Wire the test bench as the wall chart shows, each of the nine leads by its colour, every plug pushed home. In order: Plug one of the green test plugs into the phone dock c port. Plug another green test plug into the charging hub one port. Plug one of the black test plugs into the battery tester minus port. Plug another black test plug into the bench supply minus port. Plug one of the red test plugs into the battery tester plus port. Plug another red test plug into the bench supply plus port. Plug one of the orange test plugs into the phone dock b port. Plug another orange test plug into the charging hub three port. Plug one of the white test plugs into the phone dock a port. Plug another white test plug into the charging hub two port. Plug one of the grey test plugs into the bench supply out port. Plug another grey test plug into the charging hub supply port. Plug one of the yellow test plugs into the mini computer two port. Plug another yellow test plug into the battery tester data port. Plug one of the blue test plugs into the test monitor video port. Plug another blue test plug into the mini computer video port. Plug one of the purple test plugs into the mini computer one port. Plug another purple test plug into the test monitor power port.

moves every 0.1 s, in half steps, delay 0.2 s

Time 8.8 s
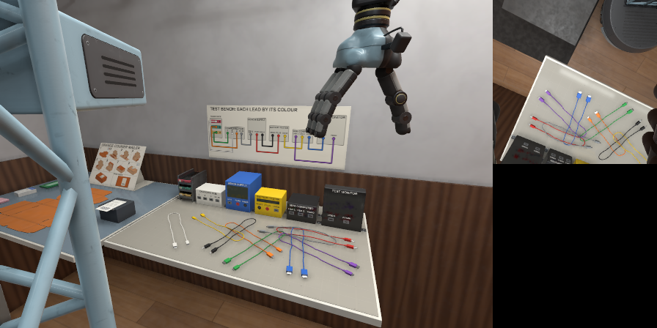C515 R558514375500600500400500495152t500408676i530590678m500590678r470590678e511358315

hold
B505500500
B518500500
B532500500
B538500501
B531500501
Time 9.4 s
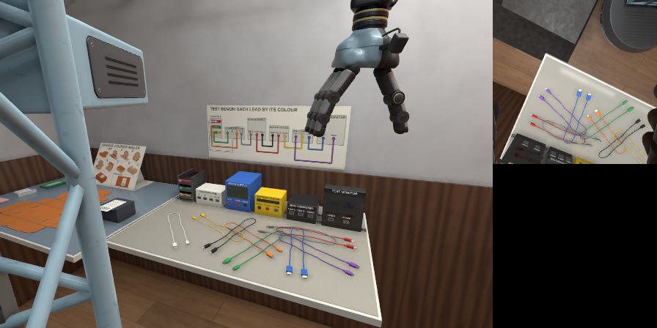C515 R558514379500600501400500495152t500408676i530590678m500590678r470590678e511358318

B516500501
hold
hold
hold
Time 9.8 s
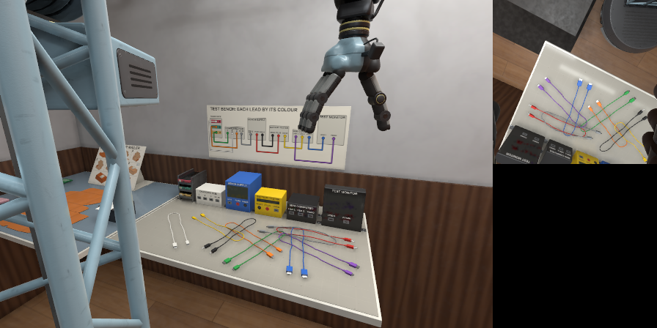C515 R557514392500600500400500495152t500408676i530590678m500590678r470590678e510358331

hold
hold
hold
hold
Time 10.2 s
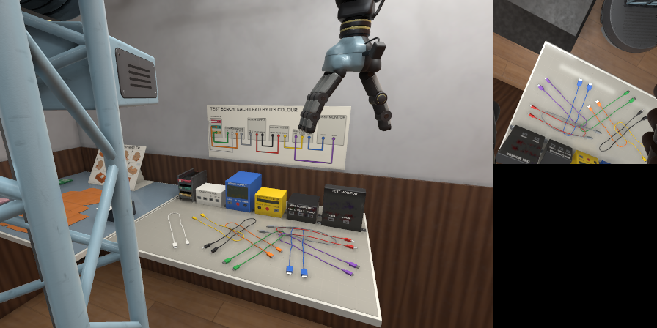C515 R557514391500600500400500495152t500408676i530590678m500590678r470590678e510358330

hold
hold
Ri500505498r500505498
Ri500516492r500516492
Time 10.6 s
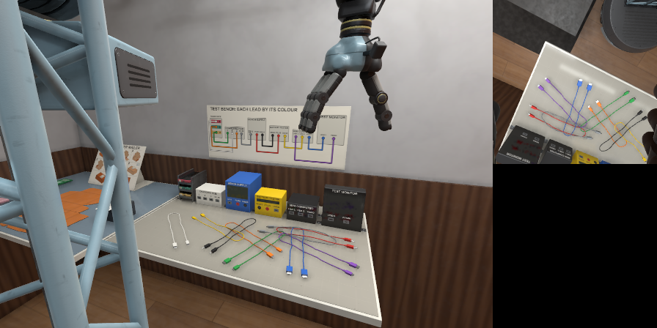C515 R557514391500600500400500495152t500408676i530590678m500590678r470590678e510358330

Ri500522488r500522488
Ri500523486r500523486
Ri500516489r500516489
Ri500513490r500513490
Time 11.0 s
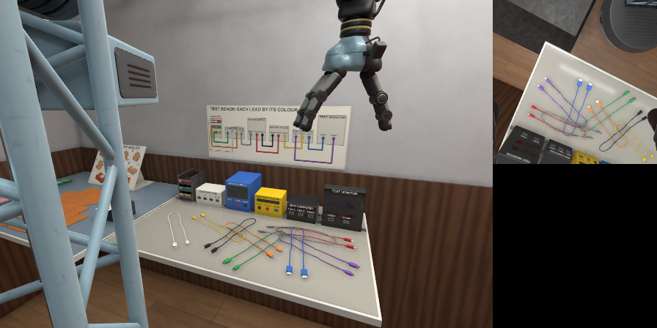C515 R557514391500600500400500495152t500408676i530607670m500590678r470607670e510358330

Ri500509493r500509493
hold
R498500501500502500500t500502500i500503497m500499500r500503497
R491506512500514500500t500505500i500501499m500495500r500501499
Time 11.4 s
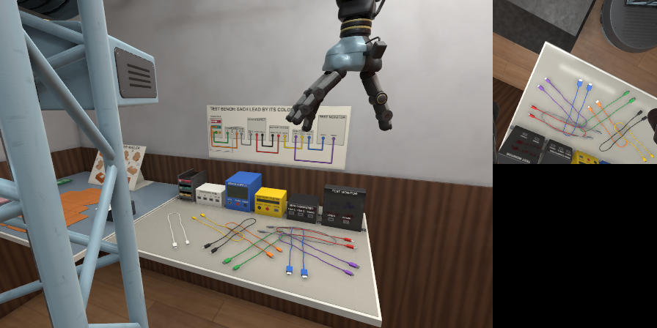C515 R557514391500600500400500495152t500407676i530623658m500590678r470623658e510358330

R484512525500528500500t500508500m500492500
R476518541500544500500t500510500m500490500
R469522552501554502500t500511500m500490500
R464524555501558502500t500509499m500490499
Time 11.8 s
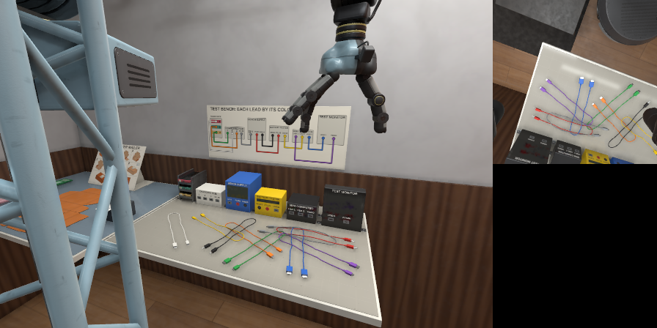C515 R555516394500600500400500510147t500413676i530625657m500584679r470625657e510358334

R464526555503562500500t500507499m500490499
R464526558502564499500t500506499m500490499
R464526558502564499500t500506500m500489500
R464526558503564500500t500507500m500489500
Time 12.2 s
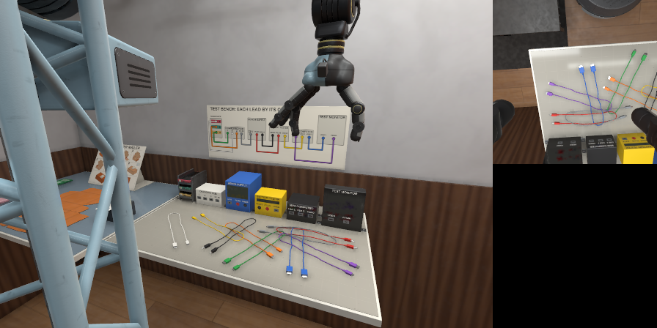C515 R548521406499600502415499552123t500424676i530625657m500571678r470625657e509358347

R464526558503564500500t500508500m500488500
R464526558503564500500t500509500m500488500
R464526558502564499500t500509500m500488500
R464526558502564499500t500509500m500488497
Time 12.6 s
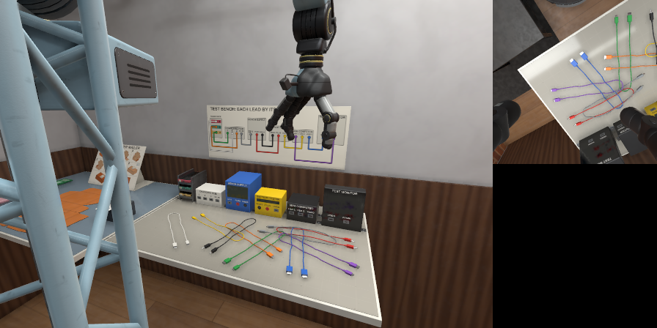C515 R540527418500600503448498586103t500431676i530625657m500557678r470625657e506359364

R464526558502564499500t500509500m500488491
R465526557502564499500t500509500m500488487
R465526557502564499500t500509500m500490486
R464526558502564499500t500509500m500490490
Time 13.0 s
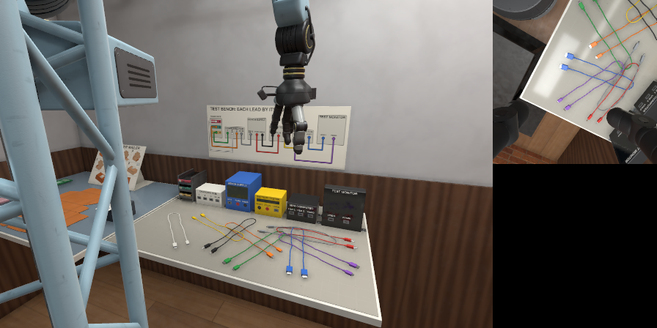C515 R533533430502600503494497600078t500441676i530625657m500542672r470625657e499362381

R463526556503562498500t500510496m500490495
R466524554503558498500t500511490m500490498
R469522549500554497500t500512486m500494500
R473518544500548497500t500511485m500495500
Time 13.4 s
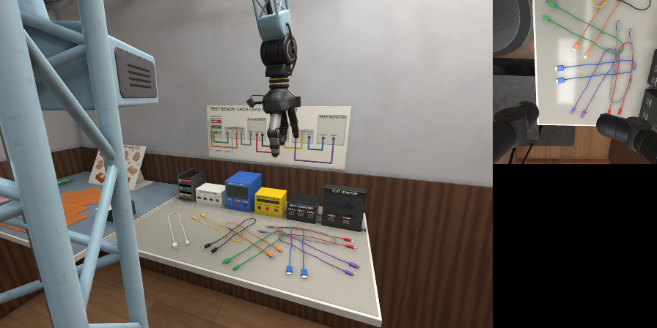C515 R525539442504600503541496591055t500451674i530625657m500529661r470625657e490366397

R475516537502542499500t500510490m500495500
R479514529502534499500t500508495m500496500
R487510523502526499500t500507499
R491508514500514500500t500506500
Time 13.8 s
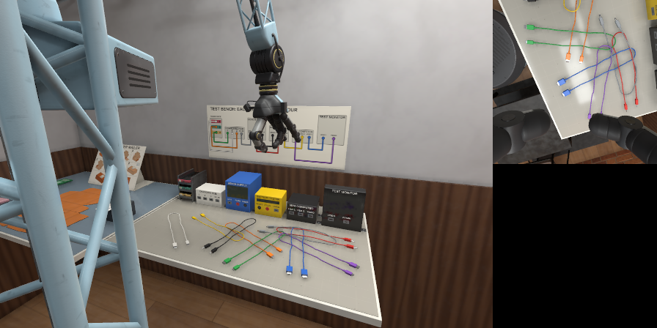C515 R520543452506600501571495570032t500467658i530625657m500522660r470625657e479371411

Rt500505501
Rt500506500
Rt500505500
Rt500503498i500498502m500494497r500498502
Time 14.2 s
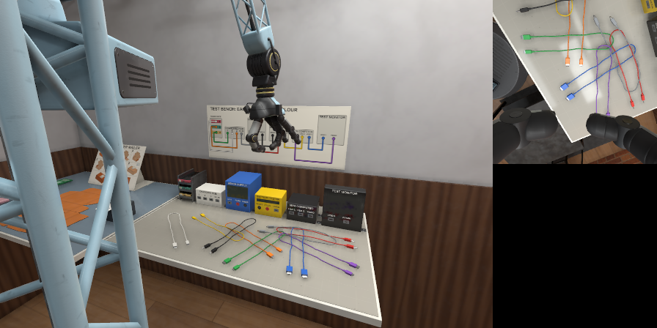C515 R518544454506600500576495565025t500472658i530625657m500521660r470625657e477372414

R498502501t500501500i500500501m500500499r500500501
R500508500t500501500m500501500e502508499
R500516500e500516497
R500524500e499524498
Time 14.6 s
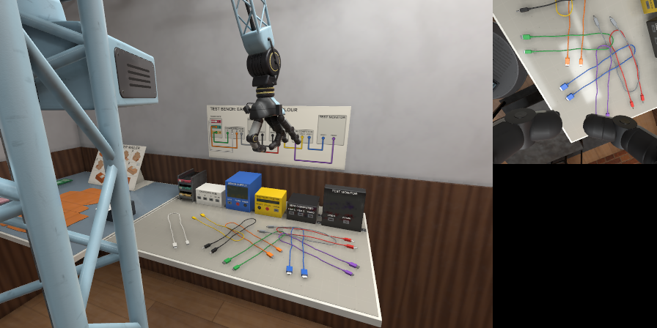C515 R518545454506600501575495565020t500476658i530625657m500519659r470625657e477373414

R500528500i500501499r500501499e499530498
R499536498e499536498
R502542499e500542500
R500548500i500502498r500502498e502546503
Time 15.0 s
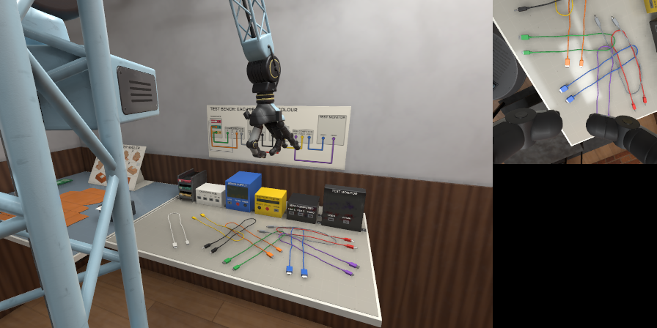C515 R518550454506600501575495565021t500476658i530623658m500521660r470623658e477377413

R500554500e505550506
R500548500e502546503
R500544500e500542500
R499540498e499540498
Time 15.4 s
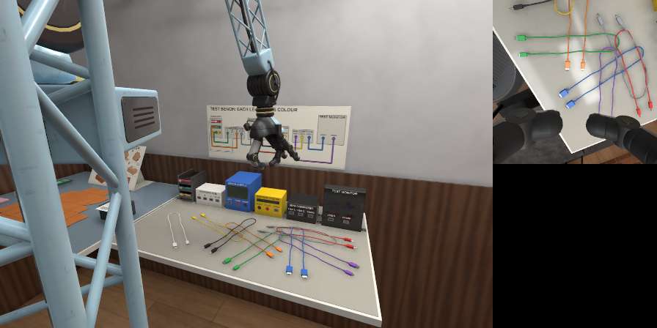C515 R518561453506600500576495565021t500476658i530623659m500521660r470623659e478387414

R499542498e500542500
R500542500e500542500
R500540500e499540498
R500540500e499542498
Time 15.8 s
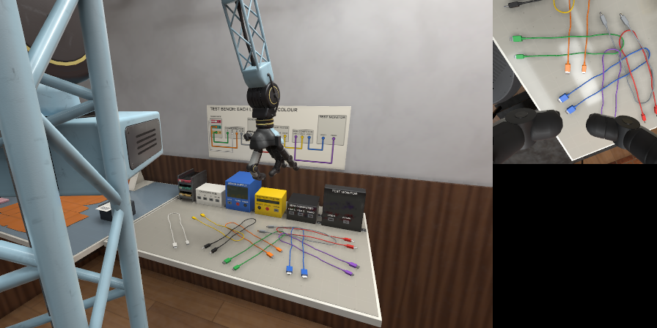C515 R518570453506600501575495565021t500476658i530623659m500521660r470623659e478396414

R500542500e500544500
R500542500e500542500
R500540500e500540500
R500540500e500540500
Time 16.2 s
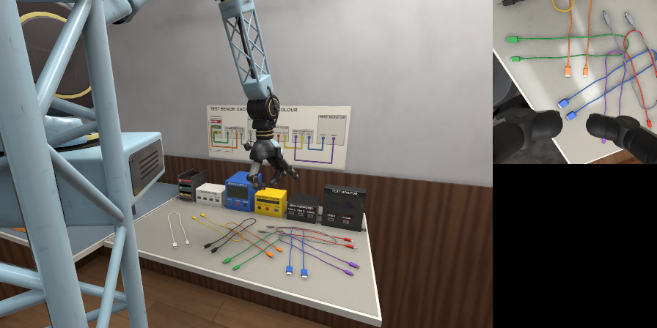C515 R518579453506600501575495565021t500476658i530623659m500521660r470623659e478406414

R500540500e499540498
R500542500e500542500
R500542500e500542500
R500542500e500542500
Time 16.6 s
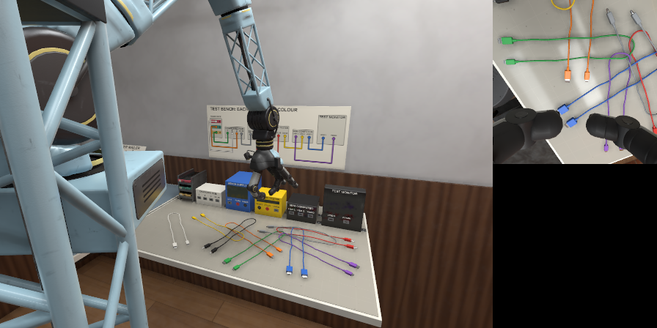C515 R518589454506600501575495565021t500476658i530623659m500521660r470623659e478417414

R500544500e500542500
R499542498e500542500
R499540498e500540497
R500542500e500542500
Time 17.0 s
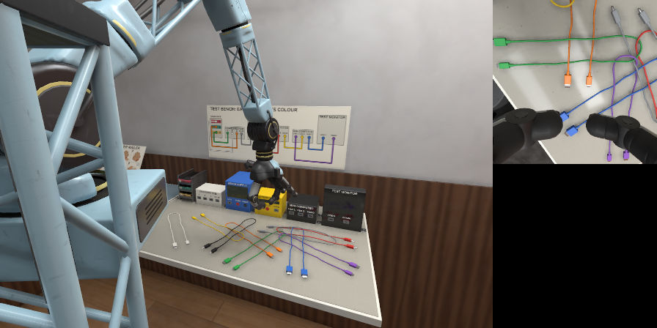C515 R518598453506600501576495565021t500476658i530623659m500521660r470623659e478426414

R500542500e500542500
R500542500e500542500
R500540500e499540498
R500540500e499542498
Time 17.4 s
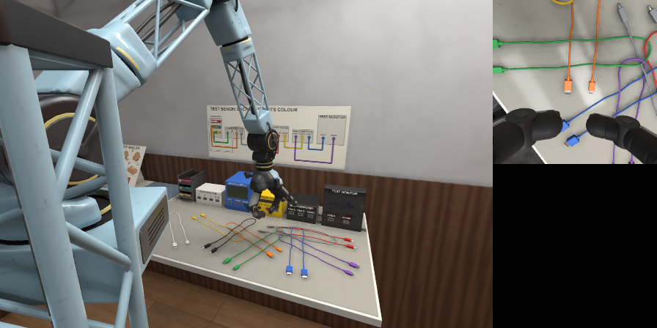C515 R518606454506600501575495565021t500476658i530623659m500521660r470623659e478432414

R500544500e500544500
R500544500e500544500
R500544500e500544500
R500544500e500544500
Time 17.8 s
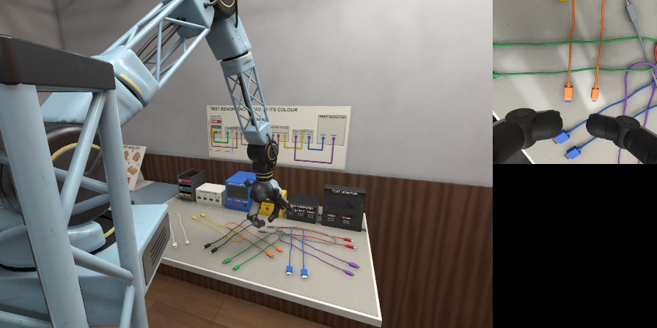C515 R518615453506600501575495565021t500476658i530623659m500521660r470623659e478441414

R500542500e500542500
R500542500e500540500
R500540500e500540500
R500540500e500540500
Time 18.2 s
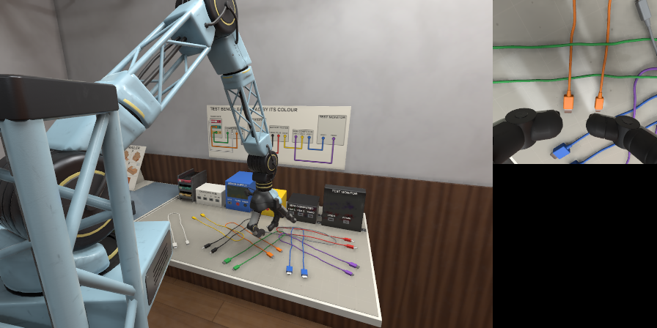C515 R518624454506600501575495565021t500476658i530623659m500521660r470623659e478451414

R500538500e499540498
R499536498e498538497
R499530498e495534494
R500522500e496526495
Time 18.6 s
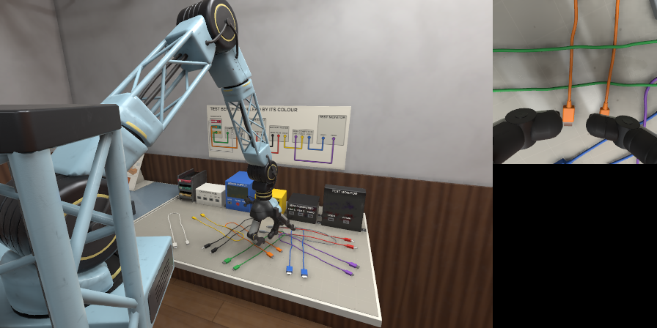C515 R518632454506600501576495565021t500476658i530623659m500521660r470623659e478459414

R500514500e499516498
R500508500e501508502
Re501504502
R500502500
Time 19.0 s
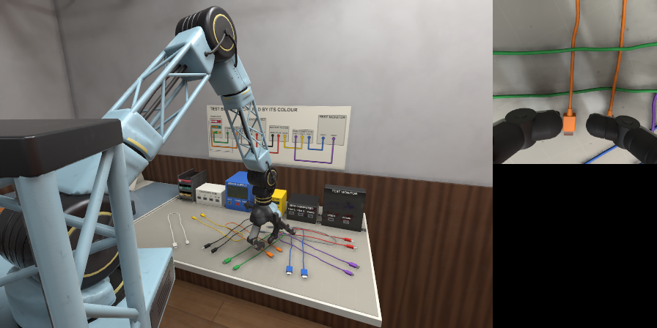C515 R518636453506600501575495565021t500476658i530623659m500521660r470623659e477465413

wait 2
R500502500
R499506498
R500510497500502500500
R500510497
R500510497
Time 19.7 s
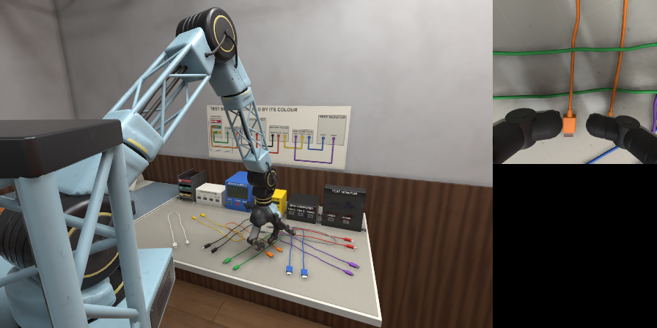C515 R518637453506600501575495565021t500476658i530623659m500521660r470623659e477466413

R500510497
R500512497
R500512497
R499512496
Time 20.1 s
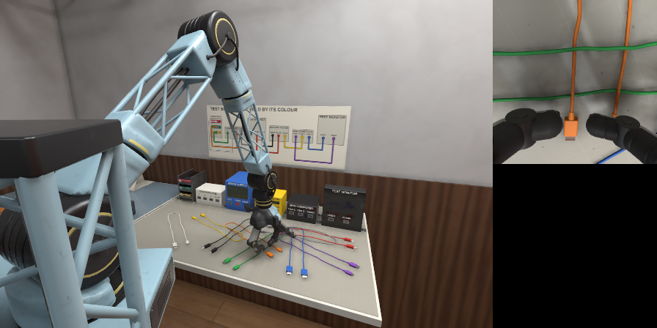C515 R518639453506600501576495565021t500476658i530623659m500521660r470623659e478467414

R500510497
R500510497
R502510499
R500512500
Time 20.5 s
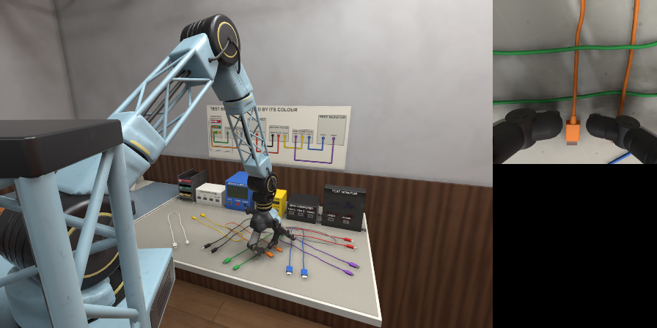C515 R518642452506600501576495565021t500476658i530623659m500521660r470623659e479468415

R500512500
R500512500
R500500500i500503497
hold
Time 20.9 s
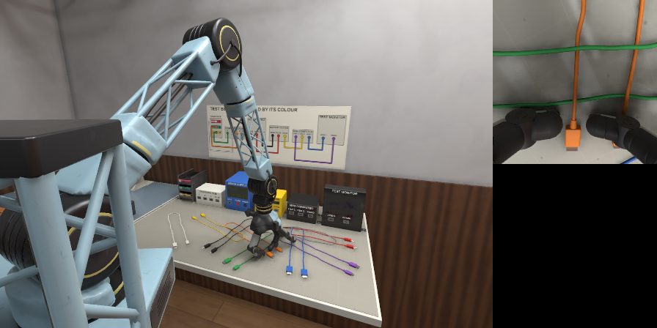C515 R519644452506600500576495565021t500476658i530623659m500521660r470623659e480470416

hold
hold
hold
hold
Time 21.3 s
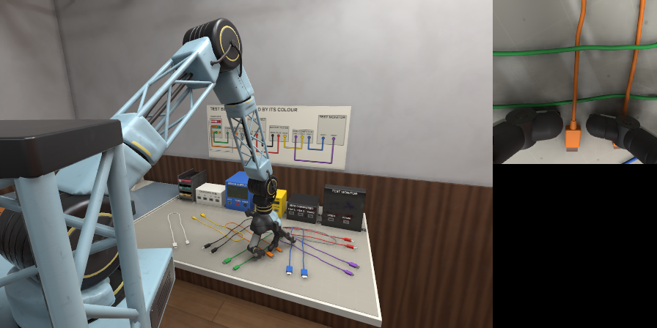C515 R519644452506600501576495565021t500477658i530623659m500521660r470623659e480470416

R497500502
R495502504
hold
Rt500500501
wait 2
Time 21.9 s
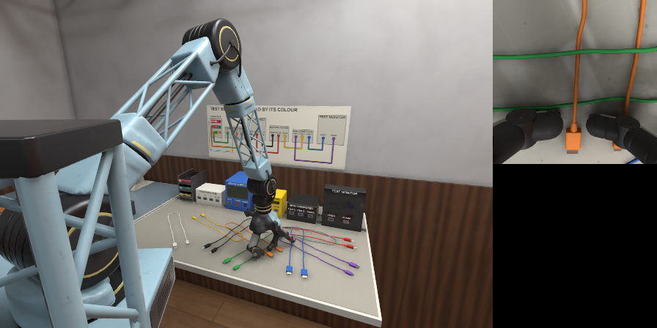C515 R518644452506600501576495565021t500477657i530623659m500521660r470623659e480470417

Rt500503500i500502498m500497500r500502498
Rt500505500m500495500
hold
Rt500504500m500495500
Rt500503500m500495500
Rt500503500m500495500
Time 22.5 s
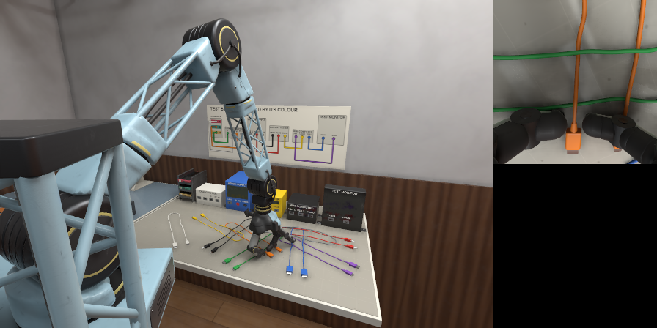C515 R518644452506600501576495565012t500481657i530622659m500517660r470622659e480470417

Rt500503500m500495500
Rt500504500m500495500
Rt500504500m500495500
Rt500504500m500495500
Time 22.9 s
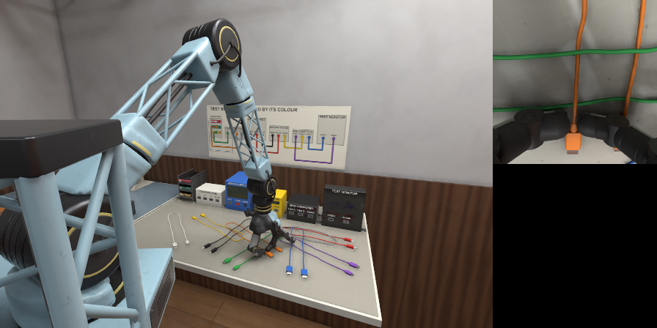C515 R518644452506600501576495565004t500484658i530622659m500511660r470622660e480470417

Rt500501500m500499500
Rt500503499i500501499m500495497r500502498
Ri500499501m500494496r500499500
Ri500498502m500494497r500498501
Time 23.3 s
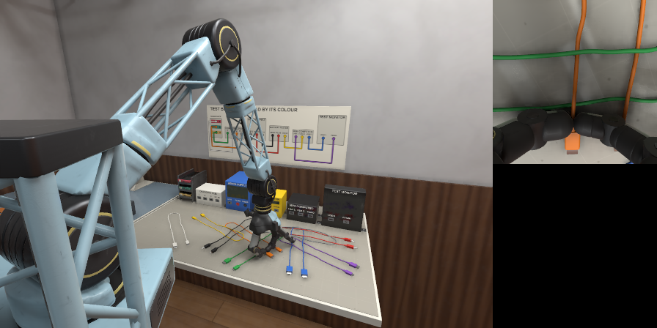C515 R518644452506600501576495565000t500486658i530622659m500509661r470622660e480470417

R500500500i500498502r500499501
Ri500498502r500501499
R499496498
R499490498t500503498i500497502r500500499
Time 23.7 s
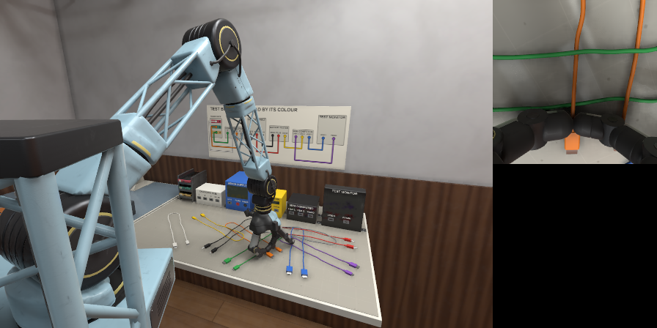C515 R518644453506600501576495565000t500486658i530621661m500508660r470617664e480470417

R500484500i500496503r500496503
R500478500i500496503r500493505
R500474500i500493505r500492505
R500472500r500493504
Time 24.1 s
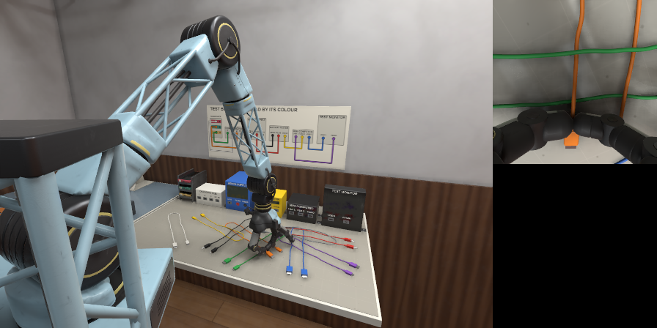C515 R518642452506600501576495565000t500486658i530617663m500508660r470616664e479469416

R500478500i500494504r500494504
Ri500496503
Ri500496502r500497502
R500500500
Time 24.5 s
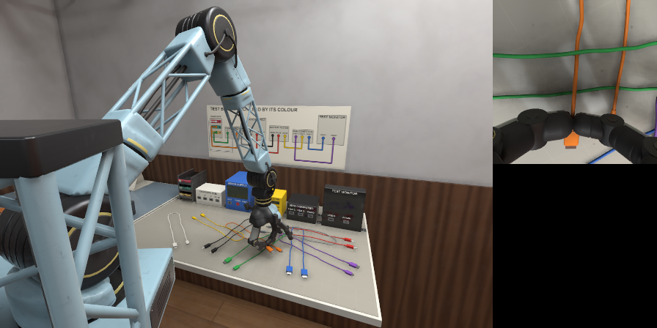C515 R518637452506600501576495565000t500486658i530610668m500508660r470608669e477465413

hold
Ri500498501
Ri500502499r500503498
Ri500504498r500506497
Ri500506496r500507496
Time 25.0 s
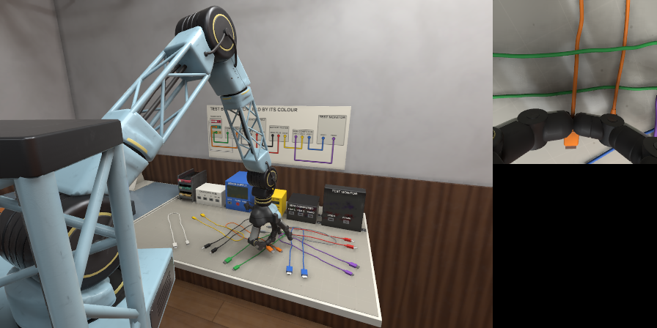C515 R518637452506600501576495565000t500486658i530606670m500508660r470605671e477465413

Ri500505497r500506496
Ri500504497
hold
Rr500502499
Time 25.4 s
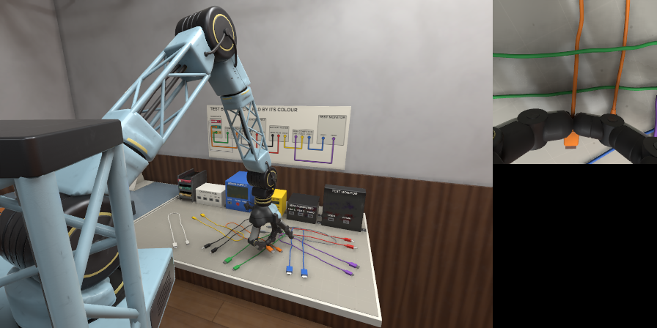C515 R518637452506600501576495565000t500486658i530612667m500507660r470612667e477465413

Ri500501499
hold
R500486500500498500500
R502460499499494498500r500501499
R502432496498492497500
R502410496498488497500
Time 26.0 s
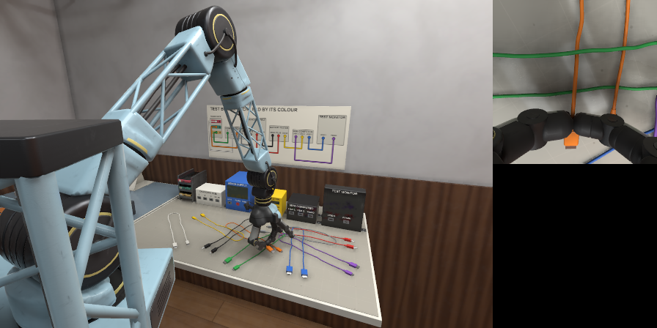C515 R518636452506600500576495565000t500486658i530614665m500507660r470615665e477464413

R504398495498486497500i500501500r500499500
R505392494496486498500r500499500
R504388495496486498500i500501499r500501500
R505388496496486498500r500502499
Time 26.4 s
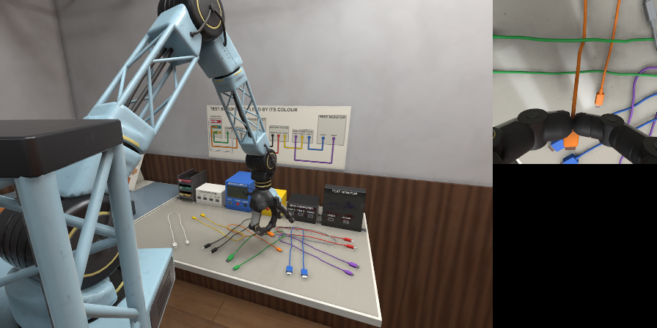C515 R519618452508600500570494571000t500486658i530615665m500508660r470615664e469453403

R505386496496486498500i500501499r500502499
R505388496495486496500i500502499
R504388499496486495500i500502499r500501499
R503388500496488495500
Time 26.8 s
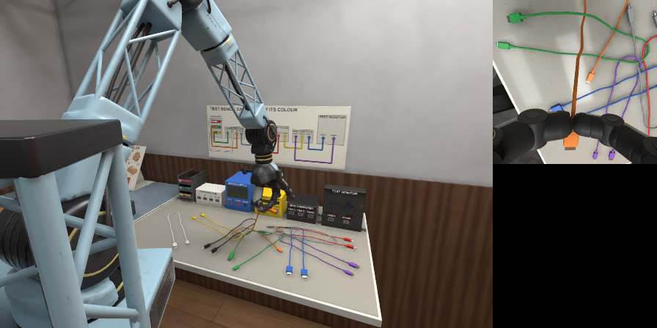C515 R520594450510599499562494578000t500486658i530615664m500508660r470616664e461442389

R504388502495488496500
R504388502495488496500
R504388502496490495500
R503388500498490497500
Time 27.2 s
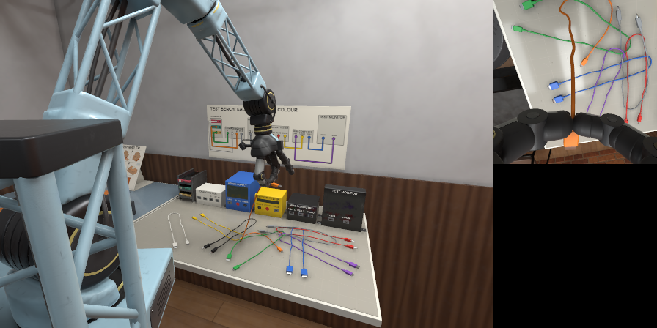C515 R521570450514599498554494584000t500486658i530617663m500508660r470617663e454435377

R502388503496490495500
R504388505496490495500
R502390503496490495500
R501388502496492495500
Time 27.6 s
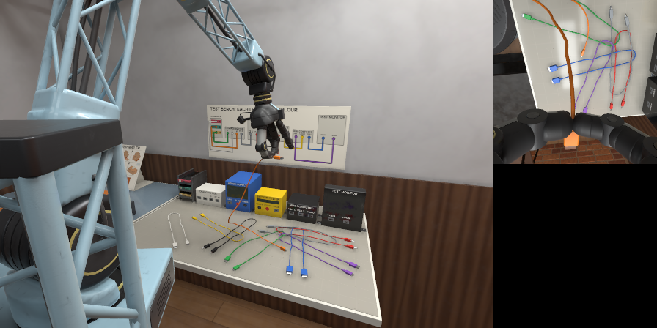C515 R522546451518598497547494588000t500486658i530617663m500508660r470617663e449430366

R501388502498494497500
R502390503498494497500
R503390500498494497500
R501388502498496497500
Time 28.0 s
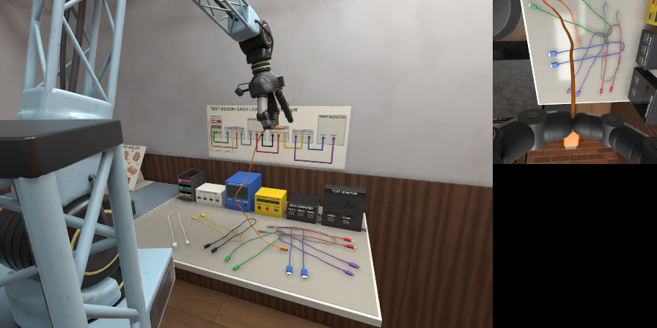C515 R522522451521598497541494591000t500486658i530617663m500508660r470617663e446428359

R498392501498498497500
R498400501498498497500
R500410500498498497500
R501422502
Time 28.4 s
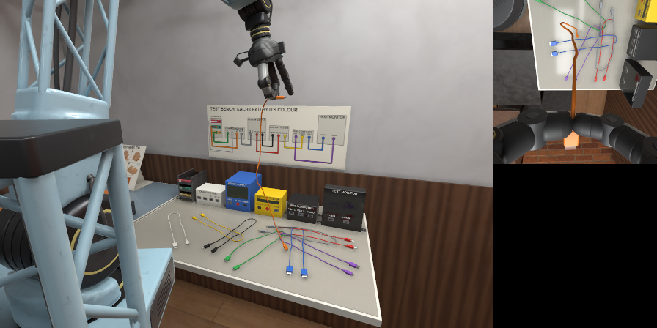C515 R522498451524597496538494592000t500486658i530617663m500508660r470617663e444427356

R501436502498498497500
R501450502
R500468500
R500486500
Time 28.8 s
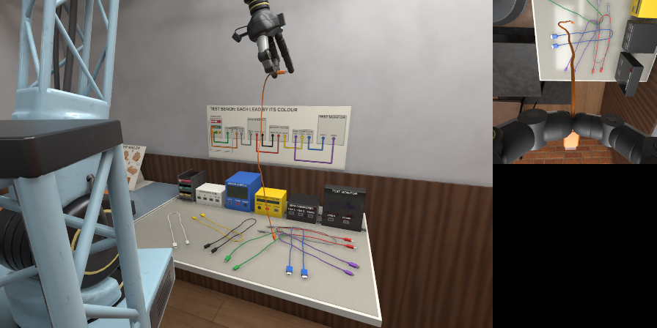C515 R523481451526597496536495593000t500486658i530617663m500508660r470617663e444427356

hold
hold
hold
hold
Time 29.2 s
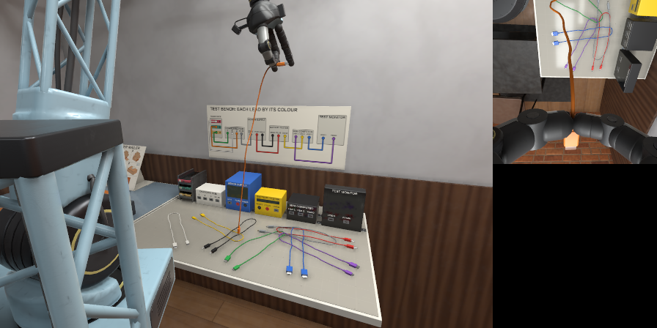C515 R523477451526596495536495593000t500486658i530617663m500508660r470617663e444427357

hold
hold
hold
hold
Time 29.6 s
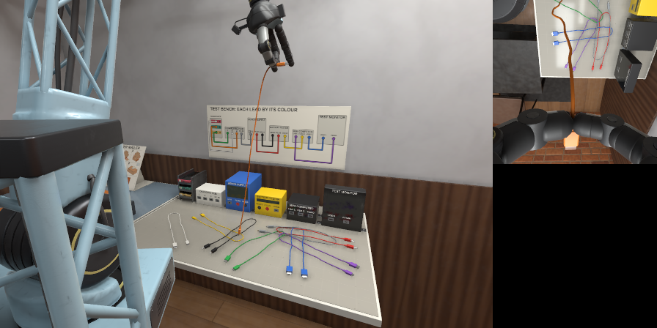C515 R523477451526596495536495593000t500486658i530617663m500508660r470617663e445427357

hold
hold
hold
hold
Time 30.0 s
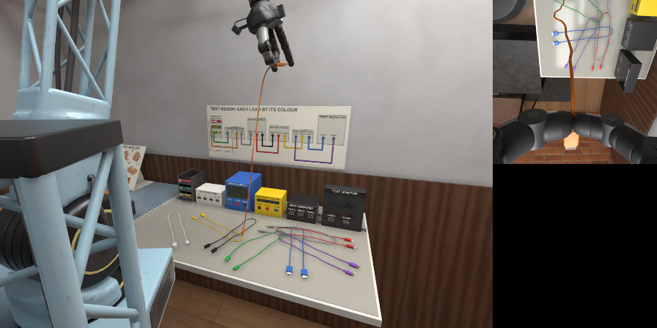C515 R523477451526596495536495593000t500486658i530617663m500508660r470617663e444428357

hold
hold
hold
hold
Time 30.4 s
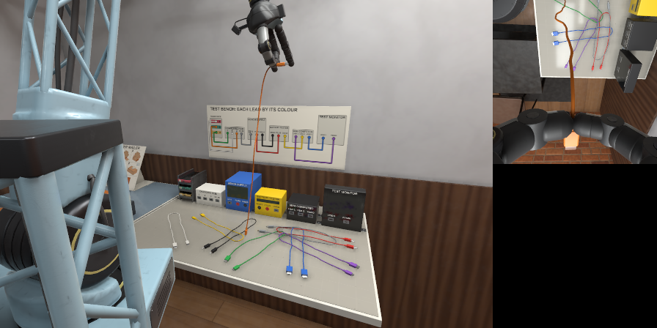C515 R523477451526596495536495593000t500486658i530617663m500508660r470617663e444428357

hold
hold
hold
hold
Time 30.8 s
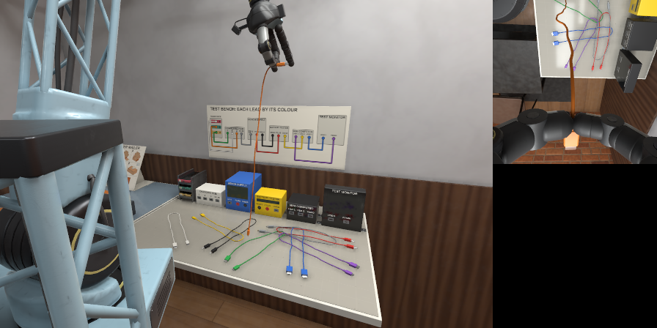C515 R523477451526596495536495593000t500486658i530617663m500508660r470617663e444428357

hold
hold
hold
hold
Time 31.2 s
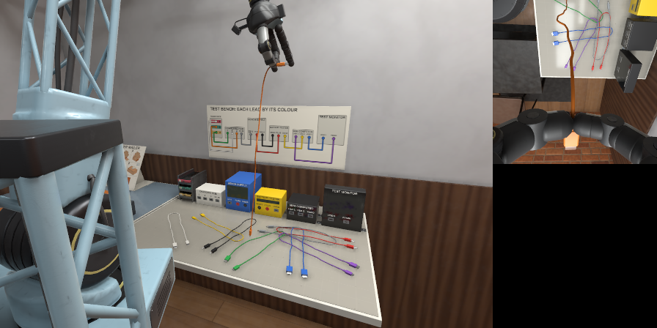C515 R523477451526596495536495593000t500486658i530617663m500508660r470617663e444428357

hold
hold
hold
hold
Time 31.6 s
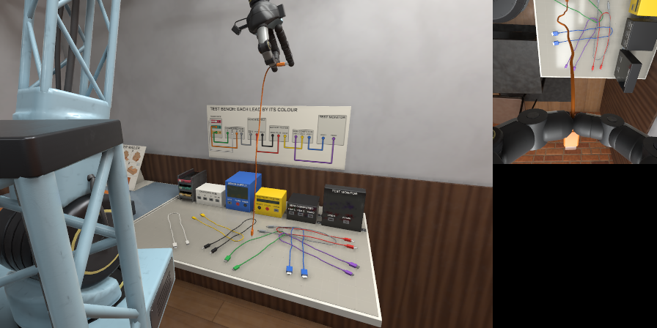C515 R523477451526596495536495593000t500486658i530617663m500508660r470617663e444428357

hold
hold
hold
hold
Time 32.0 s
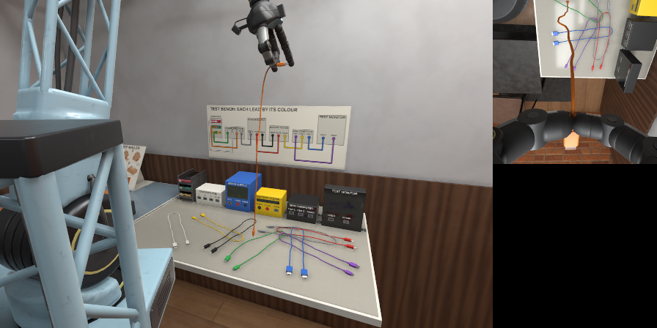C515 R523477451526596495536495593000t500486658i530617663m500508660r470617663e444428357

hold
hold
hold
hold
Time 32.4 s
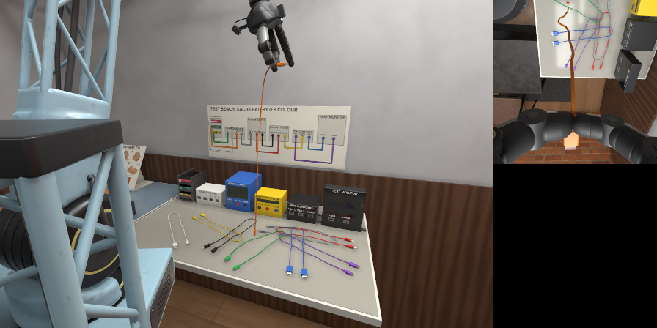C515 R523477451526596495536495593000t500486658i530617663m500508660r470617663e444428357

hold
hold
hold
hold
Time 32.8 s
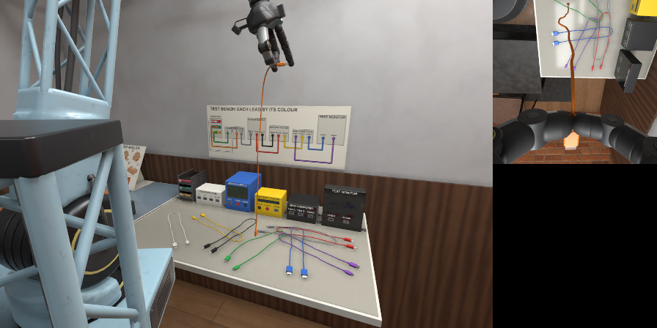C515 R523477451526596495536495593000t500486658i530617663m500508660r470617663e444428357

hold
hold
hold
hold
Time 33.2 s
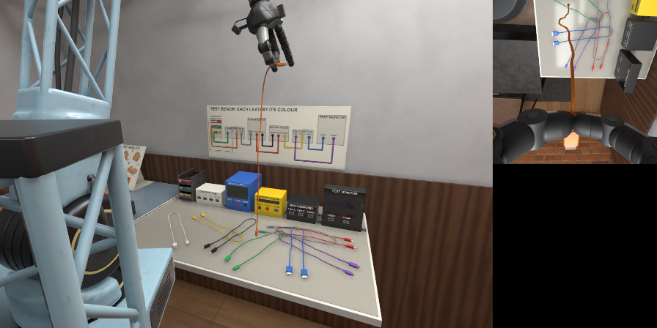C515 R523477451526596495536495593000t500486658i530617663m500508660r470617663e444428357

hold
hold
hold
hold
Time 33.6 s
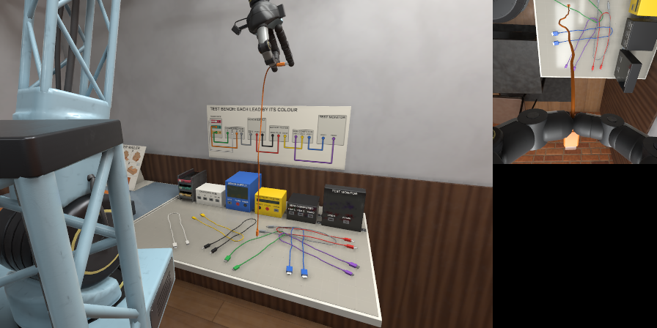C515 R523477451526596495536495593000t500486658i530617663m500508660r470617663e444428357

hold
hold
hold
hold
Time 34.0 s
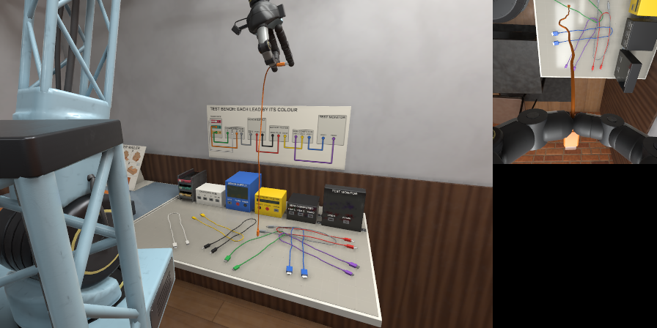C515 R523477451526596495536495593000t500486658i530617663m500508660r470617663e444428357

hold
hold
hold
hold
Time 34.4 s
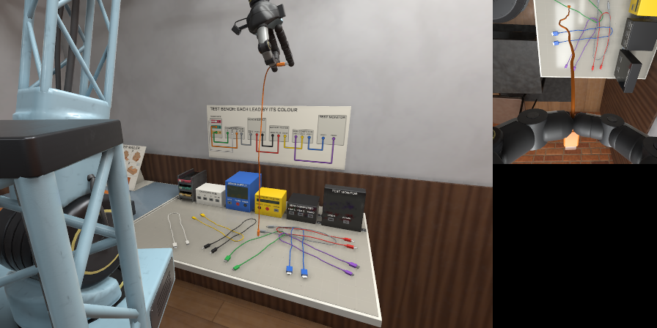C515 R523477451526596495536495593000t500486658i530617663m500508660r470617663e444428357

hold
R491500502
R480500503
R468498504
R459498506
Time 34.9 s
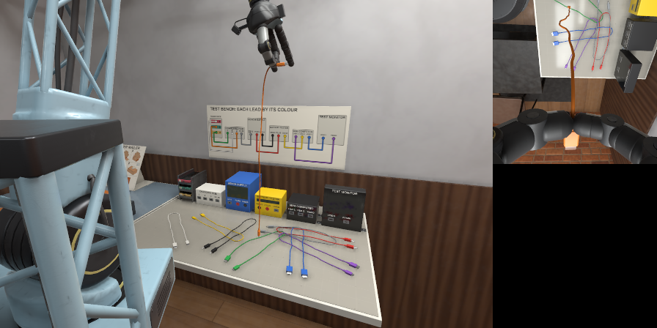C515 R522477452526596495536495593000t500486658i530617663m500508660r470617663e444427357

R450500508
R440502511r500499500
R427500513i500499500r500499501
R418500515i500499501r500499501
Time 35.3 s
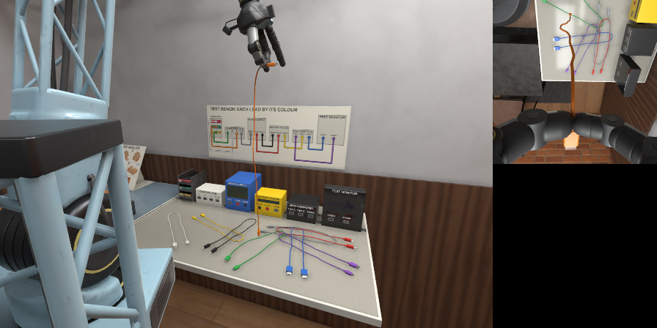C515 R512477453526596495536495593000t500486658i530617663m500508660r470617663e441427354

R407500516i500498501r500499501
R398500518
R385502520i500499501
R376502522
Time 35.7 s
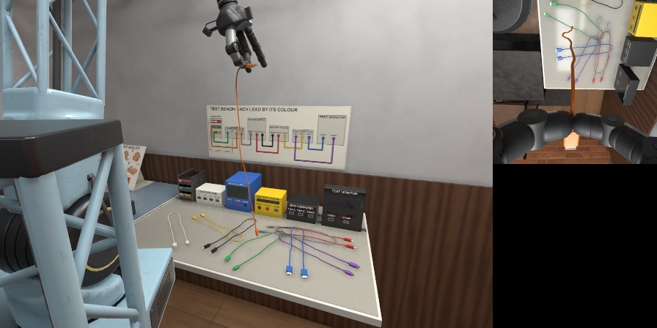C515 R497477456527596495536494593000t500486658i530617664m500508660r470616664e439426351

R364500523
R357500524500500503500i500501499
R354502526i500503498r500501499
R354502526
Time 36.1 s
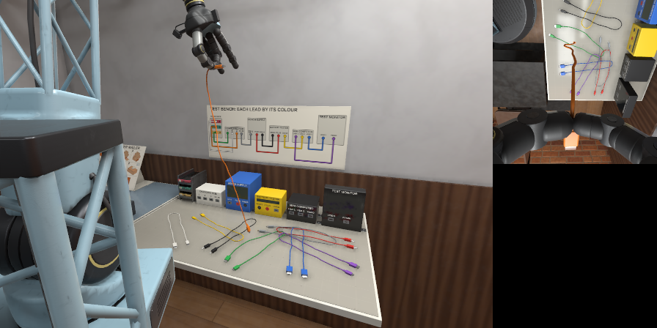C515 R467477461527596495536494593000t500486658i530616664m500508660r470615664e434426350

R351502526i500501499
R353502525i500501499r500502499
R360502524
R371502523i500499500
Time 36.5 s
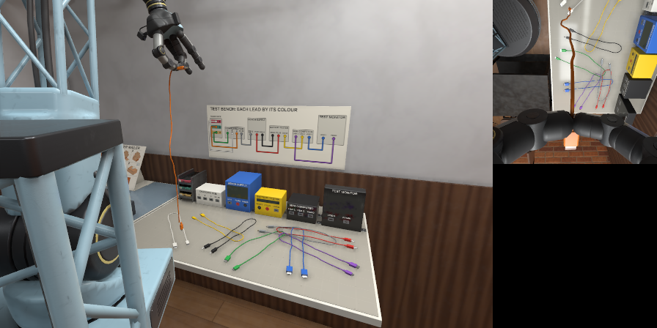C515 R439478466527596495536494593000t500486658i530618662m500508660r470616664e432427355

R383502522i500499501
R393502519r500501499
R404502516r500502498
R414500516
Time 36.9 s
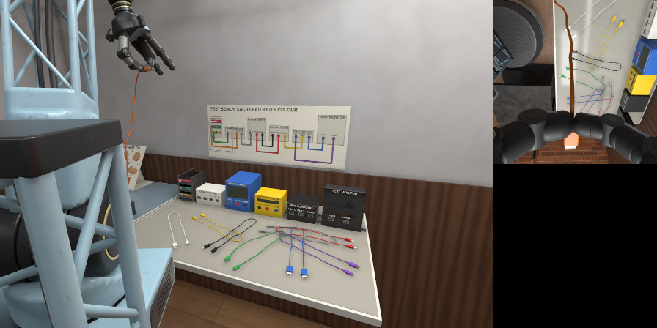C515 R411478471527596496536494593000t500486658i530618663m500508660r470618663e426429364

R425500514i500501499r500499500
R436502512r500498501
R446502509i500501499r500498502
R456500506i500499501r500498502
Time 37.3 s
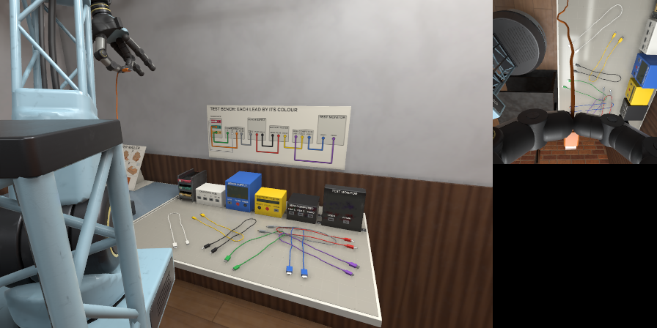C515 R392478474526596495536495593000t500486658i530618663m500508660r470619662e420432373

R466500506i500497502
R478504504
R490518503i500499500e503502508
R497536500i500499500r500499501
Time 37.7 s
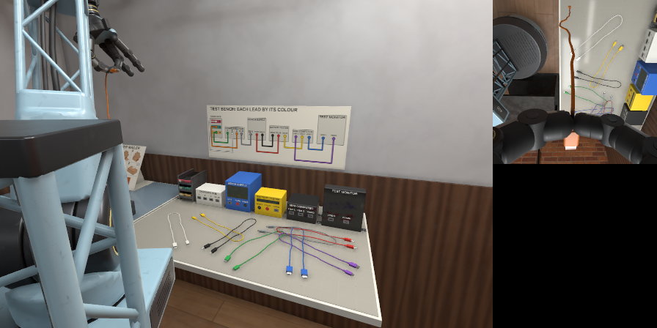C515 R382478476526596495536495593000t500486658i530618663m500508660r470617664e416434378

R503554500
R503562498
R515560493r500500499
R531552488i500501500r500501499
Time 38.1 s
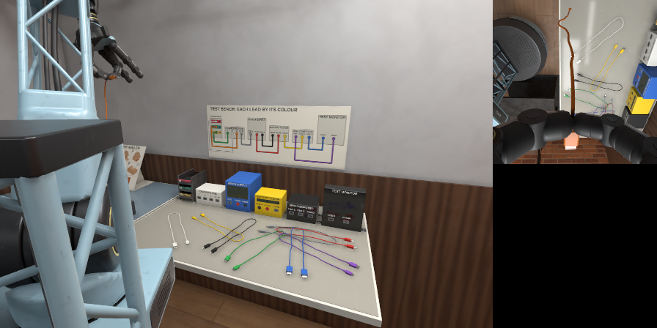C515 R381486476526596495536495593000t500486658i530615664m500508660r470616664e417434378

R547542482i500502499
R553536480500500503500
R550530479r500501499
R545526483501500502500i500501499
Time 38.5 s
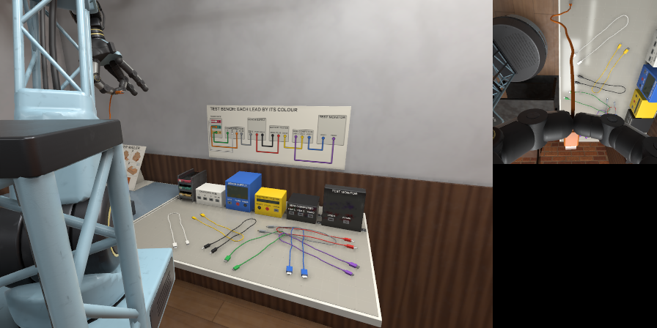C515 R388498473526596495536495593000t500486658i530616664m500508660r470617664e421431371

R536522485
R529518488
R518510494
Ri500499501r500499501
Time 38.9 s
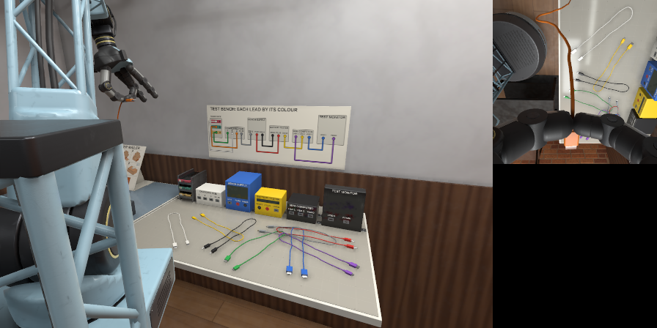C515 R396504470525597496536495593000t500486658i530617663m500508660r470617663e424429365

hold
Ri500498502r500498501
hold
Rr500499501
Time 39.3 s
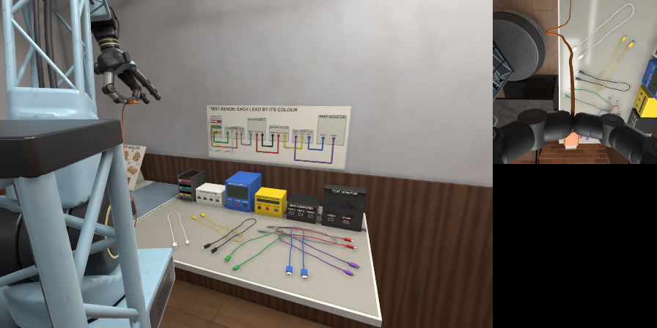C515 R398505469525597496536495593000t500486658i530617663m500508660r470617663e424429365

hold
hold
hold
hold
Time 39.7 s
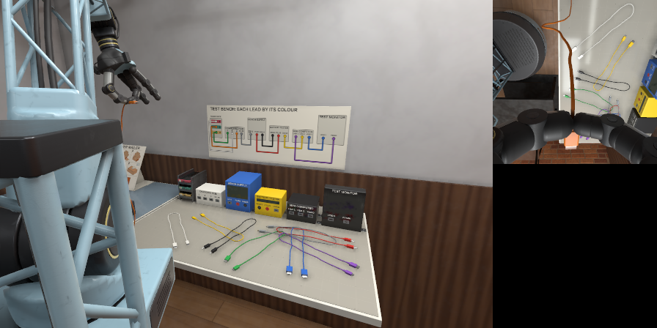C515 R398505469525597496536495593000t500486658i530615665m500508660r470616664e424429365

hold
hold
hold
R511522504501486502500
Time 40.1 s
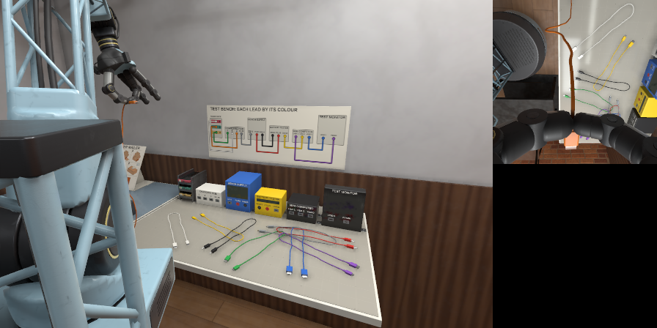C515 R398505469525597496536495593000t500486658i530615665m500508660r470615665e424429365

R520548510501468504500
R531570514502454506500
R537580519503446508500
R540590520502438509500i500501499r500501499
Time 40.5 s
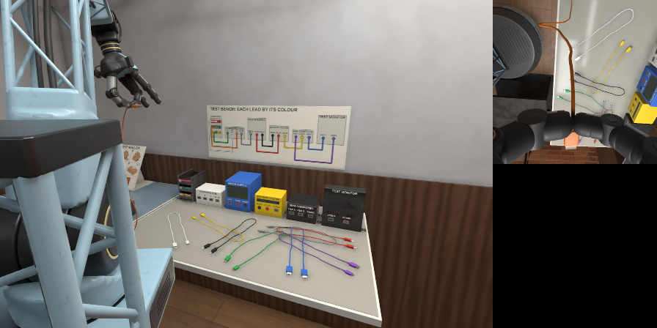C515 R400510470524597498526495597000t500486658i530615665m500508660r470615665e425429364

R541596521500434507500
R538596524500432507500
R531592524499430508500i500502499r500502499
R524590522498428507500
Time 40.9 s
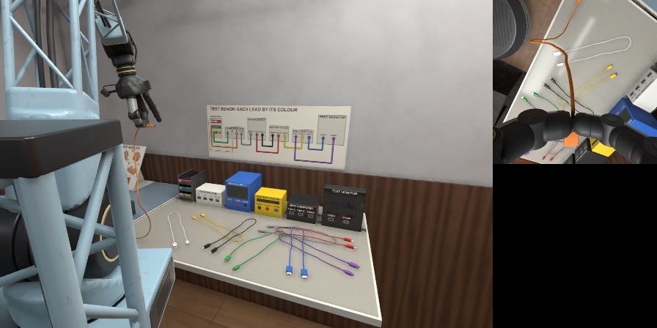C515 R408528475517598508482496598000t500486658i530616664m500508660r470616664e428428363

R517586522498426504500i500501499r500501499
R510582523498426504500i500502498r500502498
R504578525498424504500
R501580524498422504500
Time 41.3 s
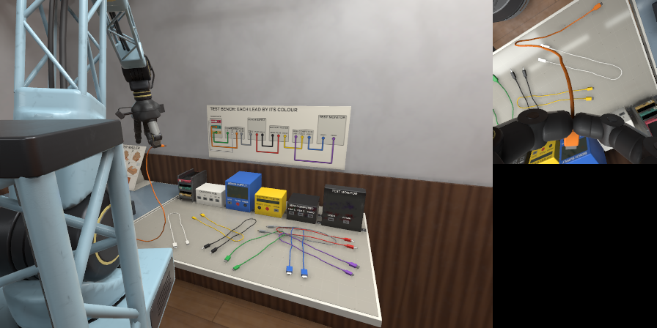C515 R413548479507599511435496576000t500486658i530618663m500508660r470618663e431430369

R498580524497420502500
R494584522496420501500e539534574
R487590523497420500500
R480596520497422500500
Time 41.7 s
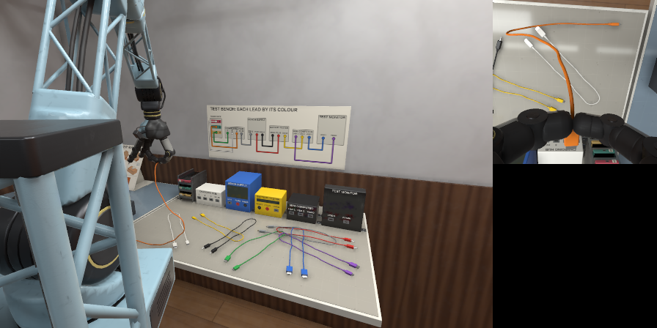C515 R413565484498599510404495528000t500486658i530615665m500508660r470615665e437435382

R472600516497424500500
R464602512497428500500
R460602510498432501500
R458600507500436500500
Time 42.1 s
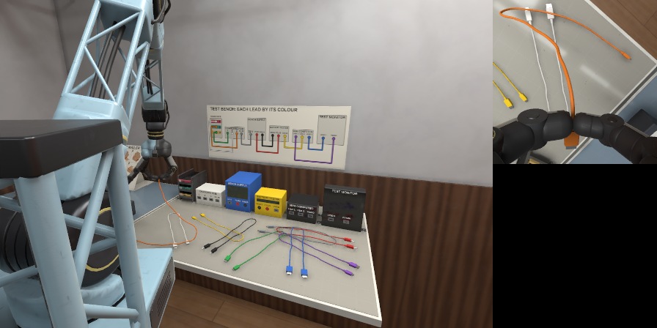C515 R407588489494600503407495464000t500486658i530616665m500508660r470615665e445448404

R458600507499440498500
R454598505499444498500
R452598507499450498500
R451594505500458500500
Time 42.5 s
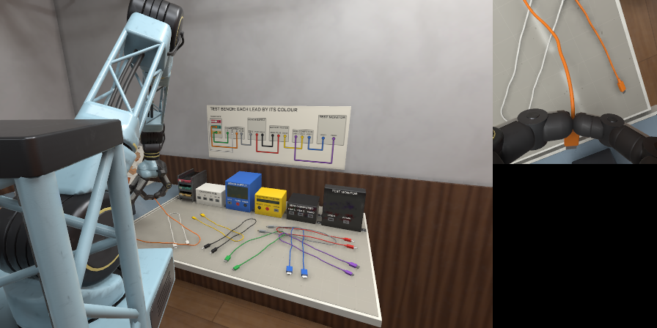C515 R400606490493600499429495430000t500486658i530616665m500508660r470615665e446459417

R450588503503466500500
R454578503503476500500
R463568501500484500500
R471560502500490500500
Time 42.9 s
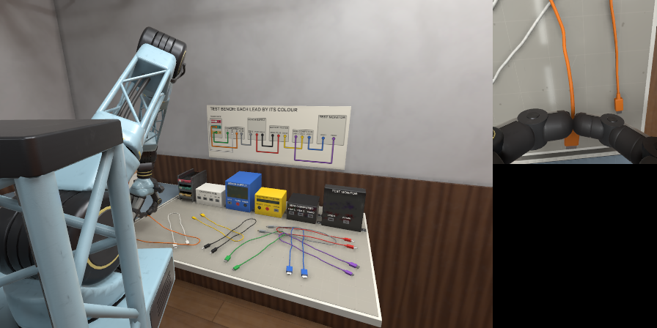C515 R389627492495600496455494411000t500486658i530616665m500508660r470615665e442474431

R481552502i500505496r500505496
R488534501503498500500t500504498m500494497
Ri500504497m500493496r500504497
R502502499i500501499r500501499
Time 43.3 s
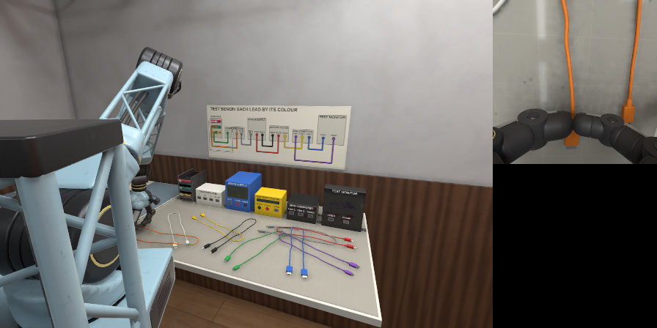C515 R383640492495600496464494407000t500486658i530616664m500508660r470616665e437484438

Rt500505497i500499501m500492495r500499501
Ri500497502m500491495r500498502
Rt500506497i500497502r500497502
Ri500497502m500490494
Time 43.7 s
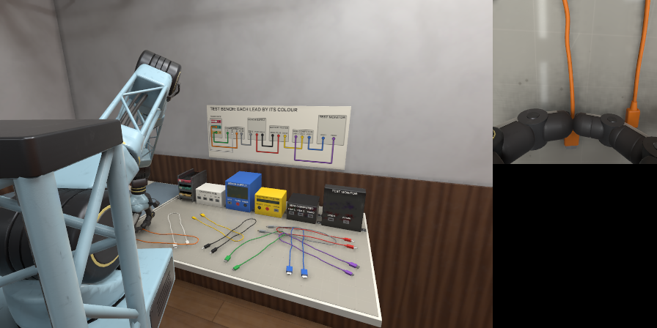C515 R382642492495600496464495407000t500486658i530619662m500507660r470618663e436485439

R500504500t500507496i500495504m500489493r500498501
R500508500i500493505m500488493r500501499
R500512500t500508495m500487492r500502498
R500512500t500506497i500498501m500490495
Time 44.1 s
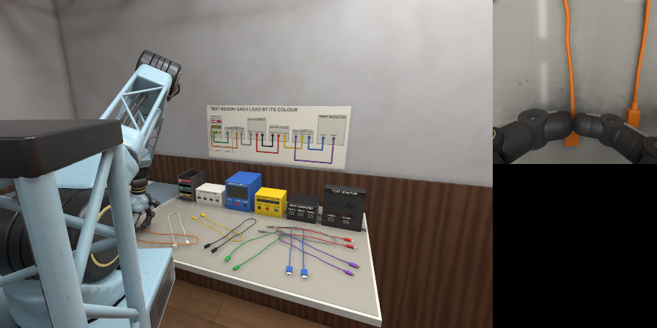C515 R382642492495600497464495407000t500486658i530615665m500507660r470611668e436485439

Rt500504498i500499500m500493496r500505496
R500498500t500503498i500500499m500495497r500507495
Ri500501499r500508494
Ri500503498r500509493
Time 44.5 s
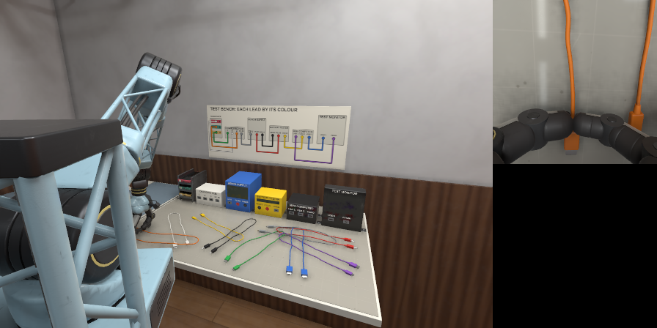C515 R382644492495600496464494407000t500487658i530611668m500507660r470609669e436486440

Ri500504497
hold
hold
Rt500502498i500503498m500496497r500505496
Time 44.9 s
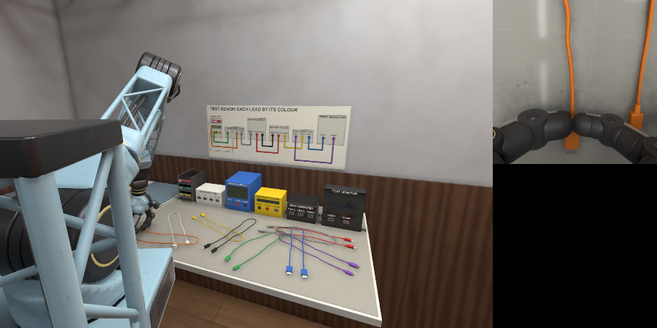C515 R382644492495600496464495407000t500486658i530613666m500507660r470615666e436486440

Rt500498499i500505496m500502498r500508493
Rt500493500i500508495m500510500r500509492
Rt500490501i500508494m500514500r500508493
Rt500492501i500506495m500512501r500508493
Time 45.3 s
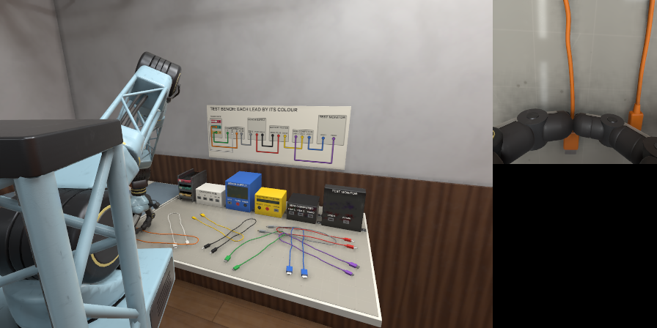C515 R382644492495600497464495407000t500486657i530617663m500508659r470618663e436486440

Rr500505496
Rr500503497
hold
hold
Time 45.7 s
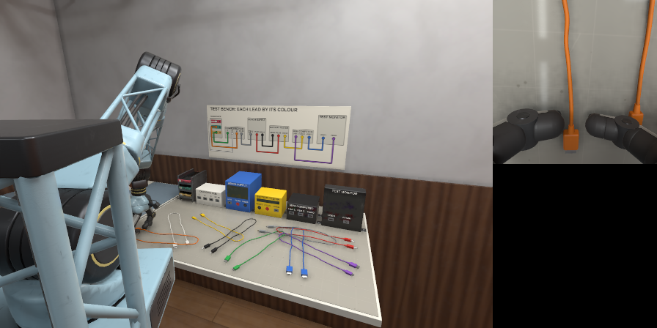C515 R382644492495600497464495407020t500478658i530624657m500521660r470624657e436486440

hold
R500498500
R500496500
R500490500
R500484500
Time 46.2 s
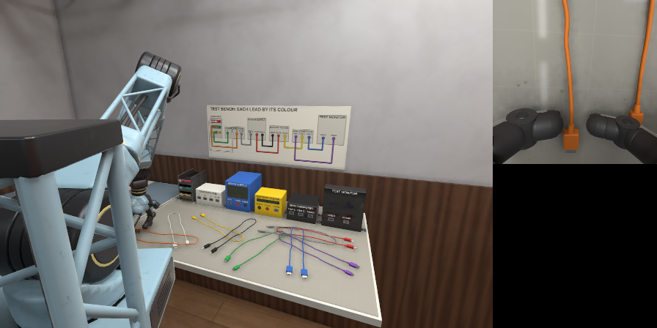C515 R382643492495600497464495407021t500477658i530624657m500521660r470625657e436486440

R500480500
R502476499
R502478499
R500488500
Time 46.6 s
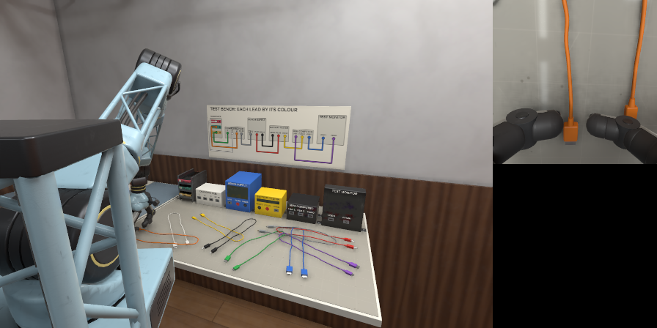C515 R382640492495600497464495407021t500477658i530624657m500521660r470625657e437484438

hold
hold
hold
R514472492500504500500t500501500m500499500
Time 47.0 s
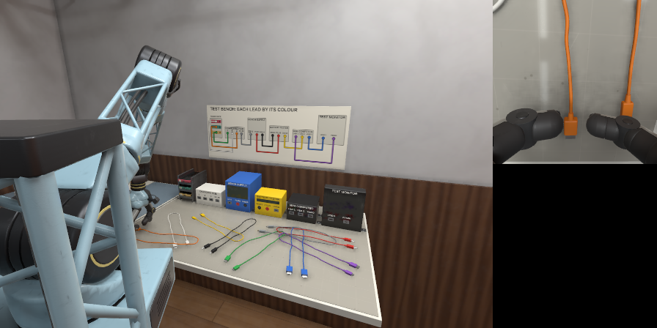C515 R382638492495600497464495407021t500477658i530624657m500521660r470625657e437482437

R531448484500514500500
R549444475500536500500
R558462471500560500500
R558482468498574501500
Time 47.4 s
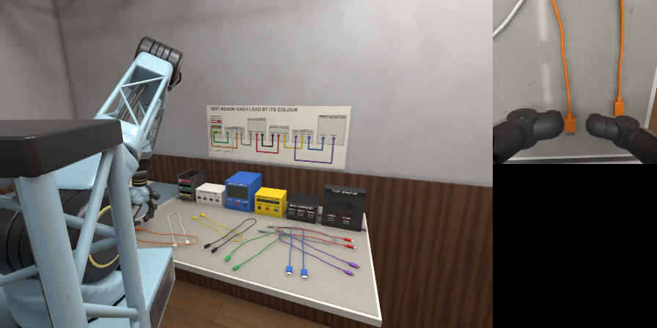C515 R386631490495600497457495410020t500477658i530624657m500520660r470625657e439477434

R558492468498580501500
R558500471500582500500
R556500472500582500500
R558498471500582500500
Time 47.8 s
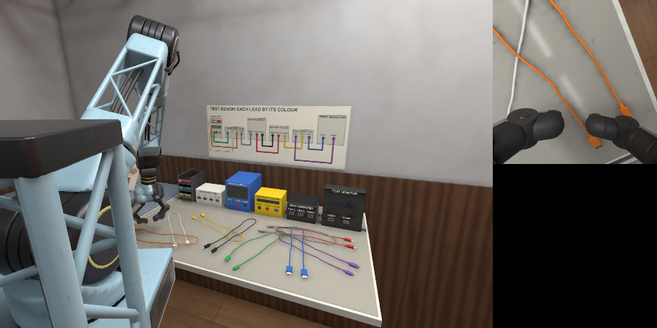C515 R399627483493600500416494446019t500478658i530624657m500520660r470625657e440466425

R561498471499582498500
R558500471499582498500
R555500470500582500500
R557500469500582500500
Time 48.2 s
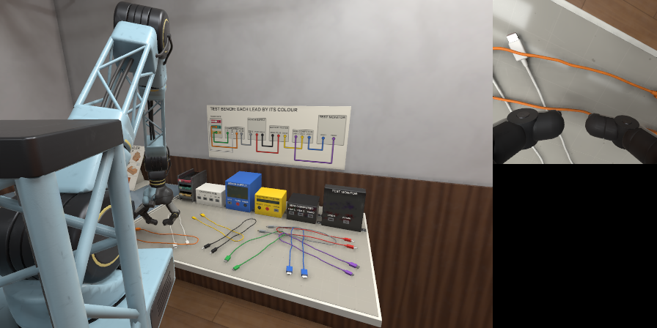C515 R411627477495600504400495505019t500478658i530624657m500520660r470625657e437460419

R560498469500582500500
R558498471499582498500
R560500469499582498500
R558500471500582500500
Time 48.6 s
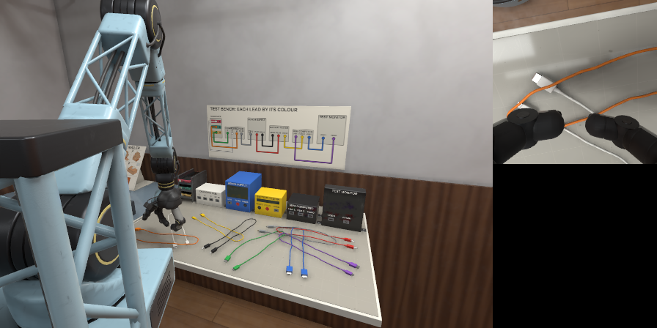C515 R424627470497600506422494562019t500478658i530624657m500520660r470625657e433456415

R560500469500582500500
R560500469499582498500
R560500469499580498500e472496494
R557500469500580500500
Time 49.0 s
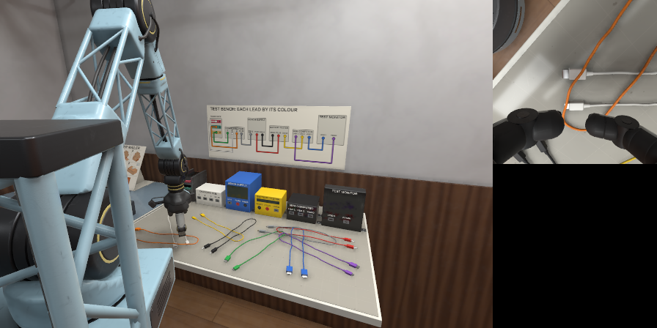C515 R437627464501600506472495596019t500478658i530624657m500520660r470625657e430453412

R558498468500582500500
R560498469499582498500
R558500468499582498500
R558500468499582498500
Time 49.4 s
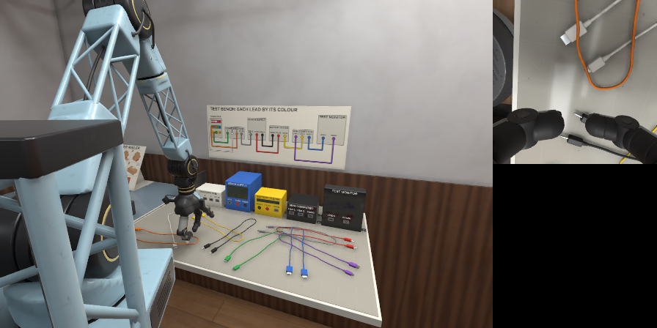C515 R449627457504600504533495594019t500478658i530624657m500520660r470625657e427453411

R560500469500582500500
R558500468500580500500
R560502467499580498500
R558500468499582498500
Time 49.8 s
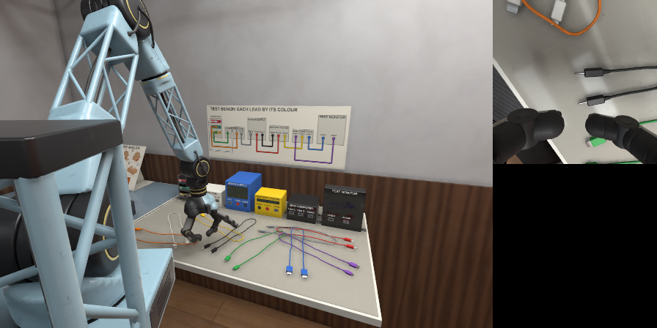C515 R462627451505600500581495558019t500478658i530624657m500520660r470625657e425454412

R557500469500582500500
R557500466500582500500
R560500467499582498500e494520522
R557500469499580498500e495522524
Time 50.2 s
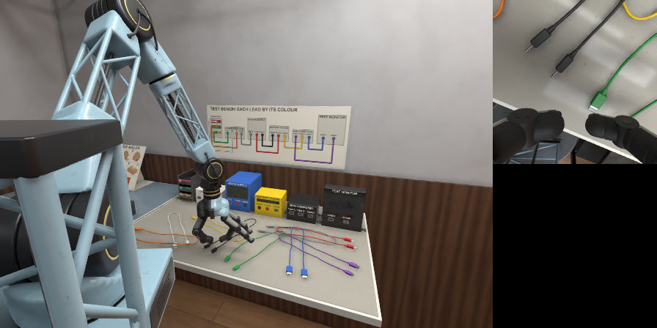C515 R474627443504600497600496500019t500478658i530624657m500520660r470625657e425456414

R555500470500580500500e501522524
R555502470500576500500
R551506471500570500500
R540524477499558498500
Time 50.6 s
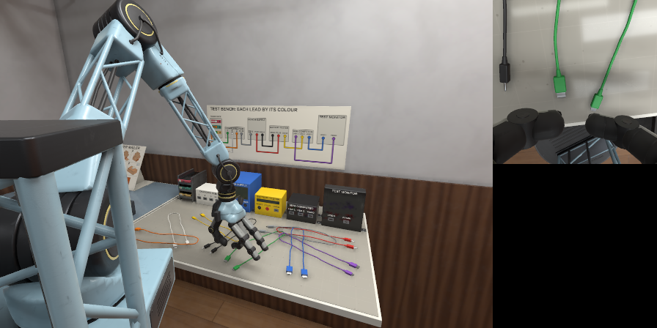C515 R486627437502600494582495443019t500478658i530624657m500520660r470625657e426460419

R531544481499544498500
R518554491500526500500
R509548495502510499500
R503528498
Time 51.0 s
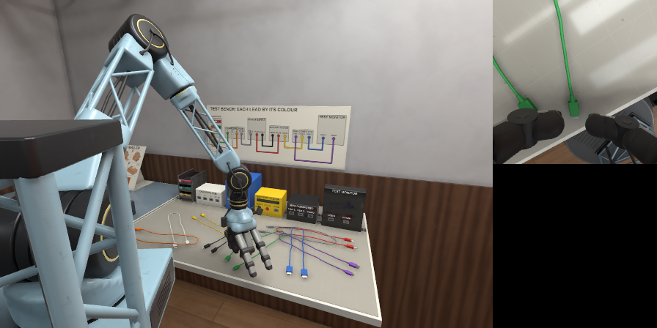C515 R494634432499600493554494416019t500478658i530624657m500520660r470625657e430467426

hold
R500500500500500500500
hold
hold
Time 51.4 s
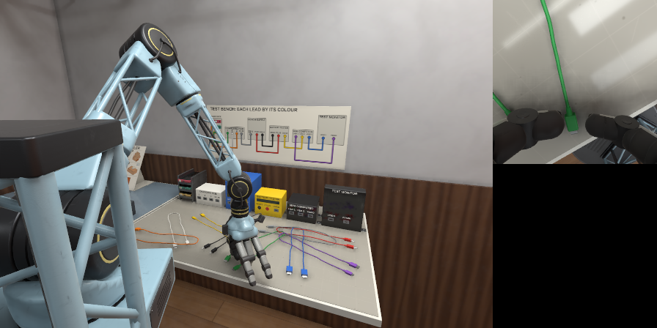C515 R494639432500600494552495415019t500478658i530624657m500520660r470625657e435471429

R498500501
R500502503
R499506506
R499508506
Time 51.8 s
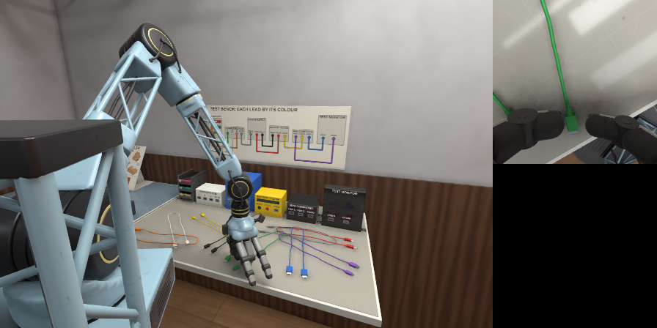C515 R494639432500600494552495415019t500478658i530624657m500520660r470625657e435471429

R498508504
R498508504
R500510503
R500510503
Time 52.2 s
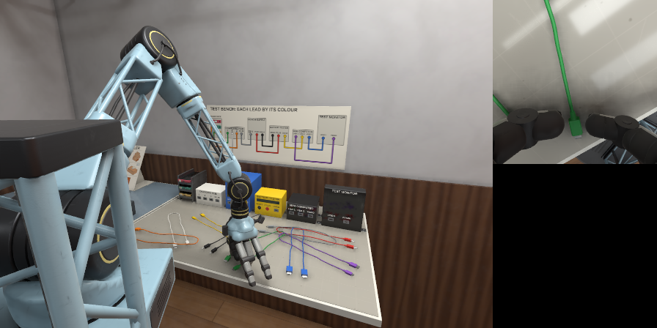C515 R494641433500600494552495415019t500478658i530624657m500520660r470625657e435472430

R500510500
R500510500
R500510500
R498510501
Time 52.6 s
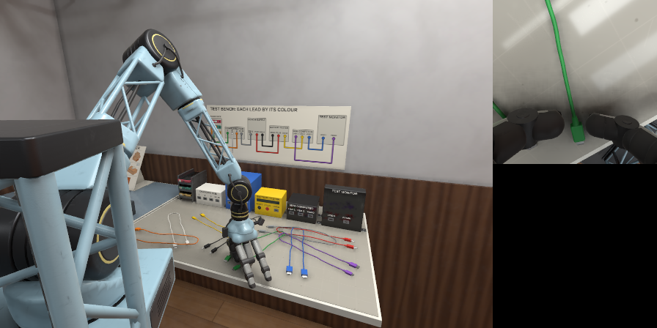C515 R494643433500600493552495415019t500478658i530624657m500520660r470625657e436474432

R500508500
R500500500
hold
hold
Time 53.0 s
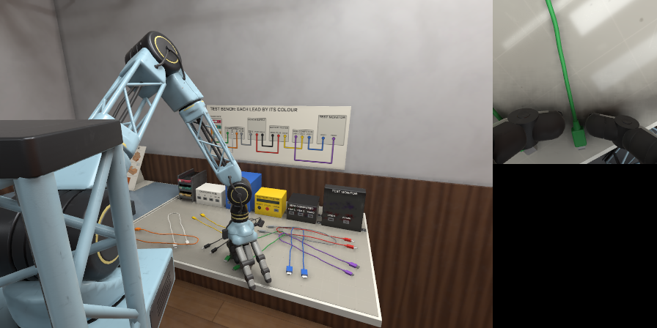C515 R494644434500600494552495415019t500478657i530624657m500520660r470625657e437475432

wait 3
Rm500499500
R500500497t500504500m500496500
Rm500495500
Rt500504500m500495500
Rt500504500m500495500
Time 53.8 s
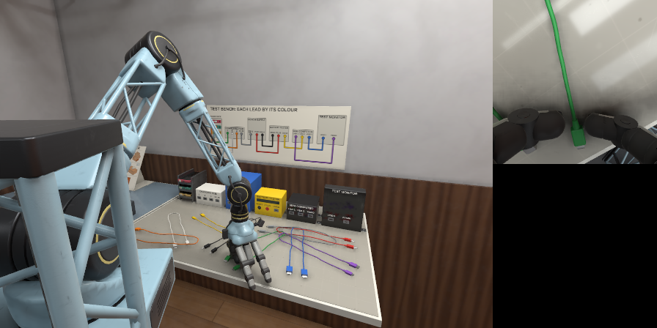C515 R494644433500600494552495415016t500479658i530624657m500518660r470625657e437475432

Rm500495500
Rt500503500m500495500
Rt500504500m500495500
Rt500504500m500495500
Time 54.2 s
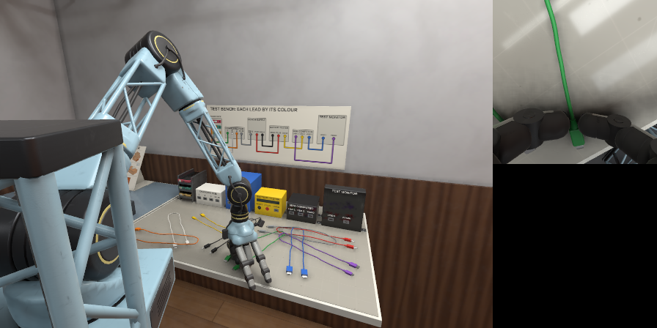C515 R494644433500600494552495415006t500483658i530624657m500513660r470625657e437475432

Rt500504500
Rt500504500
Rt500500499m500498499
Rt500503498i500497503m500494497r500496504
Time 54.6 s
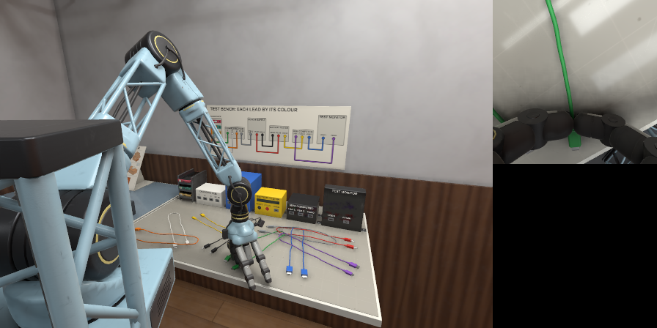C515 R494644433500600494552495415000t500487658i530624657m500508660r470625657e437475432

Ri500496504r500493506
Ri500494505m500493496r500493506
Rt500504498i500492506m500493496r500495504
R500498500i500492506m500492496r500494504
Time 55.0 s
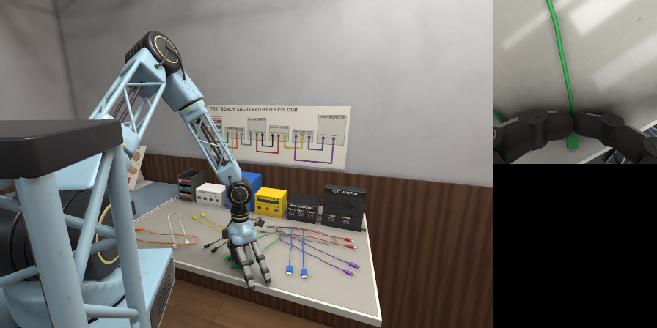C515 R494644433500600494552495415000t500487658i530622659m500508660r470621661e437475432

R500494500t500505497i500492506m500491495r500493505
R500488500i500493505r500493505
R500482500t500506496i500492505m500490494r500492505
R499478498t500507496i500493504r500493505
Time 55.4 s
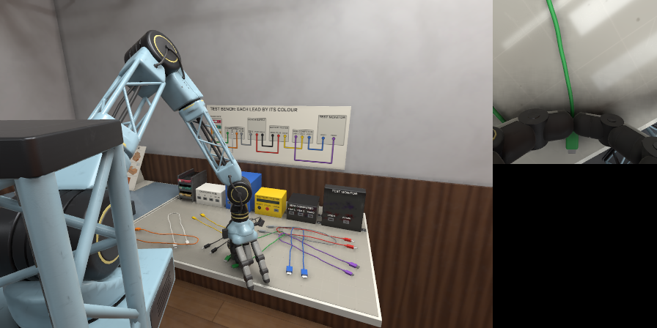C515 R494643433500600494552495415000t500487658i530613666m500507660r470613666e437474432

R499474498i500493504m500489493r500493504
R500472500t500508496i500494503m500488493r500494503
R500480500t500508495i500495503m500487492
Ri500495503m500486491r500495503
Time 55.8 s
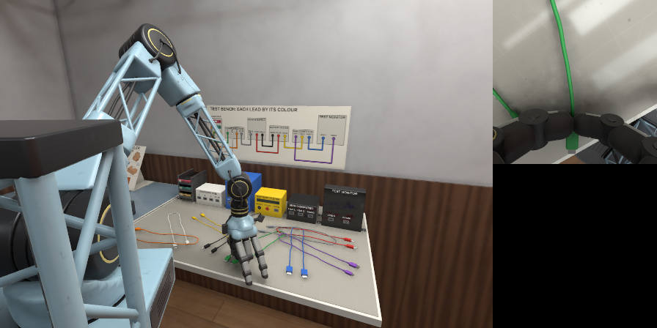C515 R494638433500600494552495415000t500487658i530605671m500507660r470605671e434471430

Rt500509495i500495503m500485491r500495503
hold
R501498502i500496502r500496502
R512482509500496500500
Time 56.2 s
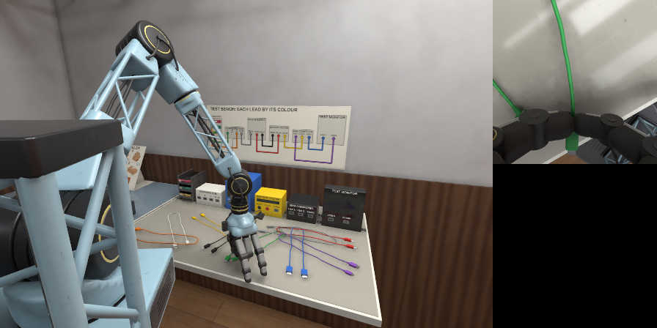C515 R494637433500600494552495415000t500487658i530599675m500507660r470599674e433470428

R525460516500492500500i500497501r500497501
R538440526500490500500
R547426535500490500500
R554418541500492500500
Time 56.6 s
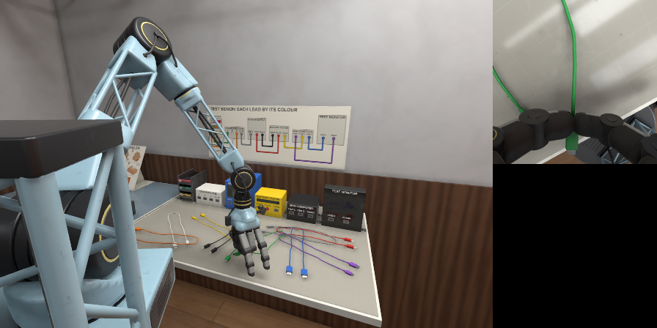C515 R498631435500600494555495417000t500487658i530595676m500507661r470596676e432468427

R558414546500492500500
R561414547500492500500e500490490
R561414547500490500500
R558414546502492499500
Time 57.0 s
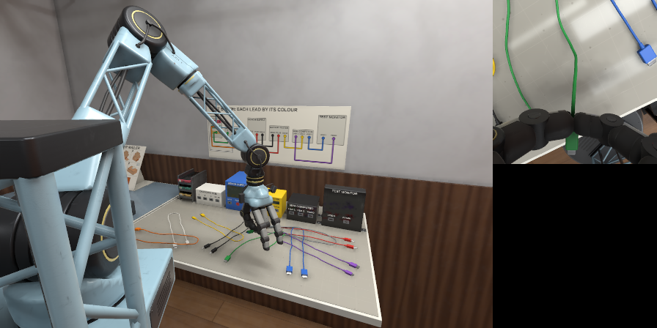C515 R509614445500600494560495420000t500487658i530594676m500507661r470595676e431463423

R560410545502492496500
R557410542504494495500
R556408540504494495500
R555408539506496495500
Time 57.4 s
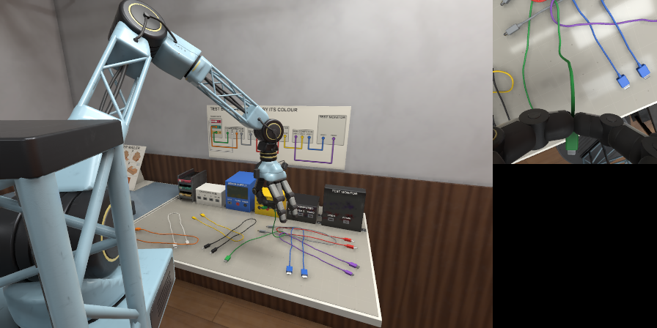C515 R522595454502600495565495424000t500487658i530594676m500507661r470595676e432461420

R555408539507496492500
R554408537507496492500e509490488
R554406537507496492500
R556404533507498492500
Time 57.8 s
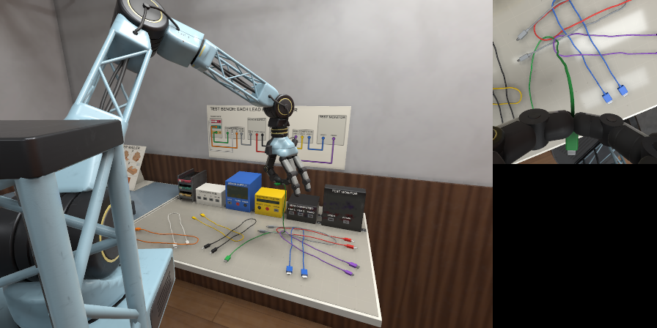C515 R534575463507600499567495426000t500487658i530594676m500507661r470595676e435457416

R554402531508498491500
R552402525508496491500
R549400518508496491500
R549398508508496491500
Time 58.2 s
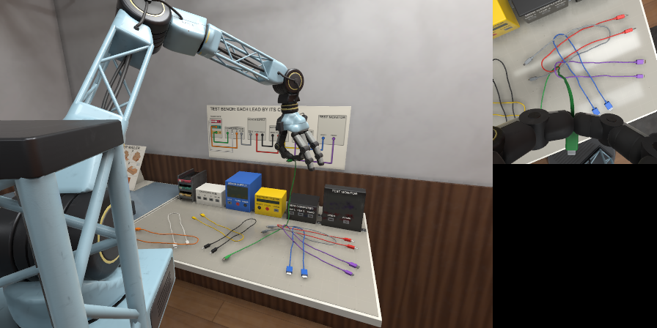C515 R546555470513599504568494427000t500487658i530594676m500507661r470595676e438455414

R546394500508498491500e513482477
R542394493508498491500e512482476
R541394488508498491500
R541394484508496491500
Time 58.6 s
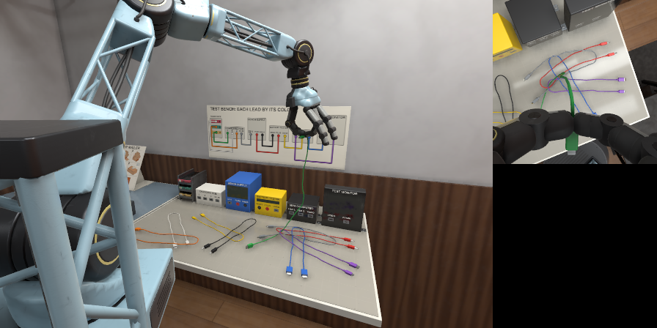C515 R556532472519598510569494428000t500487658i530594676m500507661r470595676e442452409

R541394484507496490500
R541394484507498490500
R539394485508498491500
R539394482508498491500
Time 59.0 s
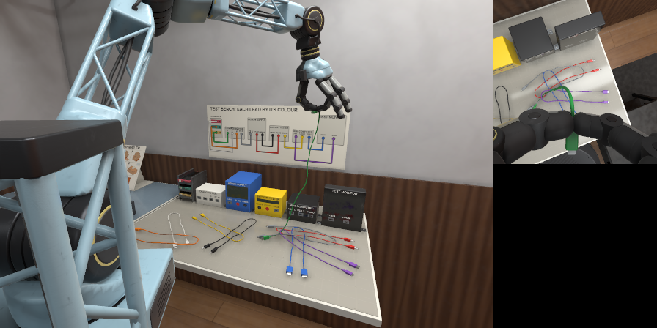C515 R565510469525595516571493430000t500487658i530594676m500507661r470595676e445447403

R539396482508498491500e522492483
R539396485508496491500
R539396485507496490500
R538404484507498490500
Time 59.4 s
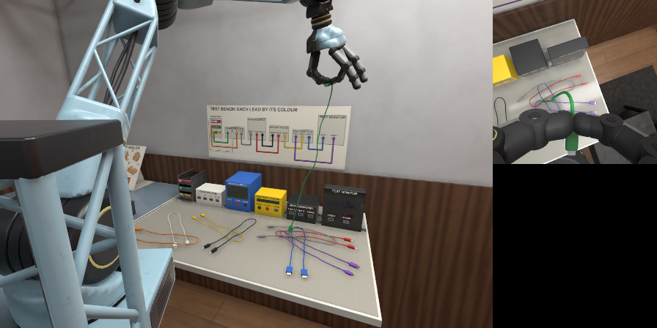C515 R573487465531593522571493430000t500487658i530594676m500507661r470595676e450445398

R530414487507498492500
R525428491506498495500
R524440492505498494500
R516462495
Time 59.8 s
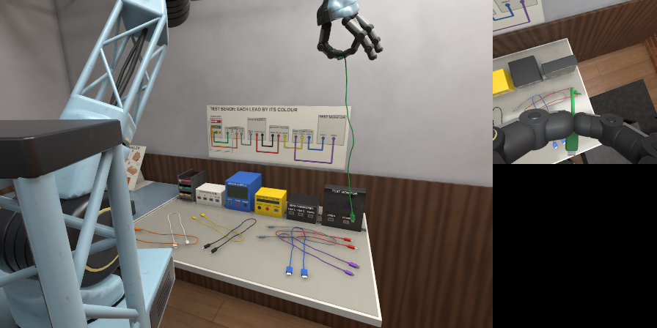C515 R581467463536589527572491432000t500487658i530594676m500507661r470595676e458444395

hold
hold
hold
hold
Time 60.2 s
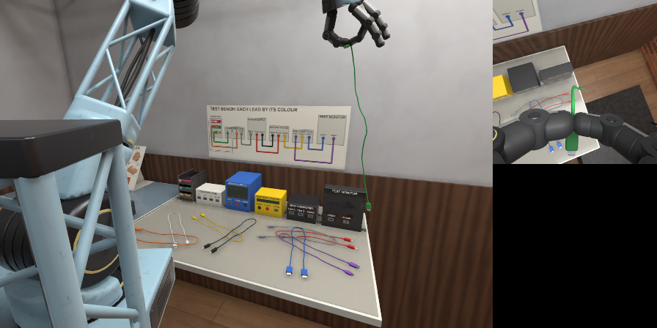C515 R584461462538588529573491432000t500487658i530594676m500507661r470595676e463445394

hold
hold
hold
hold
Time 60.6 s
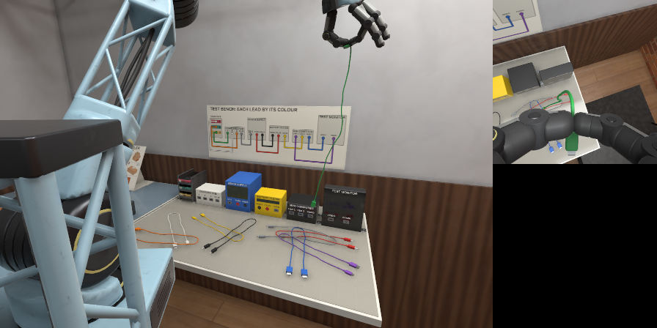C515 R584461462538588529573491432000t500487658i530594676m500507661r470595676e462445394

hold
hold
hold
hold
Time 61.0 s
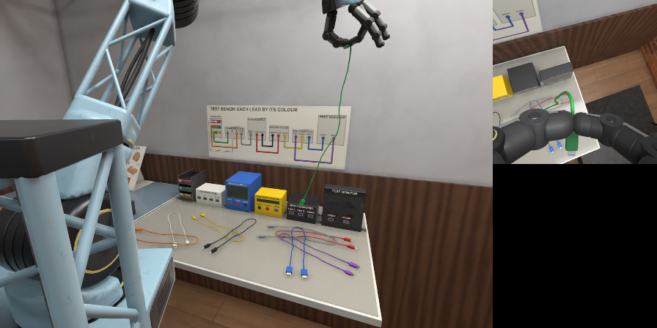C515 R584461462538588529573491432000t500487658i530594676m500507661r470595676e462445394

Rt500510494i500509495r500509495
hold
Ri500509495r500509495
Ri500509495r500509495
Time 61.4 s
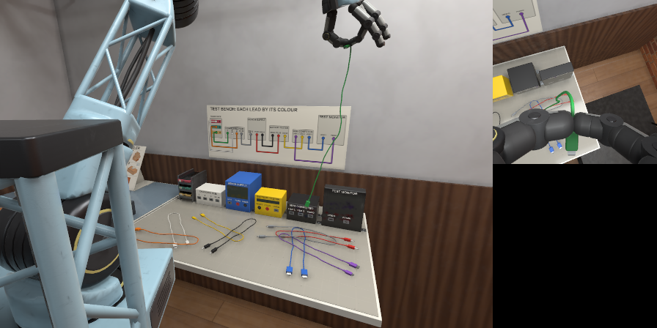C515 R584461462538588529573491432000t500487658i530598674m500507661r470598674e462445394

Ri500509495r500509495
Ri500509495r500509495
Ri500509494r500509494
Ri500508494r500508494
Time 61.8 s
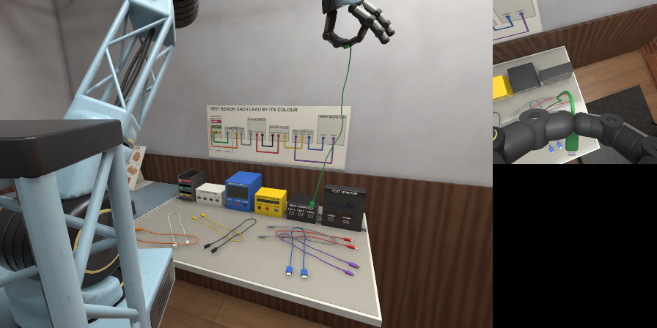C515 R584461462538588529573491432000t500487658i530609668m500507661r470609668e462445394

hold
hold
hold
hold
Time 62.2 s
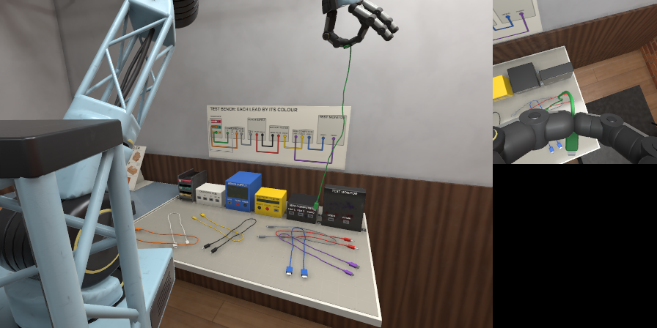C515 R584461462538588529573491432000t500487658i530617662m500507661r470618662e462445394

R494500499500492500500
R489502499498484501500
R485502497498476504500
R480506497496470505500
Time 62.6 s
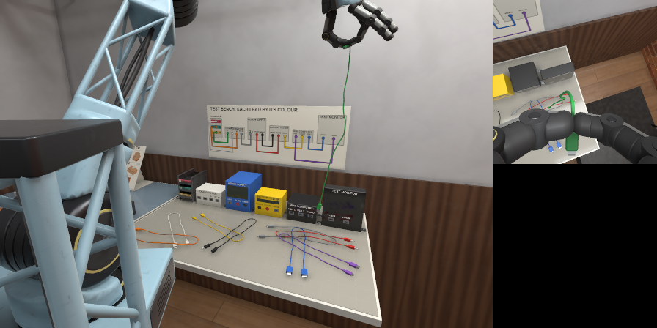C515 R583461462537588530575491435000t500487658i530618662m500507661r470618662e462444393

R474508499495460504500
R466508498492452503500
R460508498492442503500e515498486
R458514497491434505500
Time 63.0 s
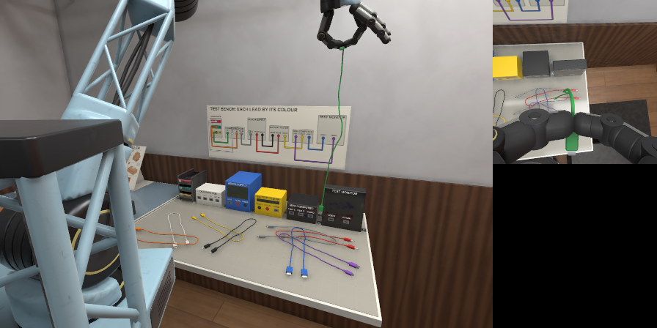C515 R578462462526590535589491456000t500487658i530618662m500507661r470618662e464443389

R449516499488426504500
R443514498486418501500
R438516497484410499500
R436518499485404497500
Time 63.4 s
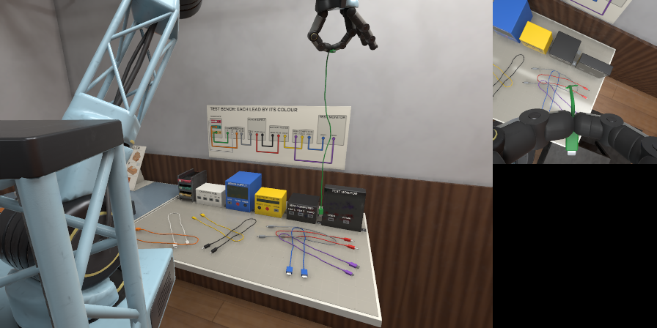C515 R566465461503594535599491514000t500487658i530618662m500507661r470619662e468442386

R433520498485402494500
R432518497487404493500
R432516497487406490500e482498509
R435516497490406487500
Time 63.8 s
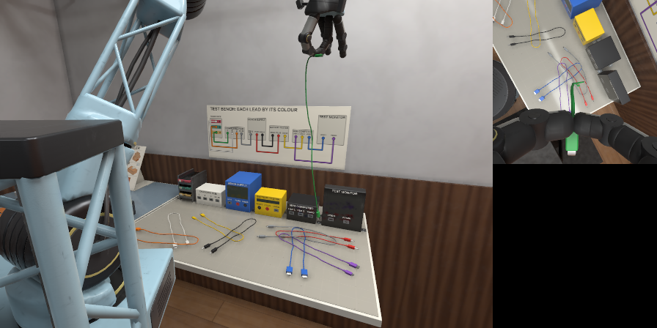C515 R553469461489596524572491569000t500487658i530618662m500507661r470619662e470443386

R433516498493406488500
R434516496496406485500
R435516494498406484500
R431516495501406484500
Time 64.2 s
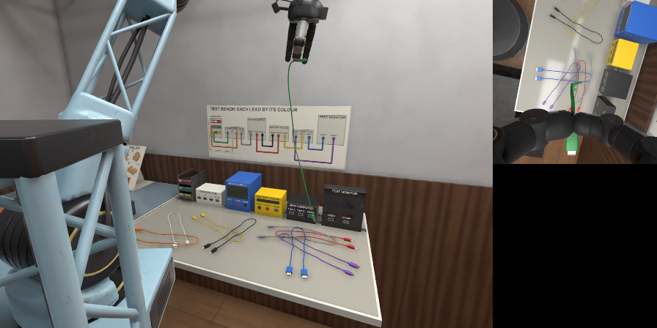C515 R539472460486599509510492599000t500487658i530618662m500507661r470619662e464441385

R431516495503404485500
R432516494507402487500
R432516494510402487500
R432516494511402489500
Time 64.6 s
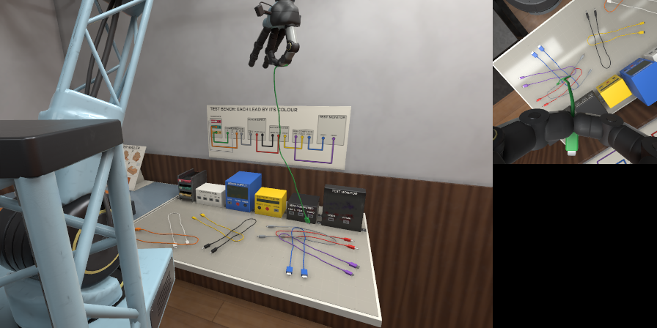C515 R525476459494600504442493581000t500487658i530618662m500507661r470619662e453434375

R435516494512406493500
R441514495512412496500
R446514496513420497500
R451512495513428500500
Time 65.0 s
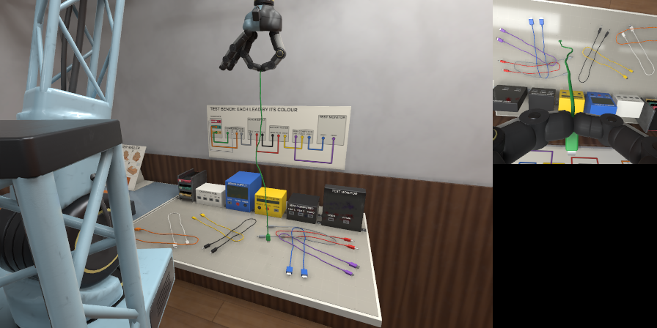C515 R511480458496600509403494523000t500487658i530618662m500507661r470619662e446429361

R458510497511438501500
R464508500508446501500
R470508498507454502500
R475506497505462504500
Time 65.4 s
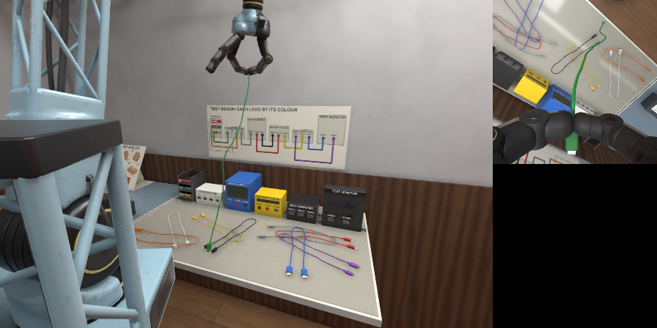C515 R501483457491599514404495471000t500487658i530618662m500507661r470619662e443427352

R480504497504470502500
R487504500502480503500
R493506500501490502500
R499510498
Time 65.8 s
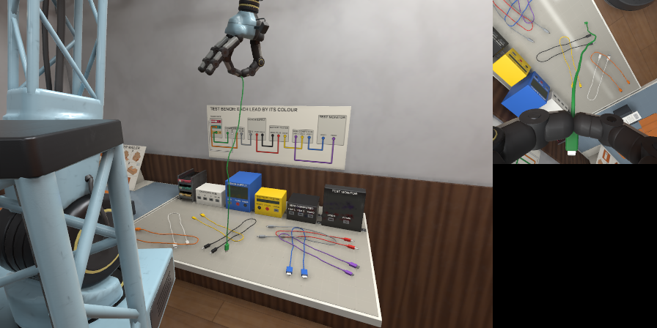C515 R495484457485598515415495447000t500487658i530618662m500507661r470619662e442426350

R500516500
R500518500500500500500
R500520500
R500520500
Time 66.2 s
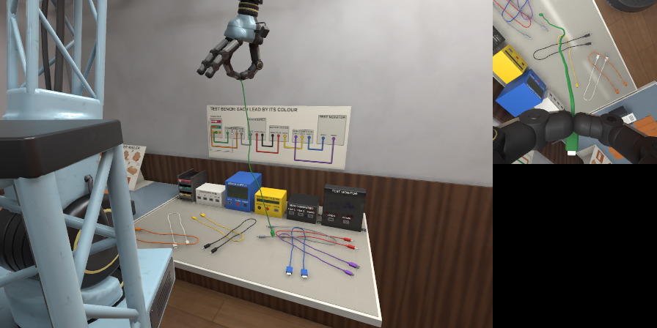C515 R495486456484598515417495445000t500487658i530618662m500507661r470619662e442426350

R498520501
R497520502
R498518504
R496516505
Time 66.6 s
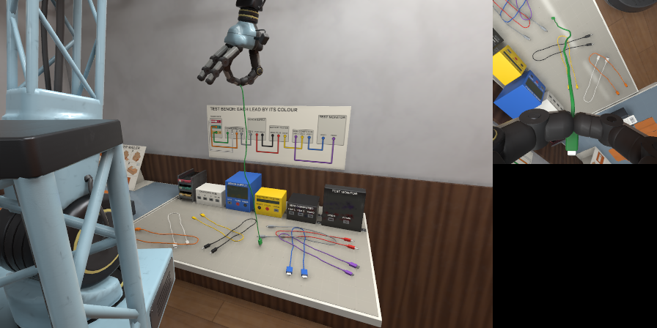C515 R495491457484598515417495445000t500487658i530618662m500507661r470619662e442426350

R495518509
R493516510
R491514512
R491512512
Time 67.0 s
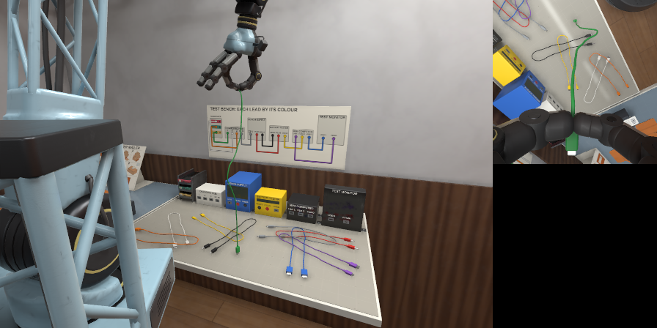C515 R494495458484598515417495445000t500487658i530618662m500507661r470619662e442426351

R491510512
R491508512
R492506509
R493506508
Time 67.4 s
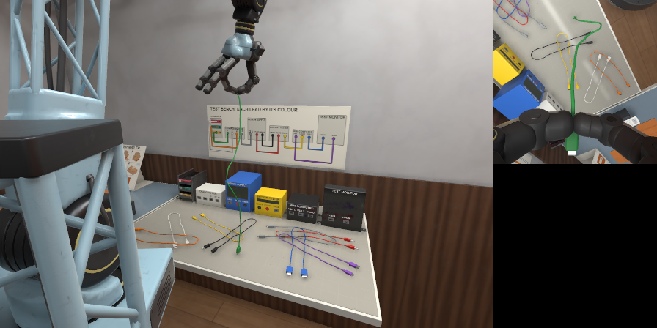C515 R492497461484598514417495445000t500487658i530618662m500507661r470619662e442426352

hold
hold
hold
hold
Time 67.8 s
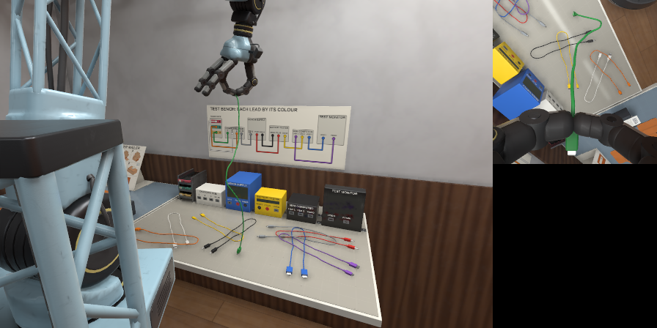C515 R491498462484598514417495445000t500487658i530618662m500507661r470619662e442427353

hold
hold
hold
R480514520499502498500
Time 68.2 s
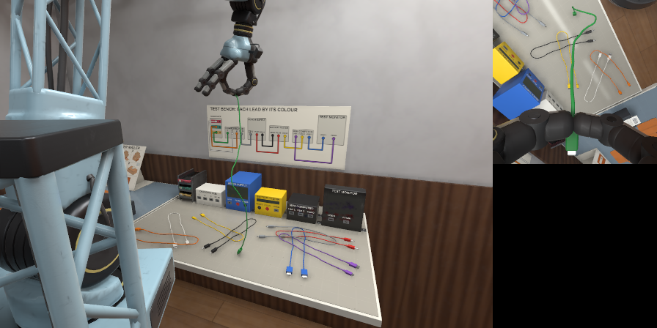C515 R491498462484598515417495445000t500487658i530618662m500507661r470619662e442427353

R459532542497504500500
R438548560496506498500
R431558568495510496500
R422562575495510496500
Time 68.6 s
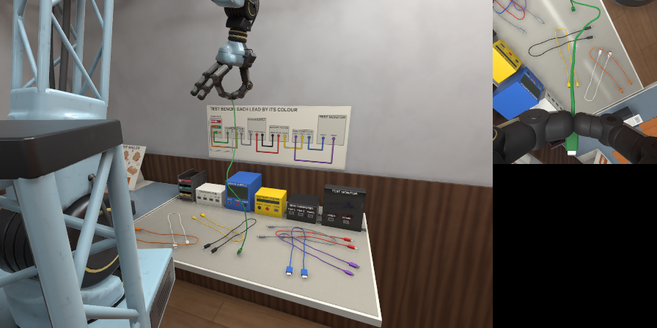C515 R485503468485598514416494446000t500487658i530618662m500507661r470619662e442427355

R418564580496510498500
R417566582496510498500e481518567
R418568578496512498500
R417572579496512498500
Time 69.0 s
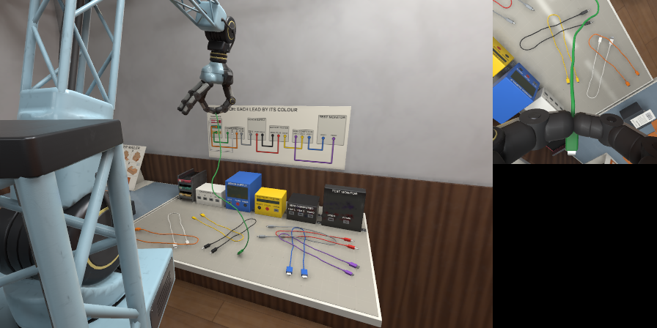C515 R469516484488599510412494453000t500487658i530618662m500507661r470619662e441430366

R420576577498514497500
R423580574498516497500
R424582571497518500500
R427588569497522500500
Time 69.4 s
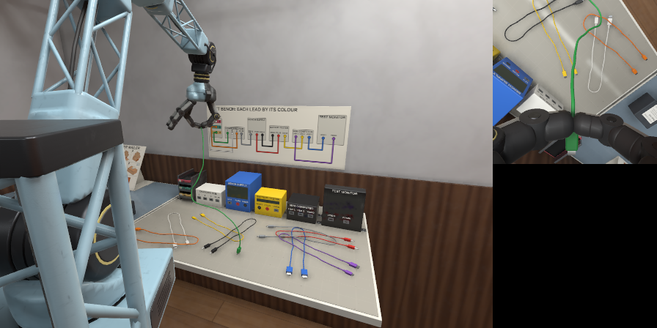C515 R450534502492599507407495464000t500487658i530618662m500507661r470619662e435437386

R431592568499522498500
R431592565499522498500
R432594562498524501500e458556573
R435600560498524501500
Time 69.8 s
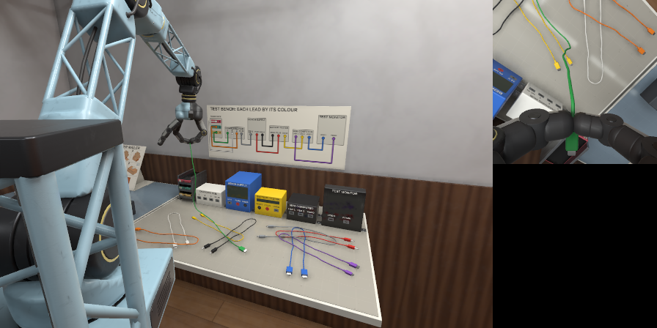C515 R436551514493600506403495477000t500487658i530618662m500507661r470619662e430444399

R435602557500524500500
R440604553500526500500
R444608548500526500500
R447614546500526500500
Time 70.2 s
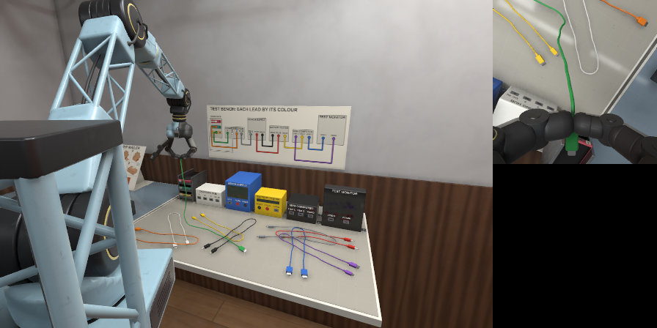C515 R422572527494600504400495495000t500487658i530618662m500507661r470619662e421457415

R447616543501528502500e457574556
R449616539503528500500
R448616535504526499500
R449618529509526498500
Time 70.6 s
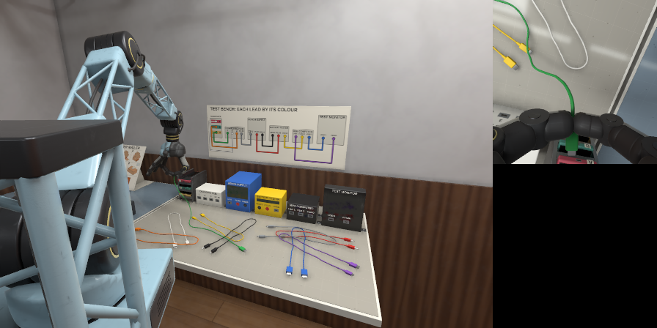C515 R410597536495600504401495516000t500487658i530618662m500507661r470619662e412473429

R454618525512526496500
R471606538514520495500
R493588556514514495500e470582533
R514564567e491582534
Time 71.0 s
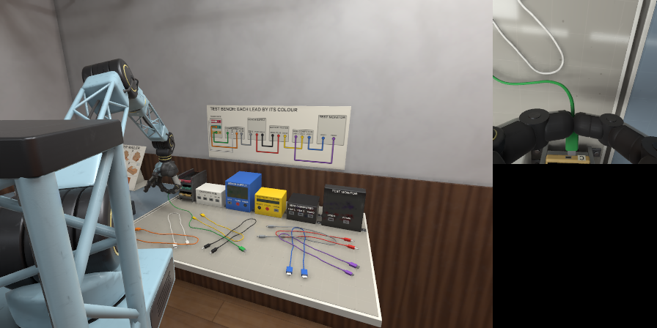C515 R399622543499600509406496534000t500487658i530618662m500507661r470619662e402489437

R523544566e514578537
R527528558
R522522546
R512510526
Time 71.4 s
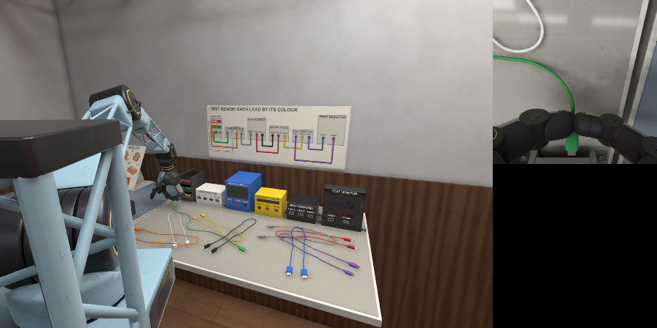C515 R402635556502599513407497538000t500488658i530618662m500507661r470619662e400507445

R505502509
hold
R500498500502500499500
hold
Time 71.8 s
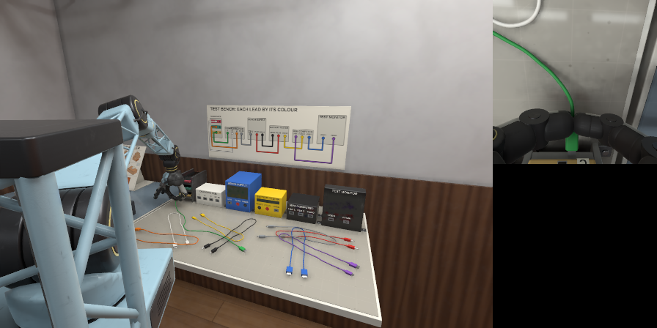C515 R404637561501599514407496538000t500488658i530618662m500507661r470619662e403515448

R503500500
R507502502
R514502505
R515502506
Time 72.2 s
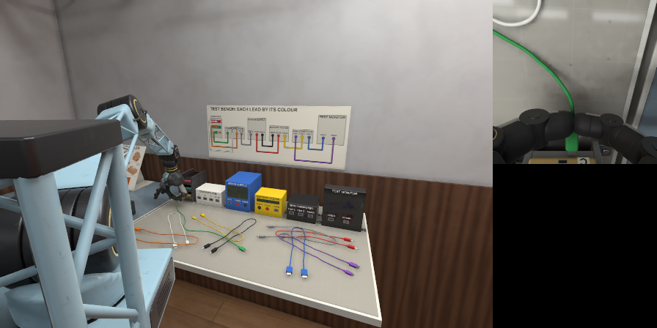C515 R404637561502599515407496538000t500488658i530618662m500507661r470619662e403514448

R515502506
R509502505
hold
hold
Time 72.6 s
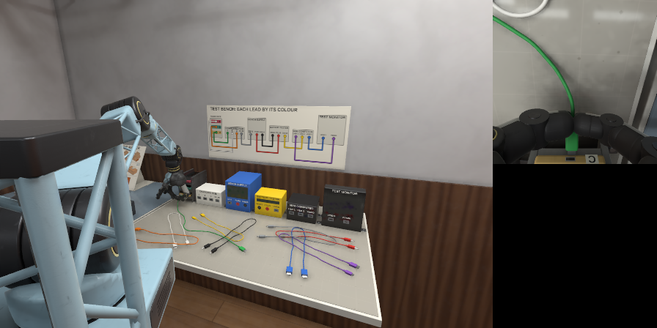C515 R407637562502599514407496538000t500488658i530618662m500507661r470619662e404516449

hold
R502500503t500506497i500503498m500491495r500504497
R503500508
R505502509
R503504508t500506496i500503498r500503497
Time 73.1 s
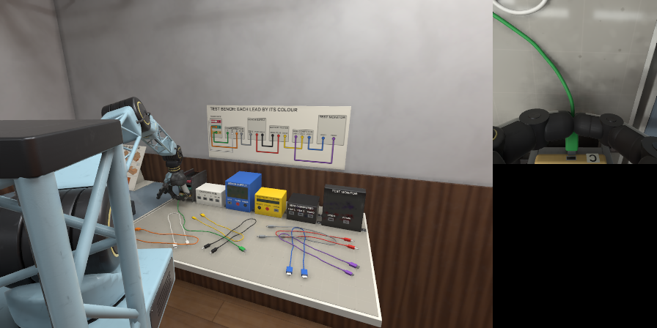C515 R407637563502599515407496538000t500487658i530619661m500507661r470619661e405516449

R502504506i500503498r500503497
R502504506t500504498i500503497m500494497
hold
R502498503
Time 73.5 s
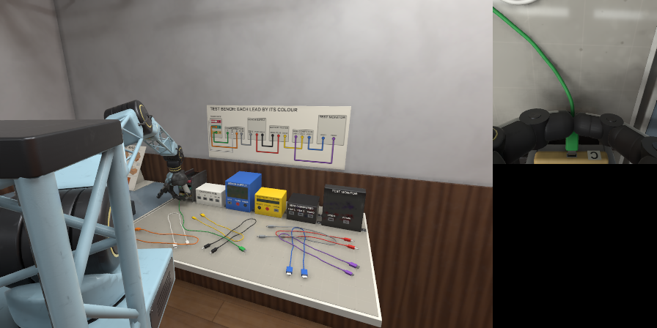C515 R408638564502599514407496538000t500488658i530624658m500507661r470623658e406519450

R501494502503500498500
R501490502506500498500
R500488500506500498500
R501486502508500497500
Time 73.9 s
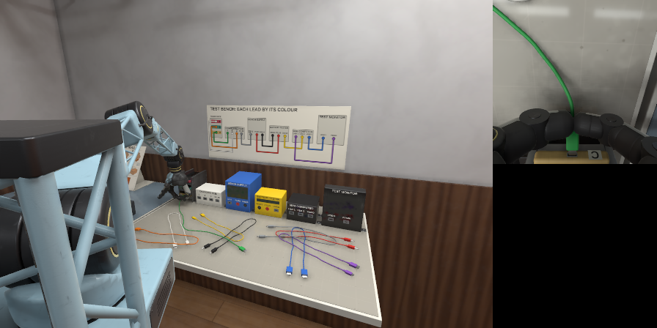C515 R408638565503599516407497538000t500487659i530620661m500507661r470625656e405518450

R501488504
R502490506504500499500
R505494506
hold
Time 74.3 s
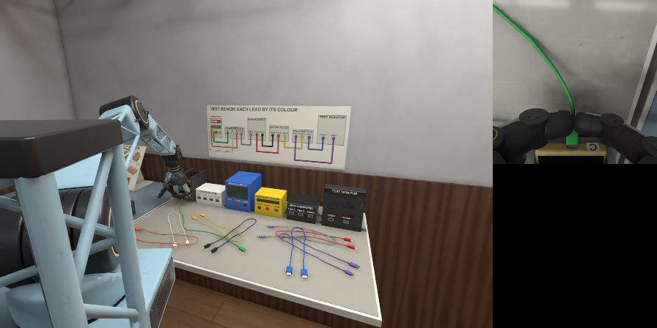C515 R408636565504598519407497537000t500487659i530620661m500508662r470625656e404515449

R501496504502500499500
hold
hold
R503498508500500497500
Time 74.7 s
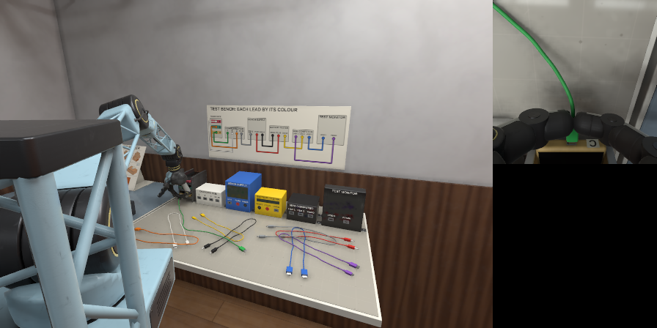C515 R408636565504598520407496538000t500487659i530620661m500508662r470625656e404514448

R503496510499500496500
R503496513
R504496515i500502499r500499501
hold
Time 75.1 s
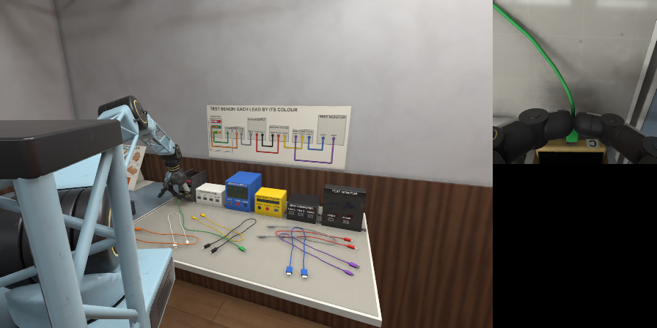C515 R408636565506598520407498538000t500487659i530620661m500508662r470625656e403515448

R504496512
hold
Rt500503498i500503498
Ri500503497
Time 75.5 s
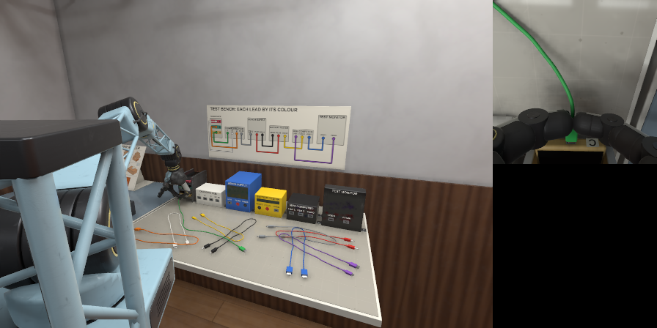C515 R408636566506598519408499538000t500486659i530621660m500508662r470624657e403516449

R504496515
R506496518
hold
hold
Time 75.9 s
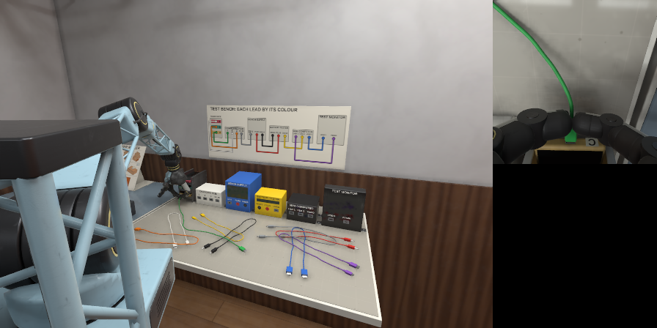C515 R408636566506598519408499538000t500485659i530620661m500507662r470624657e403517449

hold
R502496506t500501498i500503497m500505498r500501500
R501496502t500498498m500510498
R500496500t500493498i500503497m500515498
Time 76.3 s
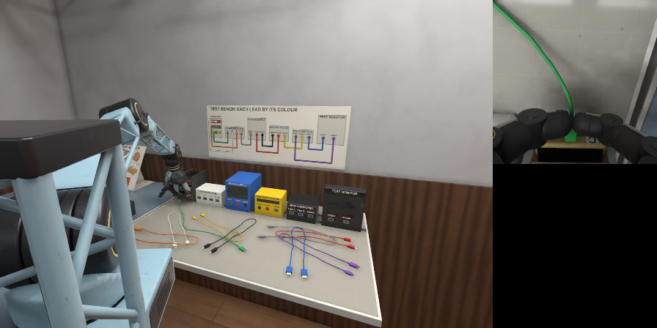C515 R408635567506598520408499538000t500485659i530619662m500507661r470624657e403517449

Rt500489499i500507494m500513500
R499494498t500489500m500507501
R499490496t500493500m500502501
R498480491t500499501
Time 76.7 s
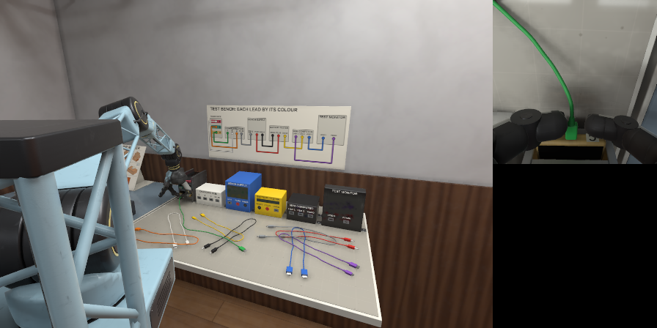C515 R409635567506598520407498538019t500479657i530619662m500521659r470625657e403516449

R499472486500502500500
R510466470500504500500t500502501
R526468452498510501500
R545474427497522502500
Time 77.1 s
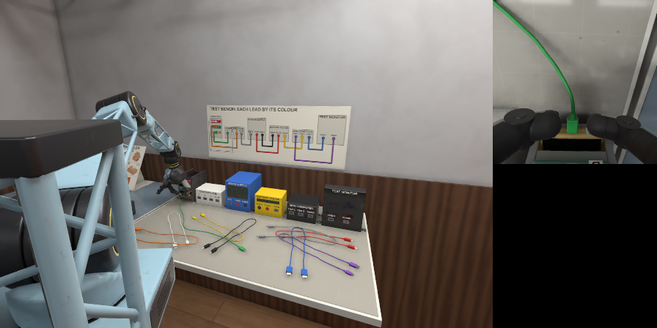C515 R408630564507598520408498538023t500475658i530625657m500522660r470625657e402512447

R557484411497536502500e486426463
R569492402497546502500e485436464
R577500400495554504500e491446469
R586502401495558504500e501454474
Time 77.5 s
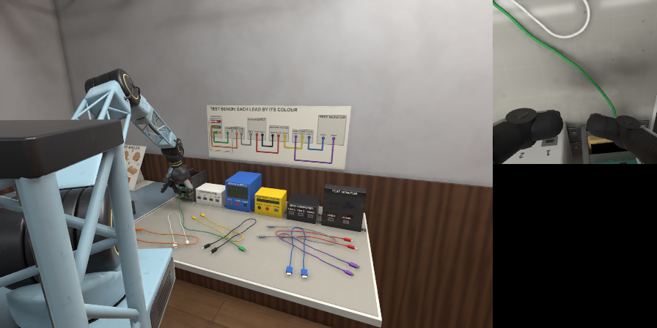C515 R420626545509598517419497559022t500476658i530625657m500521660r470625657e400493438

R586502401495558504500e505458476
R585502400496558505500e506464478
R586502401496558505500
R586502401496556505500
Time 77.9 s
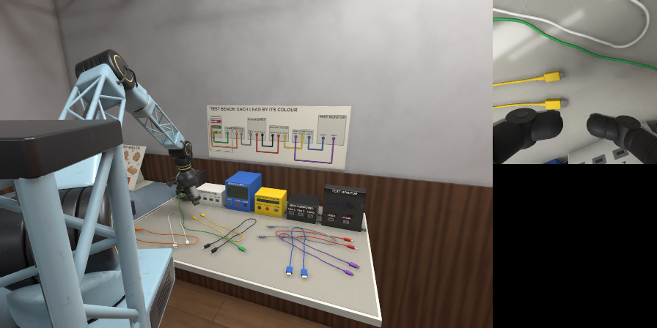C515 R438626524511599511451496587022t500476658i530625657m500521660r470625657e402483433

R586502401496556505500
R587502400498558504500
R586502401499558506500e524476489
R584504400499556506500
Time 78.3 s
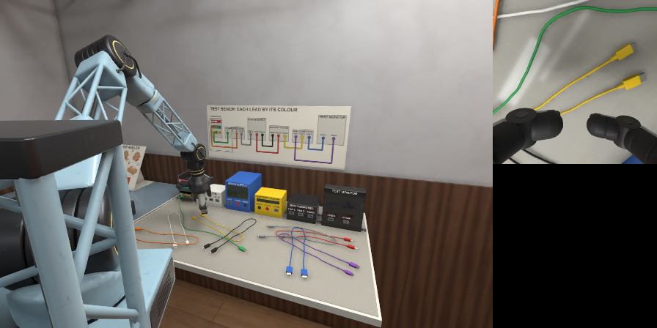C515 R456627503511599505492495600022t500476658i530625657m500521660r470625657e407475429

R584504400499556506500
R587502400501558504500
R584502403501556504500
R578504408502552503500e545486496
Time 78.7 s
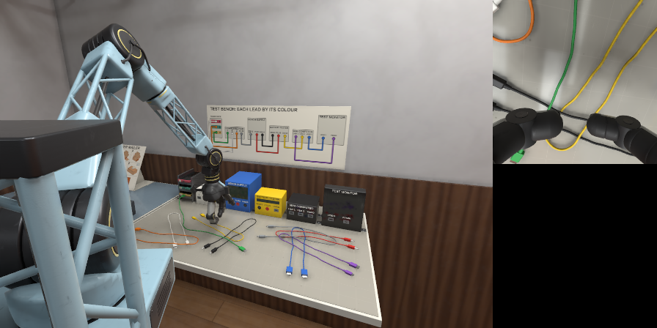C515 R472627484508600502529495596022t500476658i530625657m500521660r470625657e412471427

R572512417502546503500e543494500
R556528435501536502500e546506510
R540546454501526502500e545520519
R522552476500514500500e534526524
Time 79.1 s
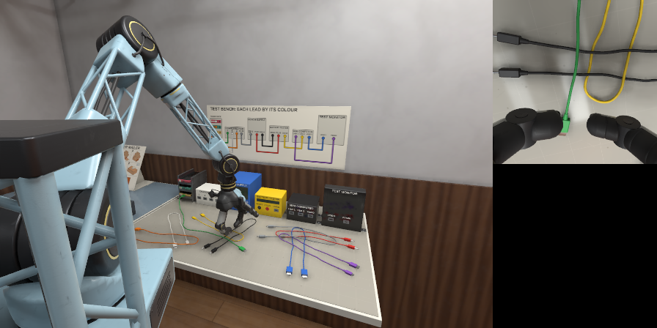C515 R488629465507600502562494579022t500476658i530625657m500521660r470625657e423467426

R510546490
R502526499500502500500
hold
hold
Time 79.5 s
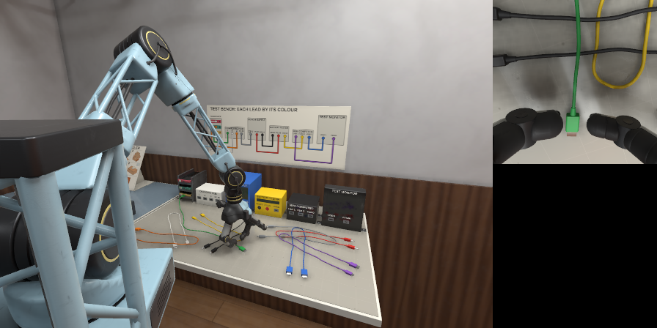C515 R492639461506600501569495573022t500476658i530625657m500521660r470625657e431472430

hold
hold
R498504501
R498510501
R500512503500498500500
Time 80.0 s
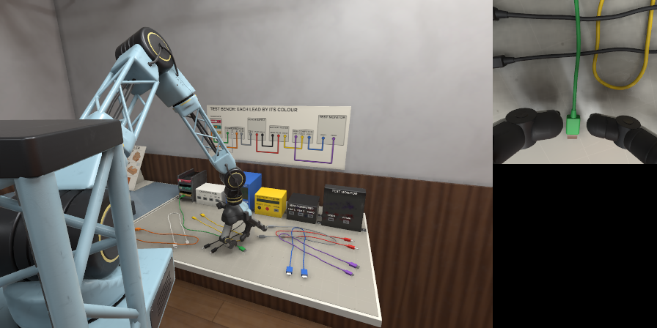C515 R492639461506600502569495572022t500476658i530625657m500521660r470625657e432473431

R500512503
R500510500
R500510500
R500510500
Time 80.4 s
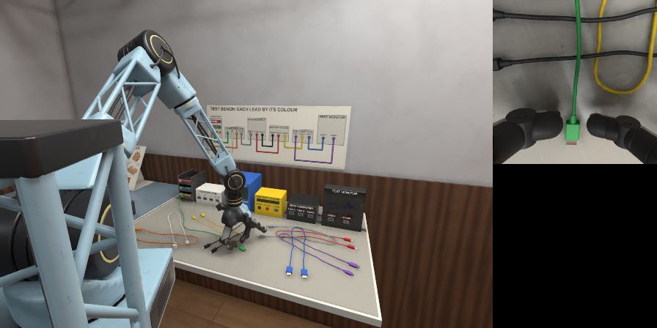C515 R492641461506600502568495573022t500476658i530625657m500521660r470625657e433474432

R500512500
R500512500
R500510500
R500498500
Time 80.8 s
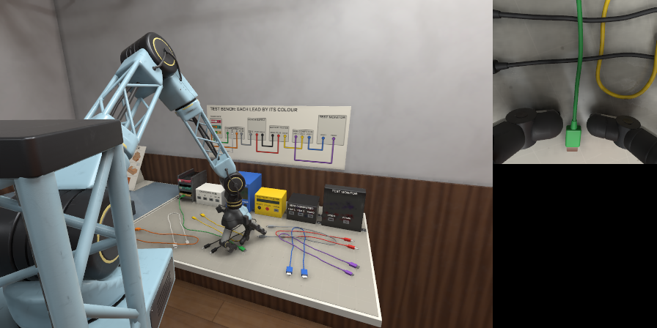C515 R491644461506600502568495573022t500477658i530625657m500521660r470625657e434476433

R501498502
hold
hold
hold
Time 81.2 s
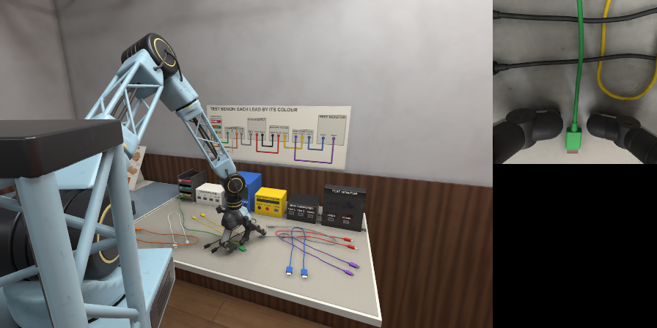C515 R491644461506600502568495573021t500477658i530625657m500521660r470625657e434476433

hold
Rt500501500m500498500
Rt500504500m500495500
R502502499
Rt500504500m500495500
Rt500504500m500495500
Rm500495500
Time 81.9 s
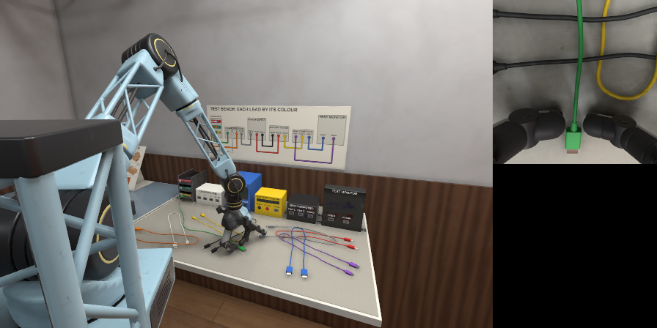C515 R492644461506600502569495573015t500479658i530625657m500517660r470625657e434476433

Rt500503500m500495500
Rt500504500m500495500
Rt500504500m500495500
Rt500504500m500495500
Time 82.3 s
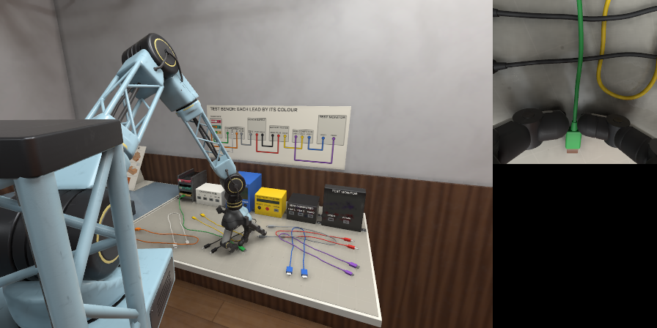C515 R492644461506600502569495573006t500482658i530625657m500512660r470625657e434476433

Rt500504500
Rt500504500m500499500
Rt500501499m500496498
Rt500503498i500498502m500494496r500497502
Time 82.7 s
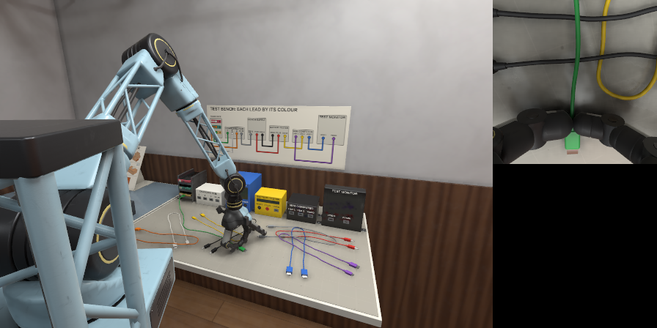C515 R492644461506600502568495573000t500486658i530625657m500508661r470625657e434476433

Ri500496503r500496504
Ri500495504m500494497r500494505
R500500500i500494505r500492506
Rt500503498i500492506m500493496
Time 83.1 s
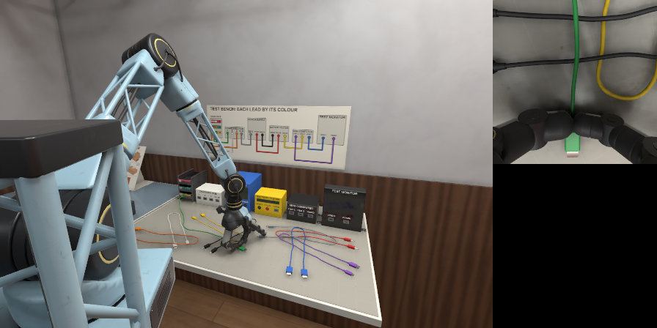C515 R492644461506600502568495573000t500487658i530622660m500507660r470622659e434476433

R500498500t500504498i500492506m500492496r500492506
R499494498498500501500i500492506m500491495r500492506
R499488498t500505497i500492505r500492506
R498480501t500506497m500490494r500492505
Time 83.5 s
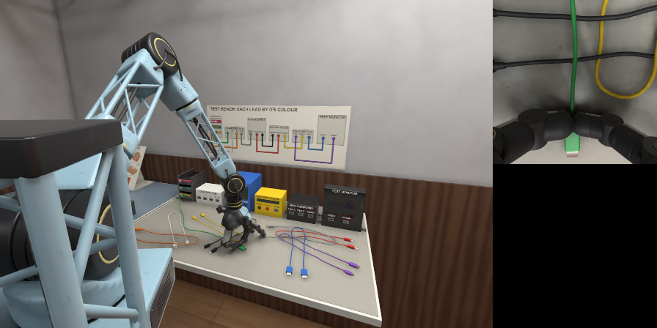C515 R492644461507600502568494573000t500487658i530613666m500507660r470618662e434475433

R500476500m500489494r500492505
R500472500t500507496i500495503m500489493r500492505
R500474500i500494503m500488493r500493504
R500484500t500508496i500494503m500487492r500493504
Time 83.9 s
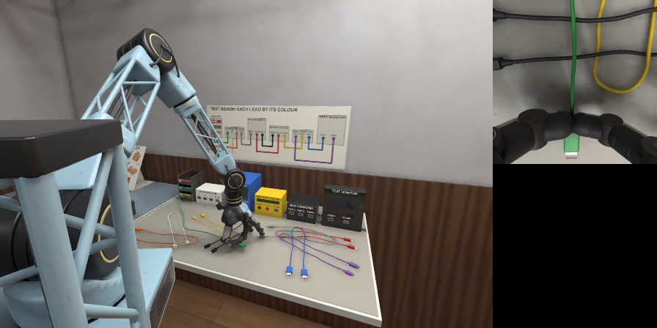C515 R492640461506600501569495573000t500487658i530606670m500506660r470608669e432473431

Rt500509495i500495502m500486491r500494503
Ri500496502m500485491r500494503
Ri500496502r500495503
Ri500507496r500507496
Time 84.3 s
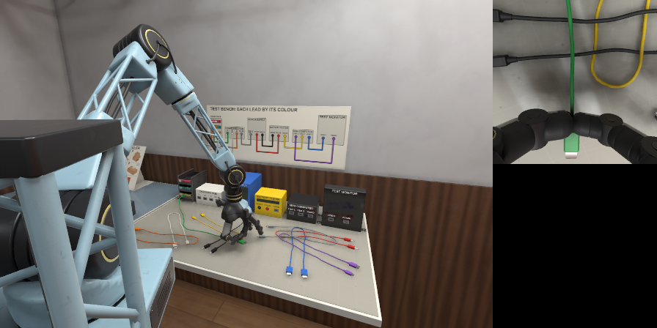C515 R492637461506600501569495573000t500487658i530600674m500506661r470601673e431471429

Ri500509495m500485490r500509495
Rr500509495
Ri500509495r500509495
Ri500509494r500509494
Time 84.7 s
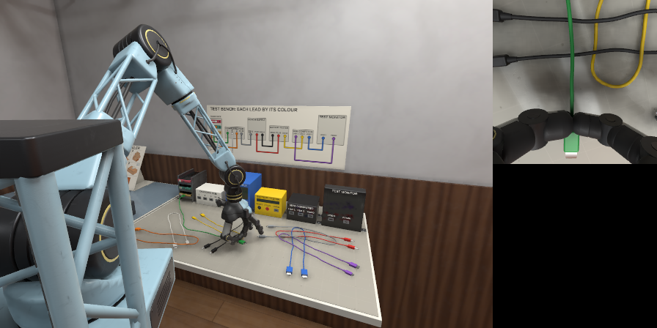C515 R492637461506600501569495573000t500487658i530605671m500506661r470605671e431471430

Ri500509494r500509494
Ri500508494r500508494
Ri500508494r500508494
hold
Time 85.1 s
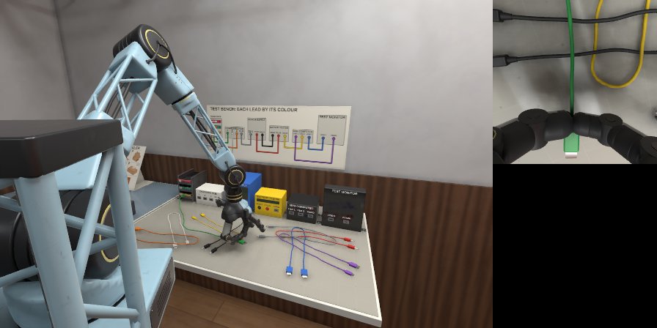C515 R492637461506600501569495573000t500487658i530614665m500506661r470615665e431471430

hold
R485476514500496500500
R467452533500488500500
R442450559500468500500
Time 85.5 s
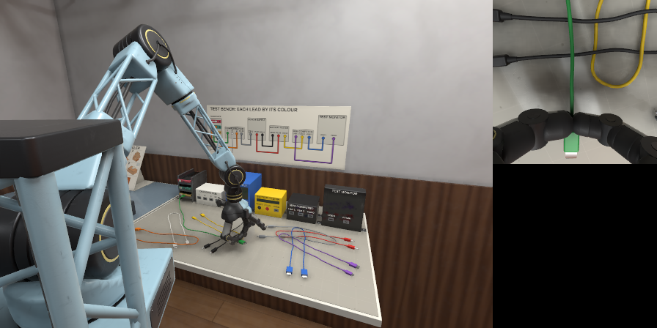C515 R491637461506600501568495573000t500487658i530621660m500506661r470621660e431471430

R424468578499446498500e449492489
R412484593499430498500e456502496
R403494597499420498500e468508502
R403500600500416500500e480512507
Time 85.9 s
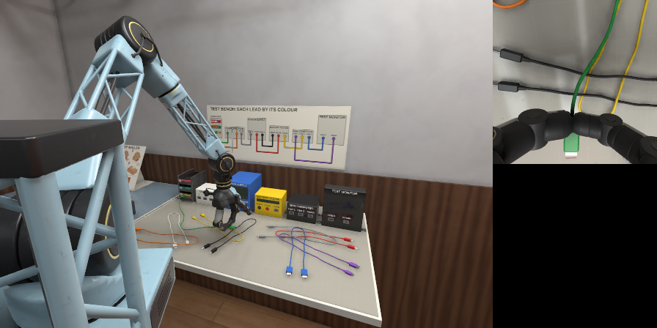C515 R479628475506600503544495589000t500487658i530621660m500506661r470621660e422468426

R403500600500416500500
R401500598502418499500
R402500598503418500500
R404500599503418500500
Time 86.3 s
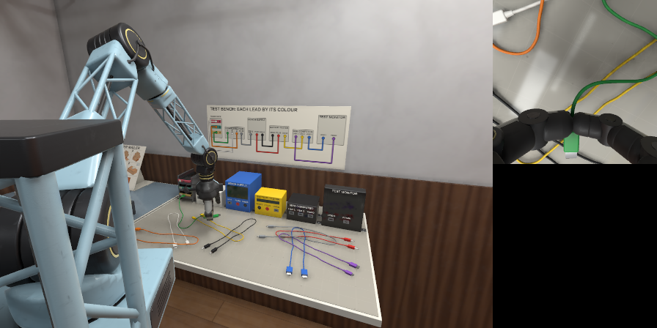C515 R458628496504600505484496599000t500487658i530621660m500506661r470621660e416470427

R406500597500416500500e497534525
R404500599500416500500e498542530
R408504601503420500500e503548533
R435512603503436500500e512562541
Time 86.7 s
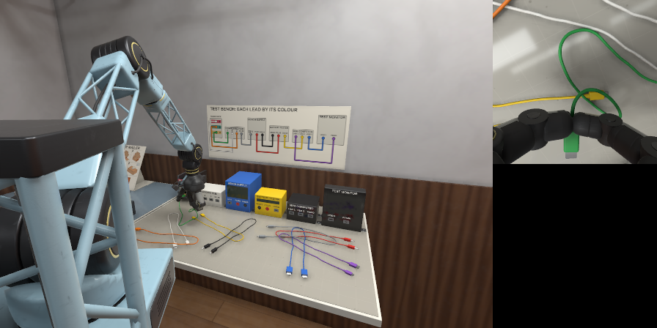C515 R437627517501600506430496571000t500487658i530621660m500506661r470621660e414476432

R465522602501452502500e519576548
R496530594501474502500
R515532579502490503500
R522528561
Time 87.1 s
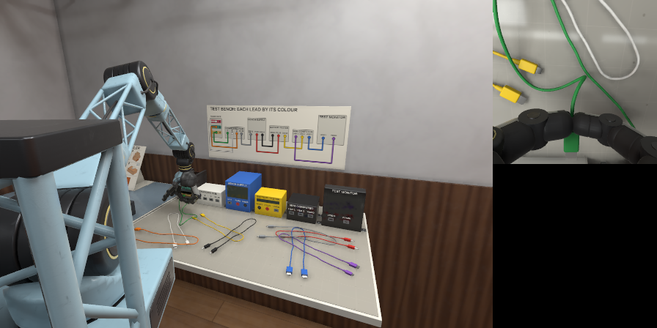C515 R425631539498600506406496534000t500487658i530621660m500506661r470621660e415490441

R521522547
R514514525503502500500
hold
hold
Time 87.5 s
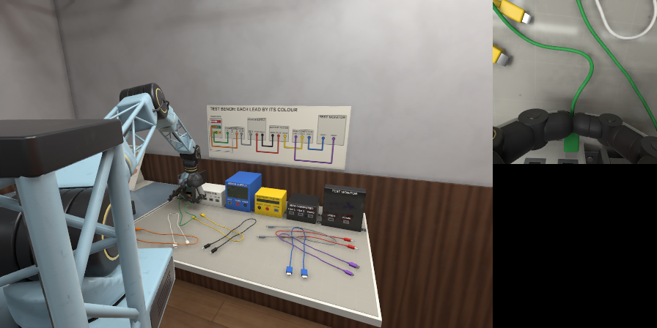C515 R429636551497600506405495532000t500487658i530621660m500506661r470621660e420505448

R500498500
R501500502
R502500503500500497500
R503500508499500496500
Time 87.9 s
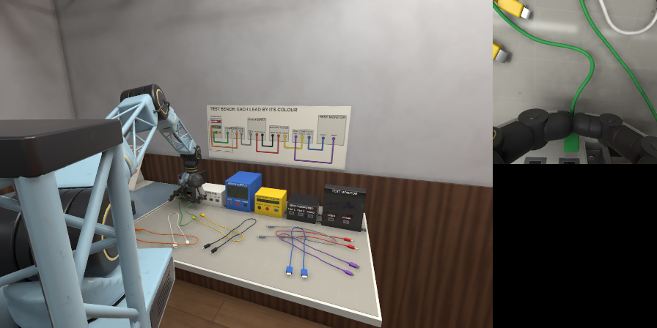C515 R429636551497600507406495532000t500487658i530621660m500506661r470621660e421506449

R504502512
R504502512
R505502509
R503504508
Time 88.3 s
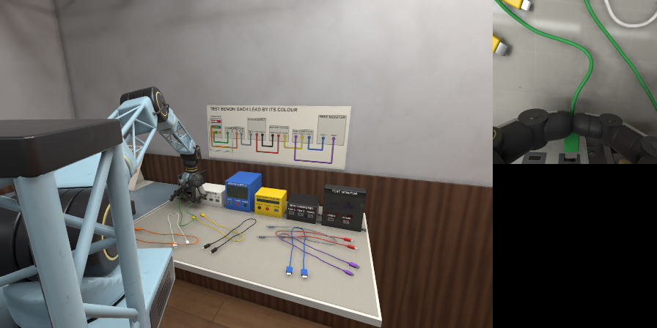C515 R430637553498600506405497532000t500487658i530621660m500506661r470621660e420508449

R502504506
R502504506
R502500506
R503500508502500499500
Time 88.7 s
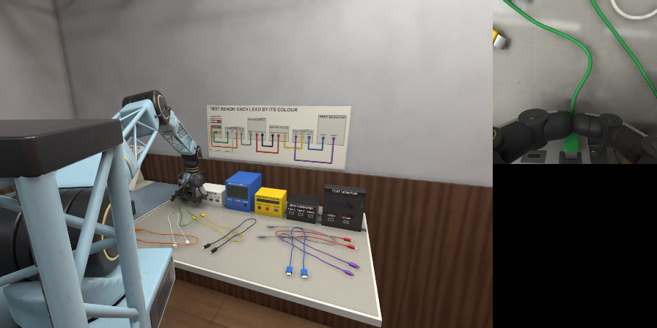C515 R430637554498600506405496532000t500487658i530621660m500506661r470621660e421510450

R502498506506500498500
R502494506512500496500
R502490506515500496500
R500488507515500496500i500504497r500505496
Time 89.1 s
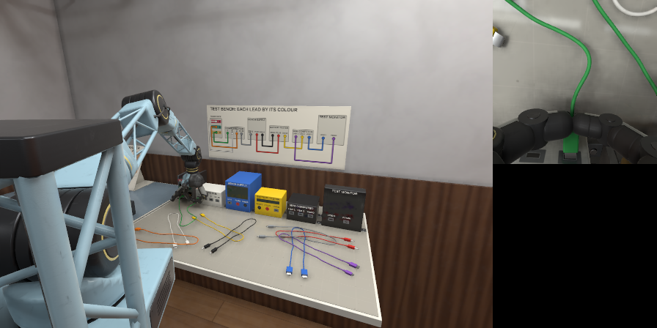C515 R430638555499600509405497532000t500487658i530621660m500506661r470621660e421510450

R502488509514500495500t500507496
R502486509514500495500i500504496m500488492
hold
Rr500501499
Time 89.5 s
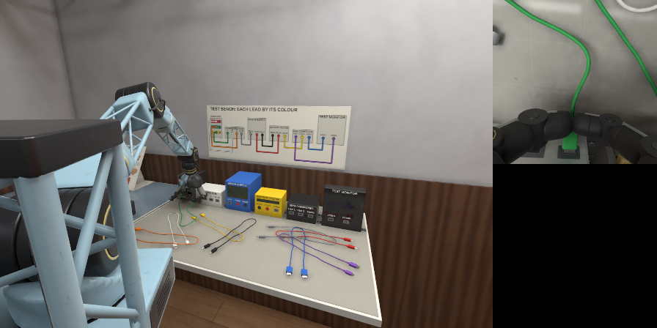C515 R430637555503598518405496532000t500486659i530625657m500506661r470625656e418504448

hold
hold
R505492509500500497500
R507492512
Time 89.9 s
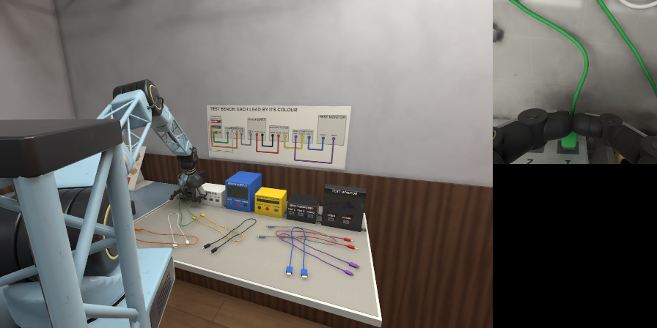C515 R430636555503598520405496532000t500486659i530626655m500506661r470627655e417503447

R507492515502500496500
R507494512
R505494514
R507496515
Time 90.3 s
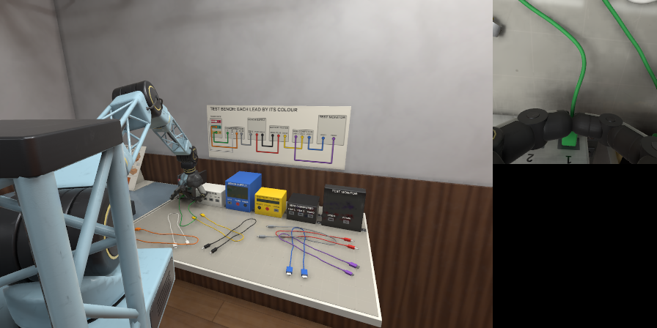C515 R430636556505598520405498532000t500486659i530626655m500506661r470627655e416504447

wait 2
R507498515
R506498518
hold
Ri500499501
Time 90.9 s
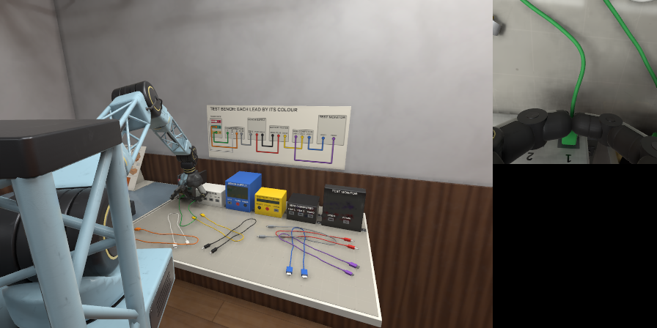C515 R430636557505598520405498532000t500486659i530626655m500506661r470627655e416504447

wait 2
R504498509t500501499i500499501m500506499r500498502
R502498503t500498499m500511499
R501498502t500493499m500516499
R500496500t500491499m500512500
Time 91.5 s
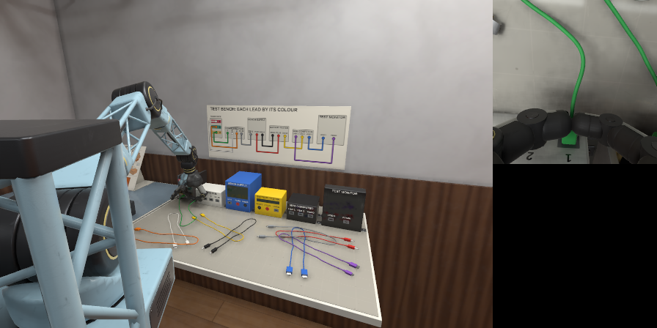C515 R430636557505598520405499533000t500485659i530625656m500507660r470627655e416504447

R499494498t500491499m500505500
R499490496t500493499
R498480491t500498500
R499472486t500501501m500499501e490474487
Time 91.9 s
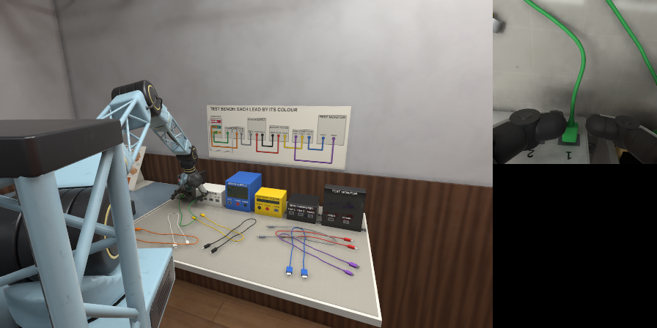C515 R431635557505598521405498532019t500478657i530624657m500521660r470625657e416503447

R504464466498508501500t500502501
R512466443498520501500t500502501
R516472425498544501500
R517486414498566504500
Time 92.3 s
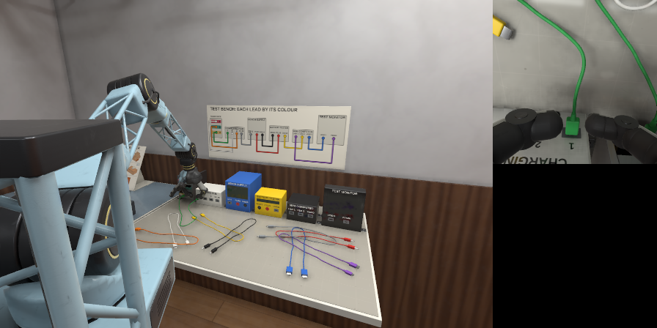C515 R431630553505598520406498534020t500477658i530624657m500520660r470625657e414497444

R516496412496578505500
R520500414496582505500e435482472
R523502422498584504500
R525504431498584504500
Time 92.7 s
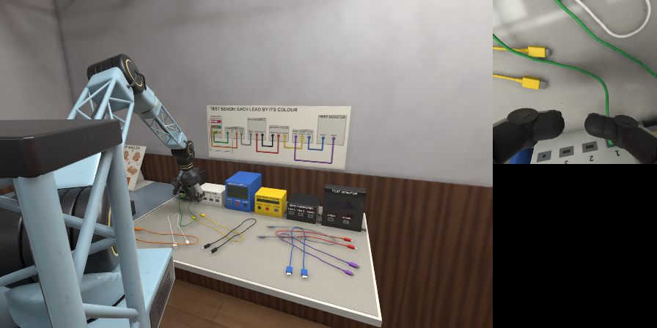C515 R434626536510598516429496570018t500478658i530624657m500520660r470625657e406486436

R530502437498584504500
R529502440499584506500
R528502441501584504500e464508490
R531502438501582504500e465510491
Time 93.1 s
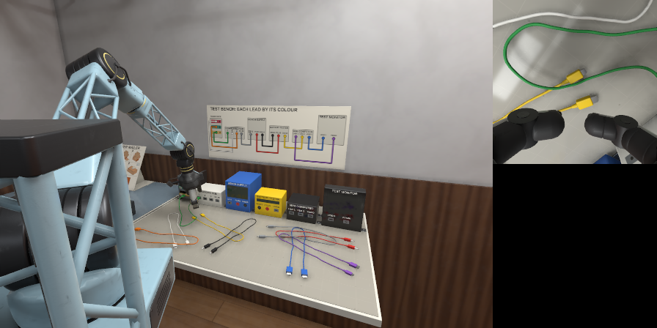C515 R441626518514599507491495599018t500478658i530624657m500519660r470625657e394484431

R528502438502582503500e471508492
R529500440502582503500e477504493
R531502438502584503500
R531502438503584500500
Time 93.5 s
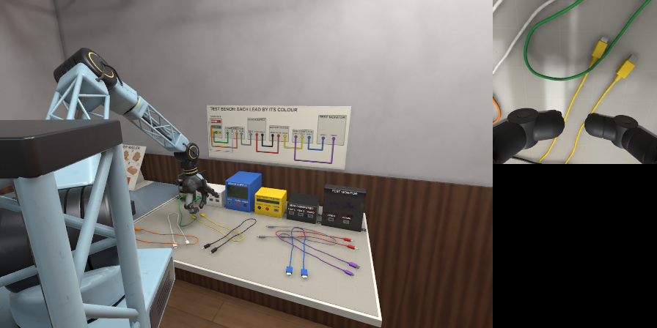C515 R446627507514599501544493590018t500478658i530624657m500519660r470625657e389485430

R530502437503582500500
R527500437503582500500e481508495
R528502438503582500500e479510496
R528502438504582499500e480510497
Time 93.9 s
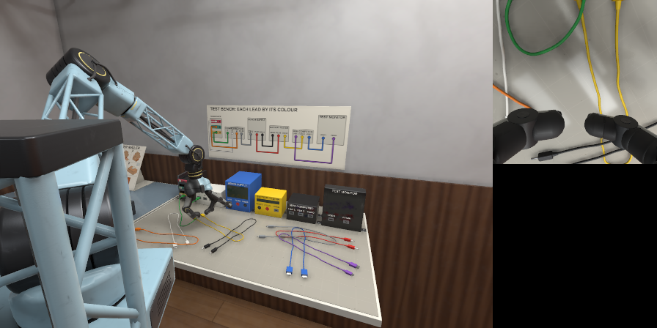C515 R452627493511599495588492547018t500478658i530624657m500519660r470625657e385486428

R530502437504582499500e483510498
R528502438503582498500
R525502441502578499500
R524506446500572497500
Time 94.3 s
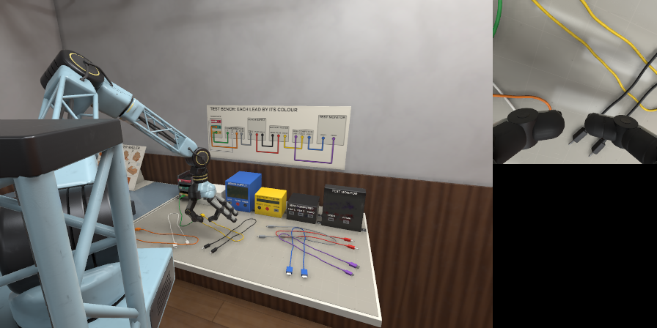C515 R458627480508599493599491487018t500478658i530624657m500519660r470625657e381487427

R523526455500560497500e493530513
R517546467500544497500e496540521
R508554481499526498500e501540524
R505548494500510500500e504532522
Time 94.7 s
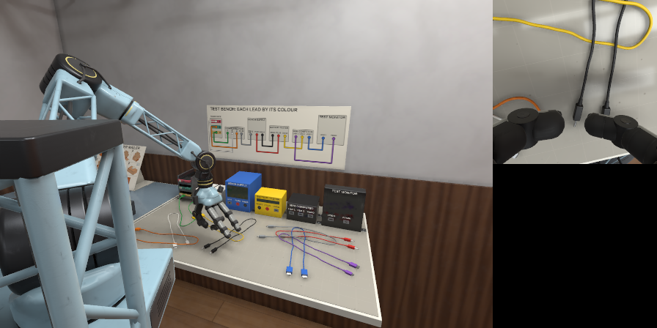C515 R463629468505599491578490438018t500478658i530624657m500519660r470625657e379491428

R502530499500502500500
hold
hold
hold
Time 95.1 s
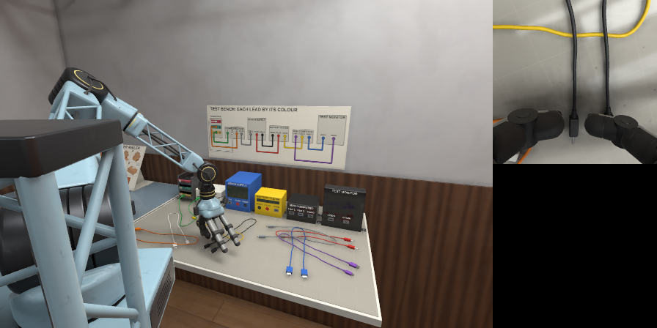C515 R465639466505599490570490429018t500478658i530624657m500519660r470625657e380498433

R501500502
R503504500500498500500
R503508498500496500500
R503510498500496500500
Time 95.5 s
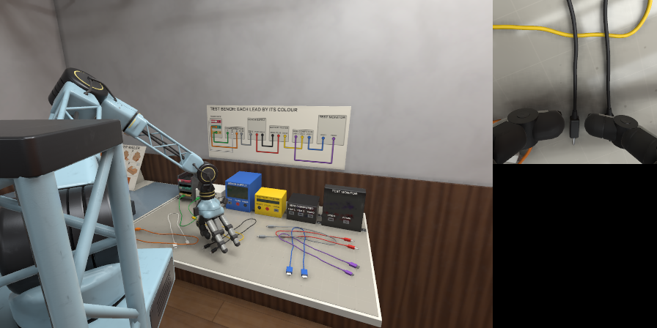C515 R465639466505599490570489429018t500478658i530624657m500519660r470625657e380498433

R502510499
R501512502500498500500
R500512500
R500512500
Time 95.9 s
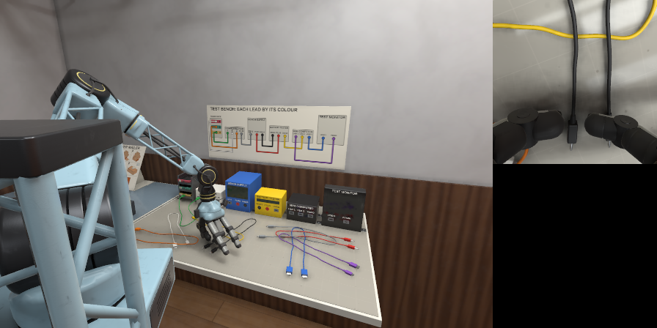C515 R465642466505599490572489431018t500478658i530624657m500519660r470625657e381499434

R502512499
R500512500
R500510500
R502498499
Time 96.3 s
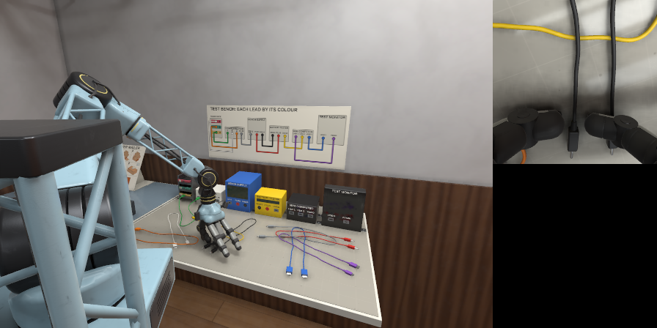C515 R465644466505599490572489431018t500478658i530624657m500519660r470625657e382500435

hold
hold
hold
hold
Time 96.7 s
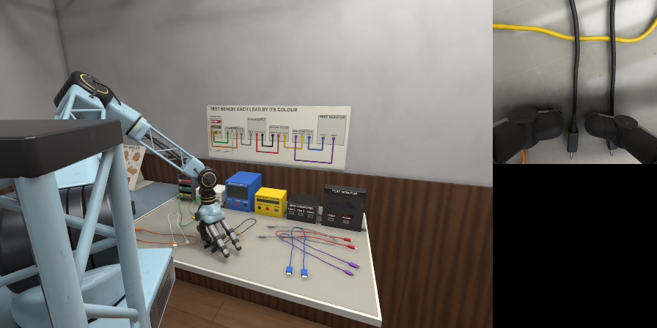C515 R465644466505599490572490431018t500478658i530624657m500519660r470625657e382500435

R500500500
Rt500501500m500497500
Rt500504500m500495500
R499498498m500495500
Rt500504500m500495500
R500500500t500504500m500495500
Rt500504500m500495500
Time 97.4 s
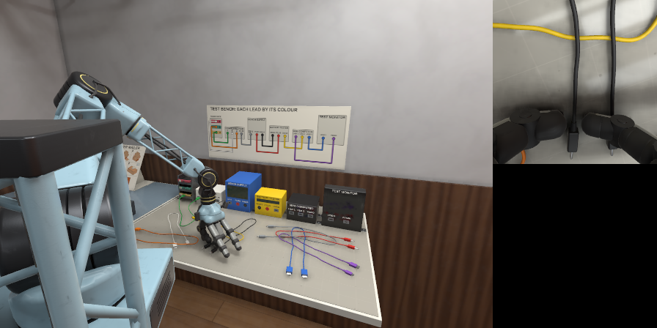C515 R465644466505599490572489431012t500481658i530624657m500516660r470625657e382500435

Rt500504500m500494500
Rt500504500m500495500
Rt500504500
Rt500505500
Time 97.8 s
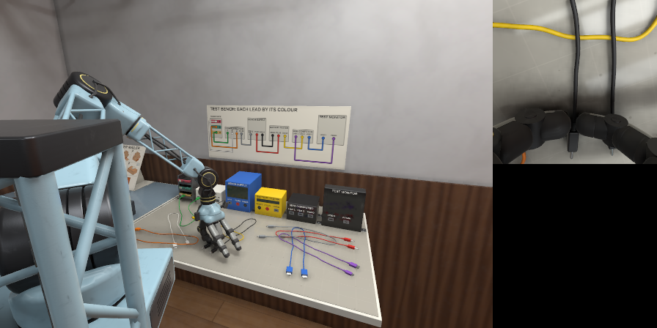C515 R465644466505599490572489431002t500484658i530624657m500510661r470625657e382500435

Rt500501498i500500501m500496497
R500498500t500502498i500497503m500494496r500497502
R500496500t500503497i500494505m500492496r500494505
R500492500i500493506r500492506
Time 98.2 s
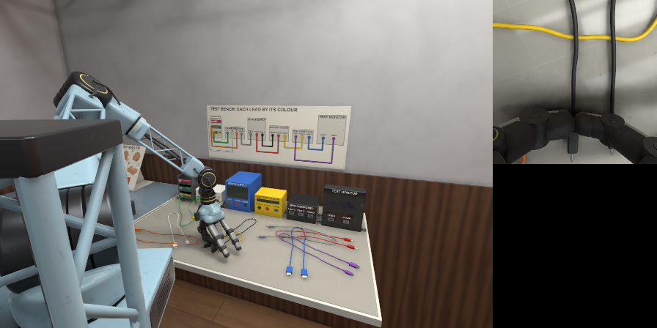C515 R465644466505599490572489431000t500488659i530625657m500508661r470625657e382500435

R500488500t500504498i500492506m500492496r500492506
R500480500t500505497i500492506m500491495r500492506
R499476498i500492506r500492505
R499472498t500506496i500492505m500490494r500492505
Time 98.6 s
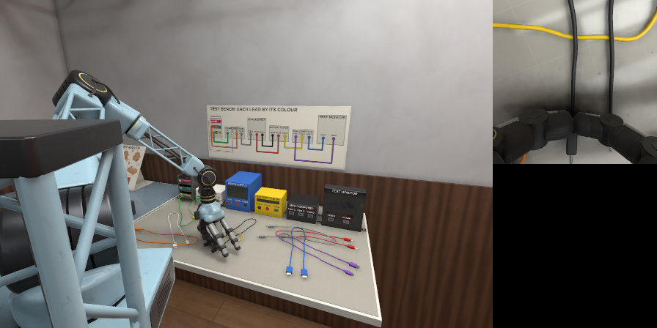C515 R465642466505599490572489431000t500487658i530618662m500507660r470617663e381499434

R500474500i500492505r500492505
Ri500492505m500489493r500492505
R500496500i500492505r500492505
R500500500t500507496i500492505r500492504
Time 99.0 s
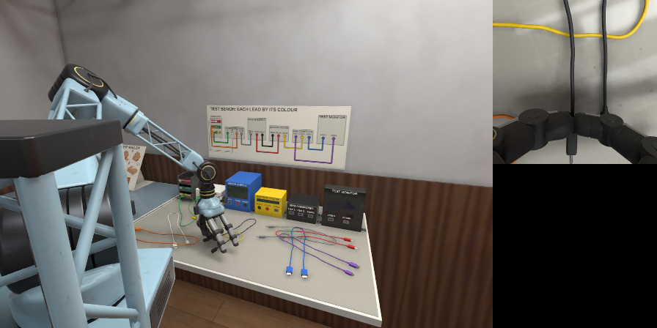C515 R465637465505599490572489431000t500487658i530608669m500507660r470608669e381495432

Ri500493504m500488493r500492504
Ri500508495r500509495
Ri500509495r500509495
hold
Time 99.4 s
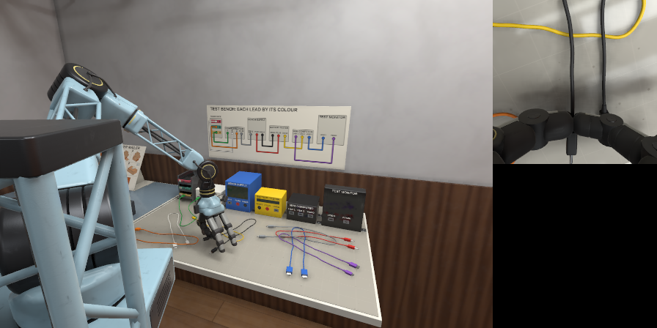C515 R465637465505599490572489431000t500487658i530599675m500507660r470598674e381495432

Ri500509494r500509494
Ri500509494r500509494
Ri500508494r500509494
Ri500508494r500508494
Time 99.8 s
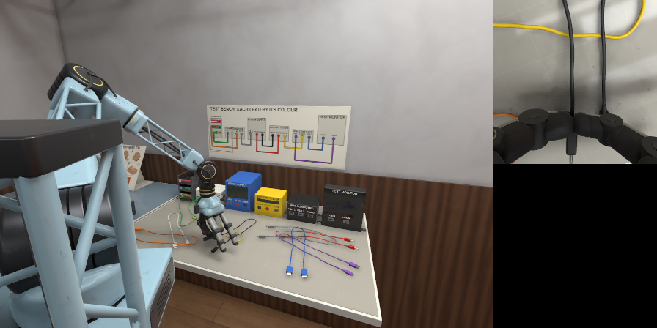C515 R465637466505599490572489431000t500487658i530609669m500507661r470608669e381495432

Ri500506495r500508494
hold
hold
R513472510500494500500e505490496
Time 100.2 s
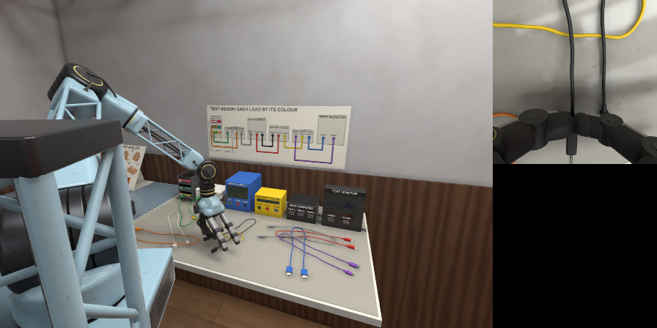C515 R465637466505599490572489431000t500487658i530620661m500507661r470620661e381495432

R527450522500484500500e514476495
R535452529501462502500e528468496
R536472528501440502500e537468499
R532486526501424502500e546466500
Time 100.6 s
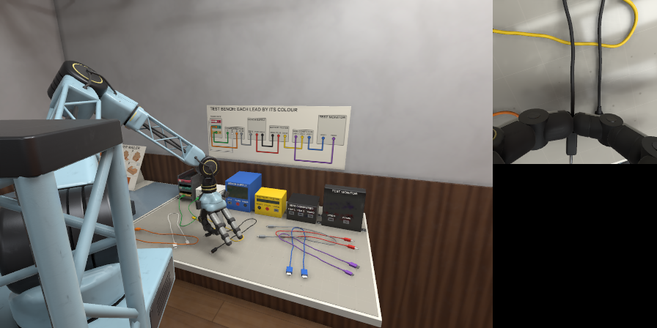C515 R468631468506599491576490435000t500487658i530621660m500507661r470622659e382492431

R531494524503420500500
R530500522502420499500
R530500522500418500500
R528498524500418500500e564470501
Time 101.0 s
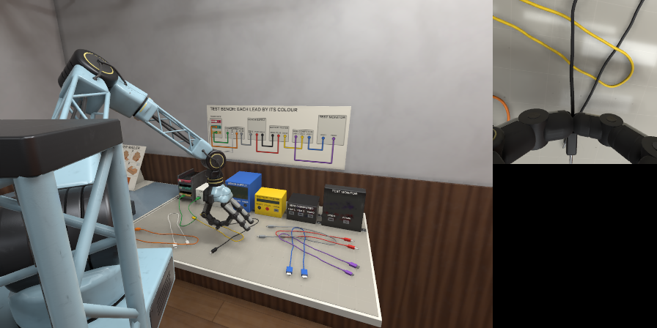C515 R475627474508600495598491481000t500487658i530621660m500507661r470622659e392485431

R528498524501418502500e566472500
R527500522500420503500
R527500522498420501500
R528500524500418500500
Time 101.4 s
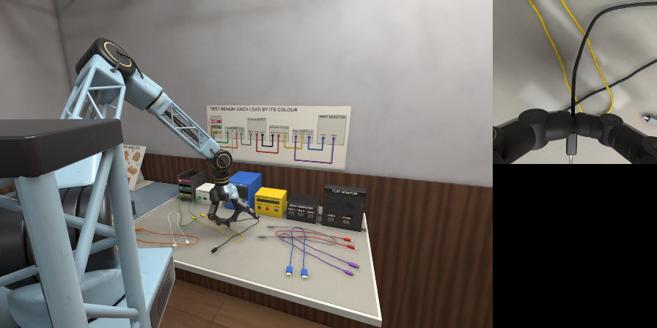C515 R481627479508600501591492540000t500487658i530621660m500507661r470622659e405479431

R527500522498418501500
R530498522498420501500e572486498
R527500522498420501500e566490497
R525500523498418501500e568492496
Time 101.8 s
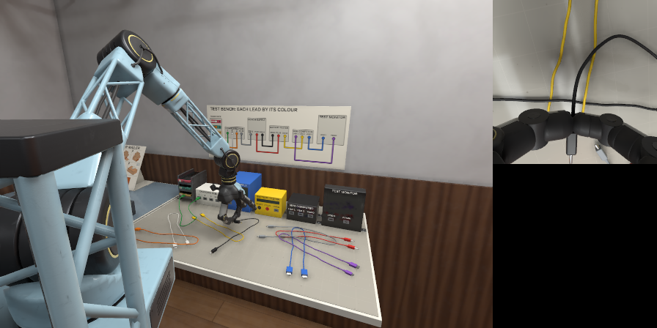C515 R487628485505600504545494589000t500487658i530621660m500507661r470622659e425474431

R527498522498418501500e566496497
R529498521498418501500
R526500521497420500500
R527500522499420498500
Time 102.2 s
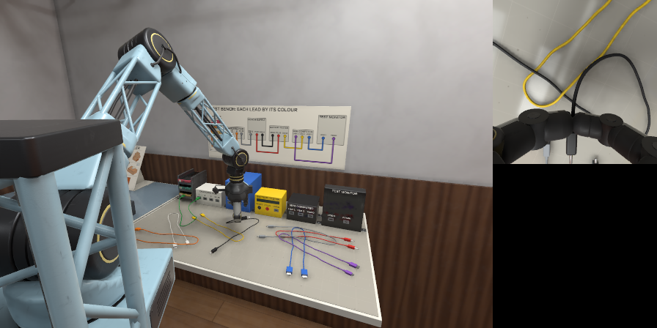C515 R492627489502600505494496600000t500487658i530621660m500507661r470622659e435473431

R527500522499420498500
R529500521500420500500e554508499
R529504525499422498500
R533514546499432498500
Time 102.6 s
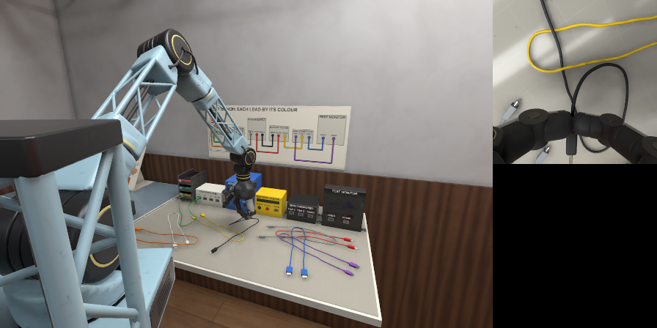C515 R498627494499600503433497574000t500487658i530621660m500507661r470622659e450474430

R537522565499446498500
R535530572500468500500
R530532568
R522526559
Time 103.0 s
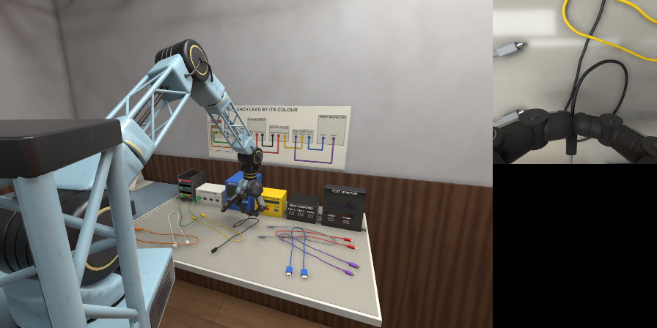C515 R505630503499600502408498539000t500487658i530621660m500507661r470622659e458480433

R517520545
R509512525
R503504508502500499500
hold
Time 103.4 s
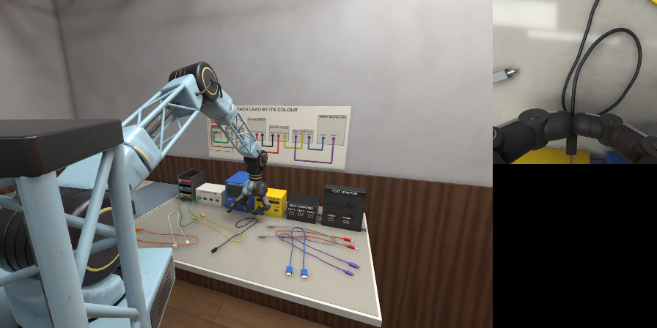C515 R510636516498600502406498534000t500487658i530621660m500507661r470622659e463493440

hold
R498500504
R499500508500498500500
R501500512
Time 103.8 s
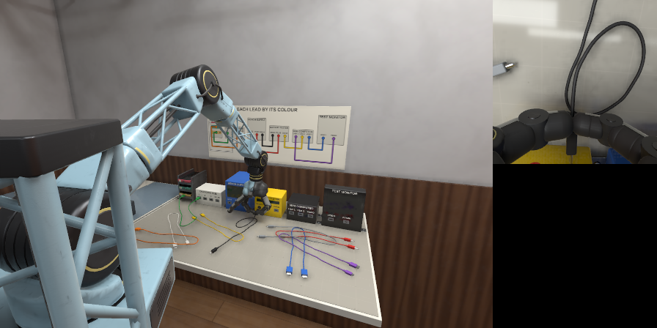C515 R510636517499600502406498534000t500487658i530621660m500507661r470622659e463493440

R504500512
R504502512
R503504508
R502504506
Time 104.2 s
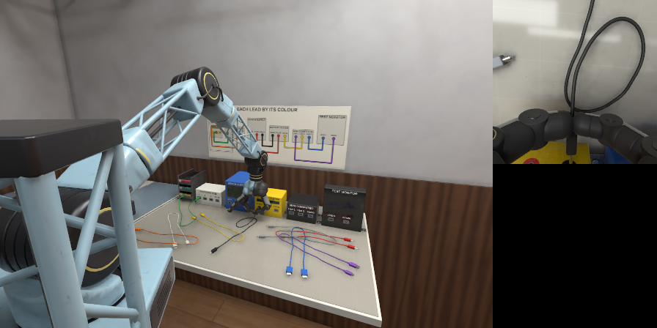C515 R511636519499600502406498533000t500487658i530621660m500507661r470622659e463495441

R502504506
R502502506502500499500
R501500504503500498500
R500496503508500497500e492488496
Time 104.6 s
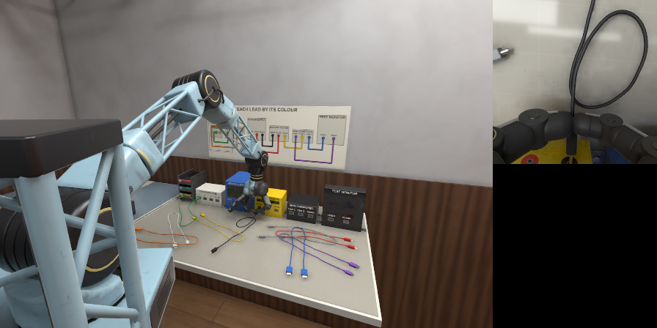C515 R511637521499600502406498533000t500487658i530621660m500507661r470622659e464497441

R500494503512500496500e493478490
R500490503516500495500
R500488503520500493500
R501490504518500494500i500505495r500504496
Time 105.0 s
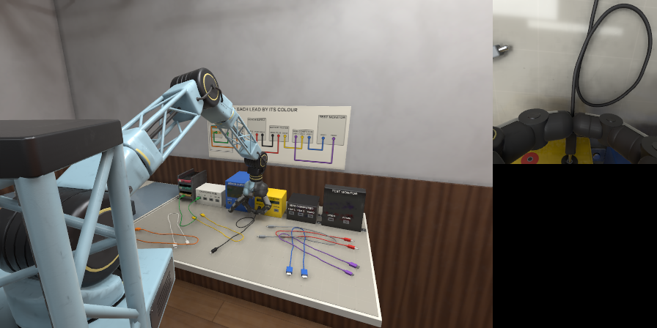C515 R511637521501600507406498533000t500487658i530621660m500506661r470622659e463495440

R499490506516500495500
hold
Ri500501499
hold
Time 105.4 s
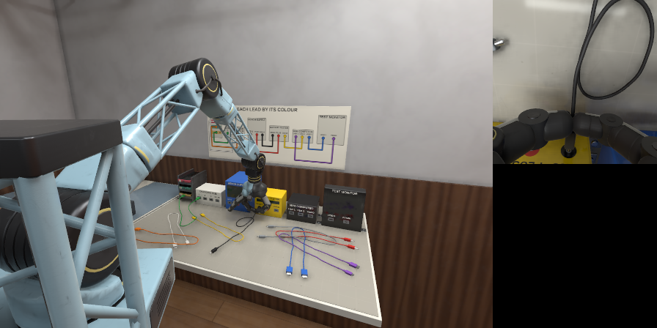C515 R511636522505598520406498533000t500487659i530625656m500507661r470625656e464488436

Ri500499501
hold
hold
R501498504
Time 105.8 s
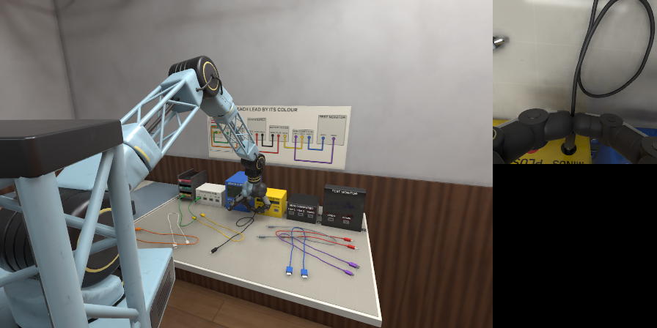C515 R511635522505598520406498533000t500487659i530625656m500507661r470626655e464488436

R503498508
R503496510
R504496512
R505496514
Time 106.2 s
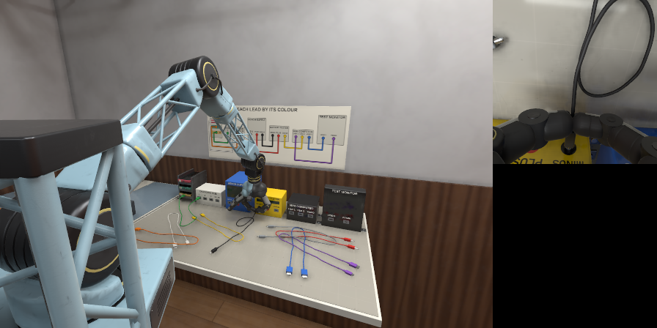C515 R511636522505598520406498533000t500487659i530625656m500507661r470626655e464488437

R507498515
R506496518
R507496520
hold
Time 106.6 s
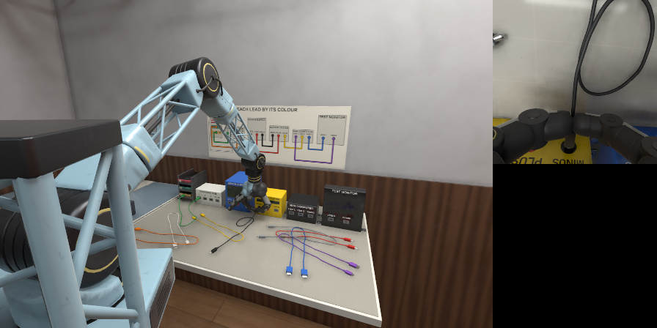C515 R511636523505598520406498533000t500487659i530625656m500507661r470626655e464489437

hold
R503496508t500502499m500504499r500498502
R501496502t500498499m500508499
Rt500494499m500513499
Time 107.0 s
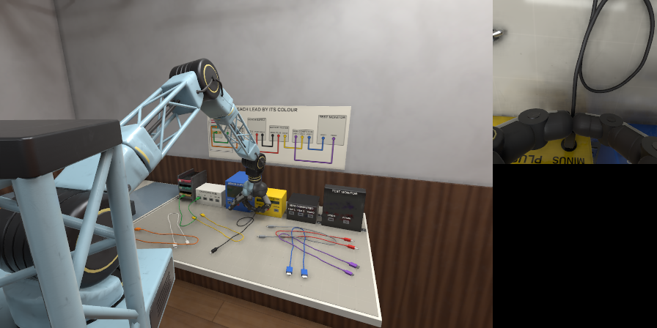C515 R512636523505598520406498533000t500487659i530625656m500507661r470626655e464489437

R498498497t500489499m500514500
R496496495m500509500
R498490494t500494500m500504500
R498480491t500498500
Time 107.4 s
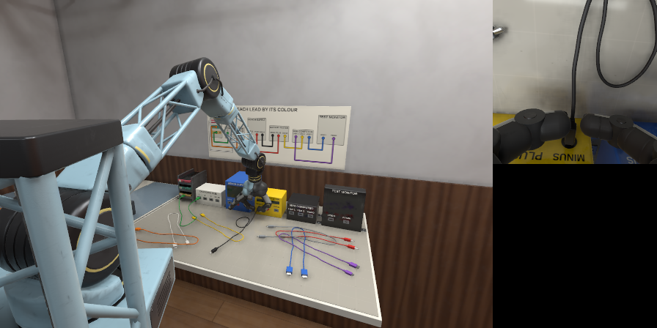C515 R512635524505598520406498533012t500482658i530625656m500518660r470624657e464489437

R493472490
R472466493498494501500
R447468500498486501500e470472490
R418476505495472504500
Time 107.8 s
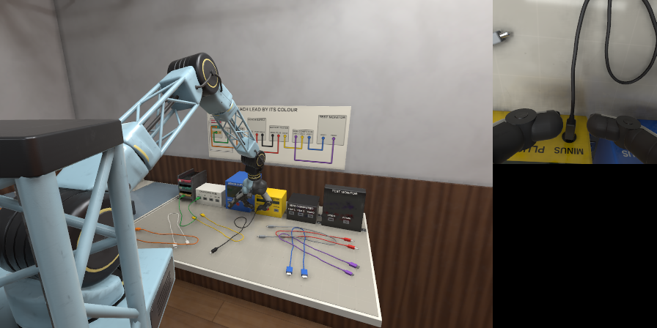C515 R510630522505598521405498533022t500476658i530625656m500522660r470624657e462484434

R394488506492456503500
R380496504490444503500
R372502505488438504500
R371504506487436503500e469506512
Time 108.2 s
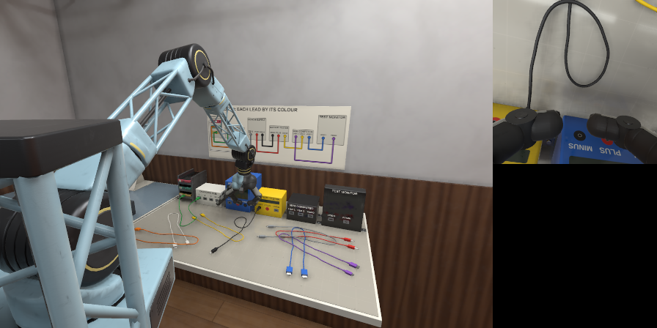C515 R495626523500598518401497513022t500476658i530625656m500522660r470624657e458480433

R374506506487436503500e461512515
R380508504488442501500
R392514504490448500500
R417530503492458499500
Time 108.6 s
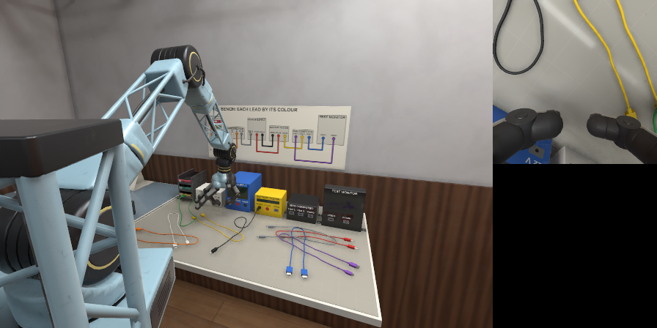C515 R468627523492599508406495467022t500476658i530625656m500522660r470624657e451480435

R442546504494470499500
R467552503497484500500
R487544500500494500500
R497526500
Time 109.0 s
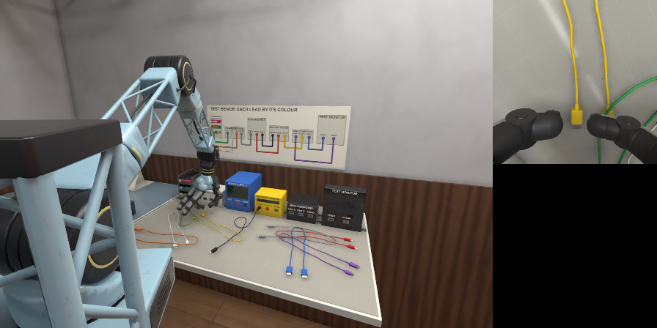C515 R449633524492600499421493440022t500476658i530625656m500522660r470624657e445486439

hold
hold
hold
R502502499
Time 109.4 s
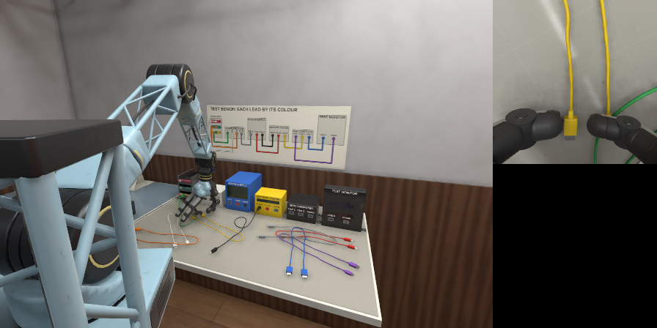C515 R448639524492600498422493437022t500476658i530625656m500522660r470624657e445490442

R503506500498498501500
R501510502
R501510502
R498508501
R500508500
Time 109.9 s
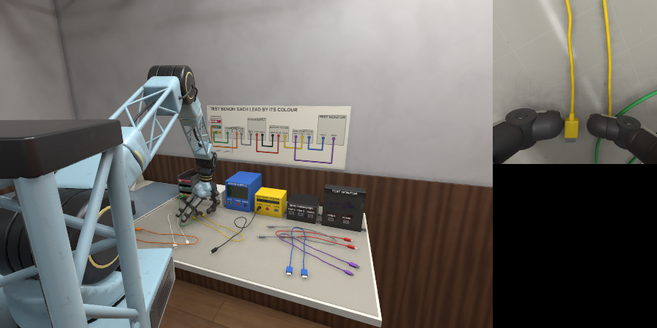C515 R448641524491600498423492437022t500476658i530625656m500522660r470624657e446492442

R500510500
R500510500500498500500
R500510500
R500510500
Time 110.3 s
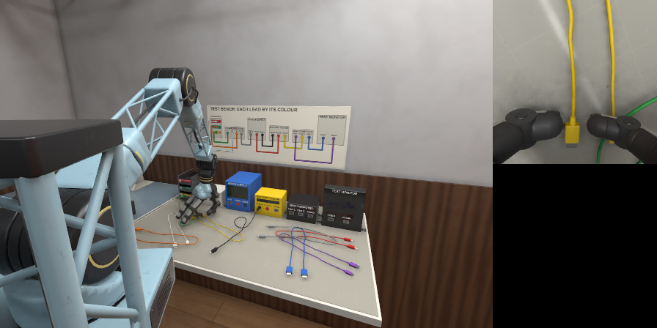C515 R448642524491600498423492437022t500476658i530625656m500522660r470624657e446493443

R500510500
R500508500
R500498500
Rt500500501
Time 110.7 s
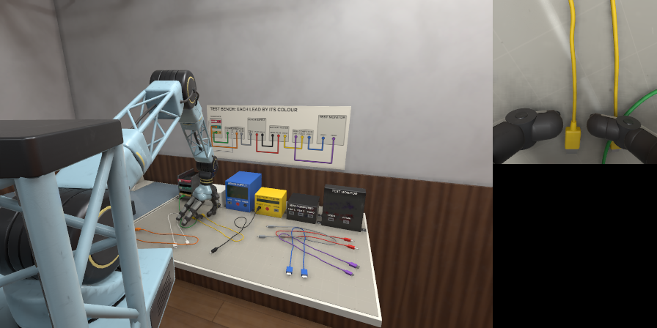C515 R448644524491600498423492436021t500477657i530625656m500522660r470624657e446494443

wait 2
R500500500
hold
Rt500502500m500499500
Rt500505500m500496500
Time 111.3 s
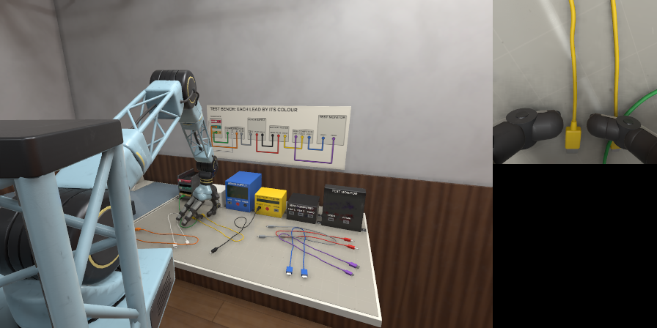C515 R448644524491600498423492436021t500477658i530625656m500522660r470624657e446494443

R497502500
Rt500504500m500496500
Rt500503500m500495500
Rt500503500
Rt500503500m500495500
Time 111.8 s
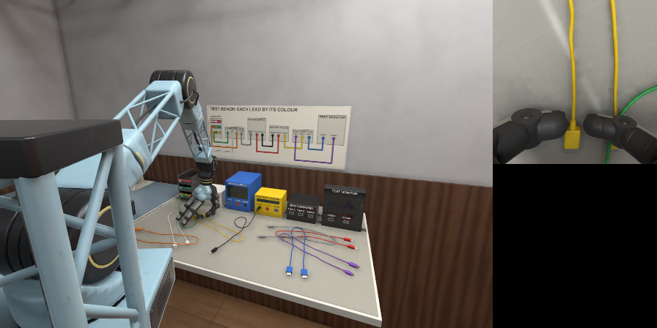C515 R448644524491600498423492436013t500481658i530625656m500518660r470624657e446494443

Rt500503500m500495500
Rt500504500m500495500
Rt500504500m500495500
Rt500504500m500495500
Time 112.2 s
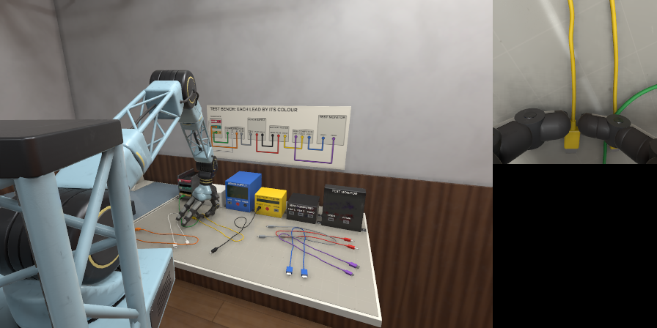C515 R448644524491600498423492436005t500484658i530625656m500512660r470624657e446494443

Rt500504500m500495500
Rt500499500m500499500
Rt500503498i500498502m500495497r500498502
Ri500497503m500494497r500495505
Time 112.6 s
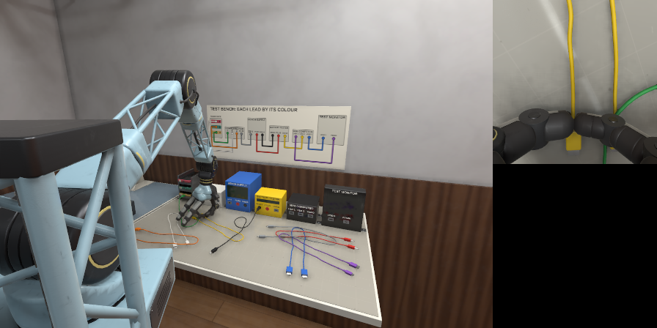C515 R448644524491600498423492436000t500487658i530625656m500508661r470624657e446494443

Ri500495504r500493506
R500498500t500504498i500492506m500494497r500492506
R500492500i500492506m500493496r500493505
R500486500t500505497i500492506r500492506
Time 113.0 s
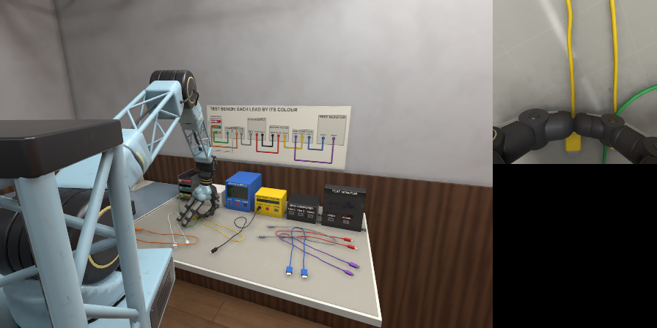C515 R448644524491600498423492436000t500487658i530620661m500508660r470618663e446494443

R500480500i500492505m500492495r500492505
R502476499i500492505r500492505
R502472499i500492505r500492505
R500472500i500493504r500492505
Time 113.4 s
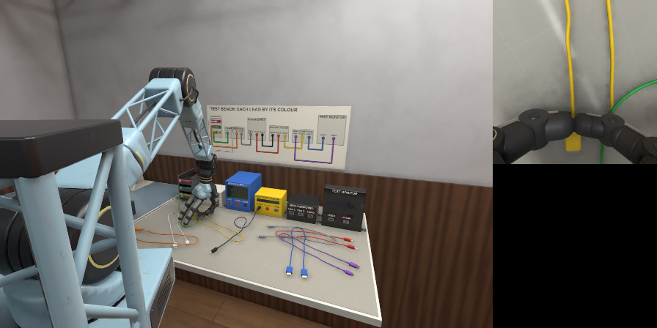C515 R448641524491600498423492436000t500487658i530611667m500508660r470609669e446493443

R500484500i500493504r500492505
R500496500i500494504
R500500500
Ri500495503r500498501
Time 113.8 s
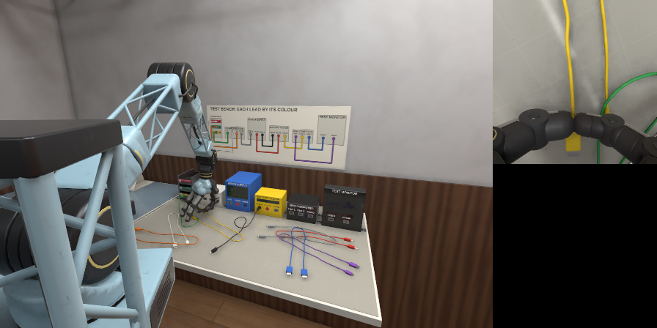C515 R448637524491600498423492436000t500487658i530603671m500508660r470600674e446489441

R500496497500502500500t500506497i500494503m500490494r500499500
R504476489502504499500t500508495m500487492
R510452480502508499500r500499500
R514426469502512499500t500509495m500486491r500498501
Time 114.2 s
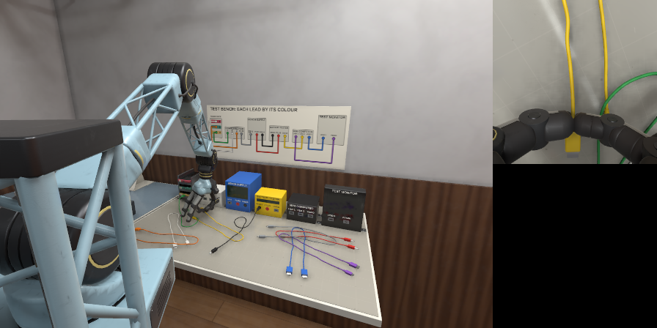C515 R448635523492600498423492437000t500488658i530596675m500508660r470598675e446487440

R518414461499516498500r500497501
R522406456499520498500t500510494m500484490e487422444
R525402453500522497500t500511493m500482488
R528402451502526499500t500512492m500481487
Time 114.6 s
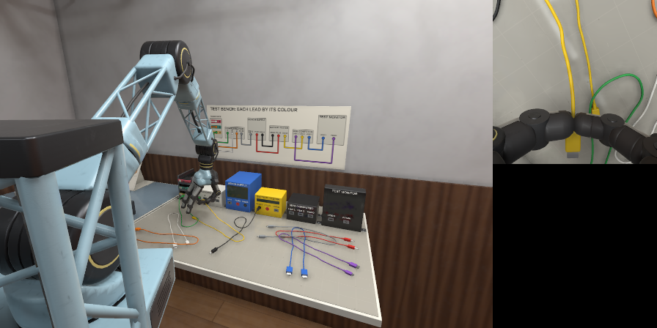C515 R451620517493600500417493445000t500488658i530596676m500508660r470595676e446477433

R532404450500530500500m500480486r500501499
R538408448497534500500t500513492i500501499r500502499
R538410448497538500500m500479486r500503499
R541412446498542501500t500514491m500478485
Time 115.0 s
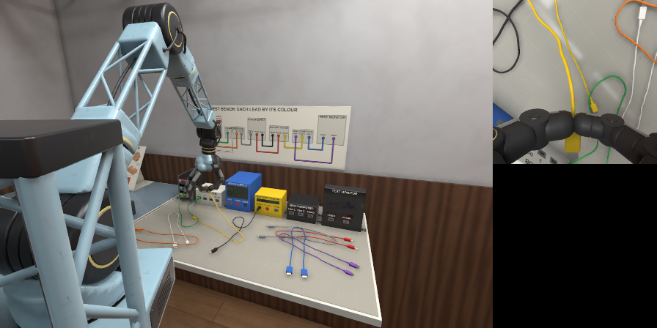C515 R458600507494600502407495463000t500488658i530595676m500508660r470595676e444460418

R545414443498544501500e486448433
R546414442497544500500t500515490i500500501m500476483r500499500
R543414444497544500500
R545414443497546500500i500498501r500498501
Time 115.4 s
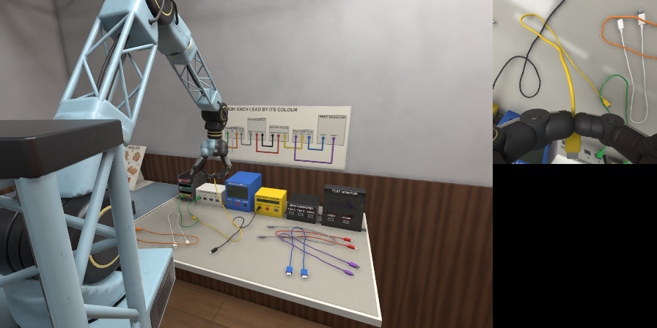C515 R467581495494600504400494493000t500488658i530596675m500508661r470598675e442447403

R546416442498546501500
R547418439500548500500
R547420436499548498500
R547424433497548500500
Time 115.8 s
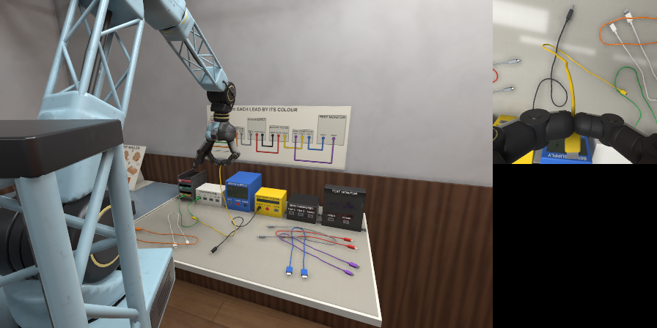C515 R476563483495600506404494527000t500488658i530595676m500508661r470596676e441438388

R546426432498550501500
R546428429498552501500
R547428426498552501500
R547428426497552500500
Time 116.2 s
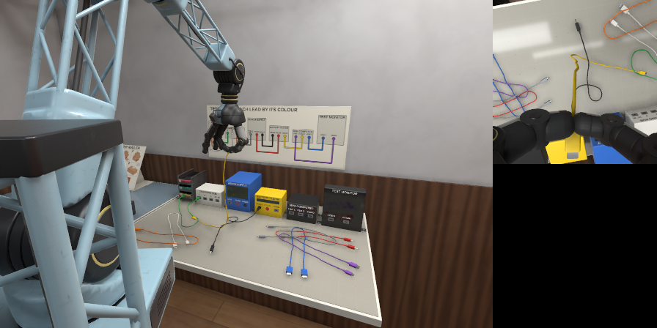C515 R486547468498600507420494560000t500488658i530594676m500508661r470595676e440431371

R547430426497552500500
R547432426498552501500
R548434425498554501500
R549436422497556500500
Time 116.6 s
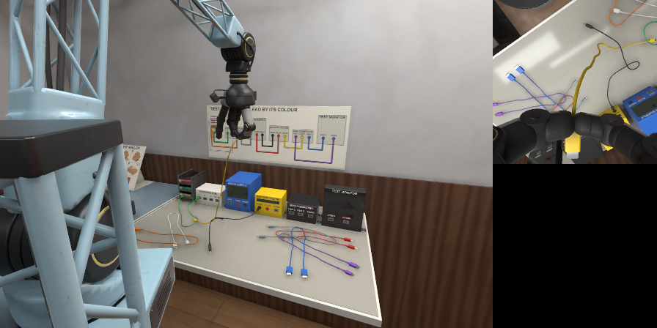C515 R496532453500600507449494586000t500488658i530595676m500508661r470595676e439427355

R551440418497560500500
R551448415498562501500
R554454413498564501500
R556462412498566501500
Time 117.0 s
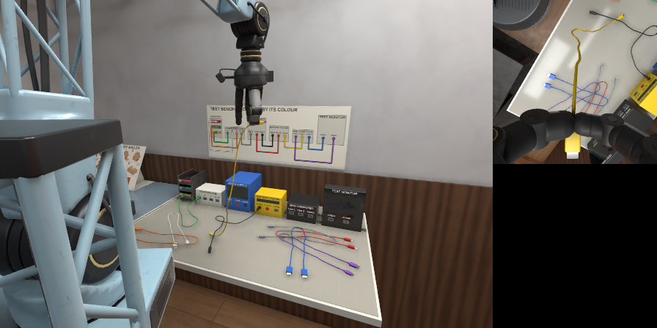C515 R506519436503600506489494599000t500488658i530595676m500508661r470595676e439425341

R554468413497568500500
R552474420497564500500
R545478428497556500500
R539480440500548500500
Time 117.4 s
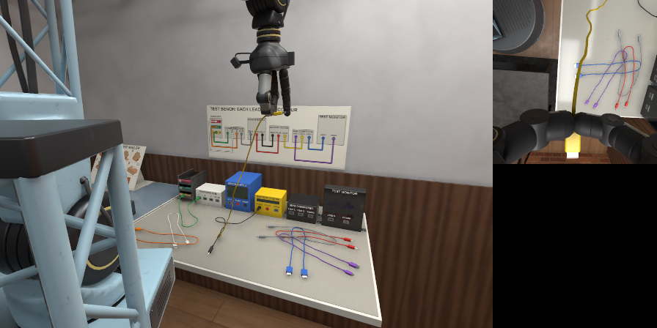C515 R518511417505600504538494592000t500488658i530595676m500508661r470595676e438425330

R531484451500538500500
R518492471499522498500
hold
hold
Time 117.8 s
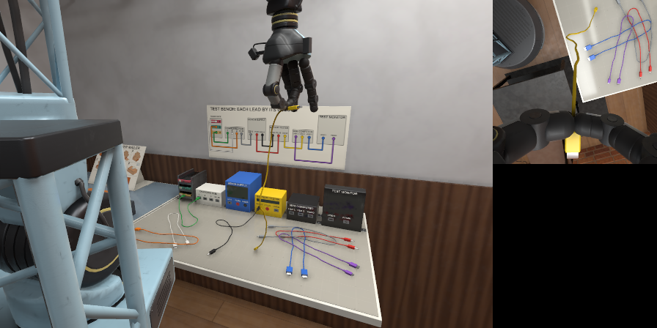C515 R526507405506600503566494575000t500488658i530595676m500508661r470595676e437425325

hold
hold
hold
hold
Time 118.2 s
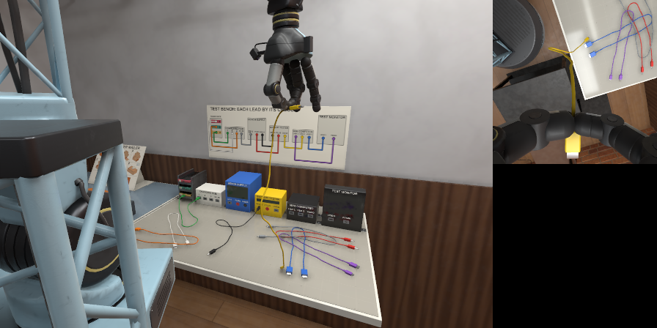C515 R526507404506600502566494575000t500488658i530595676m500508661r470595676e437425325

hold
hold
hold
hold
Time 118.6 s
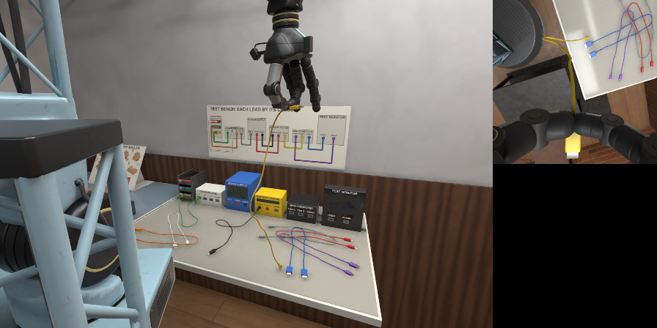C515 R526507404507600502566494575000t500488658i530595676m500508661r470595676e437425325

hold
hold
hold
hold
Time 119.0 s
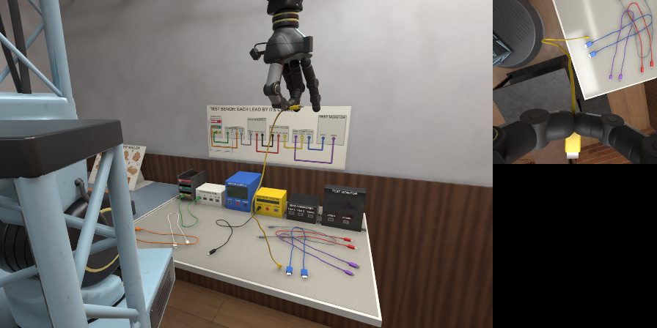C515 R526507404507600502566494575000t500488658i530595676m500508661r470595676e437425325

hold
hold
hold
hold
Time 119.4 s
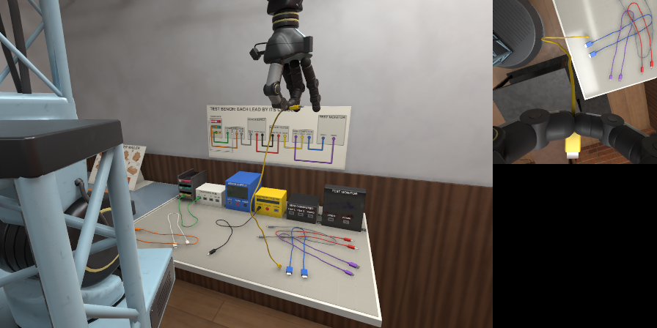C515 R526507404507600502566494575000t500488658i530595676m500508661r470595676e437425325

R497498502
R495496506500498500500
R490494510499496498500
R487494513497496500500
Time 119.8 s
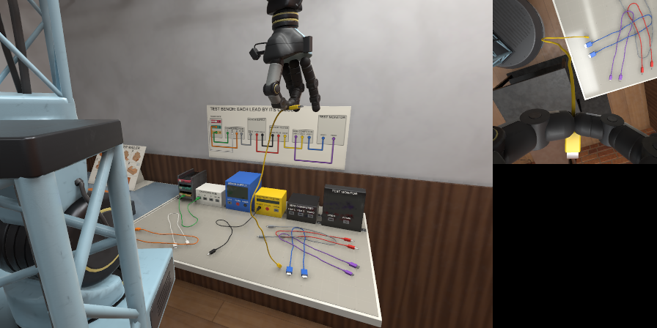C515 R526507405507600502566494575000t500488658i530595676m500508661r470595676e437425325

R484492515497496500500
R481490517498494497500
R476488521498492497500
R473488524498492497500
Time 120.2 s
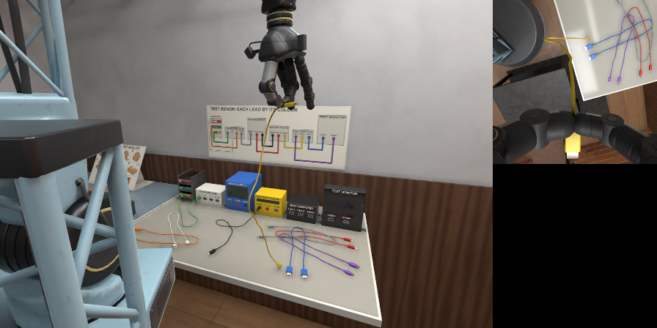C515 R523505408507600501564495577000t500488658i530595676m500508661r470595676e437425325

R471486528498490497500
R466484531498490497500
R463482534496488495500
R460482536496488495500
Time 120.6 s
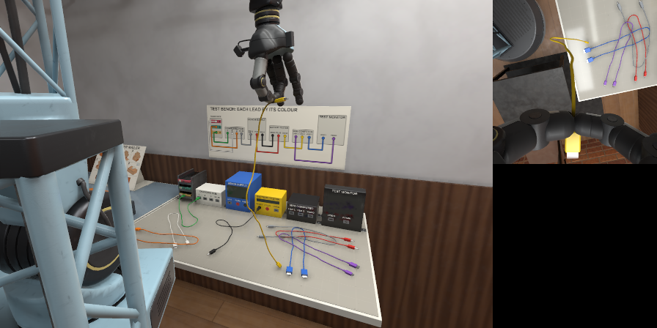C515 R517503413510599499558495581000t500488658i530595676m500508661r470595676e437425324

R459480539496486495500
R459480539498486494500
R461482535498488494500
R464484532496490495500
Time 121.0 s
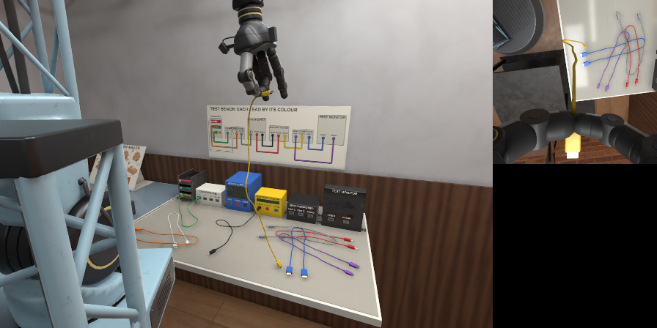C515 R509498421514599498550495587000t500488658i530595676m500508661r470595676e437425325

R469486529498490497500
R471488528498490497500
R476488521498492497500
R479488519499494498500
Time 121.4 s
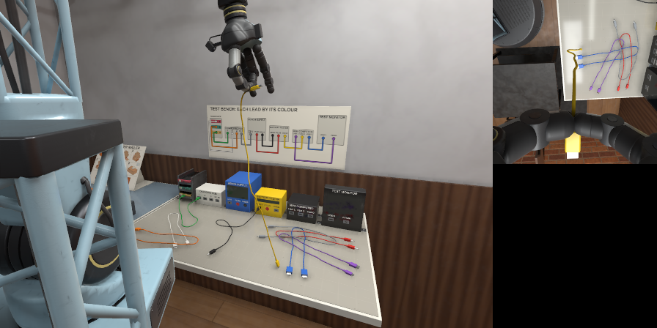C515 R501495428518598497543495590000t500488658i530595676m500508661r470595676e436425326

R482492516500494497500
R485494514
R489494509499496498500
R493496508
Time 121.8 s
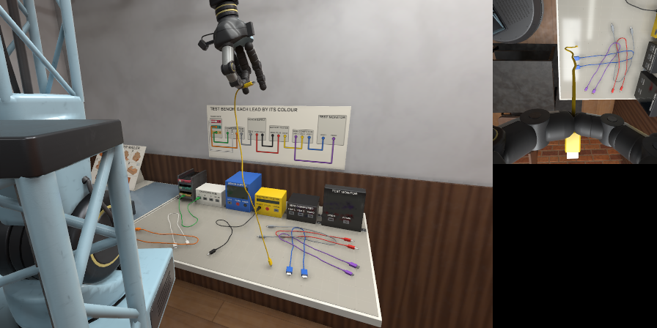C515 R497493431521598497538494592000t500488658i530595676m500508661r470595676e436425327

R496498505
hold
hold
hold
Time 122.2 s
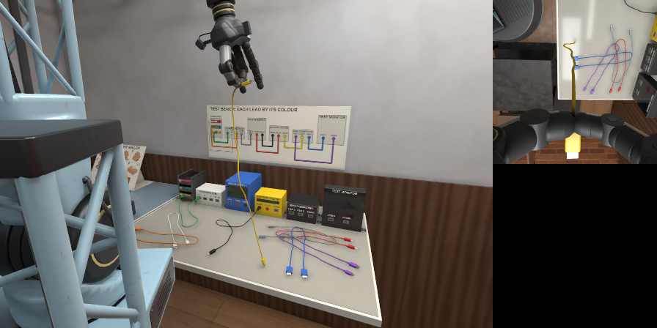C515 R496492433521598497537495593000t500488658i530595676m500508661r470595676e436425328

hold
hold
hold
hold
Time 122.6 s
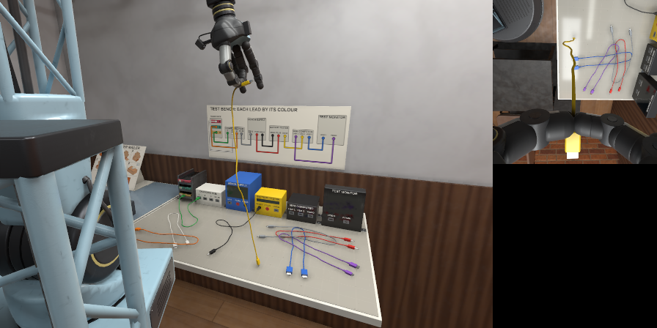C515 R496492433521598497537495593000t500488658i530595676m500508661r470595676e436425328

hold
hold
hold
hold
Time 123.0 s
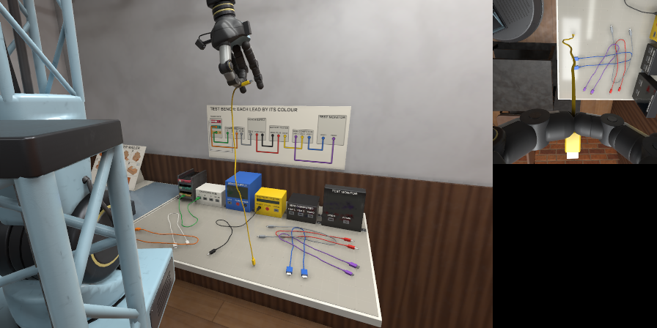C515 R496492433521598497537495593000t500488658i530595676m500508661r470595676e436425328

hold
hold
hold
hold
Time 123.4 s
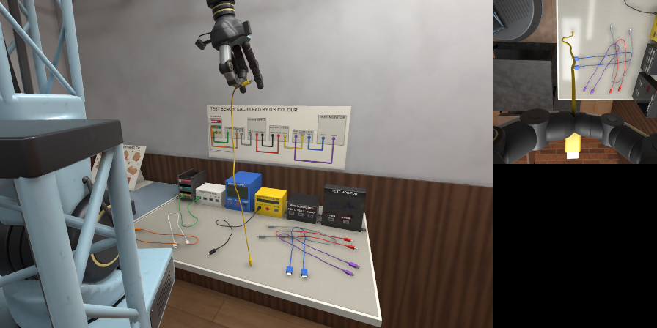C515 R496492433521598497537495593000t500488658i530595676m500508661r470595676e436425328

hold
hold
hold
hold
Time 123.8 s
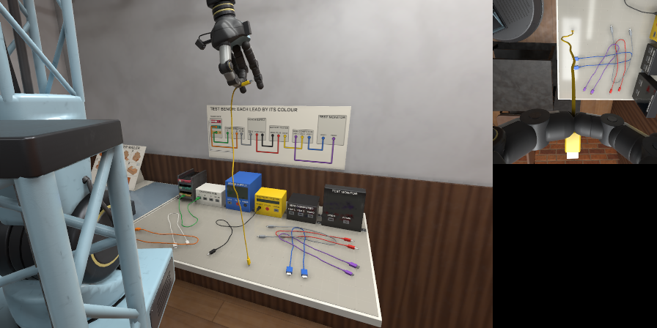C515 R496492433521598497537495593000t500488658i530595676m500508661r470595676e436425328

hold
hold
hold
hold
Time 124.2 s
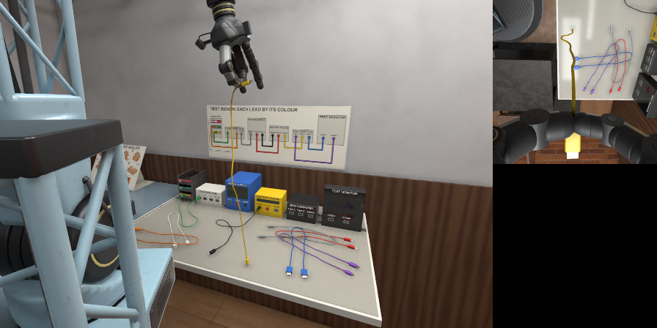C515 R496492433521598497537495593000t500488658i530595676m500508661r470595676e436425328

hold
hold
hold
hold
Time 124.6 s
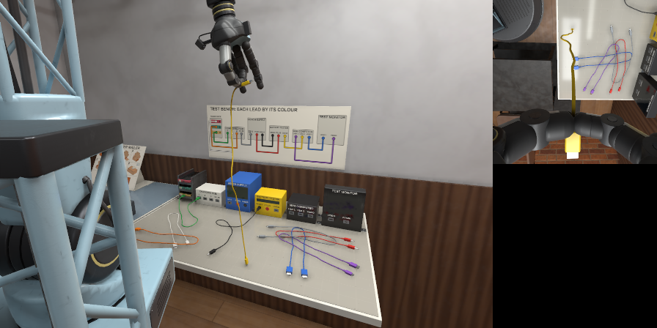C515 R496492433521598497537495593000t500488658i530595676m500508661r470595676e436425328

hold
hold
hold
R526502495
R554506489
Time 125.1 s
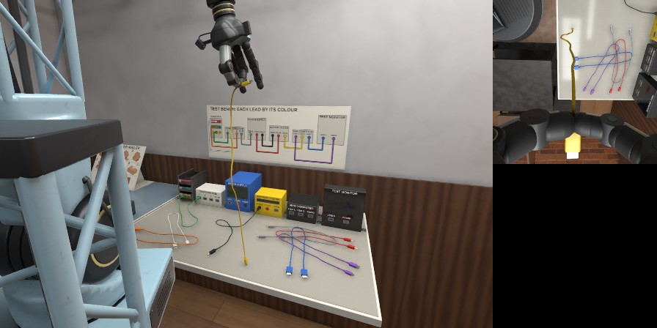C515 R496492433521598497537495593000t500488658i530595676m500508661r470595676e436425328

R579510485
R590516479501500502500
R596526471502502503500
R596538467504502505500
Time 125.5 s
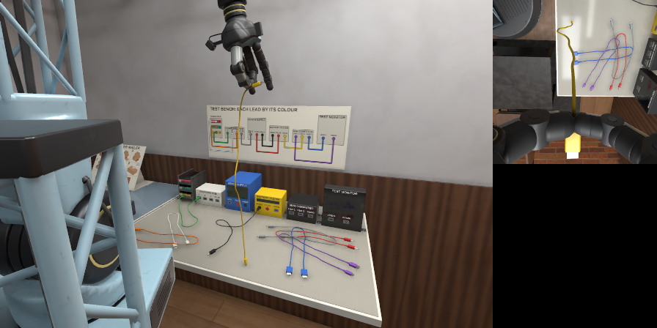C515 R505494431521598497537495593000t500488658i530595676m500508661r470595676e437424331

R590556469505492506500
R579570478503478508500
R565580490502462506500
R551588501502450506500
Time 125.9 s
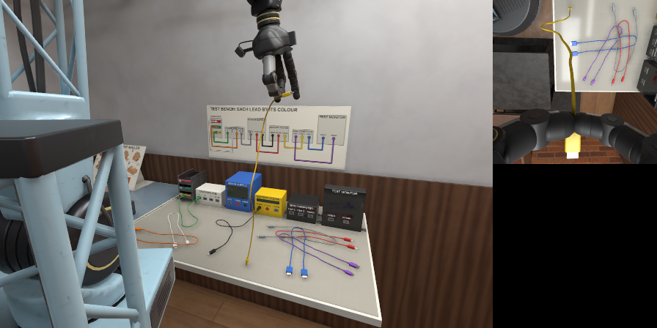C515 R525502425516599499536495593000t500488658i530595676m500508661r470595676e439425337

R542588508502444506500
R535586513501442504500
R532586516501440504500
R526586518499436506500
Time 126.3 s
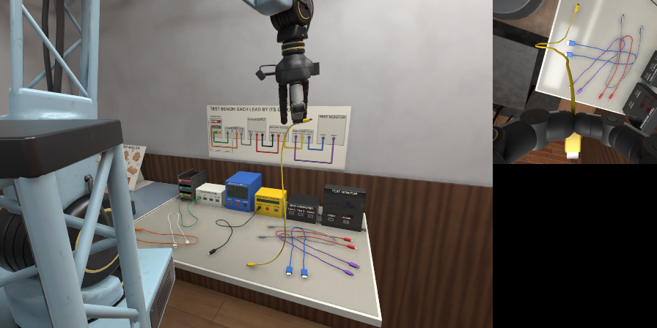C515 R537520424509599505503495600000t500488658i530595676m500507661r470595676e444426348

R523586517498432504500
R517588522498428501500
R511586524500426500500e535522556
R502584526500424500500
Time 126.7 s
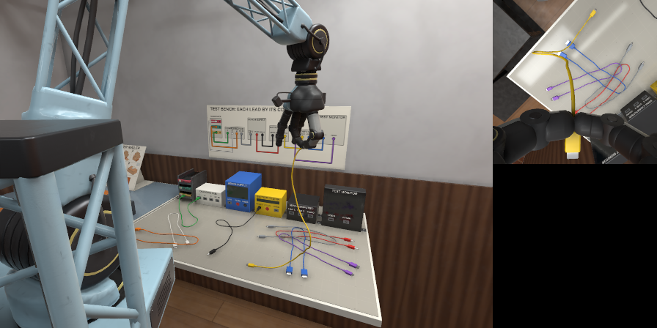C515 R543539428502600506458495591000t500488658i530595676m500507661r470595676e452429362

R496584528500420500500
R495586529500418500500
R492586529502418499500
R485590529502418499500
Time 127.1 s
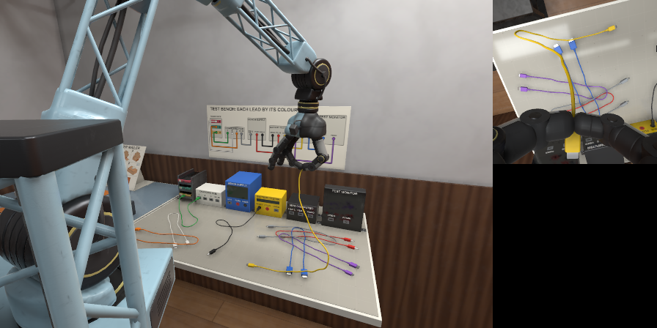C515 R544557433497600505416495554000t500488658i530595676m500507661r470595676e460434373

R476594528502418499500
R469598526502422499500
R463600524500426497500
R455600520499432498500e546528517
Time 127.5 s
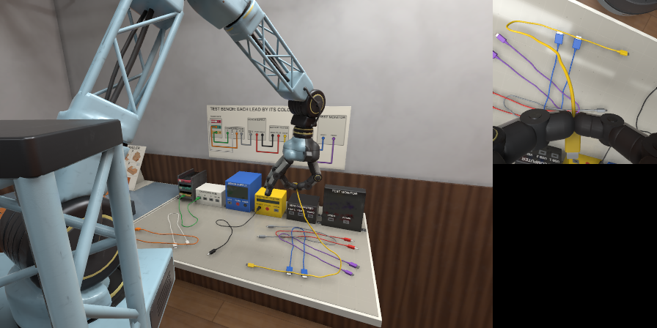C515 R540579440494600503401494488000t500488658i530595676m500507661r470595676e471442383

R451598518500438500500e564528504
R451596515501444502500e570532499
R448596515502446499500e569536505
R444596515502450499500e563542513
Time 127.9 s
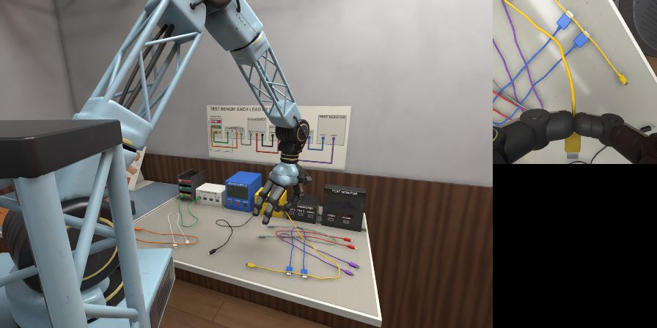C515 R531598444494600499415494447000t500488658i530595676m500507661r470595676e480446385

R443594514500454500500e557546522
R442590509500464500500e553548523
R443584508501474502500e550548522
R451576505501482502500e544548522
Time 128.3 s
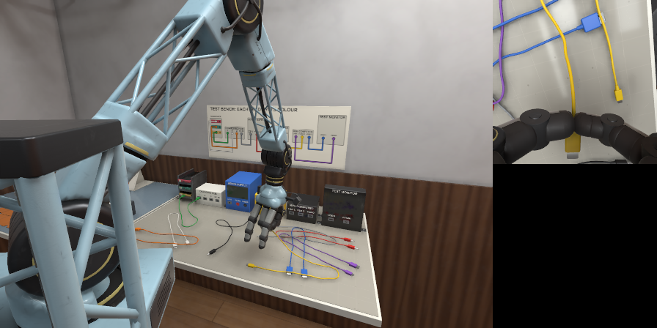C515 R518621447495600497444494417000t500488658i530595676m500507661r470595676e496458390

R460568503500488500500e540546522
R471558505e535542519
R481548505502498499500e529536515
R491530502
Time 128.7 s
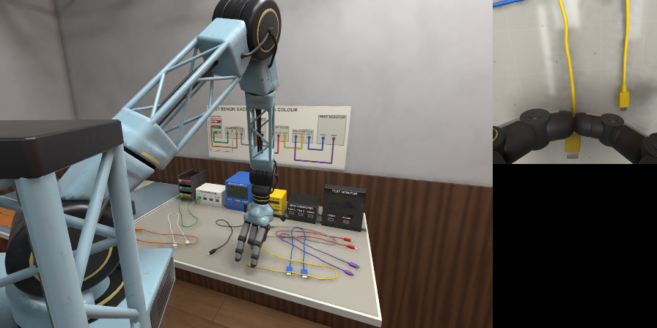C515 R509635448494600497454494411000t500488658i530595676m500507661r470595676e502466394

R497510500
hold
hold
hold
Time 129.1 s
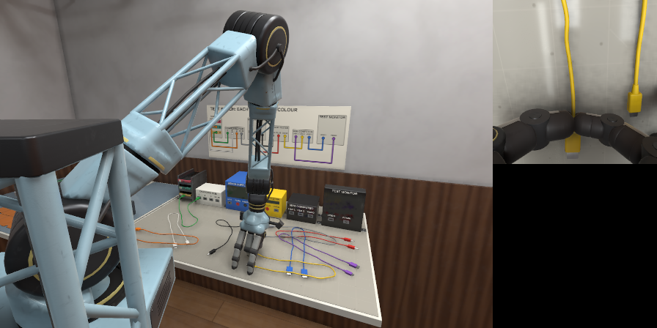C515 R507642449495600497455495411000t500488658i530595676m500507661r470595676e506471396

R500506500
R500510500
R500500500500500500500
hold
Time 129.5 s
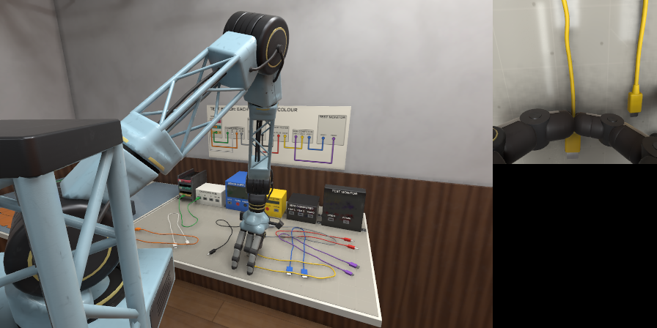C515 R507642449495600496455494411000t500488658i530596675m500507661r470596676e506471396

hold
hold
hold
hold
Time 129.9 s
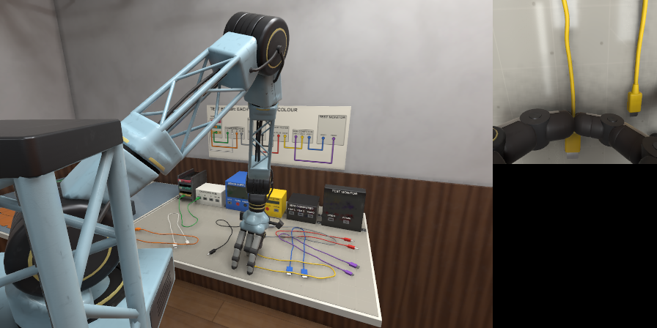C515 R507642449495600495456493411000t500488658i530595676m500507661r470596676e507472397

Rr500499500
R502500499503500500500t500511492i500503499m500482487r500505498
Rt500500497i500516492m500497494r500506497
Rt500490501i500524485m500511499r500524485
Rt500488501i500516490m500514500r500522486
Rt500487502i500515488m500516502r500519487
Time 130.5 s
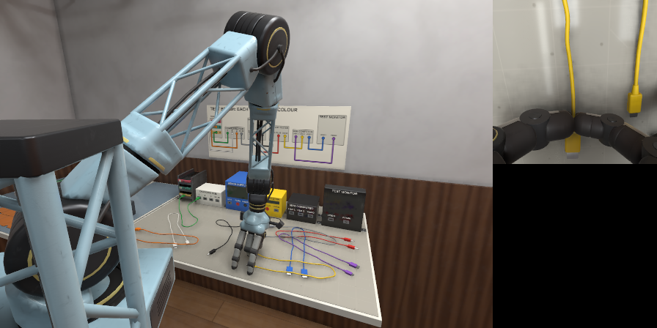C515 R507642449494600496456494411000t500488658i530600674m500508660r470599675e507471396

Rt500494500i500510492m500508501r500511491
Rm500502500
hold
R500498500r500504496
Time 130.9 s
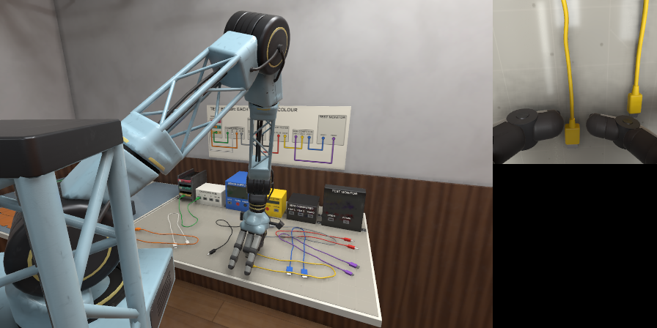C515 R507642449494600497456495411022t500476658i530621660m500522660r470621660e507471396

R500494500
R497488500
R497482500r500504496
R500478500
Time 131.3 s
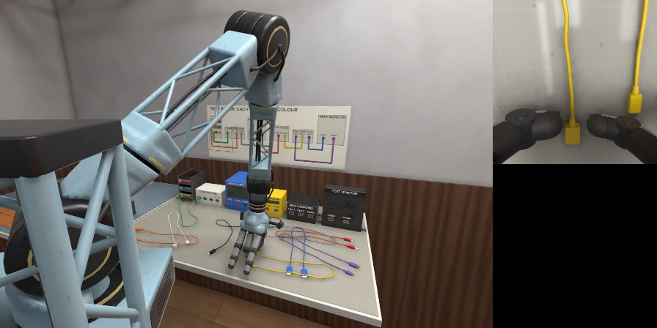C515 R507641449494600497455495411022t500476658i530625657m500522660r470622660e506470395

R500476500
R500482500
hold
hold
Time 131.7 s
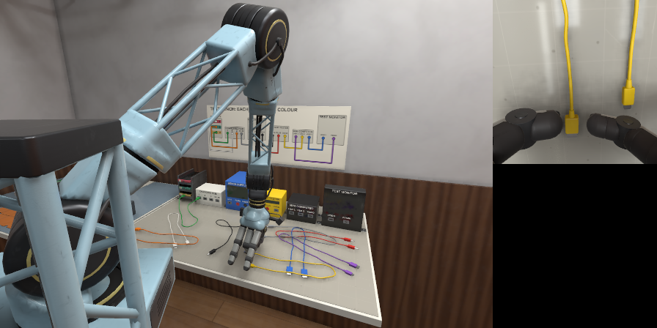C515 R507637449495600497455495411022t500476658i530625657m500521660r470622660e506468393

hold
R482474503500508500500t500501500m500499500r500503497
R466450508500520500500t500502499i500500501m500497499
R462452509502544499500t500506497i500495504m500490495r500500499
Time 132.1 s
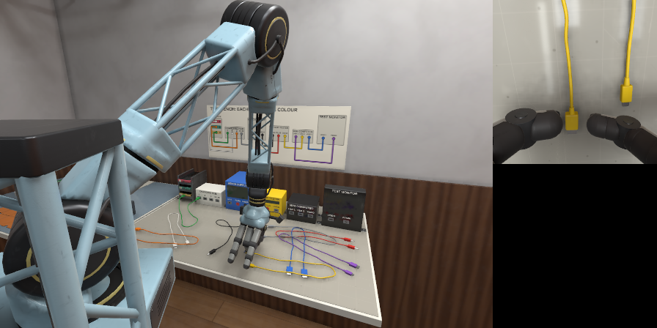C515 R507636449494600497455494411022t500476658i530625657m500521660r470622660e504466392

R470474508500566500500t500501500i500499500m500498500r500503497
R476492505501578502500t500505498i500497502m500492497r500501499
R479498506501582502500t500499502i500505496m500504503r500505496
R479498506500584500500t500499501i500508493
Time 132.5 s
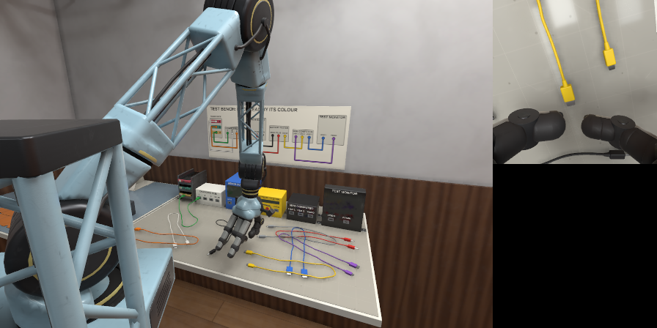C515 R500628451494600499431495428012t500480656i530620661m500515657r470619662e497460392

R480500507500584500500
R480500507500584500500i500504496r500504496
R481498505500582500500
R481498505500582500500
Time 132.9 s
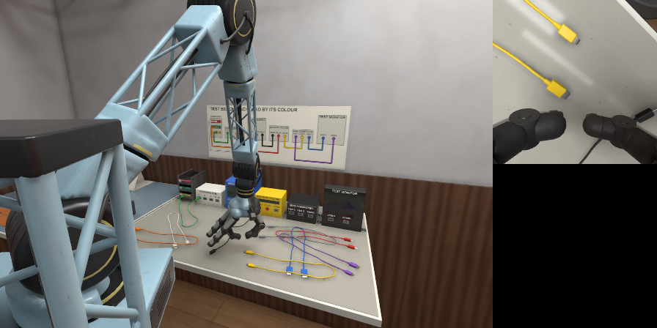C515 R496628452494600503402495482016t500479657i530624658m500518660r470622659e487457396

R482500506500584500500r500504496e441492528
R482500506500584500500e438492527
R480498507500584500500e437494526
R482498506500582500500e437496526
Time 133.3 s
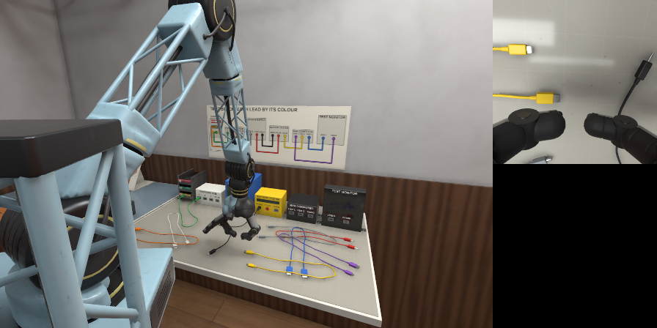C515 R492628453497600505410495543017t500479658i530625657m500519660r470621660e476455401

R481500505500582500500e437498526
R481500505500584500500e434500526
R481500505502584499500e431502525
R481500505502582499500e429504526
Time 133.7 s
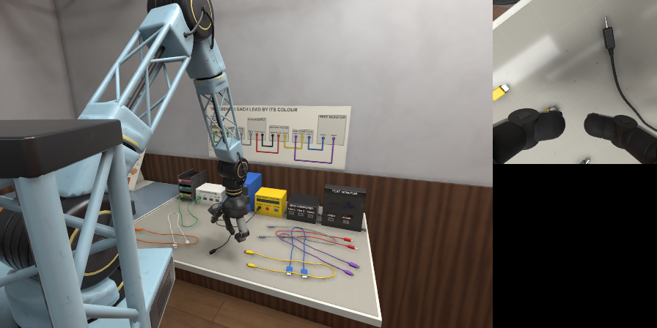C515 R488627455500600506452495588017t500479658i530625657m500519660r470621660e463454407

R481500505500582500500e428508528
R482500506500584500500e427510526
R482500506500584500500e425514524
R481500505500584500500e423516524
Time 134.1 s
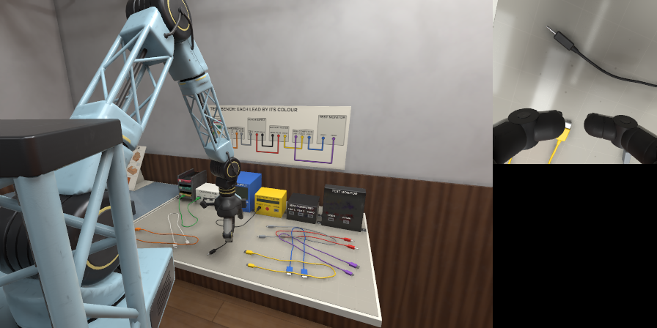C515 R484628455504600505521495598017t500479658i530625657m500519660r470621660e445455414

R480500503500582500500e423518524
R481498505500582500500e425520520
R481500505500584500500e426524519
R480500503500584500500e429526519
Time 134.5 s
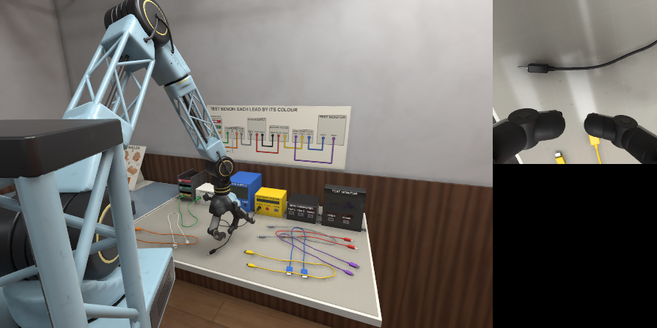C515 R480628456506600501569495573017t500479658i530625657m500519660r470621660e433458417

R480500503500584500500e431528518
R482500503500584500500e433530518
R482502503500582500500e438530515
R481500505500578500500e444528513
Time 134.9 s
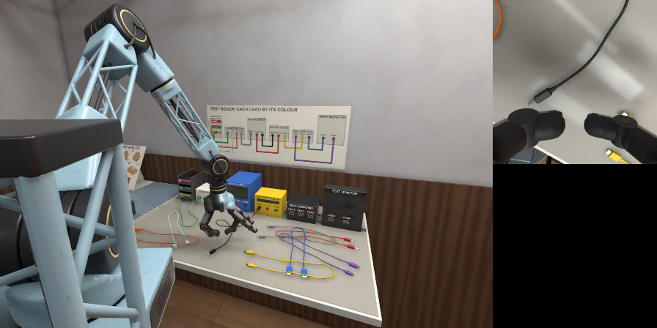C515 R476627457505600497599495510017t500479658i530625657m500519660r470621660e414465422

R481506502500572500500e453530514
R487524503501560502500e467536523
R491546502501548502500e483544531
R494554502500528500500e499540531
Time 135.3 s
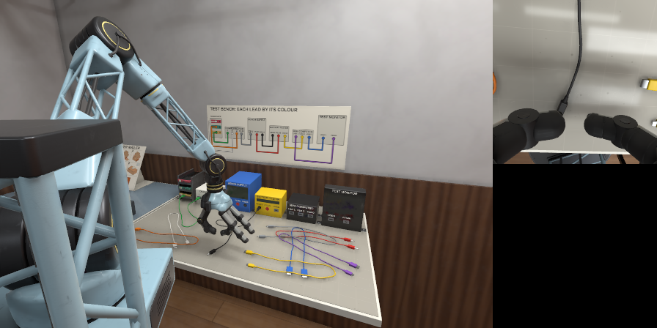C515 R472628457504600495592495461017t500479658i530625657m500519660r470621660e406469424

R496548501500510500500e508530527
R500528500500502500500
hold
hold
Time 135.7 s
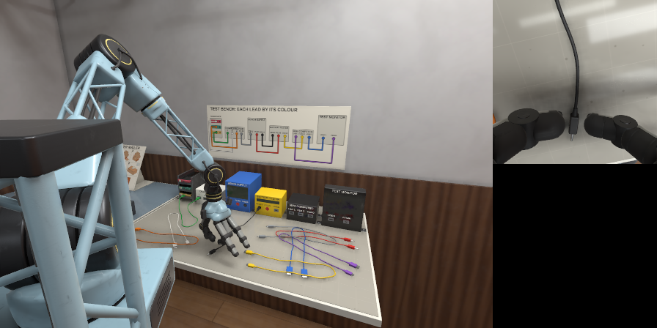C515 R471639458502600494580495440017t500479658i530625657m500519660r470621660e405479431

hold
R500502500
R500504497500502500500
R500506497502504499500
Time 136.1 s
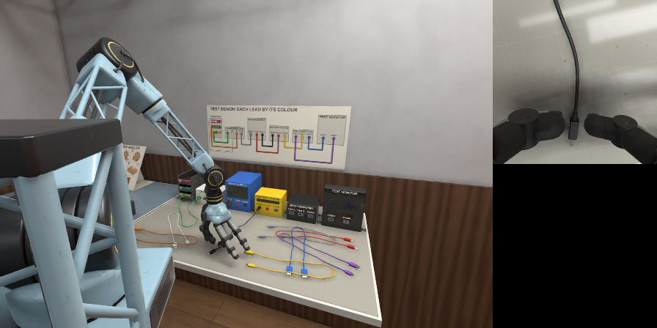C515 R471639458502600494580495440017t500479658i530625657m500519660r470621660e405479431

R500508497502504499500
R500510497500504500500
R500510497500504500500
R500510497
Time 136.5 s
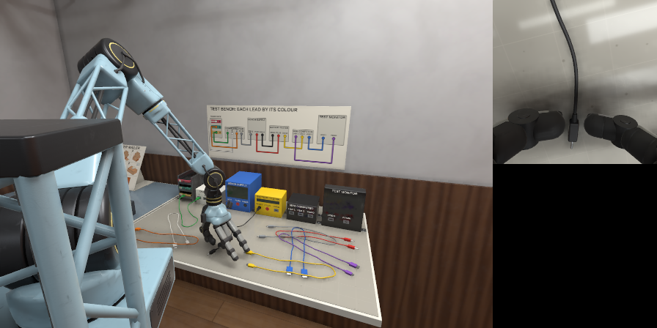C515 R471640457502600494579495439017t500479658i530625657m500519660r470621660e405479432

R500508497
R500510500
R500510500
R500510500
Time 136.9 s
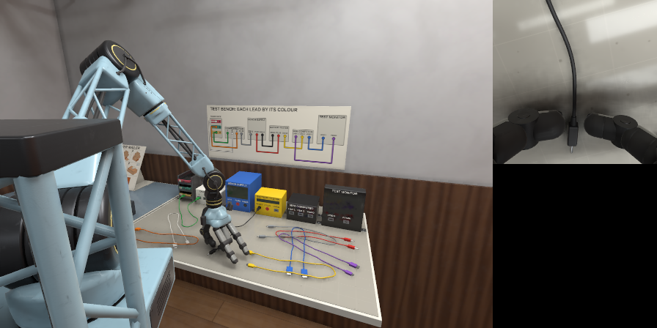C515 R471642457502600494578495437017t500479658i530625657m500519660r470621660e406480433

R502508499
R500508500
R500500500
hold
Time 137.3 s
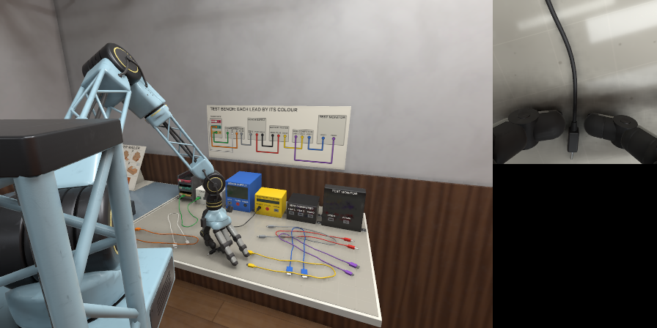C515 R471644457502600494578495437017t500479657i530625657m500519660r470621660e406482434

Rt500499501
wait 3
Rt500501501m500499500r500503497
R500500500t500505501m500495500
R500498500
Rm500495500
Rt500504500m500495500
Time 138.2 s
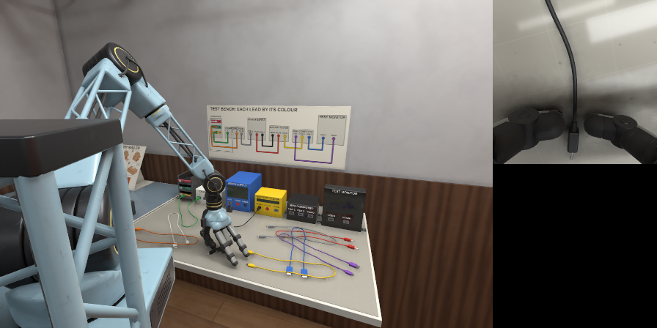C515 R471644457502600494578495437015t500479658i530625657m500518660r470621661e407482434

Rt500504500m500495500
Rm500495500
Rt500504500m500495500
Rt500505499
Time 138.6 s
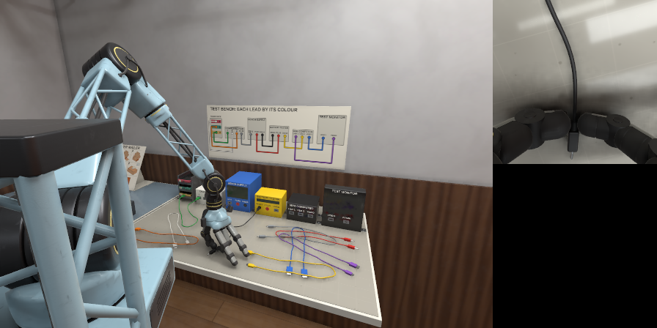C515 R471644457502600494578495437004t500484658i530625657m500512660r470620661e406481434

Rt500500499m500499499
Rt500503498i500498502m500494497r500503497
Ri500495505r500501499
R500498500i500494505m500494497r500500499
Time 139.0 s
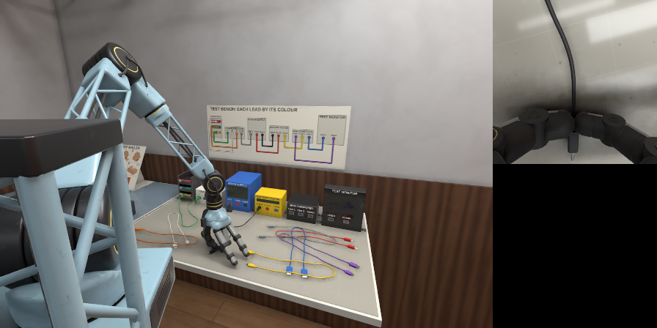C515 R471644457502600494578495437000t500487659i530625657m500509661r470620661e406481434

R500494500t500503498i500493506r500500499
R500488500t500504498i500496503m500494497r500500499
R502480499i500494504m500493496r500501499
R502476499t500505497i500495504m500492495r500502499
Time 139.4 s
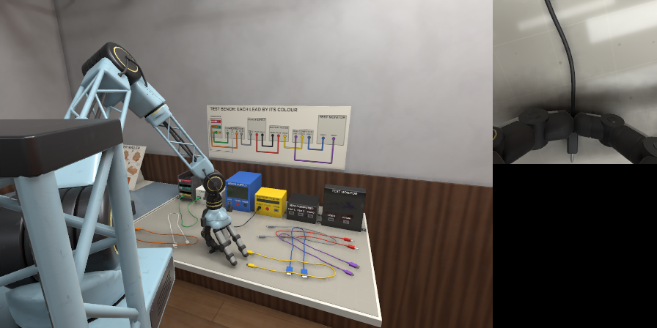C515 R471644457502600494578495437000t500487658i530619662m500508660r470616664e406481433

R500474500i500493505m500491495r500502499
R498474501t500506497i500493505r500501499
R500482500i500496503m500490494r500499501
Rt500507496i500496502m500489493r500498501
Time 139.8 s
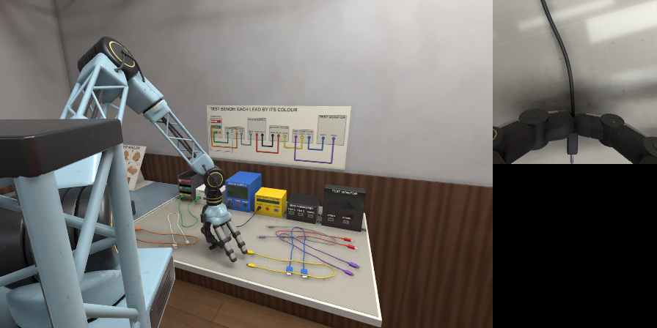C515 R471639457502600494578495437000t500487658i530613666m500507660r470615665e405478431

hold
Rt500508495i500497502m500488492r500499501
Ri500507495m500487492r500504497
Ri500509494r500508494
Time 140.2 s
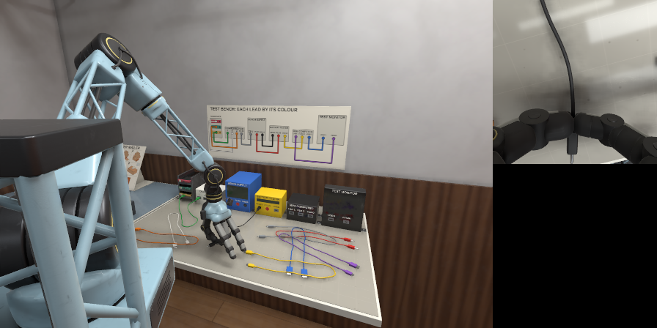C515 R471637457502600494578495437000t500488658i530607670m500507660r470612667e405477430

Rr500505496
Ri500508494r500505496
Ri500508494r500504496
Ri500508493r500505495
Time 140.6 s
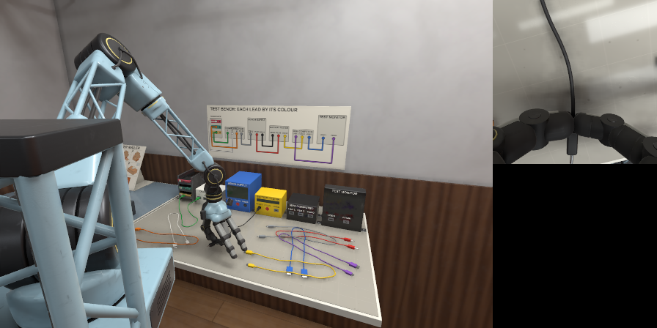C515 R471637457502600494578495437000t500488658i530615665m500507660r470618663e405477430

Ri500508493r500506495
Rr500505496
hold
hold
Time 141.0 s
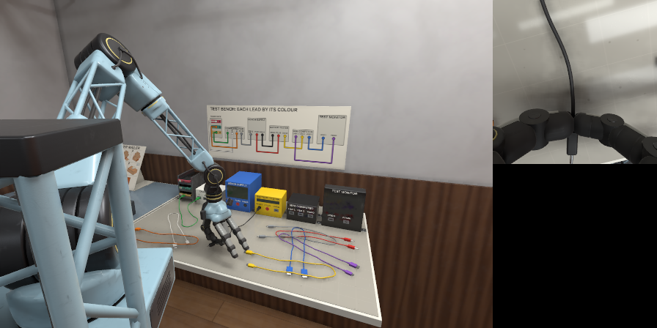C515 R471637457502600494578495437000t500488658i530623659m500507660r470622659e405477430

R493466500500488500500
R487434500500474500500
R486410498500452500500
R490406500498434501500e498428431
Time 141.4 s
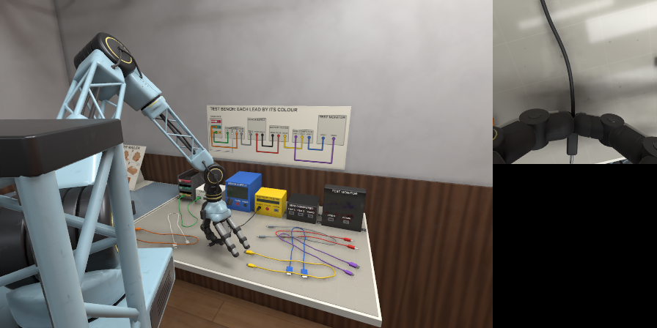C515 R471635457502600494580495440000t500488658i530626656m500507660r470625656e404475428

R494410502498422501500e506428430
R494418502499418498500
R496424501499416498500
R496426501499416498500
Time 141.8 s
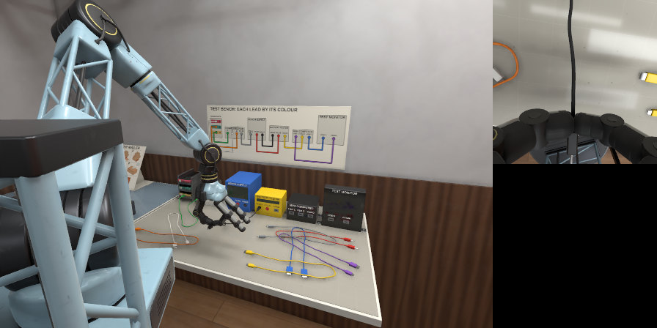C515 R468615457504600496598495480000t500488658i530626656m500507660r470625656e404459414

R497428500500416500500
R497430502498418501500
R499440506497418500500
R501454512499416498500
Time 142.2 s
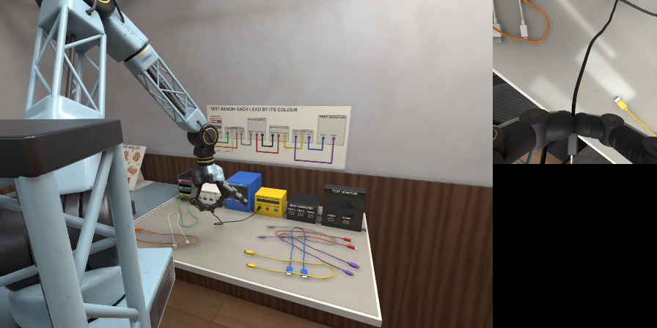C515 R467597457506600501587494549000t500488658i530626656m500507660r470625656e413443394

R503470518500416500500
R508482527500418500500e537490492
R511500534500418500500e534502512
R511514537500416500500
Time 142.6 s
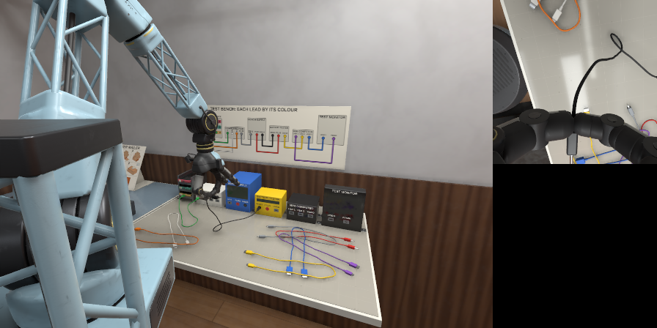C515 R467589460505600503549495587000t500488658i530626656m500507660r470625656e420438388

R516522541500416500500
R519526541500416500500
R518530544502416499500
R518532547502416499500
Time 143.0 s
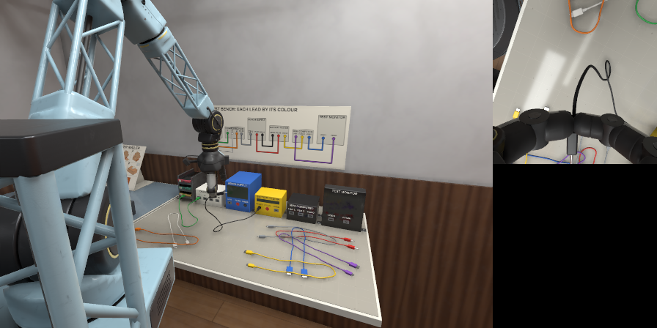C515 R470591469502600505481495598000t500488658i530626656m500507660r470625656e431441394

R521544554500416500500
R527558568502420499500
R534576580502434499500
R537588588502450496500e547580590
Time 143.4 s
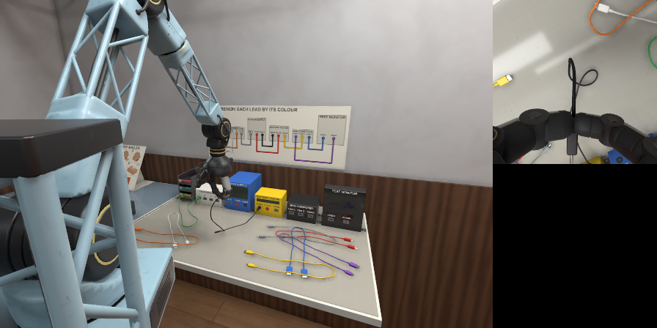C515 R474598478499600506433495574000t500488658i530626656m500507660r470625656e440446402

R538596592502464496500e538590592
R537596590504476495500
R538584589504486495500
R535570589503492498500
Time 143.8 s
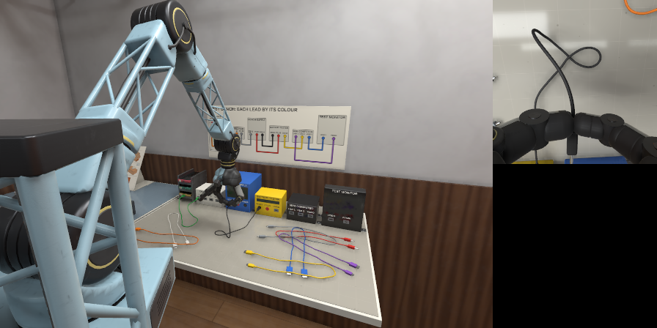C515 R482619498499600505408497539000t500488658i530626656m500507660r470625656e452467424

R532554584503496498500
R530542572503498498500
R523530560
R518522547
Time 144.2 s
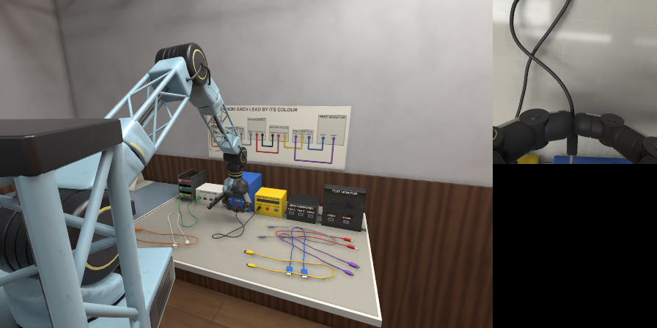C515 R489632515500600506406498534000t500488658i530626656m500507660r470625656e457481434

R509512525
hold
hold
R500498500
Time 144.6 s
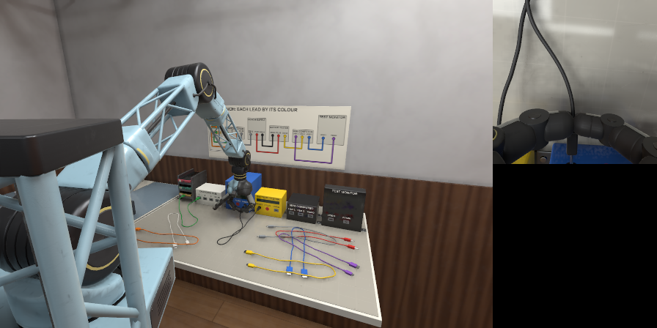C515 R493637524500600506406498533000t500488658i530626656m500507660r470625656e459491440

R501500502
R503500508
R503500513
R503502513
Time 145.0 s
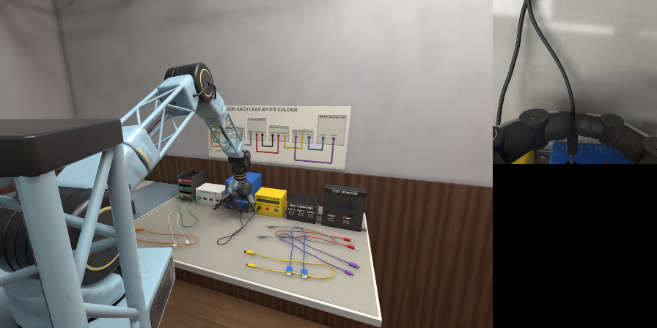C515 R493637525501600507406498534000t500488658i530626656m500507660r470625656e459491440

R502502509
R504504505
R504504505
R502504506
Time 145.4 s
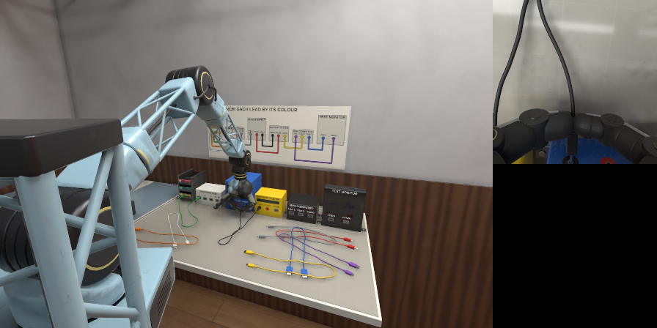C515 R493637527501600507406498534000t500488658i530626656m500507660r470625656e460493441

R502498506503500500500
R502494506506500498500
R501490504510500497500r500503497
R499488506514500495500
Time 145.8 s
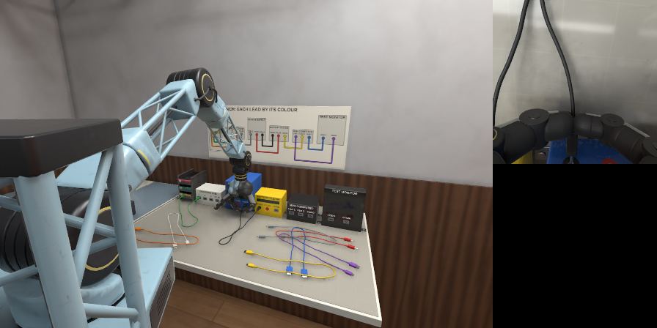C515 R494638528500600507406498534000t500488658i530626656m500507660r470625656e460494441

R500488507514500495500
R499488506514500495500
R500492503512500496500
R500494503
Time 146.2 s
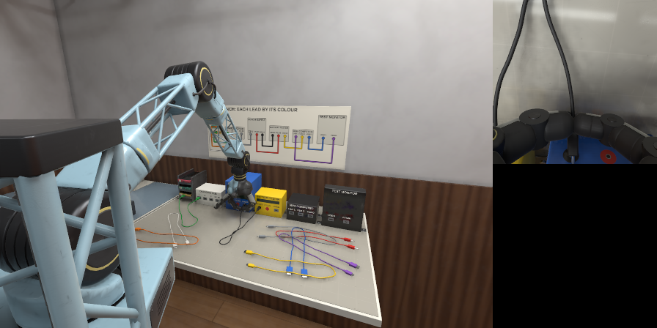C515 R494636528503599515406498534000t500488658i530626656m500507660r470627655e459490439

hold
hold
hold
hold
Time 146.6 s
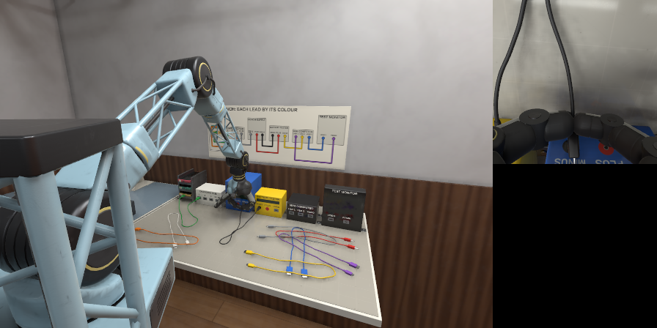C515 R494635529505598520406498533000t500488658i530626656m500507660r470627655e459487437

hold
hold
hold
hold
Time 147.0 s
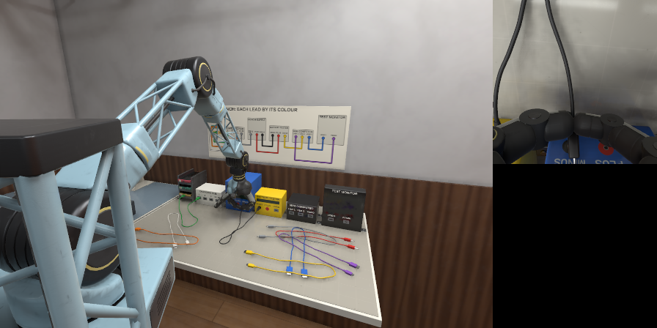C515 R494635529505598520406498533000t500488658i530626656m500507660r470627655e459487437

hold
hold
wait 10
R498500494
R495500491
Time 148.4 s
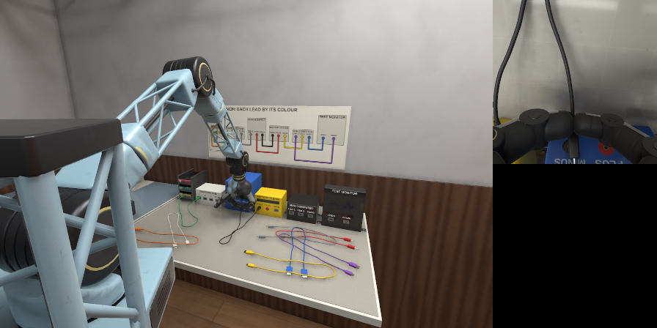C515 R494635529505598520406498533000t500488658i530626656m500507660r470627655e459487437

R496502488494500502500e491500502
R497504487488500504500
R497508487482500506500
R500508490480500507500
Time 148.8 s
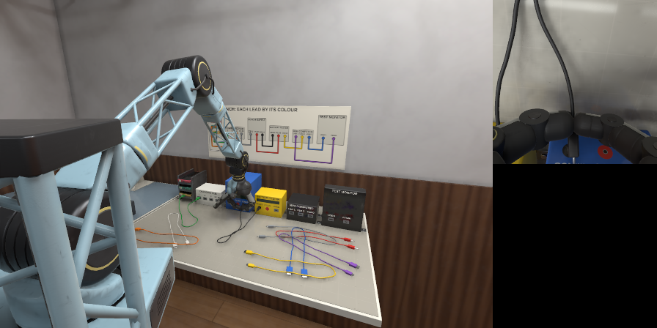C515 R493635527504598518406498533000t500488658i530626656m500507660r470627655e458487437

R499504496486500505500
R499502498494500502500
hold
hold
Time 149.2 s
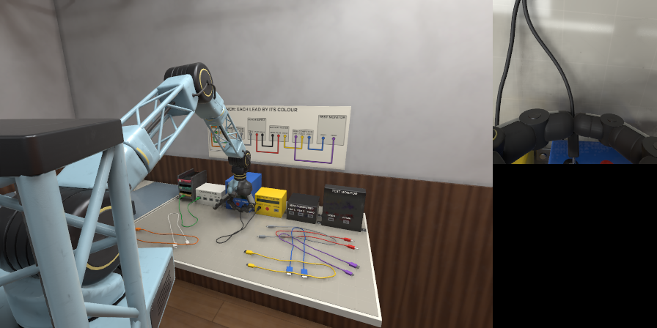C515 R493637525500600507406498534000t500488658i530626656m500507660r470627655e459491440

R503504500498500501500
R504506502
R507506502
R505504504
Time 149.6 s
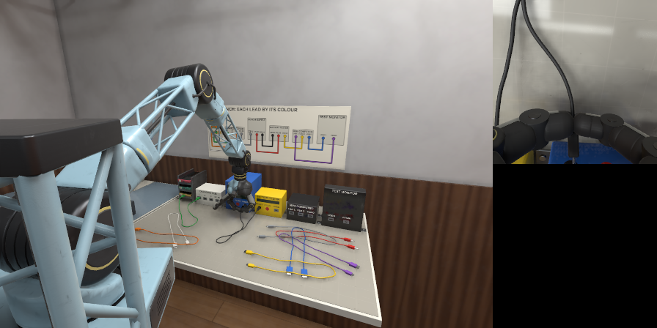C515 R493637525500600506406498534000t500488658i530626656m500507660r470627655e459492440

hold
R502502499
hold
hold
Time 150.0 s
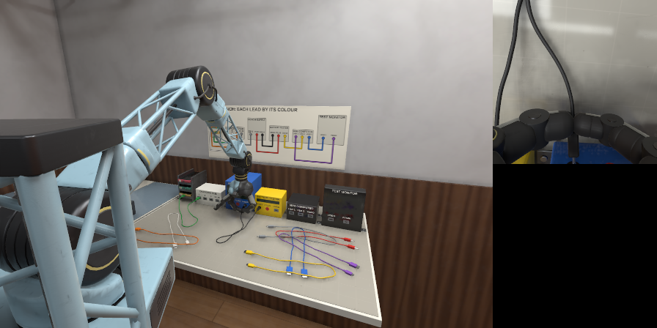C515 R494638526500600506406498534000t500488658i530626656m500507660r470627655e460493441

R501502504
R503504508
R503506508
R502506506
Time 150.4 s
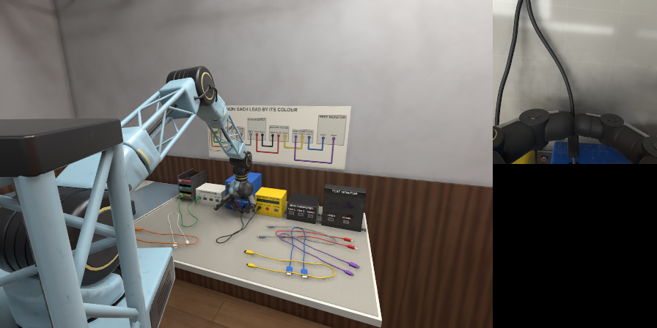C515 R494638526500600506406498534000t500488658i530626656m500507660r470627655e460493441

R502504506
R501502504
hold
R500500500
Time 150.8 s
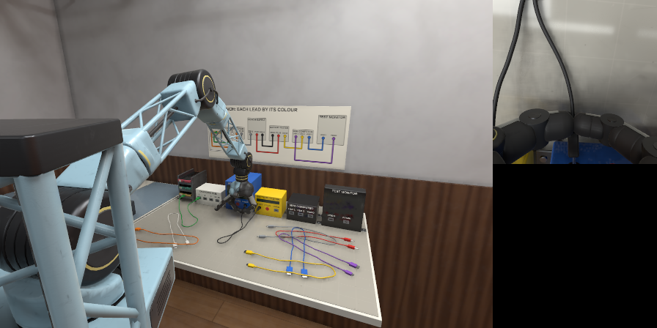C515 R495640527500600506406498534000t500488658i530626656m500507660r470627655e460495442

hold
hold
R501502502
R501502504502500499500
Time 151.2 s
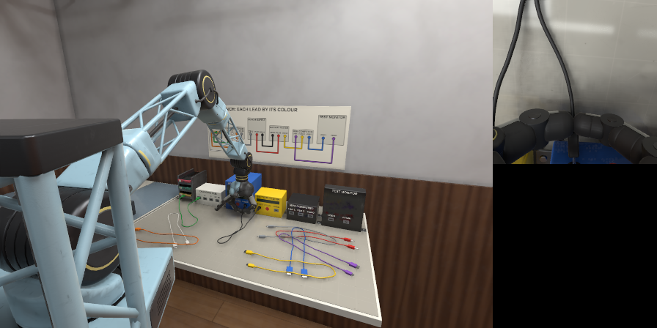C515 R495640528500600506406498534000t500488658i530626656m500507660r470627655e461496442

R501504504503500498500
R501502504
hold
hold
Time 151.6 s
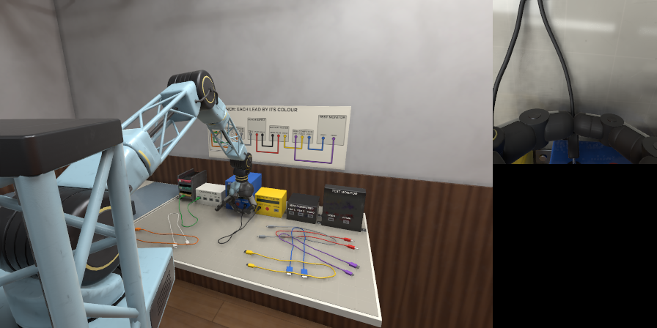C515 R495640528501600508406498534000t500488658i530626656m500507660r470627655e460496442

hold
R498496501504500499500
R498494501506500498500
R498490501508500497500
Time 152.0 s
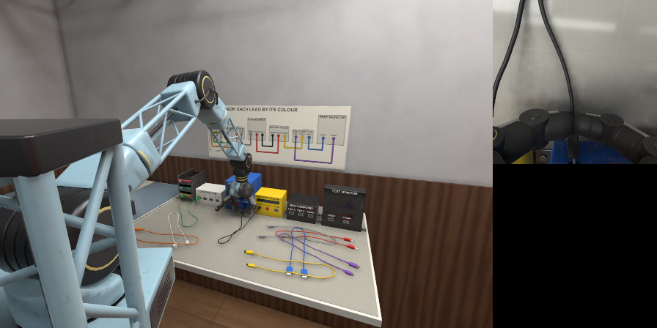C515 R495640528501600509406498534000t500488658i530626656m500507660r470627655e460495442

R497490502508500497500
R497486502508500497500
R498484504510500497500
R498486507510500497500
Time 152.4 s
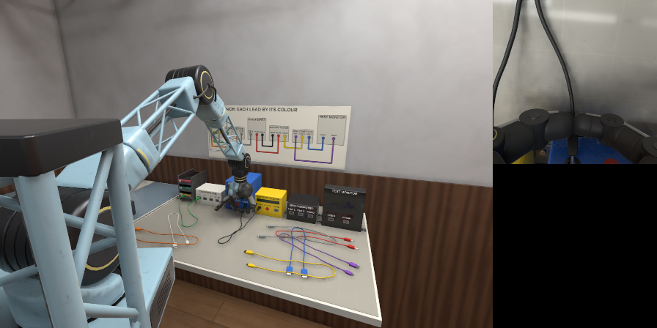C515 R494639528503599513406498534000t500488658i530626656m500507660r470627655e459493440

R499488506509500495500
R499490508t500506496m500491494
hold
hold
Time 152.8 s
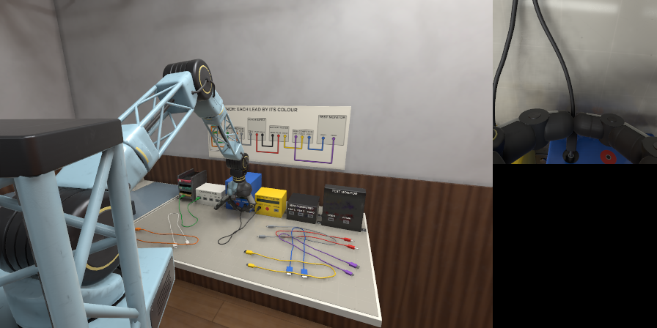C515 R494637528505598519406499534000t500487658i530626656m500508661r470627655e459489439

R502494506
hold
R502490506
R502488506
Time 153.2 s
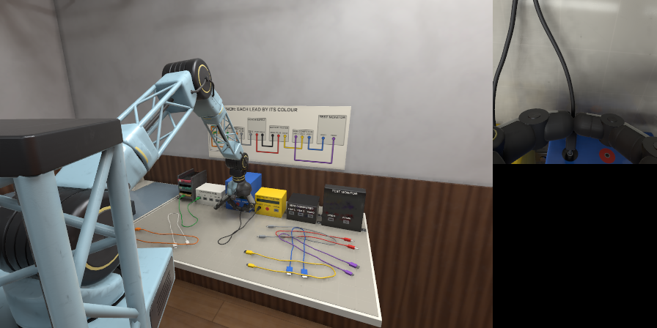C515 R494637528505598519406499534000t500487659i530626656m500508661r470627655e458488438

hold
R500494507
hold
hold
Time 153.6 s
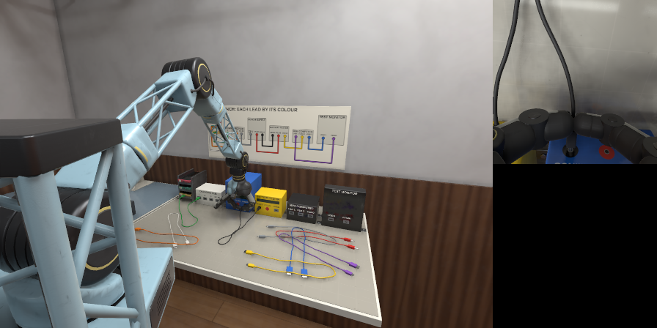C515 R494636529505598519406499534000t500487659i530626656m500508661r470627655e458488438

hold
R502494506
R503492508
R503494510
R504496512
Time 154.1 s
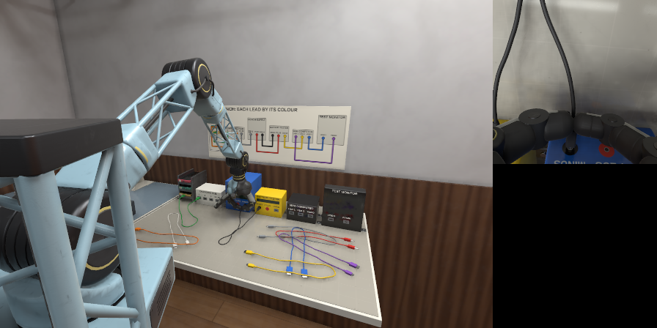C515 R494636529505598519406499534000t500487659i530626656m500508661r470627655e458488438

R504496515
R507494515
R506496518
R506496518
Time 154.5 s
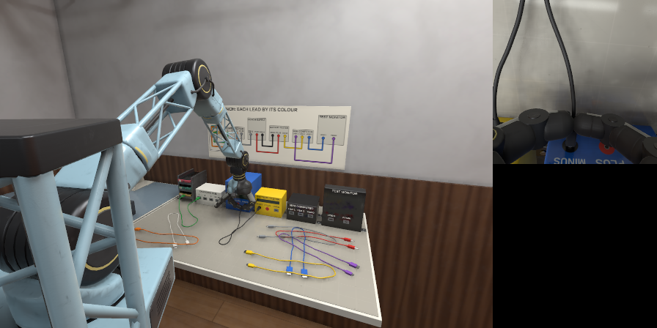C515 R494635530505598519406499534000t500487659i530626656m500508661r470627655e458489438

hold
R503494510503500500500
hold
hold
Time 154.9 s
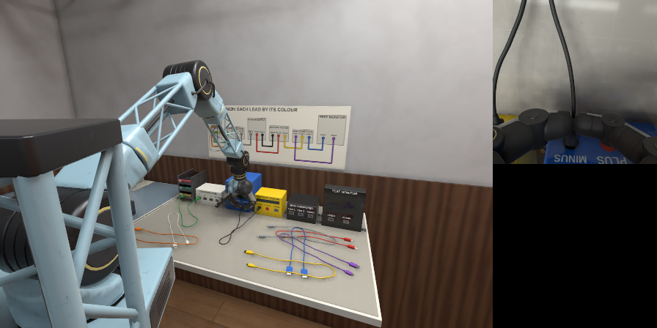C515 R495635531505598519406499534000t500487659i530626656m500508661r470627655e459489439

R502496506t500499499i500499501m500504499r500498502
R500496503t500495499m500509499
R498496501t500490499m500514499
R500496500t500487499m500513500
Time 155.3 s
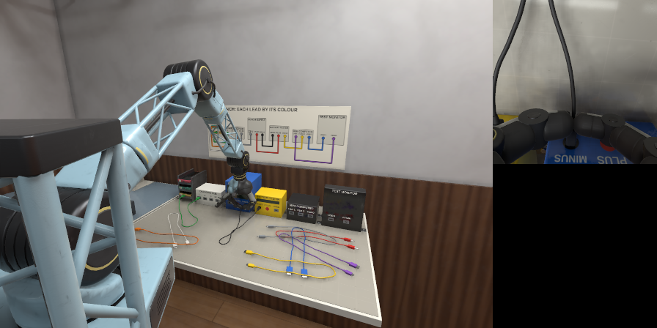C515 R495635531505598520406498534000t500486658i530626656m500509660r470626655e459489439

R500494497t500487500m500507501
R499488496t500495500
R497478492t500500501
R499472486m500499500
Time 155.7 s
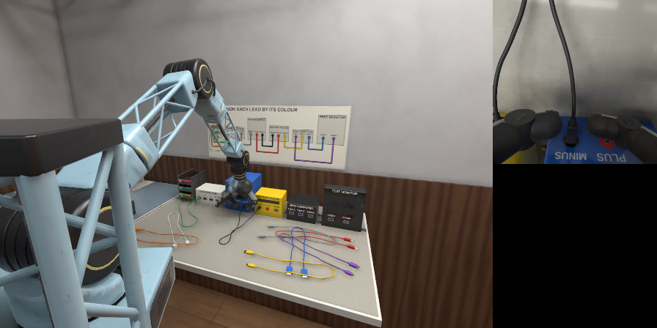C515 R495634531505598520406498534024t500474657i530625657m500522660r470625657e459488438

R514468469498506501500
R534468449498514501500e501462474
R557474426498530501500t500501500
R571484408497544502500
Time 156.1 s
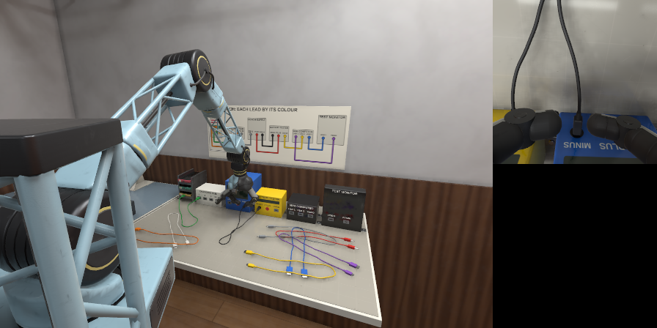C515 R496628526506598520407498536023t500475658i530625656m500522660r470625657e459483435

R583494398496556505500
R588500395496564505500
R592502397496568505500
R596502401496570505500e511498494
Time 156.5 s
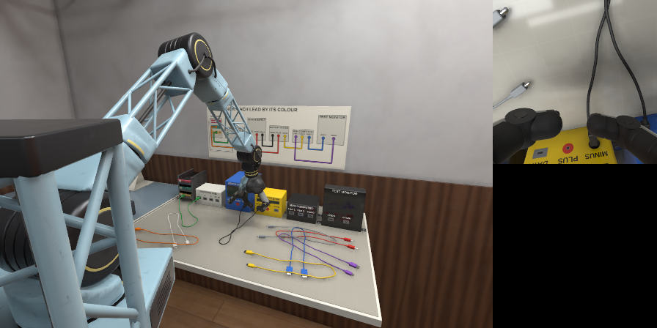C515 R512626506509598516425496566022t500476658i530625657m500522660r470625657e460475429

R604502405496570505500e517506499
R608504414499572506500e527514502
R614502422499574506500
R622502429499574506500
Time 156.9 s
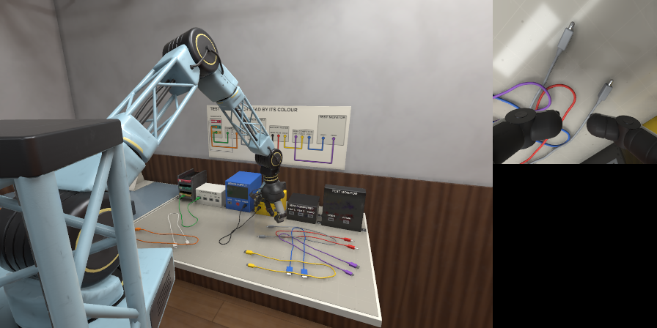C515 R533626486512599509468495595022t500476658i530625657m500522660r470625657e464474426

R626502441502574506500
R629502449504574505500
R632502452504574505500e560556512
R630502456505574504500e561562511
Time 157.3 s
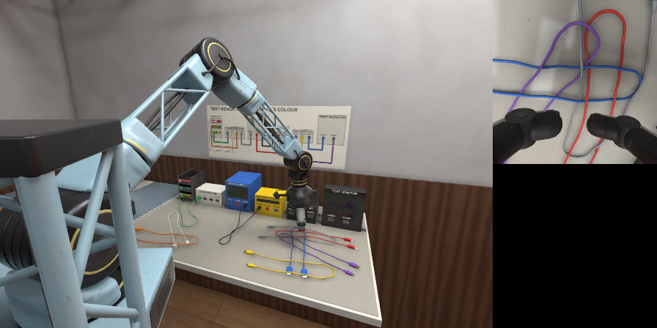C515 R559627471510599503523494597022t500476658i530625657m500521660r470625657e474480427

R626506464504570502500
R617510476506562501500
R595528490504548499500
R570544496504536499500
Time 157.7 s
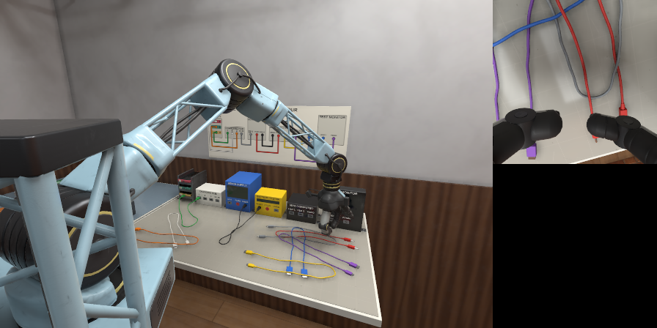C515 R586628463508600501570494571022t500476658i530625657m500521660r470625657e488493429

R540552507502520499500
R520546510502508499500
R504528509
R500510503
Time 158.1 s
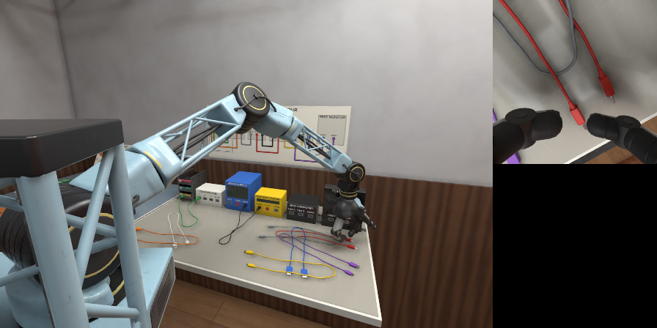C515 R600637463508600500584493553022t500476658i530625657m500521660r470625657e499508430

hold
hold
hold
R497502500
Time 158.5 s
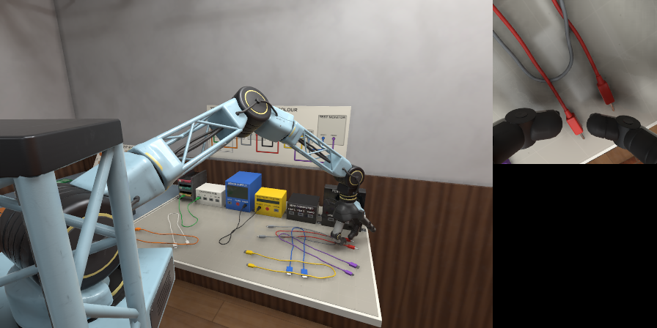C515 R600639463508600501585492553022t500476658i530625657m500521660r470625657e500511430

R493506498
R492508496
R492508496500498500500
R493508498
R494508499
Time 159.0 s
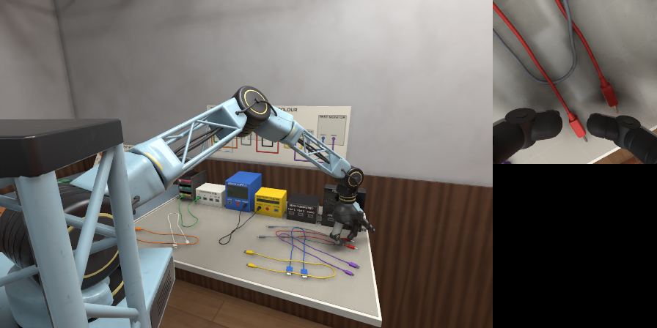C515 R599640463508600501584492553022t500476658i530625657m500521660r470625657e500510430

R497510500
R497510500
R500510500
R500510500e496510505
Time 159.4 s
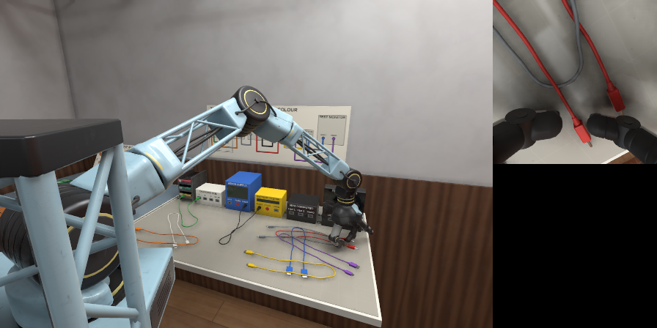C515 R598642463508600501584492554022t500476658i530625657m500521660r470625657e500511431

R500510500
R498510501
hold
R500498500
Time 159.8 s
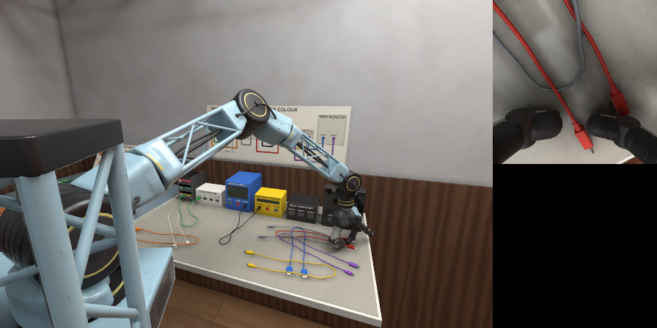C515 R598644463508600501584492554022t500476658i530625657m500521660r470625657e500513431

hold
hold
hold
hold
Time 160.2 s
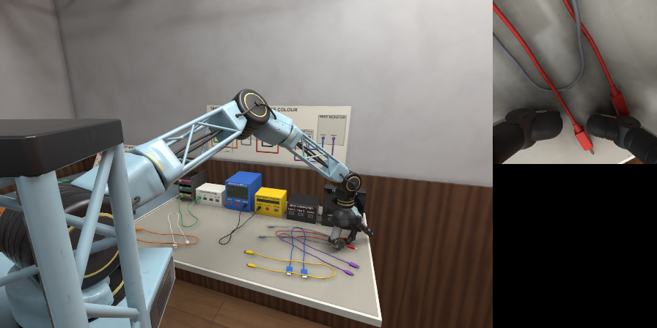C515 R598644463508600501584492554022t500476658i530625657m500521660r470625657e500513431

hold
Rt500503500m500497500
Rt500505500m500495500
R499498498m500495500
Rt500504500m500495500
Rt500503500m500495500
Rt500503500m500495500
Rt500504500m500495500
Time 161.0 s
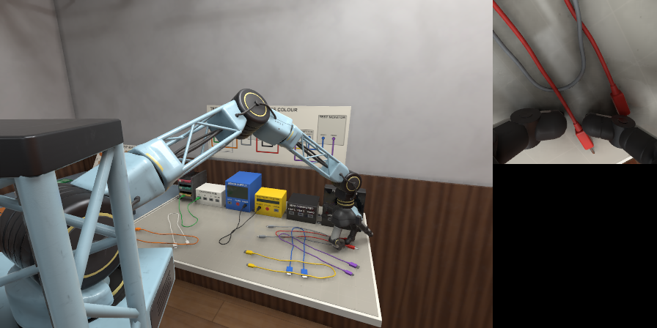C515 R598644462508600501584492554013t500481658i530625657m500517660r470625657e500512431

Rt500504500m500495500
Rt500504500m500495500
Rt500505500m500495500
Rm500499500
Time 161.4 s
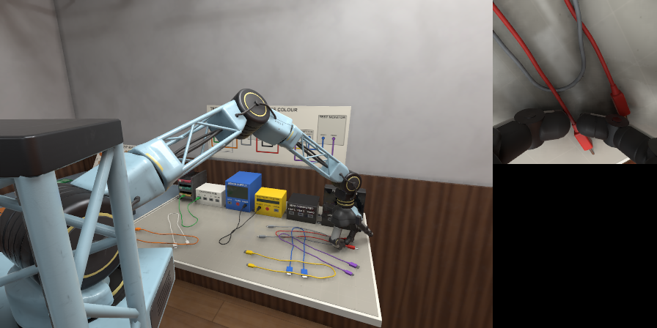C515 R598644462508600501584492554004t500484658i530625657m500511660r470625657e500512431

Rt500505499
Rt500505499
R500498500t500505499m500500499
R500496500t500505499
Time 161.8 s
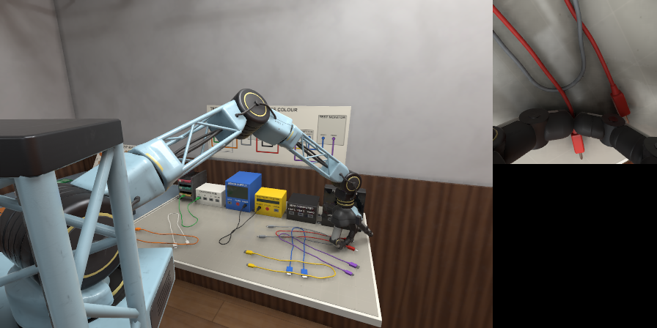C515 R598644462508600501584492554000t500488659i530625657m500509661r470625657e500512431

R500490500t500506499
R500484500t500502498i500499501m500496498
R500478500t500503497i500495505m500491496r500497503
R500474500t500503496i500493506m500490495r500494505
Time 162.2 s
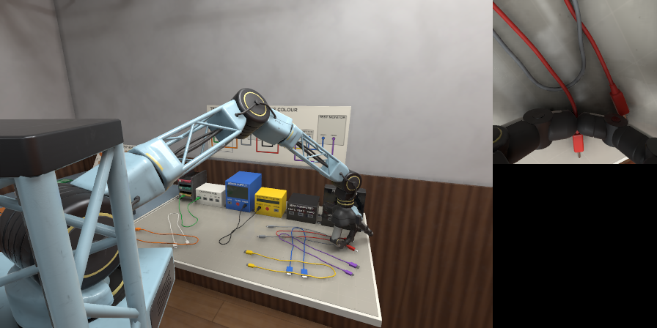C515 R598643462508600501584492554000t500491659i530625657m500511661r470625657e499512431

R500472500t500505496i500493506m500490495r500492507
R500476500i500492506m500490494r500492506
Rt500505497i500492506m500492496r500492506
Ri500492506r500492506
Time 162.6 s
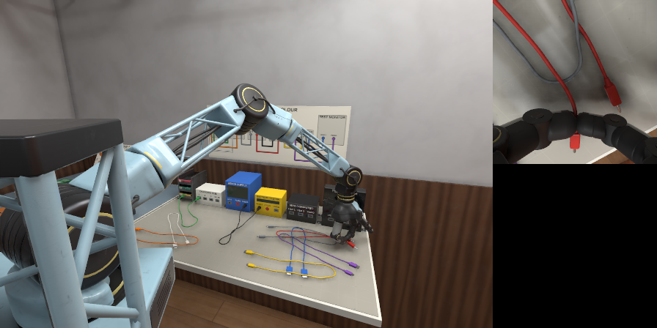C515 R598638463508600501584492554000t500490659i530619662m500510661r470620661e498508431

Ri500492505r500492505
Ri500492505r500492505
R499488498t500507496m500489494r500494504
R498468494t500508495i500493504m500486492r500493504
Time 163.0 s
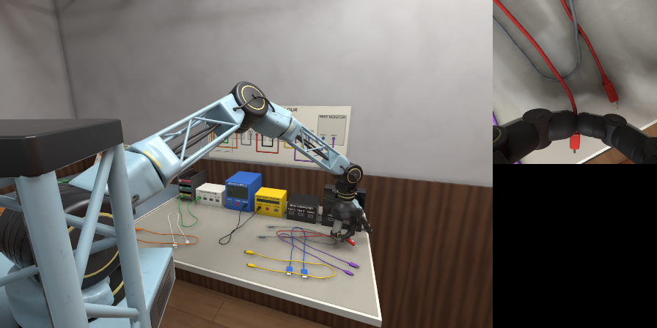C515 R598637463508600501584492554000t500490659i530608669m500510661r470609669e498508430

R497444490i500494503r500494503
R497428487t500508494i500495503m500486491r500496502
R499416488i500496502r500496502e479452489
R496408488498500501500i500496502r500496502
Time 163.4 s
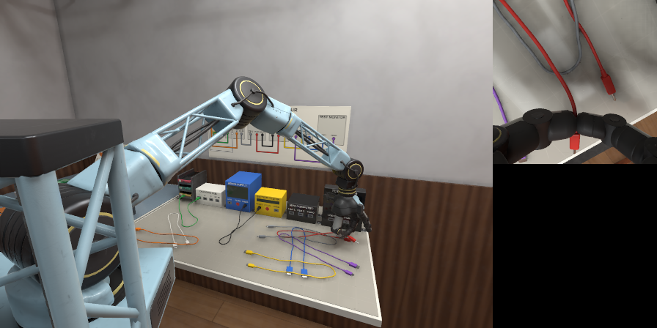C515 R598631461508600501584492554000t500490659i530602673m500510661r470602673e497503429

R494404489t500510493i500498501m500483489
R495402491498498501500t500511492i500498501m500482488
R496402495498496501500i500499500m500481488r500498500
R494402499497494500500t500512492i500500499m500481487r500500499e477460487
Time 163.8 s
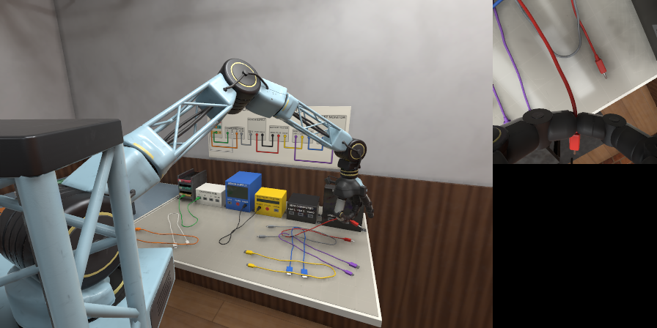C515 R597612459508600501584492554000t500490658i530598675m500510661r470598675e492492426

R493402500496494501500i500502499m500480487r500502499
R492404503496494501500t500513491i500504498m500480486r500504498
R494404505497494500500m500479486r500504498
R491404504497494500500t500514491m500478485
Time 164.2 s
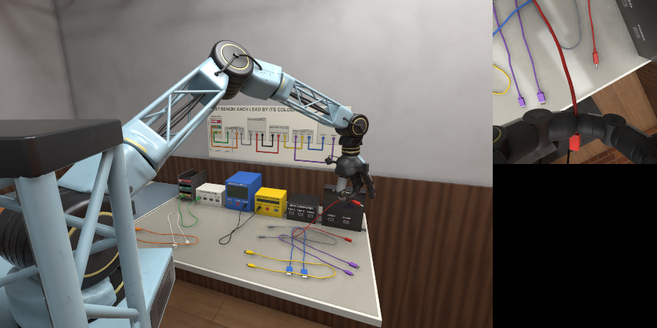C515 R596588459508600499581493558000t500490658i530598675m500509661r470598675e486480421

R490402507497492500500t500514490r500501500
R492404506497492500500t500513491i500498501m500479486r500497501e484474489
R495404506497492500500t500515489i500496502m500476483r500496502
R493404508497492500500r500496502
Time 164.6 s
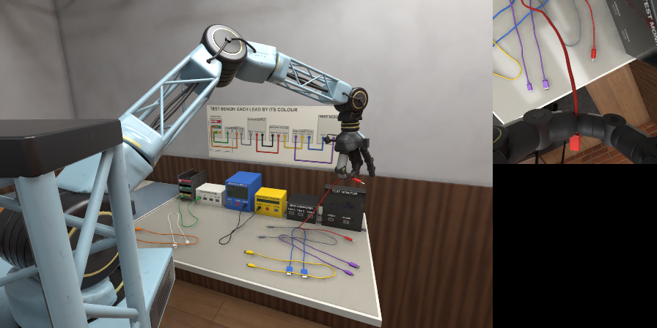C515 R594570460509600499579494561000t500491658i530600674m500509661r470600673e484474418

R492406506496494498500m500475482
R492414506497494500500
R492422506497494500500t500516488i500499500m500474481r500499501
R495432504497494500500t500517488m500473480
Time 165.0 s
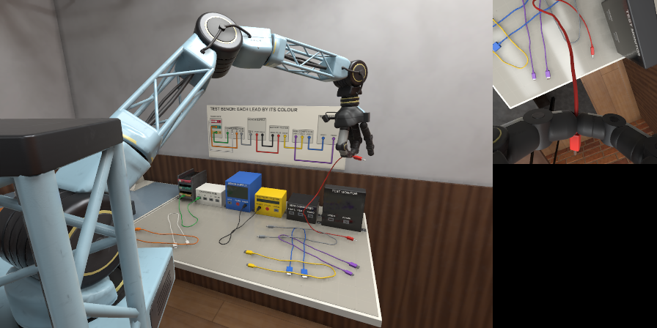C515 R593547461511599497575494566000t500491658i530597676m500509661r470596675e481468414

R497450502i500499500r500499501
R497476502
R500494500r500499500
hold
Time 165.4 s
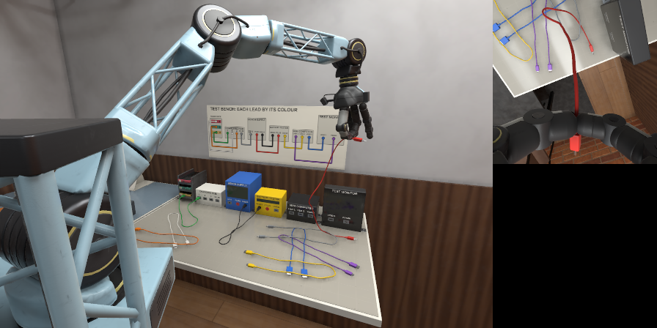C515 R592535462511599496572495569000t500491658i530595676m500509661r470596676e481466413

hold
hold
hold
R491482505499498498500
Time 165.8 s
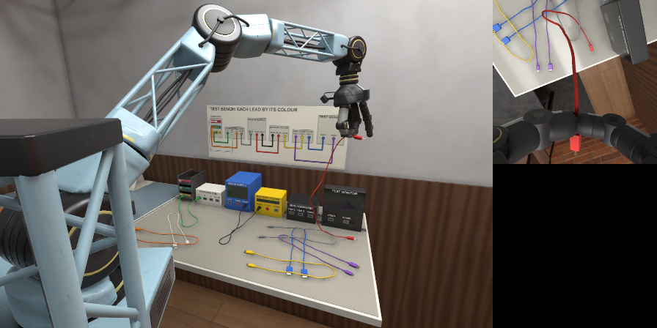C515 R592534462511599496573495569000t500491658i530595676m500509661r470595676e481466412

R483464508499496498500
R474446512499494498500e482492499
R471438515498494497500
R467432520496494498500
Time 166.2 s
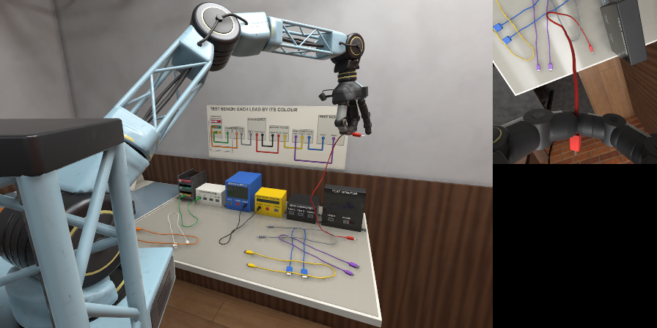C515 R590531463512599496571495570000t500491658i530595676m500509661r470595676e480465412

R466426518496494498500
R466428518498492497500
R462430519498492497500
R456432518496492498500
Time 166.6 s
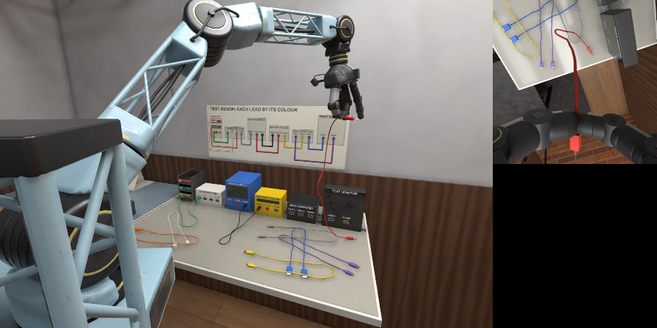C515 R584517467514599494568495573000t500491658i530595676m500509661r470595676e476463411

R455434517496492498500
R453436518498492497500
R447438520498492497500
R443442518498492497500
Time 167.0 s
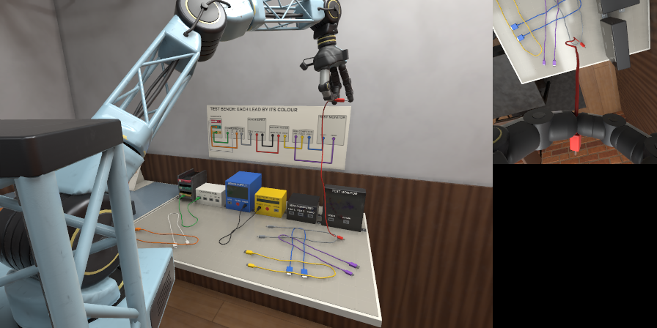C515 R575502470516598493563495577000t500491658i530595676m500509661r470595676e472459410

R443444518498492497500
R441446518496492498500i500499501
R441450518496492498500
R445456517498494497500e468490502
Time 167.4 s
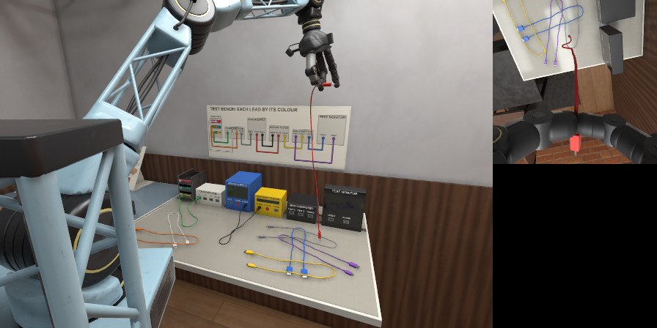C515 R564489475520598493559494581000t500491658i530595676m500509661r470595676e466456408

R450460513498494497500e471492502
R457466513499494498500e480496500
R467474510499496498500
R481486505
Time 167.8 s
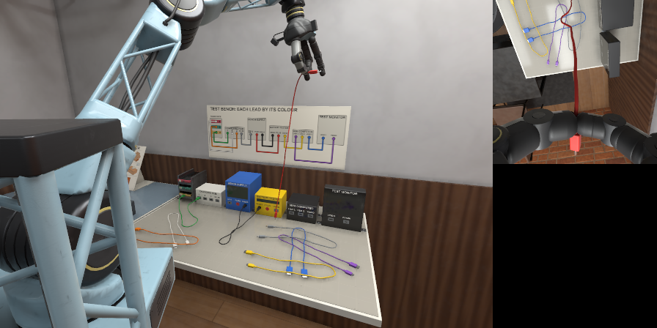C515 R552479478523597492554494584000t500491658i530594677m500509661r470595676e459453408

hold
hold
hold
R500498500
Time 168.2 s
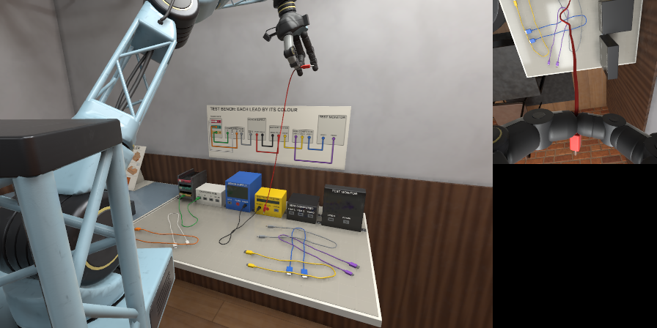C515 R547476479524597492552494585000t500491658i530594677m500509661r470595676e457453408

hold
hold
hold
hold
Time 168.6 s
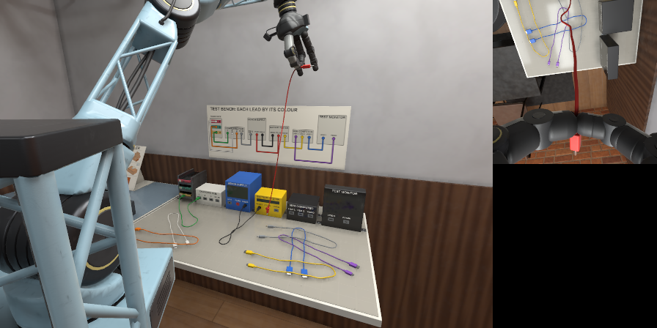C515 R548476480523597492553495585000t500491658i530594677m500509661r470595676e457453408

hold
hold
hold
hold
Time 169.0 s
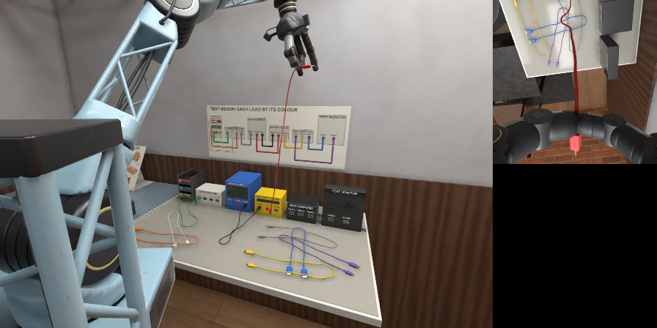C515 R548476480523597492553495585000t500491658i530594677m500509661r470595676e457453408

Ri500514493r500514493
Ri500516491r500516491
Ri500516491r500516491
Ri500515490r500515489
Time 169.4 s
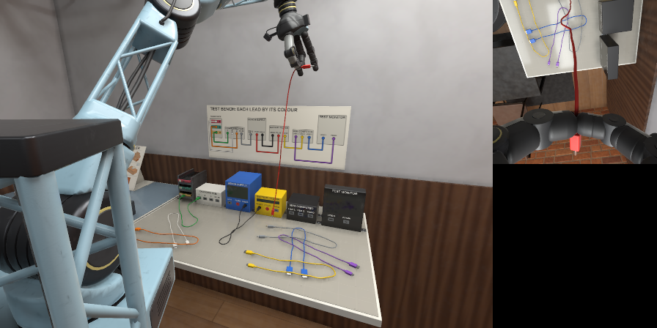C515 R548476480523597492553495585000t500491658i530600674m500509661r470601673e457453408

Ri500515489r500515489
Ri500514489r500513489
Ri500509492r500509493
hold
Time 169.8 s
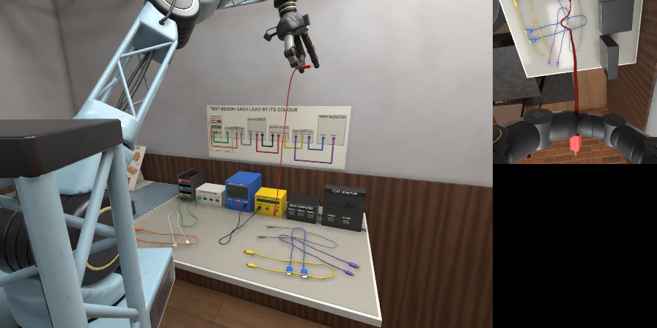C515 R548476480523597492553495585000t500491658i530617664m500509661r470618663e457453408

hold
hold
hold
R494500502
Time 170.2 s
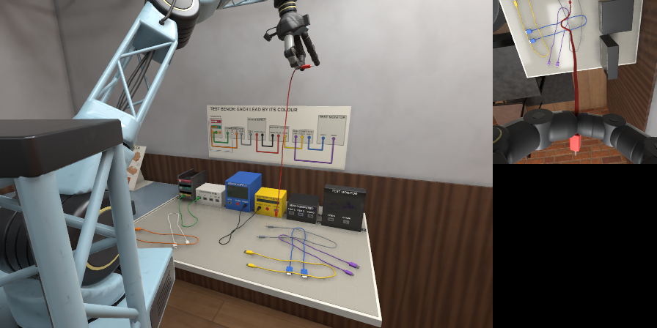C515 R548476480523597492553495585000t500491658i530626656m500509661r470627655e457453408

R485500504
R478500507
R472500509
R464502512
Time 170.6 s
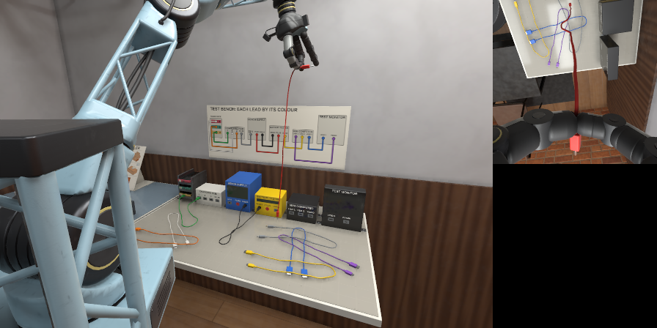C515 R547476480523597492553495585000t500491658i530626656m500509661r470626655e456453408

R455502514
R447502516
R442502519
R434502523500498503500
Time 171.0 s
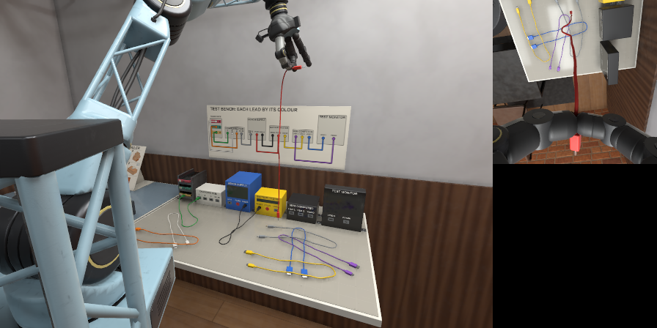C515 R539476483523597492552494585000t500491658i530626656m500509661r470626655e451451407

R428504525
R419504526
R412504530
R403506531e448496497
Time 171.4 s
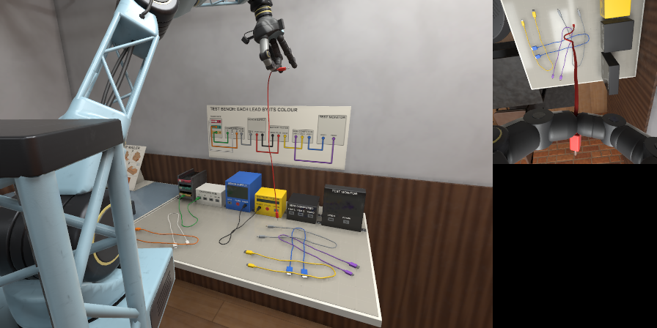C515 R526477487523597492552495585000t500491658i530626656m500509661r470626655e444449406

R400506534501500502500e447498500
R400504534
R408504531
R418504528
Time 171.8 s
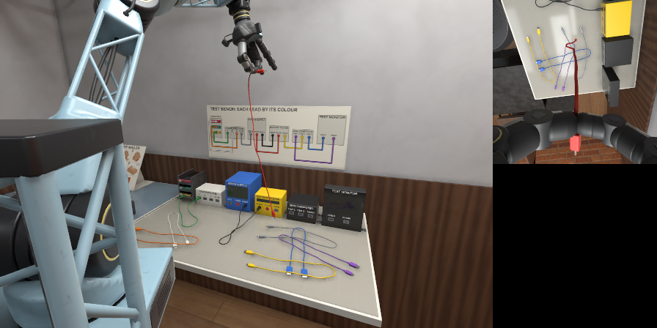C515 R503478495523597492552495585000t500491658i530626656m500509661r470626655e430448406

R424504526
R433504524
R439504522
R446502519
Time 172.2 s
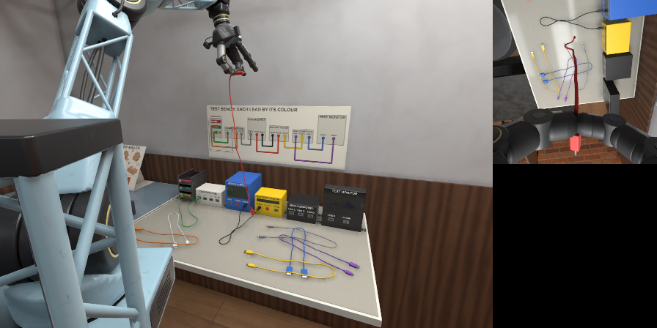C515 R487479500523597492552495585000t500491658i530626656m500509661r470626655e425448406

R454502515501500502500
R461502512
R469502509
R478500507
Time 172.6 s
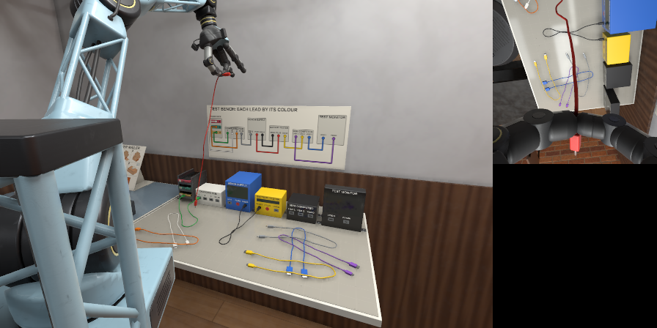C515 R475480504523597492552495585000t500491658i530626656m500509661r470626655e421450407

R484502505
R492508503
R498514501
R500520500
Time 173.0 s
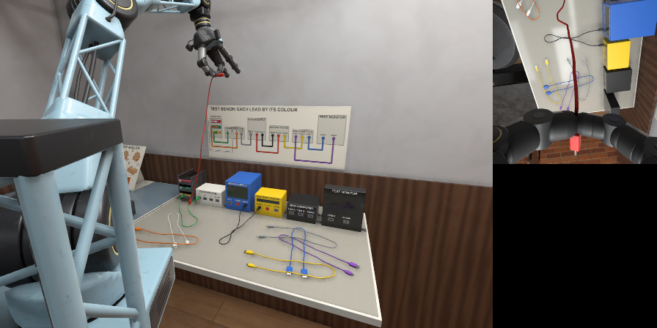C515 R470480506522597493552495585000t500491658i530626656m500509661r470626655e419450407

R500524497
R502526499501500502500
R503526498e489498496
R503528498
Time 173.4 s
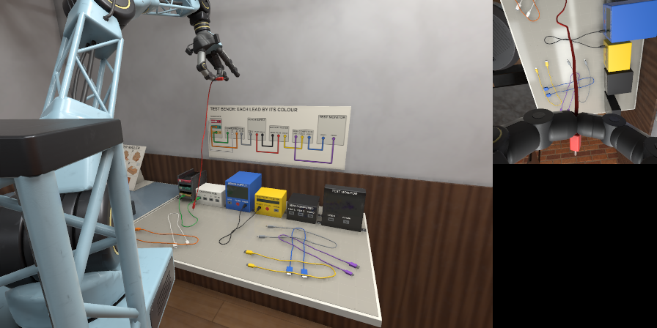C515 R470484506522597493552495585000t500491658i530626656m500509661r470626655e418450406

R500526497
R503524498501500502500
R503522498
R502518499
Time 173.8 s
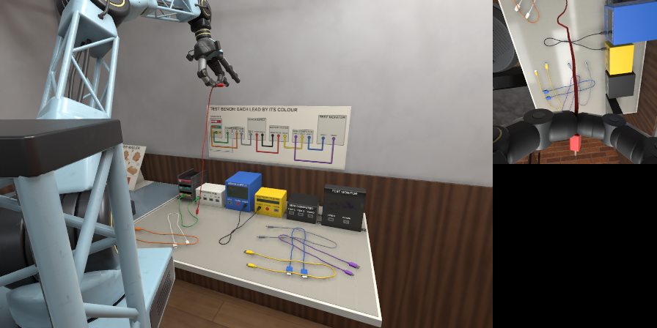C515 R470490506521597493552495585000t500491658i530626656m500509661r470626655e416449405

R502514499
hold
R502502499
hold
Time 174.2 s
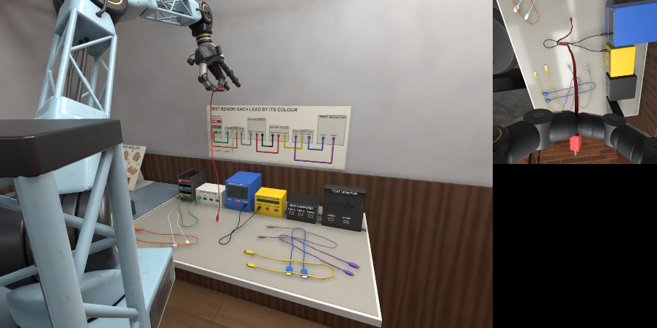C515 R470495505521598493552495585000t500491658i530626656m500509661r470626655e415448404

hold
hold
hold
hold
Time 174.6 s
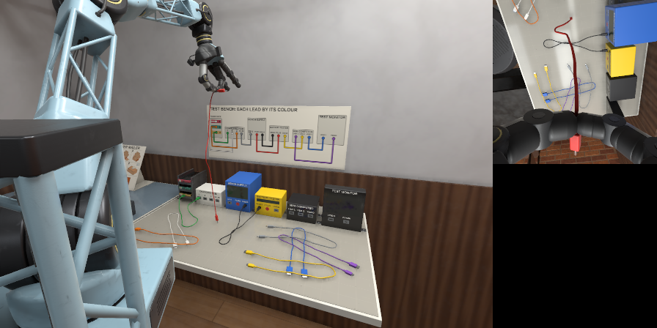C515 R470495505521598493552495585000t500491658i530626656m500509661r470626655e415448403

hold
hold
hold
hold
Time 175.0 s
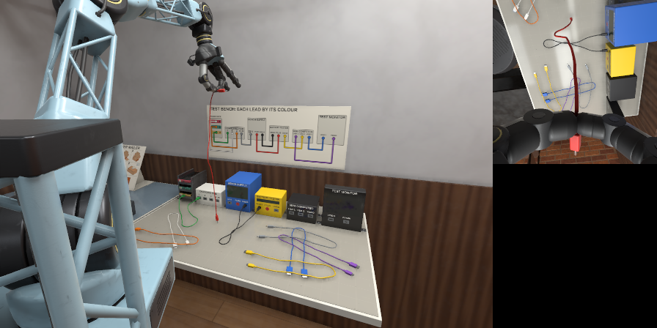C515 R471495505521598493552495585000t500491658i530626656m500509661r470626655e415448403

hold
R502516473502516503500
R506536445505528506500
R507554424506526508500
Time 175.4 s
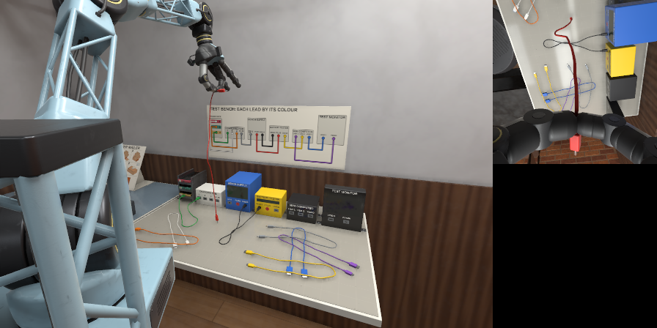C515 R471495505521598493552495585000t500491658i530626656m500509661r470626655e415448403

R504572419506516508500
R499592423506494508500
R495606428507470510500e514456413
R497616440504446509500
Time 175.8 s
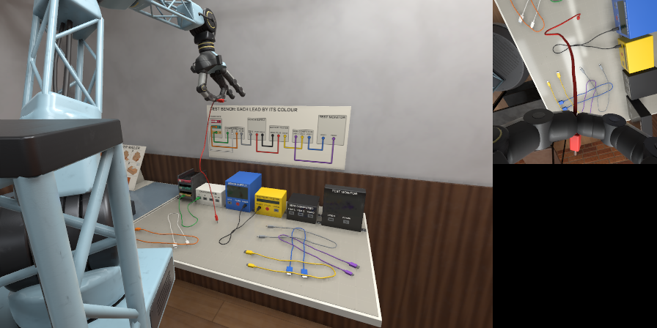C515 R471509489514599495566495575000t500491658i530626656m500509661r470626655e414437385

R496622452503430508500
R502618470503426508500
R510606480502428506500
R515600491502432503500
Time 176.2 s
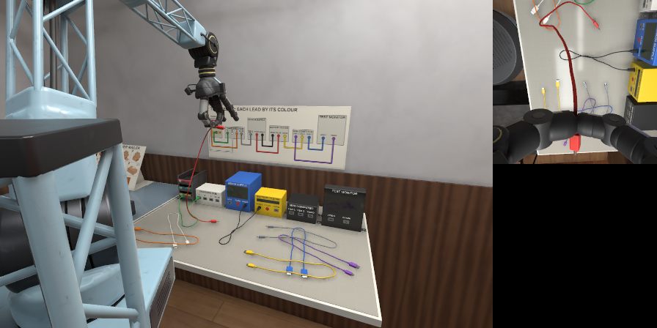C515 R470531478509600502536495593000t500491658i530626656m500509661r470626655e418433375

R522598499501432502500
R526594505501434502500
R533594510500436500500e522524559
R537596515500436500500e527530565
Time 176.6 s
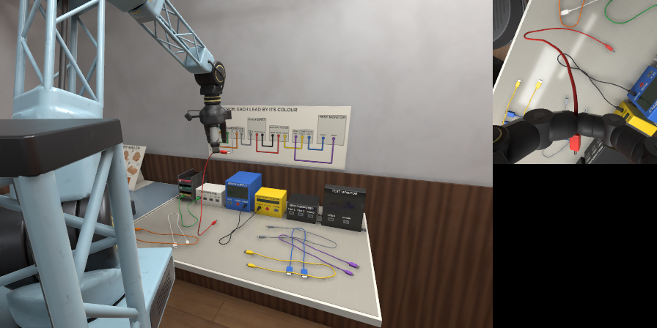C515 R473553476503600505484495599000t500491658i530626656m500509661r470626655e424434379

R543600520502436499500e539536571
R554608524504436499500e551542577
R562612528504442499500
R566612533506452501500
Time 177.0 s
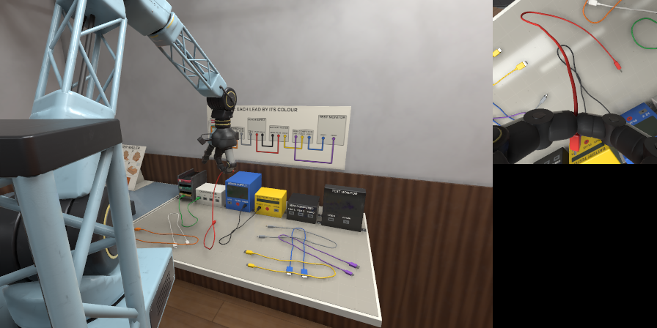C515 R480574479500600506441495580000t500491658i530626656m500509661r470626655e430440393

R571610536507462500500
R576606540510470500500
R576604543510476500500
R578602543508480501500e588576556
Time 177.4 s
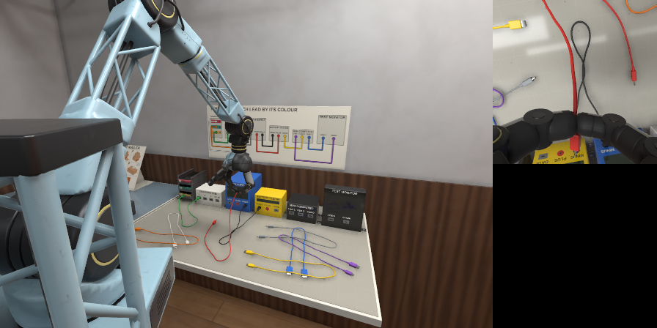C515 R494598485497600508416493553000t500491658i530626656m500509661r470626655e445452410

R574596547508482501500e583580552
R567586554508486501500e575580546
R556570560508490501500e559576541
R543552563506494501500e541570537
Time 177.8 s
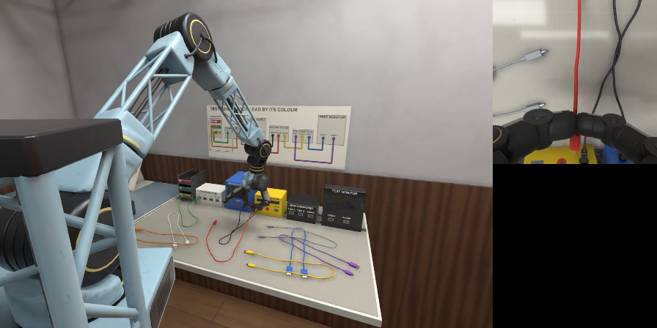C515 R509620495494599512408490538000t500491658i530626656m500509661r470626655e463468423

R532536561
R523524553
R515516536
R505506516502500499500
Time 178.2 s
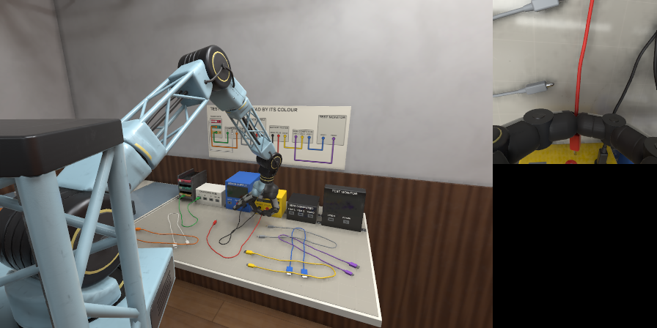C515 R520633509492599515407487533000t500491658i530626656m500509661r470626655e474486432

R501498504
hold
hold
hold
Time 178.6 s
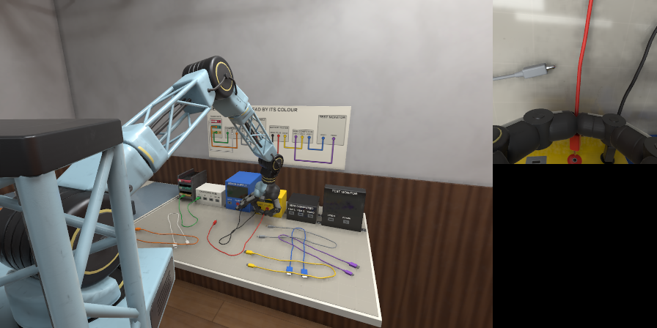C515 R521634512492599515407487533000t500491658i530626656m500509661r470626655e474488433

R502498506
R505498509
R506502511
R503504508
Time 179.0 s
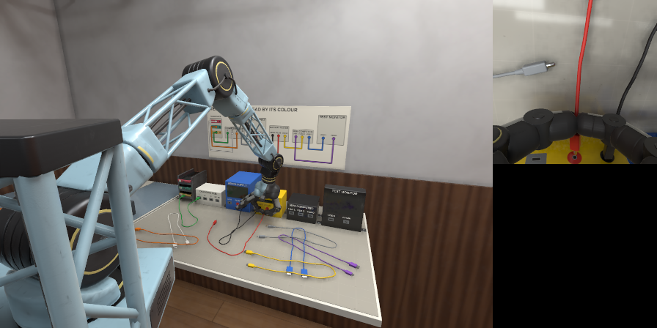C515 R521634513492598515407487533000t500491658i530626656m500509661r470626655e474488433

R502504506
R500504507
R500502507502500499500
R502500506
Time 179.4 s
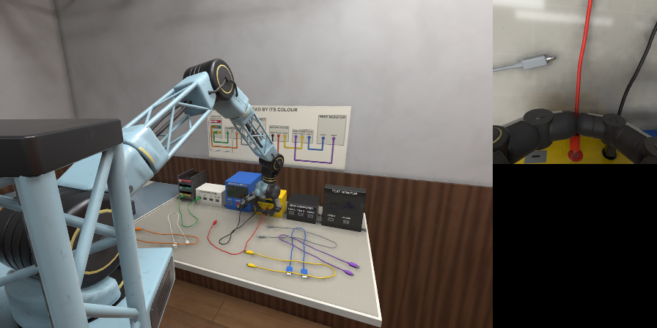C515 R522635515492599515407488533000t500491658i530626656m500509661r470626655e474490434

R501500504503500498500
R500500503506500498500
R497500502508502497500
R497500502508502497500
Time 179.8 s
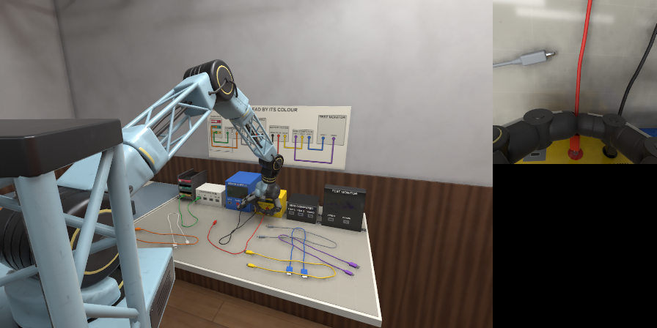C515 R522635516493598517406488533000t500491658i530626656m500509661r470626655e474491435

R495504504508500497500
R498502504506500498500
R500500503504500499500
hold
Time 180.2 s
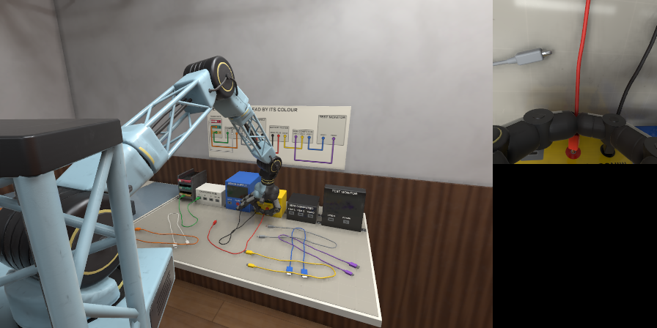C515 R522636516496597522406488533000t500491658i530626656m500509661r470626655e475488433

hold
R502498506
R503498510
R504498512
R504498512
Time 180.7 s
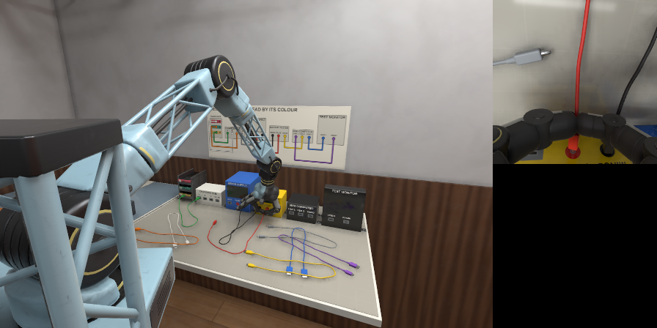C515 R522636516496597523406488533000t500491658i530626656m500509661r470626655e476488432

R503498510
R504498515
R505500516
R505498516
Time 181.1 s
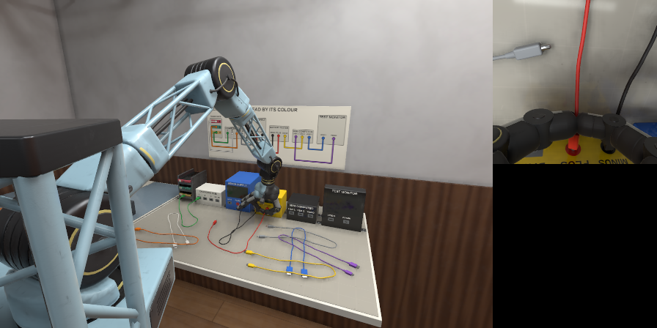C515 R522635517496597523406488533000t500491658i530626656m500509661r470626655e476489433

hold
hold
hold
hold
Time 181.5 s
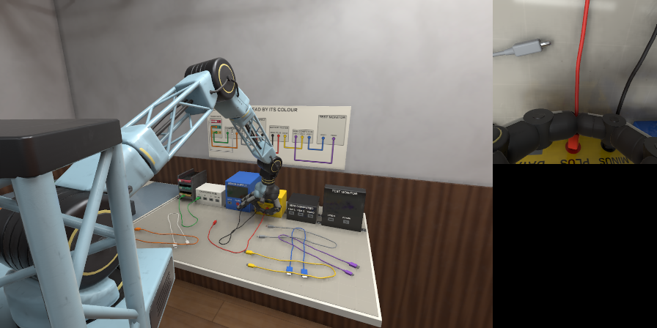C515 R522635519496597523406488533000t500491658i530626656m500509661r470626655e476490433

R504498512
R505498514
hold
hold
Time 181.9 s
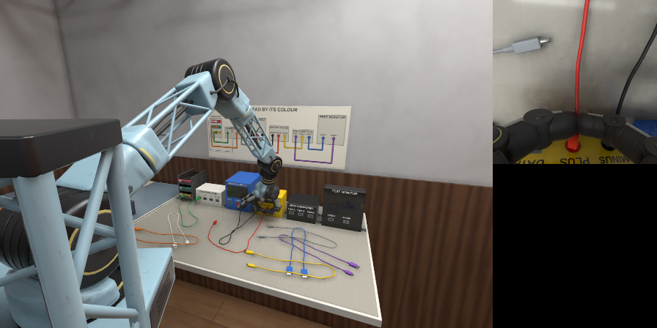C515 R522636519496597523406488533000t500491658i530626656m500509661r470626655e476490434

R503496508t500496499i500499501m500502499r500498502
R501498502t500491499m500506499
R500498500t500486499m500511499
R499498498t500486499m500513499
R499494496t500492500m500507500
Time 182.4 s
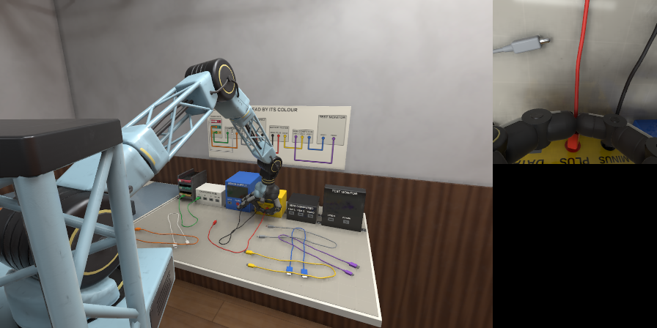C515 R522635519496597524406488533000t500488658i530625656m500511660r470625656e476490433

R498490494t500498501m500502501
R498480491t500501501
R494472489
R475466487m500499500e474468489
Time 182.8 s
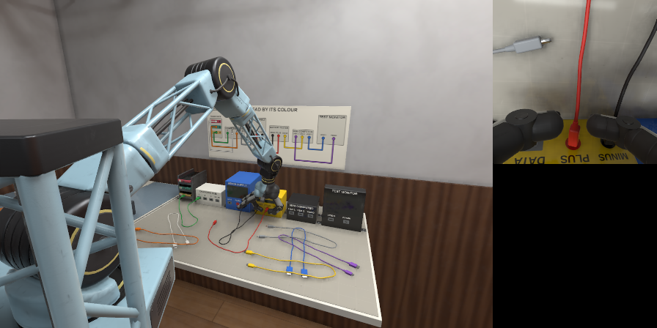C515 R522634518496597524406488533021t500477657i530625656m500521660r470625657e476488433

R449468486497500500500
R418476485493496500500
R399486480490496500500
R385496478490494500500
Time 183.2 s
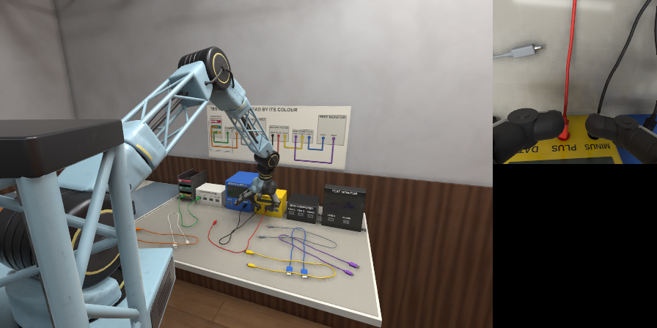C515 R515627516496597523406488533019t500478658i530625657m500520660r470624657e468480430

R375502478489494499500e414476506
R373504476487494500500e408482508
R375504478487494500500
R385506478487494500500
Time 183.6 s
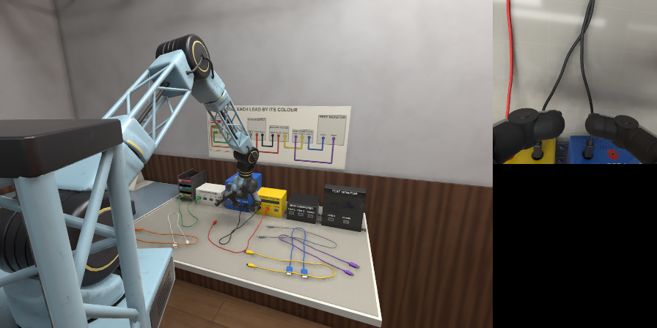C515 R494627511495599517405491530019t500478658i530625656m500520660r470624657e456475430

R397514478489494499500
R419532484490496500500
R441546489493498500500
R471550495e480530523
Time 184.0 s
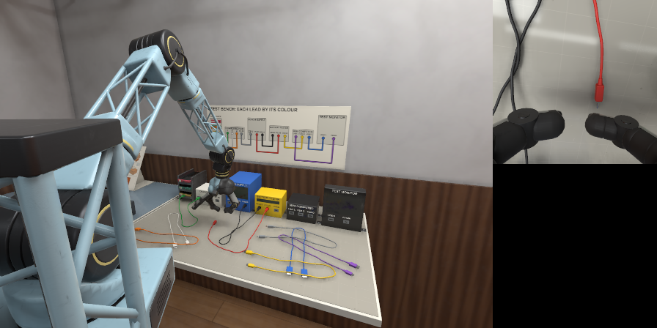C515 R469628506496600508404494526019t500478658i530625656m500520660r470624657e439473431

R489544499e493528520
R497526500500498500500
hold
hold
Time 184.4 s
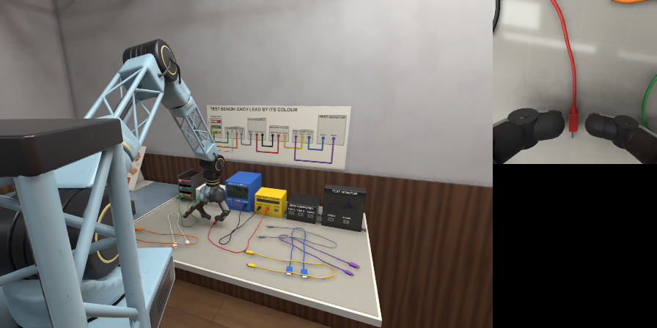C515 R461638504496600505404495526018t500478658i530625656m500520660r470624657e434478435

hold
R500502500
R500504500
R499508498
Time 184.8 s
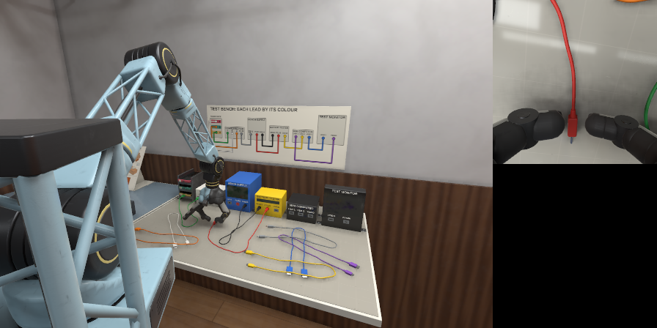C515 R461639504496600505403495525018t500478658i530625656m500520660r470624657e435479436

R499510498
R500510497500498500500
R502510499
R500510500
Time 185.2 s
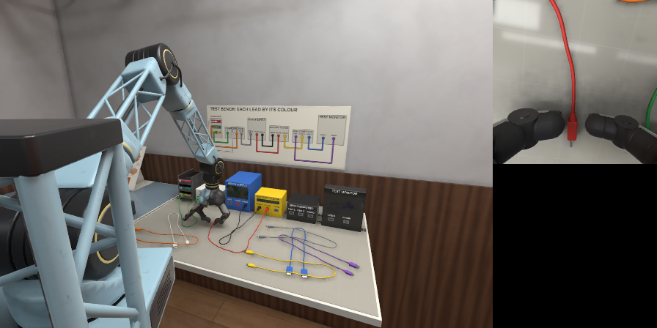C515 R460641504496600505403495525018t500478658i530625656m500520660r470624657e435480436

R498508501
R500508500
R500508500
R500510500
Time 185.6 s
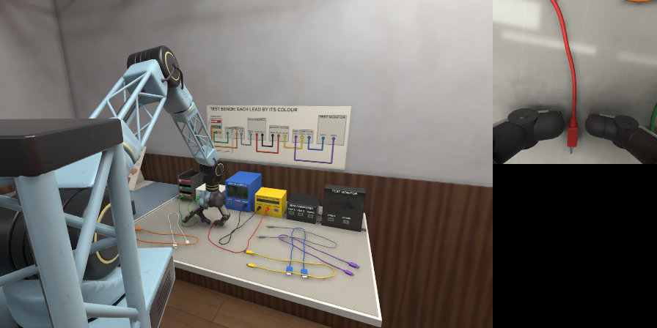C515 R460643504496600505403495524018t500478658i530625656m500520660r470624657e435481437

R500510500
R500510500
R500500500
hold
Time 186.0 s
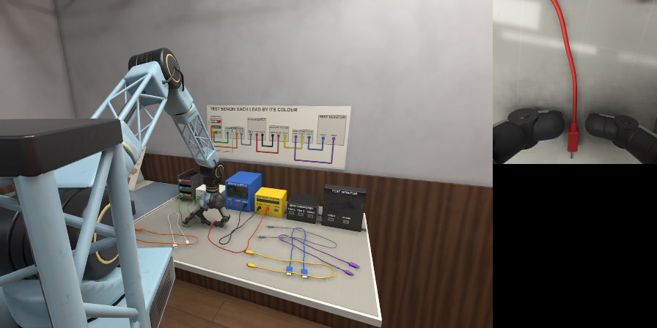C515 R461644504496600505403495524018t500478657i530625656m500520660r470624657e436482438

hold
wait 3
R499500498t500501500m500497500
R499498498t500504500m500495500
Rm500495500
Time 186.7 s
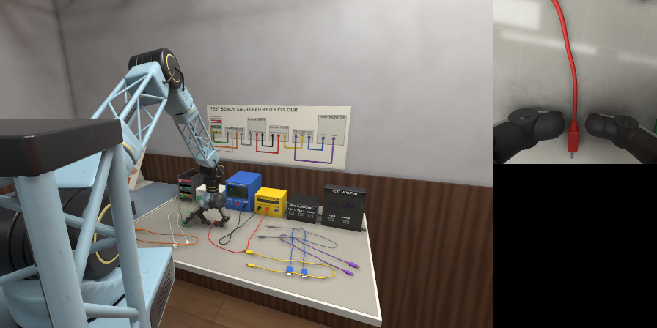C515 R461644504496600505403495524018t500478658i530625656m500520660r470624657e436482438

Rt500504500m500495500
Rt500504500m500495500
Rm500495500
Rt500504500m500495500
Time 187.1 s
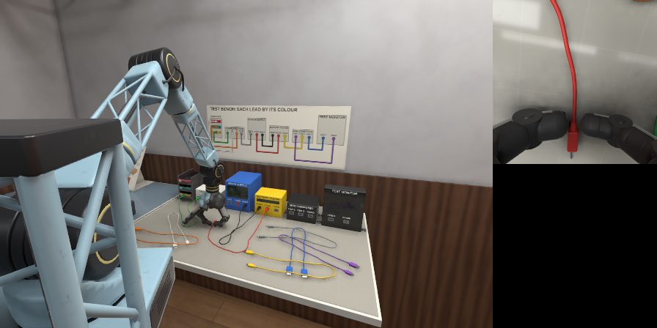C515 R461644504496600505403495524009t500482658i530625656m500514660r470624657e436482437

Rt500504500m500495500
Rt500504500m500496500
Rt500504500
Rt500502499i500499501m500496498
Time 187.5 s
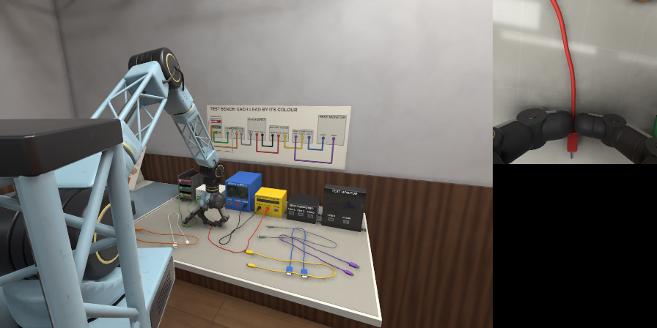C515 R461644504496600505403495524000t500486658i530625656m500509660r470624657e436482437

Rt500503498i500495504m500494496r500498502
Ri500493506r500496503
Ri500493506m500494497r500495504
Rt500503498i500494505m500493497r500496503
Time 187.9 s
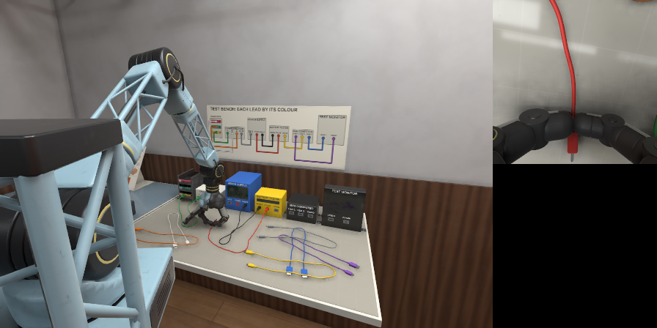C515 R461644504496600505403495524000t500487658i530623659m500508660r470624658e436482437

R500498500t500504498i500493505m500492496r500493505
R500496500i500494504r500492506
R500492500t500505497i500494504m500491495r500492506
R500486500i500494504r500492505
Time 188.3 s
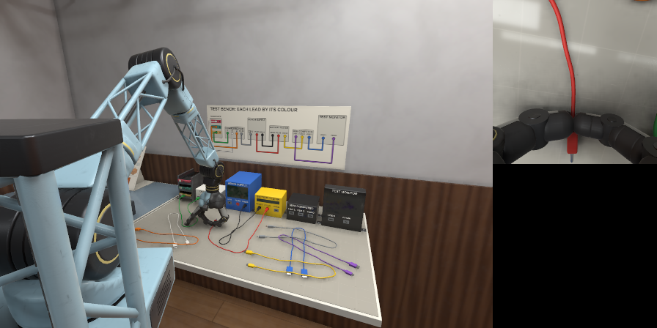C515 R461644504496600505403495524000t500487658i530614665m500507660r470617663e436482437

R500480500t500506496i500494504m500490494r500493504
R500474500t500507496i500494504m500489493r500494504
R500472500i500494503m500488493r500495503
R500476500i500494503r500495503
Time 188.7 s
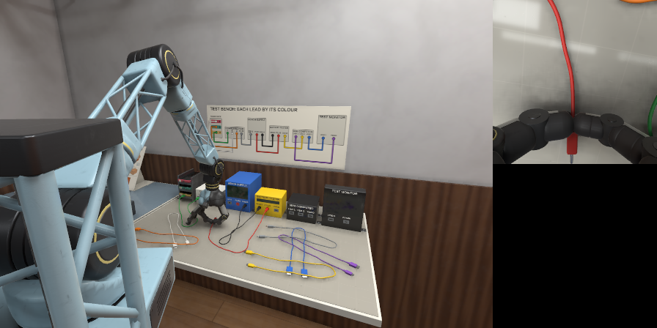C515 R460641504496600505403495524000t500487658i530608669m500507660r470607670e436480436

R500486500t500508495i500495503m500487492r500495503
Rt500509495i500496502m500486491r500495503
Ri500495502m500485491r500495502
hold
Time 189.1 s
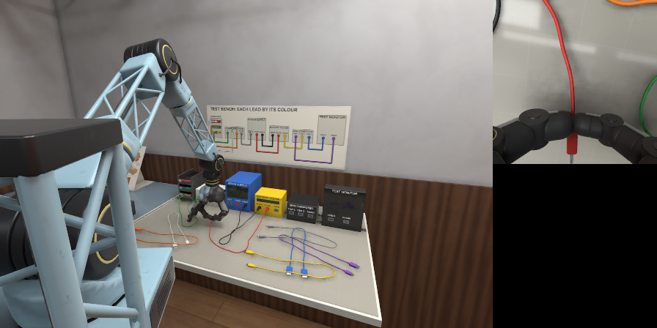C515 R460637504496600505403495524000t500487658i530602673m500507661r470602673e435477434

Ri500509495r500509495
Rt500509494i500509495m500485490r500509495
Ri500509495r500509495
Ri500509495r500509494
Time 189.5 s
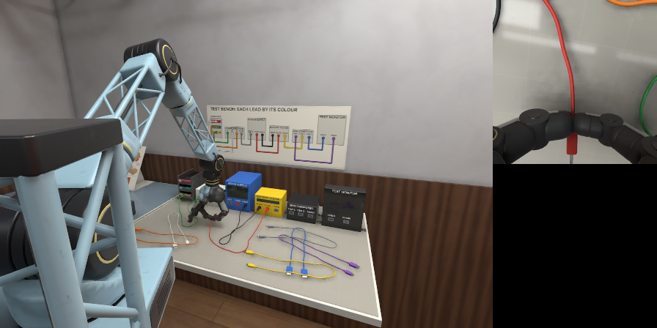C515 R460637504496600505403495524000t500487658i530602673m500507661r470602673e435477434

Ri500509494r500509494
Ri500509494r500509494
Ri500508494r500508494
Ri500508494r500508494
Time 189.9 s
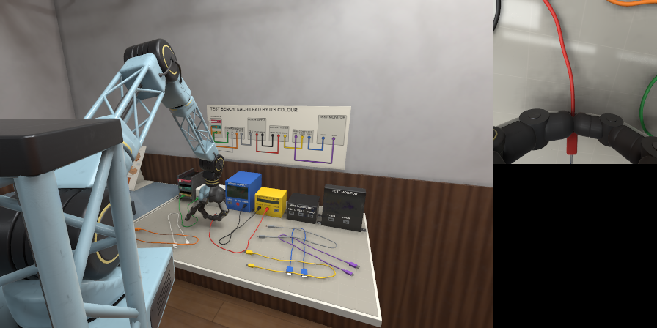C515 R460637504496600505403495524000t500487658i530613666m500507661r470613666e435477434

hold
hold
R515476506
R531454514502502499500
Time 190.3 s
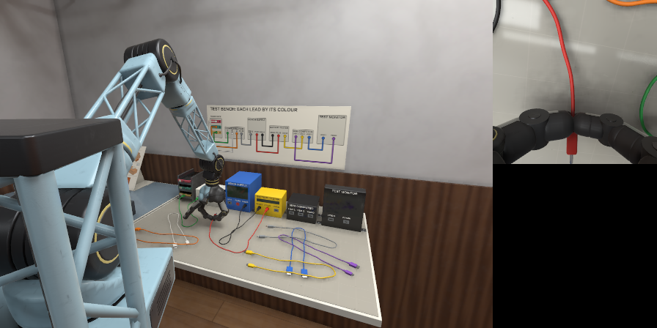C515 R460637504496600505403495524000t500487658i530621660m500507661r470622660e435477434

R556452527502510496500
R572472541501514492500e499516511
R572500558501512492500e502542529
R557522567501508494500e510560540
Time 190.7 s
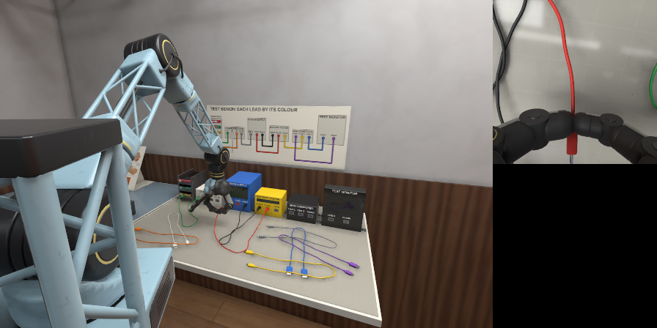C515 R469629508498600506404497528000t500487658i530621660m500507661r470622659e436475433

R542532568e516566541
R530532562502502499500
R521526550
R515520539
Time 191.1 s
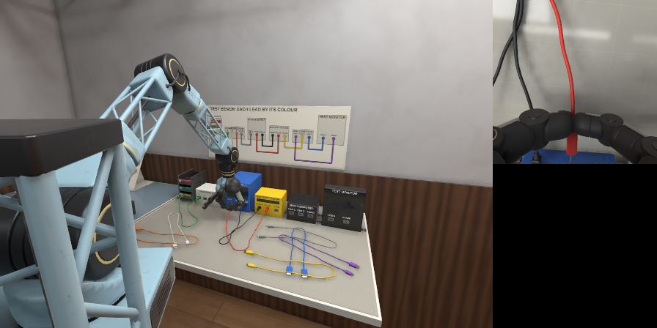C515 R481634524502600505406500533000t500487658i530621660m500507661r470622659e439489442

R507512522
R502504506
hold
R502498499502500499500
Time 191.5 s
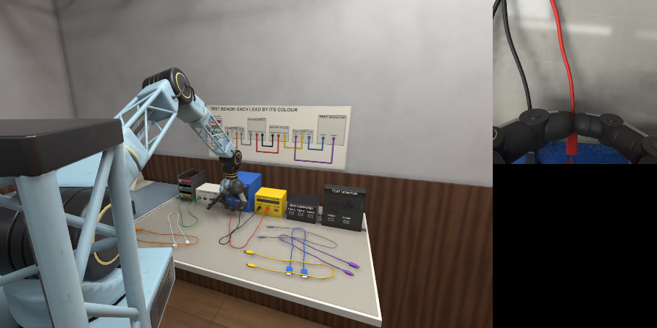C515 R483637529502600506406500534000t500487658i530621660m500507661r470622659e441495444

hold
hold
R501500504
R503502510
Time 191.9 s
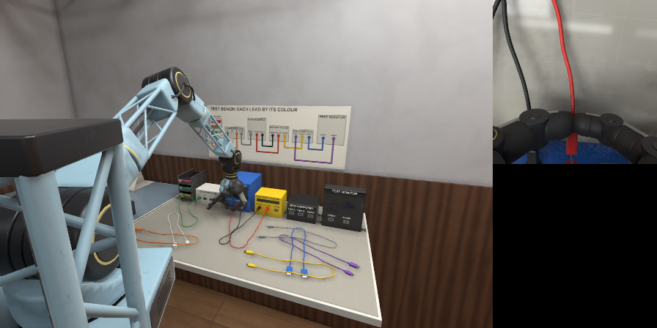C515 R483637529502600506406500534000t500487658i530621660m500507661r470622659e441495444

R503504510
R503504508
R502504506
R502504506
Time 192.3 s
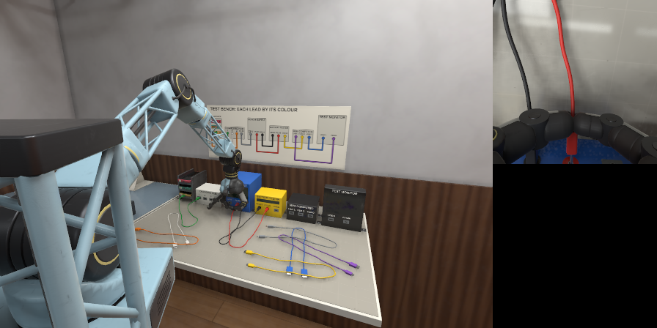C515 R484637530502600506406500534000t500487658i530621660m500507661r470622659e441496445

R502502506
R502500506
R501498504506498498500
R500494503510498497500
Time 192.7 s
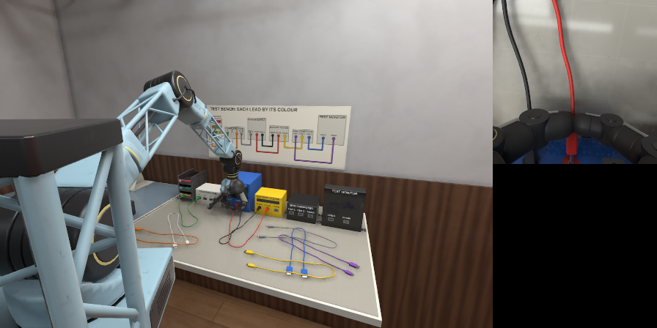C515 R484638532502600506406500534000t500487658i530621660m500507661r470622659e442497446

R500490503512500496500
R501490504514500495500i500504497r500504496
R499488506514498495500t500506496m500489493
R499486506512498496500i500504497
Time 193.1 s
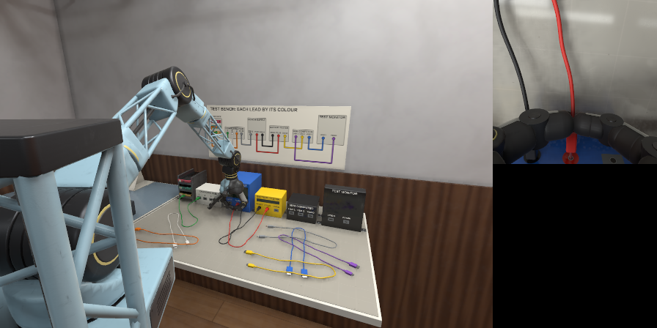C515 R484637532505599513406500534000t500487658i530621659m500507661r470622659e441494444

R501490504
Ri500502498
Ri500503497r500500501
hold
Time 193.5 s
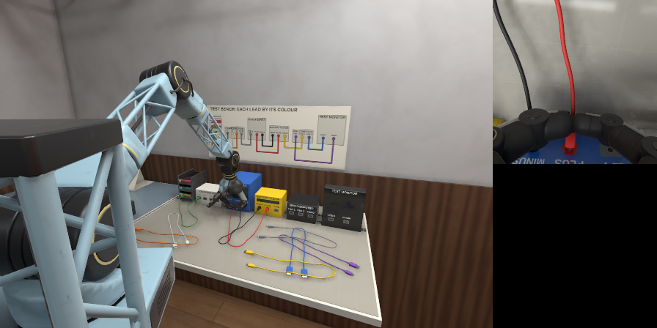C515 R484636533507598519406500533000t500487659i530625657m500507661r470626656e441490442

hold
R501498504
R503498508
R505498509
R504496512
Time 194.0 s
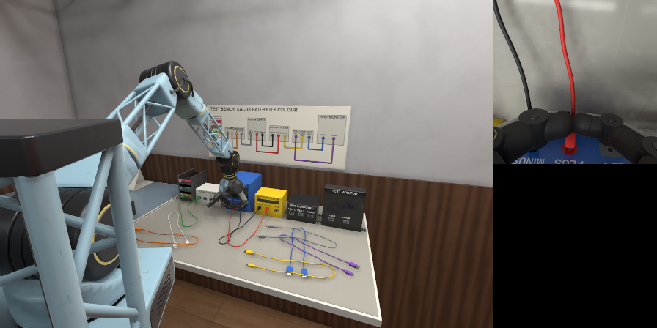C515 R484636533507598519406500533000t500487659i530627655m500507661r470626656e441491442

R504496512
R504498512
R504498512
R505496514
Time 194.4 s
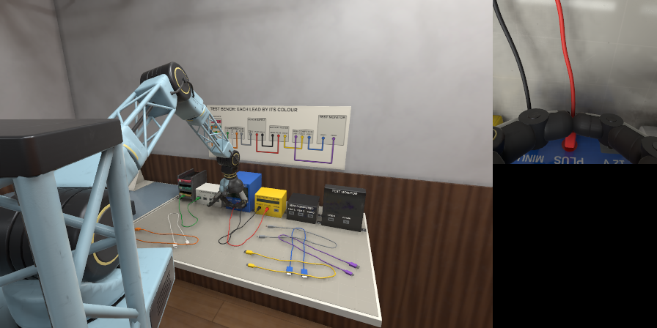C515 R484635534507598519406500533000t500487659i530627655m500507661r470625656e441492443

hold
R505496514
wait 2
R503496508t500500499i500498501m500505499r500499501
R501496502t500496499m500510499
R500498500t500492499i500499500m500515499
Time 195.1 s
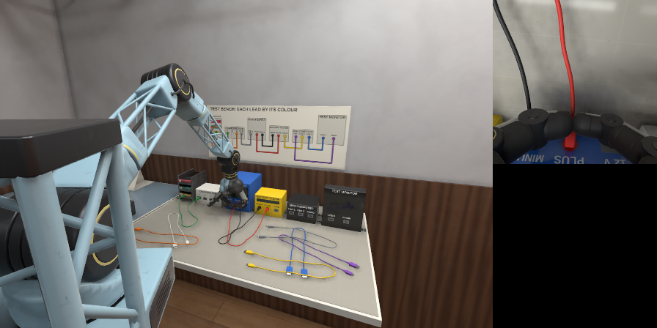C515 R485636534507598519406500533000t500486659i530627655m500507661r470625656e441492443

R496500495t500489499i500502498
R498496494t500493500i500503497m500506500
R498488494t500497500i500503497
R498478491m500499500
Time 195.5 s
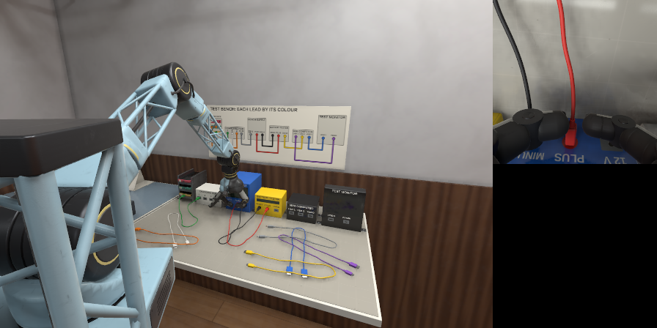C515 R484635534507598519406500533018t500479658i530620661m500521660r470625657e441491443

R494472489i500503497e489476489
R475468481500496500500i500503497e479466483
R451468472500490500500i500506495e476458475
R427474460498478501500e478452469
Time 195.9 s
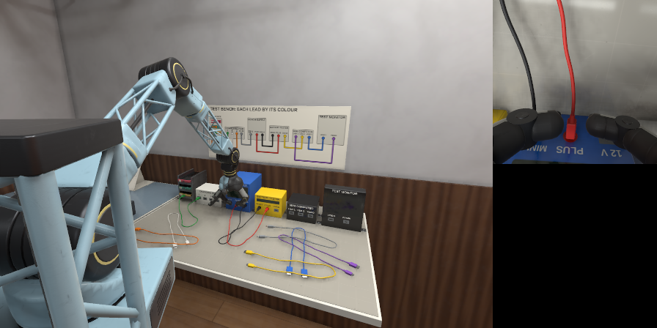C515 R484631533507598519406500533020t500477657i530619662m500521660r470625657e440488441

R411486450497464502500e486450468
R399496444494454502500
R388500440492450503500
R385502439491448502500
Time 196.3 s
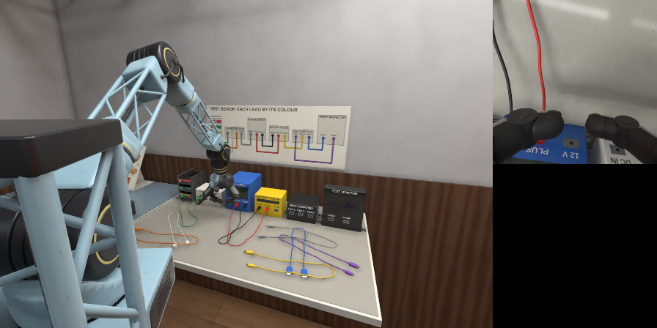C515 R467626523502598519401499513019t500477658i530624658m500520660r470625657e435475433

R387502438493446500500
R387504438493446500500
R387504438491448502500e475478481
R387502438491448502500e468482482
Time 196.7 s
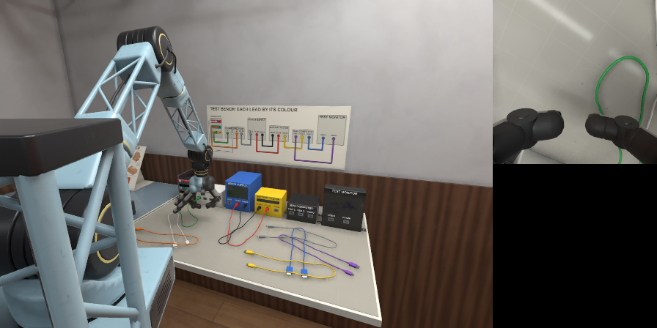C515 R443626510495599514403499474019t500477658i530624657m500520660r470625657e432468427

R387502438493448500500
R387502438493448498500
R388502440493448498500
R388504440493448498500
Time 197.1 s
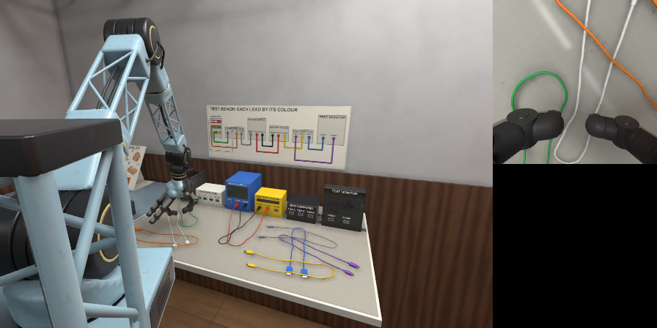C515 R422627498492599508418497443019t500477658i530624657m500520660r470625657e427465424

R391502440493448498500e449494486
R396504444495452496500
R405512449495458496500
R428530459496466498500
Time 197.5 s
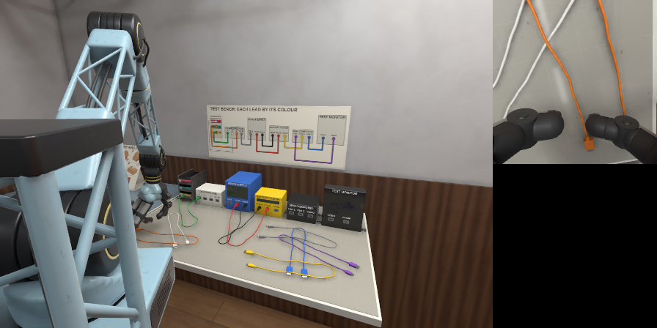C515 R398627485492600500446496416019t500477658i530624657m500520660r470625657e417463421

R451544472497476500500
R473550485499486498500
R488546494
R497528500
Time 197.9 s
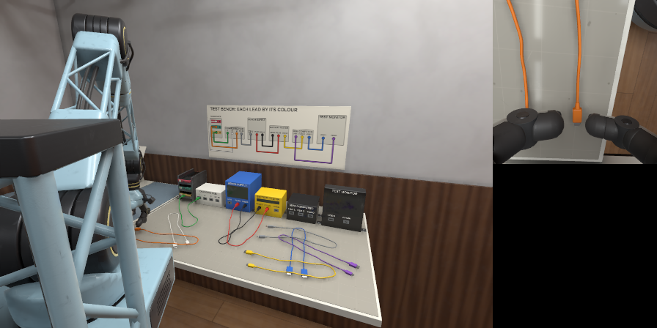C515 R382633476495600496469495405019t500477658i530624657m500520660r470625657e409466422

hold
hold
hold
hold
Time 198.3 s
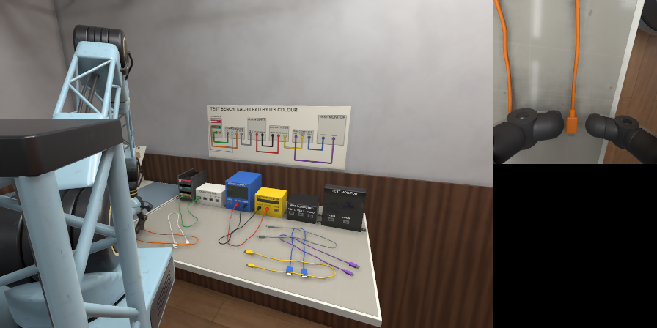C515 R381639475496600496471495404019t500477658i530624657m500520660r470625657e406470425

R500504500
R500508500
R501512502
R503512500
R502512499
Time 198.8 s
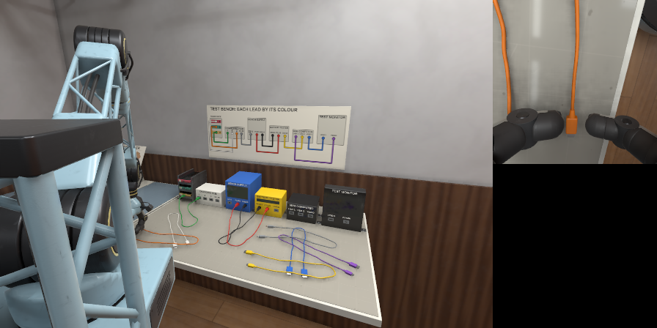C515 R381640475496600496471495404019t500477658i530624657m500520660r470625657e406470425

R500510500
R500510500
R500510500
R500512500
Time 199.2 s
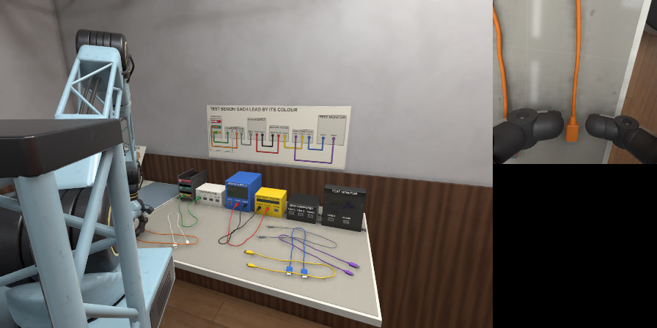C515 R381643475496600496471495404019t500477658i530624657m500520660r470625657e406472427

R500512500
R500500500
hold
Rt500500502
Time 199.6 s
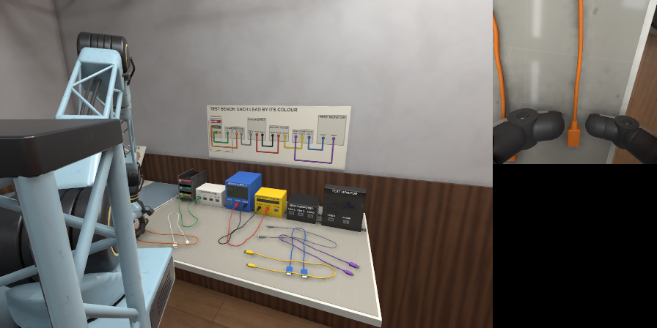C515 R381644476496600496471495404019t500478656i530624657m500520660r470625657e406473428

Rt500500501
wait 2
Rt500501501m500499501
Rt500504500m500496500
R500502497m500495500
Rt500504500m500495500
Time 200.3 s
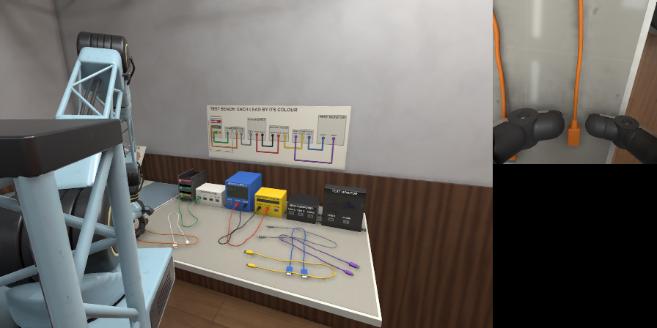C515 R381644476496600496471495404018t500478658i530624657m500520660r470625657e406473428

Rt500504500m500495500
Rm500495500
Rt500503500m500495500
Rt500503500m500495500
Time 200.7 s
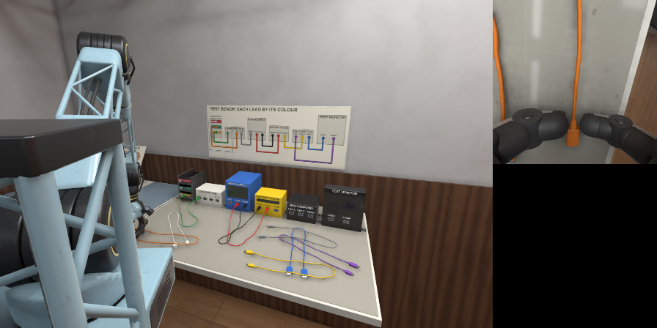C515 R381644475496600496471495404007t500483658i530624657m500513660r470625657e406473428

Rt500504500m500495500
Rt500504500
Rt500504500
Rt500500499m500497498
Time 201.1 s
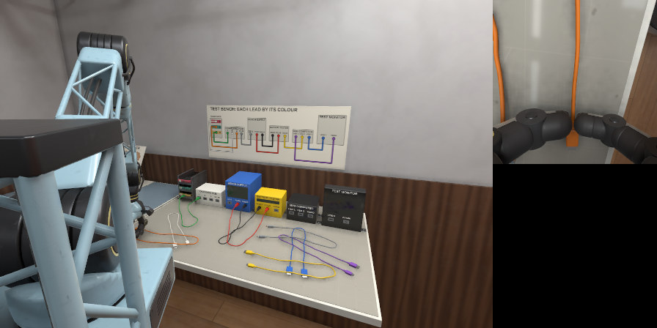C515 R381644475496600496471495404000t500485658i530624657m500509660r470625657e406473428

Rt500501499i500498502m500495497r500498502
Rt500502499i500496503m500494497r500496503
R500498500i500495504r500495504
R500494500t500503499r500496503
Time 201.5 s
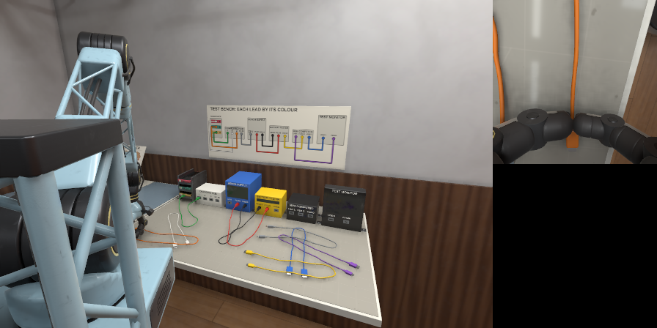C515 R381644475495600496471495404000t500486657i530624658m500508660r470624658e406473428

R500488500i500494505m500494497r500493505
R500480500t500504498i500493506m500493496r500492506
R500476500
R500472500t500505497i500497502m500492495r500493505
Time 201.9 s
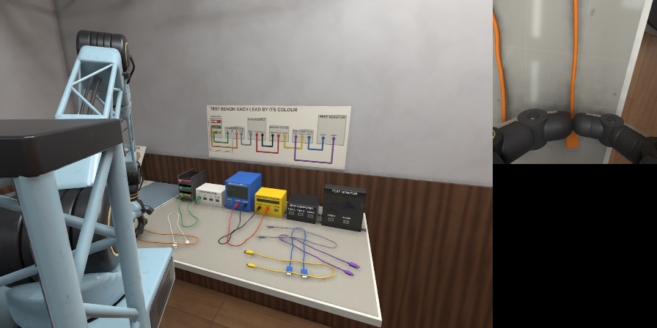C515 R381643475496600496471495404000t500486658i530618663m500507660r470617663e406472427

R500474500i500500499m500491495r500494504
R500482500t500506497i500500499m500490494r500494504
Ri500502498r500495503
Rt500507496i500503498m500489493r500495503
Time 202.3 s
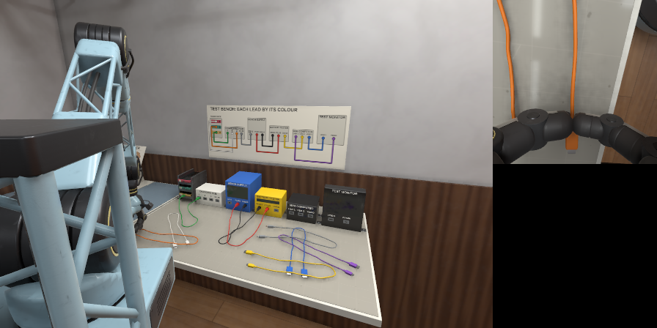C515 R381637475495600496471495404000t500486658i530610669m500507660r470609669e407469424

hold
Rt500508496i500504498m500487493r500506496
Ri500503498r500509494
Ri500503498m500487492
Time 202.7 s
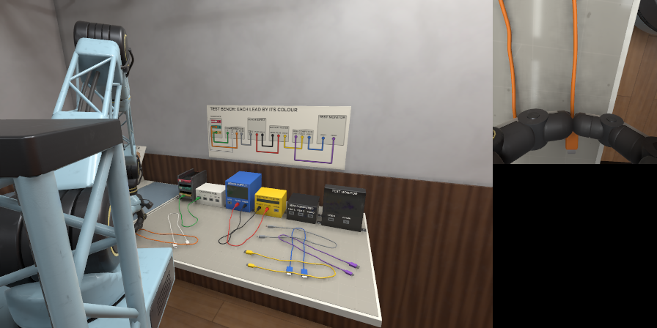C515 R381637475496600496471495404000t500487658i530610669m500507660r470604672e408468424

Ri500505496r500508494
Rr500508494
Ri500503497r500508494
Ri500503497r500507494
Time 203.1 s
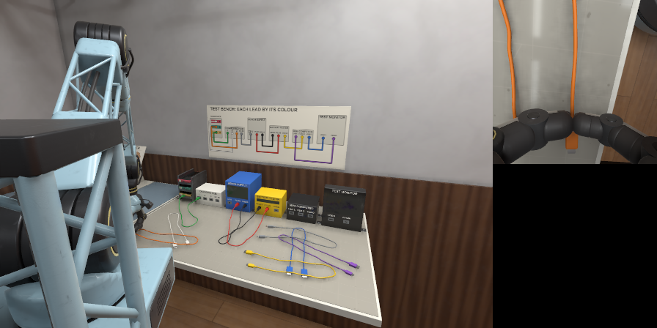C515 R381637475496600496471495404000t500487658i530613666m500507661r470614665e408468424

Ri500504497r500506495
hold
hold
R506474518500504503500
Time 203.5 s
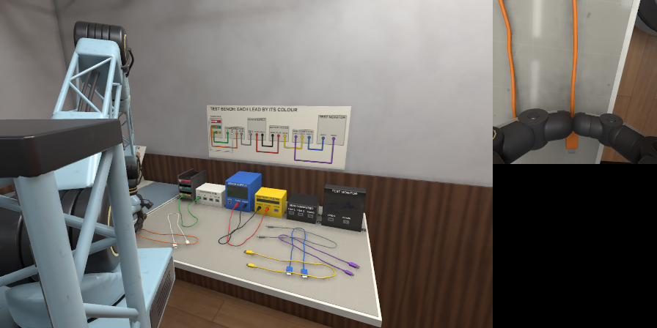C515 R381637475496600496471495404000t500487658i530612668m500507661r470622658e408468424

R512450541500512503500
R521446570501534502500
R524458590501556502500e498502501
R526470603502572503500e490516510
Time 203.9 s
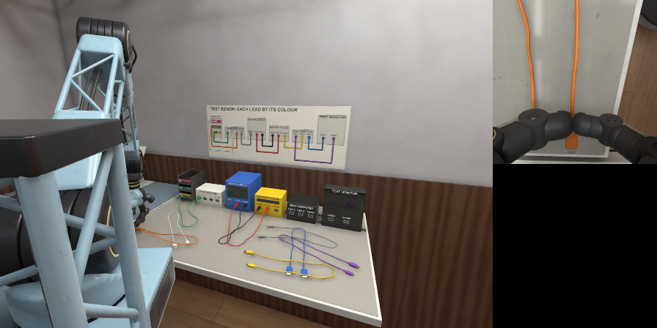C515 R382630481494600496465495407000t500487658i530614666m500507661r470624657e410466423

R530480608505578504500e483524518
R530486608505582504500e479530521
R527486608504582502500
R529484606506582501500
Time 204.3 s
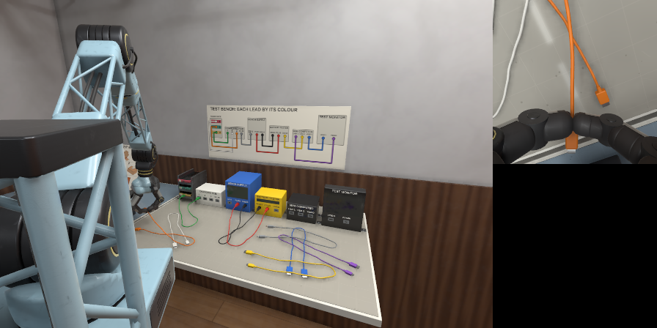C515 R388625503492600502422495438000t500487658i530614666m500507661r470624657e409469425

R528484609507582500500
R530486611507582500500
R530490611506578498500e456568531
R533498608504564499500e469580539
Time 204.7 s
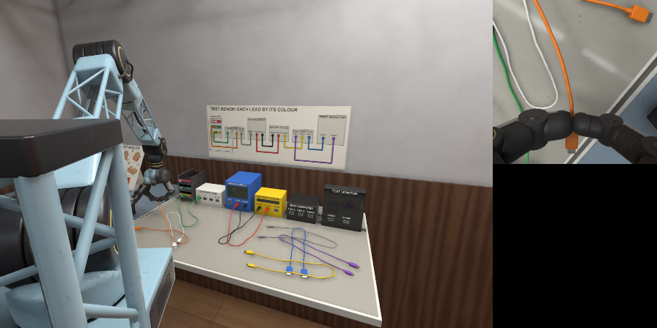C515 R394621527495599509400495494000t500487658i530614666m500507661r470624657e403478430

R532510604504544499500
R535520594503524498500
R531524580502510499500
R525522562503502500500
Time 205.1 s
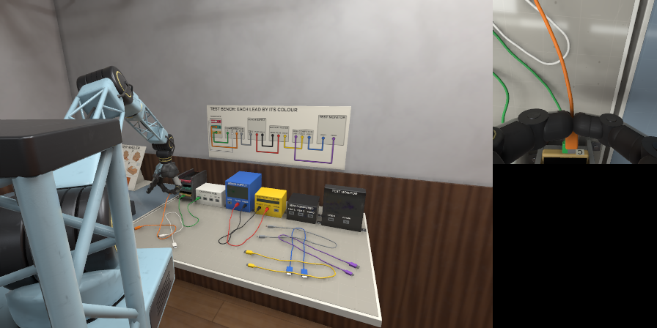C515 R401622549500599512407496536000t500487658i530614666m500507661r470624657e397494439

R520518545
R509510525
hold
hold
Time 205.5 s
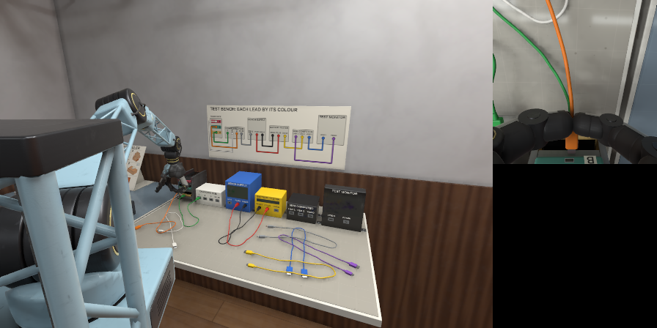C515 R406626562501599512408496538000t500487658i530614666m500507661r470624657e402510447

hold
R506500505501500502500i500502499
R511500511502500503500t500505497m500492495
R511500511
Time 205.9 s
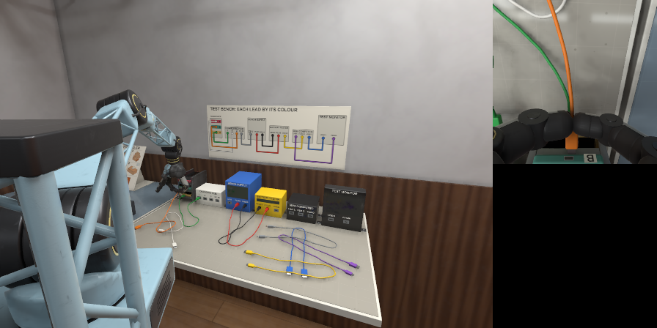C515 R407626563500599513408495538000t500487658i530614666m500507661r470624657e404511447

R506502508
R502504506i500502498
R502504506i500502498
hold
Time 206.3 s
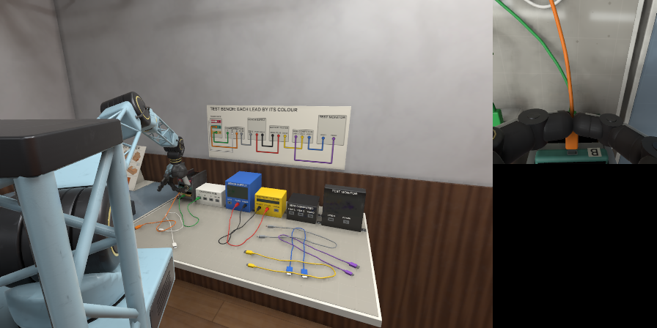C515 R408627564499599514408494538000t500487658i530615665m500507661r470624657e405512448

R501498504502500499500i500504497
R502494503503500498500i500504497
R502492503508500497500i500504497
R502488503510500497500i500504497
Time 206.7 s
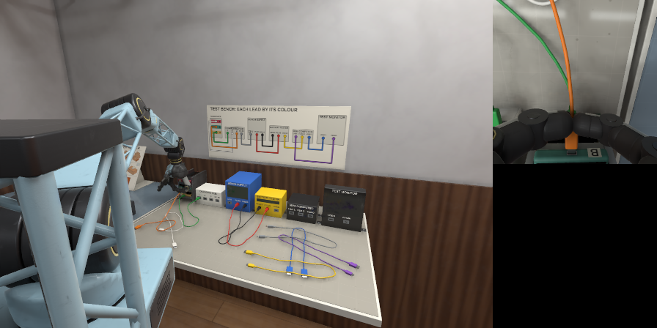C515 R408627565500599514408495538000t500487658i530619662m500507661r470624657e405513448

R501486504509500496500t500503498m500495497
R502486506508500497500
R503490508
hold
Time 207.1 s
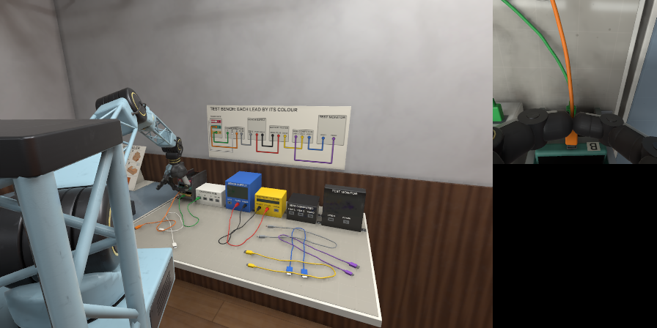C515 R408626565502598520408494538000t500486659i530623659m500507661r470624657e402509446

R502496506502500499500
R502496506
hold
Ri500502499
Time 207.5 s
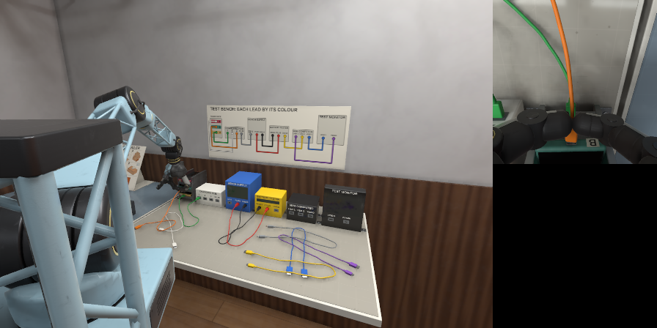C515 R408625565503598521408494538000t500486658i530622659m500507661r470624657e402508446

hold
R502496506502500499500
R504496509499500496500t500502499i500504497
R506496511498500494500i500502498
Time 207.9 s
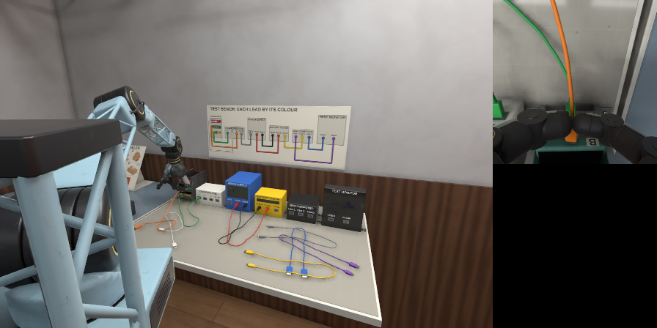C515 R408625565503598521408495538000t500486658i530623658m500507661r470624657e402508446

R505496514499500496500m500495497
R507496515
R508496517
R509498518t500502499i500500501
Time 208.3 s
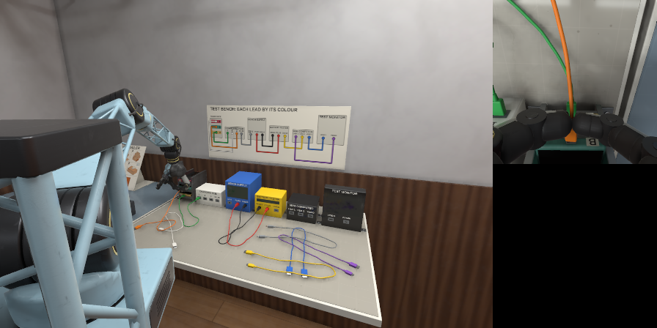C515 R408625566506598520408498538000t500485658i530625656m500507661r470624657e401510446

hold
hold
Ri500501499
R507496510t500501499i500501499m500497498
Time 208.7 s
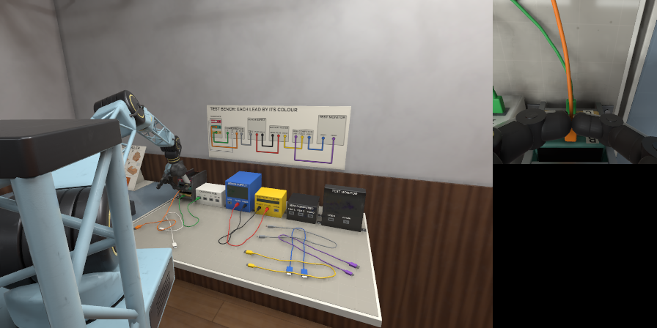C515 R408625567506598520408498538000t500485658i530625657m500507661r470624657e401512447

R506496505t500501500m500499500
R504498502t500499500i500500501m500501500
R503498500
R503496500t500498500m500502500
R503492498t500497500
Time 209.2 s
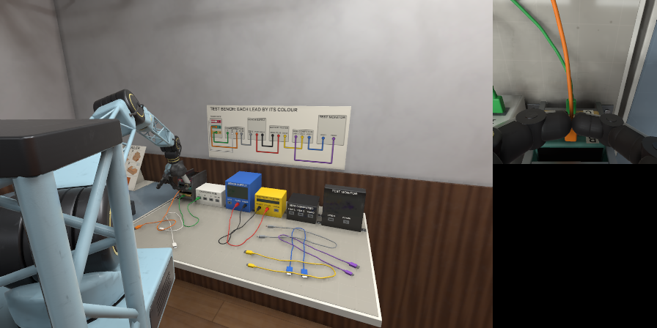C515 R409625567506598520408497538000t500485658i530626656m500507661r470624657e401511447

R502486496t500494500m500504500
R500478493t500491500m500510499
R493470485499502498500t500491500m500512499e482476486
R483464465499512498500t500495500
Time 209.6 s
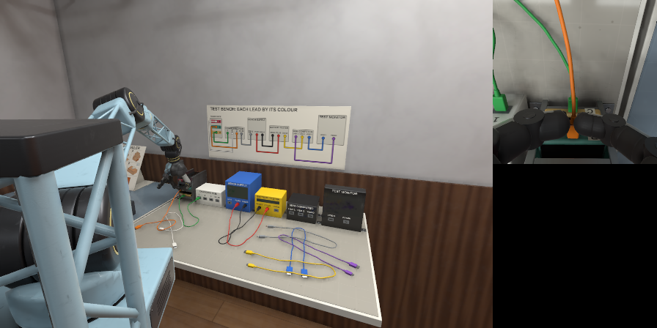C515 R409623566506598520408498538004t500482658i530624658m500509661r470624657e401509446

R473468448498526501500m500505500
R472480438498548501500t500501500r500501500
R471496436497566502500t500502500
R469508436495576504500
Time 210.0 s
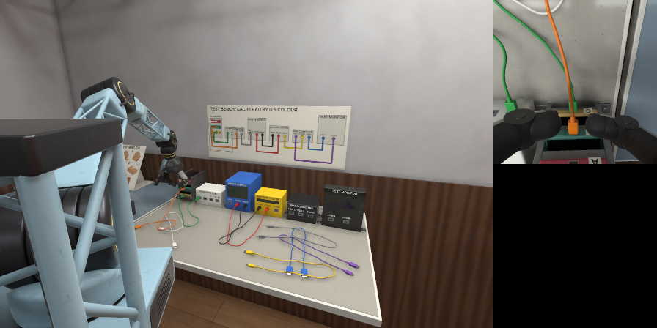C515 R406617559507598519412498547022t500475658i530624658m500521660r470624657e395501441

R470510438496580505500e431506470
R471510436498582504500
R471510439498582504500
R477512450498580504500
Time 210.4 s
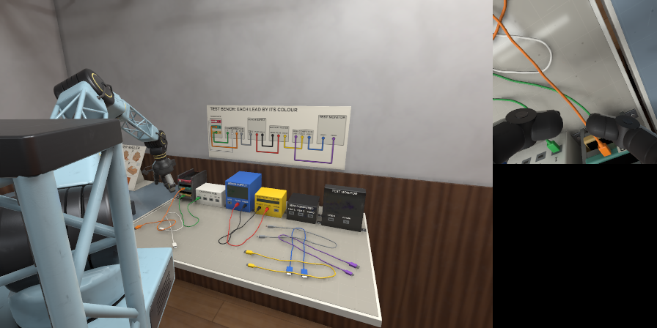C515 R399617544513598511454496589021t500477658i530624658m500521660r470625657e378498432

R484512459498580504500
R484512462499582506500e466520488
R481510462501582504500e466518486
R480510460501580504500e468514484
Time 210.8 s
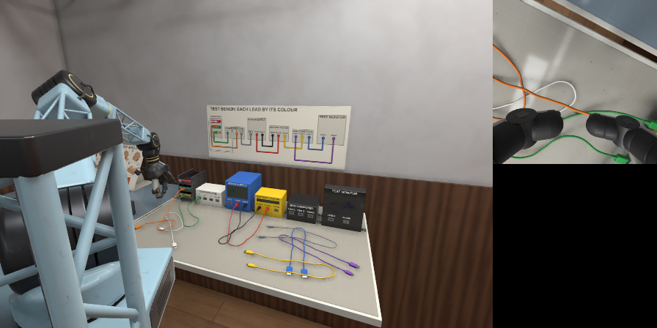C515 R395620534515599503505496600021t500477658i530624658m500521660r470625657e372500429

R481510459501580504500e471510485
R482510461502580503500e471506482
R481510462502580503500e471504479
R481510459502582503500e470504478
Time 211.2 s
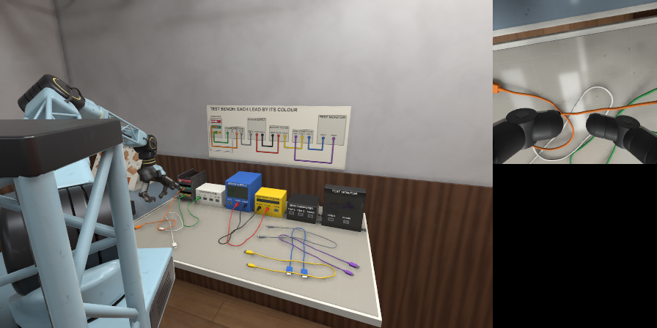C515 R391622526511599496561496579021t500477658i530624658m500521660r470625657e364503426

R481510459504582502500e468502474
R481510459504580502500e467502473
R480510460503580500500e464508472
R481510459503580500500e464506470
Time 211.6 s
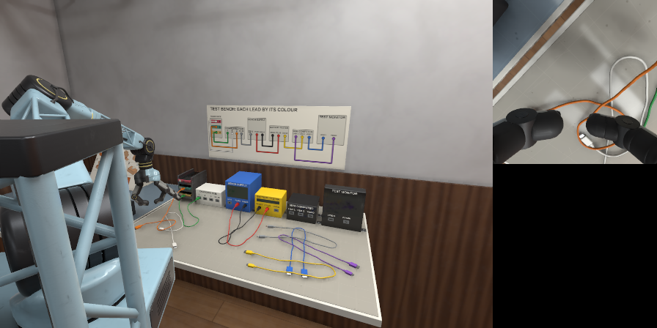C515 R387624517506600493595496529021t500477658i530624658m500521660r470625657e358503421

R482510461503580500500e464508470
R482510463502574499500
R483518468502566499500
R485536474502554499500
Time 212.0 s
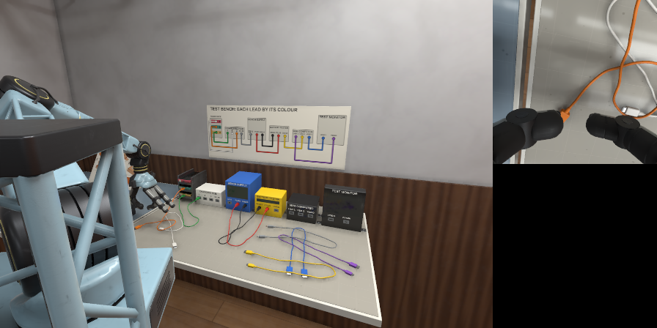C515 R382626509502600494595496470021t500477658i530624658m500521660r470625657e350504414

R493552480502540499500
R496556491499522498500e485540504
R499546498e492534506
R500524500500500500500
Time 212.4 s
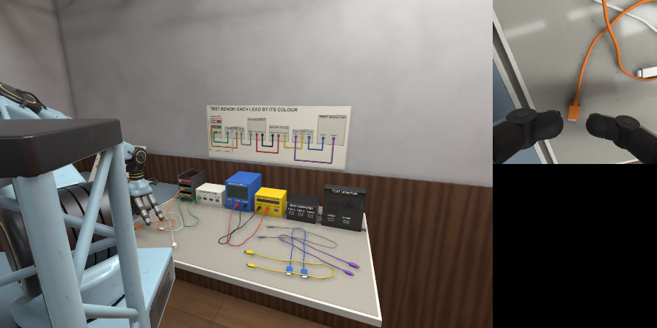C515 R379633503501600494575495434021t500477658i530624658m500521660r470625657e345508411

hold
R500498500
hold
hold
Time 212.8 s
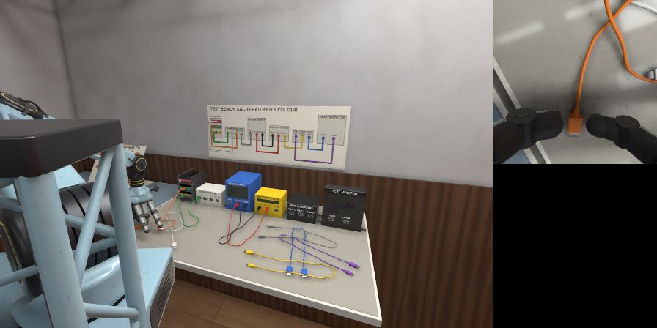C515 R379639502501600494573495432021t500477658i530624658m500521660r470625657e344513412

R504502499500502500500
R504506499500504500500
R504510499500504500500
R504510499500504500500
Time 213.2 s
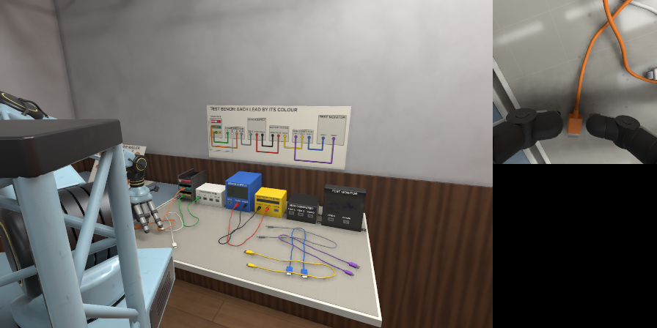C515 R380640502501600494572495431021t500477658i530624658m500521660r470625657e344513412

R504510499
R503510500
R500510500
R500508500
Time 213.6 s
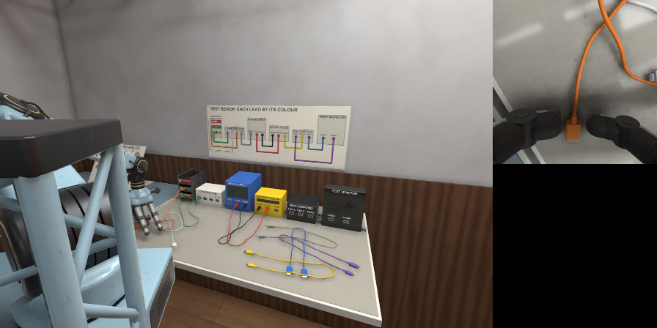C515 R380642502501600494571495430021t500477658i530624658m500521660r470625657e344514413

R503508500
R503510500
R500510500
R500508500
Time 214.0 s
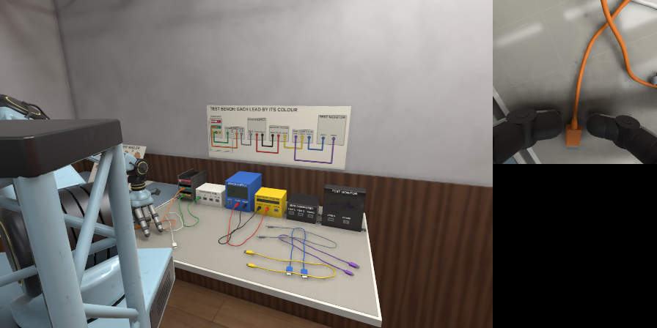C515 R380644502501600494571495430021t500477658i530624658m500521660r470625657e344515413

hold
R500500500
hold
Rt500499501
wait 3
R502496499
R502494499
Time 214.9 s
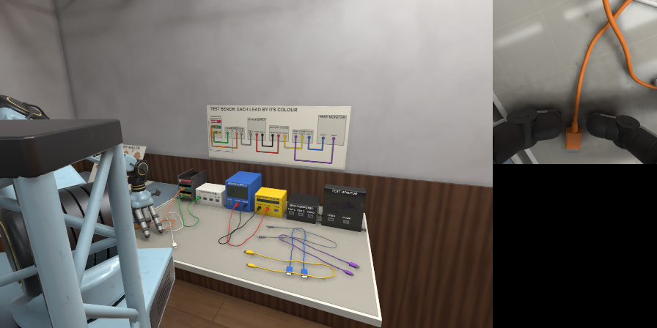C515 R380645503501600494571495430020t500477658i530624658m500521660r470625657e344516414

hold
R502498499
hold
hold
Rt500502500m500498500
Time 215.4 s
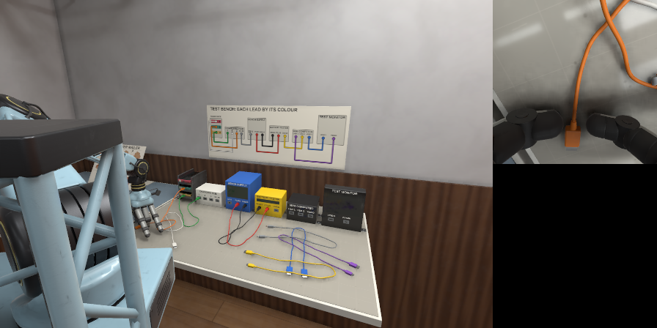C515 R381644502501600494571495430021t500477658i530624658m500521660r470625657e344515413

R500500500t500505500m500495500
hold
Rt500505500m500495500
Rt500504500m500495500
Rt500503500m500495500
Rt500504500m500495500
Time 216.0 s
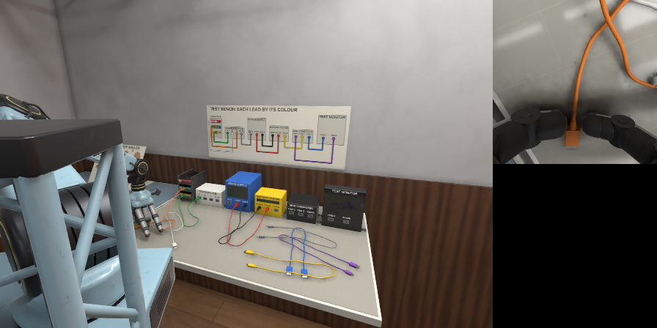C515 R380644502501600494571495430012t500481658i530624658m500516660r470625657e344515413

Rt500504500m500495500
Rt500504499m500495500
Rt500505499m500496500
Rt500501499i500501499m500499499
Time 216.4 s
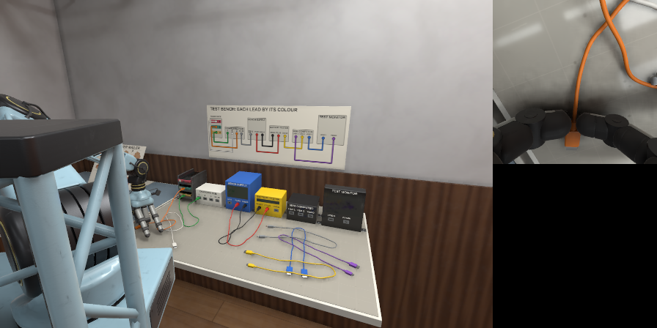C515 R380644502501600494571495430003t500485659i530624658m500511660r470625657e344515413

Rt500504498i500499500m500494497r500498502
Ri500498502r500496504
Ri500497502r500495504
Ri500499501m500494497r500496504
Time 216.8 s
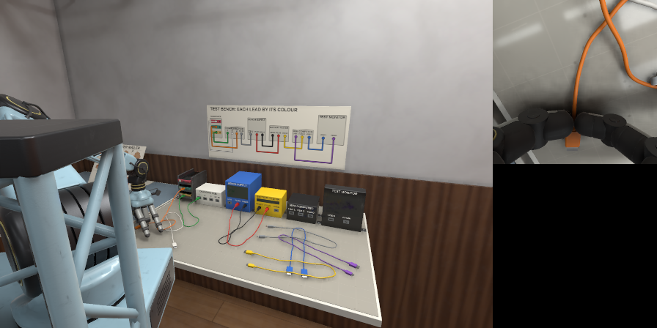C515 R380644502501600494571495430000t500487658i530623659m500509661r470625657e344515413

Rr500497503
R500496500i500501499r500495503
R500492500r500498502
R500486500
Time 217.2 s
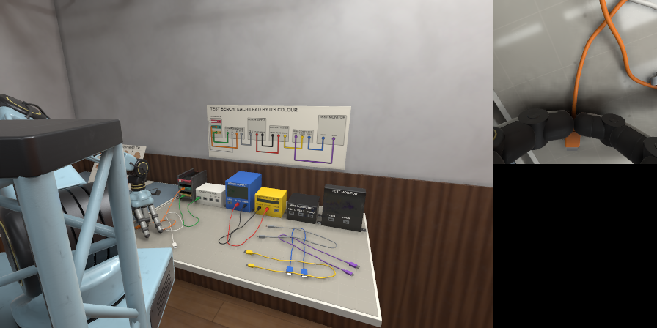C515 R380644502501600494571495430000t500487658i530618663m500509661r470620661e344515413

R502482499i500499501r500504497
R502476499i500497502
R500472500
R498472501i500500499
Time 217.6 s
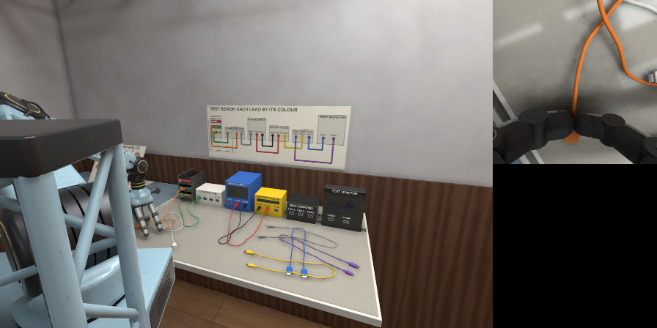C515 R381641502501600494571495430000t500487658i530618663m500508660r470616665e344513413

R500482500i500498501
hold
hold
hold
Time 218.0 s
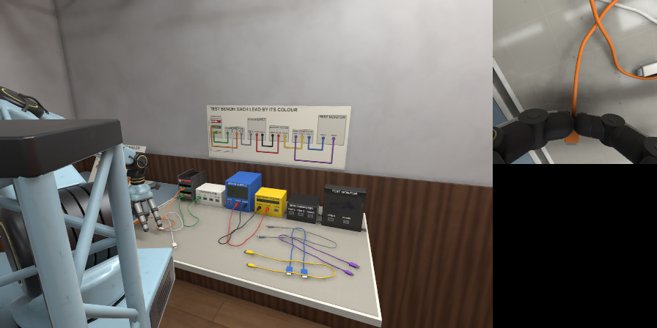C515 R381636502501600494571495430000t500487658i530616664m500508660r470618663e345510412

hold
hold
hold
hold
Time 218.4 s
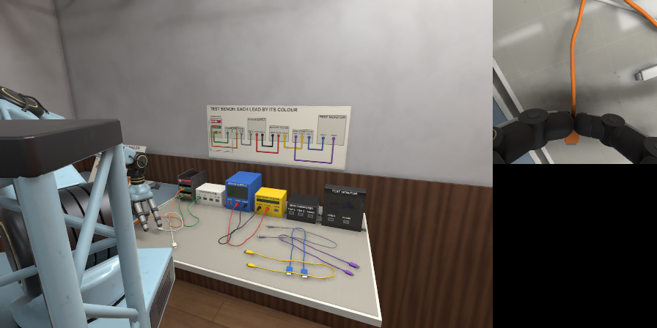C515 R381636502501600494571495430000t500487658i530614665m500508660r470618663e345510412

R500500500
hold
hold
hold
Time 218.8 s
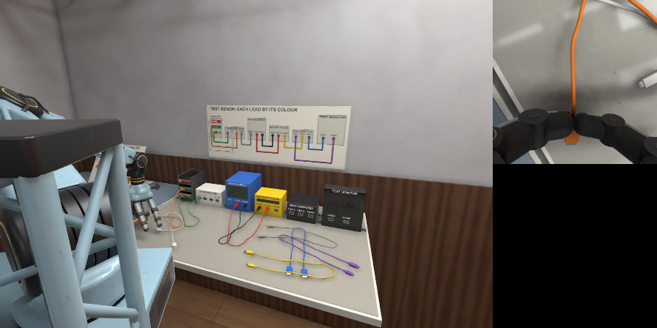C515 R381636502501600494571495430000t500487658i530614666m500508660r470618663e345510412

hold
hold
hold
hold
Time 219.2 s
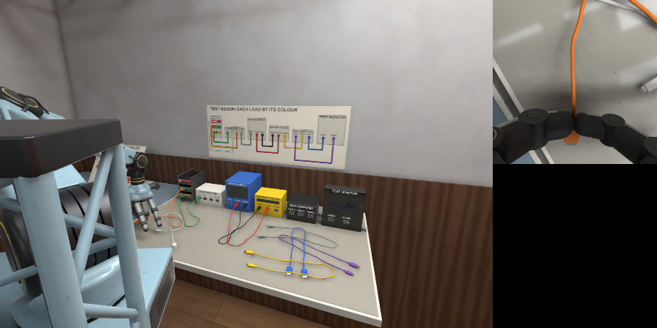C515 R381636502501600494571495430000t500487658i530614666m500508660r470618663e345510412

hold
hold
hold
hold
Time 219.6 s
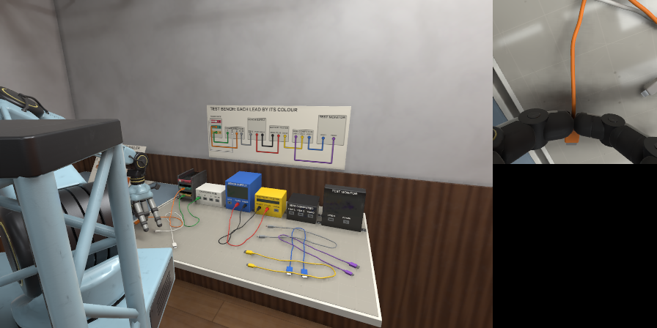C515 R381636502501600494571495430000t500487658i530614666m500508660r470618663e345510412

hold
hold
hold
hold
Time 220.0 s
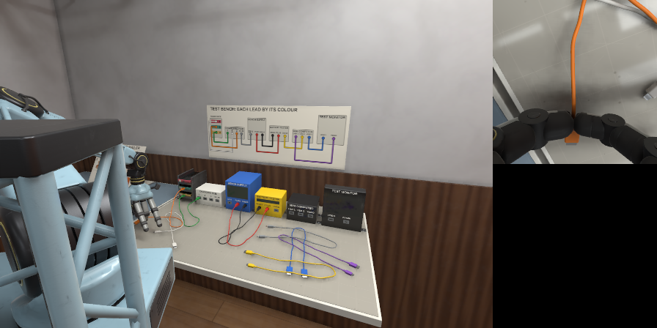C515 R381636502501600494571495430000t500487658i530614666m500508660r470618663e345510412

hold
hold
Ri500507495r500503497
Ri500508494
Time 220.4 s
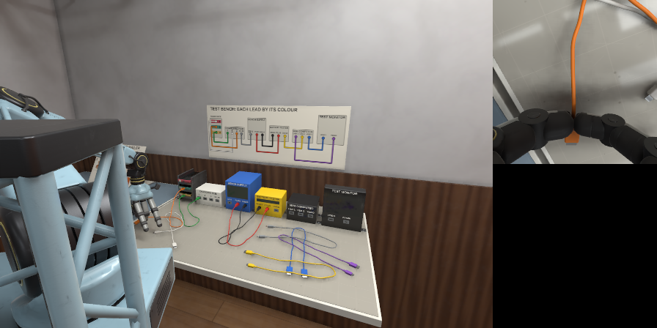C515 R381636502501600494571495430000t500487658i530614666m500508660r470618663e345510412

Ri500508494
Ri500508493r500503497
Rr500503497
hold
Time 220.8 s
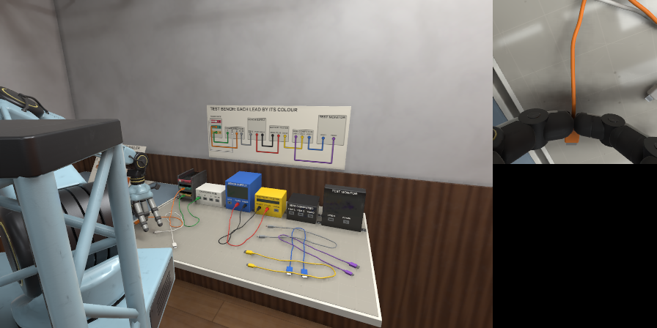C515 R381636502501600494571495430000t500487658i530621660m500508660r470616664e345510412

Rr500503497
hold
hold
R498468497500486500500r500509493e497480487
R494434495500468500500r500509493e499456476
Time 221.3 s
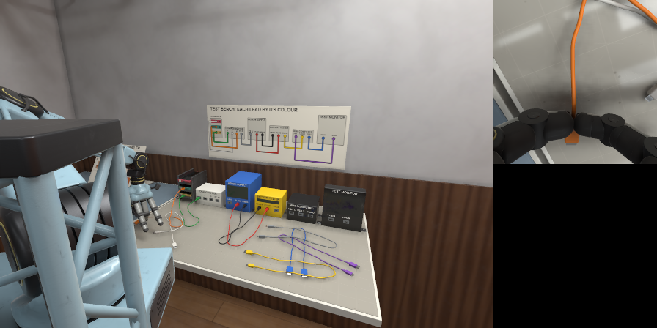C515 R381636502501600494571495430000t500487658i530626655m500508660r470613666e345510412

R494416492500448500500e505440471
R498422491502432499500r500508492e512436473
R500430493502420499500e518434474
R498436491499416498500e520436477
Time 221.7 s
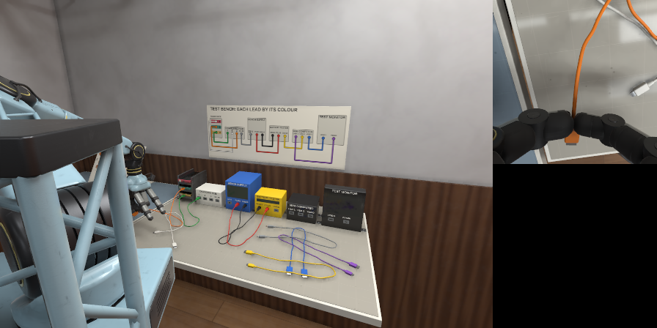C515 R380623501503600495588495453000t500487658i530626655m500508660r470621660e345502408

R498440491499414498500e524438479
R500444493499414498500e529436478
R502444493500414497500e531438478
R505448494499416498500e535440480
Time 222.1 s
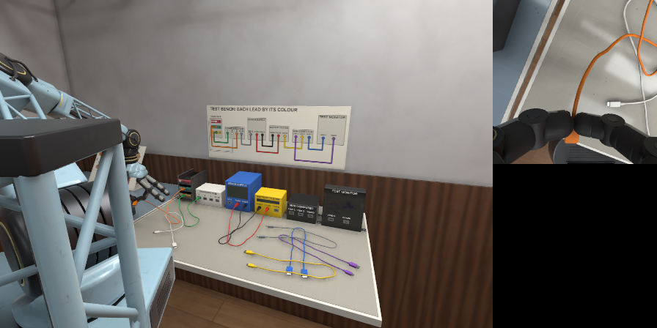C515 R379609499505600498598495521000t500487658i530626655m500508660r470621660e351485401

R512460496499416498500e541444488
R520472500500414500500e548448496
R530484502500414500500e552454505
R536494505500416500500e557462512
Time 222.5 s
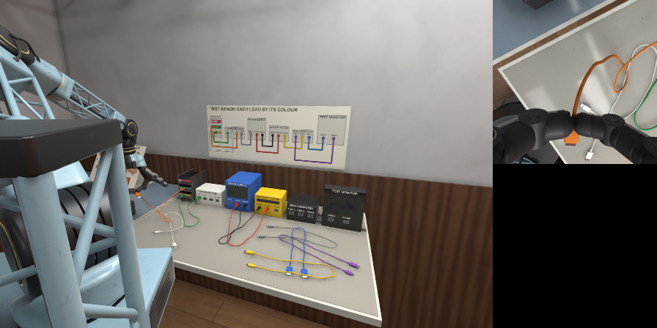C515 R381600499506600501572494570000t500487659i530626655m500508660r470621660e357475399

R543506510500418500500
R549514511500418500500
R551516511500418497500
R550518509502418499500
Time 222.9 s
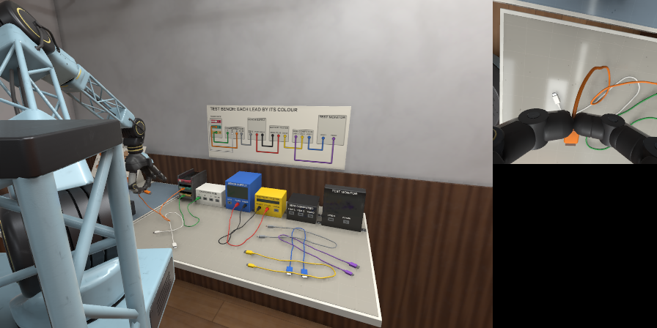C515 R388600500504600505517495598000t500487659i530626655m500508660r470621660e369467401

R550518509500418500500e569484530
R554518511500418500500e568490533
R560524519502420499500
R571532526500422497500
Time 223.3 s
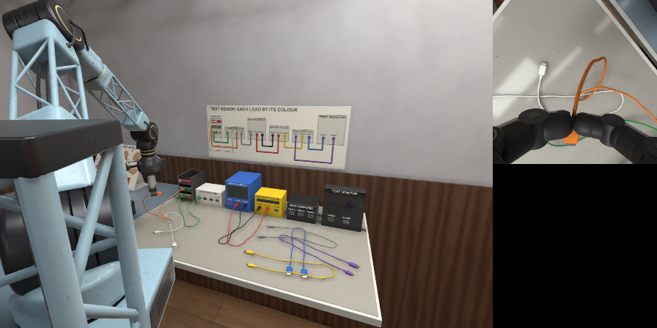C515 R400604503500600506450495587000t500487659i530626655m500508660r470621660e388462409

R584542541502430496500
R598552556504442495500
R606560565505456494500
R605562571507470492500e560558565
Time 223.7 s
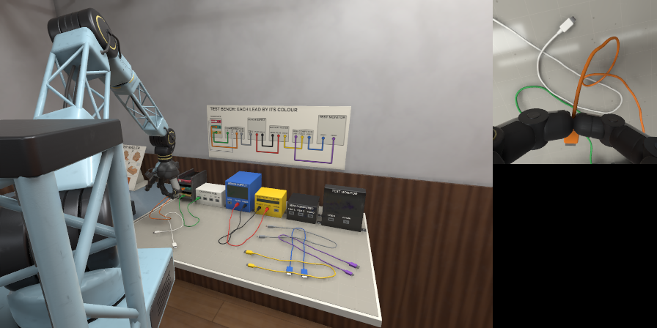C515 R417613511499600507414496551000t500487659i530626655m500508660r470621660e404466421

R594558577508480494500e550566562
R580552582506486495500e546570560
R566544583505490496500e541570554
R549534581e532570548
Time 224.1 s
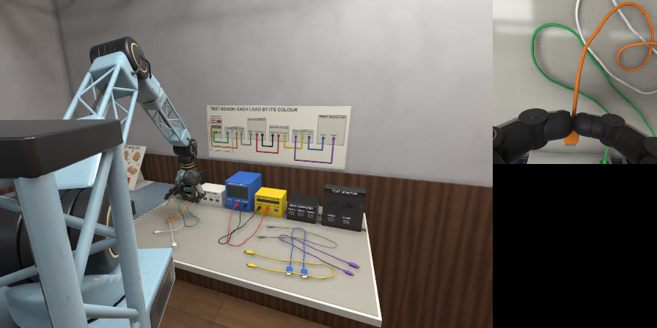C515 R436624525502599511406498535000t500487659i530626655m500508660r470621660e414476432

R532526571e522564539
R521518557e518552529
R514512537e510536520
R506504518
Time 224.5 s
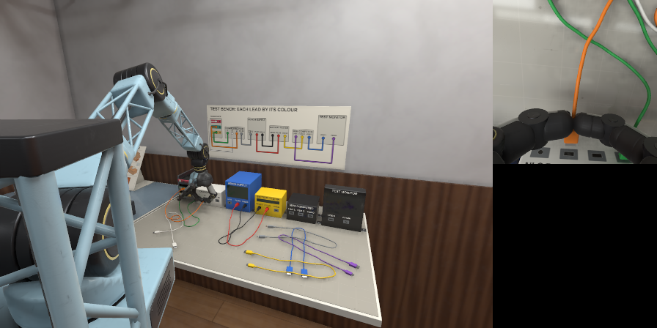C515 R446632543502599511405499532000t500487659i530626655m500508660r470621660e422494444

hold
hold
hold
R501502504502500503500
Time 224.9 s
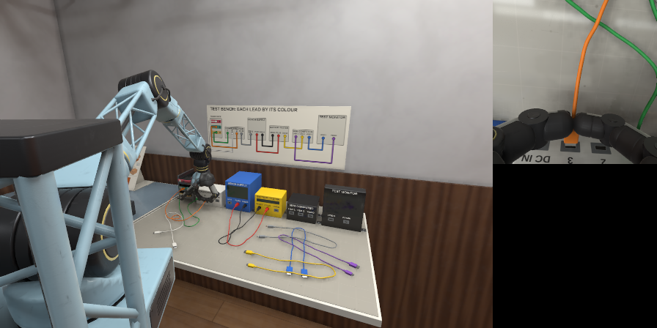C515 R447632545502599512405498532000t500487659i530626655m500508660r470621660e423496445

R502504509
R505506509
R500506507
R501504504
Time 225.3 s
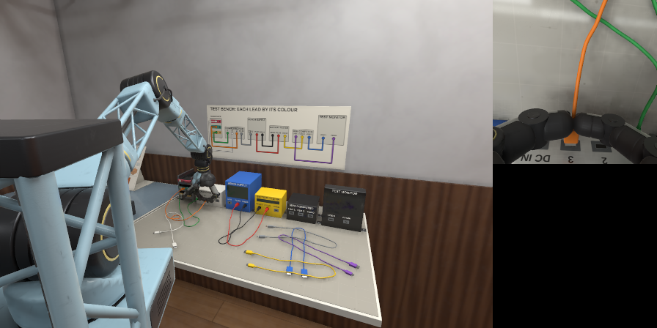C515 R447633546501599513405497532000t500487659i530626655m500508660r470621660e424497445

R504502505
R502502506
R499502506501500502500
R500502503503500500500
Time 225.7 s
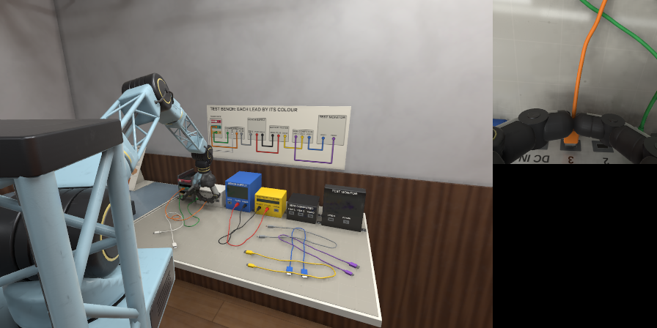C515 R448634547501599513405497532000t500487659i530626655m500508660r470621660e425498446

R501504502506500498500
R500506503508500497500
R500506503508500497500
R502506503509500498500
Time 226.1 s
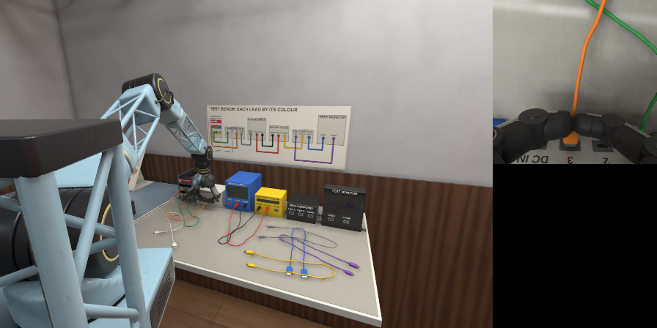C515 R448635548501599516405496532000t500487659i530626655m500508660r470621660e425498446

R504504505509500498500
Rr500506494
hold
hold
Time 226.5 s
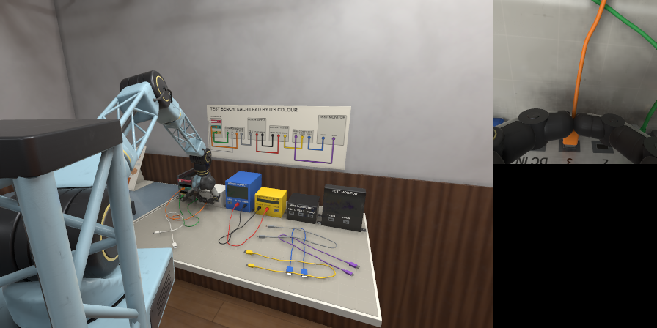C515 R448636548503598521405496532000t500487658i530626655m500508660r470621660e424497445

hold
R503500508499500498500
R505502509498500497500
R504502512
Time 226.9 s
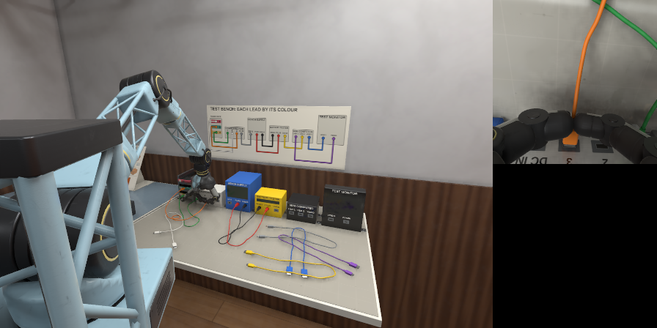C515 R448636548503598521405496532000t500487658i530626655m500508660r470621660e424496445

R504500512
R505498514
R507500515
hold
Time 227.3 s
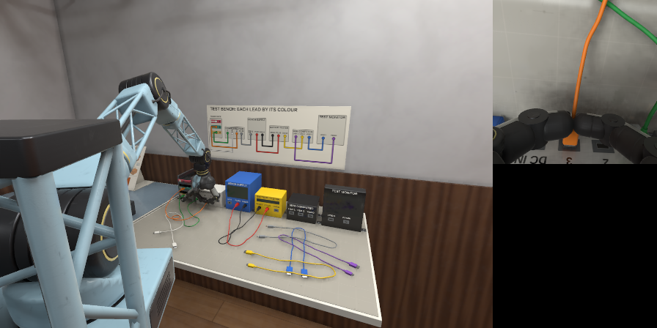C515 R448636549504598521405497532000t500487658i530626655m500508660r470621660e423498446

hold
hold
hold
R501500504t500498500i500498502m500505500r500503497
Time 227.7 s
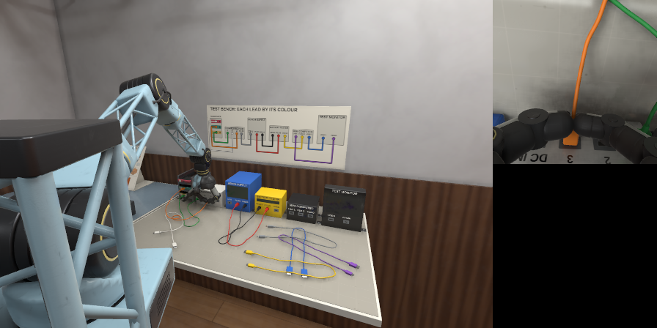C515 R448636550504598520405498532000t500487658i530626655m500508660r470621660e423499446

R500500503t500494500m500510500
R500500500t500489500m500516500
Rt500489500m500511500r500503497
R500494497m500505500r500503497
R498488494t500498500m500499500r500503497
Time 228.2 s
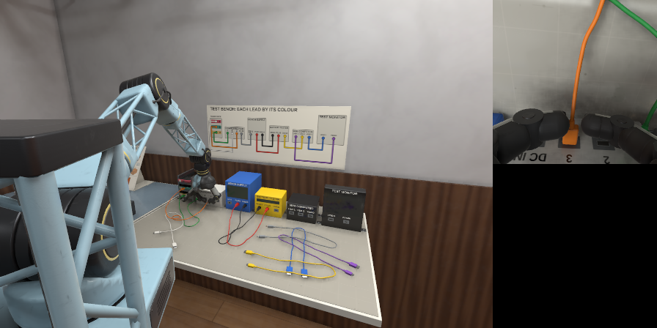C515 R448636550504598521405497532015t500480658i530625657m500519660r470620661e423498446

R498480491t500501500r500503497
R495474486500498500500t500502500m500499500r500503497
R484468472499492498500r500503497
R470464458497482500500r500503497
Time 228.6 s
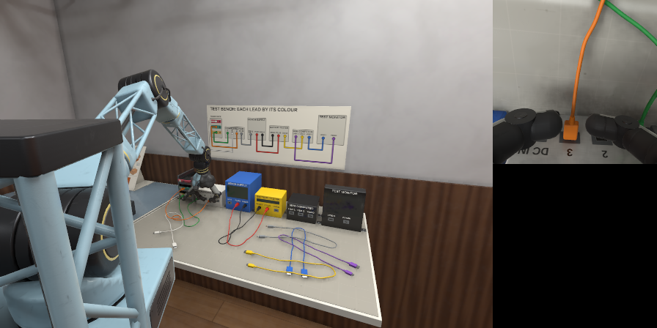C515 R448633549504598521405497532020t500476658i530624657m500520660r470619662e423496445

R459474443496462501500r500503497e511442469
R458486436496442501500e531446471
R455498431494430502500r500505496e545454473
R454500430493424500500r500506495
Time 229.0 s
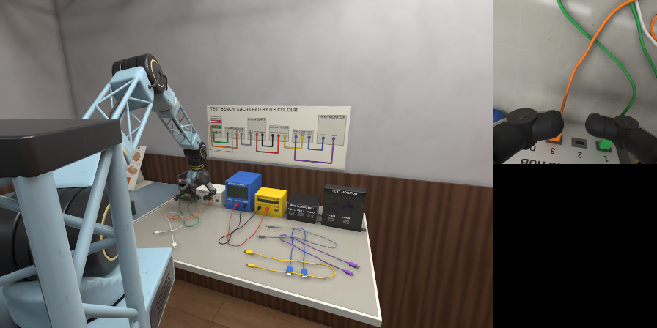C515 R441627539500598520401498512019t500477658i530624657m500520660r470616665e423486439

R451502429492422499500
R451504429492422499500r500505496
R451504429492422499500r500505496
R452502431492422499500r500505496e520484487
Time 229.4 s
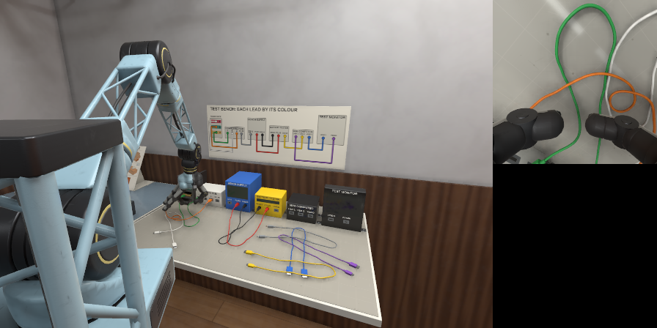C515 R429627522491599512413498451019t500477658i530624657m500520660r470619662e434475433

R452502431492422496500r500504497
R451504429494422495500
R452504431494422495500e517486489
R453502432495424494500e540492492
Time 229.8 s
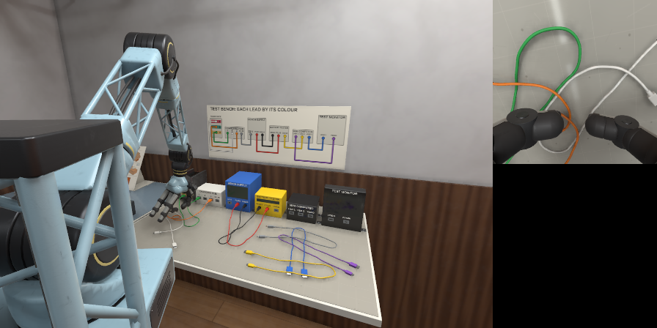C515 R420627508490599503448497415019t500477658i530624657m500520660r470624658e436472430

R457504437496430495500e550500497
R462510444496436495500e548508501
R467530454498448497500e541524514
R474548467498464497500e534538524
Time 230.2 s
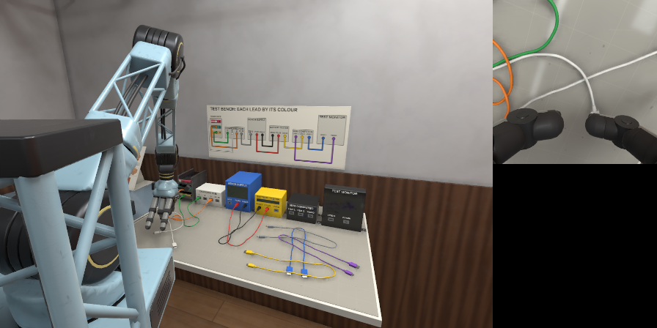C515 R411628494494600496500496400019t500477658i530624657m500520660r470624658e442470429

R487554483499480498500e526542528
R494546492500492500500e514536525
R500526497e505520514
R500508500e501506504
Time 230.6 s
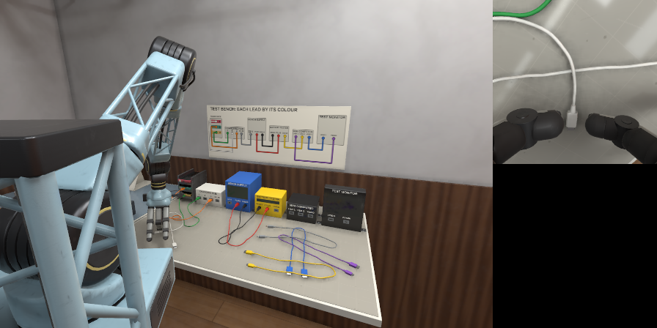C515 R406637489498600494524495403019t500477658i530624657m500520660r470624658e449477433

hold
hold
R499502498500502500500
R499506498500504500500
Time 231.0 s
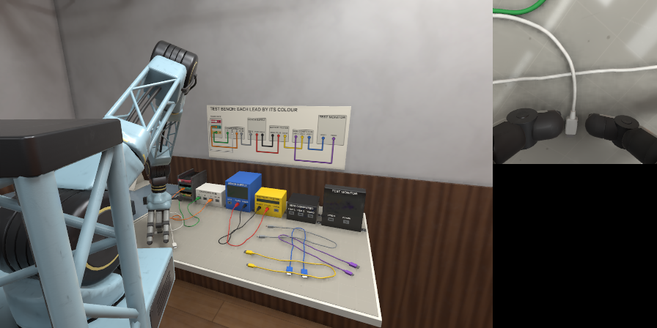C515 R406639489497600494524495403019t500477658i530624657m500520660r470624658e450479434

R497510500500506500500
R497512500500506500500
R498512501500506500500
R500510500
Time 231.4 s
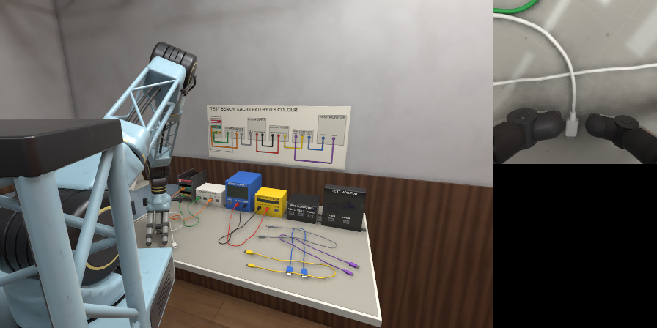C515 R405641488497600494521495402019t500477658i530624657m500520660r470624658e449480435

R500510500
R500510500
R500512500
R500512500
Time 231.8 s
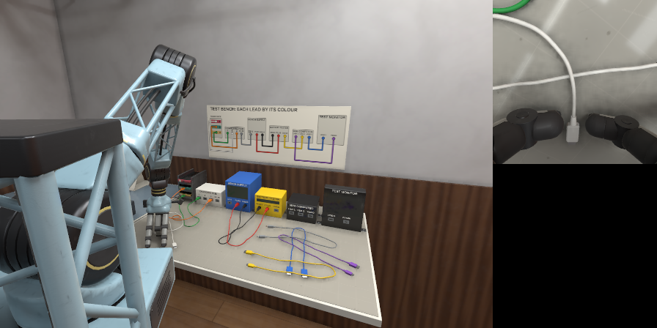C515 R405643488497600494519495402019t500477658i530624657m500520660r470624658e448481436

R502498499
hold
Rt500500501
hold
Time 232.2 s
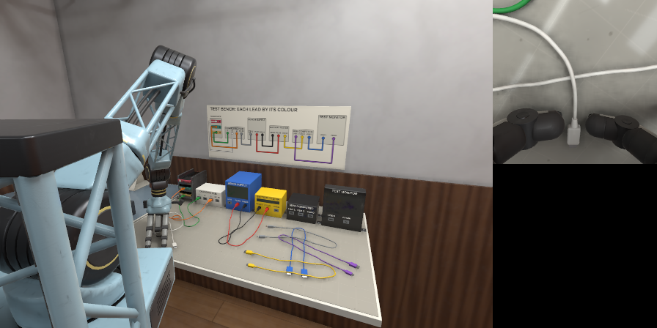C515 R405644489497600495519495402019t500478657i530624657m500520660r470624658e448482436

hold
hold
R499502498
R499504498
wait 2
Rt500503500m500497500
Rt500504500m500495500
hold
Rt500504500m500495500
Rt500503501m500495500
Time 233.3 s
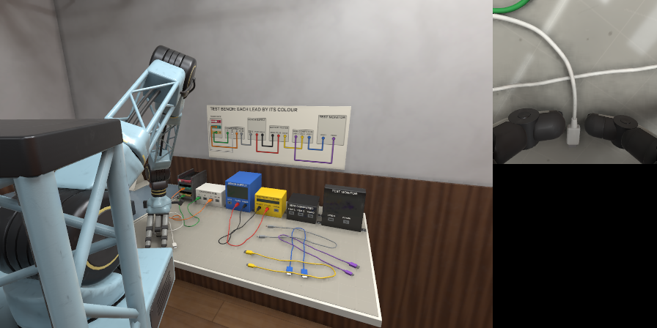C515 R405644488497600495519495402014t500480657i530624657m500517660r470624658e448482436

Rt500503501m500495500
Rt500503501m500495500
Rt500504500m500495500
Rt500504500m500495500
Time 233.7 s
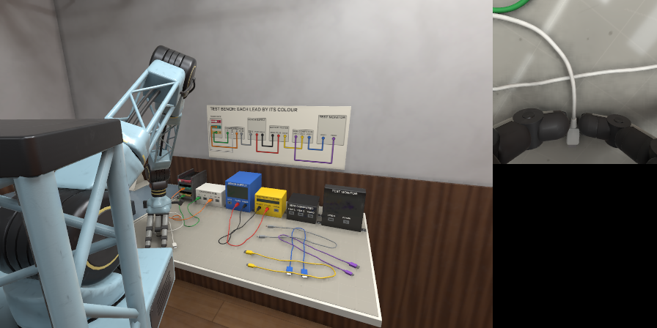C515 R405644488497600495519495402006t500483658i530624657m500513660r470624658e448482436

Rt500501499m500497498
Rt500502498i500496503m500496497r500498501
Rt500502499i500494505r500497503
Rt500503499i500493505m500496498r500497503
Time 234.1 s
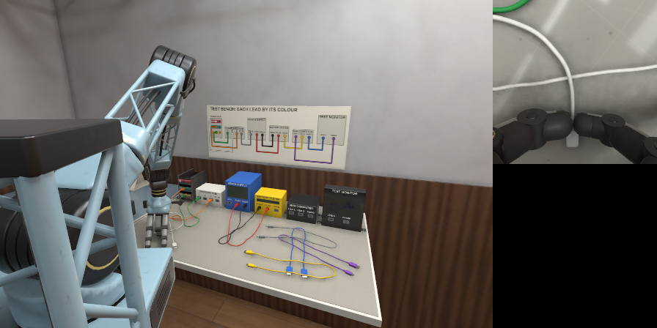C515 R405644488497600495519495402000t500486658i530624657m500508660r470624658e448482436

R500502500i500493505m500496499r500499501
Ri500494505r500498501
R500500500t500503499i500496504m500494497r500498502
R500498500t500504499i500495504r500498502
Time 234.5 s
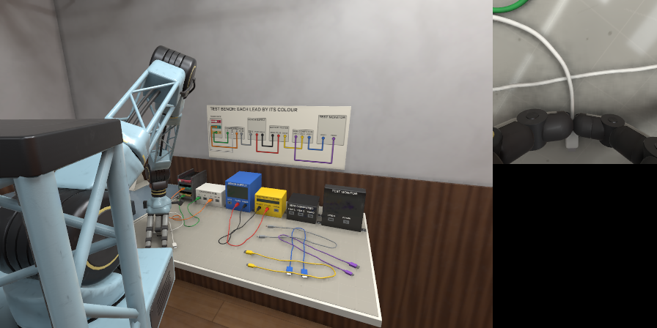C515 R405644488497600495519495402000t500486657i530617663m500508659r470619662e448482436

R500492500i500496503m500493496r500495504
R500484500t500505498i500498501m500492496r500495503
R500478500t500505497i500495503m500491495r500495503
R500474500t500504498i500493504m500494496r500497502
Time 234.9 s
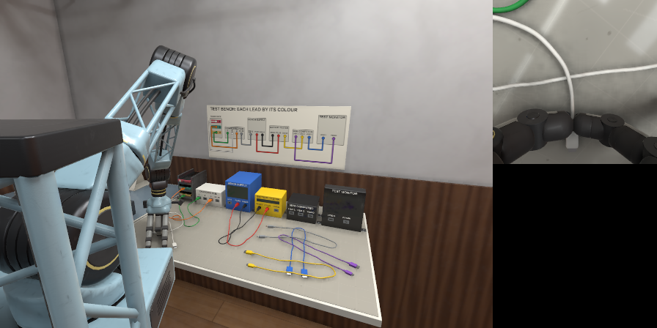C515 R405643488497600494519495402000t500486657i530612667m500507660r470617664e448482436

R500472500i500492505
R502478499i500492505r500501499
R502488499i500492504
hold
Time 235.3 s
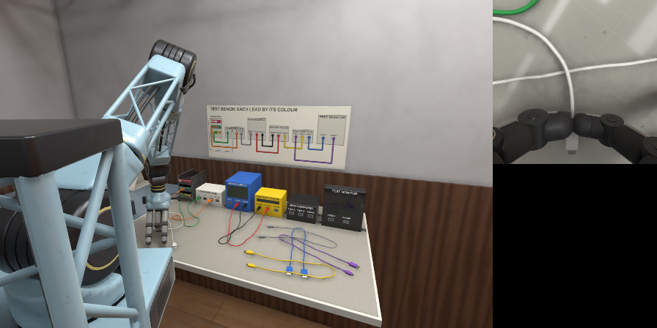C515 R405638488497600495519495402000t500487657i530606671m500507660r470607671e449478434

hold
Ri500496502m500494497
Ri500509495r500504498
hold
hold
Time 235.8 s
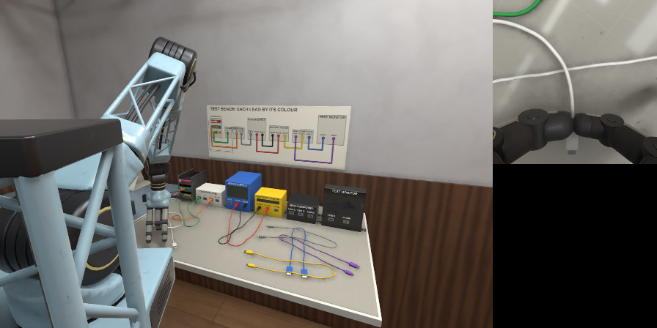C515 R406637488497600494519495402000t500487657i530597675m500507660r470603673e450477433

Ri500509495r500503498
Ri500509494r500504497
Ri500509494r500504497
Ri500508494r500505497
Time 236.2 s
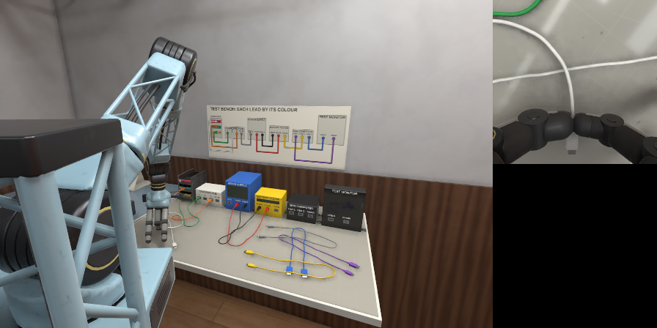C515 R406637488497600494519495402000t500487657i530609669m500507660r470607671e450477433

Ri500508494r500507495
hold
hold
R496470501500510500500
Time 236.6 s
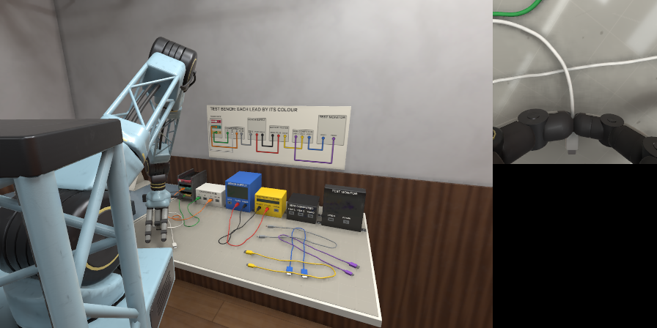C515 R406637488497600494519495402000t500487657i530619662m500507660r470613667e450477433

R490440503500522500500
R482414509500540500500
R474408512500558500500
R468410517500570500500
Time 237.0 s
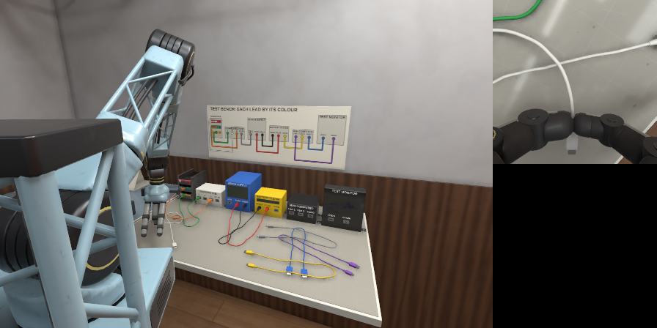C515 R404628489496600495508495400000t500487657i530621660m500507660r470615665e449473430

R468416517500576500500
R469428526500578500500
R475440537500578500500
R481456550499578498500
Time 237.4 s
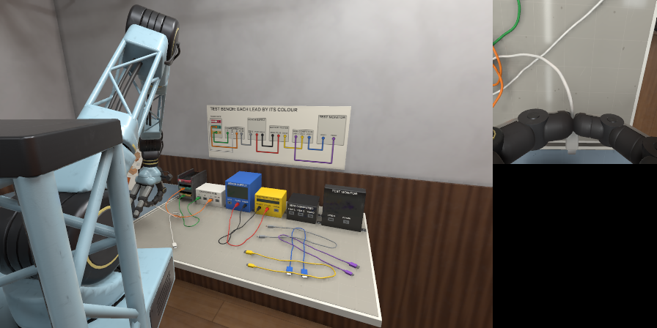C515 R398610492495600498457496410000t500487657i530621660m500507660r470616665e442462421

R489470564499578498500
R496486581499578498500e453524524
R505500595499578498500e452540537
R509514607499576498500
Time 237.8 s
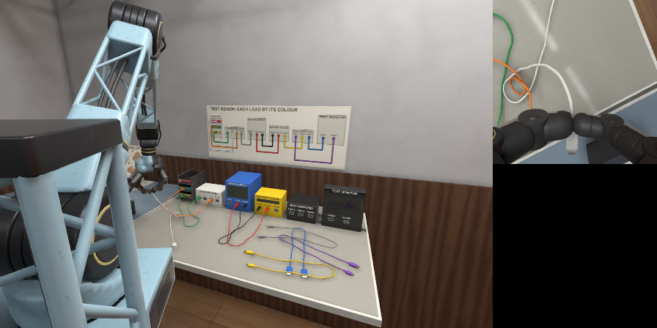C515 R394602504495600500414495449000t500487657i530621660m500507660r470616665e433460419

R516524616500576497500
R520528621499574496500
R521530620499568498500
R525530612499550498500
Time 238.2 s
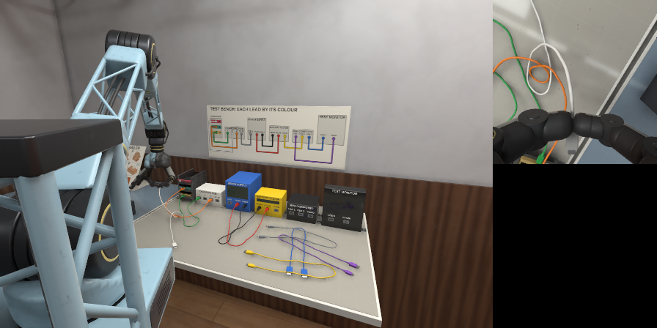C515 R397605527497600500400497504000t500487657i530621660m500507660r470616665e424472430

R530530601502532499500
R527528585502516499500
R528526572502506499500
R527520558
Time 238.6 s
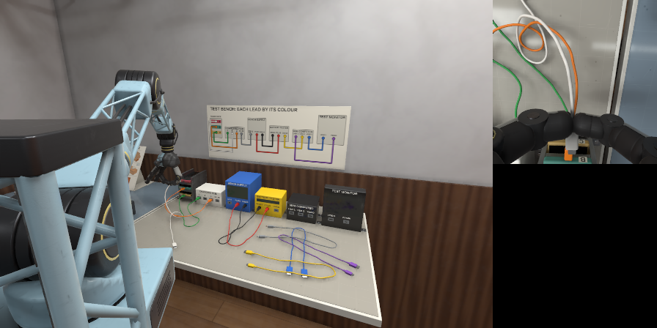C515 R402610550498600499407498537000t500487657i530621660m500507660r470616665e420494444

R520516543503500500500
R508508524
hold
hold
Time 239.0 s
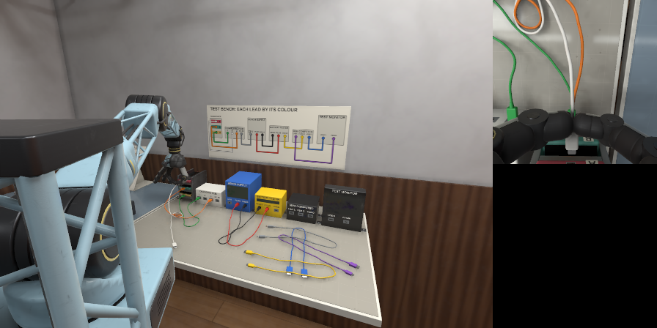C515 R406614561498600499408498538000t500487657i530621660m500507660r470616665e421512451

hold
R506498508i500503497r500503498
R510496513t500503498m500495497
R510500513i500504497
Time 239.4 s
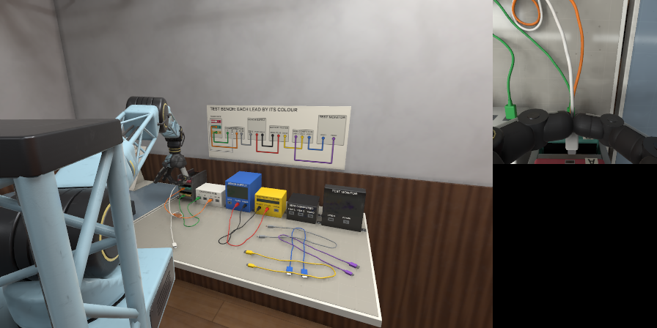C515 R406615562498600500408498538000t500487657i530621660m500507660r470616665e421513451

R506504508r500502499
R502506506
R502502506i500501499r500502499
R502500506502500499500
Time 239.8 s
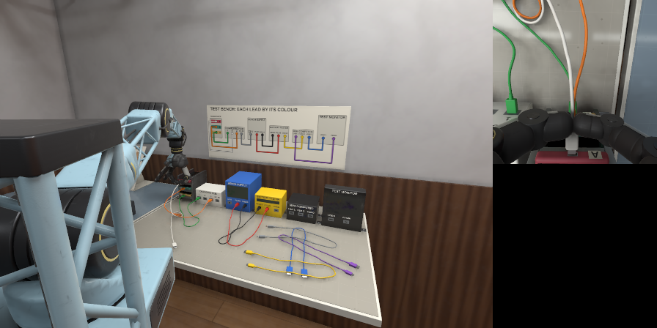C515 R408615564498600500408498538000t500487657i530625656m500507660r470619662e422517452

R502500506504500499500
R501498504510500497500
R502494503517500492500
R501490502521500491500
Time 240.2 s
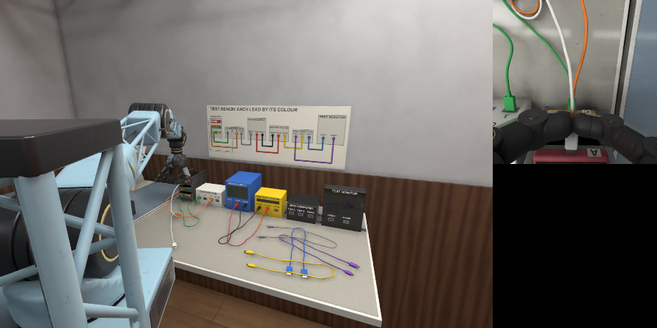C515 R408615565499600502408498538000t500487657i530626656m500507660r470620661e422518453

R501492502521500491500
R504492502518500494500r500504497
R502492503514500495500
Rr500504497
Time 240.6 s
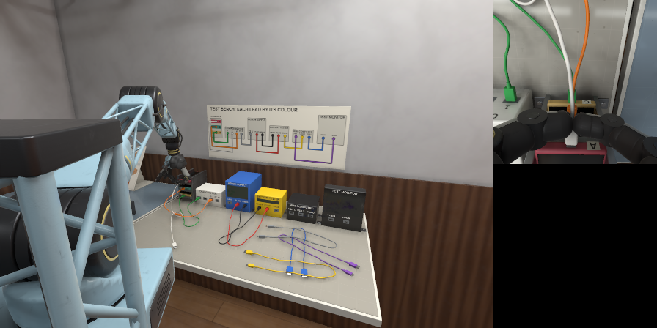C515 R408615566504599516408498538000t500486658i530626656m500508660r470620661e419505448

hold
Rt500503498r500501499
Rm500496497
hold
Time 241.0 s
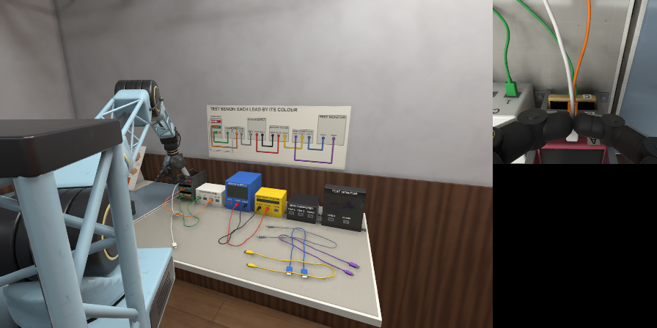C515 R408614566506598520408498538000t500486658i530626656m500508660r470624658e417501446

R502500506
R503500508
R503500510502500499500t500502499
R504498512
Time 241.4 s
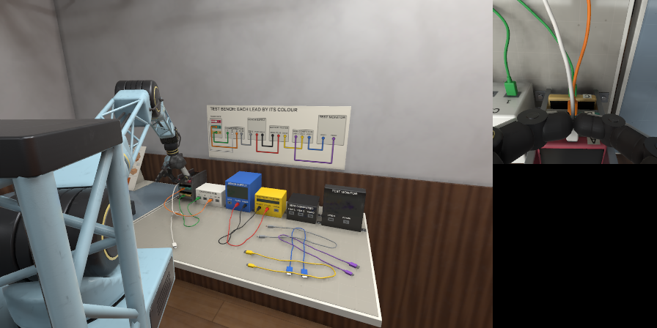C515 R408614566506598520408498538000t500486658i530626656m500509660r470624658e417501446

R504498512
R505498514
hold
Rt500501499
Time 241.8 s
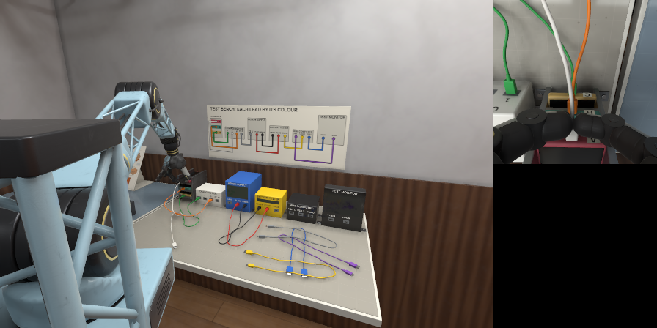C515 R408614567507598520408498538000t500485658i530626656m500508660r470624658e417503447

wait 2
R505496506t500501500m500498499r500501499
R503496500t500501500m500501500r500501500
R502496499t500499500r500501500
R502496499m500501500
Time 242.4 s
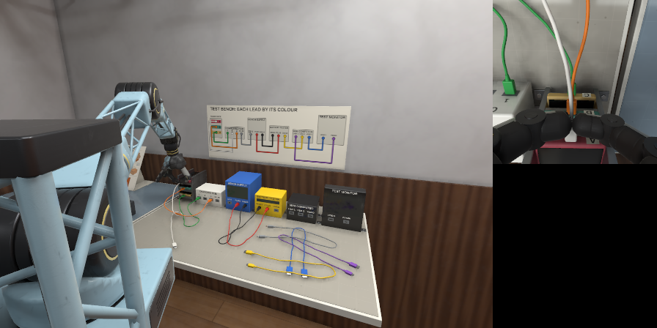C515 R408614567507598520408498538000t500485658i530626656m500508660r470624658e417502447

R502492499t500498500m500501500
R500488497t500498500m500502500
R497480492t500494500m500506500
R496474485498502501500t500491500i500499501m500511500
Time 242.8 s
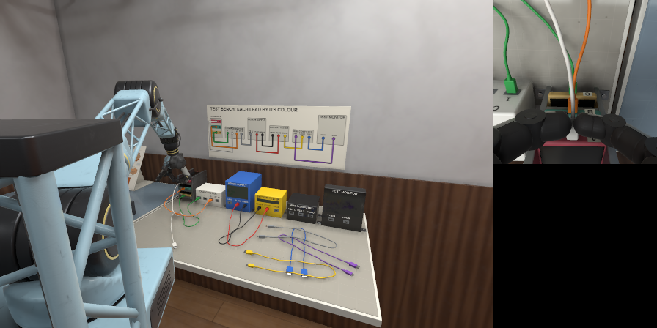C515 R409613567507598521408498538001t500484658i530626656m500509660r470624658e417501446

R502470463498510501500m500510500r500501499
R511470441498522501500t500496500
R515488415497544502500
R519508400495564504500t500501500
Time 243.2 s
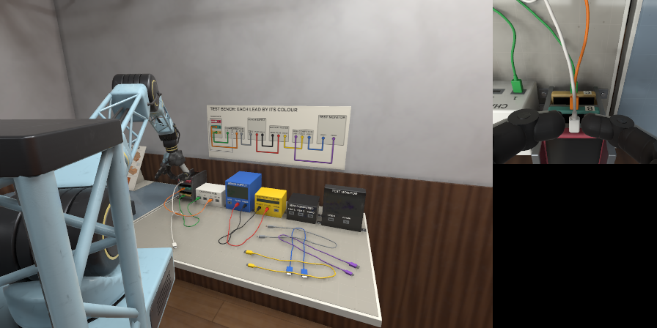C515 R409608561507598520410498543019t500476658i530625656m500519660r470623658e416491441

R519524390496576505500r500502498e454446457
R520526389496582505500e453454458
R521528386495584506500e456462463
R522530387496584508500
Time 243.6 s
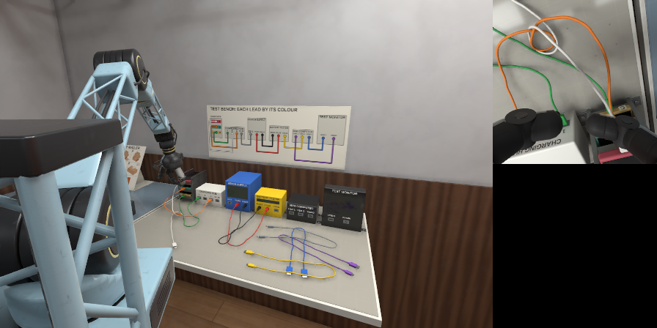C515 R412609543511598515433496575021t500476657i530625656m500521660r470623659e411480434

R522530387498584507500r500503497
R521528386498584507500
R521530386499584506500
R522530387500584507500
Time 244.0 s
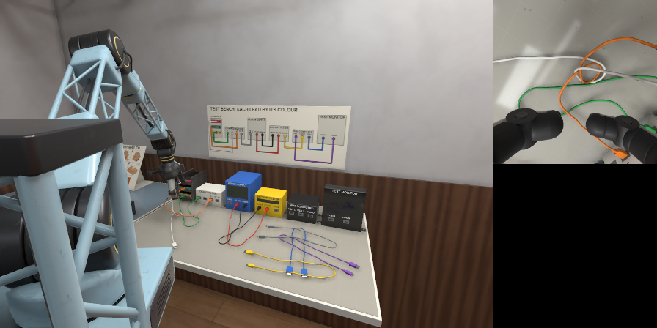C515 R417615518512599506490495599020t500477657i530625656m500521660r470623659e403472426

R521530386502584506500
R522530387502582506500
R520532391504578505500
R519534403502572503500
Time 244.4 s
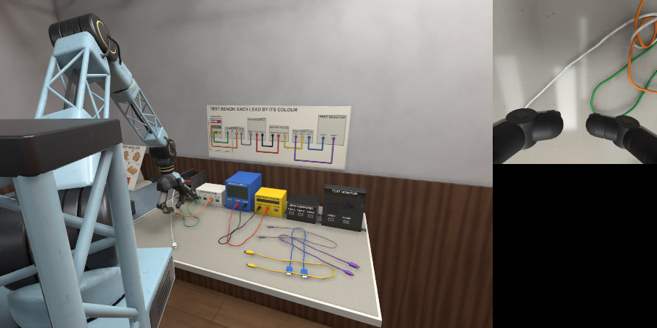C515 R421622494509600501551495586020t500477657i530625656m500521660r470622659e398466418

R516546422501556502500e486506498
R510558444501540502500e492522516
R506560468500522500500e499528528
R503550488500508500500e503528530
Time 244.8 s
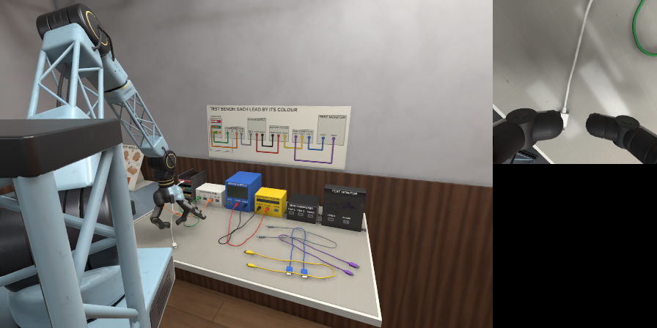C515 R425631472506600499589495546020t500477657i530625656m500521660r470622659e396465416

R500530497e503518520
Re502508506
hold
hold
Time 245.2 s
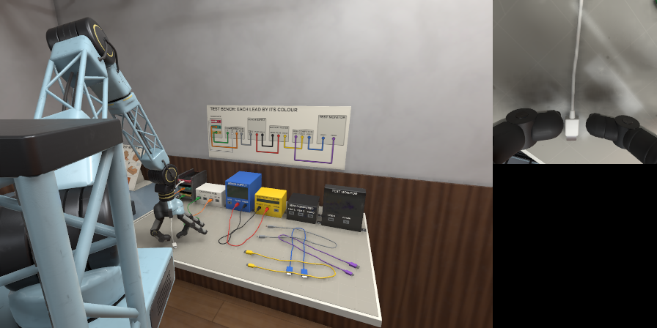C515 R426640469506600499592495540020t500477657i530625656m500521660r470622659e396469420

R498500501
R500504500
R500508500500498500500
R500512500
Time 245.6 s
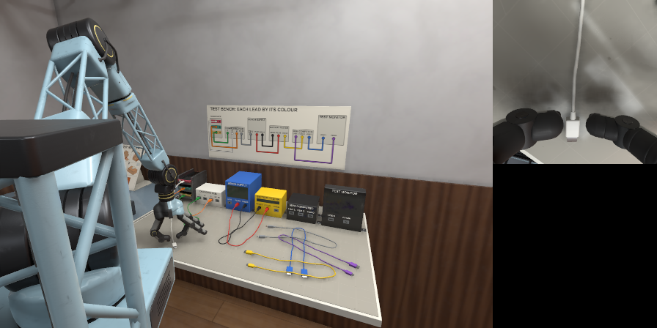C515 R425640469506600499591495540020t500477657i530625656m500521660r470622659e396469420

R500512500500498500500
R500510500500498500500
R502510499
R502510499
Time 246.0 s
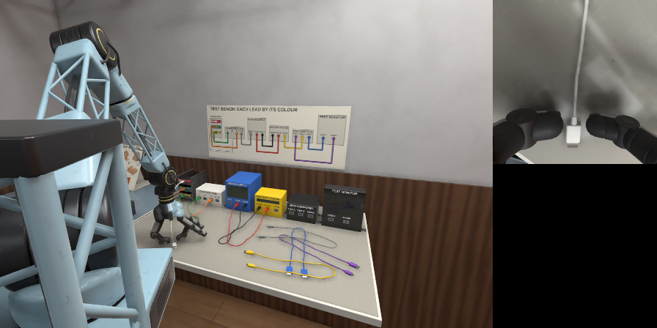C515 R425642469506600499591495541020t500477657i530625656m500521660r470622659e397470422

R500510500
R498510501
R500510500
R500498500
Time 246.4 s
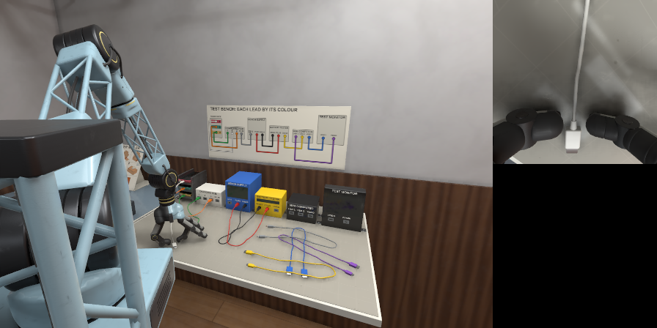C515 R425644469506600499591495542020t500477657i530625656m500521660r470622659e397471423

Rt500499502
hold
R500500500
hold
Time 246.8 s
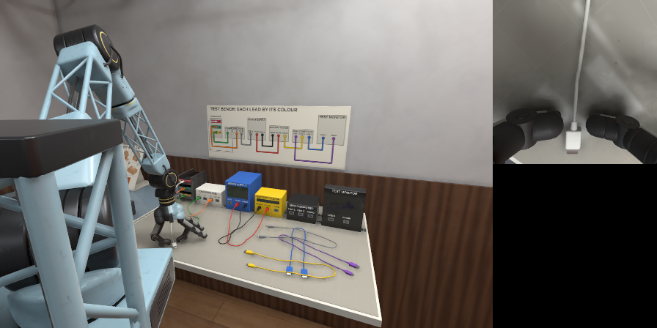C515 R425644469506600499591495542020t500477657i530625656m500521660r470622659e398471423

hold
Rt500502500m500498500r500502498
R500502500t500505500m500495500
R502502499
Rt500504500m500495500r500503497
Rt500503500m500495500
Rt500503500m500495500
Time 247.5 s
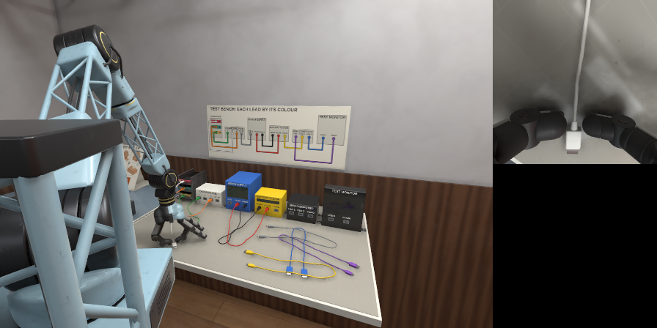C515 R425644469506600499591495542012t500481657i530625656m500516660r470621660e398471423

Rt500503500m500495500
Rt500504500m500495500
Rt500504500m500495500
Rt500504500
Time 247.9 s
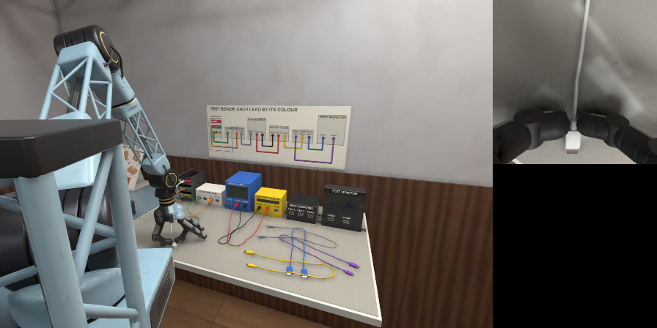C515 R426644469506600499591495542004t500483658i530625656m500511660r470621660e398471423

Rt500504500m500499500
Rt500500499m500498499
Rt500502499i500496503m500494497r500502498
Ri500494505r500500499
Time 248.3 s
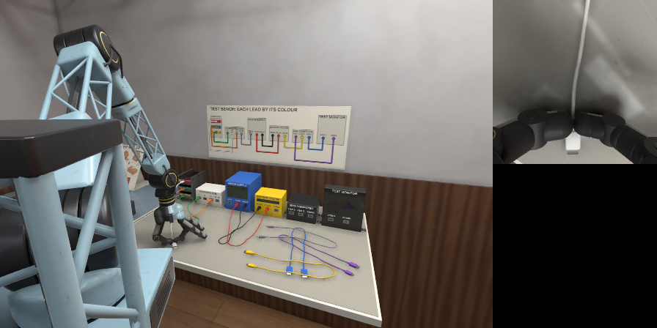C515 R425644469506600499591495542000t500487658i530625656m500509661r470621660e398471423

Ri500493506r500499500
Ri500494505
Rt500503498i500494505m500494497r500501499
R500500500t500504498i500494504r500502498
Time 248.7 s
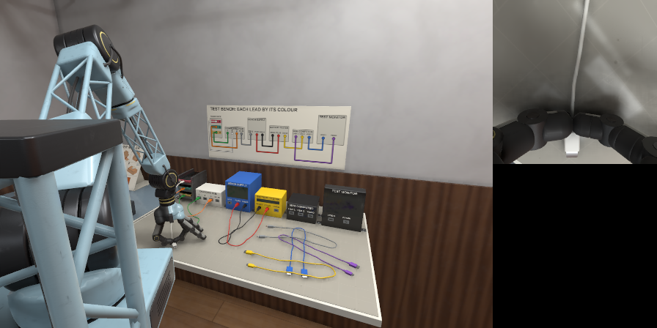C515 R426644469506600499591495542000t500486658i530618662m500507660r470615665e398472423

R500498500i500495504m500493496r500502498
R500492500t500505498i500495503m500492496r500502499
R500486500t500505497i500494504m500491495r500502498
R500480500
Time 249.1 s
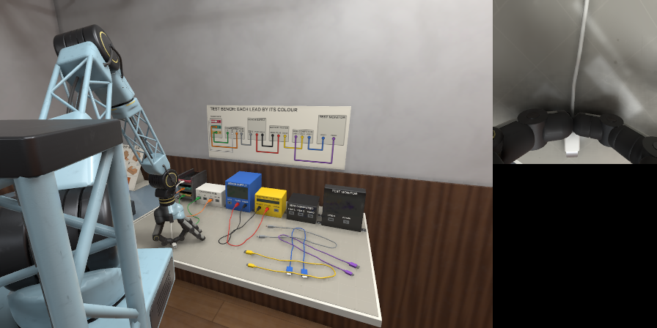C515 R426644469506600499591495542000t500486658i530613666m500507660r470612667e398471423

R500476500t500506497i500495503m500489494r500499500
R500472500t500507496i500495503m500489493r500494504
R500474500i500495503m500488493r500492505
R500486500t500508496i500495503m500487492r500492505
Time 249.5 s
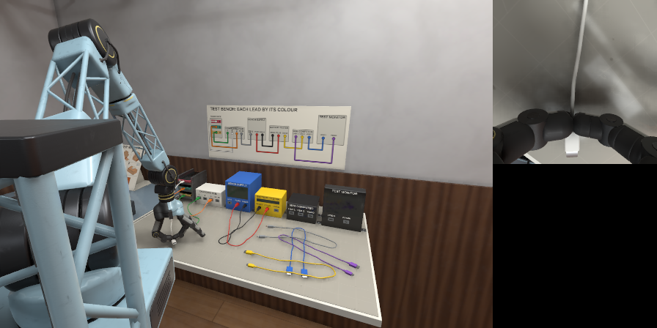C515 R425639469506600499591495542000t500486658i530606671m500507660r470613666e397468420

R500496500t500509495i500495502r500493504
Ri500496502m500486491r500492504
Ri500496502m500485491r500493504
Rt500509495i500509495r500509495
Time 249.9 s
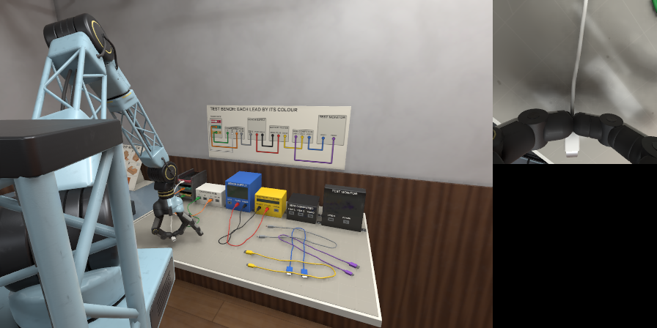C515 R425637469506600499591495542000t500487658i530600674m500507660r470603672e396467418

Ri500509495r500509495
Ri500509495r500509495
Ri500509494r500509494
Ri500509494r500508494
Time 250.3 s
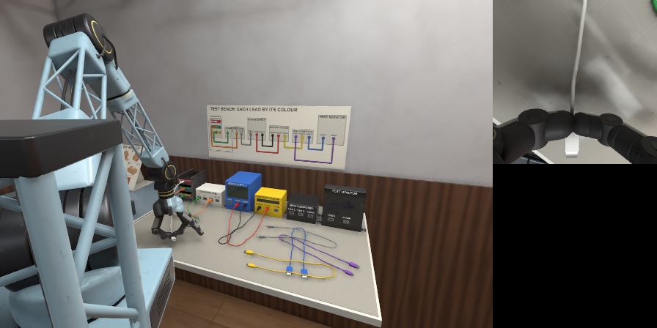C515 R425637469506600499591495542000t500487658i530606670m500506661r470609669e396467418

Ri500508494r500508494
Ri500508494r500506495
Ri500508494r500507494
hold
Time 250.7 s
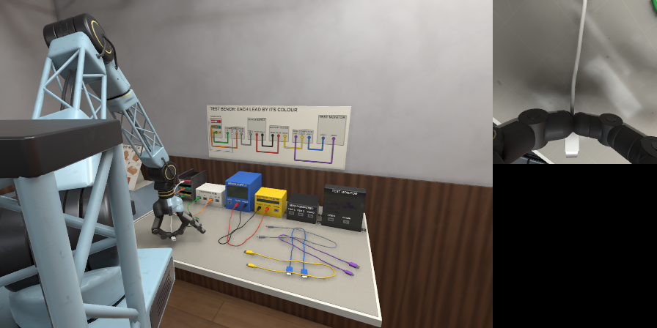C515 R425637469506600499591495542000t500487658i530616664m500506661r470617663e396467418

hold
R503474518500494500500
R505450539500484500500
R507450558500462500500
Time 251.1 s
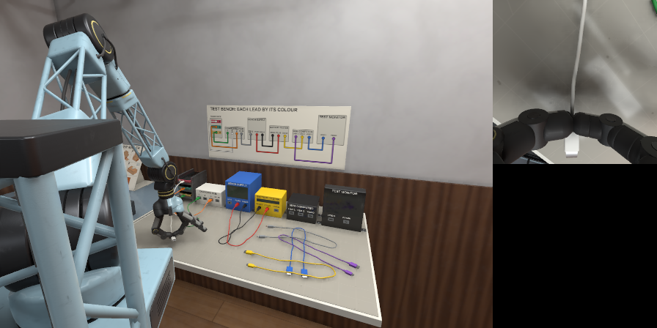C515 R425637469506600499591495542000t500487658i530623659m500506661r470623658e396467418

R507470568502438499500
R508488572502424499500
R508494570502418499500
R508498567503418500500
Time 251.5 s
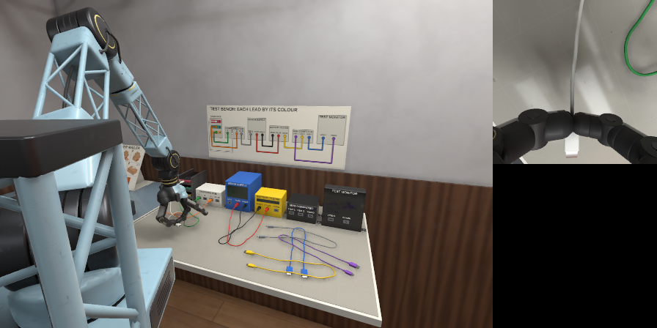C515 R427628484506600502566494575000t500487658i530623659m500506661r470623658e402464418

R507500568503418500500
R507500568501418502500
R506500566501418502500
R507500565501418502500
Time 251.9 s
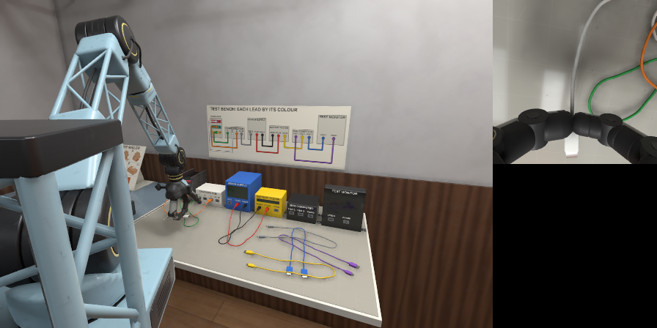C515 R428628496504600506518493598000t500487658i530623659m500506661r470623658e412466423

R508500567501416502500
R507500568502416503500e568530529
R507500568502418503500e566536530
R506500566501418502500
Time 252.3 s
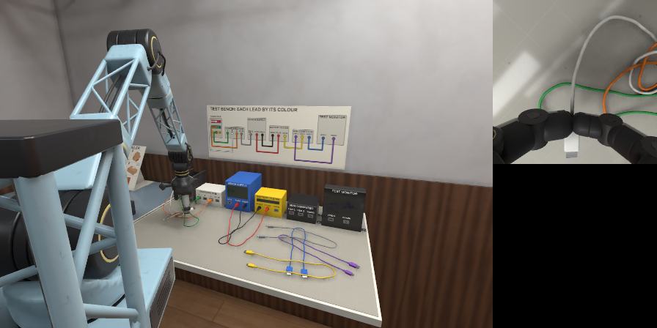C515 R429628511499600507457493590000t500487658i530623659m500506661r470623658e427471429

R510502568501420502500
R516512581501432502500
R524520590500446503500
R526528586500468503500
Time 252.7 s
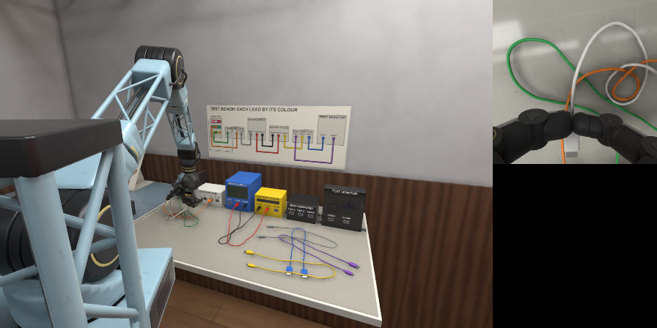C515 R431628528493600504411492546000t500487658i530623659m500506661r470623658e443484438

R526528576501488502500
R523524560
R517520545
R509510525
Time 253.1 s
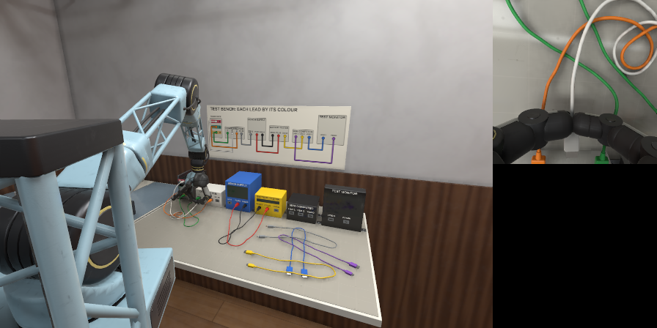C515 R437634545491600502406491532000t500487658i530623659m500506661r470623658e448501446

hold
hold
R500500500502500499500
R501502502
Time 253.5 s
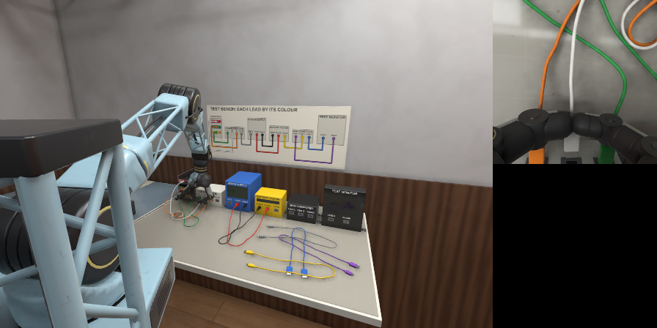C515 R438635548491600503406491532000t500487658i530623659m500506661r470623658e448505448

R502502506
R503502513
R504502515
R503504510
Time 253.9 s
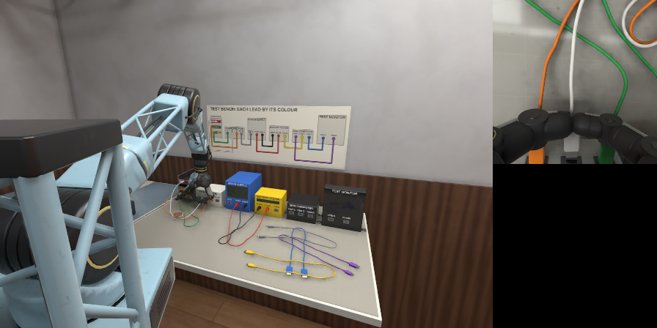C515 R438636549492600503406491532000t500487658i530623659m500506661r470623658e448506448

R503504508
R502506506
R505504509502498499500
R506504511504498499500i500503497r500503497
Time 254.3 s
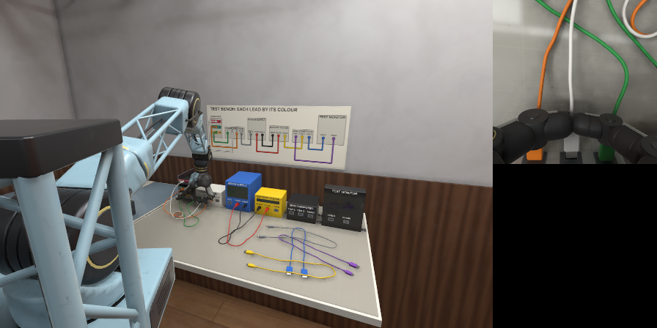C515 R439636551492600503406491533000t500487658i530623659m500506661r470623658e448508449

R504502509509498498500t500507496
R503502508513498497500
R502500509518498497500i500503497r500501499
R502498509519500495500
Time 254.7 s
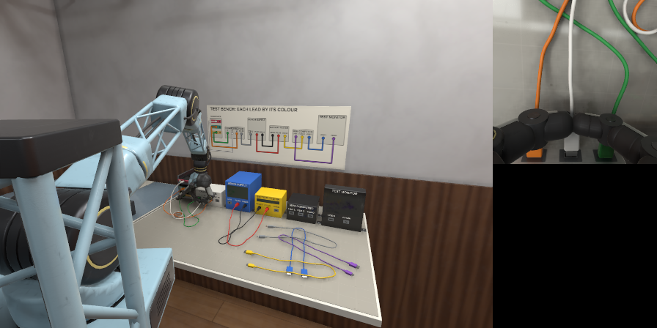C515 R439636551494600507406492533000t500487658i530623658m500506661r470625656e447506449

R502498509519500495500m500488493r500500501
R503498510516498495500
R503496510510498497500
hold
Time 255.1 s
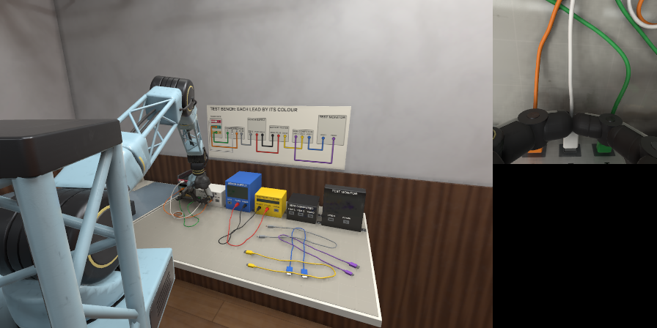C515 R438636552498598520406492533000t500486659i530623658m500506661r470626655e444499446

hold
R505496509
R506496511
hold
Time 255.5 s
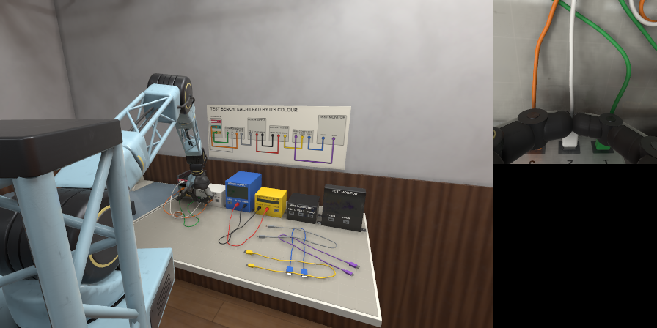C515 R438636552499598522406492533000t500486659i530623658m500506661r470626656e443497445

hold
Rr500503497
hold
Rt500506497
R505500509m500492496
R506500511r500504496
hold
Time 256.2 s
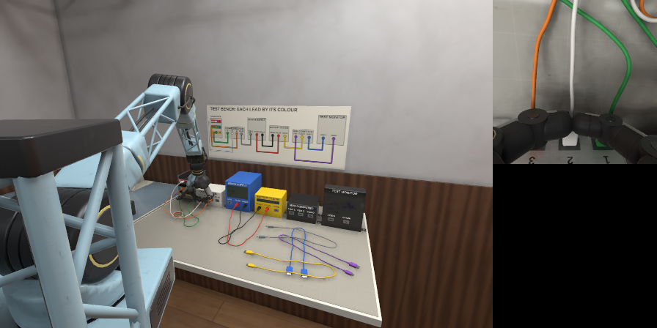C515 R439635553499598522406492533000t500486659i530623658m500506661r470625657e443498445

R504500509
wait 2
R504500512
R505502514
hold
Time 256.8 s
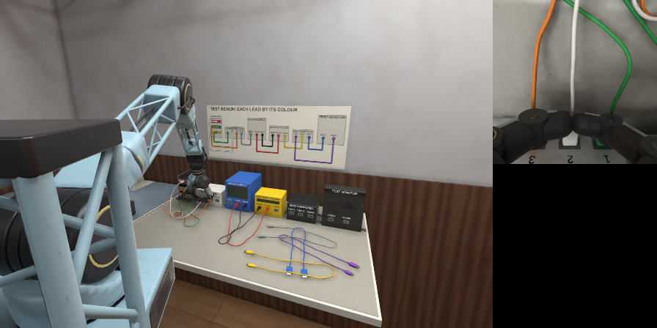C515 R439635553500598522406492533000t500486659i530623658m500507661r470625657e443498446

hold
R507502515503498500500
R506502518
hold
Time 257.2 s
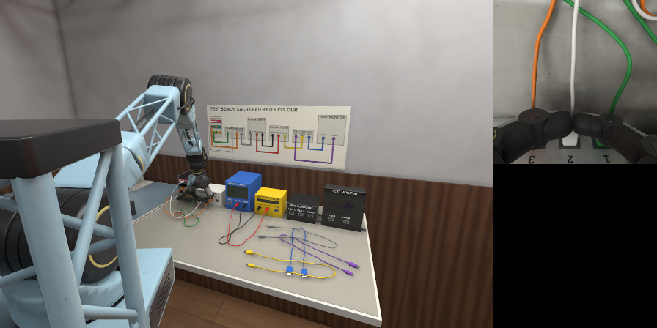C515 R439635553500598522406493533000t500486659i530623658m500507661r470625657e443498446

R506502518501498502500
hold
hold
R502502506t500503498i500502498m500502498r500500501
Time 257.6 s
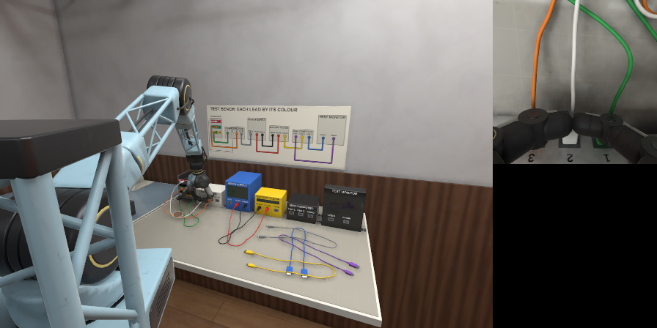C515 R439635553501598521406494532000t500486659i530624658m500507661r470625656e442499446

R500502497504498505500t500500498m500506498
R499502496t500496498m500511498
R499502496t500490499m500515499
R499498496t500489499m500509500
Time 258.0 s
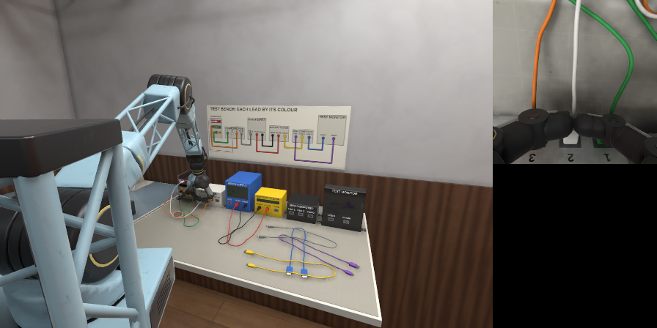C515 R439635553500597523406492532000t500487658i530623658m500510660r470625657e443498446

R500492493t500490500m500504501
R500482490t500495500m500499501
R502472486500502500500t500500501
R512464470500508500500t500502501r500502498
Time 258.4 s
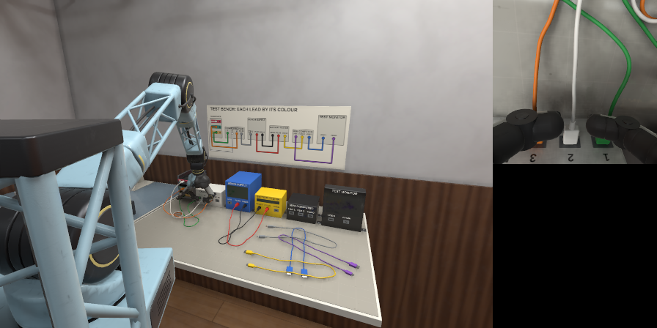C515 R439634552499597523406491532021t500476657i530623659m500521660r470623659e444496445

R525462448498518501500
R534472423498542501500r500504496
R537486406497564502500t500501500
R535496400497578502500
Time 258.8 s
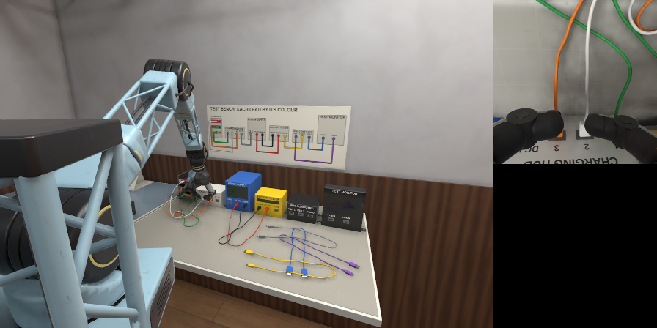C515 R443627544501597522409492541019t500477658i530623659m500519660r470622660e443488440

R539498402497584502500r500504496
R542500410497584502500
R545502420495584504500
R550502434495586504500r500503497e451498495
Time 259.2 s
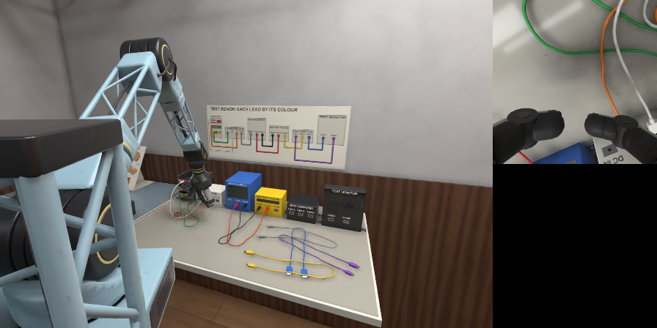C515 R451626523510598518446491584018t500478658i530623659m500519660r470622660e433475433

R555504447497584502500
R560502459497584502500
R566502467498584504500
R568502473498584504500r500503497
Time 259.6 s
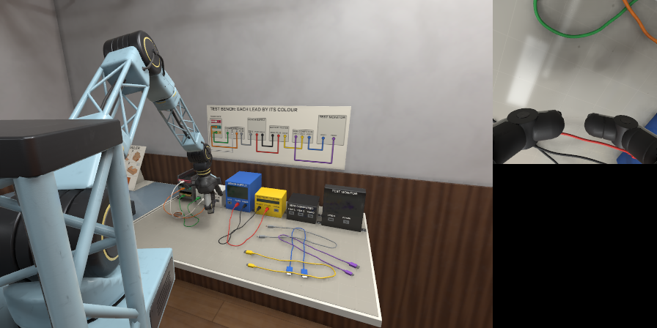C515 R462627510516598508506491599018t500478658i530623659m500519660r470621660e424473431

R566502474500584503500
R569502482501582504500
R573500490501582504500r500503497
R576500494502584503500
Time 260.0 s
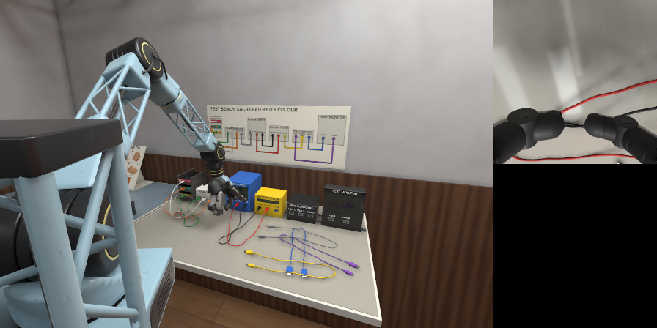C515 R476627503514599497564493577018t500478658i530623659m500519660r470620661e423477434

R573502497502584503500
R574502494504582502500r500503497
R577502492504582502500e524536522
R573500490504584502500r500503497
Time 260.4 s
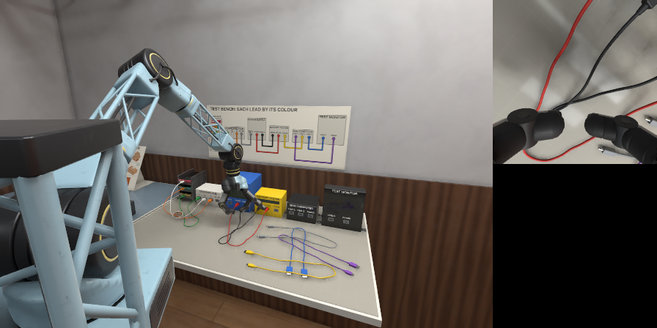C515 R492627502508599492597495525018t500478658i530623659m500519660r470619662e428484439

R572500492503584500500r500503497
R573502490504582499500r500503497
R571502491504582499500
R571500491504582499500r500505496
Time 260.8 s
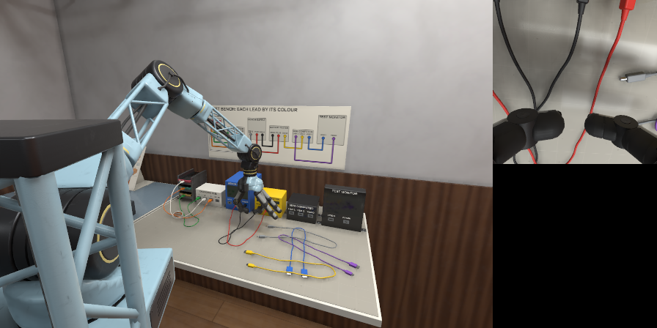C515 R507628500502600491593495463018t500478658i530623659m500519660r470616664e434491443

R572500492504582499500r500506495
R567504492503580498500
R561506494503572498500r500505496e525534513
R552526495503560498500r500505496e524542515
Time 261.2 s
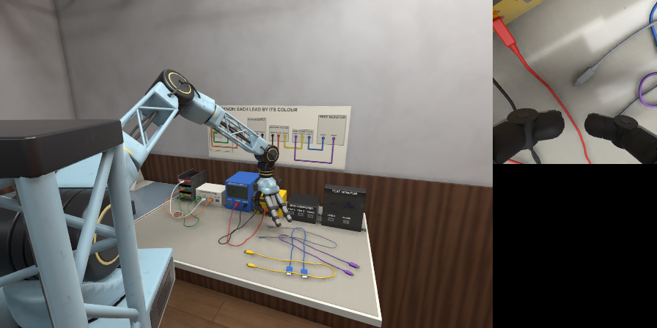C515 R522628498498600494555496416018t500478658i530623659m500519660r470618663e442498446

R540546500502546499500r500505496e525548516
R524554502502526499500r500504497e519546515
R512548506502510499500e513534510
R502528503
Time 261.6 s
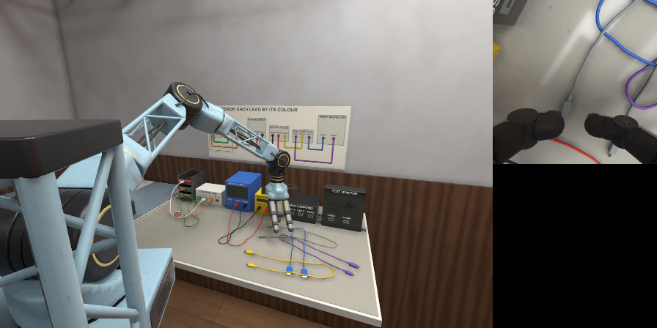C515 R532635498497600496516496401018t500478658i530623659m500519660r470623659e448507449

R501510502
R500500500
hold
hold
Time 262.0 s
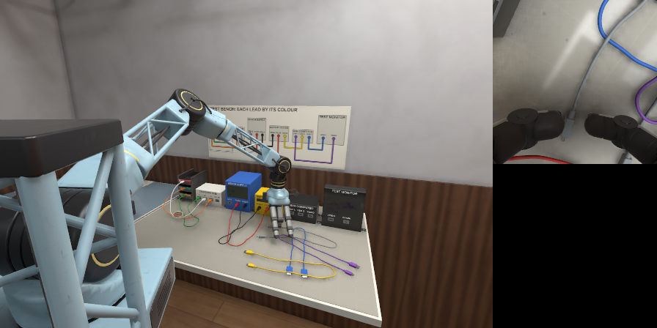C515 R533640498497600496514497401018t500478658i530623659m500519660r470624658e450511450

R502504499
R502508499
R502510499500498500500
R502510499
R502510499
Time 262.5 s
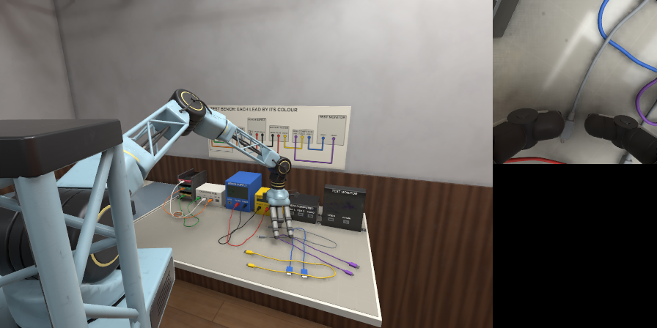C515 R533641498497600497514497401018t500478658i530623659m500519660r470624658e450512450

R502510499
R500510500
R500510500
R500510500
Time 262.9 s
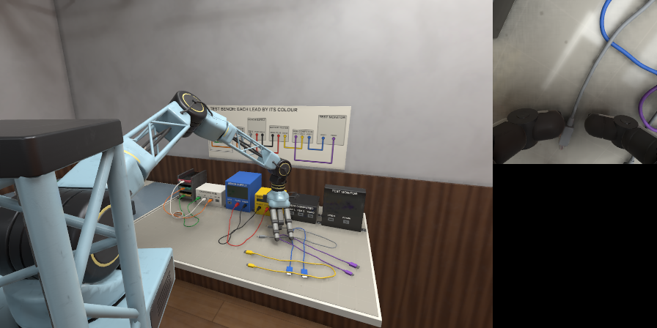C515 R534643498497600496515497401018t500478658i530623659m500519660r470624658e451514451

R500510500
hold
R500498500
Rt500500501
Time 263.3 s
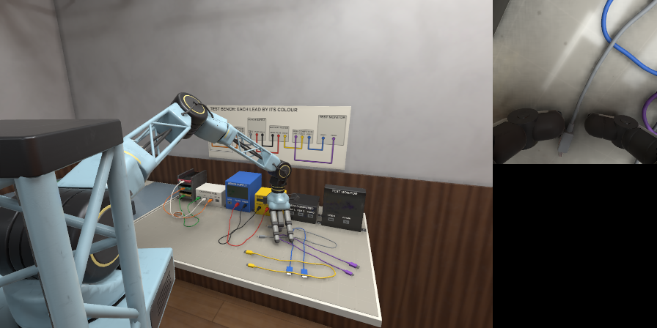C515 R534645498497600497515497401018t500478657i530623659m500519660r470624658e451514451

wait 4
Rt500502500i500502498m500498500
R497500500t500505500m500495500
hold
Rt500504500i500502498m500495500
Rt500504500m500495500
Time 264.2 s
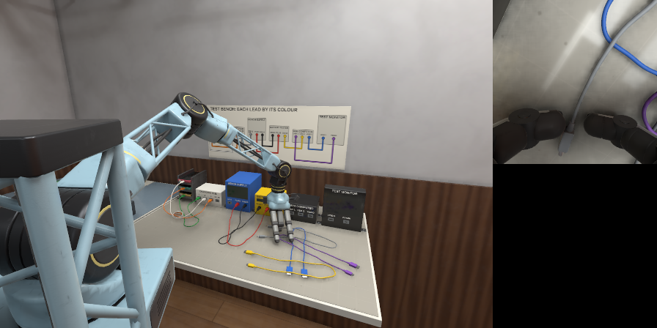C515 R534645498497600497515497401013t500481658i530623659m500517660r470624658e451514451

Rm500495500
Rt500504500m500495500
Rt500504500m500495500
Rt500504500m500495500
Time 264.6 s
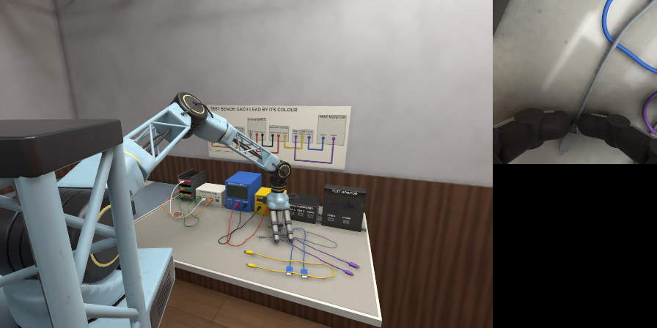C515 R534645498497600497515497401005t500484658i530622659m500512660r470624658e451514451

Rt500500499m500499499
Rt500503498i500501499m500494497r500499500
Ri500499501r500498502
Rt500504498i500498501m500494497r500497502
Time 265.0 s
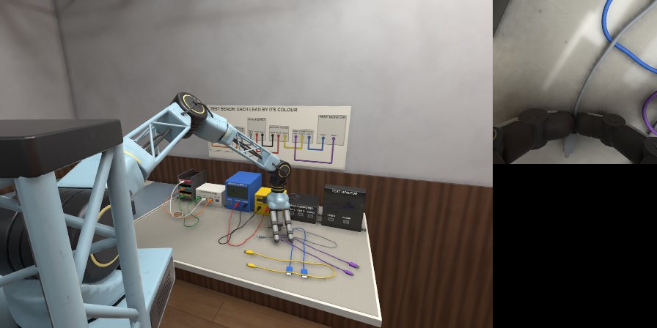C515 R534645498497600497515497401000t500486659i530622659m500509661r470624658e451514451

Ri500498501r500499501
R500498500i500498501
Ri500494504r500501499
R500496500
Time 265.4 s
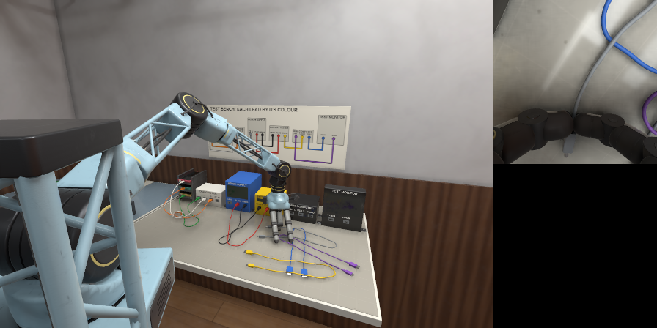C515 R534645498497600496515497401000t500486658i530620661m500508660r470618663e451514451

R500492500
R500486500i500497503r500498501
R500480500r500497502
R502476499r500496503
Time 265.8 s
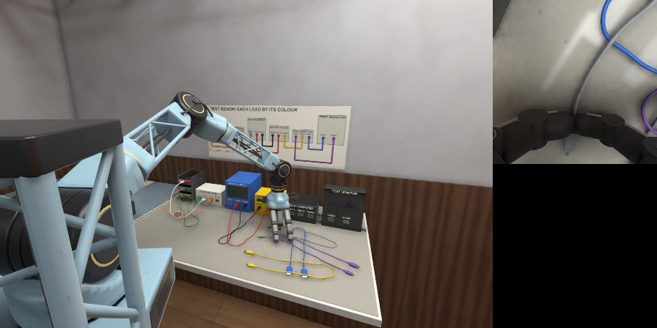C515 R534644498497600496515497401000t500487658i530615664m500508660r470618662e451514451

R502472499
R500474500
hold
R499496498
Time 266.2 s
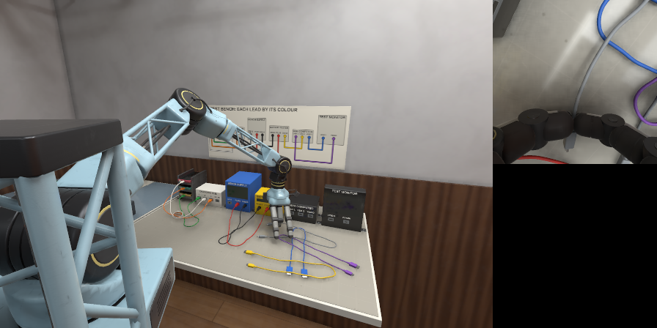C515 R534639498497600497515497401000t500487658i530614666m500508660r470615665e450510450

hold
hold
R500500500i500500499
Ri500502498r500501499
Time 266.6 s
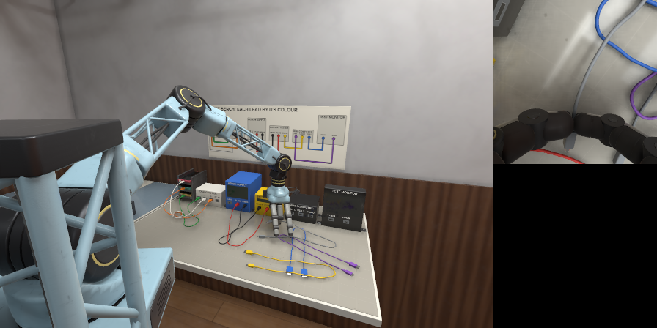C515 R534637498497600497515497401000t500487658i530614666m500508660r470614665e450509449

Ri500503498r500502498
Ri500503498r500503498
Ri500502499r500503498
Ri500501499
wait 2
Re508494497
R502500499e524478489
Re538466481
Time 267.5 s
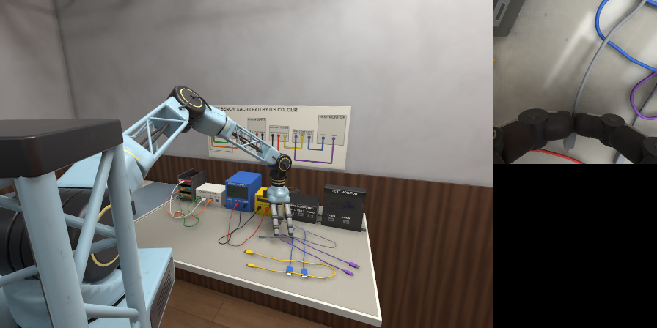C515 R534637498497600497515497401000t500487658i530617663m500508660r470617663e450509449

Re543462477
Re543466477
Re545468476
Re547472476
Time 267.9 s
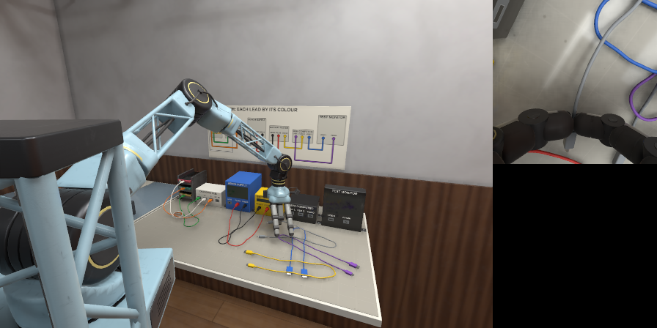C515 R534637498497600497515497401000t500487658i530618663m500508660r470617663e456503446

R502500499e546474475
Re545478476
Re545480476
Re546482475
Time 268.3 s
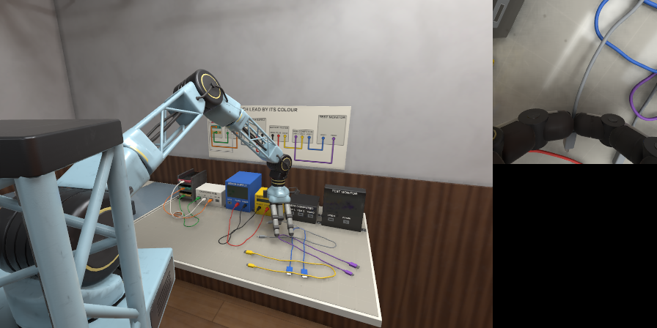C515 R534637498497600497516497401000t500487658i530618663m500508660r470617663e466497441

Re548484473
R499500498498502501500e545488476
Re545490476
Re543492474
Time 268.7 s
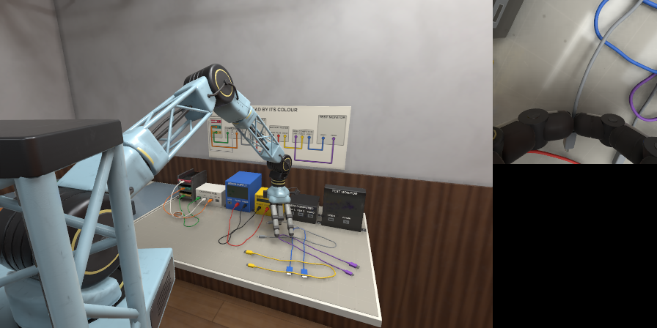C515 R534637498497600497516497401000t500487658i530618663m500508660r470617663e478493434

Re542492473
Re542496476
R502500499e543496474
R502500499e545498473
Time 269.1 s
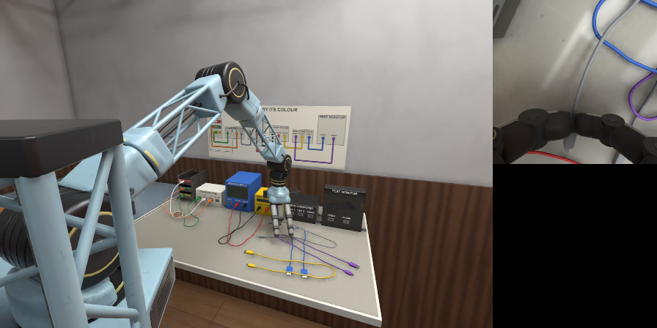C515 R533637498497600496515496401000t500487658i530618663m500508660r470617663e486491429

Re544500472
Re544502472
R502498499e542502473
R510482490500502500500e528490474
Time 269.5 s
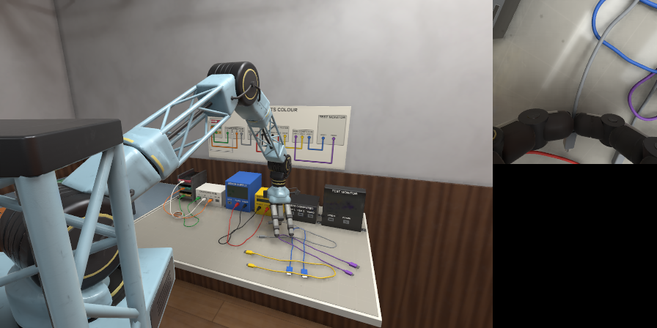C515 R534637498497600496515496401000t500487658i530618663m500508660r470617663e493491425

R518462484500504500500e512476473
R527442476501506502500
R532432473501506502500
R540424470500506500500
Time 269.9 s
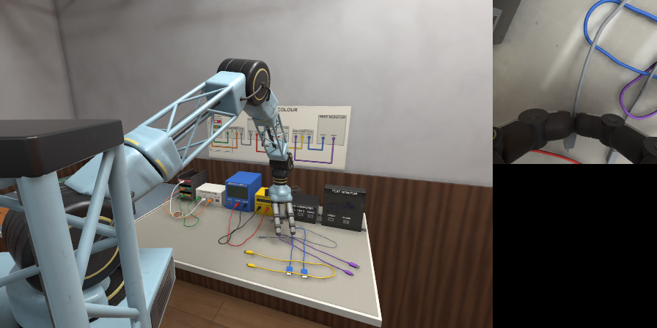C515 R536633496497600496514497401000t500487658i530618663m500508660r470617663e499489419

R540420470498506501500
R541420468498508501500e505460461
R541420468500508500500e506460458
R538418471500506500500e502460460
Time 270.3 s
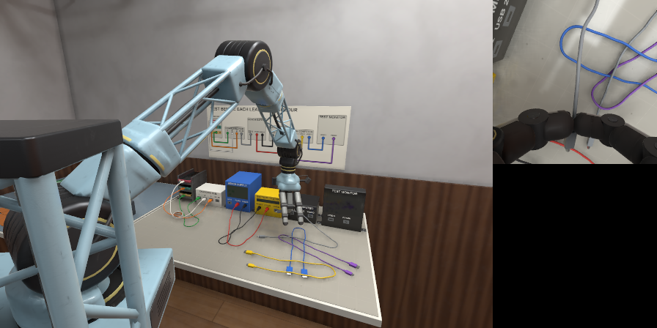C515 R543618491497600497509497400000t500487658i530618663m500508660r470617663e500480412

R535416473500504500500e499464463
R535416476501504502500
R533414474501504502500
R530412477
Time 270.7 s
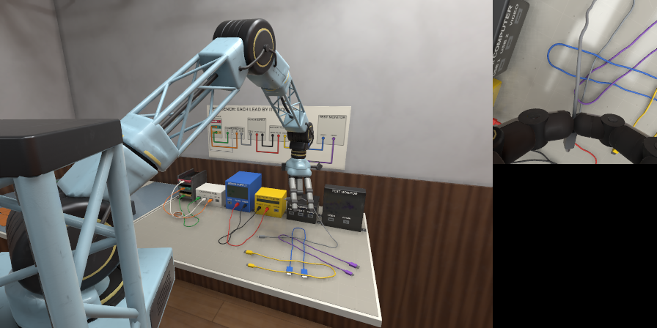C515 R552600484497600497505498400000t500487658i530618663m500508660r470617663e500471403

R529412478503502500500
R528412481e496470465
R527410482503500500500e497474467
R525408483503500500500e494474469
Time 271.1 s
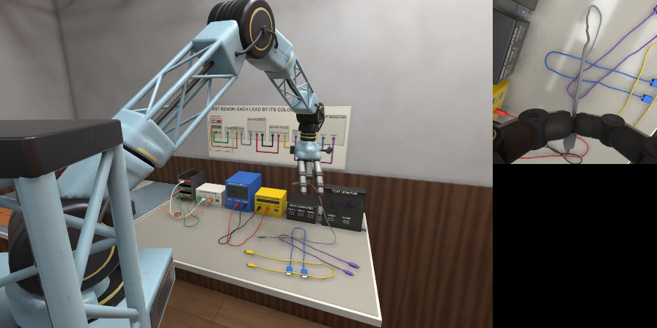C515 R559579479496600499502500400000t500487658i530618663m500508660r470617663e498462394

R524410482503502500500e494478472
R527408482503502500500e494480472
R527412482503500500500e496484475
R523410485504500499500e495482476
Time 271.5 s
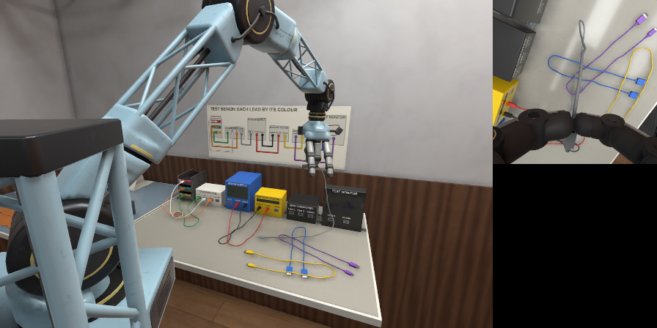C515 R564562476497600502502502400000t500487658i530618663m500508660r470617663e497458389

R519408485506500501500e494484479
R514406489506500501500e493486480
R511408491504500499500e494486482
R505408494504500499500
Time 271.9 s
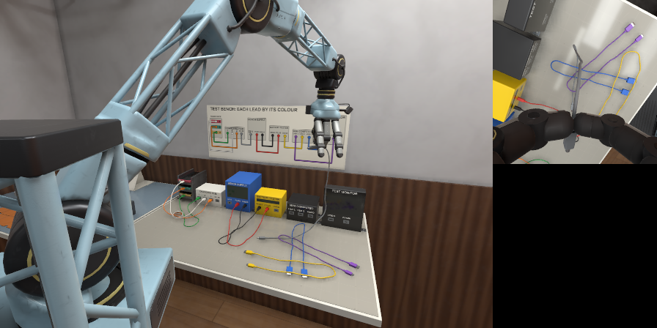C515 R570540472496600505501505400000t500487658i530618663m500508660r470617663e495453382

R504404495506500501500
R499404498507500500500
R496406501507500500500
R491406502507500500500
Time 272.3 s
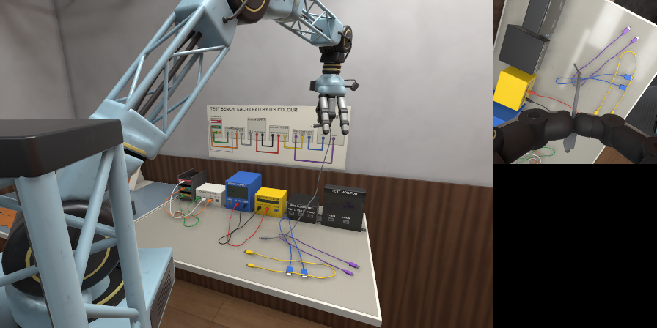C515 R571523471497600509501509400000t500487658i530618663m500508660r470617663e494451380

R492406503507500500500
R492406503507500500500
R492406503507500500500e503502498
R492406503507500500500e507506502
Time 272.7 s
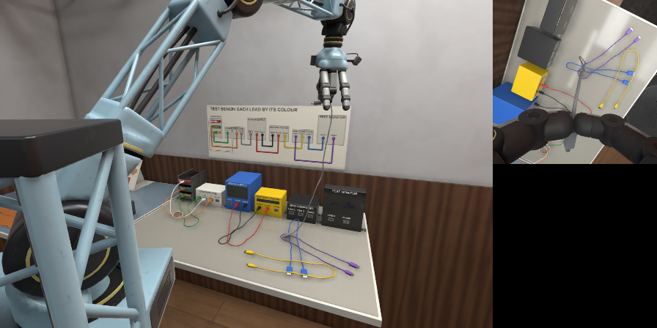C515 R570500471498599515501515401000t500487658i530618663m500508660r470617663e491449379

R494406502507500500500e509510508
R492406503507500500500e509514516
R492410503507500500500e514522522
R492420503507500500500e519528528
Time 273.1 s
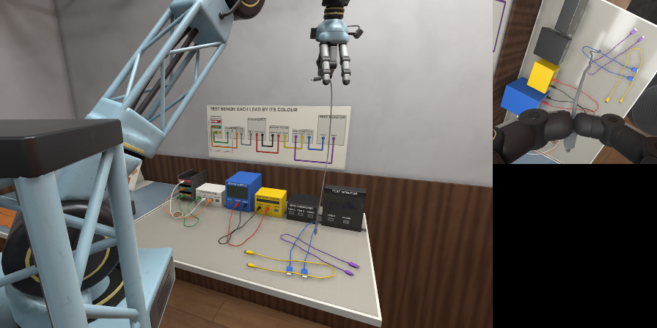C515 R568480472499598520501520402000t500487658i530618663m500508660r470617663e493451381

R494430505507500500500e525538539
R494440505e531552550
R491452502503500500500e531552550
R496474501503500500500e519534531
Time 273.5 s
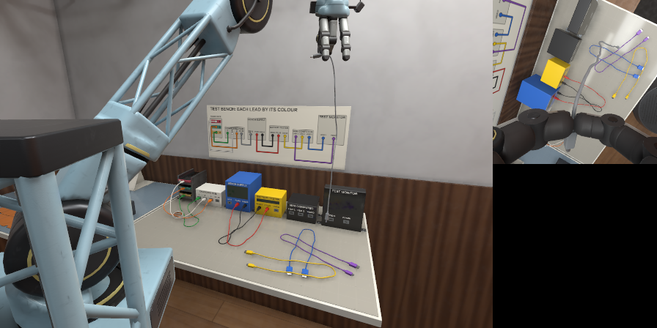C515 R567464472500597525501525403000t500487658i530618663m500508660r470617663e496456385

Re508516514
hold
hold
hold
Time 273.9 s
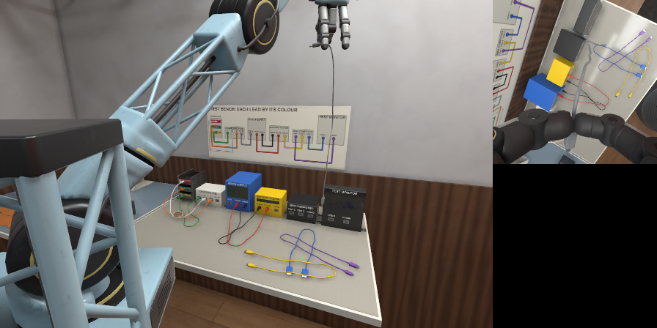C515 R566458473500596526500526404000t500487658i530618663m500508660r470617663e500463392

hold
hold
hold
hold
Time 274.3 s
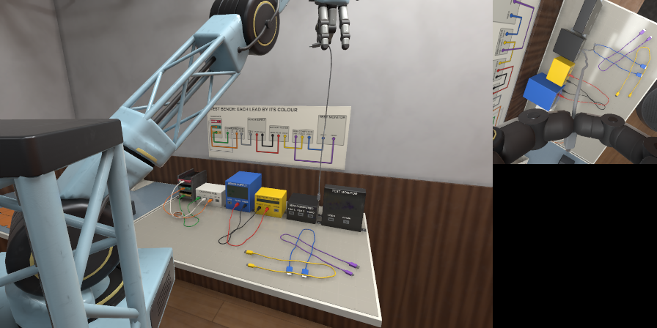C515 R566458473500596526501526404000t500487658i530618663m500508660r470617663e500463392

hold
hold
hold
hold
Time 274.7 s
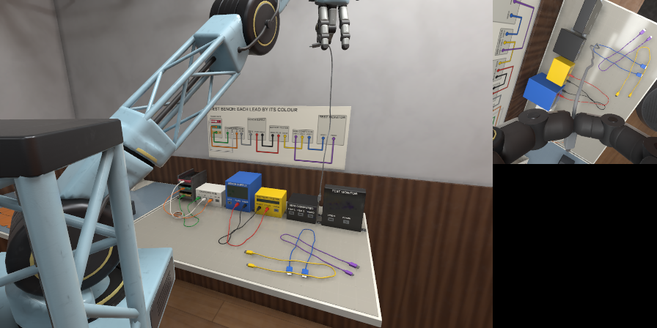C515 R566458473499596526501526404000t500487658i530618663m500508660r470617663e500463392

hold
hold
hold
hold
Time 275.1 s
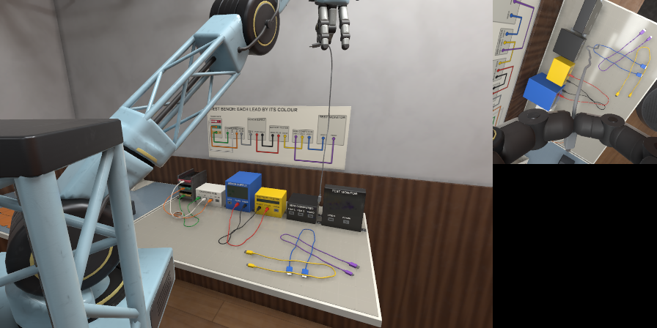C515 R566458473499596526501526404000t500487658i530618663m500508660r470617663e500463392

R499498498499500498500
hold
hold
R500500500
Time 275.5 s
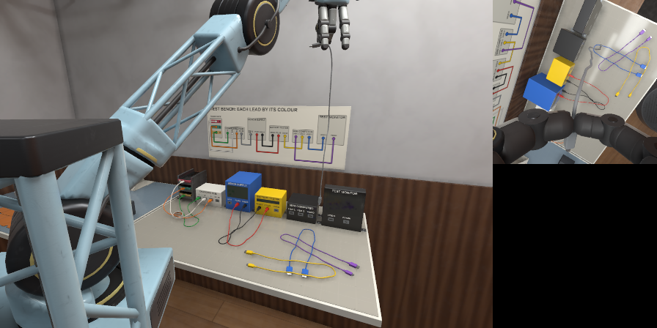C515 R566458473500597526501526403000t500487658i530618663m500508660r470617663e500463392

hold
hold
hold
hold
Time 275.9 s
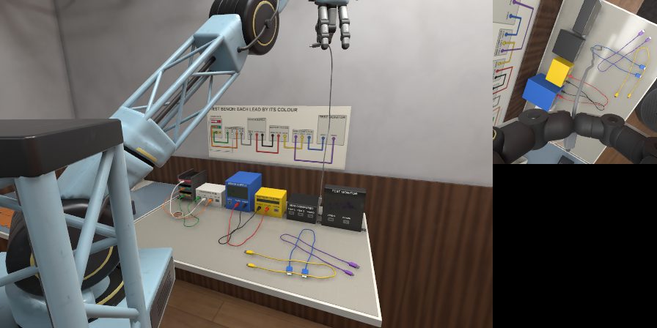C515 R566458473500597526501526403000t500487658i530618663m500508660r470617663e500463393

hold
hold
hold
hold
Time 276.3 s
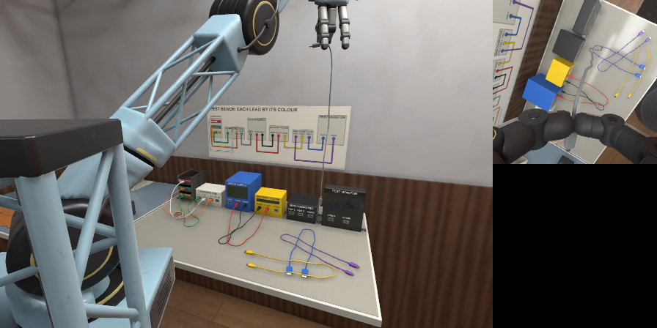C515 R566458473500597526501526403000t500487658i530618663m500508660r470617663e500463393

hold
hold
hold
hold
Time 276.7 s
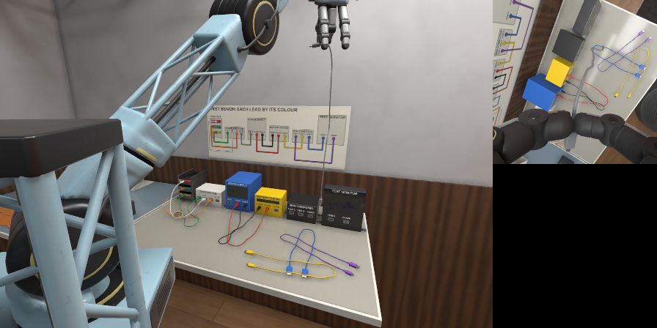C515 R566458473500597526501526403000t500487658i530618663m500508660r470617663e500463393

hold
hold
hold
hold
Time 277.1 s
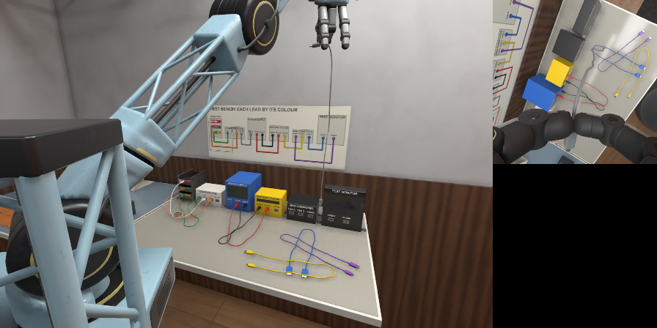C515 R566458473500597526501526403000t500487658i530618663m500508660r470617663e500463393

hold
hold
hold
hold
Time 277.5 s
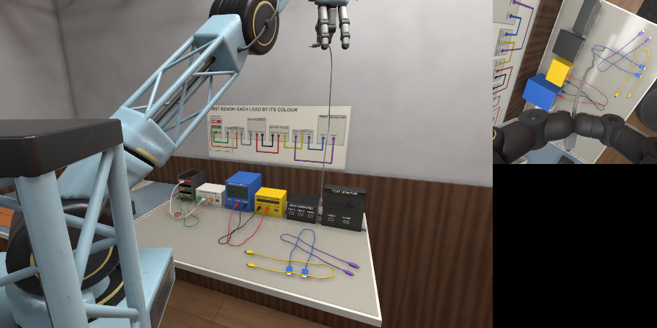C515 R566458473500597526501526403000t500487658i530618663m500508660r470617663e500463393

hold
hold
hold
hold
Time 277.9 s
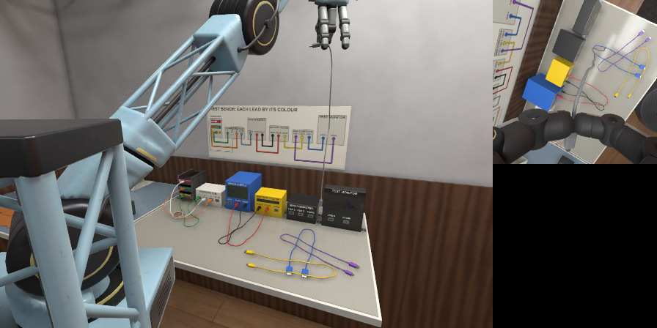C515 R566458473500597526501526403000t500487658i530618663m500508660r470617663e500463393

hold
hold
hold
hold
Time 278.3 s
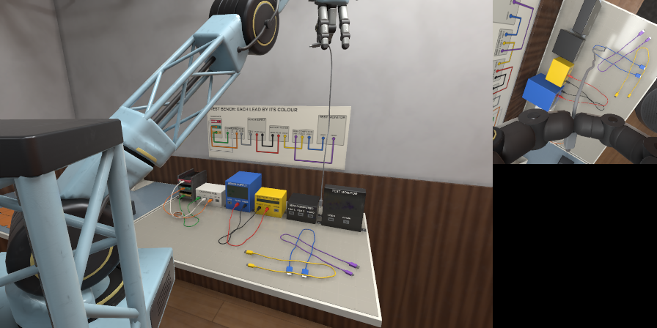C515 R566458473500597526501526403000t500487658i530618663m500508660r470617663e500463393

Ri500508494r500508493
Ri500509493r500509492
hold
hold
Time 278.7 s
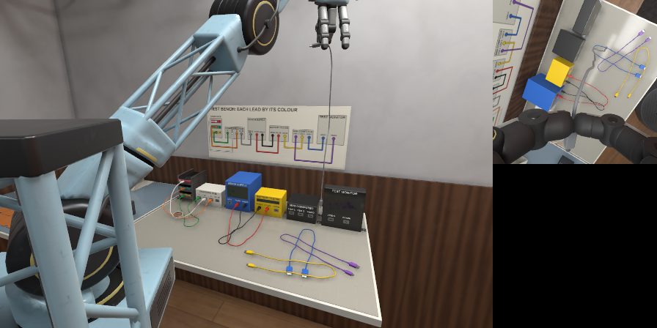C515 R566458473500597526501526403000t500487658i530619662m500508660r470619662e500463393

hold
hold
hold
hold
hold
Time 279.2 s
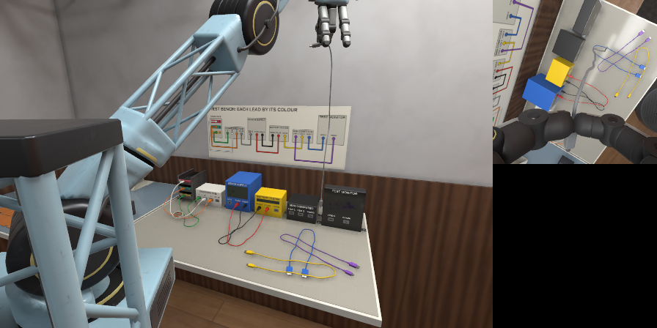C515 R566458473500597526501526403000t500487658i530625657m500508660r470626655e500463393

hold
R493500500500496500500
R486500501498490501500
R473500501498484501500
R466508506497480502500
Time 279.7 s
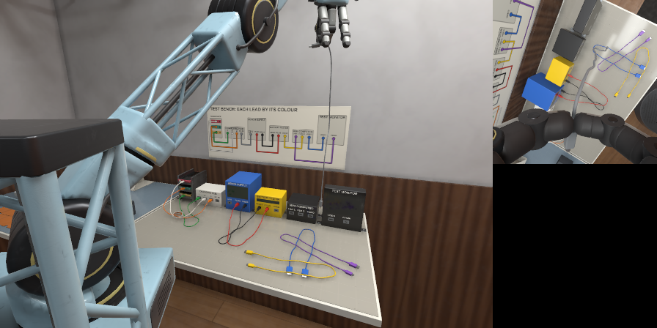C515 R565457472499597525504525403000t500487658i530625657m500508660r470626655e499462392

R453506498497476502500
R446508499497470502500
R437510500496464501500e468460464
R427512500494460502500e468466469
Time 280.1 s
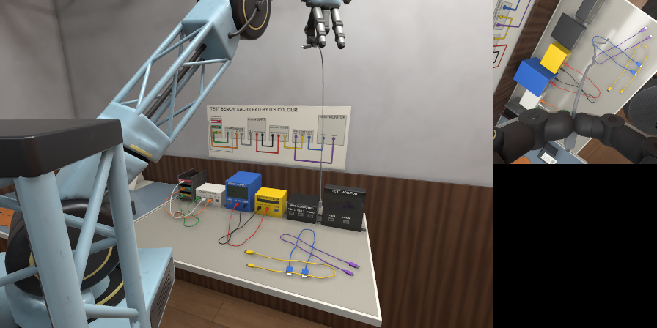C515 R557459473494597523518524405000t500487658i530625657m500508660r470626655e495456388

R416512502494454502500e465468474
R408514502494450502500e461470479
R398516502493444500500e458472484
R390518501490440500500e456474486
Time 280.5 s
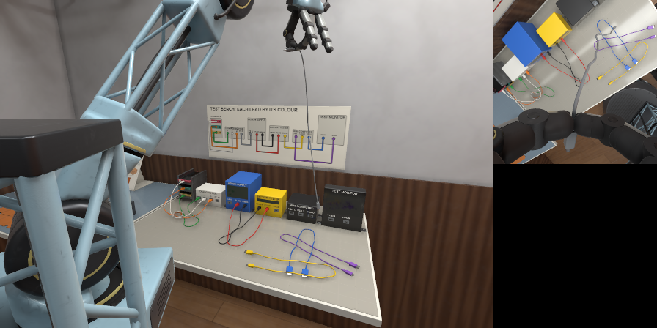C515 R541462473487598516547520414000t500487658i530625657m500508660r470626655e488448381

R378520503489434499500
R371520503490430497500
R367520504490428497500
R367522504491428495500
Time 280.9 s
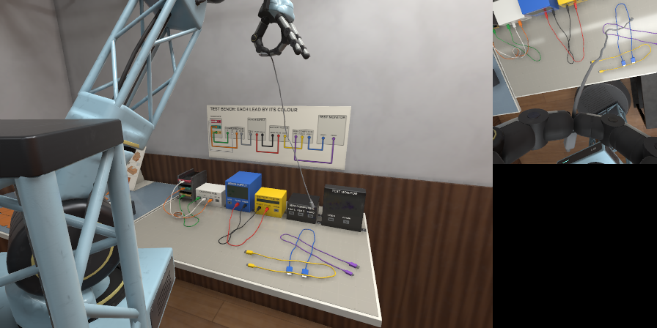C515 R516466473484599502581515443000t500487658i530625657m500508660r470626655e478442378

R368524505491428495500
R368520503492428493500e454484490
R367520501494428492500e456484488
R370522501495430491500e456486488
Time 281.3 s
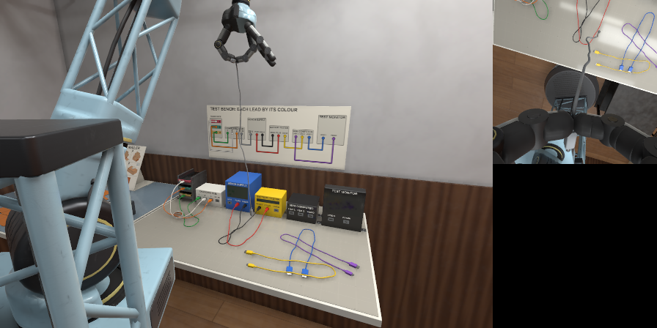C515 R488471474491599488599508492000t500487658i530625657m500508660r470626655e466437376

R374520503496434491500e457486490
R382518505498438491500e461488492
R394518503500442493500
R403516501501448494500
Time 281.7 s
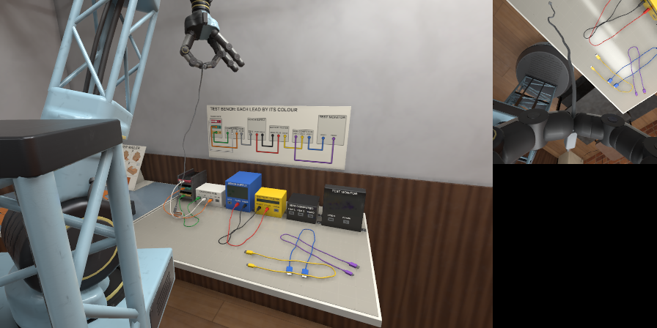C515 R461476474505598483591502542000t500487658i530625657m500508660r470626655e457434373

R412514500501454494500
R423512501501460494500
R433510501502464496500
R441510502503468498500
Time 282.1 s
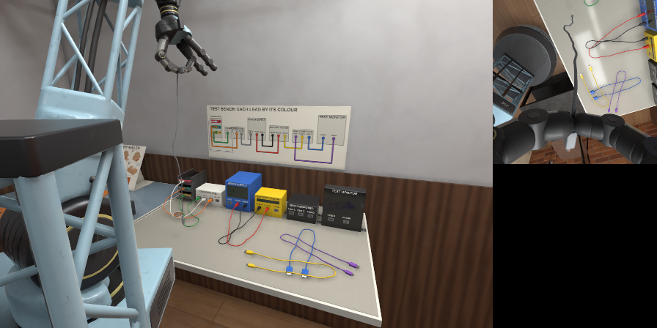C515 R441479475516598487569498573000t500487658i530625657m500508660r470626655e449432371

R450508501502474499500
R460506500500480497500
R470506500502484499500
R477504500502488499500
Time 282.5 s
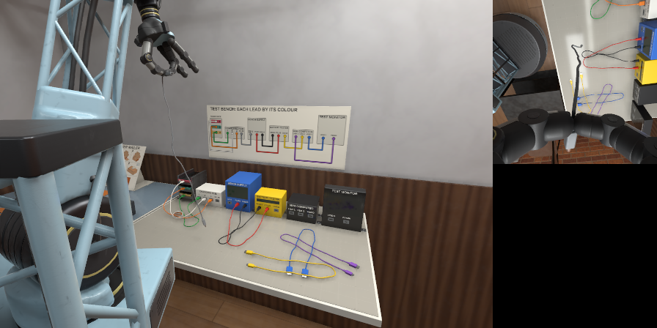C515 R428481475522597493549495587000t500487658i530625657m500508660r470626655e445431370

R489506499
R498514501
R503520500e509500498
R502522499501500502500
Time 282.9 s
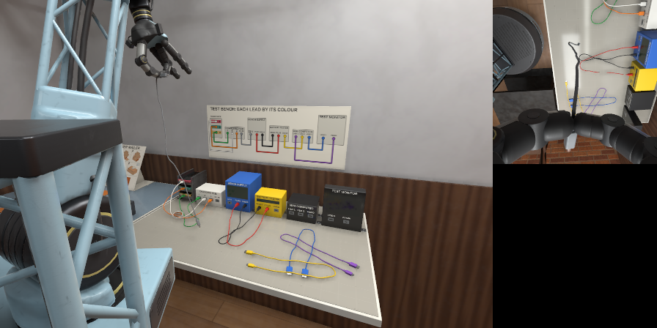C515 R425483475523597495544495589000t500487658i530625657m500508660r470626655e444431370

R502524499
R502524499
R503524498
R503522498500500503500
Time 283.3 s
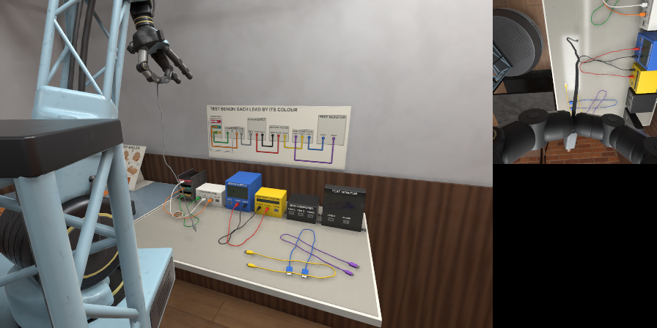C515 R426488475522597495545494589000t500487658i530625657m500508660r470626655e445430369

R503520498
R502518499501500502500
R502516499
R502512499
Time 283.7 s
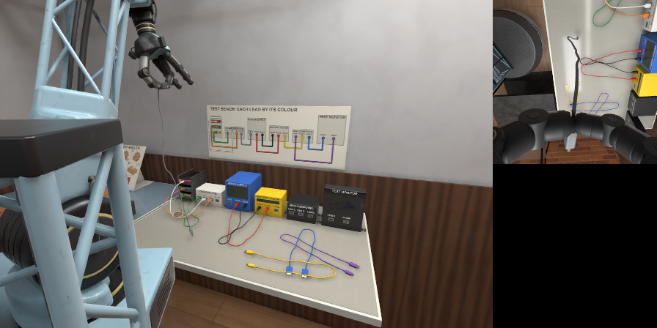C515 R426492475521598495545495589000t500487658i530625657m500508660r470626655e445430368

R503508500
hold
hold
hold
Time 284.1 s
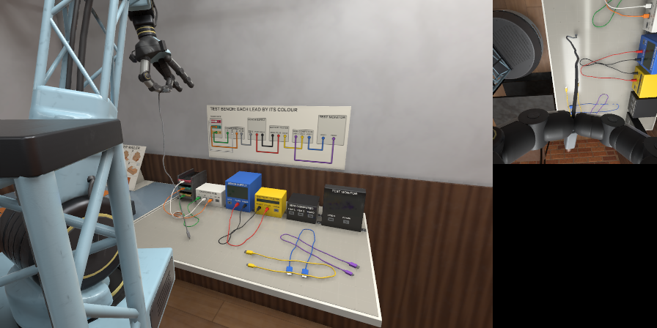C515 R427495475521598495545495589000t500487658i530625657m500508660r470626655e445430367

hold
hold
hold
hold
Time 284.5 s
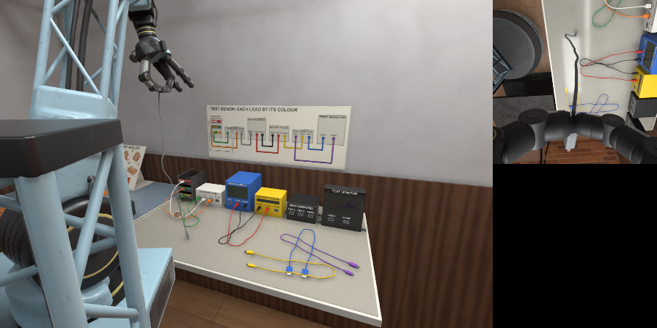C515 R427495475521598495545495589000t500487658i530625657m500508660r470626655e445430367

hold
hold
hold
hold
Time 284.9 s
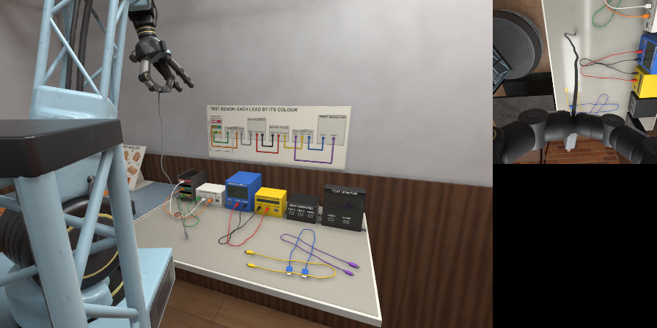C515 R427495475521598495545495589000t500487658i530625657m500508660r470626655e445430367

hold
hold
hold
hold
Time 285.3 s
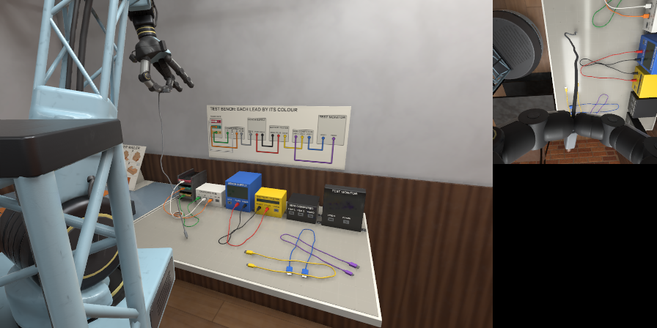C515 R427495475521598495545495589000t500487658i530625657m500508660r470626655e445430367

hold
hold
R530500492
R563502484
R592510472502500503500
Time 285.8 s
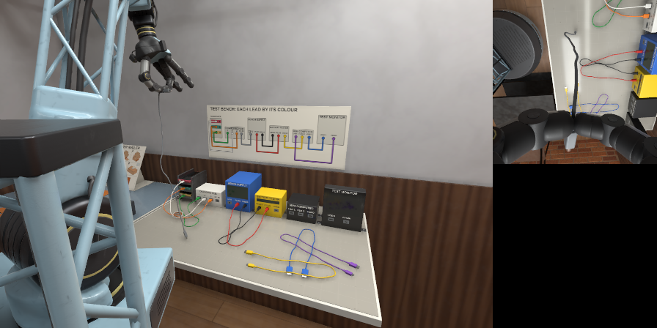C515 R427495475521598495545495589000t500487658i530625657m500508660r470626655e445430367

R603522464502498506500
R600548459503494508500
R590576459505484509500
R565602470506466511500
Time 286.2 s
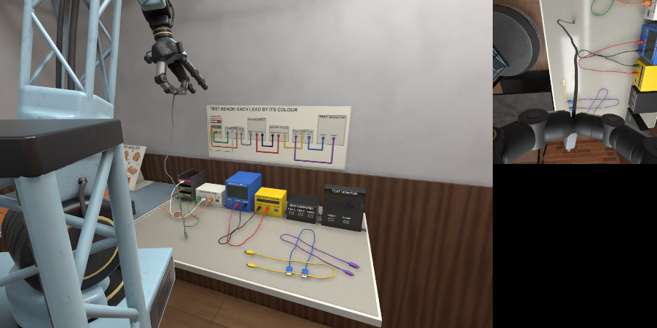C515 R443498470519598496544495590000t500487658i530625657m500508660r470626655e444427357

R539620485506448511500
R520630503503436510500
R511632514502430509500e545508529
R505630526500430507500e568516549
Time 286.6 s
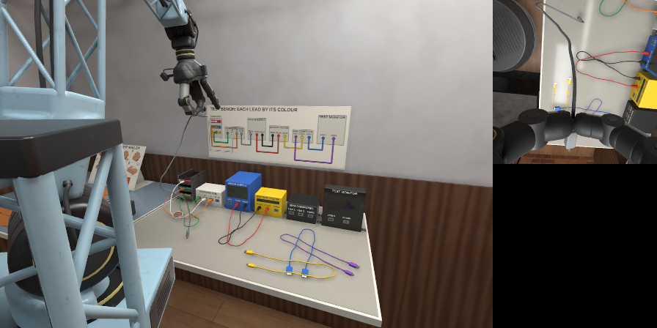C515 R458522463510599503516495599000t500487658i530625657m500508660r470626655e442426350

R501628534501432504500e583526565
R497622545501438504500
R496614551501444502500
R496610554501448502500
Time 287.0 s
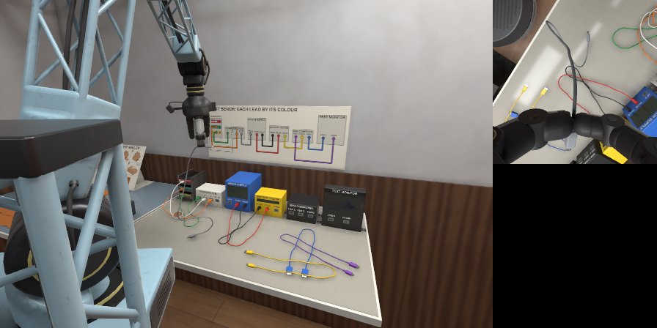C515 R459546468503600506472496596000t500487658i530625657m500508660r470626655e454429359

R494608558502452499500
R499610564502454499500
R500612568504456499500
R504616570506460498500e559578593
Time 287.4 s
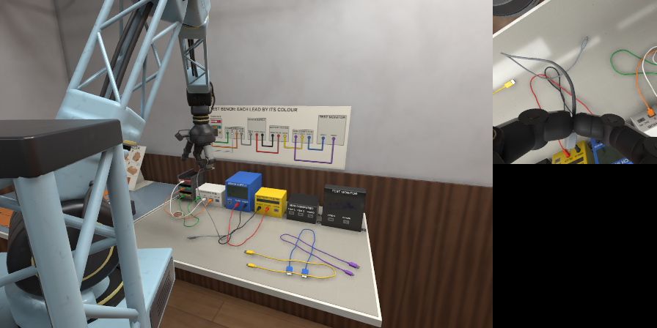C515 R459570479499600506438495578000t500487658i530625657m500508660r470626655e471439378

R508614570506464498500
R511614570507470500500
R513614573509474498500
R516612576509476498500
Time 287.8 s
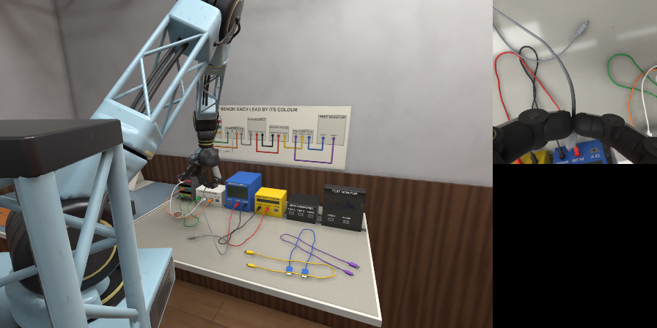C515 R460594493498600507417494556000t500487658i530625657m500508660r470626655e484456398

R517610578509478498500
R521598580509482498500e524594567
R526582583509488498500e522592559
R526560583506492498500
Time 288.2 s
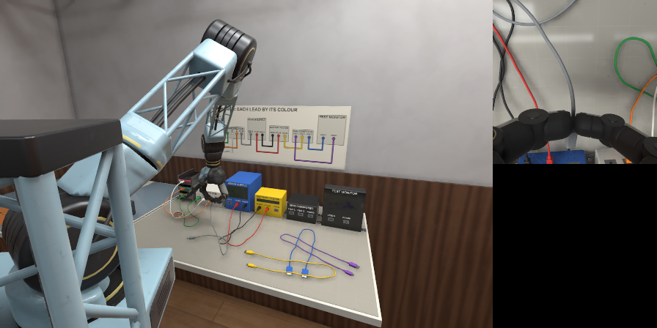C515 R463617509496599511409492540000t500487658i530625657m500508660r470626655e490476415

R525542579
R522524569
R521516557
R514510537
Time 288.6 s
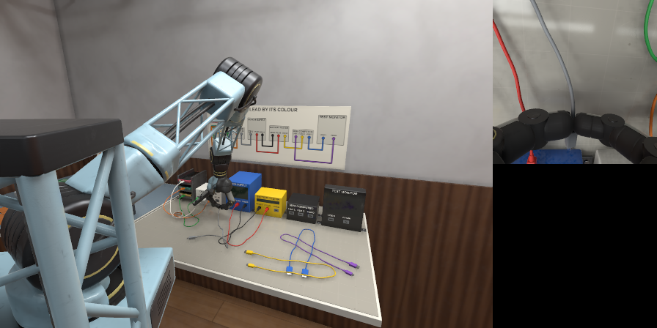C515 R468631526496599513406492533000t500487658i530625657m500508660r470626655e494494426

hold
R501498504503500500500
hold
R500500500
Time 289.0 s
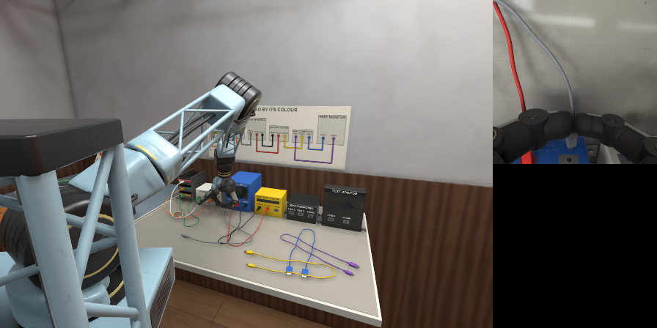C515 R471634534496599514406492533000t500487658i530625657m500508660r470626655e494501430

hold
R501496502
R505492506
R506494511
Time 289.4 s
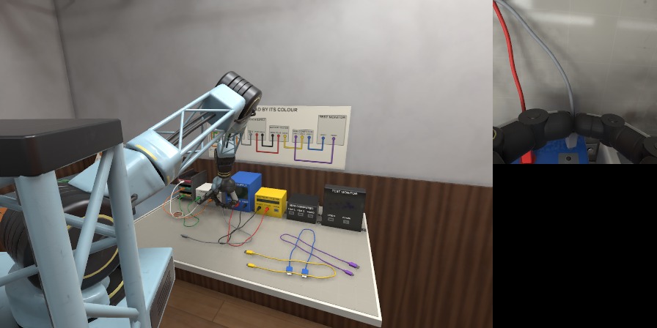C515 R471634534496599515406491533000t500487658i530625657m500508660r470626655e494501430

R504498512
R503502510
R503504508
R503504508
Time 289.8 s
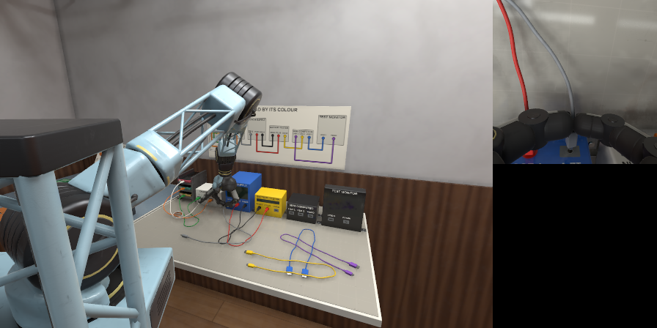C515 R472633536496599515406491533000t500487658i530625657m500508660r470626655e494501430

R502504506
R502502506
R502500506502500499500
R502500506503500498500
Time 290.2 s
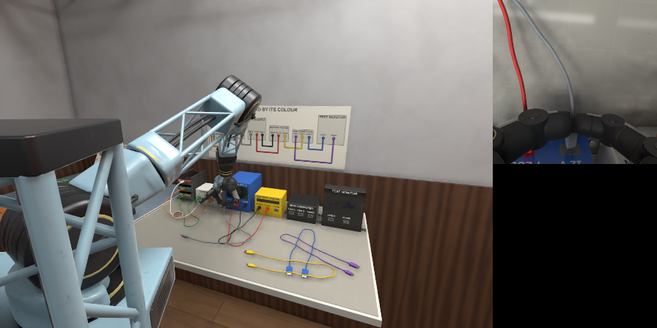C515 R473634537496599514406491533000t500487658i530625657m500508660r470626655e494503431

R502500506506500498500
R501502504506502498500
R501502504508502497500
R502502506508500497500
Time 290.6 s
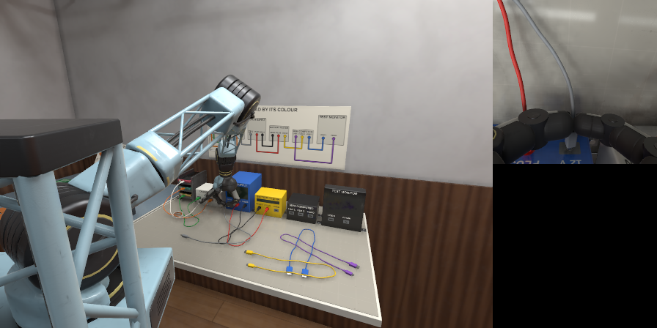C515 R473634538497599516406491533000t500487658i530625657m500508660r470626655e493503431

R502500506508500497500
R502500506506500498500
hold
hold
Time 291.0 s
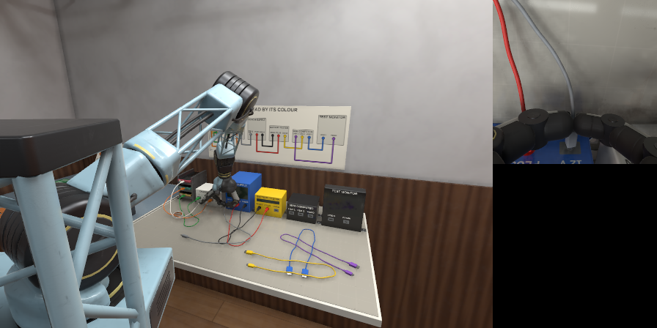C515 R473635538499598521406492533000t500487658i530625657m500508660r470626655e492500431

R503498508
R506498511
R505498514
R505500514
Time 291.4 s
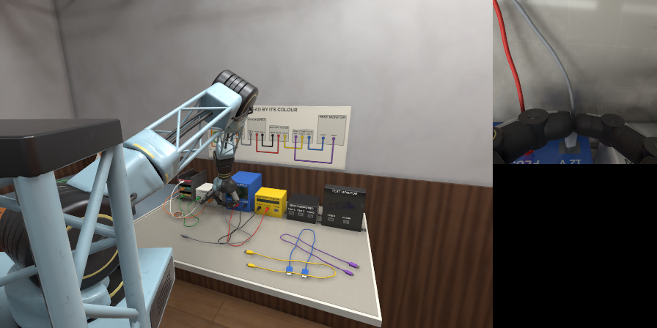C515 R473635538499597522406492533000t500487658i530625657m500508660r470626655e491499431

R507498515
R505496516
R505494516
hold
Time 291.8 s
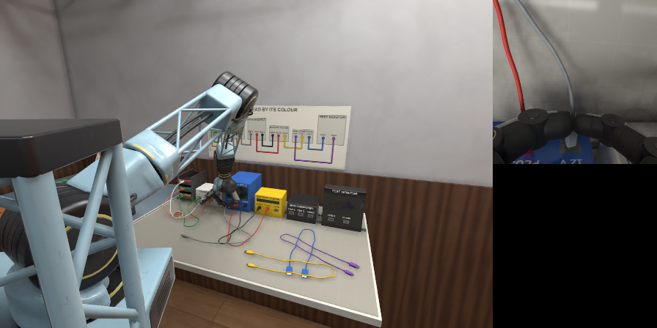C515 R473635539499598522406492533000t500487658i530625657m500508660r470626655e492501431

hold
R506494518
R507492520
hold
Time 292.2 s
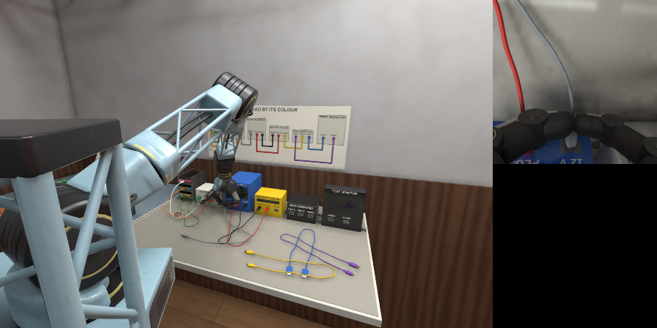C515 R473635539499598522406492534000t500486658i530625657m500508660r470626655e492501431

R505494514
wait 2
R503494508t500499500i500500499m500505500r500498502
R501494502t500495500m500510500
R500494500t500490500i500501499m500515500r500498502
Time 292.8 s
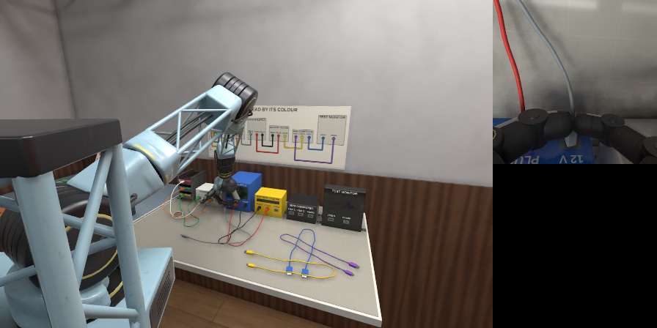C515 R474635540499598522406492534000t500486658i530625657m500508660r470626655e491501432

R500496500t500489499i500505496m500510500r500499501
R499494498t500490499i500505496m500504500
R499490496t500496499i500503497
R498480491t500500501
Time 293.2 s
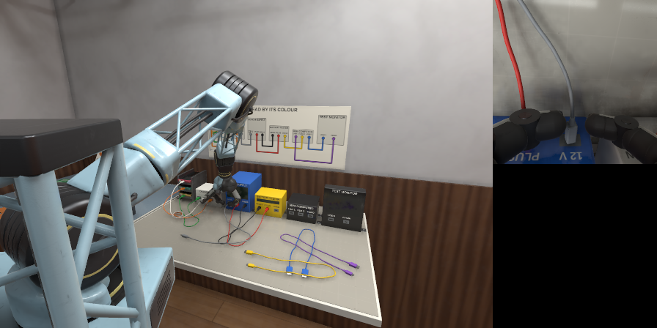C515 R474634540499597522406492533019t500478658i530624658m500521660r470624657e491500431

R497474487t500503501e509482483
R486468473498494501500e512472476
R475468454498484501500t500502500i500503497
R462476434496466501500
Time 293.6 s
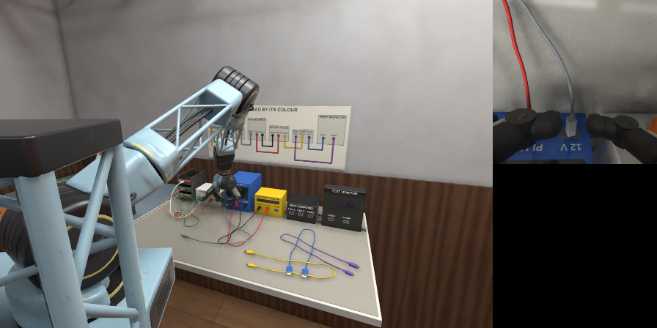C515 R472629536499597522406491532019t500477658i530622659m500520660r470624657e493495428

R450488415493448500500
R447500405490434500500
R443504400489428499500
R439506398488424497500e536502472
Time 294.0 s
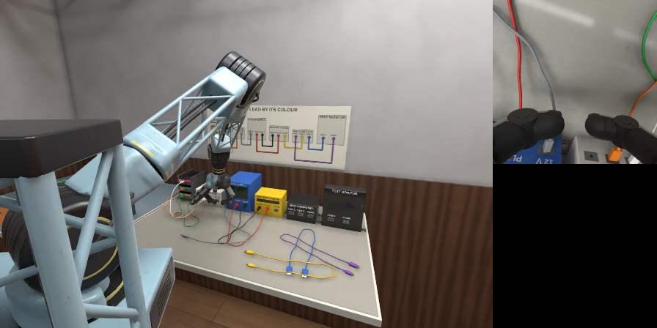C515 R463625520492598517400493498019t500478658i530622659m500520660r470624657e498488420

R439508398489424496500e531504478
R442508398491424495500
R442508401491426494500
R444512407491430495500
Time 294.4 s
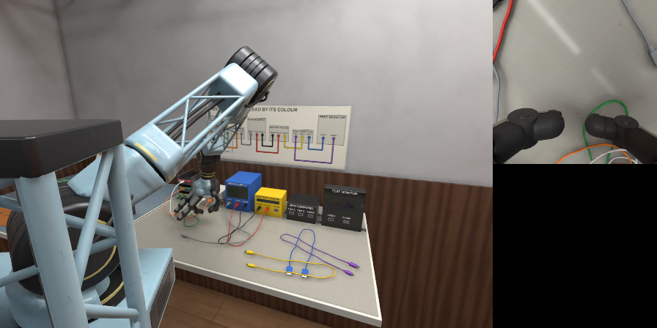C515 R452626501490599507412495452019t500478658i530622659m500520660r470624657e503488416

R451518417494438495500
R463534435495452496500
R474546457496466498500e497524520
R486552478496482498500e500532523
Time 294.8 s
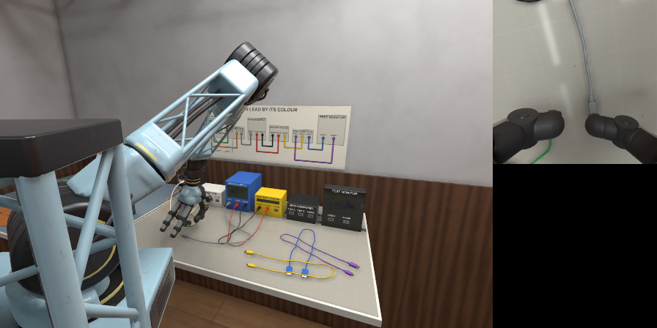C515 R441629482493600499445496417019t500478658i530622659m500520660r470624657e503486414

R494544489499494498500e500530520
R498526497e500516513
hold
hold
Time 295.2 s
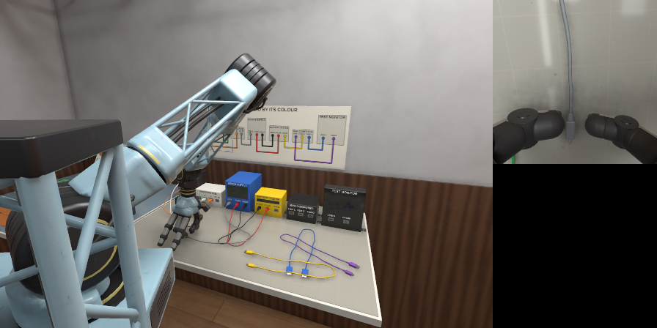C515 R438640477495600497455495411019t500478658i530622659m500520660r470624657e502492419

hold
R500500500
R497504502500498500500
R496508505
R496508505500498500500
R498508504
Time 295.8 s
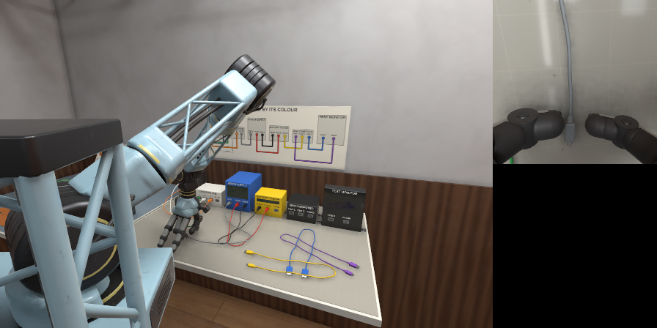C515 R438640477495600497455495411019t500478658i530622659m500520660r470624657e502492420

R500508503
R498510501
R498510501
R500510500
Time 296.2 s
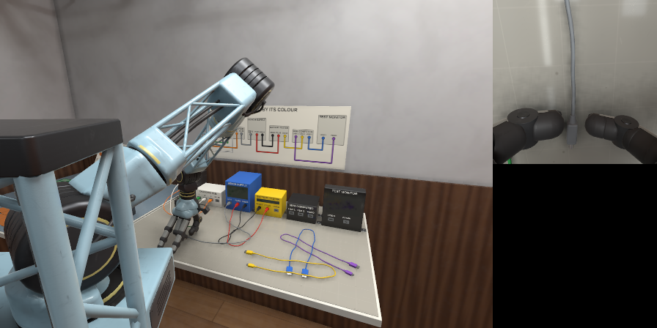C515 R438642478495600497456495410019t500478658i530622659m500520660r470624657e501494421

R500508500
R500500500
hold
hold
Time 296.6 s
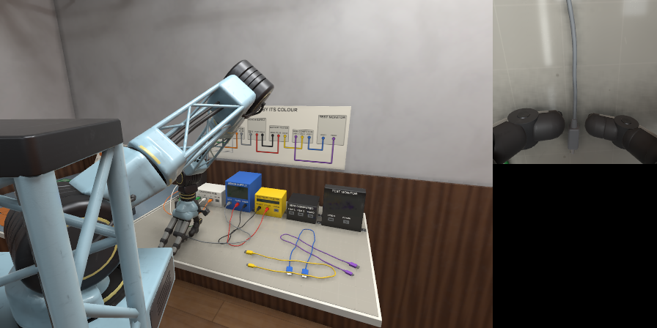C515 R438644479495600497456495410018t500478657i530622659m500520660r470624657e501495422

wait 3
R499502498t500500501
R499504498
hold
hold
Rt500503500i500503497m500497500
Rt500504500m500495500
hold
Rt500504500i500503497m500495500
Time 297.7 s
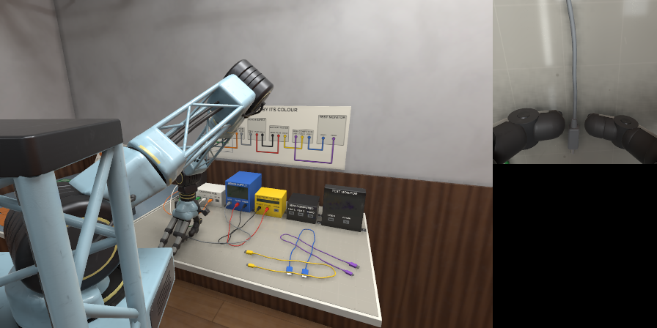C515 R438643479495600497456495410016t500479658i530622660m500519660r470624657e501494422

Rm500495500
Rt500503500m500495500
Rt500503500m500495500
Rt500503501m500495500
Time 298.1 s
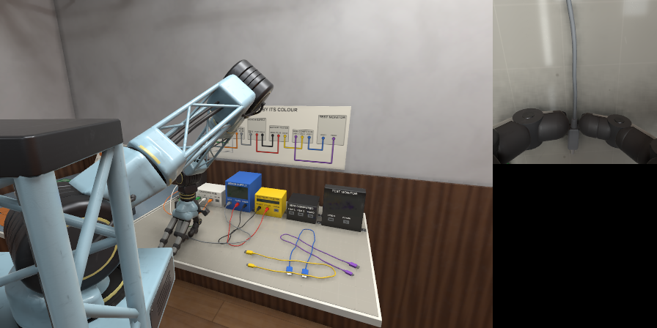C515 R438644479495600497456495410007t500483657i530621660m500513660r470624657e501495422

Rt500504501m500496500
hold
Rt500501499i500503497m500496498
Rt500505497i500500499m500490494r500495505
Rt500507496i500496503m500486492r500493506
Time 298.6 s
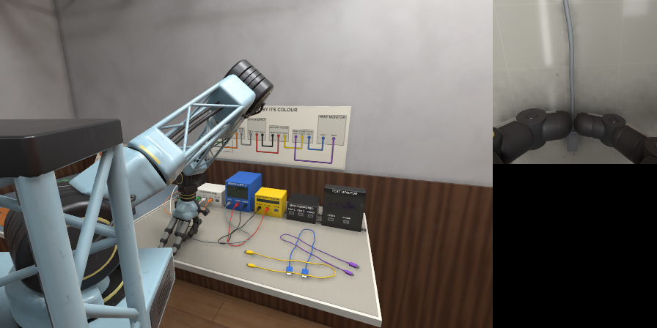C515 R438643479495600497456495410000t500486658i530621660m500509661r470624657e501495422

Rt500505498i500495504m500491495r500493506
Rt500502499m500495497r500493506
Ri500502498
Rt500503499i500503497r500498501
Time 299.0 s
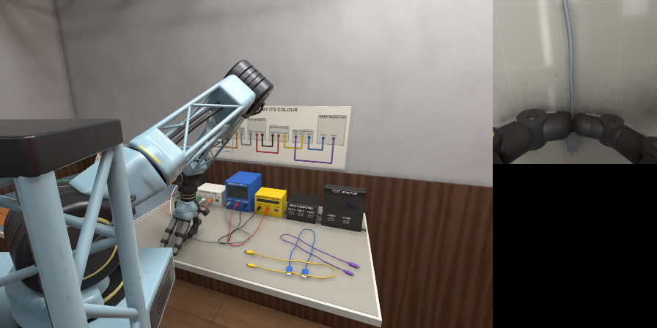C515 R438644478495600497456495410000t500486657i530614666m500507660r470618663e501495422

Ri500504497r500502498
R500498500
R500492500r500499501
R500486500
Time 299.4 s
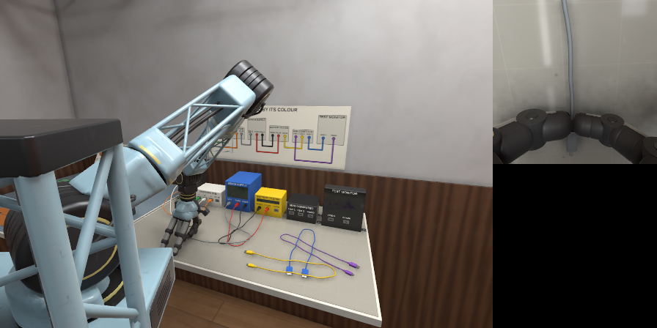C515 R438644478495600497456495410000t500485657i530614666m500507660r470615665e501495422

R500478500
R500474500m500494497r500499500
R500472500t500504498i500499501
R500478500i500498501m500493496r500499500
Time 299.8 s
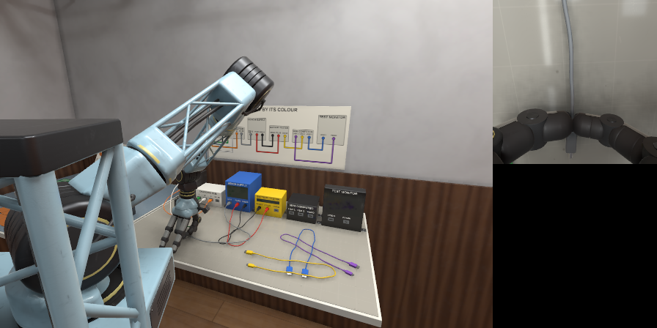C515 R437640478495600497456495410000t500486657i530618663m500507660r470614666e501493421

Rt500505498i500498502m500492496r500494504
Rt500505497i500498501m500491495r500493505
Rt500506497i500495504m500490495r500493505
Rm500489494r500494503
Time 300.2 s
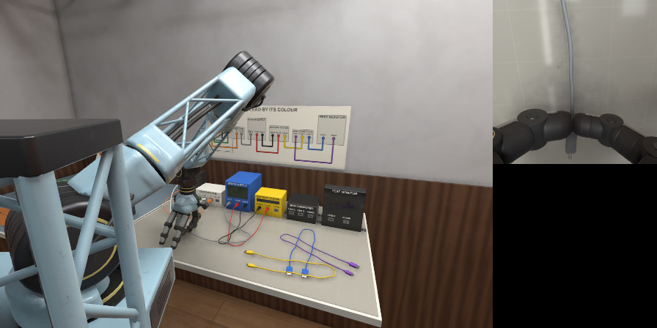C515 R438636478495600497456495410000t500486658i530615665m500507660r470611667e501490419

Ri500507495r500509494
Ri500503497r500509494
Rt500507496
Ri500503497r500508494
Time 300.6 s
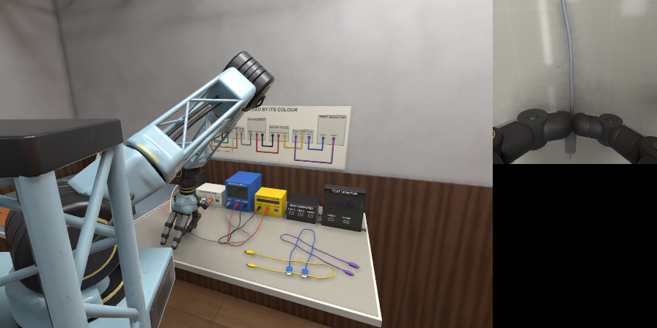C515 R437637478495600497456495410000t500486658i530615666m500506660r470610668e501490419

Ri500504497r500508494
Ri500504497r500508493
Rr500506495
hold
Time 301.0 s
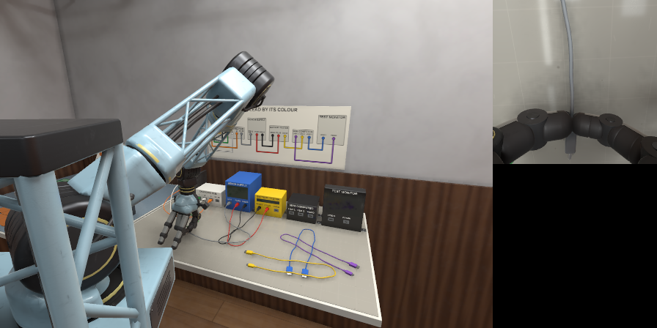C515 R438637478495600497456495410000t500486658i530613667m500506660r470621661e501490419

hold
hold
R505474519500504500500i500504497r500504497
R509452541498516501500
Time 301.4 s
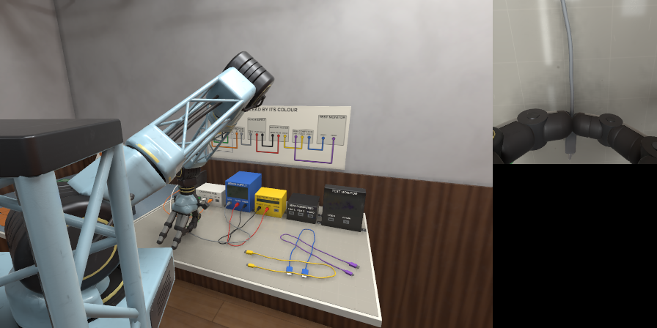C515 R437637478495600497456495410000t500486658i530613667m500506660r470624658e501490419

R515452562500540503500r500503497e501494494
R517472575501562504500i500504497
R518488579501576504500i500504497r500502498
R516496581501582504500i500504497
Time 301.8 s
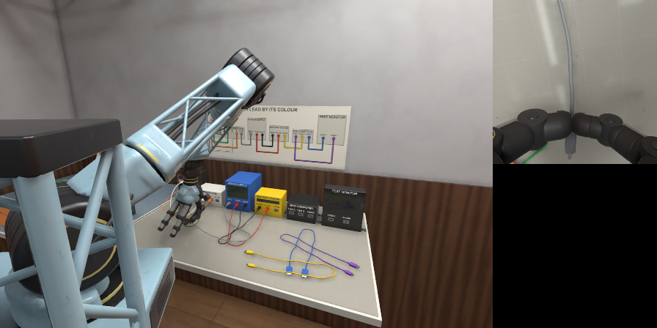C515 R440629488493600498439494421000t500486658i530616664m500506660r470626656e501488418

R518498579502584503500
R520498578505584504500e467498523
R520498578507584502500e463496524
R521502580506582501500e456500528
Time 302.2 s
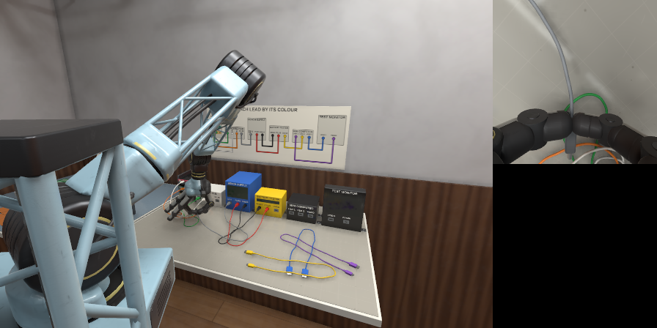C515 R443628505490599503405491470000t500486658i530620662m500506660r470627655e496489422

R524512590506570501500e458520537
R529524596504552502500e467542543
R532532591503530500500e480558543
R530532578
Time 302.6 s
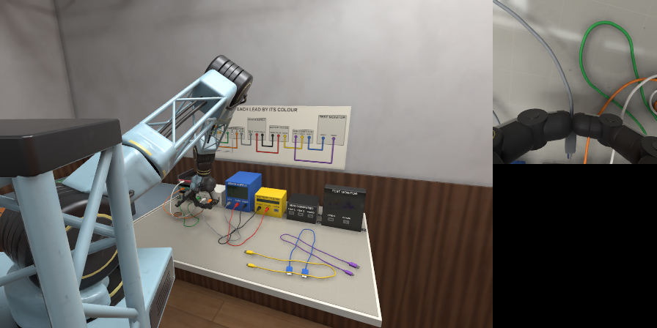C515 R448629524492599511404490525000t500486658i530620661m500506660r470627655e488491428

R523530560
R518524544
R511514524
hold
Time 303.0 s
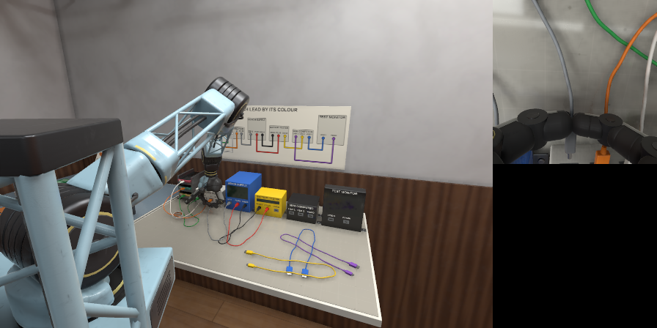C515 R454636539493599512406489533000t500486658i530620661m500506660r470627655e485504436

hold
hold
R500498510502502499500
R502496519
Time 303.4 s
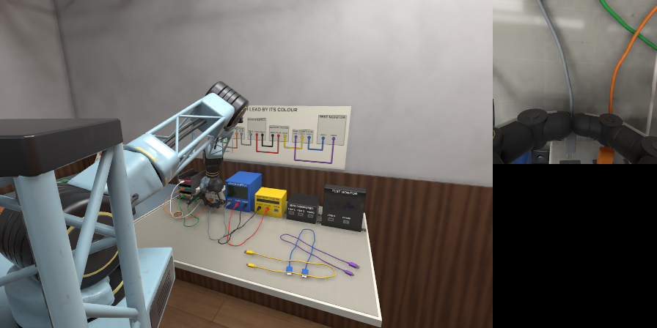C515 R455637541493599512406490533000t500486658i530620661m500506660r470627655e485507438

R501498517
R502502509
R502502506
R502504506
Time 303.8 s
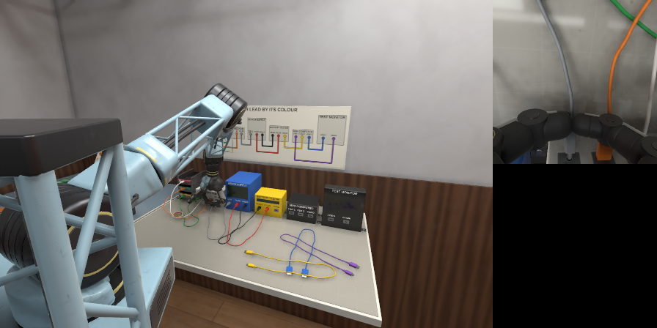C515 R455637544494599513406490534000t500486658i530620661m500506660r470627655e484508439

R502502506503500500500i500504496
R502500506
R502496506504500499500i500505496
R501494504508500497500i500504496
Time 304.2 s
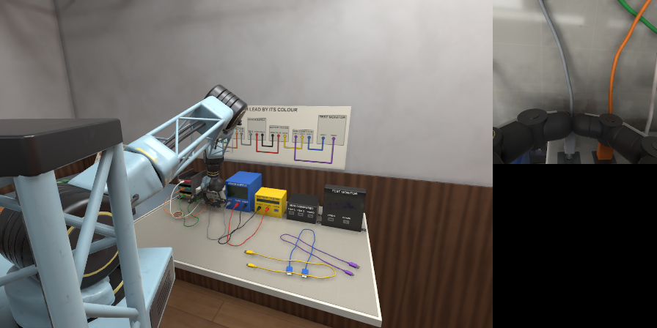C515 R456637545494599514406489533000t500486658i530621660m500506660r470627655e484509439

R501488504509502495500
R502486506510502497500
R503488508510500497500
R505488506509500496500
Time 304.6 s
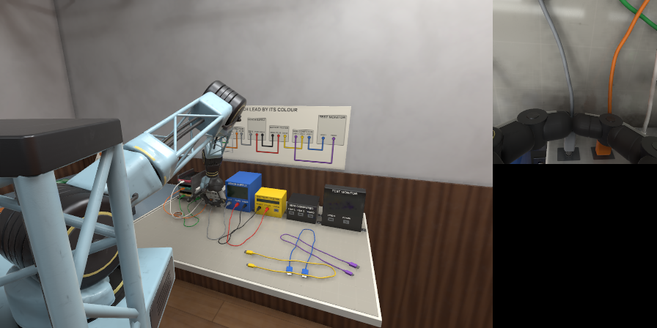C515 R455636545496598518406489534000t500486658i530626656m500506661r470627655e483506438

hold
hold
hold
hold
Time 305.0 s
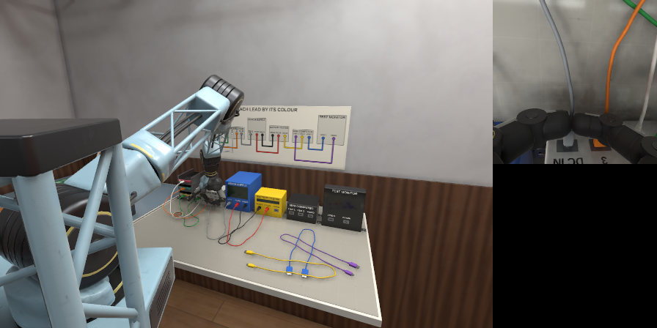C515 R455635545497597523406490533000t500485659i530626655m500506661r470627655e482502437

R505496509
R506496511
R507496512
R508496514
R508496517t500505497
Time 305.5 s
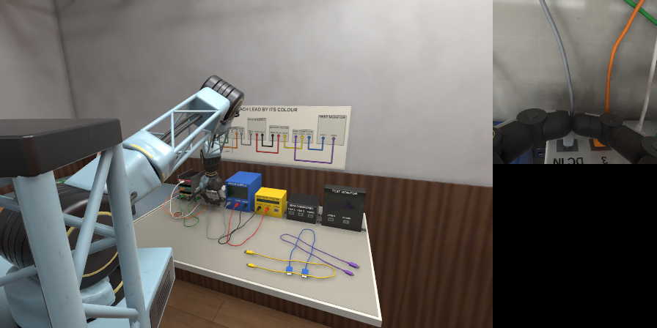C515 R455635546497597523406490533000t500485659i530626655m500506660r470627655e482502438

R508496517
R507496515
R509496518
hold
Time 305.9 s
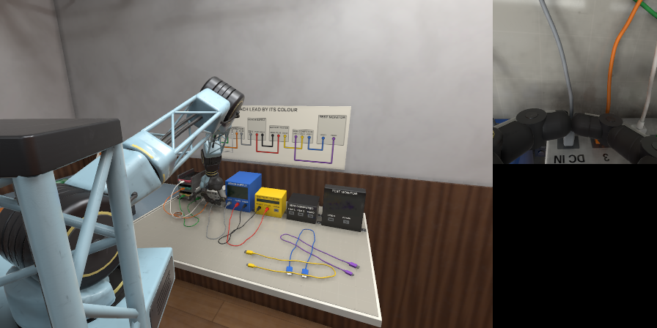C515 R456635547497597522406490533000t500485659i530626655m500506660r470627655e482503438

hold
R504496509t500503499i500499502m500505500r500498502
R502496503t500500499m500510500
R501496502t500496498m500515499
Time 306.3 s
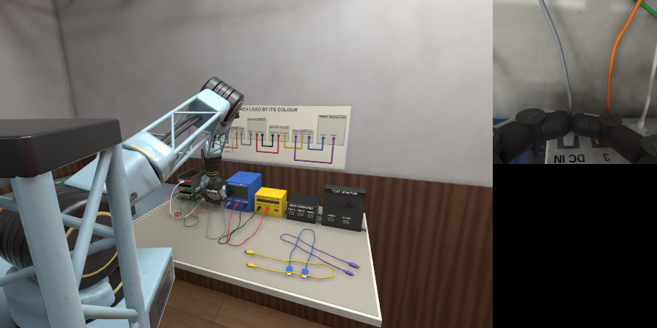C515 R456635547497597522406490534000t500484659i530626655m500506660r470627655e482504438

R501496502t500491498m500514500
R502492499t500490499m500508500
R502488496t500491500
R501480492t500496500
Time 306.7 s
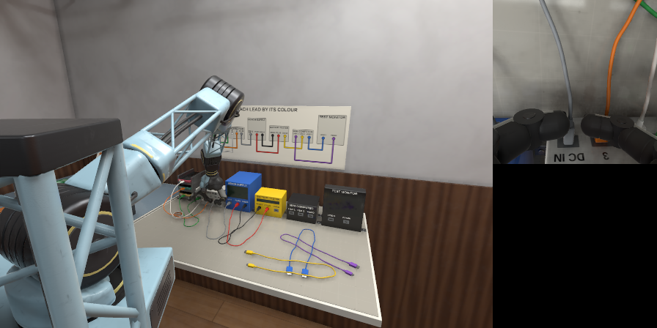C515 R456634547497597523406490533013t500482657i530625657m500518659r470625656e481503438

R502474486t500500501
R513468467500496500500t500502501e525468471
R525466448498488501500e544464459
R542476423496474501500
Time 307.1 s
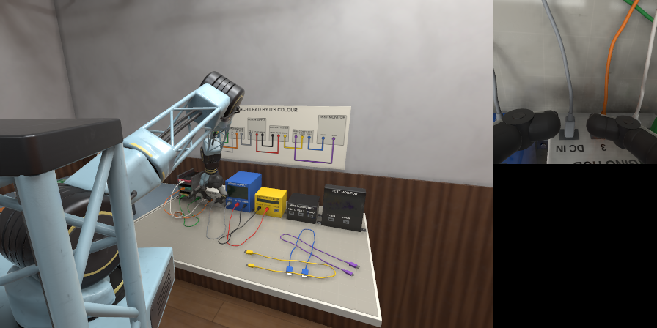C515 R456630545498597523406490533023t500474657i530625657m500521660r470625657e482499436

R551486405493462500500t500501500
R557498391493452500500
R562504384493446500500
R564506380492442499500e595498420
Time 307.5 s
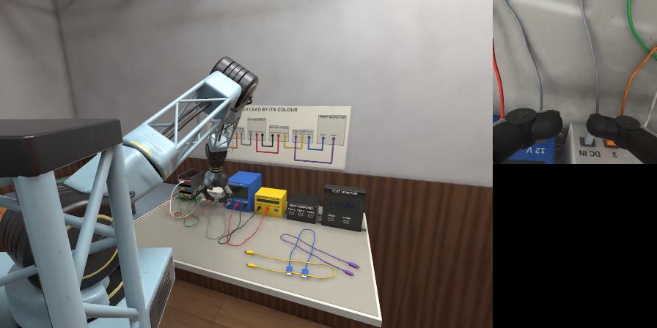C515 R464625530494598521402491517022t500476658i530625657m500521660r470625657e493491425

R563504381490442497500e588502417
R563504381492444496500
R563506381493444498500
R563504381492444496500
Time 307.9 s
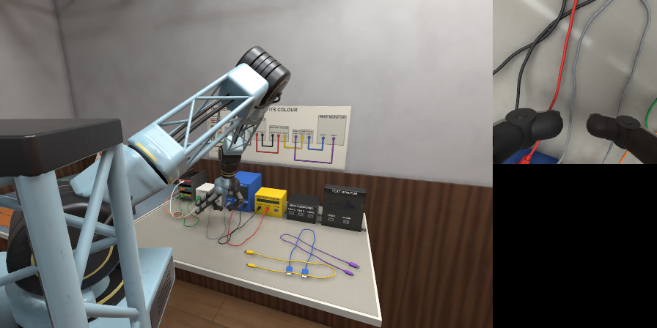C515 R477626505489599513403492476021t500476658i530625657m500521660r470625657e512489408

R564506380492444496500e557498416
R563506381494444495500e553498414
R563506381494444495500
R557508391496448495500
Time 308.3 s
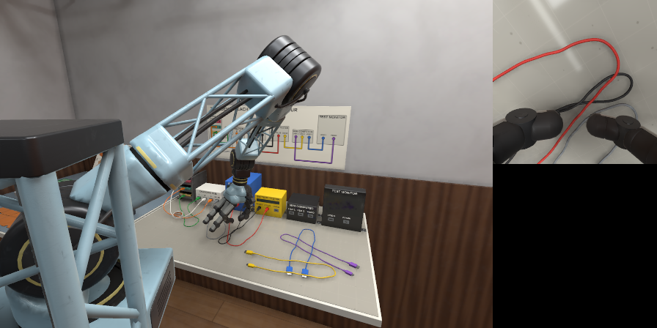C515 R490627480489599505420494440021t500476658i530625657m500521660r470625657e525487390

R551514403496452495500
R543530422496462495500
R530544444496474495500e523520477
R517552469498486497500e519530498
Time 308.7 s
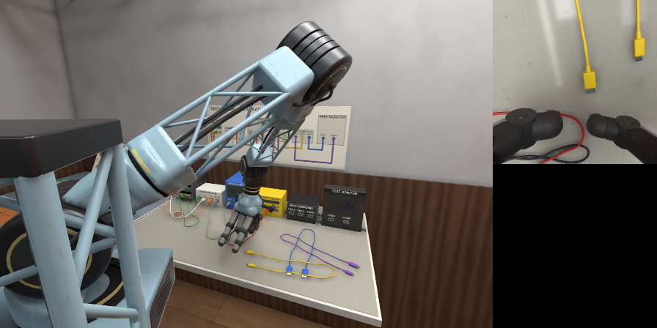C515 R502629457493600499449495414021t500476658i530625657m500521660r470625657e532485373

R507548487
R500528497
hold
hold
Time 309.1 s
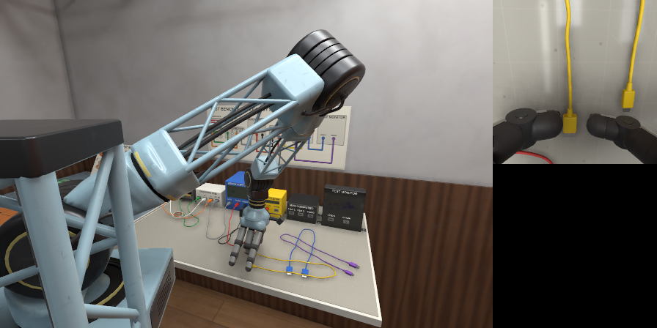C515 R507639449495600497460495408021t500476658i530625657m500521660r470625657e536490371

hold
R500500500500498500500
R500504503
R499506506500496500500
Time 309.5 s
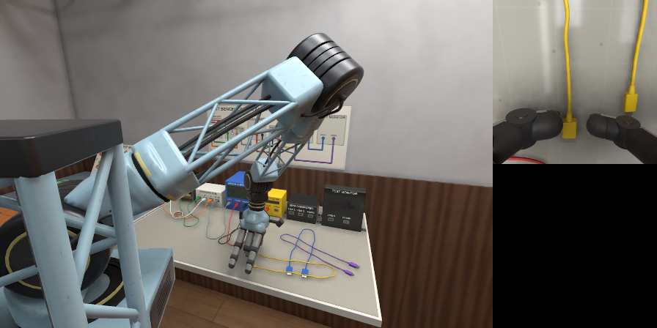C515 R507640449495600497460495409021t500476658i530625657m500521660r470625657e536490372

R499508506
R500508503500496500500
R500508503
R500508503
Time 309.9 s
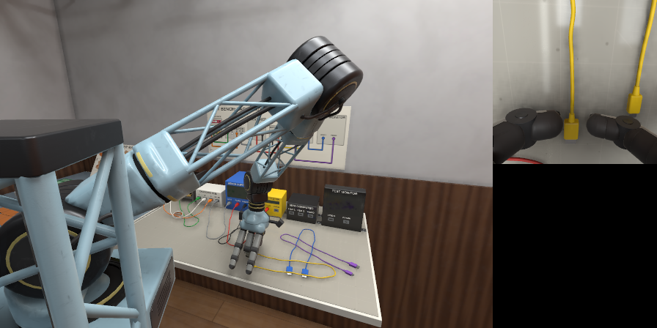C515 R507641450495600497462495408021t500476658i530625657m500521660r470625657e536492373

R500510503
R500510500
R499510498
R499510498
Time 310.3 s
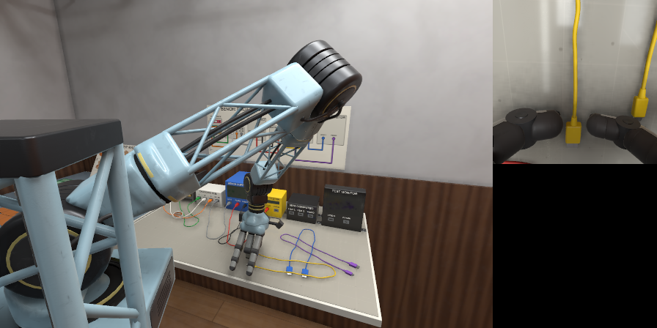C515 R507643450495600497463495407021t500476658i530625657m500521660r470625657e537493374

R499498498
hold
hold
hold
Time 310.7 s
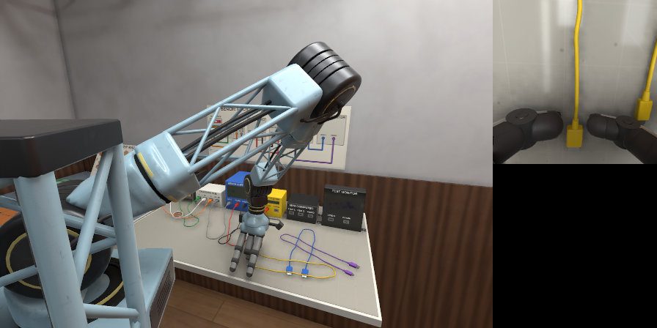C515 R507643450495600497463496407021t500477657i530625657m500521660r470625657e537493374

hold
R500500500
R500502500
R499504498
R499504498
R499504498
hold
Rt500500501
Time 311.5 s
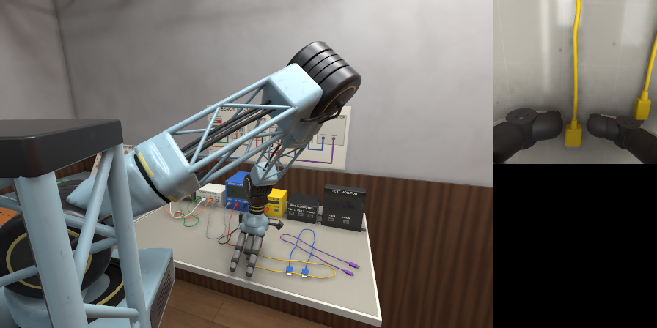C515 R507643450495600497463496407021t500477657i530625657m500521660r470625657e537493374

hold
Rt500502501m500497500
Rt500504500m500495500
hold
Rt500504500m500495500
Rt500503501m500495500
Rt500503501m500495500
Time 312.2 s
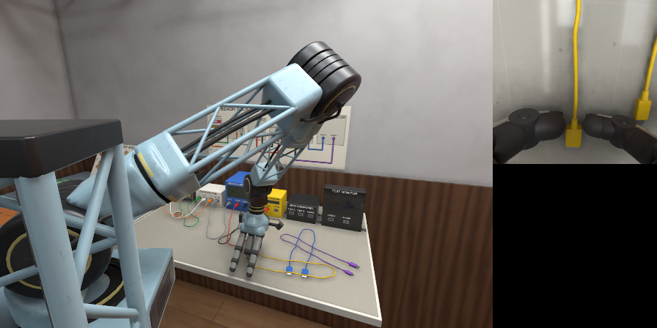C515 R507644450495600497463496407014t500479657i530625657m500517660r470625657e537493374

Rt500503501m500495500
Rt500504500m500495500
Rt500504500m500495500
Rt500504500m500496500
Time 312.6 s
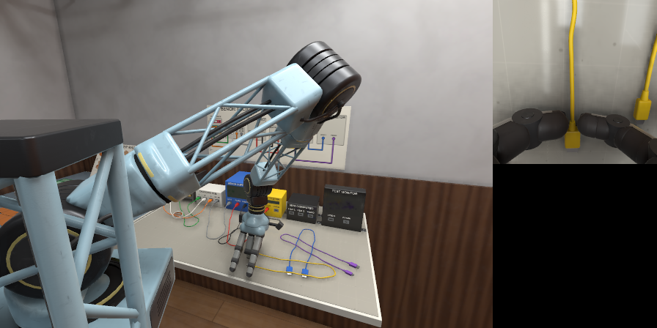C515 R507643450495600497463496407006t500482658i530625657m500512660r470625657e537493374

Rt500499500m500499500
Rt500502499i500498502m500495497r500498501
Rt500506497i500493506m500489494r500495505
Rt500509496m500485491r500492507
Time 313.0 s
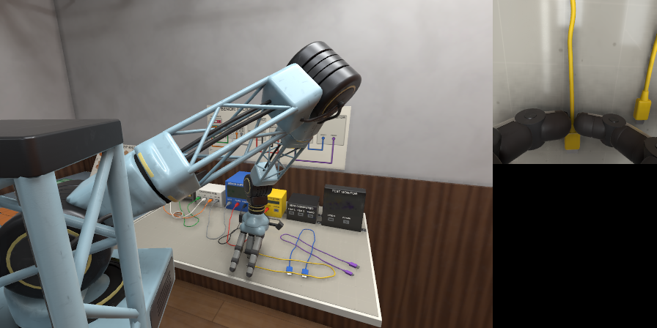C515 R507644450495600497463496407002t500484657i530625657m500509660r470625657e537493374

Ri500492506m500487492r500492506
Ri500492506m500487492r500492506
Rt500508496i500492506r500492506
Ri500492505r500492505
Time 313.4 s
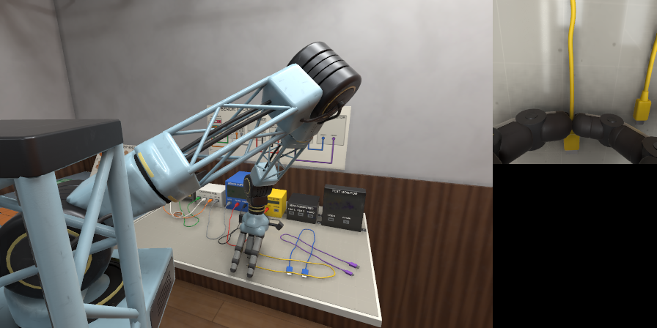C515 R507644450495600497463495407000t500485657i530617663m500507659r470616664e537493374

R500498500i500492505r500492505
R500492500i500492505r500492505
R500486500t500508496i500492505r500492505
R500480500t500507497i500492505m500488493r500492505
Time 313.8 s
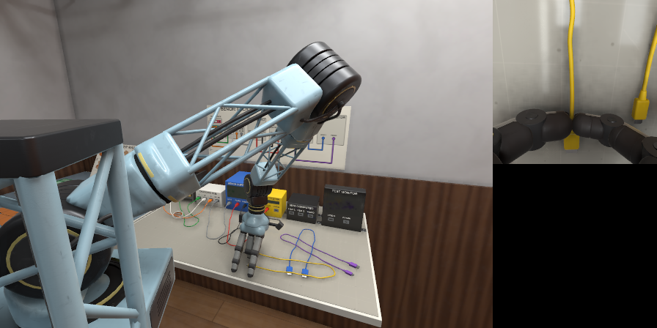C515 R507643450495600496463495407000t500485657i530609669m500507659r470607670e537493374

R500474500t500505498i500492505m500492496r500493504
R500472500t500504499i500492504m500494497
R500476500
Ri500497501m500493496
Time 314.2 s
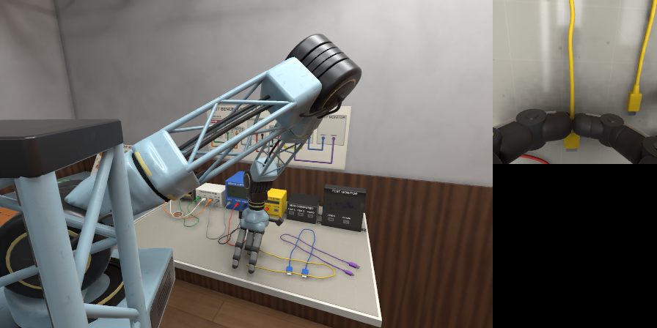C515 R507639450495600497463495407000t500485657i530601674m500507660r470600675e536491373

Ri500497501
hold
hold
Ri500509495r500508496
Rr500509495
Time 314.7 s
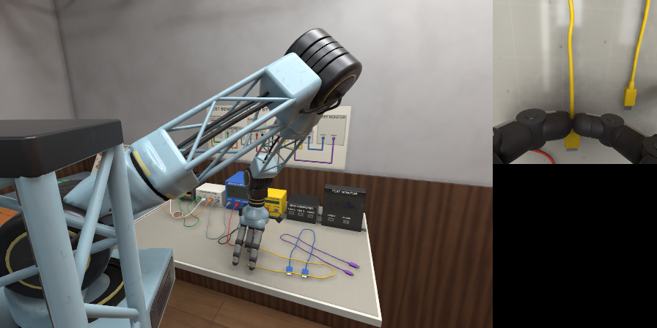C515 R507637450495600497463495407000t500485658i530595676m500507660r470598675e535489371

Ri500509495r500509495
Ri500509495r500508495
Ri500509495r500508495
Ri500509495
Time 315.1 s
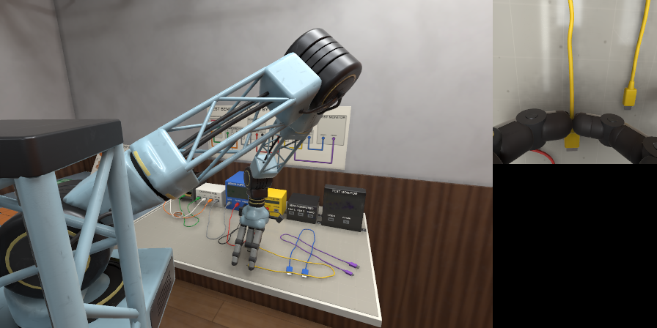C515 R507637450495600497463495407000t500485658i530604671m500507660r470607671e535489371

Ri500508494r500503498
Ri500508494r500503497
hold
hold
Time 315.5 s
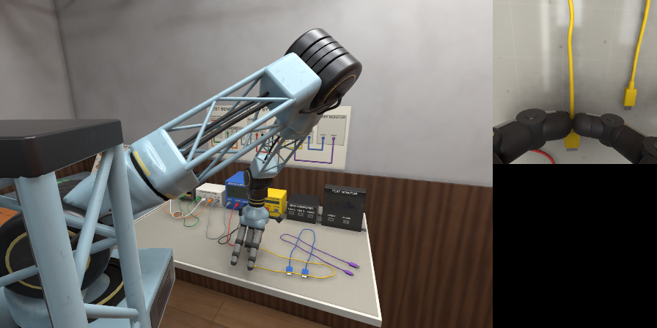C515 R507637450495600497463495407000t500485658i530614665m500507660r470613666e535489371

R517474512500506500500i500508493r500512490
R538450526501516502500i500508494e501490479
R560452539501540502500e504496482
R572474548502564503500
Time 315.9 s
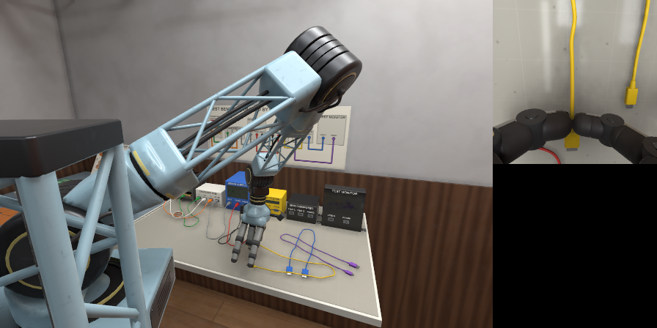C515 R510631453495600497458495409000t500485658i530623658m500507660r470623658e535487369

R580490555502580503500
R581496556504584502500
R581498554506586501500
R580498555507586500500e494504522
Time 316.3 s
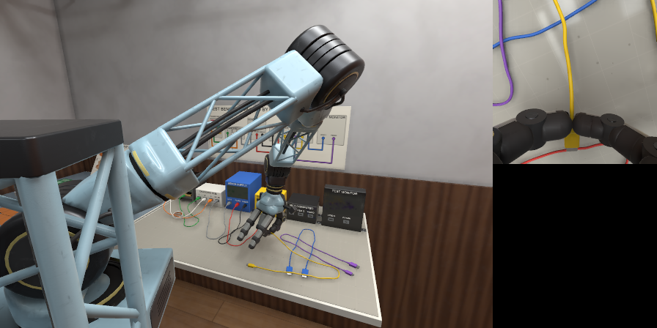C515 R524628462492600501422495437000t500485658i530626655m500507660r470626656e535488370

R581498556506586498500
R581502556506582498500
R576508570506572498500
R572514581505558496500
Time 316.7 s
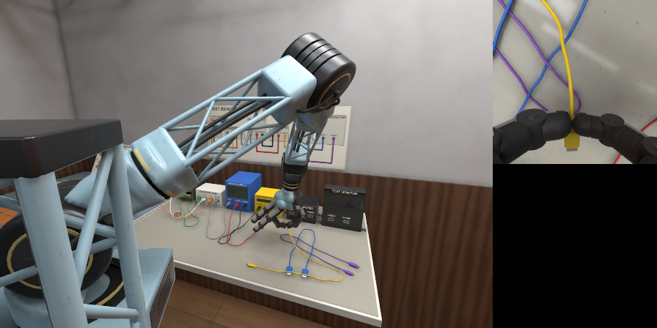C515 R542628474495599509400495496000t500485658i530626655m500507660r470626656e534489375

R557522585502534496500
R540524578502514496500
R524522565e501556544
R518518549
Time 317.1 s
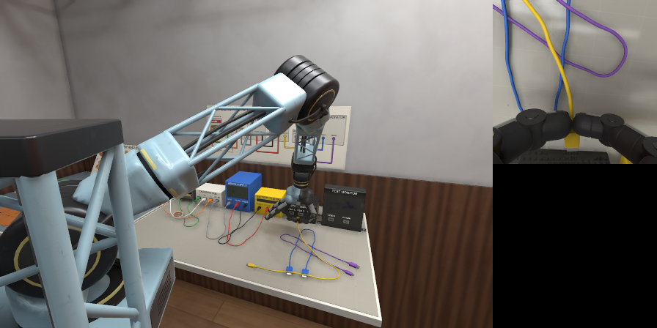C515 R557632493499599512405496532000t500485658i530626656m500507660r470626656e532500391

R509512528
hold
hold
hold
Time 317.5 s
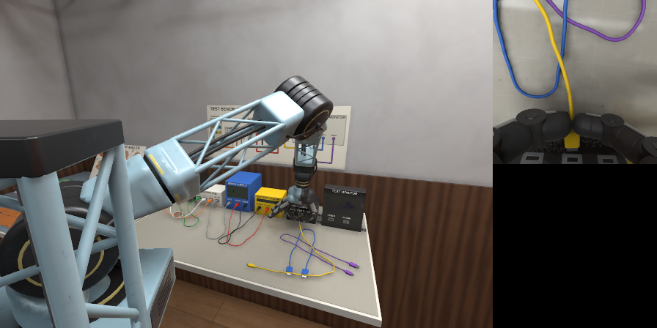C515 R559635500500599512405496532000t500485658i530626656m500507660r470626656e532506395

R502498506501500502500
R504496512
R505496514501500502500
R503498513501500502500
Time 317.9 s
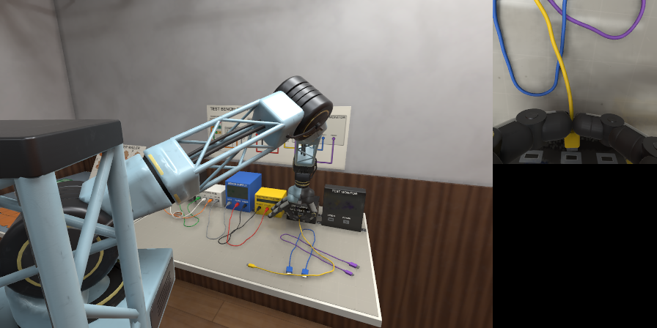C515 R560634500500599513405496532000t500485658i530626656m500507660r470626656e532507395

R503500510
R503504508
R502506506
R502504506
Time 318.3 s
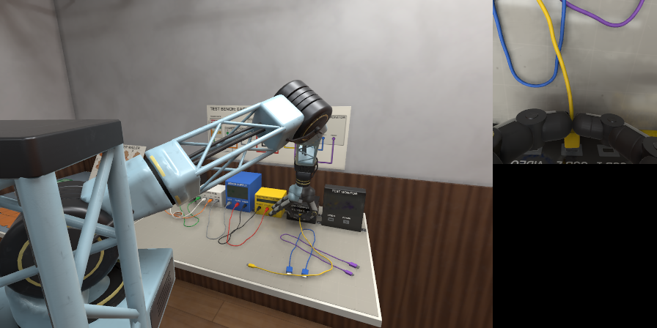C515 R560634503499599514405495532000t500485658i530626656m500507660r470626656e532509397

R502502506
R502500506
R500500507503500498500
R498500507506500498500
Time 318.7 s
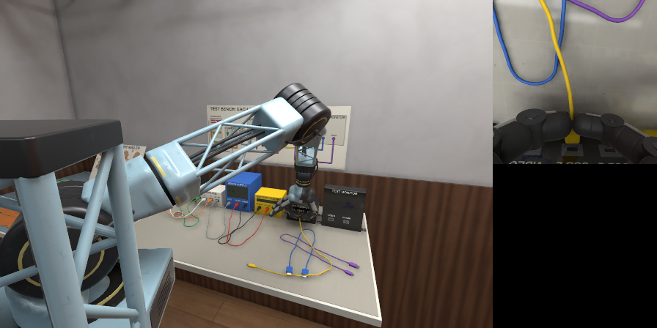C515 R561635504499599513405495532000t500485658i530626656m500507660r470626656e532510398

R498500507509500498500
R499500508509500498500
R499500508508500497500
R500500510508500497500
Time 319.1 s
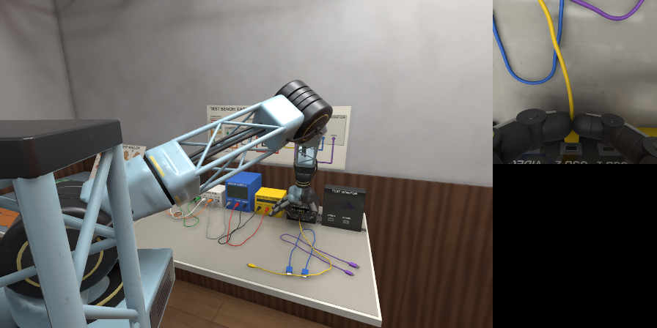C515 R560635504500598518406494532000t500485658i530626656m500507660r470626656e532509396

hold
R502498509
hold
hold
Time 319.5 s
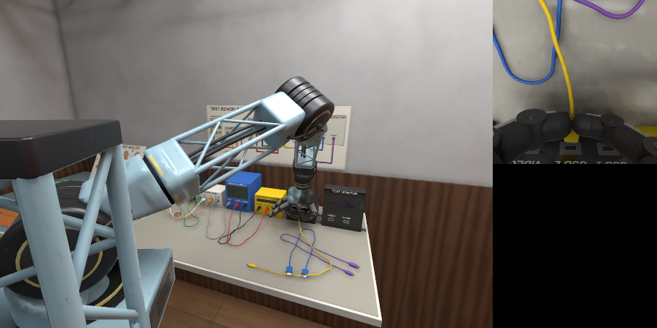C515 R560635504502598521406495533000t500485658i530626656m500507660r470626656e533507395

R501498512499500496500
R503498513500500493500
hold
R503498513500498497500
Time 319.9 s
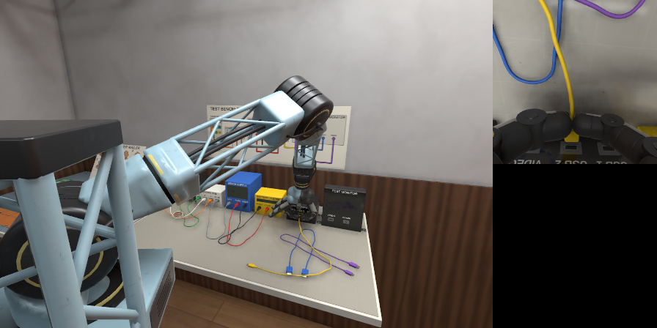C515 R560635504504598521406497533000t500485657i530626656m500508660r470626656e531506396

hold
hold
R504500515
R505502516
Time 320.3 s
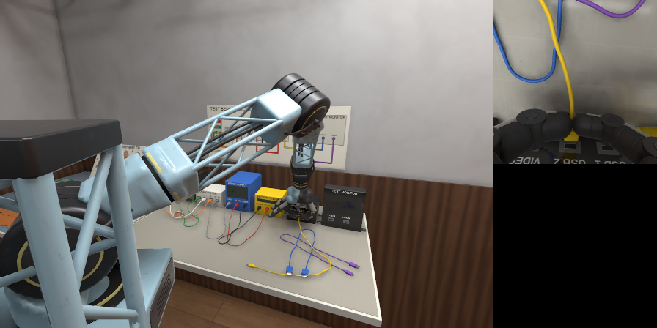C515 R560635504505598520406498533000t500486657i530626656m500508660r470626656e531505396

hold
hold
R505498519
R505496519
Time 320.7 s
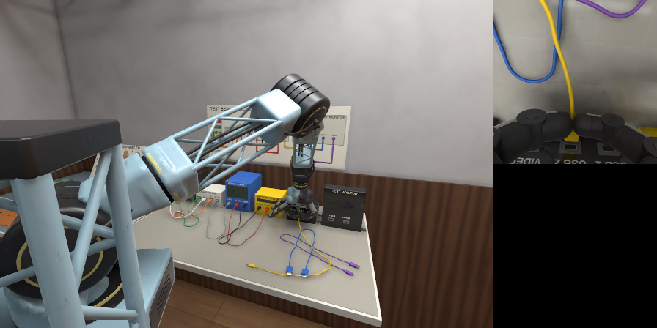C515 R560635504505598520406498533000t500486657i530626656m500508660r470626656e531505397

hold
R503500520
hold
hold
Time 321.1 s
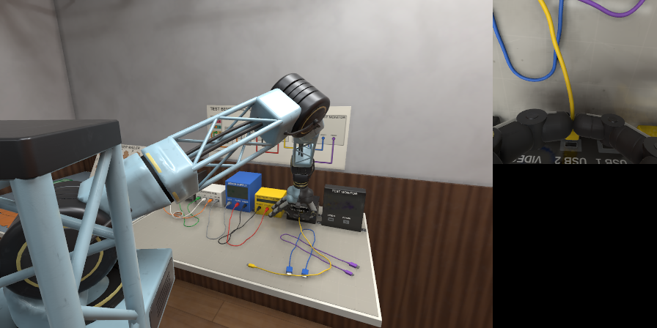C515 R560634504505598520406498533000t500486657i530626656m500508660r470626656e531505397

R501500512
R499500506500498500500
R498502497
R496500491497498502500
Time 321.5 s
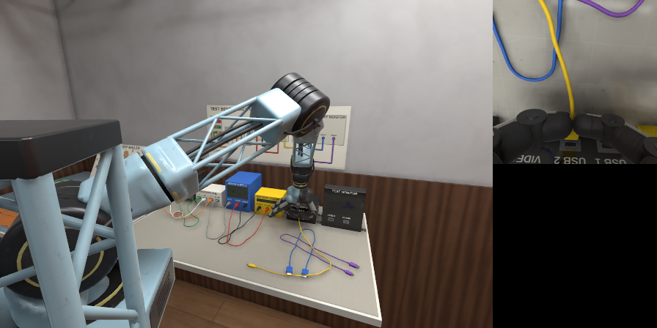C515 R560634504505598520406498533000t500486657i530626656m500508660r470626656e531505396

R499496486490498507500
R501492484487500513500
R501496489
hold
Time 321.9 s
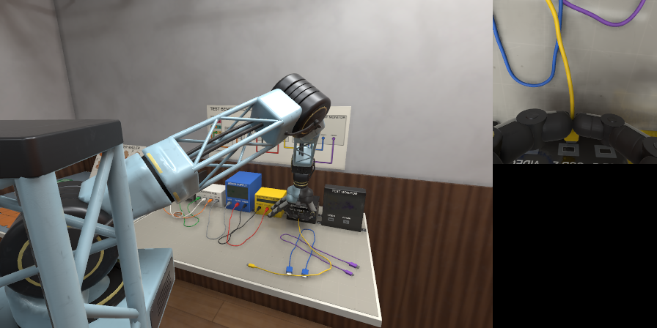C515 R559634502502599516405496532000t500486658i530626656m500508660r470626656e531505396

R497500500498498501500
hold
hold
hold
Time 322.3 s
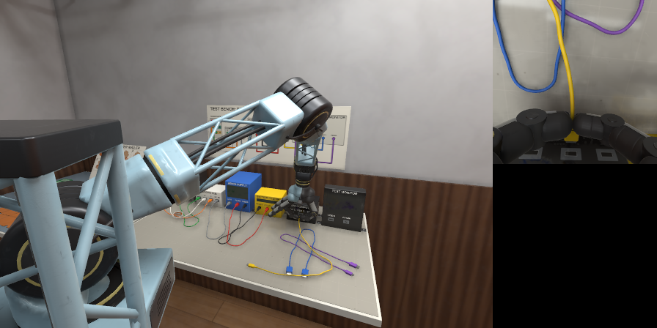C515 R559634501499599513405494532000t500486658i530626656m500508660r470626656e532507396

R501498502506502495500
R501498504511502491500
R500498503514500489500
R500498503514500489500
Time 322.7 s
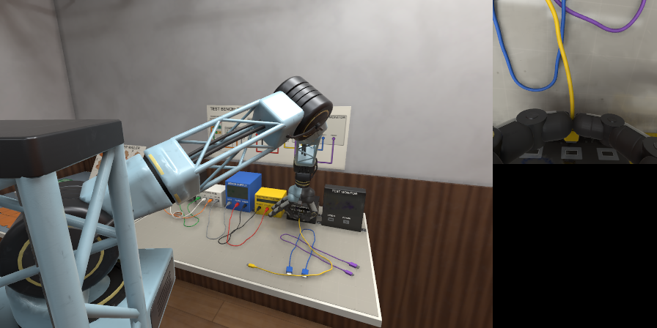C515 R560634502501599516405496532000t500486658i530626656m500508660r470626656e532507396

R501498502514500489500
R500498503511500491500
R498498501506500495500
hold
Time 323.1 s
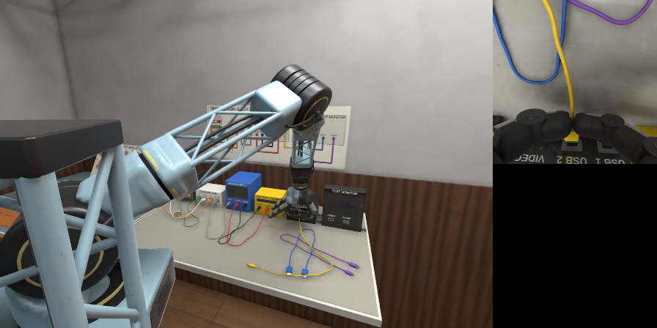C515 R560634502508596526405500532000t500486658i530626656m500508660r470626656e530501394

hold
hold
R500500503
R500500503
R501502504
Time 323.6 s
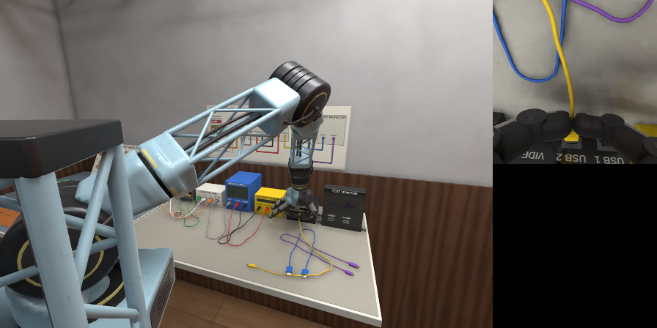C515 R560633503510596527405500532000t500486658i530626656m500508660r470626656e530499393

R502504506
R502504506
R502504506
R502502506
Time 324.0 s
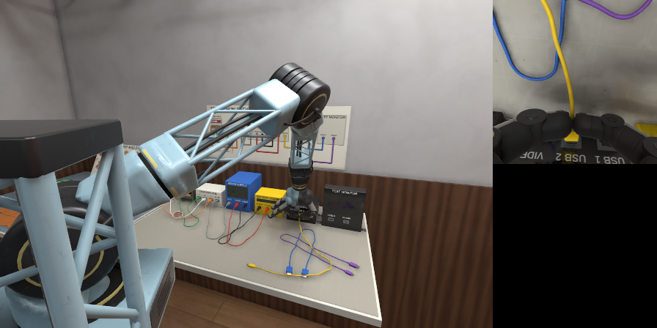C515 R560634504509596527405500532000t500486658i530626656m500508660r470626656e530500394

R502500506
hold
R499500506
hold
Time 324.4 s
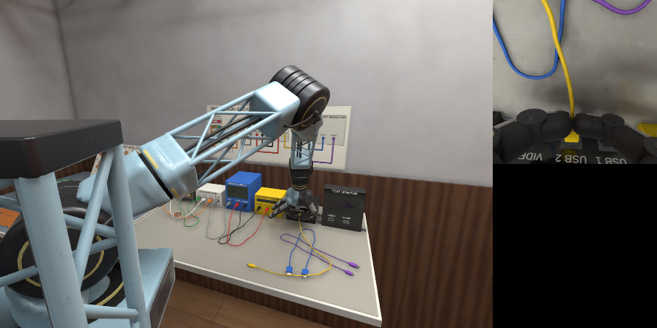C515 R560635504509596527405500532000t500486658i530626656m500508660r470626656e530501395

R499502506
R499500506
R500500507
R500500507
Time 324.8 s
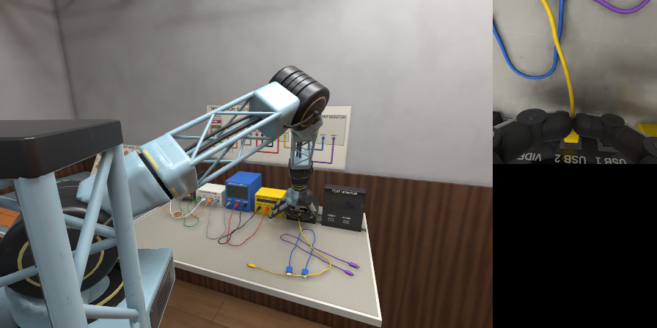C515 R560635505509596527405500532000t500486658i530626656m500508660r470626656e530501395

hold
hold
R502498509
R501498512
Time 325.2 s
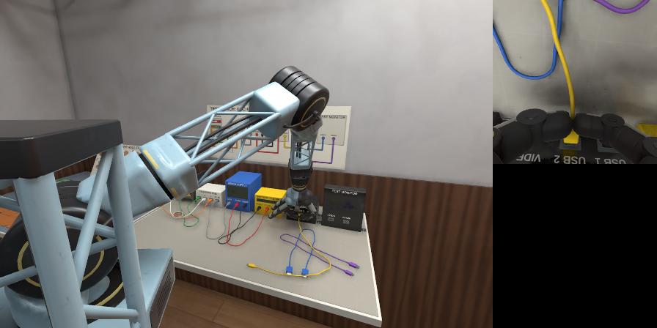C515 R560635505510596527405500532000t500486657i530626656m500508660r470626656e530501395

R504498515503500500500
R504498515
R503498518
R503498520
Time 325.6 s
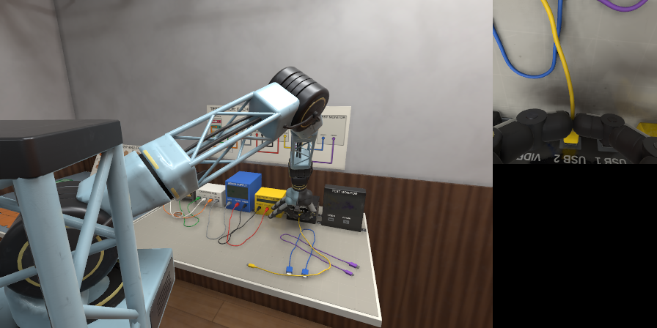C515 R560635505509596528405500533000t500486657i530626656m500508660r470626656e530502395

hold
hold
hold
R500498507t500500501i500499501m500504500r500499501
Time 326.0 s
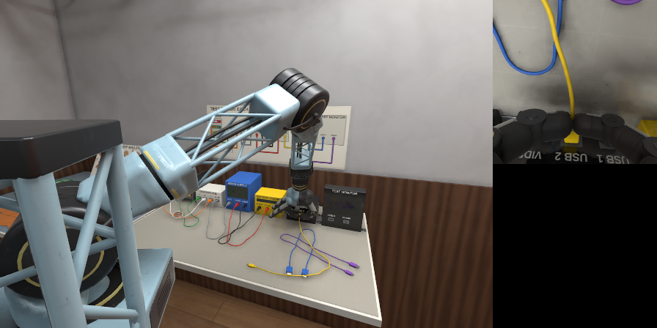C515 R561635506509596528406500533000t500486657i530626656m500508660r470626656e530502396

R498498504t500497501m500509500
R498498501t500492501m500514500e503502498
R498498501t500490501i500499501m500512500e503502498
R499494498t500490500m500506500e502498496
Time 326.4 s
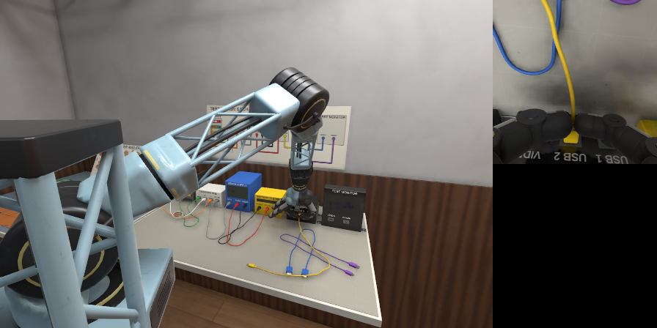C515 R561635506509595528406500533002t500485658i530626656m500511660r470626656e530502396

R499488496t500492500m500501500e501492494
R500480493t500496500e498486491
R495472486t500501500e497478487
R481468472498494501500t500503500e499466473
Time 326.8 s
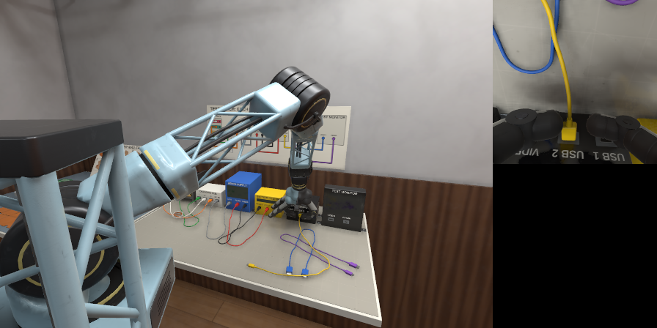C515 R560634506509595528405500532022t500475658i530625657m500521660r470625657e530501395

R468468454496486501500e502458460
R453476432494472502500
R441488417492458503500
R433496403491446505500t500501500
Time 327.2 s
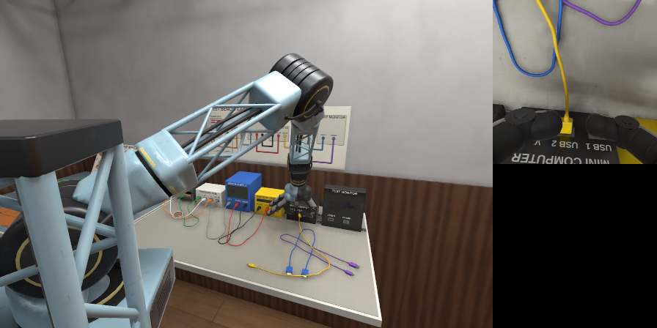C515 R557628500508596528404500528021t500476658i530625657m500520660r470625657e530494389

R428502396488438504500
R427504395487436503500
R426506393486436501500e522496433
R424506394486436501500e517494439
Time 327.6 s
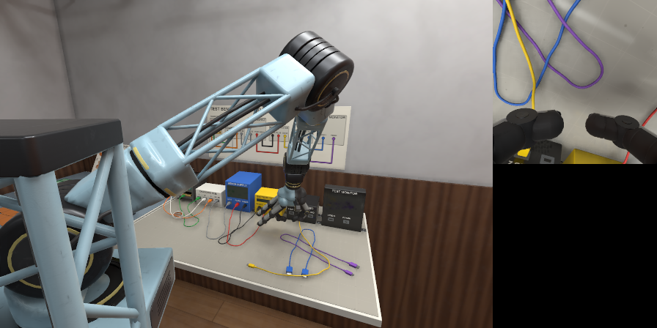C515 R543626481498597523400500491020t500477658i530625657m500520660r470625657e534488374

R426506393486436501500e508488448
R425504396486436498500e500482457
R426504398488436497500
R431508404489440496500
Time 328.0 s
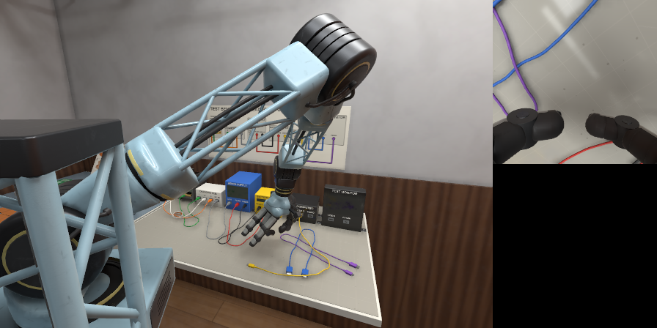C515 R527627458491599511415498447020t500477658i530625657m500520660r470625657e536485361

R439516413491448494500
R453530432492460496500
R466546453493470498500
R482550473496482498500e515528519
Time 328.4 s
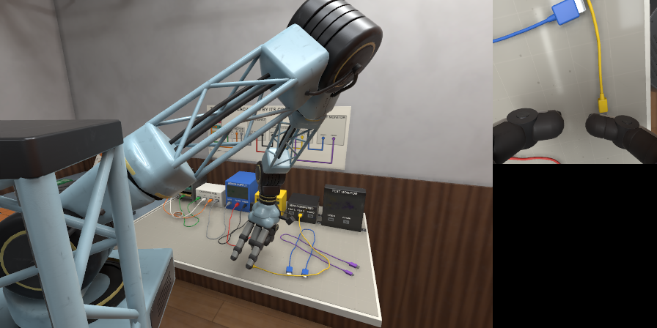C515 R513629437493600501445497417020t500477658i530625657m500520660r470625657e534479356

R491546489e516530518
R498526497e510518513
R500510500e502506506
Re500500503
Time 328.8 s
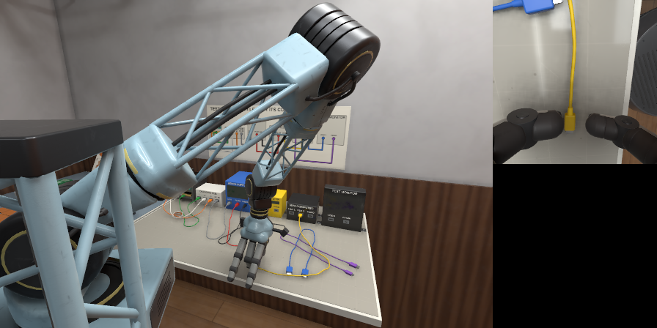C515 R508639430495600497458495410020t500477658i530625657m500520660r470625657e536484360

hold
hold
hold
R498500501
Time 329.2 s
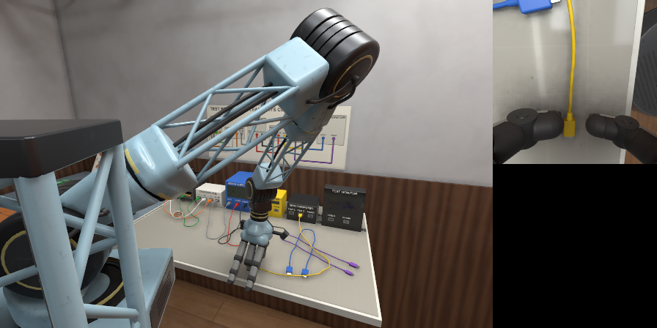C515 R508640430495600497457495410020t500477658i530625657m500520660r470625657e536484360

R498504504500498500500
R499508506
R499510506
R498510504
R498512501500498500500
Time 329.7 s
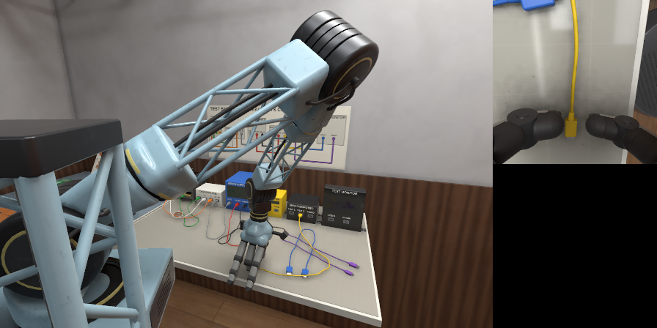C515 R508641431495600497458495409020t500477658i530625657m500520660r470625657e536485361

R500512500
R500512500
R499510498
R499498498
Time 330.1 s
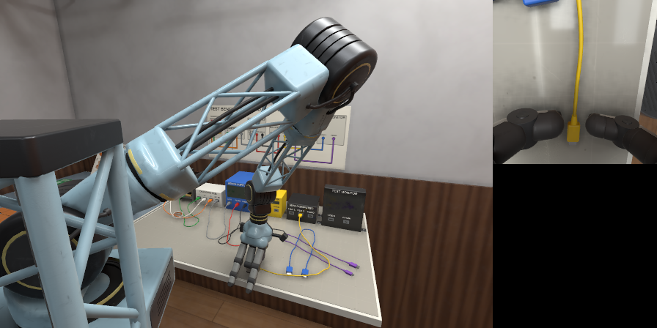C515 R508643432495600497459495409020t500477658i530625657m500520660r470625657e537487363

hold
Rt500500501
hold
hold
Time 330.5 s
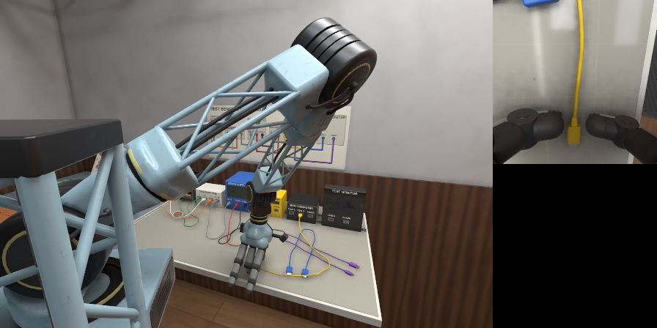C515 R508643432495600497459495409019t500478657i530625657m500520660r470625657e537487363

hold
R499504498
R499506498
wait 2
Rt500503501m500497500
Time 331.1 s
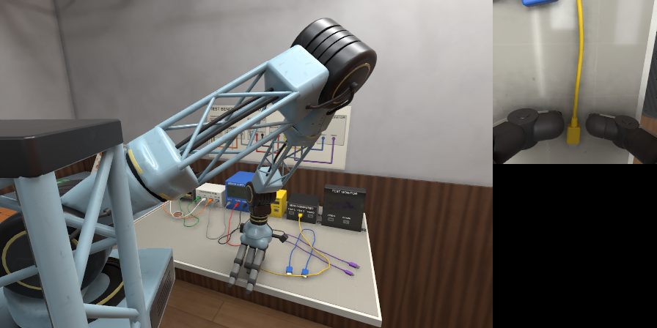C515 R508644432495600497459495409019t500478657i530625657m500520660r470625657e537487363

Rt500504501m500495500
hold
Rt500504501m500495500
Rm500495500
Rt500503500m500495500
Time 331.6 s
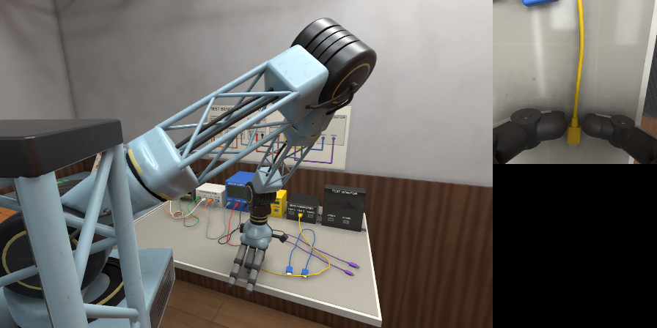C515 R508644432495600497459496409012t500481657i530625657m500516660r470625657e537487363

Rt500503500m500495500
Rt500504500m500495500
Rt500500499m500497498r500499501
Rt500504498i500497503m500492495r500496503
Rt500507495i500493506m500487491r500492507
Rt500508496i500492507m500486491
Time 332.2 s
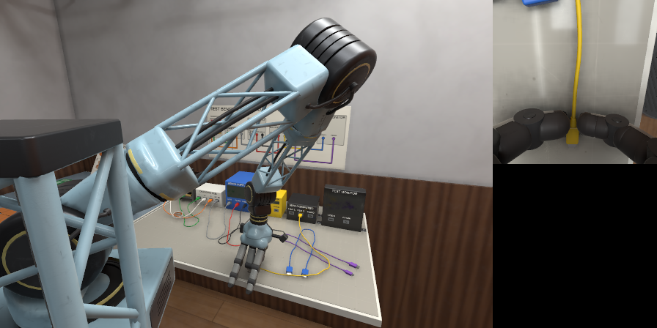C515 R508643432495600497459495409005t500483658i530625657m500512661r470625657e537487363

Rt500509496i500492506m500485491r500492506
Ri500492506r500492506
Ri500492506r500492506
R499502498i500492505r500492505
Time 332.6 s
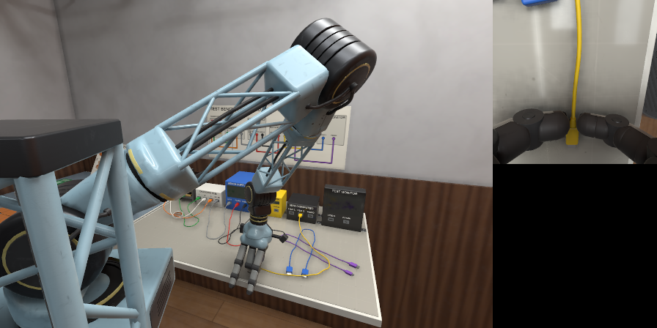C515 R508644432495600497459495409005t500483657i530617663m500512660r470617663e537487363

R499498498i500492505r500492505
R499494498
R499486498i500494503r500494503
R500478500i500494503r500494503
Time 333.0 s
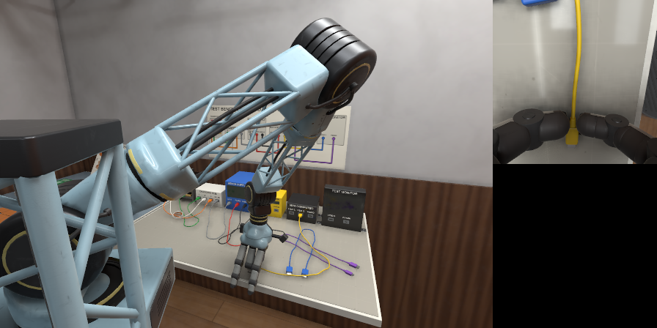C515 R508643432495600497459495409005t500483658i530607670m500512660r470607671e537486363

R500474500
R500472500i500495503r500495502
R500478500i500495502r500495502
hold
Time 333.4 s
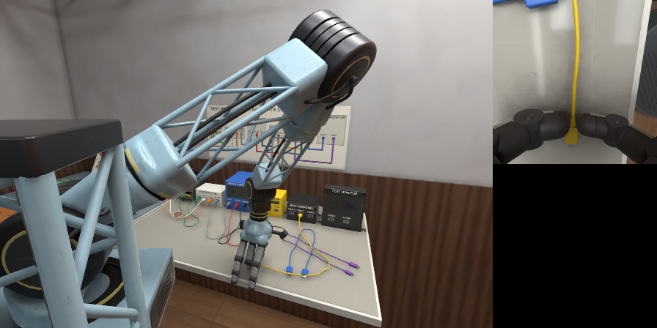C515 R508639431495600497459495409005t500483658i530601674m500511660r470601674e535484361

R500498500
Ri500498501r500498501
hold
R500504510
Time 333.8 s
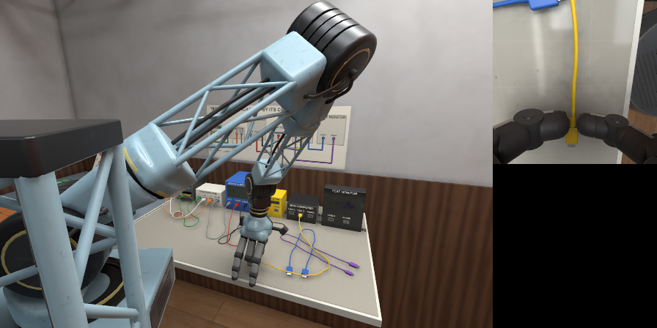C515 R508637431495600497459495409005t500483658i530596676m500511660r470596676e535482360

R498512527
R497522532e511530527
R498528527e512532526
R498522517
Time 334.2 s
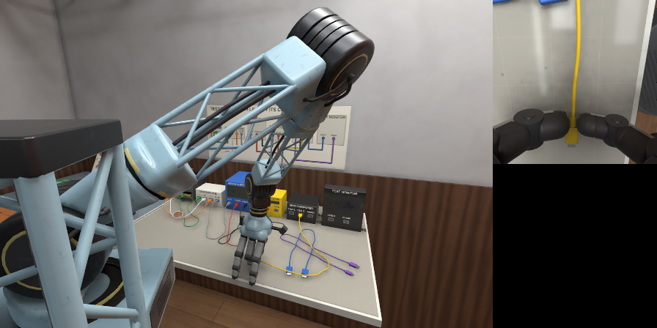C515 R507639436495600497459495409005t500483658i530594677m500511660r470595676e536485363

hold
R498502501
hold
hold
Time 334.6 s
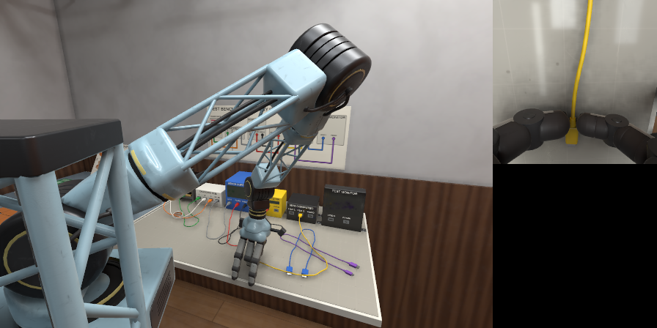C515 R507642438495600496459494409005t500483658i530596676m500511660r470595676e537488366

R501504502
R501508502
R500512500
R500498500
hold
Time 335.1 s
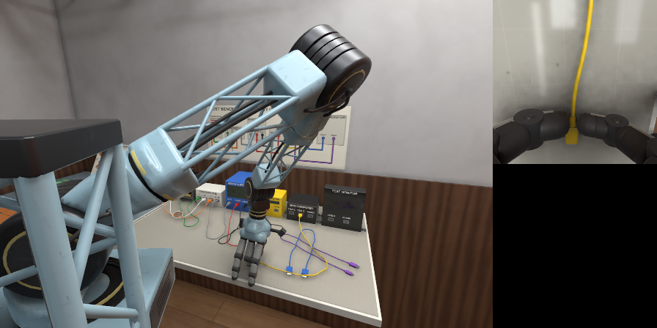C515 R507642438494600496459494409005t500483658i530597676m500511660r470596676e537488367

hold
hold
hold
hold
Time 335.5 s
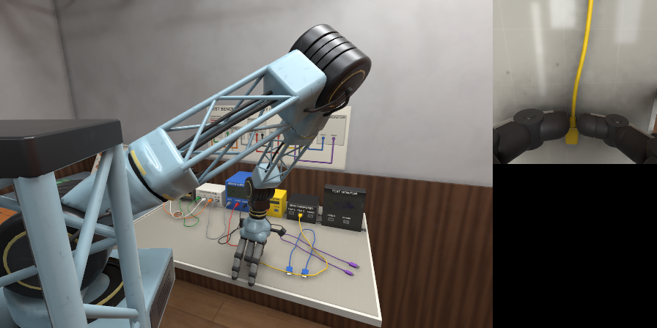C515 R507642438495600496459494409005t500483658i530596676m500511660r470595676e537488366

R500502500t500506497i500499500m500490495
Rt500501499i500499500m500498499
Rt500499500i500500501m500501500
Ri500500501
Rt500498500i500499500m500502500
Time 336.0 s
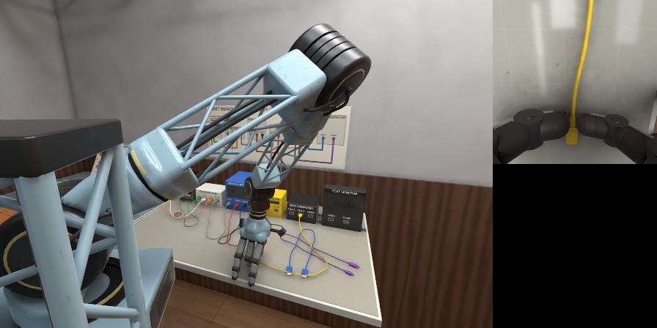C515 R507642438495600496459494409005t500483658i530596675m500512661r470595676e537488366

Rt500498500i500500499
Rt500495500m500504500
Rt500495500i500507496m500507500r500513493
Rt500497500i500516491r500515492
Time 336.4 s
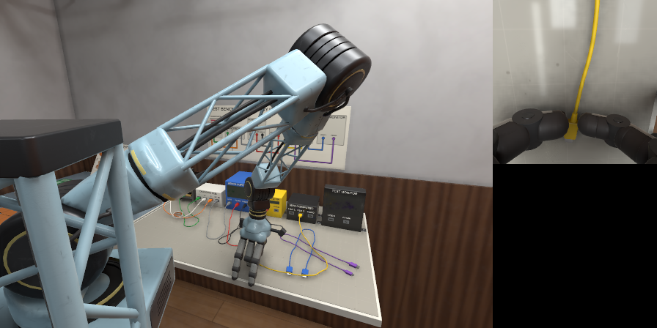C515 R507642438494600496459494409008t500482658i530597675m500513661r470595676e537488366

Ri500517490r500527482
Ri500516490r500520486
Ri500513490r500513490
R500498500i500510492r500505496
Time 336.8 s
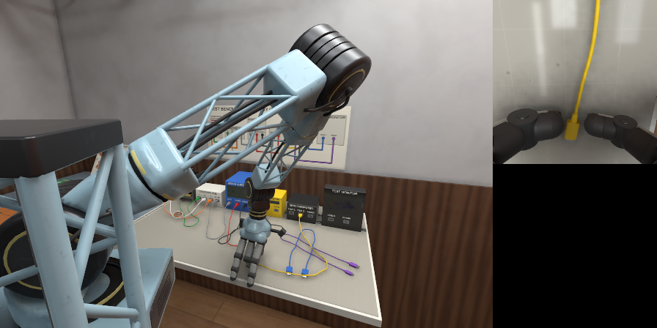C515 R507642438495600497459495409018t500478658i530610668m500519661r470610668e537488366

R500496500r500502498
R500492500
R500486500r500501499
R499480498
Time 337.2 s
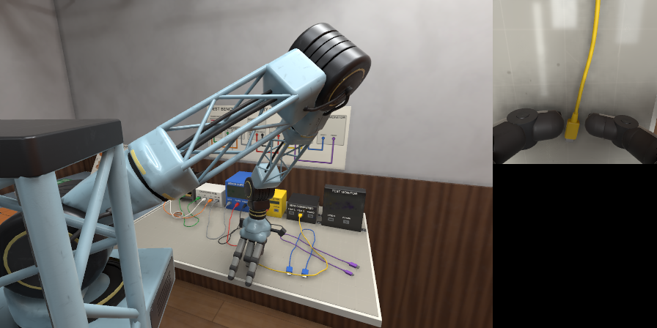C515 R507642438495600497459495409019t500478658i530623658m500520661r470623658e536488366

R499476498
R500478500
R500488500
hold
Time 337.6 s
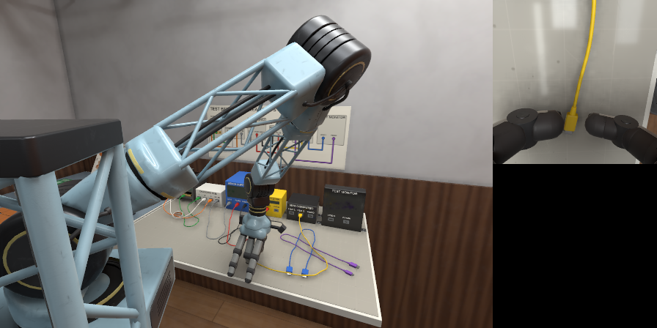C515 R507638438495600497459495409019t500478658i530624658m500520661r470624657e535485365

R498500501
hold
hold
hold
R502502499500504500500
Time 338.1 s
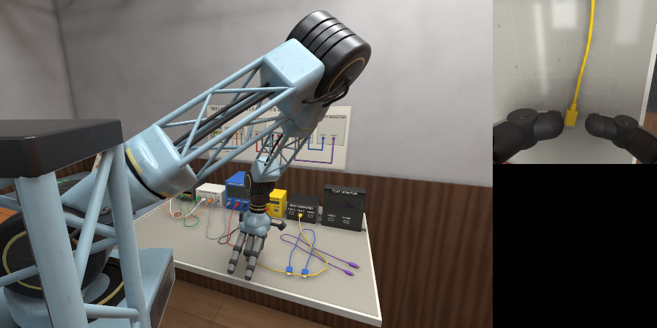C515 R507636438495600497459495409019t500478658i530624658m500520661r470624657e535484364

R502508499500508500500
R502510499500510500500
R502510499500510500500
R502510496500510500500
R502510496500510500500
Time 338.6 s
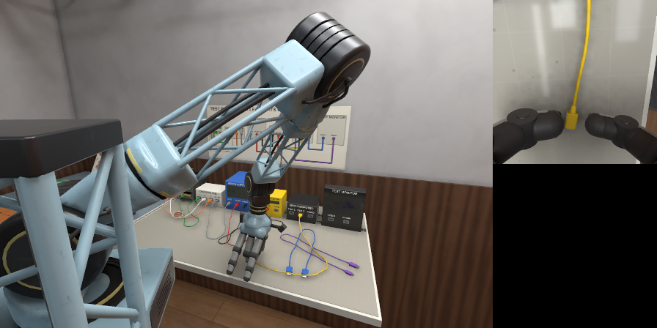C515 R507638438495600497455495411019t500478658i530624658m500520661r470624657e535484365

R502510499500510500500
R502510499500508500500
R502510499e507512500
R500510500500502500500e507512500
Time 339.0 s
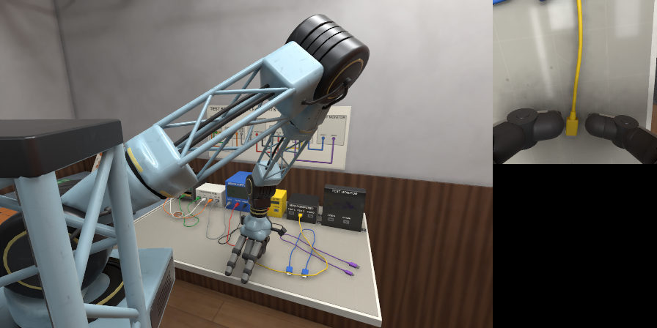C515 R508640437494600497448495415019t500478658i530624658m500520661r470624657e535485366

R500510500e505508504
R500512500e502506506
R500512500
R500510500
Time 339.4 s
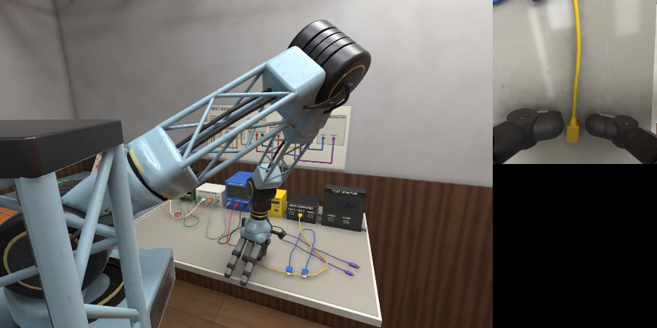C515 R508642437494600497446495416019t500478658i530624658m500520661r470624657e536487366

R500500500
R499498498
hold
Rt500500501
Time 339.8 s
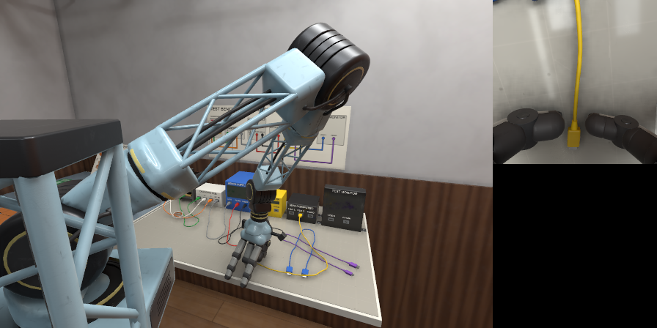C515 R508643437494600498446495416019t500478657i530624658m500520661r470624657e536487367

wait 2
Rt500501501m500498500
R498502501t500505500m500494499
hold
Rm500495500
Rt500504500m500495500
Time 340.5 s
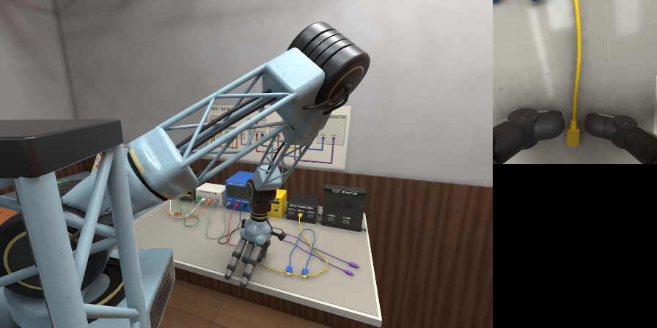C515 R508643437494600498446495416016t500479658i530624658m500518660r470624657e536487367

Rm500495500
Rt500503500m500495500
Rt500504500m500495500
Rt500504500
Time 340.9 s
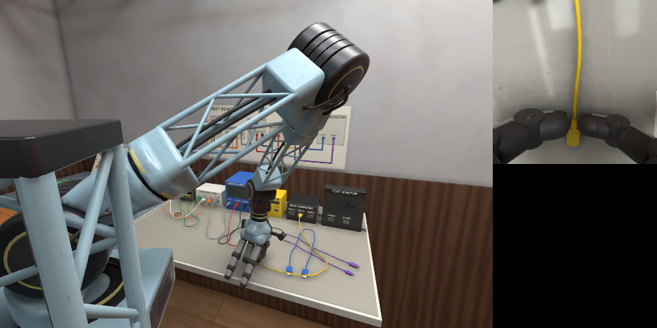C515 R508643437494600498446495416005t500483658i530624658m500512660r470624657e536487367

Rt500504500
Rt500500499m500498499
Rt500501499i500497503m500495497r500497503
Ri500495504r500495505
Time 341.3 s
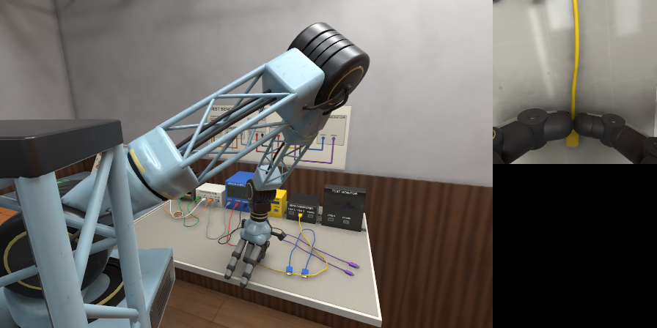C515 R508643437494600497446495416000t500486658i530624658m500508660r470624657e536487367

Rt500503499i500494505m500495498r500493506
Ri500496503m500495498
Rt500503498i500495504m500494497r500497502
R498498501t500504498i500494505m500493496r500496503
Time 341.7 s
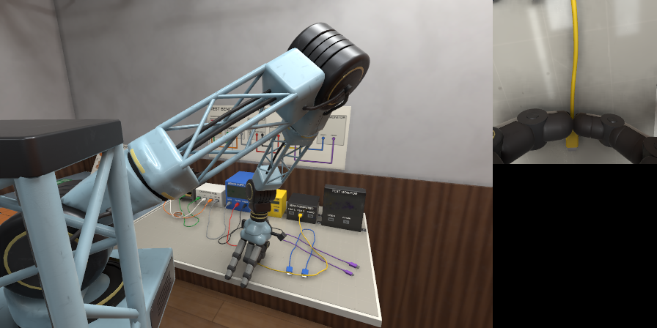C515 R508643437494600497446495416000t500486657i530619662m500507660r470619662e536487367

R498494501i500493505m500492496r500494504
R500488500t500505497m500491495r500493505
R500482500i500498501r500494504
R500476500t500506497i500496502m500490494r500493504
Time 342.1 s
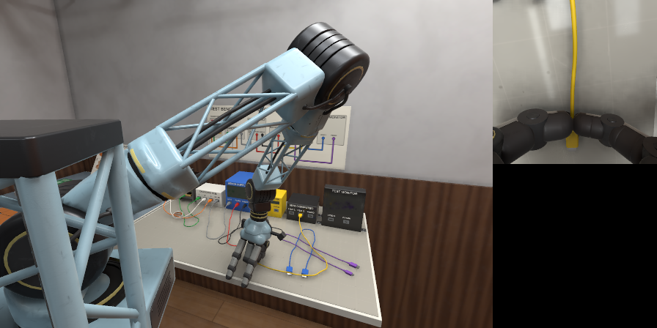C515 R508643437494600497446495416000t500486658i530612667m500507660r470613666e536486366

R500472500t500507497i500494503m500489494r500494504
R500472500t500507496i500493504m500489493r500494504
R499482498t500508496i500493504m500488493r500494503
Ri500494504m500487492
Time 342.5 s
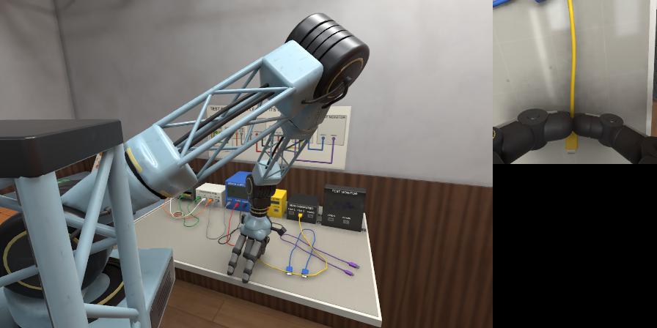C515 R508638437494600497446495416000t500487658i530608669m500507660r470607670e534484365

R500500500t500509495i500494503m500486491r500496502
Ri500494503m500485491r500496502
Ri500507496r500506497
Rr500509495
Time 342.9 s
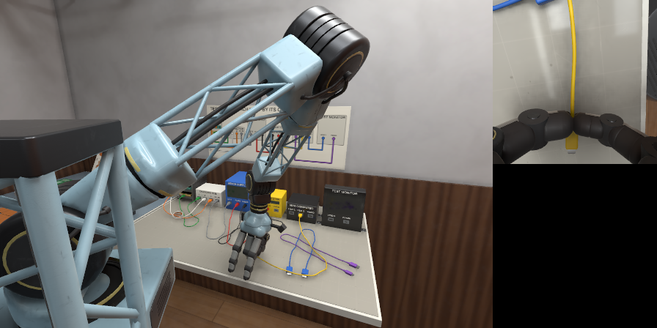C515 R508636437494600497446495416000t500487658i530601674m500507660r470601673e534482363

hold
Ri500509494r500509494
Ri500509494r500509494
Ri500509494r500508494
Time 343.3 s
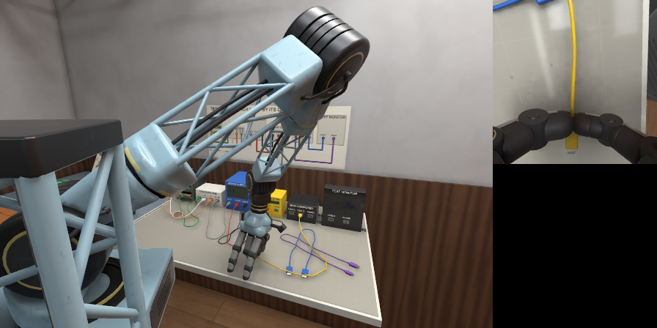C515 R508636437494600497446495416000t500487658i530607670m500507661r470607670e534482364

Ri500508494r500508494
Ri500508494r500508494
hold
hold
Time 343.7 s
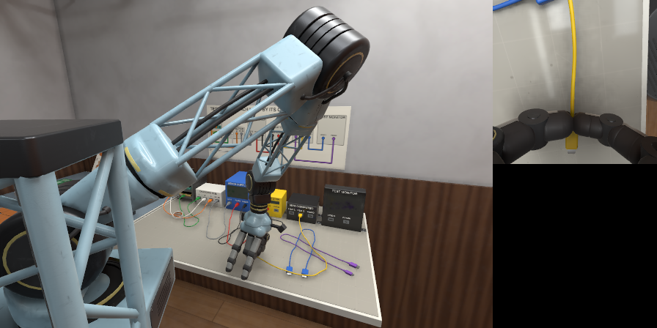C515 R508636437494600497446495416000t500487658i530616664m500507661r470616663e534482364

R506476518501504502500
R513452540501512502500
R522452571500534503500e494496512
R527468595500556503500e497512535
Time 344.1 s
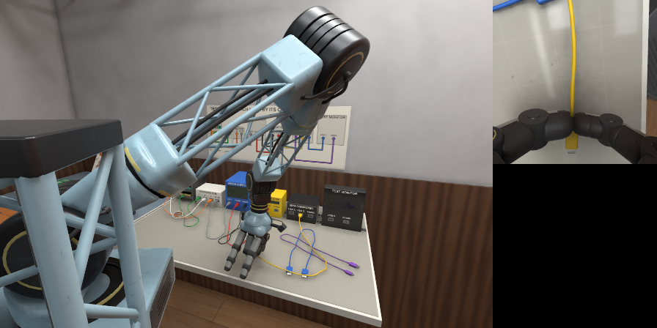C515 R508634438494600498446495416000t500487658i530622659m500507661r470623659e534482363

R533486608501572504500
R534494610504580505500
R532498611504582505500
R535500614505582504500
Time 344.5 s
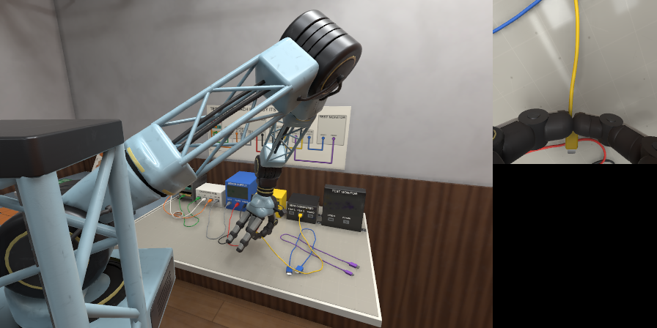C515 R514627457491600500419493442000t500487658i530622659m500507661r470623659e532483369

R536502616507580502500
R538504615506576501500e476524571
R537514610506560501500
R536526603504542499500
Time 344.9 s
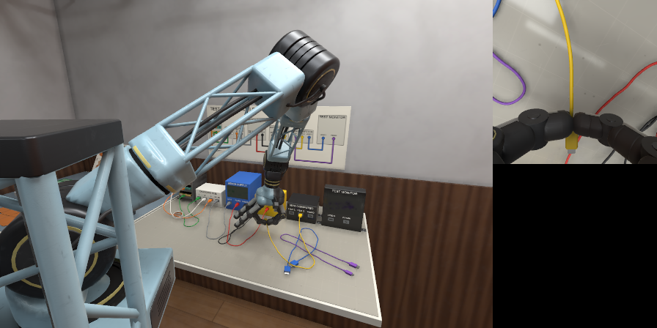C515 R521627481490599509401490498000t500487658i530622659m500507661r470623659e528487384

R534532590503522498500
R530534575
R524530557
R517524542
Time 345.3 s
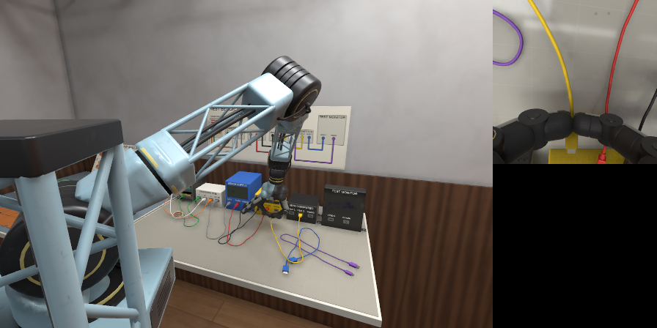C515 R529632505493599513406489531000t500487658i530622659m500507661r470623659e525501402

R508514524
R503506508502500499500
hold
hold
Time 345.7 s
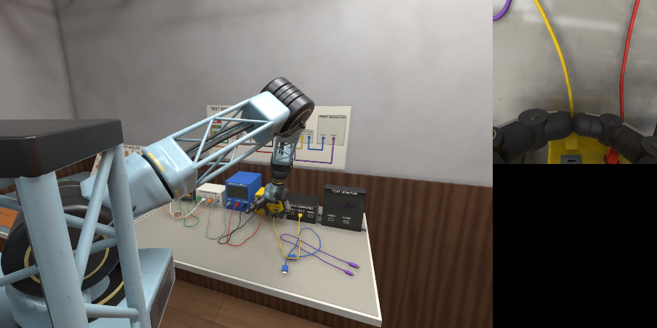C515 R532636513493599513405489531000t500487658i530622659m500507661r470623659e524507406

hold
R501498504i500501499r500501499
R500496510t500505497m500491495
R500498513
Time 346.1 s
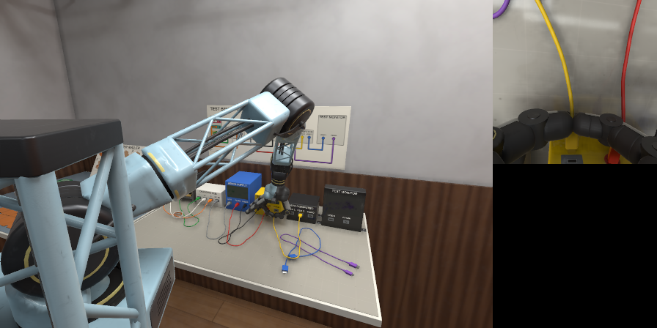C515 R532637513493599514405489531000t500487658i530622659m500507661r470623659e524507406

R503500513i500502498r500501499
R503502510i500503498r500502498
R502502509
R500504507
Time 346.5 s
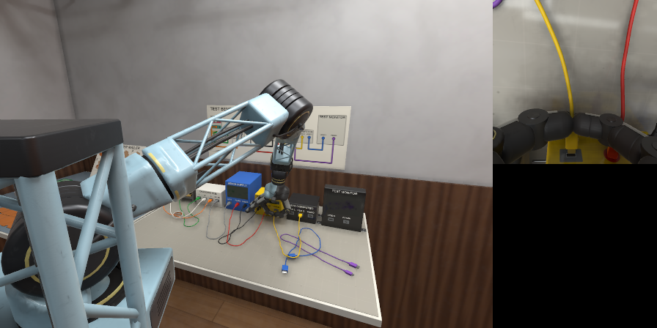C515 R533636515493599514405489531000t500487658i530623658m500507661r470624658e524508407

R502504506
R503502508502500499500
hold
R500494507506500498500
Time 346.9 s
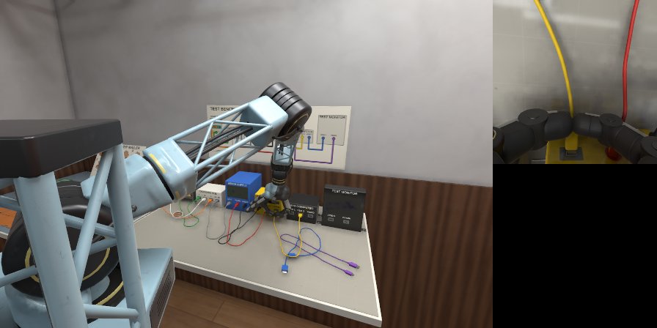C515 R533637516493599514405489531000t500487658i530625657m500506661r470625656e524509409

R499492506509500498500
R499488506510502497500
R499488508510502497500r500501499
R500488510508500497500
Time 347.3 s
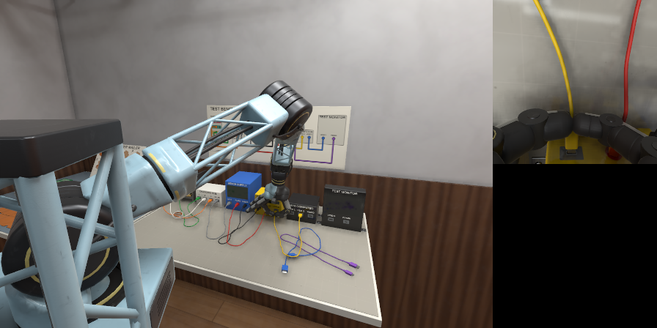C515 R533637516494598517405489531000t500486658i530625657m500506661r470625656e524508407

R501490512506500498500e504498492
R501494512504500499500t500504498m500494497e505502494
Rt500504498
hold
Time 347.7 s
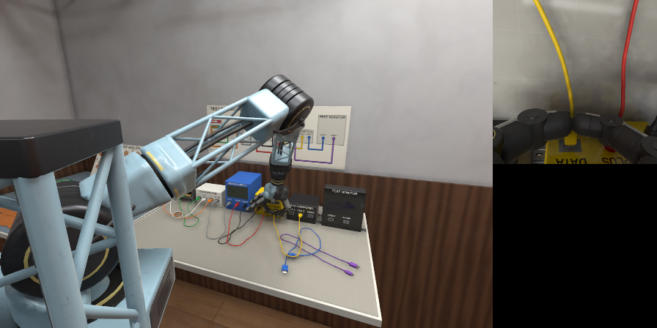C515 R533636517496597522406489531000t500486659i530625657m500507661r470626655e524505405

R501498504
hold
R502498509499500496500
R503498510500500493500
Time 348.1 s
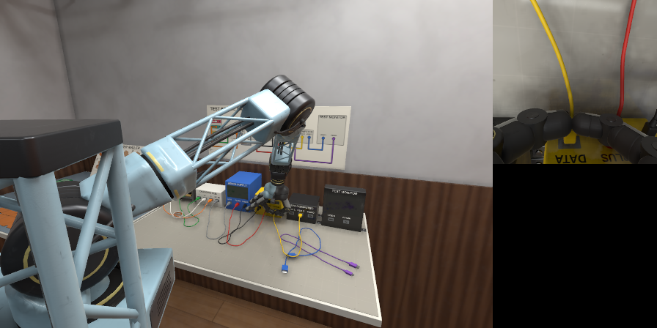C515 R533635518496597523406489531000t500486659i530625657m500507661r470626655e525505405

R504496512500498493500
hold
hold
R504498512
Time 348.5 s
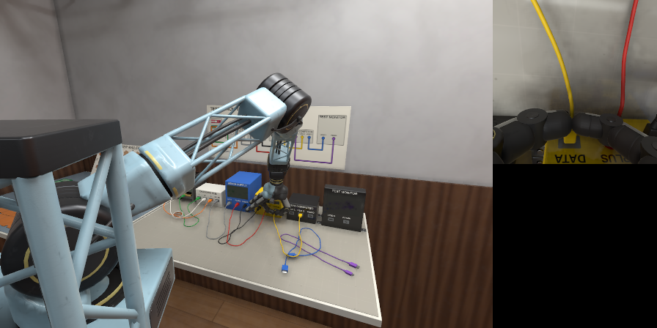C515 R533635518499598522405492531000t500485659i530625657m500507661r470626655e523504407

R504500515
hold
hold
R505498516
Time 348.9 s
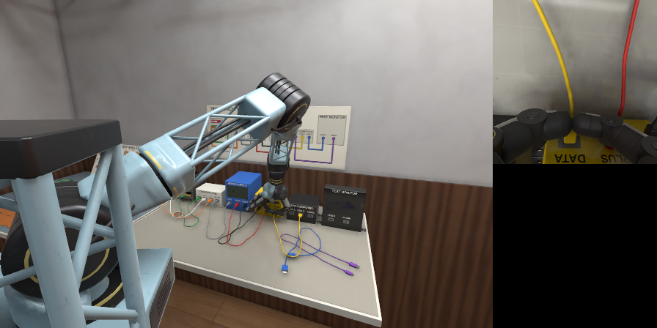C515 R533635518500598522405493531000t500485659i530625657m500507661r470626655e522504407

R506496518t500503499
hold
hold
R503496510t500501499i500500499m500506499r500499501
R502496503t500497498m500510498
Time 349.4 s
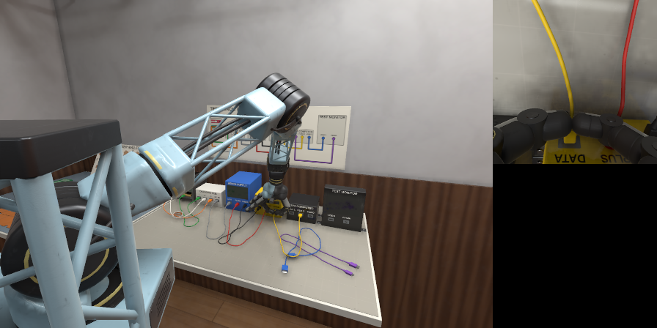C515 R533635518500598522405493531000t500485659i530625657m500507661r470626655e522504407

R501498502t500493498i500501499m500516498
R498498501t500488499m500514500r500499501
R499494498t500486500i500503497m500509501
R499488496t500487501i500504496m500503501
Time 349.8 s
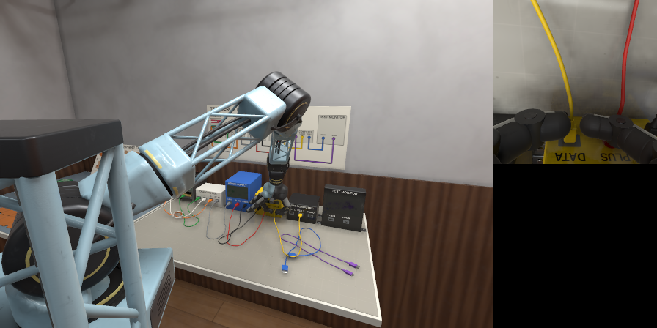C515 R533635518500597522405493531015t500481657i530622660m500520659r470625656e522503407

R498480491t500494501
R499472486498502501500t500501501
R499464466498510501500
R499464443498522501500t500504500
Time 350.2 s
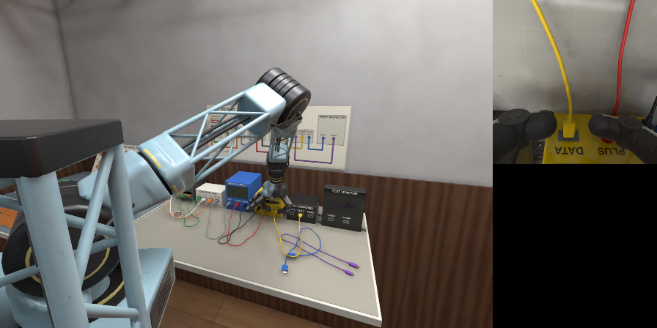C515 R533632517500597522405493531029t500471657i530621660m500523660r470625657e522501406

R498474426498546501500
R498486421497566502500
R498496421495578504500
R499498423495582504500i500505496e439440509
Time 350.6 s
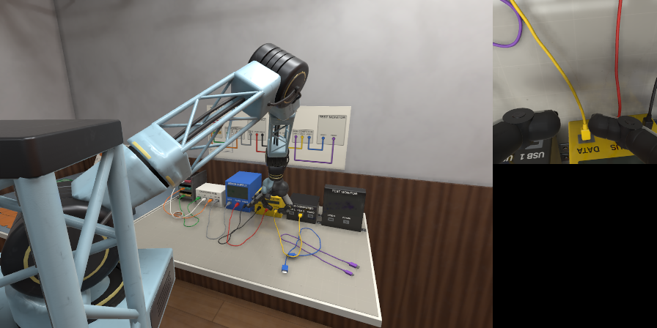C515 R532626502505598520420492559025t500475658i530622660m500523660r470625657e515484400

R503500425495584504500e443450511
R502500428495584504500i500503497e444458513
R501500429496584505500
R501500429496584505500
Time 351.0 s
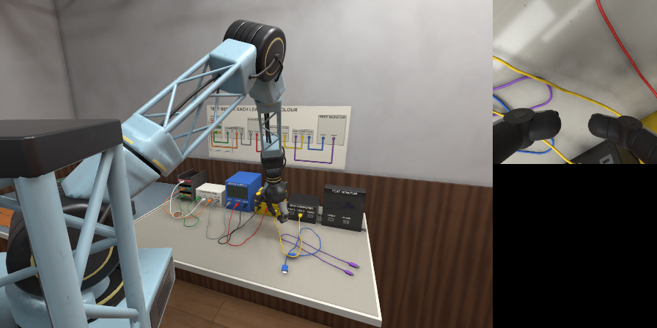C515 R533626487512598513462492592025t500475658i530625657m500523660r470625657e506474401

R504500429498584504500
R504502429499584506500
R502502428499584506500
R503502425499584506500
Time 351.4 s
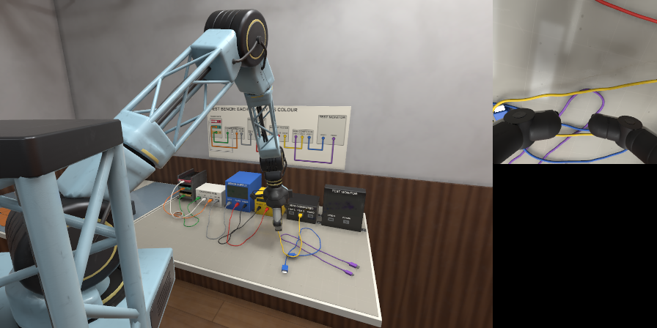C515 R533626470513599503531493595025t500475658i530625656m500523660r470625657e494466403

R501500429501584504500
R501500426502584503500e487482490
R502500428504582505500e492484486
R502502428504582505500e490484487
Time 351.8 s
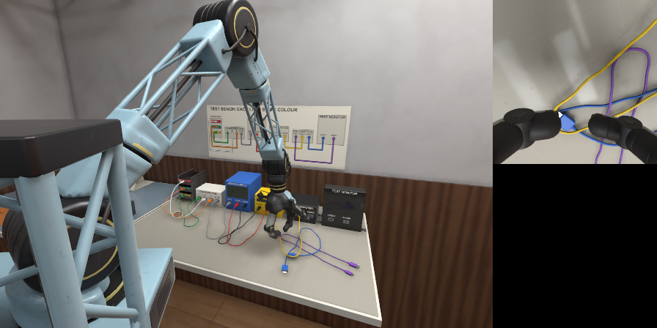C515 R534626454510599497581494558025t500475658i530625656m500523660r470625657e489462402

R500504432504578502500e490486490
R501506436503572500500
R503524445503560500500
R501544459501546502500
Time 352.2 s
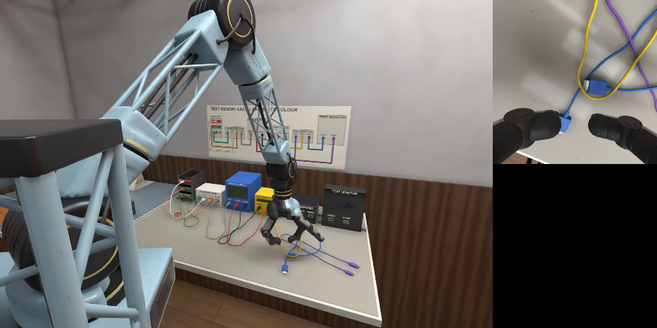C515 R534627441506600496599494510025t500475658i530625656m500523660r470625657e488460400

R499556476501528502500
R501550492500512500500
R500530497
hold
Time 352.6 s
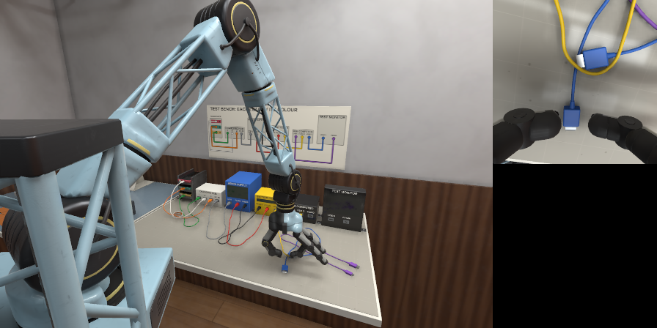C515 R534636433504600496598496480025t500475658i530625656m500523660r470625657e490463402

R500498500
hold
hold
hold
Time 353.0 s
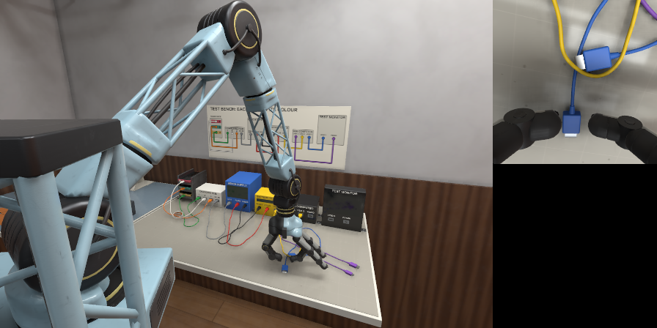C515 R534638433504600496598495480025t500475658i530625656m500523660r470625657e492465404

R498502501
R498504504500498500500
R499506506
R499508506500498500500
R498510504
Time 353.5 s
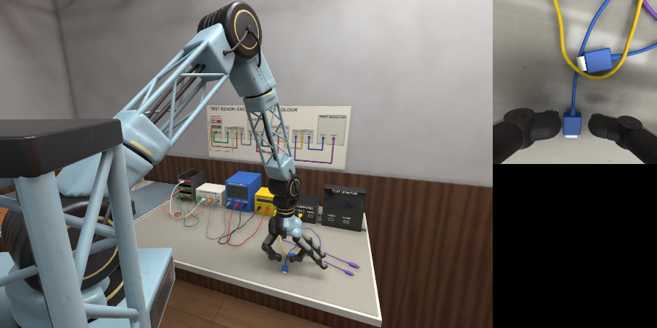C515 R534639434504600496598495481025t500475658i530625656m500523660r470625657e492466404

R500510503
R498508501
R500510500
R500510500
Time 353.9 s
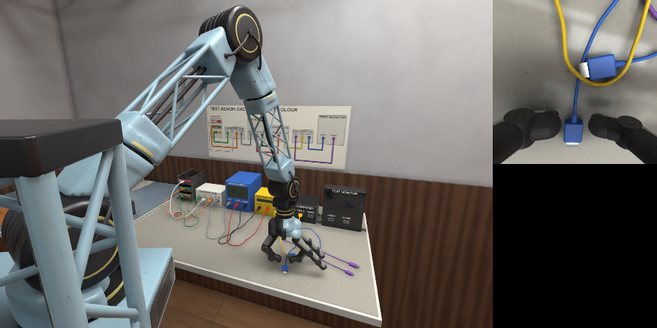C515 R534641435504600496598495481025t500475658i530625656m500523660r470625657e492467406

R500510500
R500508500
R499510498
R499508498
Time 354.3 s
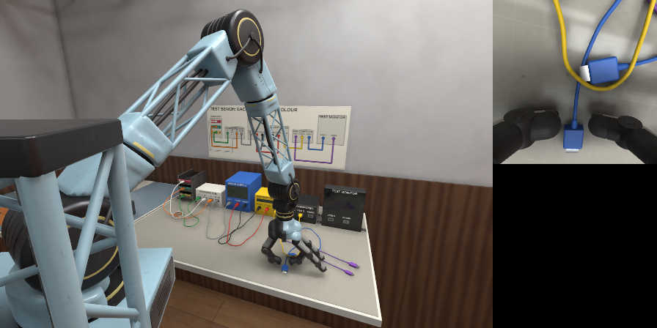C515 R534643435504600496598495481025t500475658i530625656m500523660r470625657e493469407

hold
R500500500
Rt500499501
hold
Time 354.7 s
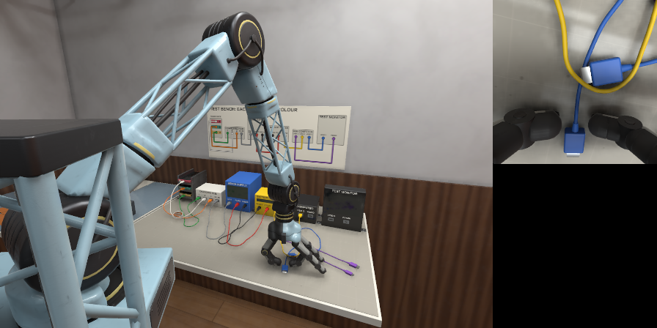C515 R534644435504600496598495481024t500475657i530625656m500523660r470625657e494470407

hold
Rt500499501
R500500500
R500498500
R500492500t500499501
R500490500
hold
R500498500
hold
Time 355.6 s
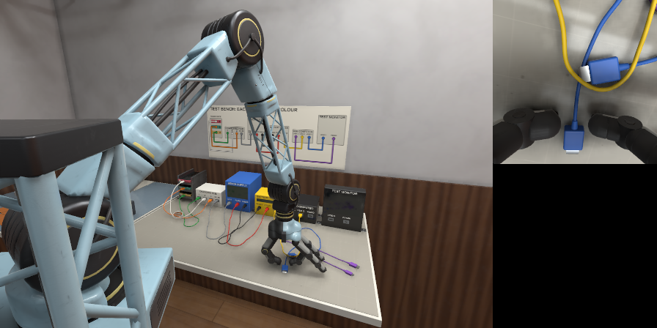C515 R534643435504600496598495481025t500474658i530625656m500523660r470625657e493469407

hold
Rt500503499m500498500
Rt500505499m500495500
hold
Rt500504500m500495500
Rt500503500m500495500
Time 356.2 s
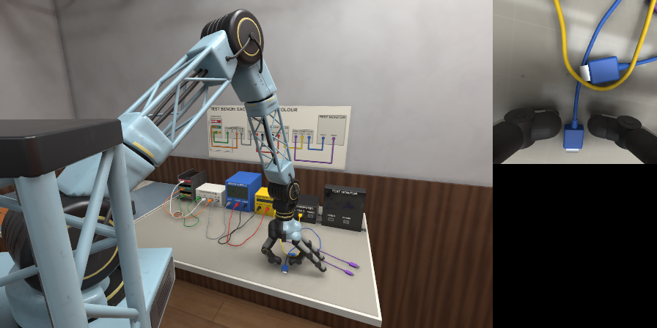C515 R534643435504600496598495481022t500476658i530625656m500521660r470625657e493469407

Rt500503500m500495500
Rt500503500m500495500
Rt500504500m500495500
Rt500504500m500495500
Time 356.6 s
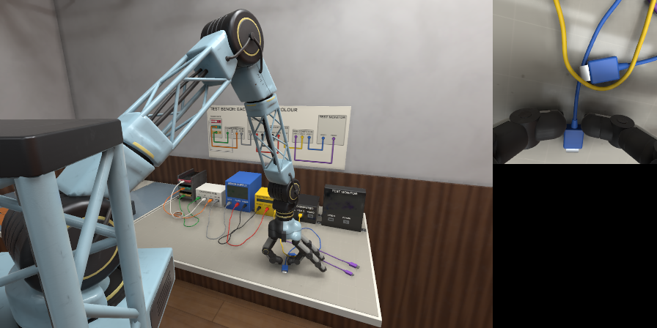C515 R534643435504600496598495481012t500480658i530625656m500515660r470625657e493469407

Rt500504500m500495500
Rt500505500m500495500
Rt500505500
Rt500505499m500499500
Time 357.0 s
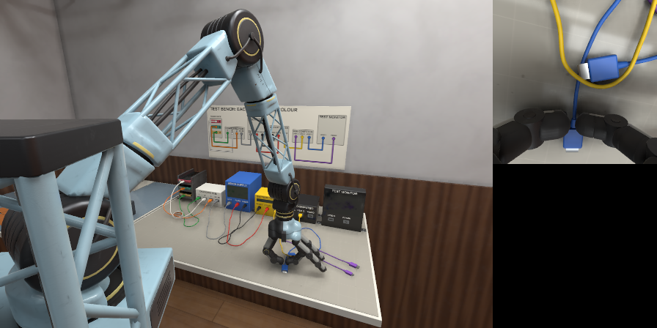C515 R534643435504600496598495481002t500484658i530625656m500509660r470625657e493469407

Rt500501499m500499499
Rt500502498i500496503m500494497r500497503
R500498500i500493506r500494505
R500496500t500503498i500493506r500494505
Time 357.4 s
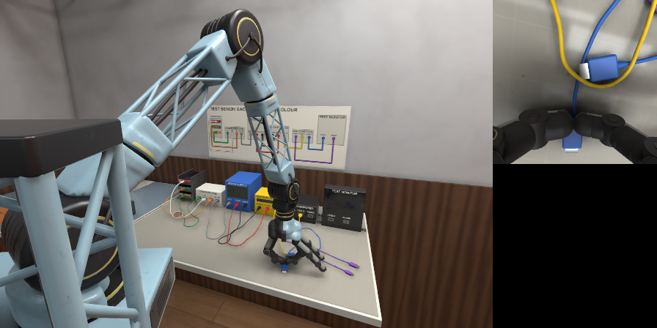C515 R534643435504600496598495481000t500487658i530625656m500508660r470625657e493469407

R500492500i500495504
R500486500t500504498i500494505m500495497r500495504
R500478500i500493505m500494497r500494505
R499474498i500493505m500493496r500493505
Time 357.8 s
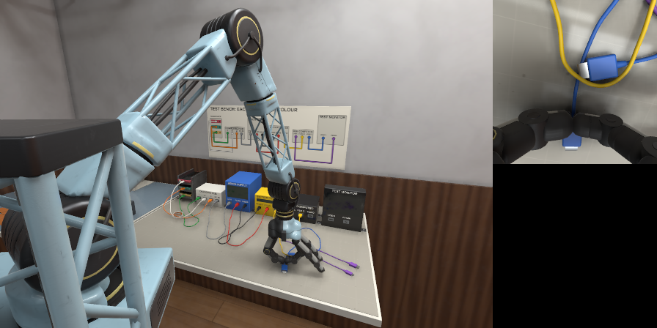C515 R534642435504600496598495481000t500487658i530618662m500506659r470619662e492468406

R500474500t500505497m500492496
R500476500i500495503
Rt500503498i500492505m500496498r500492505
Rt500501499i500492505m500499499
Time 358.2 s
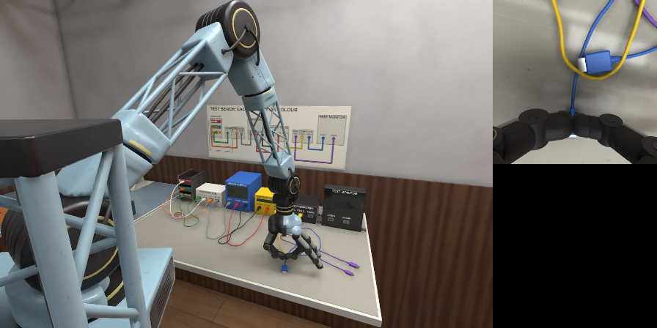C515 R534637435504600496598495481000t500487658i530611667m500506659r470612667e490464404

Ri500497502r500495503
Rt500500499i500502499r500501499
R500502500t500500499i500505497m500499499r500503498
R498512501t500495500i500510494m500505500r500509494
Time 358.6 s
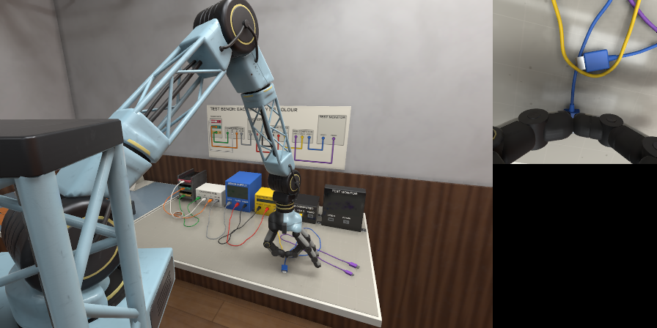C515 R534635435504600496598495481000t500487658i530604672m500507660r470605671e490463403

R500518503500498500500t500490501i500515489m500514501r500514490
Rt500488502i500514489m500517501r500515489
Rt500491500i500511491r500512491
Rm500507500
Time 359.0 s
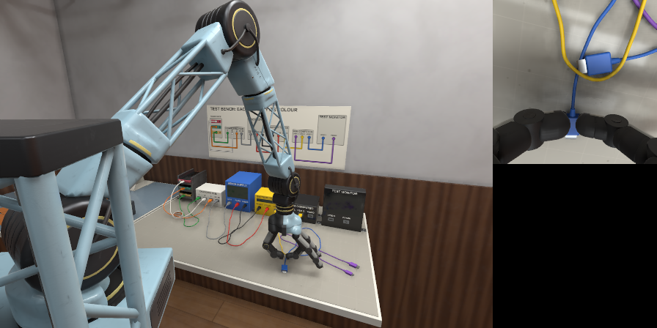C515 R534638435504600496598495482009t500481658i530616664m500514660r470615664e490465404

R499500498m500502500
Ri500501499
R499502498m500499500
R498506501
R498510501
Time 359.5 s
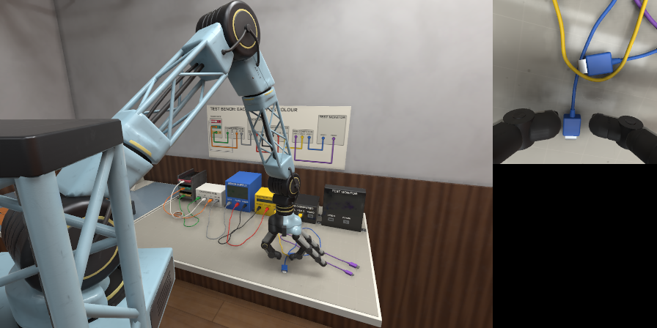C515 R534638435504600496598495482026t500475657i530624657m500524660r470625657e491465404

R498510501500498500500t500501500
R497510500
R499510498
R500510500
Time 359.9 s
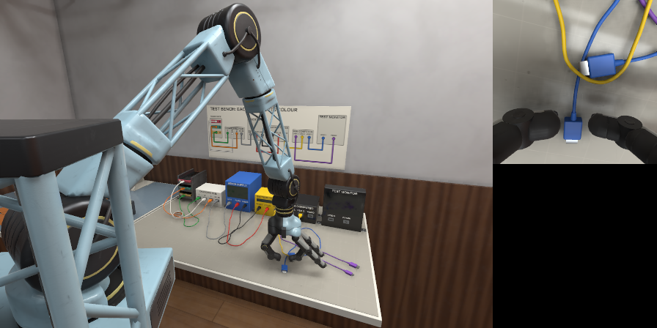C515 R534640435504600496598495483025t500474658i530625657m500523660r470625657e491466405

R500510500
R500510500
R500510500
R500510500
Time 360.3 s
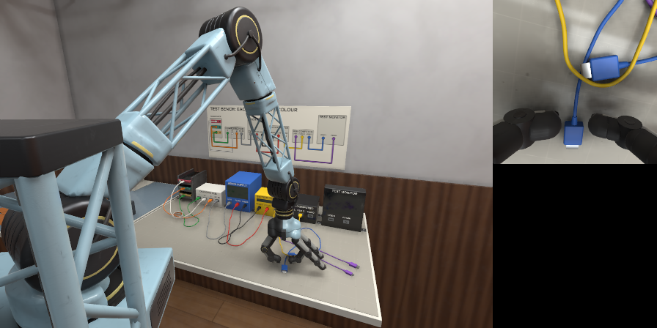C515 R533642435504600496598495483025t500475657i530625657m500523660r470625657e492468406

R500510500
R500508500
hold
R500500500
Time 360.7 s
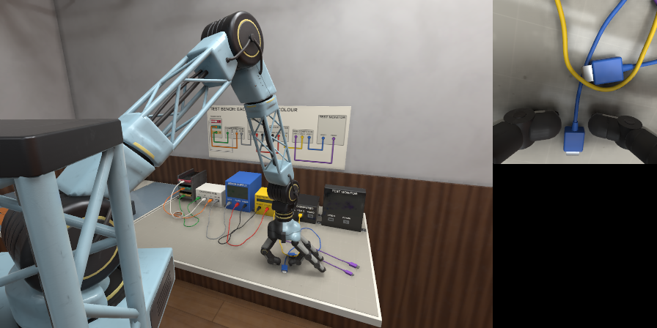C515 R533644435504600496598495483024t500475657i530625657m500523660r470625657e493470407

hold
Rt500499501
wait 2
Rt500499501
R499500498
R499494498
R500490500t500499501
R500492500
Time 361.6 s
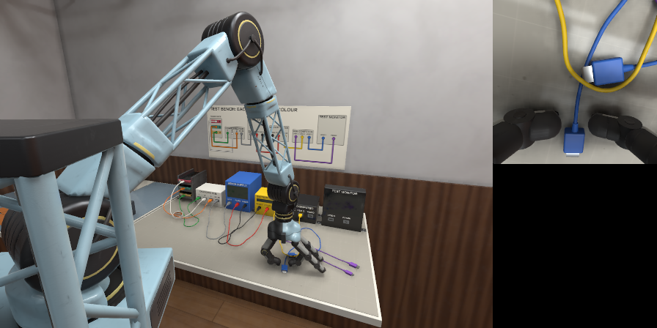C515 R533644435504600496598495483025t500475658i530625657m500523660r470625657e493470407

R500496500
Rt500501500
hold
Rt500502500m500499500
Rt500505500m500495500
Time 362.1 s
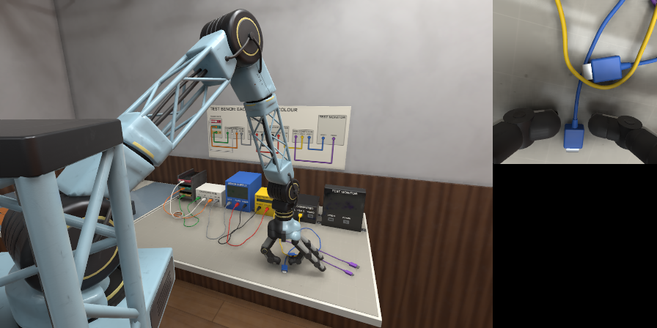C515 R533643435504600496598495483025t500475658i530625657m500523660r470625657e492469407

hold
Rt500504500m500495500
Rt500504500m500495500
Rm500495500
Rt500504499m500495500
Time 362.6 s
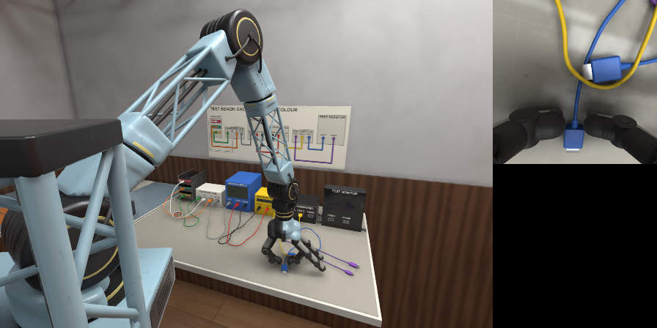C515 R533643435504600496598495483015t500479658i530625657m500518660r470625657e492469407

Rt500504499m500495500
Rt500504500m500495500
Rt500504500m500495500
Rt500504500m500495500
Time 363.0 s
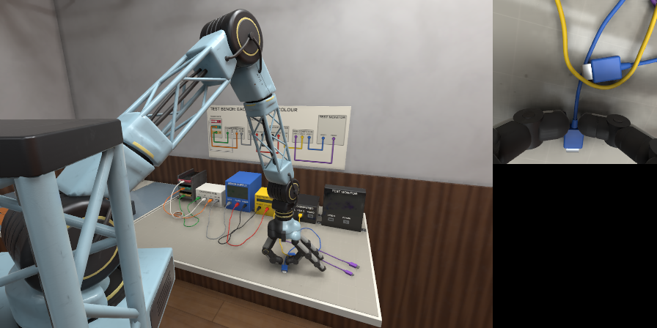C515 R533643435504600496598495483004t500484658i530625657m500511660r470625657e492469407

Rt500505500
Rm500500499
Rt500500499m500499499
Rt500502497i500498502m500494496r500499501
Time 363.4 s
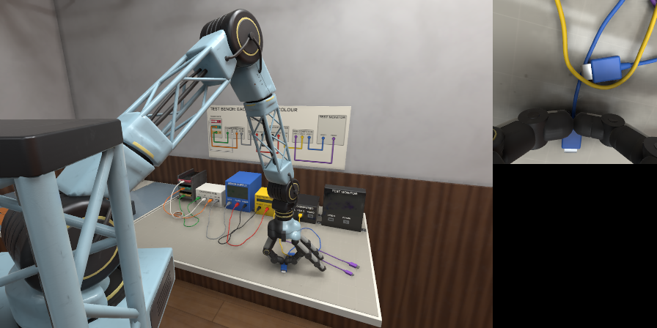C515 R533643435504600496598495483000t500487659i530625657m500508661r470625657e492469407

Ri500494505m500494497r500497503
R500498500i500493506r500496504
R500492500t500502499i500494505m500495498r500495504
R500488500t500503499i500493505m500494498r500496504
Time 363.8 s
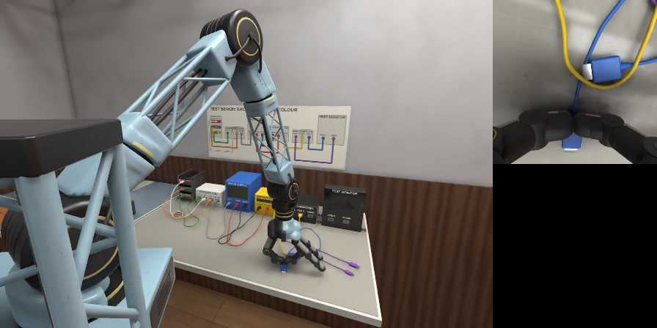C515 R533643435504600496598495483000t500487657i530622660m500507659r470623658e492469407

R500482500i500494504m500494497r500497503
R500476500t500504498i500494504m500493496r500499501
R500472500t500505498i500493504m500492496r500498502
R500474500t500505497i500493504m500492495r500497502
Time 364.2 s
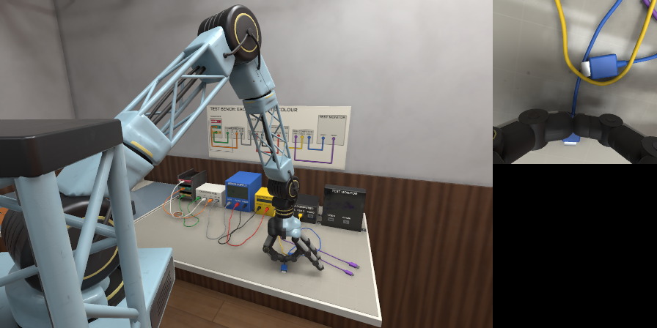C515 R533640435504600496598495483000t500487657i530614666m500506659r470618663e491467406

R500482500t500503499i500492505m500496498r500493505
Rt500501499m500499499r500497502
Rt500500499i500498502r500502498
Ri500502499r500506495
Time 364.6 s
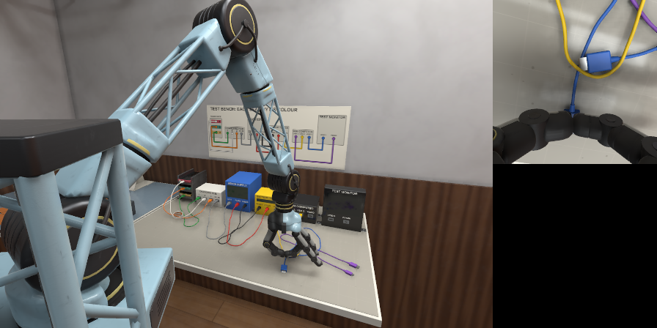C515 R533635435504600496598495483000t500487657i530606670m500506659r470610669e489463403

Ri500504498r500509493
R500506497t500498500i500507496m500502500
R501514494502502499500t500492501i500513491m500511501r500507495
R502520493502504499500t500488502i500515489m500516501r500514488
R502520493499504498500t500489501i500513490m500515501r500513489
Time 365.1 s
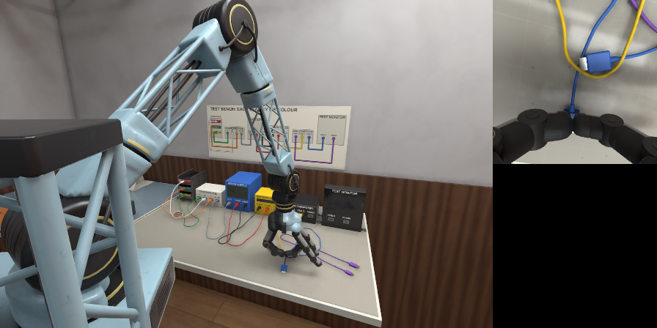C515 R534635435504600496598495483000t500486657i530608669m500507659r470610669e489464404

R502512496t500493500m500509500r500511491
R500504500500502500500i500503497
Rr500506495
hold
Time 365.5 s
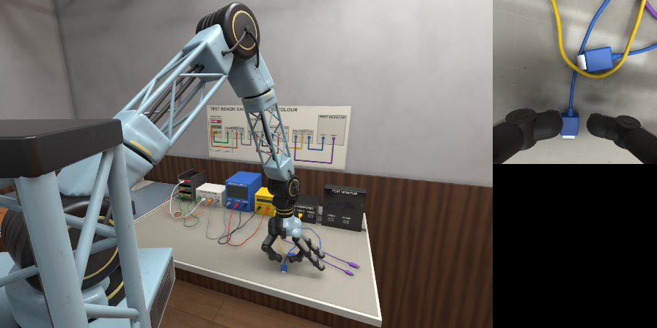C515 R534639434505600495598494481024t500475658i530624658m500523660r470619662e490466405

Ri500503497
R498504501i500504496m500499500
R497508502t500501500r500501499
R497510502
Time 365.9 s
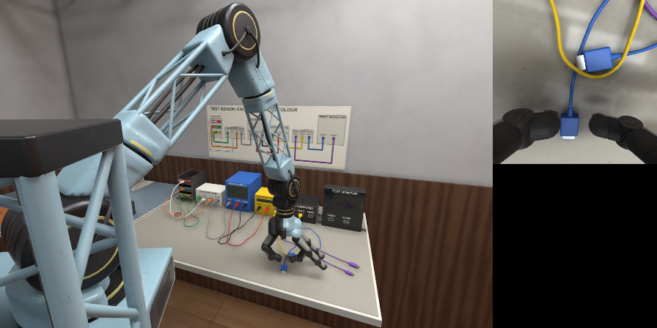C515 R534639433505600496598495480026t500474658i530621660m500524660r470624658e491466405

R496510501i500503497
R497512500
R498512501r500502498
R500512500
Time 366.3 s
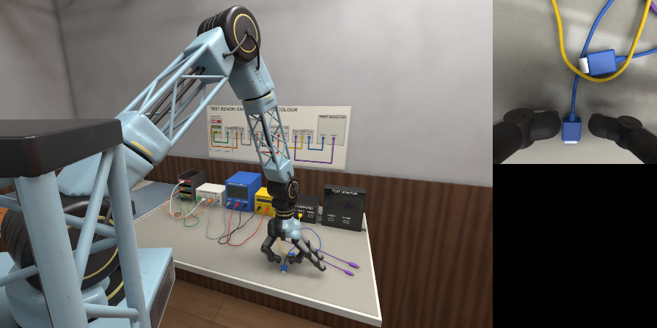C515 R533641434505600496598495480025t500475658i530621660m500523660r470623658e491468407

R500510500i500503497
R500510500
R500510500
R500500500i500503497
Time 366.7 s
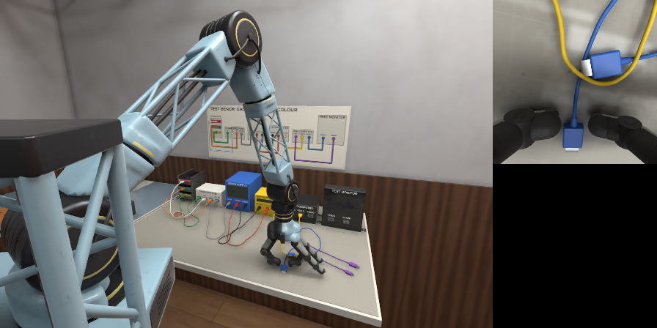C515 R533644434504600496598495480024t500475658i530620661m500523660r470623659e492469408

Rt500499501
Ri500503497
Ri500503497
Ri500506494
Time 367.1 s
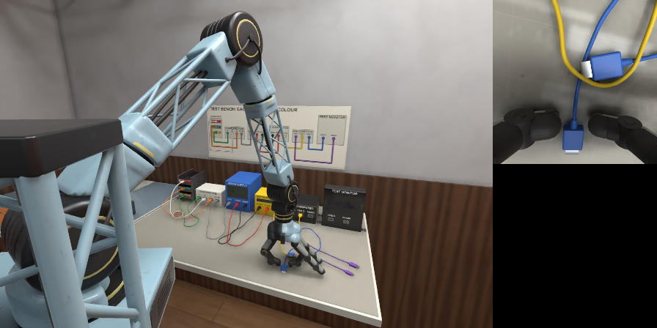C515 R533644434504600496598495480024t500475657i530618663m500523660r470623659e492469408

Rt500499501
Rt500501501m500499500r500502498
R500498500t500504501m500495500
Rt500505500
Rm500495500
Rt500504500m500495500
Rt500503500m500495500
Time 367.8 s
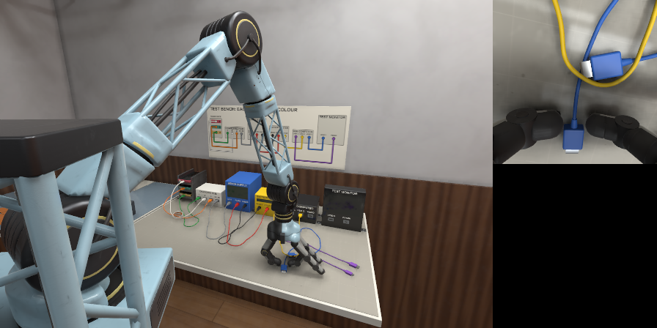C515 R533644434504600496598495480017t500478658i530619662m500519660r470622659e492469408

Rt500503500m500495500
Rt500504500m500495500
Rt500504500m500495500
Rt500499500m500498500
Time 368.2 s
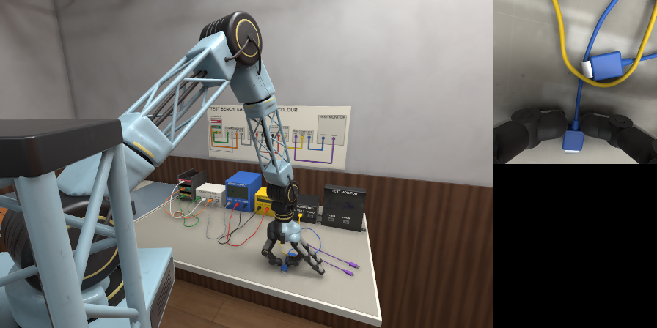C515 R533644434505600496598495480010t500481658i530619662m500514660r470622659e492469408

Rt500501498i500505496m500497498r500502498
Rt500502497i500501500m500495496r500497502
Rt500505497i500496503m500493496r500493506
Ri500491507m500495498r500492507
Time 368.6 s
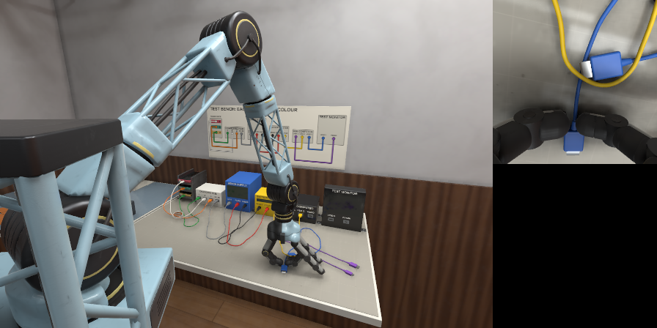C515 R533644434505600496598495480005t500483658i530619662m500511660r470622660e492469408

Ri500492506r500494505
R500498500t500503500i500492506m500497499r500495504
Ri500493505m500496498r500496503
R500492500i500494504m500495498
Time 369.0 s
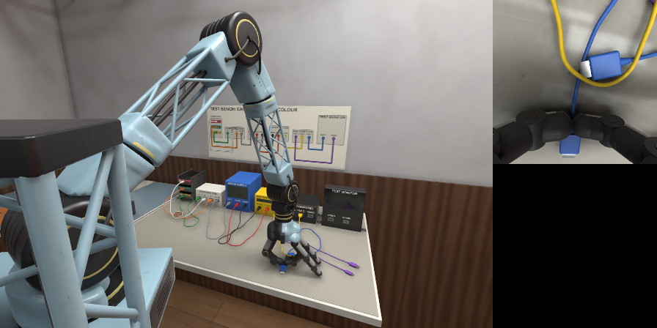C515 R533644434505600496598495480000t500486656i530613666m500507658r470613667e492469408

R499488498t500504498i500497502m500494497r500498501
R499480498m500493497
R500476500t500505498i500499500m500493496
R500474500m500492496r500497502
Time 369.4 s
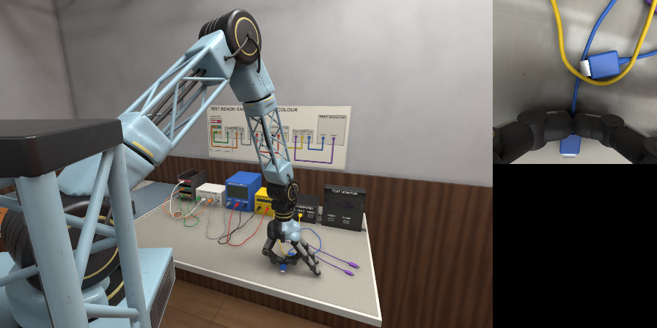C515 R533642434505600496598495480000t500486657i530607671m500507659r470609670e491468407

R500474500i500498501r500495503
R500482500t500506497i500495502m500491495
Ri500495503r500498501
R500500500i500495502r500499501
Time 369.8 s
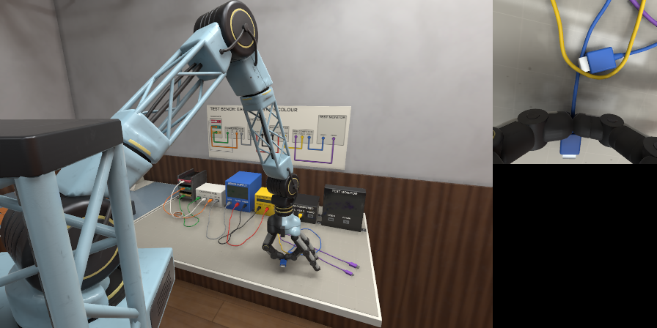C515 R533637434505600496598495480000t500487657i530605671m500507659r470606672e489464405

Rt500506497i500495502m500490495r500499501
Rr500499500
Rt500507497i500496502m500490494r500503498
Ri500508496r500503498
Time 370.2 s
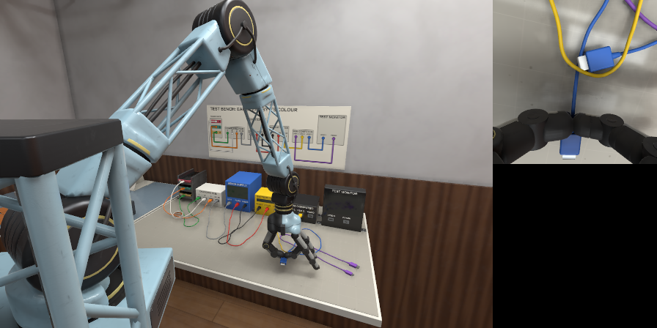C515 R533636434505600496598495480000t500487657i530599674m500507659r470604673e489464405

Rt500507496i500509495r500509494
Ri500509495m500489493r500507495
Ri500509495r500508495
Ri500509494r500508494
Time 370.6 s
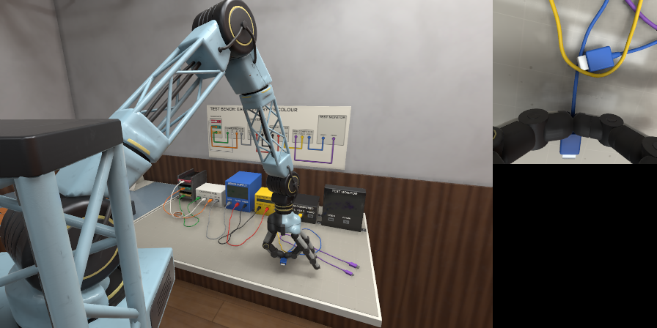C515 R533636434505600496598495480000t500487658i530602673m500507660r470606671e489464405

Ri500509494r500508494
Ri500508494
Ri500508494r500507494
hold
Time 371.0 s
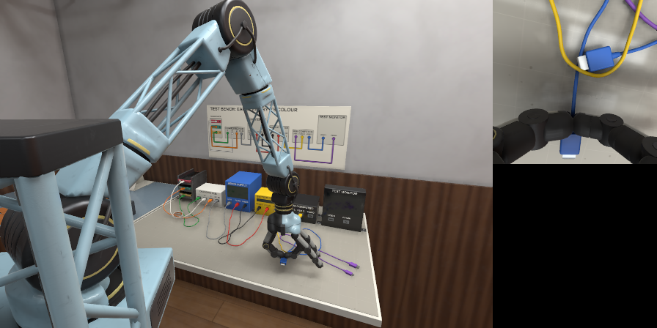C515 R533636434505600496598495480000t500487658i530612667m500507660r470616664e489464405

hold
R477478500500484500500
R452456499500466500500
R436436502500448500500
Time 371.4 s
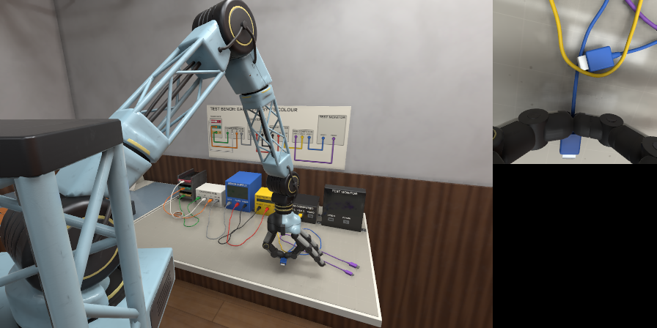C515 R533636434505600496598495480000t500487658i530619661m500507660r470622659e489464405

R435432504498434501500
R462438506498424501500
R493452508498420501500
R539474511498422501500
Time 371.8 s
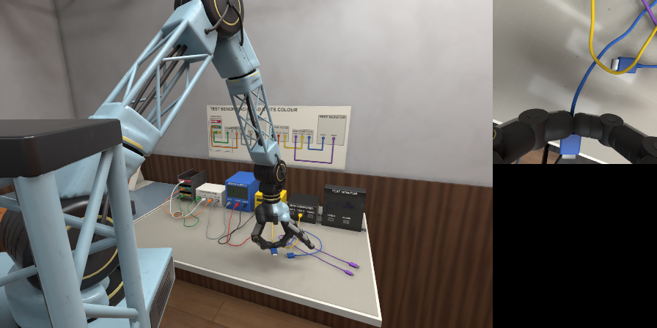C515 R520623435506600498597494523000t500487658i530620661m500507660r470623659e479451394

R571494514498424501500
R595510513500428503500e595532460
R611518513501432502500e607544458
R621522516500430500500e608554460
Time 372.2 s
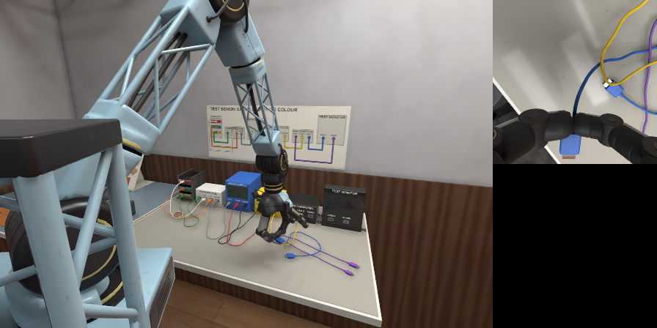C515 R530618437506600501569495573000t500487658i530620661m500507660r470623658e492453385

R621524523502426499500
R610522532502422499500
R596520537503418498500
R578516546505418496500
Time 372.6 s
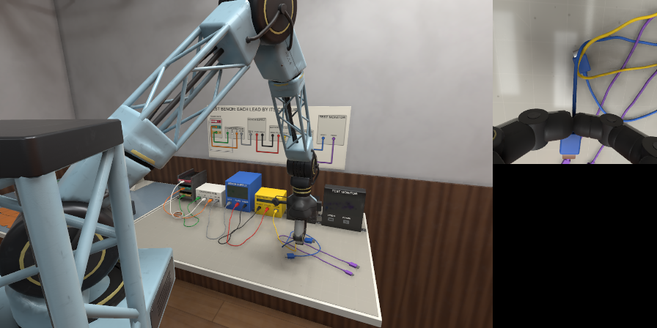C515 R551622441505600503529495596000t500487658i530620661m500507660r470623658e509462379

R562512551505418496500
R550508555505418496500
R544508557506418498500
R541506557507420500500
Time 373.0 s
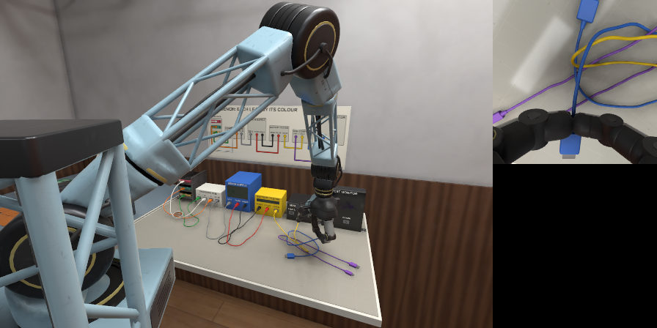C515 R569626450502600508469493595000t500487658i530620661m500507660r470623658e526476373

R540508555507422500500
R540512565506430498500e546590505
R542522581504442499500e537602532
R540530585503460500500
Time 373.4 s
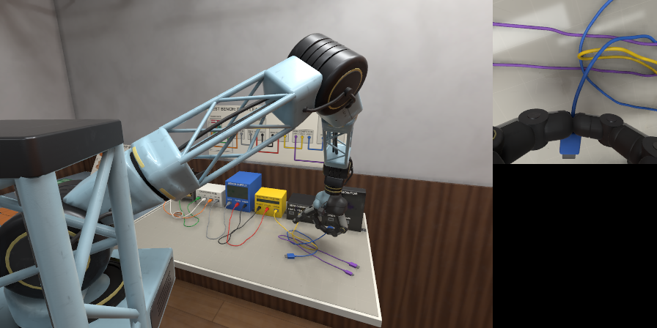C515 R578627462497599512421490561000t500487658i530620661m500507660r470623658e538492369

R532534581503482500500
R524530567502496499500
R520522555
R514514537
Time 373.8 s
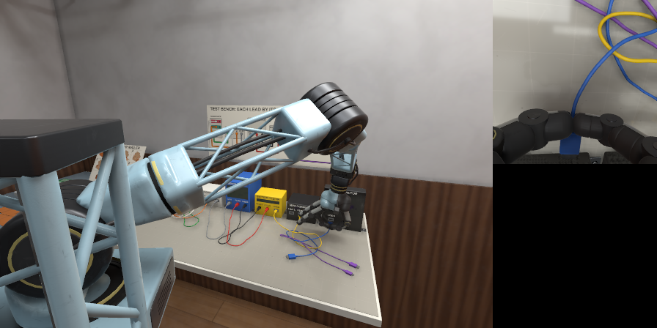C515 R587632479492599512406488533000t500487658i530620661m500507660r470623658e543513379

R505506516
hold
hold
R500500500502500499500
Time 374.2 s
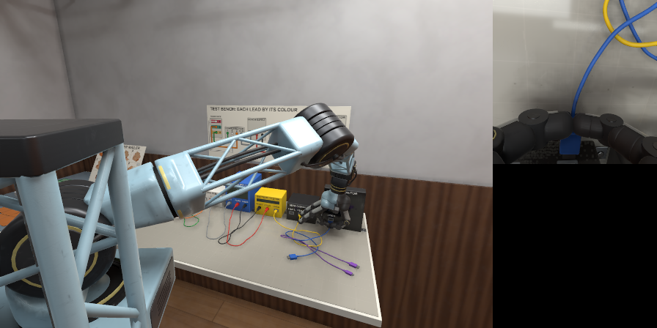C515 R590636487492599512406489533000t500487658i530620661m500507660r470623658e542522387

hold
hold
R501496504
R502494509
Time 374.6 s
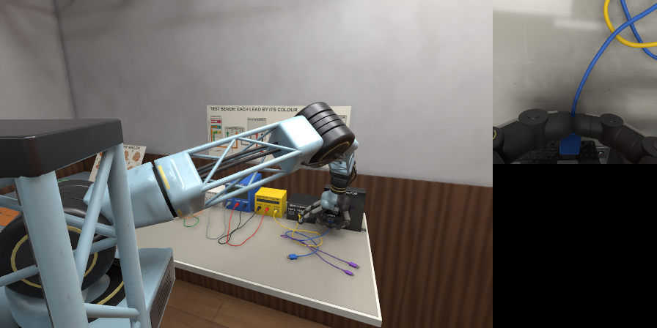C515 R590636487493599513406489533000t500487658i530620661m500507660r470623658e542521386

R504496512499498498500
R504498512
R503502510500500500500
R503504508
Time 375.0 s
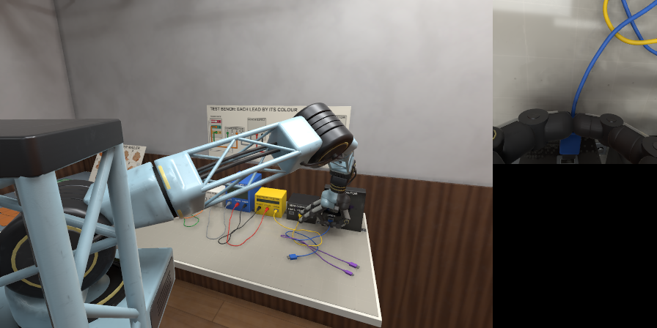C515 R590635489493599513406490533000t500487658i530620661m500507660r470623658e542522388

R502504506
R500504507
R502502506502500499500
R503500508
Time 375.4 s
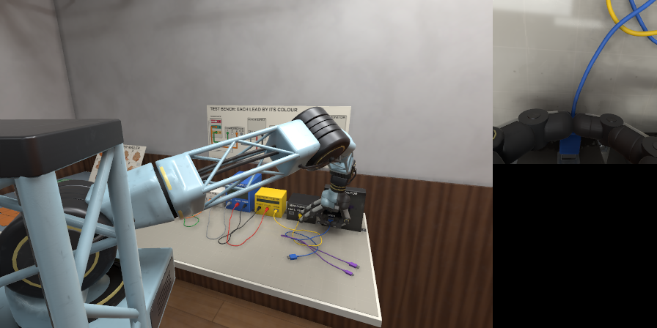C515 R591636491493599512406489533000t500487658i530620661m500507660r470623658e541524390

R502496506504500499500
R502494506508500497500
R502492506509500495500i500505496r500504497
R502490506512502496500
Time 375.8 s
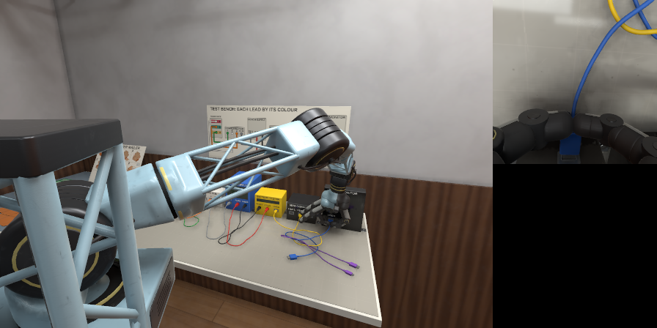C515 R591637491494599514406489533000t500487658i530620661m500507660r470623658e542523389

R502490506512502496500t500505497i500505496
R504490505510500497500i500503497
R502492506506500498500
Ri500502498
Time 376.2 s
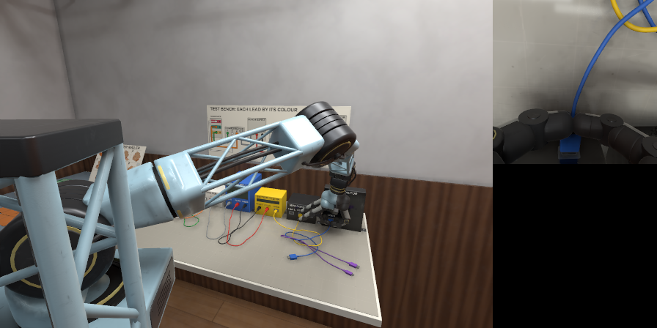C515 R592636491497598521406490533000t500487658i530625657m500507660r470626655e543520385

hold
hold
R503494510
R504492512
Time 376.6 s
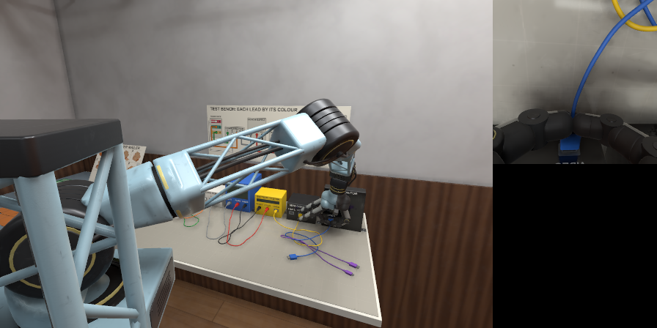C515 R592635491497597523406490533000t500487658i530625657m500507660r470627655e543519384

R504494515
R503496513
R503496513
R504496515
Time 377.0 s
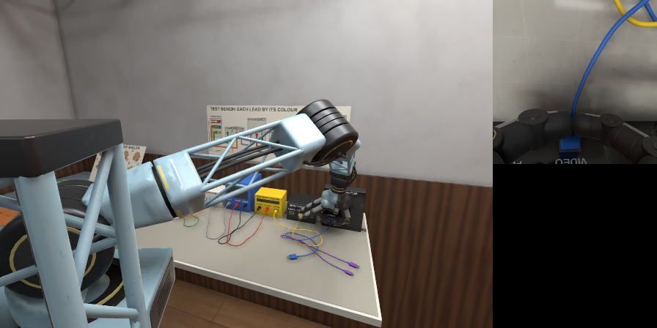C515 R592635492497597523406490533000t500487658i530627655m500507660r470627655e543520385

hold
R504494515
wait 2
R502496509t500499500i500498502m500506500r500498502
R500496503t500495500m500511500
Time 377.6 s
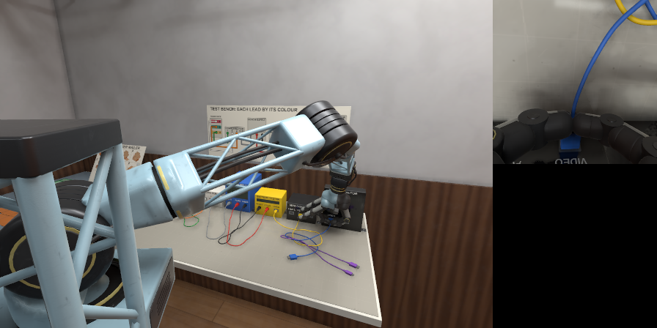C515 R592635493497597523406490533000t500487658i530627655m500507660r470627655e543520385

R498496501t500490500i500498502m500517500
R496496498t500485500m500515500
R499494496t500486500m500508500
R501490494t500493500
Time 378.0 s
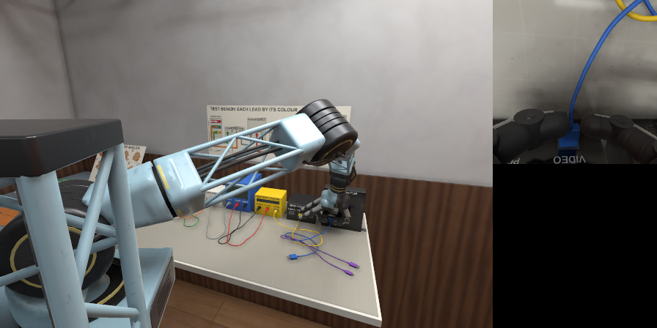C515 R592634493498597523406490533014t500481658i530625656m500518660r470625657e543520385

R498480491t500500499
R495470486500502500500t500503500
R484464472498510501500e498454471
R468464459498520501500e492432460
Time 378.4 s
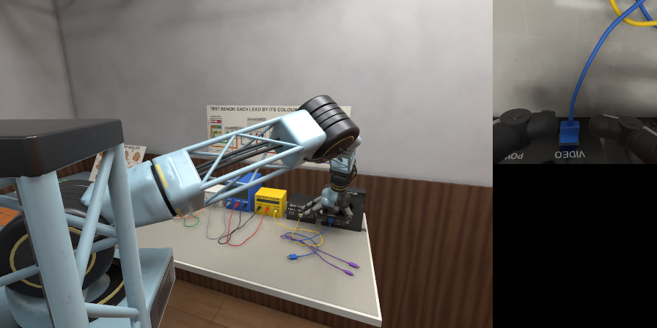C515 R592631491498597523406490533028t500473657i530625657m500524660r470625657e543517383

R461472449498542501500
R461486449498560501500
R462496451497570502500
R465500451497572502500
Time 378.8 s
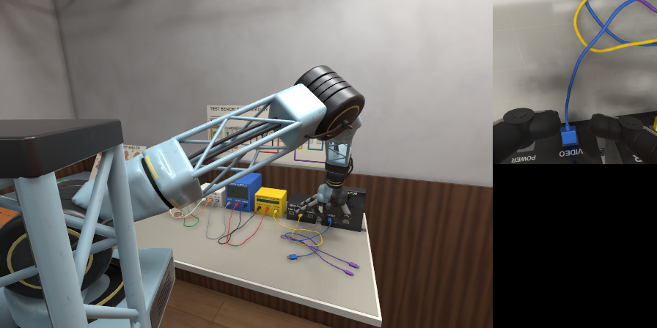C515 R585625483503597523416490554026t500475658i530625657m500524660r470625657e540503377

R468498454497574502500
R469498456497576502500
R469500463497578502500
R471500472495580504500e442466552
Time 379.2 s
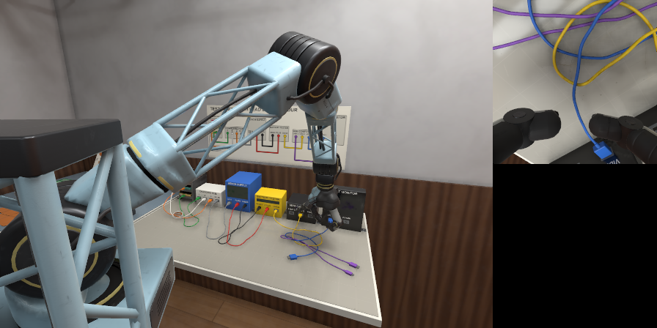C515 R578625472512598517456490589026t500475658i530625657m500524660r470625657e529486381

R474500479496582505500
R477502480498582504500
R477500483500582503500
R474500482500582503500
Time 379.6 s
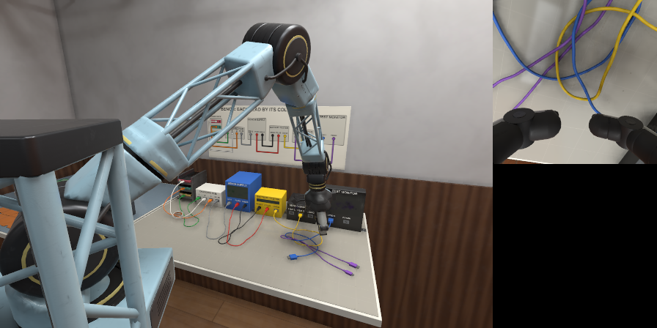C515 R573626466516598507515491598026t500475658i530625657m500524660r470625657e517477391

R474500479500582503500
R476500478501582504500
R475500481502582503500
R476502478502582503500e473498524
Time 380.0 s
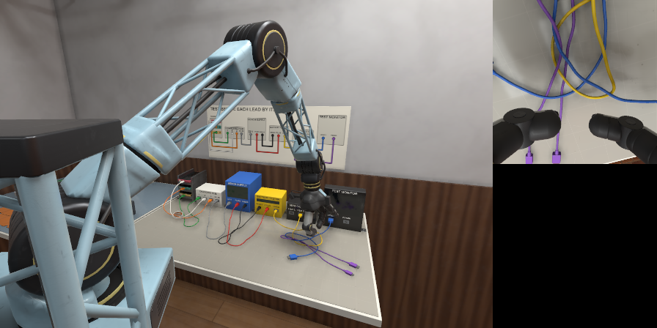C515 R567626461515599497569492572026t500475658i530625657m500524660r470625657e506475401

R474502479502582503500e476498518
R475502477502582503500e476496518
R473502478502582503500e475496519
R474502479503580500500e475494517
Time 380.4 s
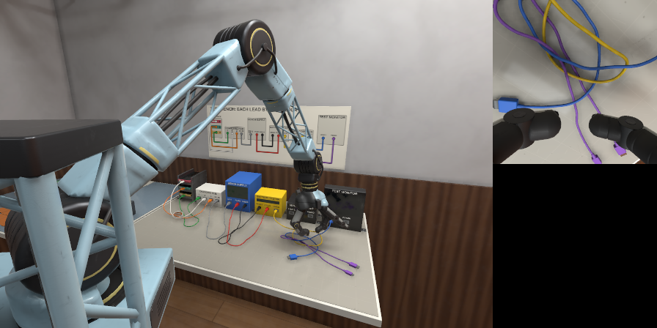C515 R561626456508599492599493511026t500475658i530625657m500524660r470625657e499473407

R476502478503580500500
R473500478504582499500
R473500478504582499500
R474500479504582499500
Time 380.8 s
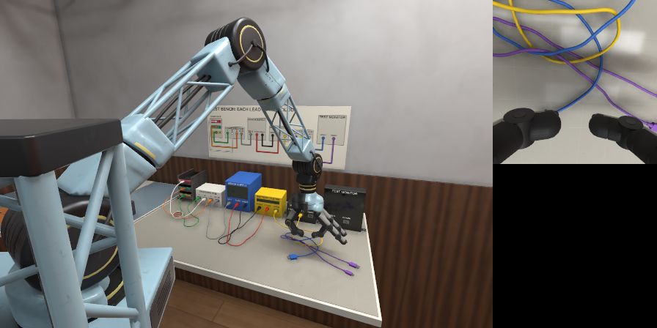C515 R557627452503600491591493459026t500475658i530625657m500524660r470625657e495472409

R475502481503578500500
R477504480502574499500
R479516483502564499500
R482536486502552499500
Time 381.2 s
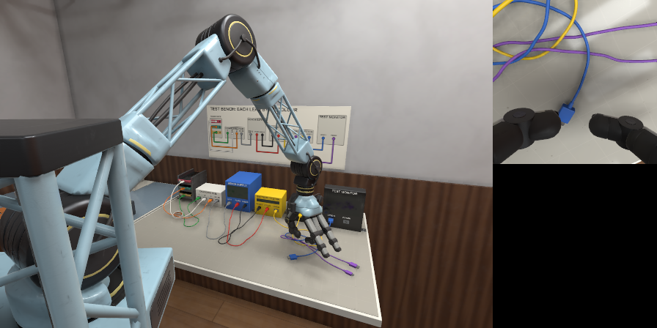C515 R550627447499600493546495411026t500475658i530625657m500524660r470625657e487470412

R490552490502536499500
R496554498500518500500
R498540501
hold
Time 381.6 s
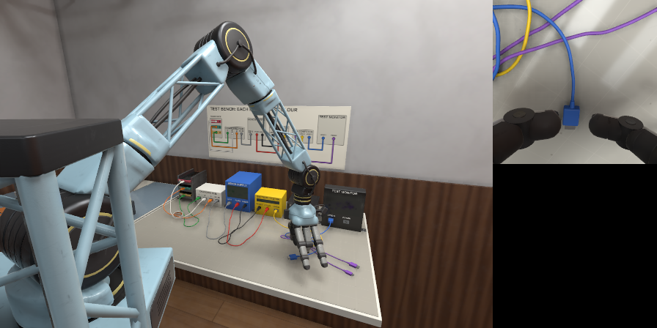C515 R548635445497600495520495402026t500475658i530625657m500524660r470625657e487473416

R499504498
R499498498
Re504498495
hold
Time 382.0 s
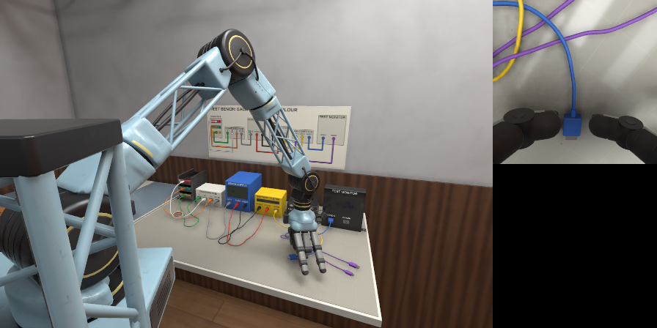C515 R548639445497600494519495402026t500475658i530625657m500524660r470625657e488477418

hold
hold
R500502500
R502508499
R502512499499502498500
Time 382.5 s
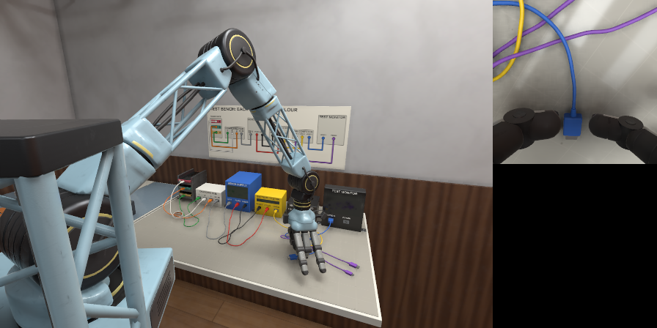C515 R548639445497600494519495402026t500475658i530625657m500524660r470625657e489477417

R502512499
R501510502
R500510500
R500510500
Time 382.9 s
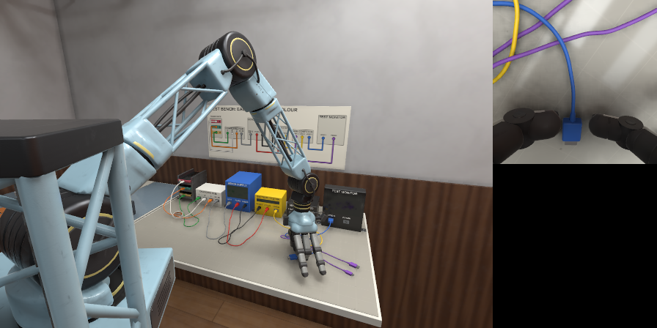C515 R548641445498600494518494402026t500475658i530625657m500524660r470625657e489478418

R500510500
R500512500
R500512500
R500508500
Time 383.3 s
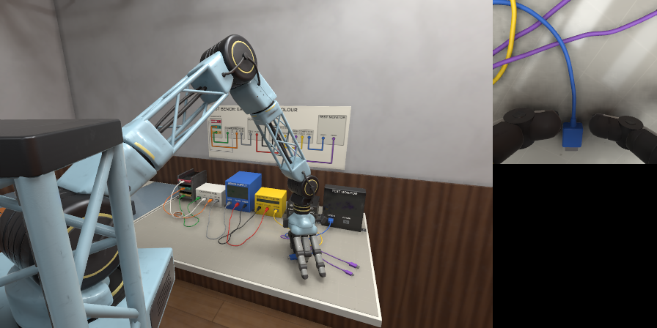C515 R548644445498600494518494402026t500475658i530625657m500524660r470625657e490480419

R500498500
hold
hold
hold
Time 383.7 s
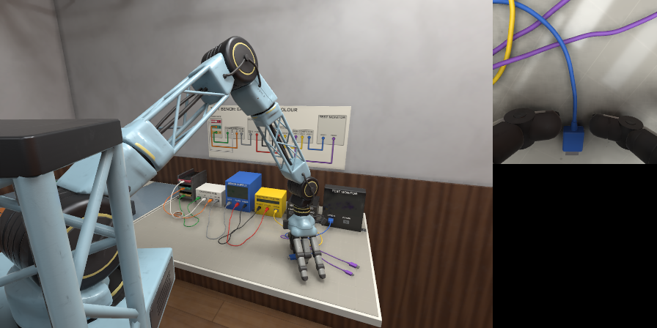C515 R548644445498600494518495402025t500475657i530625657m500524660r470625657e490480419

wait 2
Rt500501500m500498500
Rt500504500m500496500
Rm500496500
Rt500504500m500496500
Rt500503500m500496500
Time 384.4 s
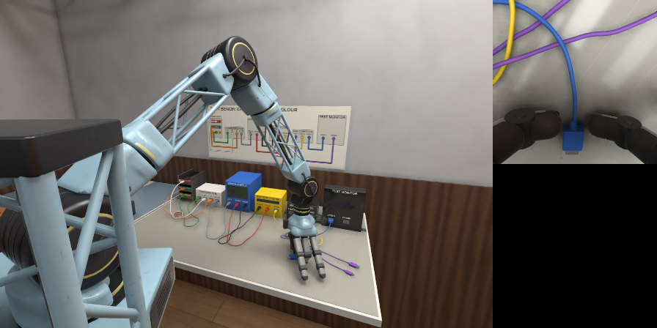C515 R548644445498600494518494402022t500476658i530625657m500521660r470625657e490480419

Rt500503500m500496500
Rt500503500m500496500
Rt500504500m500496500
Rt500504500m500496501
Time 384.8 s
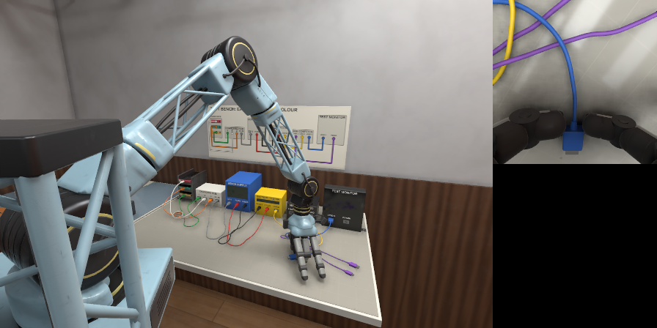C515 R548644445498600494518494402014t500480658i530625657m500517660r470625657e490480419

Rt500504500m500496501
Rt500504500m500495500
Rt500504500m500495500
Rt500504500m500495500
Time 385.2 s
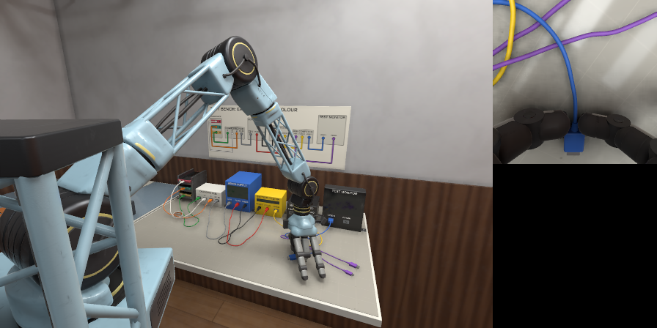C515 R548644445498600494518494402006t500483658i530625657m500513661r470625657e490480419

Rt500505500m500496500
Rt500501499m500497499
Rt500504497i500497502m500493496r500498502
Ri500496504r500496503
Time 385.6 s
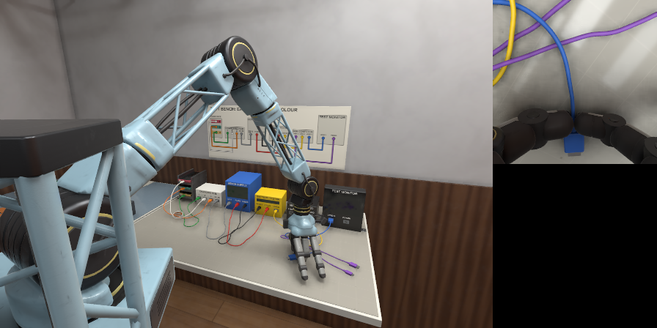C515 R548644445498600494518494402000t500487659i530625657m500509661r470625657e490480419

Ri500496504r500495504
R500498500i500493505
Ri500496503r500494504
R500496500i500499501r500494504
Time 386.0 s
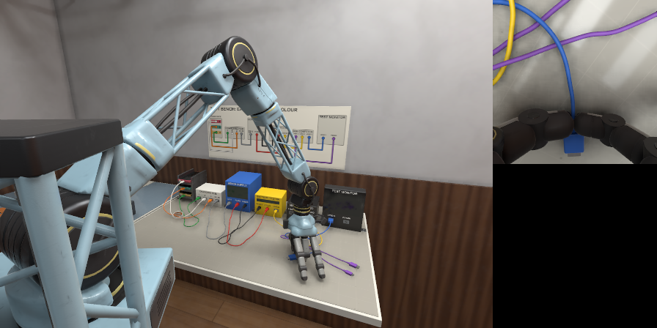C515 R548644445498600494518494402000t500487658i530622660m500509661r470620661e490480419

R500490500
R500484500
R499478498
R499476498
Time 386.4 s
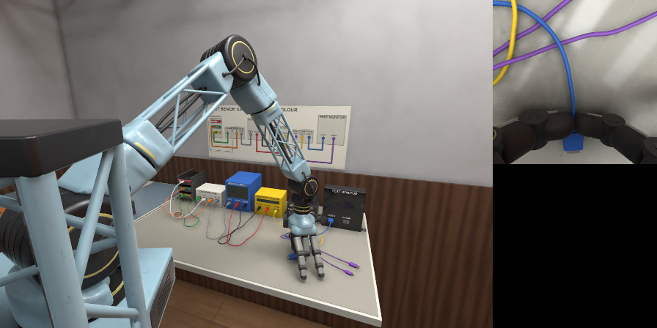C515 R548643445498600494518494402000t500487658i530617664m500509661r470614665e490480419

R500472500
R498476501
hold
hold
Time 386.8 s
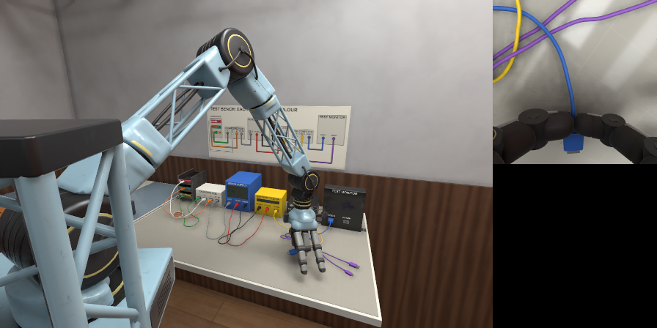C515 R548637445498600494518494402000t500487658i530619662m500509661r470614665e488476418

R500500500
hold
Ri500503497r500507495
hold
Rr500507495
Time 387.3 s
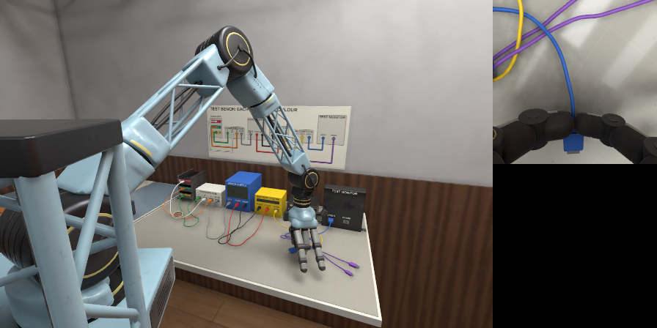C515 R548637445498600494518494402000t500487658i530619662m500509661r470615664e487475417

Rr500506495
Ri500503497r500505495
Rr500504496
Ri500503497
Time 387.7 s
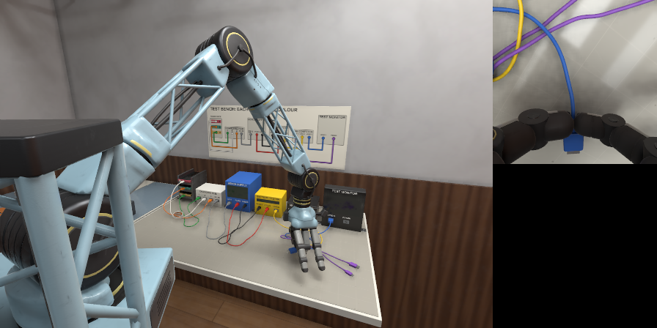C515 R548637445498600494518494402000t500487658i530617663m500509661r470623658e487475417

hold
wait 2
R508472514500494500500i500508493
R514448527501484502500
R516450531501462502500
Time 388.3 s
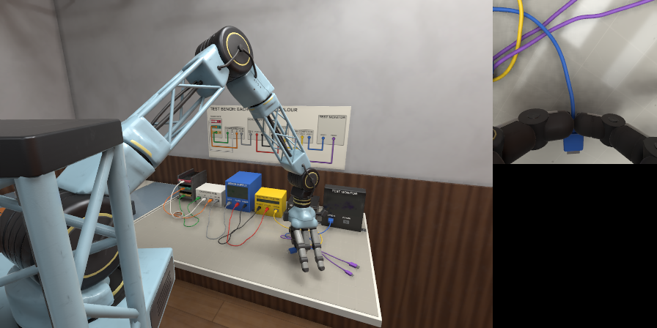C515 R548637445498600494518494402000t500487658i530615665m500509661r470626656e487475417

R515470526498440501500i500508493
R514488525498424501500i500508493
R511496521498420501500
R511500517500420500500e527500482
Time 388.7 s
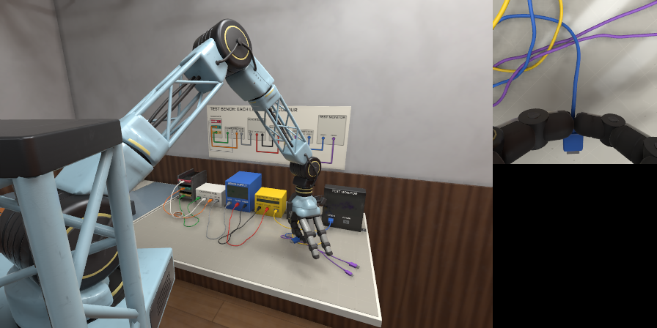C515 R552628452499600493550494414000t500487658i530619662m500509661r470626655e488472414

R509500518500420500500e525498481
R509498518497420500500e525500481
R509498518497420500500
R509500521499420498500
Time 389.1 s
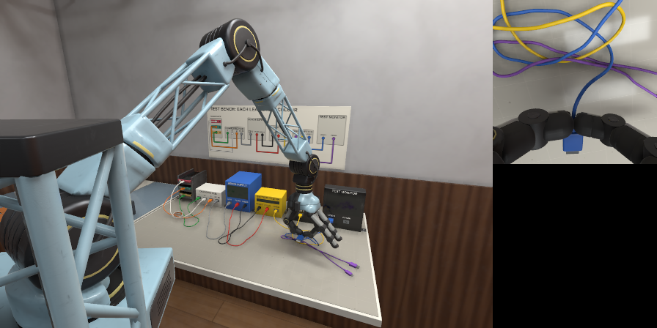C515 R553628455502600493587495451000t500487658i530623659m500509661r470626655e492472411

R509500518500420500500
R508500517497420500500
R509500518499418498500
R507500520499418498500
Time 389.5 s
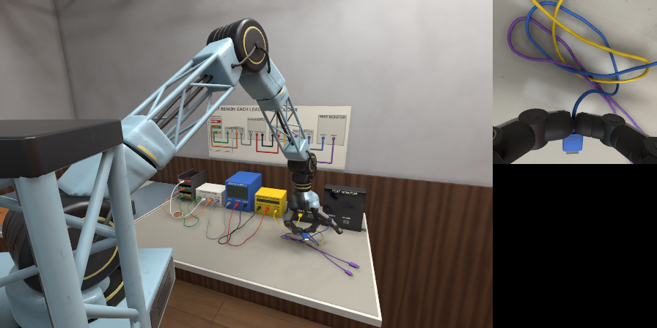C515 R556627460507600495599494516000t500487658i530623659m500509661r470626655e498473406

R508500517499420498500
R508500517499420498500
R509500518499420498500
R509500518499420498500e545510463
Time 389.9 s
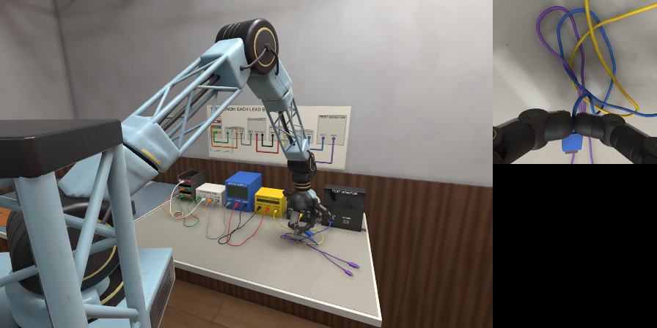C515 R558627464510599499572494570000t500487658i530623659m500508661r470626655e504473402

R506502518500420500500e548512461
R508500517502420499500e545514460
R508500517502418499500e545518460
R508500517500418497500e548522461
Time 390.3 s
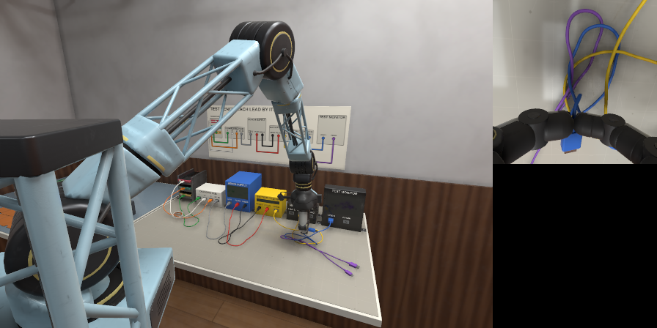C515 R559627468510599504527494596000t500487658i530623659m500508661r470626655e511475396

R508502517502420499500
R508500517502420499500
R507502515502420499500
R508500517502418499500
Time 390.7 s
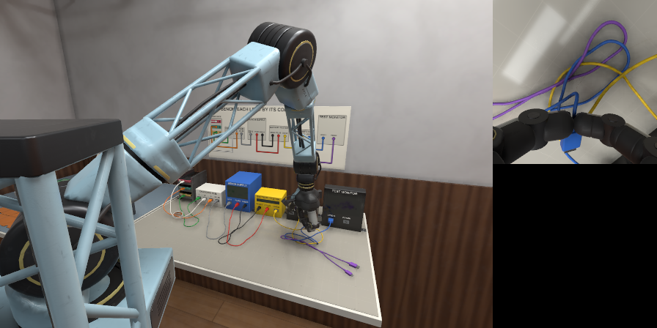C515 R561627472507599511460493591000t500487658i530623659m500508661r470626655e523481386

R509504521502420499500
R518510539503430500500
R523518560501444502500
R528524572500466500500
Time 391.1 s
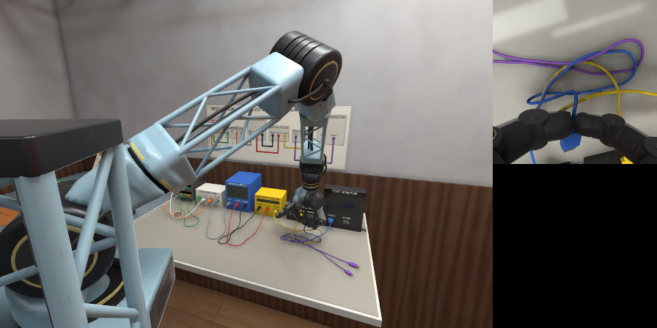C515 R562627475502599514419493559000t500487658i530623659m500508661r470626655e531488380

R525524572502486499500
R521520560502496499500e505558539
R517514545
R511508524
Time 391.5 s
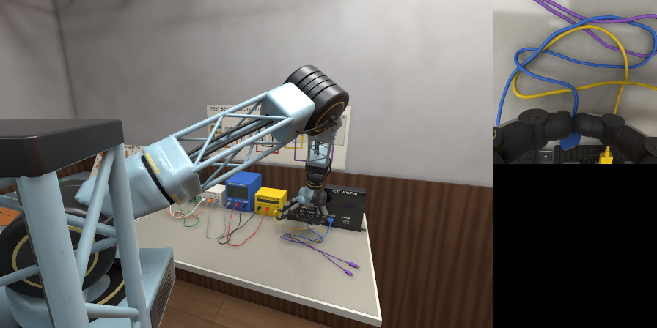C515 R568632491497599514406492533000t500487658i530623659m500508661r470626655e537507388

hold
R500500500
R500500500
hold
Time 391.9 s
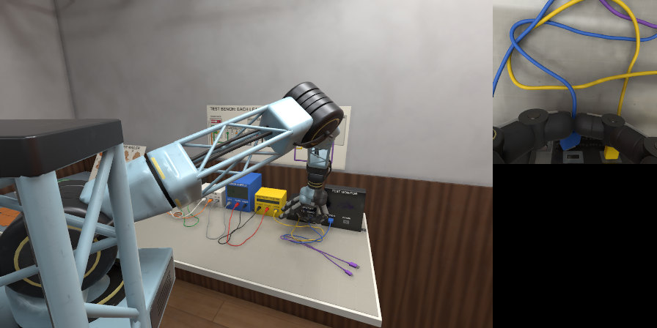C515 R570634495497599514406493533000t500487658i530623659m500508661r470626655e536510391

R498498501504500505500
R500498500507500512500
R502500499508500517500
R500498500509500518500
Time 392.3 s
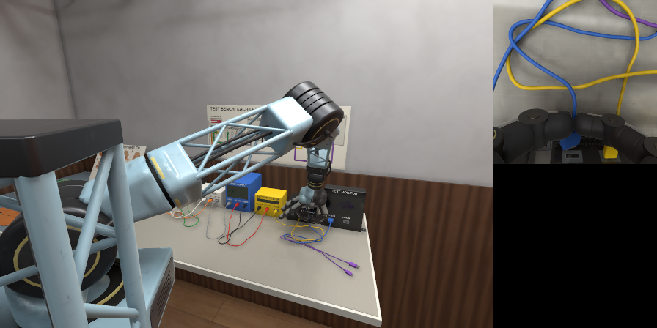C515 R570634496496599515406491533000t500487658i530623659m500508661r470626655e537510390

R498498501509502518500
R500498500509502518500
R500500500509502518500
R500500503509502518500
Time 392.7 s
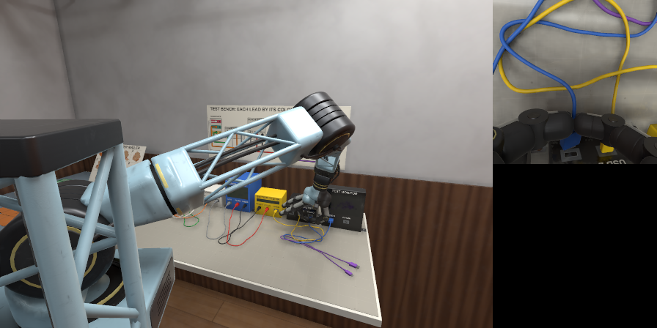C515 R570633496484596521408478533000t500487658i530623659m500508661r470626655e542516385

R498500501507500515500
R498498501507500512500
hold
hold
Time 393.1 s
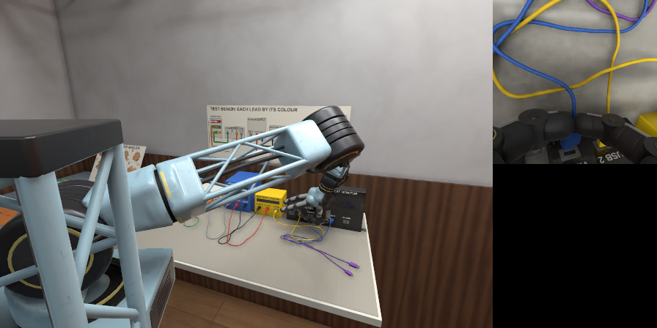C515 R570633496472592527412464532000t500487658i530623659m500508661r470626655e546525380

R500500500501500502500
R500500500
hold
hold
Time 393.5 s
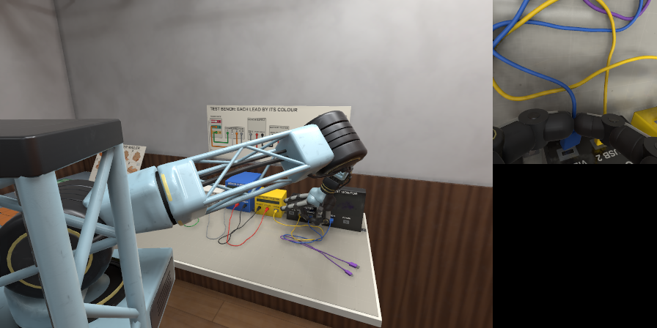C515 R569633496470591529413461532000t500487658i530623659m500508661r470626655e546525379

R498500501502502506500
R500502500506504511500
R502504499508504514500
R499502498511504514500
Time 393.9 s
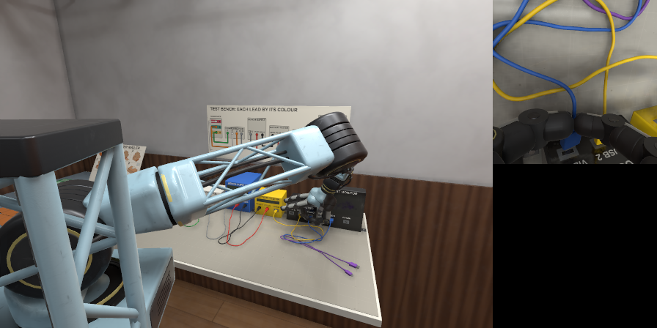C515 R569633496468590529414459532000t500487658i530623659m500508661r470626655e547526379

R500500500511504514500
R502500499509504511500
R500500500505502506500
R499500498502500503500
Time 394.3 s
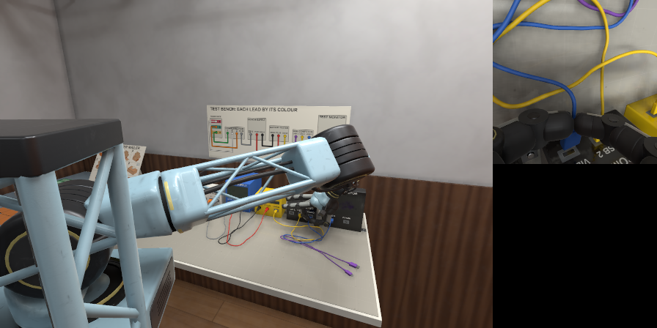C515 R570633496459584537421448531000t500487658i530623659m500508661r470626655e550534374

hold
hold
R501498504
R503498508
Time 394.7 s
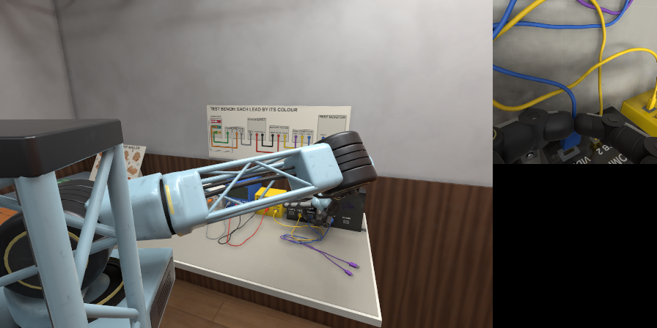C515 R570633496458582539422446531000t500487658i530623659m500508661r470626655e550535373

R503498508
hold
hold
hold
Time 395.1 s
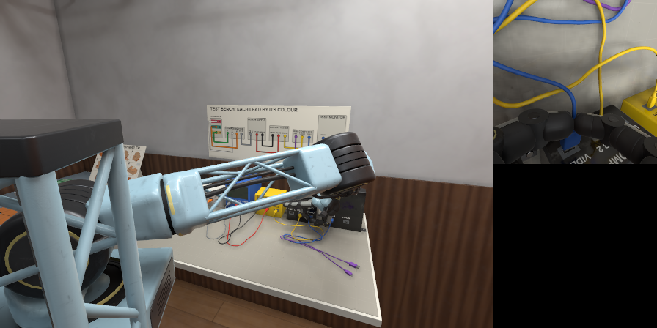C515 R570633497458582538422445531000t500487658i530623659m500508661r470626655e550535375

R498502504
R499504506
R499506508
R499504508
R500502507
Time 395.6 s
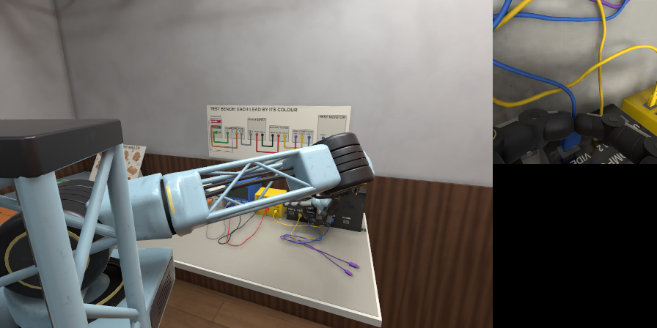C515 R570633498458582538422445531000t500487658i530623659m500508661r470626655e550536375

R502500506
R502500503503504498500
R501502504508506497500
R501502502509506495500
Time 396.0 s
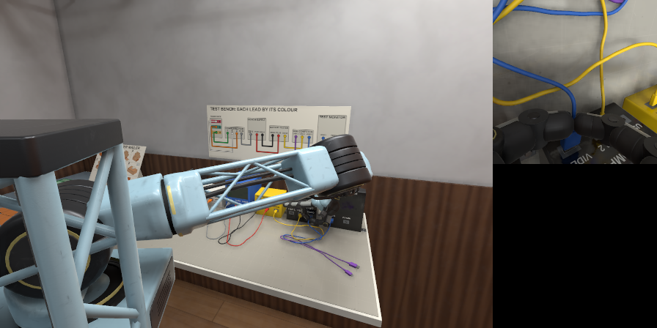C515 R570634500458582539422446531000t500487658i530623659m500508661r470626655e550536376

R502502503509506495500
R502500503508506497500
R502500503509504498500
R501500504506502498500
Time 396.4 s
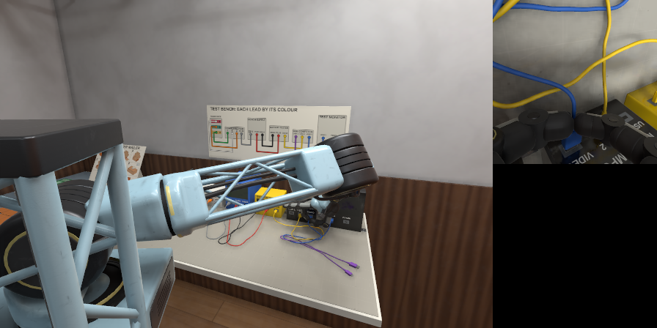C515 R571634500462581545422446531000t500487658i530623659m500508661r470626655e551535372

Ri500503497
hold
hold
R501500504494498492500
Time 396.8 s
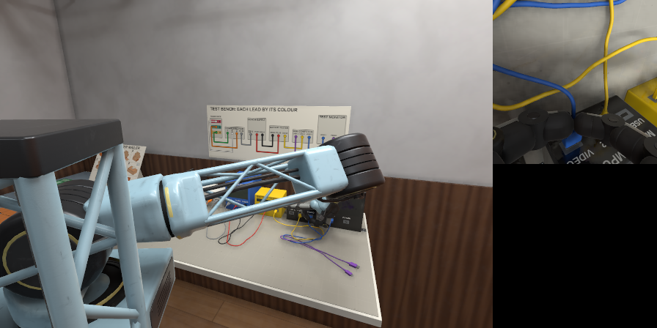C515 R571634500464580548422446531000t500487658i530623659m500508661r470626655e552535369

R501500504487494483500i500504496
R498498507482492476500
R500496507479492476500
R500496507479492476500
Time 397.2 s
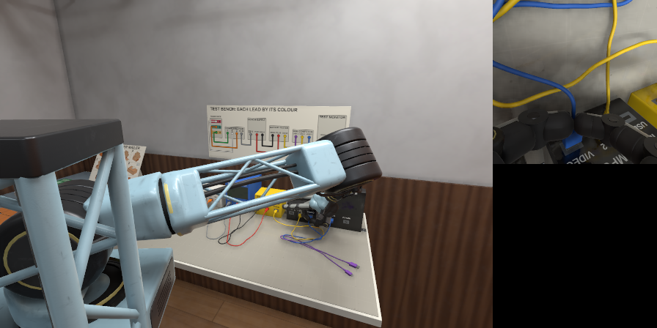C515 R571635500467584544418452531000t500487658i530623659m500508660r470626655e550531372

R502498509481494475500
R503498510487496483500
hold
hold
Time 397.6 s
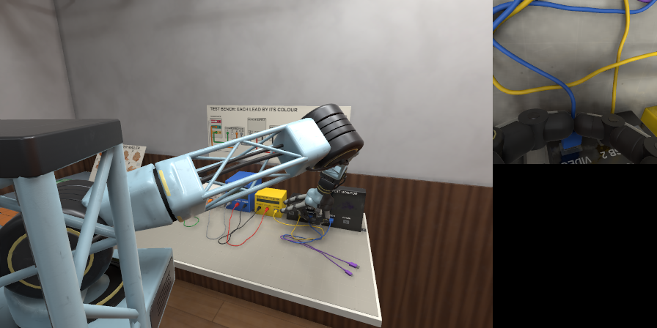C515 R571635500481593530410471532000t500487658i530623659m500508660r470626655e544521383

hold
hold
R502500509
hold
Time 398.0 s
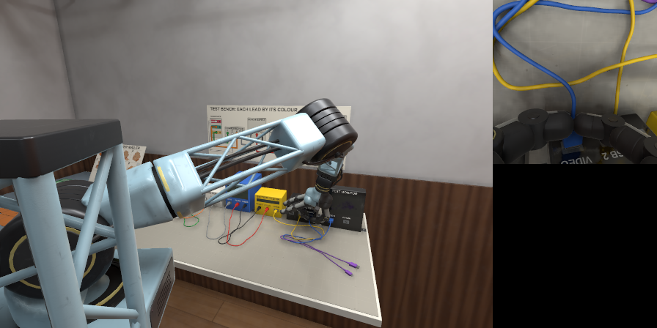C515 R571634500483595528409474533000t500487658i530623659m500508660r470626655e543519385

R501500512502500503500
R501498512503500508500
R503500513
R502500516
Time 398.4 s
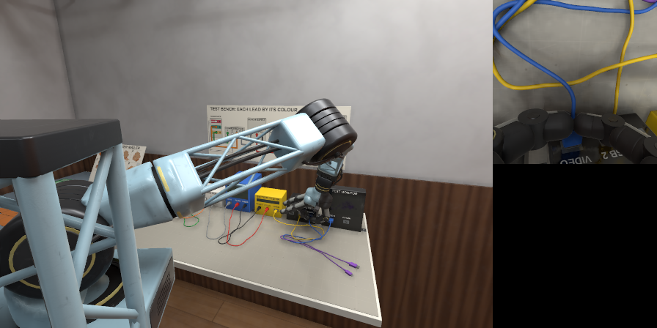C515 R571634500483594528409473532000t500486658i530623659m500508660r470626655e543520384

hold
hold
R503498518
R505498519
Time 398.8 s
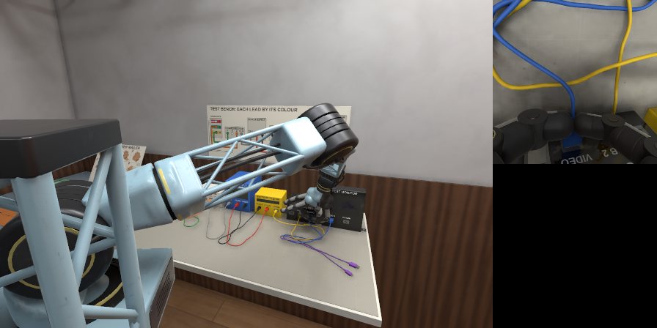C515 R571634501480594529410471532000t500486658i530623659m500508660r470626655e543522384

R503498520
hold
hold
hold
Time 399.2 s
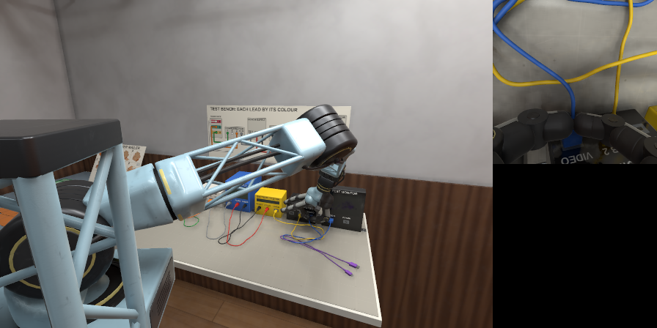C515 R572634501480594529410471532000t500486658i530623659m500508660r470626655e543522385

R500498507t500498500i500503497m500506500r500499501e503508500
R500498503t500494500m500511499
R498498501500498500500t500489501m500516500
R499496498t500487501m500511500
R500494497t500488501m500505501
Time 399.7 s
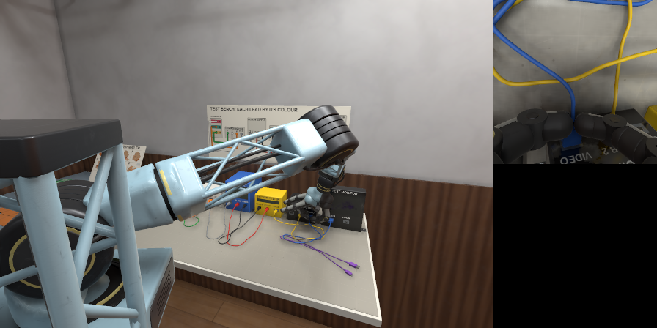C515 R572634502480594529410471533003t500485657i530623659m500512660r470625656e544523384

R502490496t500492500
R503482490t500499500m500499500
R505474484t500503500
R510466467499508498500t500504500
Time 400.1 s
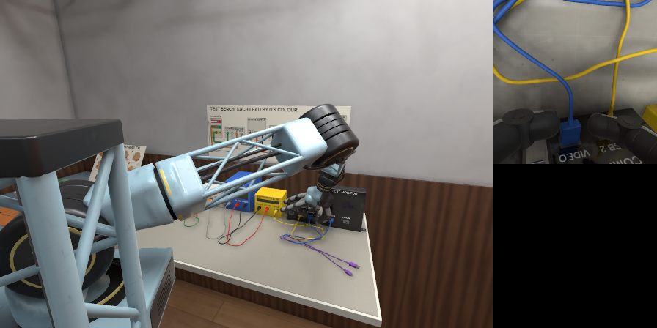C515 R571633501480594529410471532026t500472658i530623659m500522660r470625656e544521383

R512466450497520500500
R517474437495538496500t500502500
R521486429492556496500
R518494428490568497500
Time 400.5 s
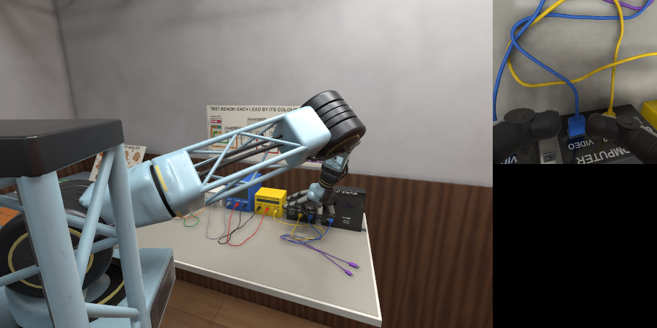C515 R574626493484594530413472541022t500476658i530623659m500521660r470625656e543509375

R520500427488574497500
R521502426488574497500
R520500427487574500500
R521500426487576503500
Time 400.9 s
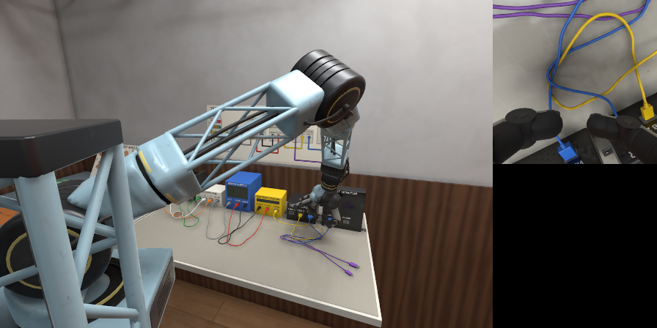C515 R578626479499596528439477576022t500476658i530623659m500521660r470625656e537494374

R522502430488576504500e459462532
R522502433488576504500e465472530
R522502430489576506500
R522502433490576507500
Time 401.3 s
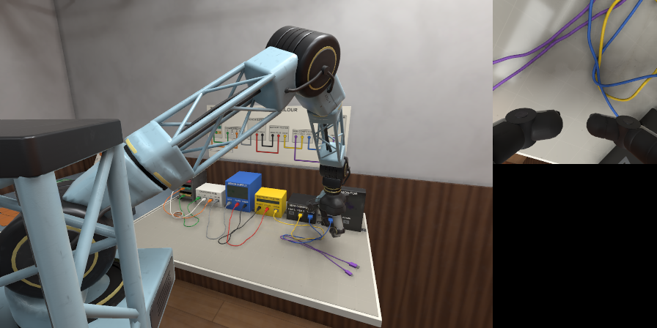C515 R583626464509598517490484598022t500476658i530623659m500521660r470625656e527482380

R522504433492574509500
R520506437493568510500
R518510441495562509500
R515528453496550505500
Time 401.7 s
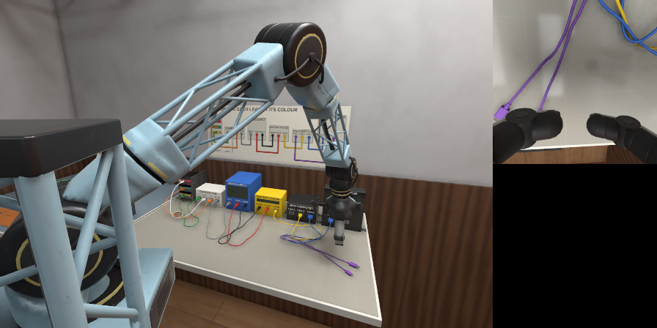C515 R588627447509600503550492586022t500476658i530623659m500521660r470625656e522479384

R510548467498538504500
R507554482498522504500
R504544492
R500526497
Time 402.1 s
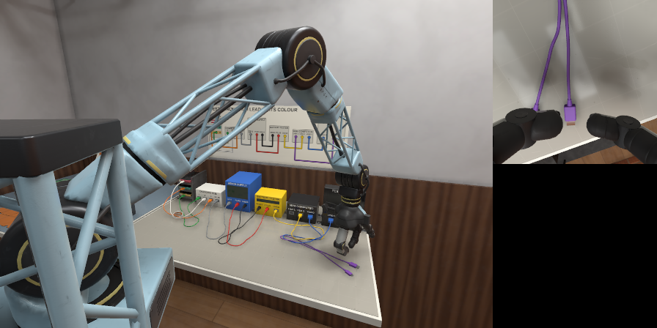C515 R591633438505600499575497566022t500476658i530623659m500521660r470625656e524482386

hold
hold
hold
R498502501
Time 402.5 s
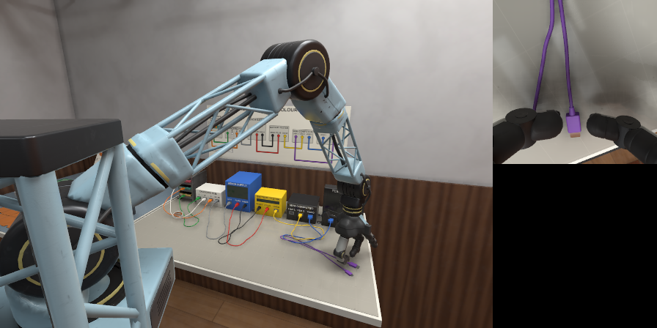C515 R591639437504600499578498563022t500476658i530623659m500521660r470625656e526487387

R496506501
R496508501
R496508501
R497508500
R497510500
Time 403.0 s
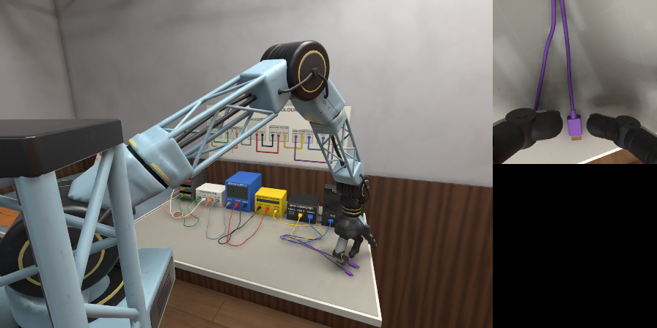C515 R591640437504600498578498563022t500476658i530623659m500521660r470625656e526487388

R497510500
R498510501
R500508500
R500508500
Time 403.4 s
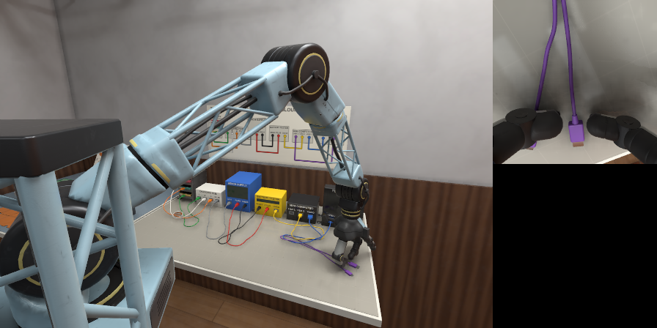C515 R590642437504600498578498563022t500476658i530623659m500521660r470625656e526488388

R500510500
R500510500
R500500500
hold
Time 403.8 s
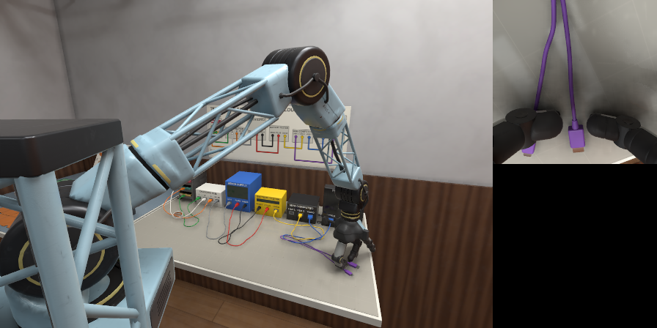C515 R590644437504600498578498563022t500476658i530623659m500521660r470625656e527489389

hold
hold
hold
hold
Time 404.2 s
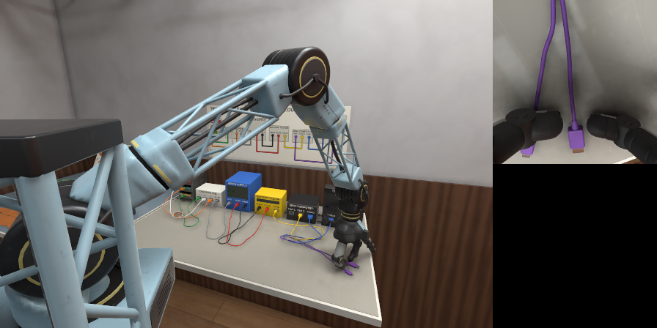C515 R590644437504600498578498563021t500477658i530623659m500521660r470625656e527489389

Ri500502498
Rt500503500m500496500
Rt500504500m500495500
R498502501t500504500
Rt500504500m500495500
Rt500503500m500495500
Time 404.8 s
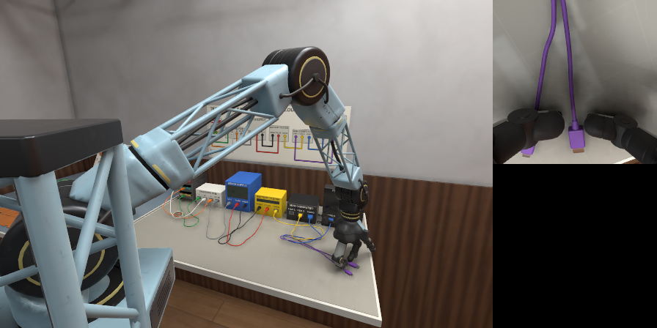C515 R590644437504600498578498563016t500479658i530622660m500518660r470625656e527489389

Rt500503500m500495500
Rt500504500m500495500
Rt500504500m500495500
Rt500504500m500495500
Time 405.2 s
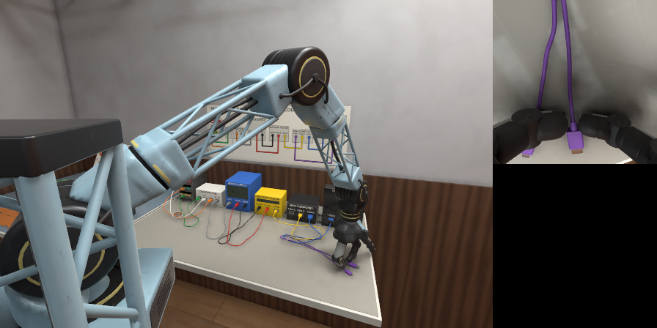C515 R590644437504600498578498563008t500482658i530622660m500513660r470625656e527489389

Rt500504500m500495500
Rt500504500m500495500
Rt500499500m500499500
Rt500503499i500501499m500494497r500498502
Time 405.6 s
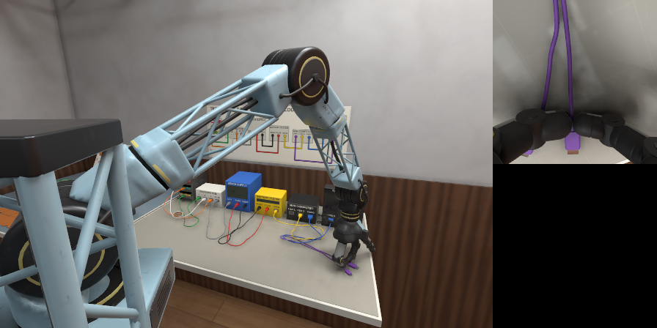C515 R590644437504600498578498563000t500485658i530622660m500508660r470625656e527489389

Rt500503498i500499500r500496503
Ri500499501r500495504
Ri500499500r500495504
R500500500
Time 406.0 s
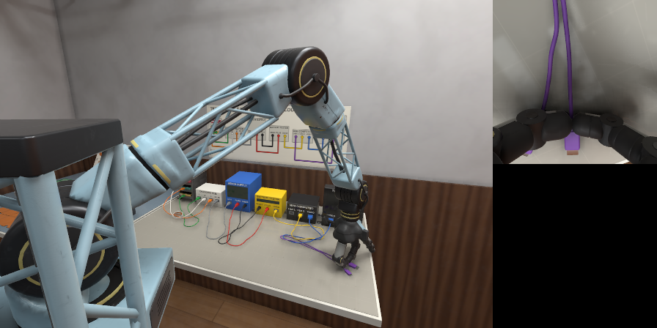C515 R590644437504600498578498563000t500485658i530619662m500507660r470622659e527489389

Ri500499500r500497503
R500496500i500496503r500497503
R500490500i500495504r500496504
R500482500i500494504m500495497r500493505
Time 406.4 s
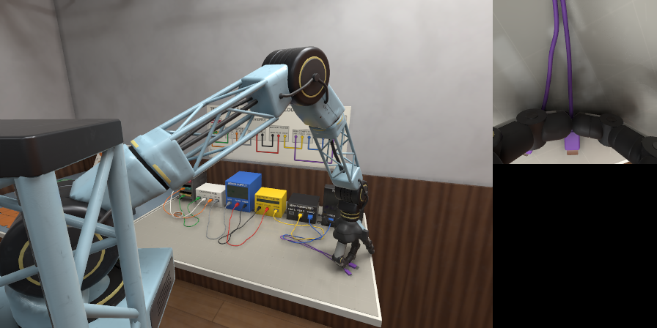C515 R590644437504600498578498563000t500485658i530618662m500507660r470618662e527489389

R500476500t500504498i500492505r500492505
R500472500i500492505m500494496r500493505
R500472500i500492505r500492505
R500480500i500492505m500493496r500492505
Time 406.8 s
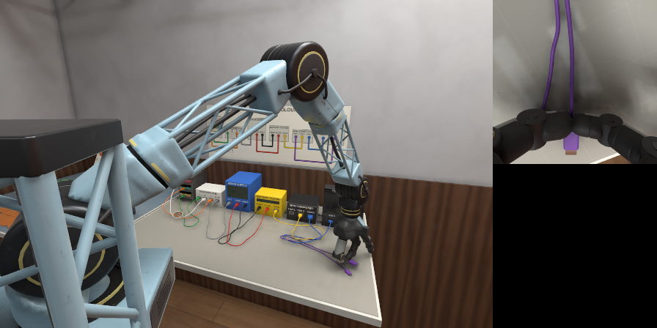C515 R590640437504600499578498563000t500486658i530609668m500506660r470610668e525486388

R500490500i500492504r500493504
Ri500492504r500494503
Ri500493504r500494503
Ri500502499r500504498
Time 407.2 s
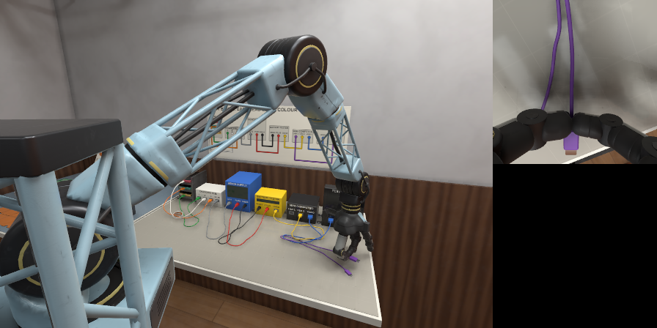C515 R590637437504600499578498563000t500486658i530601673m500506660r470603673e525485388

Ri500509495r500509495
Ri500509495
Ri500509495r500509494
Ri500509495r500509494
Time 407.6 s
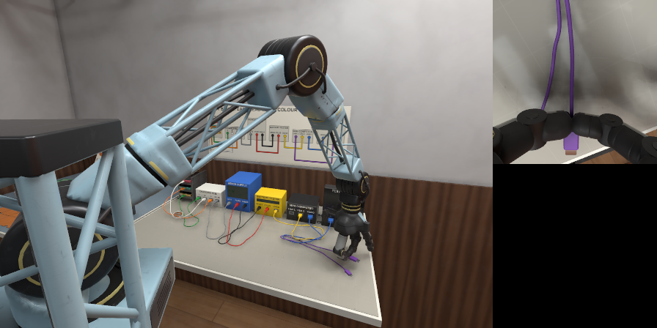C515 R590637437504600498578498563000t500486658i530604671m500506660r470607670e525485388

Ri500509494r500508494
Ri500508494r500508494
Ri500508494r500508494
hold
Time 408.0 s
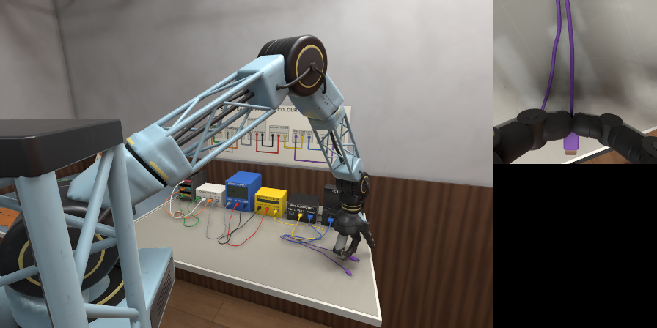C515 R590637437504600498578498563000t500486658i530613666m500506660r470615665e525485388

hold
R485474514500494500500i500508494r500504496
R470450530500484500500
R452448549502462499500
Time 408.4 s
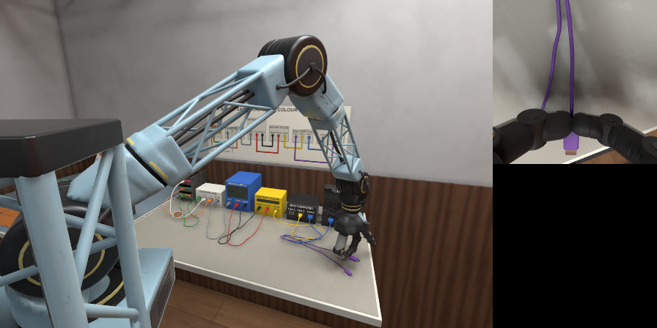C515 R590637437504600498577498563000t500486658i530620661m500506660r470623659e525485388

R441468558500438497500r500502498
R439488562500424497500
R437496563502418499500
R439500562502416499500
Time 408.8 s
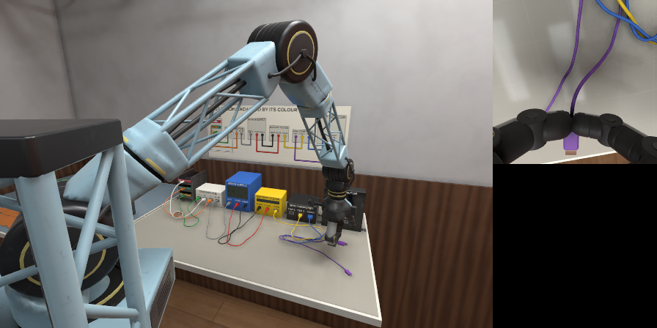C515 R580628448506600501551496586000t500486658i530626656m500506660r470626656e519478388

R439500562502416499500e511508491
R437502563502416499500
R439500562503416500500
R439500562503416500500
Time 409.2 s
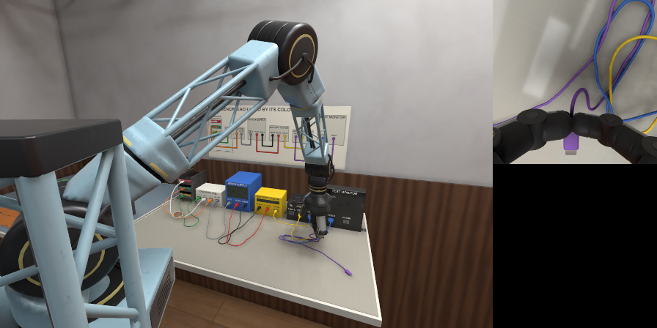C515 R565628463505600506483495598000t500486658i530626656m500506660r470626656e520478387

R439500562503418500500
R436502561504416502500
R440502563504418502500
R456510574502428503500
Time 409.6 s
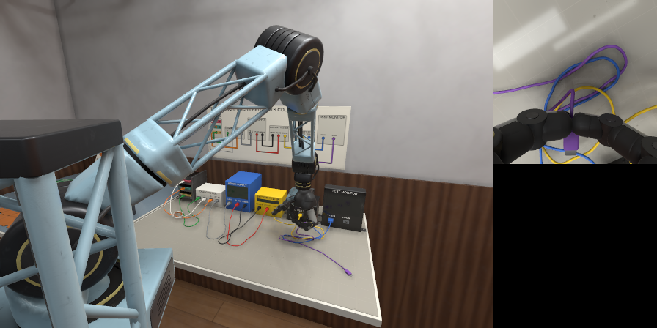C515 R551627477500600510429493570000t500486658i530626656m500506660r470626656e524483387

R475518589501442502500e528576537
R498526590501464502500e520580545
R515528579501484502500
R519522564
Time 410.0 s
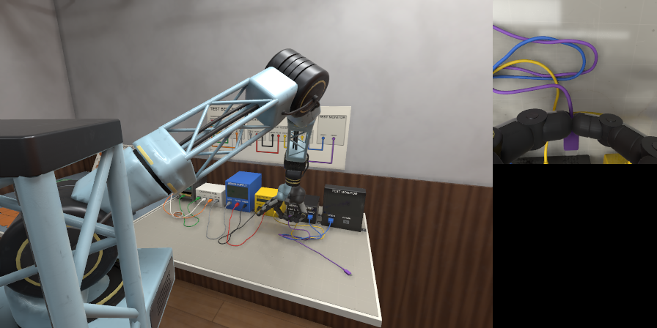C515 R545630492495599509407492535000t500486658i530626656m500506660r470626656e528493391

R518518549
R512510526
hold
hold
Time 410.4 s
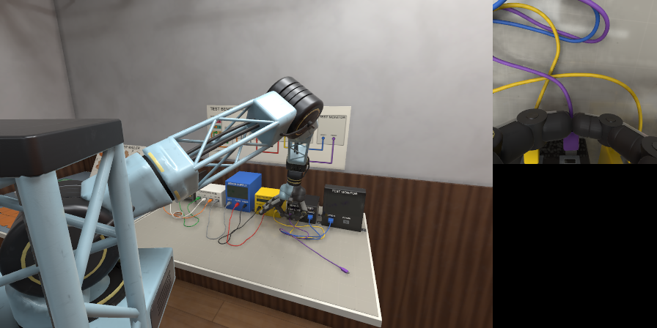C515 R549635504493599509406491532000t500486658i530626656m500506660r470626656e528506401

hold
R498500501502500499500
hold
hold
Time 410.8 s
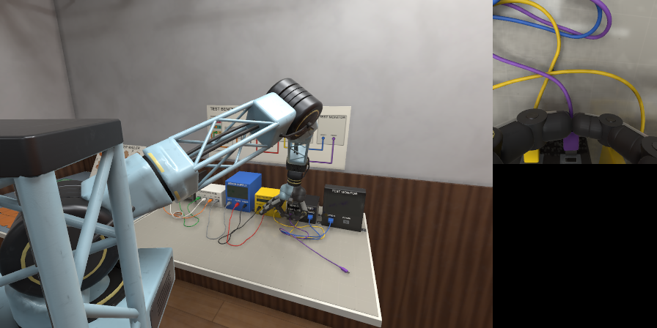C515 R549635505494599510406491532000t500486658i530626656m500506660r470626656e528507402

hold
R503500508502500496500
R505502514505500494500
R504504512504500495500
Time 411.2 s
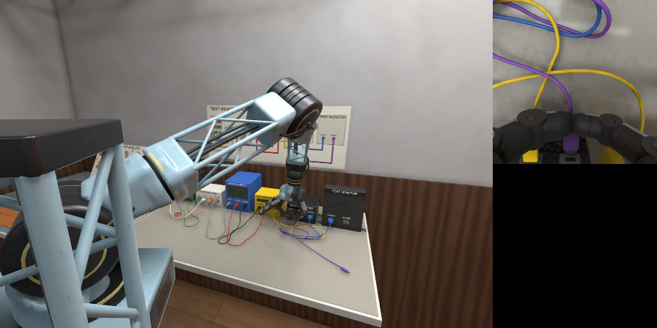C515 R549635505494599510406492532000t500486658i530626656m500506660r470626656e528507402

R503504508
R502504506
R502504506
R502502506502500499500
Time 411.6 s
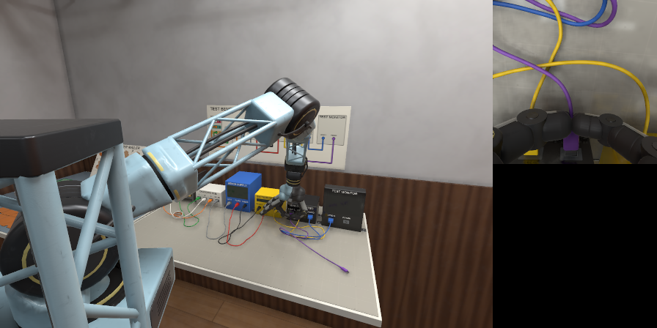C515 R550636507497599512405494532000t500486658i530626656m500506660r470626656e527507403

R502500509503500498500
R502500509508502497500
R502498509511502494500
R500496507515500491500
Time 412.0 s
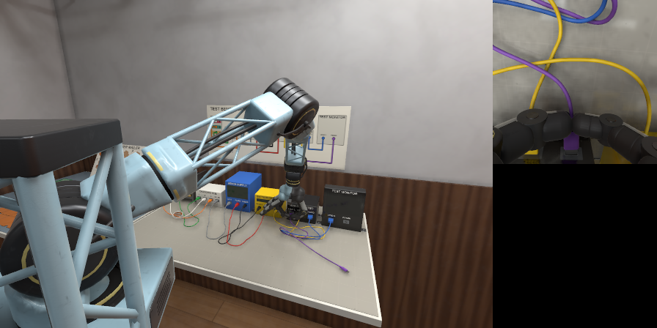C515 R550636508499599513406495533000t500486658i530626656m500506660r470626656e527507404

R499494508518500491500
R500494507517500492500
R500494507514500492500
hold
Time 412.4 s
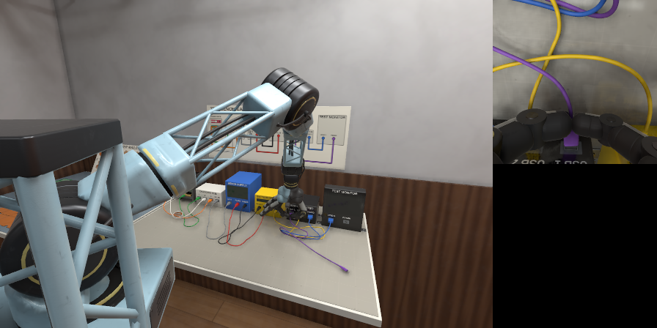C515 R550636509505597525406497534000t500485658i530626656m500507661r470626656e525500401

hold
hold
hold
hold
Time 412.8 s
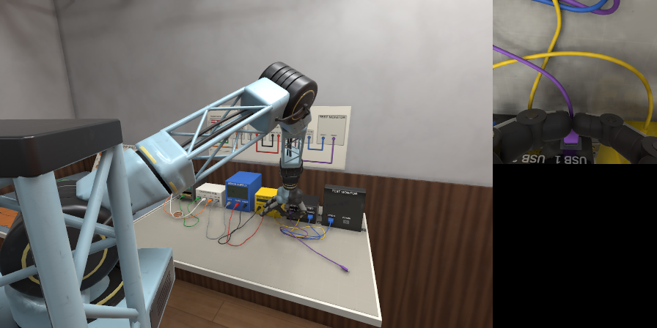C515 R550635509508596528406498534000t500485658i530626656m500507661r470626656e524498401

R499498508
R499496511
R499496516
R501496517
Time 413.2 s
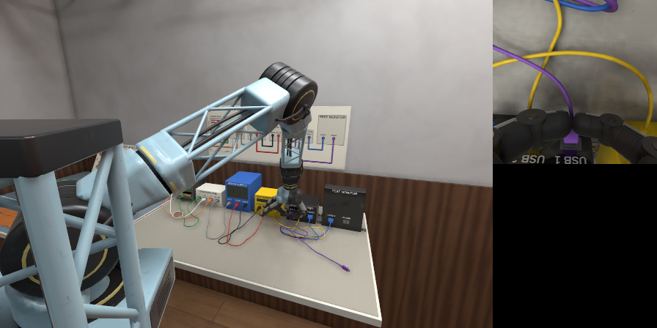C515 R550635509508596528406498534000t500485658i530626656m500507661r470626656e524498401

R501498517
R502498519
hold
hold
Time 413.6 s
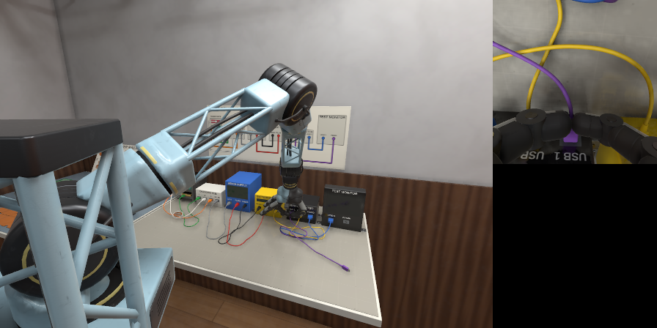C515 R551635510508596528406498534000t500485658i530626656m500507661r470626655e524499401

R499498508t500502500i500499501m500504499r500499502
R497498502t500499500m500509499
Rt500495500m500514499r500498502
R496498501t500491500m500513500r500500499
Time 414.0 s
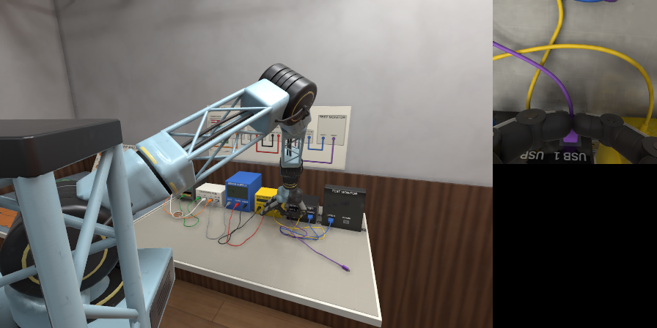C515 R550635510508596528406498534000t500485658i530626656m500508660r470626656e524499401

R497494500t500490500m500507500r500501499
R499490496t500492500r500503497
R498480491t500498500m500499500
R497472487500502500500t500501500r500503497
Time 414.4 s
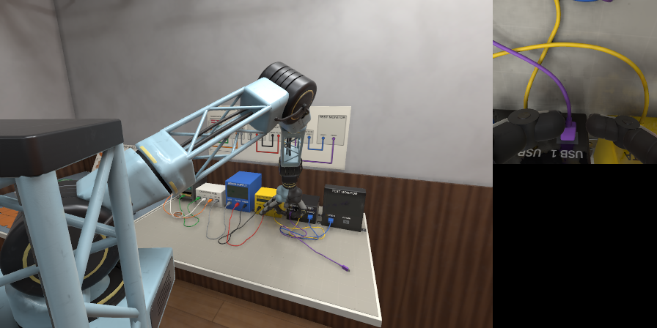C515 R550634510508596528406498533020t500477658i530625656m500521660r470623659e524498401

R507466470500508500500
R517468449498516501500t500502500e499460466
R528474428495536504500
R531486413495556506500
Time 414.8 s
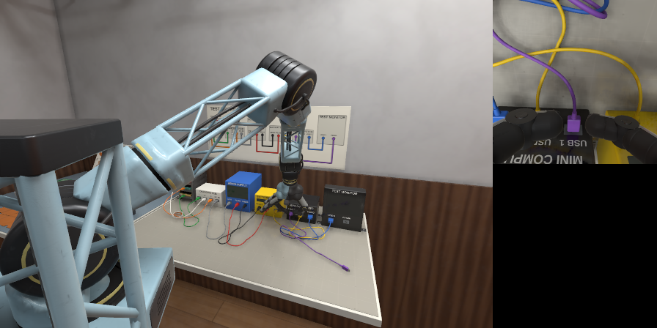C515 R551627504509596528408498539020t500477658i530625656m500520660r470623659e523490396

R533494409495570506500
R538500408493576508500
R540502411493578508500
R541502413495578509500
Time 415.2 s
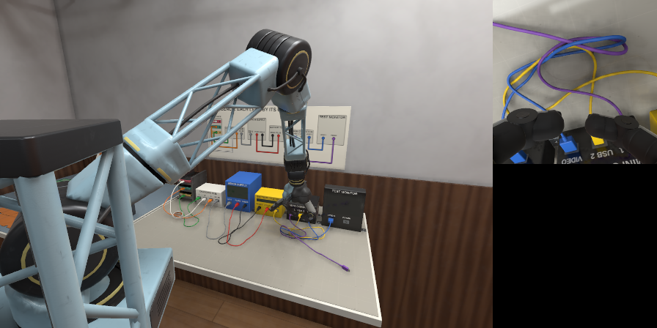C515 R558626487515597520431496572019t500478658i530625656m500520660r470623659e518481393

R540500414494578509500
R541502413497576510500
R540504414500576510500
R541502413500576510500e510494480
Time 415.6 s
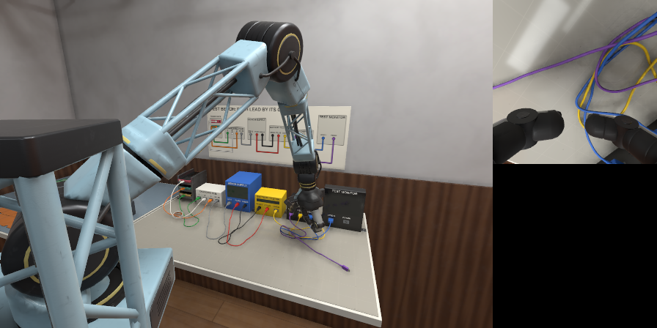C515 R567626468516598508482495598019t500478658i530625656m500520660r470623659e513476394

R541502413502576509500e515496476
R543504414502576509500
R538504421504570509500
R535510428505564506500
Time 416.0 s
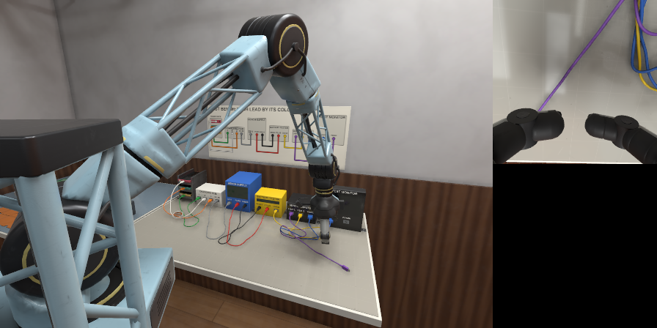C515 R575627449511599501539495592019t500478658i530625656m500520660r470623659e515474389

R528528441504550505500
R518548458502536503500
R510554477501520502500
R504546492502508499500
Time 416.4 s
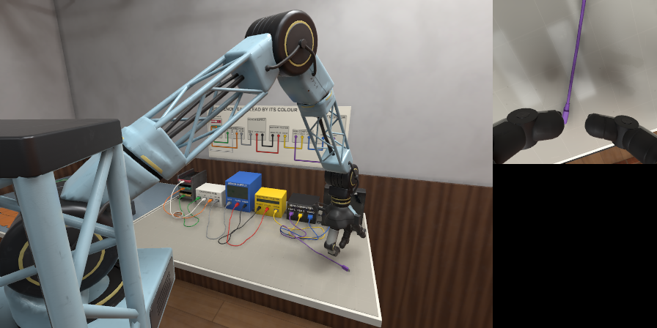C515 R582631435506600500574495567019t500478658i530625656m500520660r470623659e518475385

R502526499
R500508500
hold
hold
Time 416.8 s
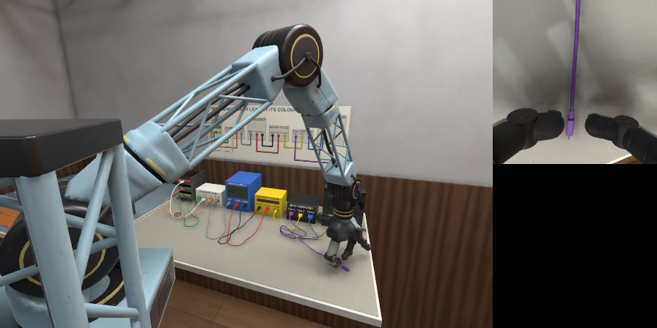C515 R583639433506600501578494562019t500478658i530625656m500520660r470623659e522480387

hold
R499504498502502499500
R499508498504506495500
R498510497505506494500
R499510498505506494500
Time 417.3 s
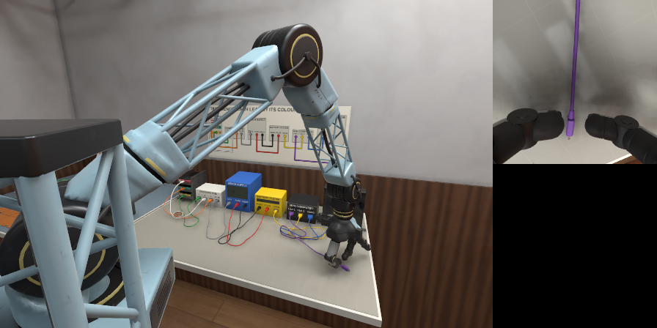C515 R583640433507600501579493561019t500478658i530625656m500520660r470623659e522480387

R500510497504504495500
R500512500
R499512498
R500512500
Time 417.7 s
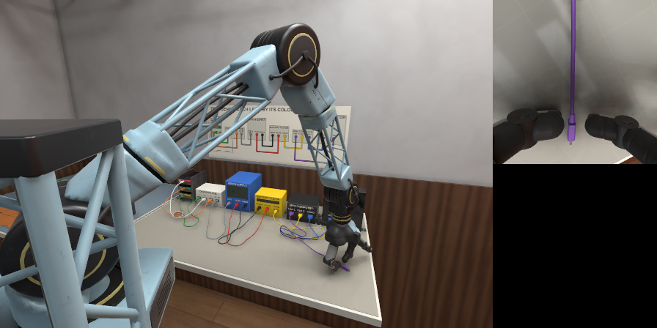C515 R583642433511599504581488558019t500478658i530625656m500520660r470623659e521480388

R500510500
R500500500
Rt500500501
hold
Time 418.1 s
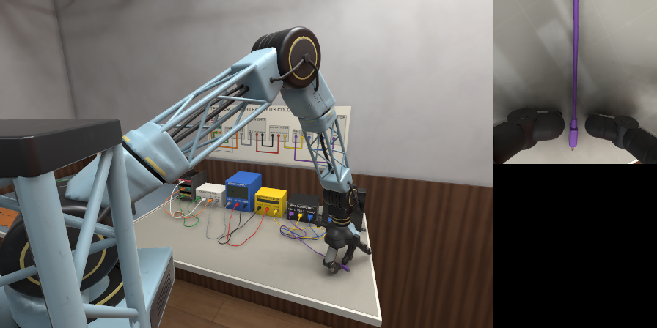C515 R583644433511599504581488558018t500478657i530625656m500520660r470623659e521481389

Rt500500501
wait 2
R498500501t500499501
R498502504
R496502505500502500500
R496502505
hold
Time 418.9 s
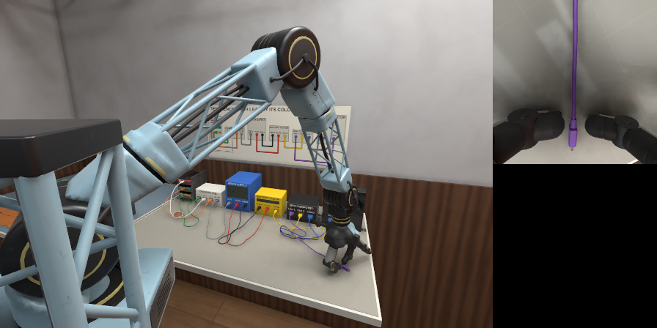C515 R583644433511599504581488558018t500478658i530625656m500520660r470623659e521481389

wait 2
Rt500503501m500497501r500502498
Rt500505500m500496500
Rm500495500
Rt500504500m500495500
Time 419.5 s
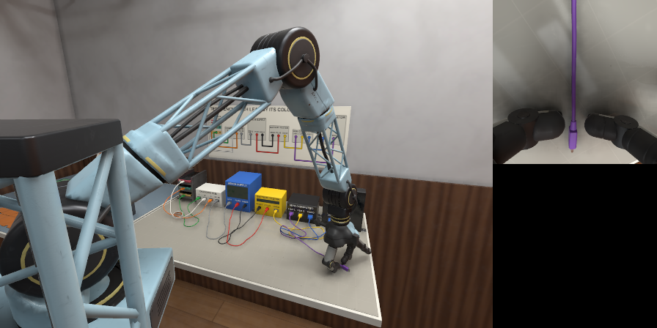C515 R582644433511599504581489557016t500479658i530625656m500519660r470623659e521481389

R500502500t500503500m500495500
Rt500503500m500495500
Rt500503500m500495500
Rt500503500m500495500
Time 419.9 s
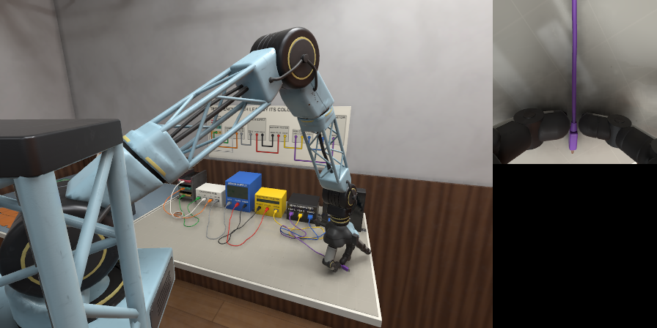C515 R582644433511599504581489557006t500483657i530625656m500513660r470622659e521481389

Rt500504500m500496500
Rm500497500
Rt500501499i500499501m500497498r500502498
Rt500502499i500495504m500494497r500500499
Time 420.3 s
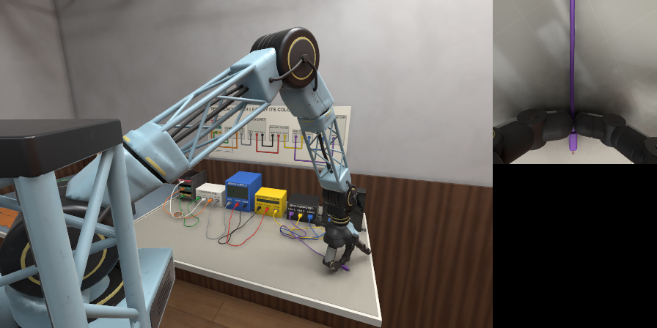C515 R582644433511599504581488557000t500486658i530625656m500509661r470622659e521481389

Ri500493506r500499501
R500500500i500493506r500499501
R500496500i500494505
R500490500i500495504r500499500
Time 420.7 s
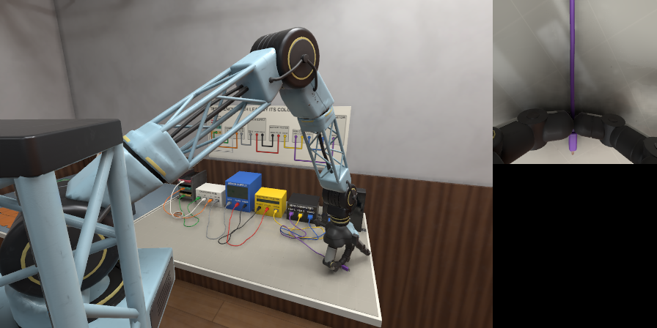C515 R582644433511599504581488557000t500486658i530619661m500508660r470619662e521481389

R500484500
R500478500t500503498i500496503m500495497r500498501
R499474498t500504498i500494504m500494497r500492506
R499472498i500492505
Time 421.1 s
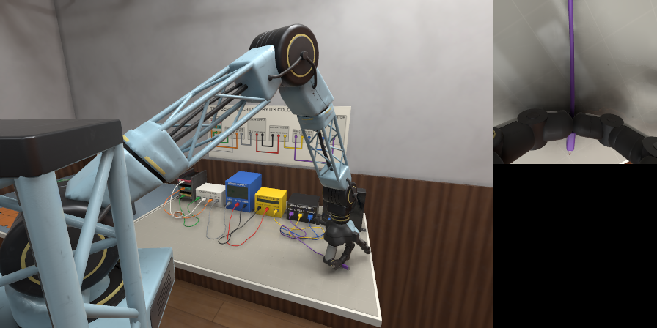C515 R582642434512599504581488557000t500486658i530615665m500507660r470618663e520480389

R500476500i500492505r500492505
Ri500492505r500492505
Ri500492505r500492505
Ri500492504r500492505
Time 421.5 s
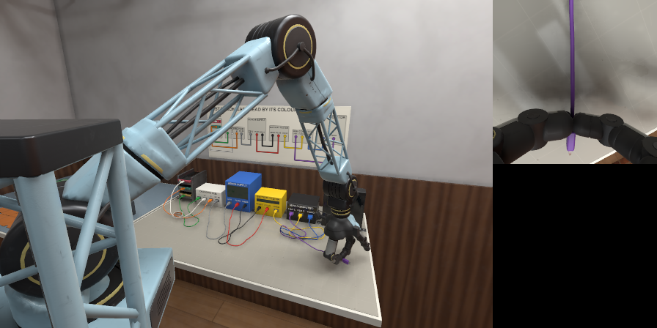C515 R582637433512599504581488557000t500486658i530607670m500507660r470609669e518476387

Rr500492505
R487498493500506500500t500506497m500490495r500495502
R464496480500518500500t500508496i500498501m500488493r500497501
R437492467500530500500i500498501
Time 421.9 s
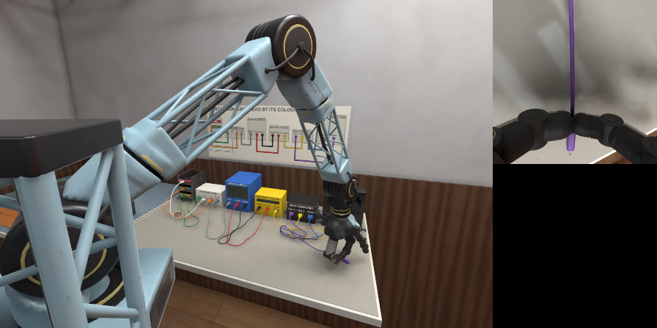C515 R582637433511599504581488557000t500487658i530598675m500507660r470600674e518476387

R418490459500542500500t500509495m500486491r500497501
R404492460498548501500t500510495i500500499r500499500
R393494466498552501500t500510494i500502499m500485490r500501500
R386496479500556503500i500504498m500484490r500504498
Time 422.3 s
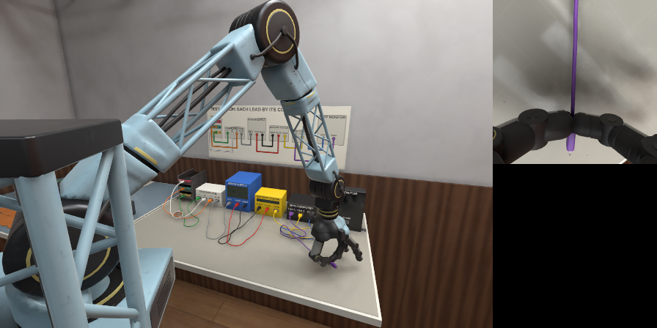C515 R568635426512599501593488535000t500487658i530596676m500507660r470597675e510470390

R384498493500556503500t500511493i500505498m500483489r500504498
R386500506498554501500i500504498m500482488r500504498
R389502520498552501500t500512493
R400508524498548501500i500502499m500481487
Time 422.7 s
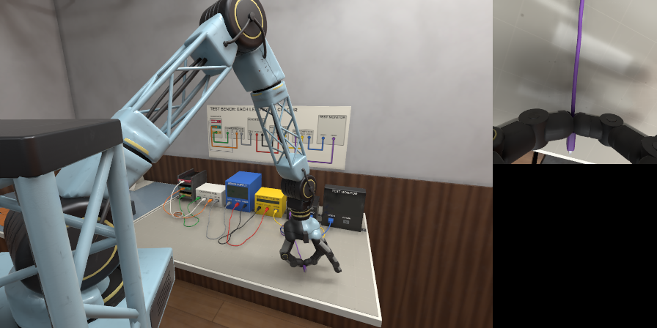C515 R544635422510599497599489496000t500487658i530600674m500507660r470600674e494463399

R415516520498540501500
R435526514498530501500t500513492m500479486
R456532506500518500500
R477528500500508500500t500514491i500498501m500478485r500498501
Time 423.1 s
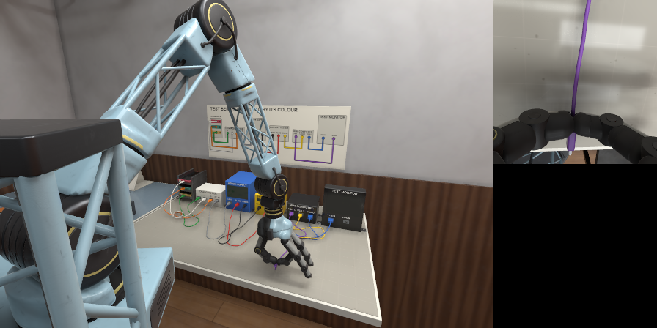C515 R523638426509599492592489461000t500487658i530603672m500507661r470603672e475463412

R490516500i500497502m500477484r500497501
R497504500501500502500t500512493i500494503m500481488r500494503
Rt500509495i500493503m500486492r500493503
R502498499i500495502
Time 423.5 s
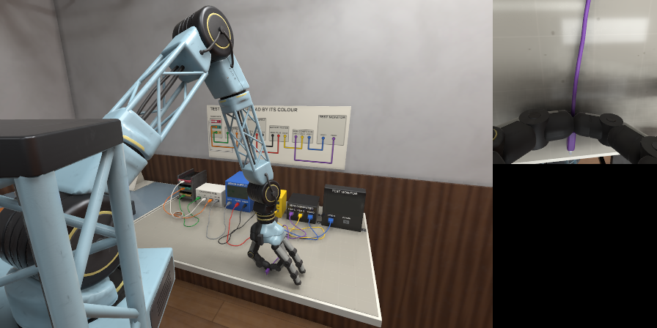C515 R520642427508599492590489458000t500487658i530601673m500507661r470600673e475465415

Ri500497501m500486491
R498502501
R500508500
R500512500
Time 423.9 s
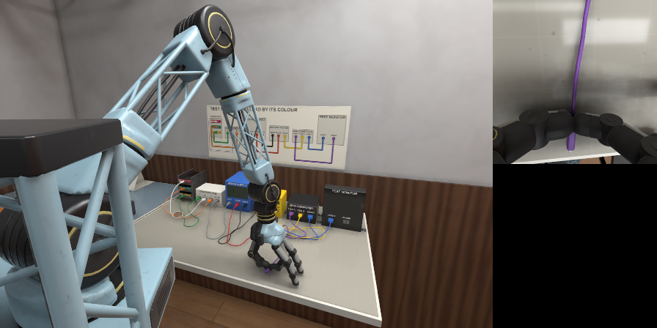C515 R520642426508599493590490458000t500487659i530595676m500507661r470595676e476465414

R500512500
R500508500
R500498500t500511493m500483489
Rm500482488
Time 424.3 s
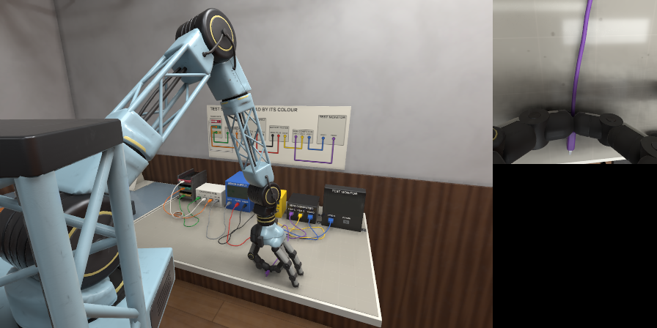C515 R520643427509599493590489458000t500487659i530595676m500507661r470595676e476466415

hold
hold
hold
hold
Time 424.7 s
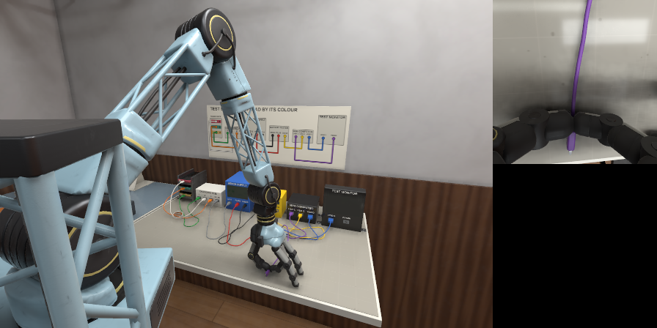C515 R520643427508599493590489458000t500487659i530595676m500507661r470595676e476466415

Rm500483489r500501500
Rt500506495i500506497m500491492r500509496
Rt500497498i500514493m500504497r500520489
Rt500491499i500519490m500513499r500522487
Rt500490500i500522486m500514500r500518488
Rt500491501i500516489r500513490
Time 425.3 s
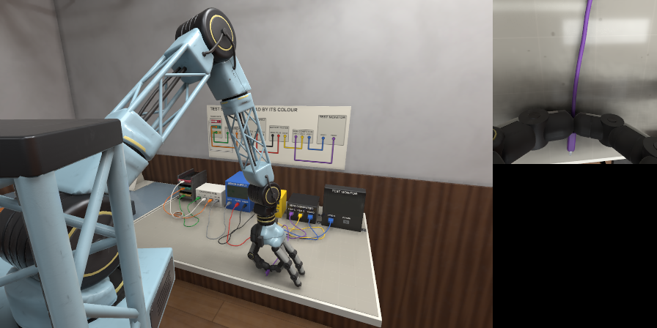C515 R520643426508599493590490458001t500485657i530607670m500510659r470611668e476466415

Rt500496501m500505501
Rt500499500i500505495m500501500
Rr500503497
R500498500i500504496
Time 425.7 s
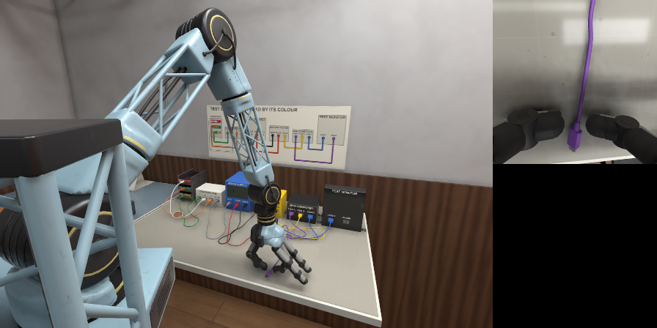C515 R520643426508599493590490458020t500478658i530621660m500521660r470623658e477466415

R500492500r500501499
R500486500i500505496r500503497
R499480498i500505496
R499478498r500503497
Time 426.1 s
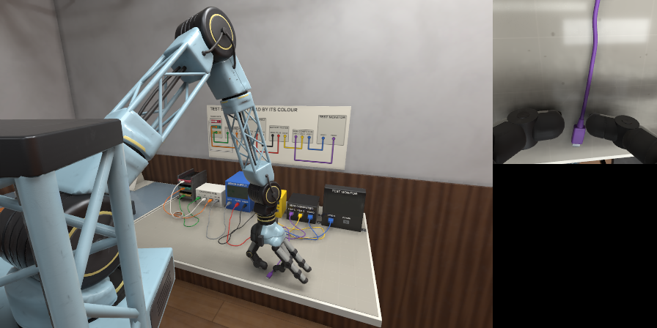C515 R520642427508599493590490458019t500478658i530621660m500520660r470622659e476466414

R500478500i500501499
R500486500i500501499r500503497
R500494500
hold
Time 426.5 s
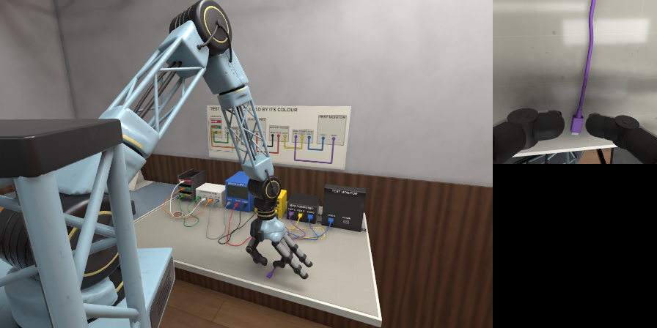C515 R520638426508599493590490458019t500478658i530624658m500520660r470622659e474462412

hold
R500502500500502500500
R502504499501504502500
R503508498500506503500
R505508496501508504500
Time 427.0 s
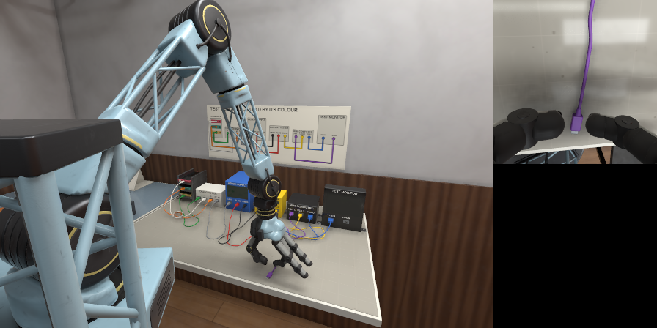C515 R520638426508599493590490457019t500478658i530623658m500520660r470622659e473462412

R505510496502508503500
R506508495502508503500
R505508496502508503500
R503510498502506503500
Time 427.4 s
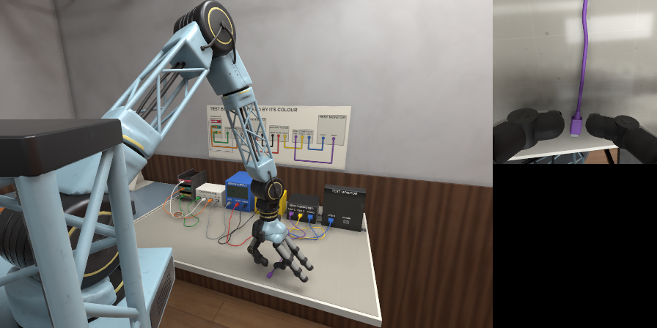C515 R520639426505600493588492453019t500478658i530623658m500520660r470622659e477463411

R503510498501504502500
R503510498
R502510499500502500500
R500512500
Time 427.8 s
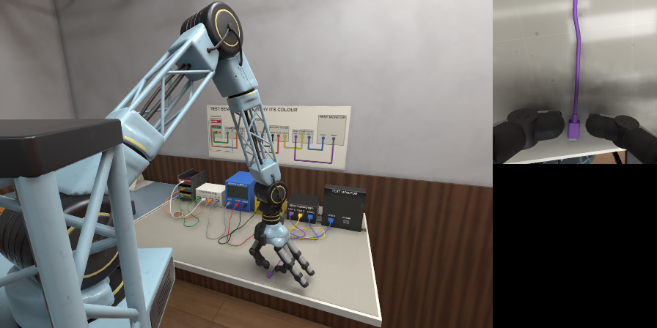C515 R521641425503600494586495449019t500478658i530623658m500520660r470622659e481465411

R500510500
R498510501
R500510500
R500500500
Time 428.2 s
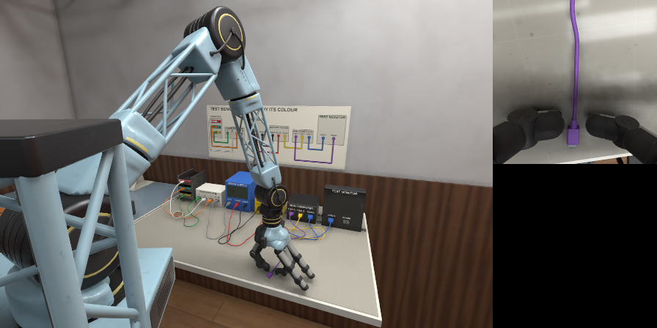C515 R521644425503600494585495448019t500478658i530623658m500520660r470622659e482466412

hold
Rt500499501
hold
hold
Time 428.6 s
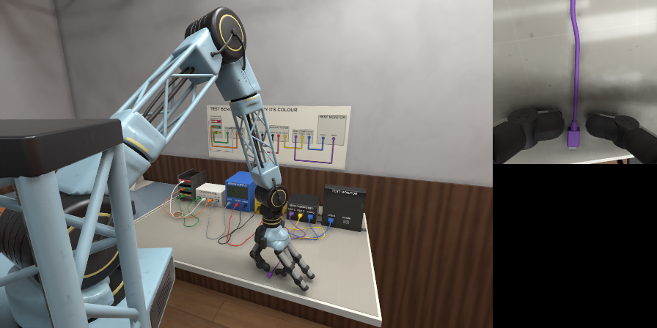C515 R521644425503600494585495448019t500478657i530623658m500520660r470622659e483467412

hold
hold
R498502497
Rt500499501
R498502497
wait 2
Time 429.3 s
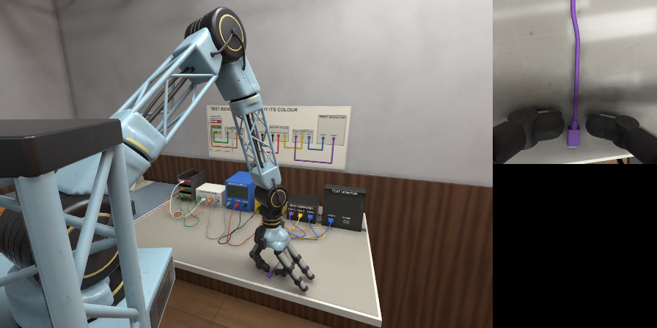C515 R521644425503600494585495448019t500478657i530623658m500520660r470622659e483467412

hold
Rt500502501m500497500r500502498
Rt500504501m500495500
hold
Rt500504500m500495500r500503497
Rt500503500m500495500
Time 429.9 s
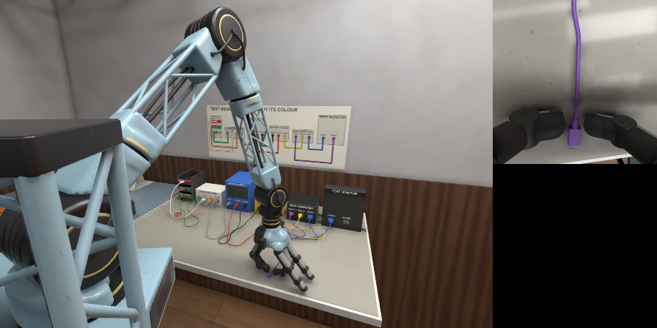C515 R521644425503600494585495448014t500480658i530623658m500517660r470622660e483466412

Rt500503500m500495500
R502502499t500503500m500495500
Rt500504500m500495500
Rm500495500
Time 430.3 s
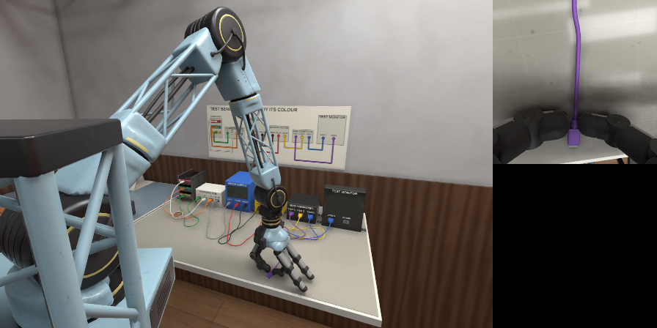C515 R521644425503600494585495448005t500483657i530623658m500512660r470621660e483466412

Rt500504500
Rt500500499i500501499m500498498
Rt500502499i500499501m500495497r500501499
Rt500502499i500497502m500494497r500499500
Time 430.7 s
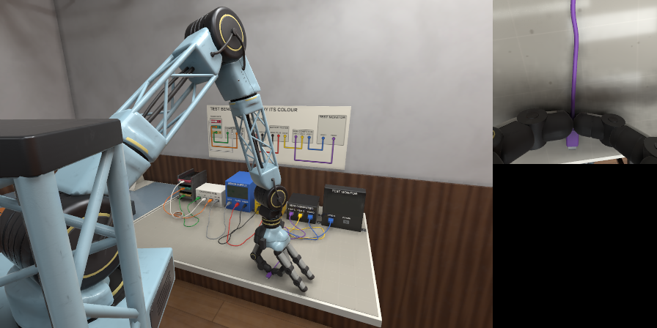C515 R521644425503600494585495448000t500486658i530623658m500508661r470621660e483466412

R500500500i500497502m500495498r500499501
R500496500t500503499i500497502m500495498
R500490500i500493505m500494497r500501499
R500484500t500504498i500493506m500493496r500499501
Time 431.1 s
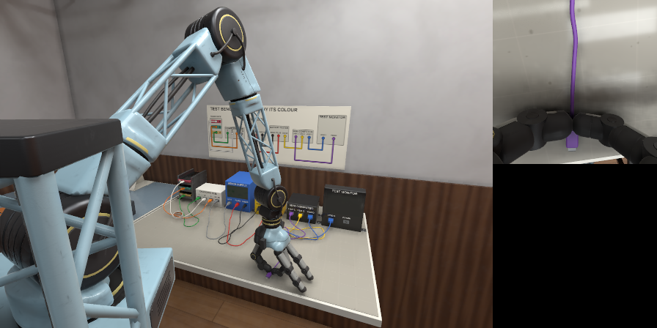C515 R521644425503600494585495448000t500486657i530620661m500507660r470617664e483467412

R500478500t500505498i500492505m500492496r500497502
R500474500i500493505m500492495r500496503
R500472500
R499478498t500506497i500494503m500490494r500495504
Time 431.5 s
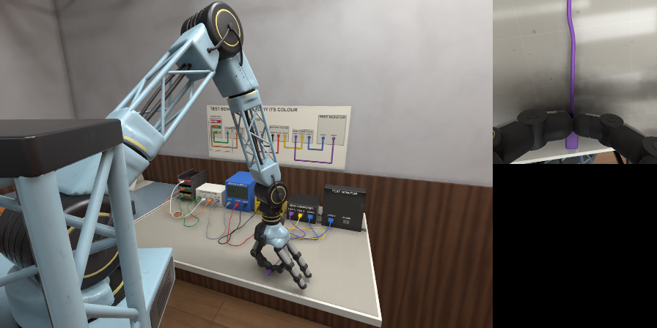C515 R521640425503600494585495448000t500486657i530612667m500507660r470616664e481464410

hold
R500498500t500507496i500494503m500489493r500496503
Rt500508496i500495503m500488493r500499501
Ri500495503m500487492r500499500
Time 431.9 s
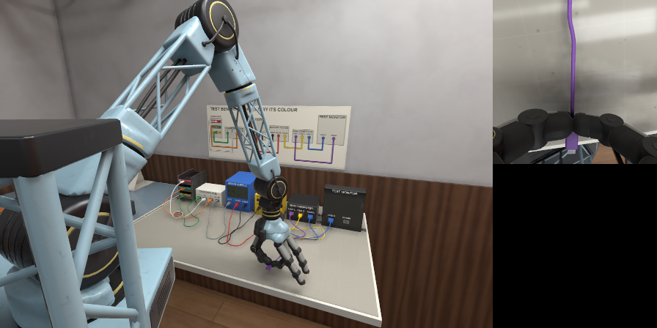C515 R521637424503600494585495448000t500487658i530605671m500507660r470612668e478461408

Rt500509495i500495503m500486491r500499500
Ri500509495r500503498
Rt500508495i500509495r500504498
Ri500509495r500504498
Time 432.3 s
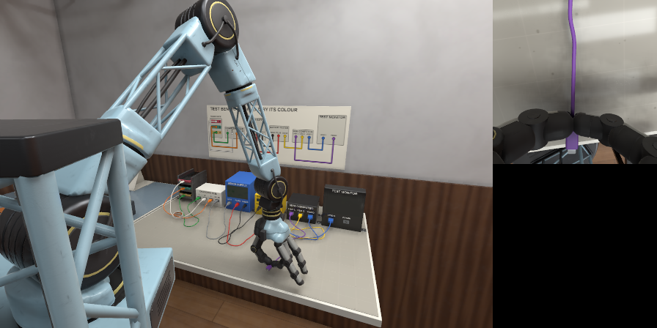C515 R521637425503600494585495448000t500487658i530600674m500507660r470606671e478461409

Ri500509494r500503498
Ri500508494r500504497
Ri500508494
Ri500508494r500503498
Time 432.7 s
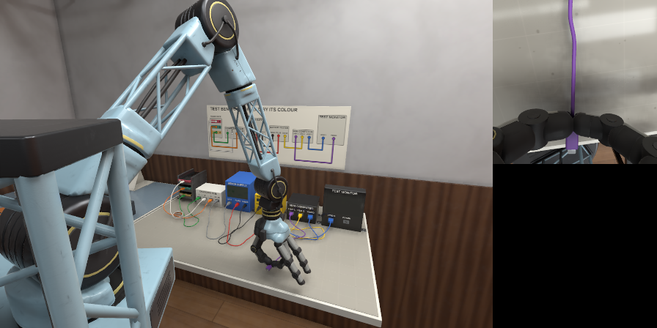C515 R521637425503600494585494448000t500487658i530612667m500507660r470611668e478461409

hold
hold
hold
R530498497500482500500
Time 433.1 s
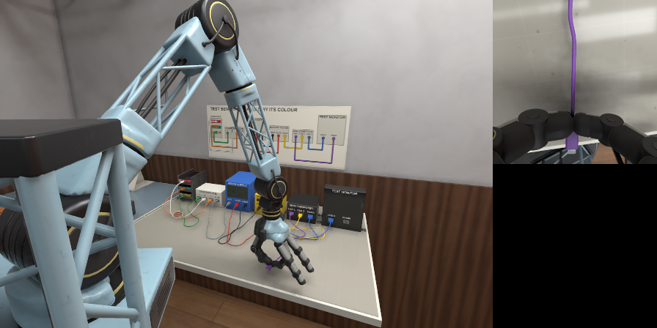C515 R521637425503600494585494448000t500487658i530620661m500507660r470614666e478461409

R565496493500460500500
R595494490500442500500
R608492490500432500500
R614492498500426500500
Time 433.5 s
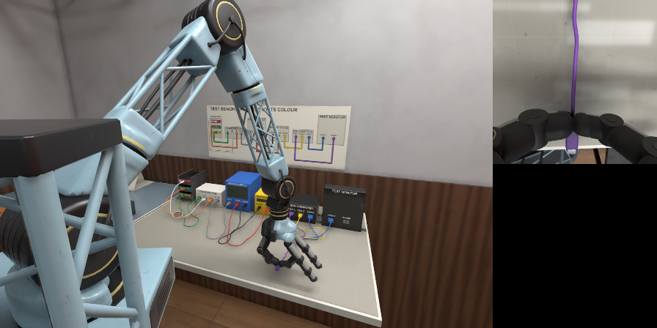C515 R530636424504600495594494465000t500487658i530621660m500507660r470614666e483462406

R615492505500420500500
R611494516500418500500
R605494525500420500500
R596494537500420500500
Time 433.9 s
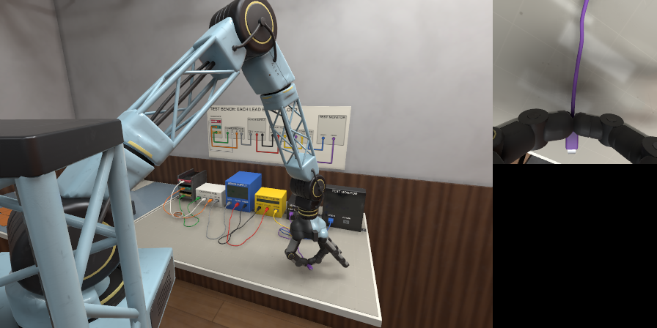C515 R554635424506600497598495521000t500487658i530621660m500507660r470614666e499465396

R588496546500418500500
R581496549502418499500
R573498552502418499500
R565498556503420500500e563552464
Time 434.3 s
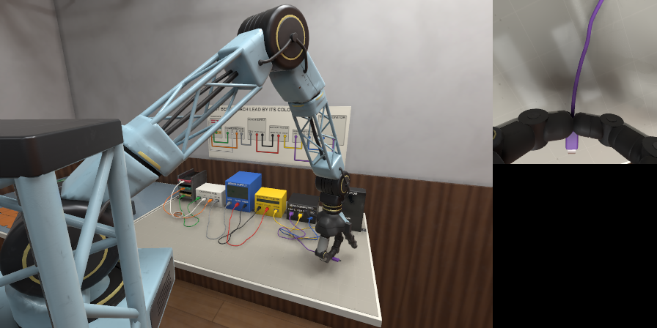C515 R574634433505600500568496573000t500487658i530621660m500507660r470614666e514472388

R558500559503420500500e560556469
R551500557502418499500e552556475
R542500558502418499500
R535498559502420499500
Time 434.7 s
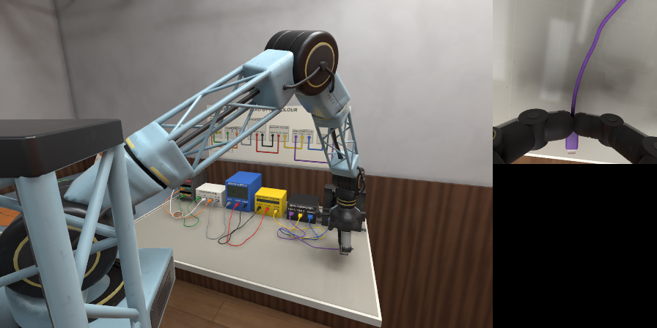C515 R588634445503600504514495599000t500487658i530621660m500507660r470614666e527483381

R531498557502420499500
R527496552502418496500
R523494546504418495500
R517486535508420491500
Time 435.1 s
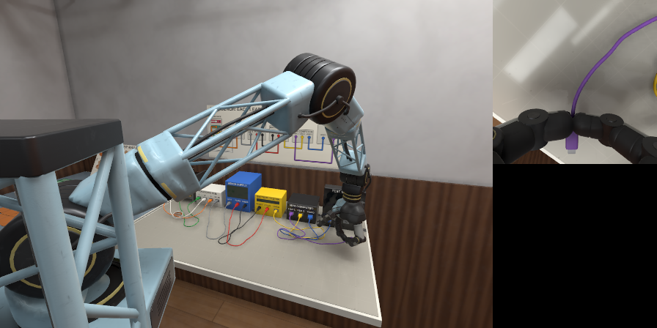C515 R596633457501600506455495589000t500487658i530621660m500507660r470614666e536496378

R513484530511424491500
R517490542512432493500
R523506563512446493500
R525522572509468495500
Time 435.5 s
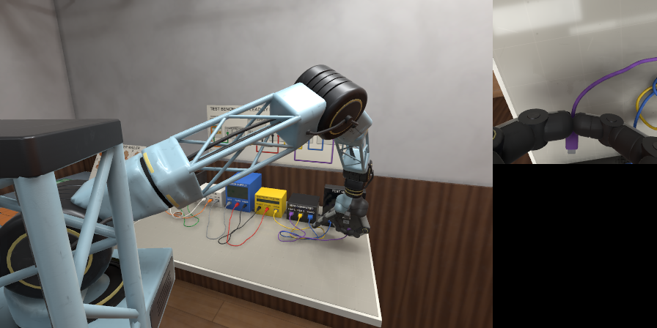C515 R600630465501599512413494550000t500487658i530621660m500507660r470614666e541503375

R524528570504488499500e506578544
R522528559502498499500
R517524545
R508510524
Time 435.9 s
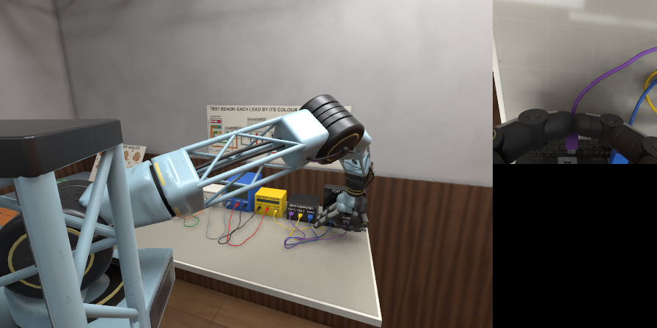C515 R605635479499599517405494531000t500487658i530621660m500507660r470614666e544517380

R502502509
hold
hold
hold
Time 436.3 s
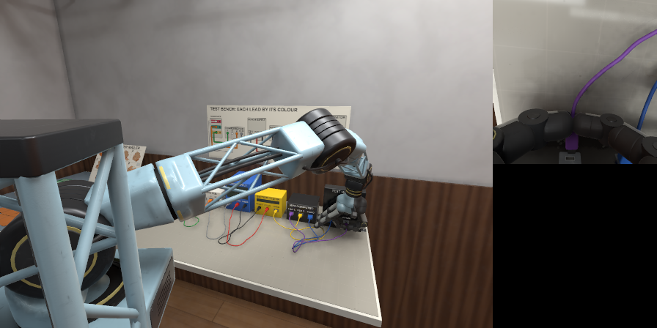C515 R607637484500598517405494531000t500487658i530621660m500507660r470614666e543524386

R502496506500500497500i500504497r500502499
R507496512499498496500t500505497m500491495
R505498514i500504497
R502504509r500502499
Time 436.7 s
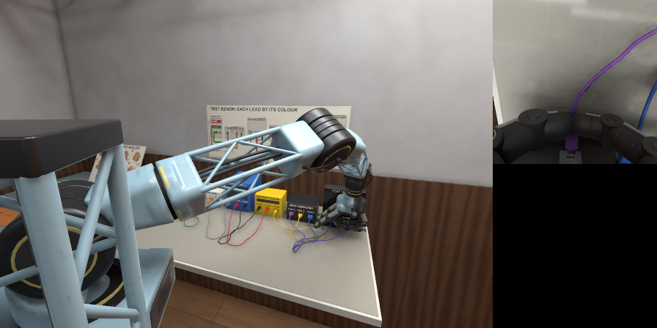C515 R607637485501598517405496531000t500487658i530623658m500507660r470615665e543524386

R501504504i500501499
R502502506
R502500506
R502498506
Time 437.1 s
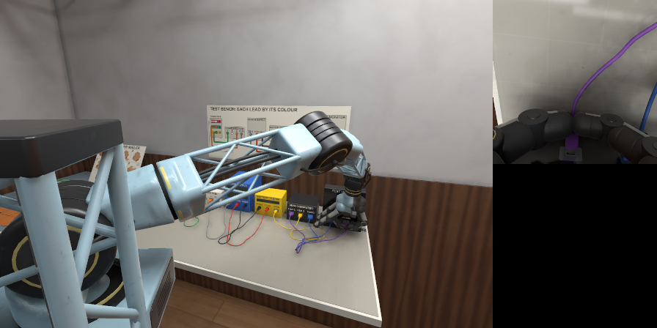C515 R608637486502599517405496530000t500487658i530624657m500507660r470616664e542526389

R501494504502500499500
R498490504503500498500
R498486504504502499500
R499484506504502499500
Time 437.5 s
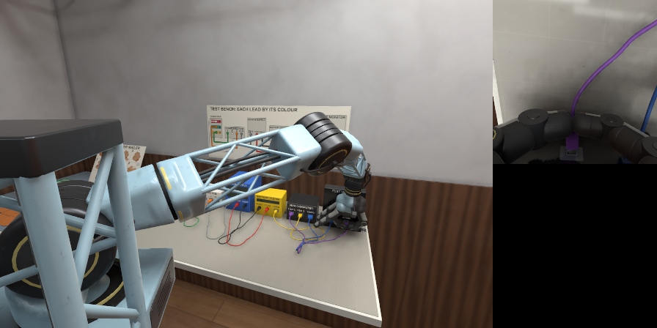C515 R608637487502598518405497530000t500487658i530624657m500507660r470617664e542526388

R499486508504500499500
R497490510
R499492508r500504497
R499494508502500499500
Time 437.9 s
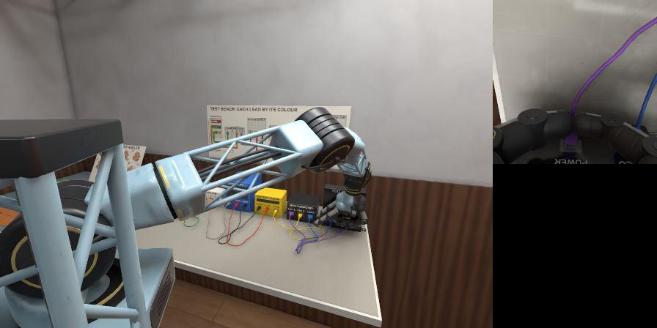C515 R608635487503598520405496531000t500486658i530624657m500507661r470617664e543524387

Rt500504498m500494497
Rr500501499
Rr500501499
hold
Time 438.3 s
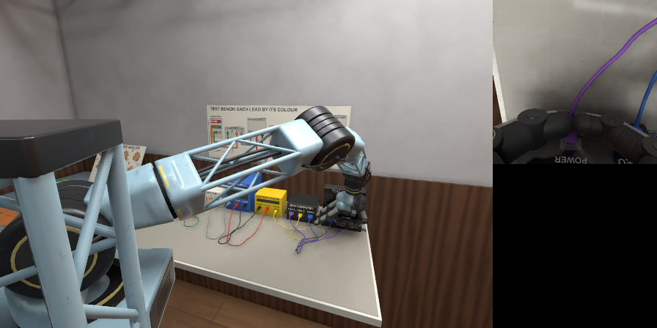C515 R608635487503598520405497531000t500486658i530624657m500507661r470621661e543523387

hold
R500496513500498497500
R498496517
R497494520500500497500
R499494521r500502499
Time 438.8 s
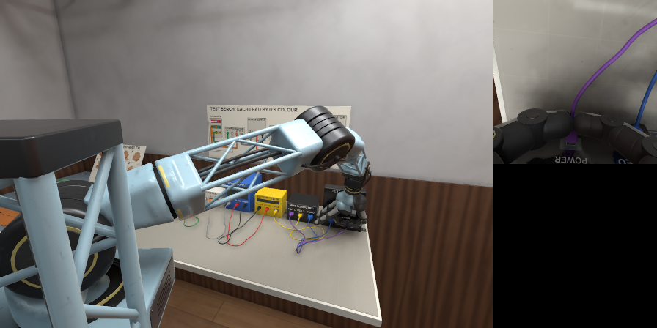C515 R608635487504598520405497531000t500486658i530624657m500507661r470619662e542523387

R500496523
R500496523t500503499m500496498
R498496524r500502498
R499496518502498499500r500504497
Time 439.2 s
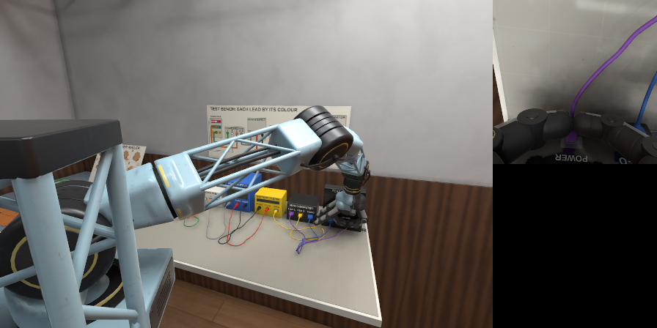C515 R608635487505598519405498531000t500486658i530624657m500507661r470620661e542523388

R501496517r500504497
hold
R501498517
R502498519
R501498522
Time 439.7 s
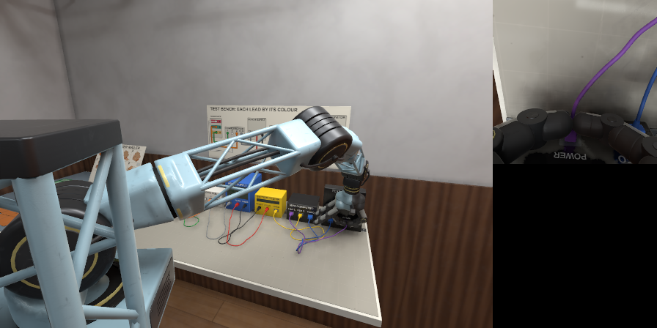C515 R608635488505598520405498531000t500486659i530624657m500508661r470624658e542523388

hold
hold
R497500512t500501500i500501499m500503499r500502498
R495500504t500498499m500508498
R494500502t500494499m500513498r500501499
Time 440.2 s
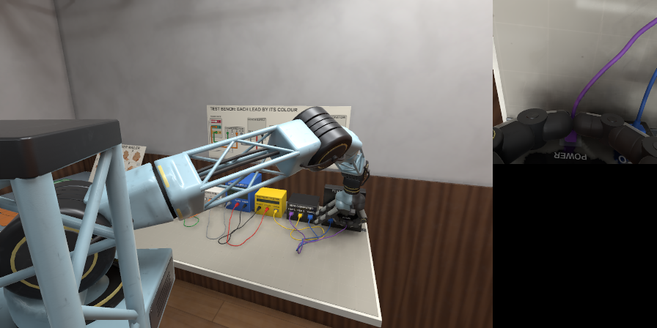C515 R608635488505598520405498531000t500486659i530624657m500508661r470624658e542523388

R496498501t500489499i500501499m500513499
R498494501t500485501m500512501
R500488497500500500500t500482500m500510501r500502498
R501478492
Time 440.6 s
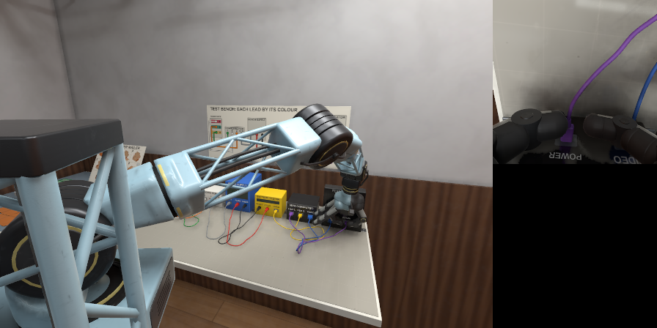C515 R607635488505598520405498530017t500479657i530624658m500520659r470623658e542522388

R497470487t500496499
R495460484t500502500
R491452482498500501500
R486440475494500502500
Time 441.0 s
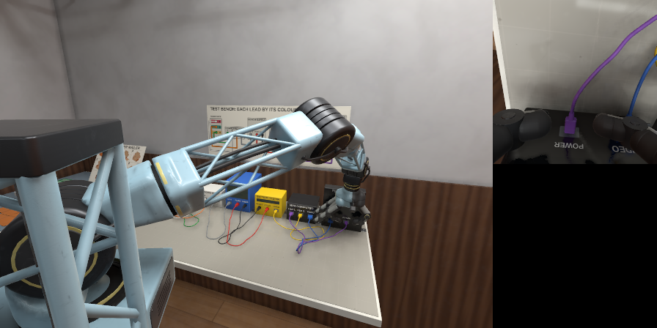C515 R607630486505598520405499531038t500466657i530623658m500528660r470623658e542518386

R484430467491500502500
R480426455488500504500e489442473
R479426446486500505500e488442471
R480432447484500505500e483446478
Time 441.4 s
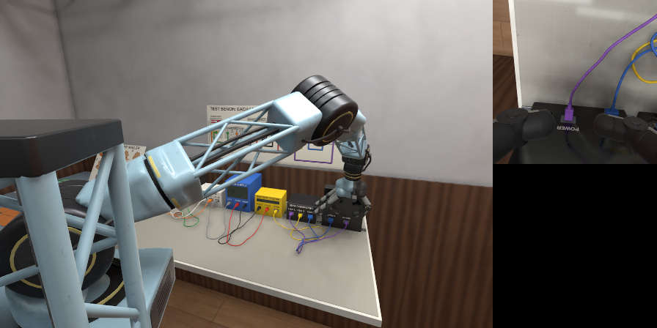C515 R604617480505599516405499531036t500469658i530623658m500528660r470623658e540507382

R481436452484500505500
R483446458485500504500
R486454463488500504500
R488462471491500504500
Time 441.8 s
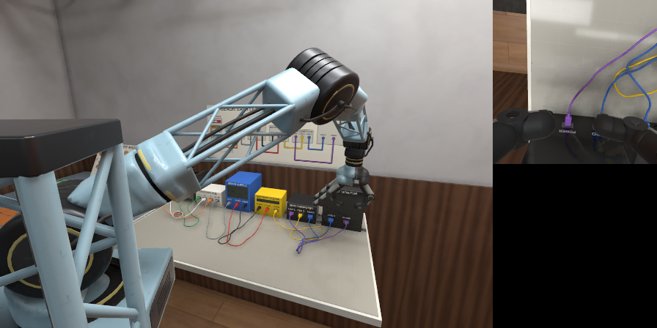C515 R600601468502600505405500531035t500469658i530623658m500528660r470623658e536493375

R490470477492500503500
R495484486
hold
hold
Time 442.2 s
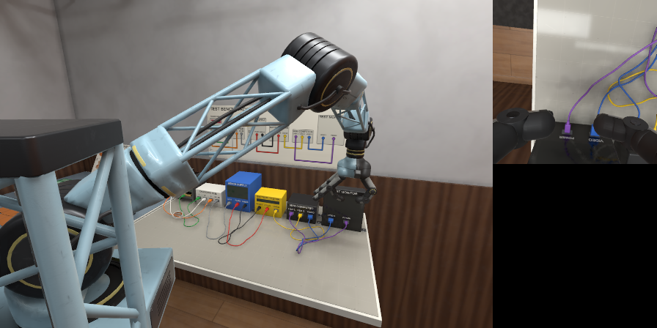C515 R598595463500600501405500531035t500469658i530623658m500528660r470623658e534489374

hold
hold
hold
hold
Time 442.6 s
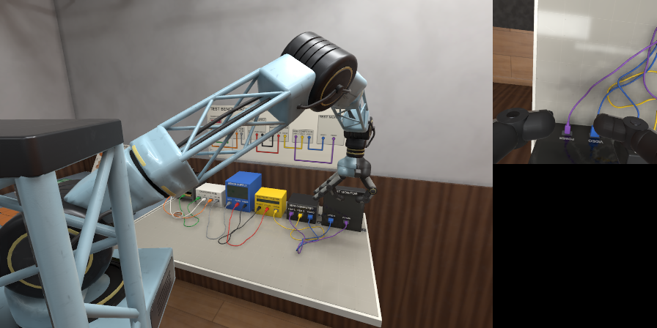C515 R598595463500600500405500531035t500469658i530623658m500528660r470623658e534489374

hold
hold
hold
hold
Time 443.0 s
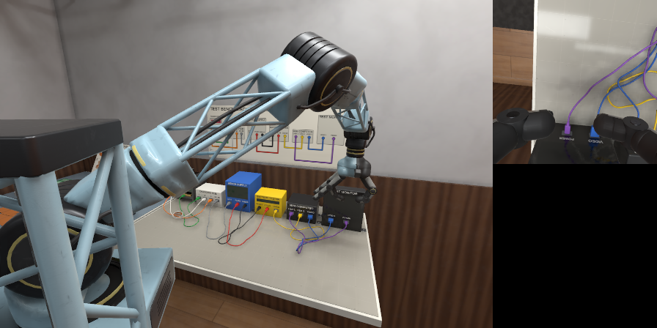C515 R598595463500600500405500531035t500469658i530623658m500528660r470623658e534489374

hold
hold
hold
hold
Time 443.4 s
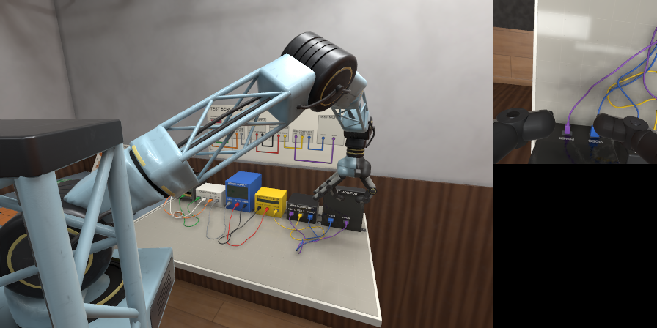C515 R598595463500600500405500531035t500469658i530623658m500528660r470623658e534489374

done
